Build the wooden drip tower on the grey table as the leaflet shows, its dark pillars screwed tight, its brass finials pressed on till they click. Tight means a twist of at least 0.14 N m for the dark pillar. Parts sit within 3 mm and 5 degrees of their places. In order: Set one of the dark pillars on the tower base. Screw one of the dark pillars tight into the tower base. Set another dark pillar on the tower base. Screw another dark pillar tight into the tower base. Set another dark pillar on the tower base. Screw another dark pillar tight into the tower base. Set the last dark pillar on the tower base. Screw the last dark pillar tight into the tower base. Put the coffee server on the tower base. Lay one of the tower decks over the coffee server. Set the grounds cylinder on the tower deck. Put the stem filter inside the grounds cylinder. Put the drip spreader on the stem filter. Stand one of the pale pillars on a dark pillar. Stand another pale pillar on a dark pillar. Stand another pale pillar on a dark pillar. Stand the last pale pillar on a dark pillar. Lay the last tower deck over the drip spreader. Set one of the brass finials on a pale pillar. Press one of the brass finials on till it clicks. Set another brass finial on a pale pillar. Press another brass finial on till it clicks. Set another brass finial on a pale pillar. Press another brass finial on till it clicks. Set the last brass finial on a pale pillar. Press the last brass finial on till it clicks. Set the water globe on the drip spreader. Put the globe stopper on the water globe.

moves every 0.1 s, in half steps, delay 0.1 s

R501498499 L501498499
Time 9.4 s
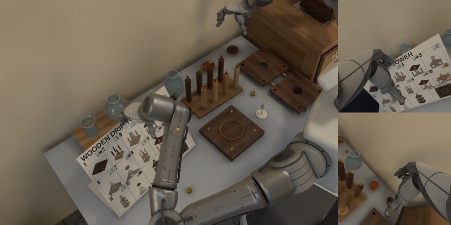C553 R544788570500600500421500561104t509490633i525612635m507613635r489613631e647754574 L455782447500600500580500439104t509510633i525388635m506387635r489387631e479773352

B499503500
B498510501
B495520502
B493530503
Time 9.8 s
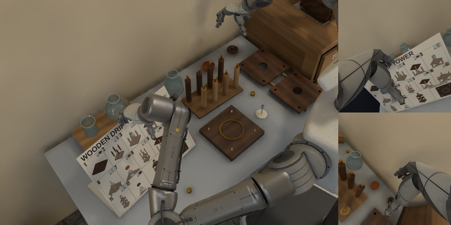C553 R543788568500600499421500561104t509490633i525612635m507613635r489613631e646754573 L454782445500600500580500439104t509510633i525388635m506387635r489387631e478773350

B490540504
B488548505
B487555506
B486560506
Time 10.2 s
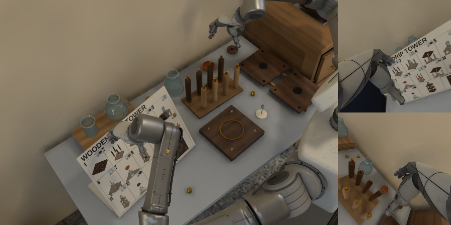C553 R533788549500600500420500560104t509490633i525612635m507613635r489613631e638754558 L446782425500600500580500441104t509510633i525388635m506387635r489387631e473773333

B484564507
B483567507
B484568507
B484567507
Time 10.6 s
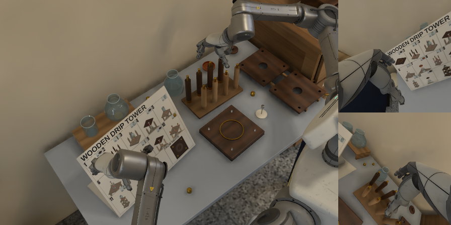C553 R519788521500600500419500558104t509490633i525612635m507613635r489613631e625754533 L435782395500600500582500442104t509510633i525388635m506387635r489387631e463773305

B484564507
B485560506
B487554506
B489547505
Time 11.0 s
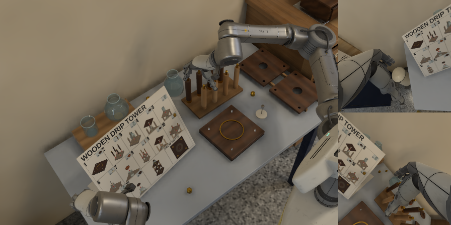C553 R506788494500600500418500557104t509490633i525612635m507613635r489613631e611754507 L424782366500600500583500444104t509510633i525388635m506387635r489387631e454773277

B491539504
B493530503
B495520502
hold
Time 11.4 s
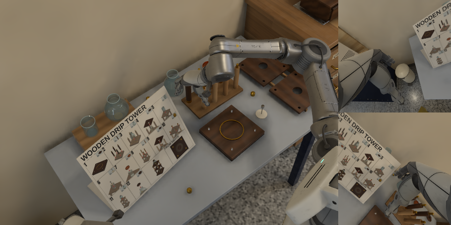C553 R499788478500600500417500556104t509490633i525612635m507613635r489613631e603754491 L418782350500600500583500445104t509510633i525388635m506387635r489387631e449773259

hold
hold
hold
hold
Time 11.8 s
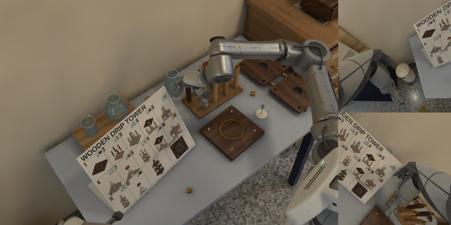C553 R499788478500600500417500556104t509490633i525612635m507613635r489613631e602754489 L418782349500600500583500445104t509510633i525388635m506387635r489387631e448773256

hold
hold
hold
hold
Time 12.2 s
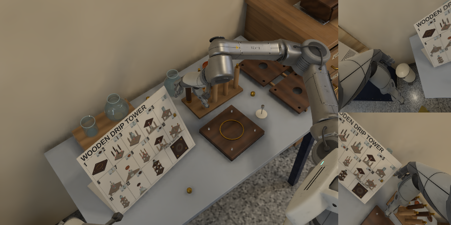C553 R499788477500600500417500556104t509490633i525612635m507613635r489613631e602754489 L418782349500600500583500445104t509510633i525388635m506387635r489387631e448773256

R501494499 L501494499
R501488499e497492500 L501488499e499492504
R501480499e497482500 L501480499e500482503
R503472497e497474500 L503472497e500474503
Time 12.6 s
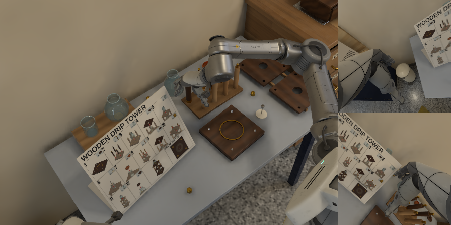C553 R499786478500600500417500556104t509490633i525612635m507613635r489613631e602754489 L418781349500600500583500445104t509510633i525388635m506387635r489387631e448772256

R503464497e497468500 L504464498e500466503
R501454499e494460500 L501456499e499458504
R501448499e494454500 L501448499e499452504
R501442499e494452500 L501442499e497450506
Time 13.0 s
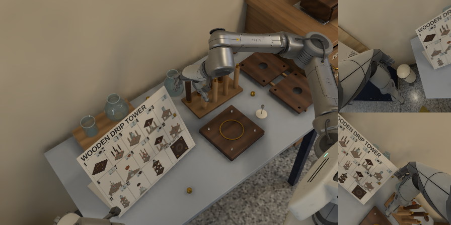C553 R499778478500600500417500556104t509490633i525612635m507613635r489613631e602746489 L418772349500600500583500445104t509510633i525388635m506387635r489387631e448765256

R503440500e494450500 L501438499e496448507
R503446500e496452499 L501446499e497452506
R501454499e497458500 L501454499e499458504
R501454499e494458500 L501454499e499456504
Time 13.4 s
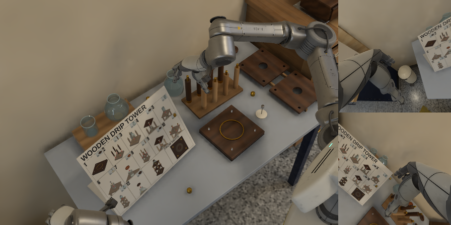C553 R499767478500600500417500556104t509490633i525612635m507613635r489613631e602735489 L418761349500600500583500445104t509510633i525388635m506387635r489387631e448754257

R501452499e494456500 L501452499e499454504
R501452499e497456500 L504452498e500456503
R503452497e497456500 L504452498e499456504
R504452498e497458500 L501452499e499456504
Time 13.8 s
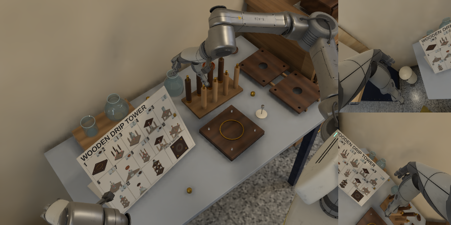C553 R499757478500600500417500556104t509490633i525612635m507613635r489613631e602725489 L418751349500600500583500445104t509510633i525388635m506387635r489387631e448744257

R503452500e494458500 L501452499e499456504
R501452499e494456500 L501452499e499454504
R501452499e494454500 L501452499e499454504
R501452499e494456500 L501454499e499456504
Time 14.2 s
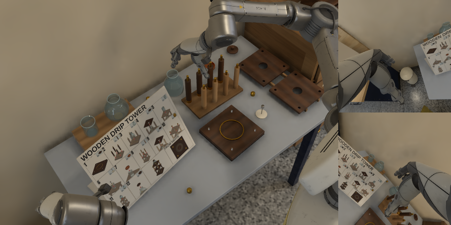C553 R499747478500600500417500556104t509490633i525612635m507613635r489613631e602716489 L418741349500600500583500445104t509510633i525388635m506387635r489387631e448734257

R501454499e494458500 L503454497e499456504
R501458499e497460500 L503456497e500460503
R503456497e497458500 L501454499e499458504
R503450497e494456500 L503452500e499456504
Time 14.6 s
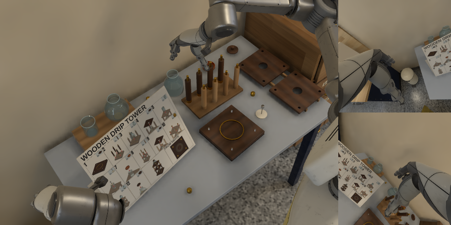C553 R499737478500600500417500556104t509490633i525612635m507613635r489613631e602706489 L418732349500600500583500445104t509510633i525388635m506387635r489387631e448725256

R503450500e494456500 L504452498e499454504
R503454500e494458500 L503454497e499456504
R501456499e494460500 L501454499e499458504
R501454499e494458500 L501454499e499458504
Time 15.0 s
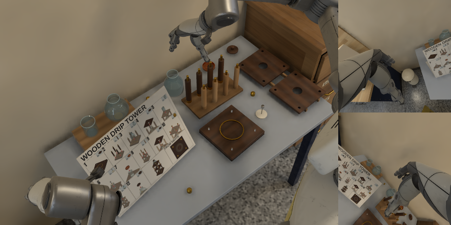C553 R499728478500600500417500556104t509490633i525612635m507613635r489613631e602696489 L418722349500600500583500445104t509510633i525388635m506387635r489387631e448715256

R501452499e494456500 L501454499e499456504
R503458497e497458500 L501458499e500460503
R503464497e497462500 L503464497e501462501
R503472500e497472500 L503472497e500472503
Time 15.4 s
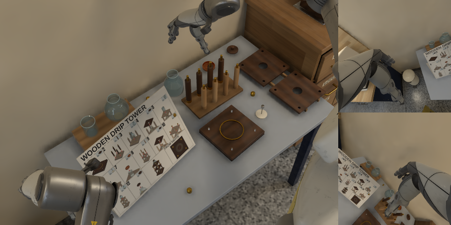C553 R499719477500600500417500555104t509490633i525612635m507613635r489613631e602687489 L418713349500600500583500445104t509510633i525388635m506387635r489387631e448705256

R503482500e494484500 L501482499e499484504
R501490499 L503490500
hold
hold
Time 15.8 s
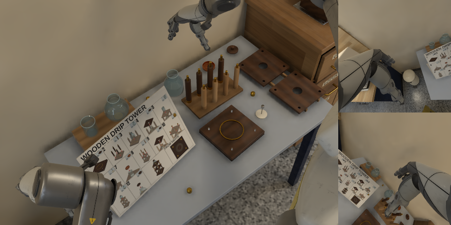C553 R499716478500600500417500556104t509490633i525612635m507613635r489613631e602682489 L418710349500600500583500445104t509510633i525388635m506387635r489387631e448701256

hold
L516506512504506501500
L529518530506514503500
L545534551510522504500
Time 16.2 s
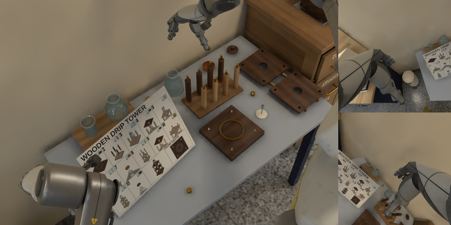C553 R499716477500600500417500556104t509490633i525612635m507613635r489613631e602682489 L420711351500600502582501442104t509510633i525388635m506387635r489387631e448702256

L555544566511526505500
L563550573514530505500
L564548575514530505500
L564550572514530505500
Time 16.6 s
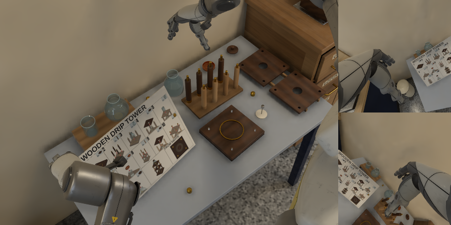C553 R499716478500600500417500556104t509490633i525612635m507613635r489613631e602682489 L431721366497599510568510428104t509510633i525388635m506387635r489387631e449712262

L564550572516532507500
L564550572516532507500
L564550575516530504500
L564552575516530504500
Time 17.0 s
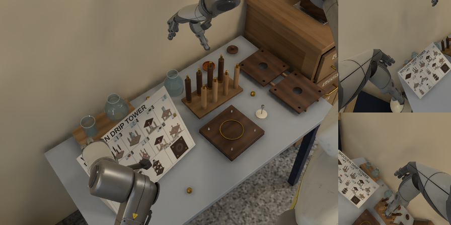C553 R499715478500600500417500556104t509490633i525612635m507613635r489613631e602682489 L444731382496598521550520416104t509510633i525388635m506387635r489387631e451725270

L563550573516532507500
L563550573516532507500
L561552572516530504500
L561552572516530504500
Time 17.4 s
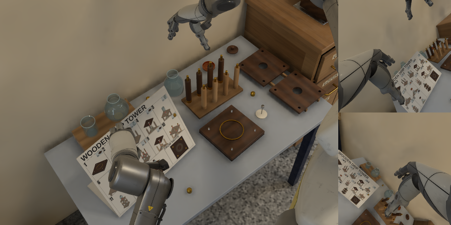C553 R499716478500600500417500556104t509490633i525612635m507613635r489613631e602682489 L457742399498595532528531409104t509510633i525388635m506387635r489387631e456738279

L560552573516530507500
L560550573516530507500
L560552573516532507500
L558550572516530504500
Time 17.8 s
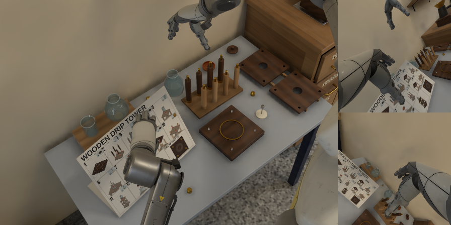C553 R499716478500600500417500556104t509490633i525612635m507613635r489613631e602682489 L470753416502591541506541409104t509510633i525388635m506387635r489387631e461747289

L557548568516528504500
L545538554513522504500
L529526536509516503500
L515512517504508501500
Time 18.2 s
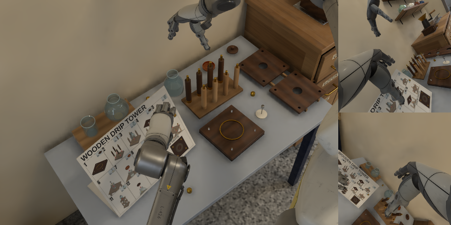C553 R499716478500600500417500556104t509490633i525612635m507613635r489613631e602682489 L482762430508587548488549414104t509510633i525388635m506387635r489387631e465751298

hold
hold
L498498496
hold
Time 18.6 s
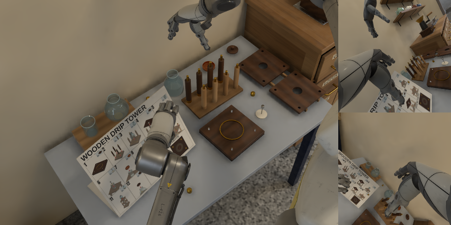C553 R499715478500600500417500556104t509490633i525612635m507613635r489613631e602682489 L483763432508587549486550415104t509510633i525388635m506387635r489387631e465751300

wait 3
L501496496
L501496493
hold
hold
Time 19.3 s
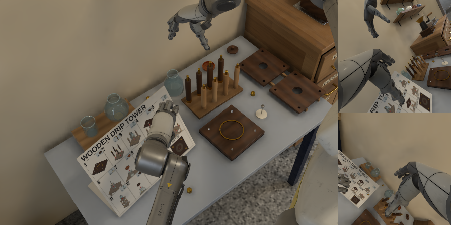C553 R499716478500600500417500556104t509490633i525612635m507613635r489613631e602682489 L482763431508587549486550415104t509510633i525388635m506387635r489387631e465751300

hold
R501498496
R500500489496502502500
R495502476486504503500e492502500
R491504463475506506500e492500500
R487504449465510508500e492502500
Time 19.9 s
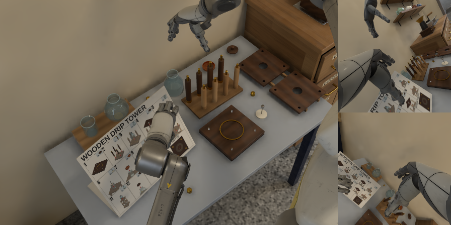C553 R498716476499600495418502557104t509490633i525612635m507613635r489613631e602682489 L482763431508587549486550414104t509510633i525388635m506387635r489387631e465751300

R484504435455514510500e494504500 Le499500501
R480498426444520510500e492504500 Le497500503
R478490419432526507500e492504500 Le499500504
R475480416421534505500e492504500 Le499498504
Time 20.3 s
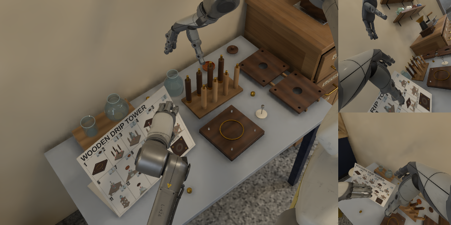C553 R494717462491593465423516562104t509490633i525612635m507613635r489613631e601682489 L482763431508587549486550414104t509510633i525388635m506387635r489387631e465751300

R470468419411540504500e492504500 Le499498501
R464456427402548498500e492504500 Le497498500
R458446443394556490500e492504500 Le499498504
R451438464385564482500e492506500 Le499498504
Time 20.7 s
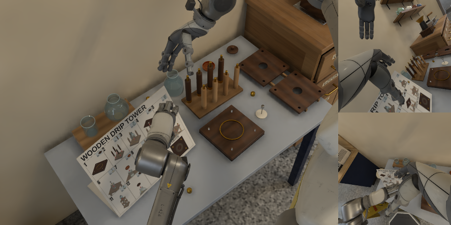C553 R487709444473556422442555560104t509490633i525612635m506613635r489613631e600682489 L482763431508587549486550414104t509510633i525388635m506387635r489387631e465751300

R443438493381570475500e492508500 Le499498501
R438444524376574468500e492508500 Le499498501
R434456555369578461500e492506500 Le499498501
R433478585366582455500e492506500
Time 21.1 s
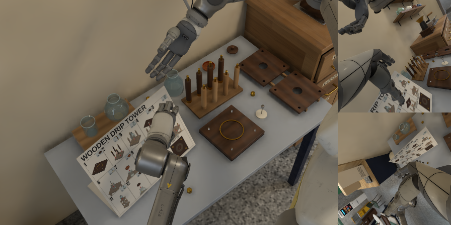C553 R474694442435493424477597511104t509490633i525612635m506613635r489613631e598682489 L482763431508587549486550414104t509510633i525388635m506387635r489387631e465751300

R439504610364584451500e492506500 Le499498501
R449532629366584450500e493506499
R464560637369586450500e492504500
R482584638373586451500e492500500 Le496498502
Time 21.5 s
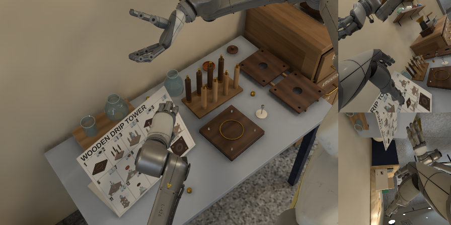C553 R459694467402481494491570429104t509490633i525612635m506613635r489613631e597682489 L482763431508587549486550414104t509510633i525388635m506387635r489387631e466751300

R503602633376588454500
R523614624383588455500
R541620611390588459500
R556620595400588463500
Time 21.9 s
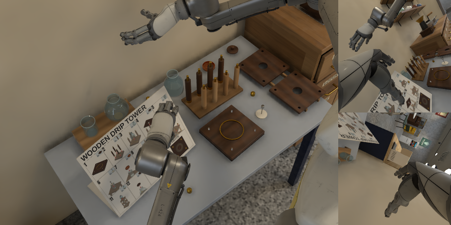C553 R459717498420538547450501413104t509490633i525612635m506613635r489613631e596681489 L482763431508587549486550414104t509510633i525388635m506387635r489387631e465751300

R566614579411586465500
R572606563420582468500
R578596549430578472500
R577584535440570476500
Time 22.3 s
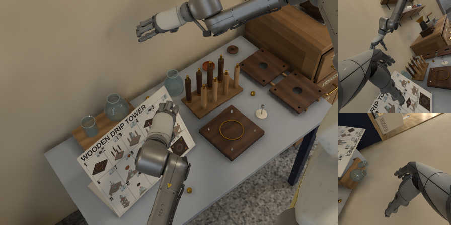C553 R473744517465585539408476469104t509490633i525612635m506613635r489613631e596679489 L482763431508587549486550414104t509510633i525388635m506387635r489387631e465751300

R573572525449564479500
R564558517458556480500e487490499
R553544509468546484500
R540530505477534486500
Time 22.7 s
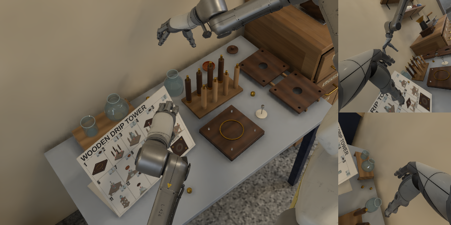C553 R490761522492599512403490522104t509490633i525612635m506613635r489613631e596678489 L483763431508587549486550414104t509510633i525388635m506387635r489387631e465751300

R530520501484524490500
R516508498493512496500
R508502497499504499500
R503498497
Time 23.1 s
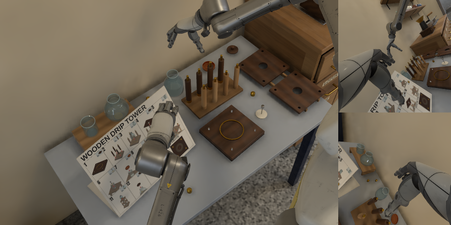C553 R496766523500600500408500540104t509490633i525612635m506613635r489613631e596677489 L482763431508587549486550414104t509510633i525388635m506387635r489387631e465751300

hold
hold
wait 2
R501496493
hold
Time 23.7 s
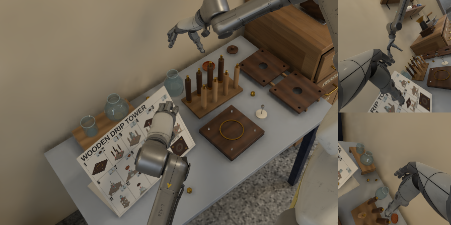C553 R496766523500600500409500540104t509490633i525612635m506613635r489613631e596677489 L482763431508587549486550414104t509510633i525388635m506387635r489387631e465751300

R501496493
R501496496
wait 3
Rr500493501
Rr499465497
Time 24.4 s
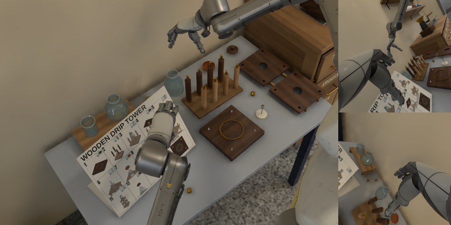C553 R496766522500600500409500540104t509490633i525612635m506613635r489613631e597677489 L482763431508587549486550414104t509510633i525388635m506387635r489387631e465751300

Ri501500500r500435471
Rr500442448
Rr503469446
Rr501494468
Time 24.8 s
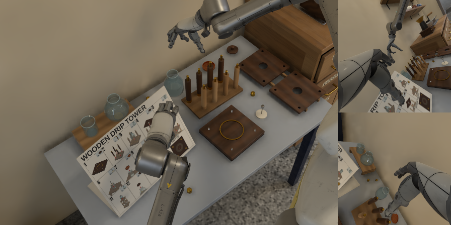C553 R496766522500600500409500540104t509490633i526612635m506613635r488550604e597677489 L482763431508587549486550414104t509510633i525388635m506387635r489387631e465751300

hold
Rr500500497
R501506496t501505501i500496501m500497500
R501526496500496500500t501508501i500493501m500493500e480514501
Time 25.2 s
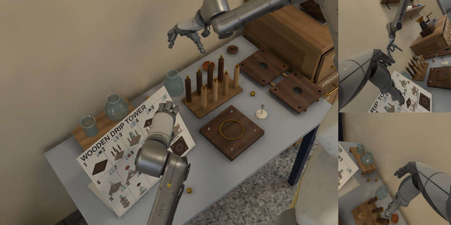C553 R496766522500600500409500540104t509490633i526612635m506613635r489544572e597677489 L482763431508587549486550414104t509510633i525388635m506387635r489387631e465751300

R500552497500492500500t502511500i500490500m500490500e472528501
R498580496500486500500t502510500i500490500m500489500e465544499
R500598497500484500500t502510500i500491499m500489500e460554495
R500602497501484501500t502509500i500490500m500489500e453558494
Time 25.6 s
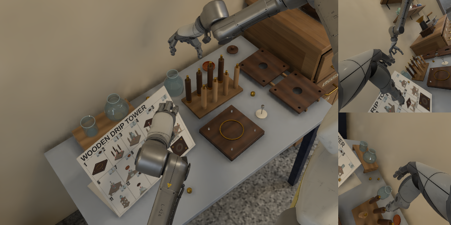C553 R496777522500600500406500535084t511502634i526601636m506603635r489544572e593682489 L482763431508587549486550414104t509510633i525388635m506387635r489387631e466751300

R500588497501486501500t502510500i500490500m500489500
R501568496501490501500t502511500i500489500m500489500
R501540496501494501500t502510500i500489500m500489500
R504516496501498499500t502510500i500489500m500489500
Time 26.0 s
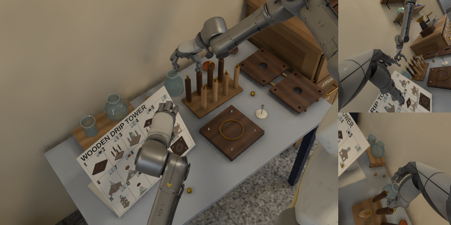C553 R496796523500600499403500525059t512513634i526588636m506589635r489544572e584692488 L482763431508587549486550414104t509510633i525388635m506387635r489387631e465751300

R501500496t501507500i500495500m500495500
Rt500502500i500496500m500496500
Rt500502500
Rt500503499i500496499m500497499r500500499
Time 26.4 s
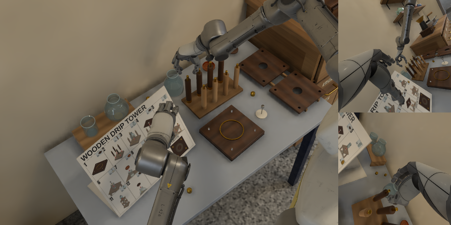C553 R496799523500600500403500524039t514523634i526578636m506578635r489544572e582692487 L482763431508587549486550414104t509510633i525388635m506387635r489387631e465751300

Rt500499500i500499500m500499500
Rt500501500i500499500
Rt500506499i500497499m500497499r500500499
Rt500499500i500501500m501500500r500500501
Rt500499500r500500501
Rm500502501
hold
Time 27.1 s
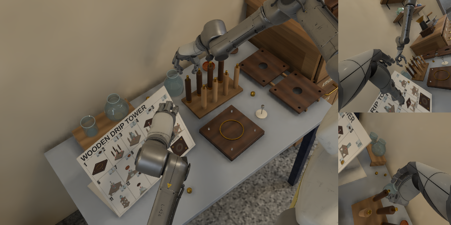C553 R496799523500600500403500524036t514524634i526577635m507577635r489544572e582692487 L482763431508587549486550414104t509510633i525388635m506387635r489387631e465751300

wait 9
R503496491
hold
R503498491
hold
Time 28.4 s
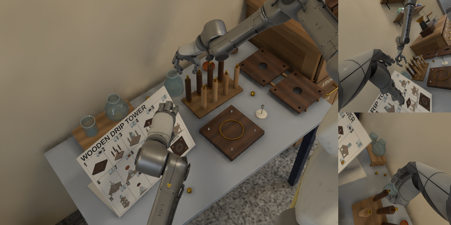C553 R496798523501600500403500524037t514524634i526577635m507577635r489544572e583692487 L482763431508587549486550414104t509510633i525388635m506387635r489387631e465751300

hold
R501512493
R503526491
R501538493
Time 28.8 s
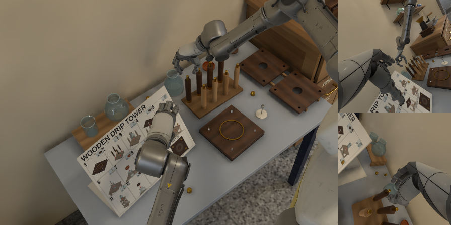C553 R496800523501600500403501524037t514524634i526577635m507577635r489544572e582694487 L482763431508587549486550414104t509510633i525388635m506387635r489387631e465751300

R501544496
R501546493
R501542496
R503534494e462516488
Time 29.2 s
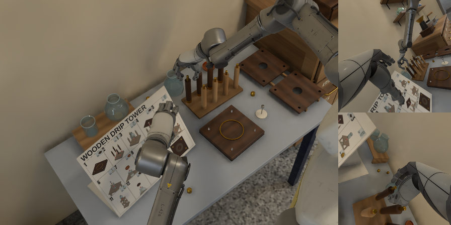C553 R496809522500600500403501524037t514524634i526577635m507577635r489544572e579700485 L482763431508587549486550414104t509510633i525388635m506387635r489387631e465751300

R500520494e463506490
Re479504493
hold
hold
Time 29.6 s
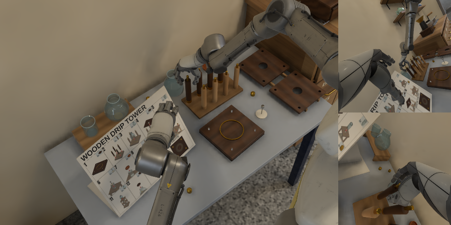C553 R496815522500600500403500524037t514524634i526577635m507577635r489544572e573702484 L482763431508587549486550414104t509510633i525388635m506387635r489387631e465751300

hold
Rt500501501i500498500m500498500
Rt501504501i500495500m500495500
Rm500495500
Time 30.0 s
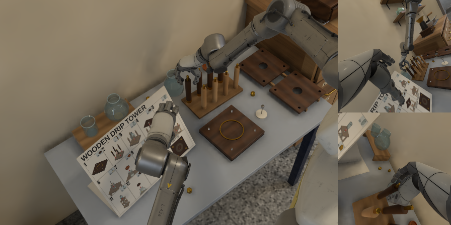C553 R496815523500600500403500524036t514524634i526576635m507576635r489544572e574702484 L482763431508587549486550414104t509510633i525388635m506387635r489387631e465751300

Rt501505500i500495500m500495500
Rt501506500i500495500m500495500
Ri500495500m500495500
Rt501505500i500495500m500495500
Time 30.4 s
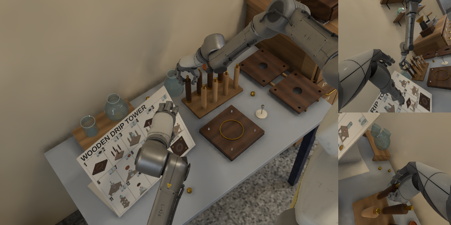C553 R496815523500600500403500524023t515531634i526570635m507570635r489544572e574702484 L482763431508587549486550414104t509510633i525388635m506387635r489387631e465751300

Rt500501500i500495500m500495500
Rt500504499i500499500m500498499
Rt501511497i499496499m500496498r500500498
Rt502519494i499494497m500494496r500500497
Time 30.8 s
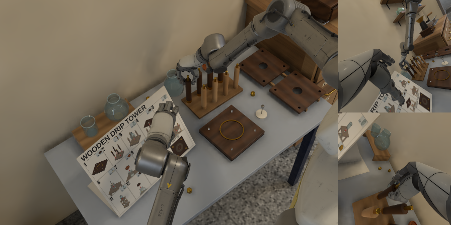C553 R496815523500600500403500524019t515531635i526567636m507567636r489544572e574702484 L482763431508587549486550414104t509510633i525388635m506387635r489387631e465751300

Rt502520494i498492497m500492496r500500497
R503494491t502519494i498491497m500491496r500500497
R503484491t502518494i498490497r500500497
R503472491t501518494r500500497
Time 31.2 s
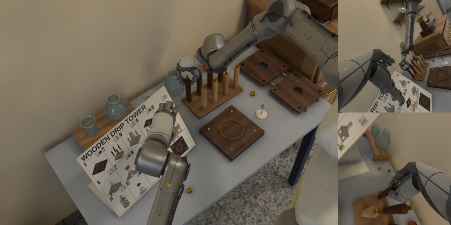C553 R496815523501600500403501524017t516534634i525567635m507567635r489544568e574702484 L482763431508587549486550414104t509510633i525388635m506387635r489387631e465751300

R503460491t501518494r500500497e530492509
R504450490500498500500t501518494r500501497e529482511
R512430487500492500500t501518494r500501497e530450512
R519406483500486500500t501518494r500501497
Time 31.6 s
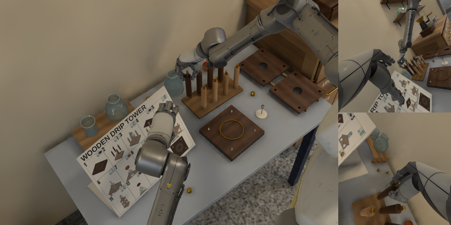C553 R496806523500600500403500523017t516534634i526567635m507567635r489544564e580700486 L483763431508587549486550414104t509510633i525388635m506387635r489387631e465751300

R528394479500482500500t501518494r500501497
R532388475500476500500t501518494
R536388474500472500500t501518494r500501499
R539396474499470499500t501518494
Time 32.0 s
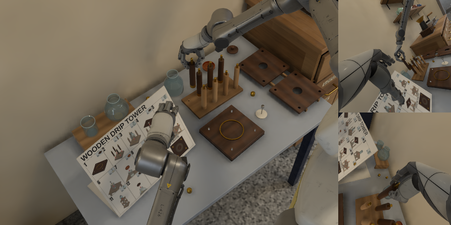C553 R502785520500600501400500509017t516534634i526567635m507567635r489546561e591684489 L482763431508587549486550415104t509510633i525388635m506387635r489387631e465751300

R542422476496466499500t501518494
R545450473496462499500t501518495r500501500
R547476473497462500500t501518495
R549494475499462499500t501518494e520508499
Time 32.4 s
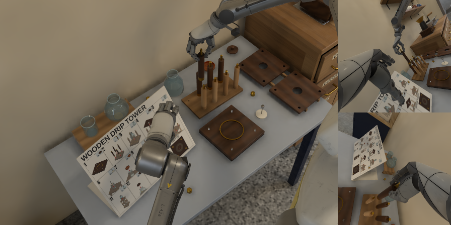C553 R511771516500600501401500483017t516534634i526567635m507567635r489547560e605679489 L482763431508587549486550414104t509510633i525388635m506387635r489387631e465751300

R549514475499460499500t501518494
R547528473499460499500t501518494
R550548473499462499500t501518494
R550562473497462500500t501518494
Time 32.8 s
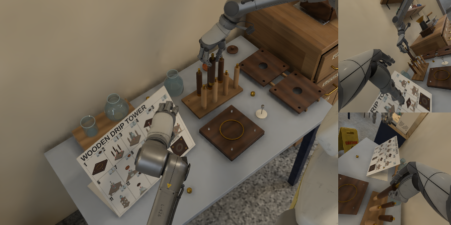C553 R521775511500600501410500457017t516534634i526567635m507567635r489547560e611682488 L482763431508587549486550414104t509510633i525388635m506387635r489387631e465752300

R550568473497460500500t501518494
R549566475499462499500t501518494
R549566475500462497500t501518494e484544499
R547564476500462500500t501518494e483540498
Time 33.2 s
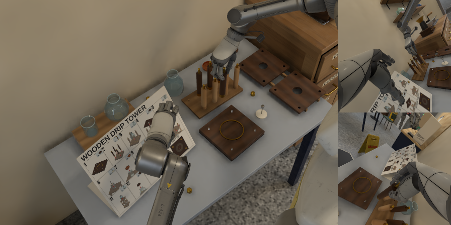C553 R532790506500600500426500433017t516534634i526567635m507567635r489547560e612691488 L482763431508587549486550414104t509510633i525388635m506387635r489387631e465752300

R543562478500466500500t501518494
R538556481500472500500t501518494
R521542487501484499500t501518494
R508526494501494499500t501518494
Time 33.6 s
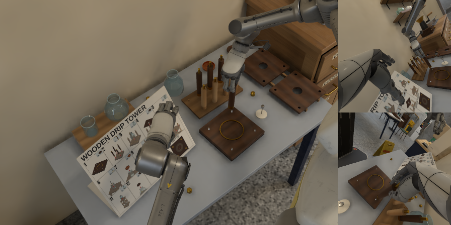C553 R541803503499600500443499418017t516534634i526567635m507567635r489547560e610699487 L482763431508587549486550414104t509510633i525388635m506387635r489387631e465751300

R501514496t501518494
R500506497t501518494
Rt501518494
Rt501518494
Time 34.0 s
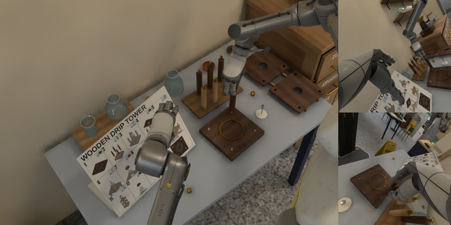C553 R541806503500600500444500417017t516534634i526567635m507567635r489547560e609702487 L482763431508587549486550414104t509510633i525388635m506387635r489387631e465751300

Rt501518494m499491497
Rt501518494
Rt501518494
Rt501518494
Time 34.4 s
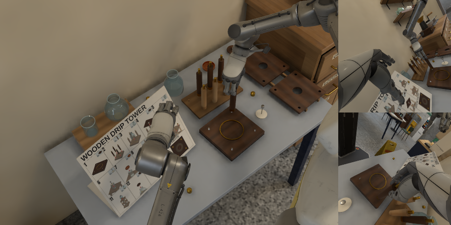C553 R541806502500600500444500417017t516534634i526567635m506567635r489547560e609702487 L482763431508587549486550414104t509510633i525388635m506387635r489387631e465751300

Rt501518494
Rt500518494
R501496499t500518494
R500496500t500518494
Rt500518494
Rt500518494
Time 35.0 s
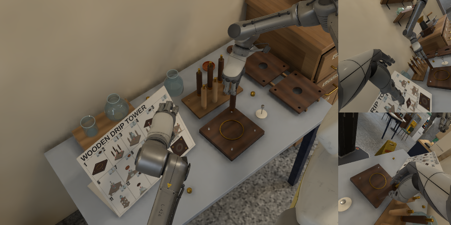C553 R541806503500600500444500417017t516534634i526567635m506567635r489547560e609703487 L482763431508587549486550414104t509510633i525388635m506387635r489387631e465751300

Rt500518494
Rt500518494
R500498497t500518494
R499500499t500518494
R499502499t500518494
R499504499t500518494
R501506499t500518494
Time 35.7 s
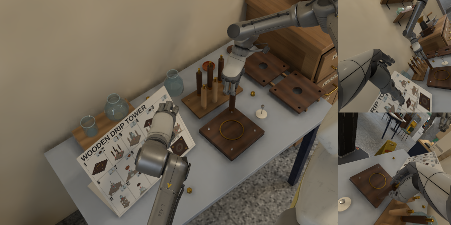C553 R540807503500600500444500417017t516534634i526567635m506567635r489547560e608703487 L482763431508587549486550414104t509510633i525388635m506387635r489387631e465751300

R503506497t500518494
R501504496t500518494
R500504497t499518494
R500502497t499518494
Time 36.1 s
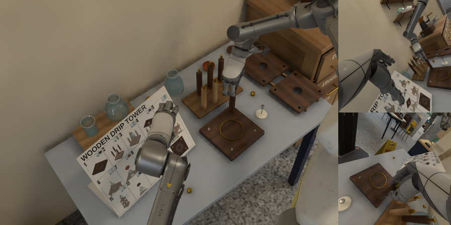C553 R540809503500600500444500417017t516534634i526567635m506567635r489547560e608705487 L482763431508587549486550414104t509510633i525388635m506387635r489387631e465751300

R501502496t499518494
R501502496t499517494
R500502497t499517494
R500502497t499517494
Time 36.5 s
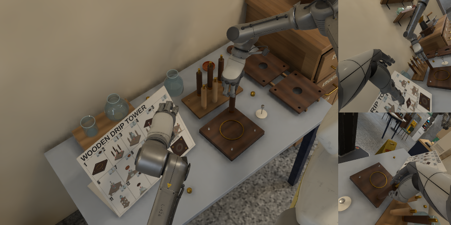C553 R540810503500600500444500417017t516534634i526567635m506567635r489547560e607706487 L482763431508587549486550414104t509510633i525388635m506387635r489387631e465751300

R501504499t499518494
R503504497t499518494
Rt499519494
Rt499519494
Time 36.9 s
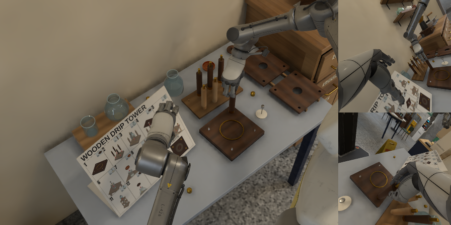C553 R540811503500600500444500417017t516533634i526566635m506566635r489547560e607707486 L483763431508587549486550414104t509510633i525388635m506387635r489387631e465751300

Rt499519494
Rt499519494
Rt499519494
R498500496t499519494e506528494
Rt499519494e521548487
Rt499519494e521556484
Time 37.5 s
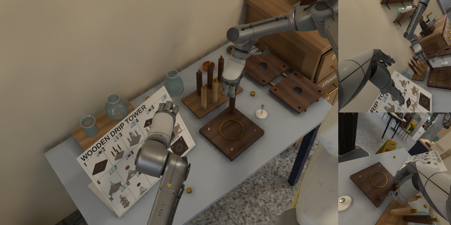C553 R540811503500600500444500417017t516533634i526566635m506566635r489547560e608708486 L482763431508587549486550415104t509510633i525388635m506387635r489387631e465751300

Rt499519494e518554481
Rt499519494e515556478
Rt498519494e512560476
Rt498519494e508562474
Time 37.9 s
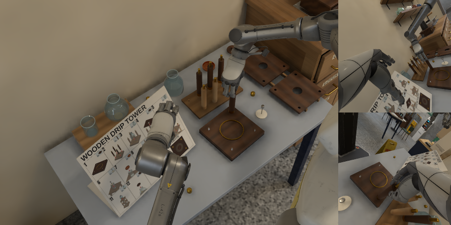C553 R540811503500600500444500417017t516533634i526566635m506566635r489547560e613718482 L483763431508587549486550414104t509510633i525388635m506387635r489387631e465751300

Rt498519494e505564472
Rt498519494e499564469
Rt498519494e492562468
Rt498519494
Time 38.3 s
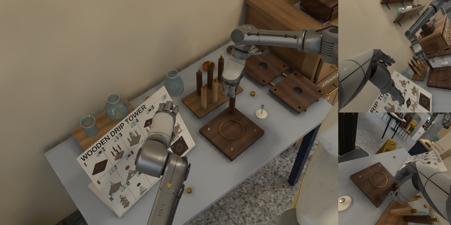C553 R540811503500600500444500417017t516533634i526566635m506566635r489547560e616731476 L482763431508587549486550414104t509510633i525388635m506387635r489387631e465751300

Rt498518494
Rt498519494
Rt498519494
Rt498519494m500493497
R500500497500508500500t498519494
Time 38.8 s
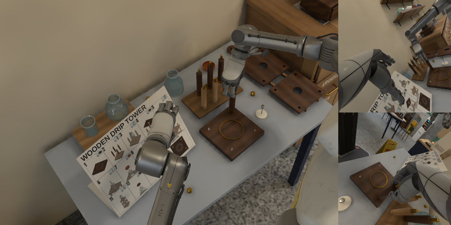C553 R540811503500600500444500417017t516533634i526566635m506566635r489547560e616735474 L482763431508587549486550414104t509510633i525388635m506387635r489387631e465751300

R500500497500534500500t498519494
R500500497500560500500t498519494
R501502496500582500500t498519494
R501502496501594501500t498519494e580520463
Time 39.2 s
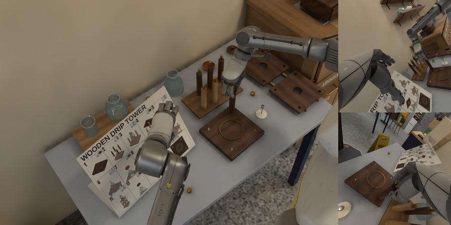C553 R540811503501600500427500432017t516533634i526566635m506566635r489547560e622736472 L482763431508587549486550415104t509510633i525388635m506387635r489387631e465751300

R501502496501598501500t498519494
R498502496501598501500t498519494e561540445
R498502496501598501500t497519494
R498502496503598503500t497519494e515596409
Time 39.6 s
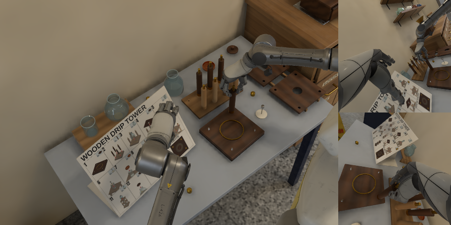C553 R540811503502600499400502494017t516533634i526566635m506566635r489547560e638740464 L482763431508587549486550415104t509510633i525388635m506387635r489387631e465751300

R498502496503598503500t497519494
R498500496501598501500t497519494
R498502496503598500500t497519494
R498502496504600498500t497519494
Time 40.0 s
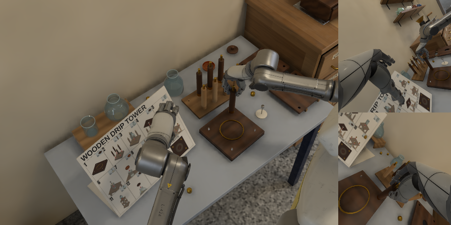C553 R540811503500600499421501561017t516533634i526566635m506566635r489547560e637760444 L483763431508587549486550415104t509510633i525388635m506387635r489387631e465751300

R498500496501600499500t497519494
R498500496501598499500t497519494
R500502497503600497500t497519494
R498502496501594496500t497519494
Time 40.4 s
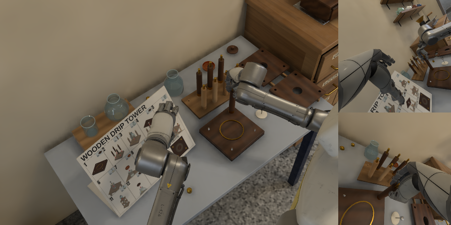C553 R540811503499600499481501598017t516533634i526566635m506566635r489547560e616775427 L482763431508587549486550414104t509510633i525388635m506387635r489387631e465751300

R498500496500578497500t497519494
R498500496501556499500t497519494e431498495
R500500497501530499500t497518494
R500500497t497518494
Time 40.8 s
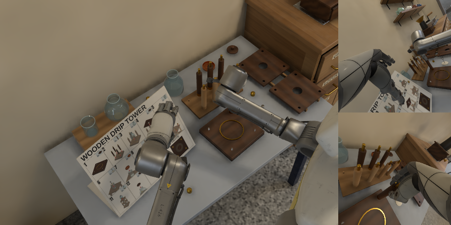C553 R540811503499600500536501593017t516534634i526566635m506566635r489547560e597778422 L482763431508587549486550414104t509510633i525388635m506387635r489387631e465751300

Rt496518494
Rt496518494
R501498499t496518494
Rt496518494
Rt496518494
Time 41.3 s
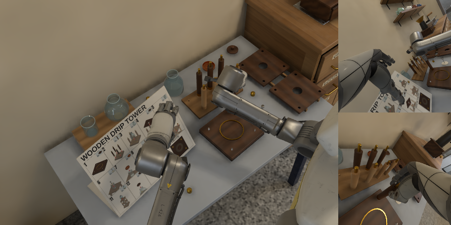C553 R540811503500600500540500592017t516534634i526566635m506566635r489547560e595778422 L482763431508587549486550414104t509510633i525388635m506387635r489387631e465751300

Rt496518494
Rt496518494
Rt496518494
Rt496518494
Rt496518494
Rt496515496i499492498m500494498
R500500497500498500500t498506498i500497499m500497499
R500502497500494500500t500499500i499500500m500501500
R500502497500474500500i500501500
R500500497500450500500t500499500m500501500
R501500499500424500500t500499500i500501500
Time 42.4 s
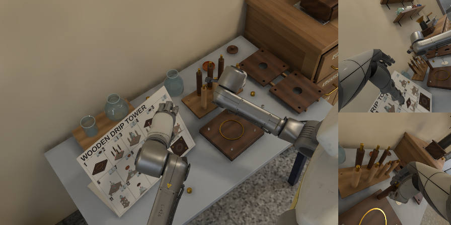C553 R540811503500600500533500595020t516532634i526568635m506568635r489547560e598778422 L482763431508587549486550415104t509510633i525388635m506387635r489387631e465751300

R501498499500406500500t500498500i500502500m500502500e613480535
R503496497500396503500t500498500
R503496497500394503500
R501496499500394503500i500501500m500501500r500499503
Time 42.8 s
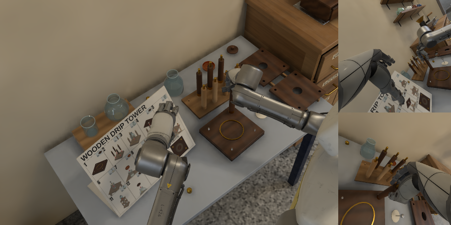C553 R540812503501600500470500595023t515530634i526570636m506570635r489547560e619774429 L482763431508587549486550415104t509510633i525388635m506387635r489387631e465751300

R500496497497394503500i500501500r500499505
R501496499497394503500m501501500r500499506
R501496499497394503500i500501500r500499506
R503494500497396503500r500499505e507378614
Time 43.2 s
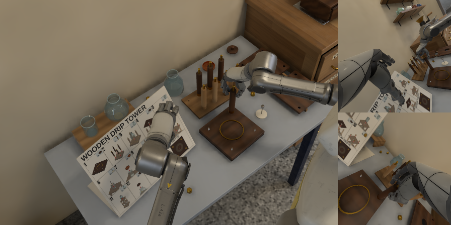C553 R540812503502600501412501547025t515530634i526571636m506571635r489546565e638756448 L482763431508587549486550414104t509510633i525388635m506387635r489387631e465751300

R504494501497396503500r500498504
R501494501496396502500e440440572
R500490500496396502500
R497490497496394502500
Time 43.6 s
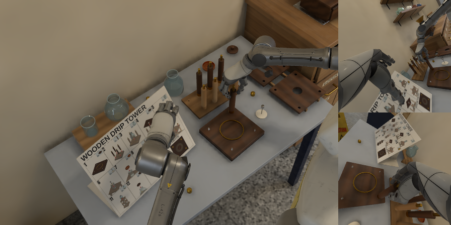C553 R541813503502600501404502473026t515530634i526571636m507571635r489544571e634737468 L482763431508587549486550414104t509510633i525388635m506387635r489387631e465751300

R497492497497394500500
R497494497497394500500
R500494497499394499500
R500494497500394497500
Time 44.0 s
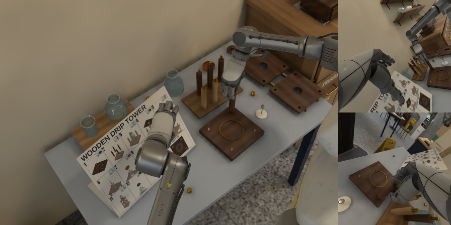C553 R540812503499600501450500413026t515529634i526571636m507571635r489543571e614734475 L482763431508587549486550414104t509510633i525388635m506387635r489387631e465751300

R500494497500394497500
R498494496500394497500
R497494497501394496500e419482501
R499494499503394497500e438466510
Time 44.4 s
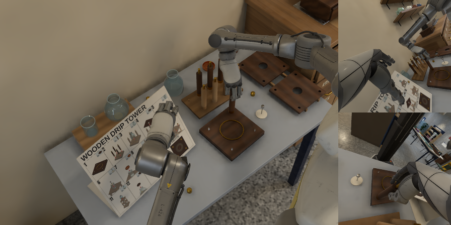C553 R540812503498600500525500403026t515529634i526571636m507571635r489543571e595733476 L482763431508587549486550414104t509510633i525388635m506387635r489387631e465751300

R501494499501396499500e456460514
R501496499501412499500e471462513
R501496499501432499500e479472510
R500496497501460499500
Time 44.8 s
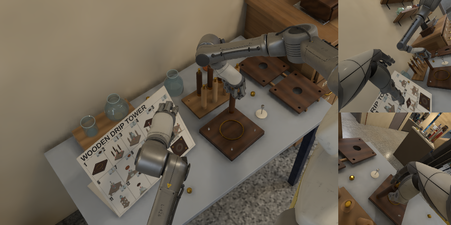C553 R540812503499600500583501444026t515529634i526571636m507571635r489543571e587725479 L482763431508587549486550414104t509510633i525388635m506387635r489387631e465751300

hold
hold
Rt500501500i500498500m500499500
Rt501504500i500495500m500495500
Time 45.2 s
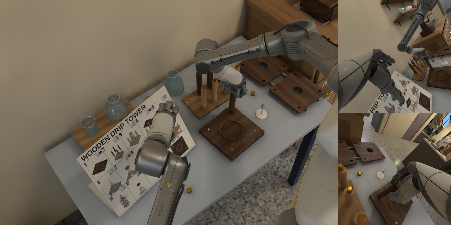C553 R540812503500600500592500460026t515529634i526571636m507571635r489543571e587723480 L482763431508587549486550414104t509510633i525388635m506387635r489387631e465751300

Rt501505500i500494500
Ri500494500m500495500
Rt500501499i499498499m500499499
Rt501508498i498495498m500496498r500500499
Rt501515496i498492497m499493497r500500497
Rt502519495i498490497m499491497
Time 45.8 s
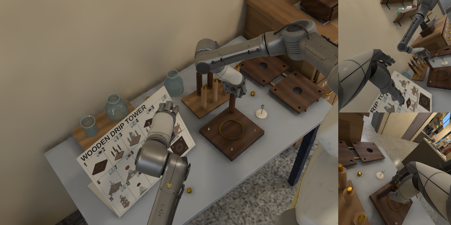C553 R540812503500600500591500460019t516532634i526568636m507567635r489543571e587723480 L482763431508587549486550414104t509510633i525388635m506387635r489387631e465751300

R501496496500502500500t501517495r500500497
R503496497500522500500t501517495i498489497r500500497
R503498497500550500500t501517495r500500497
R503498497500576500500t501513496i499491498m500495498r500501497
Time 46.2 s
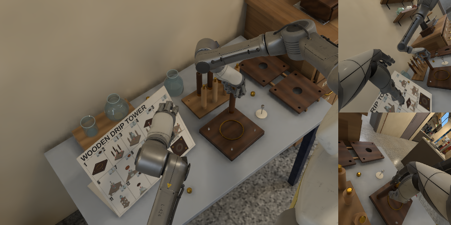C553 R540812503500600500589500454017t516534634i525567636m506566635r489544567e587723480 L482763431508587549486550414104t509510633i525388635m506387635r489387631e465751300

R503498497500594500500t501514496m500494498r500501497
R503498497500602500500t501516495i499491497m500494497r500501497e523502502
R503498497500606500500t501519494i498490497m500493497r500501497
R503498497499606501500t501519494
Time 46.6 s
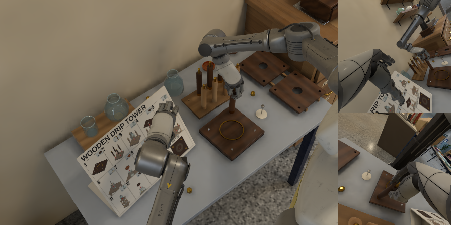C553 R540812503500600500544500410017t516533634i526566636m506565635r489545563e590724480 L482763431508587549486550414104t509510633i525388635m506387635r489387631e465751300

R504498496499606501500t501519494r500501498
R504498496500606503500t501519494r500501499e592494502
R504498496501604501500t501519494
R504498496501606501500t501519494r500501500
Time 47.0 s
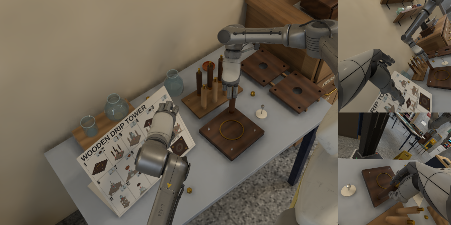C553 R540812503501600500468501405017t516533634i526566636m507565635r489546560e607724481 L482763431508587549486550414104t509510633i525388635m506387635r489387631e465751300

R504498496500604503500t501519494e597476490
R504498496500596503500t500519494
R504498496500586503500t500519494
R504500496501580501500t500518494i498490496
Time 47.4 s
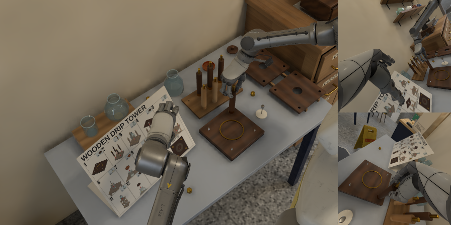C553 R540812504502600500412502452017t516533634i526567636m507566635r489547560e626718480 L482763431508587549486550415104t509510633i525388635m506387635r489387631e465751300

R503500494501572501500t500518494e545498485
R500498492502566504500t500518494e556552459
R497498489502566504500t500517494e556610429
R498498490503580503500t500518494e543650400
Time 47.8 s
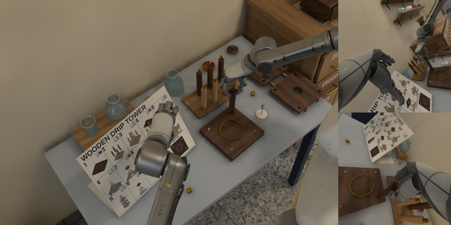C553 R540812503501600499400501505017t516533634i526567635m507566635r489547560e637719476 L482763431508587549486550415104t509510633i525388635m506387635r489387631e465751300

R500498492503596500500t500519494e513662385
R500498494503606500500t500519494
R500498494504608498500t500518494
R500498494504606498500t500518494
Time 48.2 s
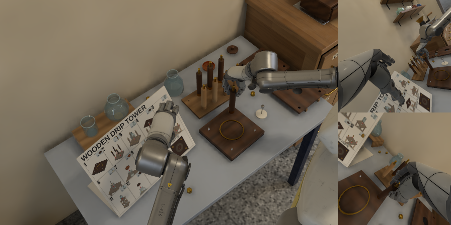C553 R541812503500600498424501565017t516533634i526567635m506566635r489547560e641749455 L483763431508587549486550414104t509510633i525388635m506387635r489387631e465751300

R498498496504606498500t499518494
R498498496503606497500t499518494e384570445
R498498496503604497500t499518494
R498498496503588497500t499518494
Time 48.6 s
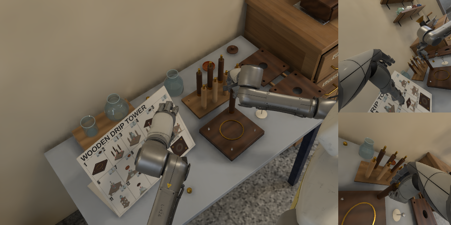C553 R541812503499600499492501600017t516533634i526567635m507566635r489547560e623769438 L482763431508587549486550414104t509510633i525388635m506387635r489387631e465751300

R498496496501566496500t499518494
R498496496500536497500t499518494
R500496497501514499500t499518494
R500496497t498515495i499491497m500495498
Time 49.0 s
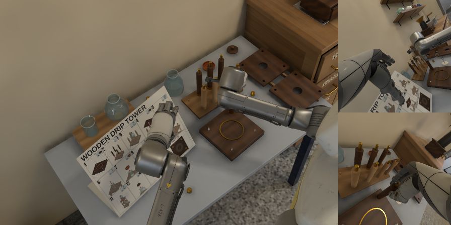C553 R541812503499600499540501592017t516533634i526567635m507566635r489547560e606774433 L482763431508587549486550414104t509510633i525388635m506387635r489387631e465751300

Rt498512497i499493498m500496499
Rt498512497
Rt498512496
Rt498513496
R499498499t498512496
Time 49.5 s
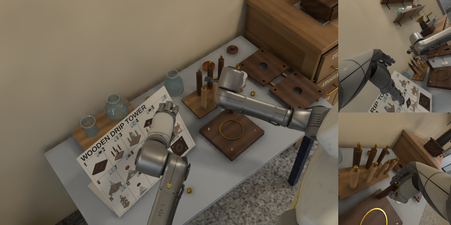C553 R541812503500600500541500591017t516533634i526567635m507566635r489547560e605774433 L482763431508587549486550414104t509510633i525388635m506387635r489387631e465751300

Rt498512496
Rt498513496i499492498m500495498
Rt498515496i499491498m500494498
Rt498517495i498490497m500493497
R499496499500498500500t499510498i499495499m500496499
R499496499500496500500t500501500i499500500m500499500
R499498499500484500500t500499500i500501500m500501500e520494511
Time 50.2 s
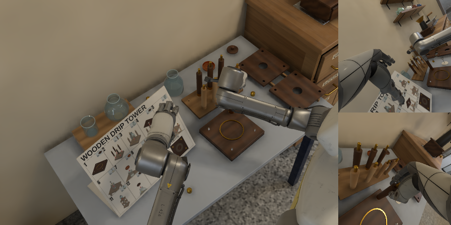C553 R541812503500600500540500592018t516533634i526567636m507566635r489547560e605774433 L482763431508587549486550414104t509510633i525388635m506387635r489387631e465751300

R499498499500460500500i500501500m500501500
R501498499500432500500t500500499i500501499m500501499
R503498497499412501500t500499499i500502499m500501499e604466533
R503498497500400503500t500498500i500503500m500502500
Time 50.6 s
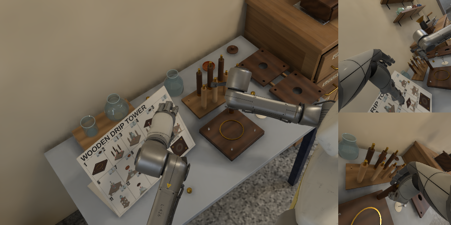C553 R540812503501600500505500600021t515531634i526568635m507568635r489547560e614771436 L482763431508587549486550415104t509510633i525388635m506387635r489387631e465751300

R503496497500394503500t500498500m500502500
R503496497499394501500m500501500e595412571
R503498497497394503500t500501500i500501500m500502500r500498504
R500498497497396503500r500497507
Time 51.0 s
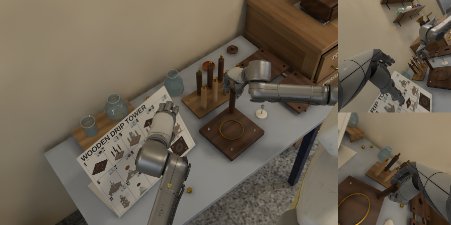C553 R540812503502600501435501576025t515529634i526571636m507570635r489547560e636758448 L483763431508587549486550415104t509510633i525388635m506387635r489387631e465751300

R501496496497398503500r500497507
R504494498497402503500r500499506
R506494503497414503500
R506492506499424501500e446414565
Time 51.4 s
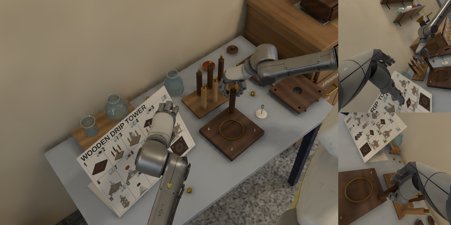C553 R540813503502600501401501512026t515530634i526571636m507572635r489543569e641731469 L482763431508587549486550414104t509510633i525388635m506387635r489387631e465751300

R503492503499424501500e444468535
R500492497497414500500r500500501
R498492496497408500500
R497494494497400500500
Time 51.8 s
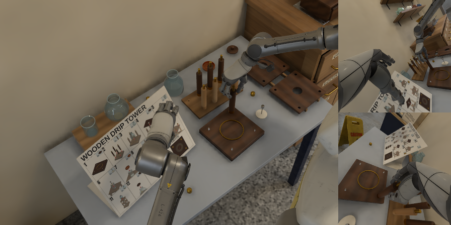C553 R541812504500600502411501455025t515530634i526572636m507572635r489544570e631720478 L482763431508587549486550414104t509510633i525388635m506387635r489387631e465751300

R497496494496396499500r500500501
R497496497497394497500
R498496496499394499500
R498494496500394497500e386500504
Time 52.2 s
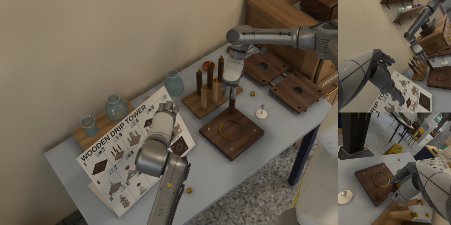C553 R540812504499600501465500406025t515530634i526572636m507572635r489544571e611726479 L482763431508587549486550414104t509510633i525388635m506387635r489387631e465751300

R500494494500394497500
R500494497501394496500
R500496497501394496500
R500496497503394497500
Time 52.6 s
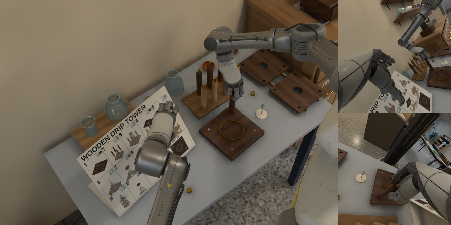C553 R540812503498600500541501409025t515530634i526572636m507572635r489544571e593726480 L482763431508587549486550414104t509510633i525388635m506387635r489387631e465751300

R500496497501400499500
R500496497500418497500e476492499
R498496496501444499500e482486505
R501498496501472499500
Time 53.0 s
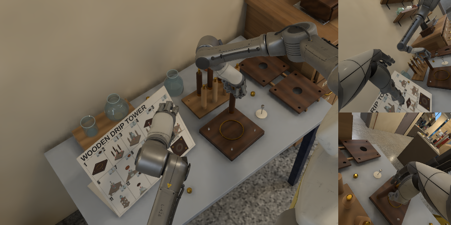C553 R540812503499600499588500452025t515530634i526572636m507572635r489544571e587725479 L482763431508587549486550414104t509510633i525388635m506387635r489387631e465751300

R500498497501490499500
hold
hold
hold
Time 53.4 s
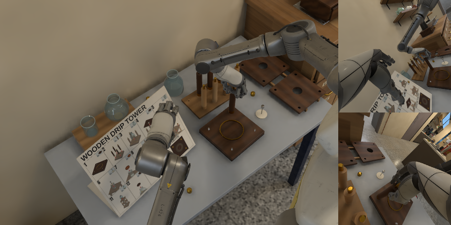C553 R540812503500600500592500460025t515530634i526572636m507572635r489544571e587724480 L482763431508587549486550414104t509510633i525388635m506387635r489387631e465751300

hold
R504498496
hold
hold
Rt500499500i499499500m500499500
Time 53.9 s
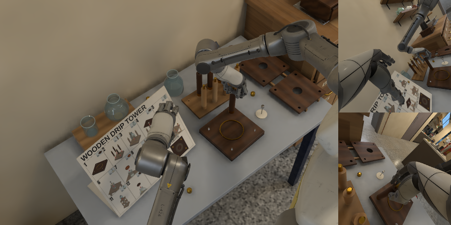C553 R541812503500600500591500460026t515530634i526572636m507572635r489544571e587724480 L482763431508587549486550414104t509510633i525388635m506387635r489387631e465751300

Ri499495500m500496500
Ri500494500m500495500
Ri500494500m500495500
Ri500494500m500495500
Ri500499500m500495500
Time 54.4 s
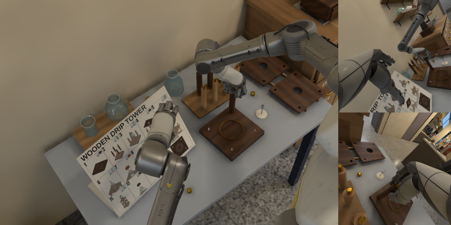C553 R541812503500600500591500460021t515529634i526566636m507566636r489544571e587724480 L482763431508587549486550414104t509510633i525388635m506387635r489387631e465751300

Rt500501500i500498499m500499499
Rt501509499i499495498m500496498r500500498
Rt501516496i498491497m500493496r500500497
Rt501512497i499493498m500494497r500500497
R500496497500502500500t501512497i499491497m500493497r500500497
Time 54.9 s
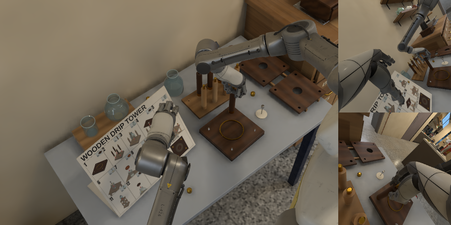C553 R541812503500600500591500460018t515531634i526565636m507565635r489544569e587724480 L482763431508587549486550414104t509510633i525388635m506387635r489387631e465751300

R500496497500520500500t501511497r500500497
R500496497500546500500t501512497r500500497
R500496497501574501500t501513496m499492497r500500497
R500496497501594501500t501515496i497490497m499491497r500501497
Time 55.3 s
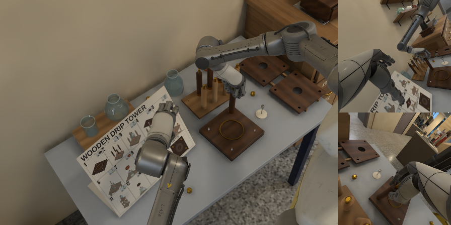C553 R541812503500600500580500440017t515531634i527564635m507565635r489544566e587724480 L482763431508587549486550414104t509510633i525388635m506387635r489387631e465751300

R500496497500604500500t501517495i497489496m499490496r500501497e520502502
R501496499500606500500t501517495r500501497
R501496499499608501500t501517495
R501496499499608501500t501517495r500501498
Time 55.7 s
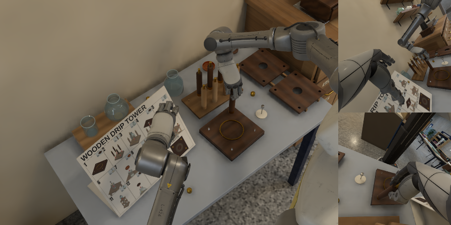C553 R540812503501600501518501402017t515531634i526564635m507564635r489545562e593725480 L482763431508587549486550414104t509510633i525388635m506387635r489387631e465751300

R501496499500606503500t501517495e589494502
R503498497501606501500t501517495r500502499
R504498498500606503500t501517495
R504496498500606503500t501517495i498489497e597478490
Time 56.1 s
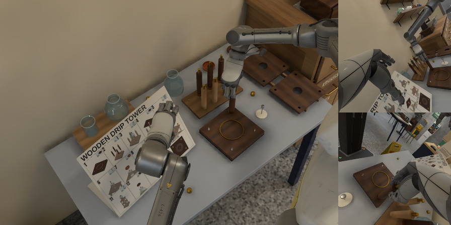C553 R540812503501600501444501417017t515531634i526564635m507564635r489547560e612724481 L482763431508587549486550415104t509510633i525388635m506387635r489387631e465751300

R504496498500600503500t501517495
R504498498501588501500t501517495
R506498497501580501500t501517495
R504498496500576503500t501517495e552504480
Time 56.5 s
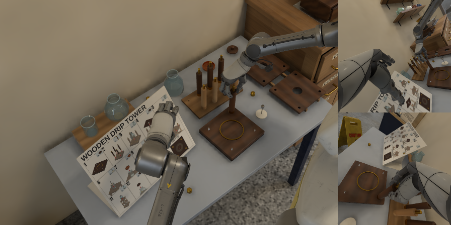C553 R540812503502600500404502472017t515532634i526564636m507564635r489547560e629718479 L482763431508587549486550414104t509510633i525388635m506387635r489387631e465751300

R501498493500570503500t501517495e557564452
R503498491501572501500t501517495i497489496e555618422
R504498493501586501500t501517495e538646399
R503498494503600500500t501517495m500491496e508654387
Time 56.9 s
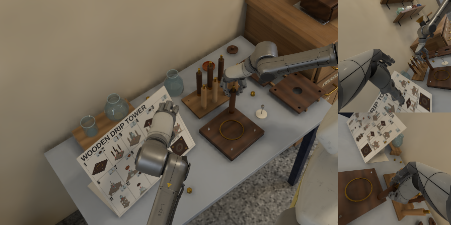C553 R540812503501600499403501525017t515531634i526564636m507565635r489547560e640728470 L483763432508587549486550414104t509510633i525388635m506387635r489387631e465751300

R503498494503606500500t501517495
R503498494503608500500t501517495
R503498494504608498500t500517495
R503498494503608497500t500517495e398584430
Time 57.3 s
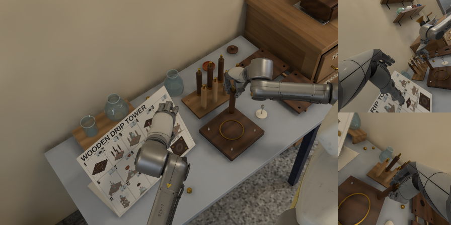C553 R540812503499600499448501585017t516532634i526564636m507565635r489547560e637757448 L482763431508587549486550414104t509510633i525388635m506387635r489387631e465751300

R503498494501606499500t500517495
R501498493501602499500t500516495
R501498493501586496500t500517495
R500498494501564496500t500517495e415514488
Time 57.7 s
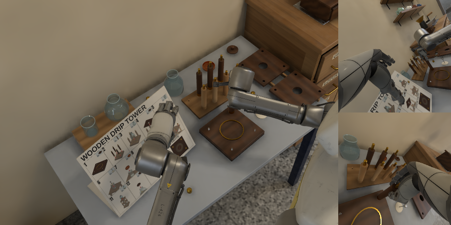C553 R541812503498600500520501598017t516532634i526565636m507565635r489547560e616772435 L482763431508587549486550414104t509510633i525388635m506387635r489387631e465751300

R501498493500536497500t500517495
Rt500517495
Rt500516495
Rt500516495
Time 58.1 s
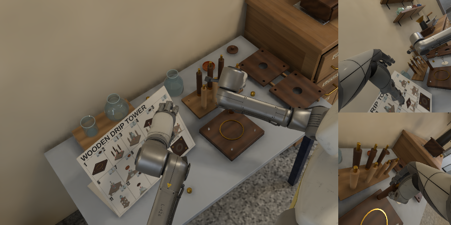C553 R541812503499600500541500591017t516532634i526565636m507565635r489547560e605774433 L482763431508587549486550414104t509510633i525388635m506387635r489387631e465751300

R500496497500500500500t500516495
Rt500516495
Rt500517495
Rt500517495
R500498497t500517495
Rt500517495
Rt500517495
Rt500517495
Rt500516495m499492497
Rt500508498i499495498m500496498
R500496494500496500500t500499500i500501500m501500500
R501496493500478500500m500501500
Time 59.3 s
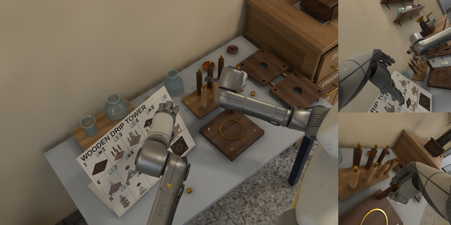C553 R541812503500600500541500591017t515531634i526565636m507565635r489547560e605774433 L482763431508587549486550414104t509510633i525388635m506387635r489387631e465751300

R500498494500454500500t500499500
R501498496500428500500t500499500i499500500m500500499
R500498497500408500500t500498500i500500499m500501500e604462538
R501498496500398500500t499497500i500502499m500503499
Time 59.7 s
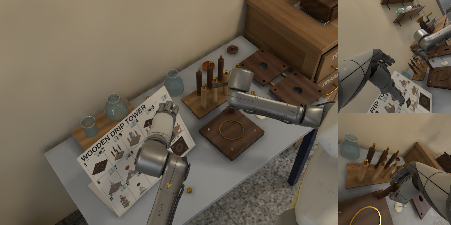C553 R540812503501600500502500600021t515530634i526568636m507568636r489547560e615772435 L482763431508587549486550415104t509510633i525388635m506387635r489387631e465751300

R501496496499396501500i500502499
R503496497497394503500t500499500i499502500e592412574
R501496499499394504500t500501500
R501496499499396504500t500502500
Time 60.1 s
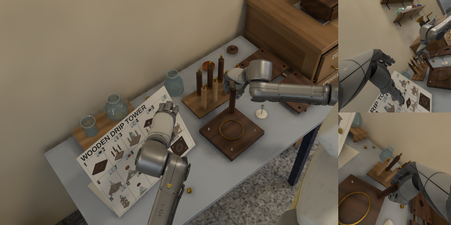C553 R540813503502600500432501573026t515528634i526570636m507570635r489547560e636758448 L482763431508587549486550415104t509510633i525388635m506387635r489387631e465751300

R500496497497398503500
R503496500496406502500i500501500m500501500r500498503
R506494503497416503500i500502500r500497507
R506492506499422501500r500497507e448420561
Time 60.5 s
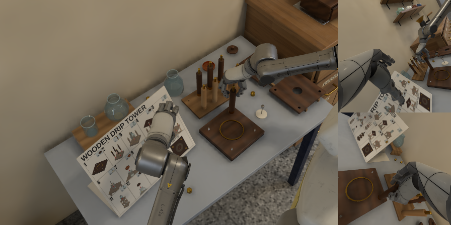C553 R540813502501600501400501509025t515530634i525571636m507571635r489546562e640731469 L482763431508587549486550414104t509510633i525388635m506387635r489387631e465751300

R504492504497420500500r500499506e441474533
R500492497497412500500r500500504
R497492494497406500500r500500503
R498494496497400500500
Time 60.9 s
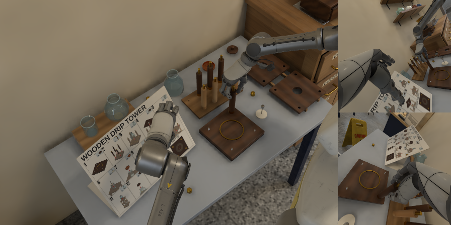C553 R541813503500600502413501451026t515530634i525572636m507572635r489544569e630722477 L482763431508587549486550414104t509510633i525388635m506387635r489387631e465751300

R497494497497396500500
R497494497497394497500r500500501
R498494496498394496500
R498494496500394497500e387500503
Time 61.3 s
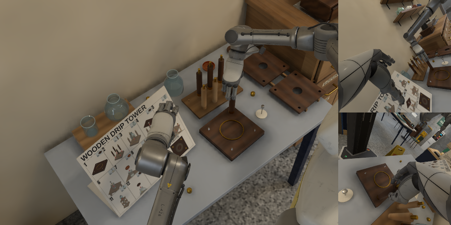C553 R541812503499600500471500404026t515530634i525572636m507572635r489544571e610727479 L482763431508587549486550414104t509510633i525388635m506387635r489387631e465751300

R500496497500394497500
R500494497501394496500
R500494497503394497500
R500496497503394497500
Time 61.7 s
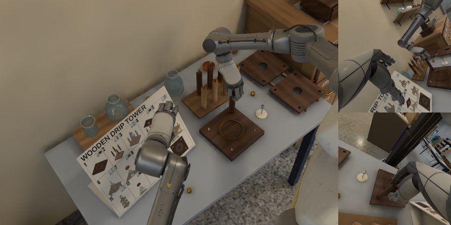C553 R540812503499600499546500411026t515529634i525572636m507572635r489544571e592727479 L482763431508587549486550414104t509510633i525388635m506387635r489387631e465751300

R500496497503406497500e469492498
R500496497503424497500
R500496497501452499500e485486505
R501498496500478497500
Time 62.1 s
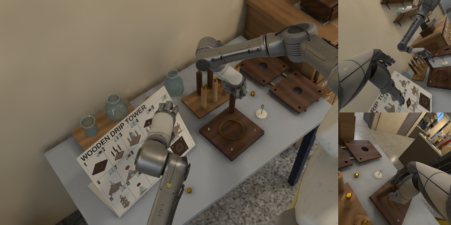C553 R540812503499600500589501455026t515529634i525572636m507572635r489544571e587725479 L482763431508587549486550414104t509510633i525388635m506387635r489387631e465751300

hold
hold
hold
Rt500503500i500495499m500497500
Rt501504500i500494499m500496500
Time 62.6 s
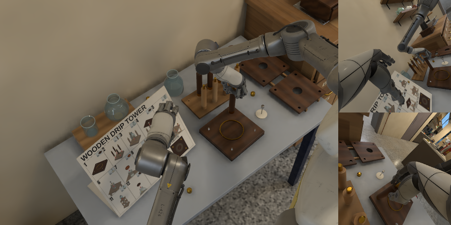C553 R540812503500600500591500459026t515529634i525572636m507572635r489544571e586724480 L482763431508587549486550414104t509510633i525388635m506387635r489387631e465751300

Ri500495500m500496500
Rt500499500i500496500m500496500
Ri500501500m500496500
Rm500496500
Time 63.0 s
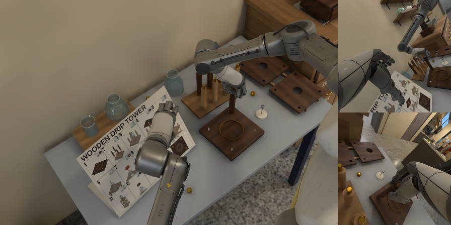C553 R540812503500600500591500459021t515530634i526567636m507567635r489544571e586724480 L482763431508587549486550414104t509510633i525388635m506387635r489387631e465751300

Rt500505499i500498499m500500499
Rt501512498i499493499m500497498r500500498
Rt501512498r500500497
Rt501509498i499495499m500496499r500500497
R503498497501516501500t500510497i499494498m500495498r500500497
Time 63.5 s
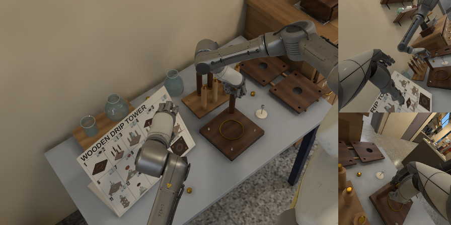C553 R540812503500600500591500459018t515532634i525567636m507566635r489544569e586724480 L482763431508587549486550414104t509510633i525388635m506387635r489387631e465751300

R501498499501542501500t501512497i499493498m499494498r500500497
R501498499500568500500t501513497r500500497
R500498497500590500500t501515496i499493498r500501497
R501498499500602500500t501516495i499491497m500494497r500501497
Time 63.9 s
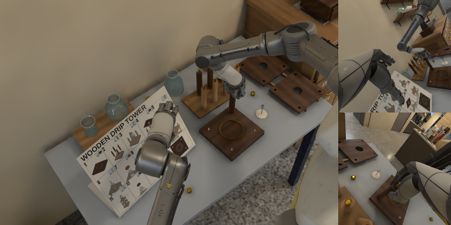C553 R540812503500600500577500436018t515532634i525566635m506565635r489544566e587725479 L482763431508587549486550415104t509510633i525388635m506387635r489387631e465751300

R503498497499606501500t501517495m500493497r500501497
R503498497499606501500t501517495r500501497e557498504
R503498497500606500500t501517495i498491497
R503498497501606501500t501517495r500501498
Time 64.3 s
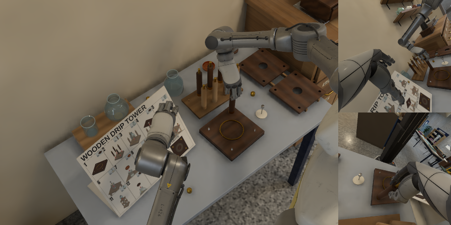C553 R540812503500600500512500401017t516532634i526566635m506565634r489545562e595725480 L482763431508587549486550414104t509510633i525388635m506387635r489387631e465751300

R503498497500608503500t501517495
R506498497500606503500t501517495m500494498e603486493
R504498496500606503500t501517495
R504498496500600503500t501517495
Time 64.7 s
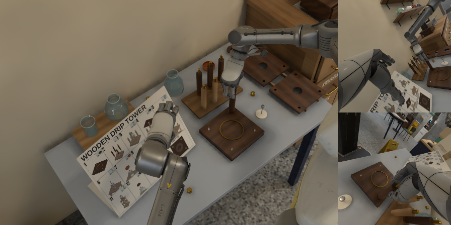C553 R540812503501600501439501421017t516532634i526566635m506565635r489546560e616723480 L482763431508587549486550415104t509510633i525388635m506387635r489387631e465751300

R504498496500590503500t500517495
R504500496501582501500t500517495i498490497
R503500494501576501500t500517494e549498483
R501500490500574503500t500516494e555554456
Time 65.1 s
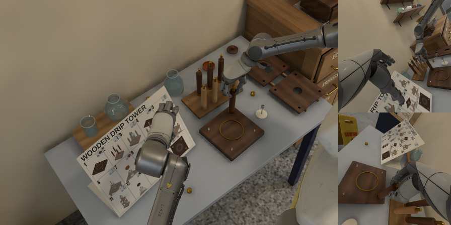C553 R540812504502600500403502477017t516533634i526566635m506565635r489546560e631717478 L482763431508587549486550415104t509510633i525388635m506387635r489387631e465751300

R498500490500574503500t500516494e553608427
R500498492501584501500t500517495e538650396
R501498493503598500500t500518495i499491497m500495498
R501498493504608501500t500518495
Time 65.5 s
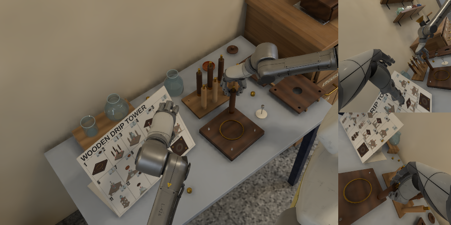C553 R540812503501600498405501532017t516532634i525565635m506564635r489546560e642736465 L483763432508587549486550414104t509510633i525388635m506387635r489387631e465751300

R500498494504608501500t500517495
R500498494503608500500t500517495
R498498496501608499500t500516495i498490496m500493497e395586431
R498498496503606497500t500516495
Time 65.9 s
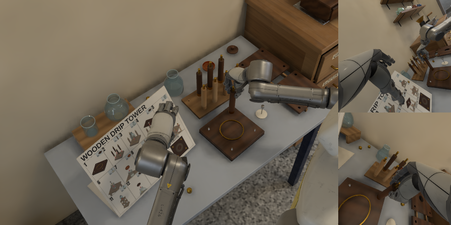C553 R541812503499600499455501589017t516533634i526566636m507565635r489546560e633763443 L482763431508587549486550415104t509510633i525388635m506387635r489387631e465751300

R497498494501604496500t500516495
R497498494501588496500t500517495m500494498
R497498494500566497500t500517495e413512487
R498498496501538499500t500517495
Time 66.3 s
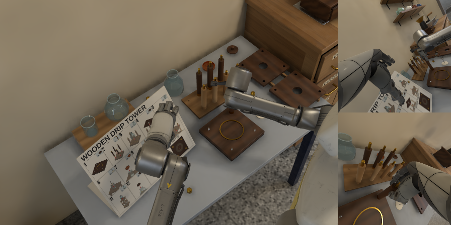C553 R541812503499600499526501597017t516533634i526566635m507565635r489546560e610774433 L482763431508587549486550414104t509510633i525388635m506387635r489387631e465751300

R498498496t500516495
Rt499516495
Rt499516495
Rt499513496i498491497m500495498
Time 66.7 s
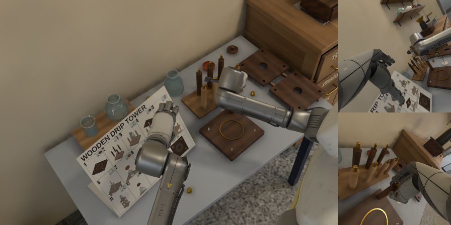C553 R541813503500600500541500591017t516533634i526566635m507565635r489546560e604774432 L483763431508587549486550414104t509510633i525388635m506387635r489387631e465751300

R498496496500498500500t500505499i499497499m500498499
R498496496500492500500t500499500i500501500m500501500
R497498497500472500500
R499498499500446500500t500499500
R501498499500422500500t500499500i500501500m500500499
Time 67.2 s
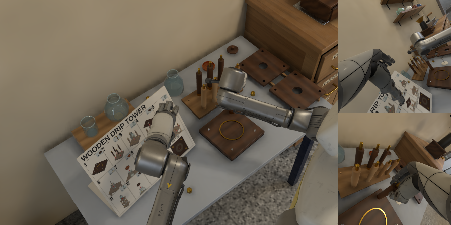C553 R540812503500600500533500594020t515532634i526568635m507568635r489546560e607774432 L482763431508587549486550414104t509510633i525388635m506387635r489387631e465751300

R503496497500404500500t500498500i500502500m500501500e610460541
R503496497500396503500t500497500m500502500
R501496496499394504500t500498500
R501496496497394503500t500501500e588406581
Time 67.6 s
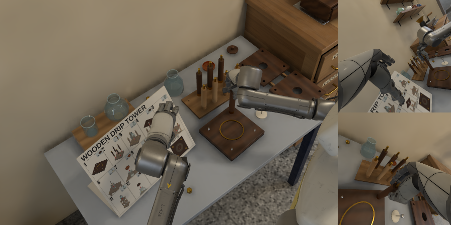C553 R540813503502600500469500595024t515529634i526569635m507569635r489546560e628766440 L482763431508587549486550415104t509510633i525388635m506387635r489387631e465751300

R501496499499394501500
R500496497497394503500t500501500m500499500
R500496497497396503500
R504494501497406503500
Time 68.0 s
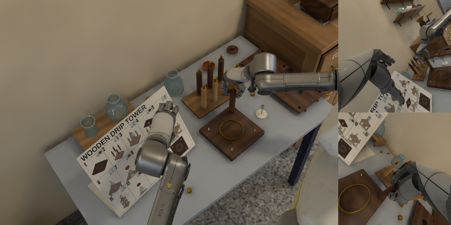C553 R540813502502600501411502545024t515530634i526570635m507570635r489546560e642744459 L482763431508587549486550414104t509510633i525388635m506387635r489387631e465751300

R507492504497418503500e455390579
R506492506499422501500e447440549
R501492499497414500500
R498492496497406500500m500499499
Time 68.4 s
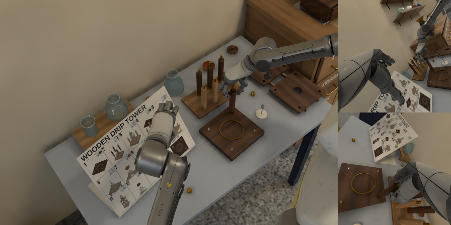C553 R541813503501600502401501483024t515530634i526570635m507570636r489546560e635722475 L482763431508587549486550414104t509510633i525388635m506387635r489387631e465751300

R497492494496400502500
R498494496496396499500
R498494496497394497500
R498496496500394497500
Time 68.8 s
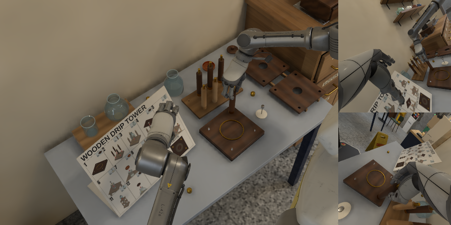C553 R541813503499600501437500423024t515530634i526570635m507569635r489546560e619726478 L483763431508587549486550414104t509510633i525388635m506387635r489387631e465751300

R498496496500394497500
R498494496500394497500e388498501
R500494497500394497500i500501500m500501500r500499501
R500494497501394496500
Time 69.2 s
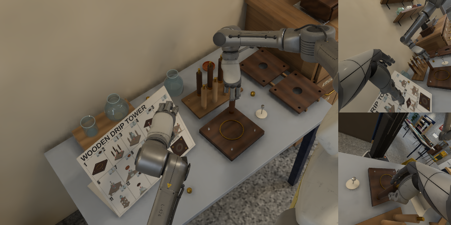C553 R540813503498600500508500400024t515530634i526570635m507569635r489546560e598727479 L482763431508587549486550414104t509510633i525388635m506387635r489387631e465751300

R500496497501394496500m500502500r500499502
R500496497503398497500r500500502
R498496496501414499500e475488503
R500496497501436499500r500499504e480474509
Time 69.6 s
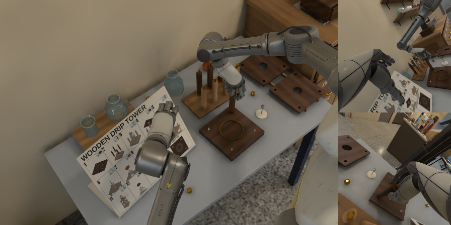C553 R540813503499600499575501434025t515530634i526571635m507571635r489545562e588727479 L482763431508587549486550414104t509510633i525388635m506387635r489387631e465751300

R500496497501466499500
R500496497501488499500r500499505
Rr500499504
Ri499501500r500499504
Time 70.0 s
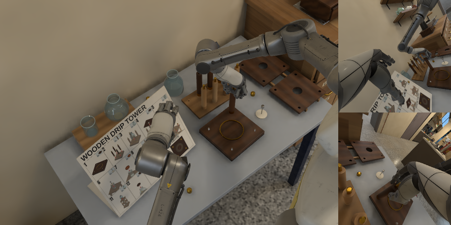C553 R540813503499600500591500459025t515530634i526571635m507571635r489544566e586723480 L482763431508587549486550414104t509510633i525388635m506387635r489387631e465751300

Rt500501500i499499500r500500504
Rt501504500i499495500m500496500
Ri500496500
Rt501504500i500495500
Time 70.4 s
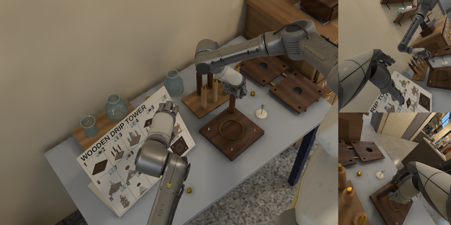C553 R540813503500600500591500459023t515531634i525570635m507570635r489544571e586723480 L482763431508587549486550414104t509510633i525388635m506387635r489387631e465751300

Rt500499500i501500500m500496501
hold
Rt500503499i500497499m500500499
Rt501512498i499494499m500498498r500500498
R501498499500504500500t501512497i499493498m500497497r500500497
R501496499500528500500t501513497m500495498r500500497
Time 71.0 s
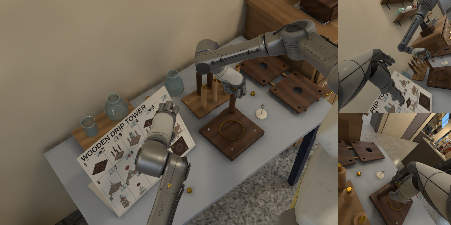C553 R540813503500600500591500458018t516532634i526567636m507567635r489544571e586723480 L482763431508587549486550414104t509510633i525388635m506387635r489387631e465751300

R503496497500556500500t501513497i498493498m499494498r500500497
R503498497500580500500t501514496i498492498r500500497
R503498497500598500500t501516495r500500497
R503498497500604500500t501518494i498491497m500494497r500500497e524502504
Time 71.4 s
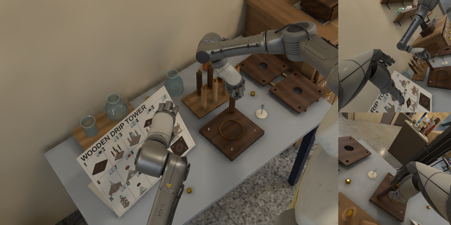C553 R540813503500600500564500423017t516533634i526567636m506566635r489544567e587724480 L482763431508587549486550414104t509510633i525388635m506387635r489387631e465751300

R503498497500606500500t501518494i498490496r500501497
R503498497500606500500t501518495i498490497m500494498r500501497
R504498496499608501500t501518494r500501497
R504496496500606503500t501518494r500501497e596492500
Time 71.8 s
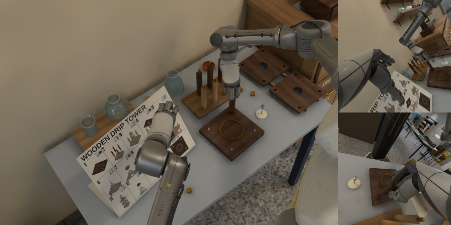C553 R540813503501600501492501400017t516533634i526567635m506566634r489545563e597724481 L482763431508587549486550414104t509510633i525388635m506387635r489387631e465751300

R504498496500606503500t501518494
R504498496500606503500t501518495r500501499
R504498496500604503500t500518495e593474492
R504498496500594503500t500518495
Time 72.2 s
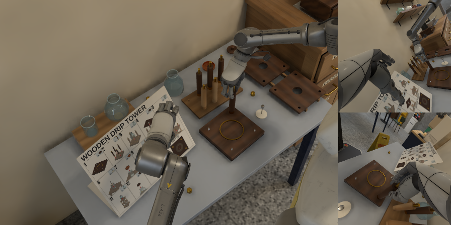C553 R540813503501600501424501435017t516533634i525567636m506566635r489546560e618722480 L482763431508587549486550414104t509510633i525388635m506387635r489387631e465751300

R504498496501582501500t500518494
R503500497501574501500t500517494
R501500493500570503500t500517494e545510482
R498498490500566503500t499517495i498489496m500494498e555568453
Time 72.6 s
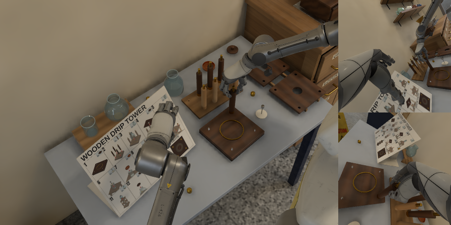C553 R541813504502600500401502488017t516534634i526567636m506566635r489546560e631714480 L482763431508587549486550415104t509510633i525388635m506387635r489387631e465751300

R498498490500566503500t499517495e556616426
R500498492501580501500t499518494m500495498e540646403
R501498493503598500500t499519494i499491497
R500498494504606501500t499518494
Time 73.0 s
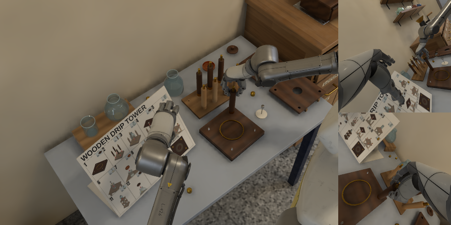C553 R541813503501600498409502541017t516533634i526567635m506566635r489546560e642734466 L483763432508587549486550414104t509510633i525388635m506387635r489387631e465751300

R500498494504608501500t499517494i498490497
R498498496503608500500t499517494
R498498496501608499500t499517495
R498498496501606499500t499517494i498489496e384568445
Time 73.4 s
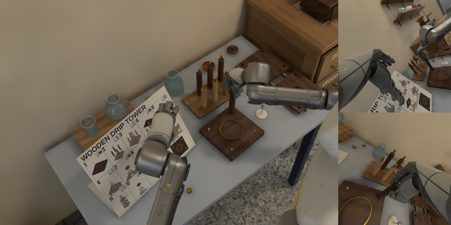C553 R541813503499600499464501593017t516534634i526567636m506566635r489546560e634761445 L482763431508587549486550415104t509510633i525388635m506387635r489387631e465751300

R497498497503604497500t498517494
R498498496503588497500t498517494
R498496496503566497500t498518495m500496499e412516485
R498496496500538497500t498518495
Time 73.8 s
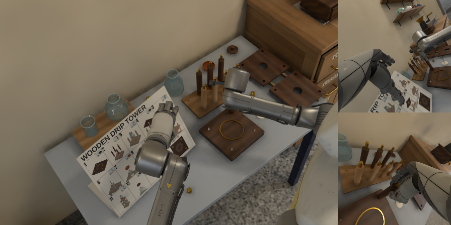C553 R541813503499600500531501595017t516533634i526567635m506565635r489546560e612772435 L482763431508587549486550414104t509510633i525388635m506387635r489387631e465751300

R500496497500516497500t498518495
Rt498517494
Rt498517494
Rt498517494
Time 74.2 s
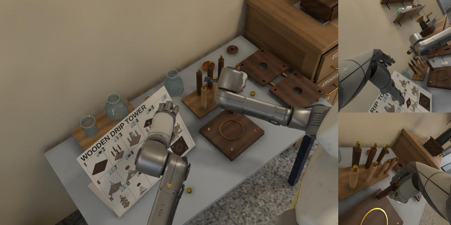C553 R541813503500600500542500591017t516533634i526567635m506566635r489546560e605773434 L482763431508587549486550414104t509510633i525388635m506387635r489387631e465751300

Rt497517494
R499496499t497517494
Rt497517494
Rt497517494
Rt497518494
Rt497518495
Rt497517495
R499496499501498501500t498510497i499494498m500498499
R499496499501496501500t500501500i500499500m500499500
R499496499500484500500t500499500i500501500m500501500
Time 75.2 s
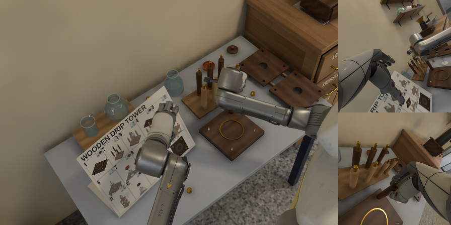C553 R541813503500600500542500591017t516533634i526567635m506566635r489546560e605773434 L482763431508587549486550414104t509510633i525388635m506387635r489387631e465751300

R499498499500460500500
R500498500499434501500t500500499i500501500m500501500e580480523
R503498497499412501500t500499500i500502500m500501500
R503496497500398503500t500498500i500503500m500502500
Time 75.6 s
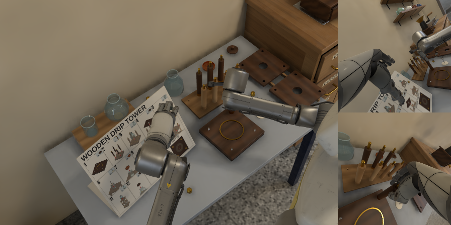C553 R540813503501600500515500599021t515531634i526568635m506568636r489546560e614771436 L482763431508587549486550415104t509510633i525388635m506387635r489387631e465751300

R503496497500394503500e608432558
R503496497500394503500
R503498497497394503500i500501500m500502500r500499503
R501498496497396503500t500501500r500499506
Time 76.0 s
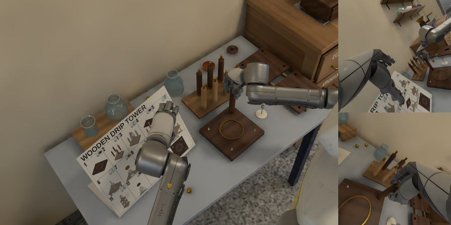C553 R540813503502600501443500582025t515529634i526571635m506570636r489546560e636758448 L483763431508587549486550415104t509510633i525388635m506387635r489387631e465751300

R501496496497398503500m501502500r500499506
R503494497497404503500r500499506
R506494503497416503500r500499505
R507494507499426501500
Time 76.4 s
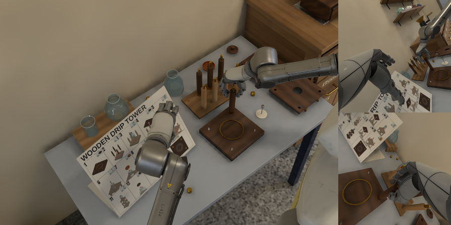C553 R540813502501600501402501522026t515529634i526571635m507572636r489545567e641731468 L482763431508587549486550414104t509510633i525388635m506387635r489387631e465751300

R504492504499426501500
R501492499497420500500
R497492494497412500500
R497494494497404500500
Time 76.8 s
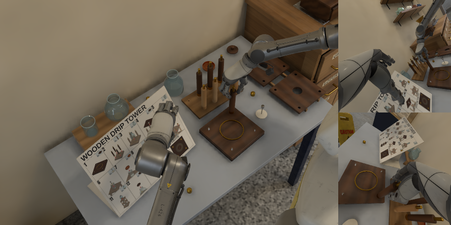C553 R541813504501600502406501466026t515530634i526572635m507572636r489544571e631719478 L482763431508587549486550414104t509510633i525388635m506387635r489387631e465751300

R497494494496398499500
R498496496497396497500
R498496496500394497500r500499501
R498496496500394497500
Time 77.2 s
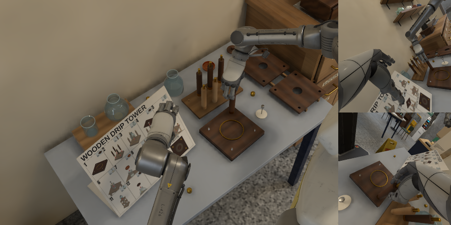C553 R541813504499600501452500412026t515530634i526572635m507572636r489544571e612725480 L482763431508587549486550414104t509510633i525388635m506387635r489387631e465751300

R498494496500394497500e388502499
R501494496500394497500
R501496496501394496500
R500496497501394496500
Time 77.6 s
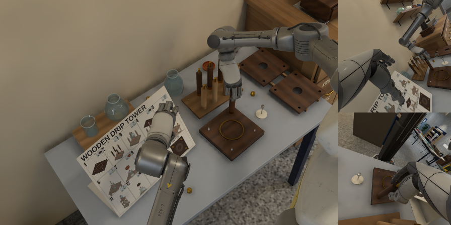C553 R540813503498600500527500404026t515530634i526572635m507572636r489543572e593726480 L482763431508587549486550414104t509510633i525388635m506387635r489387631e465751300

R500496497503398497500
R500496497501416499500e475494501
R500498494501438499500
R501498496501464499500
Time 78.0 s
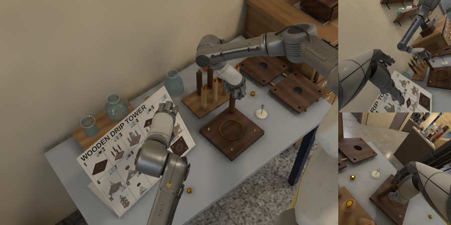C553 R540813503499600499583501445026t515530634i526572635m507572636r489543572e587725479 L482763431508587549486550414104t509510633i525388635m506387635r489387631e465751300

hold
hold
hold
R500496497t500503500i500497500m500496500
Rt501504500i500495500m500494500
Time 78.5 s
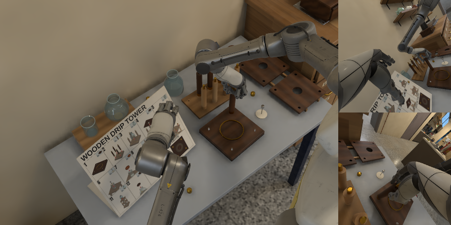C553 R540813503500600500591500458026t515530634i526572635m507572636r489543572e587725479 L482763431508587549486550414104t509510633i525388635m506387635r489387631e465751300

Rt501504500i500495500
Rt500499500i500495500m500494500
Rt500506498i499497499m500496498
Rt502521494i498491497m499490495r500501497
Rt504534487i497486494m499485492r500500497
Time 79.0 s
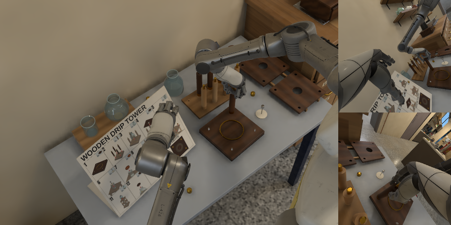C553 R540813503500600500591500458019t515531634i526567636m507567636r489543572e587725480 L482763431508587549486550414104t509510633i525388635m506387635r489387631e465751300

Rt504536485i497484494m499483492r500500497
R500496497500516500500t504536484i497482493m499482491r500500497
R503496497500542500500t504535484r500500497
R503496497500566500500t504535484r500500497
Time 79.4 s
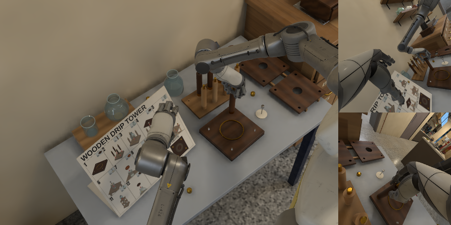C553 R540813503500600500589500455016t516534634i525566635m507566635r489543568e586725479 L482763431508587549486550414104t509510633i525388635m506387635r489387631e465751300

R503496497500584500500t504535484r500501497
R501498496500596500500t504534484r500501497
R501498496500600500500t504534485r500501497
R504498496500598500500t503534485r500501497e548500504
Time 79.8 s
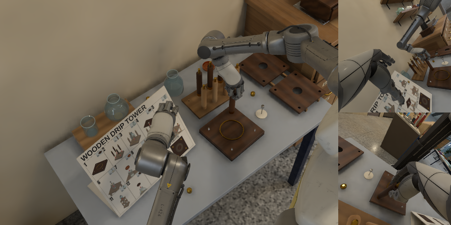C553 R540813503500600500550500413016t516534634i526567635m507566635r489544564e589726479 L482763431508587549486550414104t509510633i525388635m506387635r489387631e465751300

R503496497500598500500t503535485
R501498496499598501500t503535485r500501498
R501498496500600503500t503535485r500502499
R503498494500600503500t503535485m499483492e598490496
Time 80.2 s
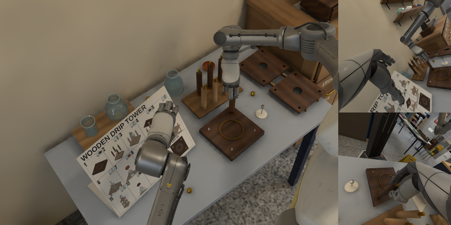C553 R540813503501600500480500402016t516534634i526566635m507566635r489545561e603726480 L482763431508587549486550414104t509510633i525388635m506387635r489387631e465751300

R501498496500598503500t503535485
R501498496501598501500t503535485
R501498496501598501500t503535485
R503498497501594501500t503535485
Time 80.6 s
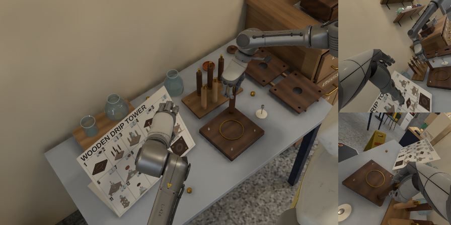C553 R540813503502600500420501440016t516534634i526566635m507566635r489547560e623723479 L483763431508587549486550414104t509510633i525388635m506387635r489387631e465751300

R503498497501584501500t503535485
R501498496502574504500t503535485e549520475
R500498494502566504500t503535485
R500498494503560503500t503535485
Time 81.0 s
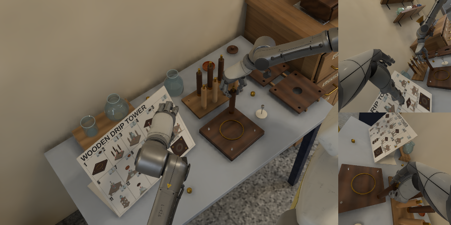C553 R540813503502600499400502498016t516534634i526566635m507566635r489547560e636720476 L482763431508587549486550415104t509510633i525388635m506387635r489387631e465751300

R498498493501550501500t503535485
R500498494501540501500t503535485
R498498496501536501500t503535485
R498498496503536500500t503535485
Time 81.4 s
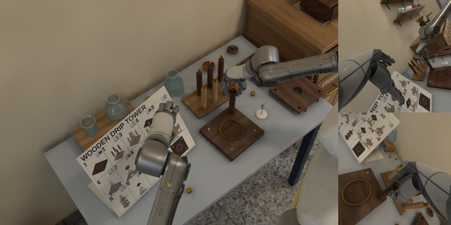C553 R541813503500600499406501534016t516534634i526566635m507566635r489547560e642733466 L483763431508587549486550414104t509510633i525388635m506387635r489387631e465751300

R498498496503538500500t503535485
R498498496501538499500t503535485
R498496496500536500500t503535485
R500496497501536501500t503535485
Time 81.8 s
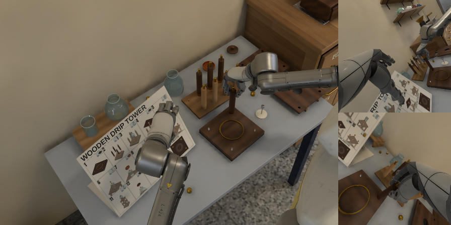C553 R541813503500600499419500558016t516534634i526566635m507566635r489547560e642745458 L483763431508587549486550414104t509510633i525388635m506387635r489387631e465751300

R500498497503538500500t503535485i497484494
R498496496501538499500t503535485
R498496496501538499500t502535485
R498498496501536499500t502535485
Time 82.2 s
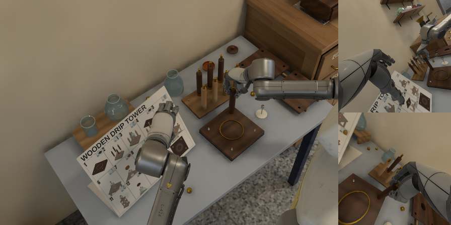C553 R541813503500600500437500577015t516534634i527565635m507566635r489547560e639754451 L482763431508587549486550414104t509510633i525388635m506387635r489387631e465751300

R500496497501526499500t502535485
Rt503535485
Rt502535484m499481491
Rt503535484
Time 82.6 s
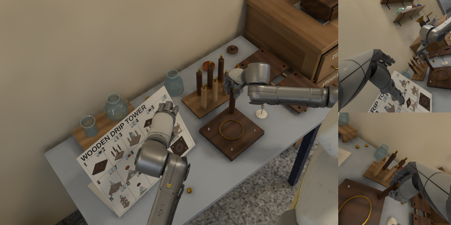C553 R540813503500600500451500587015t516534634i527564635m507567635r489547560e635759447 L482763431508587549486550414104t509510633i525388635m506387635r489387631e465751300

Rt502530488i496488495m499484493
Rt500513496i498495498m499493497
Rt500499500i500501500m499500500
R500498497500500500500m499500500
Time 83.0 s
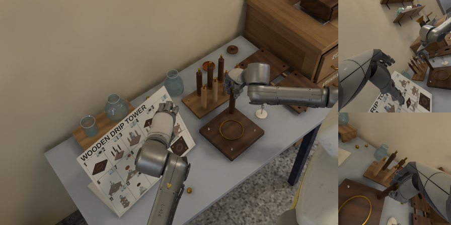C553 R540813503500600500451500587017t516533634i527565635m508567636r489547560e635759447 L482763431508587549486550414104t509510633i525388635m506387635r489387631e465751300

R500498497500498500500m500501500
R500498497500480500500t500501500i500501500
R500498497500456500500t500499500i500502500m500502500
R501496499500448500500t499496500i500505500m500505500r500499502
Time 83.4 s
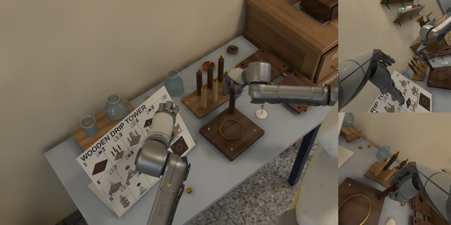C553 R540813503500600500443500582021t515531634i527567635m508569636r489547560e636758448 L482763431508587549486550414104t509510633i525388635m506387635r489387631e465751300

R503496497499454501500i499505500m499504499r500497506
R503496497499470501500t500498499m500502499r500497507
Rt500501500r500498507
Ri499501500r500499505
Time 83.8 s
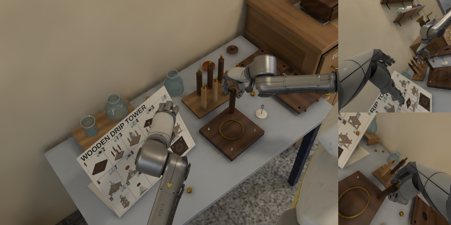C553 R541813503501600500422500563028t515528634i526572635m507573635r489544566e641748455 L482763431508587549486550414104t509510633i525388635m506387635r489387631e465751300

hold
Ri499500500r500500502
Rt501504500i500496500m499496500
Rt501505500r500500501
Rt501505500i500496500m500496500
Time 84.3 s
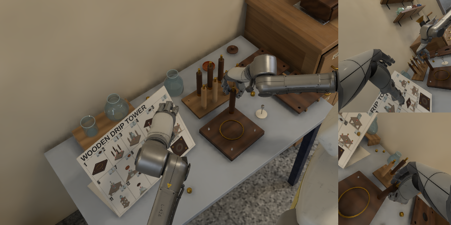C553 R540813503500600500422500563026t515530634i525571635m507572635r489543571e642748456 L482763431508587549486550414104t509510633i525388635m506387635r489387631e465751300

Rt500499500i500496500m500496500
Rt500499500i500496500m500496500
Rt501511497i499496499m500496498r500500499
Rt503526491i498491496m500491495r500500497
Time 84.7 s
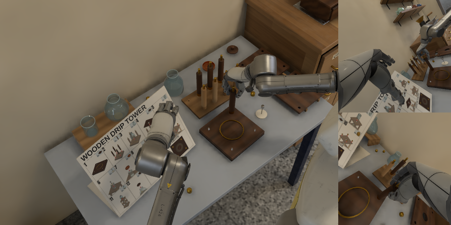C553 R540813503500600500422500563020t515531635i526567636m507567636r489543571e642748456 L482763431508587549486550414104t509510633i525388635m506387635r489387631e465751300

Rt505538484i497485494m499486493
R500496497501512501500t504536484i498484494m499485493r500500497
R499496499501526501500t504535485r500500497
R499496499500532500500t504534485r500500497
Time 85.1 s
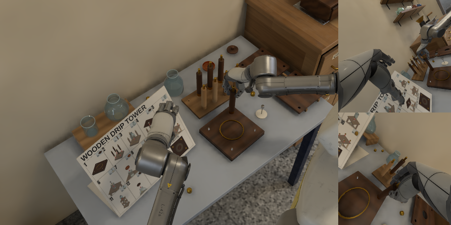C553 R541813503500600500426500568016t516535634i526567635m506567634r489543568e642749455 L483763431508587549486550414104t509510633i525388635m506387635r489387631e465751300

R496496499501534499500t504534485i496484494r500500497
R496496499501536499500t504534485r500501497
R496496499500534500500t504534485r500501497
R499496499500524500500t504534484m499485493r500501497
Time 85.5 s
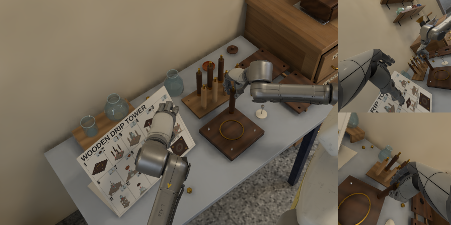C553 R541813503500600499445501583015t516535634i527566635m507567634r489544564e637757449 L482763431508587549486550414104t509510633i525388635m506387635r489387631e465751300

Rt504535484
Rt504534485m500484493r500501498
Rt504534485
Rt503529488i497488496m500486494r500501499
Rt501513496i499495498m499494497
Rt500500499i500501500m499500500r500499501
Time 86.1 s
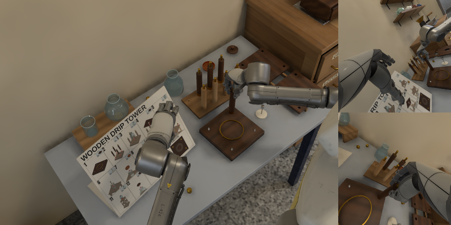C553 R540813503500600499451501587015t516535634i526565635m506568635r489546560e635759446 L482763431508587549486550414104t509510633i525388635m506387635r489387631e465751300

Rt500499500
Ri500501500m500501500
Rt500501500i500501500m500501500
Rt500500499i500502500m500503500
Rt499495499i500506500m500505500r500500502
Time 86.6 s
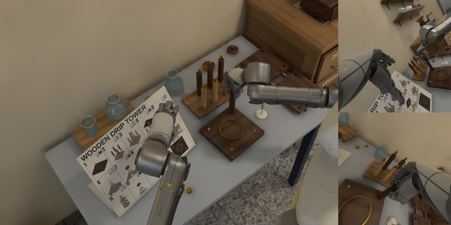C553 R540813503500600499451501587021t515532634i527568635m506569635r489545561e635759446 L482763431508587549486550414104t509510633i525388635m506387635r489387631e465751300

Ri499506500r500499506
Rt499496500m501502500r500499506
Rt500499501i499501501r500499506
R500498497r500500504
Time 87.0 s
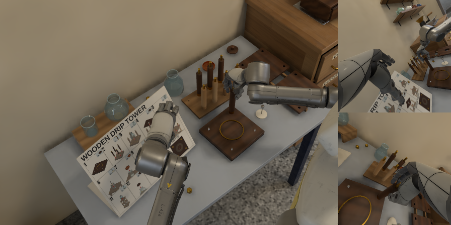C553 R540813503500600499451501587031t515527633i526574635m506574635r489543567e635759446 L482763431508587549486550414104t509510633i525388635m506387635r489387631e465751300

Rr500500503
Rt500501500r500500502
hold
R501496499t500499500i500501500m500501501
R500478497t499497500i500504500m500504501e500490511
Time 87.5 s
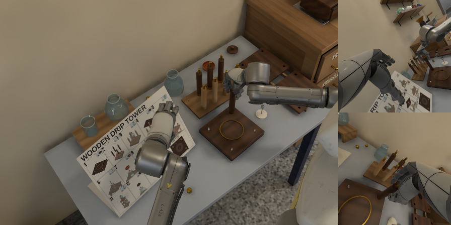C553 R540813503500600499451501587030t515527634i525573636m507574635r489543571e635760446 L482763431508587549486550414104t509510633i525388635m506387635r489387631e465751300

R500456497e505484518
R499426499e504476528
R494404503500498500500e501468537
R474418522500484500500
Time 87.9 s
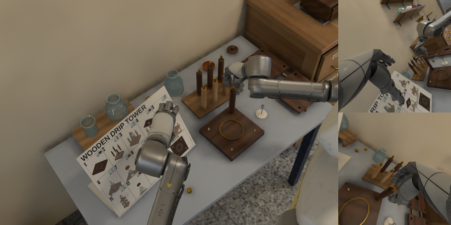C553 R540802503500600500451500587037t514525634i525577636m507577636r489543571e636756450 L482763431508587549486550414104t509510633i525388635m506387635r489387631e465751300

R450456544500470500500
R436484555500462500500
R432496560500462500500
R434500558501462501500
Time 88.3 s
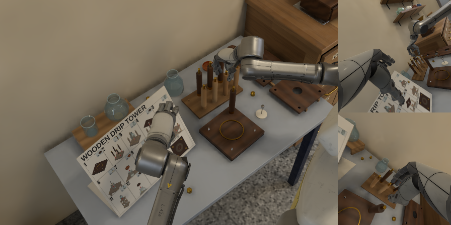C553 R529794513501600500433501574037t514524634i525577636m507577636r489543571e630748460 L482763431508587549486550414104t509510633i525388635m506387635r489387631e465751300

R435502557501460501500
R435504557501460501500
R436504555500462503500
R447508547500470503500
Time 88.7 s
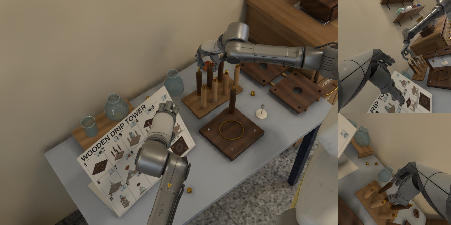C553 R515796525501600499415501553037t514524634i525577636m507577636r489543571e617741470 L482763431508587549486550414104t509510633i525388635m506387635r489387631e465751300

R461514535503478503500
R478512518503488503500
R493502504501496501500
hold
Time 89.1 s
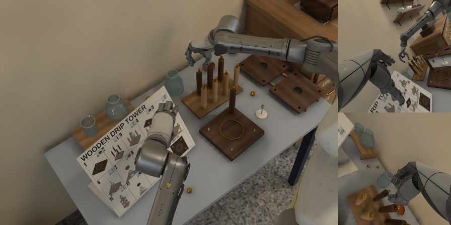C553 R508799532500600500408500540037t514524634i525577636m507577636r489543571e605737474 L482763431508587549486550414104t509510633i525388635m506387635r489387631e465751300

hold
hold
hold
hold
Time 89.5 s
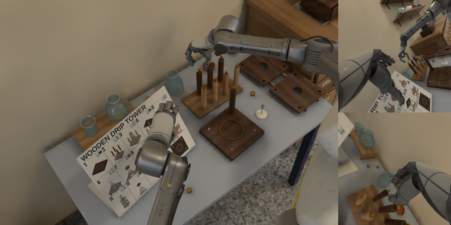C553 R508798532500600500408500540037t514524634i525577636m507577636r489543571e604737474 L482763431508587549486550414104t509510633i525388635m506387635r489387631e465751300

R501498496
hold
R501498496
R501498496
hold
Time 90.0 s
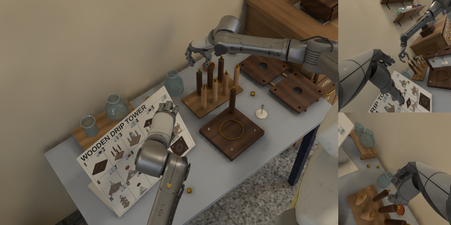C553 R508799532500600500409500540037t514524634i525577636m507577636r489543571e604737474 L482763431508587549486550414104t509510633i525388635m506387635r489387631e465751300

hold
R503512497
R503528497
R501540496
R500542497
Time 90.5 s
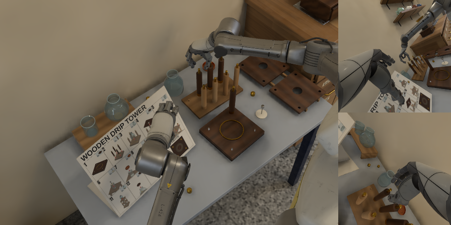C553 R508802532500600500409500540037t514524634i525577636m507577636r489543571e604738473 L482763431508587549486550414104t509510633i525388635m506387635r489387631e465751300

R501546496
R500542497
R501532496
R500518497
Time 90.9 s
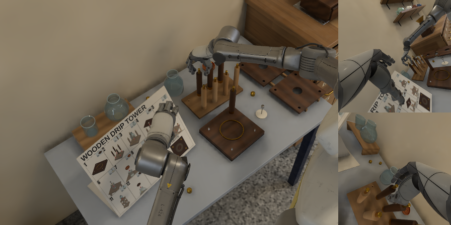C553 R508812532500600500408500540037t514524634i525577636m507577636r489543571e600742471 L482763431508587549486550414104t509510633i525388635m506387635r489387631e465751300

R501508496
hold
hold
hold
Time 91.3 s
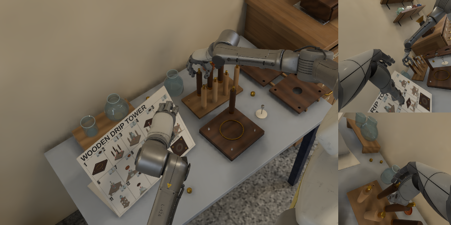C553 R508815531500600500409500540037t514524634i525577636m507577636r489543571e599743470 L482763431508587549486550414104t509510633i525388635m506387635r489387631e465751300

Rt501505500i500495500m500495500
Rt501506500i500494500m500494500
Rt501506500i500494500m500494500
Rt501505500i500493500m500494500
Rt501504500i500494500m500494500
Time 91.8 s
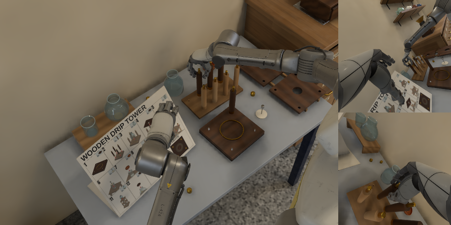C553 R508815531500600500409500540025t515530634i525571636m507571636r489543571e599743470 L482763431508587549486550414104t509510633i525388635m506387635r489387631e465751300

Rt501504500i500493499m500494499
Rt500501499i500498499m500498499
Rt501508498i499496499m500497498r500500499
Rt502516495i499494498m500494497r500500497
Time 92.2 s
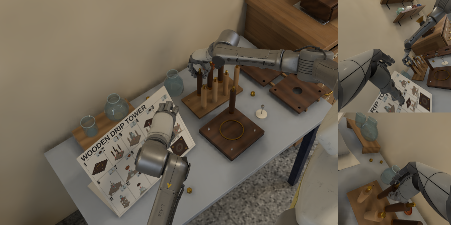C553 R508815531500600500409500540020t515531634i526567636m507567636r489543571e599743470 L482763431508587549486550414104t509510633i525388635m506387635r489387631e465751300

Rt502520494i499491497m500492496
R500490497t502519495m499491497r500500497
R500478497t501518495i498490497r500500497
R501464499t501518495r500500497
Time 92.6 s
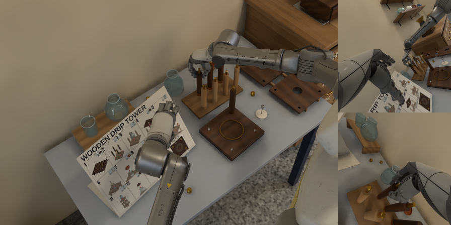C553 R508814531500600500409500540017t516534634i526566635m507567635r489543568e600743470 L482763431508587549486550414104t509510633i525388635m506387635r489387631e465751300

R503458497t501518494r500500497
R503440491500494500500t501518494r500501497
R502418483500484500500t501518494r500501497
R504398473500472500500t501517494r500501497
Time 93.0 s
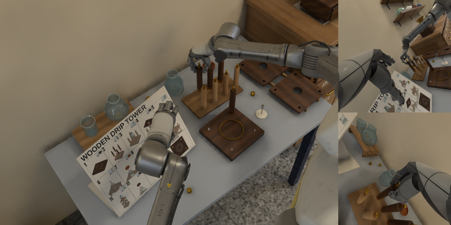C553 R508804531500600500407500538017t516534634i526567636m506567636r489544564e603740472 L482763431508587549486550414104t509510633i525388635m506387635r489387631e465751300

R505390466500466500500t501517494r500501498
R505388463499462499500t501517494r500501498
R505392463497460500500t501517494r500501499
R506410462497460500500t501517494r500502499
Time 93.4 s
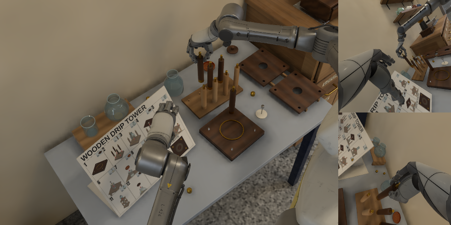C553 R509782524500600501401500514017t516534634i526567636m506567636r489545561e610729478 L483763431508587549486550415104t509510633i525388635m506387635r489387631e465751300

R506436462497460500500t501517494
R503462462499460499500t501517495
R505482463499460499500t501517495
R505492463497460500500t501517495
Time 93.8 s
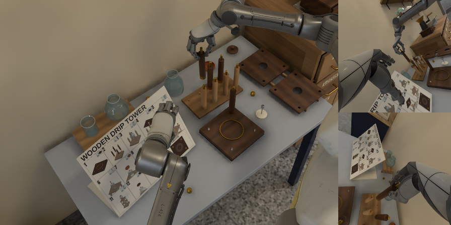C553 R510771517500600501401500485017t516534634i526566636m506567635r489547560e613721482 L482763431508587549486550414104t509510633i525388635m506387635r489387631e465751300

R505494463497460500500t501517495
R503496462497462500500t501518495
R505498460500462500500t500518495
R505504460500460500500t500518494
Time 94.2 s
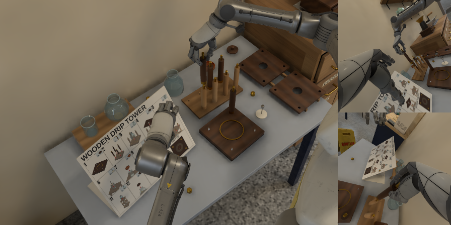C553 R511771510500600500409500458017t516534634i526566636m506566635r489547560e611720482 L482763431508587549486550414104t509510633i525388635m506387635r489387631e465751300

R505512463499460499500t500517494
R505524463499462499500t500517494
R505534463499462499500t500517494
R505542460500462500500t500517494
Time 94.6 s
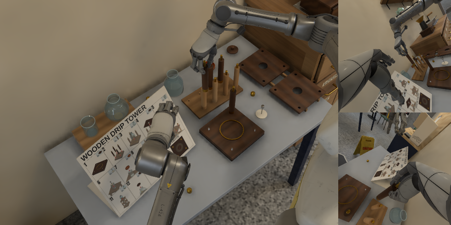C553 R513775502500600501425500434017t516534634i526566636m506566635r489547560e607721482 L482763431508587549486550414104t509510633i525388635m506387635r489387631e465751300

R505542463500462500500t500517495
R506544462500460500500t500517495
R506542462500460500500t500517495
R503542462500462500500t500517495
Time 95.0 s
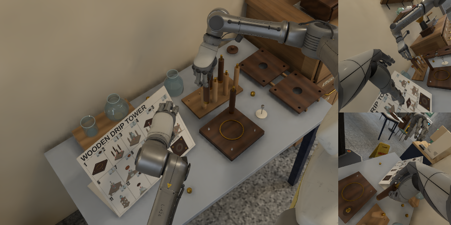C553 R514785495500600500447500415017t516533634i526566636m506566635r489547560e602726480 L482763431508587549486550414104t509510633i525388635m506387635r489387631e465751300

R505542463499462499500t500517495
R506544462499462499500t500518495
R506544462501462499500t500518494e464514491
R505542466501464499500t500517494m501492496
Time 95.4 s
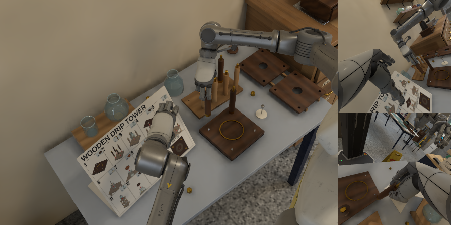C553 R515795487500600500473499404017t516533634i526566636m506566635r489547560e596730478 L482763431508587549486550414104t509510633i525388635m506387635r489387631e465751300

R503538467500468500500t499517494
R504534476500478500500t499517494
R502528486t499517495m500492497
R501518496t499517495
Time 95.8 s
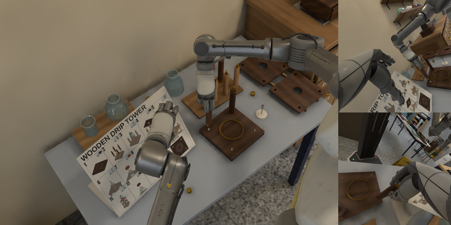C553 R515804482500600500493500400017t516533634i526566636m507567635r489547560e591733476 L482763431508587549486550414104t509510633i525388635m506387635r489387631e465751300

R503510497t499518495
R501504496t499518495
Rt499518495
Rt499518494
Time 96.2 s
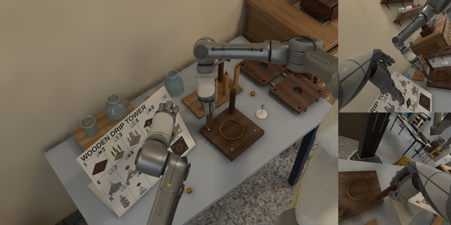C553 R515806482500600500493500400017t516533634i526566636m507567635r489547560e591735475 L482763431508587549486550414104t509510633i525388635m506387635r489387631e465751300

R501496499500498500500t499518494
Rt499518494
Rt499517494
Rt499517494
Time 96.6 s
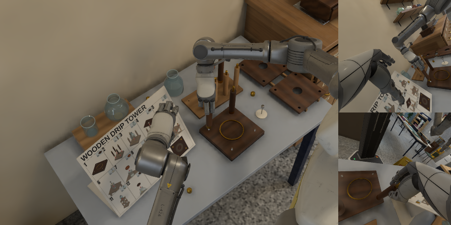C553 R515806482500600500494500400017t516533634i526566636m507567635r489547560e590735475 L482763431508587549486550414104t509510633i525388635m506387635r489387631e465751300

R500498497t499517494
R500500497t499517495
R500502497t499517495
R500504497t499517495
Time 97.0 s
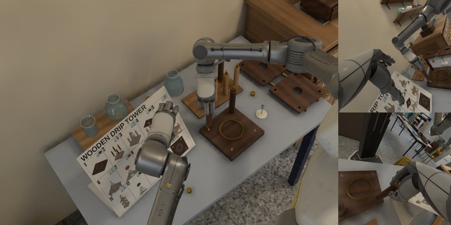C553 R515807482500600500494500400017t516533634i526566636m507567635r489547560e590735475 L482763431508587549486550414104t509510633i525388635m506387635r489387631e465751300

R500506497t500518495
R500506497t500518495
R500504497t500518495
R501502496t500518494
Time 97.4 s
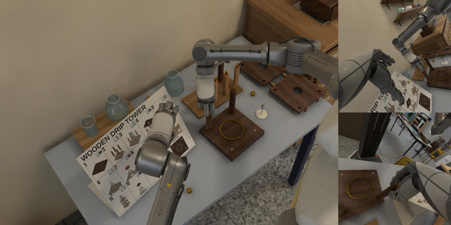C553 R515809482500600500494500400017t516533634i526566636m507567635r489547560e589735474 L482763431508587549486550414104t509510633i525388635m506387635r489387631e465751300

R503502497t500518494
R503502497t500518494
R500502497t500517494
R500502497t500517494
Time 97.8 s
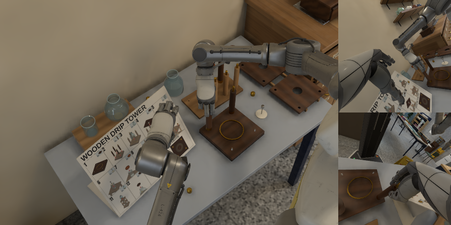C553 R515810482500600500494500400017t516533634i526566636m507567635r489547560e589736474 L482763431508587549486550414104t509510633i525388635m506387635r489387631e465751300

R500502497t500517494
R501504496t500518495
R501504496t500518495
Rt500517495
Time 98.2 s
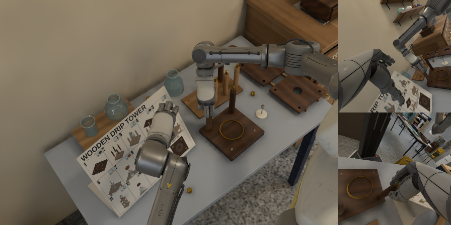C553 R515811482500600499494499400017t516533634i526566636m507567635r489547560e588736473 L482763431508587549486550414104t509510633i525388635m506387635r489387631e465751300

Rt500517494
Rt500517494
Rt500517495m499492497
R501500499503516500500t500517495
R501500499503542500500t500517495
R501500499500570500500t500517495
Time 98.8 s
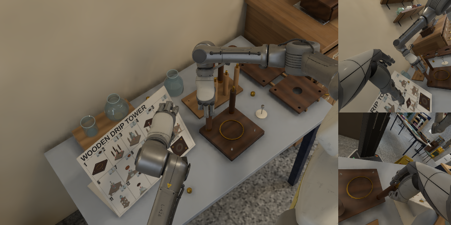C553 R515811482500600500490500401017t516533634i526566636m507567635r489547560e590737473 L482763431508587549486550415104t509510633i525388635m506387635r489387631e465751300

R501500499500594500500t500517495
R503502497501608501500t500517495
R503502497501612501500t500518494
R503502497501612501500t500518494i498490496
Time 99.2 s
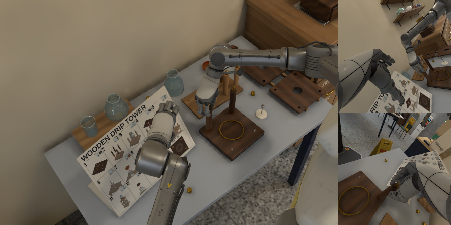C553 R515811482502600500433501426017t516533634i526566636m507566635r489547560e608741472 L483763431508587549486550415104t509510633i525388635m506387635r489387631e465751300

R500502497502612504500t500518494
R500500497502612504500t499517495e549584414
R500500497503612503500t500517495i498490497m500493497
R500500497503612503500t500518494
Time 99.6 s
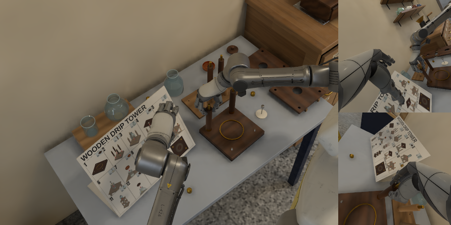C553 R515811482501600499400501498017t516533634i526566635m506566635r489547560e623751460 L482763431508587549486550415104t509510633i525388635m506387635r489387631e465751300

R500500497503612500500t500518494
R500500497503614500500t500518494
R500500497504614498500t499518495
R500500497503614497500t500518495
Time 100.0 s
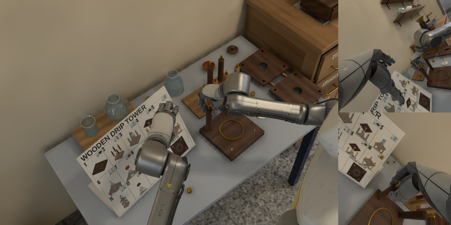C553 R515811482500600498430501571017t516533634i526566635m507566635r489547560e615772434 L482763431508587549486550414104t509510633i525388635m506387635r489387631e465751300

R500500497503612497500t499518495e381524431
R500500497503600497500t500519494e408502481
R500500497503578497500t499518494e435490513
R501500499501550499500t499518494
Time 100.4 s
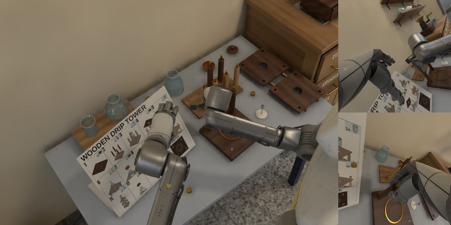C553 R515811482499600499501501600017t516533634i526566635m507566635r489547560e594778420 L482763431508587549486550415104t509510633i525388635m506387635r489387631e465751300

R501500499501522499500t499518494
Rt499518494
Rt499518494
Rt499518494
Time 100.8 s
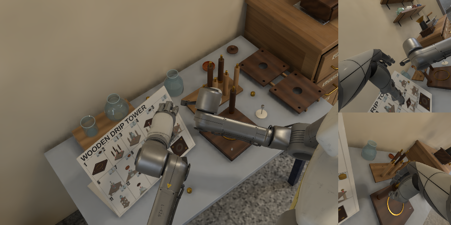C553 R515811482500600500523500597017t516533634i526566635m507566635r489547560e588777420 L482763431508587549486550415104t509510633i525388635m506387635r489387631e465751300

Rt499509498i499495499m500496499
R501500499500498500500t500500501i500499500m500499500
R501500499500482500500t500499500i500501500m500501500
R501500499500456500500
R501500499500430500500t500500499i500501499m500501499e577492540
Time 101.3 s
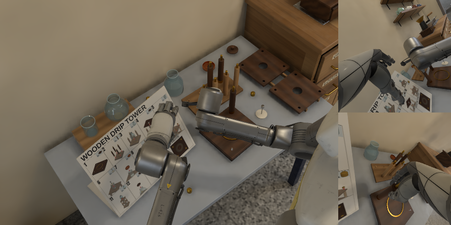C553 R515811482500600500514500599020t515531635i526567636m507568636r489547560e590778421 L482763431508587549486550415104t509510633i525388635m506387635r489387631e465751300

R503498500500410500500t500499500i500501500m500501500
R503498500499398501500t500498500i500503500m500503500
R501498499497394503500t500498500e601452585
R501496499497394503500m500501500
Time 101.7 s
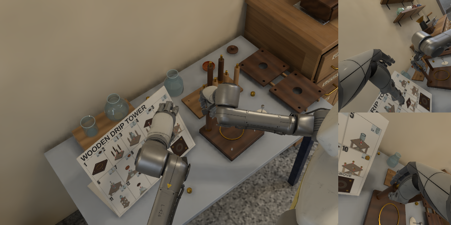C553 R515812482502600500450501587024t515530634i526569636m507570635r489547560e608774431 L482763431508587549486550415104t509510633i525388635m506387635r489387631e465751300

R503496497497394503500i500502500m500501500r500498504
R503496497497396503500t500501500r500499505
R501496499497394503500r500499506
R501494499497394503500r500499506
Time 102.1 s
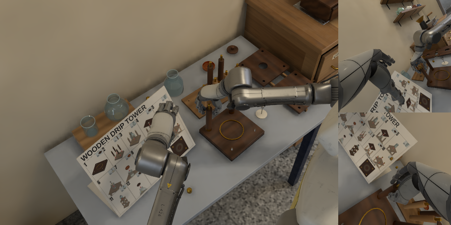C553 R515812481502600501404501527026t515529634i526572636m507571635r489546564e624758453 L482763431508587549486550414104t509510633i525388635m506387635r489387631e465751300

R503494503497396503500r500499505
R503494503496396502500r500498504e438408577
R501492501497396500500
R500490497497394500500
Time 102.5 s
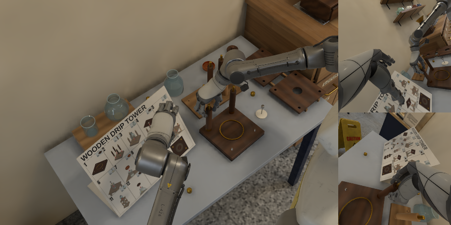C553 R516813482501600502412502453026t515530634i526572636m507572635r489544570e618735474 L482763431508587549486550414104t509510633i525388635m506387635r489387631e465751300

R497490497497394500500
R498494496496394499500
R498494496497394497500
R498494496499394499500
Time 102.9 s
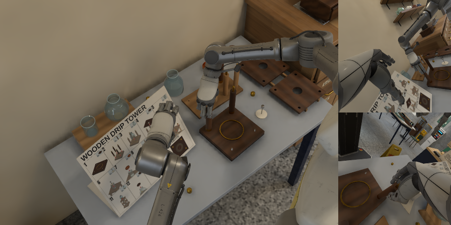C553 R516812482499600501470500405026t515530634i526572636m507572635r489543571e599732477 L482763431508587549486550414104t509510633i525388635m506387635r489387631e465751300

R498494496500394497500
R498496496501394496500
R500494497503394497500e408486481
R500494497501396499500
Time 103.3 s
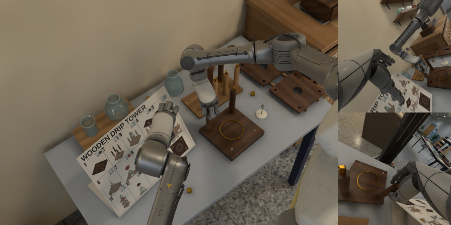C553 R515812482499600500545500411026t515530634i526572636m507572635r489543571e578730475 L482763431508587549486550414104t509510633i525388635m506387635r489387631e465751300

R500494497501394499500e442484489
R500498497503406497500e453476497
R500496497503426497500
R500496497501452499500e477480501
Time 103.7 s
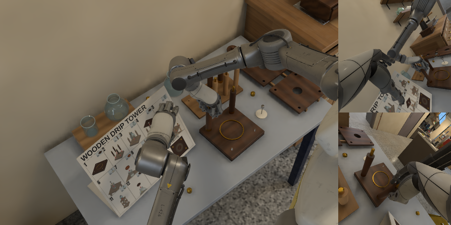C553 R515812482499600500592501461026t515530634i526572636m507572635r489543571e568726474 L482763431508587549486550414104t509510633i525388635m506387635r489387631e465751300

R501498496501478499500
R501496499
hold
R501498499500500500500
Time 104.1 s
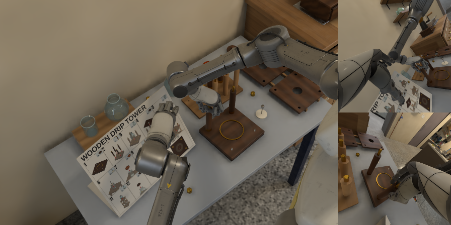C553 R515812482500600500597500476026t515530634i526572636m507572635r489543571e566723474 L482763431508587549486550414104t509510633i525388635m506387635r489387631e465751300

hold
hold
Rt500503500i500496500m500496500
Rt501505500i500494500m500495500
Rm500495500
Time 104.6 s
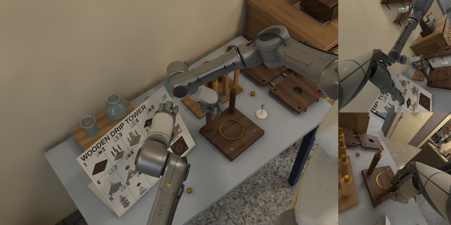C553 R515812482500600500597500476023t515531634i526570636m507570636r489543571e566723474 L482763431508587549486550414104t509510633i525388635m506387635r489387631e465751300

Rt500499500i500494500m500495500
Rt500502499i499498499m500499499
Rt501509498i499496499m500496498r500500499
Rt502518495i498494497m500494496r500500497
Rt502521494i498491497m500491496
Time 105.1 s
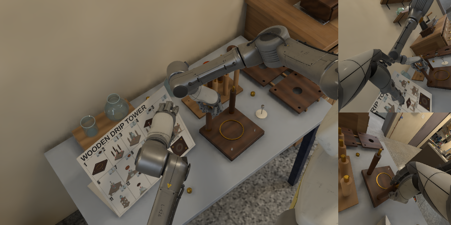C553 R515812482500600500597500476018t515532634i526566636m507567635r489543570e566723474 L482763431508587549486550414104t509510633i525388635m506387635r489387631e465751300

R501496496500516500500t502519494r500500497
R503496497500542500500t502519494r500500497
R503496497500568500500t502519494r500500497
R503496497500590500500t501519494r500500497
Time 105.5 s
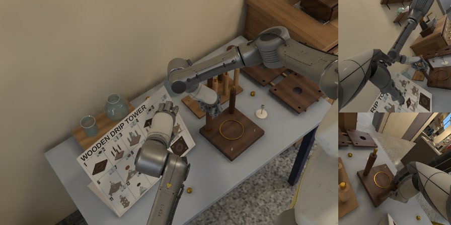C553 R515812482500600500590500457017t516533634i526566635m507567635r489543566e566724474 L482763431508587549486550414104t509510633i525388635m506387635r489387631e465751300

R503498497500600500500t501519494r500501497
R503496497500604500500t501519494r500501497e543504513
R503496497499606501500t501518494
R503498497500606503500t501519494i499491497r500501498
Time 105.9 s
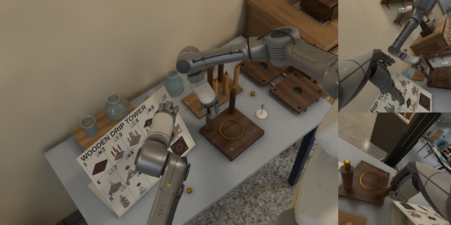C553 R515812482501600500539500408017t516533634i526566635m507567635r489544562e574726476 L482763431508587549486550415104t509510633i525388635m506387635r489387631e465751300

R503496497500606503500t501519494e590502519
R501496499499606501500t501518494r500501499
R501498499499606501500t501518494r500502499
R503498497501606501500t501518494
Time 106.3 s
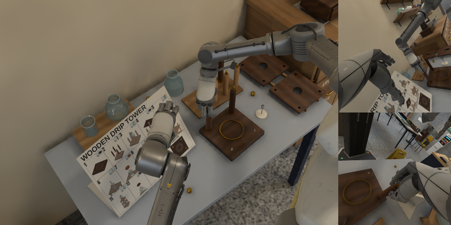C553 R515812482501600500463501407017t516533634i526566635m507567635r489545561e593725480 L482763431508587549486550414104t509510633i525388635m506387635r489387631e465751300

R503498497503604503500t501518494e592484505
R503498500502598504500t501518494
R501498496500592503500t501518494e577534474
R500498494500590503500t501518495e576588443
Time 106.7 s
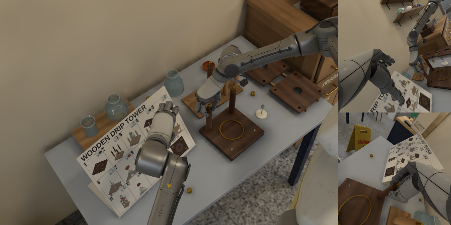C553 R515812482502600500410502456017t516534634i527566635m507567635r489547560e612723481 L482763431508587549486550415104t509510633i525388635m506387635r489387631e465751300

R501498496502592504500t501518494
R500498494503598503500t501518494
R498498496504602501500t501518494e513634391
R500498497504606501500t501518494
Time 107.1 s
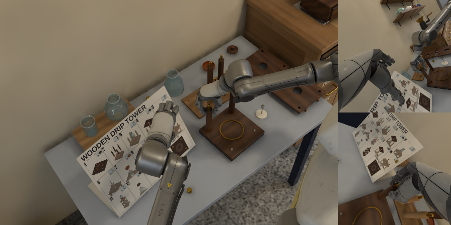C553 R515812482501600498403502524017t516534634i526566635m507567635r489547560e625742467 L483763431508587549486550414104t509510633i525388635m506387635r489387631e465751300

R500498497504608501500t501518494
R500498497504608498500t501518494
R500496497504606498500t501518494e409572410
R500498497503606497500t501518494
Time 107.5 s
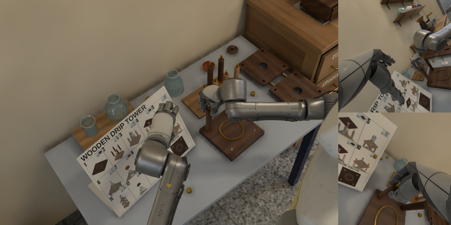C553 R515812482499600498448501585017t516534634i527566635m507567635r489547560e618767444 L482763431508587549486550415104t509510633i525388635m506387635r489387631e465751300

R501496499503604497500t501518494
R500496497503588497500t501519494m499492497e397520452
R500496497503566497500t501519494
R501496499503536497500t501519494
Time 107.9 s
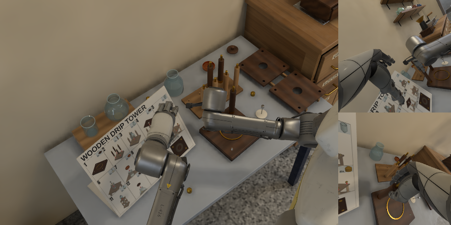C553 R515812482499600499513501599017t516533634i526566635m507567635r489547560e597775429 L482763431508587549486550415104t509510633i525388635m506387635r489387631e465751300

R501496499503514497500t501518494
Rt501518494
Rt501518494
Rt501515496i498493498m500494498
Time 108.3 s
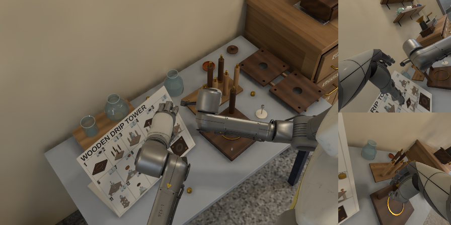C553 R515812482500600500524500597017t516533634i526566635m506566635r489547560e592776427 L482763431508587549486550415104t509510633i525388635m506387635r489387631e465751300

R501496499500498500500t500506498i499497499m500498499
R501496499500492500500t500499500i500501500m500501500
R501498499500472500500
R501498499500446500500i500501500m500501500
R504498498500420500500t500499500i500501500e586482549
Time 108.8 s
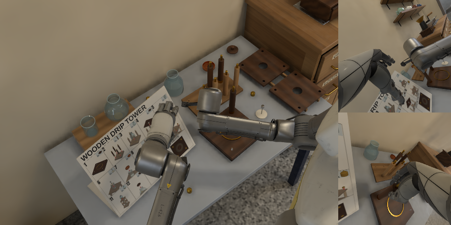C553 R515812482500600500515500599020t515531634i526567635m506568635r489547560e594775428 L482763431508587549486550415104t509510633i525388635m506387635r489387631e465751300

R503498500499404501500t500498500i500503500m500503500
R501498499499396501500t500498500i500502500
R503496497499394501500t500498500m500502500e591434587
R503496497497394503500t500499500i500502500m500501500r500499503
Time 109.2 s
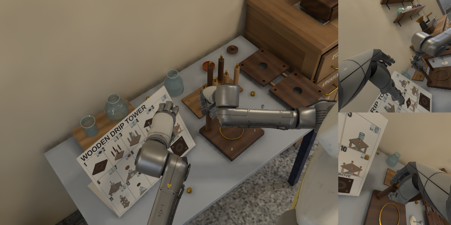C553 R515812482502600500452500588024t515530634i526570635m506570635r489547560e613770440 L483763431508587549486550415104t509510633i525388635m506387635r489387631e465751300

R501496499497394503500t500501500r500498506
R500496497497394503500t500501500r500497507
R501496496496394502500i499501500r500498507
R503496500496400502500i499500500r500499505
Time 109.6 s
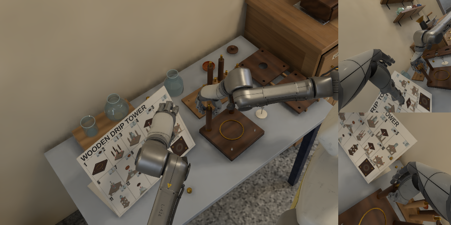C553 R515812482502600502404501528026t515530634i526571635m506571635r489545566e625750461 L482763431508587549486550414104t509510633i525388635m506387635r489387631e465751300

R504494504496408502500
R504494504496412502500e434422555
R501492501497410500500r500500501
R498492496496406502500
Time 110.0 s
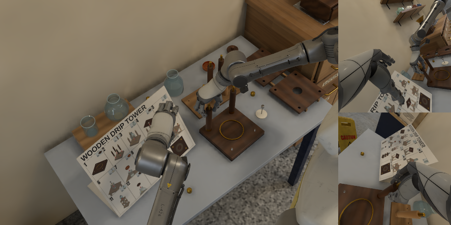C553 R516813482501600502408502460026t515530634i525572635m506571635r489544570e616727478 L482763431508587549486550414104t509510633i525388635m506387635r489387631e465751300

R497492494497400500500
R497494494497396500500
R497494494497394497500
R500496494498394496500
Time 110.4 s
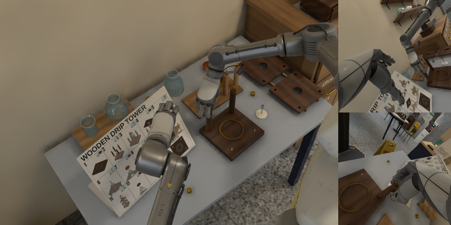C553 R516812482499600501457501410026t515530634i525572635m506571635r489544571e599727480 L483763431508587549486550414104t509510633i525388635m506387635r489387631e465751300

R498496496500394497500
R498496496500394497500e391492479
R501494496503394497500
R500494497503394497500
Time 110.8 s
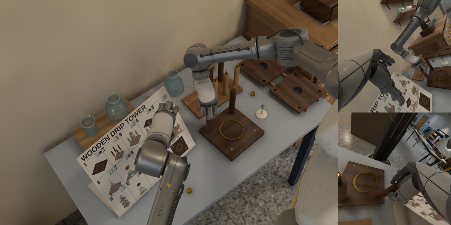C553 R515812482498600499532500405026t515530634i525572635m506571635r489544571e578727476 L482763431508587549486550414104t509510633i525388635m506387635r489387631e465751300

R500496497503394497500
R498496496501402499500
R501496496501420499500
R501498496501444499500e479492496
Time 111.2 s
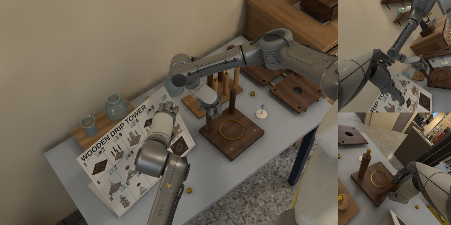C553 R515812482499600499588501453026t515530634i525572635m506571635r489544571e568726474 L482763431508587549486550414104t509510633i525388635m506387635r489387631e465751300

R500498497501472499500
hold
hold
hold
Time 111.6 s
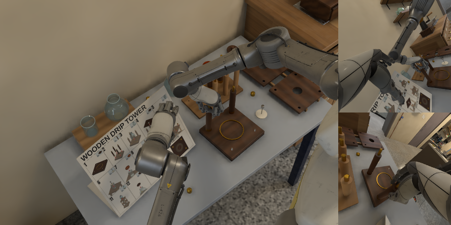C553 R515812482500600499597500477026t515530634i525572635m506571635r489544571e567724474 L482763431508587549486550414104t509510633i525388635m506387635r489387631e465751300

Rt500503500i500497500m501497500
Rt501505500i500495500m501495500
Ri500495500m500495500
Rt500499500i500495500m500495500
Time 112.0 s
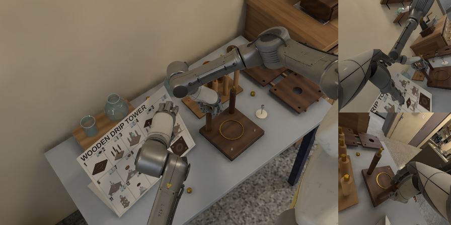C553 R515812482500600500597500477021t515532634i525568636m507568636r489544571e566724474 L482763431508587549486550414104t509510633i525388635m506387635r489387631e465751300

Rt500503499i500498499m500498499
Rt501510497i499496498m500496498r500500498
Rt502518495i499493498m499493497r500500497
Rt502520494i499492497m499492496r500500497
R503496497500510500500t502519494r500500497
R503496497500536500500t501518494i498491497m500491496r500500497
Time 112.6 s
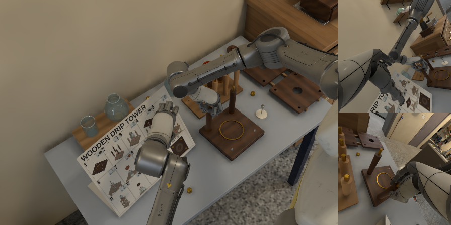C553 R515812482500600500597500477017t516533634i526566635m506567635r489544569e566724474 L482763431508587549486550414104t509510633i525388635m506387635r489387631e465751300

R503498497500564500500t501518495m500492497r500500497
R503498497500588500500t501518495r500500497
R503496497500604500500t501518494r500501497
R501498499500610500500t501519494r500501497e544506512
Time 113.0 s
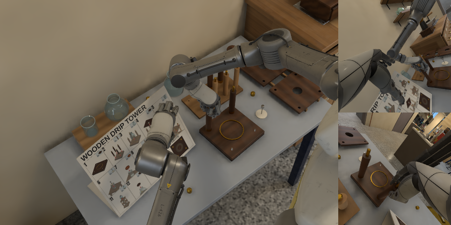C553 R515812482500600500579500439017t516533634i526566635m507566635r489544565e569726474 L482763431508587549486550415104t509510633i525388635m506387635r489387631e465751300

R503498497500610500500t501518494r500501497
R503498497499610501500t501518494r500501498
R503498497500610503500t501518494
R503498497500610503500t501518494r500502499e602502514
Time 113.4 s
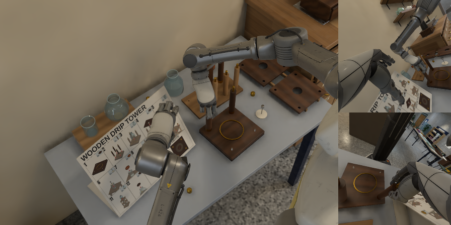C553 R515812482501600501510500401017t516534634i526567635m507566635r489545561e582727477 L482763431508587549486550415104t509510633i525388635m506387635r489387631e465751300

R503498497500610503500t501518494
R501498499500610503500t501518494
R501500499500608503500t501518494
R503500497500602503500t501518494
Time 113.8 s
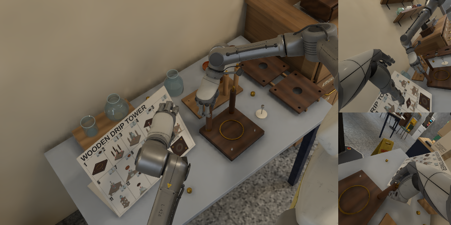C553 R515812482502600501435502424017t516534634i526567635m506566635r489547560e605727480 L483763431508587549486550415104t509510633i525388635m506387635r489387631e465751300

R501500496500596503500t501518495e580550463
R500500494502596504500t500517495e573602429
R500498494503600503500t501518494
R500498494504604501500t501518494e524632390
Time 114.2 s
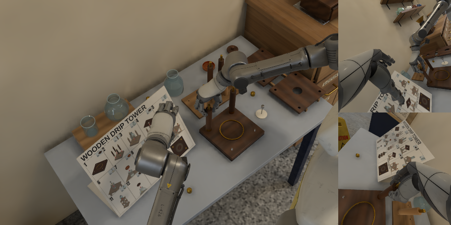C553 R515812482502600499401501486017t516533634i526566635m507566635r489547560e622735473 L482763431508587549486550414104t509510633i525388635m506387635r489387631e465751300

R500498497504608501500t500518494
R500498497504610501500t500518494
R500498497504612498500t500518494
R499498499504612498500t500518494
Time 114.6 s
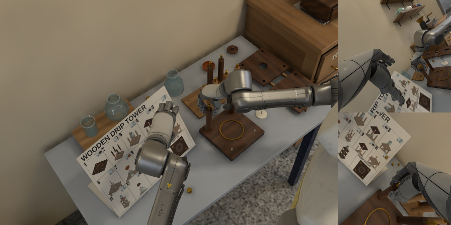C553 R515812482500600498420501560017t516533634i526566635m507566635r489547560e622761449 L482763431508587549486550414104t509510633i525388635m506387635r489387631e465751300

R499498499504610498500t500518494e393560412
R500498497503610497500t500519494m500493497
R500498497503608497500t500519494
R500498497503592497500t500519494e387508456
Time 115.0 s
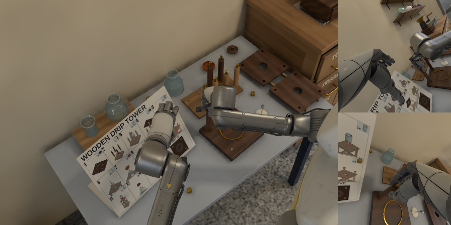C553 R515812482499600498488502599017t516533634i526566635m507566635r489547560e602775430 L482763431508587549486550415104t509510633i525388635m506387635r489387631e465751300

R500498497501570496500t500519494e418494485
R500498497501540496500t500519494
R501498499503516497500t500519494
Rt500519494
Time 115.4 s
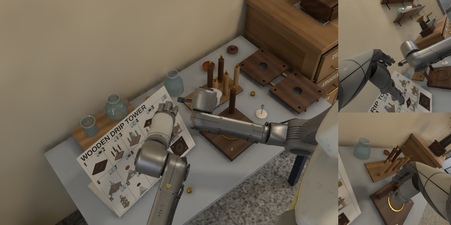C553 R515812482499600499539501592017t516533634i526566635m507566635r489547560e586776424 L482763431508587549486550415104t509510633i525388635m506387635r489387631e465751300

Rt500519494
Rt500516495i499493498m500494498
R501498499500498500500t500507498i499497499m500497499
R501498499500494500500t500499500i500501500m500500499
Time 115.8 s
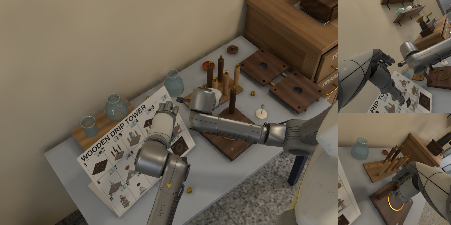C553 R515812482500600500540500592017t516533634i526566635m507566635r489547560e585776423 L482763431508587549486550415104t509510633i525388635m506387635r489387631e465751300

R501498499500474500500m500501500e527500518
R501498499500448500500t500499500
R501498499500422500500i500501500m500501500
R501498499499402501500t500498500i500502500m500502500e605480555
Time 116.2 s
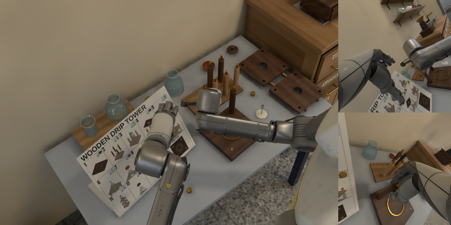C553 R515812482501600500515500599021t515531634i526568635m507568635r489547560e592776426 L482763431508587549486550415104t509510633i525388635m506387635r489387631e465751300

R501498499499392501500t500498500i500503500m500502500
R503496500499390501500t500498500i500502500
R501496499497390503500t500499500m500502500r500498503e596432594
R501496499497390503500t500501500i500501500r500499505
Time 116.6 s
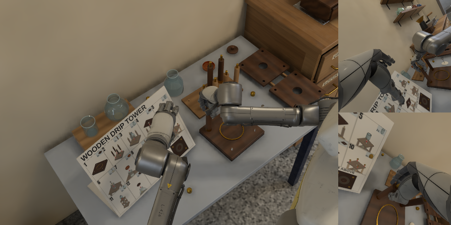C553 R515812482502600501441501581025t515529634i526570635m507570635r489547560e613770440 L483763431508587549486550415104t509510633i525388635m506387635r489387631e465751300

R501496496497390503500t500501500r500499506
R500496497497390503500r500499506
R501494499496394504500r500499505
R503494503496402502500r500498504
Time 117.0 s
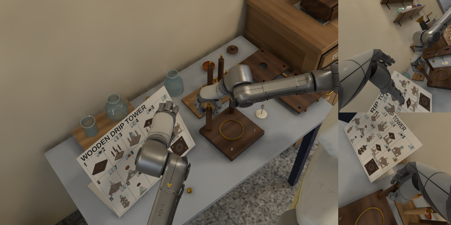C553 R515813481502600502401502514026t515530634i526571635m507571635r489545568e625749462 L482763431508587549486550414104t509510633i525388635m506387635r489387631e465751300

R504494504496406502500
R503492503497408500500
R500490500497408500500r500500501
R497490497496400502500
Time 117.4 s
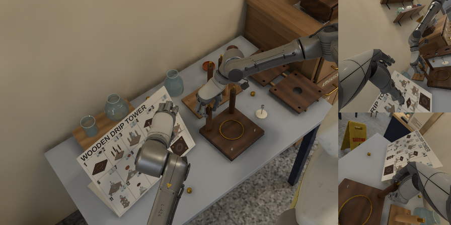C553 R516813482501600502415502447026t515530634i526572635m507572635r489543571e615726479 L482763431508587549486550414104t509510633i525388635m506387635r489387631e465751300

R497492494496394502500
R497494494497390500500
R498496496500390497500
R496494496500390497500
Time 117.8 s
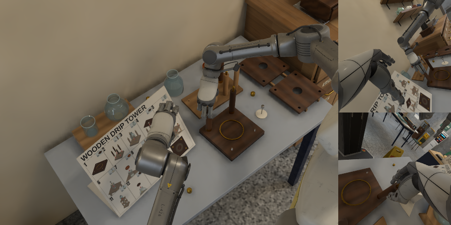C553 R516813482498600501476500403026t515530634i526572635m507572635r489544571e596727479 L482763431508587549486550414104t509510633i525388635m506387635r489387631e465751300

R497494497501390496500
R498494496501390496500e393492476
R498494496501390496500
R498494496503390497500
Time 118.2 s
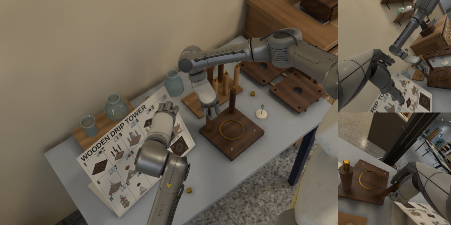C553 R515812482499600500553500415026t515530634i526572635m507572635r489544571e576727476 L482763431508587549486550414104t509510633i525388635m506387635r489387631e465751300

R500496497501394499500
R500496497501412499500
R498498496503438497500e473484496
R498498496501468499500
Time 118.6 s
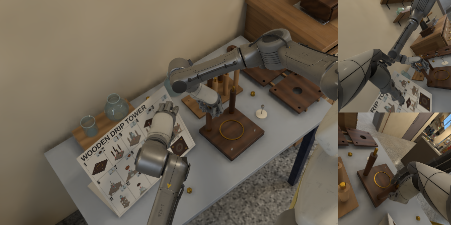C553 R515812482499600499595500468026t515530634i526572635m507572635r489544571e568726474 L482763431508587549486550414104t509510633i525388635m506387635r489387631e465751300

R500496497
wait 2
Rt500502500i500498500m500498500
Rt501505500i500495500m500495500
hold
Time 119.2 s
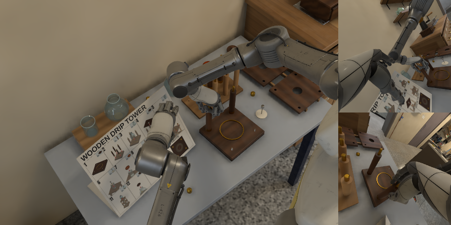C553 R515812482500600499597500477025t515530634i526571635m507571635r489544571e566724474 L482763431508587549486550414104t509510633i525388635m506387635r489387631e465751300

Rt500499500i500495500m500495500
Rt500501500i500499500m500499500
Rt501509498i499496499m500497499r500500499
Rt502517495i499494498m500494497r500500497
Rt502521493i498492497m500492496
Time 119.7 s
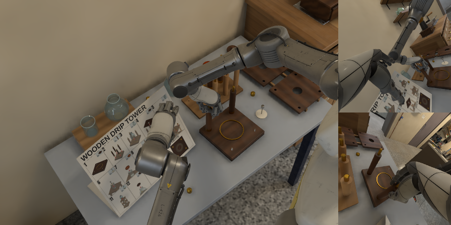C553 R515812482500600499597500477019t515532634i526567636m507567636r489544571e566724474 L482763431508587549486550414104t509510633i525388635m506387635r489387631e465751300

R503498497500506500500t502519494r500500497
R503498497500530500500t502519494i498491497m499491496r500500497
R503498497501558501500t502519494r500500497
R503498497501584501500t502519494r500500497
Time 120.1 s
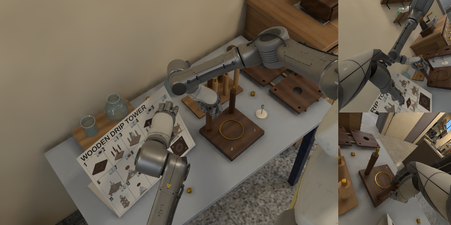C553 R515812482500600500593500462017t516533634i525567635m507567635r489544567e566724474 L482763431508587549486550415104t509510633i525388635m506387635r489387631e465751300

R503498497500602500500t502519494r500501497e520506505
R503498497499608499500t501519494r500501497
R501498499499610501500t501519494m500492497r500501497
R503498497500610503500t501519494
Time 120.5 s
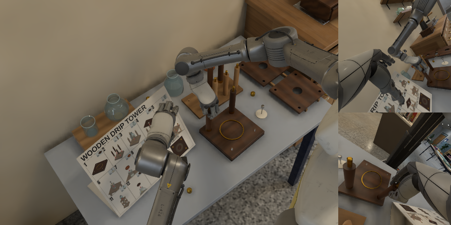C553 R515812482501600500543500410017t516533634i525566635m506567635r489545563e572725475 L482763431508587549486550415104t509510633i525388635m506387635r489387631e465751300

R503498497499610501500t501519494r500501498e592502519
R501498499499610501500t501519494
R501498499500610503500t501519494r500501499
R501498499500610503500t501519494
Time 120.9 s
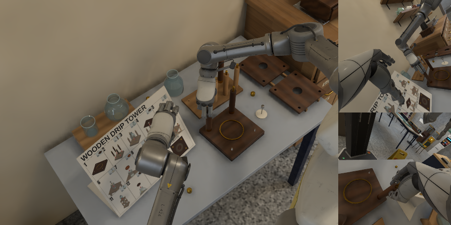C553 R515812482501600500465501406017t516534634i525567635m506567635r489546561e592726480 L483763431508587549486550414104t509510633i525388635m506387635r489387631e465751300

R503498500501608501500t501519494e593484503
R503500500501602501500t501519494
R501500496502592504500t501518495m500491497e576526478
R500500494502588504500t500517495i498490497e578582447
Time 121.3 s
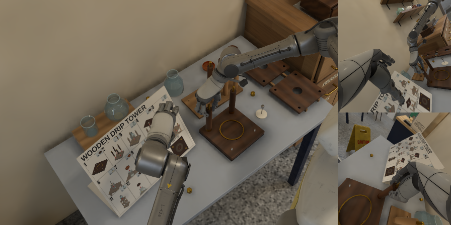C553 R515812482503600500410502457017t516534634i526567635m506567635r489546560e611723481 L482763431508587549486550415104t509510633i525388635m506387635r489387631e465751300

R500498494502592504500t500518494e566616422
R500498494503598503500t501518494
R498498496504604501500t501519494
R500498497504608501500t500518494
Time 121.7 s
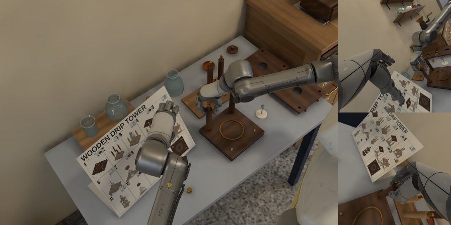C553 R515812482501600498403502524017t516534634i526567635m507567635r489546560e625743467 L483763431508587549486550414104t509510633i525388635m506387635r489387631e465751300

R500498497504612501500t500519494
R499498499504612498500t500518494
R499498499504610498500t500519494
R499498499504612498500t500519494
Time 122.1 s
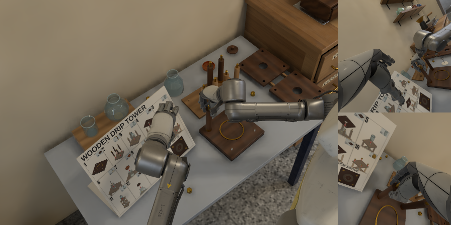C553 R515812482500600498450501587017t516533634i526566635m507566635r489546560e617767444 L482763431508587549486550415104t509510633i525388635m506387635r489387631e465751300

R500498500503612497500t500519494i499491497e375536431
R501498499503602497500t500519494
R500498497503580497500t500519494
R500498497501554496500t500519494i498492498
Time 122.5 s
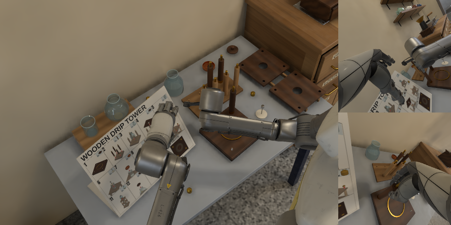C553 R515813482498600499524501597017t516533634i526566635m507566635r489546560e595775428 L482763431508587549486550415104t509510633i525388635m506387635r489387631e465751300

R501498499501528496500t500520494
Rt500519494
R501498499t500519494i498492497
Rt500519494
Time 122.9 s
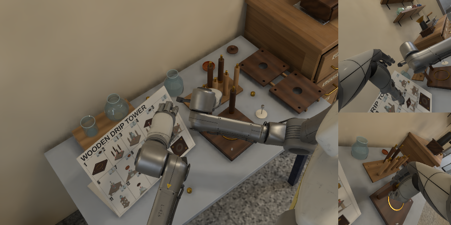C553 R515812482500600500541500591017t516533634i526566636m507566635r489546560e585776424 L482763431508587549486550415104t509510633i525388635m506387635r489387631e465751300

R501498499500498500500t500512497i499495498m500495498
R501498499500496500500t500502500i500499500m500499500
R501498499500486500500t500499500i500500501m500501500
R501498499500462500500i500501500e543498522
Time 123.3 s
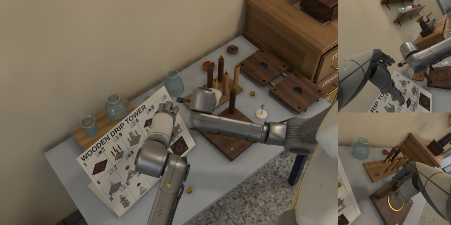C553 R515812482500600500539500592019t515532635i526567636m507567636r489546560e586776424 L482763431508587549486550415104t509510633i525388635m506387635r489387631e465751300

R503498500500436500500t500499500m500501500
R503498500501412501500i500501500
R501498499500396503500t500497500i500504500m500504500e612474562
R501498499499390501500t500497499i500503500
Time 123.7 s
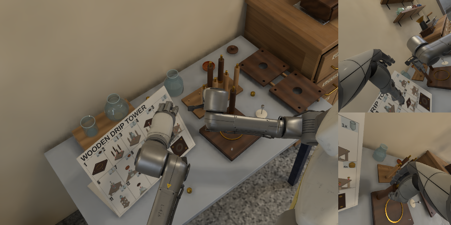C553 R515813482501600500488500599022t515530635i526568636m507568636r489546560e600775430 L482763431508587549486550415104t509510633i525388635m506387635r489387631e465751300

R503498500499388501500m500502499
R501496499497388503500t500500499i500502500m500501500r500499504e587420597
R503496497497390503500t500501500r500499506
R501496499497390503500i499501500r500499507
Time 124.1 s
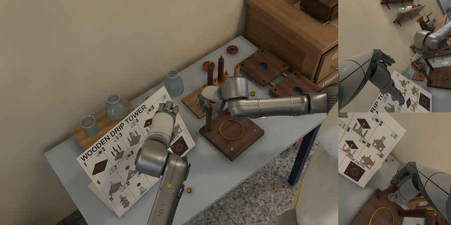C553 R515813482502600501419501559027t515528634i526572636m507571635r489545562e620763448 L482763431508587549486550415104t509510633i525388635m506387635r489387631e465751300

R501496499497394503500r500499506
R503494500496400502500r500499505
R503494503496408502500r500499503
R503492506496412502500e438410562
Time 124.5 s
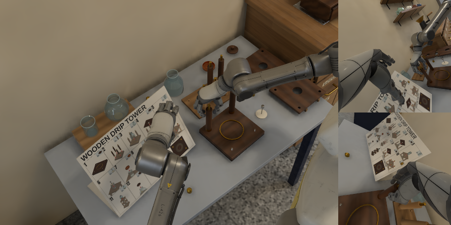C553 R515813482502600501401502487027t515529634i525572636m507572636r489544570e623738471 L482763431508587549486550414104t509510633i525388635m506387635r489387631e465751300

R501492501497414500500
R498490496497408500500
R498492496497398500500
R496492496497390500500
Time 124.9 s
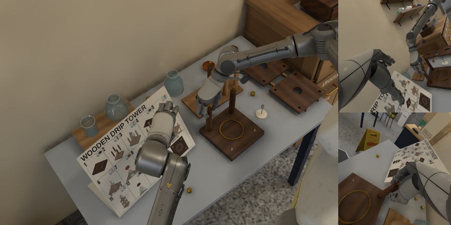C553 R516813482500600502429501429027t515529634i525572636m507572636r489544571e610725480 L482763431508587549486550414104t509510633i525388635m506387635r489387631e465751300

R496494496497390497500
R497494494497390497500
R498494496500390497500e379496482
R500494497501390499500
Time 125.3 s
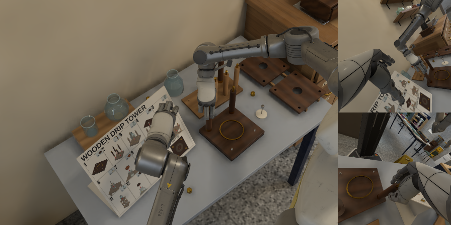C553 R515813482499600500502500400027t515529634i525572636m507572636r489544571e588728478 L482763431508587549486550414104t509510633i525388635m506387635r489387631e465751300

R500494497503388497500
R500496497501388496500
R498496496503390497500e434492482
R498496496503400497500
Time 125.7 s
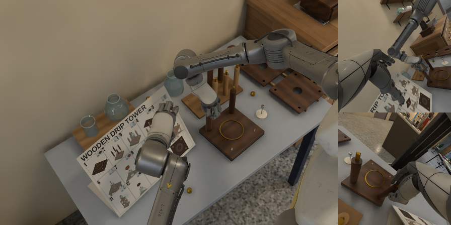C553 R516813482499600499573500432027t515529634i525572636m507572636r489544571e571726475 L482763431508587549486550414104t509510633i525388635m506387635r489387631e465751300

R500496497501420499500
R500496497501448499500
R500498497501476499500
R500498497
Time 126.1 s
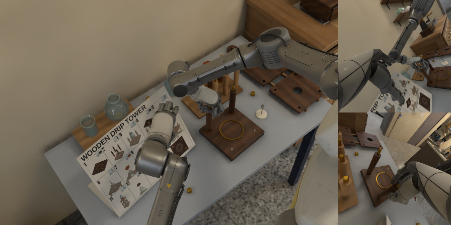C553 R515812482500600499597500476027t515529634i525572636m507572636r489544571e567725474 L482763431508587549486550415104t509510633i525388635m506387635r489387631e465751300

hold
hold
Rt500502501i500496500m500496500
Rt501504501i500494500m500494500
Rt501505500i500494500m500494500
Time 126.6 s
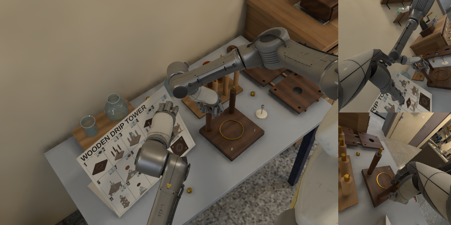C553 R515813482500600500597500477024t515530634i525570636m507570636r489544571e566725474 L482763431508587549486550414104t509510633i525388635m506387635r489387631e465751300

Rt501506500i500494500m500494500
Rt500503499i500498499m500498499
Rt501510497i499496498m500496497r500500499
Rt502517495i499493497m500493496r500500497
Rt502521493i499491497m499490496
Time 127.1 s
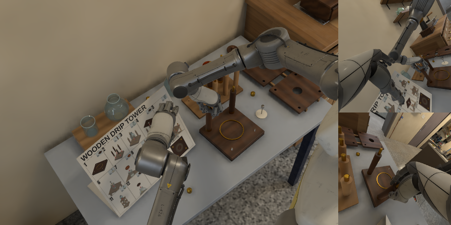C553 R515813482500600500597500476018t515532635i525566635m507567635r489544570e566725474 L482763431508587549486550414104t509510633i525388635m506387635r489387631e465751300

R501496499500512500500t502520494r500500497
R503496497500538500500t502519494i498491497r500500497
R503496497500566500500t502519494r500500497
R503496497500590500500t502519494m500491496r500500497
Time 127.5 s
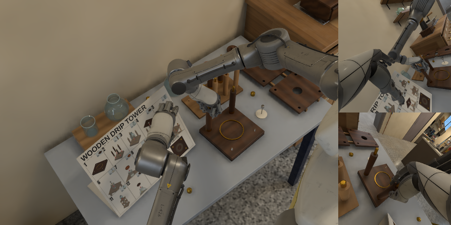C553 R515813482500600500591500459017t516533634i526566635m506566635r489544566e566725473 L482763431508587549486550415104t509510633i525388635m506387635r489387631e465751300

R503496497500604500500t502519494r500501497e526506508
R503498497500610500500t502519494r500501497
R501498499500610500500t501519494r500501497
R503498497500610503500t501519494
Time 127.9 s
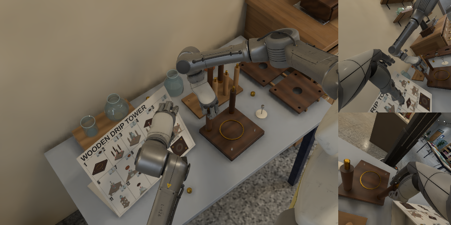C553 R515813482501600500538500407017t516533634i526566635m506566635r489545562e574727475 L482763431508587549486550415104t509510633i525388635m506387635r489387631e465751300

R501498499500610503500t501519494r500501498e598502519
R501498499500610503500t501519494r499502499
R501498499500610503500t501519494
R501498499500610503500t501519494
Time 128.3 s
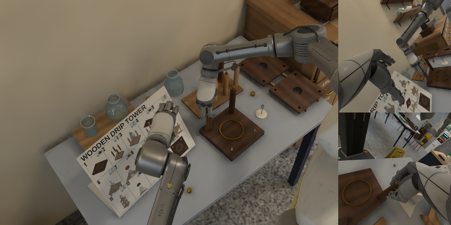C553 R515813482501600501459501409017t516533634i526566635m506566635r489546560e594727479 L483763431508587549486550415104t509510633i525388635m506387635r489387631e465751300

R503498500501608501500t501519494
R501498499501600501500t501518494i498490497
R501498496502592504500t501518494e575548464
R500498494502594504500t501518494e573600429
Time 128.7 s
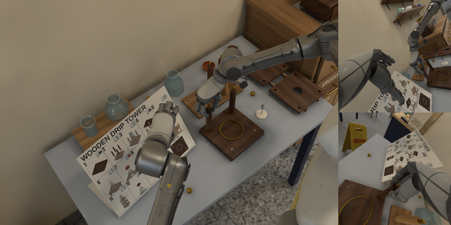C553 R515813482502600500408502462017t516534634i526567635m506567635r488547560e613726479 L482763431508587549486550415104t509510633i525388635m506387635r489387631e465751300

R500498497503598503500t501519494
R500498497503604503500t501519494e526632392
R500498497504608501500t501519494
R500498497504610501500t501519494
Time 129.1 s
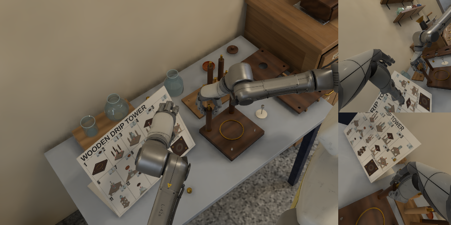C553 R515813482501600498406501534017t516534634i526566635m506566635r488547560e625748462 L483763431508587549486550414104t509510633i525388635m506387635r489387631e465751300

R499498499504610498500t500519494
R500498500504612498500t500519494
R501498499504612498500t500519494e392560411
R501498499503610497500t500519494m500492497
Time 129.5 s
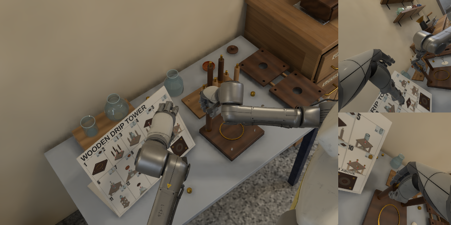C553 R515813482499600498460501592016t516533634i526566635m506566635r488547560e614771438 L482763431508587549486550415104t509510633i525388635m506387635r489387631e465751300

R501498499501608496500t500519494
R500496497501592496500t500520494e386508458
R500496497503568494500t500520494e418496485
R503496497503540497500t500520494
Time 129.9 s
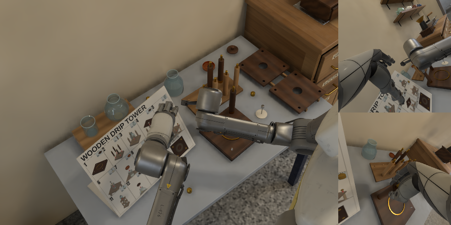C553 R515813482499600499530502595017t516533634i526565635m506566635r488547560e591776424 L482763431508587549486550415104t509510633i525388635m506387635r489387631e465751300

R503496497t500518494i498492497m500493497
Rt500514496i499494498m500495498
Rt500516495i499493497m500494497
Rt500514496i499493498m500494498
Rt500506498i499497499m500497499
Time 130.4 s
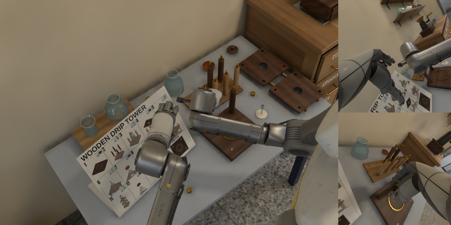C553 R515813482500600500541500591017t516533634i526566635m507566635r488547560e585776423 L482763431508587549486550415104t509510633i525388635m506387635r489387631e465751300

R501496499500494500500t500499500i499500500m500499500
R501496499500472500500i499501500m500501500e527496521
R501498499500448500500t500499500
R501498499500420500500i500501500m500501500
R501498499500400500500t500498500i500502500m500502500e606482557
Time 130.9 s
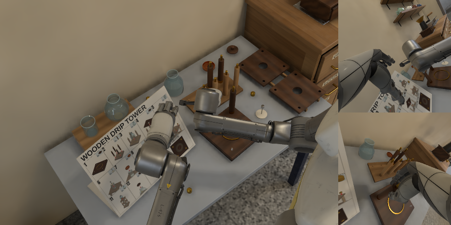C553 R515813482500600500523500597021t515531634i525568635m506568636r488547560e592776426 L482763431508587549486550415104t509510633i525388635m506387635r489387631e465751300

R501498499499390501500t500497500i500503500m500503500
R501498499499386501500
R500496497497386503500t500499500i500502500m500502500r500498504e597428595
R501496496497388503500t500501500r501497507
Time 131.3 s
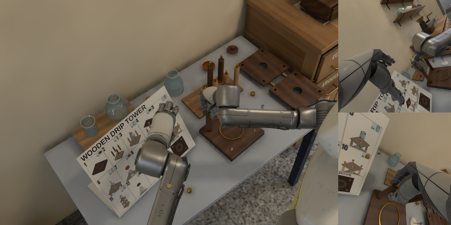C553 R515813482502600500449501586026t515528634i525570635m506570636r488547560e614769440 L482763431508587549486550415104t509510633i525388635m506387635r489387631e465751300

R501494496497386503500r501497507
R500496497497386503500r500499506
R501494499497396503500t500501500r500500504
R501494501497404503500r500500503
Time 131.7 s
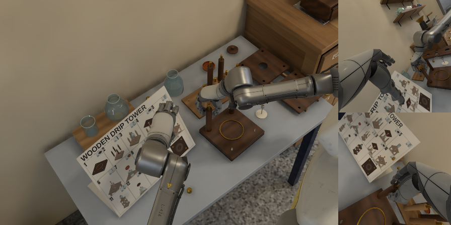C553 R515813481502600501402502521026t515529634i525571635m506571636r489543568e625748463 L482763431508587549486550414104t509510633i525388635m506387635r489387631e465751300

R503494503496410502500
R503492503496412502500
R501492499497410500500
R498492496497402500500
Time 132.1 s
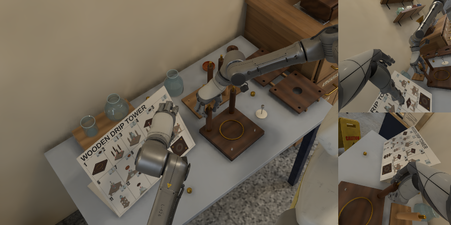C553 R516814483501600502411501455026t515529634i525572636m506571636r489543571e615726479 L482763431508587549486550414104t509510633i525388635m506387635r489387631e465751300

R497492494497394500500
R497494494496388499500
R498494496499386499500
R497494494500386497500
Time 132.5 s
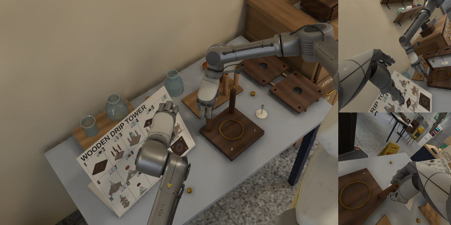C553 R516813482499600501465500406026t515529634i525572635m506572636r489543571e596727479 L483763431508587549486550414104t509510633i525388635m506387635r489387631e465751300

R498496496500386497500
R498496496500388497500e392494474
R498496496503390497500
R498494496503406497500
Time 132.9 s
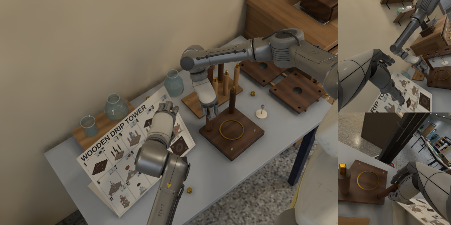C553 R516813482498600499545500411026t515529634i525572635m506571636r489543571e575727476 L482763431508587549486550414104t509510633i525388635m506387635r489387631e465751300

R500496494501428499500
R500496497501458499500
hold
hold
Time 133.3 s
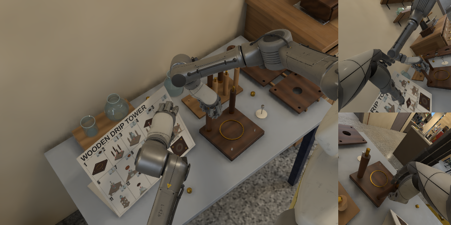C553 R515813482499600499584500445026t515529634i525572635m506571636r489543571e568726474 L482763431508587549486550415104t509510633i525388635m506387635r489387631e465751300

hold
Rt501503500i500497500m500496500
Rt501506500i500495500m500494500
Ri500495500m500494500
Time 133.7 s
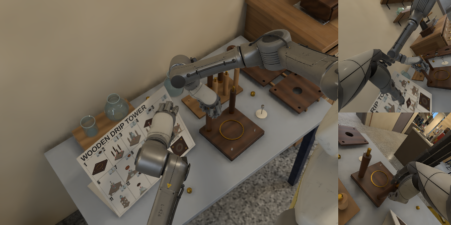C553 R515813482500600500584500446023t515531634i525570636m506569636r489543571e567726473 L482763431508587549486550414104t509510633i525388635m506387635r489387631e465751300

Rt500500499i500495500m500499500
Rt501505498i500498499m500497498
Rt502520494i499492497m500490495r500500498
Rt504533488i498486495m499484493r500500497
Rt505538484i497483493m499482491r500500497
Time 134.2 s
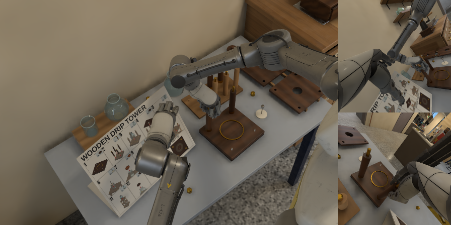C553 R515813482500600500584500446018t516532634i526567635m507567635r489543571e567726473 L482763431508587549486550414104t509510633i525388635m506387635r489387631e465751300

R503496497500510500500t504536484r500500497
R503496497500534500500t504535484r500500497
R503496497500560500500t504535484r500500497
R503496497500580500500t504535484r500501497e526502508
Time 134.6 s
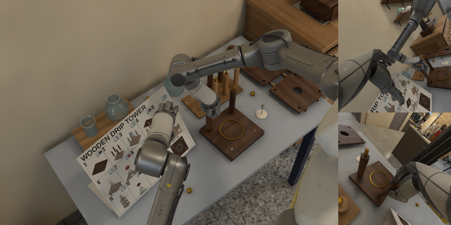C553 R515813482500600500578500438016t516535634i526566635m506566635r489543566e568726473 L482763431508587549486550414104t509510633i525388635m506387635r489387631e465751300

R503498497500588500500t504535485r500501497
R503498497500590500500t504535485m500482492r500501497
R503496497499590501500t504535485r500501497
R503498497500592503500t504535484i497482493e578502516
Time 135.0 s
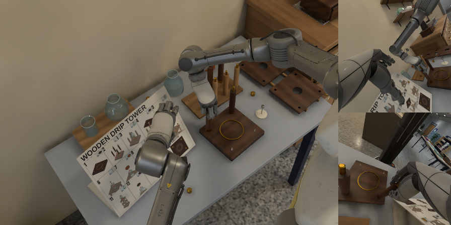C553 R515813482501600501528500404016t516535634i526566635m506567635r489545563e577727476 L482763431508587549486550415104t509510633i525388635m506387635r489387631e465751300

R503498497500592503500t504535484r500501499
R503498497499592501500t504535484r500502499
R503498497499590501500t504535484m498481491
R503498497501590501500t504535484
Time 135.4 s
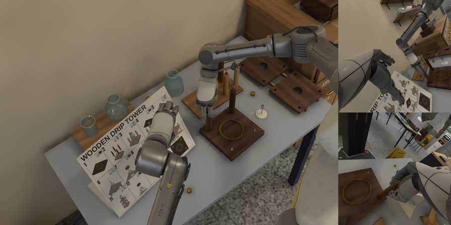C553 R515813482501600500463501407016t516535634i527566635m507567636r489546560e595727479 L483763431508587549486550414104t509510633i525388635m506387635r489387631e465751300

R503498497501586501500t504535484e575490502
R501498496500572503500t504534485
R500498497500558503500t503534485
R500498497500546503500t503534485m501483492
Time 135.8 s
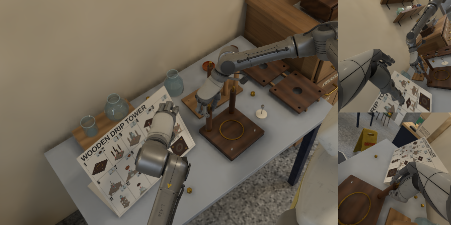C553 R515813482501600500417501445015t516535634i527566635m505566635r489547560e611726480 L483763431508587549486550415104t509510633i525388635m506387635r489387631e465751300

R500498497501538501500t503534485
R500498497501536501500t503534485
R501498496501536501500t503534485
R501498496501536501500t503534485
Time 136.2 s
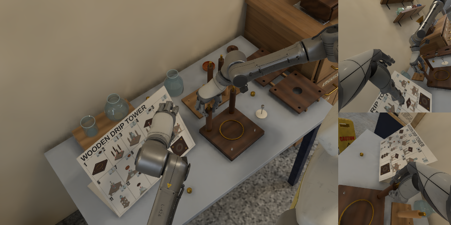C553 R515813482501600500404501472015t516535634i527566635m506566636r489547560e618727478 L482763431508587549486550414104t509510633i525388635m506387635r489387631e465751300

R500498497500536500500t503534485
R500498497500538500500t503534485
R498498496501538501500t503534485
R500498497501538501500t503534485
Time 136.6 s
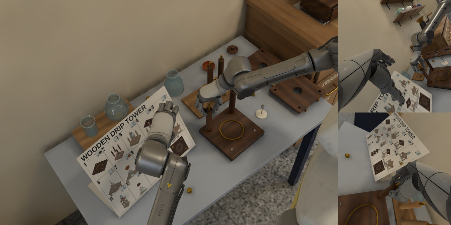C553 R516813482501600500400501498015t516535634i527566635m506566636r489547560e623735473 L482763431508587549486550414104t509510633i525388635m506387635r489387631e465751300

R500498497500536500500t503535484
R500498497500536500500t503535485
R500498497501532499500t503535485
R500496497501520499500t503535485i495482493
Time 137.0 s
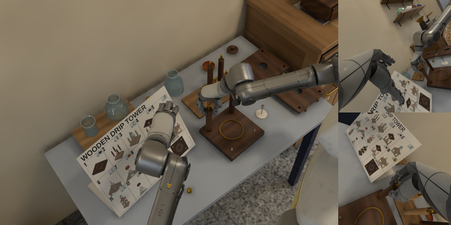C553 R516813482500600499403500524015t516535634i528566635m506566636r489547560e626745465 L482763431508587549486550414104t509510633i525388635m506387635r489387631e465751300

R498498496t504535484
Rt504535484
Rt504535484
Rt502522492i496489496m500490495
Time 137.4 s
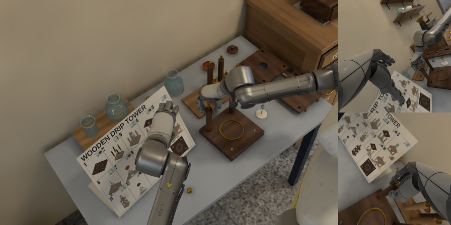C553 R516813482500600500405500532016t516534634i527566635m507565635r489547560e626748462 L483763431508587549486550414104t509510633i525388635m506387635r489387631e465751300

R498498496500500500500t500504499i499498499m500498499
Rt500499500i500501500m500501500
hold
R501498496500490500500t500500499i500501500m500501500
R501498496500466500500i500501500m500501500
R500498497500450500500t500497500i501504500m500504500
R501496499500452500500t499496500i500505500m500506499r500498504
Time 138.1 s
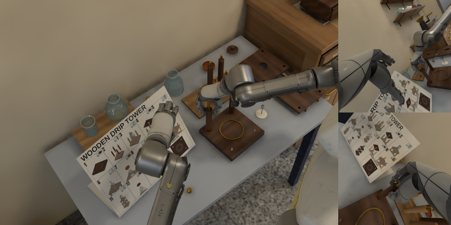C553 R515813482500600500402500522020t515531634i527568635m506568636r489547560e625744466 L482763431508587549486550415104t509510633i525388635m506387635r489387631e465751300

R501496499500464500500i499503500r500499505
R501496499499480501500t500499500i498501500m500502500r500499506
Rt500501500r500499506
Rr500499505
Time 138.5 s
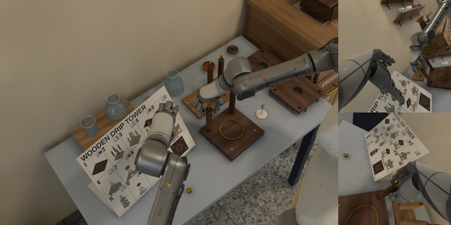C553 R515813482500600500400500495029t515528634i527572635m506573635r489546565e623734473 L482763431508587549486550414104t509510633i525388635m506387635r489387631e465751300

Rr500498504
Rt500502500i500498500m500497500r500499503
Rt501504500i500496500m500495500
Rt501504500i500496500m500495500
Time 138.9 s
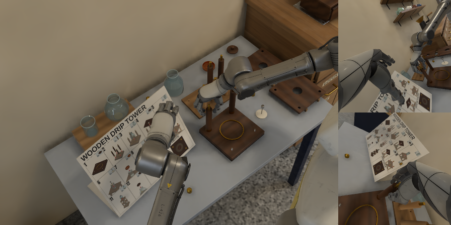C553 R515813482500600500400500495027t515529634i526572635m506572635r489544571e623734474 L482763431508587549486550414104t509510633i525388635m506387635r489387631e465751300

Rt501504500i500496500m500495500
Rt500499500i500495500m500495500
Rt500503499i499498499m500498499
Rt502517495i498493498m500492496r500500498
R503498497t503531488i497487495m500487493r500500497
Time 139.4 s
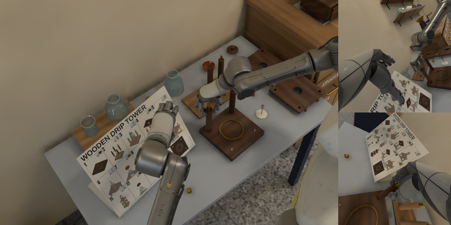C553 R515813482500600500400500495019t515531634i526567635m506566636r489544571e623734474 L482763431508587549486550414104t509510633i525388635m506387635r489387631e465751300

R503498497501504499500t504535485i497484494m499484492r500500497
R501498496501518499500t504534486i498483494r500500497
R501496496500530500500t504533486i497482493m499483492r500500497
R500496497500534500500t503533485r500500497
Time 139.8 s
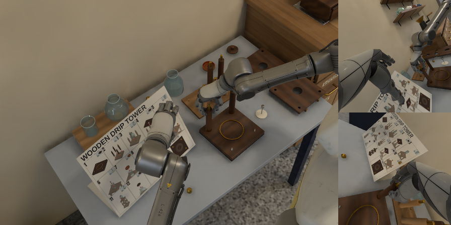C553 R516813482500600500400500503015t516535634i526567635m506565635r489544568e624736472 L482763431508587549486550414104t509510633i525388635m506387635r489387631e465751300

R498498496500534500500t503533485r500500497
R500498494500536500500t503533485r500501497
R500498494500532500500t503533485i497482493m499485492r500501497
Rt503533485r500501497
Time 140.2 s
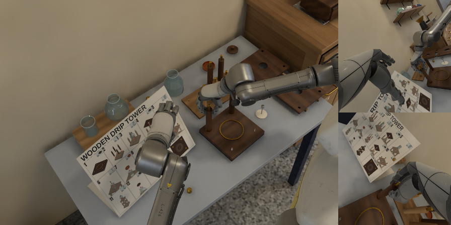C553 R516813482500600499404500527015t516534634i526567635m507565635r489544564e626745465 L482763431508587549486550414104t509510633i525388635m506387635r489387631e465751300

R500498494503506500500t503533485m499485493
Rt503533485r500501498
R500498494500502500500t503533486m500486494
R500498497500500500500t503533486r500501499
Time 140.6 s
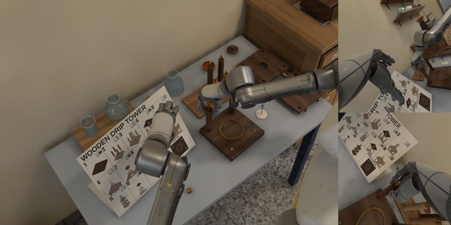C553 R516813483500600500405500531014t516535633i527567635m505563634r489546561e626748463 L482763431508587549486550414104t509510633i525388635m506387635r489387631e465751300

Rt503533486
Rt503533486i496481493
Rt503533486
R500498497500500500500t503533486m500487494
Rt503533486
Rt503533486
Rt503533486
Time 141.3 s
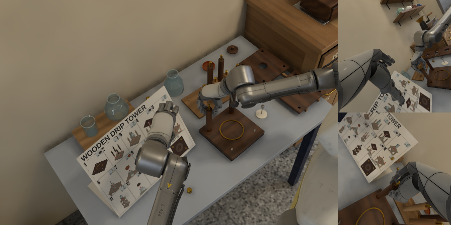C553 R516813483500600500405500530016t516534634i527568635m506564635r489546560e626747463 L482763431508587549486550414104t509510633i525388635m506387635r489387631e465751300

Rt502527489i496485494m500490495
Rt500511497i498494498m500496498
Rt500499500i500501500m500501500
hold
Ri500501500m500501500
Rt500500499m500501500
Rt500498500i500502500m500503500
Rt499495500i500506500m500508500r500499503
Rt499495500i499506500m500509500r500499506
Rt499497500i499503500m501506500r500499506
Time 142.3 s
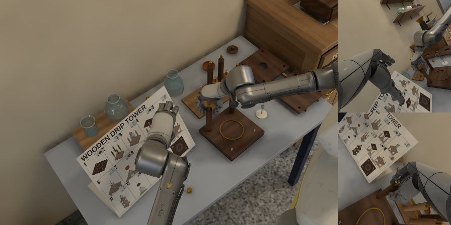C553 R516813483500600500405500531026t515529634i527573635m506570635r489546562e626747463 L482763431508587549486550414104t509510633i525388635m506387635r489387631e465751300

Ri499499500r500499506
Rr500499505
Rr500499504
hold
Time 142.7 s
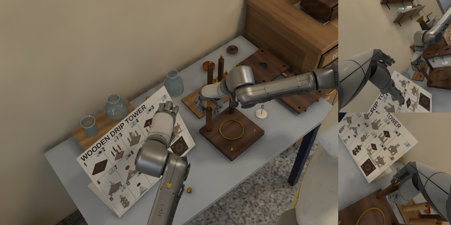C553 R516813483500600500405500531031t515527634i526574635m507574635r489544569e626747463 L482763431508587549486550414104t509510633i525388635m506387635r489387631e465751300

hold
R501474496500502500500t499497501i500504500m500503501r500500501
R500448497500504500500
R502422510500504500500t500498500
R508414530500506500500m500501500
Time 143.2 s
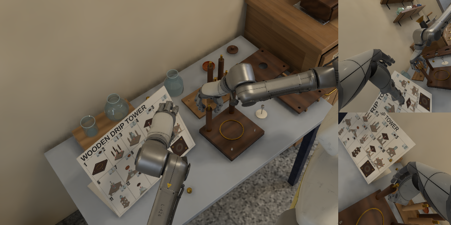C553 R516808482500600500405500532035t514525634i526576635m507576636r489544571e627746464 L482763431508587549486550414104t509510633i525388635m506387635r489387631e465751300

R517438563499512499500
R525472593499518499500
R528490607500520500500
R530496608500522500500
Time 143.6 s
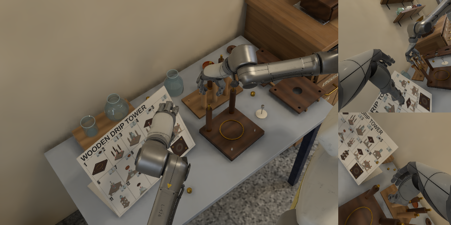C553 R519796495500600500408500540036t514525634i526577635m507577636r489544571e629737470 L482763431508587549486550415104t509510633i525388635m506387635r489387631e465751300

R531496607503522500500
R531496607503520500500
R530496608503520500500
R530498608501522499500
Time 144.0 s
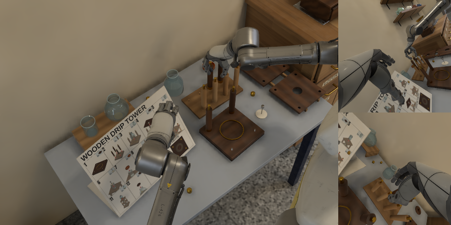C553 R525796519500600499415500553036t514525634i526577635m507577636r489544571e628733473 L482763431508587549486550414104t509510633i525388635m506387635r489387631e465751300

R531500607501522499500
R528502601503520500500
R520510577503516500500
R514516549503510500500
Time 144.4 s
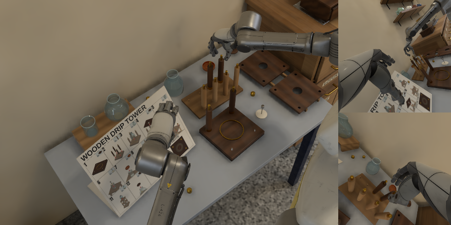C553 R531796542500600499425501566036t514525634i526577635m507577636r489544571e621730476 L482763431508587549486550414104t509510633i525388635m506387635r489387631e465751300

R508510521
hold
R501498496
hold
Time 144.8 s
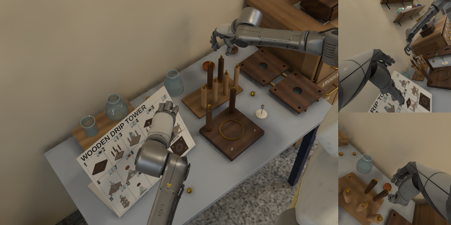C553 R533799549500600500428500569036t514525634i526577635m507577636r489544571e618731476 L482763431508587549486550414104t509510633i525388635m506387635r489387631e465751300

hold
hold
R500512497
R498528496
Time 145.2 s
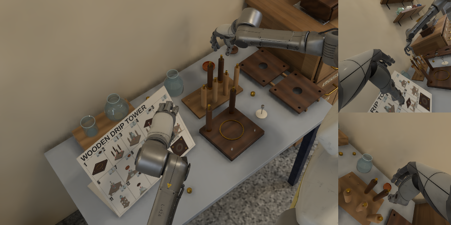C553 R533799549500600500428500569036t514525634i526577635m507577636r489544571e618731476 L482763431508587549486550414104t509510633i525388635m506387635r489387631e465751300

R498540496
R500544497
R500546497
R503542497
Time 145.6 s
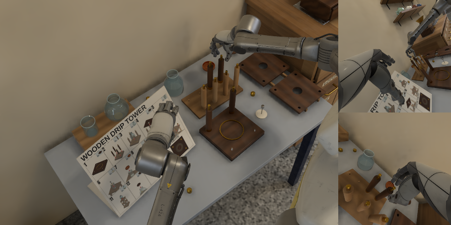C553 R532808549500600500427500569036t514525634i526577635m507577636r489544571e615735474 L482763431508587549486550414104t509510633i525388635m506387635r489387631e465751300

R501532496
R501520496
R500508497
hold
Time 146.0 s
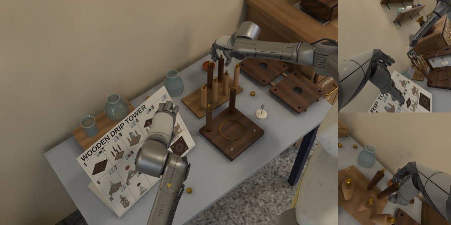C553 R532815549500600500428500569036t514525634i526577635m507577636r489544571e611738473 L482763431508587549486550414104t509510633i525388635m506387635r489387631e465751300

hold
R501496496
Rt500501500i500498500m500498500
Rt501504500i500495500m500494500
Ri500495500
Rt501504500i500495500m500494500
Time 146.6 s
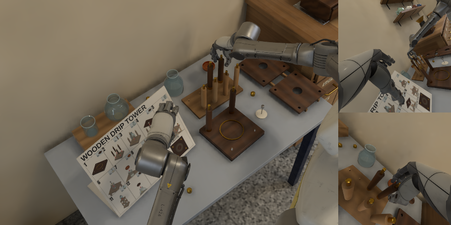C553 R532815549500600500428500569033t515526634i526575635m507575636r489544571e611739473 L482763431508587549486550414104t509510633i525388635m506387635r489387631e465751300

Rt501503500i500495500m500494500
Rt500503501i500495500m500494500
Rt500503501i500494500m500494500
Rt501504500i500494500m500494500
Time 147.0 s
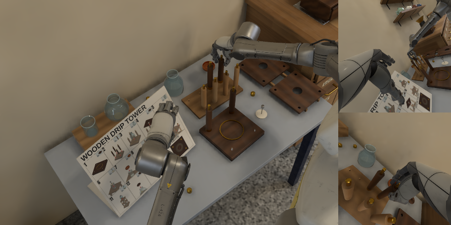C553 R532815549500600500428500569022t515530634i526569636m507568636r489544571e611739473 L482763431508587549486550414104t509510633i525388635m506387635r489387631e465751300

Rt500500499i500494500m500500499
Rt501509498i499497499m500496498r500500499
Rt502517496i498495498m499494497r500500497
Rt502518496
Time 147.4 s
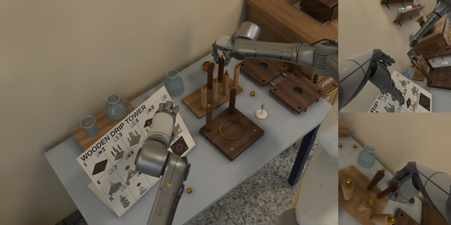C553 R532815549500600500428500569019t515529635i526565636m507565635r489544571e611739473 L482763431508587549486550414104t509510633i525388635m506387635r489387631e465751300

R500494497t501515496i499494497r500500497
R500484497t501514496i499492497m500493497r500500497
R500472497t501513496r500500497
R501460496t501513496r500500497
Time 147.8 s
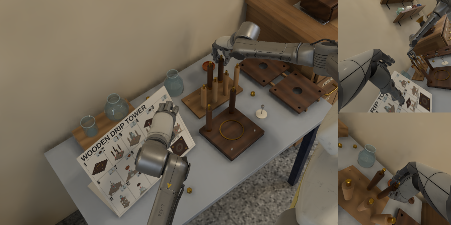C553 R532814549500600500428500569017t516533634i526567635m506565636r489544567e611738473 L482763431508587549486550414104t509510633i525388635m506387635r489387631e465751300

R503450494t501513496r500501497e514474514
R507428487500496500500t501516496m500492497r500501497
R509408479499490501500t501517495i498491497r500501497
R512396470499486501500t501519494i498490497m500491496r500501497
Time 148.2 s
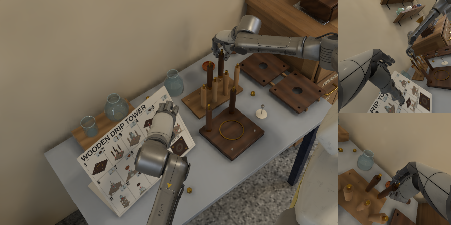C553 R533804548500600501427500568017t516532634i526566635m507565635r489545564e617733475 L482763431508587549486550414104t509510633i525388635m506387635r489387631e465751300

R515390464500484500500t501519494
R516390460499482499500t501519494r500501499
R516394457497480500500t501519494
R523420444497474500500t501519494
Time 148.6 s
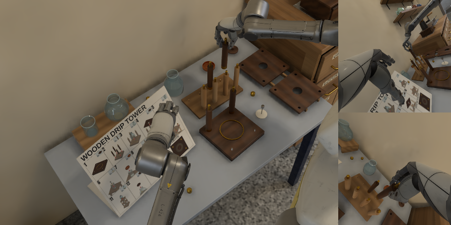C553 R536782542500600501420499560017t516533634i526566636m507565635r489546561e630720478 L483763431508587549486550415104t509510633i525388635m506387635r489387631e465751300

R528448430497466500500t501519494
R532472423497462500500t501519494
R535484420497462500500t501519494
R533490419497462500500t501519494
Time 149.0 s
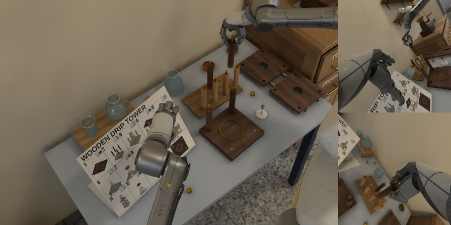C553 R541770529500600501408500540017t516533634i526566636m507565635r489546561e641706478 L482763431508587549486550415104t509510633i525388635m506387635r489387631e465751300

R533492419499460499500t501519494
R532492420499460499500t501519494m499491496
R532498420497460500500t501519494
R532528423497462500500t501519494
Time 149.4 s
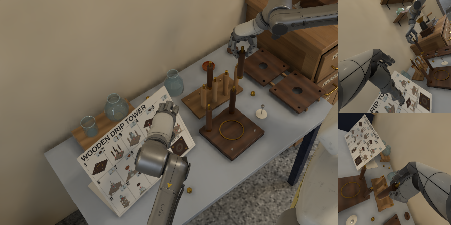C553 R548769512501600501401500513017t516533634i526566636m507565635r489546561e650695475 L482763431508587549486550414104t509510633i525388635m506387635r489387631e465751300

R531560424499464501500t501519494e515516490
R529578426499466501500t501519494e508538491
R531584427499466499500t501519494e505546491
R531584427499464499500t501519494
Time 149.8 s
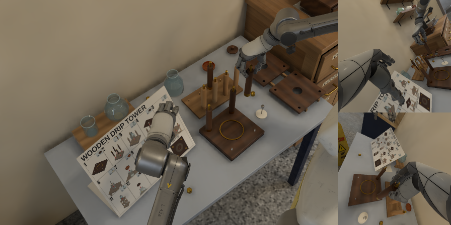C553 R554780497500600501401500486017t516533634i526566636m507565635r489546561e654695473 L482763431508587549486550414104t509510633i525388635m506387635r489387631e465751300

R529580426499466499500t501519494
R525574433500468500500t501519494
R523568444500474500500t501519494
R513550466500484500500t501518494
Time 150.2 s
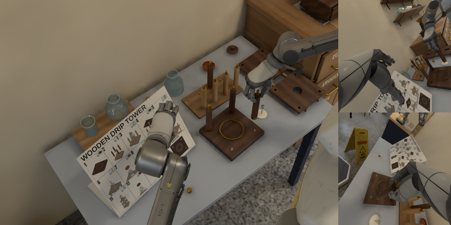C553 R560798482500600501408500462017t516533634i526566636m507565635r489546561e656705470 L482763431508587549486550414104t509510633i525388635m506387635r489387631e465751300

R505530486t501518494
R501514496t501518494
R501506499t500518494
Rt500518494
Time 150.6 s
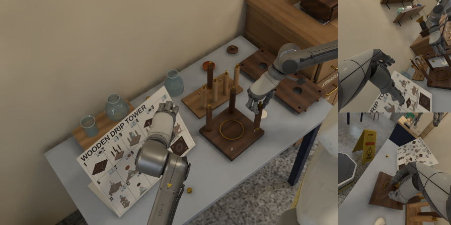C553 R562806478500600500410500455017t516533634i526566636m507565635r489546561e655712469 L482763431508587549486550414104t509510633i525388635m506387635r489387631e465751300

R500498497t500518494
Rt500518494
Rt500518494
Rt500518494
Rt500518494
Rt500518494
R499498499t500518494i497489496
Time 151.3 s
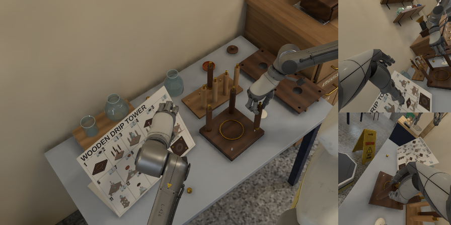C553 R562807478500600500410500456017t516533634i526566636m507565635r489546561e655712469 L482763431508587549486550414104t509510633i525388635m506387635r489387631e465751300

R496502499t500518494
R497504497t500518494
R500506497t500519495
R500506497t500519495
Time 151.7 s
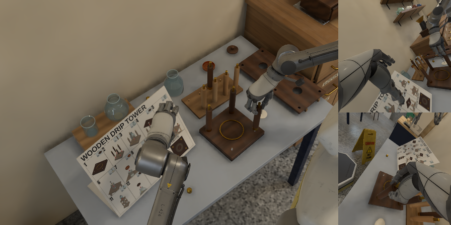C553 R561808478500600500410500456017t516532634i525566635m507564635r489546561e655713469 L482763431508587549486550414104t509510633i525388635m506387635r489387631e465751300

R500506497t500519495
R500504497t500519494
R501502496t500519494
R501502496t500519494
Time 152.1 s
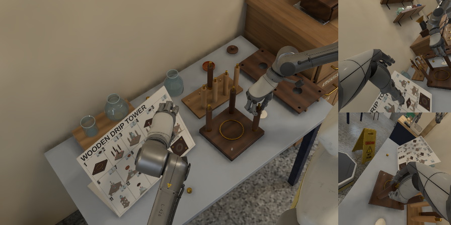C553 R561809478500600500410500456017t516532634i525566635m507564635r489546561e654715468 L482763431508587549486550414104t509510633i525388635m506387635r489387631e465751300

R501504496t499519494
R501506499t499519494m500492497
R501508499t499519494
R503510497t499519494i499490497
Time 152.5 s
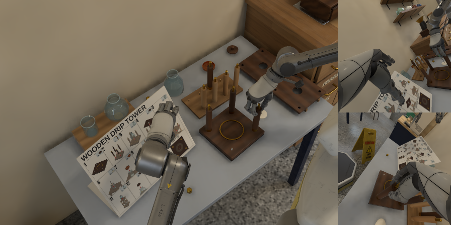C553 R561810478500600501410500456017t516532634i525566635m507564635r489546561e654715468 L482763431508587549486550415104t509510633i525388635m506387635r489387631e465751300

R501498499t499519494
Rt499519494
Rt499519494
R501498496t499518494
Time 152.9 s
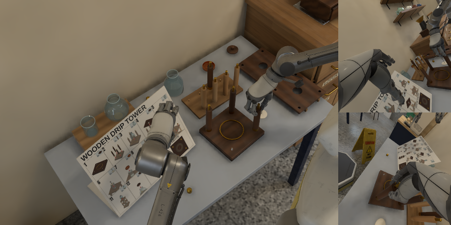C553 R561809479500600500410500456017t516533634i526566635m507565635r489546561e654715468 L482763431508587549486550414104t509510633i525388635m506387635r489387631e465751300

Rt499518494
Rt499518494
Rt499518494
R503492497t499518494
R503484497t499518494
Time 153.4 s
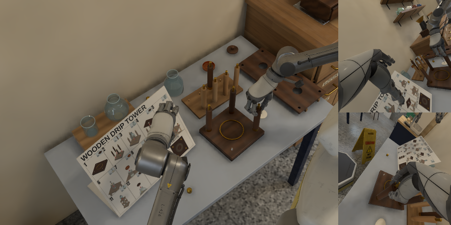C553 R561809478500600500410500456017t516532634i526566635m507565635r489546561e654715468 L482763431508587549486550414104t509510633i525388635m506387635r489387631e465751300

R500482497t499518494
R500488497t499518494
Rt499518494
R500498497t499518494
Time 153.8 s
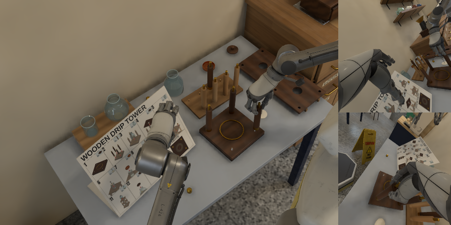C553 R561807478500600500410500456017t516532634i526566635m507565635r489546561e655713469 L482763431508587549486550414104t509510633i525388635m506387635r489387631e465751300

R500500497t498518495
Rt498518495
Rt498518494
Rt499519494
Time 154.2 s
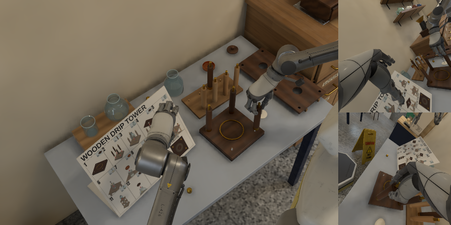C553 R561808478500600500410500456017t516532634i526566635m507565635r489546561e655713468 L482763431508587549486550414104t509510633i525388635m506387635r489387631e465751300

Rt498519494
R501494499497500503500t498518494
R503490500497500506500t498518494
R503494500t498518494
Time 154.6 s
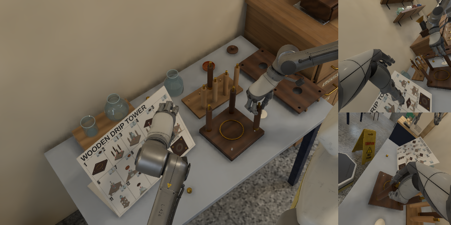C553 R561807478499600500410499456017t516532634i526566635m507565635r489546561e655713468 L482763431508587549486550414104t509510633i525388635m506387635r489387631e465751300

R503502497499500501500t498518494
Rt498518494
Rt498518494
Rt498518494
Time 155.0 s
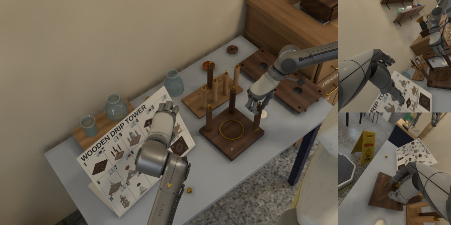C553 R562807479497600498410497456017t516532634i526566635m507565635r489546561e655714468 L482763431508587549486550414104t509510633i525388635m506387635r489387631e465751300

Rt498518495
Rt498518495i497489496
R500500497t498518495
R499502499t498519494
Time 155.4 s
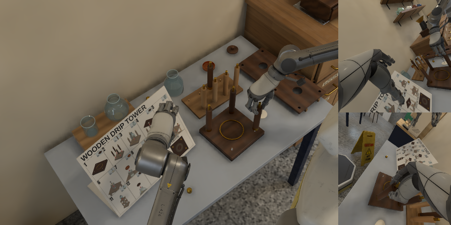C553 R562807479498600498410497456017t516532634i526566635m507564635r489546561e655714468 L482763431508587549486550414104t509510633i525388635m506387635r489387631e465751300

R499504499t498519494i498490496
R500506497t498519494
R500506497t498519495
R500504497t498519495
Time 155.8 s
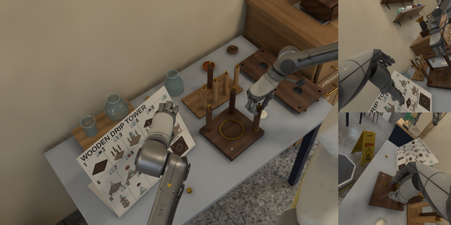C553 R561809479498600498410497456017t515532634i526566635m507564635r489546561e655715468 L482763431508587549486550414104t509510633i525388635m506387635r489387631e465751300

R500502497t498519494
R500504497t498519494
R501506499t498519494
R503508497t498518495
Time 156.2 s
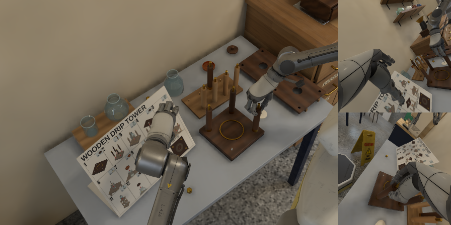C553 R561810479497600499410497456017t516532634i526566635m507564635r489546561e655716468 L482763431508587549486550415104t509510633i525388635m506387635r489387631e465751300

R500498497t498518494
Rt498518494
R501498499t498519494
Rt498519494
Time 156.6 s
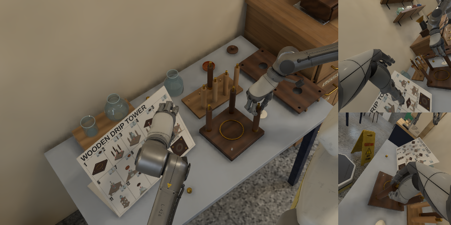C553 R561810479498600498410497456017t515532634i526566635m507564635r489546561e654716468 L482763431508587549486550414104t509510633i525388635m506387635r489387631e465751300

Rt497519494
Rt497519494
R500496497t497519494
R500488497t497519494
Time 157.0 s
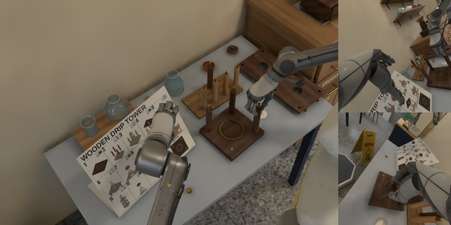C553 R561810479498600498410497456017t515532634i526566635m507564635r489546561e655716468 L482763431508587549486550414104t509510633i525388635m506387635r489387631e465751300

R501478496t497519494
R501484496t497519494
R501496496t497519494
Rt497519494
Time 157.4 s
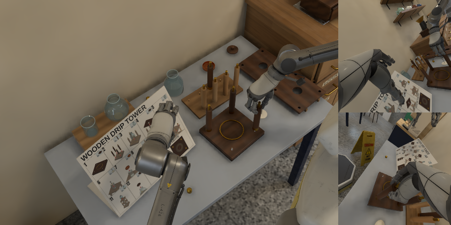C553 R561807479498600498410497456017t515532634i526566635m507564635r489546561e655714468 L482763431508587549486550414104t509510633i525388635m506387635r489387631e465751300

Rt497519494
R501498499t497519494
Rt497519494
R500496497501500501500t497519494
R501494496504500501500t497519494
R503492494507500501500t497519494
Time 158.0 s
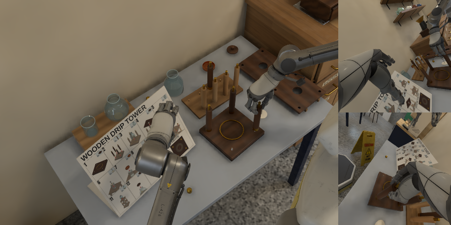C553 R561807479497600499410497456017t515532634i526566635m507564635r489546561e655714468 L482763431508587549486550414104t509510633i525388635m506387635r489387631e465751300

R501496496t497519494
R500502497t496519494
Rt496519494
Rt496519494
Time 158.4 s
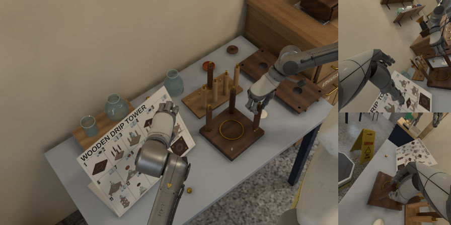C553 R561807478497600502410498456017t515532634i526566635m507564635r489546561e656713468 L482763431508587549486550414104t509510633i525388635m506387635r489387631e465751300

Rt496519494i499490497
Rt496519494
Rt496519494
R500500497t496519494
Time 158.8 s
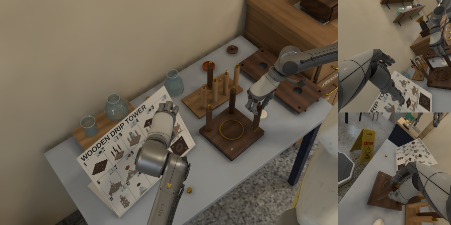C553 R561808478497600502410498456017t516532634i527566635m507564635r489546561e656713468 L482763431508587549486550414104t509510633i525388635m506387635r489387631e465751300

R498502496t496519494
R498504496t496519494
R500504497t496519494
R501504496t496519494
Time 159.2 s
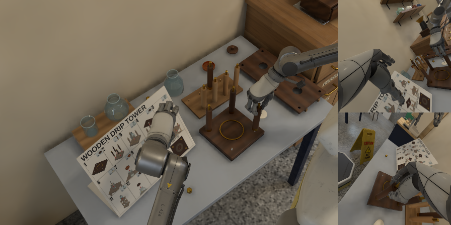C553 R561809478497600502410498456017t516532634i527565635m507564635r489546561e656714467 L482763431508587549486550414104t509510633i525388635m506387635r489387631e465751300

R501502496t496519494
R500502497t496519494
R500502497t496519494
R500502497t496519494
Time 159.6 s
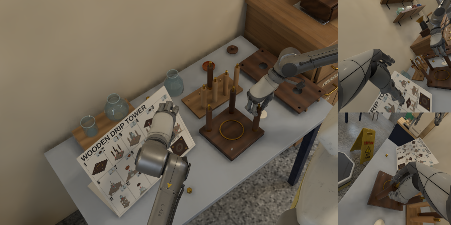C553 R561810478497600502410498456017t516532634i527565635m507564635r489546561e656715467 L482763431508587549486550414104t509510633i525388635m506387635r489387631e465751300

R503502497t496519494
R503504497t496519494
R500504497t496519494
R500502497t496519494
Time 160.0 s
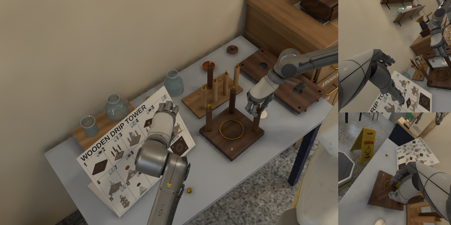C553 R561811478497600502410498456017t516532634i527565635m507564635r489546561e655716467 L482763431508587549486550414104t509510633i525388635m506387635r489387631e465751300

Rt496519494
Rt496519494
Rt496519494
R500498497500506500500t496519494
R501500499501528499500t496519494
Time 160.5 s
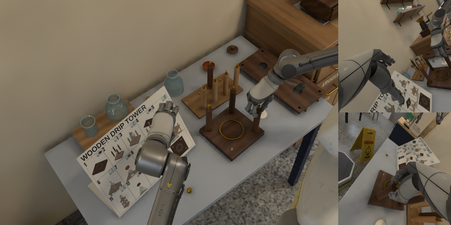C553 R561811478497600502410498456017t515532634i527565635m507564635r489546561e655717467 L482763431508587549486550414104t509510633i525388635m506387635r489387631e465751300

R501500496501554499500t496519494i497491497e537534458
R500500492501574501500t496519494e557596405
R501500493500588503500t496519494m500493497
R501498496501600501500t496520494e520676325
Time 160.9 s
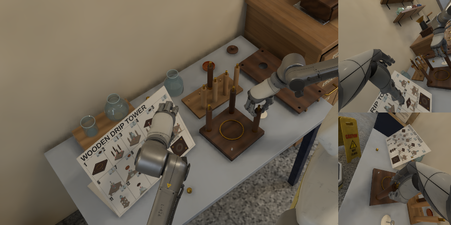C553 R561812478498600502401499488017t515531634i526564635m507563635r489546561e663725458 L482763431508587549486550414104t509510633i525388635m506387635r489387631e465751300

R501498496503608500500t496520494
R501498496503610500500t496520494m499494497
R500500494503610500500t496519494m499493497
R498500496503610497500t496519494
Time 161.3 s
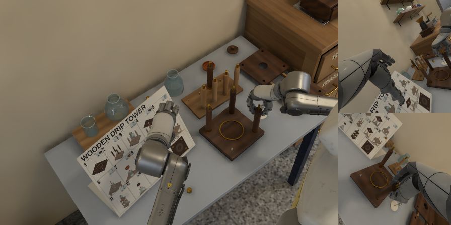C553 R562812478500600503419498559017t515532634i526565635m507564635r489546561e660759422 L482763431508587549486550414104t509510633i525388635m506387635r489387631e465751300

R500500497503610497500t496519494
R498500496500610497500t496519494e357562433
R498500496500610497500t496519494e391532499
R498500496501594496500t496518494e426514537
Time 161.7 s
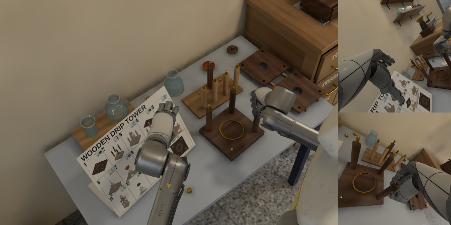C553 R562812478502600502486499599017t516532634i526566635m507564635r489546561e633779398 L482763431508587549486550415104t509510633i525388635m506387635r489387631e465751300

R500498497501572496500t495518495e442508538
R499498499500544497500t495518495
Rt495518495
Rt495519494
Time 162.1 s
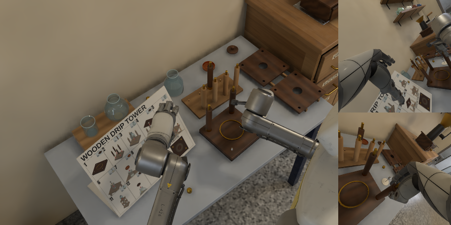C553 R562812478503600501539498592017t515532634i526566635m507564635r489546561e620781403 L482763431508587549486550414104t509510633i525388635m506387635r489387631e465751300

R500498497500500500500t495518494
R500500497t495516495i499491497m500493497
R500500497500498503500t498507498i499496499m500497499
R500498497499496507500t500499500i499500500m500501500
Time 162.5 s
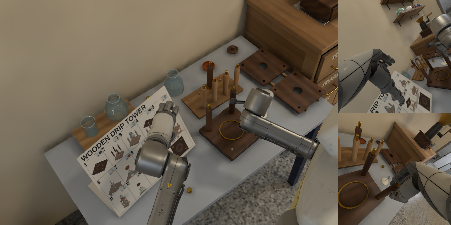C553 R562812478504600501540498592017t516532634i526566635m507564635r489546561e620781403 L482763431508587549486550414104t509510633i525388635m506387635r489387631e465751300

R500500500497476506500i499501500
R500500500497450503500t500499500e568484518
R501498499499424501500i500501500m500500499
R503498497500404503500t500498500i500502500m500501500e629446551
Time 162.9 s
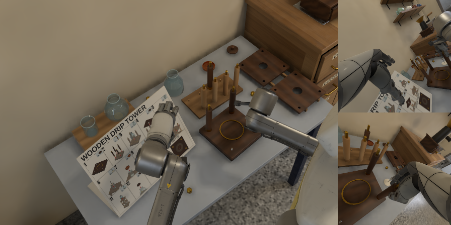C553 R562812478501600500523500597021t515530634i525567635m507567636r489546561e627779404 L482763431508587549486550415104t509510633i525388635m506387635r489387631e465751300

R503498497500394503500t499497500i500504500m500503500
R503498497500390503500t499496500i500503500m500503500e630404593
R501498499500390503500t500499500
R500496497497390503500t500501500m500503500r500498505
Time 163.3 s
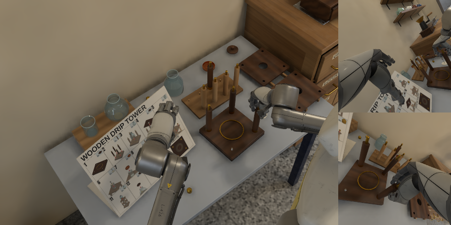C553 R562812478502600500451500587026t515527634i525571635m507569636r489546561e654765419 L483763431508587549486550415104t509510633i525388635m506387635r489387631e465751300

R500496497497390503500t500503500m500502500r500497507
R501496496497390503500r500497507
R503494497497406503500r500499506
R504494501497428503500
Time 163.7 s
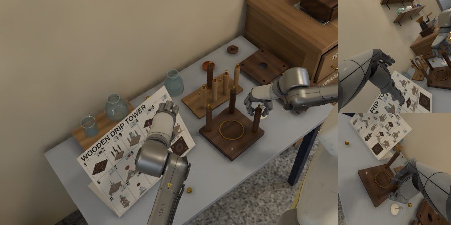C553 R561813477501600501403501525026t515529634i525571635m507572636r489543567e665734449 L483763431508587549486550414104t509510633i525388635m506387635r489387631e465751300

R503494500496440502500r500501502
R504494501497444500500
R506494506500446500500
R504494504500444500500e447472535
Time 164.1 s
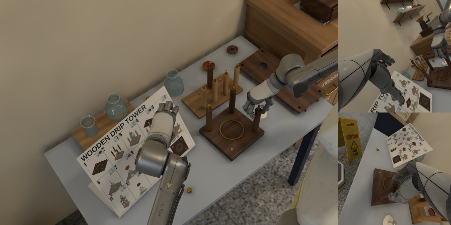C553 R562812478500600500403501476026t515529635i525571635m507572636r489544571e652706472 L482763431508587549486550414104t509510633i525388635m506387635r489387631e465751300

R500492497497444500500
R498494493497440500500
R498496496499422499500
R497496497499400499500r500500501
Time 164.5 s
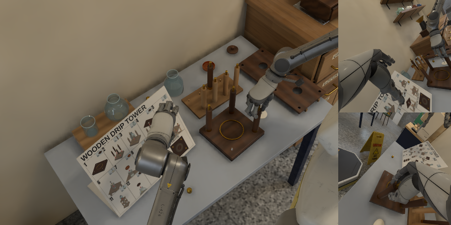C553 R562812478499600501420500439026t515529635i525571636m507572636r489544571e644705477 L483763431508587549486550414104t509510633i525388635m506387635r489387631e465751300

R497496497499390499500
R497496497500390497500
R497496497500390497500
R500496497500390497500
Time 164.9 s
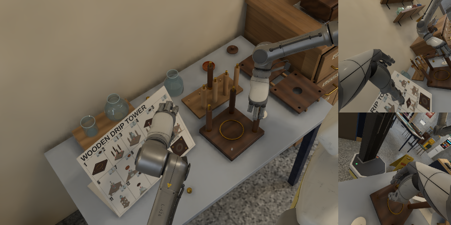C553 R562812478499600501483500401026t515529635i525571635m507572636r489544571e632714479 L482763431508587549486550414104t509510633i525388635m506387635r489387631e465751300

R500496497500390497500e420522512
R500496497501390496500e425508512
R499496499503390497500
R497498497501392499500
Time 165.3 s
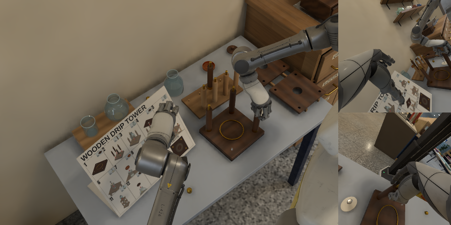C553 R562812478499600499559500419026t515529635i525571635m507572636r489544572e617718482 L482763431508587549486550414104t509510633i525388635m506387635r489387631e465751300

R498496496501410499500e463504504
R500496497501436499500
R501496499501466499500
R500498497501488499500
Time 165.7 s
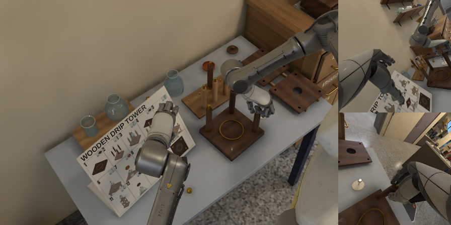C553 R562812478499600499596500471026t515529635i525571635m507572636r489544572e611718483 L482763431508587549486550414104t509510633i525388635m506387635r489387631e465751300

hold
hold
Rt500503500i500498500m500498500
Rt501506500i500495500m500495500
Ri500495500m500495500
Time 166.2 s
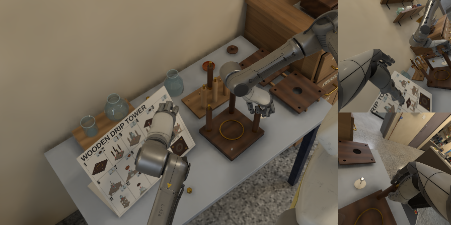C553 R562812478500600499597500476025t515530635i525571635m507572636r489544572e610718483 L482763431508587549486550414104t509510633i525388635m506387635r489387631e465751300

Rt500501500i500495500m500495500
Ri500499500
Rt501510497i499496498m500497498r500500499
Rt502518495i499494498m500495497r500500497
Rt503523493i499491497m500492496
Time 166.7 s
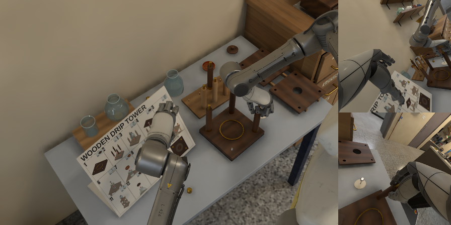C553 R562812478500600499597500476019t515532635i525566635m507567635r489544571e610718483 L482763431508587549486550414104t509510633i525388635m506387635r489387631e465751300

R500498497500504500500t502521493r500500497
R503498497501528501500t502520494r500500497
R503498497501556501500t502520494r500500497
R503498500500582500500t502520494r500500497
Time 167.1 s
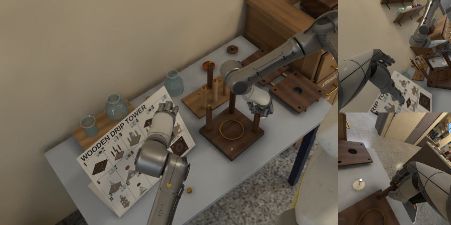C553 R562812478499600500593501463017t516533634i526566635m507566635r489544567e611718483 L482763431508587549486550414104t509510633i525388635m506387635r489387631e465751300

R503498500500600500500t502520494r500500497
R501498499500610500500t502520493r500501497
R503498497500612500500t502520494r500501497
R504498498499610501500t502520494e558480494
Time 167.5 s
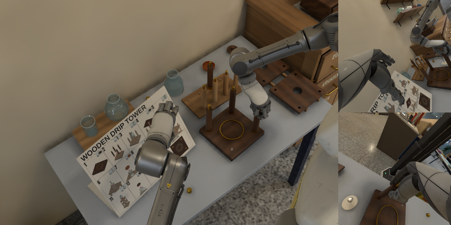C553 R562812478500600501545500411017t516533634i526566635m507567635r489544563e617718482 L482763431508587549486550414104t509510633i525388635m506387635r489387631e465751300

R504498498499610501500t502520494r500501498
R501498499499610501500t502520494
R503498497500610503500t502520494r500501499
R503498497501612501500t502520494i498491497r499501499
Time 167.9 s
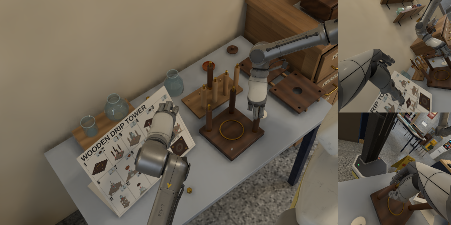C553 R562812478501600500467500406017t516534634i526566635m507567635r489545561e631713480 L482763431508587549486550415104t509510633i525388635m506387635r489387631e465751300

R503498497501608501500t502519494e556454487
R501498499500586503500t502519494
R503498500500566503500t502519494i498490497
R503500500501556501500t502519494
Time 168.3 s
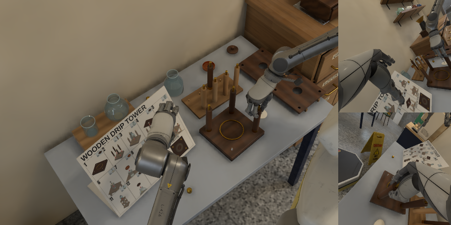C553 R562812478501600500414501449017t516534634i526567635m507567635r488546560e644704477 L482763431508587549486550415104t509510633i525388635m506387635r489387631e465751300

R500500497501552501500t502519494e538512478
R498498493500554503500t502518494e569560447
R498498493502558504500t502519494
R500498494503562503500t502520494
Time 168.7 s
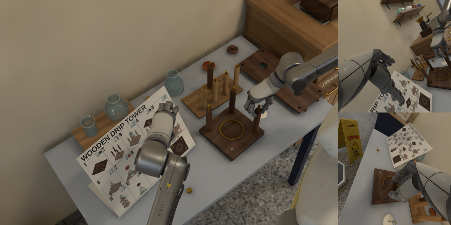C553 R562812478501600499401501486017t516533634i526566635m507567635r488546560e652706472 L482763431508587549486550414104t509510633i525388635m506387635r489387631e465751300

R498498496503572500500t502520494i498491497
R498498496503588500500t502520494
R500498497504604501500t502520493
R501498499504612501500t502520493
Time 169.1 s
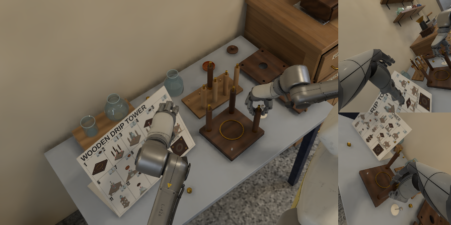C553 R562812478501600498409501542017t516533635i526566635m507566635r488546560e665733449 L482763431508587549486550414104t509510633i525388635m506387635r489387631e465751300

R501498499503614500500t502520493
R499498499503612497500t502520494
R500498500503612497500t502520494
R500498500503612497500t502520494e358586426
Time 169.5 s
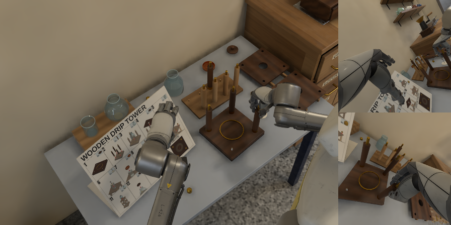C553 R562812478499600499468501595017t516533634i526566635m507566635r488546560e653766417 L482763431508587549486550415104t509510633i525388635m506387635r489387631e465751300

R500498500503602497500t502520493
R500498497503582497500t502521493
R500498497500556497500t502521493
R501498499500528497500t502520494
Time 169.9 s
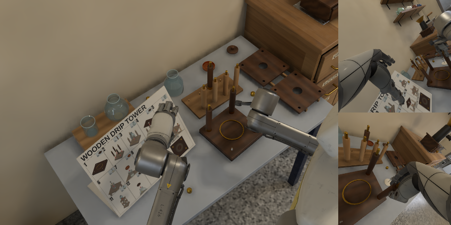C553 R562812478499600500533500594017t516533634i526566635m507566635r488546560e626780404 L482763431508587549486550415104t509510633i525388635m506387635r489387631e465751300

Rt502520494
Rt502520494
Rt502520494
Rt502520494
Rt502520494
R501498501t502520494
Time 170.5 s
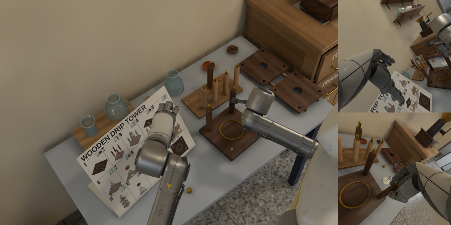C553 R562812478500600500540500592017t516533634i526566635m507566635r488546560e621781403 L482763431508587549486550415104t509510633i525388635m506387635r489387631e465751300

Rt502520494
R501498501t502520493
Rt502521493
Rt502521493m499493497
R501498499t502521493
Rt502521493
Rt502520494
Rt502520494
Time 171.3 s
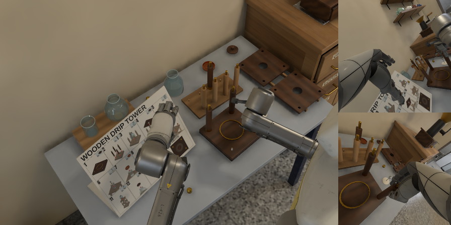C553 R562812478500600500540500592017t516533634i526566635m506566635r488546560e621781403 L482763431508587549486550415104t509510633i525388635m506387635r489387631e465751300

R501498499t502520494
Rt502520494
Rt502520494
Rt502520494
Rt502520494
Rt501511497i499495499m500496499
R501498501500496500500t500501500i500499500m500499500
R503498503500484500500t500499500i500501500m500501500
R501498501500460500500
R503498500500432500500t500501500i500502500m500502500e593472527
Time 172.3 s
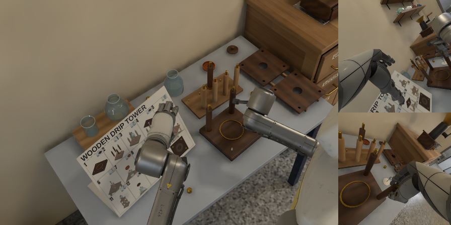C553 R562812478500600500532500595020t515530635i526567635m506567635r488546560e623780404 L482763431508587549486550415104t509510633i525388635m506387635r489387631e465751300

R503498500500408503500t500500499i500502500m500502500
R504498498500394503500t500498499i500504500m500504500e637430564
R503498497500390503500m500503500
R501498499499390501500i500502500
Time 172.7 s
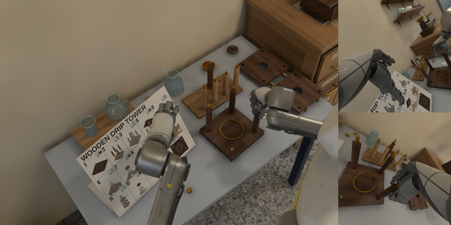C553 R562812479502600500466500594025t515528634i526570635m506570635r488546560e645771413 L483763431508587549486550415104t509510633i525388635m506387635r489387631e465751300

R500498497497390503500t500501500r500499503e597364631
R498496496497390503500r501498506
R500496494497388503500m501501500r501497507
R503496497496400504500r501498507
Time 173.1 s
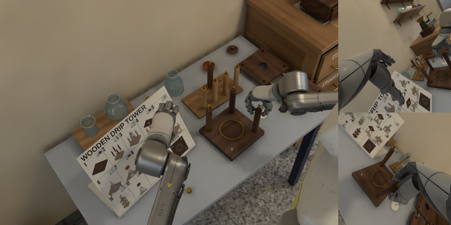C553 R561813478502600501408501540026t515529634i526571635m506571635r489545564e665745439 L482763431508587549486550414104t509510633i525388635m506387635r489387631e465751300

R504494501496424504500
R504494501497440503500r500500503
R504494498497446500500
R507494504499448499500e420410573
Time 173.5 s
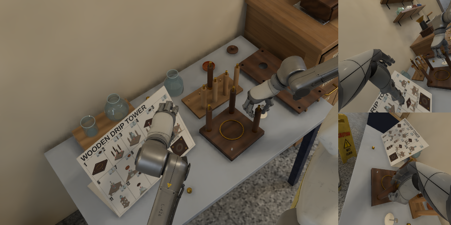C553 R561813478500600501401500486026t515529634i526571635m507572635r490543570e657714467 L482763431508587549486550414104t509510633i525388635m506387635r489387631e465751300

R506494506500448500500r500500501e437452545
R501494496499444501500
R500494494497442500500
R500494494497434497500
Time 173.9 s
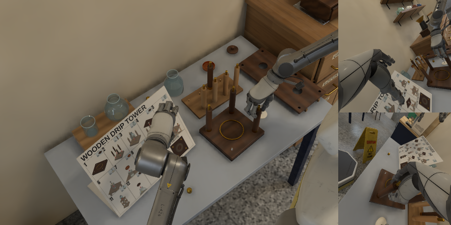C553 R562813479500600501414500449027t515529634i526572636m507572635r489543571e645702477 L482763431508587549486550414104t509510633i525388635m506387635r489387631e465751300

R498496496499414499500
R497498497499396499500
R497498497499390499500e417544520
R498496496500390497500
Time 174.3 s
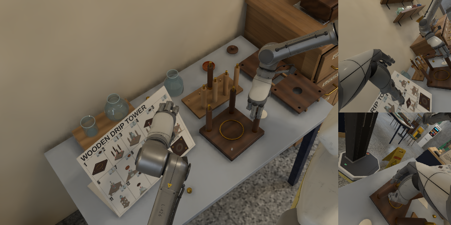C553 R562812479499600501463500407027t515529634i526571635m507572635r489543571e637710478 L483763431508587549486550414104t509510633i525388635m506387635r489387631e465751300

R500496497500390497500
R500496497500388497500
R500496497500390497500
R500496497503390497500
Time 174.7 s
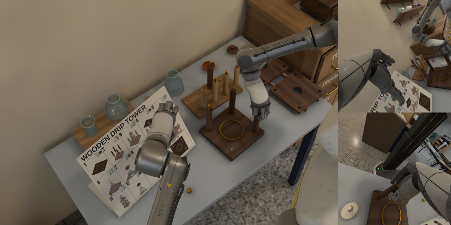C553 R562812479499600500541500409026t515529634i526571635m507572635r489543571e622716481 L482763431508587549486550414104t509510633i525388635m506387635r489387631e465751300

R499498499503390497500e445510506
R497498497501400499500
R498498496501420499500
R500496497501448499500
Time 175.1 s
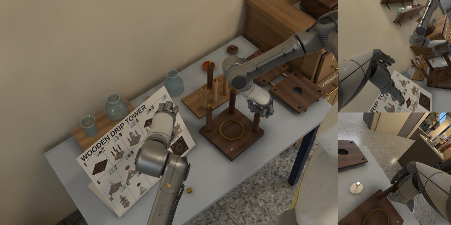C553 R562812479499600499592501460026t515529634i526571635m507572635r489543571e612718483 L482763431508587549486550414104t509510633i525388635m506387635r489387631e465751300

R500496497501476499500
R500498497
hold
hold
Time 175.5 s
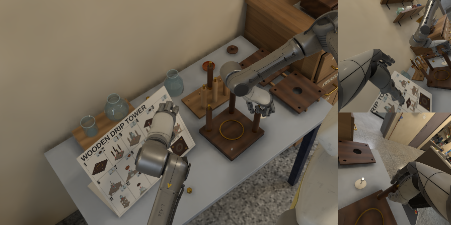C553 R562812479500600499597500476026t515529634i526571635m507572635r489543571e611719483 L482763431508587549486550414104t509510633i525388635m506387635r489387631e465751300

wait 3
R500496494
hold
R500498497
hold
Rt500501500i500498500m500499500
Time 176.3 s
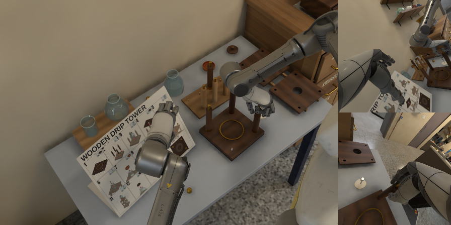C553 R562812478500600500597500476026t515529634i526571635m507572635r489543571e611719483 L482763431508587549486550414104t509510633i525388635m506387635r489387631e465751300

Rt501505500i500495500m500495500
Ri500495500
Rt501504500i500495500m500495500
Rt500499500i500494500m500499500
Rt500503499i500498499m500498499
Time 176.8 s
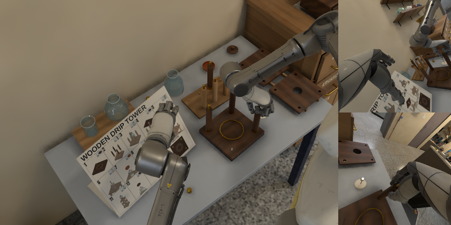C553 R562812478500600500597500476020t515531634i526567636m507568636r489543571e610719483 L482763431508587549486550414104t509510633i525388635m506387635r489387631e465751300

Rt501511497i499496498m500495498r500500498
Rt502516496i498495498m499494498r500500497
R500498497500502500500t501515496r500500497
R500496497500524500500t501514496i499494498r500500497
R503498497500552500500t501513497r500500497
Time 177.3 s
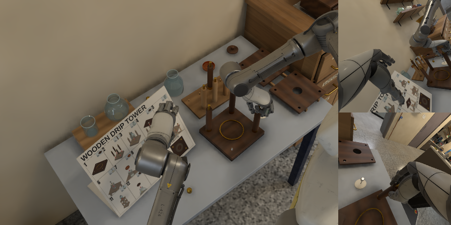C553 R562812478500600500597500476018t516533634i525566636m506567635r489543568e610719483 L482763431508587549486550414104t509510633i525388635m506387635r489387631e465751300

R503498497500580500500t501513497r500500497
R503498497500598500500t501515496i499493498m500493497r500500497
R501498499500606500500t501517495i498492498m500492497r500501497
R501498499500610500500t501518494i498491497m500491496r500501497
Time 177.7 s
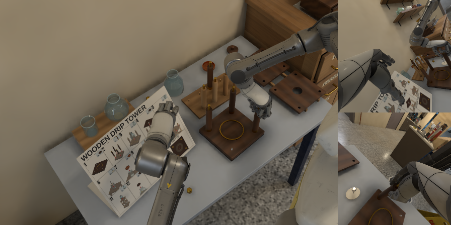C553 R562812478500600500571500430017t516533634i526565635m506567635r490543565e615719482 L482763431508587549486550414104t509510633i525388635m506387635r489387631e465751300

R501498499500610500500t501518494e559480493
R501498499500610503500t501518494r500501498
R501498499500610503500t501517494
R501498499500610503500t501517495r500501499
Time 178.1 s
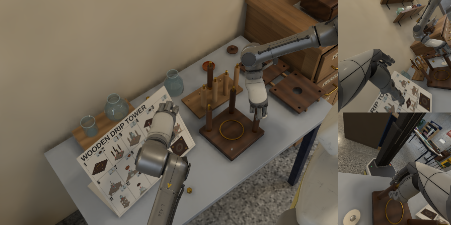C553 R562812478501600500499500400017t516534634i526566635m506567635r489544562e627715481 L482763431508587549486550415104t509510633i525388635m506387635r489387631e465751300

R501498499501610501500t501517495r499502499e570460484
R501498499501608501500t501517495
R500498500500590503500t501517495
R501498501500568503500t500517495
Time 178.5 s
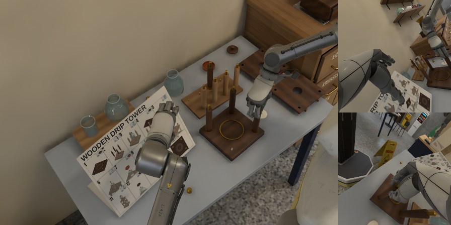C553 R562812478502600500427501431017t516534634i526566635m506567635r489547560e642707478 L483763431508587549486550415104t509510633i525388635m506387635r489387631e465751300

R501498501501556501500t500517495
R500498500501554501500t500516495e536506479
R498498496503556503500t500516494i498489496e565556449
R498498496503560503500t500516495
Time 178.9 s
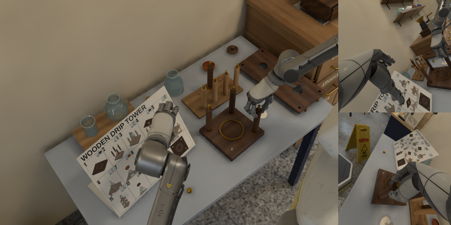C553 R562812478502600499404501471016t516534634i526566635m506567635r488547560e648703475 L482763431508587549486550415104t509510633i525388635m506387635r489387631e465751300

R500498497503564503500t500517495i498491497
R500498497504572501500t500518494m500493497
R499498499503590500500t500518494
R500498500503606500500t500518494
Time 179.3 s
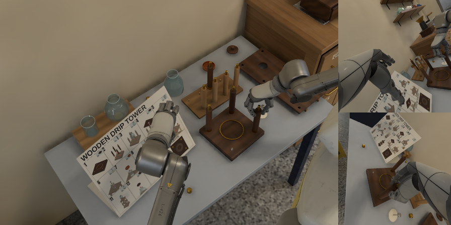C553 R562812478501600499402501517017t516533634i526565635m506566635r488547560e664725456 L483763431508587549486550414104t509510633i525388635m506387635r489387631e465751300

R503498500504612498500t500518494
R501498501504612498500t500518494
R500498500504612498500t500518495
R500498500503612497500t500518494
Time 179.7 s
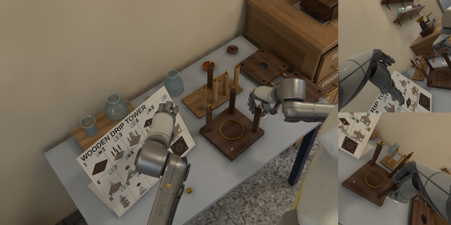C553 R562812478499600498442501582017t516533634i526565635m507566635r488547560e658760424 L482763431508587549486550415104t509510633i525388635m506387635r489387631e465751300

R503498500503610497500t500518494
R501498499501600496500t500519494e363560450
R501498499501580496500t500519494
R501496499501552496500t500519494
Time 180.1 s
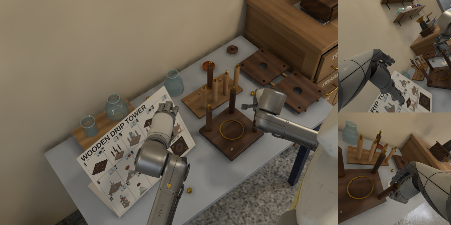C553 R562812478499600499517501599017t516533634i526565635m507566635r488547560e631778405 L482763431508587549486550415104t509510633i525388635m506387635r489387631e465751300

R501496499501524496500t500519494
Rt500518494
Rt500519494
R503496497500500500500t500518494
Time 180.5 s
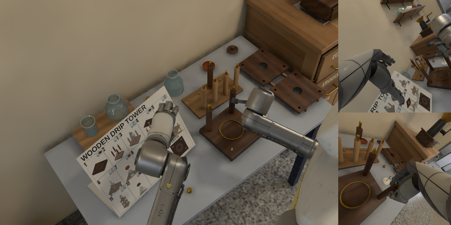C553 R562812478500600500540500592017t516533634i526565635m506566635r488547560e621781403 L482763431508587549486550415104t509510633i525388635m506387635r489387631e465751300

Rt500518494
Rt500518494
Rt500510498i499495499m500496499
R501498499500496500500t500501500i500499500m500499500
R501498499500484500500t500499500i500501500m500501500
R501498499500460500500
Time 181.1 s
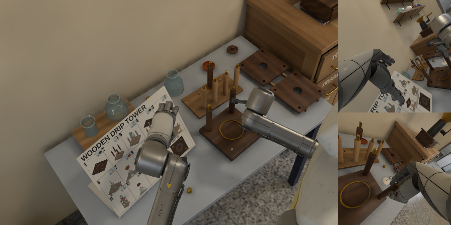C553 R562812478500600500539500592018t515532634i526565636m507567635r488547560e621781403 L482763431508587549486550415104t509510633i525388635m506387635r489387631e465751300

R503498500500432500500t500500499i500501500m500501500e593472530
R503498500501408501500t500499500i500501500m500501500
R503498500500394503500t500498500i500502500m500503500e638430567
R503498497499390501500
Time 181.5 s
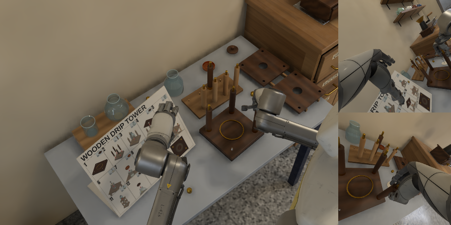C553 R562812479501600500495500600022t515530634i526567635m506568635r488547560e639775409 L482763431508587549486550415104t509510633i525388635m506387635r489387631e465751300

R501496496497390503500e617386609
R500496497499390504500t500501500i500503500r500499503
R500496497499390504500
R498496496497390503500r500498505
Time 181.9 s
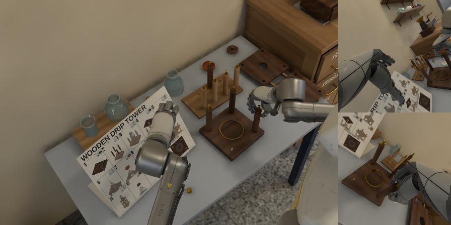C553 R562813478502600501424501565025t515529634i526569635m506571635r488547561e662753431 L482763431508587549486550415104t509510633i525388635m506387635r489387631e465751300

R500496497497400503500m500501500r501498506
R504494501497424503500i499500500
R504494501496442502500r500499504
R503494500496446502500
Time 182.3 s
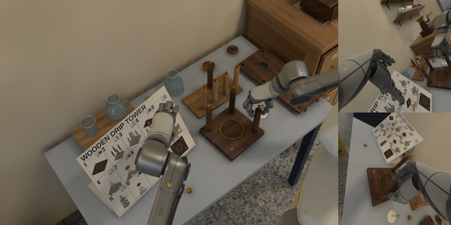C553 R561813478501600501400501501026t515529634i526571635m506571635r489544568e661720461 L482763431508587549486550414104t509510633i525388635m506387635r489387631e465751300

R504494504499448501500e416404577
R506494506500450500500
R500494497499448499500r500500501
R498494493499446499500
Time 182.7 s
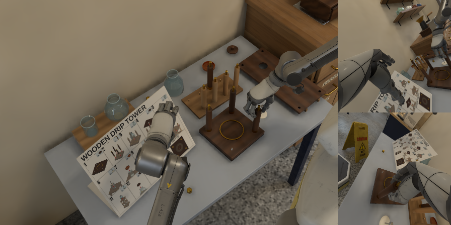C553 R562813479500600501407500463026t515529634i525572636m506572635r489544569e646701476 L482763431508587549486550414104t509510633i525388635m506387635r489387631e465751300

R500494494499438499500
R500494497499418499500
R497496497499400499500
R494498497499392499500
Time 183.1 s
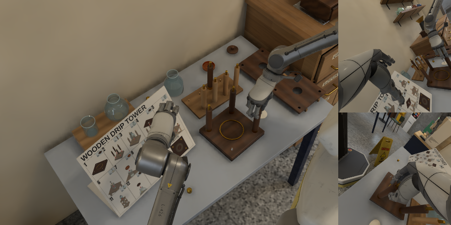C553 R563812478500600501434501425026t515529634i525571636m506572635r489544570e641706478 L483763431508587549486550414104t509510633i525388635m506387635r489387631e465751300

R496498499499390499500e414540518
R499496499500390497500r500500501
R500496497501390496500
R498496496501390496500
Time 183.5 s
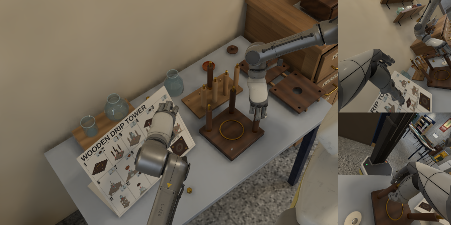C553 R562812479498600500507500400026t515529634i525571635m506572635r489544571e626714481 L482763431508587549486550414104t509510633i525388635m506387635r489387631e465751300

R499496499500390497500
R499498499501390499500
R498498496501396499500
R498496496503416497500e466502504
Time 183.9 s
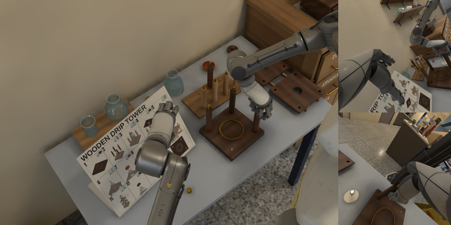C553 R562812479499600499577500436026t515529634i525571635m506572635r489544571e614718482 L482763431508587549486550414104t509510633i525388635m506387635r489387631e465751300

R498496496501442499500
R500498497501472499500
hold
hold
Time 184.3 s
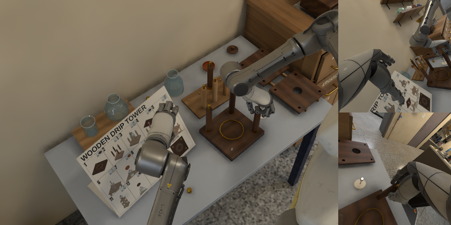C553 R562812478500600499597500476026t515529634i525571635m506572635r489544571e610718483 L482763431508587549486550414104t509510633i525388635m506387635r489387631e465751300

Ri500499500m500499500
Rt501504500i500496500m500496500
Rt501505500i500495500m500495500
Rt500500501i500495500m500495500
Rt500499500i500495500m500495500
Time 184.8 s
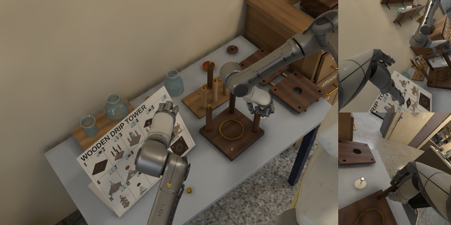C553 R562812478500600500597500476021t515531634i525568636m506569635r489544571e610718483 L482763431508587549486550414104t509510633i525388635m506387635r489387631e465751300

Rt500503499i500499499m500499499
Rt501511497i500497499m500497498r500500499
Rt502519495i499494498m500495497r500500497
Rt502521494i499492498m500492497
R500496497501518501500t502520494i498492497r500500497
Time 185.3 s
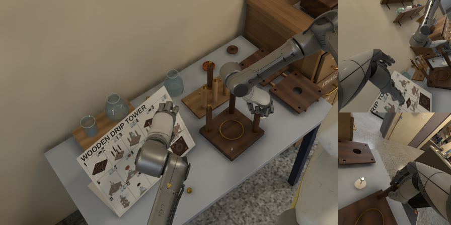C553 R562812478500600500597500476018t516532634i526566635m507567635r489544569e610718483 L482763431508587549486550414104t509510633i525388635m506387635r489387631e465751300

R501496499501546501500t502519494i498491497m500491497r500500497
R503498497500574500500t502519494r500500497
R501498499500596500500t502519494r500501497
R501498499500608500500t502519494r500501497
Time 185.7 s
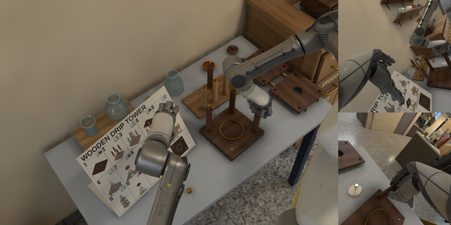C553 R562813478500600500580500440017t516533634i525565635m507567635r489544566e612718482 L482763431508587549486550414104t509510633i525388635m506387635r489387631e465751300

R501498499499610501500t502519494m499491496r500501497
R501496499499610501500t502519494r500501497e558482494
R501498499500610503500t502519494
R501498499501610501500t502519494r500501498
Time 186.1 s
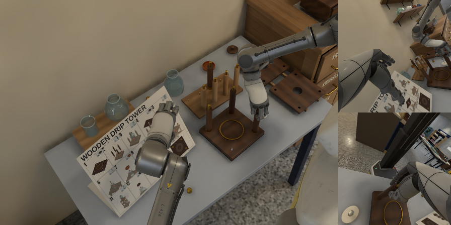C553 R562813478501600500513500401017t516533634i525566635m507567635r489545562e622716481 L483763431508587549486550414104t509510633i525388635m506387635r489387631e465751300

R501496499501610501500t502519494
R500498500500610503500t502518494r500501499e569460486
R500498500500610503500t501518494
R500498500501594501500t501518495
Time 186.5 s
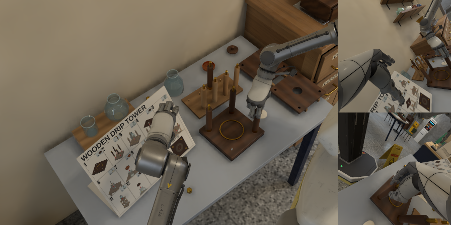C553 R562813478501600500437501422017t516533634i526566635m506567635r489546560e638709479 L483763431508587549486550415104t509510633i525388635m506387635r489387631e465751300

R501498501501570501500t501518495
R501498501503554503500t501518495
R501498501503550503500t501518494e525494488
R500498497500552503500t501517494e553532465
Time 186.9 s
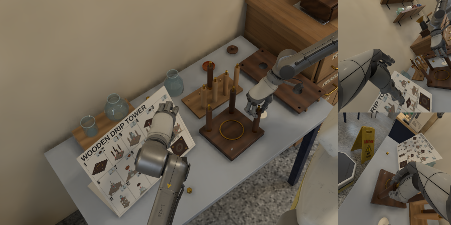C553 R562813478501600500407501463017t516534634i526567636m506567635r489547560e645702477 L482763431508587549486550415104t509510633i525388635m506387635r489387631e465751300

R498498496500554503500t501517494i498489496
R498498496503558503500t501518494
R500498497504560501500t501519494
R500498497504576501500t501519494i498492497m500492497
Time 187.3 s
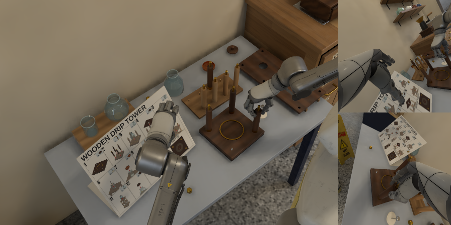C553 R562813478501600499400501502017t516533634i526565635m506566635r489547560e658714466 L483763431508587549486550414104t509510633i525388635m506387635r489387631e465751300

R499498499503594500500t501519494
R501496501503608500500t501519494
R501498501504612498500t501519494
R500498500504612498500t501519494
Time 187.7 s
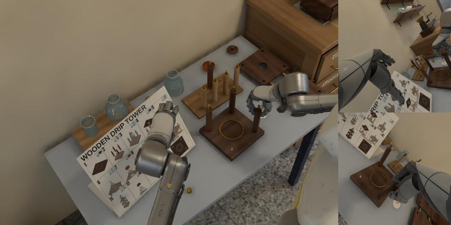C553 R562813478500600498424501565017t516533634i525566635m507566635r489547560e665746437 L482763431508587549486550415104t509510633i525388635m506387635r489387631e465751300

R500498500504612498500t501519494i499491497
R501498499503612497500t501519494e368600410
R501498499503610497500t501519494
R501496499501594496500t501519494
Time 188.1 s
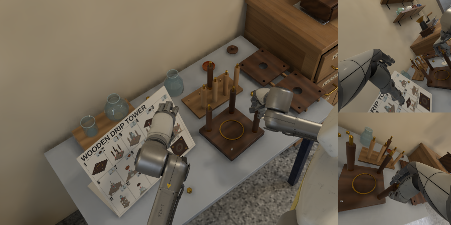C553 R562813478499600499496501600017t516533634i526565635m507566635r489547560e644772412 L482763431508587549486550414104t509510633i525388635m506387635r489387631e465751300

R501496499500572497500t501519494e396532479
R501498499500542497500t501519494
R501496499501518499500t501519494
Rt501519494
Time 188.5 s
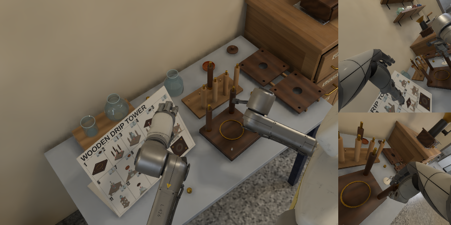C553 R562813478499600499539501592017t516533634i526565635m507566635r489547560e623780405 L482763431508587549486550415104t509510633i525388635m506387635r489387631e465751300

R501496499501500499500t501519494
Rt501518495i498493498m500493497
Rt500508498i499497499m500497499
R501498499500496500500t500499500i501500500m499500500
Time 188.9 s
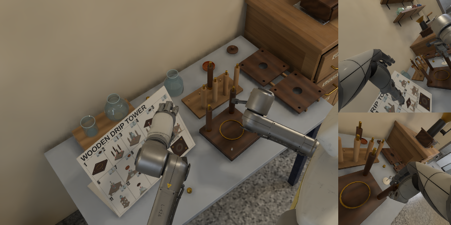C553 R562813478500600500540500592017t516532634i526565635m507566635r489547560e622780405 L482763431508587549486550415104t509510633i525388635m506387635r489387631e465751300

R501498499500476500500i500501500m500501500
R501498499500450500500
R501498499500424500500t500500499i500501500m501501500e601464536
R503498500500404500500t500499500i500502500m500502500
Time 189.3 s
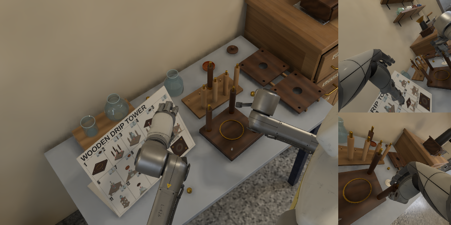C553 R562813478501600500516500599021t515530634i526567635m507568635r489547560e629779406 L482763431508587549486550415104t509510633i525388635m506387635r489387631e465751300

R503498497499392501500t500498500i500503500m500503500
R501498496499390504500t500498500e627400593
R500496497499390504500t500499500i500502500r500499501
R500496497497390503500t500501500i500502500m500501500r500498505
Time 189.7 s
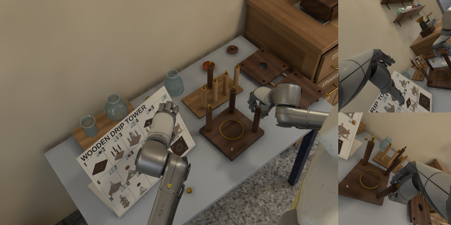C553 R562813478502600501443501582026t515528634i526569635m507571635r489547560e655763421 L483763431508587549486550415104t509510633i525388635m506387635r489387631e465751300

R498496496497388503500m500501500r500499506
R500498494496390504500r500499506
R503496497496408504500r500499506
R504492501497430503500
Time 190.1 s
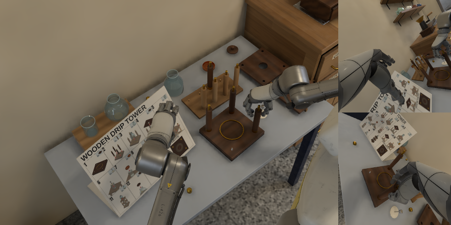C553 R561813478501600501401501516026t515529634i526571635m507572635r489545567e664732452 L482763431508587549486550414104t509510633i525388635m506387635r489387631e465751300

R504494501499442501500t500501500
R504494501499446501500e419398583
R506496503497448500500
R503494500499448499500i499500500
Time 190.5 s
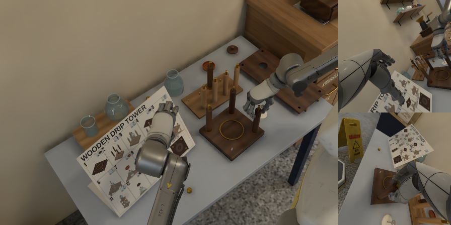C553 R562813479500600501404500473026t515529634i526571635m507572635r489544570e652706472 L482763431508587549486550414104t509510633i525388635m506387635r489387631e465751300

R500492497499448499500r500500501
R498494493497446500500
R500496494497434500500e466534509
R498496496499412499500
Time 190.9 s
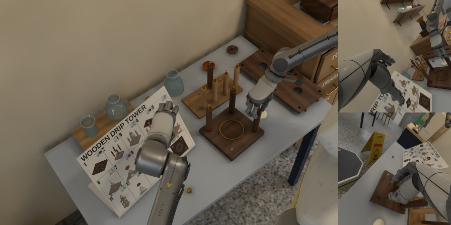C553 R562813479500600501421500438026t515530634i525572635m507572635r489544571e643703478 L483763431508587549486550414104t509510633i525388635m506387635r489387631e465751300

R497496497499396499500
R497498497499392499500
R497498497500390497500e416538516
R498496496500388497500
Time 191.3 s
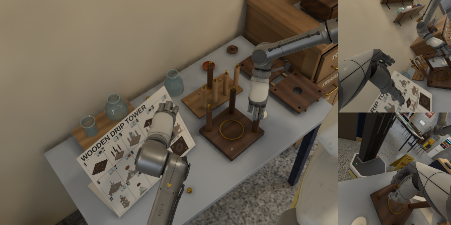C553 R562813479499600500484500401026t515530634i525571635m507572635r489544571e632711480 L482763431508587549486550414104t509510633i525388635m506387635r489387631e465751300

R498496496500390497500
R500498497501390499500
R499498499501390499500e435514507
R497496497503390497500
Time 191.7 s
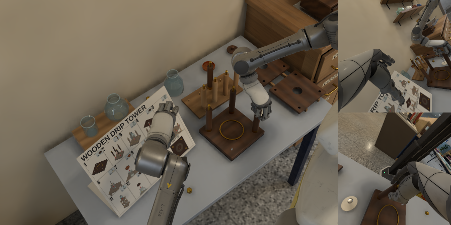C553 R562813479498600499560501420026t515530634i525571635m507572635r489544571e618716482 L482763431508587549486550414104t509510633i525388635m506387635r489387631e465751300

R497496497503402497500
R498498496501422499500
R500498494501450499500
R501498496501478499500
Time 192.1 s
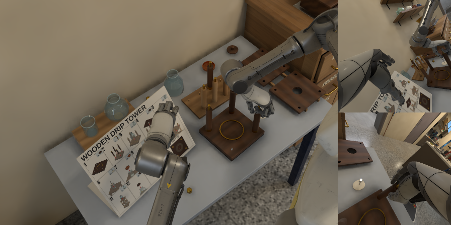C553 R562813478499600499596500472026t515530634i525571635m507572635r489544571e610717483 L482763431508587549486550414104t509510633i525388635m506387635r489387631e465751300

hold
hold
Rt500502500i500499500m500498500
Rt501505500i500496500m500495500
Rt501505500m500495500
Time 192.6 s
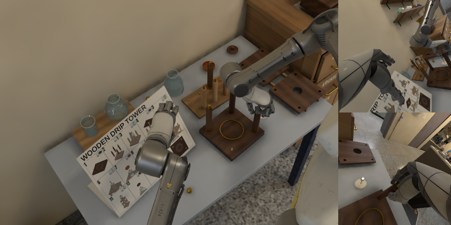C553 R562813478500600500597500476024t515530634i525571635m507571635r489544571e610718483 L482763431508587549486550414104t509510633i525388635m506387635r489387631e465751300

Rt500500499i500496500m500495500
Rt500499499i500496500m500500499
Ri500495500m500500499
Ri501500500m500499499
Rt501508499i500498499m500495499r500500499
Rt501512497i499497498m500493498r500500497
Rt501513497i499495498
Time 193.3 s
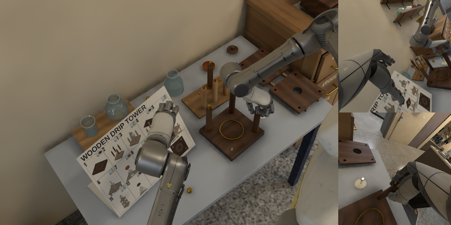C553 R562813478500600500597500476020t515530634i526566635m507567635r489544571e610718483 L482763431508587549486550414104t509510633i525388635m506387635r489387631e465751300

R500498497500504500500t501513497m499493498r500500497
R500498497500528500500t501513497i499495499r500500497
R501498499500556500500t501513496i499494498m499492497r500500497
R503498497500582500500t501513496r500501497
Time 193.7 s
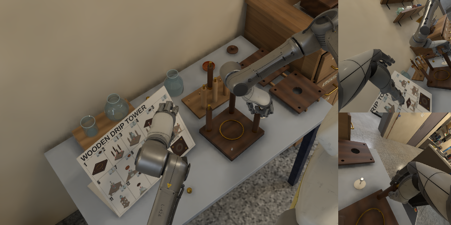C553 R562813478500600500595500469017t516532634i526566635m507567635r489544567e610718483 L482763431508587549486550414104t509510633i525388635m506387635r489387631e465751300

R503498497500600500500t501514496i498493498r500501497
R501498499500608500500t501517495i498493498m500491496r500501497
R501498499500610500500t501517495r500501497
R500498497501610501500t501517495i499492497r500501497e558480494
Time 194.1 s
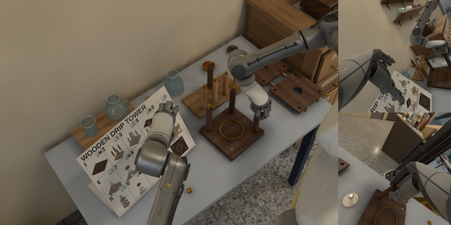C553 R562813478500600500554500416017t516533634i525565635m506566635r489545563e617717482 L482763431508587549486550414104t509510633i525388635m506387635r489387631e465751300

R501498499500610503500t501517495r500501498
R501498499500610503500t501517495r500501499
R501498499500612503500t501517495
R501498499500610503500t501516495e566458486
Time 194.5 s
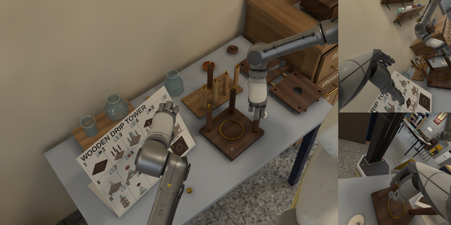C553 R562813478501600500476501403017t516533634i526565635m507566635r489546560e631712480 L482763431508587549486550414104t509510633i525388635m506387635r489387631e465751300

R503498500501606501500t501516495
R503498500501584501500t501516495
R501498499500560503500t500515495m500490496e518468498
R501498501501546501500t500515496
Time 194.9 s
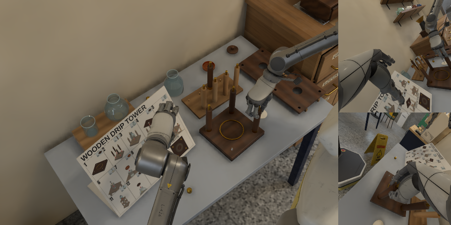C553 R562813478501600500417501444017t516533634i526566635m507567635r489547560e642703478 L482763431508587549486550415104t509510633i525388635m506387635r489387631e465751300

R501498501501544501500t500516496e517488494
R500498497501544501500t500515496e545524473
R500498494500546503500t500515495
R501498496503550503500t500516495
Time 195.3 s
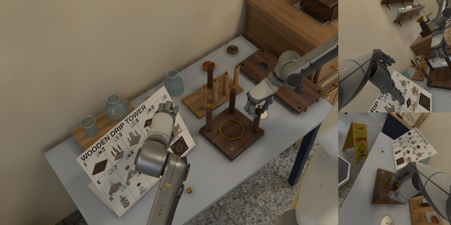C553 R562813478502600499403501474017t516533634i526566635m507567635r489547560e647701476 L482763431508587549486550415104t509510633i525388635m506387635r489387631e465751300

R500498497503552503500t501516495
R501498499503554503500t501516495
R500498497503570500500t501516495
R500498497503594500500t501516495
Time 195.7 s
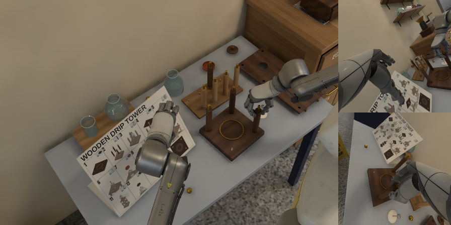C553 R562813478500600499401500511017t516533634i526565635m507566635r489547560e662720461 L483763431508587549486550414104t509510633i525388635m506387635r489387631e465751300

R501498499503608500500t501517495
R503498500504612498500t501517495i498493498
R501498499504612498500t501517495
R501498499503612497500t501517495
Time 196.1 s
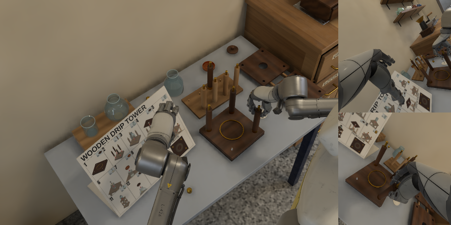C553 R562813478500600498433501574017t516533634i526565635m507566635r489547560e662754430 L482763431508587549486550415104t509510633i525388635m506387635r489387631e465751300

R501498499503612497500t501516495
R501498499503610497500t501517495e357578433
R501498499503592497500t501517495
R501498499501568496500t501517495
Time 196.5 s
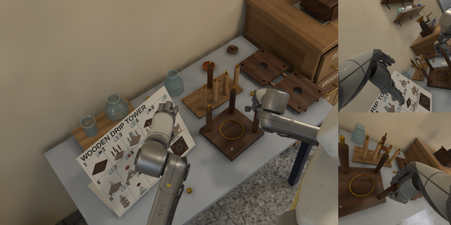C553 R562813478499600499508501600017t516532634i526565635m507566635r489547560e636776409 L482763431508587549486550414104t509510633i525388635m506387635r489387631e465751300

R503498497500540497500t501517495
Rt501517495
R501498499501504499500t501517495
Rt501517495
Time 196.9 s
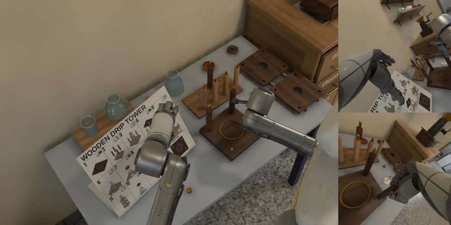C553 R562813478499600500540501592017t516532634i526565635m507566635r489547560e623780405 L482763431508587549486550415104t509510633i525388635m506387635r489387631e465751300

Rt501515496i499494498m499492497
R501498499500498500500t500506498i499497499m500497498
R501498499500494500500t500499500i500501500m501500500
R501498499500474500500m500501500
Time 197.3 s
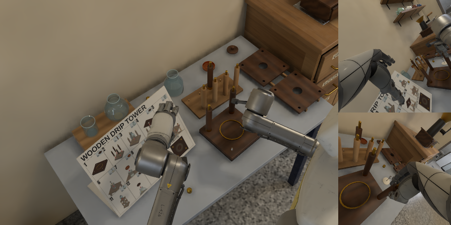C553 R562813478500600500540500592017t516532634i526565635m507566635r489547560e623780405 L482763431508587549486550415104t509510633i525388635m506387635r489387631e465751300

R501498499500448500500t500499500i500501500m500501500e571478524
R501498499500422500500i500501500m500501500
R503498497500402500500t500498500i500502500m500502500e627440558
R503498497499392501500i500502500
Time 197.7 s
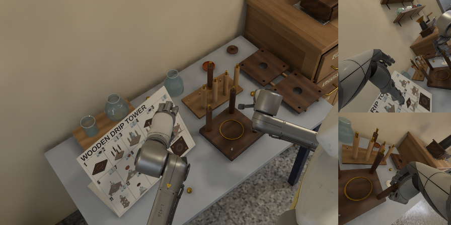C553 R562813478501600500507500600021t515530634i526567635m507568635r489547560e636776409 L482763431508587549486550415104t509510633i525388635m506387635r489387631e465751300

R501496499499390504500
R500496497499388504500t500501500e605374613
R500496497497390503500i500502500m500502500r500499503
R498496496497390503500r500498506
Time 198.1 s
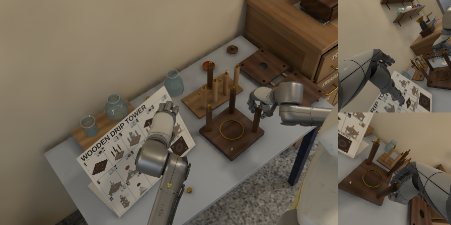C553 R562813478502600501433501574025t515529634i526569635m507569635r489547560e661756428 L483763431508587549486550415104t509510633i525388635m506387635r489387631e465751300

R498496496496390504500i500502500r501497507
R501494499496410504500r500498507
R506492503497434503500
R504494501499446501500
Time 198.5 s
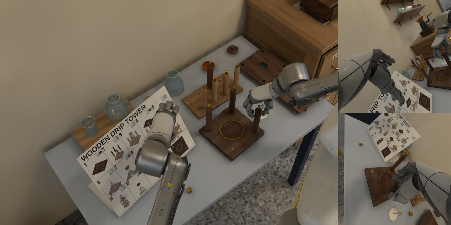C553 R561813478501600501400501508026t515529634i526571635m507571635r489543568e662722460 L482763431508587549486550414104t509510633i525388635m506387635r489387631e465751300

R503494500499448501500r500500501e420398581
R504496501497450500500
R504494501499454499500
R499492499500454500500r500500501
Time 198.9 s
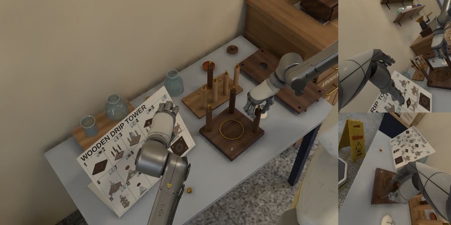C553 R562814478500600501405500470025t515530634i526571635m507571635r489543570e647702476 L482763431508587549486550414104t509510633i525388635m506387635r489387631e465751300

R498494493499452499500
R500494494497450500500e473526508
R498496496499430499500
R497496497499406499500
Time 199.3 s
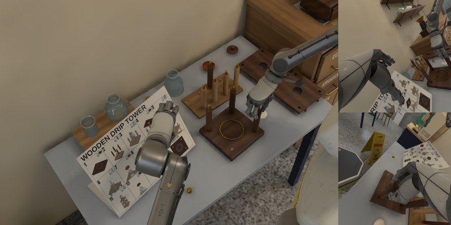C553 R563813478500600501420500439026t515530634i526572635m507572636r489543571e641702479 L483763431508587549486550414104t509510633i525388635m506387635r489387631e465751300

R497498497499392499500
R497498497499390499500e421542516
R497496497500390497500
R497496497500390497500
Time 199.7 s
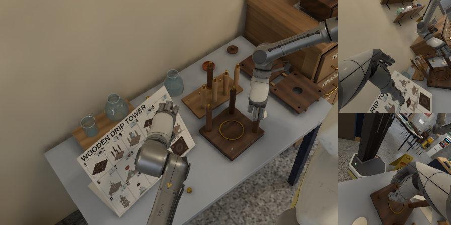C553 R562813478499600500481500402026t515530634i526572635m507572635r489543571e630710481 L482763431508587549486550414104t509510633i525388635m506387635r489387631e465751300

R499496499501390499500
R499496499501390499500e429518507
R498496496503388497500
R498498496503392497500
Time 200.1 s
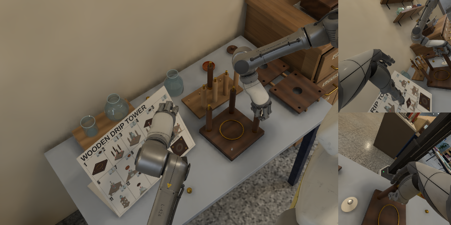C553 R562813478499600499557500418026t515530634i526572635m507572635r489543571e616715483 L482763431508587549486550414104t509510633i525388635m506387635r489387631e465751300

R498498496501410499500
R497496497501434499500
R498498496501462499500
R500498497
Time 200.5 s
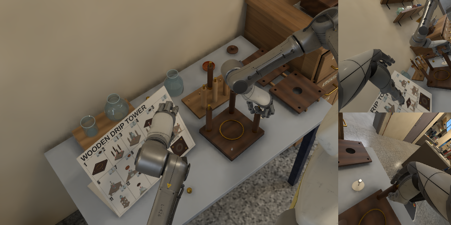C553 R562813478499600499595500470026t515529634i526572635m507572635r489543571e610716483 L482763431508587549486550414104t509510633i525388635m506387635r489387631e465751300

hold
hold
Rt500501500i500499500m500498500
Rt501505500i500496500m500495500
Ri500496500m500495500
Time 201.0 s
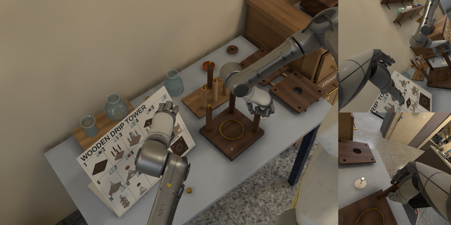C553 R562813478500600500597500476025t515530634i526571635m507571635r489543571e609717483 L482763431508587549486550414104t509510633i525388635m506387635r489387631e465751300

Rt500499500i500496500m500494500
Rt500499500i500496500m500499500
Ri500496500
Ri500495500
Rt501506499i499498500m500496499
Rt502519494i498493497m499490496r500500498
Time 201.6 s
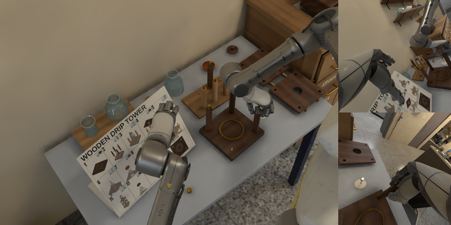C553 R562813478500600500597500476019t515530634i526565636m507567636r489543571e609717483 L482763431508587549486550414104t509510633i525388635m506387635r489387631e465751300

Rt503530489i497488494m499485493r500500497
R500498497500502500500t503526491i498488495m499487494r500500497
R500498497500524500500t502525492m499487494r500500497
R501496496501552501500t502525491r500500497
R501496496501580501500t502526491i498487496m499486494r500500497
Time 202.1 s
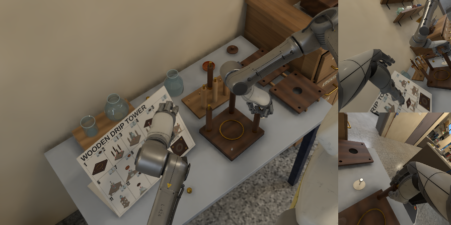C553 R562813478500600500593500464016t516533634i526564635m506566635r489543567e609717483 L482763431508587549486550414104t509510633i525388635m506387635r489387631e465751300

R500498497500598500500t503530489i497486495m500484493r500501497
R500498497500606500500t503533487i497484494m500483492r500501497e535490498
R500498497499608501500t503534485i497483493m499482491r500501497
R500498497499610501500t503534485r500501497
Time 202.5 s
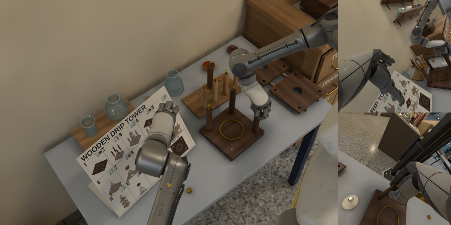C553 R562813478500600501547500412016t516533634i526564635m507566635r489544563e615715483 L482763431508587549486550415104t509510633i525388635m506387635r489387631e465751300

R499498499499608501500t503534485i496484493
R499498499500608503500t503533486m501481491r500501498e568472490
R500498497501608501500t503533486r500502499
R499498499501608501500t502533486i496483493
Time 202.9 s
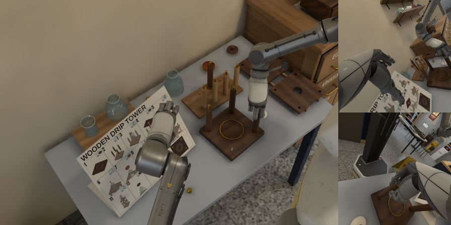C553 R562813478501600500469500405015t516534634i527564635m507566636r489546561e629711481 L483763431508587549486550414104t509510633i525388635m506387635r489387631e465751300

R500498500501604501500t502533486
R500498500501582501500t503533485e538462492
R500498500500556503500t503533485
R500498500501540501500t503533486e503474503
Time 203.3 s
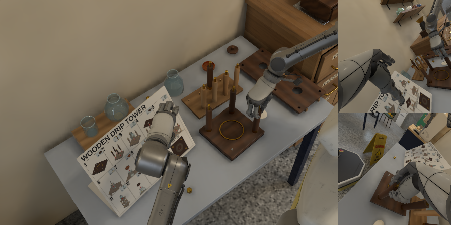C553 R562813478501600500417501445015t516534634i527563635m509567636r489547560e641703479 L483763431508587549486550415104t509510633i525388635m506387635r489387631e465751300

R501498501503536500500t503533486
R501498501503536500500t503533486m497480490e513490495
R500498500501538501500t503533486
R500498497501542501500t503533486
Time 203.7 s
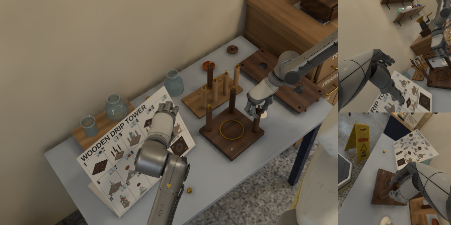C553 R562813478501600499405501470015t516534634i527563635m508567636r489547560e643698479 L482763431508587549486550415104t509510633i525388635m506387635r489387631e465751300

R500498497501544501500t503533486
R501498499501544501500t502530488i496486494m498482492
R501498499503540500500t503533485i496484493m498481490
R499498499503536500500t502526490i496487495m498484493
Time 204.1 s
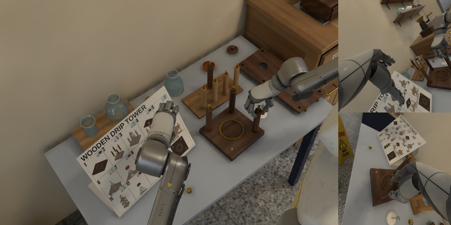C553 R562813478500600499400500501015t516534634i527563635m508567636r489547560e657712468 L483763431508587549486550414104t509510633i525388635m506387635r489387631e465751300

R500498500503536500500t501523492i496489496m498485493
R501498499503536500500t502527490i496488495m498484493
R501498499503536500500t503531488i496486494m499482492
R500498500501536501500t503534486i496484493m499480490
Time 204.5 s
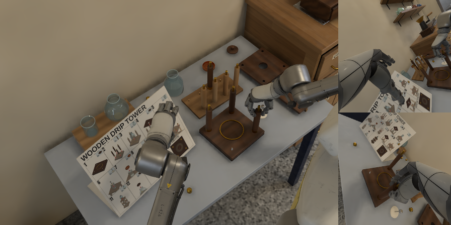C553 R562813478500600500404500527015t516533634i527563635m507566636r489547560e664726455 L482763431508587549486550415104t509510633i525388635m506387635r489387631e465751300

R501498501500538500500t503533486
R501498501501538499500t503534485
R500498500501538499500t503533486
R503498500501536499500t503533485
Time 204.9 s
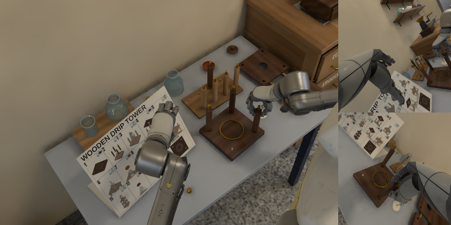C553 R562813478500600499414500552015t516533634i527564635m506566635r489547560e666739443 L482763431508587549486550414104t509510633i525388635m506387635r489387631e465751300

R501498499501534499500t503534486i496483493m499482491
R501498499501524499500t503534486
Rt503534486
Rt503533486
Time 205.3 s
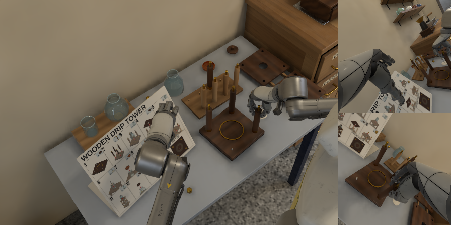C553 R562813478500600499426500568014t516534634i528563635m505565635r489547560e664749434 L482763431508587549486550415104t509510633i525388635m506387635r489387631e465751300

Rt502533486
R501498499500500500500t502533486
Rt502533486
Rt502533486
Rt502533486
Rt501528489i495485494m501484492
Rt500512496i498494498m501493497
Rt500499500i500501500m499500500
R501498499501498499500m499500500
R501498499501496499500m499501500
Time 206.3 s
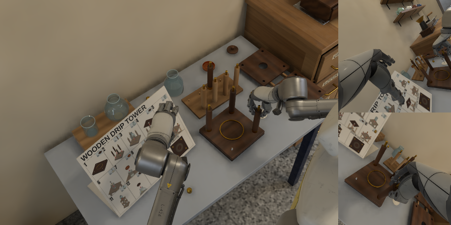C553 R562813478500600500427500568016t516532634i528564635m506566636r489547560e664750434 L482763431508587549486550414104t509510633i525388635m506387635r489387631e465751300

R500498497500478500500t500500499i500500499
R498498496500456500500t500499500i500501500m500503500
R500498497500448500500t499496500i499506500m500505500r500499502
R503498497499452501500i499507500m501505500r500497506
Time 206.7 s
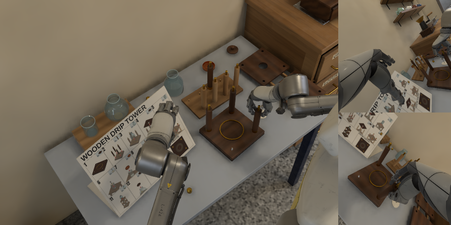C553 R562813478501600500417500556020t515531634i528566635m505567636r489547560e665743440 L483763431508587549486550415104t509510633i525388635m506387635r489387631e465751300

R501498496499470501500t500498500i498505500r500497507
Rt500501500i498501500m501501500r500498507
Rm501500500r500499505
hold
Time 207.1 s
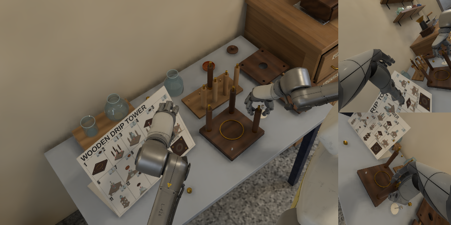C553 R562813479500600500407500536028t515528634i526573635m506572636r489544567e666733449 L482763431508587549486550414104t509510633i525388635m506387635r489387631e465751300

Rr500500502
hold
hold
R499498499
hold
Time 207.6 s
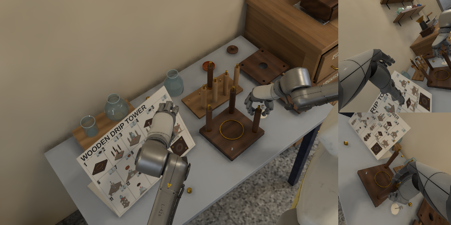C553 R562813478500600500407500536027t515529634i526572635m507572636r489543571e666733449 L482763431508587549486550414104t509510633i525388635m506387635r489387631e465751300

R500498497
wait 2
Rt500502500i500498500m500497500
Rt501504500i500496500m500495500
Ri500496500m500495500
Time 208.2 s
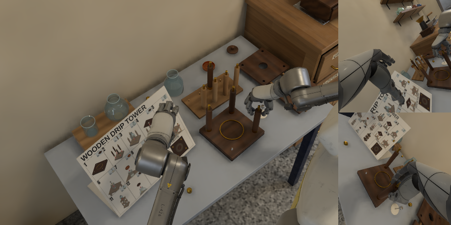C553 R562813478500600500407500536025t515530634i526571635m507571636r489544571e666733449 L482763431508587549486550414104t509510633i525388635m506387635r489387631e465751300

Rt500499500i500496500m500494500
R500498497i500496500m500494500
Ri500495500m500499499
Rt500504499i500499499m500497498
Rt502518495i498493497m500491495r500500498
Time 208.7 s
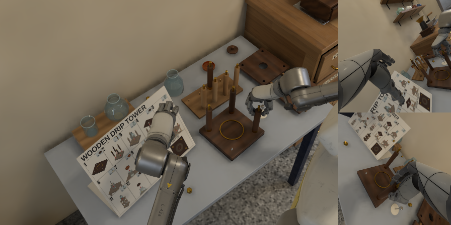C553 R561813478500600500407500536020t515529634i526566636m507566636r489544571e665733449 L482763431508587549486550414104t509510633i525388635m506387635r489387631e465751300

Rt503527491i498489495m499486494r500500497
Rt502525492i498488496r500500497
R500496497500504500500t502523492r500500497
R500496497500516500500t502523492r500500497
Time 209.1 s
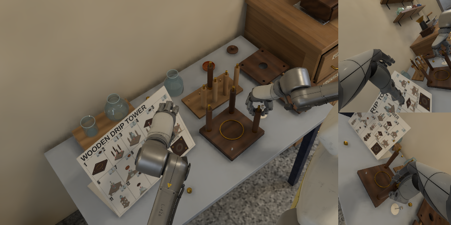C553 R562813479500600500407500536016t516533634i526566635m506564635r489544568e666733449 L482763431508587549486550414104t509510633i525388635m506387635r489387631e465751300

R500498497500528500500t502523492r500500497
R501496496500534500500t502527490i497487495m500487494r500501497
R501496496500536500500t502530488i497485494m500485493r500501497
R500498497501536499500t503533486i496483493m500483491r500501497
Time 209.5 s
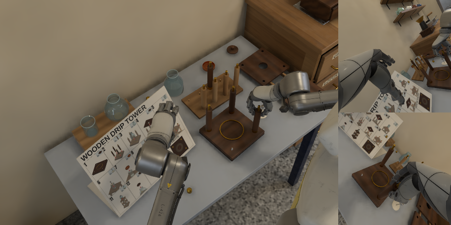C553 R562813478500600499415500553016t516533634i526565635m506564635r489544564e666741442 L482763431508587549486550414104t509510633i525388635m506387635r489387631e465751300

R500498497501530499500t503533486i496484494m500482491r500501497
R500498497501518499500t503533486i496484494
Rt503533486r500501498
Rt503533486r500501499
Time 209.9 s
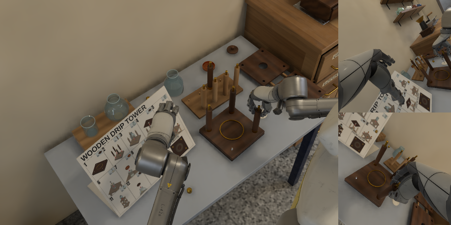C553 R562813479500600500426501567016t516533634i526565635m508564635r489545561e664749434 L482763431508587549486550414104t509510633i525388635m506387635r489387631e465751300

R500498494500502500500t503533486
Rt501521493i498490496m499489495
Rt500504499i500498499m500498499
Rt500499500i500501500m500501500r500499500
hold
Rt500499500i499501500
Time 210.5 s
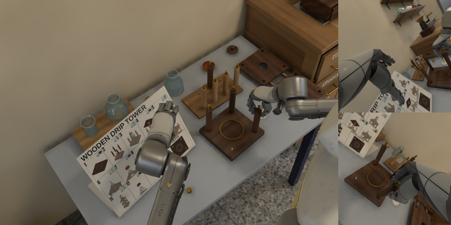C553 R562813479500600500426500567019t515531634i527567635m508566636r489546560e664750434 L482763431508587549486550414104t509510633i525388635m506387635r489387631e465751300

Rm500500499
Rt499497500i500504500m500503500
Rt499495500i500507500m500508499r500499505
Rt499496500i500506500m499509499r500498508
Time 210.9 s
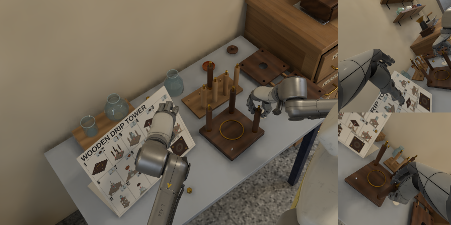C553 R562813478500600500426501567024t515529634i526570635m508569636r489545560e663750434 L482763431508587549486550414104t509510633i525388635m506387635r489387631e465751300

Rt500499500i500503500m499505499r500499508
Rt500501500m499500500r500500506
hold
Rr500500502
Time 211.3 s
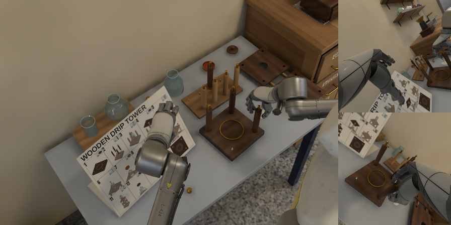C553 R562813478500600500426501567031t515527634i526574635m507575635r489544569e663750433 L482763431508587549486550414104t509510633i525388635m506387635r489387631e465751300

hold
hold
R500498497501478501500r500500501
R500498497501458501500
R501498499500450500500
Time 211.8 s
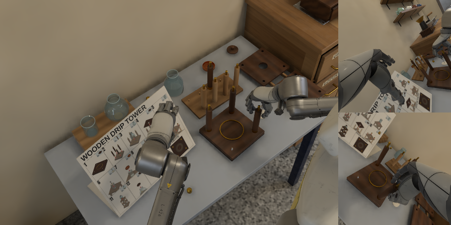C553 R562813478500600500419500559031t515527634i526574635m507574635r489544571e664748435 L482763431508587549486550415104t509510633i525388635m506387635r489387631e465751300

R501498499499452501500
R500496500499468501500
hold
hold
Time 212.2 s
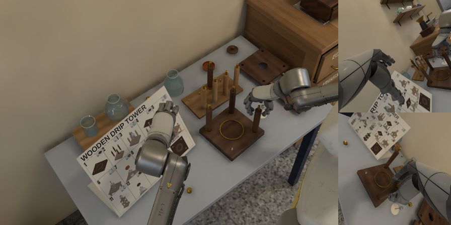C553 R562813479500600500406500535031t515527634i526574635m507574635r489544572e666734448 L482763431508587549486550414104t509510633i525388635m506387635r489387631e465751300

R501496496
hold
hold
Rt500503500i500498500m500497500
Rt501504500i500496500m500496500
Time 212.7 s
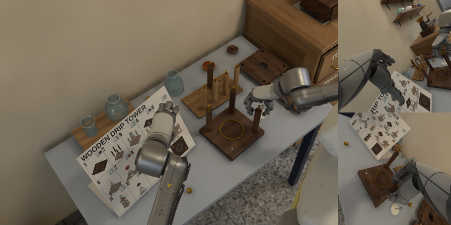C553 R562813478500600500406500535031t515527634i526574635m507574635r489544572e666733449 L482763431508587549486550414104t509510633i525388635m506387635r489387631e465751300

Rm500496500
Rt501504500i500496500m500496500
Rt500499500i500496500m500496500
Ri500496500m500496500
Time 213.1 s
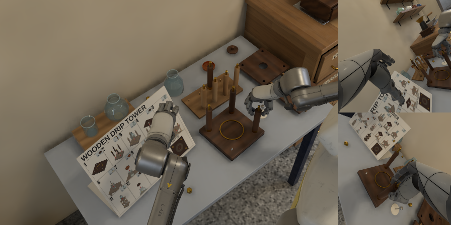C553 R562813478500600500406500535023t515531634i526570635m507569635r489544572e666733449 L482763431508587549486550414104t509510633i525388635m506387635r489387631e465751300

Ri500496500m500496500
Ri500496500m500501500
Rt500501500i499500500m501500500
Rt501514496i498495498m500494497r500500498
Rt502525492i498490496m499488495r500500497
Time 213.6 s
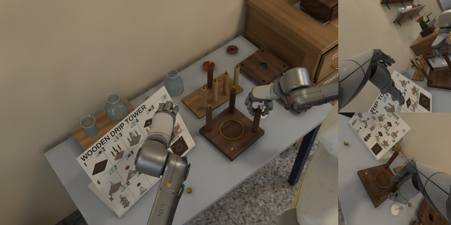C553 R562813478500600500406500535021t515530634i526566635m507567635r489544571e666733449 L482763431508587549486550414104t509510633i525388635m506387635r489387631e465751300

Rt502521493r500500497
R500498497500508500500t502523492i498488496m499488495r500500497
R500498497500520500500t502523492r500500497
R500496497500530500500t502524493i498488496r500500497
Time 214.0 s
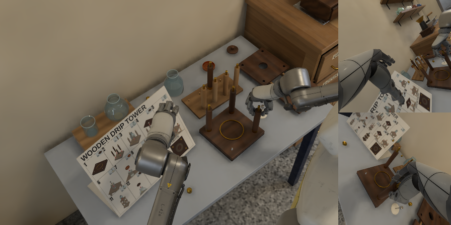C553 R562813478500600500408500539016t516533633i526565635m506564634r489544568e666734448 L482763431508587549486550414104t509510633i525388635m506387635r489387631e465751300

R500496497501534499500t502527490i497486495m500488494r500501497
R503498497501536499500t503530488i497485494m500486493r500501497
R501498499500536500500t503533486i496483494m500484493r500501497
R501498499500528500500t503533486m499483492r500501497
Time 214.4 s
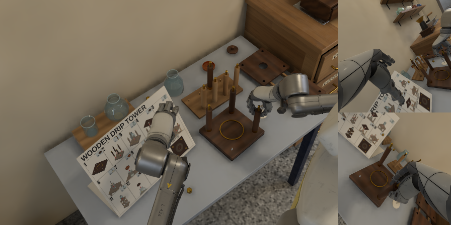C553 R562813478500600499420500560016t516533634i526565635m507565635r489545564e665745438 L482763431508587549486550414104t509510633i525388635m506387635r489387631e465751300

R501498499501516499500t503533486
Rt503533486i497483493m499484492r500501498
R500498497t503533486
Rt503533486r500501499
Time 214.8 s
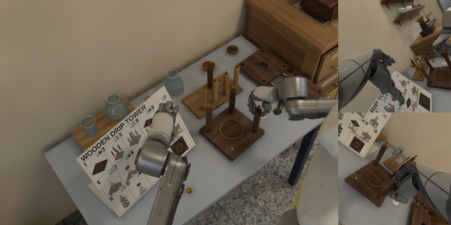C553 R562813479500600500426500567015t516533634i526565635m506564635r489546561e663750433 L482763431508587549486550414104t509510633i525388635m506387635r489387631e465751300

Rt501517495i498491497m500493497
Rt500499500i499500500m499500500r500500501
Ri499501500r500499501
Ri499501500m499501500
Rt500500499i500501500m500501500
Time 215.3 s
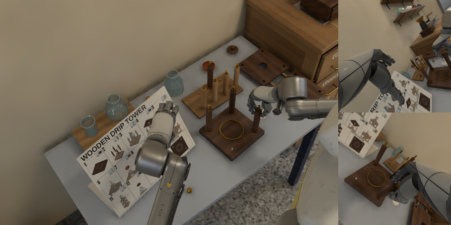C553 R562813479500600500426500567019t515531634i526567636m505565635r489546561e663750433 L482763431508587549486550414104t509510633i525388635m506387635r489387631e465751300

Ri500501500m500501500
Rt499496500i500505500m500505500
Rt499495501i500507500m501509500r500499505
Rt499496501i500505500r500499506
Rt500500501m501504500r500499506
Rt500501500r500499505
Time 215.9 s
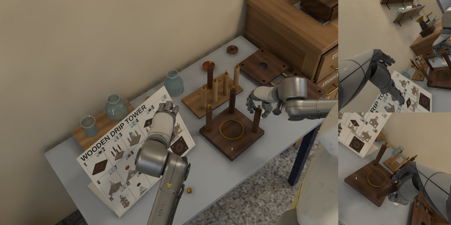C553 R562813478501600500426501568031t515526634i526574636m506573635r489545565e663750433 L482763431508587549486550414104t509510633i525388635m506387635r489387631e465751300

Rr500499504
hold
hold
R500476497t500498500i500502500m501502500
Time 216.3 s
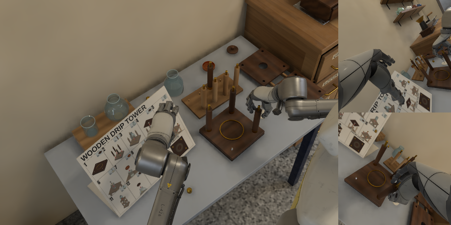C553 R562813478501600500426501568031t515527634i526574636m506574635r489544571e663750433 L482763431508587549486550414104t509510633i525388635m506387635r489387631e465751300

R500450497t500497500i500503500m501503500e509476522
R499422499e514460535
R494408506
R475426535500496500500
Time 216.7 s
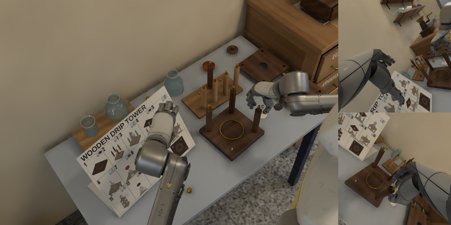C553 R562804479500600500426500568036t514525634i526577636m507577635r489544571e665746437 L482763431508587549486550414104t509510633i525388635m506387635r489387631e465751300

R455458568500494500500
R441482588500494500500
R439494591500494500500
R440496589500494500500
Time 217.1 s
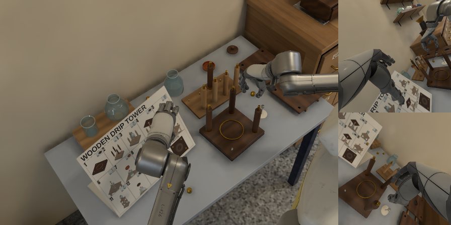C553 R553794491500600500424500565037t514524634i526577636m507577635r489544571e658740451 L482763431508587549486550414104t509510633i525388635m506387635r489387631e465751300

R440496589501494501500
R440498589501494501500
R440500589501494501500
R440502589501494501500
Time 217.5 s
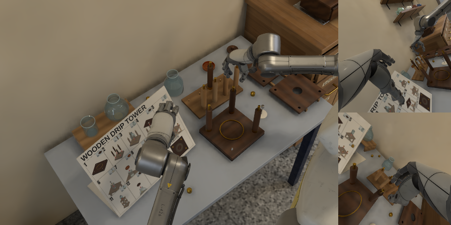C553 R540794511501600499421501561037t514524634i526577636m507577635r489544571e642738463 L482763431508587549486550414104t509510633i525388635m506387635r489387631e465751300

R439504591503494503500
R440506586503494503500
R444508582503494500500
R456514563503494500500
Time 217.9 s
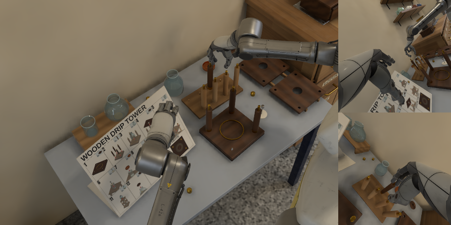C553 R527796530500600499418501558037t514524634i526577636m507577635r489544571e624736471 L482763431508587549486550414104t509510633i525388635m506387635r489387631e465751300

R471516539
R488512516
hold
hold
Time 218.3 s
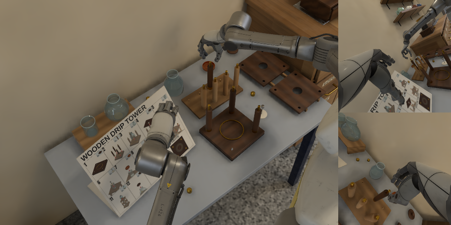C553 R520799540501600499417501555037t514524634i526577636m507577635r489544571e611735474 L482763431508587549486550414104t509510633i525388635m506387635r489387631e465751300

hold
hold
R500514497
R500528497
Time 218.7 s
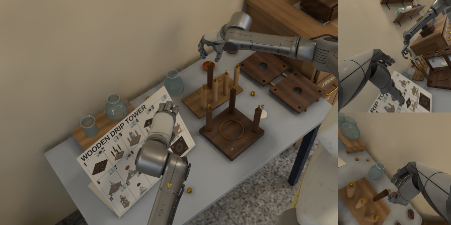C553 R520799540500600500417500556037t514524634i526577636m507577635r489544571e611736474 L482763431508587549486550414104t509510633i525388635m506387635r489387631e465751300

R500540494
R501544496
R501544496
R500542497
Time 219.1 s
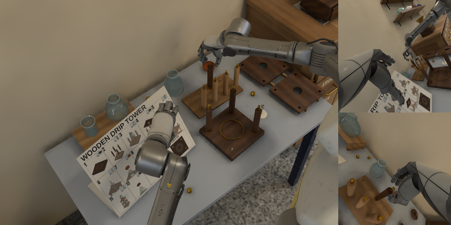C553 R520807540500600500417500556037t514524634i526577636m507577635r489544571e609739472 L482763431508587549486550414104t509510633i525388635m506387635r489387631e465751300

R500532497
R500520497
R503508497
R501500496
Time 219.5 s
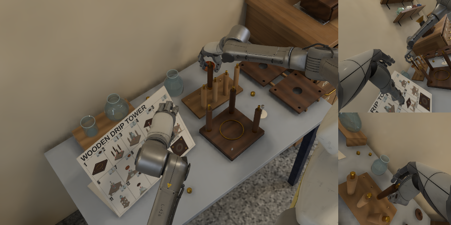C553 R520815540500600500417500556037t514524634i526577636m507577635r489544571e605742471 L482763431508587549486550414104t509510633i525388635m506387635r489387631e465751300

hold
hold
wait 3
R500494497
hold
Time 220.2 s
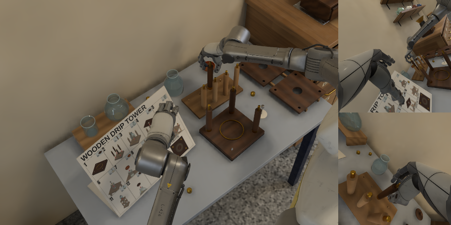C553 R520815540500600500417500556037t514524634i526577636m507577635r489544571e605742470 L482763431508587549486550414104t509510633i525388635m506387635r489387631e465751300

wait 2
Rt501504500i500495500m500497500
Rt501506500i500494500m500496500
Ri500494500m500496500
Rt501505500i499494500m500496500
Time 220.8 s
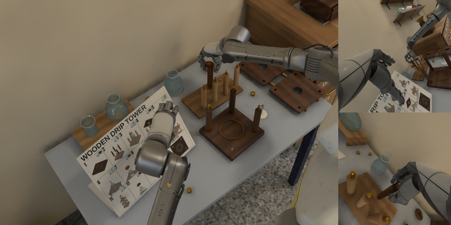C553 R520815540500600500417500556030t515527634i526573636m507575635r489544571e605742470 L482763431508587549486550414104t509510633i525388635m506387635r489387631e465751300

Rt501504500i500494500m500496500
Ri500494499m500496500
Rt500499500i500498499m500496500
Rm500496501
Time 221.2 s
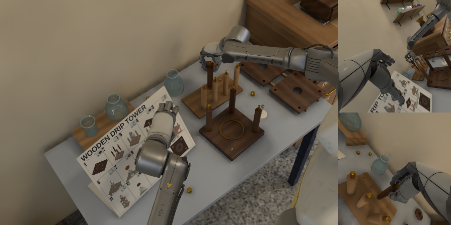C553 R520815540500600500417500556021t515531634i526567636m507570635r489544571e605742470 L482763431508587549486550414104t509510633i525388635m506387635r489387631e465751300

Rm500495500
Rt500502500m499500500
Rt501509498i499497499m499498498r500500499
Rt502516496i499494498m499496497r500500497
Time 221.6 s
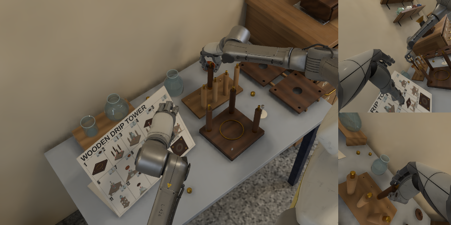C553 R520815540500600500417500556021t515529634i526566635m507567636r489544571e605742470 L482763431508587549486550414104t509510633i525388635m506387635r489387631e465751300

Rt501515496m500494497
Rt501512497r500500497
R501490496t500512497i499493498r500500497
R501478496t500512497r500500497
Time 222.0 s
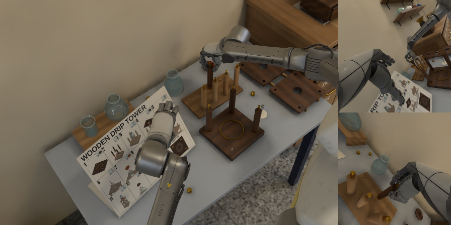C553 R520815540500600500417500556018t516533634i526566635m506567635r489544568e605742470 L482763431508587549486550414104t509510633i525388635m506387635r489387631e465751300

R501464499t500512496r500501497
R501456499t500512496r500501497
R501440490500498500500t500513496r500501497
R505418480500494500500t500514496i498492498m500493498r500501497
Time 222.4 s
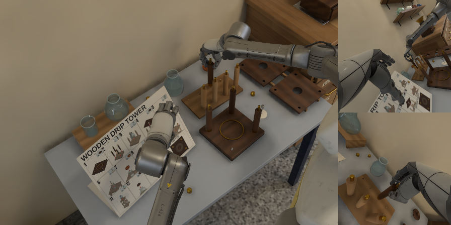C553 R520809540500600500417500556018t516533634i526566635m507567635r489544564e608740472 L482763431508587549486550414104t509510633i525388635m506387635r489387631e465751300

R508398472500490500500t501516495m500492497
R508388466499488501500t501517495i498491497r500501498
R507388460497488500500t501517495r500501499e540442524
R507390457499486499500t500517495
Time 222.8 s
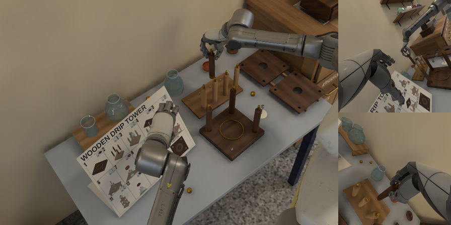C553 R521790536500600501414499551017t516533634i525566635m507567635r489546561e618732475 L482763431508587549486550415104t509510633i525388635m506387635r489387631e465751300

R510408443499480499500t500517495
R515442420497472500500t500517495
R520480400497464500500t500517495
R521510393497462500500t500517495
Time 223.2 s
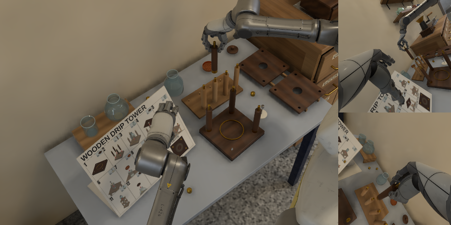C553 R523772524500600501407500538017t516533634i525566635m507566635r489546560e628721478 L482763431508587549486550414104t509510633i525388635m506387635r489387631e465751300

R523532392497462500500t500517495
R521544393499462499500t500517495
R520548395499462499500t500517495
R520550395497462500500t500517495
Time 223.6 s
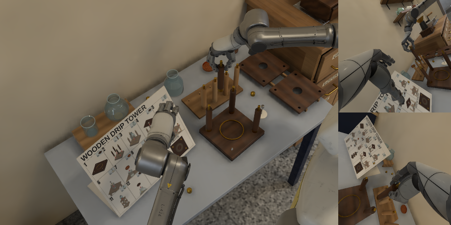C553 R528777502500600501401500511017t516533634i525566635m507566635r489546560e637721475 L482763431508587549486550414104t509510633i525388635m506387635r489387631e465751300

R520554395497462500500t500517495
R520554398499464501500t500517495
R521554396499464501500t500517495
R520552395499464499500t499517495
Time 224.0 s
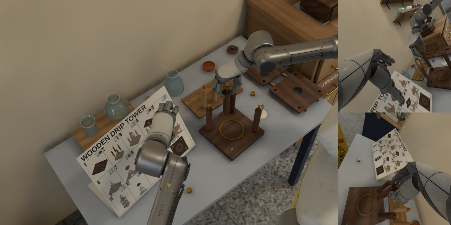C553 R532789481500600501401500484017t516533634i525566635m507566635r489546560e642724471 L482763431508587549486550414104t509510633i525388635m506387635r489387631e465751300

R519552402499466499500t499517495
R518550412499468499500t499517495
R512542435499476501500t499517495
R505532466t499517495
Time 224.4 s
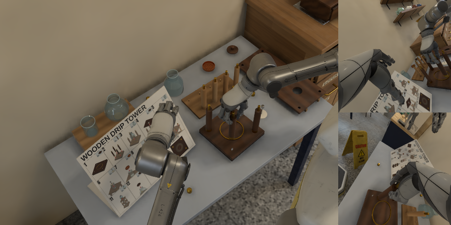C553 R536800461500600501408501460017t516533634i525566635m507566635r489546560e643729468 L482763431508587549486550414104t509510633i525388635m506387635r489387631e465751300

R501520490t499517495
R501512499t499517495
Rt499517495
R500500497t499517495
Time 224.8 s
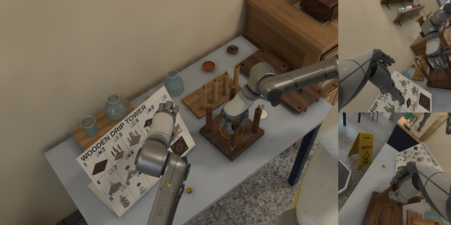C553 R537806457500600500410500456017t516533634i525566635m507566635r489546560e643732467 L482763431508587549486550414104t509510633i525388635m506387635r489387631e465751300

Rt499517495
Rt499517495
Rt499517495
Rt498517495
Rt498517495
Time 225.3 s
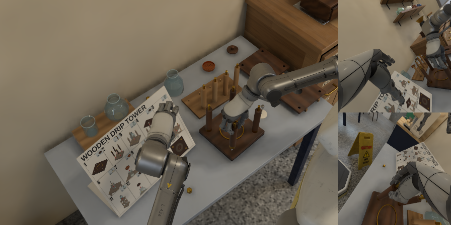C553 R537806457500600500410500456017t516533634i525566635m507566635r489546560e643732467 L482763431508587549486550414104t509510633i525388635m506387635r489387631e465751300

Rt498517495
R501500496t498517495
R501504496t498517495
R501508496t498517495
R500508497t498516495
R500506497t498516495
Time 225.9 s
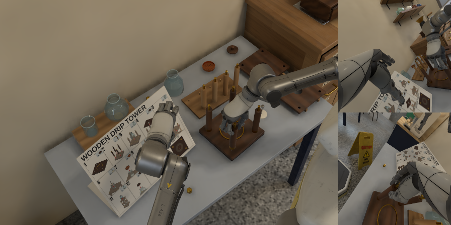C553 R537808456500600500410500456017t516533634i525566635m507566635r489546560e642733466 L482763431508587549486550414104t509510633i525388635m506387635r489387631e465751300

R500502497t498516495
R500502497t498517495
R500502497t498517495
R500502497t498516495
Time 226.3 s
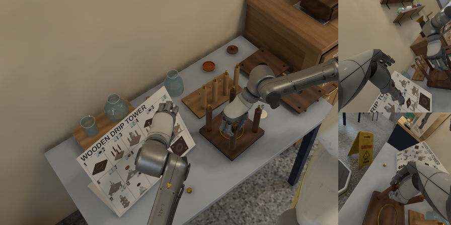C553 R537809457500600500410500456017t516533634i525566635m507566635r489546560e642734466 L482763431508587549486550414104t509510633i525388635m506387635r489387631e465751300

R500502497t497516495
R501504496t497516495
R501504496t497516495i499491497
R501502499t497516495
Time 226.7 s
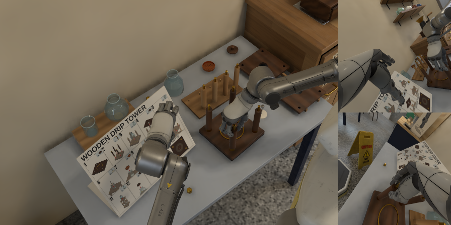C553 R537810457500600500410500456017t516533634i525566635m507566635r489546560e642735466 L482763431508587549486550414104t509510633i525388635m506387635r489387631e465751300

Rt497516495
Rt497517495m500493497
R501498496t497517495
R501498496500508500500t497517495
R500498497500532500500t497517495
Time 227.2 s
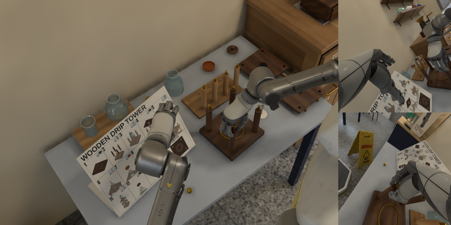C553 R537811457500600500410500456017t516533634i526565635m507566635r489546560e642735465 L482763431508587549486550414104t509510633i525388635m506387635r489387631e465751300

R500498497501560499500t497517495e531576424
R498498496501586499500t497517495
R500498497500602500500t497517495
R501498499501610501500t497517494e480636318
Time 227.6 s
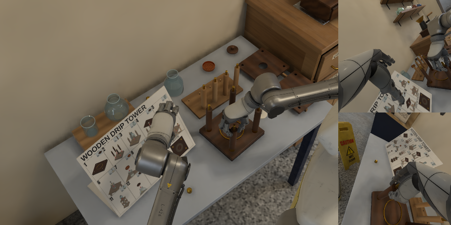C553 R537811457501600499400501493017t516532634i526565635m507566635r489546560e647748451 L483763431508587549486550414104t509510633i525388635m506387635r489387631e465751300

R501498499503612500500t497517494
R500498497504612498500t497517495
R500498497503610497500t497517495
R500498497503610497500t497517495e384554387
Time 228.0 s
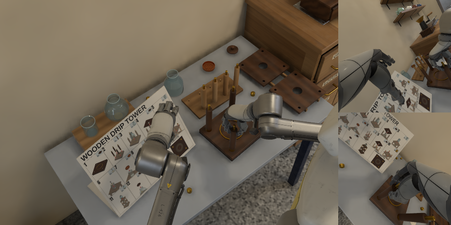C553 R537811457499600499426500567017t516533634i526565635m507566635r489546560e639774414 L482763431508587549486550414104t509510633i525388635m506387635r489387631e465751300

R500500497503610497500t497517495e400530457
R500498497503610497500t497517495e407516502
R501498499501602499500t497516495e395514491
R501498499501582499500t497516495
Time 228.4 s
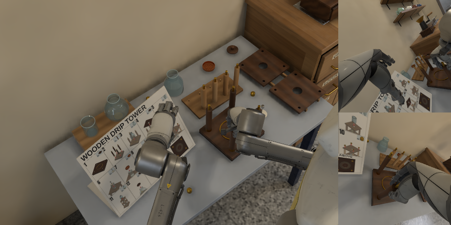C553 R537811457499600499496501600017t516533634i526565635m507567635r489546560e618781401 L482763431508587549486550414104t509510633i525388635m506387635r489387631e465751300

R500498497500558497500t497517495
R500498497500530497500t497517495
R500498497500510497500t497517495
R501498499t497516495
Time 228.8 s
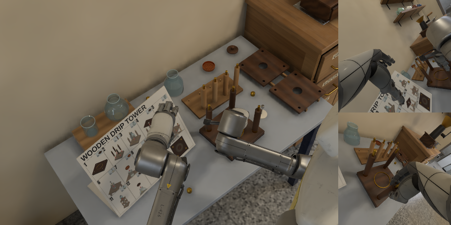C553 R537811457499600500539500592017t516533634i526565635m507567635r489546560e603783395 L482763431508587549486550415104t509510633i525388635m506387635r489387631e465751300

Rt497516495
Rt498511497i498494498m500495498
R501498499500498500500t499503500i500499500m500499500
R501498499500488500500t500499500i500501500m500501500
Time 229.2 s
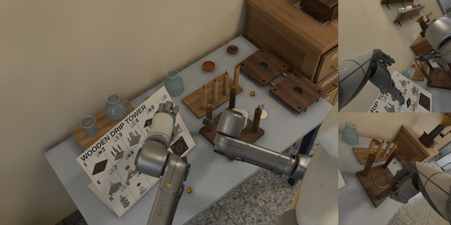C553 R537811457500600500540500592017t516533634i526565635m507567635r489546560e603783396 L482763431508587549486550415104t509510633i525388635m506387635r489387631e465751300

R501498499500464500500e546498524
R501498499501438501500t500499500i500501500m500501500e583492552
R503500500499414501500t500499500i500501500e614480575
R503500500499398501500t500498500i500502500m500502500
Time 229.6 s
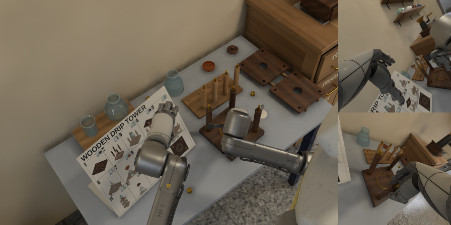C553 R536811457501600500516500599021t515531634i526567635m507569635r489546560e612782401 L482763431508587549486550415104t509510633i525388635m506387635r489387631e465751300

R504498498499392501500e626446600
R503498497499390501500
R501498499497390503500i500502500r500499503
R501496499497390503500t500501500m500501500r500498506e579390644
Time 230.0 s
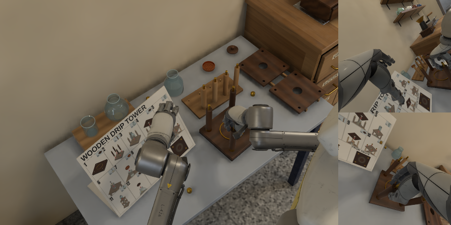C553 R537811457502600501443501582024t515529634i526569635m507571635r489546560e637772422 L482763431508587549486550415104t509510633i525388635m506387635r489387631e465751300

R503496497497390503500i499502500r500497507
R501496499497390503500r500498507
R501496499496390502500r500499505
R500496500496394502500
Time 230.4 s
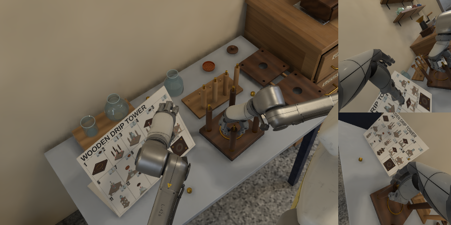C553 R536812456501600502401501515025t515530634i526571635m507571635r489543568e647747452 L482763431508587549486550414104t509510633i525388635m506387635r489387631e465751300

R503494503496402502500
R504494507496412502500e402376594
R503494506497412500500e403420562
R500492500499408499500
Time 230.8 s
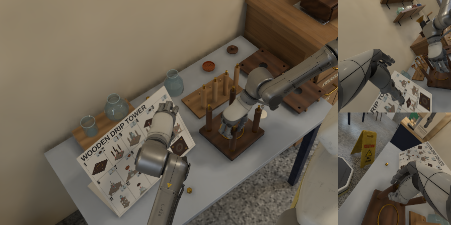C553 R537812457500600502416501445026t515530634i525571635m507572635r489543571e632717478 L482763431508587549486550414104t509510633i525388635m506387635r489387631e465751300

R498490496496402499500r500500501
R498494496496396499500
R496494496497392497500
R496496496500390497500
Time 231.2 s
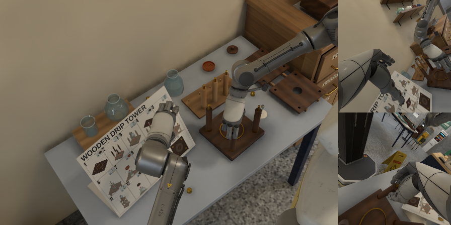C553 R537812457499600501472500404025t515530634i525571635m507572635r489543571e615714483 L483763431508587549486550414104t509510633i525388635m506387635r489387631e465751300

R498496496500390497500
R498496496501390496500e402512495
R500496497503390497500
R497496497503390497500e412500491
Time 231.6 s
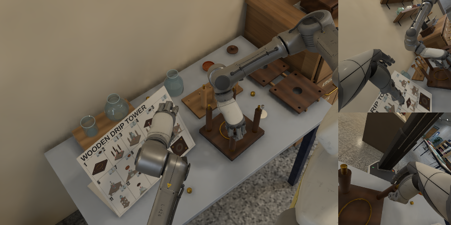C553 R537811457499600499549500413025t515530634i525571635m507572635r489543571e597718483 L482763431508587549486550414104t509510633i525388635m506387635r489387631e465751300

R499496499501400499500e425492492
R497496497501420499500
R500498497503448497500
R500498497503476497500
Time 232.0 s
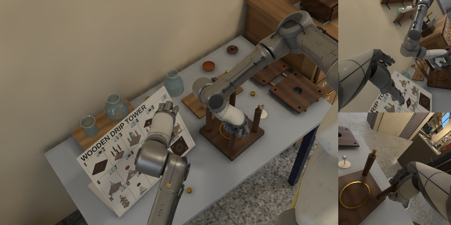C553 R537811457499600499594501466025t515530634i525571635m507572635r489543571e583717482 L482763431508587549486550414104t509510633i525388635m506387635r489387631e465751300

hold
R500498497501498501500
hold
R501498499500500500500
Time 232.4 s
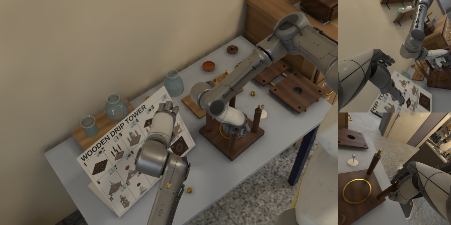C553 R537811457500600500597500476025t515530634i525571635m507572635r489543571e582717481 L482763431508587549486550414104t509510633i525388635m506387635r489387631e465751300

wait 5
R501498499
hold
hold
hold
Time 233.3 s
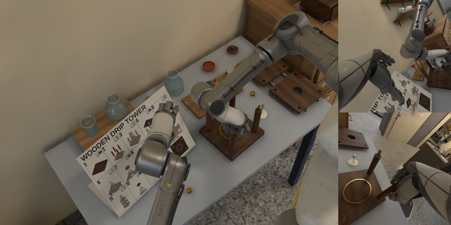C553 R537811457500600500597500476025t515530634i525571635m507572635r489543571e582717481 L482763431508587549486550414104t509510633i525388635m506387635r489387631e465751300

Rt501503500i500498500m500497500
Rt501505500i500496500m500495500
Rm500495500
Rt500499500i500496500m500495500
Ri500496500m500500499
Ri500496500
Rt501505499i500499500m499497499
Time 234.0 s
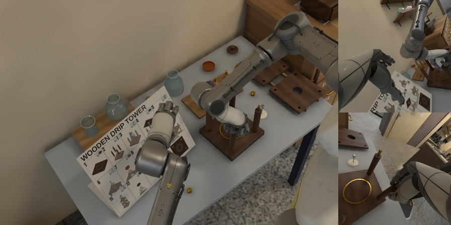C553 R537811457500600500597500476021t515530635i526566635m507568635r489543571e582717481 L482763431508587549486550414104t509510633i525388635m506387635r489387631e465751300

Rt501512498i499497499m499493499r500501498
Rt502516496i499495498m499492498r500500497
Rt501514496r500500497
R500498497500512500500t501514496i499494498m500492497r500500497
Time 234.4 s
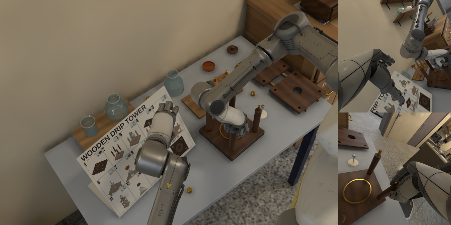C553 R537811457500600500597500476018t516533634i526566635m506567636r489543569e582717481 L482763431508587549486550414104t509510633i525388635m506387635r489387631e465751300

R501498496500538500500t501514496r500500497
R503498497500568500500t501514496m500491497r500500497
R503498497500590500500t501514496r500501497
R501498499500604500500t501515496i499493498r500501497e557494510
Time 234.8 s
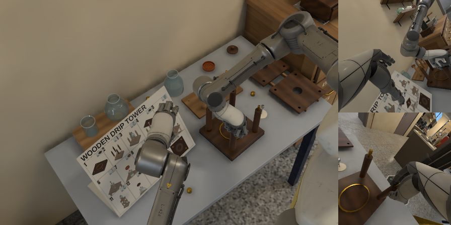C553 R537811457500600500583500444017t516533634i526566635m507567636r489543566e585718482 L482763431508587549486550414104t509510633i525388635m506387635r489387631e465751300

R501498499500608500500t501517495m500490496r500501497
R501498499501610501500t501518494i498492497m500489495r500501497
R501498499500610503500t501519494i498491497
R501498499500610503500t501519494m499489495r500501498e588484501
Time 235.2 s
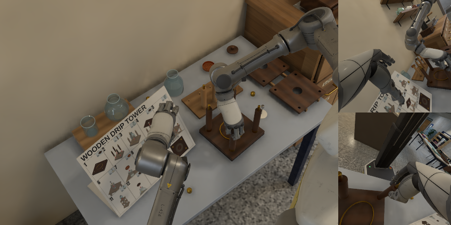C553 R537811457501600501518501402017t516533634i526565635m507567636r489545562e600716484 L482763431508587549486550415104t509510633i525388635m506387635r489387631e465751300

R501498499500610503500t501519494r500501499
R503500500500608503500t501519494r500501499
R501500501500600503500t501519494
R501500499500592503500t501519494e580514477
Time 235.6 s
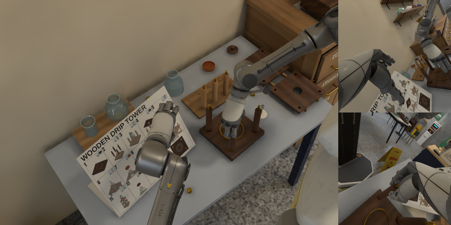C553 R537811457501600500443501418017t516533634i526566635m507567635r489546560e618712483 L482763431508587549486550415104t509510633i525388635m506387635r489387631e465751300

R500500497500588503500t501518494e594558454
R501500496500588503500t501518494
R500498494503592503500t501518494
R500500494504600501500t501519494e582654368
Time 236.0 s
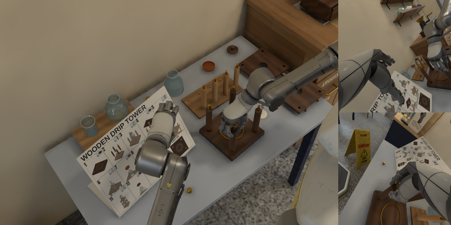C553 R537811457501600499405501470017t516533634i526565635m507566635r489546560e636721475 L482763431508587549486550414104t509510633i525388635m506387635r489387631e465751300

R500498497504608501500t501519494i498492497
R501498499504614501500t501520495
R501498499504614501500t501519494
R501498499504612498500t501519494
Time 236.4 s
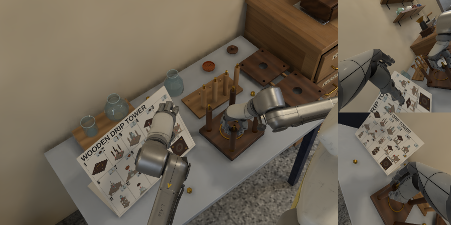C553 R537811457500600498411501546017t516533634i526565635m507566635r489546560e648753446 L482763431508587549486550414104t509510633i525388635m506387635r489387631e465751300

R501498499504610498500t501519494e412604364
R501498499504612498500t501519494
R501498499503612497500t500519494e374566394
R501498499501610496500t500519494
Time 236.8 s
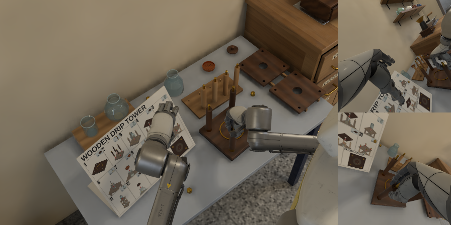C553 R537812457499600499472501596017t516533634i526565635m507566635r489546560e632775416 L482763431508587549486550415104t509510633i525388635m506387635r489387631e465751300

R501498499501598496500t500519494
R503498497503576497500t500519494
R501498496503548497500t500519494e434506479
R503498497503524497500t500519494
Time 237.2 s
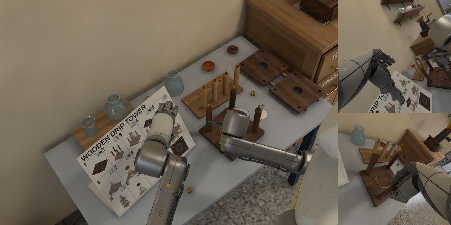C553 R537812457499600499535501594017t516533634i526565635m507566635r489546560e609782400 L482763431508587549486550415104t509510633i525388635m506387635r489387631e465751300

Rt500519494
Rt500519494
Rt500519494
R501498499499498499500t500510498i499496499m500494498
R501498499499496499500t500499500i500499500m500499500
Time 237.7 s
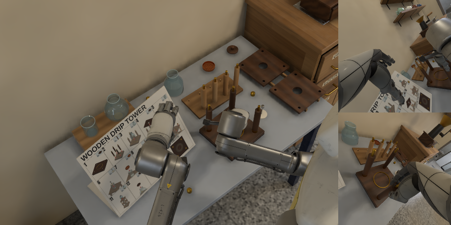C553 R537812457500600500540500591017t516533634i526565635m507566635r489546560e605783399 L482763431508587549486550415104t509510633i525388635m506387635r489387631e465751300

R501498499500480500500i500501500m500501500
R501498499501456501500
R501498499501430501500t500500499i500501500m500501500e587486544
R503498500500408500500t500499500i500501500
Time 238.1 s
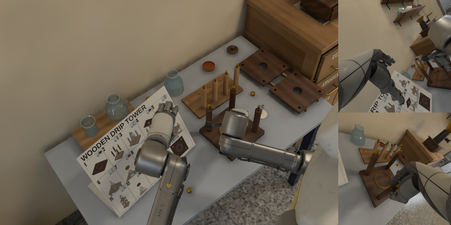C553 R537812457500600500525500597021t515531635i526567635m507568636r489546560e610782401 L482763431508587549486550415104t509510633i525388635m506387635r489387631e465751300

R503498500499394501500t500497500i500503500m500503500e624458587
R501498499499390501500m500503499
R501498499497390503500e611422619
R501498499497390503500t500501500i500501500r500498505
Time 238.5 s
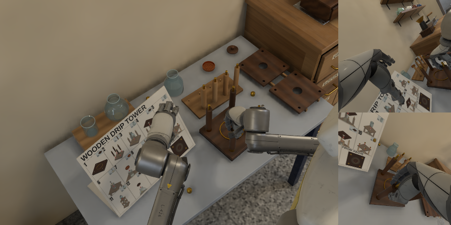C553 R537812457502600501455500589025t515528634i526570635m507570636r489546560e634774418 L482763431508587549486550415104t509510633i525388635m506387635r489387631e465751300

R503496497497390503500i500501500m500501500
R500494497497388503500i500501500r500499506e538362657
R500496497497388503500r500499506
R501496499496390502500r500499506
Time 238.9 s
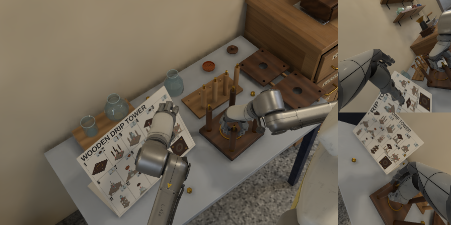C553 R536812456502600501404501528026t515529634i526571635m507571635r489544565e647751448 L482763431508587549486550414104t509510633i525388635m506387635r489387631e465751300

R503494500496398502500
R503494506496408502500
R503494506497414500500e397386585
R503492506497414500500
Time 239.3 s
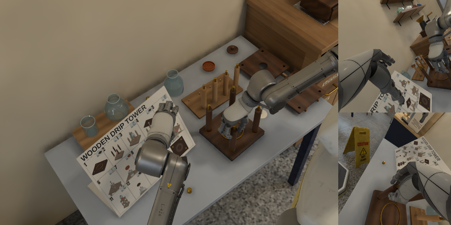C553 R537812456501600501411501455026t515529634i526571635m507572635r489543571e635720476 L482763431508587549486550414104t509510633i525388635m506387635r489387631e465751300

R501492499497410500500
R497492494496404499500
R497494494497398497500
R496494496497392497500
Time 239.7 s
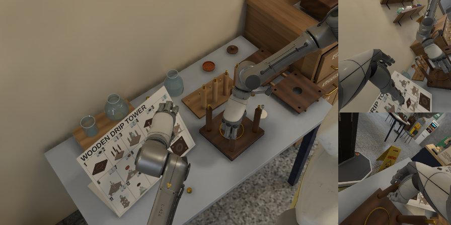C553 R537812457499600501456501410026t515529634i526571635m507572635r489543571e618712484 L482763431508587549486550414104t509510633i525388635m506387635r489387631e465751300

R497494497500390497500
R497496497500388497500e398516497
R498496496500388497500
R497496497501390499500
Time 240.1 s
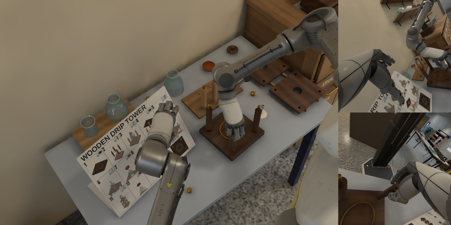C553 R537812457499600500533500406026t515529634i526571635m507572635r489543571e600716484 L482763431508587549486550414104t509510633i525388635m506387635r489387631e465751300

R499496499503390497500
R500496497503402497500e430502489
R498496496501422499500
R497498497503450500500
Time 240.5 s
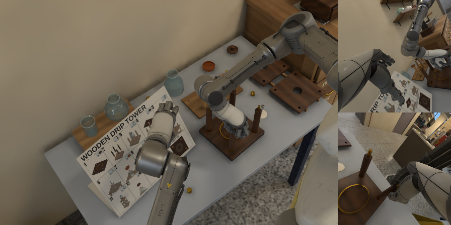C553 R537812457500600499590500456026t515529634i526571635m507572635r489543571e585718482 L482763431508587549486550414104t509510633i525388635m506387635r489387631e465751300

R500498497503478500500
hold
hold
hold
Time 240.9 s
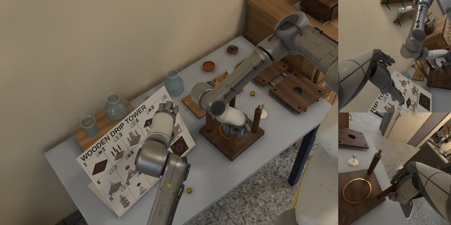C553 R537812457499600500597500477026t515529634i526571635m507572635r489543571e582717481 L482763431508587549486550414104t509510633i525388635m506387635r489387631e465751300

Rt501504500i500497500m500497500
Rt501506500i500495500m500496500
Rm500496500
Rt500500499i500495500m500495500
Rt500499499i500499500m500495500
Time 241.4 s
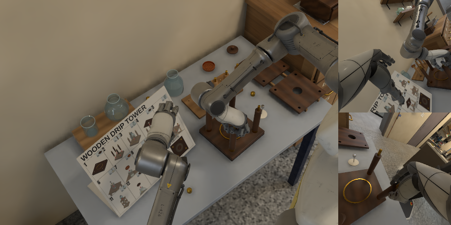C553 R537812457500600500597500477020t515532635i526568635m507569635r489543571e582717481 L482763431508587549486550414104t509510633i525388635m506387635r489387631e465751300

Rt501507498i499498499m500499499
Rt502516496i499496498m500497498r500500498
Rt502518496i499495498m500497498r500500497
R501498499500514500500t502516496m500495498r500500497
R503498497500540500500t501516496i499493498m500494497r500500497
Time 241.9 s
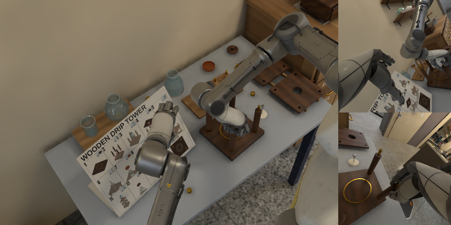C553 R536812457500600500597500476018t516533634i526567635m507568635r489543569e582718481 L482763431508587549486550414104t509510633i525388635m506387635r489387631e465751300

R503498497500570500500t501517495i499492498m499493497r500500497
R503498497500594500500t502519494i498491497m499492496r500500497
R503498497500606500500t502519494r500501497
R503498497499610501500t502519494m500493497r500501497e571490510
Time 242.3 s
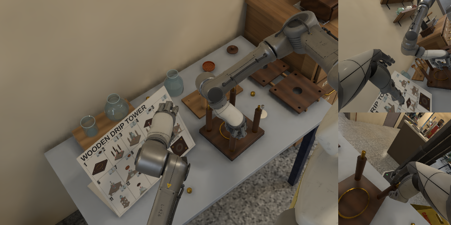C553 R537812457500600501570500429017t516534634i526566635m506567634r489544565e588718482 L482763431508587549486550414104t509510633i525388635m506387635r489387631e465751300

R503498497499612501500t502519494r500501497
R503498497499612501500t501519494r500501497
R503498497499610501500t501519494
R501498499499612501500t501519494r500501499e588478498
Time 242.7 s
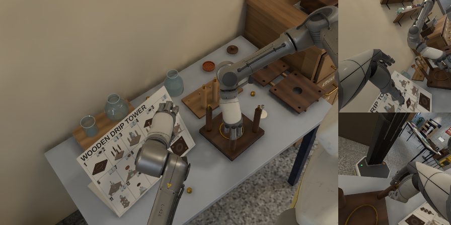C553 R537812457501600501497501400017t516534634i525567635m506567634r489545561e605716484 L482763431508587549486550414104t509510633i525388635m506387635r489387631e465751300

R501500499500606503500t501519494r500501499
R501500499500596503500t501519494
R501500499500588503500t501518494e572510480
R501500496500584503500t501518494
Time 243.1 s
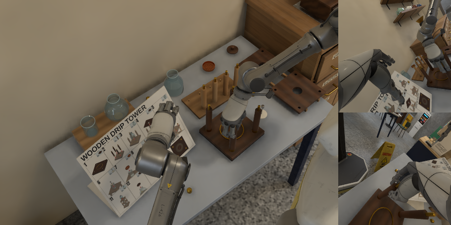C553 R537812457502600500430501428017t516534634i526567635m506567634r489546560e621711483 L483763431508587549486550415104t509510633i525388635m506387635r489387631e465751300

R500498494500582503500t501518494i498490497
R498498493500584503500t501518494e591612416
R497500494502596504500t501518494
R498498496503606503500t501519494
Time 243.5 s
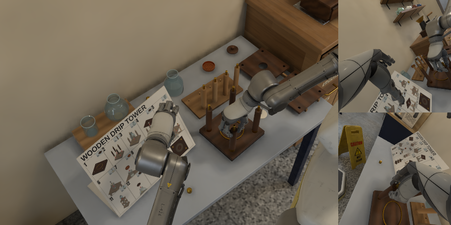C553 R537812457502600499402501481017t516533634i525566635m506567634r489546560e639725472 L483763432508587549486550414104t509510633i525388635m506387635r489387631e465751300

R500498497504612501500t501520494i499492498m500494498
R500498497504614501500t501520494
R500498500504614501500t501520494
R500498500503614500500t500519494e421614359
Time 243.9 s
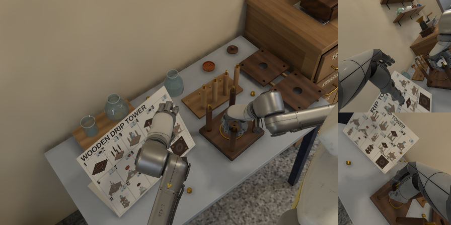C553 R537812457500600498418501558017t516534634i526567635m506567635r489546560e647757441 L482763431508587549486550414104t509510633i525388635m506387635r489387631e465751300

R499498499503612497500t500519494
R500500500503610497500t500519494i498491497
R500498500503612497500t500519494e367556404
R501498499503606497500t500519494
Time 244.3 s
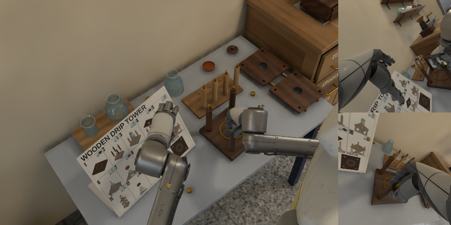C553 R537812457499600498485501599017t516533634i526566635m507566635r489546560e628777414 L482763431508587549486550415104t509510633i525388635m506387635r489387631e465751300

R501498499503584497500t500519494
R501498499503558497500t500520494
R501498499501530499500t500519494
Rt500519494
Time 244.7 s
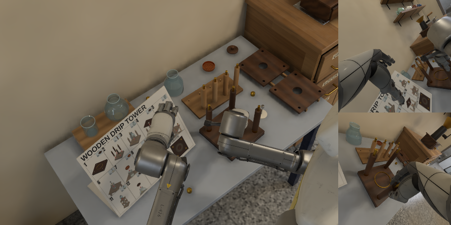C553 R537812457499600500539500592017t516533634i525566635m506567635r489546560e607782400 L482763431508587549486550415104t509510633i525388635m506387635r489387631e465751300

Rt500519494
Rt500519494
Rt500519494
Rt500519494
R503498500t500519494
Rt500519494
Rt500519494
R501498501t499519494
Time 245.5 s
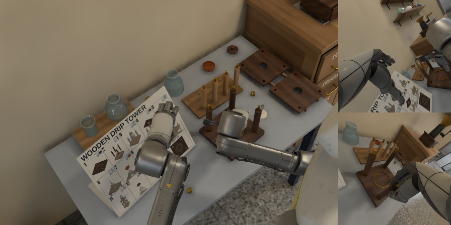C553 R537812457500600500540500592017t516533634i525566635m506567635r489546560e605782400 L482763431508587549486550415104t509510633i525388635m506387635r489387631e465751300

Rt499519494
Rt499517495i499492497m500494498
Rt500508498i500496499m500497499
R503498500500496500500t500499500i500501500m500501500e503500511
R503498500500476500500e529498522
R503500500500452500500i499501500m500501500
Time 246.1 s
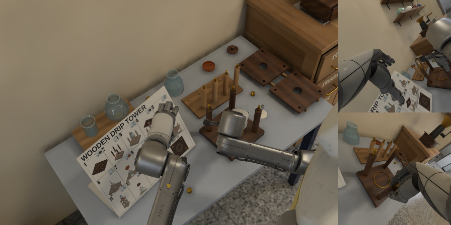C553 R537812457500600500537500593020t515532635i526567635m506567635r489546560e606782401 L482763431508587549486550415104t509510633i525388635m506387635r489387631e465751300

R503500500500424500500t500500499i500501500m500501500
R503498500500404500500t500499500i500502500m500502500e615468573
R503498500499394501500t500498500i500503500m500503500
R503498500499390501500m500502500e619432607
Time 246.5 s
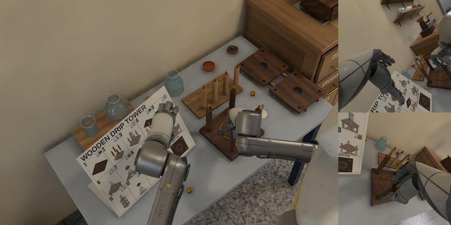C553 R537812457501600500480500598023t515530634i526569635m506569635r489546560e623779411 L482763431508587549486550415104t509510633i525388635m506387635r489387631e465751300

R501498499497390503500
R501498496497390503500e588396634
R501498496497390503500i500501500r500498504
R501496496497388503500t500501500m500501500r500497507
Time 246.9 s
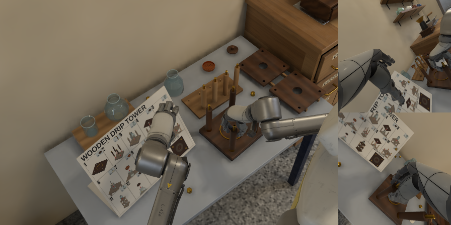C553 R537812457502600501416501554026t515529634i525571635m506571635r489546560e644762435 L482763431508587549486550414104t509510633i525388635m506387635r489387631e465751300

R501496496494388503500r500497507
R501496499494390503500r500499506
R501494501496400502500r500500504
R503494506497412500500r500501503
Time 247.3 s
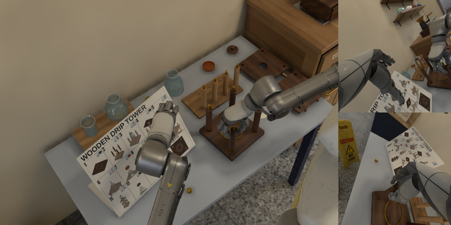C553 R537813456501600501403501475026t515529634i525572635m506572635r489543569e643732467 L482763431508587549486550414104t509510633i525388635m506387635r489387631e465751300

R504494504497420500500
R504494504497420500500e405434548
R501494499497418500500
R498492493496410499500
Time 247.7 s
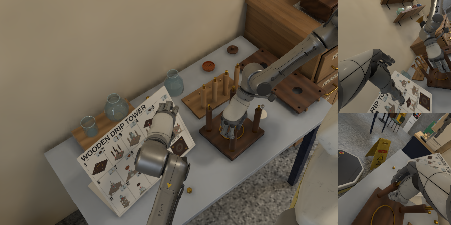C553 R537813458500600502434501425027t515529634i526573636m506572635r489544571e623710483 L482763431508587549486550414104t509510633i525388635m506387635r489387631e465751300

R497494494497400497500
R497494494499394499500
R498496496500390497500e401522500
R498496496500390497500
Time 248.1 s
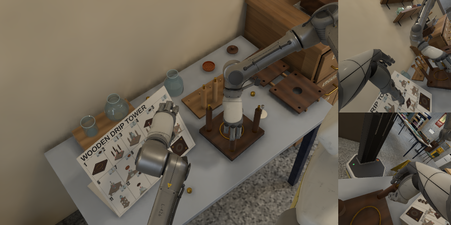C553 R537812457498600500501500400026t515529634i525572635m506572635r489544571e609713484 L482763431508587549486550414104t509510633i525388635m506387635r489387631e465751300

R497496497500390497500
R498498496501390496500e408512490
R500498497503390497500
R498498496501400499500
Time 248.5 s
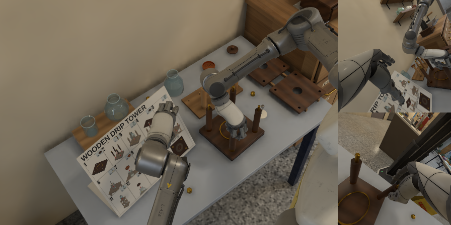C553 R537812457499600499572500431026t515530634i525572635m506572635r489544571e591716483 L482763431508587549486550414104t509510633i525388635m506387635r489387631e465751300

R498496496501420499500
R500498497503448497500
R500498497503474500500
hold
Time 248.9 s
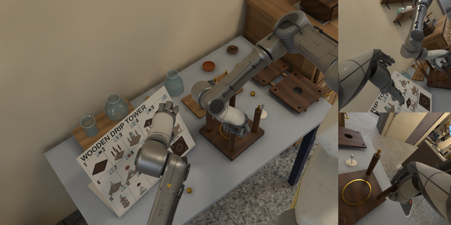C553 R537812457500600500597500475026t515529634i525572635m506572635r489544571e582716482 L482763431508587549486550415104t509510633i525388635m506387635r489387631e465751300

hold
hold
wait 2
R500498494
hold
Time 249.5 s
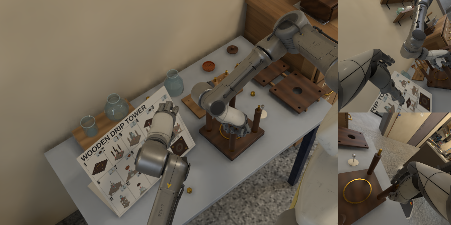C553 R537812457500600500597500476026t515530634i525572635m506572635r489544571e581716482 L482763431508587549486550414104t509510633i525388635m506387635r489387631e465751300

hold
R501498499
hold
Rt501504500i500497500m500498500
Rt501506500i500495500m500496500
Ri500495500m500496500
Rt500500499i500495500m500496501
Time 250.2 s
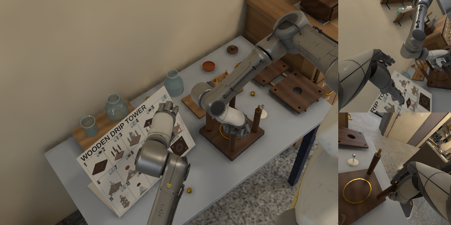C553 R537812457500600500597500476022t515531635i525569636m506570635r489544571e581717482 L482763431508587549486550414104t509510633i525388635m506387635r489387631e465751300

Ri500499500m500496500
Rt501505499i500498500m500499500
Rt502513497i499496498m500498498r500500499
Rt502520495i499493497m500495497r500500497
R500498497500514500500t502516496i499494498
R503498497500540500500t501516496i499493498r500500497e506496503
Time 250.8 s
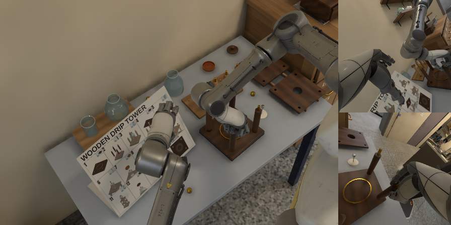C553 R537812457499600500597500476018t516533634i526567635m506567635r489544570e581717482 L482763431508587549486550414104t509510633i525388635m506387635r489387631e465751300

R503498497500566500500t501515496r500500497
R503498497500590500500t501517495i498492497m500494497r500500497
R504498498500604500500t502518494i498491497m500493497r500501497
R504498498500610500500t502520494i498490497r500501497
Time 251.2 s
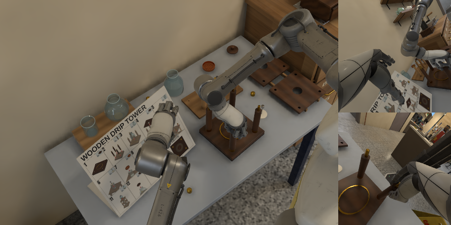C553 R536812457500600501577501437017t516533634i526567635m507567635r489544566e587716483 L482763431508587549486550415104t509510633i525388635m506387635r489387631e465751300

R503498497499612501500t502520494r500501497e578490508
R503498497499610501500t502520494r500501497
R503498497499610501500t502520494
R503498497499610501500t502519494r500501498
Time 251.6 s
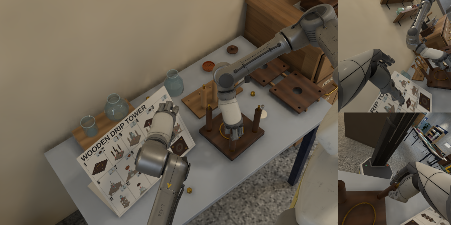C553 R537812457501600501508501400017t516534634i526566635m507567635r489545562e603714485 L482763431508587549486550415104t509510633i525388635m506387635r489387631e465751300

R501498499500606503500t502519494r500501499e578476497
R503500500500598503500t502519494
R503500497500588503500t502519494e573510481
R501500496500584503500t501518494e592556458
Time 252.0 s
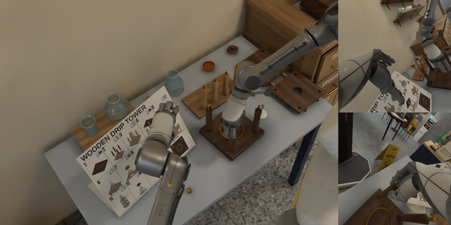C553 R537812457501600501437501422017t516534634i526567636m507567635r489546560e619709484 L483763431508587549486550415104t509510633i525388635m506387635r489387631e465751300

R500498494500584503500t501518494m499492497
R498498493502588504500t502519494e600620410
R498498493503596503500t502519494e592658372
R498498496503606503500t502520494
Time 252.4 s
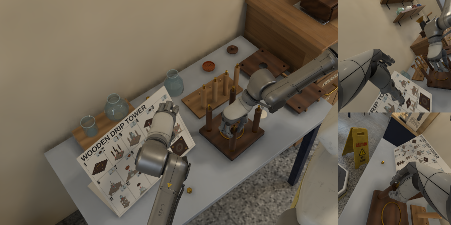C553 R537812457502600499404501473017t516533634i526566635m506566634r489546560e639725472 L483763431508587549486550414104t509510633i525388635m506387635r489387631e465751300

R500498497503612503500t502520494m500494498
R500498497504614501500t502520494
R499498499504614498500t502520494
R500498500504612498500t501520494
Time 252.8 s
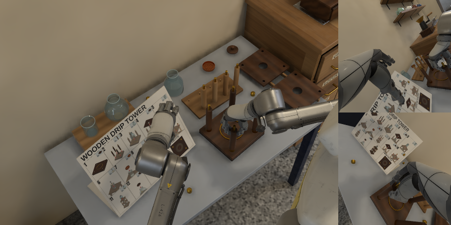C553 R537812457500600498413501550017t516533634i526566635m506566635r489546560e647758439 L482763431508587549486550415104t509510633i525388635m506387635r489387631e465751300

R500498500504612498500t501520494e398588372
R500498500504610498500t501520494
R499498499503610497500t501520494e369550411
R501498499503604497500t501520493e373534440
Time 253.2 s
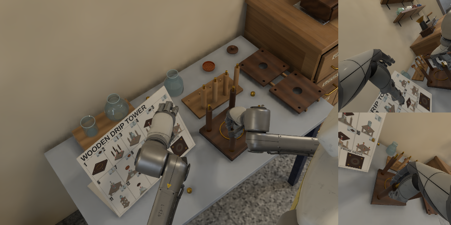C553 R537812457499600499476501597017t516533635i526566635m506566635r489546560e628777412 L482763431508587549486550415104t509510633i525388635m506387635r489387631e465751300

R501498499503584497500t501520493
R501498499501560499500t501520494
R501498499501530499500t501519494e457502493
R501498499501510499500t501519494
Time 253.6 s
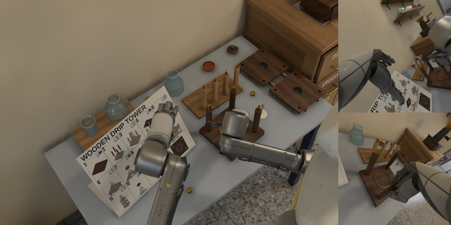C553 R537812457499600499536501593016t516534634i526566635m506566635r489546560e607782400 L482763431508587549486550415104t509510633i525388635m506387635r489387631e465751300

Rt501519494
Rt501519494
Rt501519494
Rt501519494
R501498501t501519494
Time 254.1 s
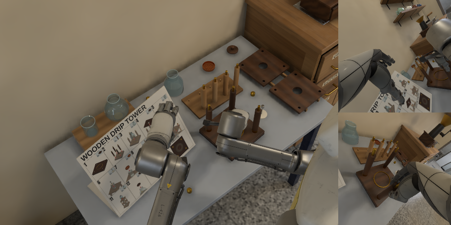C553 R537812457500600500540500592016t516534634i526566635m506566635r489546560e606783401 L482763431508587549486550415104t509510633i525388635m506387635r489387631e465751300

Rt501519494
R501498501t501519494
Rt501519494
Rt500519494
Rt500517495i498491497
R501498501500498500500t500508498i499496499m500497499
R501498501500496500500t500499500i500501500m500501500
R501498501500478500500
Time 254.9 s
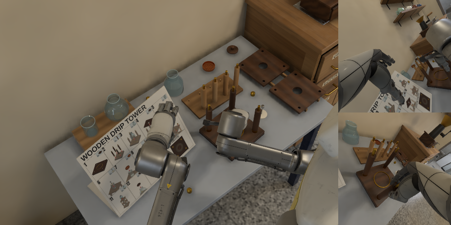C553 R537812457500600500539500592018t516533635i526566636m506566635r489546560e606782401 L482763431508587549486550415104t509510633i525388635m506387635r489387631e465751300

R503498500500452500500i500501500m500501500
R503498500500424500500t500500499i500501500m500501500e593482550
R503498500500404500500t500499500i500502500m500502500
R503498500499394501500t500498500i500504500m500504500e625452592
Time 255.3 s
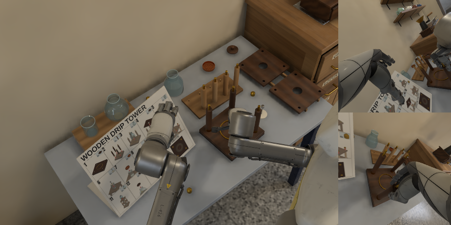C553 R536812457501600500500500600022t515530634i526568636m506568635r489546560e617781406 L482763431508587549486550415104t509510633i525388635m506387635r489387631e465751300

R504500498500388503500t500498500m500502500
R504498498497390503500
R503498497497390503500e586394636
R500496497497390503500t500501500r500498505
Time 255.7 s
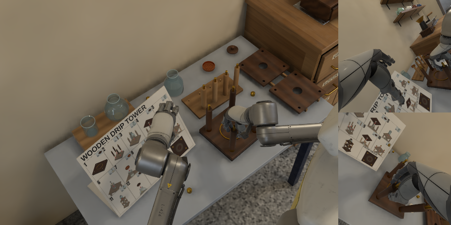C553 R537812457502600501428501569027t515528634i526571636m506571635r489546560e640768428 L483763431508587549486550415104t509510633i525388635m506387635r489387631e465751300

R500496497497390503500m501501500r500499506
R501496496496388502500r500499506
R503496497496390502500t500501500r500499506
R503496503496400502500
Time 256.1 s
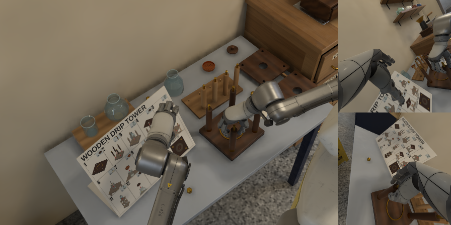C553 R536813456501600502400501495026t515529634i526572636m507571635r489545566e646741459 L482763431508587549486550414104t509510633i525388635m506387635r489387631e465751300

R503494506496412502500r500499504
R504494507497418500500e393386578
R504494504499420499500e405432548
R501494496499418499500
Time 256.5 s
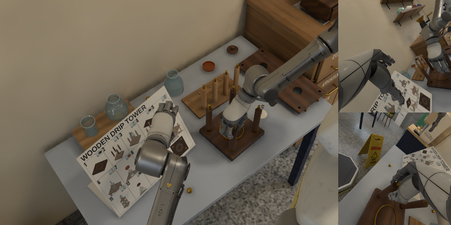C553 R537813458500600502424501435026t515529635i526572636m507572635r489544571e627712481 L482763431508587549486550414104t509510633i525388635m506387635r489387631e465751300

R500492494497410497500
R498494496497400497500
R498496496497392497500
R498496496497390497500e401524500
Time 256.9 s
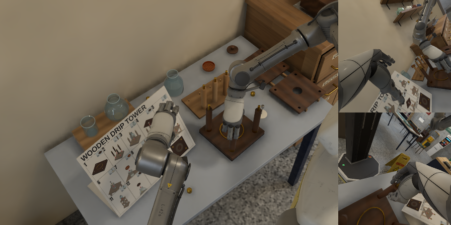C553 R537812457499600501481501402026t515529634i526572636m507572635r489544571e612711485 L483763431508587549486550414104t509510633i525388635m506387635r489387631e465751300

R498496496500390497500
R498496496503390497500
R500496497503390497500e408508490
R500496497503388497500
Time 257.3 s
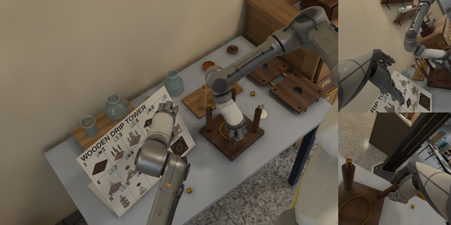C553 R537812457498600500557501418026t515529634i526572636m507572635r489544571e595715484 L482763431508587549486550414104t509510633i525388635m506387635r489387631e465751300

R499496499503400497500
R498498496501420499500
R500498497501448499500
R501498499501476499500
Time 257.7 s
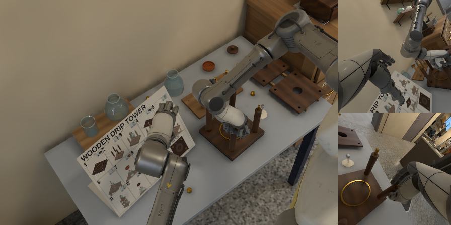C553 R537812457499600499595501470026t515529634i526572636m507572635r489544571e582716482 L482763431508587549486550414104t509510633i525388635m506387635r489387631e465751300

hold
hold
R500498497501500499500
hold
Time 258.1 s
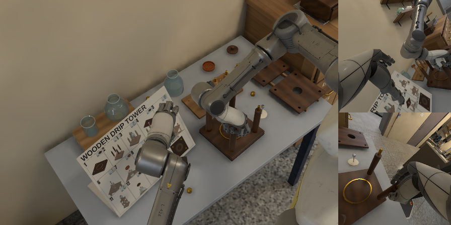C553 R537812457500600500597500476026t515529634i526572636m507572635r489544571e581716482 L482763431508587549486550414104t509510633i525388635m506387635r489387631e465751300

Rt501504500i500496500m500497500
Rt501506500i500494500m500495500
hold
Rt500500499i500494500m500495500
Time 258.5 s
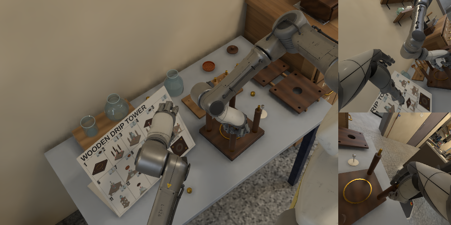C553 R537812457500600500597500476020t515532635i526568636m507569635r489544571e580716482 L482763431508587549486550414104t509510633i525388635m506387635r489387631e465751300

Rt500503499i500499500m500499500
Rt501510497i499496498m500497498r500500499
Rt502518495i499494497m500494497r500500497
Rt502522493i498491497m499491496
R503498497500512500500t502521494r500500497
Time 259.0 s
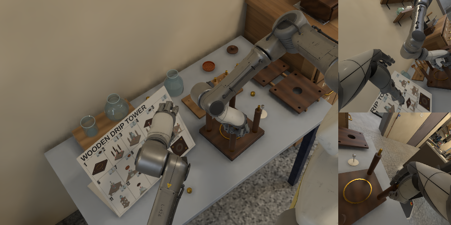C553 R537812457500600500597500476017t516533634i526565635m507568635r489544569e580716482 L482763431508587549486550414104t509510633i525388635m506387635r489387631e465751300

R503498497500538500500t502520494r500500497
R503498497500566500500t501514496i499494498m500494497r500500497
R501498496500590500500t501516496m500493498r500500497
R501498496500604500500t501515496m500494498r500501497e557494510
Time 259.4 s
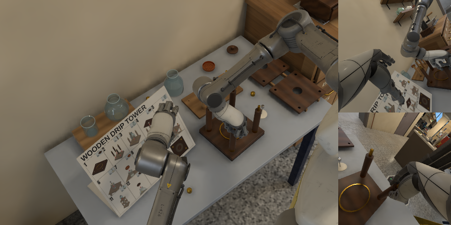C553 R537812457500600500583500445017t516533634i526565635m506568635r489544566e584716482 L482763431508587549486550415104t509510633i525388635m506387635r489387631e465751300

R501498496500610503500t501517495i499493498m500493497r500501497
R501498496500610503500t501519494i498492497m500492496r500501497
R501498496499610501500t501519494i498491497m500491496e584488505
R500498497499610501500t501519494r500501498
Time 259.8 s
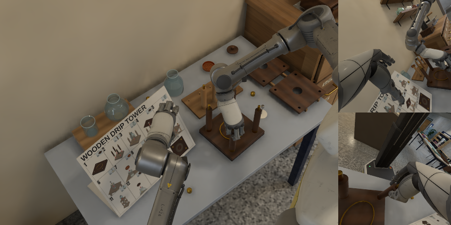C553 R537812457501600501518501402017t516534634i526565635m506568635r489545562e599715484 L483763431508587549486550414104t509510633i525388635m506387635r489387631e465751300

R500498497500610503500t501519494
R500498500500604503500t501519494r500502499
R500500500500596503500t501519494
R500500500500588503500t501519494e572506483
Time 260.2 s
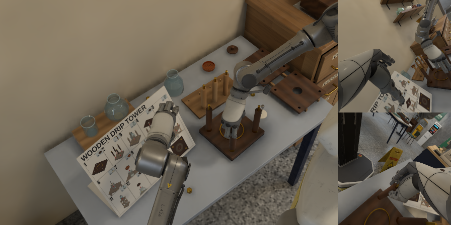C553 R537812457502600500444501417016t516534634i526566635m506568635r489547560e616711484 L483763431508587549486550415104t509510633i525388635m506387635r489387631e465751300

R499500499500584503500t501518494e588548462
R498498496502584504500t501518494
R498498496503586503500t501518494
R497500497503596503500t501519494m500491497e589648380
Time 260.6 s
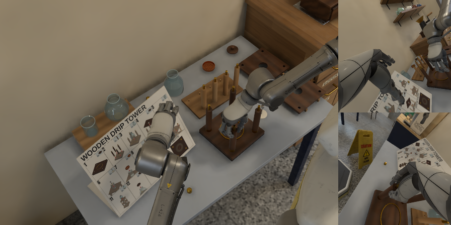C553 R537812457502600499406501465017t516534634i526566635m506568635r489547560e634718477 L482763431508587549486550414104t509510633i525388635m506387635r489387631e465751300

R497498497503606503500t501519494
R500498500504612501500t501520494
R501498501506612500500t501520494
R501498501506612500500t501520494
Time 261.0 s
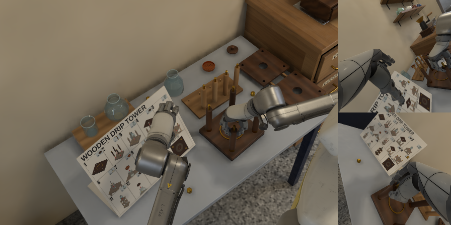C553 R537812457501600498408501540017t516534634i526565635m507567635r489547560e648749450 L482763431508587549486550415104t509510633i525388635m506387635r489387631e465751300

R501498501504612498500t501519494e424614356
R501498501504612498500t501519494
R501498501504612498500t501519494e381574390
R501498501503612497500t501520494
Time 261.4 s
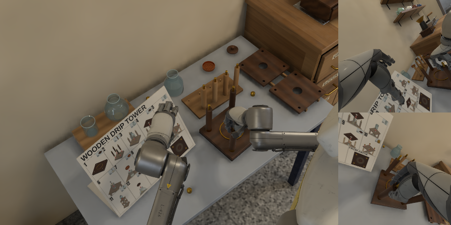C553 R536812457499600499466501594017t516533634i526565635m507567635r489547560e635773419 L482763431508587549486550415104t509510633i525388635m506387635r489387631e465751300

R503498500501604496500t501520494
R503498500501584496500t501520494e391520449
R504498498503558497500t501520494
R504498498503528497500t501520494
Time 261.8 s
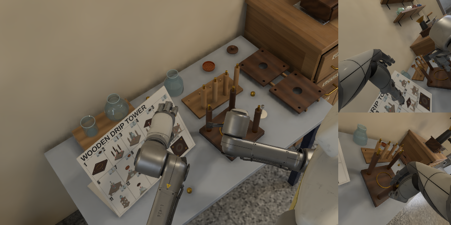C553 R536812457499600499533501594017t516533635i526565635m507567635r489547560e610782402 L482763431508587549486550415104t509510633i525388635m506387635r489387631e465751300

R504498498501508499500t500518495i498493498m500493497
Rt501519494i498492498m500492497
Rt501520493i498492497
R501498499500500500500t501520494
Rt501519494
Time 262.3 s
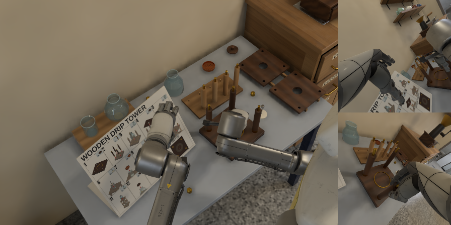C553 R536812457500600500540500592017t516534634i526565636m507568635r489547560e606782400 L482763431508587549486550415104t509510633i525388635m506387635r489387631e465751300

Rt500519494m499491496
Rt500519494
Rt500519494
Rt500519494
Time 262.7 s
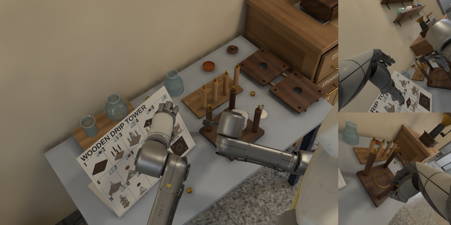C553 R536812457500600500540500592017t516534634i526565635m507568635r489547560e605782400 L482763431508587549486550415104t509510633i525388635m506387635r489387631e465751300

Rt500519493
Rt500519494
Rt500516495i499493498m500493497
R503498500500498500500t500507498i499497499m500497499
R504498498500494500500t500499500i500501500m500500501
R504498498500474500500m500501500
R503498500500448500500i500501500
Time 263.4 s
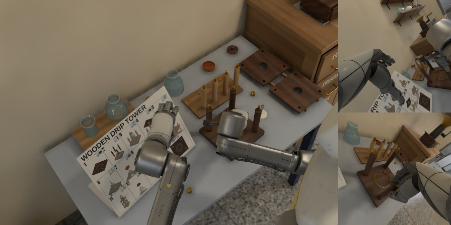C553 R536812457500600500538500592018t516533634i526566635m507568636r489547560e606782401 L482763431508587549486550415104t509510633i525388635m506387635r489387631e465751300

R503498500500422500500t500499500m500501499e592482554
R503498500500402500500t500499500i500502500m500502500
R503500500499392501500t500497500i500503500m500503500e623450595
R501498499499390501500m500502500
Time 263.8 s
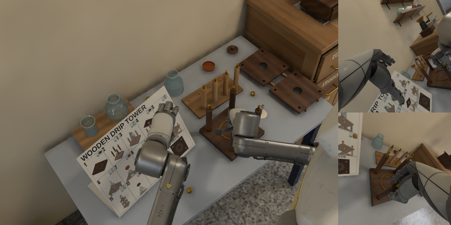C553 R537812457501600500487500599022t515530635i526568635m506569635r489547560e624779411 L482763431508587549486550415104t509510633i525388635m506387635r489387631e465751300

R501496499497390503500e604412623
R501498496497388503500i500501500r500499503
R501496496497388503500t500501500r500499505
R500496497497388503500i500501500r500499506e522358659
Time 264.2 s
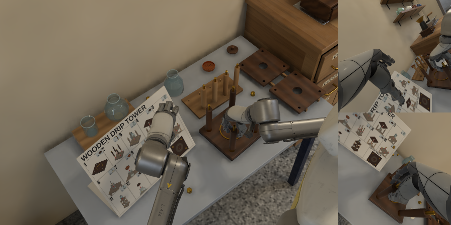C553 R537813457502600501420501559027t515528635i526570635m506571635r489547561e644762436 L482763431508587549486550415104t509510633i525388635m506387635r489387631e465751300

R500496497496390504500r500499506
R501496499494392503500r500498505
R503494500496400502500r500498504
R504492504497412500500
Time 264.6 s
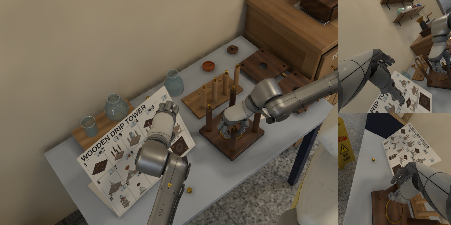C553 R536813456501600501402501482026t515529635i526571635m506571635r489545569e642732467 L482763431508587549486550414104t509510633i525388635m506387635r489387631e465751300

R504494504497420500500e394394573
R503494503497420500500
R500492497497416500500
R498492496497408497500r500500501
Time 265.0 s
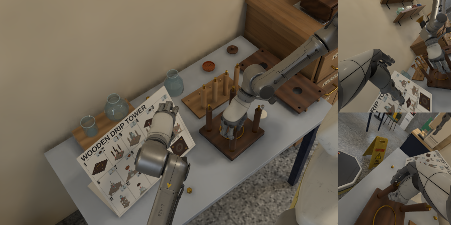C553 R537813458500600502430501429026t515529635i526572635m506571635r489544571e623710483 L482763431508587549486550414104t509510633i525388635m506387635r489387631e465751300

R497494494497400497500
R497496494497392497500
R498496496500390497500
R498496496500390497500e399516495
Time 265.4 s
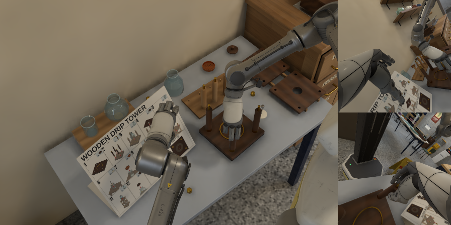C553 R537813457499600500494500400026t515529635i526572635m506572635r489544572e607713485 L483763431508587549486550414104t509510633i525388635m506387635r489387631e465751300

R498496496501390499500
R498496496501388499500
R500498497503388497500
R499498499503402497500e432502488
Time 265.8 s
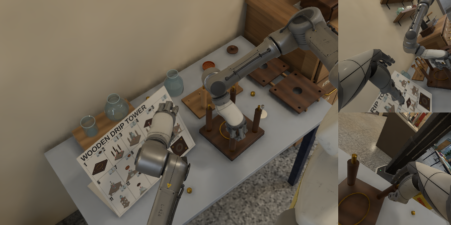C553 R537813457498600499568500426026t515529635i526572635m506572635r489544572e590716483 L482763431508587549486550414104t509510633i525388635m506387635r489387631e465751300

R498496496501424499500
R498496496501450499500
hold
hold
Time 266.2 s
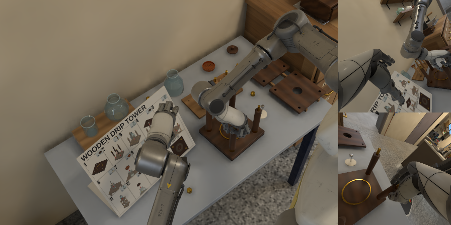C553 R537812457500600499597500474026t515529635i526572635m506572635r489544572e581716482 L482763431508587549486550414104t509510633i525388635m506387635r489387631e465751300

R501498499
hold
Rt501505500i500496500m500497500
Rt501506500i500495500m500495500
Rt501506500i500495500
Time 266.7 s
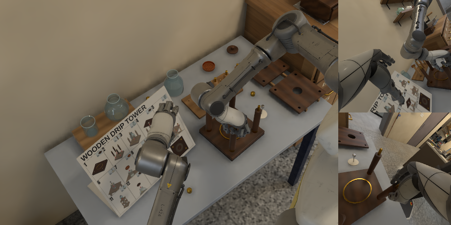C553 R537812457500600500597500476025t515530635i526571635m506571635r489544572e580716482 L482763431508587549486550414104t509510633i525388635m506387635r489387631e465751300

Rt500501499i500494500m500495500
Ri500494500m501500500
Rt502516496i499494498m500494498r500500499
Rt504531489i497489495m499489494r500500497
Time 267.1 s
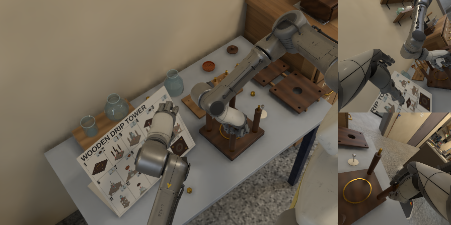C553 R537812457500600500597500476019t515531634i527565636m507568636r489544572e580716482 L482763431508587549486550414104t509510633i525388635m506387635r489387631e465751300

Rt504535486i497487494m499485493
R503498497500514500500t503530489i497488495m499487494r500500497
R503498497500540500500t503530488i497486495m500486494r500500497
R503498497500568500500t504532487i497485494m500485493r500500497
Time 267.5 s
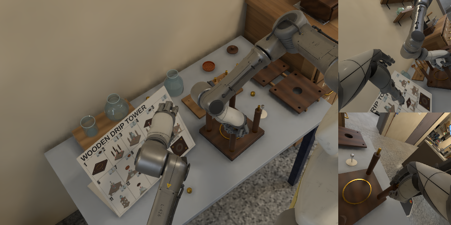C553 R537812457500600500595500469016t516534634i526566635m506567635r489544568e581716482 L482763431508587549486550414104t509510633i525388635m506387635r489387631e465751300

R503498497500592500500t504536484i497483493m500484492r500500497
R503498497500606500500t504537484m499483492r500501497e560496510
R503498497500610500500t504537484r500501497
R503498497499610501500t504536484r500501497
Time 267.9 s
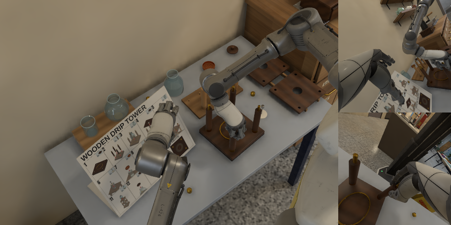C553 R537812457500600501554500416016t516534634i526565635m507567635r489544564e590716483 L482763431508587549486550414104t509510633i525388635m506387635r489387631e465751300

R503498497499610501500t504536484r500501497e584488505
R503498497499610501500t504536484
R501498499501610501500t504536484r500501499
R501498499501602501500t504536484r500501499e575478497
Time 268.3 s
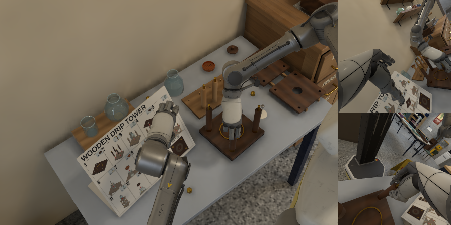C553 R537813457501600500477500403015t516535634i526566635m506567635r489546561e608713485 L482763431508587549486550414104t509510633i525388635m506387635r489387631e465751300

R501500499500592503500t504536484i497482493
R501500499500584503500t504535484e565500487
R500500497500580503500t503535484e581542467
R498500496500580503500t503535485
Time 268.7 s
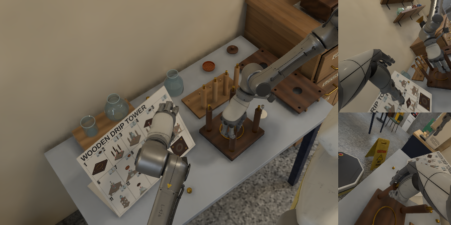C553 R537813457502600500422501437015t516535634i526566635m506567635r489546560e623710483 L482763431508587549486550415104t509510633i525388635m506387635r489387631e465751300

R500498497502578504500t503535484
R500498497503570503500t503535484
R500498497503560503500t503535484
R499498499503548503500t503535484
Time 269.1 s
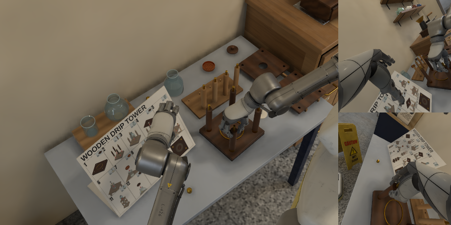C553 R537813457501600499401501486015t516535634i526566635m506567635r489546560e641727470 L483763431508587549486550414104t509510633i525388635m506387635r489387631e465751300

R499498499503540500500t503535485
R499498499503538500500t503535484
R499498499503536500500t503535485
R500498500503536500500t503535484
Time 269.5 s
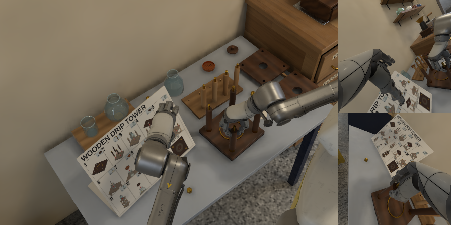C553 R537813457500600499401501516015t516535634i527566635m506567635r489546560e647741458 L482763431508587549486550414104t509510633i525388635m506387635r489387631e465751300

R500498500501536501500t503535484
R500498500501538501500t503535484
R500498500503538500500t503535484
R500498500501538499500t503535485
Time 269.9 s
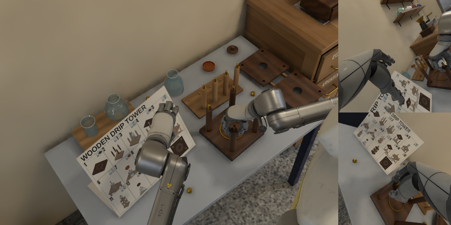C553 R537813457500600499409500541015t516535634i527566635m506567635r489546560e648751447 L482763431508587549486550415104t509510633i525388635m506387635r489387631e465751300

R500498500501538499500t503535485
R500498500503538500500t503535485
R500498500503534500500t503535484
R500498500501522499500t503535484
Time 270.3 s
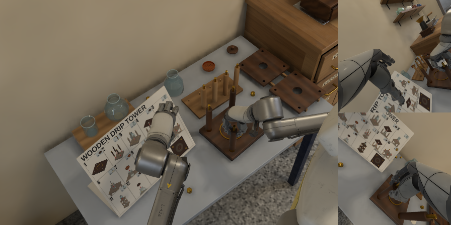C553 R537813457500600500422500563015t516535634i527565635m506567635r489546560e646761436 L482763431508587549486550414104t509510633i525388635m506387635r489387631e465751300

Rt503535484
Rt503535484
R501498501t503535484
R501498499500500500500t503535484
Rt503535484
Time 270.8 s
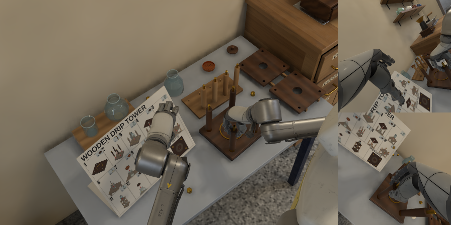C553 R537813457500600500426500568015t516535634i527565635m506567635r489546560e644764433 L482763431508587549486550415104t509510633i525388635m506387635r489387631e465751300

Rt503535484
Rt503535484
R501498499500500500500t503535484
Rt503535485
Rt503535485
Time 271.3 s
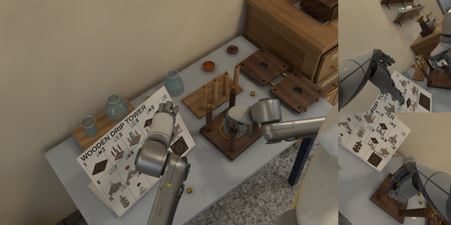C553 R537813457500600499426500567015t516535634i527565635m506567635r489546560e644764433 L482763431508587549486550415104t509510633i525388635m506387635r489387631e465751300

Rt503535485
Rt502532487i496484494m500485493
Rt501515495i498493497m500493497
R500498500t500499500i500501500m499500500
Rm499500500
R500498500i500501500m500501500
R501498499501484501500t500501500
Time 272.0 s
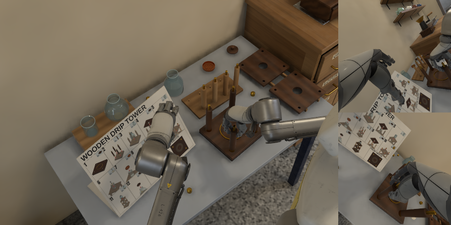C553 R537813457500600499426501567019t515532635i527567635m506568635r489546560e644764433 L482763431508587549486550414104t509510633i525388635m506387635r489387631e465751300

R501498499501458501500t500500499i500502500m500503500
R501498499500448500500t499495499i499505500m500506500r500499502
R501498499500454500500i499506500r500499505
R501498499499470501500t499497500i499503500m501502500r500497507
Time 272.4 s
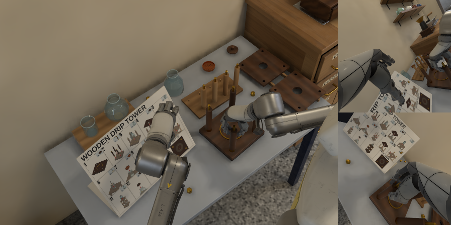C553 R537813457500600501410500544026t515530634i527570635m506572635r489546561e647757441 L482763431508587549486550414104t509510633i525388635m506387635r489387631e465751300

R501498499499486501500t500500501i499501500r500498507
Rt500502500r500499506
Rm500499500
R501498496r500500502
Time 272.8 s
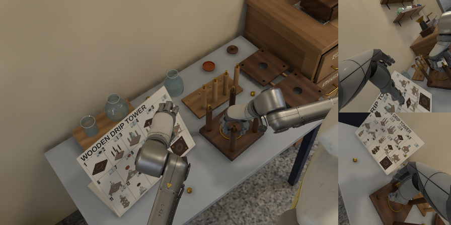C553 R537813457500600500406500535028t515529634i526573635m507573635r489544570e648751447 L482763431508587549486550415104t509510633i525388635m506387635r489387631e465751300

Rr500500501
R498498496
R498498493
hold
hold
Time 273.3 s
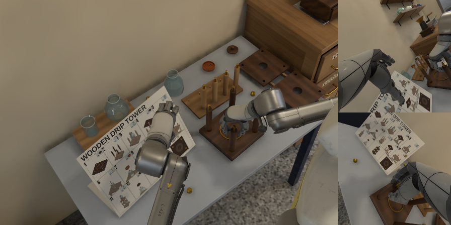C553 R537813457500600500406500535027t515529634i526573635m507572635r489544571e648752447 L482763431508587549486550414104t509510633i525388635m506387635r489387631e465751300

hold
Rt500501500i500498500m500498500
Rt501504500i500495500m500495500
hold
Ri500495500m500495500
Rt500498500i500495500m500501500
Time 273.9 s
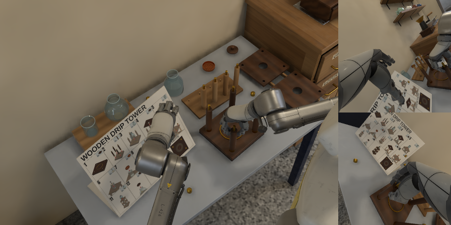C553 R537813457500600500406500535021t515532634i526569635m507569635r489544571e648752447 L482763431508587549486550414104t509510633i525388635m506387635r489387631e465751300

Ri500497500m500501500
Rt501510498i499496499m500495498r500500499
Rt502523493i498490496m499488495r500500497
R501498499500504500500t502522493
R501498499500516500500t502523492i498489496m499488495r500500497
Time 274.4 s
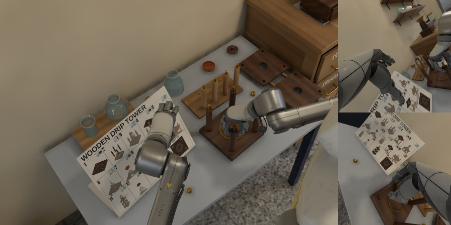C553 R537813457500600500406500535017t516533634i526566636m507568635r489544570e648752447 L482763431508587549486550414104t509510633i525388635m506387635r489387631e465751300

R500498497501528499500t502523491i498488495m500488495r500500497
R500498497501534499500t502525491i497487495r500500497
R500498497500536500500t502528489i497486495m500486494r500501497
R499496499500536500500t503532487i496485494m499484493r500501497
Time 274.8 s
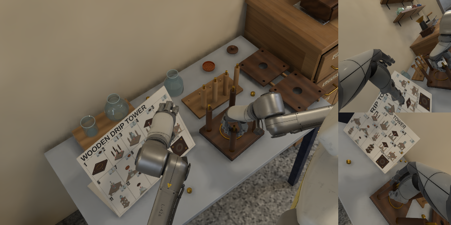C553 R537813457500600500414500551016t516534634i527565635m507567635r489544566e647758440 L482763431508587549486550414104t509510633i525388635m506387635r489387631e465751300

R500498500501532499500t503533485m499483492r500501497e479532467
Rt503533485r500501497
Rt503533485
R501496501500502500500t503533486r500501498
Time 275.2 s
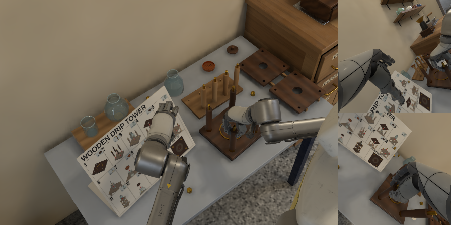C553 R536813456500600500426500567015t516534633i526564634m507568635r489545562e644764433 L482763431508587549486550415104t509510633i525388635m506387635r489387631e465751300

Rt503533486m499482492r500501499
R501498499500500500500t503533486
Rt503533486
Rt503533486
Rt503533486
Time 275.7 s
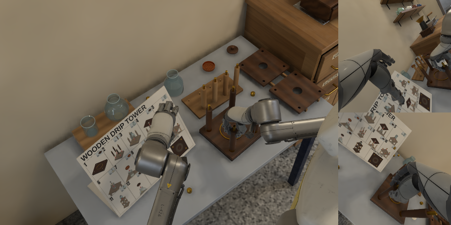C553 R536813456500600499426501567015t516535634i526564634m507568635r489546560e644764433 L482763431508587549486550415104t509510633i525388635m506387635r489387631e465751300

R501498499t502533486
Rt502533486
Rt502532485i498487495
Rt502532485
Rt501528489i498489496m499484493
Rt500512497i498496499m500493498
Rt500499500i499501500m501500500
Rm500501500
Ri500501500
Rt500500499i500501500m500501500
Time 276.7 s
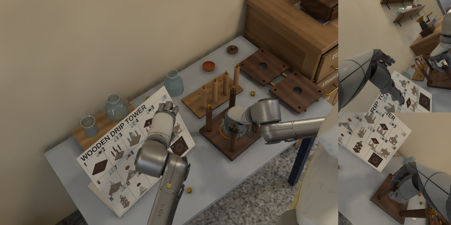C553 R536813456500600499426501567019t516532634i526565635m506570635r489546560e644764433 L482763431508587549486550414104t509510633i525388635m506387635r489387631e465751300

Rt500499500i500502500m500502500
Rt499495500i500506500m500505500r500499502
Rt499494501i499508500r500499505
Rt499497501i500506501m500502500r500497507
Rr500498507
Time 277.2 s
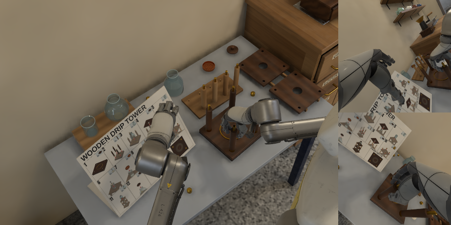C553 R536813456500600499426501567030t515527634i526573635m506574635r489545564e644764433 L482763431508587549486550414104t509510633i525388635m506387635r489387631e465751300

Rt500501500r500499505
Rr500500504
hold
hold
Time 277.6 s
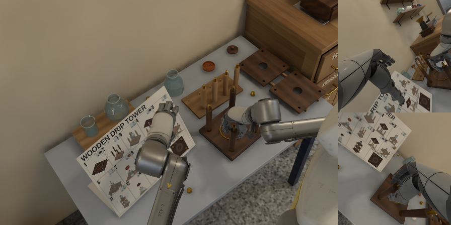C553 R536813456500600499426501567030t515528634i526574636m507574635r489543571e644764433 L482763431508587549486550414104t509510633i525388635m506387635r489387631e465751300

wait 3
R501498499501502501500
hold
R500498497
hold
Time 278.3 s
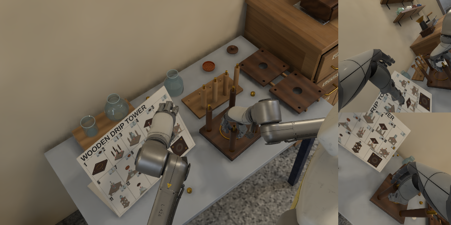C553 R536813456500600500426500568030t515528634i526574636m507574635r489543571e644764432 L482763431508587549486550414104t509510633i525388635m506387635r489387631e465751300

R500496497t500499500
R500480500t499496500i500504500m500504500
R502456504t499493500i500507500m500507500
R497430511t498490500i500510500m500510500
R488408519501502499500t498489500i500511500m500511500
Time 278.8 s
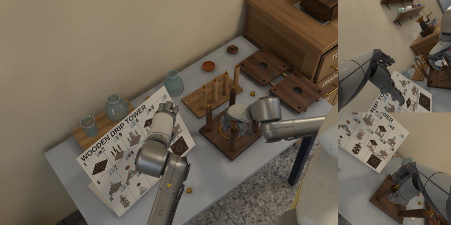C553 R536808457499600500426500568037t514524634i526578636m507577635r489543571e644764434 L482763431508587549486550414104t509510633i525388635m506387635r489387631e465751300

R473404537500506497500t498489500i500511500m500511500
R462414555499508499500t498490500i500510500m500510500e441480568
R455420565500508500500m500507500
R455422568500508500500
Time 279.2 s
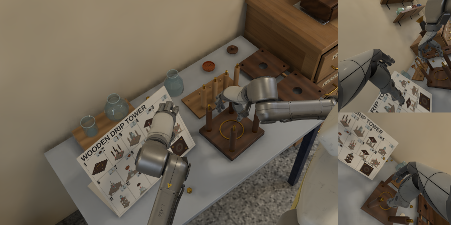C553 R531790465500600500429500570064t512511634i526591636m507591636r489543571e636760444 L482763431508587549486550414104t509510633i525388635m506387635r489387631e465751300

R456422566500510500500
R456422566501510499500
R455422568501510499500
R454422566501510501500
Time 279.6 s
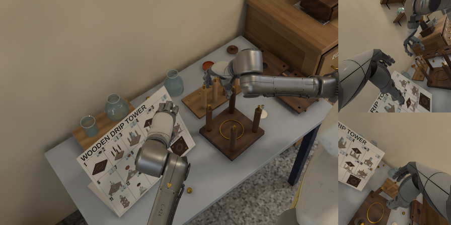C553 R522774480500600499434501575071t511508634i526594636m507595636r489543571e621755457 L482763431508587549486550414104t509510633i525388635m506387635r489387631e465751300

R455424565501508501500
R456426563503508500500
R465436552501508501500
R474454536501506501500
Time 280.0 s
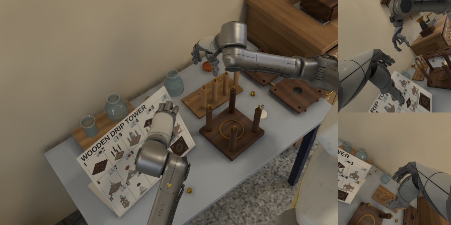C553 R512759494500600499439501579071t511508634i526594636m507595636r489543571e607747467 L482763431508587549486550414104t509510633i525388635m506387635r489387631e465751300

R488474519
hold
R501496499
hold
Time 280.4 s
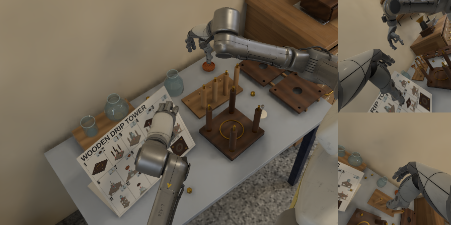C553 R508753500500600500441500581071t511508634i526594636m507595636r489543571e601743470 L482763431508587549486550414104t509510633i525388635m506387635r489387631e465751300

hold
R501504496 L500504497
R501514496e499510504 L500514497e497514503
R501526496e497524506 L501526496e497528503
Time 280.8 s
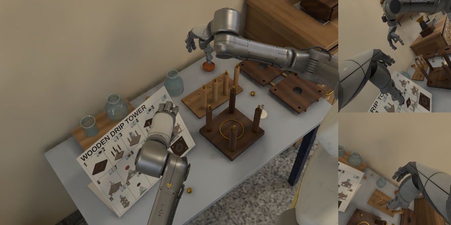C553 R508753500500600500441500581071t511508634i526594636m507595636r489543571e602743469 L482764431508587549486550414104t509510633i525388635m506387635r489387631e466751300

R500536497e494538503 L500536497e497538503
R500546497e496544499 L500546497e501542501
R500550497e497546497 L501550499e501544501
R501544496e496544499 L503546497e499542501
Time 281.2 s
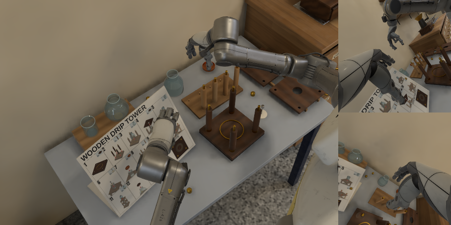C553 R508763500500600500441500581071t511508634i526594636m507595636r489543571e602751470 L482773431508587549486550414104t509510633i525388635m506387635r489387631e466759300

R501542496e496544499 L503542497e499542501
R500542497e494542500 L501542496e499540501
R500538497e494540500 L500538497e497538503
R500536497e496538502 L500536497e497538503
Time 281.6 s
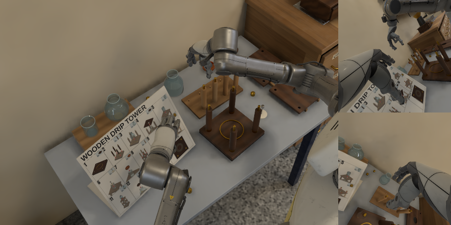C553 R508772500500600500441500581071t511508634i526594636m507595636r489543571e602760469 L483783431508587549486550414104t509510633i525388635m506387635r489387631e466769300

R501538496e496540502 L500538497e497540503
R503542497e494544500 L501542496e499542501
R501538499e494542500 L500540497e497542503
R500540497e494542500 L501540499e497540503
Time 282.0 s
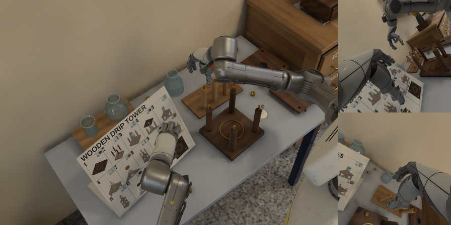C553 R508781500500600500441500581071t511508634i526594636m507595636r489543571e602769470 L482792431508587549486550414104t509510633i525388635m506387635r489387631e466777299

R500540497e494542500 L501540499e497540503
R501540496e494542500 L501542496e499542501
R501534499e494538503 L501534496e497540503
R501524499e493532504 L500524497e493534504
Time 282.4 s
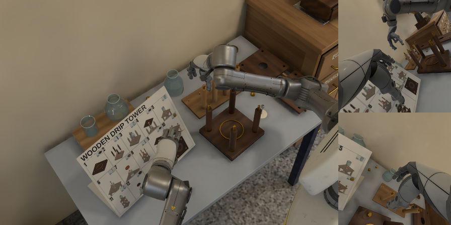C553 R508790500500600500441500581071t511508634i526594636m507595636r489543571e602778470 L482801431508587549486550414104t509510633i525388635m506387635r489387631e466787300

R500510497e492518503 L501510499
hold
hold
L501502496
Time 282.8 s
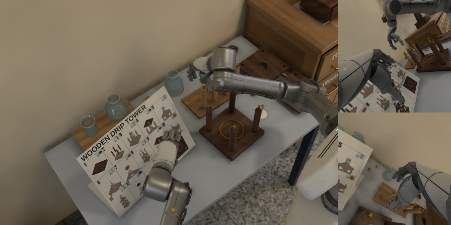C553 R508792500500600500441500581071t511508634i526594636m507595636r489543571e602783470 L482803431508587549486550415104t509510633i525388635m506387635r489387631e465791300

hold
hold
R493504510
R484512526 L500498497
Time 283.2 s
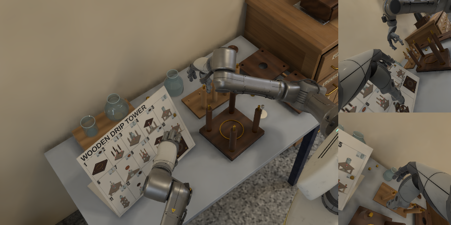C553 R508793500500600500441500581071t511508634i526594636m507595636r489543571e602783470 L483803431508587549486550414104t509510633i525388635m506387635r489387631e465791300

R466524548
R452532568
R447538579
R444540582
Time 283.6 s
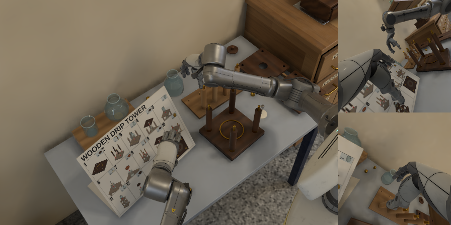C553 R500799512501600499441501580071t511508634i526594636m507595636r489543571e596781471 L482803431508587549486550414104t509510633i525388635m506387635r489387631e465791300

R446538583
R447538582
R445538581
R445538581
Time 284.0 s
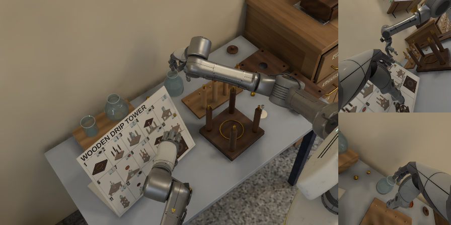C553 R488808530501600498441502580071t511508634i526594636m507595636r489543571e583777472 L482803431508587549486550414104t509510633i525388635m506387635r489387631e465791300

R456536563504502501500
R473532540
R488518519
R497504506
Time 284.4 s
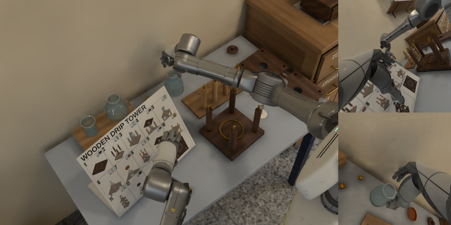C553 R480816542501600499441502581071t511508634i526594636m507595636r489543571e567771471 L482803431508587549486550414104t509510633i525388635m506387635r489387631e465791300

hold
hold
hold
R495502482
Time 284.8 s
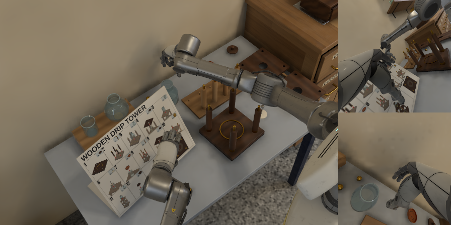C553 R479816543500600500441500581071t511508634i526594636m507595636r489543571e566771470 L482803431508587549486550414104t509510633i525388635m506387635r489387631e466791300

R491508469
R492524473
R495536485
R497536492
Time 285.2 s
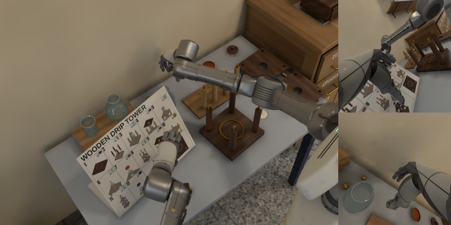C553 R478820538500600500441500581071t511508634i526594636m507595636r489543571e567773469 L482803431508587549486550414104t509510633i525388635m506387635r489387631e465791300

R500524494
R503510497
hold
hold
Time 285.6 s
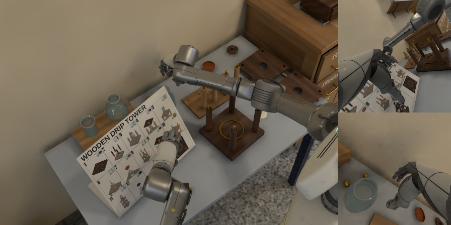C553 R478825538501600500441500581071t511508634i526594636m507595636r489543571e566775467 L482803431508587549486550414104t509510633i525388635m506387635r489387631e465791300

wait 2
Rm500498500
Rt501503500i500497500m500495500
hold
Rm500495500
Rt501503500i500497500m500495500
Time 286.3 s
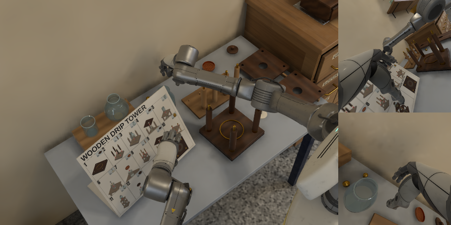C553 R478825538500600500441500581065t512510634i526592636m507590636r489543571e566775467 L482803431508587549486550414104t509510633i525388635m506387635r489387631e465791300

Ri500497500m500495500
Rt501503500i500496500m500495500
Rt501504500i500495500m500495500
Rt501504500m500495500
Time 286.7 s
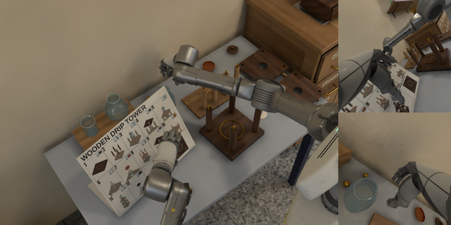C553 R478825538500600500441500581057t512513634i526588636m507584636r489543571e566775467 L482803431508587549486550414104t509510633i525388635m506387635r489387631e465791300

Rt501504500i500495500m500495500
Rt501504500i500494500m500495500
Rt501504500i500494500m500495500
Rt501504500i500493500m500495500
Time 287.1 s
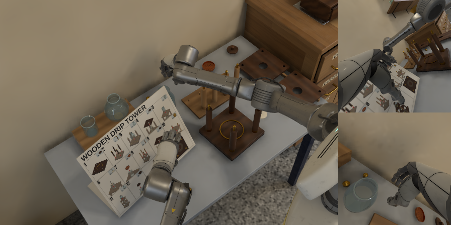C553 R478825538500600500441500581046t513518634i526581636m506578636r489543571e566775467 L482803431508587549486550414104t509510633i525388635m506387635r489387631e465791300

Rt501505500i500493500m500494500
Rt501505500i500493500m500494500
Rt501505500i500493500m500494500
Rt501505500i500493500m500494500
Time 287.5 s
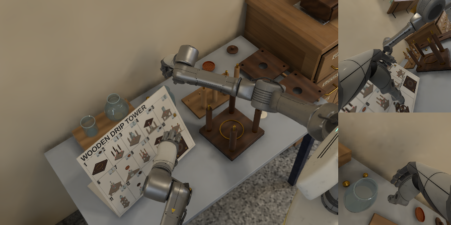C553 R478825538500600500441500581032t514523634i526573636m506571636r489543571e566775467 L482803431508587549486550414104t509510633i525388635m506387635r489387631e465791300

Rt501505500i500493500m500494500
Rt501505500i500493500m500494500
Rt501505500i500493499m500494499
Rt501505500i500493499m500494499
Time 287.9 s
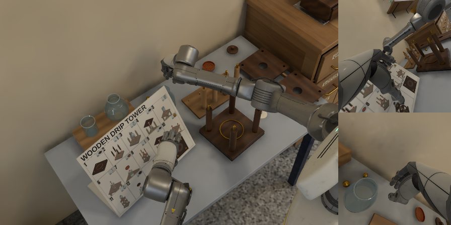C553 R478825538500600500441500581018t515529634i526564636m506563636r489543571e566775467 L482803431508587549486550414104t509510633i525388635m506387635r489387631e465791300

Rt501505500i499493500m500495500
Rt501505500m500496500
Rt501505500i500496500m500496500
Rt501505500
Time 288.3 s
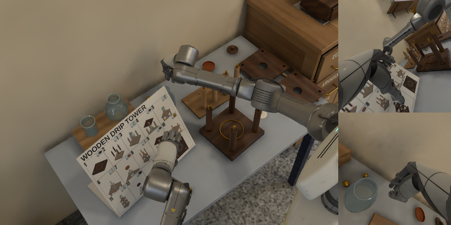C553 R478825538500600500441500581006t516535634i525557636m506557635r489543571e566775467 L482803431508587549486550414104t509510633i525388635m506387635r489387631e465791300

Rt501505500
Rt501505500
Rt501505500
Rt501505500
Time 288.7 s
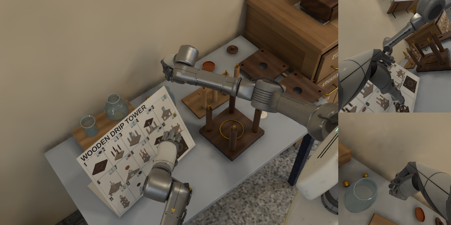C553 R478825538500600500441500581000t517541634i526555636m506555635r489543571e566775467 L482803431508587549486550414104t509510633i525388635m506387635r489387631e465791300

Rt500502500i499499500
Rt500505498i499497499m500497499r500500499
Rt501511496i498494497m500494497r500500497
Rt502517493i498491496m499492496
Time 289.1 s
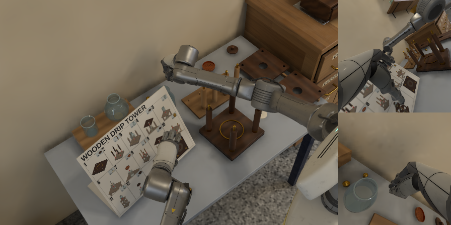C553 R478825538500600500441500581000t517544634i526555636m507554635r489543571e566775467 L482803431508587549486550414104t509510633i525388635m506387635r489387631e465791300

Rt501508497i499496498m500497498r500500497
Rt500502499i499498499m500500501r500500497
Rt500501500m501501501r500500497
Ri499498499r500501497
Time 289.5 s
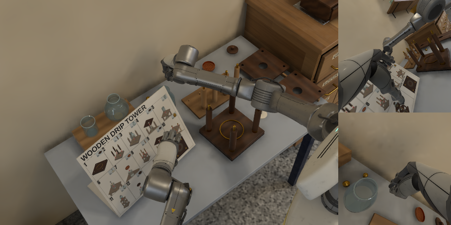C553 R478825538500600500441500581000t518545634i526555635m507553635r489544567e566775467 L482803431508587549486550414104t509510633i525388635m506387635r489387631e465791300

Rm500499499
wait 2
Rt499499500i500501501m500503501r500500501
Rt497485502i501515503m501519503r500499503
Rt495468501i502532502m501533503r500499506
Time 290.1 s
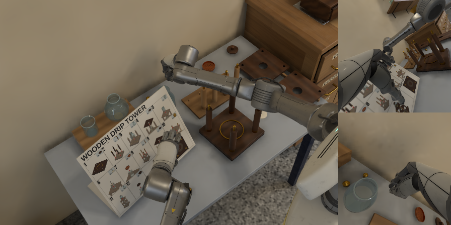C553 R478825538500600500441500581000t517544634i526557636m507555635r489544565e566775467 L482803431508587549486550414104t509510633i525388635m506387635r489387631e465791300

Rt494466499i502535499m500533500r500499506
Ri499524498m499521498
Ri498512498m499512498
Ri498504499
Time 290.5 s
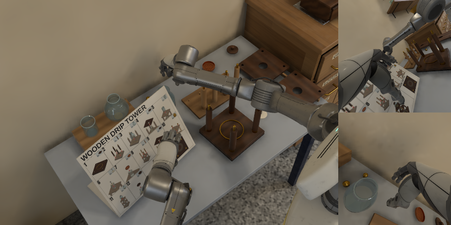C553 R478825538500600500441500581066t512509634i527592636m507590636r489543571e566775467 L482803431508587549486550414104t509510633i525388635m506387635r489387631e465791300

hold
hold
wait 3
R500478497
R500458497500498500500
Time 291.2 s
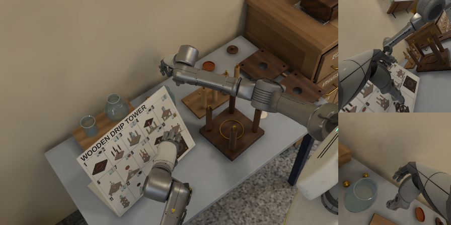C553 R478825538500600500441500581071t512507634i525595635m507595635r489543571e566775467 L482803431508587549486550414104t509510633i525388635m506387635r489387631e465791300

R503446497500492500500e505478518
R503450497500486500500e508476518
R500466497500476500500e505478515
R498484496500470500500
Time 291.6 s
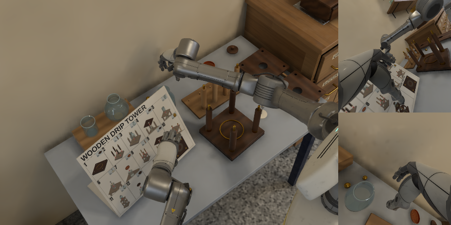C553 R478816538500600500437500578071t512507634i525595635m507595635r489543571e568772470 L482803431508587549486550415104t509510633i525388635m506387635r489387631e465791300

R500496497500466500500
R500498497499468501500
R501502496499476501500
R503506497500486500500
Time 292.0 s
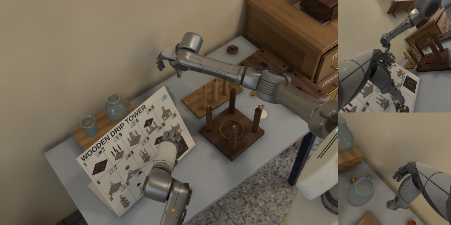C553 R477815538500600500421500561071t512507634i525595635m507595635r489543571e570769473 L482803431508587549486550414104t509510633i525388635m506387635r489387631e465791300

hold
R500500497
hold
hold
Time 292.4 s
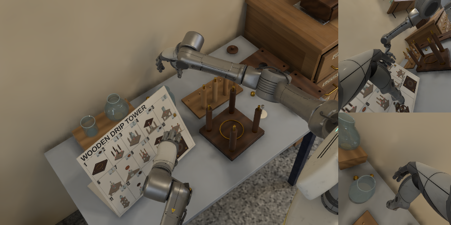C553 R477816538500600500417500556071t512507634i525595635m507595635r489543571e570769473 L482803431508587549486550414104t509510633i525388635m506387635r489387631e465791300

hold
hold
hold
R503496494
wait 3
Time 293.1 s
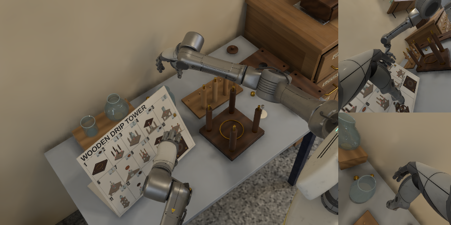C553 R477816538500600500417500556071t512507634i525595635m507595635r489543571e571769473 L482803431508587549486550414104t509510633i525388635m506387635r489387631e465791300

R497496489500492500500
R492494479500484500500
R489492468500474500500
R485490458500466500500
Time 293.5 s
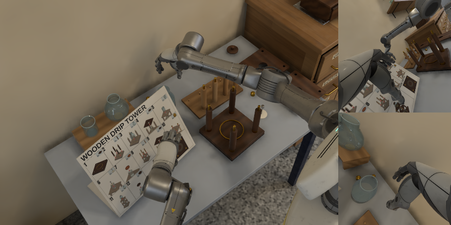C553 R477816536501600500414500551071t512507634i525595635m507595635r489543571e571769473 L482803431508587549486550414104t509510633i525388635m506387635r489387631e465791300

R482490452500464500500
R482492452499464501500
R482494452499462501500
R482496455500464500500
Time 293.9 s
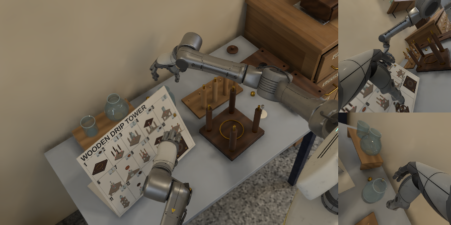C553 R473815527500600501404500528071t512507634i525595635m507595635r489543571e571768474 L482803431508587549486550414104t509510633i525388635m506387635r489387631e465791300

R486502465499472499500
R492508476497482500500
R495504487
R500498494
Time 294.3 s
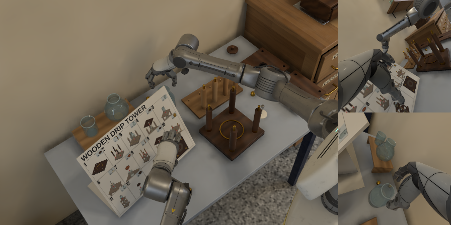C553 R470816520500600500400500508071t512507634i525595635m507595635r489543571e569767473 L482803431508587549486550414104t509510633i525388635m506387635r489387631e465791300

hold
hold
hold
R501510496
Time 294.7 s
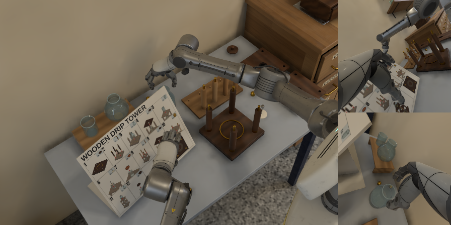C553 R470816520500600500400500507071t512507634i525595635m507595635r489543571e569767473 L482803431508587549486550414104t509510633i525388635m506387635r489387631e465791300

R501522496
R503532497
R503532497
R501526496
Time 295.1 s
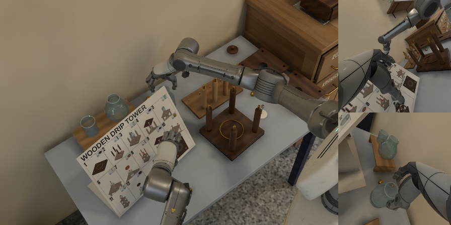C553 R470821520500600500400500507071t512507634i525595635m507595635r489543571e568769472 L482803431508587549486550414104t509510633i525388635m506387635r489387631e465791300

R501518496
hold
hold
hold
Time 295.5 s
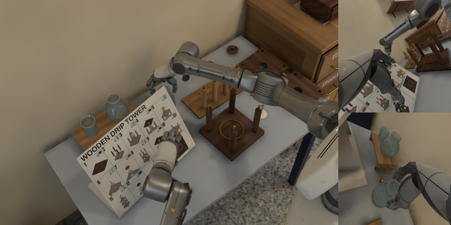C553 R470825520500600500400500507071t512507634i525595635m507595635r489543571e568770471 L482803431508587549486550414104t509510633i525388635m506387635r489387631e465791300

hold
Rt501503500i500498500m500498500
Rt501507500i500495500m500495500
hold
Rt501506501i500495500m500495500
Rt501504500i500495500m500495500
Rt501504500i500495500m500495500
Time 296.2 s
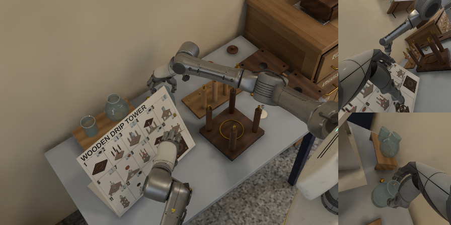C553 R470825520500600500400500507059t513514634i525589635m507590635r489543571e568770471 L482803431508587549486550414104t509510633i525388635m506387635r489387631e465791300

Ri500495500m500495500
Rt501503500i500495500m500495500
Rt501503500i500495500m500495500
Rt500499500i500495500m500495500
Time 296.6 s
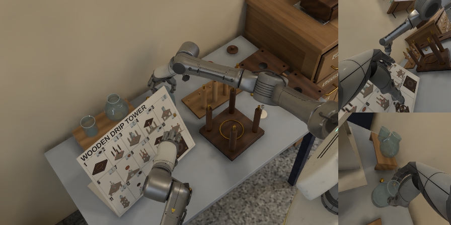C553 R470825520500600500400500507049t513518634i525583635m507583636r489543571e568770471 L482803431508587549486550414104t509510633i525388635m506387635r489387631e465791300

Rt500501500i500499500m500499500
Rt500508499i500497499m500497498r500500499
Rt501516498i500495499m500495498r500500497
Rt501519497i499493499m500492498
Rt501517497r500500497
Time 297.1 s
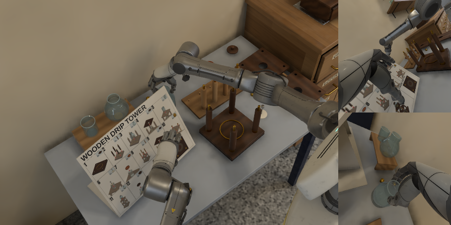C553 R470825520500600500400500507046t513519634i526580635m507581635r489543569e568770471 L482803431508587549486550414104t509510633i525388635m506387635r489387631e465791300

Rt501518497i499491499m500491498r500500497
Rt501517497r500500497
Rt501517497r500500497
Rt501518497r500501497
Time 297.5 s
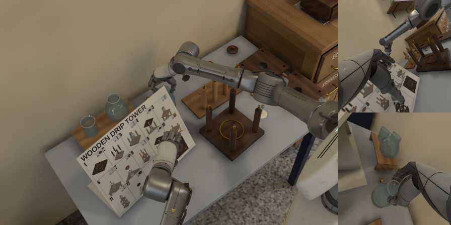C553 R470825520500600500400500507045t513519634i526580635m507581635r489543566e568770471 L482803431508587549486550414104t509510633i525388635m506387635r489387631e465791300

R500494497t501518497r500501497
R504476496t501518497r500501497
R508452491t501518497
R524426484501494499500t501518497r500501498
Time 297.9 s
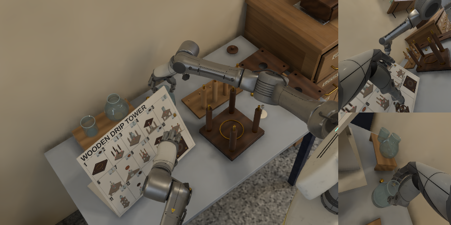C553 R470822520500600500400500507045t513520634i526580636m507581635r489544562e568770471 L482803431508587549486550414104t509510633i525388635m506387635r489387631e465791300

R539410474500490500500t501518497
R556406467500488500500t501517497r500502499
R564412462500486500500t501517497e569480527
R565416460499484499500t501517497e567472525
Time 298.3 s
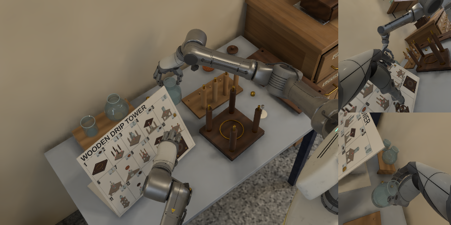C553 R479805514500600501400500500045t513520634i526580636m507581635r489546560e580768476 L482803431508587549486550415104t509510633i525388635m506387635r489387631e465791300

R565414460497484500500t501518497
R565414460496486499500t501518497
R567416459497486497500t501517497
R570420456499484499500t501517497
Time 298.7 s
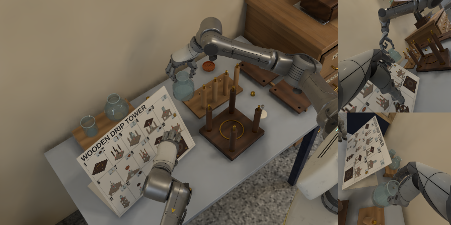C553 R493788506500600501401500490045t513520634i526580636m507581635r489547560e595762481 L482803431508587549486550414104t509510633i525388635m506387635r489387631e465791300

R574426454499482499500t501518497
R578432453497482500500t501518497
R582440451496482499500t501518497
R589460447497480497500t501517497
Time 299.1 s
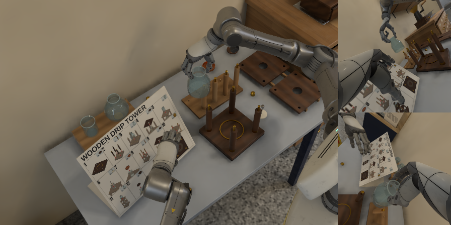C553 R509773497499600501403499477045t513520634i526580636m507581635r489547560e610756484 L482803431508587549486550415104t509510633i525388635m506387635r489387631e465791300

R592480444497480497500t501517497
R589510444499480499500t501518497
R581536450499482499500t501518497
R559568465497486497500t501518497
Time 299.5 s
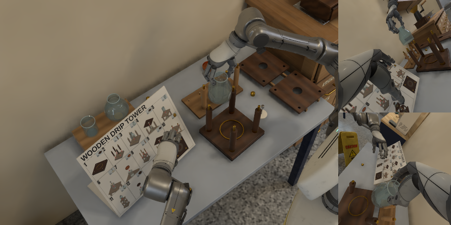C553 R528772486499600502407500464045t513520634i526580636m507581635r489547560e628752481 L483803431508587549486550415104t509510633i525388635m506387635r489387631e465791300

R538590478497492497500t502518497e535550469
R524604484497494500500t502518497
R519606485t502518497
R519604485500496500500t502518497
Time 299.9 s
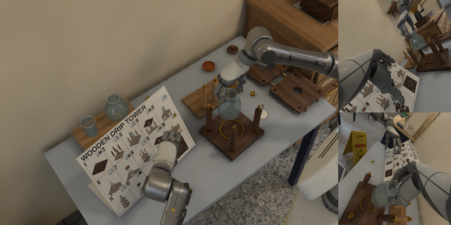C553 R535792482500600500409500458045t514520634i526580636m507581635r489547560e638761474 L482803431508587549486550414104t509510633i525388635m506387635r489387631e465791300

R518596487501496499500t502517497
R512578490t502517497
R507552493t502518497
R504524496t502518497
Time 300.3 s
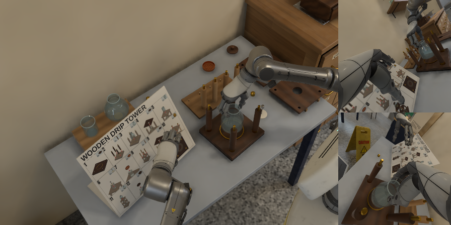C553 R538811480500600500410500456045t513520634i526580636m507581635r489547560e642770468 L482803431508587549486550414104t509510633i525388635m506387635r489387631e465791300

R501506496t502518497
Rt502518497
Rt502518497
Rt502518497
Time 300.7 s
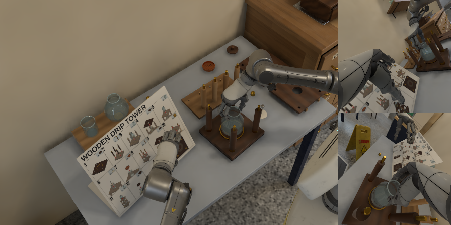C553 R539814480500600500410500456045t514520634i526580636m507581635r489547560e643772467 L482803431508587549486550414104t509510633i525388635m506387635r489387631e465791300

R501496499t502518497
Rt502518497
Rt502518497
R500498497500498500500t502518497
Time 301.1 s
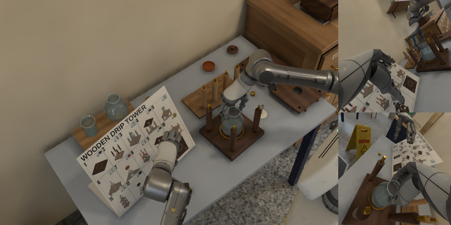C553 R539814480500600500410500456045t514520634i526580636m507581635r489547560e643772467 L482803431508587549486550414104t509510633i525388635m506387635r489387631e465791300

R501502499t502518497
R500506500497500500500t502518497
R501508499t502518497
R501508499t502518497
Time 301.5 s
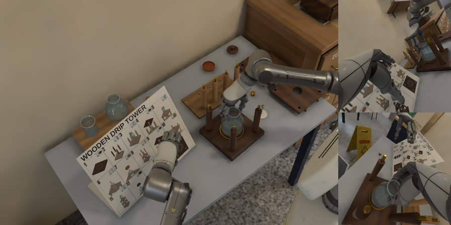C553 R539815480500600499410500456045t514520634i526580636m507581635r489547560e642772467 L482803431508587549486550414104t509510633i525388635m506387635r489387631e465791300

R501508499t502518497
R500508497t502518497
R500508497t502518497
R500506497t502518497
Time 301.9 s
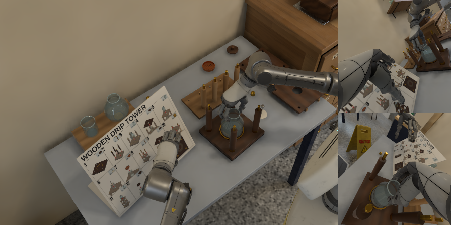C553 R539818480500600499410500456045t514520634i526580636m507581635r489547560e642773466 L482803431508587549486550414104t509510633i525388635m506387635r489387631e465791300

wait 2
Rt502517497m500492498
Rt501508499i499496499m500496499
Rt500499500i500501500m499500500
Rm500501500
Ri500501500
Rt500499500i500501500m500501500
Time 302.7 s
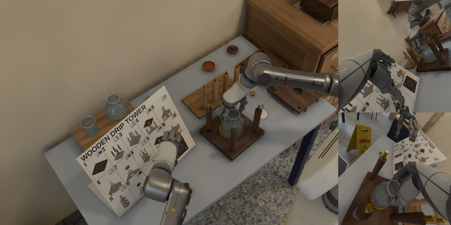C553 R539818480500600499410500456048t513518634i526582636m507583636r489547560e642774466 L482803431508587549486550414104t509510633i525388635m506387635r489387631e465791300

Ri500502500m500502500
Rt499495500i500505500m500505500r500499501
Rt499493500i500508500m500508500r500498505
Ri500508500m500507500r500499506
Rr500499506
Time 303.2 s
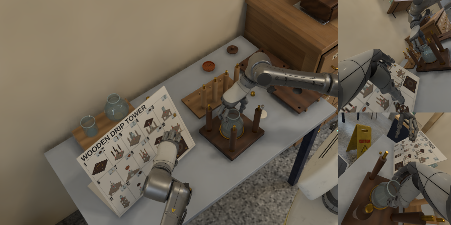C553 R539818480500600499410500456060t512512634i526588636m507589636r489545563e642774466 L482803431508587549486550414104t509510633i525388635m506387635r489387631e465791300

Rr500499506
hold
Rr500499503
hold
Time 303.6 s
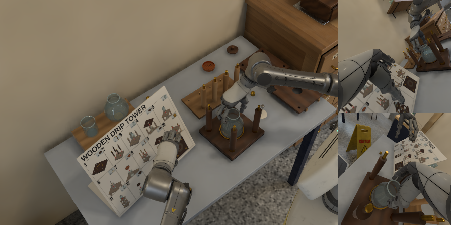C553 R539818480500600499410500456065t512510634i526592636m507591636r489544571e642774466 L482803431508587549486550414104t509510633i525388635m506387635r489387631e465791300

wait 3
R501476496t500498500i500502500m500503500
R504452498500502500500t499495500i500505500m500505500
R519436512500510500500
R535432527500520500500
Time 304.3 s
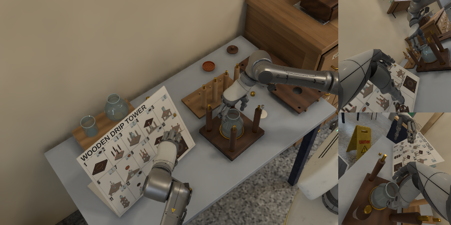C553 R539814480500600499410500456069t512508634i526594636m507594636r489543571e643771467 L482803431508587549486550414104t509510633i525388635m506387635r489387631e465791300

R551436540500528500500e545466493
R561444549500534500500e549470486
R565452554500536500500e552472480
R565460554501538499500e546478478
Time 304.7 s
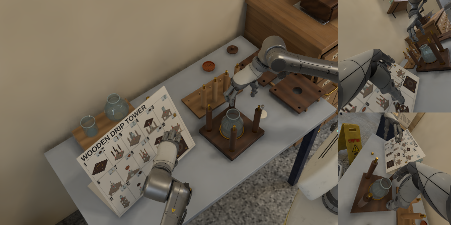C553 R549801489500600499403499475075t511505634i526596636m507596636r489543571e652764466 L483803431508587549486550415104t509510633i525388635m506387635r489387631e465791300

R566490552500538497500
R566522552500538497500
R565542554501536499500
R565548554501538499500
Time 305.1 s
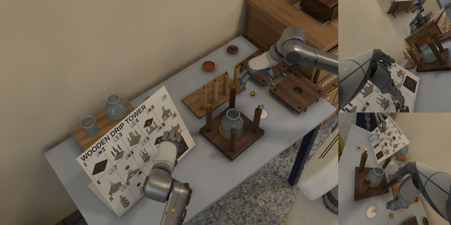C553 R562798500500600499400500502075t511505634i526596636m507596636r489543571e662762459 L482803431508587549486550415104t509510633i525388635m506387635r489387631e465791300

R566552552501538499500
R566554552501538499500
R568554553503538500500
R568554553504538498500
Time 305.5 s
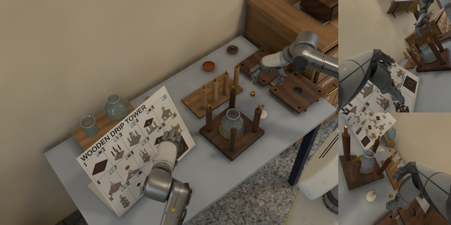C553 R576809512500600498404500529075t511505634i526596636m507596636r489543571e667767452 L482803431508587549486550414104t509510633i525388635m506387635r489387631e465791300

R565552554503538497500
R565552554501538499500
R566554552501538499500
R566554552503536497500
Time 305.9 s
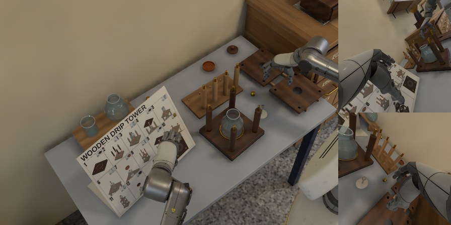C553 R590820524500600499416500554075t511505634i526596636m507596636r489543571e669773446 L482803431508587549486550414104t509510633i525388635m506387635r489387631e465791300

R564552552503536497500
R558552547503536500500
R540548530503524500500
R522542515503512497500
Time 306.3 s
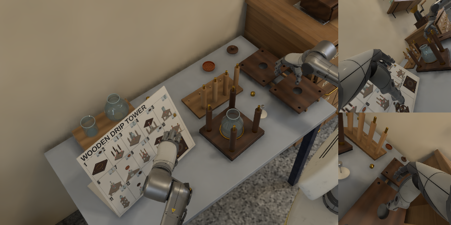C553 R603831536499600499433500574075t511505634i526596636m507596636r489543571e666779443 L482803431508587549486550414104t509510633i525388635m506387635r489387631e465791300

R507524504
R501508499
hold
hold
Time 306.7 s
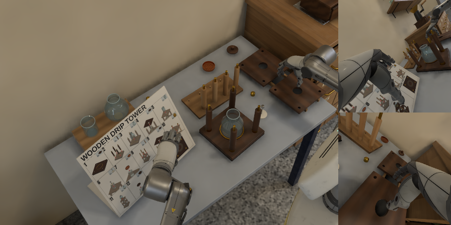C553 R606837538501600500437500578075t511505634i526596636m507596636r489543571e664782442 L482803431508587549486550414104t509510633i525388635m506387635r489387631e465791300

R499516499
R496534499
R499536499
R500528497
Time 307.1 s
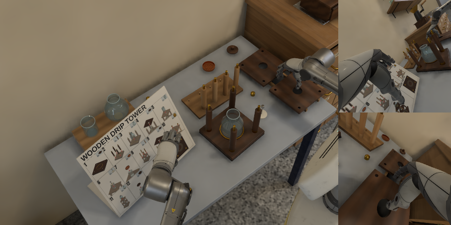C553 R605842538501600500437501578075t511505634i526596636m507596636r489543571e663784442 L482803431508587549486550414104t509510633i525388635m506387635r489387631e465791300

R500514497
R500502497
Rm500501500
Rm500501500
Ri500499500m500499500
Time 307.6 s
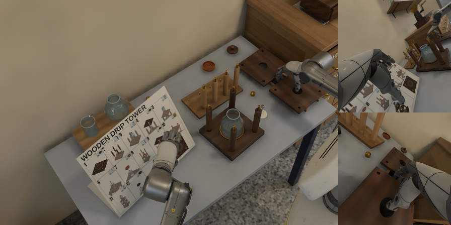C553 R606845538501600500437500578075t511505634i526596636m507596635r489543571e662785441 L482803431508587549486550414104t509510633i525388635m506387635r489387631e465791300

Rt501504500i500496500m500495500
hold
Ri500496500m500495500
Rt501503500i500496500m500495500
Rt501504500i500496500m500495500
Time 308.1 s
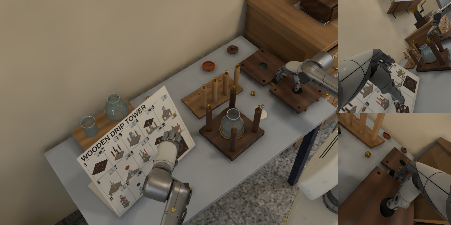C553 R605845538501600500437500578066t512509634i526592636m507591636r489543571e662785442 L482803431508587549486550414104t509510633i525388635m506387635r489387631e465791300

Ri500495500m500500499
Rt501504500i500495500m500501500
Rt500501500i499500500m500499500
Rt501513499i499494499m500492499r500500499
Rt502526496i499488498m500486497r500500497
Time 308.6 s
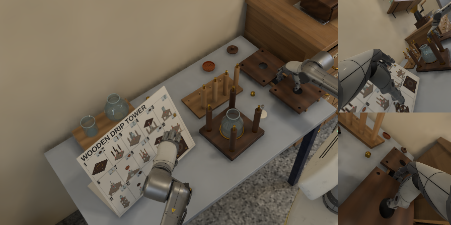C553 R605845538501600500437500578062t512511634i526589636m507589636r489543571e662785442 L482803431508587549486550414104t509510633i525388635m506387635r489387631e465791300

Rt503535493i499482498m500482496
Rt502534493r500500497
Rt503536492i498481497m499481495r500500497
Rt503536492r500500497
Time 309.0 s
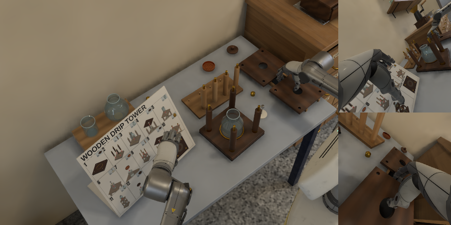C553 R606845538501600500437500578058t512513634i526587636m507587635r489543567e662785442 L482803431508587549486550414104t509510633i525388635m506387635r489387631e465791300

Rt503536492r500501497
Rt503536492r500501497
Rt503536492r500501497
Rt503536492r500501497
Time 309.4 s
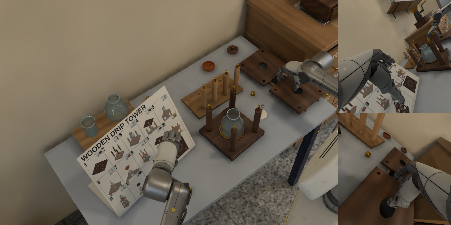C553 R605845538501600500437500578058t512513634i526587635m507587635r489544563e662785442 L482803431508587549486550414104t509510633i525388635m506387635r489387631e465791300

Rt503536492
R500496500t502536492r500501498
Rt502536492r500502499
Rt502536492
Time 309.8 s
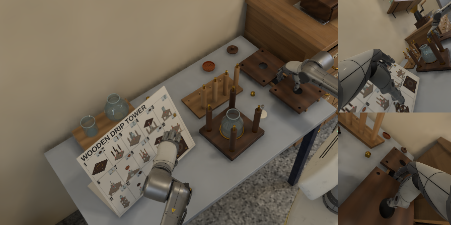C553 R605845538501600500437501578058t512513634i526587635m507587635r489546561e662785442 L482803431508587549486550414104t509510633i525388635m506387635r489387631e465791300

R500496497t502536492
Rt502536492
R500490497t502536492m499482496
R500478497t502536492
R500466497t502536492
R500460497t502536492
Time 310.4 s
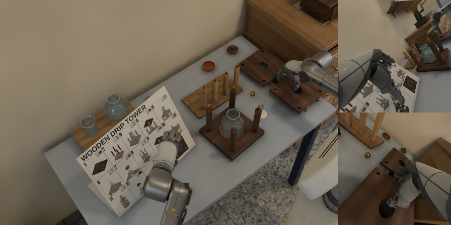C553 R605843538501600500437500578058t512513634i525587635m506587635r489547560e662785442 L482803431508587549486550414104t509510633i525388635m506387635r489387631e465791300

R501444499t502536492
R501422499t502536492e514474511
R501400499t502536492
R500392497t502536492
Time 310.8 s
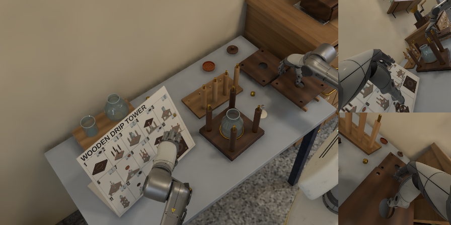C553 R605832538501600501437500578058t512513634i525587635m506587635r489547560e665780443 L482803431508587549486550414104t509510633i525388635m506387635r489387631e465791300

R500386497t502536492
R500388497t501536492
R498386496t501536492
R494386492t501536492
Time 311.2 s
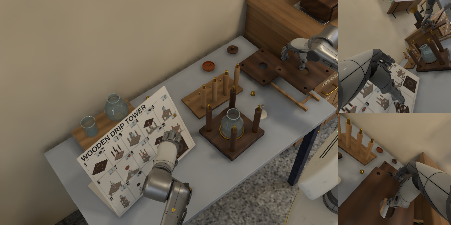C553 R605809538501600501437500578058t512513634i525587635m506587635r489547560e670771446 L482803431508587549486550414104t509510633i525388635m506387635r489387631e465791300

R483404483497494500500t501536492m500482496
R468438470497480500500t501536492
R454468459500468500500t501536492
R445488450500464500500t501536492
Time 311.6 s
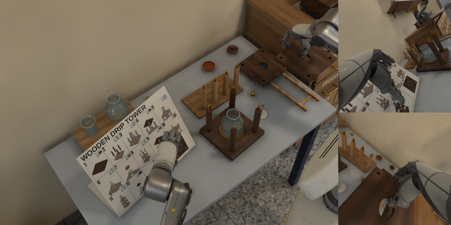C553 R602791535500600500432500574058t512513634i525587635m507587635r489547560e672762450 L482803431508587549486550414104t509510633i525388635m506387635r489387631e465791300

R441496446499464499500t501536492
R438500444497462500500t501536492i499482498
R438500444499462501500t501536492
R438500444499462501500t501536492
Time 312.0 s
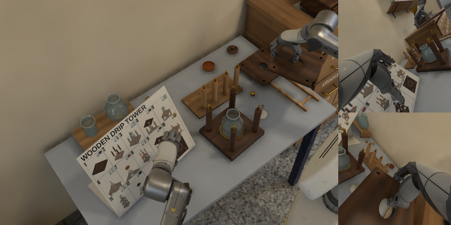C553 R589790524501600500415501553058t512513634i526587635m507587635r489547560e671760452 L482803431508587549486550414104t509510633i525388635m506387635r489387631e465791300

R438500444499462501500t501536491
R438500444500462500500t501536491
R438500444500462500500t501536491
R438500444497464500500t501536492
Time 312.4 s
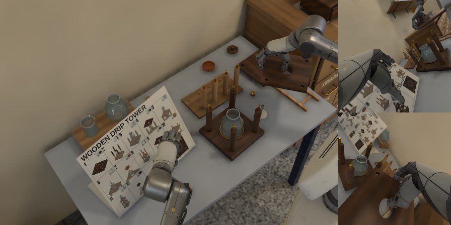C553 R576791513501600501404500528058t512513634i526587636m507587635r489547560e668760455 L482803431508587549486550414104t509510633i525388635m506387635r489387631e465791300

R438500444497464500500t501536492
R438500444499462501500t501536492
R438500444499462501500t501536492
R438500444500462500500t501536492
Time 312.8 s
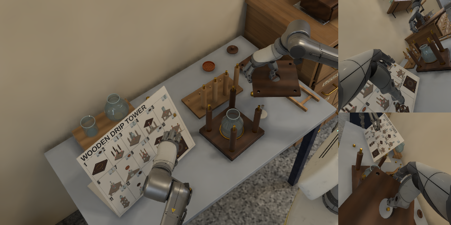C553 R563792502501600500400501501058t512513634i526587636m507587635r489547560e662759461 L482803431508587549486550414104t509510633i525388635m506387635r489387631e465791300

R438500444500462500500t501536492
R438500444499462501500t501536492
R438500444499462501500t501536492
R438498444500462500500t501536492e434516531
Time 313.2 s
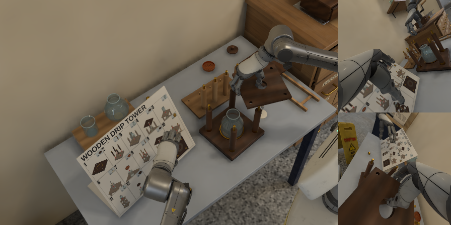C553 R550793490501600500404501474058t512513634i526587636m507587635r489547560e653758468 L482803431508587549486550414104t509510633i525388635m506387635r489387631e465791300

R435498444500464500500t501536492
R436500442499464501500t501536492
R442500448499464501500t500536492
R449502455499468501500t500536492
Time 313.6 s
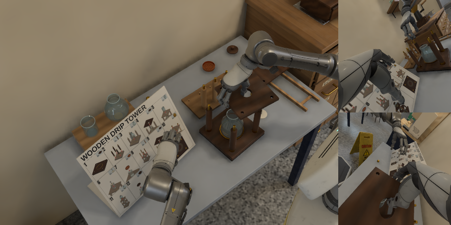C553 R536793478501600500414501448058t512513634i526587636m507587635r489547560e639761474 L482803431508587549486550414104t509510633i525388635m506387635r489387631e465791300

R464506466500478500500t500536492
R483510481t500536492
R497510492501498501500t500536492
R503508497t500536492
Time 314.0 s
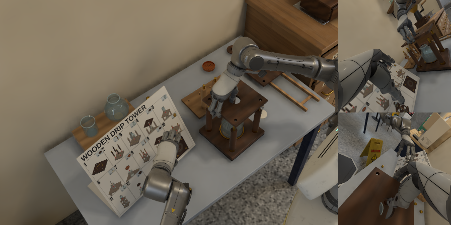C553 R528795472501600500424501435058t512513634i526587636m507587635r489547560e629764476 L482803431508587549486550414104t509510633i525388635m506387635r489387631e465791300

R501504499t500536492
R500500497t500536492
Rt500536492
Rt500536492
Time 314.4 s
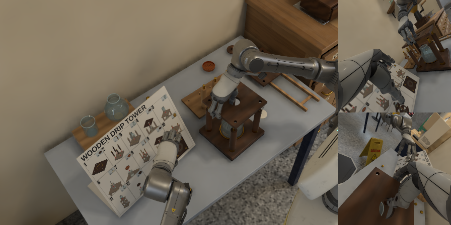C553 R528797472500600500424500435058t512513634i526587636m507587635r489547560e629765476 L482803431508587549486550414104t509510633i525388635m506387635r489387631e465791300

Rt500536492
Rt500536492
Rt500536492
R500498497500500497500t500536492
R498500496498502496500t500536492
R498502496t500536492
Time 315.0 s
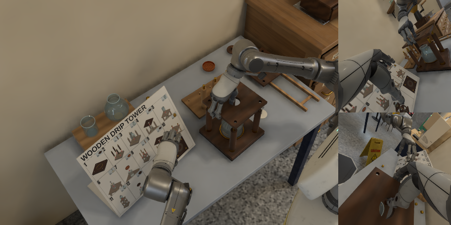C553 R528797472501600500424500435058t512513634i526587636m507587635r489547560e629765476 L482803431508587549486550414104t509510633i525388635m506387635r489387631e465791300

R500506497t500536492
R501508499t500536492
R503508497t500536492
R501506496t500536492
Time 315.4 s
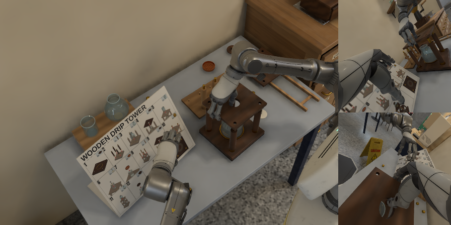C553 R528799472501600499424501436058t512513634i526587636m507587635r489547560e629766476 L482803431508587549486550414104t509510633i525388635m506387635r489387631e465791300

R500504497t500536492
R500502497t500536492
R500502497t500536492
R501502496t500536492
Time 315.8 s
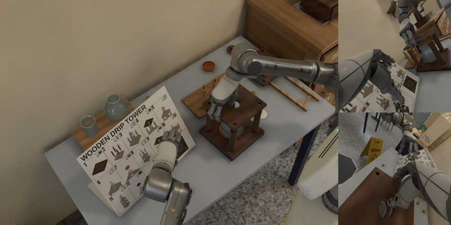C553 R528801472501600499424501436058t512513634i526587636m507587635r489547560e629767475 L482803431508587549486550414104t509510633i525388635m506387635r489387631e465791300

R501502496t500536492
R500502497t500536492
R500506497t500536492
R500508497t500536492
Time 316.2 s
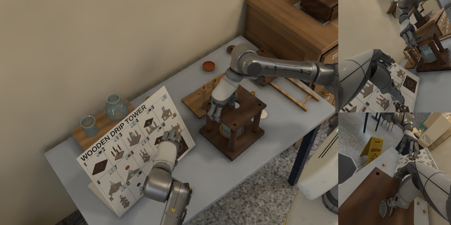C553 R528802472501600499424501436058t512513634i526587636m507587635r489547560e629767475 L482803431508587549486550414104t509510633i525388635m506387635r489387631e465791300

R503508497t500536492
R503506497t500536492
R500506497t500536492
R500508497t500536492
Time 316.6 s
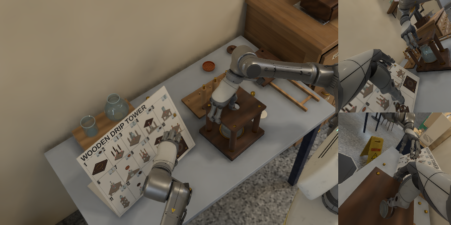C553 R528805471501600499424501436058t512513634i526587636m507587635r489547560e629768474 L482803431508587549486550414104t509510633i525388635m506387635r489387631e465791300

R501508499t500536492
R501508499t500536492
R500506497t500536492
R501504496t500536492
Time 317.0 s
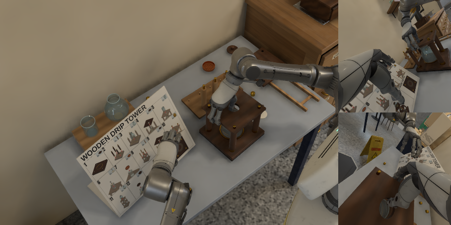C553 R528807472501600499424501436058t512513634i526587636m507587635r489547560e629769474 L482803431508587549486550414104t509510633i525388635m506387635r489387631e465791300

Rt500536492
Rt500536492
R501500499t500536492
Rt500536492
Rt500519498i499491499m500491498
Rt500499500i500499500m500499500
Ri500501500m500501500
hold
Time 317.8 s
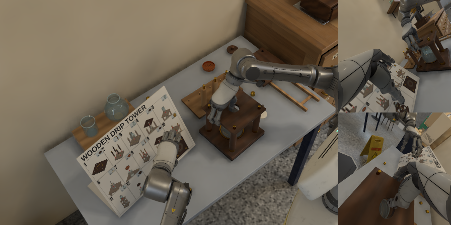C553 R528808471501600499424501436060t512511634i526588636m507588635r489547560e629770474 L482803431508587549486550414104t509510633i525388635m506387635r489387631e465791300

Rt500500499i500501500m500501500
Rt500499500i500501500
Rt499495500i500504500m500504500
Rt499493500i499508500m500508500r500498505
Rt499496500i499506500
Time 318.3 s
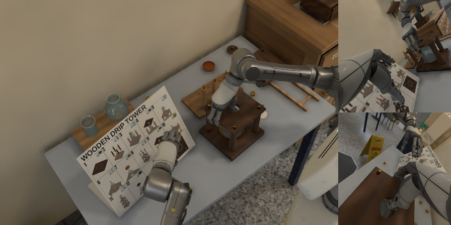C553 R528808472502600499424501436067t512508634i526591636m507591636r489547560e629770474 L482803431508587549486550414104t509510633i525388635m506387635r489387631e465791300

Rt500499500i499502500m499503500r500499506
Rt500502501m499499500r500499506
hold
Rt500502500r500498504
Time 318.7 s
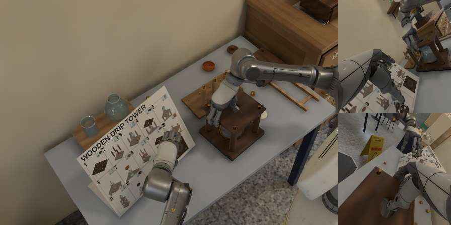C553 R528808472502600499424501436074t511506634i525595636m507596636r489545568e629770474 L482803431508587549486550414104t509510633i525388635m506387635r489387631e465791300

Rm500499500r500499502
hold
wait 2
R500478497 L486484498496494499500
R503456500500502500500 L470466497490488499500
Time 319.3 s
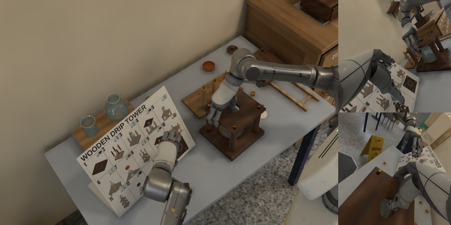C553 R528808472502600499424501436071t512507634i525595636m506595636r489543571e629770474 L482803431508587549486550414104t509510633i525388635m506387635r489387631e465791300

R514436511499508504500 L453446497483482498500
R526426525497514506500 L439432497480476498500
R541430539496522510500e548470496 L432424496477472498500
R551438548495528511500e562478484 L429424496474472498500
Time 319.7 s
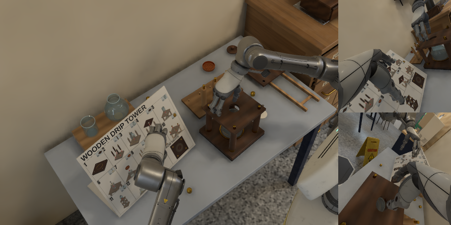C553 R532794476498600498419498441071t512507634i525595636m506595636r489543571e633764475 L471792431504592539500539408104t509510633i525388635m506387635r489387631e460784304

R555444552495530514500 L428422498474472498500
R555444555495532514500 L428422498474472498500
R555444555495532514500 L428424495477472498500
R555444555496532513500 L426424496477470498500
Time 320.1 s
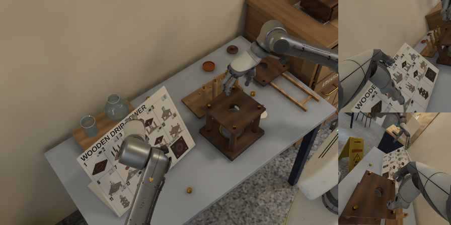C553 R543782487487599496409486461071t512507634i525595636m506595636r489543571e647759471 L455776430500598521521521404104t509510633i525388635m506387635r489387631e451769312

R555446555496532513500 L428424498476472499500
R554450551495530511500 L433428497476474499500
R542460540496524510500 L446442496482478499500
R528472526497516506500 L462458497487484499500
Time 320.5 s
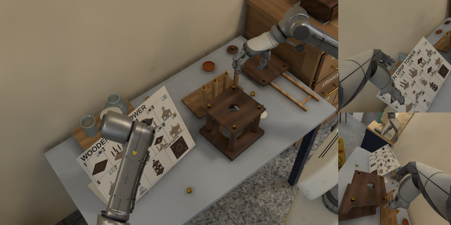C553 R553771499477597496404476483071t512507634i525595636m506595636r489543571e657758465 L440762429500600504540504408104t509510633i525388635m506387635r489387631e446751321

R514484511500508503500 L479478496
hold
hold
R500498497
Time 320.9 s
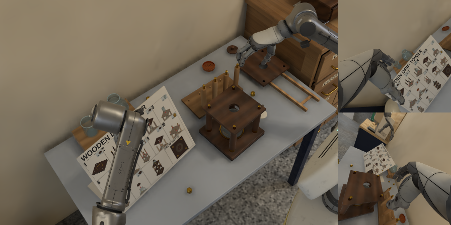C553 R556768502474597497404474488071t512507634i525595636m506595636r489543571e659759463 L436758428500600500544500410104t509510633i525388635m506387635r489387631e445744324

hold
hold
L501500499
hold
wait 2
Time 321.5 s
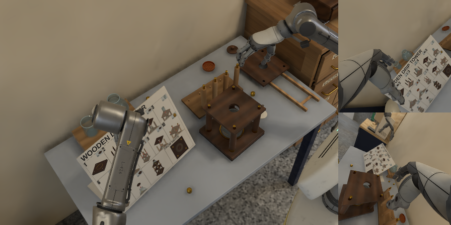C553 R556769502474597497404474488071t512507634i525595636m506595636r489543571e659759463 L437758429500600500544500410104t509510633i525388635m506387635r489387631e445745325

B503499497
B513497487
B526493474
B536489463
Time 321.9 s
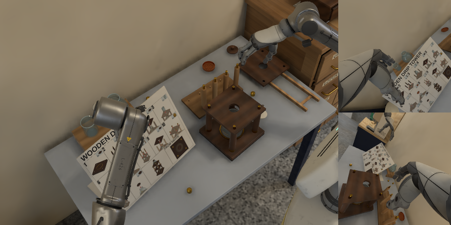C553 R558768504474597498404474490071t512507634i525595636m506595636r489543571e660759464 L437757434500600501542501409104t509510633i525388635m506387635r489387631e444745328

B541487458
B541488458
R504496493500500500500 B535490463
B525493473
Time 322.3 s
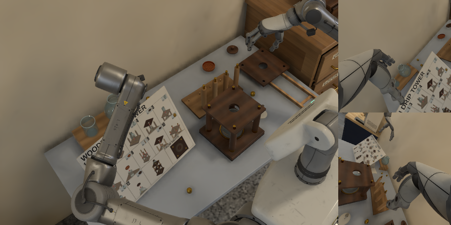C553 R567769522474597501403474502071t512507634i525595636m506595636r489543571e664759468 L439759467500600500531500405104t509510633i525388635m506387635r489387631e434745358

B512496487
hold
hold
hold
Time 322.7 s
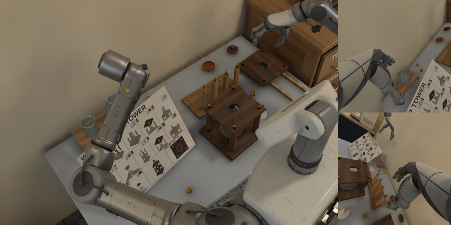C553 R571768525474597502404474506071t512507634i525595636m506595636r489543571e667759468 L441758474500600500527500404104t509510633i525388635m506387635r489387631e431745371

R499500501
hold
hold
hold
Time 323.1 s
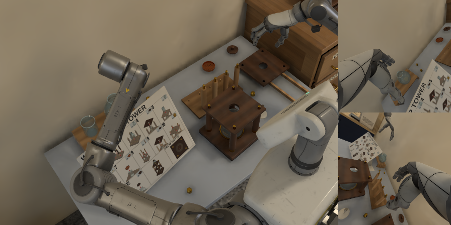C553 R571769526475597502403474506071t512507634i525595636m506595636r489543571e666759469 L441758475500600500527500404104t509510633i525388635m506387635r489387631e431745371

hold
hold
hold
R500502497 L500502497
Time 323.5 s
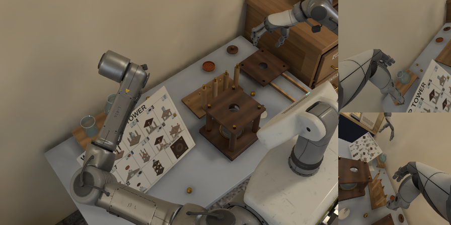C553 R571769525475597502403474506071t512507634i525595636m506595636r489543571e666759469 L441758475500600500528500404104t509510633i525388635m506387635r489387631e431745371

R500514497e497516503 L500514497e502516504
R501530496e497532503 L501530496e502534504
R500542497e497544503 L500544497e503546503
R500544497e497544503 L500546497e501544501
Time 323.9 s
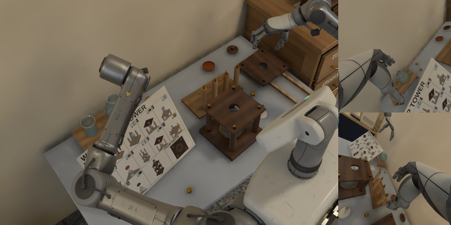C553 R571774525475597502403474506071t512507634i525595636m506595636r489543571e666762469 L441763475500600500528500404104t509510633i525388635m506387635r489387631e431748371

R500540497e497542503 L500542497e500542503
R500526497e497532506 L501526496e502532504
hold
hold
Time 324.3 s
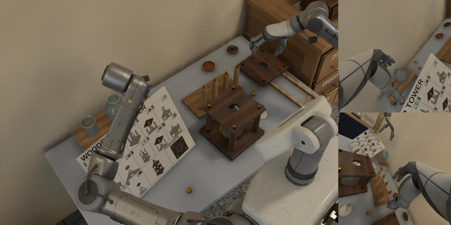C553 R571781525474597502403474506071t512507634i525595636m506595636r489543571e666771469 L441771475500600500527500404104t509510633i525388635m506387635r489387631e431757371

hold
hold
hold
Le497490500
Le484460488
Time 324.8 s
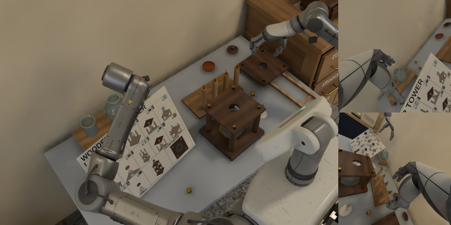C553 R571781525474597502403474506071t512507634i525595636m506595636r489543571e666771469 L441771475500600500528500404104t509510633i525388635m506387635r489387631e431757371

Le475432479
Le475416477
Le481412479
Re497500503 Le488410483
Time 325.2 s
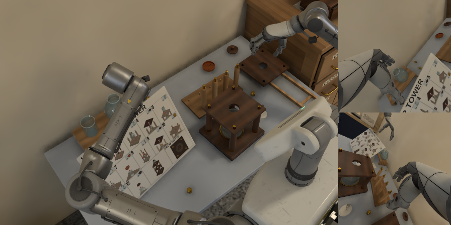C553 R571781525474597502403474506071t512507634i525595636m506595636r489543571e666771469 L441771475500600500527500404104t509510633i525388635m506387635r489387631e427745367

Le494410486
Le500414489
Le504434496
hold
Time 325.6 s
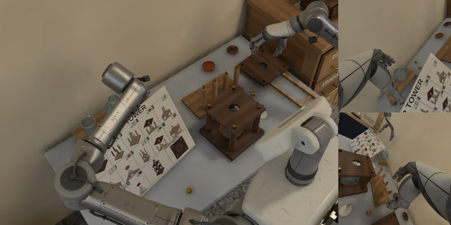C553 R571781525474597502403474506071t512507634i525595636m506595636r489543571e666771469 L441771475500600500527500404104t509510633i525388635m506387635r489387631e425726363

hold
hold
hold
L500498497r500501500
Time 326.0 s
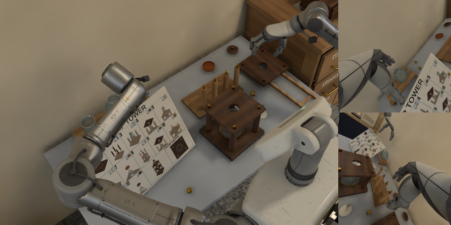C553 R571781525475597502403474506071t512507634i525595636m506595636r489543571e666771469 L441771475500600500527500404104t509510633i525388635m506387635r489387631e425722363

R501498496 Lr499519501
Li501500500r499551488
Lr500566456
Lr501548446
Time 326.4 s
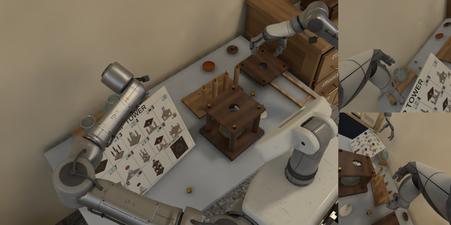C553 R571781525474597502403474506071t512507634i525595636m506595636r489543571e666771469 L441771475500600500527500404104t509510633i525388635m506387635r488424627e425722363

Lr502519458
hold
Lr501501493
L498500496t500497501i500502501m500501500r500499495
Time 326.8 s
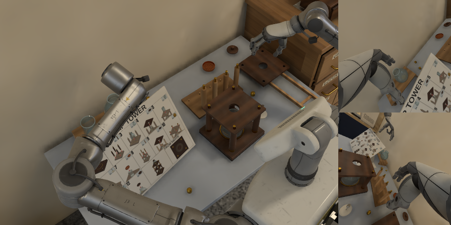C553 R571781525474597502403474506071t512507634i525595636m506595636r489543571e666771469 L441771475500600500527500404104t509510633i526388635m506387635r490458576e425722363

L486506498t501493501i500505501m500505500
L467516499t502490501i500509501m500508500
L445532503t502489500i500509500m500510500
L429546505m500510500
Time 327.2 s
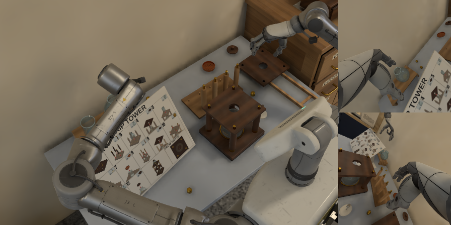C553 R571781525474597502403474506071t512507634i525595636m506595636r489543571e666771469 L436773475500600500527500404089t510501634i525398638m506394635r489457571e425723362

L424558505t500498499m500505500
L424562505t500499500i500497498m500504500
L425564503i500501499
L427564505t500497500i500499500m500501500e506538514
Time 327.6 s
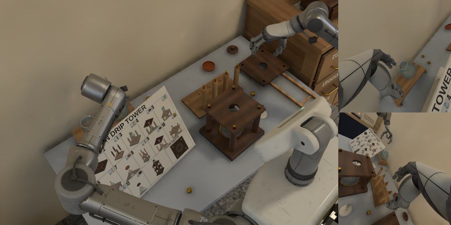C553 R571781525475597502403474506071t512507634i525595636m506595636r489543571e666771469 L420786477501600500527499404080t511497634i526399635m506401635r489457571e424731363

L427566505t500492500i500502501m500503500r500500498e509534520
L427566505501498501500t500499500i500501500m500501500r500499500
L428564503t500502500i500503500r500500501
L431562503m500499500r500500501
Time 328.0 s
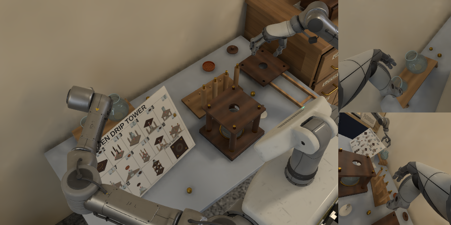C553 R571781525475597502403474506071t512507634i525595636m506595636r489543571e666771469 L405800478501600499528499404074t512492634i525401636m506403635r489456571e426738366

L448550503
L470536499
L487518499
hold
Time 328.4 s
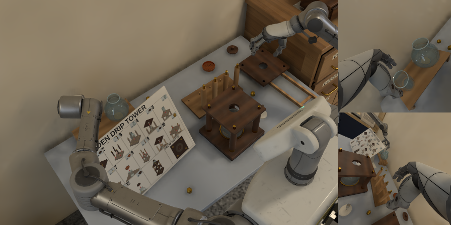C553 R571781525475597502403474506071t512507634i525595636m506595636r489543571e666771469 L395810479501600500528499404077t511495634i526402636m506403635r489457571e429745371

hold
hold
L501512499
L503526497
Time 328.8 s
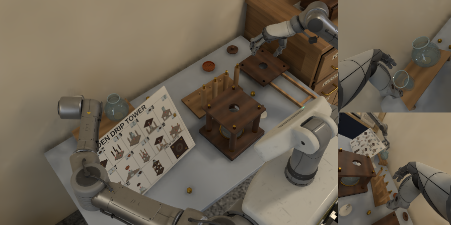C553 R571781525474597502403474506071t512507634i525595636m506595636r489543571e666771469 L395811479500600500528500404077t511495634i526402636m506403635r489457571e429746372

L503536497
L501536496
L501530496
L501520496
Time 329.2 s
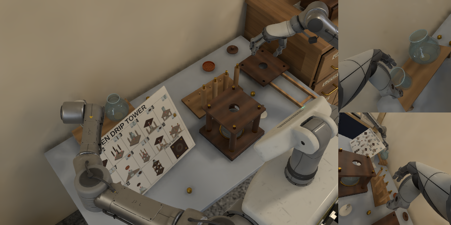C553 R571781525475597502403474506071t512507634i525595636m506595636r489543571e666771469 L395819479500600500528500404077t511495634i526402636m506403635r489457571e430750373

L501508499
hold
hold
hold
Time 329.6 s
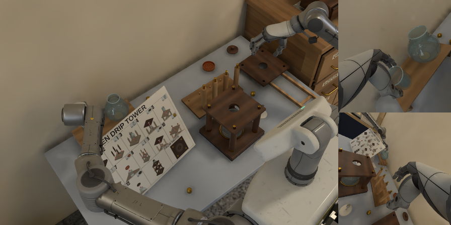C553 R571781525475597502403474506071t512507634i525595636m506595636r489543571e666771469 L395821479500600500528500404077t511495634i526402636m506403635r489457571e431752373

hold
L501498496
Lt501497500i500502500m500503500
Lt501495500i500504500m500505500
hold
Lt501495500i500504500m500505500
Lt501496500i500504500m500505500
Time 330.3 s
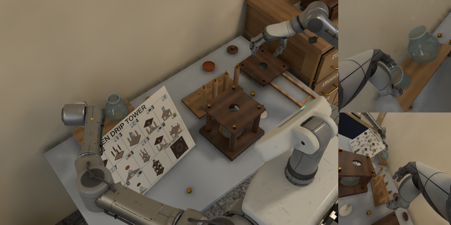C553 R571781525474597502403474506071t512507634i525595636m506595636r489543571e666771469 L395821479500600500528500404068t512491634i525406636m506407635r489457571e431752373

Lt501496500i500504500m500505500
Lt501496500i500504500m501505500
Lt501496500i500504500m501505500
Lt500501500i500504500m500505500
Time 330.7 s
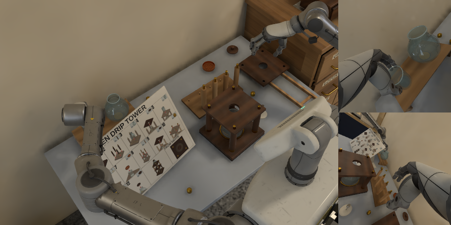C553 R571781525474597502403474506071t512507634i525595636m506595636r489543571e666771469 L395821479500600500528500404059t512487634i525411636m507413635r489457571e431752373

Li500505500m500501500
Li500505500
Li500505500m500499500
Lt500495500i500502499m500502499
Lt501488499i500504499m500505499r500500498
Lt501482498i499507499m500508498r500500497
Lt501482498i499508499m500508498r500500497
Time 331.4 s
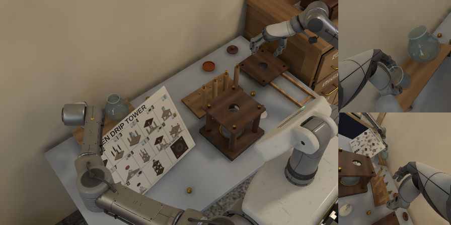C553 R571781525474597502403474506071t512507634i525595636m506595636r489543571e666771469 L395821479500600500528500404055t512487634i526416635m507416635r489457571e431752373

Lt501482498i499510499m500510498r500500497
Lt501482498r500500497
Lt501482498r500500497
Lt501482498r500500497
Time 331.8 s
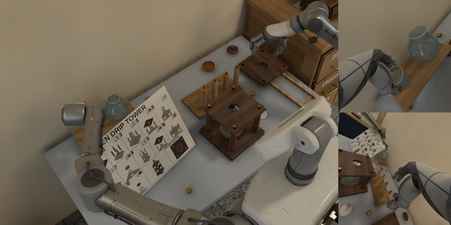C553 R571781525475597502403474506071t512507634i525595636m506595636r489543571e666771469 L395821479500600500528500404053t513486634i526416635m507417635r489457567e431752373

Lt501481498m499509498r500499497
Lt501481498r500499497
Lt501481498r500499497
L501496496t501482498r500499498
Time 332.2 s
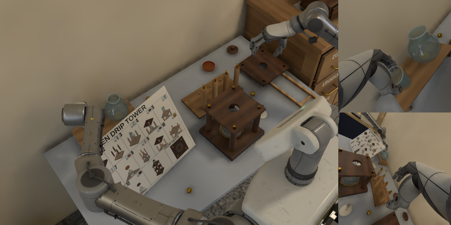C553 R571781525474597502403474506071t512507634i525595636m506595636r489543571e666771469 L395821479500600500528500404053t513486634i526417635m507417635r489456563e431752373

Lt501482497
Lt501482497r500498499
Lt501481497
Lt501482498
L501494496t501482498
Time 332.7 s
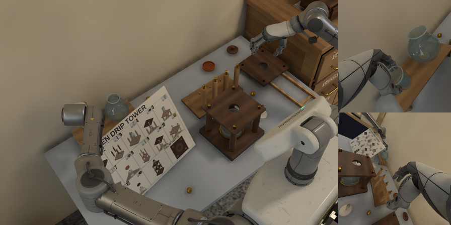C553 R571781525475597502403474506071t512507634i525595636m506595636r489543571e666771469 L395821479500600500528500404053t513486634i526416635m507417635r489453560e431752373

L501484496t500482498m500509498
L501472496t500481498
L500464497t500481498e499478501
L503456497t500481498e496472504
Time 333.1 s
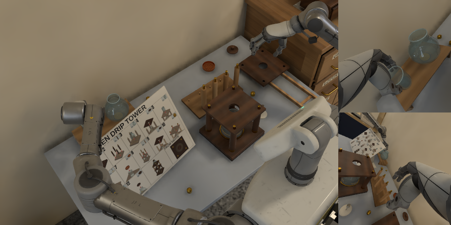C553 R571781525475597502403474506071t512507634i525595636m506595636r489543571e666771469 L395817479500600500528500404053t513486634i526417635m507417635r489453560e430751372

L511436497t500481497
L521416498t500481497
L544412495t500481497
L565416496t500482497
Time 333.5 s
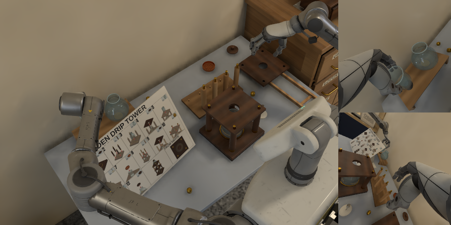C553 R571781525474597502403474506071t512507634i525595636m506595636r489543571e666771469 L398803479500600500528500404053t513486634i526417635m507417635r489453560e428743370

L576420495t500482497
Re494500506 L579422498t500482498e497452494
L581422499t500482498e501450501
L579422498t500482498e504452504
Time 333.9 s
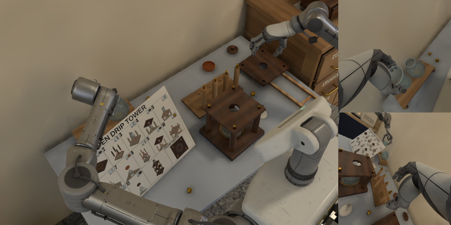C553 R571781525474597502403474506071t512507634i525595636m506595636r489543571e666771469 L414787479499600500528501404053t513486634i526417635m507417635r489453560e425733365

L581422497t500481498
L579422495t500481497
L581420497t500481497
L579422498t500481497
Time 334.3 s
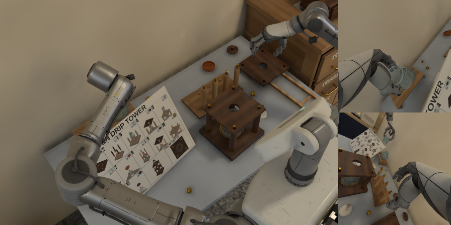C553 R571781525474597502403474506071t512507634i525595636m506595636r489543571e666772469 L431771479500600500528501404053t513486634i526417635m507417635r489453560e426723365

L582426498t500482498
L588432498t500482498
L596448498t500482498e522460526
L602468497t500481497e523468531
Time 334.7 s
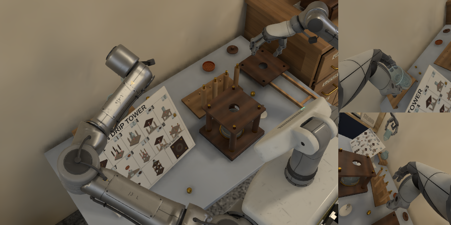C553 R571781525475597502403474506071t512507634i525595636m506595636r489543571e666772469 L449756479500600500528500404053t513486634i526417635m507417635r489453560e429715368

L606490496t500481497
L606506496t500481497
L607516497t499482498
L605524497t499482498
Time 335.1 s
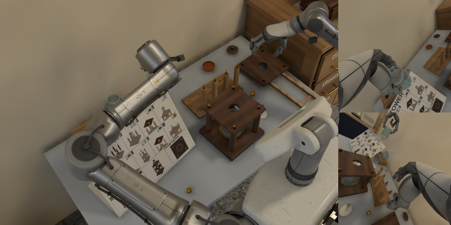C553 R571781525475597502403474506071t512507634i525595636m506595636r489543571e666772469 L471755479500600500528500404053t513486634i526417635m507417635r489453560e434710375

L605528497t499482498
L603530496t499481497e538506553
L603530496t499481497e542506554
L603530496t499481497e548508557
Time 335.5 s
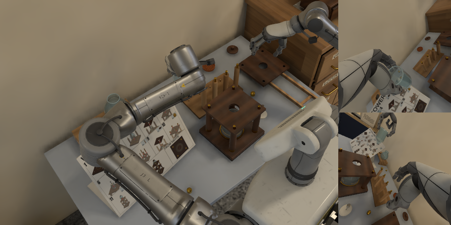C553 R571781525475597502403475506071t512507634i525595636m506595636r489543571e666771469 L494762480500600500528500404053t513486634i526417635m507417635r489453560e440711385

L605530497t499481497
L605530497t499481498
L603532496t499481498
L603532496t499481497
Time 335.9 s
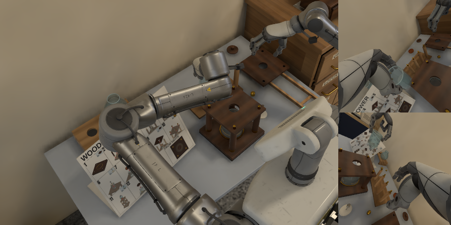C553 R571781525475597502403475506071t512507634i525595636m506595636r489543571e666771469 L516769480500600500528500404053t513486634i526417635m507417635r489453560e451713397

L600532496t499481497
L595532496t499481497
L566534497t499481497e550516534
L534534496t499481497
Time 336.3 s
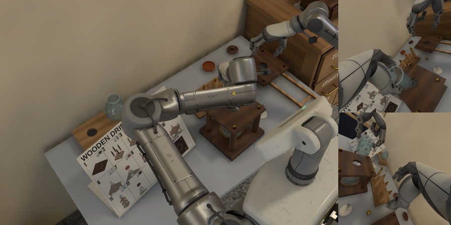C553 R571781525475597502403475506071t512507634i525595636m506595636r489543571e666771469 L536776480500600500528500404053t513486634i526417635m507417635r489453560e464717408

L510522496t499481497
Lt499482497m500509498
Lt499482497
Lt499481497
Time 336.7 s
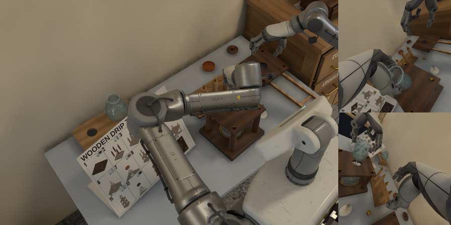C553 R571781525475597502403475506071t512507634i525595636m506595636r489543571e666771469 L539781480500600500528500404053t513486634i526417635m507417635r489453560e468720410

Lt499481498
Lt499481498
Lt499481498
Lt499481497
Lt499481497
Lt499481497
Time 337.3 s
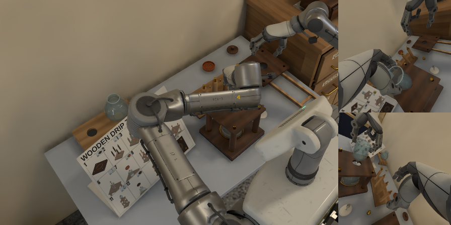C553 R571781525474597502403474506071t512507634i525595636m506595636r489543571e666771469 L539781480500600500528500404053t513486634i526417635m507417635r489453560e468720410

L497498497t499481497
Lt499482497
L500496497t499482497
Lt498481497
L500502497t498481498
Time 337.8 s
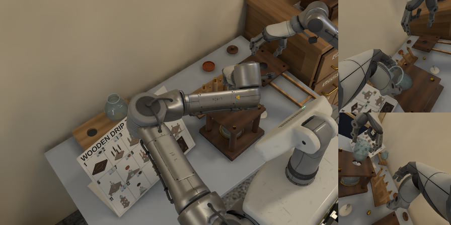C553 R571781525475597502403474506071t512507634i525595636m506595636r489543571e666771469 L539781480500600500528500404053t513486634i526417635m507417635r489453560e467720410

L497512497t498481498
L496522499t498481498
L497530497t498481497
L500532497t498481497
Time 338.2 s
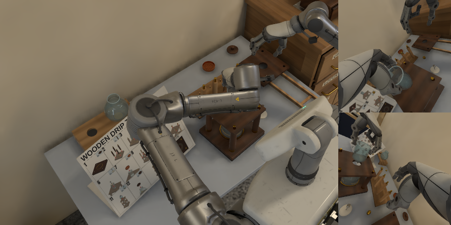C553 R571781525475597502403474506071t512507634i525595636m506595636r489543571e666771469 L538784480500600500528500404053t513486634i526417635m507417635r489453560e467722410

L500528497t498481497
L500522497t498481497
L500514497t498481497
L500508497t498481497
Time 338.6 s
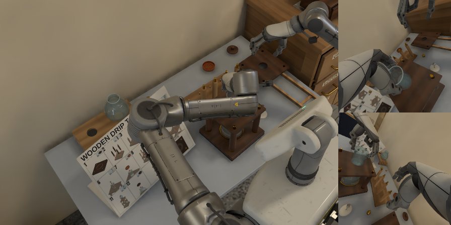C553 R571781525474597502403474506071t512507634i525595636m506595636r489543571e666771469 L538790480500600500528500404053t513486634i526417635m507417635r489453560e467726411

Lt498481497
Lt498482497
Lt498482497
Lt498482497
Lt499491499i499505499m500504499
Lt500500501i500499500m500500501
Lt500501500m500499500
Li500499500
Li500499500m500499500
Lt500501500i500499500m500499500
Lt499504500i500495500m500495500
Lt499508500i500491500m500491500r500502505
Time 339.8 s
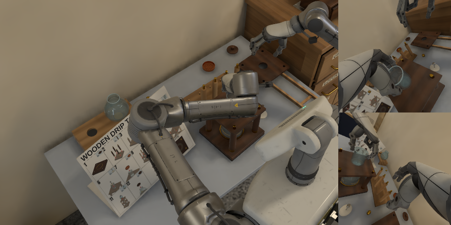C553 R571781525474597502403474506071t512507634i525595636m506595636r489543571e666771469 L538791480500600500528500404057t512488634i526414635m507415635r489453560e467727411

Lt499506500m500491500r500503507
Lt500502500r500503507
Lt500499500r500501506
hold
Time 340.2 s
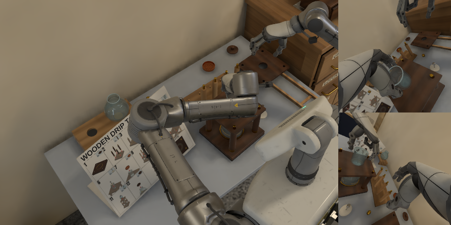C553 R571781525474597502403474506071t512507634i525595636m506595636r489543571e666771469 L538791480500600500528500404073t511495634i526406635m507406635r489456567e467727411

Lt500499500
Lr500500501
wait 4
Rt500499500m500499500
Rt499496501i498505501m499486496
Rt498490500i494511500m499463478
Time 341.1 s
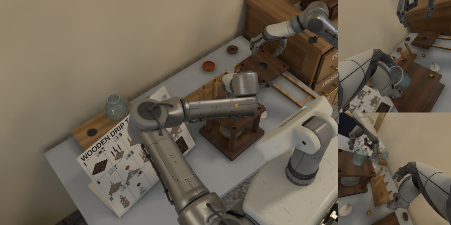C553 R571781525474597502403474506071t512507634i525595636m506595636r489543571e666771469 L538791480500600500528500404072t511493634i526406635m507405635r489456571e467727411

Rt498486499i494513499m500457459
Rt498487499i493511498m501469455
hold
hold
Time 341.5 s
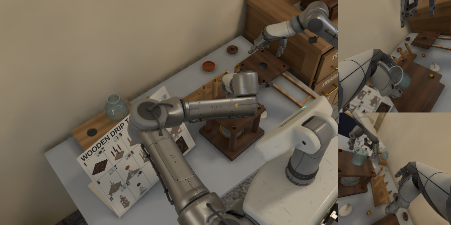C553 R571781525474597502403474506070t509493633i519609635m506550596r489543571e666771469 L538791480500600500528500404072t511493634i526406635m507405635r489456571e467727411

Rm500499494
Rm500500495
hold
R500500494500498500500t501504501i500494501 L501494496
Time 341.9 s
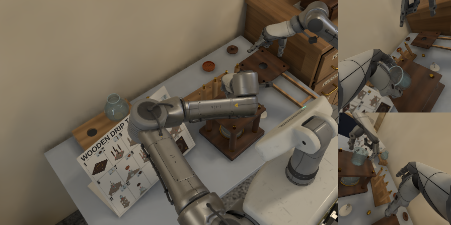C553 R571781525474597502403474506073t509490633i516612634m507547582r489543571e666771469 L538791480500600500528500404072t511493634i526406635m507405635r489456571e467727411

R500510486501492496500t501508501i500491501 L501474496
R499522475503486491500t502510501i500489501 L494452494e498468496
R500538462503478489500t502510500i500490500 L473434488500504500500e477452481
R500550450502470486500t502509500i500490500 L447430480503508500500
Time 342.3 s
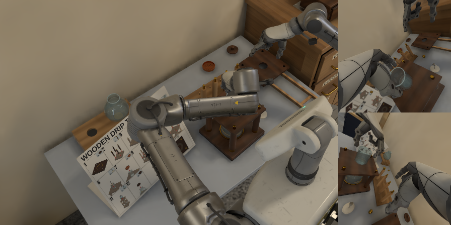C553 R571784523477597501403477500061t510498634i516603635m507547580r489543571e666771469 L538786480500600500528500404072t511493634i526406635m507405635r489456571e467724410

R499554446502466483500t502509500i500489500 L420442471506512500500
R497554445504466482500t502510500i500489500 L401464464506516500500
R499554446502466483500t502510500i500489500 L396476464504516498500
R499558449502468483500t502510500i500489500 L397476466504516498500e416496414
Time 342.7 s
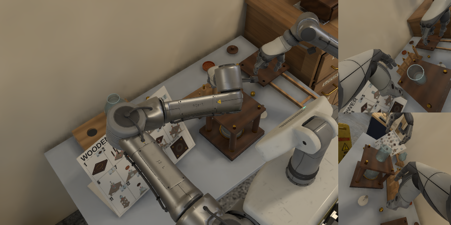C553 R572796512489599500403489477043t512509634i516589636m507547580r489543571e666772469 L522775475500600504520504402072t511493634i526406635m507405635r489456571e452718398

R500568456502472486500t502509500i500489500 L399476464506516500500e420496407
R501576465503478489500t501508500i500489500 L397476463506516500500e428500404
R502590477500488494500t501507500i500494500 L396476464506516500500e437498401
R501596490t501508500i500496500 L396476464504516498500e445494398
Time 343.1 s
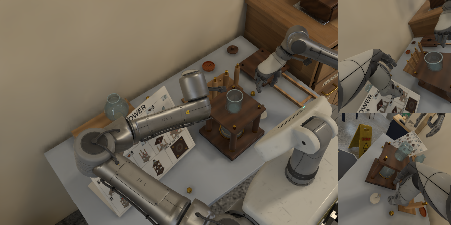C553 R572811504499600500410499457024t514521634i516576636m507547580r489543571e665773469 L500770468501600508508508401072t511493634i526406635m507405635r489456571e434717379

R501580496t500502500i500494499 L399476464504516498500e454490398
R500552497t501512497i502484496m500500498r500500498 L399476464506514500500
R500524497t500501500i499500500m500501500r500500501 L396476464506514500500
Ri500502500r500500501 L394476463506516500500
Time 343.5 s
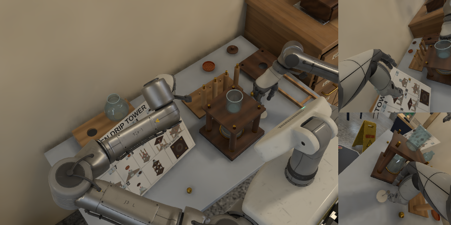C553 R572828502500600499410499456013t515528634i517567635m507547579r489543571e664781465 L479765461503599512496512401072t511493634i526406635m507405635r489456571e424716356

Rt500498501i499509502r500500501 L396476464507516498500
Rm500500501 L397474466507516498500
Rt500501500 L397474466506516500500
L396476464504514501500
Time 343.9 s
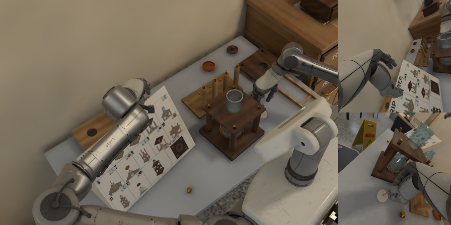C553 R572829502500600500410500456014t515529634i517571635m507548580r489543571e663782465 L456760454505599516484517403072t511493634i526406635m507405635r489456571e420713337

L396476464506514500500
L397476463506516500500
L397476463506516500500e497514475
L397476466506516500500e497516486
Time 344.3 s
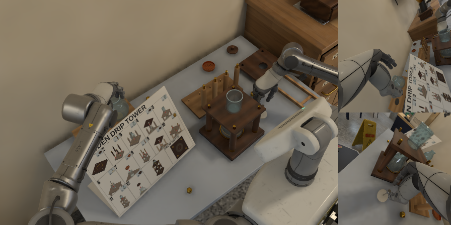C553 R572829503500600500410500456014t515529634i517572635m507547580r489543571e664782465 L434755447507598520474521406072t511493634i526406635m507405635r489456571e420714326

L400476466506516500500
L407480467503516500500
L426484474503512500500
L450488483501508501500
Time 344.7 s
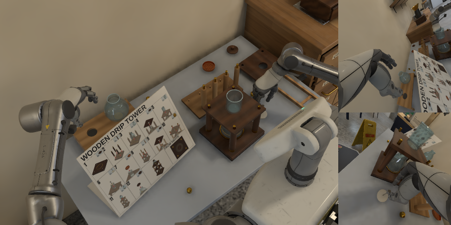C553 R572828502500600500410500456014t515529634i517572635m507547580r489543571e664782465 L413751440510597523463525411072t511493634i526406635m507405635r489456571e419718323

L476492491
hold
L503498497500500500500
hold
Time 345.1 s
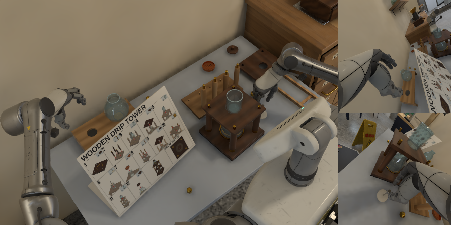C553 R572828502500600500410500456014t515529634i517572635m507547580r489543571e664782465 L406749438511597524460526412072t511493634i526406635m507405635r489456571e419719324

hold
hold
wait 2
R501500499 L503500500
hold
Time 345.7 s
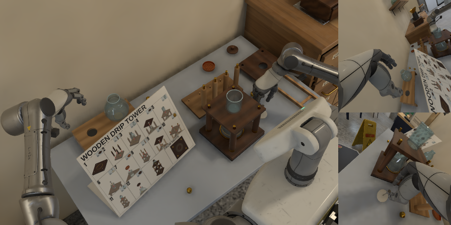C553 R572828503500600500410500456014t515529634i517572635m507547580r489543571e664782465 L406749438511597524460526412072t511493634i526406635m507405635r489456571e419719324

hold
hold
R501512499
R501528499
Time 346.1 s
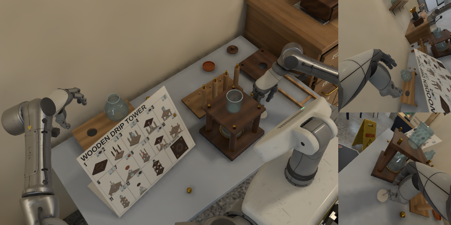C553 R572829503500600500410500456014t515529634i517572635m507547580r489543571e663782465 L406750438511597524460526412072t511493634i526406635m507405635r489456571e419719325

R501530499
R500520500501500499500
R501510499
R500502497
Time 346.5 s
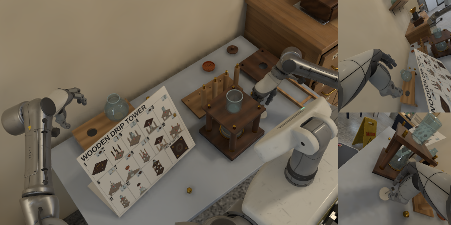C553 R572835503500600500410500456014t515529634i517572635m507547580r489543571e663784464 L406750438511597524460526412072t511493634i526406635m507405635r489456571e419719325

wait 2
Rt500502500i499498500
Rt501505500i500495500
Ri500495500
Rt501504500i501494500
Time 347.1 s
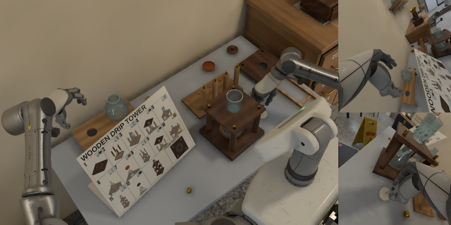C553 R572835503500600500410500456011t515531634i516570636m507547580r489543571e663785464 L406750438511597524460526412072t511493634i526406635m507405635r489456571e418719325

Rt501503500i501495500
Rt500503500i500495500
Rt500503500i500495500
Rt501504500i500499499
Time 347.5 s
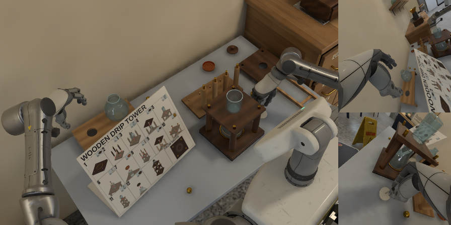C553 R572835503500600500410500456004t516536634i517564636m507547580r489543571e663785464 L406750438511597524460526412072t511493634i526406635m507405635r489456571e418719325

Rt500503499i501495498m500500499
Rt501509497i502490496m500500497r500500497
Rt501514495i503484494
Rt501515495m500500497r500500497
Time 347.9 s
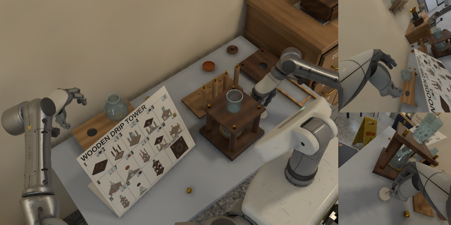C553 R572835503500600500410500456002t516537634i517562635m507548579r489543571e663785464 L406750438511597524460526412072t511493634i526406635m507405635r489456571e419719325

R501496499t501514495m500500497r500500497
R501486499t501514496i502485495m500500497r500500497
R500474497t501514496m500500497r500500497
R500464497t501514496m500500497r500501497
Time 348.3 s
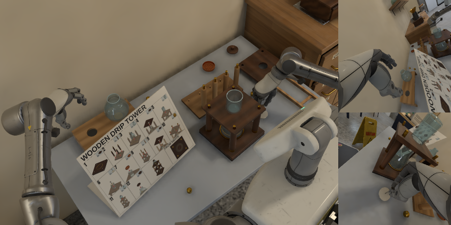C553 R572834503500600500410500456001t516537634i518561635m507548575r489544566e663784464 L406750438511597524460526412072t511493634i526406635m507405635r489456571e419719325

R501456499t501514495m500500497r500501497
R501436499t501515495m500500497r500501497
R500414497t501515495m500500497r500501497
R494398494500498500500t501514495m500500497
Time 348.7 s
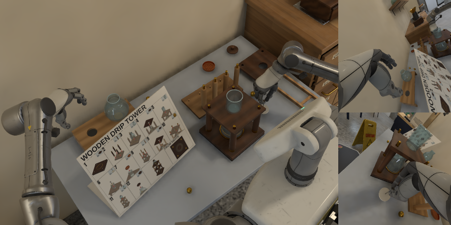C553 R572824503500600500410500456001t516537634i518561635m507548572r489545563e664779466 L406750438511597524460526412072t511493634i526406635m507405635r489456571e418719325

R488392492500494500500t501514495m500500497r500501499
R480394484499488501500t502514495m500501498r500501499
R473396479497482500500t502514495 L500498497
R465398475499478499500t502514495
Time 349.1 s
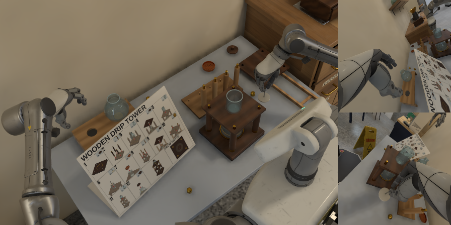C553 R570803501500600501412500452001t516537634i518561636m507548568r489546561e664769472 L406749438511597524460526412072t511493634i526406635m507405635r489456571e419719325

R460400473499476499500t502514495
R455404466499474501500t502514495
R451406464499470501500
R450410463499468501500
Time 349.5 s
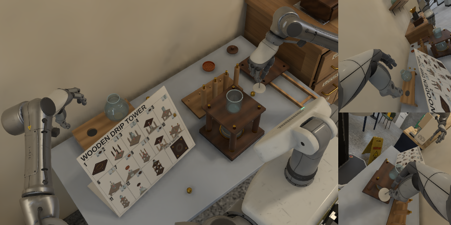C553 R562782496500600501422501438002t516537634i518561636m507549568r489546560e656758483 L406749438511597524460526412072t511493634i526406635m507405635r489456571e419719325

R445418462497468500500
R442440459497466500500
R438464458499464501500
R442486459499462501500
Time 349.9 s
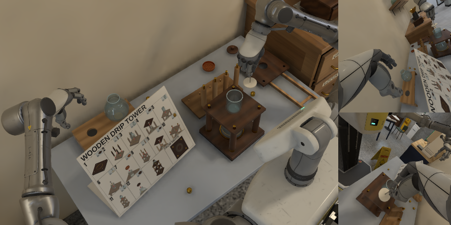C553 R550766488501600501439501421002t516537633i518561636m507549568r489546560e640750495 L406749438511597524460526412072t511493634i526406635m507405635r489456571e419719325

R450502463499466501500
R465520473499478501500
R480530484
R494520492
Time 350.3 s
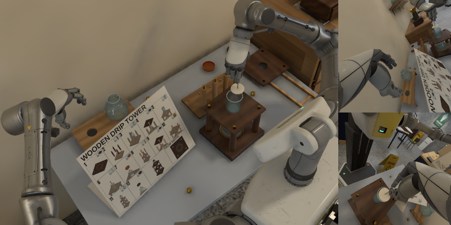C553 R539766481500600500459500409002t516537633i518561636m507549568r489546560e623754501 L406750438511597524460526412072t511493634i526406635m507405635r489456571e419719324

R501506496
hold
hold
hold
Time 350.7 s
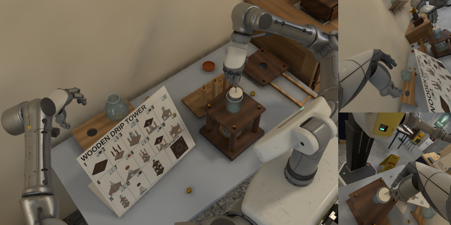C553 R539769480500600500459500409002t516537633i518561636m507549568r489546560e623756500 L406749438511597524460526412072t511493634i526406635m507405635r489456571e419719324

R500504500496500502500
R500510500490500504500
R500522500
R501532499
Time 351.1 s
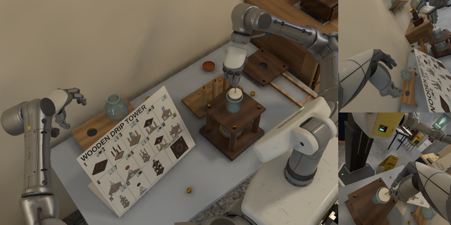C553 R538770480498600496459496409002t516537633i518561636m507549568r489546560e623758500 L406749438511597524460526412072t511493634i526406635m507405635r489456571e419719324

R500536497
R500536497
R501536499
R501536499
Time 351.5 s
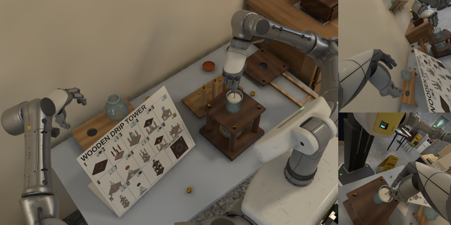C553 R538778480498600495459495409002t516537633i518561636m507549568r489546560e625763498 L406749438511597524460526412072t511493634i526406635m507405635r489456571e419719324

R503532497
R503528497
R501520499
R501512499
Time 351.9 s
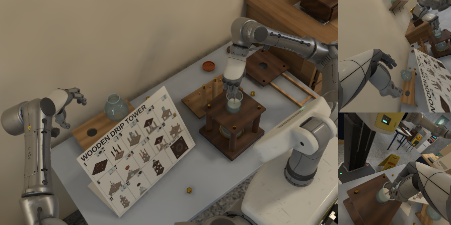C553 R538785480498600495459495409002t516537633i518561636m507549568r489546560e626767497 L406749438511597524460526412072t511493634i526406635m507405635r489456571e419719324

R501506499
hold
R500498497
hold
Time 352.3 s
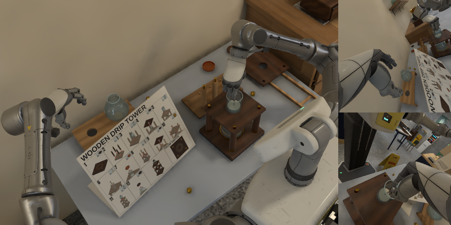C553 R538787480498600495459495409002t516537633i518561636m507549568r489546560e627768496 L406749438511597524460526412072t511493634i526406635m507405635r489456571e419719324

hold
R503498497
hold
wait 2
Rt502507498i501493497
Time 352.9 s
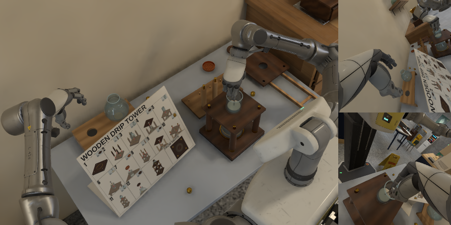C553 R538787480498600495459495409002t516537633i518561636m507549568r489546560e627768496 L406749438511597524460526412072t511493634i526406635m507405635r489456571e419719324

Rt500499500i500499500
Ri500501500
hold
Rt500500499i500501500
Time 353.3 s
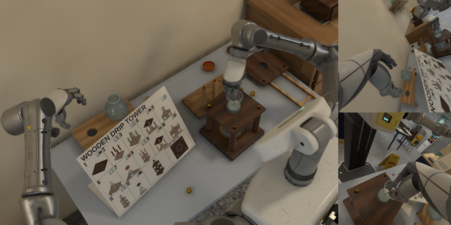C553 R538787480498600495459495409004t516535634i518563636m507549568r489546560e627768496 L406749438511597524460526412072t511493634i526406635m507405635r489456571e419719324

Rt500499500i500501500
Rt500498500i500502500
Ri499504500m500500502r500499503
Rm500498507r500499506
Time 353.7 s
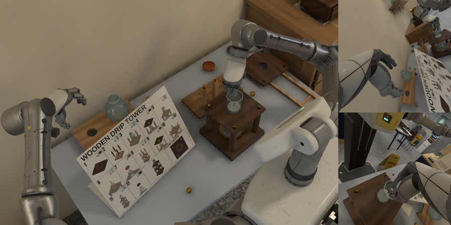C553 R538787480498600495459495409006t516534633i518564636m507549568r489546560e627768496 L406749438511597524460526412072t511493634i526406635m507405635r489456571e419719324

R500496497t500500501m500499505r500499507
R500494497m500497505r500499506
R503494497m500499504r500499504
R503492497
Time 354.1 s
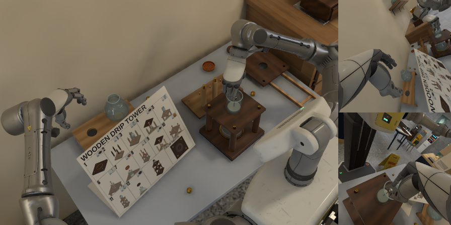C553 R538787480498600495459495409007t516534634i517567636m507546575r489544568e626767496 L406749438511597524460526412072t511493634i526406635m507405635r489456571e419719324

R501490499
R501490499m500501501
R501494499m500501502r500500501
hold
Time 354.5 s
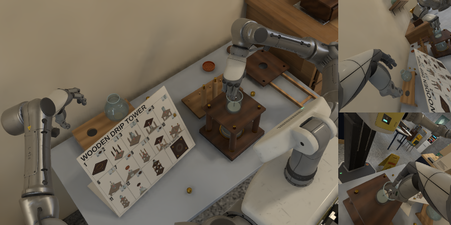C553 R538785480498600495459495409007t516534634i517567636m507546577r489544569e626767497 L406749438511597524460526412072t511493634i526406635m507405635r489456571e419719324

Rm500500502r500499502
hold
R501490499
R501476499
R500466497
R500462497
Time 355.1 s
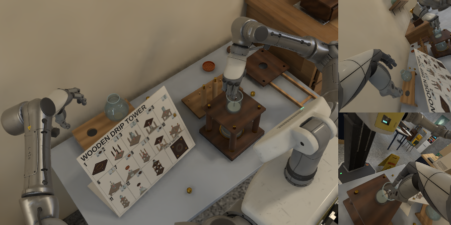C553 R538783480498600496459495409007t516534634i517567636m507547580r489543571e626765497 L406749438511597524460526412072t511493634i526406635m507405635r489456571e419719324

R501472499
R503486497
hold
hold
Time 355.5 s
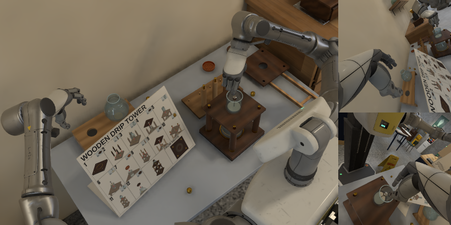C553 R538778480498600496459495409007t516534634i517567636m507547580r489543571e625762498 L406749438511597524460526412072t511493634i526406635m507405635r489456571e419719324

hold
Rt500499500i499503500m499500501
Rt498490501i500514502m499501510
Rt496474502i501528502m498515537
Rt494466500i504535500m498539550
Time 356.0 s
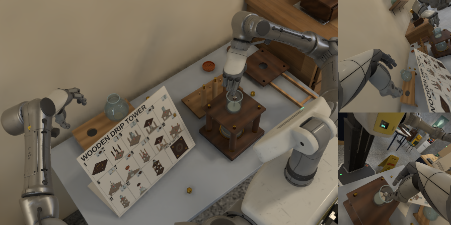C553 R538778479498600495459495409016t515529635i517576637m506547586r489543571e625762498 L406749438511597524460526412072t511493634i526406635m507405635r489456571e419719324

Rt495468498i507529498m500561542
Rt497479497i507518497m502545519
Ri505508498m502527503
Rm501512499
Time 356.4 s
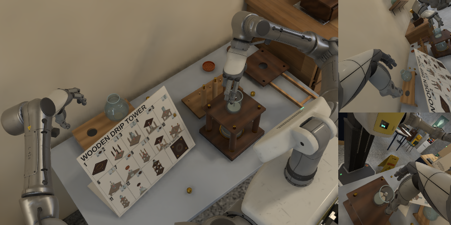C553 R538778479498600495459495409099t509492634i524611635m506603636r489543571e625762498 L406749438511597524460526412072t511493634i526406635m507405635r489456571e419719324

Rm500508500
R499498507500502500500t500502500i501499500m500493500
R498498520500510500500t501506500i501496499m500487500
R494502538500520500500t501509500i500494499
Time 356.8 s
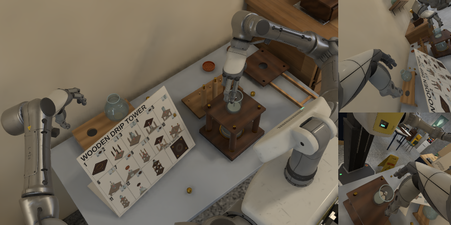C553 R538777481498600495458495409099t509492633i525607636m507607635r489543571e625762498 L406749438511597524460526412072t511493634i526406635m507405635r489456571e419719324

R492504555501528499500t502510500i500494499m500496500
R489508567503534500500t501506500i500493499m500496500
R488514571503536500500t501506500i500495500m500496500
R489522572503536500500i500495500
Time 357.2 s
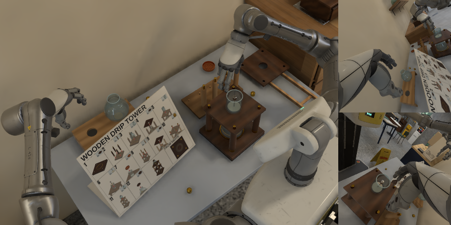C553 R535779493498600496439496421080t511502633i526599635m507598635r489543571e627762498 L406749438511597524460526412072t511493634i526406635m507405635r489456571e419719324

R488530574503536500500t501507500i500498500m500498500r500500499
R486538575503536500500t500502500r500501500
R486544575503536500500
R488546574503538500500
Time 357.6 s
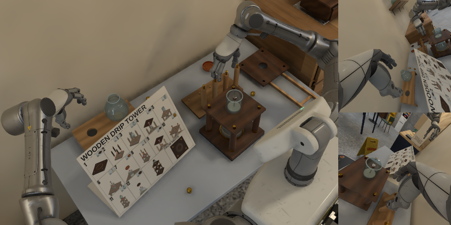C553 R532786510498600497421496439072t512508633i526596635m507595635r489543571e627764497 L406749438511597524460526412072t511493634i526406635m507405635r489456571e419719324

R488546574503538500500
R486546572503536500500
R486548572503536500500m500501500
R488550571504536498500
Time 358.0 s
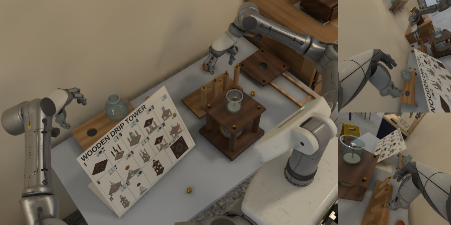C553 R529797526498600497408497462072t511507633i526596635m507595635r489544571e626768497 L406749438511597524460526412072t511493634i526406635m507405635r489456571e419719324

R488552571504536498500
R486554572506538500500
R486560572503538500500
R486566575503536500500
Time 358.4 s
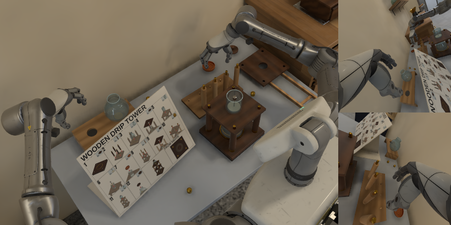C553 R527809542499600499401499488073t511507633i526596635m507596635r489544571e621772496 L406749438511597524460526412072t511493634i526406635m507405635r489456571e419719324

R485568574503536500500
R485570574504538498500
R486570572504536498500
R486566572504536498500
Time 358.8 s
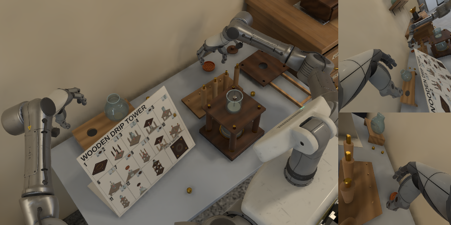C553 R524824558500600498401500515073t511507633i526596635m507596635r489544571e612778496 L406749438511597524460526412072t511493634i526406635m507405635r489456571e419719324

R486566570504536498500
R487558560506530500500
R491546538506520500500
R496528518503512500500
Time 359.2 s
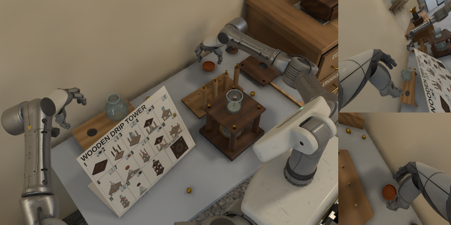C553 R521837572500600499407501537073t511507633i526596635m507596635r489544571e599781496 L406750438511597524460526412072t511493634i526406635m507405635r489456571e419719324

R497510506503506500500
hold
hold
hold
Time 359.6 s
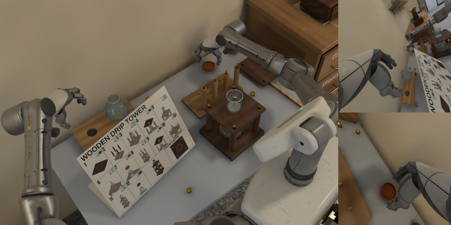C553 R521840574500600500409500541073t511507633i526596635m507596635r489544571e596782495 L406749438511597524460526412072t511493634i526406635m507405635r489456571e419719324

R501516499
R500532497
R500534497
R500524497
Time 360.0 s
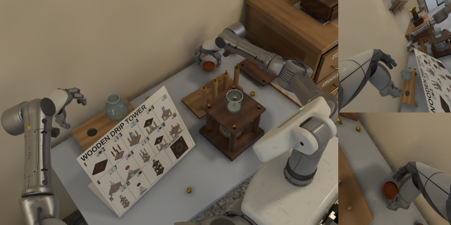C553 R520845574500600500409500540073t511507633i526596635m507596635r489544571e595783495 L406749438511597524460526412072t511493634i526406635m507405635r489456571e419719324

R501512499
hold
R501496496
hold
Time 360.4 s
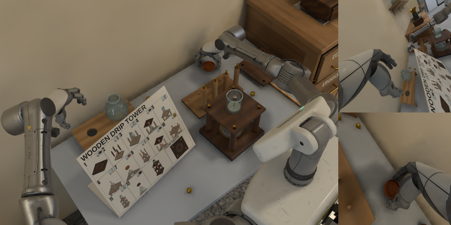C553 R520847574500600500409500540073t511507633i526596635m507596635r489544571e593784494 L406749438511597524460526412072t511493634i526406635m507405635r489456571e419719324

hold
Rt500503500i500498500m500498500
Rt501506500i500494500m500495500
hold
Rt501506500i500494500m500495500
Rt501505500i500495500m500495500
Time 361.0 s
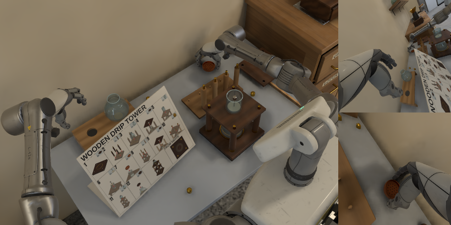C553 R520847574500600500409500541064t512511633i525591635m507592635r489544571e594785494 L406749438511597524460526412072t511493634i526406635m507405635r489456571e419719324

Ri500495500m500495500
Rt501504500i500495500m500495500
Rt500499500i500500501m500495500
Ri500501500m500495500
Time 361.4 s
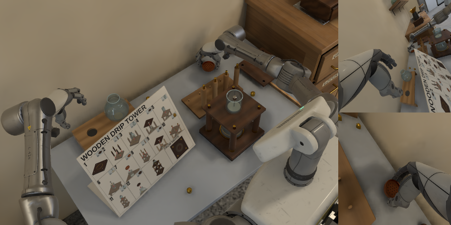C553 R520847574500600500409500541055t513515634i526586635m507586635r489544571e594785494 L406749438511597524460526412072t511493634i526406635m507405635r489456571e419719324

Rt500504500i500498500m500499500
Rt501512499i500495499m500498499r500500497
Rt501517498i499492499m500496498
Rt501515498m500494498r500500497
Rt501515499i499492499m500493499r500500497
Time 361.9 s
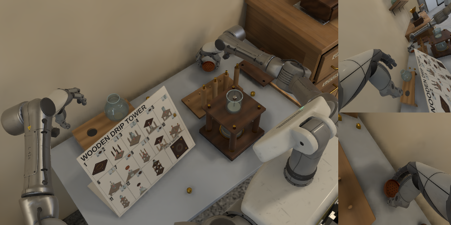C553 R520847574500600500409500540053t513516634i526586635m507585635r489544569e594785494 L406749438511597524460526412072t511493634i526406635m507405635r489456571e419719324

Rt501515498r500500497
Rt501515498r500500497
Rt501515498r500501497
R500494497t501515498r500501497
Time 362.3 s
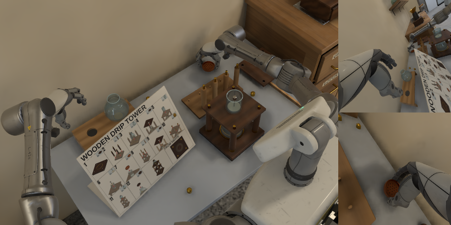C553 R520847574500600500409500541053t513516634i526586635m507585635r489544566e594785494 L406749438511597524460526412072t511493634i526406635m507405635r489456571e419719324

R500478494t501515498r500501497
R495456487t501515498r500501497
R486436468500494500500t501515498
R476424447500488500500t501515498r500501498
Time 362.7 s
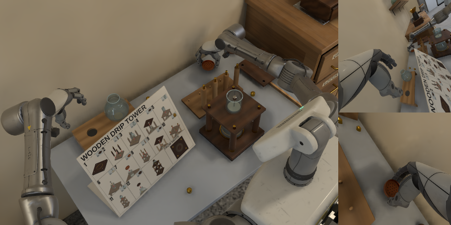C553 R520843573500600500409500541053t513516634i526586635m507585635r489545562e596784494 L406750439511597524460526412072t511493634i526406635m507405635r489456571e419719324

R469422434500486500500t500515498
R466424429500484500500t500515498
R466424429499484501500t500515498
R467426427497486500500t500515498
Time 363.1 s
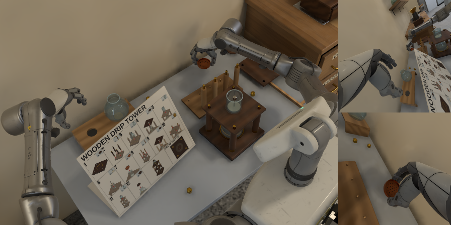C553 R514827560500600501405500532053t513516634i526586635m507585635r489546560e603783495 L406749438511597524460526412072t511493634i526406635m507405635r489456571e419719324

R466426426497486500500t500515498
R464424427497484500500t500515498
R464422427497484500500t500515498
R464424427497484500500t500515498
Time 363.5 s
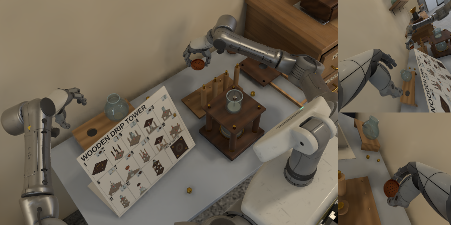C553 R506812545500600501402500521053t513516634i526586635m507585635r489546560e604780496 L406749438511597524460526412072t511493634i526406635m507405635r489456571e419719324

R464426427499484501500t500515498
R466428432499486501500t500515498
R475444445499488499500t500515498
R482460461499492499500t500515498
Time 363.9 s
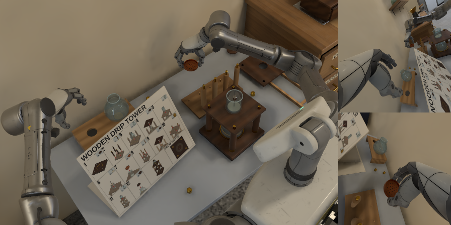C553 R499797530500600501401500511053t513516634i526586635m507585635r489546560e601776498 L406749438511597524460526412072t511493634i526406635m507405635r489456571e419719324

R492478479t500515498
R498490493499498501500t500515498
Rt500515498
R501498499t500515498
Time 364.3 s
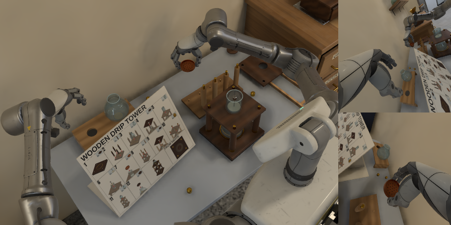C553 R497792525500600501400500507053t513516634i526586635m507585635r489546560e599774499 L406750438511597524460526412072t511493634i526406635m507405635r489456571e419719324

Rt500515498
Rt500515498 B496495500
Rt500515498 B488487500
Rt500515498 B479477500
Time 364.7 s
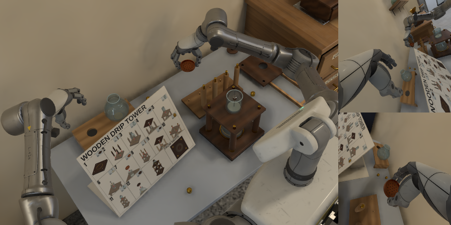C553 R497792525500600500400500507053t513516634i526586635m507585635r489546560e600774499 L406750438511596524460526412072t511493634i526406635m507405635r489456571e419719324

Rt500515498 B471469500
Rt500515498 B464462501
Rt500515498 B460457501
Rt500515498 B457454500
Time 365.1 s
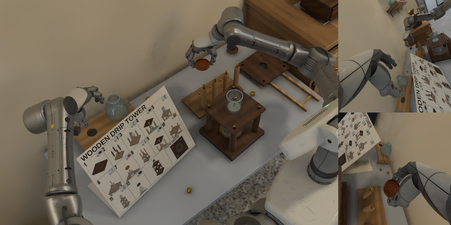C553 R514792526500600500400500507053t513516634i526586635m507585635r489546560e617774500 L424749439511596524460526412072t511493634i526406635m507405635r489456571e436719325

Rt500515498 B456453500
Rt500515498 B456453500
Rt500515498 B459456501
Rt500515498 B463461501
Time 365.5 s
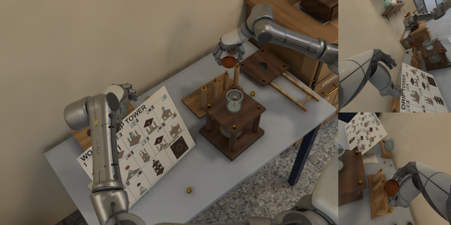C553 R541792528500600500400500507053t513516634i526586635m507585635r489546560e643774502 L451749440511597524460526412072t511493634i526406635m507405635r489456571e463719326

Rt500515498 B470468500
Rt500515498 B477475500
Rt500515498 B486484500
Rt500515498
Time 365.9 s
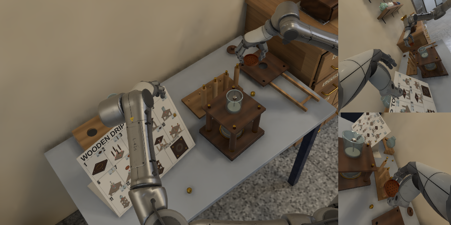C553 R561792529500600500400500506053t513516634i526586635m507585635r489546560e662774503 L471749441511597524460526412072t511493634i526406635m507405635r489456571e483719327

Rt500515498
Rt500515498
Rt500515498
Rt500515498
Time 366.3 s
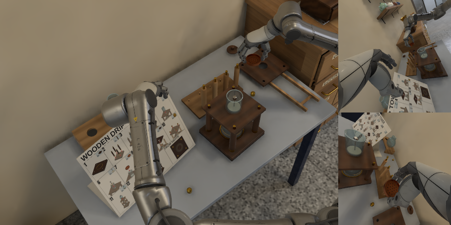C553 R562792529500600500400500506053t513516634i526586635m507585635r489546560e664774503 L471750442511597524460526412072t511493634i526406635m507405635r489456571e485719328

Rt500515498
Rt500515498
Rt499515498
Rt499515498
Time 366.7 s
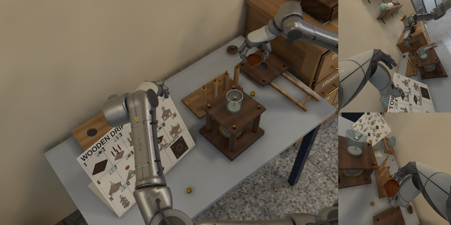C553 R563792529500600500400500506053t513516634i526586635m507585635r489546560e665774503 L472749441511597524460526412072t511493634i526406635m507405635r489456571e485719327

Rt499515498
Rt499515498
R497492486t499515498
R486484468t499515498
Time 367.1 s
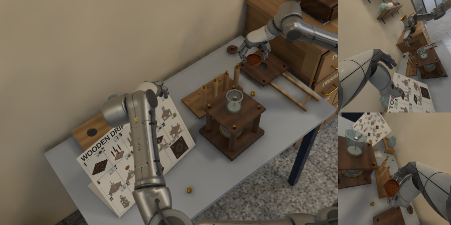C553 R562792529500600500400500506053t513516634i526586635m507585635r489546560e665774503 L472749441511597524460526412072t511493634i526406635m507405635r489456571e485719327

R473474444t499515498
R463464420t499515498
R455458408t499515498
R452456402t499515498
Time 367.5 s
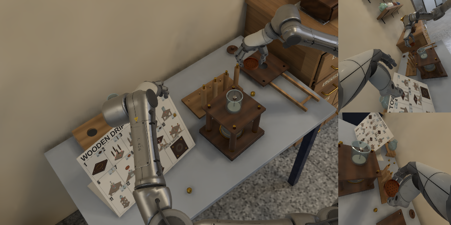C553 R557787518500600500400500507053t513516634i526586635m507585635r489546560e660773503 L472750441511597524460526412072t511493634i526406635m507405635r489456571e485719327

R452458402t499515498
R454462401t499515498
R454472401t499515498
R454484401t499515498
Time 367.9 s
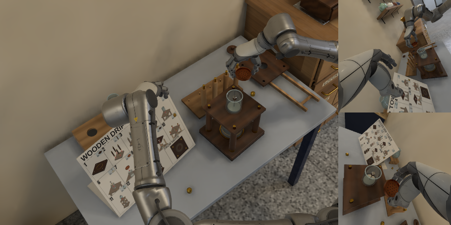C553 R547779497500600501400500507053t513516634i526586635m507585635r489546560e648772503 L472750441511597524460526412072t511493634i526406635m507405635r489456571e485719327

R463502420t499515498
R476520450t499515498
R491522475499500501500t499515498
Rt499515498
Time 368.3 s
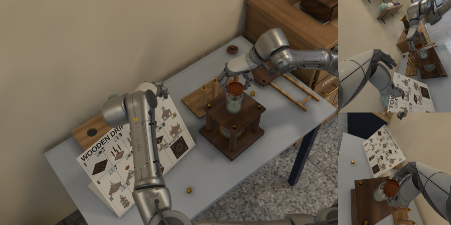C553 R538779481500600501400500507053t513516634i526586635m507585635r489546560e637774499 L472750441511596524460526412072t511493634i526406635m507405635r489456571e485719327

Rt499515498
Rt499515498
Rt499515498
Rt499515498
Rt499515498
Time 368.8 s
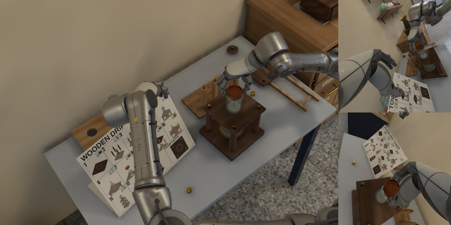C553 R538781480500600500400500507053t513516634i526586635m507585635r489546560e637775499 L472750441511596524460526412072t511493634i526406635m507405635r489456571e485719327

Rt499515498
Rt499515498
R504498501t499515498
Rt499515498
Rt499515498
Rt499515498
Rt499515498
R504500498t499515498
R504504498t499515498
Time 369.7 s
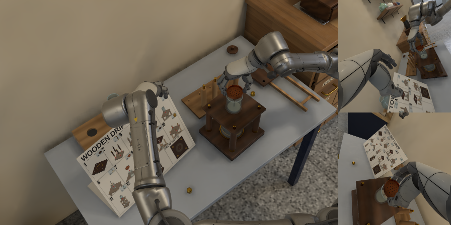C553 R538781480500600500400500507053t513516634i526586635m507585635r489546560e637775499 L472750441511596524460526412072t511493634i526406635m507405635r489456571e485719327

R504508498501500499500t499515498
R503508500t499515498
R503508500503500500500t499515498
R503510500t499515498
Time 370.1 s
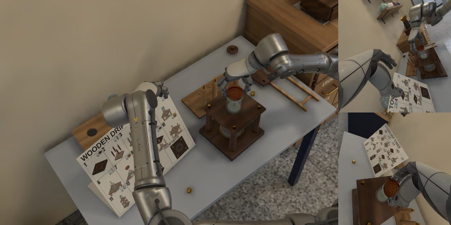C553 R538783480501600501400501507053t513516634i526586635m507585635r489546560e637776499 L472750441511596524460526412072t511493634i526406635m507405635r489456571e485719327

R503510500t499515498
R503510500t499515498
R504508498t498515498
Rt498515498
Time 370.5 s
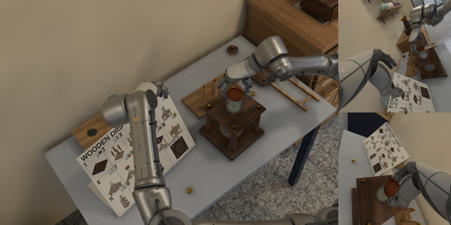C553 R539785480501600502400500507053t513516634i526586635m507585635r489546560e638777498 L472750441511596524460526412072t511493634i526406635m507405635r489456571e485719327

R503500500t498515498
Rt498515498
Rt498515498
Rt499508499i500496500m500496499
Rt500501500i500499500m500499500
Rt500499500i500501500m500501500
hold
Rt500499500i500501500m500501500
Ri500501500m500501500
Rt499496500i500505500m500505500
Rt499494500i500508500m500509500r500498505
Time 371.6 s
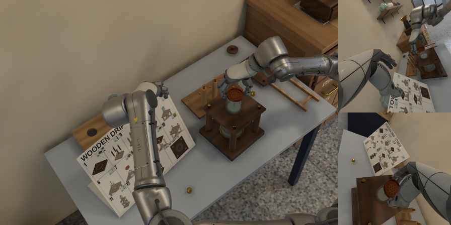C553 R539786480500600502400500507057t513514634i526588635m507587635r489546560e639777498 L472750441511596524460526412072t511493634i526406635m507405635r489456571e485719327

Ri500506500m500507500
Ri500502500m500503500r500500507
Rr500499506
Rm500499500r500499505
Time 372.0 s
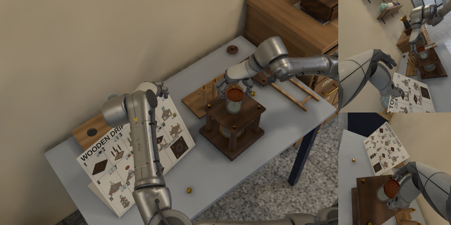C553 R539786480500600502400500507070t512508634i526594635m507594635r489545566e639777498 L472750441511596524460526412072t511493634i526406635m507405635r489456571e485719327

Rr500499504
hold
Rr500500501
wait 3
R501480499t501503500i500497500m500497500
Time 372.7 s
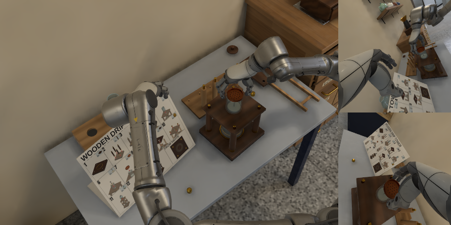C553 R539786480500600502400500507070t512508634i526594635m507594635r489544571e639777498 L472750441511596524460526412072t511493634i526406635m507405635r489456571e485719327

R499462501t501507500i500493500m500493500
R486448517500498500500t502510500i500491500m500490500
R471450539500494500500t502511500i500489500m500489500
R458478556499490501500t502510500i500489500m500489500
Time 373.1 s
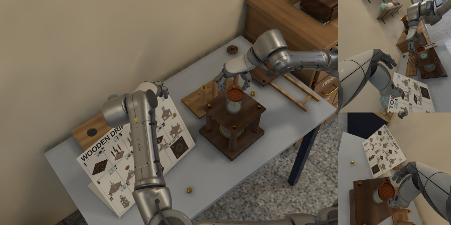C553 R536778483501600502400500505054t513516634i526586635m507586635r489544571e636773499 L472749441511597524460526412072t511493634i526406635m507405635r489456571e485719327

R448514566499490501500t500502500i499498500m500499500
R449544565499490501500t500506499i499497499m500497499r500500498
R453558561500490500500t500499500i500498500m500498500r500499500
R458566556501492501500t500503500r500500501
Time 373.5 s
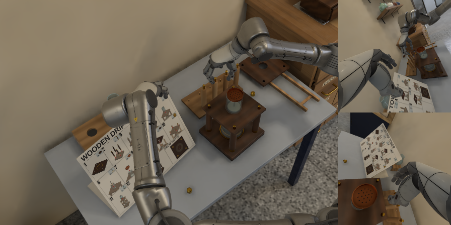C553 R525782496501600500400501498040t514523634i525579635m507579635r489544570e630769499 L472750441511597524460526412072t511493634i526406635m507405635r489456571e485719327

R456568555502492504500t500502500i500499500m500499500r500500501
R459568552502492504500t500500501i500499500m500499500
R462562549501494501500t499500500
R471550539501496501500t500505499i500496499m500497499r500500499
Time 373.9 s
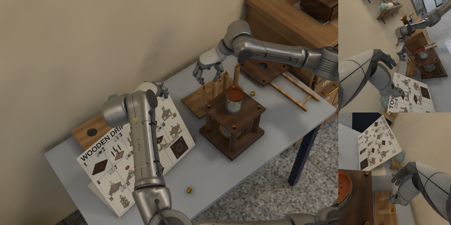C553 R516796508501600499400501491037t514524634i526577635m507577635r489544571e624770496 L472750441511597524460526412072t511493634i526406635m507405635r489456571e485719327

R481534526501496501500t500501500i500499500m501500500r500500501
R492516512i500501500m500501500r500500501
hold
R503500500
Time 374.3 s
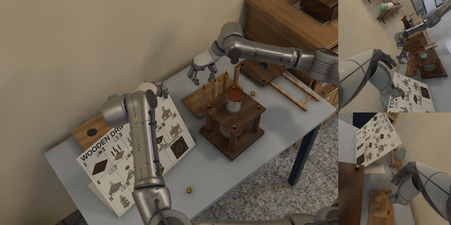C553 R512803513501600500401501489035t514525634i526576635m507576635r489543572e619770494 L472750441511596524460526412072t511493634i526406635m507405635r489456571e485719327

hold
Rr500500499
hold
R504500498
R504514498
R506528500
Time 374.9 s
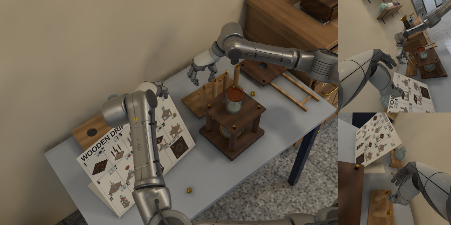C553 R512803513501600500401501489036t514525634i526577635m507577635r489544571e619770494 L472750441511596524460526412072t511493634i526406635m507405635r489456571e485719327

R504540501
R503546500
R503550500
R504546498
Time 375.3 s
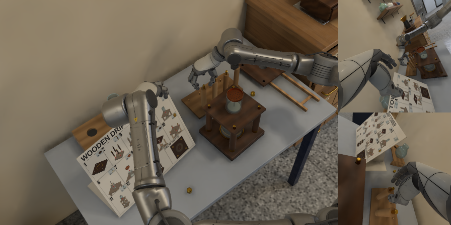C553 R512811513501600500401501489036t514525634i526577635m507577635r489544571e619774492 L472750441511596524460526412072t511493634i526406635m507405635r489456571e485719327

R503534497
R503522497
R503510500
hold
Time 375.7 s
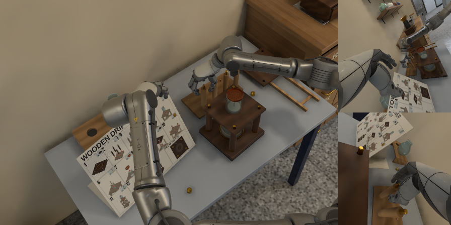C553 R512819513501600500401501489036t514525634i526577635m507577635r489544571e619778490 L472750441511596524460526412072t511493634i526406635m507405635r489456571e485719327

R503498500
hold
Rt500502500i500499500m500499500
Rt501505500i500496500m500496500
hold
Rt501505500i500496500m500496500
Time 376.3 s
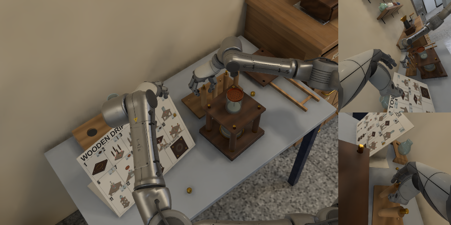C553 R512820513500600500401500489031t515528634i526575635m507575635r489544571e619778490 L472750441511596524460526412072t511493634i526406635m507405635r489456571e485719327

Rt501504500i500496500m500496500
Rt501504500i500496500m500496500
Rt501503500i500496500m500496500
Rt501504500i500496500m500496500
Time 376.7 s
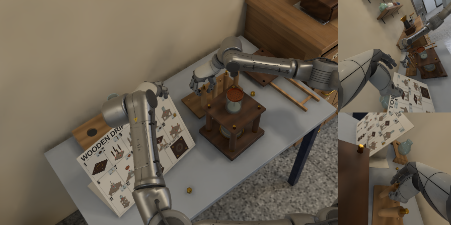C553 R512820513500600500401500489021t516533634i526570635m507570635r489544571e619778490 L472750441511596524460526412072t511493634i526406635m507405635r489456571e485719327

Ri500496500m500496500
Rt500501500i500495500m500496500
Ri500499500m501500500
Rt501509498i499497499m500498499r500500499
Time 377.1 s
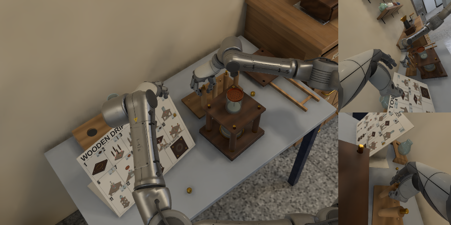C553 R512820513500600500401500489017t516533635i526566636m507566635r489544571e619778490 L472750441511596524460526412072t511493634i526406635m507405635r489456571e485719327

Rt502518494i499495497m500495497r500500497
Rt502521493i498492497m499491496
R503496500t502519493i498491497r500500497
R503486500t501518494i498489497m499490496r500500497
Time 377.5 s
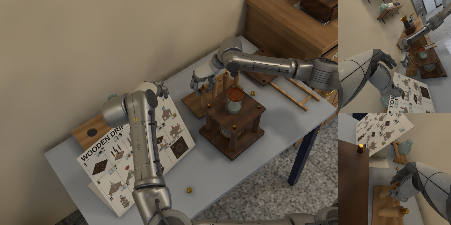C553 R512820513501600500401501489014t516537634i526567635m507566635r489544568e619778490 L472750441511596524460526412072t511493634i526406635m507405635r489456571e485719327

R503472500t501517494r500500497
R503462497t501517494r500500497
R504454496t501518494r500501497
R507432490500498500500t501518494r500501497
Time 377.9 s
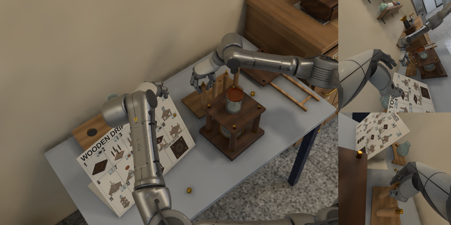C553 R512814513500600500401500489013t516537634i526566635m506566635r489544565e620776491 L472750441511596524460526412072t511493634i526406635m507405635r489456571e485719327

R509408481500496500500t501518494r500501497
R515394470500494500500t501518494r500501498
R520394461500494500500t501518494r500501498
R523394456499492501500t501518494r500502499
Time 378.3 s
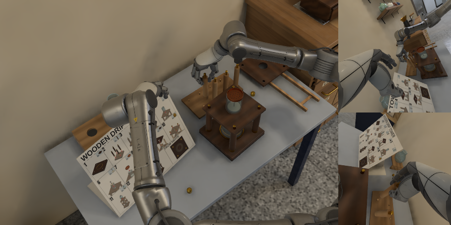C553 R514795508500600501401500486013t516537634i526566635m506566635r489545561e621770495 L472750441511596524460526412072t511493634i526406635m507405635r489456571e485719327

R523396453499492499500t501518494
R523398450499490499500t501518494
R524398446499490499500t501518494
R528402441499490499500t501518494
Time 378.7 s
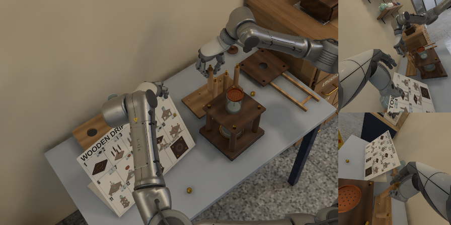C553 R518774498500600501402500480013t516537634i526566635m506566635r489547560e622762498 L472750441511596524460526412072t511493634i526406635m507405635r489456571e485719327

R531404438499488499500t500518494
R532412431499486499500t500518494m500492497
R535424423499486499500t500518494
R540456411499484499500t500518494
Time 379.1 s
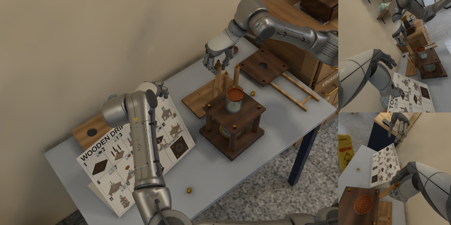C553 R524755484500600501404500472013t516537634i526566635m506566635r489547560e621754500 L472750441511596524460526412072t511493634i526406635m507405635r489456571e485719327

R543492406497482500500t500518494
R542532410497484500500t500518494m500491496
R536562421499486499500t500518494
R529578434499488499500t500518494
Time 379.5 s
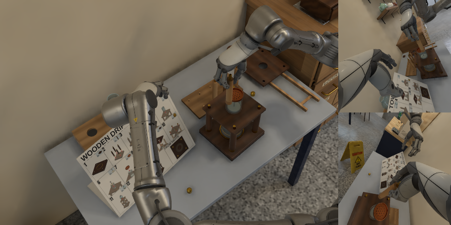C553 R533756466499600501408500461013t516537634i526566635m506566635r489547560e622756500 L472749441511596524460526412072t511493634i526406635m507405635r489456571e485719327

R524574448499490499500t500518494
R516554468t500518494
R510532487t500518494
R504516498t500518494
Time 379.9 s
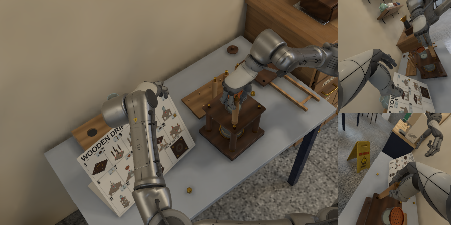C553 R537770457500600501410500456013t516537634i526566635m506566635r489547560e625767498 L472750441511596524460526412072t511493634i526406635m507405635r489456571e485719327

R503508500t500518494
Rt499518494
Rt499518494
Rt499518494
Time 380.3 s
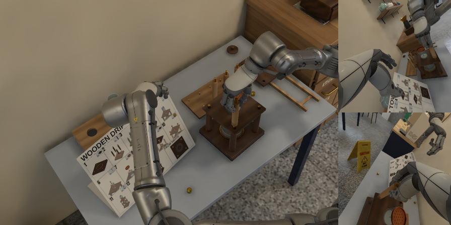C553 R537772457500600500410500456013t516536634i526566635m506566635r489547560e626769498 L472750441511596524460526412072t511493634i526406635m507405635r489456571e485719327

Rt499518494
Rt499518494
Rt499518494
Rt499518494
R503502500t499518494
R503504497t499518494
R503506497t499518494
R503506500t499518494
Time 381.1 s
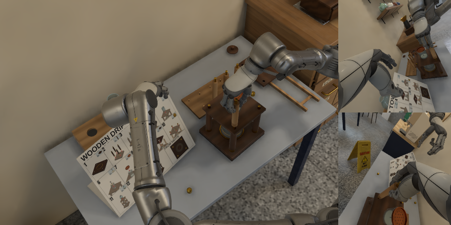C553 R537773457500600500410500456013t516536634i526566635m506566635r489547560e626769498 L472750441511596524460526412072t511493634i526406635m507405635r489456571e485719327

R503506500t499518494
R503506500t499518494
R503506500t499518494
R503504500t498517494
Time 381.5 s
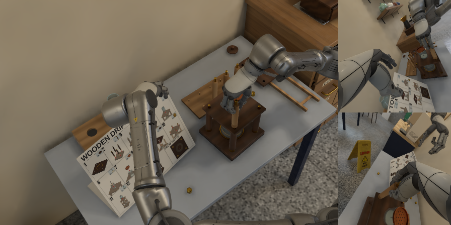C553 R537774457500600500410500456013t516536634i526566635m506566635r489547560e627770497 L472750441511596524460526412072t511493634i526406635m507405635r489456571e485719327

R503502500t498517494
R504502498t498518494
R504504498t498518494
R503504500t498518494
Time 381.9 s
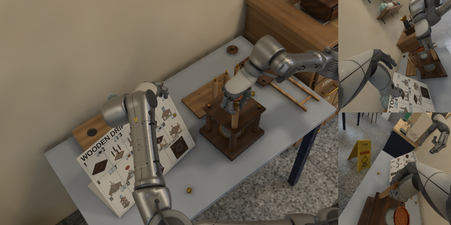C553 R537776457500600500410500456013t516536634i526566635m506566635r489547560e627771497 L472750441511596524460526412072t511493634i526406635m507405635r489456571e485719327

R503504500t498517494
R503506500t498517494
R503508500t498517494
R503508500t498518494
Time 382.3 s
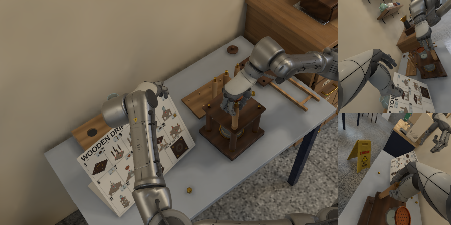C553 R537777457500600500410500456013t516536634i526566635m506566635r489547560e628772497 L472750441511596524460526412072t511493634i526406635m507405635r489456571e485719327

R503508500t498518494
R503506500t498517494
Rt498517494
Rt498517494m500492497
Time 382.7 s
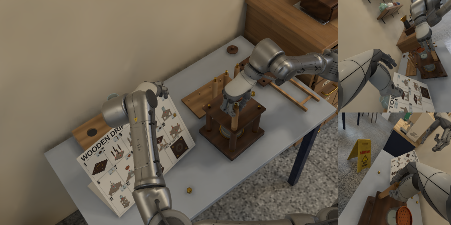C553 R537779457500600500410500456013t516536634i526566635m506566635r489547560e628773497 L472749441511596524460526412072t511493634i526406635m507405635r489456571e485719327

Rt498518494
Rt498518494
R501502499t498513496i499493498m500494498
Rt499504499i500497499m500498499
Rt500499500i500501500m500501500
hold
R503500500i500501500m500501500
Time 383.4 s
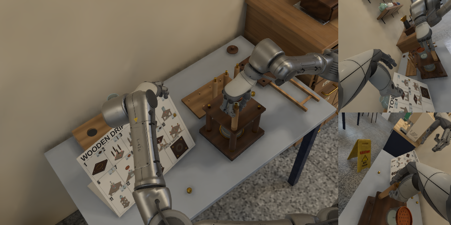C553 R537779457500600500410500456015t516535634i526566635m506566635r489547560e628773497 L472749441511596524460526412072t511493634i526406635m507405635r489456571e485719327

Rt500500499i500501500m500501500
Rt500498500i500503500m500503500
Rt499493500i499507500m500507500r500499503
Ri500506500r500499505
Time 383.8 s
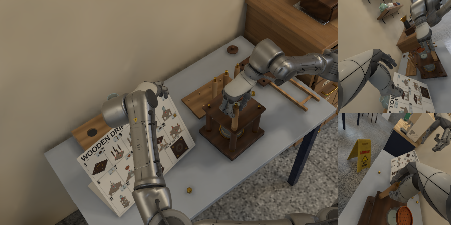C553 R537779457500600500410500456020t516533634i526569635m506569635r489547560e628773497 L472750441511596524460526412072t511493634i526406635m507405635r489456571e485719327

Rt499496500i500503500m500503500r500499506
Rr500499506
Rr500499505
Rr500498504
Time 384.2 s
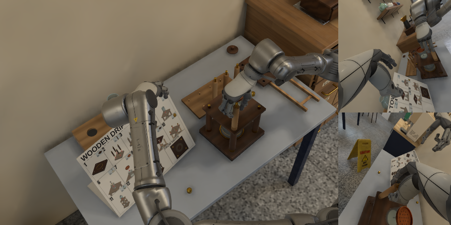C553 R537779457500600500410500456030t515528634i526574635m506573635r489545568e628773497 L472750441511596524460526412072t511493634i526406635m507405635r489456571e485719327

hold
hold
Rr500500501
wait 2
R503478500t499497500i500503500m500503500
R503456500
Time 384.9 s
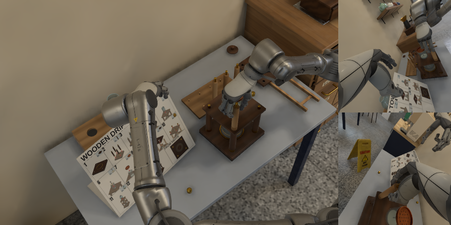C553 R537779457500600500410500456030t515528634i526574635m506573635r489544571e628773497 L472750441511596524460526412072t511493634i526406635m507405635r489456571e485719327

R503428500
R503416506
R497436533500510500500
R490474565500520500500
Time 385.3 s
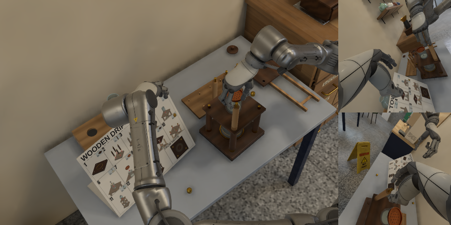C553 R536764458500600501410500457035t514525634i526577635m506576635r489544571e625764499 L472750441511596524460526412072t511493634i526406635m507405635r489456571e485719327

R487514584499526501500
R487540589499528501500
R487552589500528500500
R487552587501526501500
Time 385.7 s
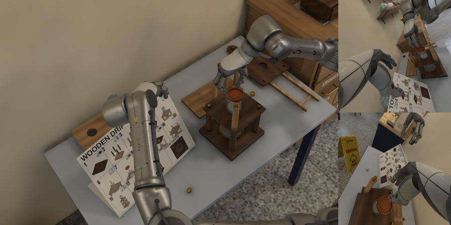C553 R533768475500600499403500475036t514525634i526577635m506576635r489544572e628763500 L472750441511597524460526412072t511493634i526406635m507405635r489456571e485719327

R488554585503526500500
R488556585503528500500
R487560584501528501500
R485562582501526501500
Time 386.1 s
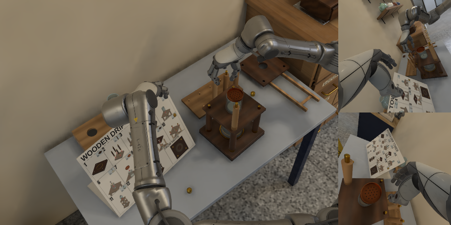C553 R529780494501600499400501494036t514525634i526577635m506576635r489544572e632768500 L472749441511596524460526412072t511493634i526406635m507405635r489456571e485719327

R486564581501526501500
R488564580501526501500
R489562578503524503500
R489560572504522501500
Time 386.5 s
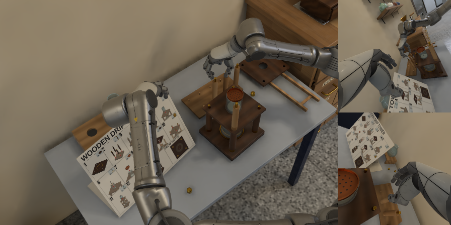C553 R526793511501600499401501513036t514525634i526577635m506576635r489544572e633772499 L472750441511597524460526412072t511493634i526406635m507405635r489456571e485719327

R492550555503518500500
R495536534503512500500
R499518513
R501506501
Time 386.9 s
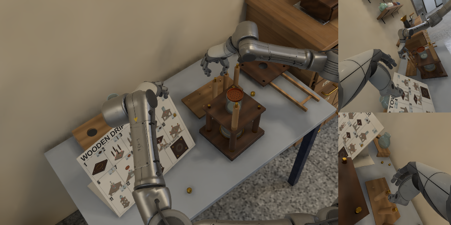C553 R524802522501600500403501524036t514525634i526577635m506576635r489544572e631775497 L472750441511597524460526412072t511493634i526406635m507405635r489456571e485719327

hold
hold
hold
hold
R503512500
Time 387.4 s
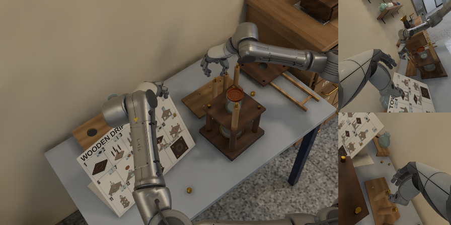C553 R524803522500600500403500524036t514525634i526577635m506576635r489544572e631776497 L472750441511596524460526412072t511493634i526406635m507405635r489456571e485719327

R504528498
R504542498
R503546500
R501548499
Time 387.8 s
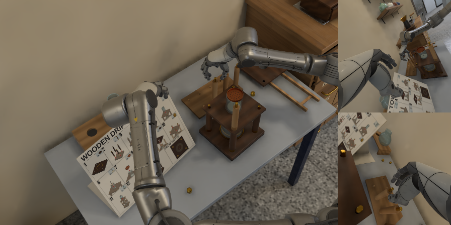C553 R524810522501600500403501524036t514525634i526577635m506576635r489544572e632778496 L472749441511596524460526412072t511493634i526406635m507405635r489456571e485719327

R503546497
R503536497
R503522500
hold
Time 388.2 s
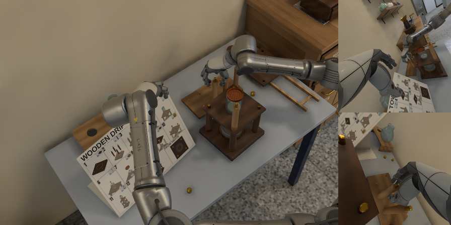C553 R524818521501600500403501524036t514525634i526577635m506576635r489544572e632783494 L472750441511597524460526412072t511493634i526406635m507405635r489456571e485719327

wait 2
Rt501504500i500497500m500497500
Rt501505500i500495500m500496500
Rt501505500i500495500m500496500
Rt501504500i500495500m500496500
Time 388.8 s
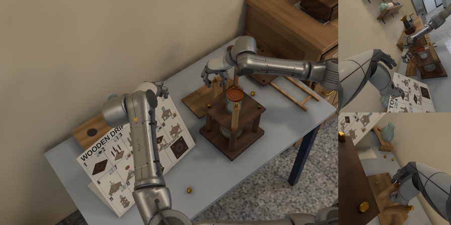C553 R524819522500600500403500524030t515528634i526574635m506574635r489544572e632783493 L472749441511596524460526412072t511493634i526406635m507405635r489456571e485719327

Rt501503500i500495500m500496500
Rt500503500i500495500m500496500
Rt500503500i500495500m500496500
Rt500503500i500495500m500496500
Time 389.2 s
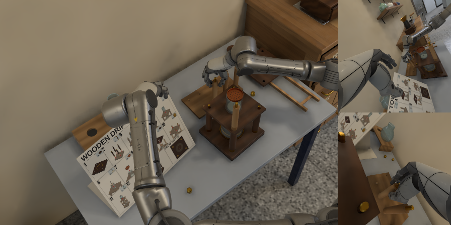C553 R524819522500600500403500524020t515532634i526568635m506569635r489544572e632783493 L472750441511596524460526412072t511493634i526406635m507405635r489456571e485719327

Rt501504500i500497500m500496500
Rt500499500i499500500m500496500
Rt500501500i499498499m501500500
Rt501509497i499494498m500497498r500500499
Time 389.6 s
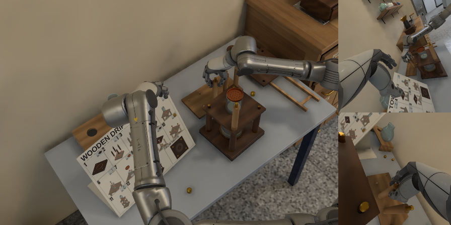C553 R524819522500600500403500524017t516533635i526566636m506565635r489544572e632783493 L472749441511596524460526412072t511493634i526406635m507405635r489456571e485719327

Rt502516496i499491498m500496498r500500497
Rt501516496i499492498m499495498
R501492499t501514496m500494498r500500497
R501482499t501514496i498491497r500500497
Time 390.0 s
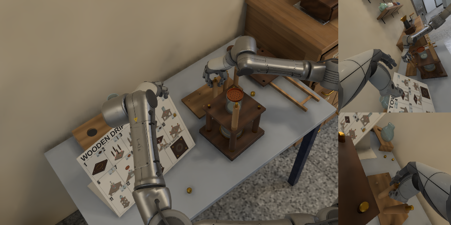C553 R524819522500600500403500524014t516535634i526565636m507565635r489544569e632783493 L472750441511596524460526412072t511493634i526406635m507405635r489456571e485719327

R503470500t501514496m500493497r500500497
R503462500t501515496r500500497
R506448494499498501500t501515495r500501497
R510428487499494501500t501516495i498490497r500501497
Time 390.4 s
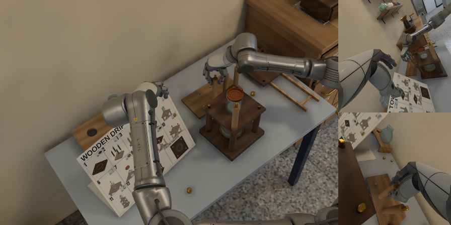C553 R524814522500600500403500524014t516535634i526565636m507565635r489544566e632781494 L472750441511596524460526412072t511493634i526406635m507405635r489456571e485719327

R518410481500488500500t501517495r500501497
R522400477500484500500t501518494i498489496m499492496r500501497
R525396471500480500500t501519493
R528396471499478499500t501519494r500501499
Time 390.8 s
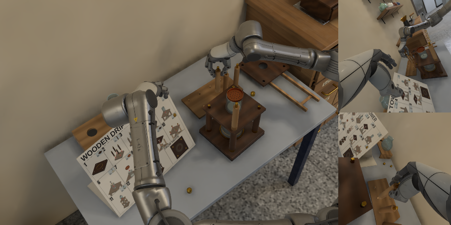C553 R527797518499600500401499516014t516535634i526565636m506565635r489545562e634774498 L472750441511596524460526412072t511493634i526406635m507405635r489456571e485719327

R529398470499478499500t501519494m500492497r500501499
R530400465499476499500t501518494i498489496
R536412459499472499500t501519494
R543432452499468499500t501519494
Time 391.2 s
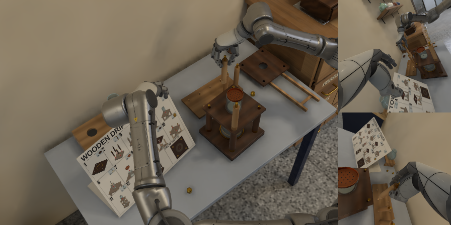C553 R533776512500600501400500500013t516535634i526564636m506564635r489546560e636764503 L472750441511596524460526412072t511493634i526406635m507405635r489456571e485719327

R548450449499464499500t501519493
R547458448499464499500t501519493
R547462448497464500500t501519493
R548468446499462499500t501518494
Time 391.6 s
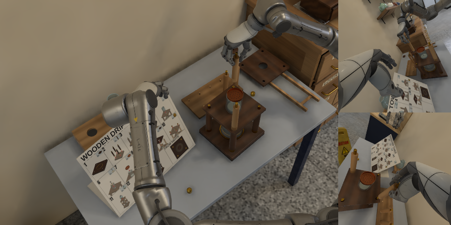C553 R542764502500600501403500476013t516535634i526564636m506564635r489546560e640759505 L472749441511596524460526412072t511493634i526406635m507405635r489456571e485719327

R548478446499462499500t501518494
R545490447497462497500t500518494
R545508447497464497500t500518494
R548526446497464500500t500518494
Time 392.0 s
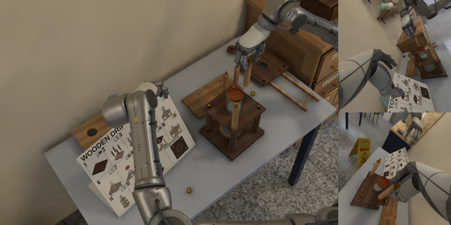C553 R551760490500600501413500451013t516535634i526564636m506564635r489546560e644758506 L472749441511596524460526412072t511493634i526406635m507405635r489456571e485719327

R545538449497466500500t500518494
R539542457499470499500t500518494
R526536470499478499500t500518494
R514526486t500518494
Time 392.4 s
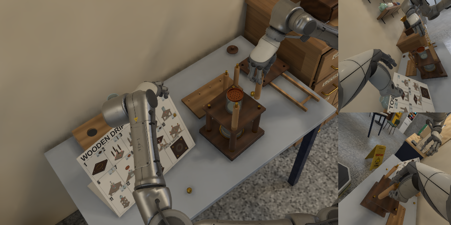C553 R560767480499600501427500431013t516535634i526564636m506564635r489546560e649764505 L472749441511596524460526412072t511493634i526406635m507405635r489456571e485719327

R506516494t500518494
R501510499t500518494
R501506499t500518494
Rt500518494
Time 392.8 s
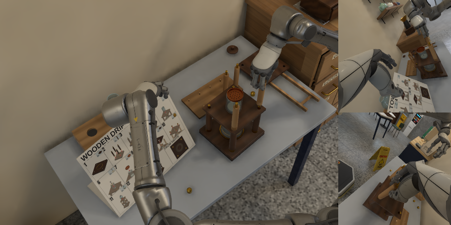C553 R562771478500600500431500428013t516535634i526564636m506564635r489546560e651767505 L472750441511597524460526412072t511493634i526406635m507405635r489456571e485719327

Rt500518494
Rt500518494
R503498500t500518494
Rt500518494
Rt499518494
Rt499518494
R504502496t499518494
R504504496t499518494
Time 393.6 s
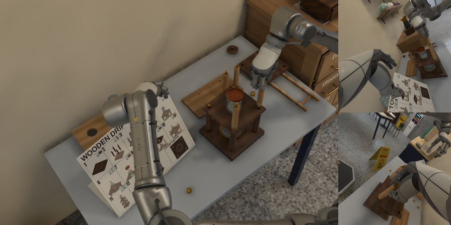C553 R562772478500600500430500428013t516535634i526564636m506564635r489546560e651767505 L472749441511597524460526412072t511493634i526406635m507405635r489456571e485719327

R503508497t499518494
R501508499t499518494
R501506499t499518494
R503504497t499518494
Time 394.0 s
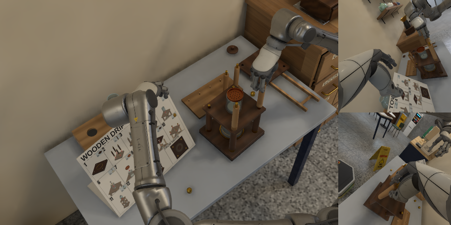C553 R562774478500600500430500428013t516535634i526564636m506564635r489546560e651768504 L472749441511597524460526412072t511493634i526406635m507405635r489456571e485719327

R503504497t499518494
R501504499t499518494
R501504499t499518494
R503504500t499518494
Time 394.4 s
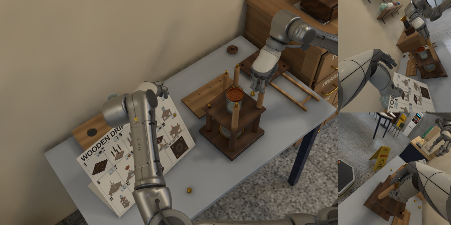C553 R562775478500600500430500428013t516535634i526564636m506564635r489546560e652769504 L472749441511597524460526412072t511493634i526406635m507405635r489456571e485719327

R504504498t499518494
R504506498t499518494
R501508499t499518494
R501508499t498518494
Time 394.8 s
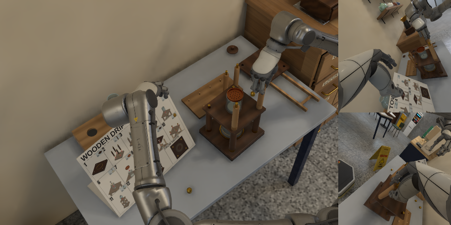C553 R562777478500600500430500428013t516535634i526564636m506564635r489546560e652770504 L472749441511597524460526412072t511493634i526406635m507405635r489456571e485719327

R501508499t498518494
R503506500t498518494
Rt498518494
Rt498518494
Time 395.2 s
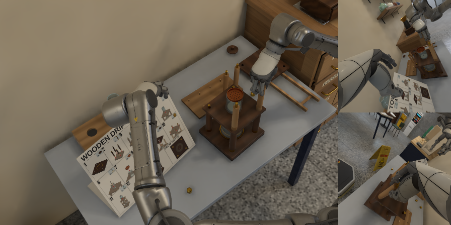C553 R562778478500600500430500428013t516535634i526564636m506564635r489546560e653771504 L472749441511597524460526412072t511493634i526406635m507405635r489456571e485719327

R501500499t498518494
Rt498518494
Rt498513496i499492497m500495497
Rt499504499i500498499m500498499
Rt500499500i500501500m500501500
hold
Ri499501500m500501500
Rt500499500i500501500m500501500
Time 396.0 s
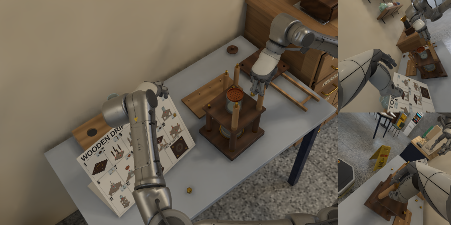C553 R562778478500600500430500428017t516533634i526565636m506566635r489546560e653771504 L472750441511597524460526412072t511493634i526406635m507405635r489456571e485719327

Rt500497500i500504500m500504500
Rt499493500i500510500m500508500r500499504
Ri499508500r500497507
Rt500497500i499504500r500497507
Rr500499506
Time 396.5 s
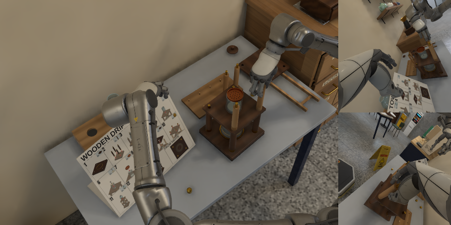C553 R562778478500600500430500428030t515527634i526574636m506573635r489545564e653771504 L472749441511597524460526412072t511493634i526406635m507405635r489456571e485719327

Rt500501500i500499500m501500500r500500504
Rr500500503
Rr500500502
hold
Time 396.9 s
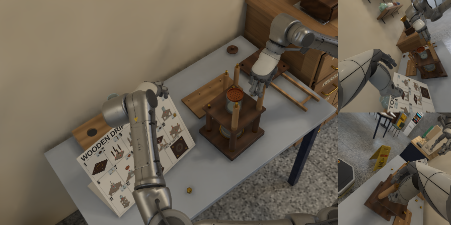C553 R562778478500600500430500428030t515527634i525574636m507574635r489543571e653771504 L472749441511597524460526412072t511493634i526406635m507405635r489456571e485719327

hold
R501476499t500498500i500503500m500502501
R501448499t500497500
R500422503m500502500
R497412509500504500500t500499500
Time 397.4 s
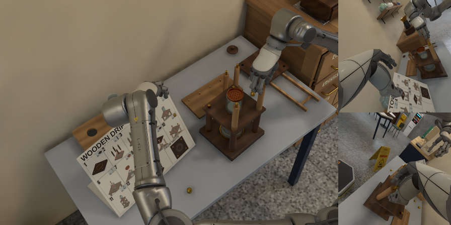C553 R562772478500600500431500428034t514525634i525576636m507576636r489544571e651768504 L472750441511597524460526412072t511493634i526406635m507405635r489456571e485719327

R488440530500516500500
R477484550500530500500
R472524562500538500500
R471546566500540500500
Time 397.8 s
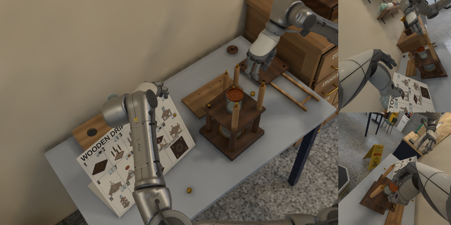C553 R558762486500600500421500439035t514525634i525577636m507576635r489544571e649760507 L472749441511596524460526412072t511493634i526406635m507405635r489456571e485719327

R469558567500540500500
R469560567501538501500
R471558566503538503500
R471560566501540501500e490536488
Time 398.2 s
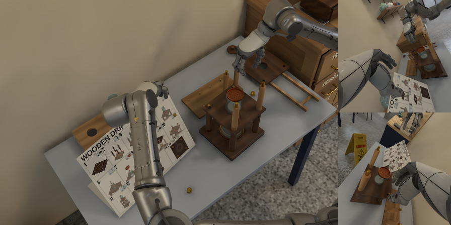C553 R551774500500600499407500464035t514525634i525577636m507576635r489544571e650764505 L472749441511597524460526412072t511493634i526406635m507405635r489456571e485719327

R469560564503540500500
R469562564503538500500
R469560564504538501500
R471560566503540503500
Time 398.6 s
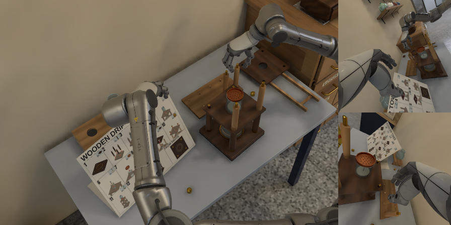C553 R544787514501600499400501491035t514525634i525577636m507576635r489544571e648770503 L472749441511597524460526412072t511493634i526406635m507405635r489456571e485719327

R471558566503540503500
R472558562503536500500
R479548546503528500500
R487538529504518501500
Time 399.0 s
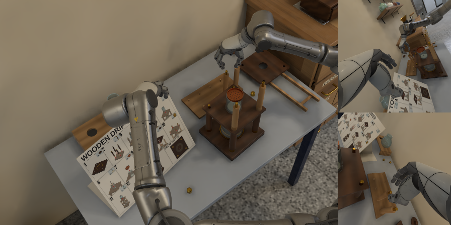C553 R538799528501600499402501518035t514525634i525577636m507576635r489544571e643775500 L472749441511597524460526412072t511493634i526406635m507405635r489456571e485719327

R495522511
hold
R503500500501502501500
hold
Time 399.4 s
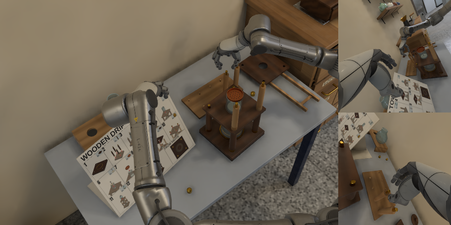C553 R536802530500600500403500523035t514525634i525577636m507576635r489544571e641777499 L472749441511597524460526412072t511493634i526406635m507405635r489456571e485719327

hold
hold
R503498497
R503500497
R503514497
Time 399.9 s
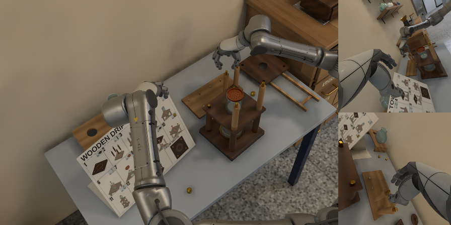C553 R536803530500600500403500524035t514525634i525577636m507576635r489544571e641777499 L472750441511597524460526412072t511493634i526406635m507405635r489456571e485719327

R503528497
R503540497
R501546499
R501550499
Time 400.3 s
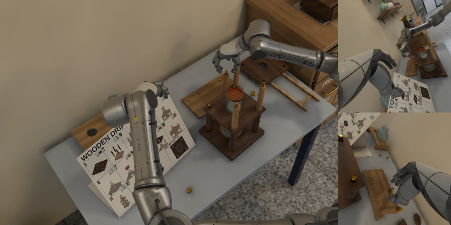C553 R536809530500600500403500524035t514525634i525577636m507576635r489544571e642780498 L472749441511597524460526412072t511493634i526406635m507405635r489456571e485719327

R501546499
R501534499
R503522500
R503510500
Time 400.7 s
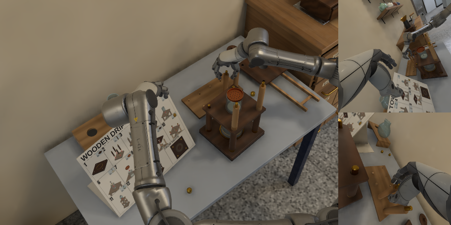C553 R536818530500600500403500524035t514525634i525577636m507576635r489544571e642784496 L472750441511597524460526412072t511493634i526406635m507405635r489456571e485719327

hold
R501498499
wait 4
R500498497
hold
hold
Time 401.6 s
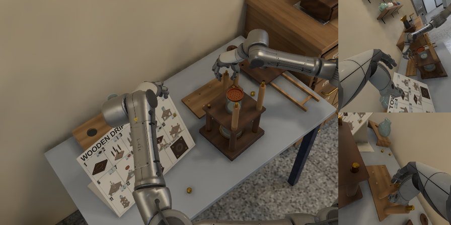C553 R536819530500600500403500524035t514525634i525577636m507576635r489544571e642785495 L472749441511597524460526412072t511493634i526406635m507405635r489456571e485719327

hold
Rt501504500i500496500m500497500
Rt501505500i500494500m500495500
Rt501505500i500494500
Rt501504500i500494500m500495500
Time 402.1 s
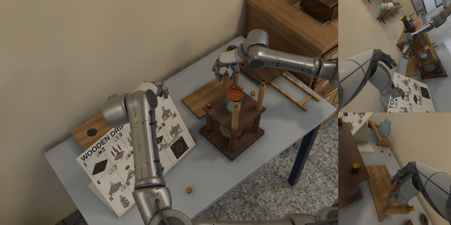C553 R536819530500600500403500524028t515529634i525572636m507573635r489544571e642785495 L472749441511597524460526412072t511493634i526406635m507405635r489456571e485719327

Rt501503500i500494500m500495500
Rt501503500i500494499m500495500
Rt501503500i500494499m500495500
Rt501504500i500494500m500495500
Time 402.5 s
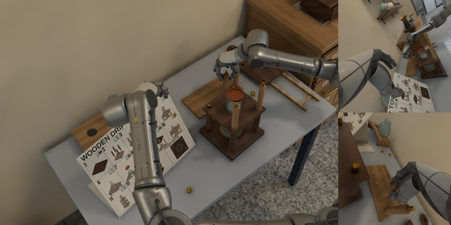C553 R536819530500600500403500524018t515532634i525565635m507567635r489544571e642785495 L472749441511597524460526412072t511493634i526406635m507405635r489456571e485719327

Rt500501500i500501500m500499500
Rt501508498i499498499m499497499r500500499
R504498498t502516495i499495497m499494497r500500497
Rt502520493i498491496m499491495
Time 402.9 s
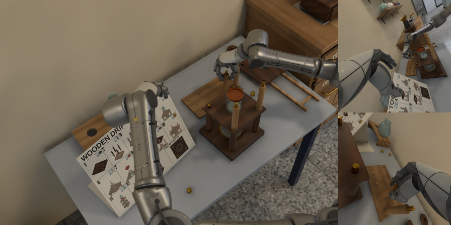C553 R536819530500600500403500524016t516533634i525564635m507566636r489544571e642785495 L472749441511597524460526412072t511493634i526406635m507405635r489456571e485719327

R501490499t501518494r500500497
R501480499t501518494i498490497m500490496r500500497
R501470499t501518494r500500497
R503464500t501518494r500500497
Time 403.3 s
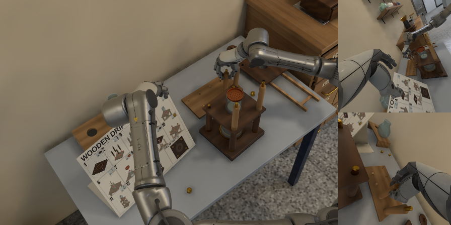C553 R536817530500600500403500524014t516535634i525564635m506565635r489544566e642784496 L472750441511597524460526412072t511493634i526406635m507405635r489456571e485719327

R498450493t501518494r500501497
R494432480500498500500t501518494r500501497
R486418465500496500500t501518494r500501497
R482414452499494499500t501518494r500501498
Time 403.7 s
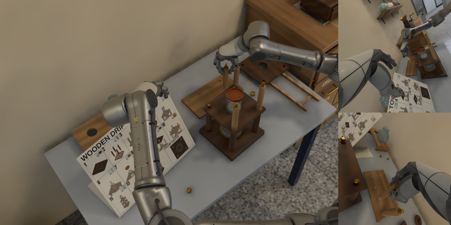C553 R535806528500600500403500523013t516535634i525563635m507565635r489545563e641780497 L472750441511597524460526412072t511493634i526406635m507405635r489456571e485719327

R479410444499494499500t501518494r500501498
R477410443500494500500t501518494r500501499
R477410443500494500500t501518494r500501499
R476412441500494500500t501518494
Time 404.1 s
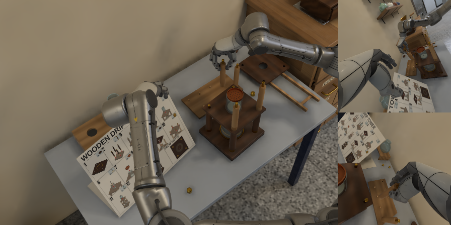C553 R530787516500600501402500519013t516535634i525563635m507565635r489546560e635773499 L472750441511597524460526412072t511493634i526406635m507405635r489456571e485719327

R473424433499492499500t500518494
R468440420499492499500t500518494
R464454413500490500500t500518494
R461464408499490501500t500518494
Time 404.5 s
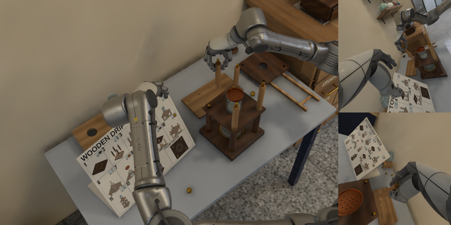C553 R524772501500600501401500514013t516535634i525563635m507565635r489546560e626766499 L472750441511597524460526412072t511493634i526406635m507405635r489456571e485719327

R464478410499490501500t500518494
R468492420500492500500t500518494
R479502444500494500500t500518494
R492510473t500518494
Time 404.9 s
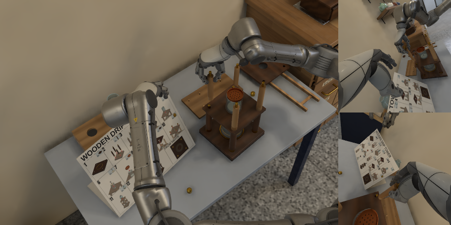C553 R516769483500600501400500507013t516535634i525563635m507565635r489546560e616764494 L472750441511596524460526412072t511493634i526406635m507405635r489456571e485719327

R503512494t500518494
R504510501t500518494
R504504501t500518494
Rt500518494
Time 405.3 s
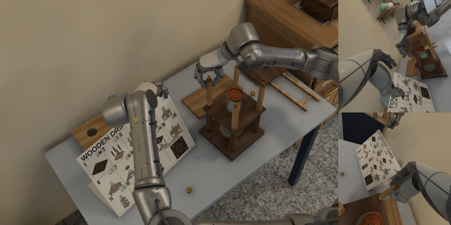C553 R515772482500600500400500507013t516535634i525563635m507565635r489546560e615766493 L472750441511597524460526412072t511493634i526406635m507405635r489456571e485719327

Rt500518494
R503498500t499518494
Rt499518494
Rt499518494
Rt499518494
Rt499518494
Rt499518494
Rt499518494
Rt499518494
Rt499518494
Rt499518494
Rt499518495
Rt499518495
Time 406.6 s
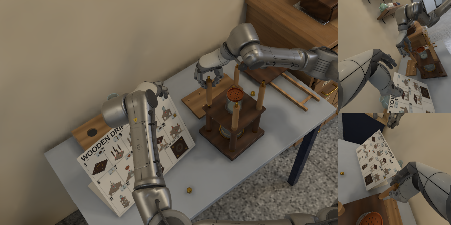C553 R515772481500600500400500507013t516535634i525563635m507565635r489546560e615766493 L472750441511596524460526412072t511493634i526406635m507405635r489456571e485719327

R503500500t499518494
R503504500t499518494
R503506500t499518494
R503508500t498518494
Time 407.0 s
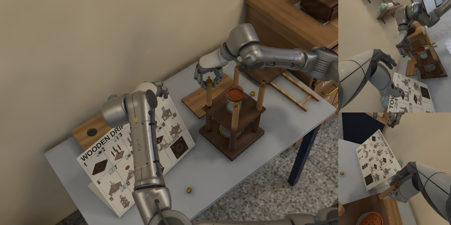C553 R515773482500600500400500507013t516534634i525563635m507565635r489546560e615766493 L472750441511596524460526412072t511493634i526406635m507405635r489456571e485719327

R503508500t498518494
R503508500t498518494
R504506498t498518494
R504504498t498518494
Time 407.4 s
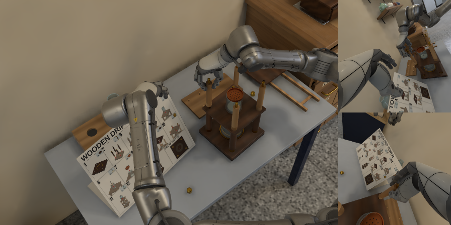C553 R515775482500600500400500507013t516534634i525563635m507565635r489546560e616768493 L472750441511596524460526412072t511493634i526406635m507405635r489456571e485719327

R503504500t498518494
R503504500t498518494
R503502500t498518494
R503502500t498518494
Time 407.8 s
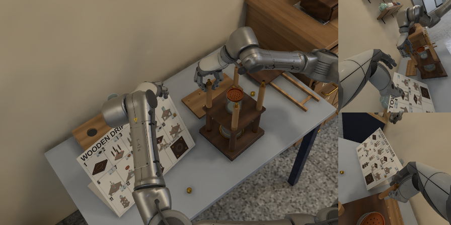C553 R515776481500600500400500507013t516534634i525563635m507565635r489546560e616768493 L472750441511596524460526412072t511493634i526406635m507405635r489456571e485719327

R503504500t498518494
R504506498t498518494
R503506500t498518494
R503508500t498518494
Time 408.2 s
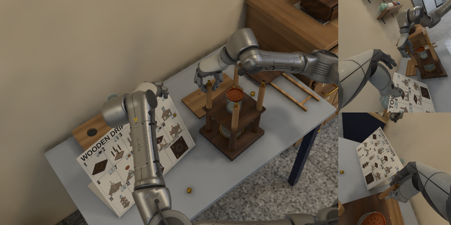C553 R515777481500600500400500507013t516534634i525563635m507565635r489546560e616769493 L472750441511596524460526412072t511493634i526406635m507405635r489456571e485719327

R503508500t497518494
R503506500t497518494
R503504500t497518494
Rt497518494
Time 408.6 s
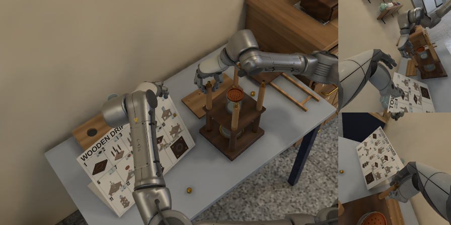C553 R515779481500600500400500507013t516534634i525563635m507565635r489546560e617770492 L472749441511596524460526412072t511493634i526406635m507405635r489456571e485719327

R503504500t497518494
Rt497518494
R503498500t497518494
Rt497518494
Rt497518494
Rt497518494
Rt497518494
R503498500t497518494
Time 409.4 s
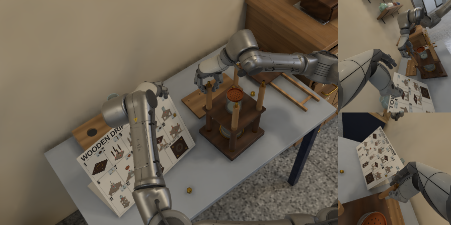C553 R515778482500600500400500507013t516534634i525563635m507565635r489546560e617770492 L472750441511596524460526412072t511493634i526406635m507405635r489456571e485719327

Rt497518494
Rt497518494
Rt497517494i499492497m500491496
R503500500t498508498i499496499m500496498
R504504498t500499500i499500500m499500500
Ri500501500m500501500
R503504500i500501500m500501500
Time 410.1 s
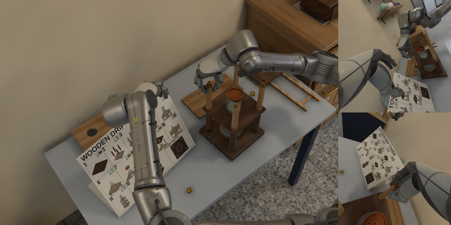C553 R515779481500600500400500507016t516532634i525564635m506565635r489546560e617770492 L472749441511596524460526412072t511493634i526406635m507405635r489456571e485719327

Rt500500499i500501500m500501500
Rt500499500i500502500m500502500
Rt499495500i500507500m500506500r500499501
Rt499494500i500508500m500507500r500498505
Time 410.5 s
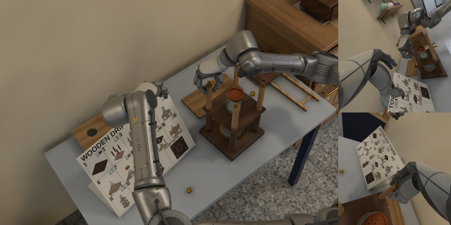C553 R515779481500600500400500507019t515531634i525566635m506568635r489546560e617771492 L472750441511596524460526412072t511493634i526406635m507405635r489456571e485719327

Rt499496500r500499506
Rt500499500i500503500r500499506
Rt500501500r500499506
Rr500499505
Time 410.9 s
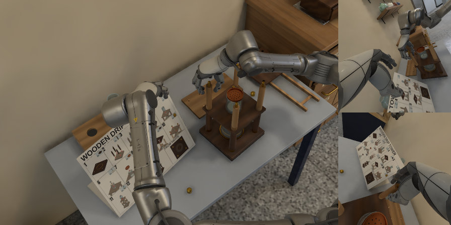C553 R515779481500600500400500507031t515527634i525573635m506574635r489545567e617771492 L472750441511596524460526412072t511493634i526406635m507405635r489456571e485719327

hold
hold
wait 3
R503476500t500498500i500503500m500502500
R503452500t500497500m500503500
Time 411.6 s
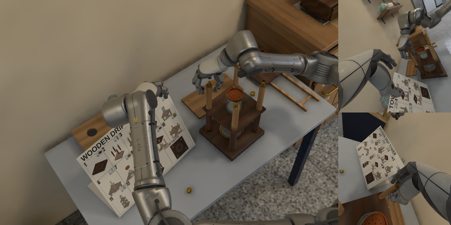C553 R515779481500600500400500507030t515527634i525573635m506574635r489544571e617771492 L472750441511596524460526412072t511493634i526406635m507405635r489456571e485719327

R503424500i500503500
R507410504
R521426528500504500500
R535460556500510500500
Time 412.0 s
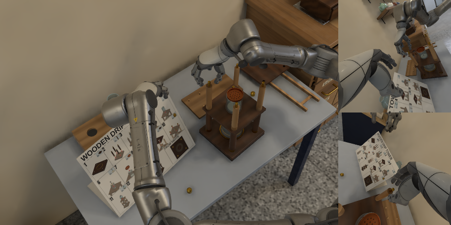C553 R515766482500600500400500507036t514525634i525577635m506577635r489544571e614762494 L472750441511596524460526412072t511493634i526406635m507405635r489456571e485719327

R546508571500512500500
R547542575500514500500
R547560575500514500500
R547560575500514500500
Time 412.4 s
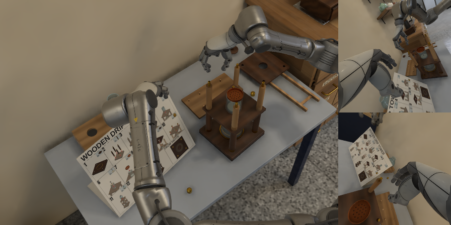C553 R523765495500600500401500515036t514525634i525577635m506577635r489544571e622762498 L472750441511596524460526412072t511493634i526406635m507405635r489456571e485719327

R547558575500512500500
R547560575500512500500
R546562574500514500500
R546562574500514500500
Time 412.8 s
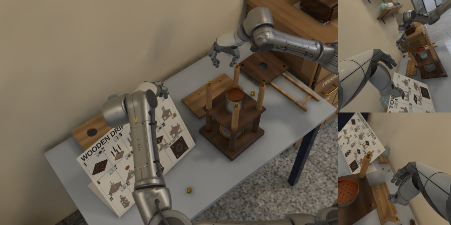C553 R532778511500600500403500524036t514525634i525577635m506577635r489544571e634770500 L472749441511596524460526412072t511493634i526406635m507405635r489456571e485719327

R547560572500512500500
R547560575503514500500
R546558574503514500500
R543556568500512500500
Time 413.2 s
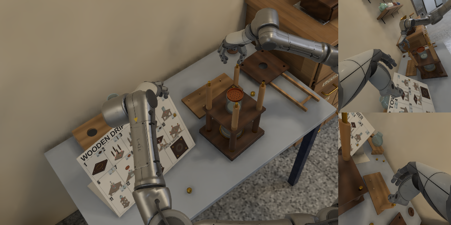C553 R542791528500600500406500534036t514525634i525577635m506577635r489544571e644775501 L472749441511596524460526412072t511493634i526406635m507405635r489456571e485719327

R532546550500508500500
R521536528501506501500
R510518512
hold
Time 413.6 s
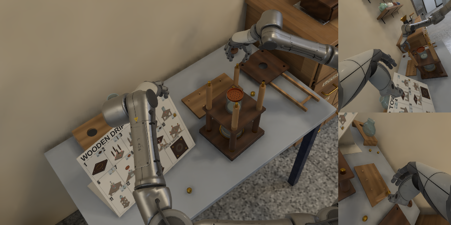C553 R548802539500600499408500540036t514525634i525577635m506577635r489544571e650779500 L472749441511597524460526412072t511493634i526406635m507405635r489456571e485719327

hold
hold
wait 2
R500496497
hold
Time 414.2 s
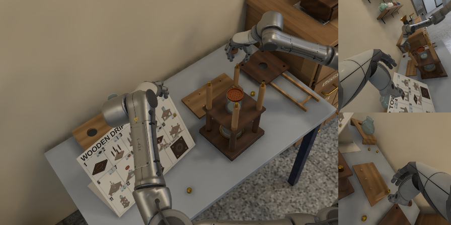C553 R549803540500600500408500540036t514525634i525577635m506577635r489544571e650779500 L472749441511597524460526412072t511493634i526406635m507405635r489456571e485719327

R500498497
hold
hold
R503512497
R503528497
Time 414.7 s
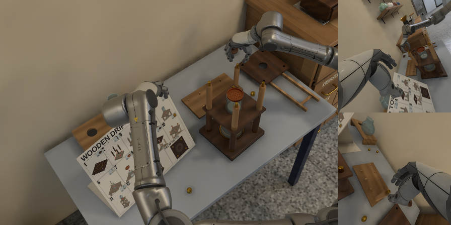C553 R548803539500600500408500540036t514525634i525577635m506577635r489544571e650779500 L472749441511597524460526412072t511493634i526406635m507405635r489456571e485719327

R503542497
R501548499
R501550499
R501544499
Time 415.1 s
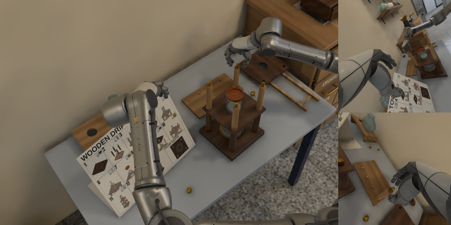C553 R548811539500600500408500540036t514525634i525577635m506577635r489544571e651783498 L472749441511597524460526412072t511493634i526406635m507405635r489456571e485719327

R503536497
R501524499
R501510499
hold
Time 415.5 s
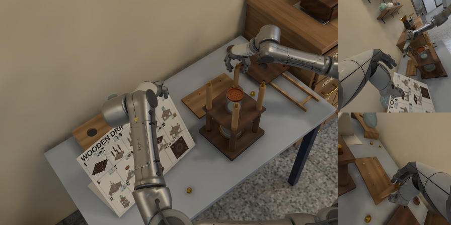C553 R548819539500600500408500540036t514525634i525577635m506577635r489544571e651787496 L472749441511597524460526412072t511493634i526406635m507405635r489456571e485719327

hold
hold
Rt501504500i500497500m500496500
Rt501505500i500495500m500495500
Rt501505500m500495500
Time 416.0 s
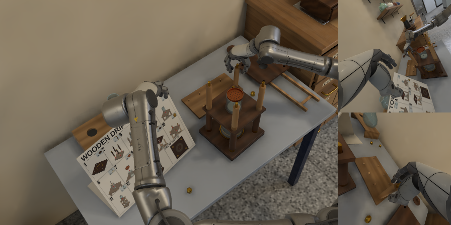C553 R548819539500600500408500540033t515526634i525575635m506575635r489544571e651787496 L472749441511597524460526412072t511493634i526406635m507405635r489456571e485719327

Rt501504500i500495500m500495500
Rt501503500i500495500m500495500
Rt500503500i500495500m500495500
Rt500503500i500495500m500495500
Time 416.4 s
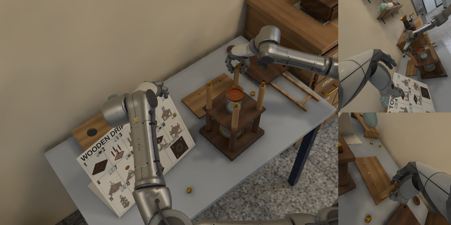C553 R548819539500600500408500540021t515531634i525569635m506569636r489544571e651787496 L472749441511597524460526412072t511493634i526406635m507405635r489456571e485719327

Rt501503500i500495500m500495500
Rt500501500i500495500m500494500
Ri500499500m500499499
Rt501509498i499497499m500497498r500500499
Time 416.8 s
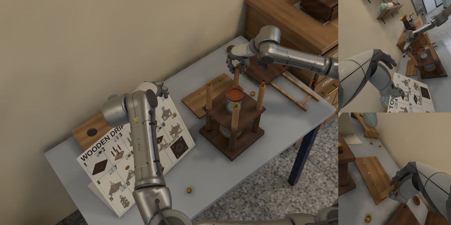C553 R548819539500600500408500540016t515532634i526564636m506564636r489544571e651787496 L472749441511597524460526412072t511493634i526406635m507405635r489456571e485719327

Rt502517495i499495498m500494497r500500497
Rt502521493i498491497m500491496
Rt502519494r500500497
R501492499t502519494i498489496m500489495r500500497
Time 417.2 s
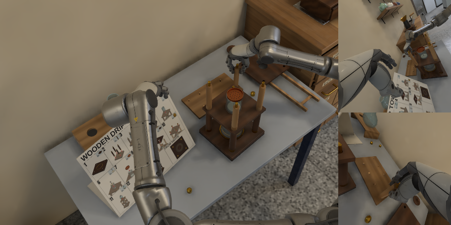C553 R548820539500600500408500540014t516535634i526565636m507565635r489544568e651787496 L472750441511597524460526412072t511493634i526406635m507405635r489456571e485719327

R501480499t502519494r500500497
R501470499t502519494r500500497
R501464499t502519494m499490496r500501497
R501452493t502519494r500501497
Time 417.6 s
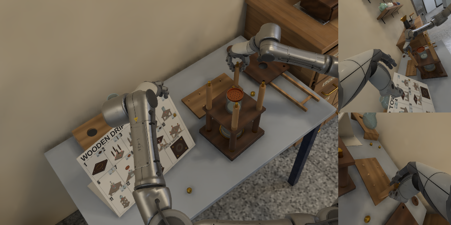C553 R548816539500600500408500540014t516534634i526564635m507564635r489544564e651786496 L472749441511597524460526412072t511493634i526406635m507405635r489456571e485719327

R498436482500498500500t502519494r500501497
R495422468500496500500t502519494r500501498
R492414454499494499500t502519494r500501498
R490412444499492499500t502519494r500502499
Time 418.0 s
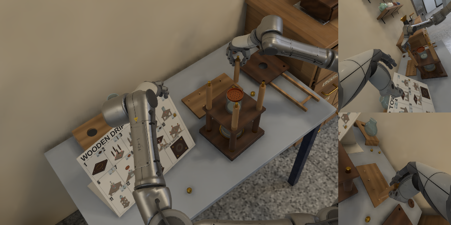C553 R547802534499600500408499539013t516534634i526564635m507564635r489545561e651781499 L472749441511597524460526412072t511493634i526406635m507405635r489456571e485719327

R487412441500492500500t502519494
R487410441500492500500t502519494
R487410441499492499500t502519494
R488414437499490499500t502519494
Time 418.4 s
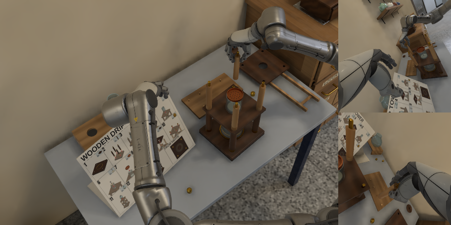C553 R545783522499600501406499533013t516534634i526564635m507564635r489547560e647775501 L472750441511597524460526412072t511493634i526406635m507405635r489456571e485719327

R487420432499490499500t502519494
R487442430499490499500t502519494
R486472431499490499500t502519494
R490496446500492500500t502519494
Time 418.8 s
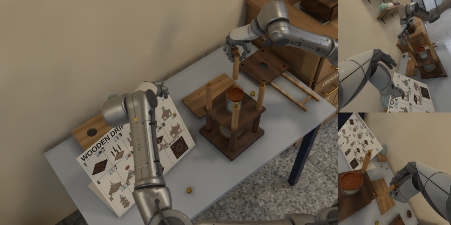C553 R542770508500600500404500527013t516534634i526564635m507564635r489547560e640768503 L472749441511597524460526412072t511493634i526406635m507405635r489456571e485719327

R495508473t502519494
R501510493t502519494
R503508500497500500500t502519494
R503504500t502519494
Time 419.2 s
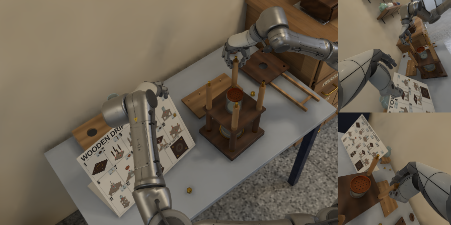C553 R540771503500600501403500524013t516534634i526564635m507564635r489547560e638769502 L472750441511597524460526412072t511493634i526406635m507405635r489456571e485719327

Rt502519494
Rt502519494
Rt502519494
Rt502519494
Rt502519494
Rt502519494
R503500500t502519494
R501502501t502519494
R500504503t502519494
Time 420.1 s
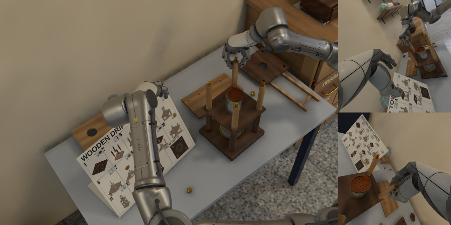C553 R540772503500600500403500524013t516534634i526564635m507564635r489547560e639770502 L472750441511597524460526412072t511493634i526406635m507405635r489456571e485719327

R500508500t502519494
R501510499t502519494
R503508497t502519494i498490497
R504504498t502519494
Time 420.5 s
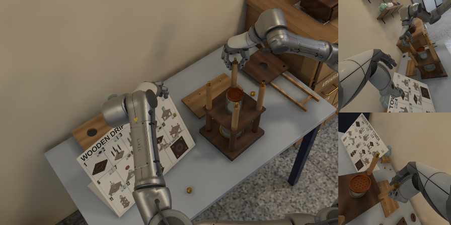C553 R540774504500600500403500524013t516534634i526564635m507564635r489547560e639771501 L472750441511597524460526412072t511493634i526406635m507405635r489456571e485719327

R503502500t502519494
R503502500t502519494
R501504499t502519494
R501504499t502519494
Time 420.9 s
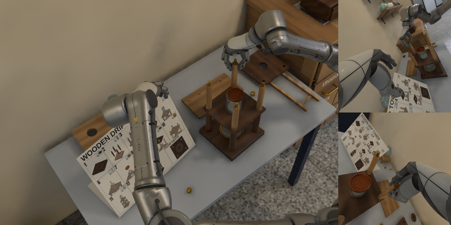C553 R540775504500600500403500524013t516534634i526564636m507564635r489547560e639771501 L472749441511597524460526412072t511493634i526406635m507405635r489456571e485719327

R501506499t502519494
R504506498t502519494
R504508498t502519494
R503506500t502519494
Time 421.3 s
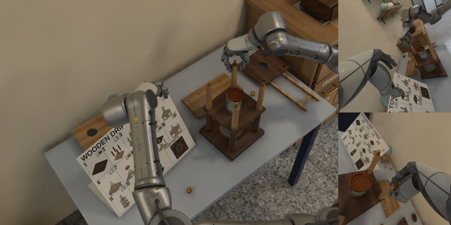C553 R540776503500600500403500524013t516534634i526564636m507564635r489547560e640772501 L472750441511597524460526412072t511493634i526406635m507405635r489456571e485719327

R501506499t502519494
R501506499t502519494
Rt502519494
R503500500t502519494
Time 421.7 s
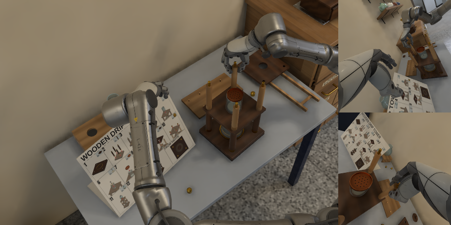C553 R540778503500600500403500524013t516534634i526564636m507564635r489547560e640773500 L472750441511597524460526412072t511493634i526406635m507405635r489456571e485719327

Rt502519494
Rt502519494
Rt502519494
Rt502519494
R503500500t502519494
Rt502519494
Rt502519494
Rt502519494
Rt502519494i498490496
Rt502519494
Rt501510497i499495498m500495498
Rt500501500i500500501m500500501
Rt500499500i500501500m500501500
hold
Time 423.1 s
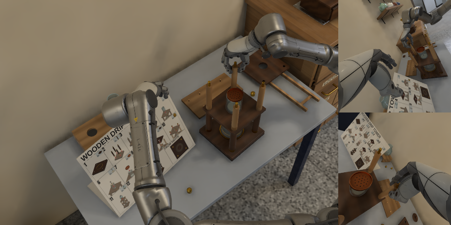C553 R540778504500600500403500524015t516533634i526564636m507564636r489547560e640773501 L472749441511596524460526412072t511493634i526406635m507405635r489456571e485719327

Rt500500499i500501499m500501499
Rt500499500i500501500m500501500
Rt499496500i500506500m500506500
Rt499493500i500509500m500510500r500498505
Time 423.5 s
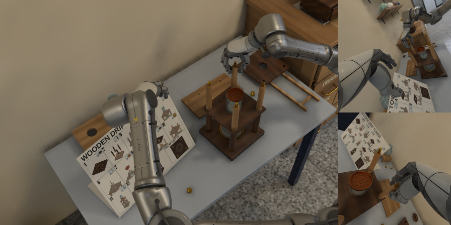C553 R540779504500600500403500524019t515531634i526566636m507566636r489547560e640773500 L472750441511597524460526412072t511493634i526406635m507405635r489456571e485719327

Rt499495500i500507500m500507500
Rt500498500r500499506
Rt500501500r500499506
hold
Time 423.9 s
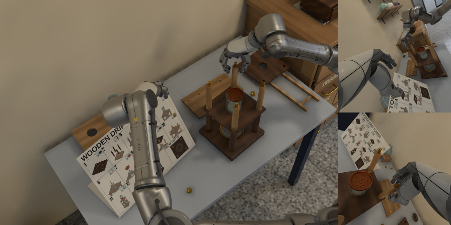C553 R540779504500600500403500524032t515526634i526574636m507574636r489545566e640773500 L472749441511597524460526412072t511493634i526406635m507405635r489456571e485719327

Rr500498504
Rt500501500r500499502
hold
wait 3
R503478500t499496500i500503500m500503500
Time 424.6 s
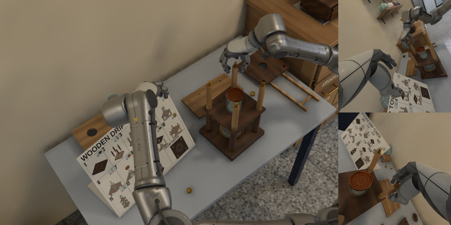C553 R540779504500600500403500524030t515528634i526574636m507574636r489543571e640773500 L472749441511597524460526412072t511493634i526406635m507405635r489456571e485719327

R506460503t499493500i500507500m500507500
R516472526501506501500t498490500i500510500m500510500
R527500553500514500500t498489500i500511500m500511500
R536532570500518500500t498489500i500511500m500511500
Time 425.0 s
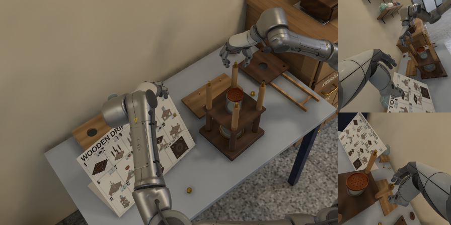C553 R542774507500600500404500527046t514520634i526582636m507582636r489543571e640770502 L472750441511596524460526412072t511493634i526406635m507405635r489456571e485719327

R539556575500520500500t498489500i500511500m500511500
R539568575500520500500t499491500i500509500m500509500
R537568577501520501500
R539566575501520501500
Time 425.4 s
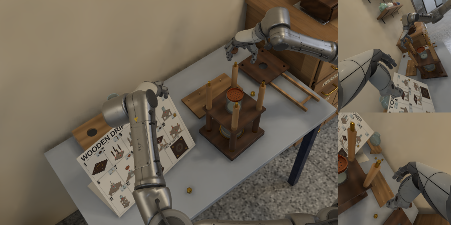C553 R549786524500600499409500540072t511507634i526595636m507595636r489543571e649775502 L472749441511597524460526412072t511493634i526406635m507405635r489456571e485719327

R539566575501520501500
R537566574503520500500t500499500
R537566574501520499500
R537566574500520500500
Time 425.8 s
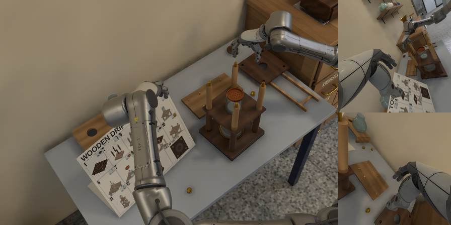C553 R557800540500600500415500553075t511505634i526596636m507597636r489543571e656780500 L472749441511597524460526412072t511493634i526406635m507405635r489456571e485719327

R537566577501520501500
R539568575503520500500
R537568574503520500500
R536566573503520500500
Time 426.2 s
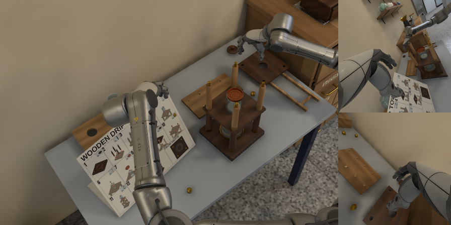C553 R565815556500600499424501565075t511505634i526596636m507597636r489543571e659784498 L472749441511597524460526412072t511493634i526406635m507405635r489456571e485719327

R536566575503520500500
R536566573501520501500
R533564567501518501500
R522554546503512500500
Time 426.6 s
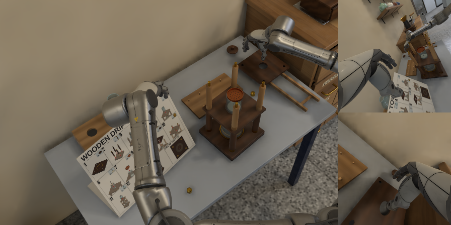C553 R572830572500600499434501575075t511505634i526596636m507597636r489543571e657786497 L472749441511597524460526412072t511493634i526406635m507405635r489456571e485719327

R510542521504506501500
R503522506
hold
hold
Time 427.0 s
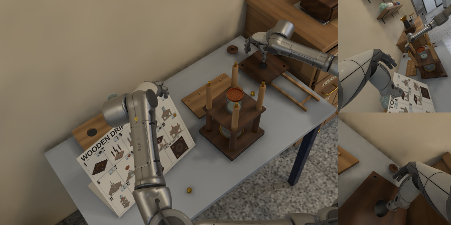C553 R574838577500600500437500578075t511505634i526596636m507597636r489543571e654787496 L472749441511597524460526412072t511493634i526406635m507405635r489456571e485719327

hold
hold
hold
R500496497
hold
R500496497
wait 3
R500516497
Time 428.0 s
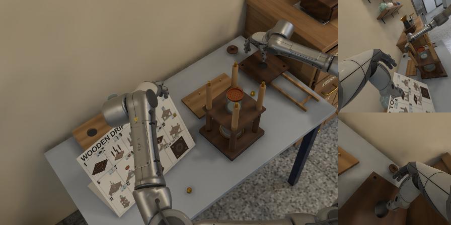C553 R574837577500600500437500578075t511505634i526596636m507597636r489543571e654788496 L472749441511597524460526412072t511493634i526406635m507405635r489456571e485719327

R500532494
R500534494
R501524499
R501514499
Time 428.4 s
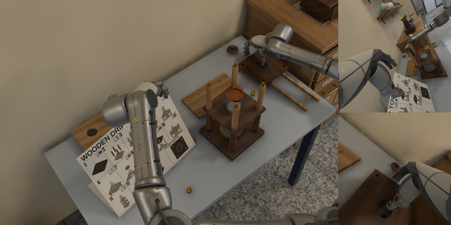C553 R574843577500600500437500578075t511505634i526596636m507597636r489543571e652789494 L472750441511597524460526412072t511493634i526406635m507405635r489456571e485719327

hold
R503498497
hold
hold
hold
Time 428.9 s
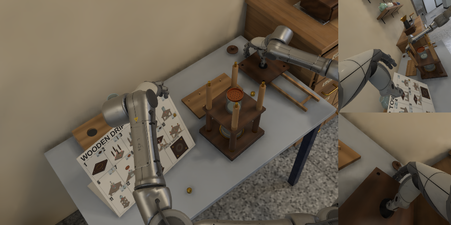C553 R574844577500600500437500578075t511505634i526596636m507597636r489543571e652790494 L472749441511597524460526412072t511493634i526406635m507405635r489456571e485719327

Rt500502500i500498500m500497500
Rt501504500i500496500m500495500
hold
Rt501504500i500496500m500495500
Rt501504500i500496500m500495500
Rt501504500i500496500m500495500
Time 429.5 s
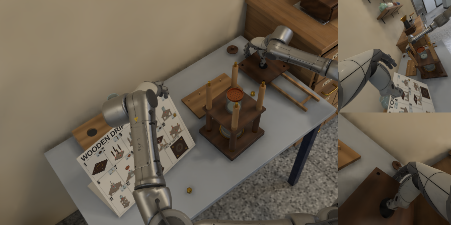C553 R574844577500600500437500578067t512509634i526592636m507591636r489543571e652790494 L472749441511597524460526412072t511493634i526406635m507405635r489456571e485719327

Rt501504500i500496500m500499500
Rt500499500i500495500
Rt500507500i499497500m500496499
Rt501520498i499491499m499489498r500500497
Rt503534494i498486498m499484496
Rt503536493i499484498m499483496r500500497
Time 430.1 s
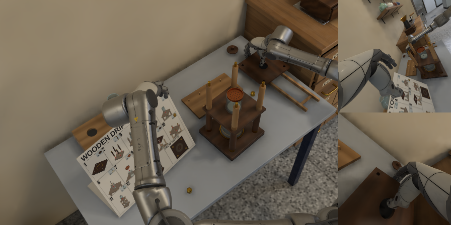C553 R574845577500600500437500578060t512512634i526588636m507588635r489543571e652790494 L472749441511597524460526412072t511493634i526406635m507405635r489456571e485719327

Rt503536492i499482497m500481495r500500497
Rt503536492r500500497
Rt503536492r500500497
Rt503536492r500501497
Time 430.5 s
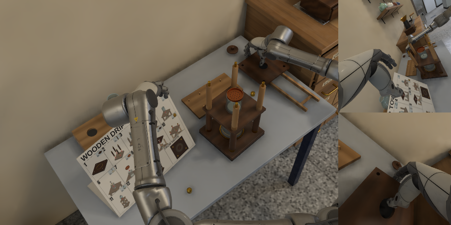C553 R574845577500600500437500578058t512513634i526587635m507587635r489544566e652790494 L472749441511597524460526412072t511493634i526406635m507405635r489456571e485719327

Rt503536491r500501497
R501490499500500500500t503536491r500501497
R501478499t503536492
R501466499t503536492r500501498
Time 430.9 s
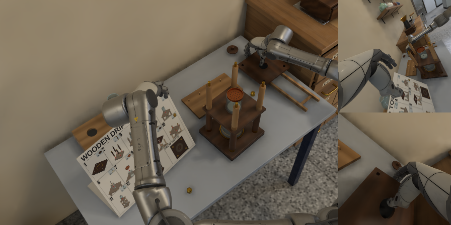C553 R574844577500600500437500578058t512513634i526587635m507587635r489545562e652790494 L472750441511597524460526412072t511493634i526406635m507405635r489456571e485719327

R500456497t503536492
R503436497t503536492r500501499e506474517
R501412499t503536492r500501499e508464521
R501394499t503536492e503458525
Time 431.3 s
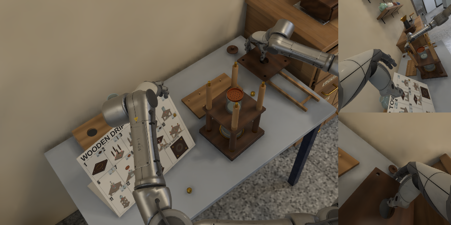C553 R574833577500600501437499578058t512513634i526587635m507587635r489546561e655787496 L472749442511597524460526412072t511493634i526406635m507405635r489456571e485719327

R500384497t503536492e498454526
R501380499t503536492e494450524
R501378499499500499500t503536492e489446523
R497382492499498499500t503536492e488446522
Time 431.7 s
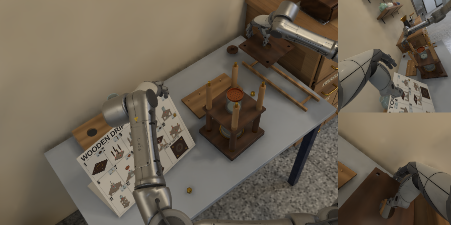C553 R574810577500600501437499578058t512513634i526587635m507587635r489546560e657779501 L472749441511597524460526412072t511493634i526406635m507405635r489456571e485719327

R492386479499494499500t503536492
R482400458499484499500t503536492
R473418436499472499500t503536492
R467432419499464499500t503536492m499482496
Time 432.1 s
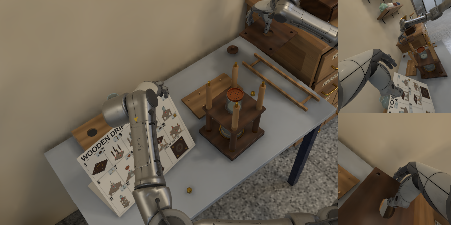C553 R571788571500600501431499573058t512513634i526587635m508587635r489546560e657769504 L472749442511597524460526412072t511493634i526406635m507405635r489456571e485719327

R464436410497460500500t503536492
R462438409497460500500t503536492
R462440409497460500500t503536492
R461440408499460499500t503536492
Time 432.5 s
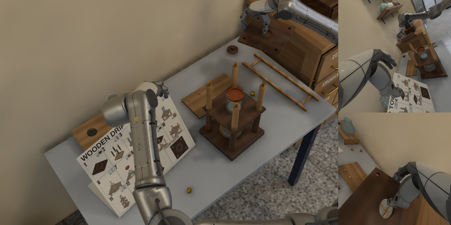C553 R563776553500600501414499551058t512513634i526587635m507587635r489546560e657766506 L472749441511597524460526412072t511493634i526406635m507405635r489456571e485719327

R461438408499460499500t503536492
R461444408497460500500t503536492
R459450406497460500500t503536492
R459460406497460500500t503536492
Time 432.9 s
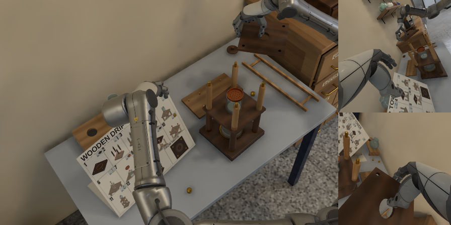C553 R555765534500600501403500524058t512513634i526587635m507587635r489546560e652762506 L472749441511597524460526412072t511493634i526406635m507405635r489456571e485719327

R462472409497460500500t503536492
R462482409499460501500t503536492
R462490409499460499500t503536492
R461494408499460499500t503536492
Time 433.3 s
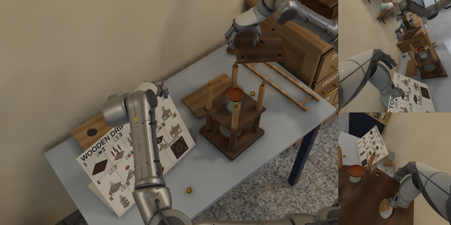C553 R547760515500600501400500495058t512513634i526587635m507587635r489546560e644760506 L472750441511597524460526412072t511493634i526406635m507405635r489456571e485719327

R461496408499460499500t503536492
R461496408499460501500t503536492
R462496409499460501500t503536492
R464498410499460499500t503536492
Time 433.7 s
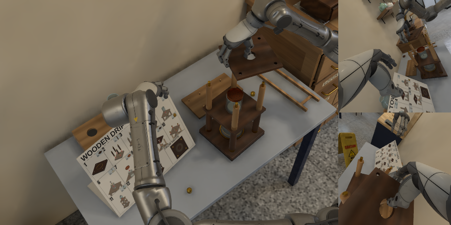C553 R538760496500600500406500467058t512513634i526587635m507587635r489546560e634759503 L472750441511597524460526412072t511493634i526406635m507405635r489456571e485719327

R464496410499462499500t503536492
R465496415500464500500t502536492
R468498420500466500500t502536492
R479504441500474500500t502536492
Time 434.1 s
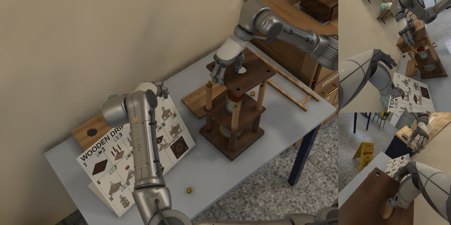C553 R530760477500600501419500442058t512513634i526587635m507587635r489546560e622759499 L472750441511597524460526412072t511493634i526406635m507405635r489456571e485719327

R491512469t502536492
R500514492499496501500t502536492
R504510501t502536492
R504504501t502536492
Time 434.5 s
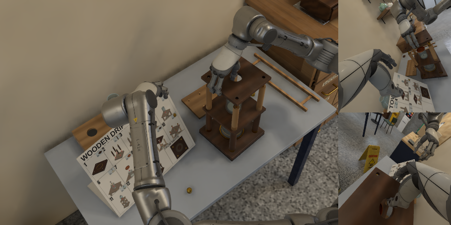C553 R528762471500600500424500435058t512513634i526587635m507587635r489546560e617760497 L472750441511596524460526412072t511493634i526406635m507405635r489456571e485719327

Rt502536492
Rt502536492
Rt502536492
Rt502536492
Rt502536492
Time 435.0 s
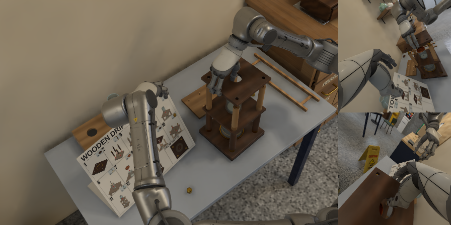C553 R528763471499600500424499435058t512513634i526587635m507587635r489546560e618760497 L472750441511596524460526412072t511493634i526406635m507405635r489456571e485719327

R503498500501500499500t502536492
R504498498500502497500t502536492
R506500497500502497500t502536492
R506504500501502496500t502536492
R506506500t502536492
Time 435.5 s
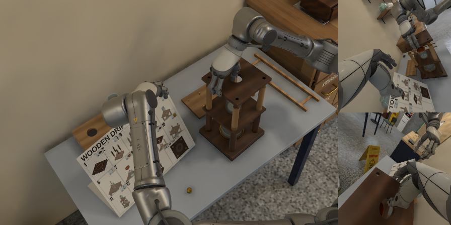C553 R528764471501600500424501435058t512513634i526587635m507587635r489546560e618760497 L472750441511596524460526412072t511493634i526406635m507405635r489456571e485719327

R503506500t502536492
R503506500t502536492
R503506500t502536492
R504504498t502536492
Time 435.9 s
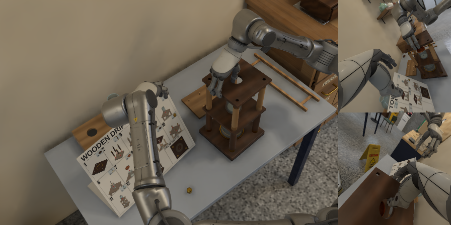C553 R528766471502600500423502436058t512513634i526587635m507587635r489546560e618761496 L472750441511596524460526412072t511493634i526406635m507405635r489456571e485719327

R504502498t502536492
R503502500t502536492
R503504500t502536492
Rt502536492
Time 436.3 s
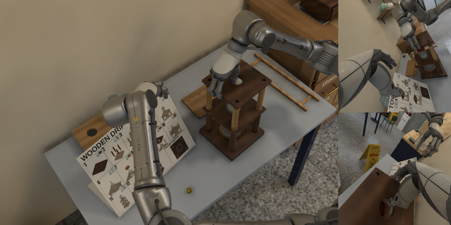C553 R528767471502600500423502436058t512513634i526587635m507587635r489546560e618762496 L472750441511596524460526412072t511493634i526406635m507405635r489456571e485719327

R504504498t502536492
R503506500t502536492
R503508500t502536492
R503506500t502536491
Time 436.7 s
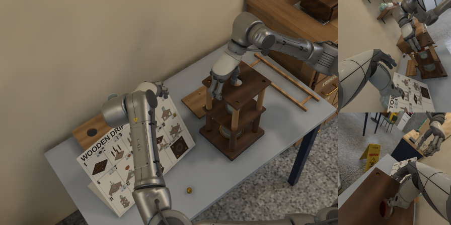C553 R528769471502600500423502436058t512513634i526587635m507587635r489546560e619763496 L472750441511596524460526412072t511493634i526406635m507405635r489456571e485719327

R504506498t502536491
R504506498t502536491
R503508500t502536492
R503508500t502536492
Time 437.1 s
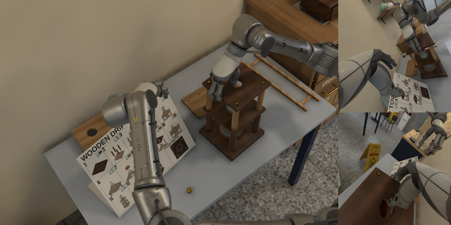C553 R528771471502600500423502436058t512513634i526587635m507587635r489546560e619764496 L472750441511596524460526412072t511493634i526406635m507405635r489456571e485719327

R503506500t502536492
Rt502536491
R503500500500500500500t502536492
Rt502536492
Rt502536492
R504502498t501519498i499491500m499491499
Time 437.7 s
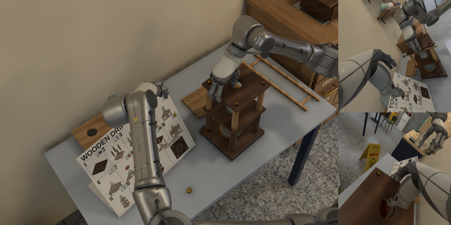C553 R528772471502600500423501436058t512513634i526587635m507587635r489546560e620765496 L472750441511596524460526412072t511493634i526406635m507405635r489456571e485719327

Rt500500499i500500501m500499500
Rt500499500i500501500m500501500
hold
Rt500501500i500501499m500501500
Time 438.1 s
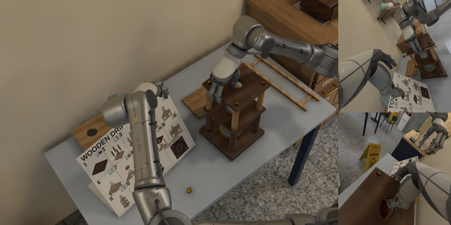C553 R528772471502600500423501436062t512510634i526588636m507589635r489546560e620765496 L472750441511596524460526412072t511493634i526406635m507405635r489456571e485719327

R503498500t500501500i500501500m500501500
Rt499496500i500505500m500505500r500500501
Rt499493500i500508500m500508500r500498505
Rt499494500i500506500m500506500r500497507
Rt500499500i499502500m500502500r500497507
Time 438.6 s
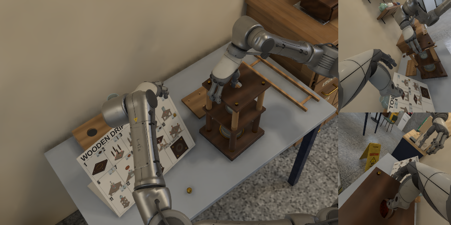C553 R528772471502600500423502436070t511507634i526593635m507593635r489546561e620765496 L472750441511596524460526412072t511493634i526406635m507405635r489456571e485719327

Rt500502500i499499500m500499500r500499506
Rr500500504
Ri500499500
Rt500501500r500500501
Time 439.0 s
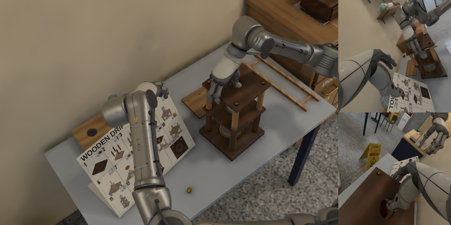C553 R528772471502600500423502436073t511506634i525595635m507595635r489543570e620765496 L472750441511596524460526412072t511493634i526406635m507405635r489456571e485719327

Rr500500501
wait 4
R504498501
hold
R504498501
hold
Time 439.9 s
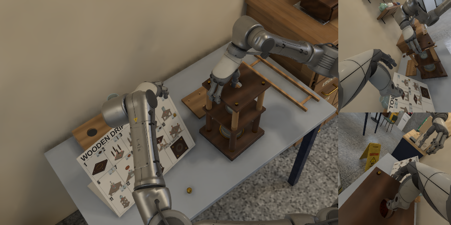C553 R529772471502600500423502436072t511507634i526595635m507595635r489543571e620765496 L472750441511596524460526412072t511493634i526406635m507405635r489456571e485719327

hold
R506476500t500502500i500498500m500498500
R509456505t501506500i500495500m500495500
R523444531499504501500t501509500i500491500m500492500
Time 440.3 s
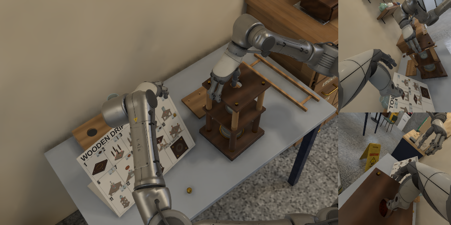C553 R529769472502600500423502436070t512508634i526594635m507594635r489543571e620764496 L472750441511596524460526412072t511493634i526406635m507405635r489456571e485719327

R540448557500506500500t502511500i500490500m500490500
R556464578501508501500t502511500i500489500m500489500
R562482589501510501500t502510500i500489500m500489500
R563490590500512500500t501509501i500495500m500495500
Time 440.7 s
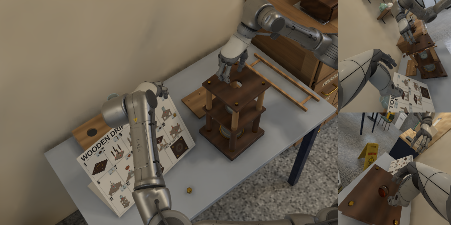C553 R537760484501600501420501440045t514520634i526581635m507582636r489543571e625758501 L472750441511596524460526412072t511493634i526406635m507405635r489456571e485719327

R562492592500512500500t500502500i500495500m500495500
R563496590500510500500t500502500i500497500m500496500
R562504589500510500500t500502499m500497499
R557526582500510500500t501511498i499495499m499495498r500500498
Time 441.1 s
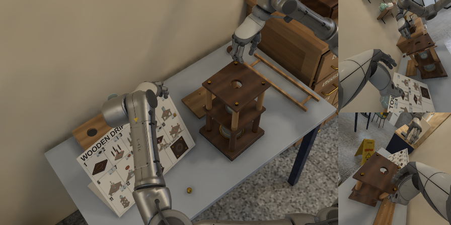C553 R550759504500600500416500446033t514526634i526575635m507575635r489543571e639757505 L472750441511596524460526412072t511493634i526406635m507405635r489456571e485719327

R550554572500510500500t500501500i500499500m500499500r500500501
R540578557t500503500i500497500m500498500r500500499
R531592543501504499500t499496501i501502500m500501501r500500501
R522600529501504499500i500501500
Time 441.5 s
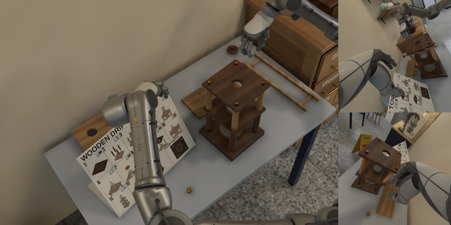C553 R559772519500600499413500451026t515530634i525572635m507573635r489543571e650762506 L472749441511597524460526412072t511493634i526406635m507405635r489456571e485719327

R515604519501504501500
R513606515
R513606515500502500500
R513606515
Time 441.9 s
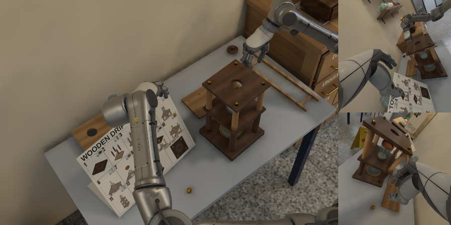C553 R563795524500600500412500453029t515528634i525573635m507573635r489543571e656773503 L472749441511597524460526412072t511493634i526406635m507405635r489456571e485719327

R513606515503502500500
R513606515503502500500
R513606515501504501500
R513604515
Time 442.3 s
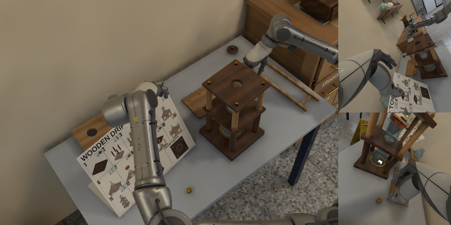C553 R565818527501600499411500454029t515528634i525573635m507573635r489543571e659783499 L472749441511597524460526412072t511493634i526406635m507405635r489456571e485719327

R512598514
R510578510
R507552507
R503524503503502500500
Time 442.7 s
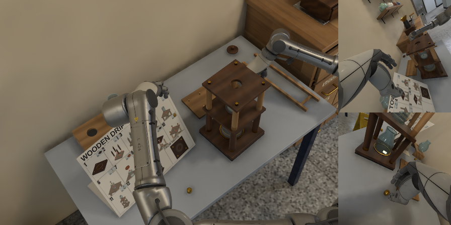C553 R567837530500600499411500455029t515528634i525573635m507573635r489543571e659790495 L472750441511597524460526412072t511493634i526406635m507405635r489456571e485719327

hold
hold
R501498499500500500500
hold
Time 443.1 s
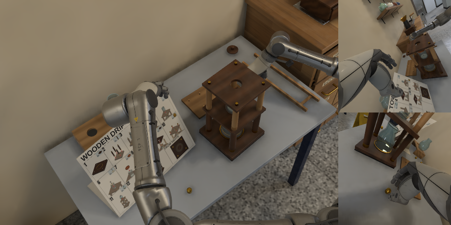C553 R567839531500600500410500456029t515528634i525573635m507573635r489543571e659791494 L472749441511597524460526412072t511493634i526406635m507405635r489456571e485719327

hold
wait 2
R500496497
hold
hold
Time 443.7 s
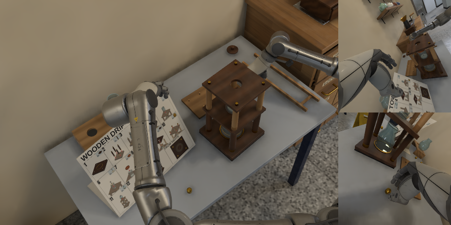C553 R567839531500600500410500456029t515528634i525573635m507573635r489543571e659791494 L472749441511597524460526412072t511493634i526406635m507405635r489456571e485719327

hold
R498508496
R497520494
R498528496
R500528497
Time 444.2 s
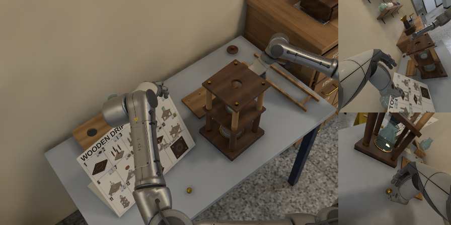C553 R566842530500600500410500456029t515528634i525573635m507573635r489543571e658792493 L472749441511597524460526412072t511493634i526406635m507405635r489456571e485719327

R500524497
R501516499
R501506499
hold
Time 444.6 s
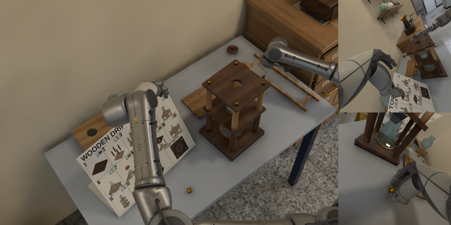C553 R566847530500600500410500456029t515528634i525573635m507573635r489543571e657793492 L472749441511597524460526412072t511493634i526406635m507405635r489456571e485719327

R501498499
hold
Rt500501500i500499500m500499500
Rt501504500i500496500m500495500
hold
R501498499t501504500i500496500m500495500
Rt501503500i500496500m500495500
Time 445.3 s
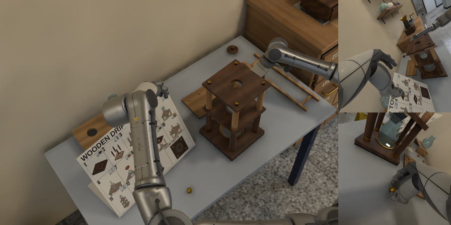C553 R566847530500600500410500456023t515531634i525570635m507569635r489543571e657793492 L472749441511597524460526412072t511493634i526406635m507405635r489456571e485719327

Rt500503500i500496500m500495500
Rt501503500i500495500m500495500
Rt501504500i500495500m500495500
Rt500499500i500495500m500500499
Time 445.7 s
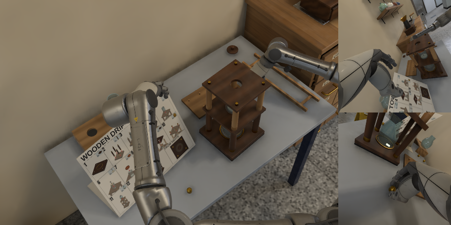C553 R566847530500600500410500456015t516534634i525566635m507564636r489543571e657793492 L472749441511597524460526412072t511493634i526406635m507405635r489456571e485719327

Rt500502499i500499499m500498499
Rt501508498i499498499m500496498r500500499
Rt501512497i499497499m500495499r500500497
R501494499t501511497m500495498
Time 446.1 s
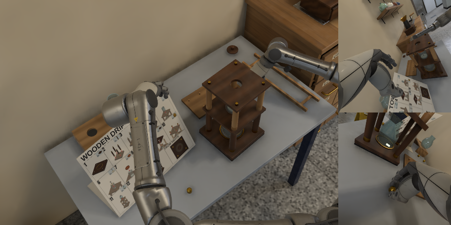C553 R566847530500600500410500456014t516533634i526564635m507563635r489543571e657793492 L472749441511597524460526412072t511493634i526406635m507405635r489456571e485719327

R501478499t501510497i499495498r500500497
R501456496t501509497r500500497
R501426490t501509498m499494498r500500497
R500406483500498500500t501509498r500500497
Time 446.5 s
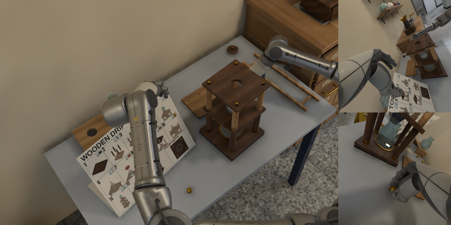C553 R566843530500600500410500456012t516535634i525564635m507563635r489543567e658792493 L472750441511597524460526412072t511493634i526406635m507405635r489456571e485719327

R499394477t501510498r500501497
R498392473497496500500t501512497m500494497r500501497
R498392473t501514496i499494499r500501497
R498394473t501514495i499494498m500493496
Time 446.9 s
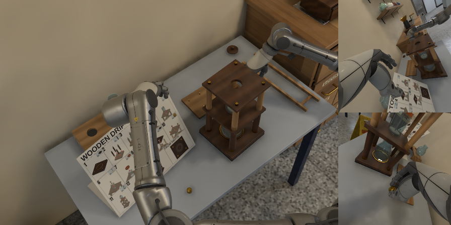C553 R566822526500600501411500455012t516535634i525563635m506562636r489544563e661786497 L472749441511597524460526412072t511493634i526406635m507405635r489456571e485719327

R499392472500498500500t501514496r500501498
R498394470500496500500t501513496
R498392470t501513496m500493497r500502499
R498392470497496500500t501513496
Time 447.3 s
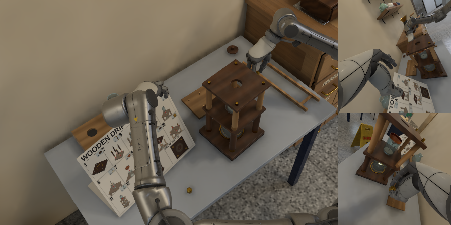C553 R565800520500600501412500453011t516535634i525563635m507562635r489545561e661778501 L472749441511597524460526412072t511493634i526406635m507405635r489456571e485719327

R498392470t500513496
R498396468499496499500t500513496
R497402453500496500500t500513496
R496410438500494500500t500513496e469468509
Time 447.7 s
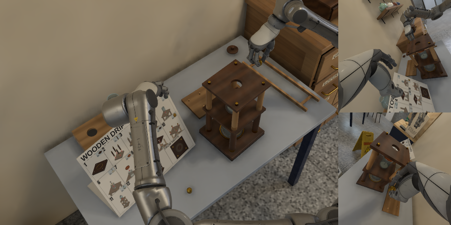C553 R565778514500600500413500451011t516535634i525563635m507563635r489547560e658768505 L472750441511597524460526412072t511493634i526406635m507405635r489456571e485719327

R495424424499492499500t500513496
R492440412497490500500t500513496
R490456403497490500500t500513496
R492470398500490500500t500513496
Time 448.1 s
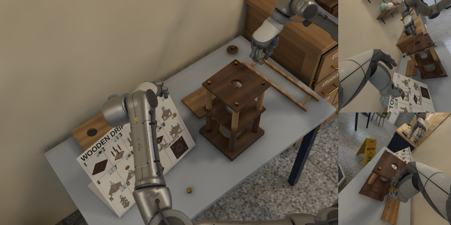C553 R563762499500600501416500446011t516535634i525563635m507563635r489547560e653762506 L472749441511597524460526412072t511493634i526406635m507405635r489456571e485719327

R493488408500492500500t500513496
R494504425497494500500t500513496
R497514456497496500500t500513496
R501516484t500511497i500495499
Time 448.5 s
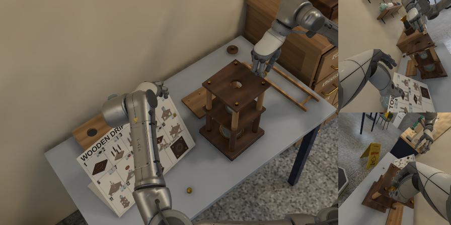C553 R562759480500600501419501442011t516535634i525563635m507563635r489547560e648762506 L472749441511597524460526412072t511493634i526406635m507405635r489456571e485719328

R503512497t500510497i500496499m500494497
R503508500t500509498
Rt500509498m499494498
Rt500509498
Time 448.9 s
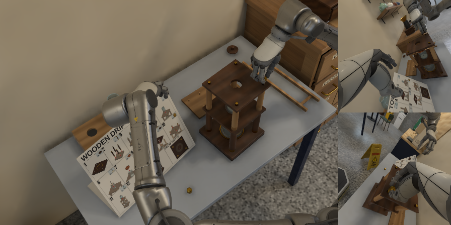C553 R561762478500600500419500441012t516535634i526563635m507563635r489547560e648764505 L472750441511597524460526412072t511493634i526406635m507405635r489456571e485720328

Rt500510497i499497499
Rt500510497
Rt500510497
Rt500510497i499496499m500494497
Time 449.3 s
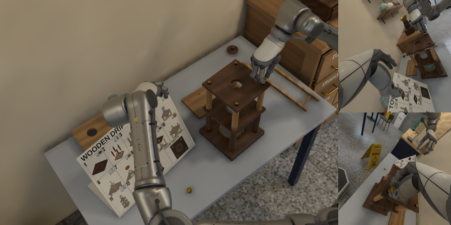C553 R561762478500600500419500441012t516535634i526563635m506562636r489547560e648765505 L472750441511597524460526412072t511493634i526406635m507405635r489456571e485720327

Rt500510497
Rt500510497
Rt500510497
R504500498t500511497
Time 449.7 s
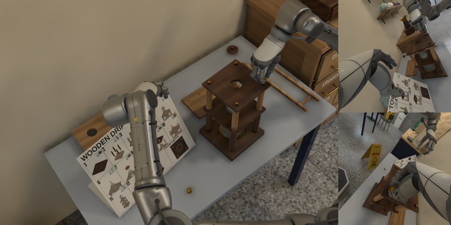C553 R561762478500600500419500441012t516535634i526564636m506562635r489547560e648765505 L472749441511597524460526412072t511493634i526406635m507405635r489456571e485720327

Rt500511497i499495498
Rt500511497
R501498499t499511497
Rt499511497
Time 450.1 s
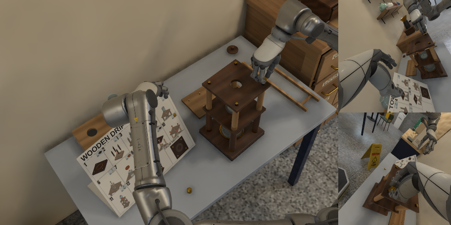C553 R562762478500600500419500441012t516535634i525563635m506562635r489547560e648765505 L472749441511597524460526412072t511493634i526406635m507405635r489456571e485719327

Rt499511497
R503502500t499511497i499496499
R503504500t499511497
R503508500t499511497
R503508500t499511497
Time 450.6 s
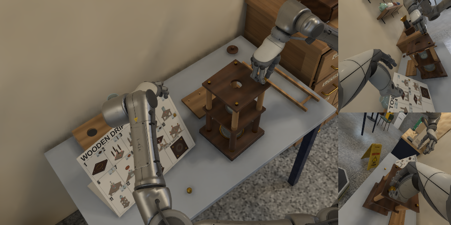C553 R562763478500600500419500441012t516535634i525563635m506562635r489547560e649765505 L472749441511597524460526412072t511493634i526406635m507405635r489456571e485720327

R501508499t499511497
R501504499t499511497
R503504497t499511497
Rt499511497
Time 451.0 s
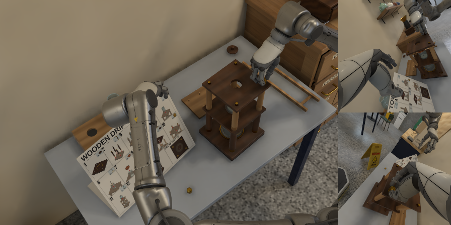C553 R562765478500600500419500441012t516535634i525563635m506562635r489547560e649766505 L472749441511597524460526412072t511493634i526406635m507405635r489456571e485720327

R503504500t499511497
R503504500t499511497m500493497
R501506499t499511497
R501504499t499511497
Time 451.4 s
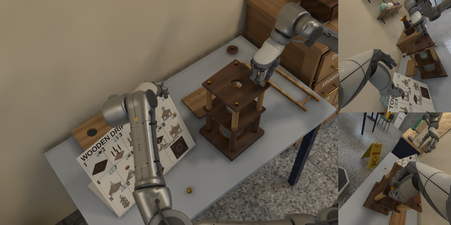C553 R562766478500600500419500441012t516535634i525563635m506562635r489547560e650767505 L472749441511597524460526412072t511493634i526406635m507405635r489456571e485720327

R501502499t499511497
Rt499512496
Rt499513496i499495498m500493496
Rt499514496
Rt499509498i500496499m500495498
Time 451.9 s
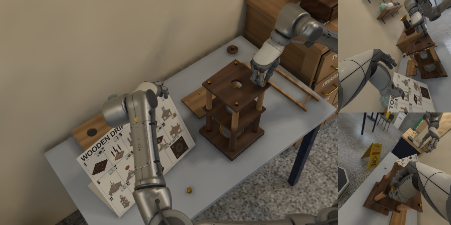C553 R562767478500600500419500441011t516535634i525563635m507562635r489547560e650767505 L472749441511597524460526412072t511493634i526406635m507405635r489456571e485720328

Rt500503499i500499500m500498500
Rt500499500i500501500m500500501
Rm500501500
Ri500502500
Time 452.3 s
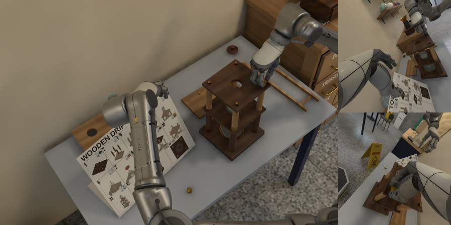C553 R562767478500600500419500441013t516534634i526564635m507563636r489547560e650767505 L472749441511597524460526412072t511493634i526406635m507405635r489456571e485720328

Rt500499500m500502500
Rt500497500i500504500m500504500
Rt499496500m499504500
Rt500498500i500503500r500499501
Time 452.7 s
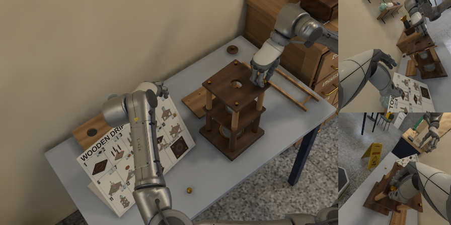C553 R562767478500600500419500441017t515532634i526566635m507565636r489547560e650768505 L472750441511597524460526412072t511493634i526406635m507405635r489456571e485720328

Rt500501500i500502500m500503500r500498505
Rr500499506
Rr500499506
R503496500r500499506
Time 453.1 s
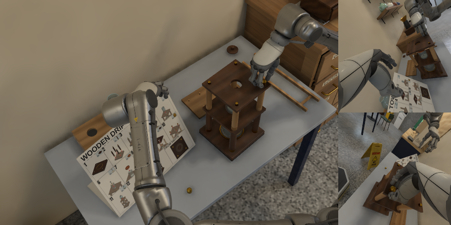C553 R562767478500600500419500441022t515531634i526569635m507569635r489545564e650768505 L472749441511597524460526412072t511493634i526406635m507405635r489456571e485719327

R503488500
R503480500r500499503
hold
R501494499
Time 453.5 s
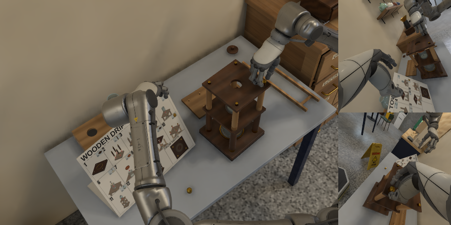C553 R562765478500600500419500441022t515532634i526570635m507570635r489544570e649766505 L472749441511597524460526412072t511493634i526406635m507405635r489456571e485719327

hold
hold
Rt500503500i500499500m500498500
Rt501505500i500496500m500495500
Rt501505500m500495500
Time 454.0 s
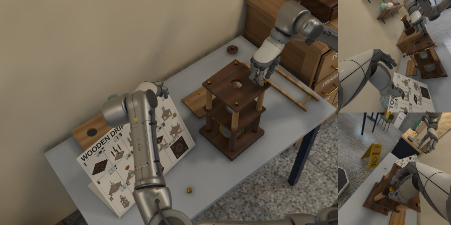C553 R562764478500600500419500441020t516533634i526569635m507569635r489543571e649766505 L472749441511597524460526412072t511493634i526406635m507405635r489456571e485720327

Rt501505500i500495500m500495500
Rt501504500i500495500m500495500
Rt500502500i500498500m500499500
Rt500507498i499498499m500498498
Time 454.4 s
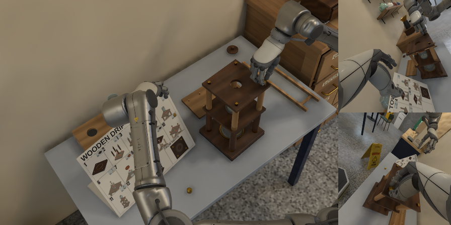C553 R562764478500600500419500441009t516538635i526564636m507563636r489543571e649766505 L472749441511597524460526412072t511493634i526406635m507405635r489456571e485720327

Rt501507497i499499499r500500498
Rt501508498i499497499m500496499r500500497
R503504497t500506498m500495499
R503510497t500504499i500496499r500501498
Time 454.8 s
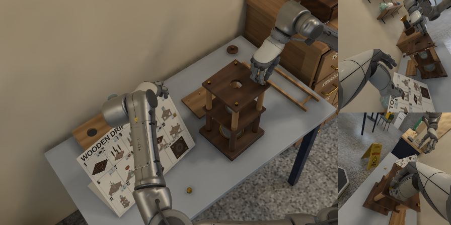C553 R562764478500600500419500441006t517541634i525563635m507563635r489544569e649766505 L472749441511597524460526412072t511493634i526406635m507405635r489456571e485720328

R503516500t500505499
R503520500t500505499i500498500
R503524500t500506499
R501526499
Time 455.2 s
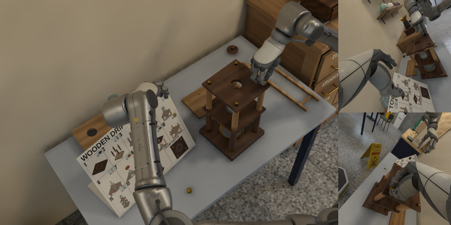C553 R562765478499600500419500441006t517540634i526562635m507562635r489544567e650767505 L472749441511596524460526412072t511493634i526406635m507405635r489456571e485720328

Rt500506498r500500499
Rt500506498
R501526501t500506498
Rt500507499
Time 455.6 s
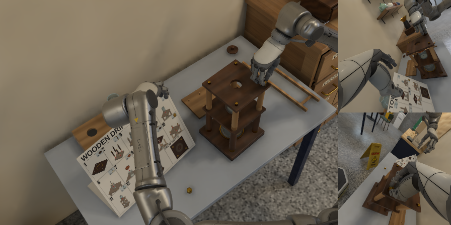C553 R562765478499600501419500441006t517539633i525562635m507562635r489544566e650767505 L472749441511596524460526412072t511493634i526406635m507405635r489456571e485720328

Rt500505499m500498499
R503520500t500501500i500499500m500499500
R503516500t500499500i500501500m500501500
R501514499
R501510499t500499500i500502500m500502500
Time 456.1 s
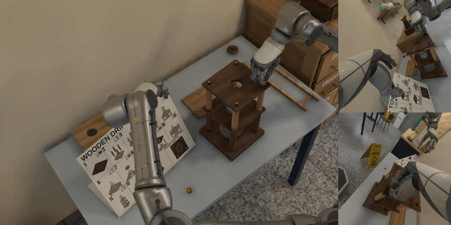C553 R562765478500600500419500441007t517539633i526562635m507562635r489544566e649767505 L472750441511596524460526412072t511493634i526406635m507405635r489456571e485720328

R503508497t500499500i500502500m500502500
R504504498t499496500i500504500m500504500
R503498500t499493500i500507500m500508500r500500502
R501492499t499493500i500507500m500509500r500499503
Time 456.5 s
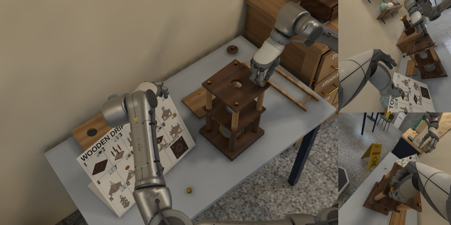C553 R562766478500600500419500441015t516535634i526566635m507566635r489544566e650767505 L472750441511597524460526412072t511493634i526406635m507405635r489456571e485720328

R503492497i500504500m500504500r500499504
Rt500499500
Ri500499500r500500502
hold
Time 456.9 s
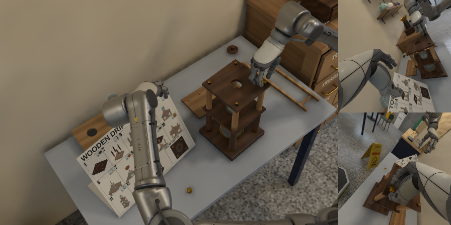C553 R562765478500600500419500441025t515530634i526571635m507571635r489543570e649766505 L472749441511596524460526412072t511493634i526406635m507405635r489456571e485719327

R501494499t500498501i500502501m500503501
R501474499e486492500
R500458489
R490462455500504500500t500499500i500501500
R480480420500506500500
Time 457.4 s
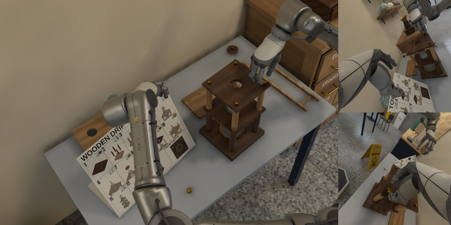C553 R562760478500600500419500441029t515528635i526573636m507574636r489544571e647764505 L472749441511597524460526412072t511493634i526406635m507405635r489456571e485719327

R469504402500508500500
R463522399500510500500
R459534401499512501500
R458542408499510501500e437538468
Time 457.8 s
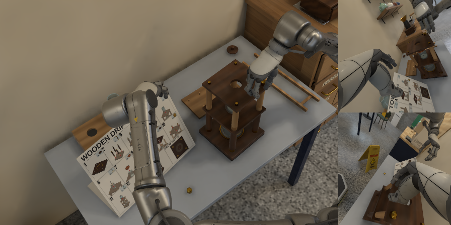C553 R555760459501600501416501446030t515528634i526574636m507574636r489544571e637763503 L472749441511597524460526412072t511493634i526406635m507405635r489456571e485719327

R456556419499510501500
R452568429499510501500
R447576436500508503500
R446580443500508503500
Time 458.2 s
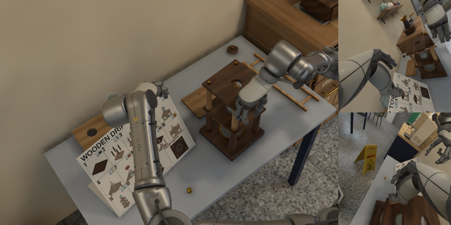C553 R545772441501600500412501453030t515527634i526574636m507574636r489544571e625771496 L472749441511597524460526412072t511493634i526406635m507405635r489456571e485719328

R442580451500508503500
R438580455500508503500
R435580458501508501500
R435582461501510501500
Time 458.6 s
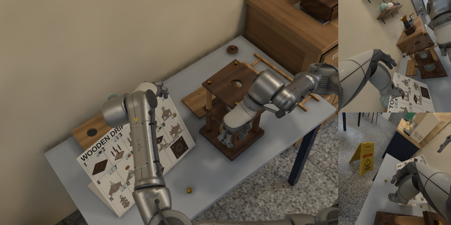C553 R532788430501600500409501458030t515527634i526574636m507574636r489544571e616781487 L472749441511597524460526412072t511493634i526406635m507405635r489456571e485719328

R434580462500510503500
R433580466500508503500
R430580472500508503500
R429582476500508503500
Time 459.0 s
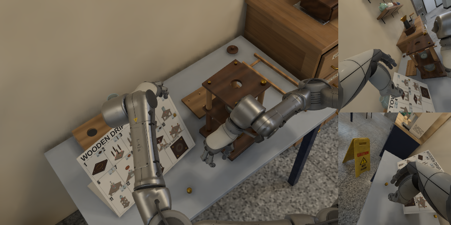C553 R518805422501600500407501464030t515527634i526574636m507574636r489544571e608789476 L472750441511597524460526412072t511493634i526406635m507405635r489456571e485719328

R430584483500508503500
R435588488500508503500
R439590492500506503500
R445588494502506504500
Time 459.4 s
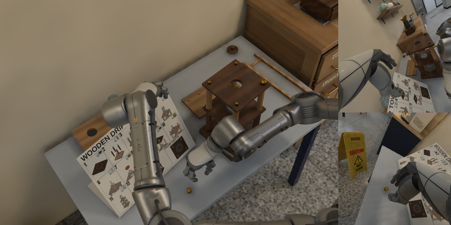C553 R502823417501600499405501469030t515527634i526574636m507574636r489544571e602793464 L472750441511596524460526412072t511493634i526406635m507405635r489456571e485719328

R459570497
R477550498
R493524502500502503500
hold
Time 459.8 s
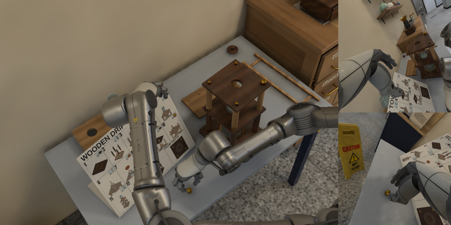C553 R493838416501600500404501471030t515527634i526574636m507574636r489544571e598796456 L472750441511596524460526412072t511493634i526406635m507405635r489456571e485719328

R503500503
hold
hold
hold
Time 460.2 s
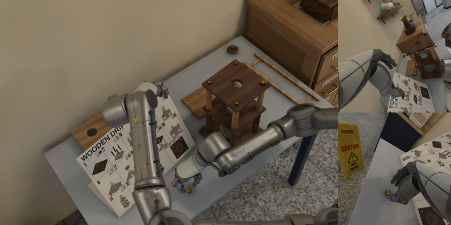C553 R493839416500600500404500472030t515527634i526574636m507574636r489544571e598797456 L472749441511596524460526412072t511493634i526406635m507405635r489456571e485719328

hold
hold
R503498503
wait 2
R503500500
R504508501
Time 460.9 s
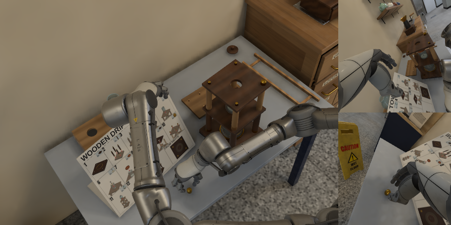C553 R493839416500600500404500472030t515527634i526574636m507574636r489544571e599797456 L472750441511596524460526412072t511493634i526406635m507405635r489456571e485719328

R504520504
R504528504
R504530501
R503524500
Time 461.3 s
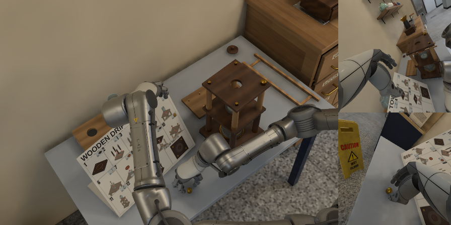C553 R493843417500600500404500472030t515527634i526574636m507574636r489544571e599798455 L472750441511596524460526412072t511493634i526406635m507405635r489456571e485719328

R503516500
R501506499
hold
R503498500
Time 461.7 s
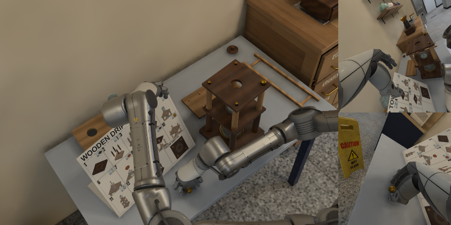C553 R493847417500600500404500472030t515527634i526574636m507574636r489544571e600800454 L472750441511596524460526412072t511493634i526406635m507405635r489456571e485719328

hold
Rt500503500i500497500m500497500
Rt501506500i500494500m500494500
Ri500494500
Rt501505500i500493500m500494500
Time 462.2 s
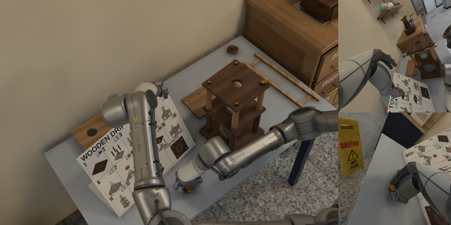C553 R493847417500600500404500472022t515531634i526570636m507570636r489544571e600800454 L472750441511596524460526412072t511493634i526406635m507405635r489456571e485719328

Rt501504500i500493500m500494500
Rt501504500i500493500m500494500
Rt500500499i500498499m500494499
Ri499499499m500494500
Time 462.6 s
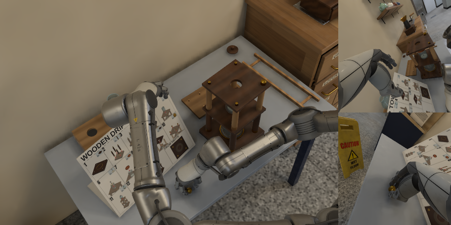C553 R493847417500600500404500472014t516534635i526564637m507563636r489544571e600800454 L472750441511596524460526412072t511493634i526406635m507405635r489456571e485719328

Rt501506499i499495499m500498499
Rt501513497i499492498m500498498r500500498
R503494500t502515497i499492498m500498498r500500497
R506478500t501513497m500496498r500500497
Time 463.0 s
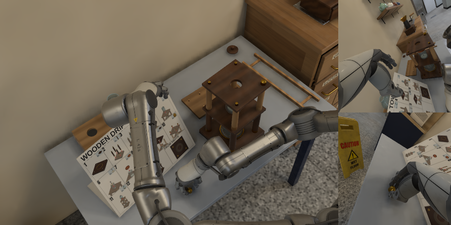C553 R493847417500600500404500472012t516534634i527563636m507562635r489544570e600800454 L472750441511596524460526412072t511493634i526406635m507405635r489456571e485719328

R511456500t501512496r500500497
R531434499500498500500t501512496i498492497r500500497
R552420500t501513496i498491497r500500497
R565414501500496500500t501514496i498490497m499495498r500500497
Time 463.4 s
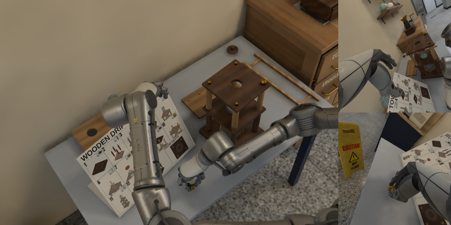C553 R497837417500600500404500471011t516535634i527563636m507562635r489544566e601799457 L472750441511596524460526412072t511493634i526406635m507405635r489456571e485719328

R571414504501494499500t501516496r500501497
R569414505500494497500t502516495m499494497r500501497
R565412510500494497500t501515495i497489496
R563410515500494497500t501515496m500496498r500501498
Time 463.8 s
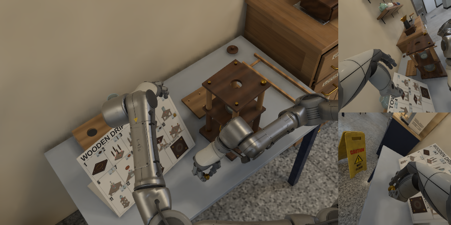C553 R511819418499600500405499468010t516536634i527564637m506560635r489545562e607797467 L472749441511596524460526412072t511493634i526406635m507405635r489456571e485719328

R561410522t501515496
R556408528499494499500t501515496r500501499
R552408533t501515495r499501499
R548408537500494497500t501515495i497488496
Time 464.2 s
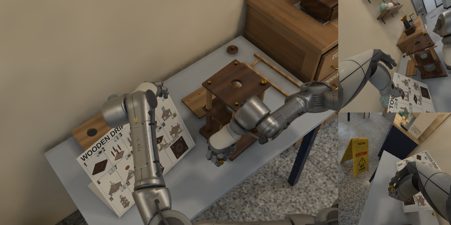C553 R523801423499600500406499465010t516536635i527563637m506560635r489546561e611791476 L472749441511596524460526412072t511493634i526406635m507405635r489456571e485719328

R543406541500494497500t501515495
R537406546500494497500t501515495
R532408550500494497500t501515496m500497499
R531408554t501515496
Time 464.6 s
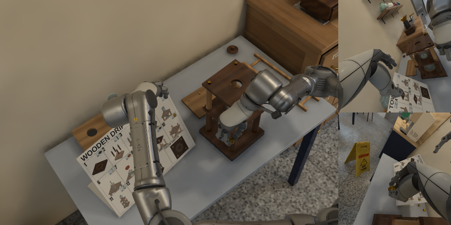C553 R531781432499600500408500461010t516536634i527564637m506560635r488546560e613780485 L472750441511596524460526412072t511493634i526406635m507405635r489456571e485719328

R530408559499496499500t501515496
R523412566499494499500t501515495
R515424572500494500500t501515495
R509452575500496500500t501515495
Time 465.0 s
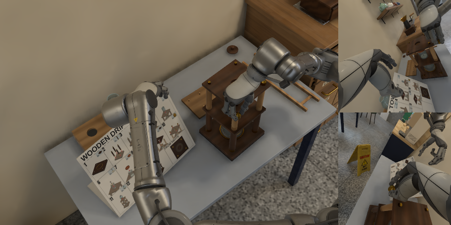C553 R536763445500600500409500458010t516536635i527564637m506561635r488546560e617768494 L472749441511596524460526412072t511493634i526406635m507405635r489456571e485719327

R506482569500496500500t501515495
R504502542t501514495
R502510516t501514495
R501512501501500499500t501515495i496487495
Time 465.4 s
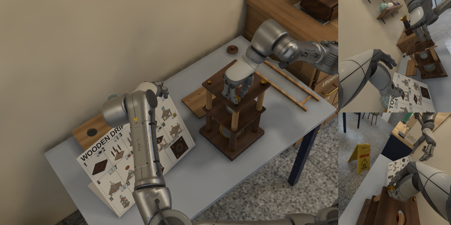C553 R537760457500600500410500456010t516536634i527564637m506561635r488546560e621763498 L472750441511597524460526412072t511493634i526406635m507405635r489456571e485719327

R503508497t501515495
R504504498t501515496
Rt501515496
Rt501515496
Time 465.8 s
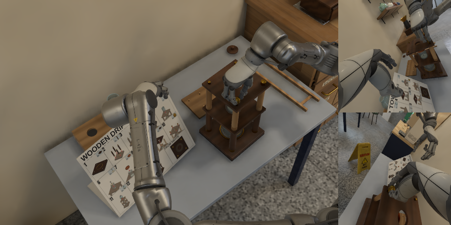C553 R537762457500600500410501456010t516536634i526564636m506560635r488546560e622764497 L472750441511596524460526412072t511493634i526406635m507405635r489456571e485719327

Rt501515495m500498499
Rt500515495
Rt500515495
Rt500515495
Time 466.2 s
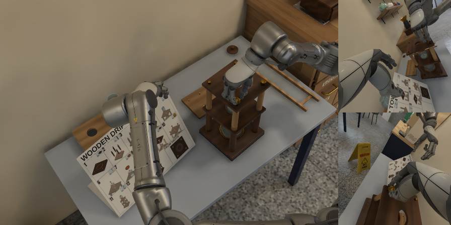C553 R537762457500600500410501456010t516536634i526564636m506560635r488546560e622764497 L472750441511596524460526412072t511493634i526406635m507405635r489456571e485719327

R501500501t500515495
R503502503t500515495
R503506503t500515495
R503508500t500515495
R503508500t500515495
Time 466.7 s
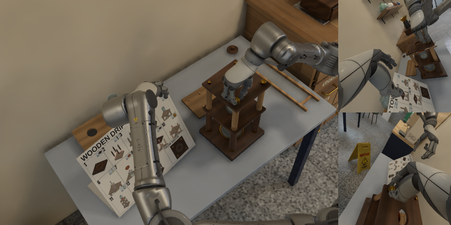C553 R536763457500600500410501456010t516536634i526564636m506560635r488546560e622765497 L472750441511596524460526412072t511493634i526406635m507405635r489456571e485719327

R503506500t500515495
R503504500t500515495
R503502500t499515495
R503502500t499515495
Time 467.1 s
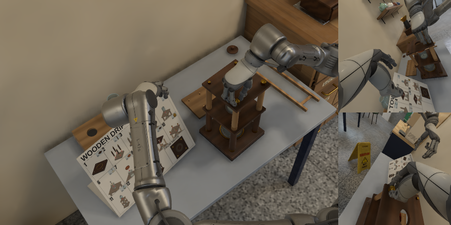C553 R536765457500600500410501456010t516536634i526564636m506560635r488546560e623766497 L472750441511596524460526412072t511493634i526406635m507405635r489456571e485719327

R503504500t499515495
R503506500t499515495
R503506500t499515496
R504504498t499515496m501499500
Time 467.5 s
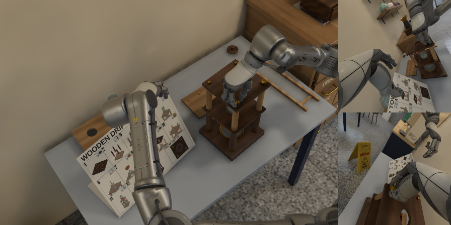C553 R536766458500600500410501456010t516536634i526564636m506560635r488546560e623767497 L472750441511596524460526412072t511493634i526406635m507405635r489456571e485719327

Rt499515495
R503500500t499515495
Rt499515495i498488496
Rt499515495
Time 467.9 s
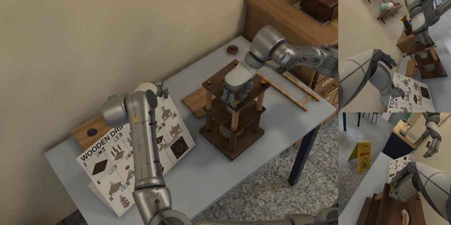C553 R536767457500600500410500456011t516536634i526564636m507561635r488546560e623767497 L472749441511596524460526412072t511493634i526406635m507405635r489456571e485719327

Rt499511497i498491497
Rt500504499i499497499m500499500
Rt500499500i499500500m500501500
Ri499501500
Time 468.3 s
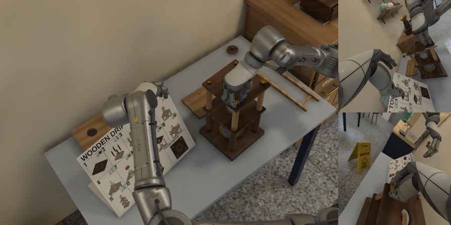C553 R536767457500600500410500456011t516535634i527564637m507561635r488546560e623767497 L472750441511596524460526412072t511493634i526406635m507405635r489456571e485719327

Rt500499500i499501500m500502500
Ri500501500
Rt500497500i500503500m500504500
Rt499495500i500507499m500508500r500499503
Ri499505499r500499506
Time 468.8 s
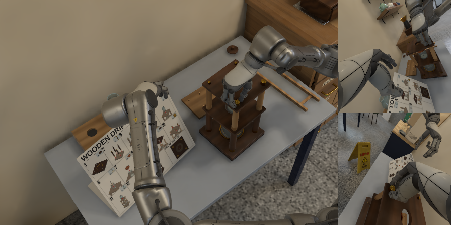C553 R536767457500600500410501456016t516533635i526567637m507563635r488546560e623767497 L472750441511596524460526412072t511493634i526406635m507405635r489456571e485719327

Rt500499500i500502499m500504500r500499507
Rt500502500r501499506
Ri500499500r501499505
R504496498i500499500r501499504
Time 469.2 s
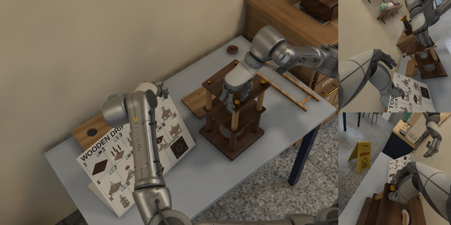C553 R536767457500600500410501456025t515530635i526571636m507570635r489545567e623767497 L472750441511596524460526412072t511493634i526406635m507405635r489456571e485719327

R503488497
R504480496
R503484497
hold
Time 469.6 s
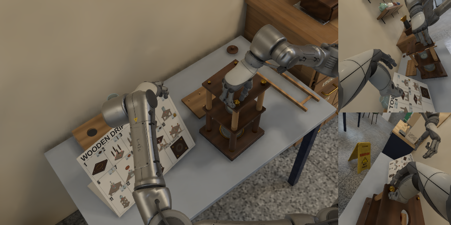C553 R537765457500600500410500456023t515531635i526570636m507570635r490544571e623766497 L472750441511596524460526412072t511493634i526406635m507405635r489456571e485719327

hold
hold
Rt501505500i500496500m500497500
Rt501506500i500494500m500495500
Rt501506500i500494500m500495500
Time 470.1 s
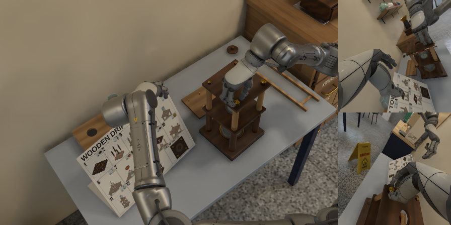C553 R536764457500600500410500456021t515532635i526569636m507570635r490544571e622766497 L472750441511596524460526412072t511493634i526406635m507405635r489456571e485719327

Rt501505500i500494500m500495500
Rt500501500i500499500m500499500
Rt501507498i499497499m500498499r500500499
Rt501507497r500500497
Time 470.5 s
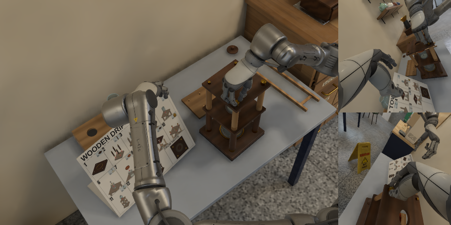C553 R536764457500600500410500456010t516538635i526563636m507564635r490544571e622766497 L472750441511596524460526412072t511493634i526406635m507405635r489456571e485719327

Rt501508498i499495499m500497499
R503502500t500505499m500496499r500500497
R503508500t500504499r500500497
R504512498t500505499
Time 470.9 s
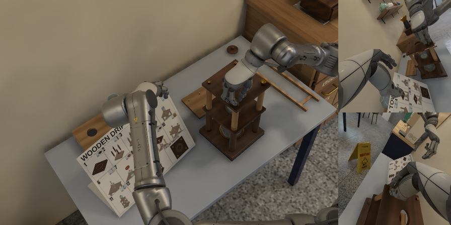C553 R536764457500600500410500456005t517541634i525561635m507564635r490544568e622766497 L472749441511596524460526412072t511493634i526406635m507405635r489456571e485719327

R503518500t500505498i500498499r499501498
R501522501t500505498
R501526501t500505498
R503526500
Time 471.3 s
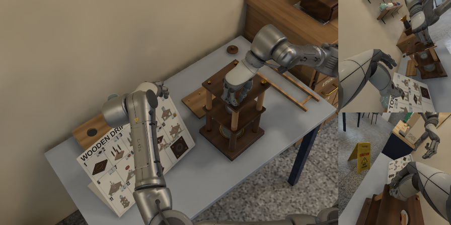C553 R537765457500600500410500456005t517540633i526560635m507563635r489545565e623766497 L472749441511596524460526412072t511493634i526406635m507405635r489456571e485719328

Rt500506499
Rt500506499
Rt500506499r500500501
Rt500506499
R503522500t500503500i500499500m500498500
R503518500t500499500i500499500m500499500r500500499
R501514501i500501500m500501500r500500499
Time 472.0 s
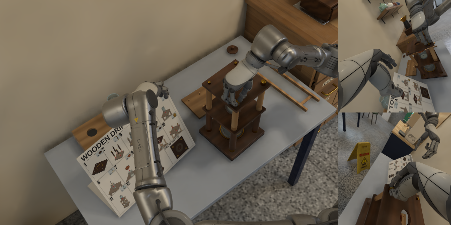C553 R537765457499600501410500456005t517540633i526560635m507563635r489545566e623766497 L472749441511596524460526412072t511493634i526406635m507405635r489456571e485720328

R501512501
R503508500t500499500i500502500m500502500
R504506498t500498500i500502500m500502500
R503502500t499494500i500507500m500506500
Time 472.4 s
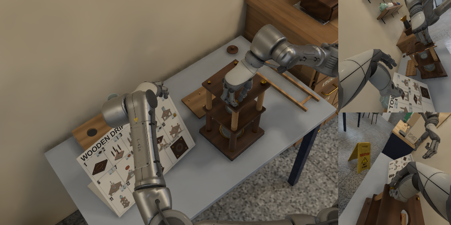C553 R536765457500600500410500456008t517539633i526561635m507565635r489545565e623766497 L472750441511596524460526412072t511493634i526406635m507405635r489456571e485720328

R503498500t498491501i500511501m500507500r500499503
R503494500t498490501i500511501r500499504
Rt499495501i500504500m500502500r500499505
R504496498t500500501
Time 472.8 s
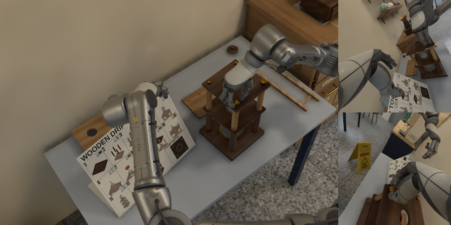C553 R536765457500600500410501456027t515529634i526573636m507572635r489544568e623766497 L472750441511596524460526412072t511493634i526406635m507405635r489456571e485719328

Rt500502500i500498500m500499500
hold
Re509486508
Rr501500501e530446529
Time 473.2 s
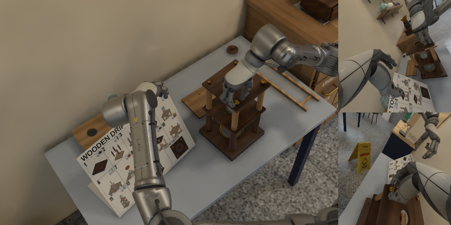C553 R537765457500600500410500456024t515530634i526571635m507571635r489544571e623766497 L472749441511596524460526412072t511493634i526406635m507405635r489456571e485719327

Re542410540
Re545398537
Re542396529
Re536392520
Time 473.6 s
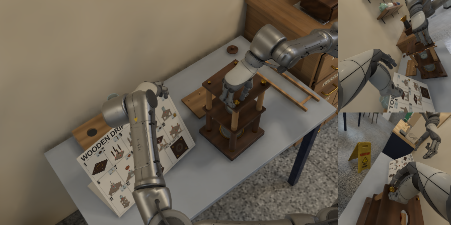C553 R537765457501600501410501456024t515530634i526571635m507571635r490544571e630750504 L472749441511596524460526412072t511493634i526406635m507405635r489456571e485719327

R503498500e531390511
Re526394502
Re521398495
Re517400488
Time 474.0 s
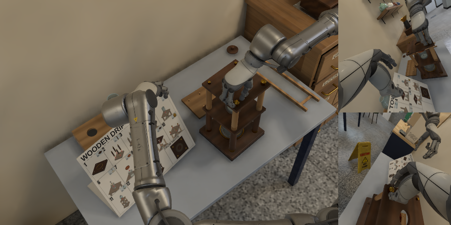C553 R536765457501600501410501456024t515530634i526571635m507571635r490544571e637726507 L472749441511596524460526412072t511493634i526406635m507405635r489456571e485719327

Re509402481
Re505418480
hold
R503498500
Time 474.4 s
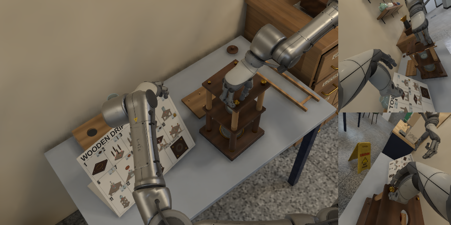C553 R537765457500600500410501456024t515530634i526571635m507571635r490544571e639706503 L472749441511596524460526412072t511493634i526406635m507405635r489456571e485719327

hold
hold
R504496498t500499500i500501500m500501500
R504484498t500497500i500503500m500503500
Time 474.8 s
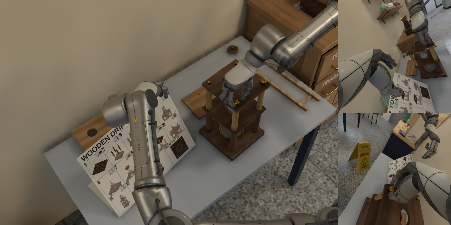C553 R537765457500600500410500456024t515530634i526571635m507571635r490544571e640705503 L472750441511597524460526412072t511493634i526406635m507405635r489456571e485719328

R503466500
R501446499
R503436500e501470490
R503442500e501472490
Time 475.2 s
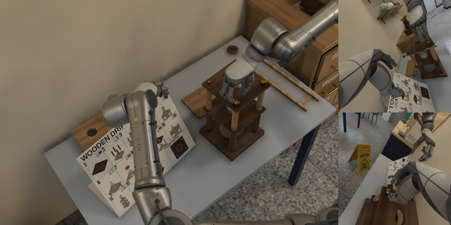C553 R537757457500600500410500456030t515528634i526574635m507574635r490544571e640702502 L472749441511596524460526412072t511493634i526406635m507405635r489456571e485719327

R504458498
R501478499
hold
hold
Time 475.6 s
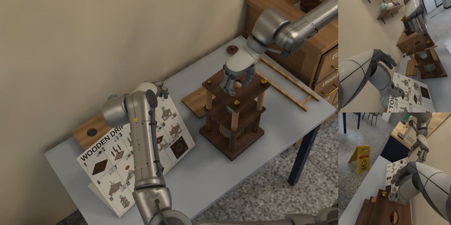C553 R536749457500600500410500456030t515528634i526574635m507574635r490544571e641697501 L472749441511596524460526412072t511493634i526406635m507405635r489456571e485719327

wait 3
R504498498
hold
hold
B500500501
B504497508
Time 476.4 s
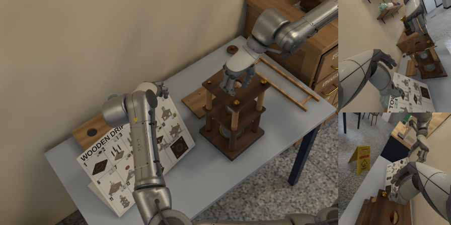C553 R537749457500600500410500456030t515528634i526574635m507574635r490544571e641697501 L472749441511596524460526412072t511493634i526406635m507405635r489456571e485719327

B511491520
B519484535
B526479548
R502502504 B532475559
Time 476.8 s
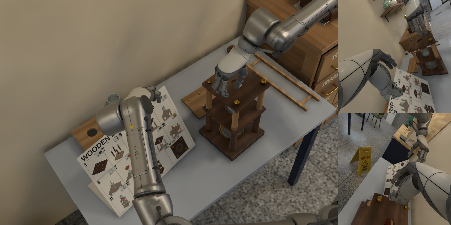C553 R529749456500600500414500449030t515528634i526574635m507574635r490544571e632697506 L465749435509596525467526409072t511493634i526406635m507405635r489456571e486719325

B537472568
B540471573
B541470574
B539470573
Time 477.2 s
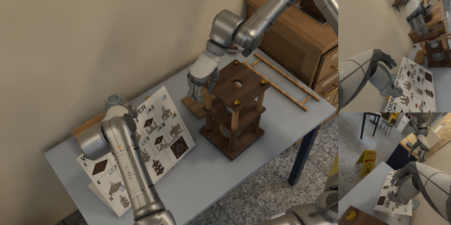C553 R507749452500600500426500433030t515528634i526574635m507574635r490544571e600697521 L449749419504597526486526405072t511493634i526406635m507405635r489456571e491719315

B536472568
B533475560
B527480549
B519485536
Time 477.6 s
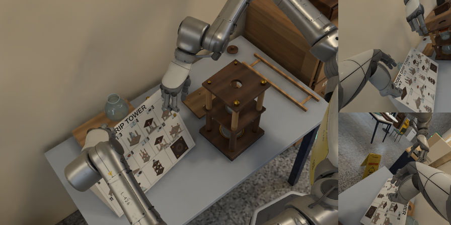C553 R487749444500600500440500420030t515528634i526574635m507574635r490544571e564697530 L437750401499597526504526404072t511493634i526406635m507405635r489456571e499719306

B511491521
hold
hold
hold
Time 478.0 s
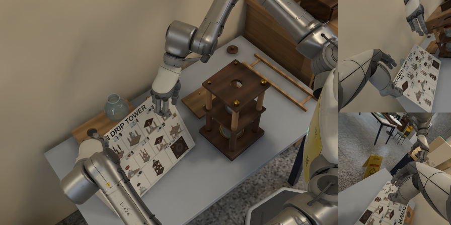C553 R482749441500600500444501417030t515528634i526574635m507574635r490544571e551697531 L434749395498596526509526404072t511493634i526406635m507405635r489456571e502719303

hold
hold
hold
hold
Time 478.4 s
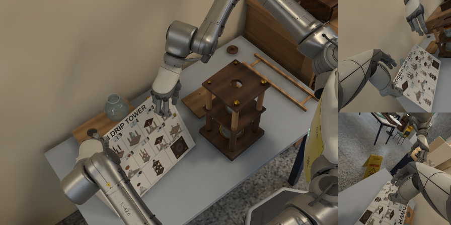C553 R482750441500600500444501417030t515528634i526574635m507574635r490544571e551697531 L434750395498596526509526404072t511493634i526406635m507405635r489456571e502719303

hold
hold
hold
R496508518500506500500
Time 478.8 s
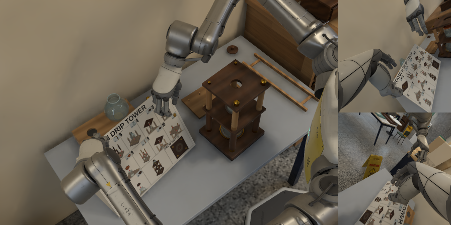C553 R482749441500600500444500417030t515528634i526574635m507574635r490544571e551697531 L434749395498596526509526404072t511493634i526406635m507405635r489456571e502719303

R490518540500510500500
R482530566500516500500
R472538584500524500500
R470542593500526500500
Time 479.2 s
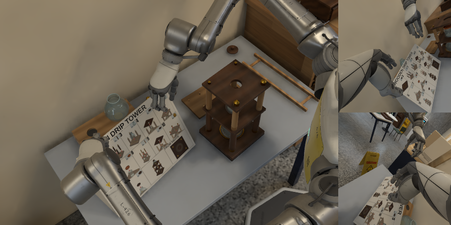C553 R479754451501600500437501423030t515528634i526574635m507574635r490544571e553700534 L434750395498596526509526404072t511493634i526406635m507405635r489456571e501719303

R471544594499526501500e526520528
R471544594501526501500e523522525
R470542593501526501500e518526522
R470542593501526501500e515528519
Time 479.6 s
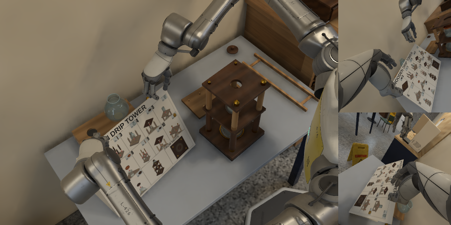C553 R472764471500600500423500436030t515528634i526574635m507574635r490544571e559704541 L434749395498596526509526404072t511493634i526406635m507405635r489456571e502719303

R470544593501526501500e512528517
R470548590501526501500e509528514
R472552584501524501500e502528510
R478566573500522503500e497536509
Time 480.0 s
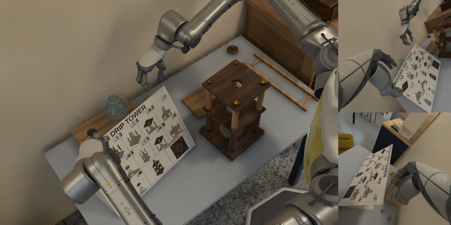C553 R465774490501600500412501452030t515528634i526574635m507574635r490544571e563710545 L434749396498597526509526404072t511493634i526406635m507405635r489456571e502719303

R482580563500518500500
R482588554500516500500
R481590551501514501500
R483592550500514503500
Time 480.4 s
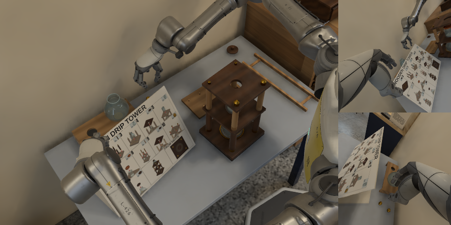C553 R460791504501600500407501464030t515528634i526574635m507574635r490544571e563718547 L434749396498597526509526404072t511493634i526406635m507405635r489456571e502719303

R484590551500516503500
R484590551501516501500e483554495
R484590551501514501500e479556491
R483590550500514503500e477560489
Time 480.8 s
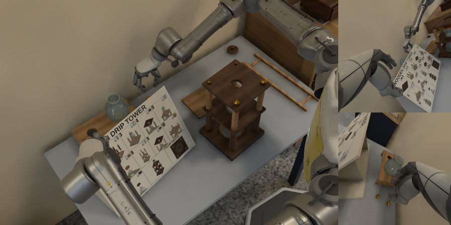C553 R456811515501600500403501474030t515527634i526574635m507574635r490544571e560729547 L434749396498597526509526404072t511493634i526406635m507405635r489456571e502719303

R483592550500516503500e480564486
R483590550501516501500
R486584547501514501500
R488568533500510503500
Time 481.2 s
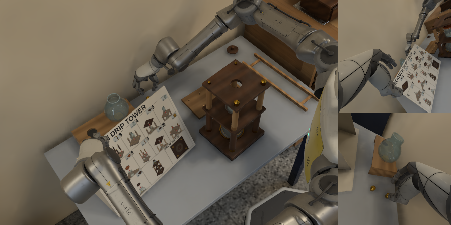C553 R452830526501600500401501485030t515527634i526574635m507574635r490544571e557741545 L434749396498597526509526404072t511493634i526406635m507405635r489456571e502719303

R493546519500506503500
R496522507
R500506503501502501500
hold
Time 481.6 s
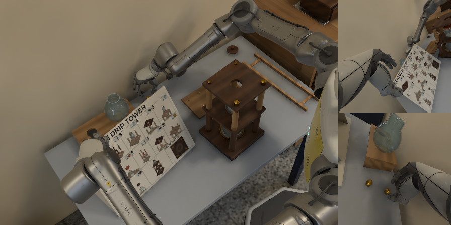C553 R450839530500600499401500489030t515527634i526574635m507574635r490544571e555749542 L434749396498597526509526404072t511493634i526406635m507405635r489456571e502719303

hold
hold
R503498497
R501504496
R503514494
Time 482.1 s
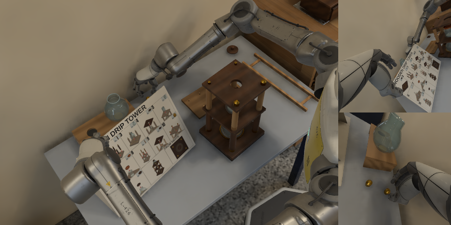C553 R450839530500600500401500489030t515527634i526574635m507574635r490544571e555750542 L434749396498597526509526404072t511493634i526406635m507405635r489456571e502719303

R503524494
R503530497
R501528499
R501520499
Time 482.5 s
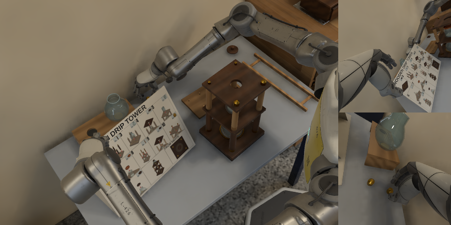C553 R450844530500600500401500489030t515527634i526574635m507574635r490544571e554753541 L434749395498597526509526404072t511493634i526406635m507405635r489456571e502719303

R501510499
R504504498
hold
hold
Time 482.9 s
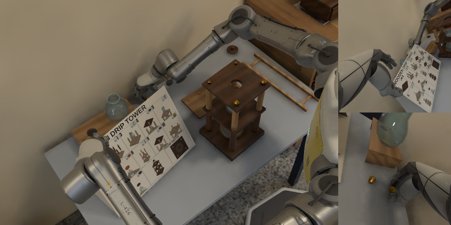C553 R450847530500600500401500489030t515527634i526574635m507574635r490544571e553755540 L434749396498597526509526404072t511493634i526406635m507405635r489456571e502719303

hold
hold
hold
R503496497
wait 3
Rt501504500i500496500m500497500
Rt501505500i500495500m500495500
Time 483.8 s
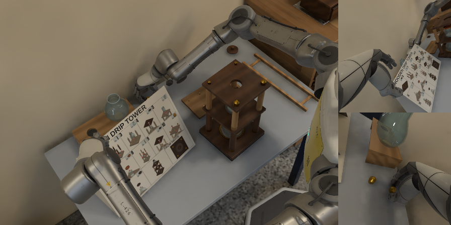C553 R450847529500600500401500489030t515527634i526574635m507574635r490544571e553755540 L434749396498597526509526404072t511493634i526406635m507405635r489456571e502719303

Rt501505500i500495500
Rt501504500i500495500m500495500
Rt501503500i500495500m500495500
Rt501504500i500495500m500495500
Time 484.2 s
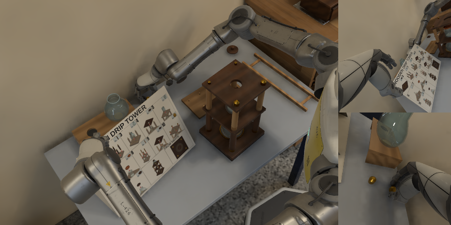C553 R450847529500600500401500489019t516533634i526568635m507568635r490544571e553755540 L434749396498597526509526404072t511493634i526406635m507405635r489456571e502719303

Ri500495500m500495500
Rt500499500i500494500m499500500
Rt500503499i499498499m500498499
Rt501510497i499497498m500496498r500500498
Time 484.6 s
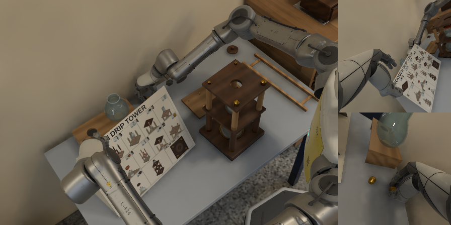C553 R450847529500600500401500489014t516534635i526563636m507565636r490544571e553755540 L434749396498597526509526404072t511493634i526406635m507405635r489456571e502719303

Rt501513497m500495498r500500497
Rt501511497
R503488497t501510498i499496499r500500497
R506468497t501509498i499495499r500500497e499476504
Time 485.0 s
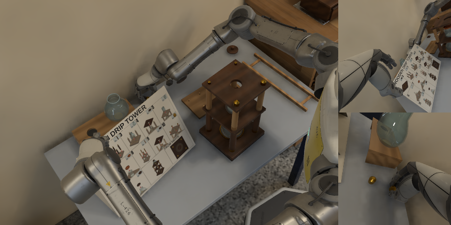C553 R450847529500600500401500489012t516536634i526563635m507565635r490544569e553755540 L434749396498597526509526404072t511493634i526406635m507405635r489456571e502719303

R514440491500494500500t501510497m500494497r500500497
R526416481500482500500t501511496i499494498r500500497
R537404472500474500500t501512496r500500497
R544400468500470500500t501513496m499493497r499501497
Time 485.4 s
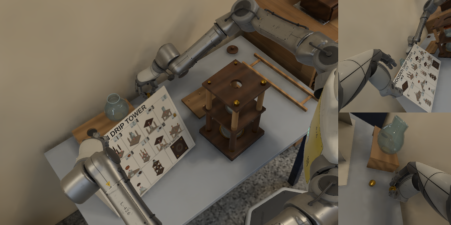C553 R452837528500600500401500484012t516536634i526563636m507565635r490544565e556747544 L434750396498597526509526404072t511493634i526406635m507405635r489456571e502719303

R546402466499470499500t501514496i498494498r499501497e526422516 Le493504507
R546402466500470497500t501513496
R544402465500470497500t501513496r500501498
R544402465499468499500t501513496r500502499
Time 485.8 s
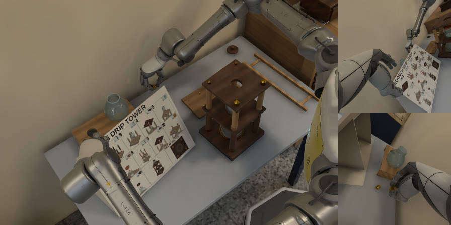C553 R461816521499600500407499464012t516536634i525563635m506564635r489545562e564730549 L434749396498597526509526404072t511493634i526406635m507405635r489456571e501719303

R544400465499468499500t501513496
R546400466500470497500t501513496
R546402466500470497500t501513496e523460502
R546408463499468499500t501513496e521464501
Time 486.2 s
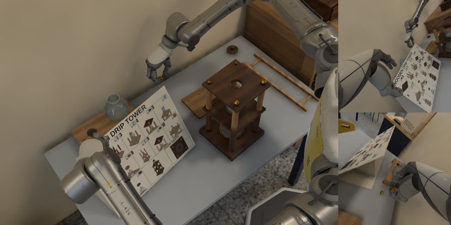C553 R470796515499600501417500444012t516536634i525563635m506564635r489547561e572720552 L434749396498597526509526404072t511493634i526406635m507405635r489456571e501720303

R547420462499466499500t500513496e518474501
R551436461498464496500t500513496e513482501
R554448460498462496500t500513496e510488501
R554456460499462499500t500513496e510490501
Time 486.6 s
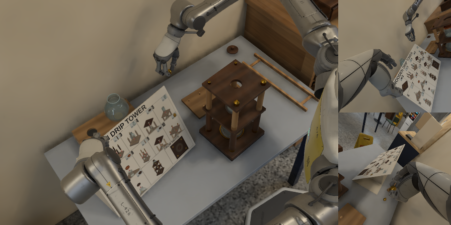C553 R480779507499600501433500426012t516536634i525563635m506564635r489547561e578713553 L434749395498597526509526404072t511493634i526406635m507405635r489456571e501720303

R556458459499462499500t500513496
R556456459499462499500t500513496
R556454459500462497500t500513496
R554456458500462497500t500513496
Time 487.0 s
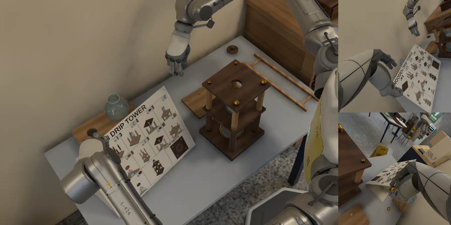C553 R492771499499600500455500411012t516536634i525563635m506564635r489547561e582711554 L434749396498597526509526404072t511493634i526406635m507405635r489456571e501720303

R555456456499462499500t500513496
R556458459499462499500t500513496e494486494
R556464459500462497500t500513496e494486494
R556472459500462497500t500513496e487492493
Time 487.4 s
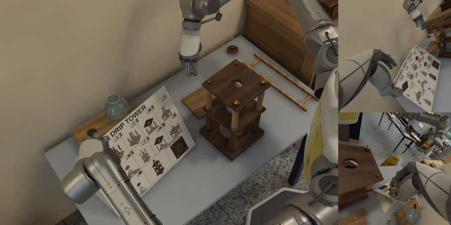C553 R503762490499600500481500402012t516536634i525563635m506564635r489547561e584708554 L434749396498597526509526404072t511493634i526406635m507405635r489456571e501720303

R551486461499464499500t499513496e486498495
R544498468499468499500t499513496
R533508477499478499500t499513496
R517514488t499513496
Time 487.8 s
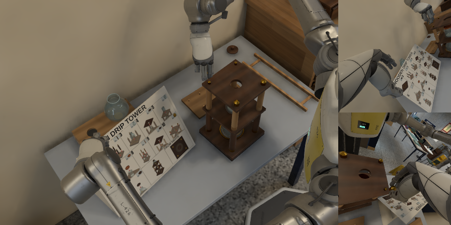C553 R514759483499600500506500400012t516536634i525563635m506564635r489547561e583707553 L434749395498597526509526404072t511493634i526406635m507405635r489456571e501720303

R504514496t499513496
R501510499t499513496i499494498
R501504499t499513496
Rt499513496
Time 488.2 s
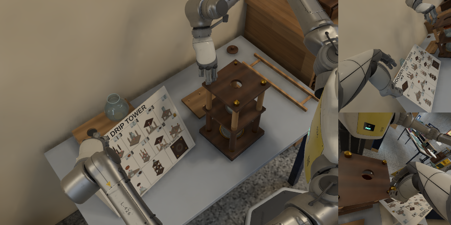C553 R515762481500600500510500401012t516536634i525563635m506564635r489547561e582708553 L434750396498597526509526404072t511493634i526406635m507405635r489456571e501720303

R503500500t499513496
Rt499513496
Rt499513496
Rt499513496
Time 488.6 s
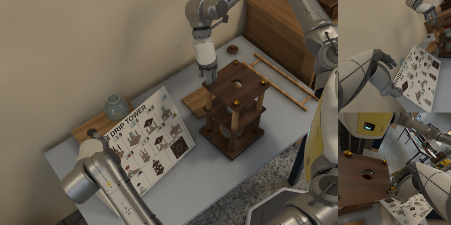C553 R515762481500600500510500401012t516536634i525563635m506564635r489547561e582708553 L434749396498597526509526404072t511493634i526406635m507405635r489456571e501720303

Rt498513496
Rt498513496
R502500504t498513496
R502504504t498513496
R503508503t498513496
R503510500t498513496
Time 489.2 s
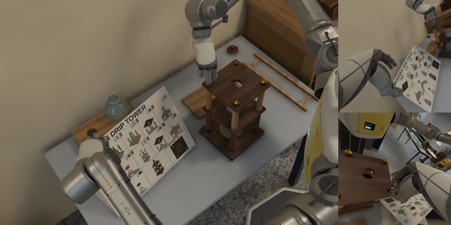C553 R515763482500600500510500401012t516536634i525563635m506564635r489547561e582708553 L434749396498597526509526404072t511493634i526406635m507405635r489456571e501720303

R503508500t498513496
R501504499t498513496
R501502499t498513496
R503504500t498513496
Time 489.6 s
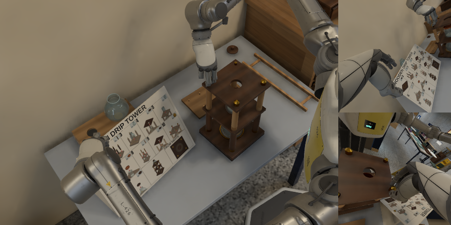C553 R515765482500600500510500401012t516536634i525563635m506564635r489547561e582709554 L434749396498597526509526404072t511493634i526406635m507405635r489456571e501720303

R503504500t498513496
R503504500t498513496
R501504499t498513496
R501506499t497513496
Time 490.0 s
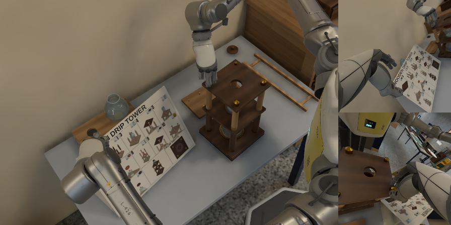C553 R515766482500600500510500401012t516536634i525563635m506564635r489547561e582710554 L434749396498597526509526404072t511493634i526406635m507405635r489456571e501720303

Rt497513496
Rt497513496
Rt497513496
Rt497513496
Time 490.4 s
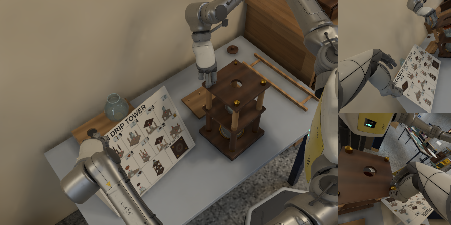C553 R515767482500600500510500401012t516536634i525563635m506564635r489547561e582710554 L434749396498597526509526404072t511493634i526406635m507405635r489456571e501720303

Rt498509497i500496498m500495498
Rt499503500i500499500m500499500
Rt500499500i500501500m500501500
hold
Rt500499500i499501500m500501500
Ri500501500m500501500
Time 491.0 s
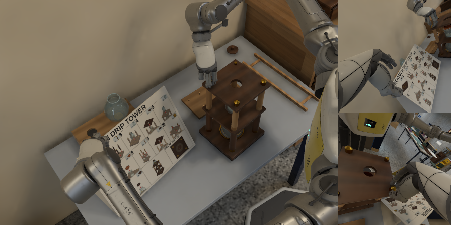C553 R515767482500600500510500401016t516534634i525565636m506566635r489547561e582710554 L434749396498597526509526404072t511493634i526406635m507405635r489456571e501720303

Rt500497500i500503500m500503500
Ri500503500
hold
Rt500500499i500503500m500501500r500498505
Rt500501500i500502500r500499506
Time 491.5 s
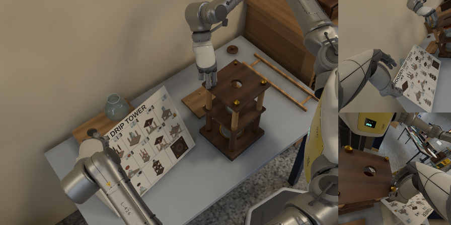C553 R515767482500600500510500401021t515531634i525568636m507569635r489547561e582710554 L434749396498597526509526404072t511493634i526406635m507405635r489456571e501720303

Rr500499506
R503496500t500500501r500499505
R501486499r500498504
R500480497r500499503
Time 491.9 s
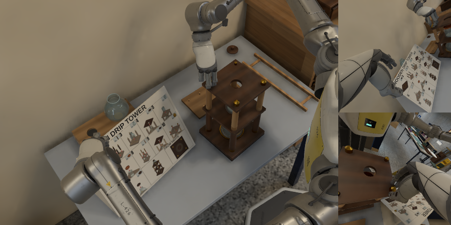C553 R515766482500600500510500401021t515532634i525570636m507569635r489544568e582710554 L434749396498597526509526404072t511493634i526406635m507405635r489456571e501720303

R500484497
R501494499r500500501
hold
hold
hold
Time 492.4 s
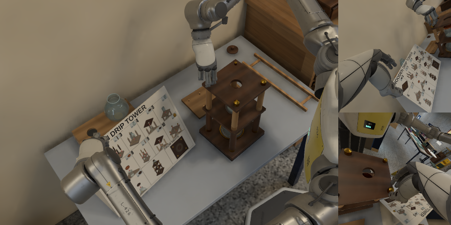C553 R515764482500600500510500401021t515532635i525570636m507569635r489543571e582709553 L434749396498597526509526404072t511493634i526406635m507405635r489456571e501720303

Rt500502500i500499500
Rt501505500i500496500m500496500
Rt501506500i500494500m500495500
Rt501506500i500494500m500495500
Rt500502500i500497500
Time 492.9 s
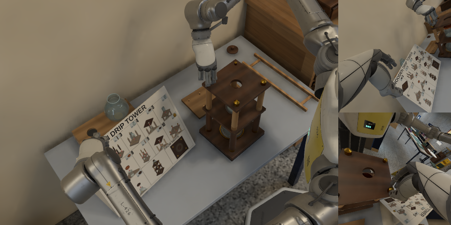C553 R515764482500600500510500401012t516537635i525565636m507565635r489543571e582709553 L434749396498597526509526404072t511493634i526406635m507405635r489456571e501720303

Rt501508498i500496499m500496499r500500499
Rr500500498
R503502500t501508498i499496499m500497499r500500497
R503508500t500506498m500496498r500500497
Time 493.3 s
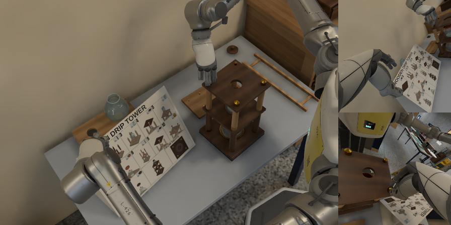C553 R515764482500600500510500401005t517541634i526562635m507563635r489544570e582709553 L434749396498597526509526404072t511493634i526406635m507405635r489456571e501720303

R503514500t500505498r500500497
R501518499t500505498i500498499r500501497
R501522499t500506499
R501524501m500497499
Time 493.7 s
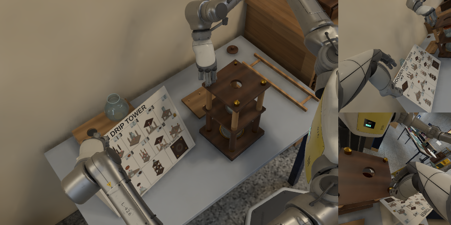C553 R515765482499600500510500401005t517540634i525561635m507562635r489544566e582710554 L434749395498596526509526404072t511493634i526406635m507405635r489456571e501720303

R503526503t500506499
Rt500506498
R503526500500498497500t500506498
Rt500506498
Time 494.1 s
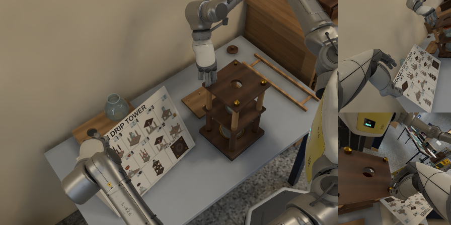C553 R515765482499600500510500401005t517541634i526561635m507563635r489544565e582710554 L434749395498596526509526404072t511493634i526406635m507405635r489456571e501720303

Rt500506499r500500501
R503524503t500505499m500498499
R503520503t500502500i500499500m500499500
R504516501t500499500i500501500m500501500r500500499
R503512500r500500499
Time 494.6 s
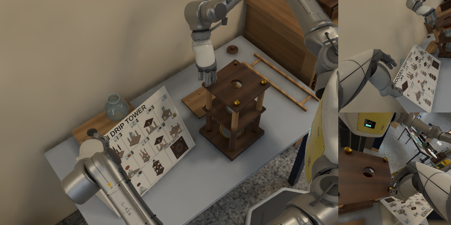C553 R515765482500600500511500401005t517540633i526561635m506563635r489545566e581710553 L434749395498596526509526404072t511493634i526406635m507405635r489456571e501720303

R503510500t500499500i500501500m500501500e499496499
R503506500t500498500i500502500m500502500e499496499
R504504501t499497500i500504500m500504500
R503500500t499493500i500508500m500506500r500500502
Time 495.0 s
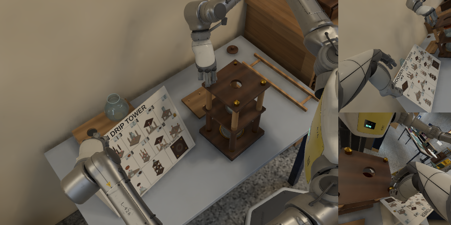C553 R515765482500600500511500401009t517539633i526562634m506564635r489544565e581709553 L434750395498597526509526404072t511493634i526406635m507405635r489456571e501720303

R503496500t499491501i500509501r500499504
R503494500m500503501r500499505
Rt499497501i500502501
Rr500500502
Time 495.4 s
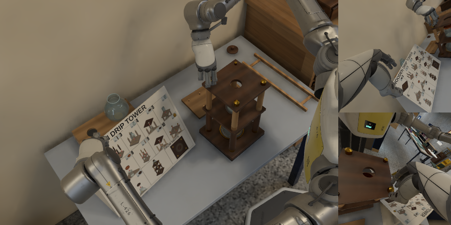C553 R515765482500600500511500401025t515530634i526572635m506570635r489543569e581709553 L434749396498597526509526404072t511493634i526406635m507405635r489456571e501720303

Rt500501500i500499500m500501500
hold
Rr500500501
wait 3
R500478500t500497500i500503500m500503500
R494458503500502500500
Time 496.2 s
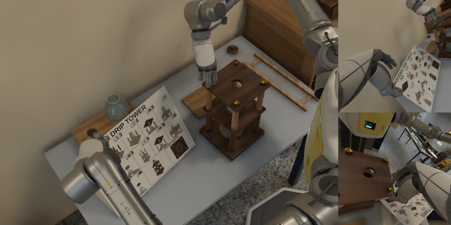C553 R515764482500600500511500401024t515530634i526571635m507571635r489544571e582709553 L434749396498597526509526404072t511493634i526406635m507405635r489456571e501720303

R471460516500514503500
R444476530500526503500
R425504539502532504500e479502493
R415528543502536504500
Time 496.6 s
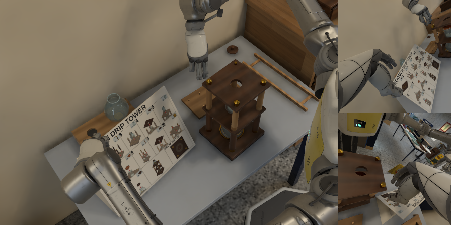C553 R506758486499600500498500400030t515528634i526574635m507574635r489544571e581708553 L434749395498597526509526404072t511493634i526406635m507405635r489456571e501720303

R413540545502538504500
R413546545502538507500
R413546545503538508500
R415548546503538508500e463520490
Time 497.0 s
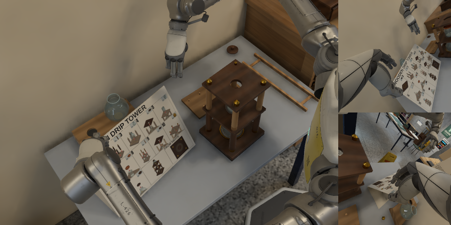C553 R487766496497600501472500404030t515528634i526574635m507574635r489544571e575711551 L434750396498597526509526404072t511493634i526406635m507405635r489456571e501720303

R418552543503536506500e460522487
R423560540503534506500e460528487
R441580530503526506500e463538490
R459596519503518506500e467542491
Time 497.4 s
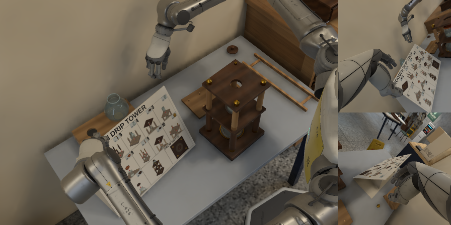C553 R470778505495600503449500414030t515528634i526574635m507574635r489544571e568716549 L434750396498597526509526404072t511493634i526406635m507405635r489456571e501720303

R471604516503514506500e472548492
R475606515502512504500e469550489
R475608512502512504500
R475606512502512504500
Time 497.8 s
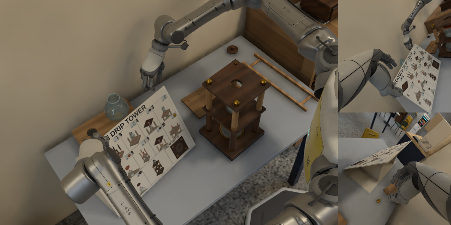C553 R463800508494600505440500420030t515528634i526574635m507574635r489544571e562725547 L434749396498597526509526404072t511493634i526406635m507405635r489456571e501720303

R476606513502512504500
R475608515503512503500e464564477
R476606511503512503500e463566473
R479602508502510504500e467564471
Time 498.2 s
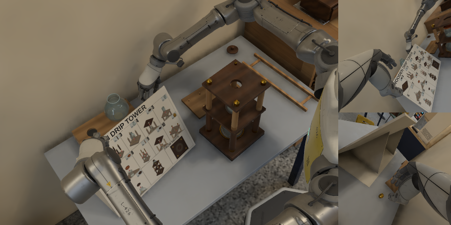C553 R457823512494600506434500425030t515528634i526574635m507574635r489544571e556737544 L434750396498597526509526404072t511493634i526406635m507405635r489456571e501720303

R489580506502506504500e475556477
R497556503e484542482
R501530499e491528489
hold
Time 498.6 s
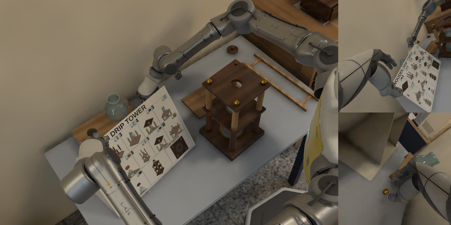C553 R454839513493600507431500428030t515528634i526574635m507574635r489544571e551747540 L434749396498597526509526404072t511493634i526406635m507405635r489456571e501720303

hold
hold
R503498500
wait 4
R501496499
hold
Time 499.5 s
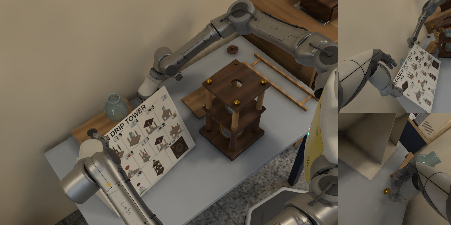C553 R454839513492599507431500428030t515528634i526574635m507574635r489544571e551748540 L434749395498597526509526404072t511493634i526406635m507405635r489456571e501720303

hold
hold
R504508498
R506520497
R503530497
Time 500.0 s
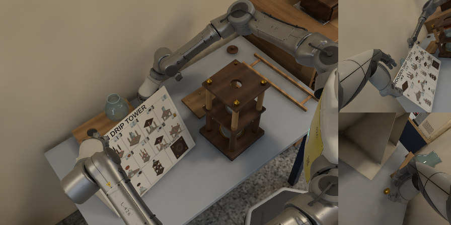C553 R454840513492599507431500428030t515528634i526574635m507574635r489544571e551749540 L434749395498597526509526404072t511493634i526406635m507405635r489456571e501720303

R501530499
R503524500
R504516498
hold
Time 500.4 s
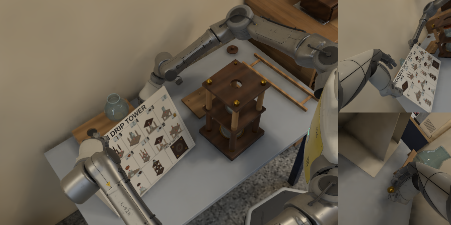C553 R454846512492599507431500428030t515528634i526574635m507574635r489544571e550753538 L434750396498597526509526404072t511493634i526406635m507405635r489456571e501720303

hold
hold
Rt501504500i500497500m500496500
Rt501506500i500496500m500495500
Ri500496500m500495500
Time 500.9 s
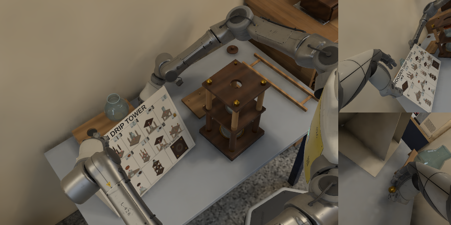C553 R454847512492599507431500428029t515528634i526573635m507573635r489544571e550754538 L434749395498597526509526404072t511493634i526406635m507405635r489456571e501720303

Rt501504500i500496500m500495500
Rt501504500i500496500m500495500
Rt501504500i500496500m500495500
Rt501504500i500496500m500495500
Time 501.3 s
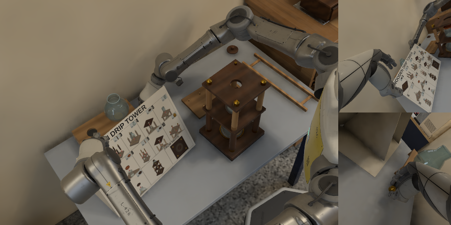C553 R454847512492599507431500428017t516534634i526568635m507566635r489544571e550754538 L434749396498597526509526404072t511493634i526406635m507405635r489456571e501720303

Rt500499500i500495500m500499500
Rt500501499i499500500m500498499
Rt501507498i499498499m500496498r500500499
Rt501514496i499497498m500495497r500500497
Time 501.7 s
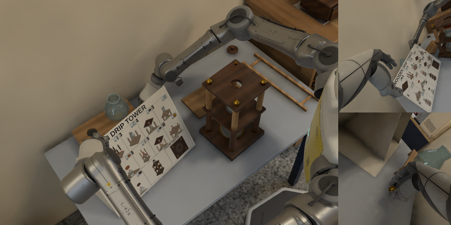C553 R454847512492599507431500428014t516534635i526565636m507564636r489544571e550754538 L434749395498597526509526404072t511493634i526406635m507405635r489456571e501720303

Rt501512497m500495498
Rt501510497r500500497
Rt501509497r500500497
Rt501509498r500500497
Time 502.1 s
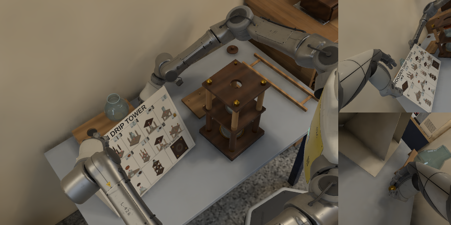C553 R454847512492599507431500428012t516537634i526565635m507564635r489544568e550754538 L434749396498597526509526404072t511493634i526406635m507405635r489456571e501720303

Rt500509498r500500497
Rt500509498r500501497
R501492499t501510497r500501497
R501480499t501510497r500501497
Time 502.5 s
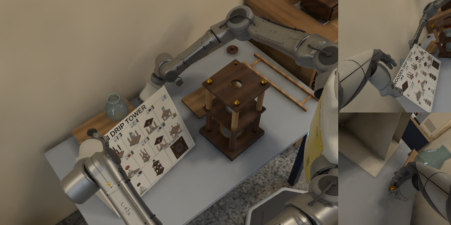C553 R454847512492599507431500428012t516536634i526565635m507564635r489544565e550754538 L434749396498597526509526404072t511493634i526406635m507405635r489456571e501720303

R503466500t500510497r500501497
R503458500t500509497e497476503
R507442498500498500500t500509497r500501499e503466508
R514416497500496500500t500509497r500501499e512448517
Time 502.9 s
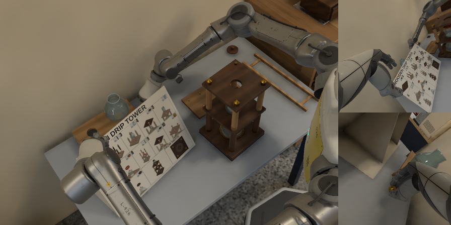C553 R454842513492599507431500428012t516537634i526566635m507564636r489545561e551750540 L434749396498597526509526404072t511493634i526406635m507405635r489456571e501720303

R525400497500492500500t500510497i499495499e522444523
R534390496500486500500t500511497m500494498e529442525
R540390496499484499500t501513496i499494498m500493497e530448523
R540388496499484499500t501514496e533450520
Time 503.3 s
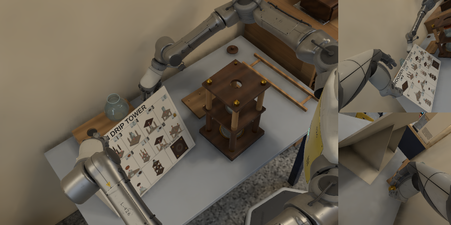C553 R459822512491599507435500424012t516537634i526565635m507564636r489546560e557737545 L434749395498597526509526404072t511493634i526406635m507405635r489456571e501720303

R538390495499484499500t501513496e532452516
R539390493499484499500t501513496i499494498e527452512
R541390495500484497500t501513496
R544390495500484497500t501513496
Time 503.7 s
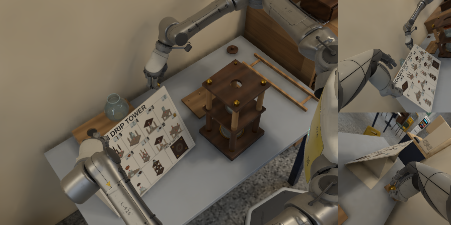C553 R467799511490599506444499417011t516537634i526565635m507564636r489546560e566725550 L434749396498597526509526404072t511493634i526406635m507405635r489456571e501720303

R554404493499478499500t501513496
R572426491499470499500t501513496m499492497
R586442491500464497500t501513496e546476513
R595454491500462497500t501513496e544478512
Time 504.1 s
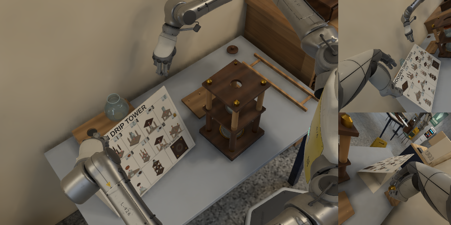C553 R478780510489599505458500409011t516537634i526565635m507564636r489546560e575718553 L434749395498596526509526404072t511493634i526406635m507405635r489456571e501720303

R596460489499462499500t501513496e547482512
R597462488497460497500t500513496
R599460489498460496500t500513496
R599462489500460497500t500513496
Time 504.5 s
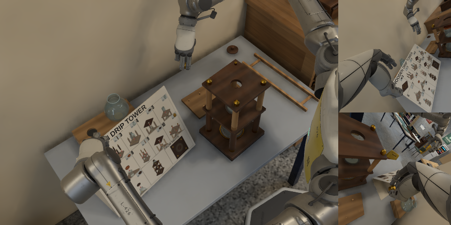C553 R498771508488599502485500401011t516537634i526565635m507563636r489546560e588713556 L434749396498597526509526404072t511493634i526406635m507405635r489456571e501720303

R596462489500460497500t500513496
R597462488500460497500t500513496
R597464488498460496500t500513496e541482500
R596466489498460496500t500513496e542480499
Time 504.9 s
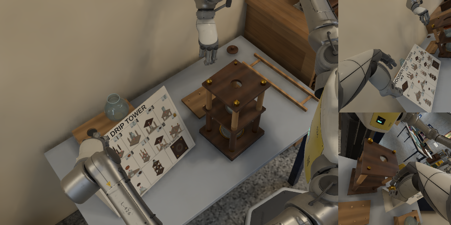C553 R518763506488599499513501401011t516537634i526565635m507563636r489546560e599710557 L434749396498597526509526404072t511493634i526406635m507405635r489456571e501720303

R592474491500462497500t500513496
R583488491500466497500t500513496
R561502491498474496500t500513496
R530514495t500513496
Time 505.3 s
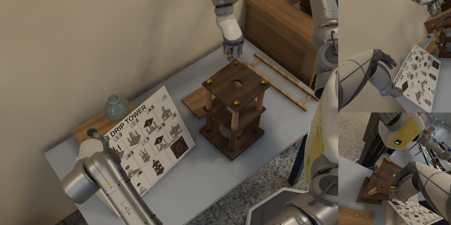C553 R537758504489599497539501408011t516537634i526565635m507563636r489546560e610706557 L434749396498597526509526404072t511493634i526406635m507405635r489456571e501720303

R508518500t500513496
R501514499t500513496
R503506497500500500500t500513496
Rt500513496
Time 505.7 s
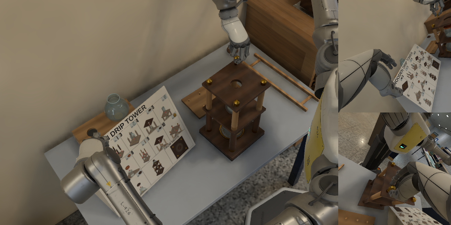C553 R540762503491599495544500410011t516537634i526565635m507563636r489546560e611707557 L434750396498597526509526404072t511493634i526406635m507405635r489456571e501720303

Rt500513496
Rt500513496
Rt500513496
Rt500513496
Rt500513496
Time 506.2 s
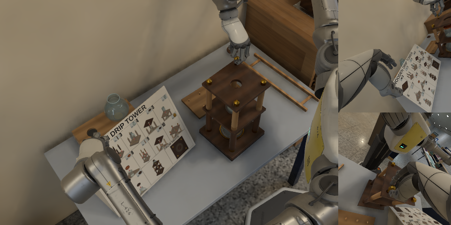C553 R541762503491599495544500410011t516537634i526565635m507563636r489546560e611707557 L434749396498597526509526404072t511493634i526406635m507405635r489456571e501720303

R500500500t500513496
R499502501t500513496
R499504501t500513496
R500506500t500513496
R501508499t500513496m500493496
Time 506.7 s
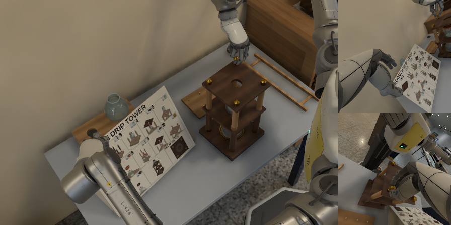C553 R540763504491599495544500410011t516537634i526565635m507563636r489546560e610707557 L434749396498597526509526404072t511493634i526406635m507405635r489456571e501720303

R501508499t500513496
R501506499t500513496
R501504499t499513496
R501502499t499513496
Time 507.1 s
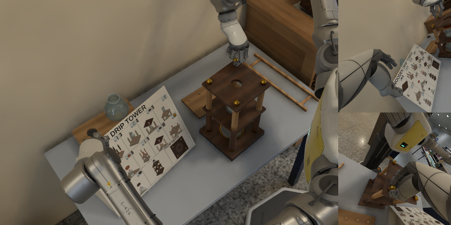C553 R540765504491599495544500410011t516537634i526565635m507564635r489546560e610708558 L434749396498597526509526404072t511493634i526406635m507405635r489456571e501720303

R501502499t499513496
R503504500t499513496
R504504498t499513496
R503504497t499513496
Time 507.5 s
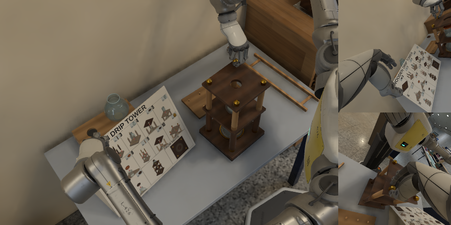C553 R540766504491599495544500410011t516537634i526565635m507564635r489546560e610708558 L434749396498597526509526404072t511493634i526406635m507405635r489456571e501720303

R501506499t499513496
Rt499513496
R501502499t499513496
Rt499513496
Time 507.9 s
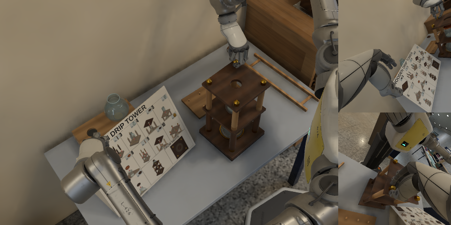C553 R540767503491599495544500410011t516537634i526565635m507564635r489546560e610708558 L434749396498597526509526404072t511493634i526406635m507405635r489456571e501720303

Rt499513496
R501498499t499513496
Rt499513496m499493498
Rt499513496
R503500500t499513496
Rt499513496m500493497
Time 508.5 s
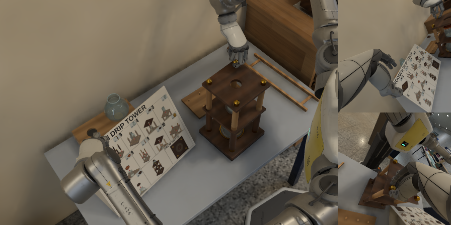C553 R540767503491599495544500410011t516537634i526565635m506563635r489546560e610708558 L434749396498597526509526404072t511493634i526406635m507405635r489456571e501720303

Rt499513496
Rt499509497i499496499m500496498
Rt500502500i500499500m500499500
Rt500499500i500501500m499500500
Rm500501500
Rt500499500i500501500
Ri500501500m500501500
Rt500497500i500504500m500503500
Rm500504500
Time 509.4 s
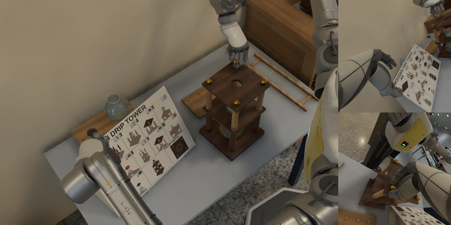C553 R540767504491599495544500410016t516535634i526567635m506565636r489546560e610708558 L434749396498597526509526404072t511493634i526406635m507405635r489456571e501720303

Ri500502500m500503500
Rm500503500r500498505
Ri500499500
Rm501501500r500500507
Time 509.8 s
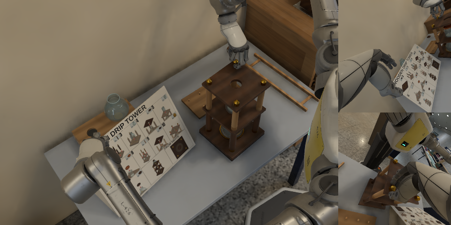C553 R540767504491599495544500410021t516532634i526570635m506569636r489545562e610708558 L434749396498597526509526404072t511493634i526406635m507405635r489456571e501720303

R501496499501500499500r500499506
R501492499503500494500r500499505
R500488497505500489500r500499504
R500488497507500487500
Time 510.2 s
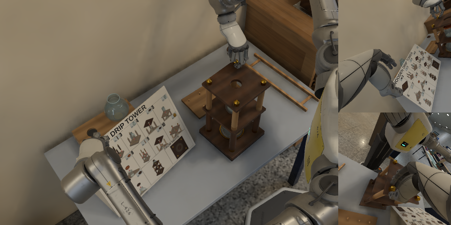C553 R540766504494600497544500410021t516532634i526569635m507570636r489544570e609708558 L434749396498597526509526404072t511493634i526406635m507405635r489456571e501720303

R500490497507500490500
hold
R503496497
hold
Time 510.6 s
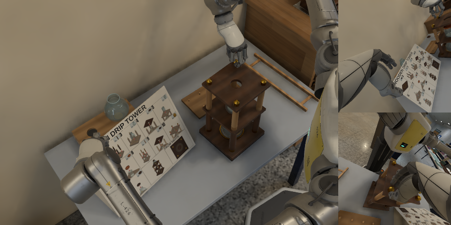C553 R540765503500600500544500410021t516532634i526569635m507570636r489544571e605708558 L434750396498597526509526404072t511493634i526406635m507405635r489456571e501720303

hold
Rt500502500i500499500m500497500
Rt501505500i500496500m500494499
hold
Rt501504500i500496500m500495500
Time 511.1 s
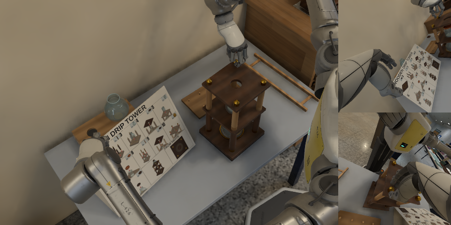C553 R540764503500600500544500410018t516534634i526568635m507567635r489544571e605708558 L434749396498597526509526404072t511493634i526406635m507405635r489456571e501720303

Rt501504500i500496500m500496500
Ri500496500
Rt500506498i499498499m500498498r500500499
Rt500507497m499497498r500500497
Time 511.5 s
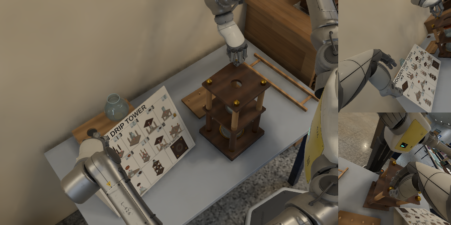C553 R540764503500600500544500410009t516538635i526563635m507563636r489544571e605708558 L434749396498597526509526404072t511493634i526406635m507405635r489456571e501720303

R503500500t500505498
R503506500t500505499i500497500m500495499r500500497
R501512499t500504500r500500497
R501516499t500504499
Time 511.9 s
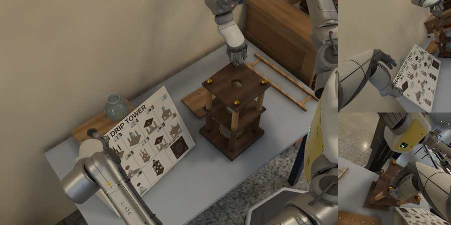C553 R540765503500600500544500410006t517540633i525563635m506563635r489544568e605708558 L434749396498597526509526404072t511493634i526406635m507405635r489456571e501720303

R503522500t500505499r500500499
R501524501t500506498m500497499
R501526501t500506499
hold
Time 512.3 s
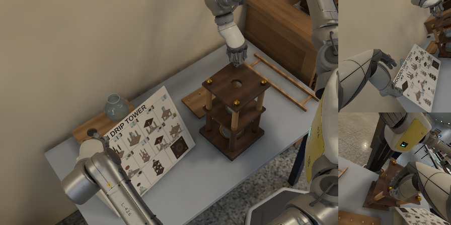C553 R540765503499600500544501410006t517539634i526561635m507562635r489544566e605709558 L434749395498596526509526404072t511493634i526406635m507405635r489456571e501720303

R503526503
Rt500506499
hold
Rt500504499i499499500m500498499
R503520503t500501500i500499500m500499500
R503516503t500499500i500501500m500501500
R501514501
R503510500499500499500t500498500i500502500m500502500
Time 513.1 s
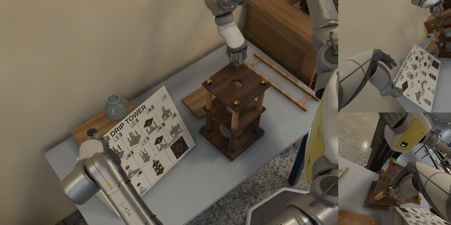C553 R540765503499600500544501410007t517539634i526562635m507562635r489544566e604709558 L434750395498596526509526404072t511493634i526406635m507405635r489456571e501720303

R503508500
R503502500t500498500i500503500m500504500
R504492498t499495500i499506500m500508500r500500502
R504488498t499494500i499507500m500508500r500500503
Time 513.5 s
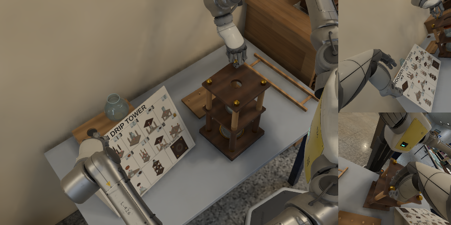C553 R540766503500600500544500410014t516535634i526566635m507565635r489544566e604709558 L434750396498597526509526404072t511493634i526406635m507405635r489456571e501720303

Rt499496500i499504500m500504500r500500504
Rt500499500i500501500
Ri500499500m500499500
Rr500500501
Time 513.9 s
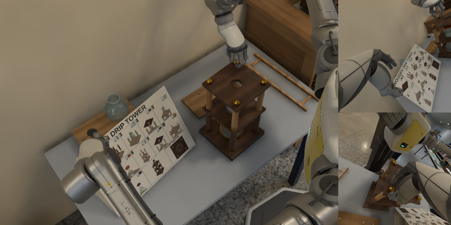C553 R540765503500600500544500410025t515530634i525571635m507572635r489544570e605709558 L434749396498597526509526404072t511493634i526406635m507405635r489456571e501720303

hold
Rt500498500i500502500m500501500
R496486499500502500500t499495500i500505500m500505500
R486472498500506500500t499492500i500508500m500508500
R463472498500518500500t498490500i500510500m500510500
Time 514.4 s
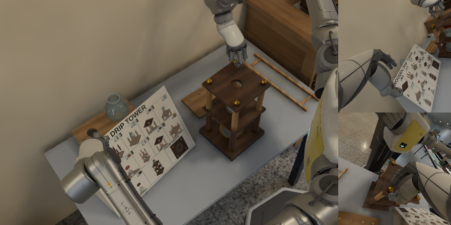C553 R539763503500600500543500410030t515527634i525574635m507574635r489544571e604708558 L434749396498597526509526404072t511493634i526406635m507405635r489456571e501720303

R438482496500530500500t498489500i500511500m500511500
R424492496500536500500t498489500i500511500m500511500
R419498495500538500500t498489500i500511500m500511500e453502494
R421502496501538501500t499491500i500509500m500509500
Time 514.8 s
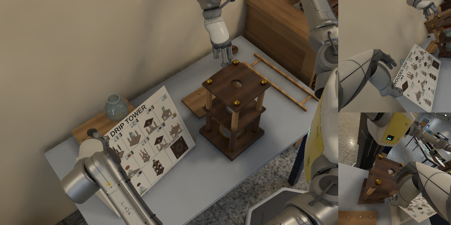C553 R526760503501600499522499403057t513514634i525587635m507588635r489544571e598709557 L434749396498597526509526404072t511493634i526406635m507405635r489456571e501720303

R422504495500538503500
R421510496500538503500
R418516496500540503500
R418522496501540501500
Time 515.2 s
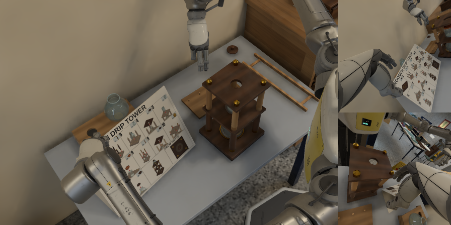C553 R508762502501600499495500400071t511507634i525594635m507595635r489544571e589710556 L434749396498597526509526404072t511493634i526406635m507405635r489456571e501720303

R419526495501538501500e453508488
R419528495502538504500e454506487
R419528495502538504500
R421528496502540504500
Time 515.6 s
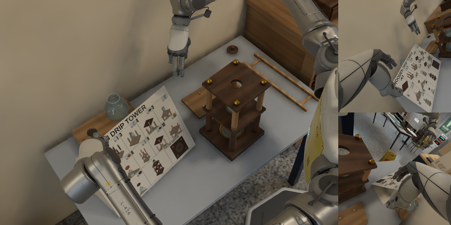C553 R490767501501600500467500406071t511507634i525594635m507595635r489544571e579712553 L434749396498597526509526404072t511493634i526406635m507405635r489456571e501720303

R421530496500540503500
R421530496500538503500
R421532496502538504500e448506476
R419532495502538504500
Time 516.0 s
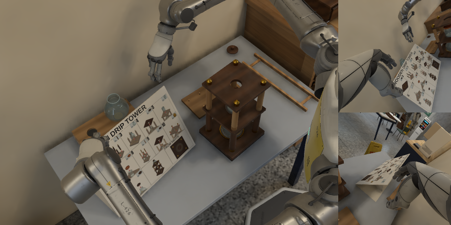C553 R473774501502600499442500419071t511507634i525594635m507595635r489544571e569715550 L434749396498597526509526404072t511493634i526406635m507405635r489456571e501720303

R419534495502540504500
R419536495503540503500
R419536498503538503500
R419536498500538503500e438516458
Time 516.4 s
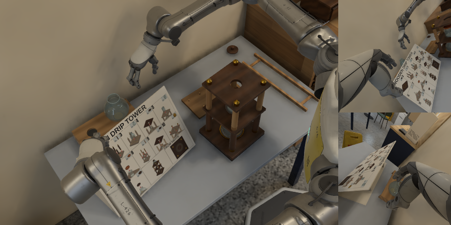C553 R455781500501600500421501439071t511507634i525595635m507595635r489544571e558716544 L434749396498597526509526404072t511493634i526406635m507405635r489456571e501720303

R421538496500538503500e435516452
R421538496502538504500
R419538495503540503500
R421538496503540503500
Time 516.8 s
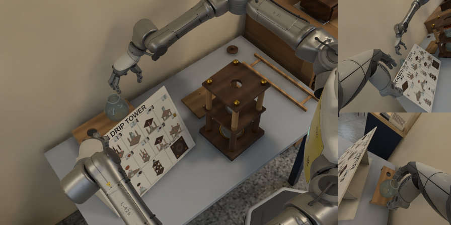C553 R438790499501600499407501463071t511507634i525595635m507595635r489544571e545719534 L434749395498597526509526404072t511493634i526406635m507405635r489456571e501720303

R422538495503538503500
R438536496502530504500
R460534498502520504500
R482522502502512504500
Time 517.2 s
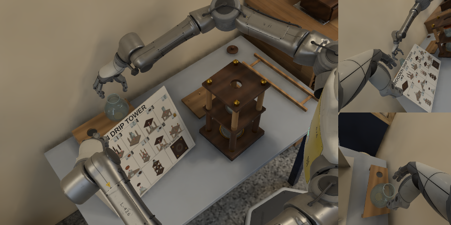C553 R422798498501600499401501486071t511507634i525595635m507595635r489544571e533726522 L434750395498597526509526404072t511493634i526406635m507405635r489456571e502720303

R496508502
hold
hold
hold
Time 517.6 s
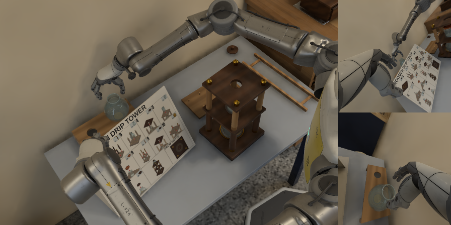C553 R421800499500600500401500490071t511507634i525595635m507595635r489544571e531729519 L434749395498596526509526404072t511493634i526406635m507405635r489456571e502720303

hold
hold
R504500501
hold
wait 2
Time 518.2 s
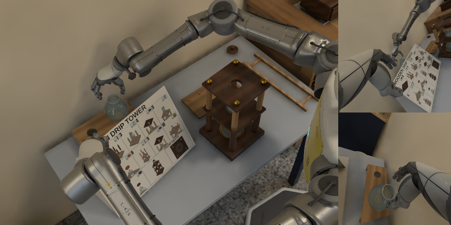C553 R421800499500600500401500490071t511507634i525595635m507595635r489544571e531729519 L434750395498596526509526404072t511493634i526406635m507405635r489456571e502720303

R507510501e490506490
R508522500
R507530498500500500500
R506536500
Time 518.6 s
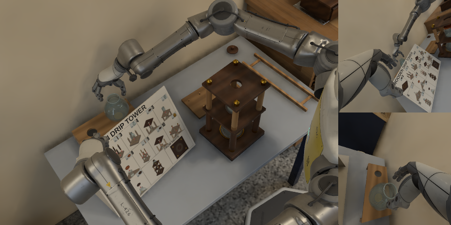C553 R421803499500600500401500490071t511507634i525595635m507595635r489544571e531729519 L434749395498596526509526404072t511493634i526406635m507405635r489456571e502720303

R504528501
R504518498
R504508498
hold
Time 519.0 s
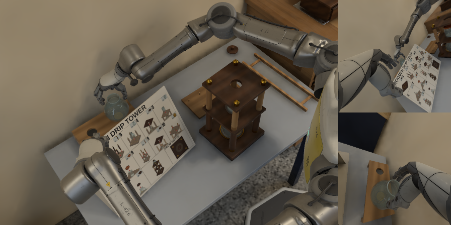C553 R421809499500600500401500489071t511507634i525595635m507595635r489544571e531733519 L434750395498597526509526404072t511493634i526406635m507405635r489456571e502720303

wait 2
Rt501504500i500496500m500496500
Rt501505500i500495500m500495500
Rt501505500i500495500m500495500
Rt501504500i500495500m500495500
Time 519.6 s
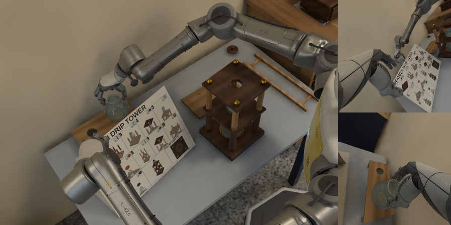C553 R421809499500600500401500489064t512511634i525591635m507591635r489544571e531733519 L434750395498596526509526404072t511493634i526406635m507405635r489456571e502720303

Rt501504500i500495500m500495500
Rt501504500i500495500m500495500
Rt501504500i500495500m500495500
Rt501504500i500495500m500495500
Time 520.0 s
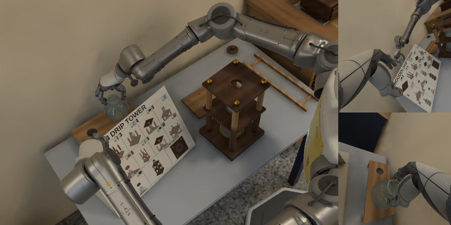C553 R421809499500600500401500489053t513516634i525585635m507585635r489544571e531733519 L434750395498596526509526404072t511493634i526406635m507405635r489456571e502720303

Rt501504500i500495500m500495500
Rt501504500i500495500m500495500
Rt500503500i500499500m500499500
Rt501512498i499495499m500496498r500500498
Rt501521496i499491498m500492497r500500497
Rt502523495i499489498m500490497
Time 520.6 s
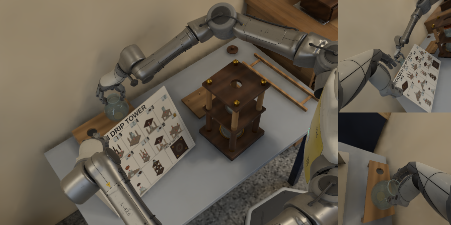C553 R421809499500600500401500489045t513519634i525581635m507581635r489544570e531733519 L434750395498596526509526404072t511493634i526406635m507405635r489456571e502720303

Rt502523495i499487498m500488497r500500497
Rt501523495r500500497
Rt501523495r500500497
Rt501523495r500501497
Rt501523495r500501497
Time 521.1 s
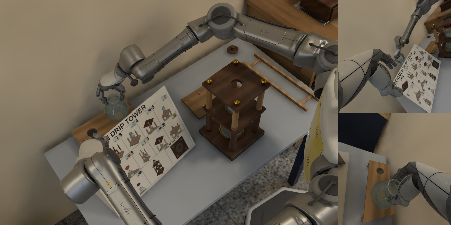C553 R421809499500600500401500490044t514520634i526580635m507580635r489544566e531733519 L434750395498597526509526404072t511493634i526406635m507405635r489456571e502720303

Rt501523495r500501497
Rt501523495r500501497
R504496498t501523495
Rt501523495r500501498
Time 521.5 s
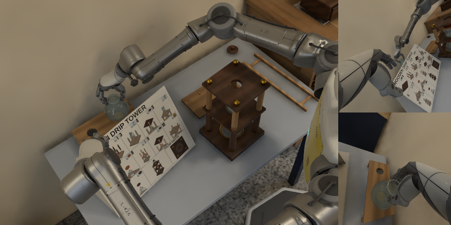C553 R421809499500600500401500490044t514520634i526580635m507580635r489545562e531733519 L434750395498597526509526404072t511493634i526406635m507405635r489456571e502720303

Rt501523495r500501499
Rt501523495
Rt501523495
R504494498t501523495
R506484500t501523495
R504472501t501523495
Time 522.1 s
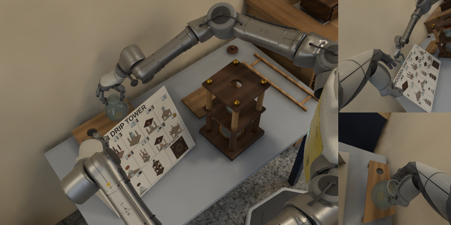C553 R421809499500600500401500490044t514520634i526580635m507580635r489546560e531733519 L434750395498597526509526404072t511493634i526406635m507405635r489456571e502720303

R503460500t501523495
R504450498t501523495
R508430500t501523495e501464499
R513408498500496500500t501523495e506454503
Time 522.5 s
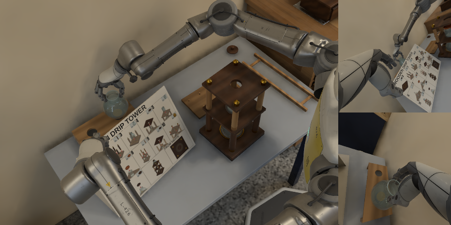C553 R421802499500600500401500490044t514520634i526580636m507580635r489547560e532729520 L434750395498597526509526404072t511493634i526406635m507405635r489456571e502720303

R527396492500486500500t502523495e517448514
R544394489500476500500t502523495e525448523
R552394489500472500500t502523495e530450526
R553396487499470499500t502523495e532454522
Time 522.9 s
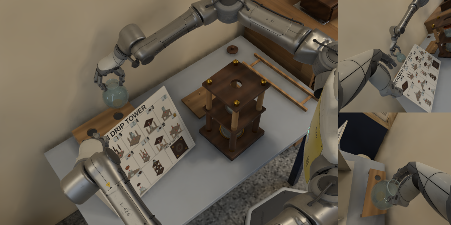C553 R426783497499600500402499480044t514520634i526580636m507580635r489547560e537717524 L434749395498596526509526404072t511493634i526406635m507405635r489456571e502720303

R555398486499470499500t502523495
R553396485500470497500t502523495
R552396486500470497500t502523495
R552398486499470499500t502523495
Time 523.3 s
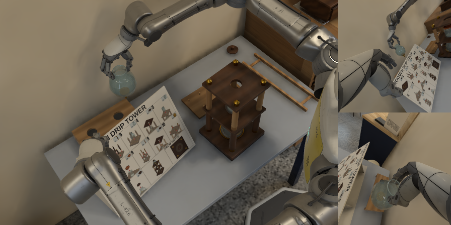C553 R437762494499600500408499460044t514520634i526580636m507580635r489547560e545707530 L434750395498597526509526404072t511493634i526406635m507405635r489456571e502720303

R555396486499470499500t502523495e518468504
R555396486499470499500t502523495e516466498
R552398486499472499500t502523495e511468494
R549404486500472497500t502523495e507474490
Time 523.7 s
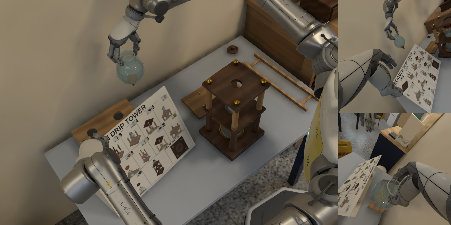C553 R447741492499600500419499441044t514520634i526580636m507580635r489547560e551700533 L434749396498597526509526404072t511493634i526406635m507405635r489456571e502720303

R539422491501478499500t502523495e500478489
R528444494499484499500t502523495e497486489
R515470495499492499500t502523495
R507488498t502523495m499490498
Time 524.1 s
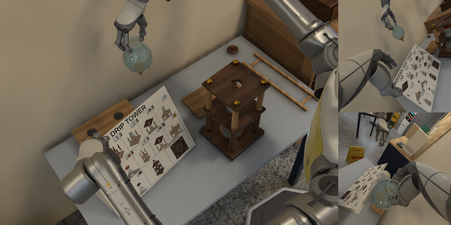C553 R455725490499600500430500429044t514520634i526580636m507580635r489547560e554695532 L434749395498596526509526404072t511493634i526406635m507405635r489456571e501720303

Rt502523495
Rt502523495
Rt502523495 B499500499
Rt502523495m500489497 B492502495
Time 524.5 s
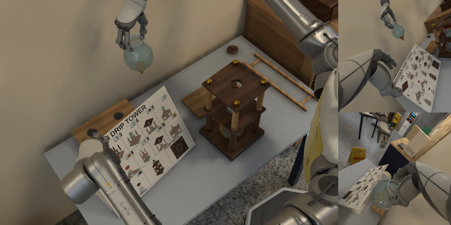C553 R456724489500600500430500428044t514520634i526580636m507580635r489547560e554694532 L434750396498597526509526404072t511493634i526406635m507405635r489456571e501720303

Rt501523495 B478505486
Rt501523495 B464509477
Rt501523495 B452512470
Rt501523495 B446514466
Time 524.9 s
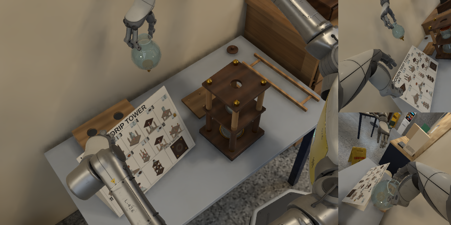C553 R466725492501600500428500431044t514520634i526580636m507580635r489547560e567694531 L440751399499597526506526404072t511493634i526406635m507405635r489456571e506720303

Rt501523495 B444515465
Rt501523495 B450514468
Rt501523495 B458511473
Rt501523495 B472507481
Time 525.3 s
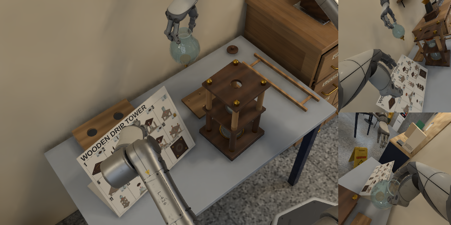C553 R498723494499600500421500438044t514520634i526580636m507580635r489547560e600694523 L463749404501597526496526404072t511493634i526406635m507405635r489456571e516720303

Rt501523495 B486503491
Rt501523495
Rt501523495
Rt501523495
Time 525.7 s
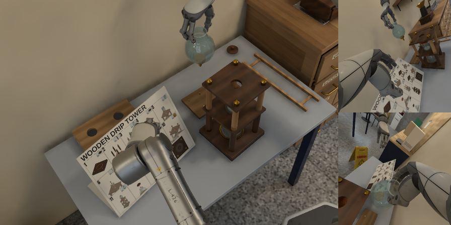C553 R507724495500600500419500441044t514520634i526580636m507580635r489547560e610695520 L469749406502597526493526404072t511493634i526406635m507405635r489456571e520720304

Rt501523495
Rt501523495
Rt501523495
Rt501523495
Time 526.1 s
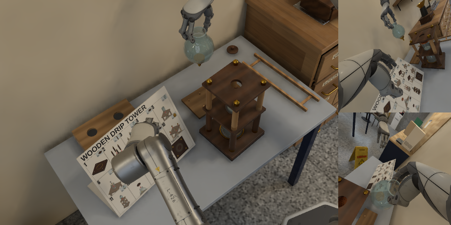C553 R507724495500600500419500441044t514520634i526580636m507580635r489547560e611694520 L469749406502597526493526404072t511493634i526406635m507405635r489456571e520720303

Rt501523495
Rt501523495
Rt501523495
R513492495t501523495
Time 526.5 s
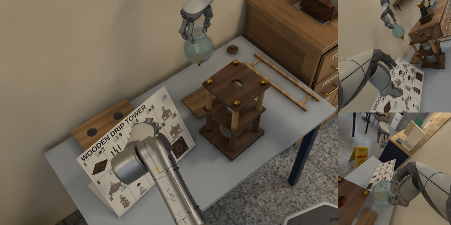C553 R506724495500600500419500441044t514520634i526580636m507580635r489547560e610694520 L469750406502597526493526404072t511493634i526406635m507405635r489456571e520720303

R525490488t501523495
R545488479t501523495
R566486469t501523495
R581490461t501523495e560488521
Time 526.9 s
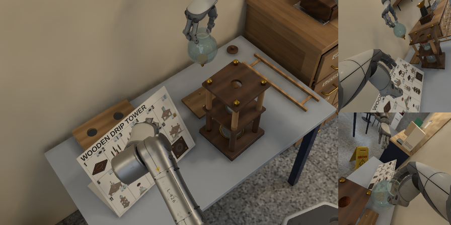C553 R511723493500600500419500441044t514520634i526580636m507580635r489547560e615694522 L469750406502596526493526404072t511493634i526406635m507405635r489456571e520720303

R588502460t501523495e563492521
R588512460t501523495e563498521
R581518461t501523495e557502518
R567522467t501523495e544504514
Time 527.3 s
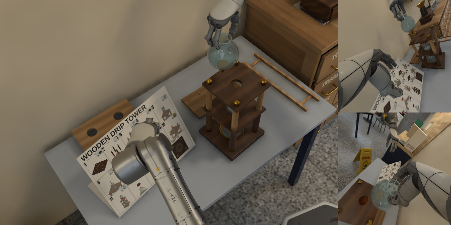C553 R528724484499600500419500441044t514520634i526580636m507580635r489547560e630692527 L469749406502596526493526404072t511493634i526406635m507405635r489456571e520720303

R542528479t501523495e524508509
R520524491t501523495
Rt501523495
R503500500t501523495
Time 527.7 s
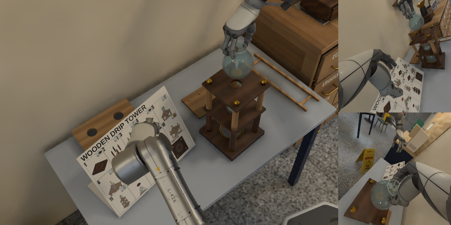C553 R538730480499600500419500441044t514520634i526580636m507580635r489547560e638693530 L469749406502597526493526404072t511493634i526406635m507405635r489456571e520720304

Rt501523495
Rt501523495
Rt501523495
Rt501523495
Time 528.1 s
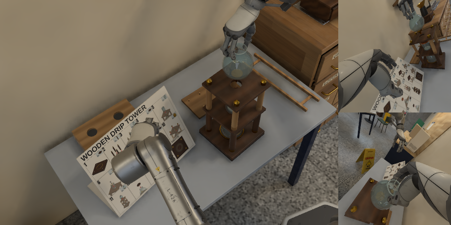C553 R538730480500600500419500441044t514520634i526580636m507580635r489547560e638693530 L469749406502597526493526404072t511493634i526406635m507405635r489456571e520720303

R501496499t501523495
Rt501523495
R501496499t501523495
R501496499t501523495
Rt501523495
Rt501523495
Rt501523495
Rt501523495
R504500498t501523495
R504506498t501523495
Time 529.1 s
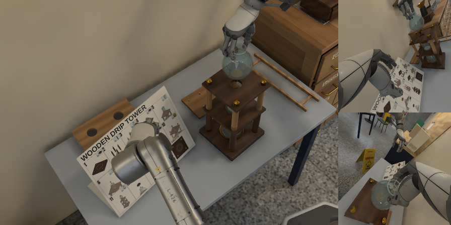C553 R538730480500600500419500441044t514520634i526580636m507580635r489547560e637693530 L469750406502597526493526404072t511493634i526406635m507405635r489456571e520720304

R504508498t501523495
R504508498t501523495
R504508498t501523495
R504508498t500523495
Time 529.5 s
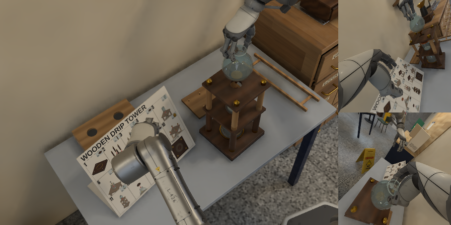C553 R538732480500600500419500441044t514520634i526580636m507580635r489547560e638694530 L469750406502597526493526404072t511493634i526406635m507405635r489456571e520720304

R504508498t500523495
R503506500t500523495
R503506500t500523495
R503508500t500523495
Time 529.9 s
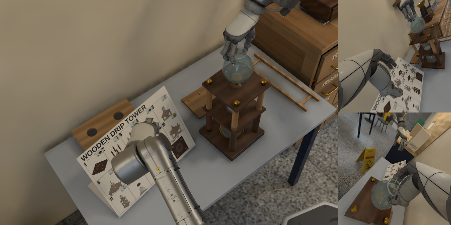C553 R538735480500600500419500441044t514520634i526580636m507580635r489547560e638695531 L469750406502597526493526404072t511493634i526406635m507405635r489456571e520720303

R503508497t500523495
R503508497t500523495
R504508498t500523495
R503508500t500523495
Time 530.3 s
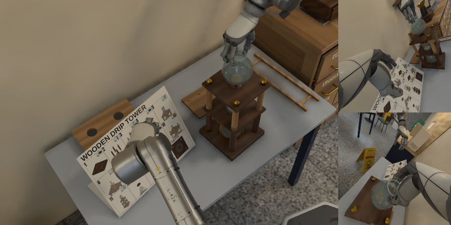C553 R538737480500600500419500441044t514520634i526580636m507580635r489547560e638696531 L469750406502597526493526404072t511493634i526406635m507405635r489456571e520720304

R503506500t500523495
R501506499t500523495
R501508499t500523495
R503508497t500523495
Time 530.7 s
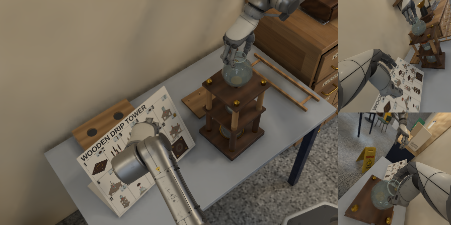C553 R538740480500600500419500441044t514520634i526580636m507580635r489547560e638696532 L469749406502597526493526404072t511493634i526406635m507405635r489456571e520720304

R504508498t500523495
R504508498t500523495
R503508500t500523495
R501508499t500523495
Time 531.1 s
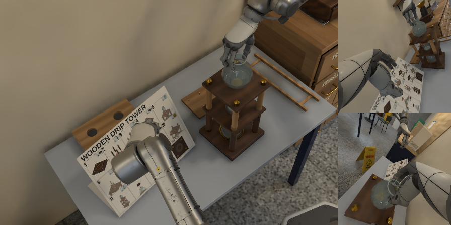C553 R538742480500600500419500441044t514520634i526580636m507580635r489547560e638697532 L469750406502597526493526404072t511493634i526406635m507405635r489456571e520720303

R501504499t500523495
Rt500523495
Rt500523495
Rt500523495m500489496
Rt500523495
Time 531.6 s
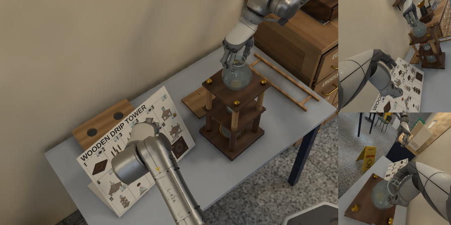C553 R538744480500600500419500441044t514520634i526580636m507580635r489547560e638698532 L469750406502597526493526404072t511493634i526406635m507405635r489456571e520720304

R503500500t500512498i499494499m500494498
Rt500501500i500501500m500500501
R504498498t500499500m500501500
Ri500501500m500501500
Rt500499500i500501500m500501500
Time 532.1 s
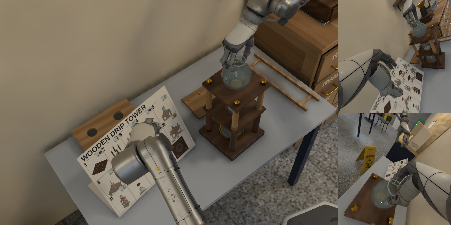C553 R538744480500600500419500441047t513518634i526581636m507581636r489547560e638698532 L469749406502597526493526404072t511493634i526406635m507405635r489456571e520720304

Ri500501500m500501500
Rt499496500i500505500m500505500
Rt499493500i500508500m500509500r500498505
Rt499493500i500509500m500509500r500497507
Rr500497507
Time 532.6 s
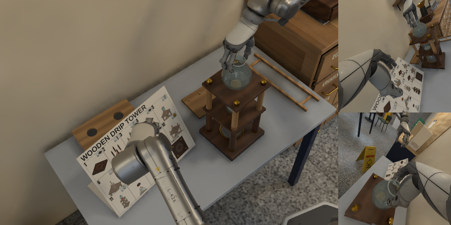C553 R538744480500600500419500441059t512513634i526588636m507588636r489545563e638698532 L469749406502597526493526404072t511493634i526406635m507405635r489456571e520720304

Rr500499506
hold
Rr500500503
hold
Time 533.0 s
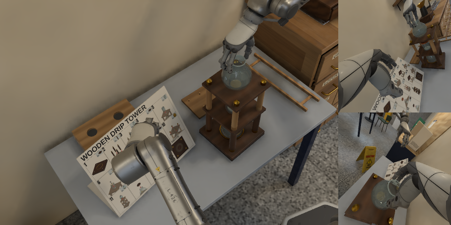C553 R538744480500600500419500441066t512510634i526592636m507592636r489543571e638698532 L469749406502597526493526404072t511493634i526406635m507405635r489456571e520720304

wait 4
R501476499t501503500i500497500m500496500e494488494
R503454503t501507500i500494500m500493500e497480492
R505438521500508500500t502510500i500490500m500490500
R508440544500516500500t502511500i500489500m500489500
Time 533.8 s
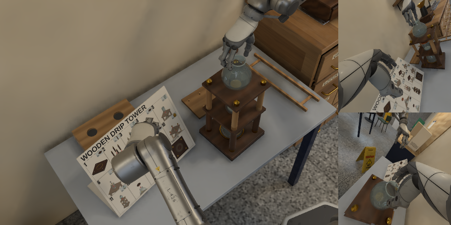C553 R538740480500600500419500441060t512512634i526589636m507588636r489543571e638696531 L469749406502597526493526404072t511493634i526406635m507405635r489456571e520720304

R510470570500524500500t502510500i500489500m500489500
R512506592500530500500t502509500i500494500m500494500
R512542592500530500500t500502500i500494500m500495500
R511566585501528499500t500503500
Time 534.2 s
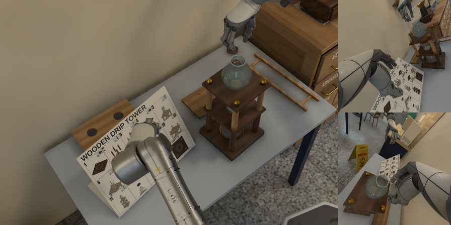C553 R540733494500600499411500455035t514525634i526576636m507576636r489543571e645696532 L469749406502596526493526404072t511493634i526406635m507405635r489456571e520720304

R510576579503528500500t500501499m500498499e529522511
R510576576501528501500t501509498i499495499m500495498r500501499
R512576575501526501500t500501500i500499500m500499500r501500500
R513576576501526501500t500502500i500498499m500499500
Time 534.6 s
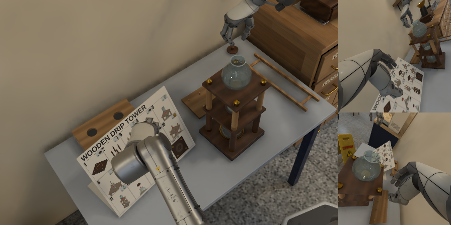C553 R541748512500600500403500475028t515528633i526572636m507572635r489543571e653701535 L469749406502597526493526404072t511493634i526406635m507405635r489456571e520720304

R510576576501526501500t499498501i500502500m500502501r500500501
R510576576500526500500
R510578576500526500500
R510578576501526501500
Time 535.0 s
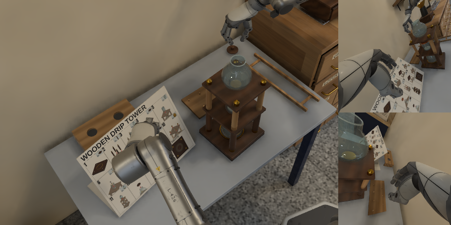C553 R543765528500600499400500493027t515529634i525572635m507572635r489543571e657706537 L469749406502597526493526404072t511493634i526406635m507405635r489456571e520720304

R510578576503528500500e494522506
R510576576503528500500
R509574575501526501500
R509576575501526501500
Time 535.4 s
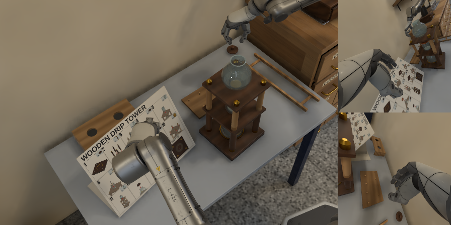C553 R545781545501600500401501513027t515529634i525572635m507573635r489544571e657711538 L469749406502597526493526404072t511493634i526406635m507405635r489456571e520720304

R509578578501526501500
R509576578501526501500
R509576575501526501500
R509576575501528501500
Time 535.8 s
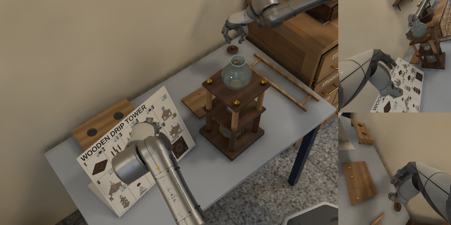C553 R547798562501600499405501532027t515529634i525572635m507573635r489544571e654719540 L469749406502597526493526404072t511493634i526406635m507405635r489456571e520720304

R509576575501526501500e465548505
R509576575504526501500e462546502
R509576575504526501500
R508576576501528501500
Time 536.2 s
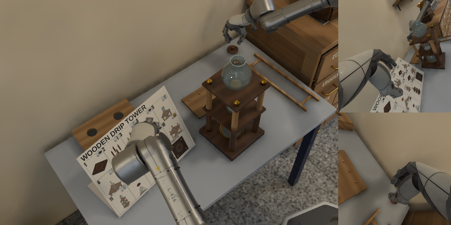C553 R549814578500600499413501550027t515529634i525572635m507573635r489544571e648727541 L469749406502597526493526404072t511493634i526406635m507405635r489456571e520720303

R509574575501526501500
R507572571503524500500
R506558552503520500500
R502542530503512500500
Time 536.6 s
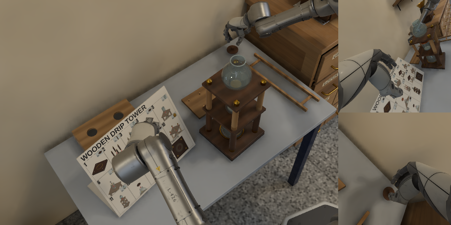C553 R550831595501600499424501565027t515529634i525572635m507573635r489544571e640739540 L469749406502597526493526404072t511493634i526406635m507405635r489456571e520720303

R502520513504506501500
hold
R500496497501500501500
hold
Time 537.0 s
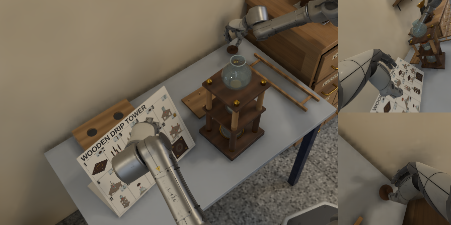C553 R551836599500600500428500569027t515529634i525572635m507573635r489544571e637745539 L469749406502597526493526404072t511493634i526406635m507405635r489456571e520720303

hold
R500498497
R500500497
R500516494
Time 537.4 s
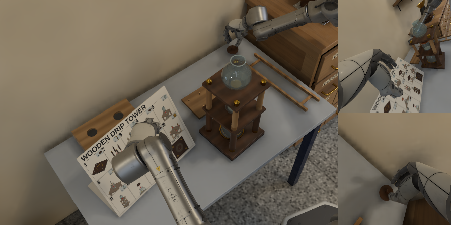C553 R551836599500600500428500569027t515529634i525572635m507573635r489544571e636745539 L469749406502597526493526404072t511493634i526406635m507405635r489456571e520720304

R498530493
R500532494
R501524499
R501512499
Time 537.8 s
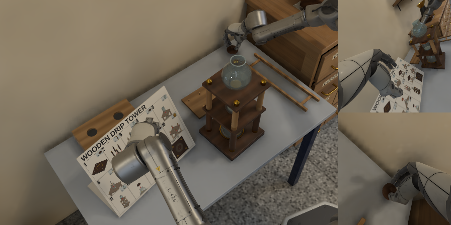C553 R550843599500600500428500569027t515529634i525572635m507573635r489544571e635749538 L469749406502597526493526404072t511493634i526406635m507405635r489456571e520720303

R503502497
hold
hold
hold
hold
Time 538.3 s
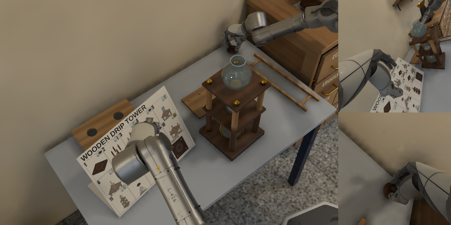C553 R550844599500600500428500569027t515529634i525572635m507573635r489544571e634751538 L469749406502597526493526404072t511493634i526406635m507405635r489456571e520720303

hold
R501496496
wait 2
Rt500501500i500499500m500498500
Rt501505500i500496500m500495500
Rm500495500
Ri500496500m500495500
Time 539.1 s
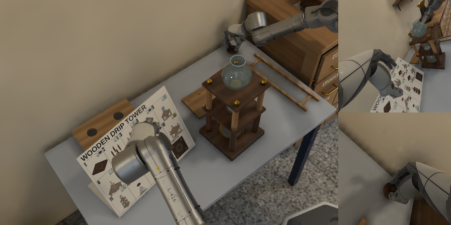C553 R550844599500600500428500569022t515532634i525570635m507569635r489544571e634750538 L469749406502597526493526404072t511493634i526406635m507405635r489456571e520720303

Rt500503500i500496500m500495500
Rt500503500i500496500m500495500
Rt500503500i500496500m500495500
Rt501503500i500495500m500495500
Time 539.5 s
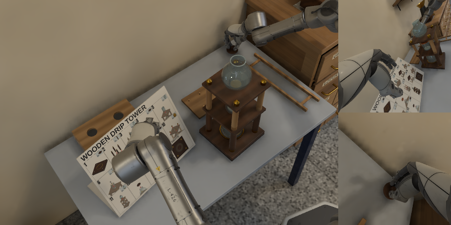C553 R550844599500600500428500569013t516535634i525565635m507564636r489544571e634750538 L469749406502597526493526404072t511493634i526406635m507405635r489456571e520720303

Rt500499500i500495500m500499500
Ri500495500
Ri500495500
Ri500495500
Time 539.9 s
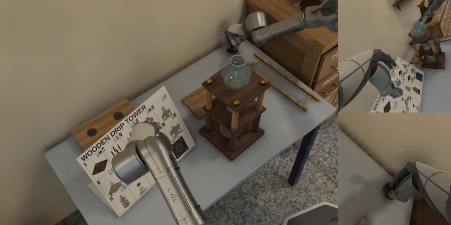C553 R550844599500600500428500569011t516534634i526560636m507562636r489544571e634750538 L469749406502597526493526404072t511493634i526406635m507405635r489456571e520720303

Rt500503499i500499499m500498499
Rt501508498i499499498m499496498r500500498
R503494494t501507499i499500499r500500497
R503476491i499499500r500500497
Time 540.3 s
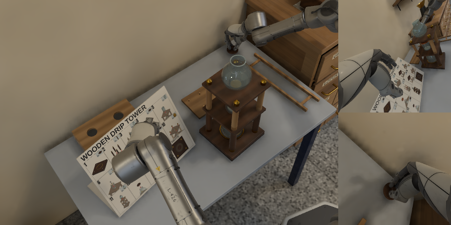C553 R550844599500600500428500569008t516536634i525559635m507562635r489544570e634750538 L469749406502597526493526404072t511493634i526406635m507405635r489456571e520720303

R501454487t500506498i499497499r500500497e506466506
R498432465500492500500t500507498i499496499m500496499r500500497
R494418442500484500500t500507498r500500497
R495414427500482500500t500508498m500495498r500500497
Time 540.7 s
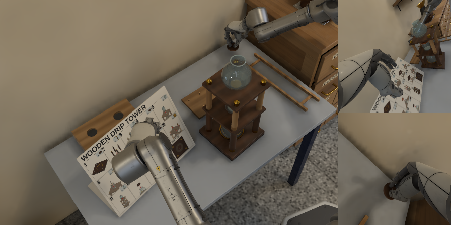C553 R550834594500600501425500566007t516536634i525559635m506561636r489544566e638743539 L469749406502597526493526404072t511493634i526406635m507405635r489456571e520720303

R497416422499482499500t500509497i500496498r500501497
R492418421497480500500t500510497i499495498m500494497r500501497
R492418421497480500500t500510497r500501497
R492420421499480499500t500510497
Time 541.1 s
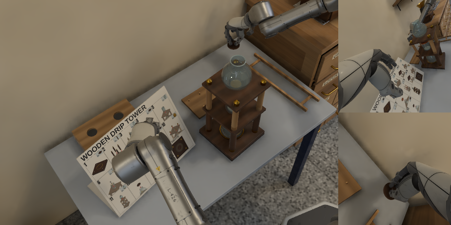C553 R548816578499600501417499556006t516537634i525558635m506561635r489545563e648731541 L469749406502597526493526404072t511493634i526406635m507405635r489456571e520720304

R492418421499480499500t500510497r500501498e515450495
R492416421497480500500t500510497
R494416420497480500500t499509497r500502499
R494418420499480499500t499509497
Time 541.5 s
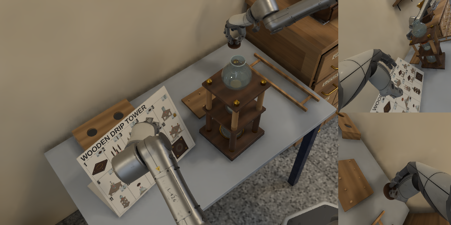C553 R546799563499600501410499544007t516537634i525558635m507561635r489546560e654721540 L469749406502597526493526404072t511493634i526406635m507405635r489456571e520720304

R492418421499480499500t499510497
R492418421499480499500t499510497
R494418422499480499500t499510497
R492416421499480499500t499510497
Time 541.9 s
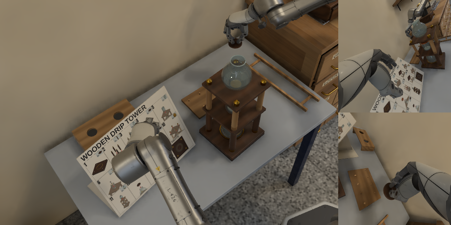C553 R545782546499600501405499531007t516537634i525558635m507561635r489547560e657714539 L469749406502597526493526404072t511493634i526406635m507405635r489456571e520720304

R492418421499480499500t499510497e490464490
R492418421499480499500t499510497e484466490
R492416421499480499500t499510497
R492416421499480499500t498510497i500496498
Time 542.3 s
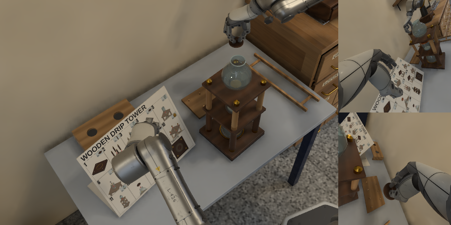C553 R543765530499600501401499517007t516537634i525558635m507561635r489547560e658707537 L469749406502597526493526404072t511493634i526406635m507405635r489456571e520720304

R492418421499480499500t498510497
R492418421499480499500t498510497
R492416421499478499500t498510497i499497499
R492416421499480499500t498510497
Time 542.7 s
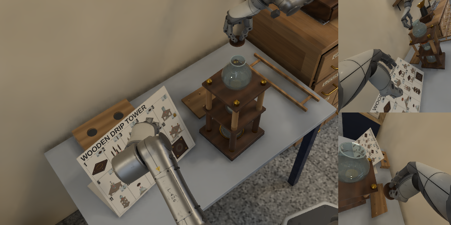C553 R542748514500600500400500503006t516537634i526557634m507561635r489547560e655702535 L469749406502597526493526404072t511493634i526406635m507405635r489456571e520720304

R492416421499480499500t498510497e463464484
R491420420500480500500t498509497
R492426415500478500500t498509497
R492452407500476500500t497506498i499499500m500496498
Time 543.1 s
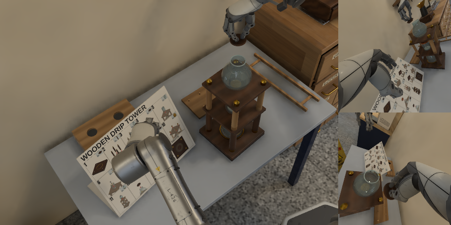C553 R540731497500600501401500488006t516537634i526558635m507561635r489547560e649695532 L469749406502597526493526404072t511493634i526406635m507405635r489456571e520720304

R492480404499476499500t497506499
R494510428499482499500t497507498i499498499m500495498
R498524459499490501500t497509498i500497499
R501520484499496501500t498510497m500494497
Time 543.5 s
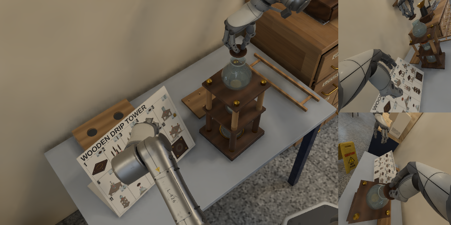C553 R538729481500600501404500473007t516536634i525558635m507561635r489547560e640692530 L469750406502597526493526404072t511493634i526406635m507405635r489456571e520720304

Rt497506498i500498500m500495498
Rt497506498
Rt497506498
Rt497506498r500499501
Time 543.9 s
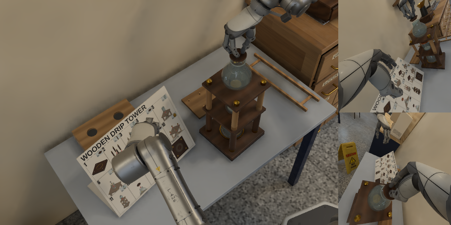C553 R538731480500600500404500473007t516536634i526558635m507561636r489547560e639692530 L469749406502597526493526404072t511493634i526406635m507405635r489456571e520720304

Rt497506498
Rt497507498
Rt497507498i499499499
Rt497507498
R504500501t497507498
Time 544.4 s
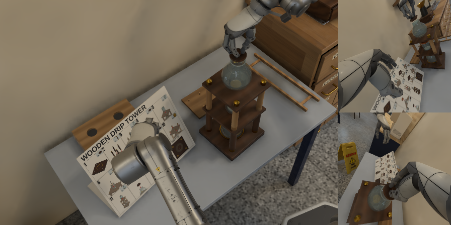C553 R538731480500600500404500473007t516536634i525558635m507561636r489546561e639693530 L469749406502597526493526404072t511493634i526406635m507405635r489456571e520720304

Rt497507498
Rt497506498
Rt497506498
Rt497507498
R501500499t497507498
R503504497t497507498e494496497
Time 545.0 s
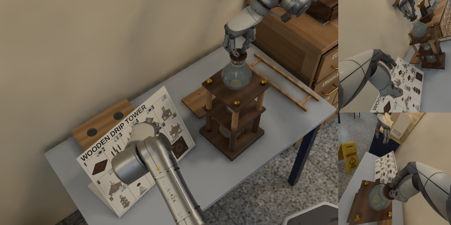C553 R538731480500600500404500473007t516536634i525558635m507561636r489546561e640693530 L469749406502597526493526404072t511493634i526406635m507405635r489456571e520720304

R503510497t497507498
R503510497t497507498
R503510497t497507498
R503510497t497507498
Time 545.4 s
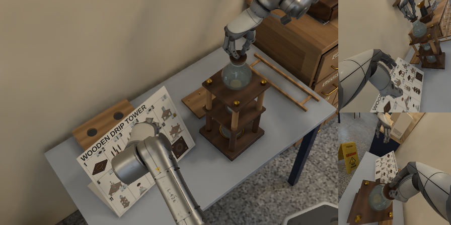C553 R538733479500600500404500473007t516536634i525558635m507561636r489546561e640692530 L469749406502597526493526404072t511493634i526406635m507405635r489456571e520720304

R503510500t497507498
R503510500t497507498
R503510500t497507498
R501510499t497507498
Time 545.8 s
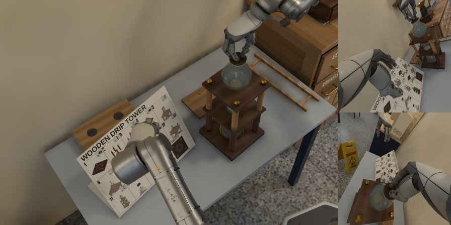C553 R538736479500600500404500473007t516536634i525558635m507561636r489546561e640693531 L469750406502597526493526404072t511493634i526406635m507405635r489456571e520720304

R501506499t497507498
Rt497507498
Rt497508498
Rt497510497i500498499m500495497r500501499
R501498499t497510497i500497499
Rt497510497
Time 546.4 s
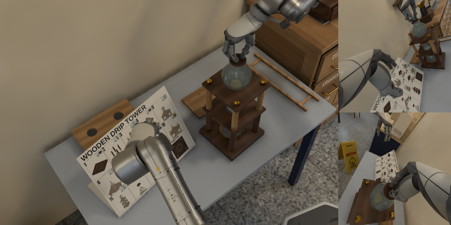C553 R538737479500600500404500473007t516536634i525558635m507561635r489546561e639694531 L469749406502597526493526404072t511493634i526406635m507405635r489456571e520720304

Rt497510497m499494498
Rt497510497
Rt497510497
R503500500t498505499i499499500m500497499
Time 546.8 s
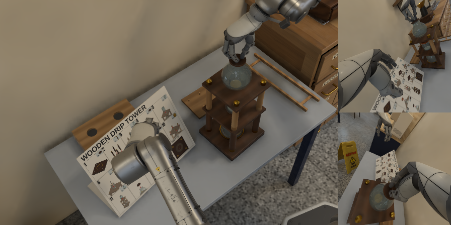C553 R538737479500600500404500473007t516536634i526558635m507561635r489547560e639694531 L469749406502597526493526404072t511493634i526406635m507405635r489456571e520720304

R503502500t500499500i500499500m501500500
R503504500i500501500m501501500
hold
Rt500499500i500502500m500502500
Rt500498500i500502500
R503502500t499494500i500506500m500506500r500500501
Rt499492500i501512500m499509500r500498505
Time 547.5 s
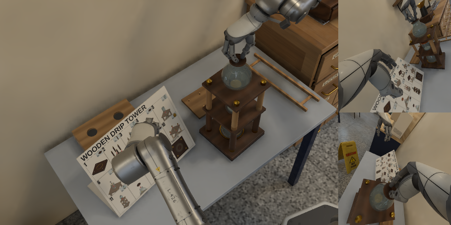C553 R538737479500600500404500473010t516535634i526559635m507563635r489547560e639694531 L469749406502597526493526404072t511493634i526406635m507405635r489456571e520720304

Rt499492501i500513500m499509500r500499505
Rt499493501i500511500m499507500r500499506
Rt500499501i499504500m500502500r500498507
R503500500t500504500i499499500m500498500
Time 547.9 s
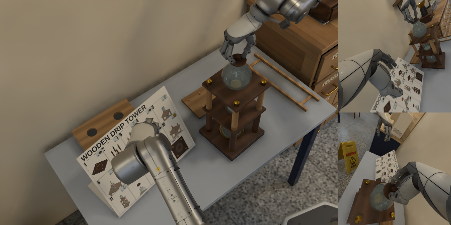C553 R538737479500600500404500473027t515529634i526572635m506572635r489546565e639694531 L469750406502597526493526404072t511493634i526406635m507405635r489456571e520720304

Rt501509499i499494500m500495499r500499501
R503498500t501511497i500493499m500494498r500500497
Rt501510498m500496499
Rt500506498m500497499r500500497
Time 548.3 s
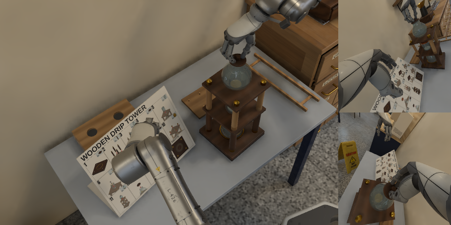C553 R538737479500600500404500473016t516536633i525569635m506568634r489544569e639694531 L469749406502597526493526404072t511493634i526406635m507405635r489456571e520720304

Rt499504499i500499500m500499500r500500497
Rt499502499m500499500
Rt499500501i500500501m500500501r500501497
R503494500t499500500r500500499
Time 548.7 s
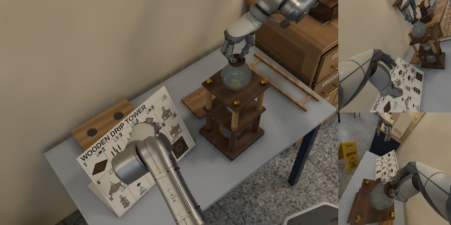C553 R538737479500600500404500473010t517540632i525566634m506566633r489544565e639694531 L469749406502597526493526404072t511493634i526406635m507405635r489456571e520720304

R503490500i500500499m500500499r500500501
R501484499i500501499m500501499
R503478497t500500499r500500502
R503472497t500499499i500502500m500502500
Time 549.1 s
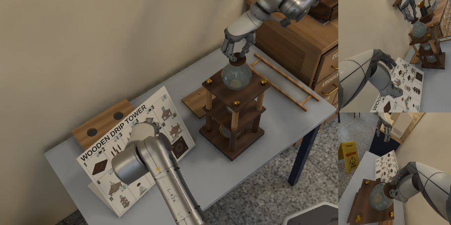C553 R538735479500600500404500473011t517539632i525566634m506566633r489544565e640693531 L469749406502597526493526404072t511493634i526406635m507405635r489456571e520720304

R503468500t500497500i500502500m500502500
R503474500t499493501i500504501m500504501r500499503
R501486499t498492502i500504501m500504501r500499504
Rt499492502i500504502m500504502r500500504
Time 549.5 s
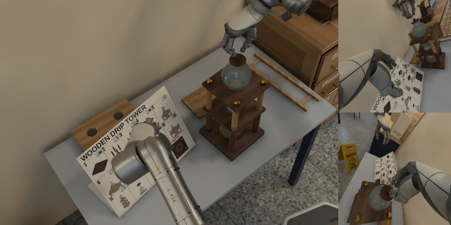C553 R538729479500600500404500473016t516537632i525569634m507569633r489544567e639692530 L469749406502597526493526404072t511493634i526406635m507405635r489456571e520720304

hold
Rt499497501
Rm500501500r500500501
hold
R507496510t500497500i500503500m500503500
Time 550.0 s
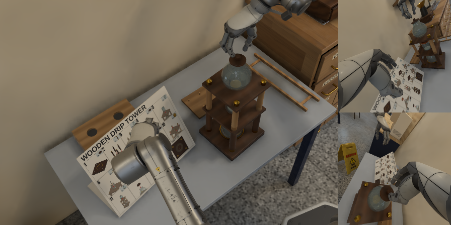C553 R538729479500600500404500473029t515528634i525573636m507573635r489544571e639691530 L469749406502597526493526404072t511493634i526406635m507405635r489456571e520720304

R515490528t499494500i500506500m500506500
R527490553t499491500i500509500m500509500
R539494578t498490500i500511500m500510500
R546498594t498490500i500510500m500510500e561514511
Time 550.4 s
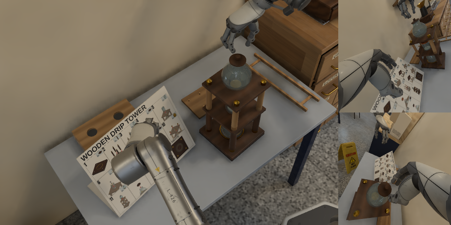C553 R540728485500600500404500473040t514523634i525579636m507579635r489544571e644693531 L469750406502596526493526404072t511493634i526406635m507405635r489456571e520720304

R548502601m500506500e561514508
R546502599e557516507
R546504596e548516504
R540502585
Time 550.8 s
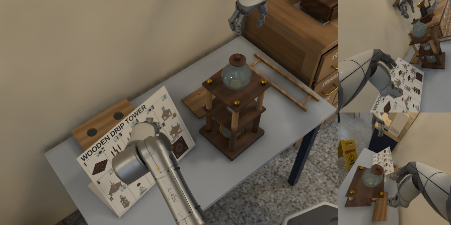C553 R550728506499600500404499473059t512513634i525589636m507588635r489544571e658696533 L469749406502597526493526404072t511493634i526406635m507405635r489456571e520720304

R531502563
R518500536
R507498513
hold
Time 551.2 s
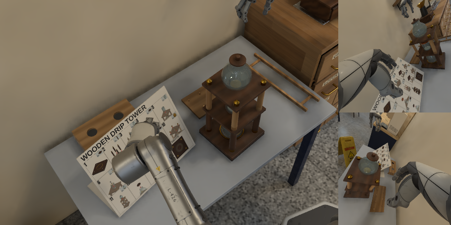C553 R556729520499600500404499472059t512513634i525589636m507588635r489544571e666698533 L469749406502597526493526404072t511493634i526406635m507405635r489456571e520720304

hold
R503498497
hold
hold
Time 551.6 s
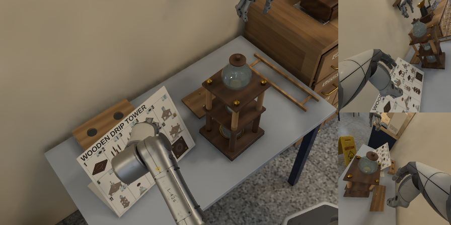C553 R556729521500600500404500473059t512513634i525589636m507588635r489544571e666698533 L469750406502597526493526404072t511493634i526406635m507405635r489456571e520720304

hold
hold
hold
hold
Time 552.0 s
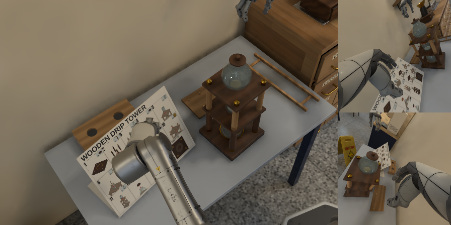C553 R556729521500600500404500473059t512513634i525589636m507588635r489544571e666698533 L469749406502597526493526404072t511493634i526406635m507405635r489456571e520720304

hold
hold
hold
hold
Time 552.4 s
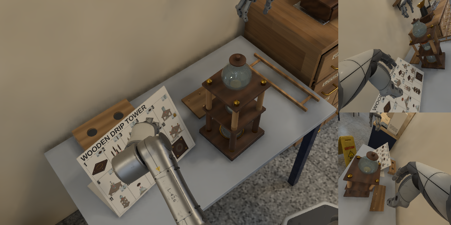C553 R556729521500600500404500473059t512513634i525589636m507588635r489544571e666698533 L469749406502597526493526404072t511493634i526406635m507405635r489456571e520720304

done
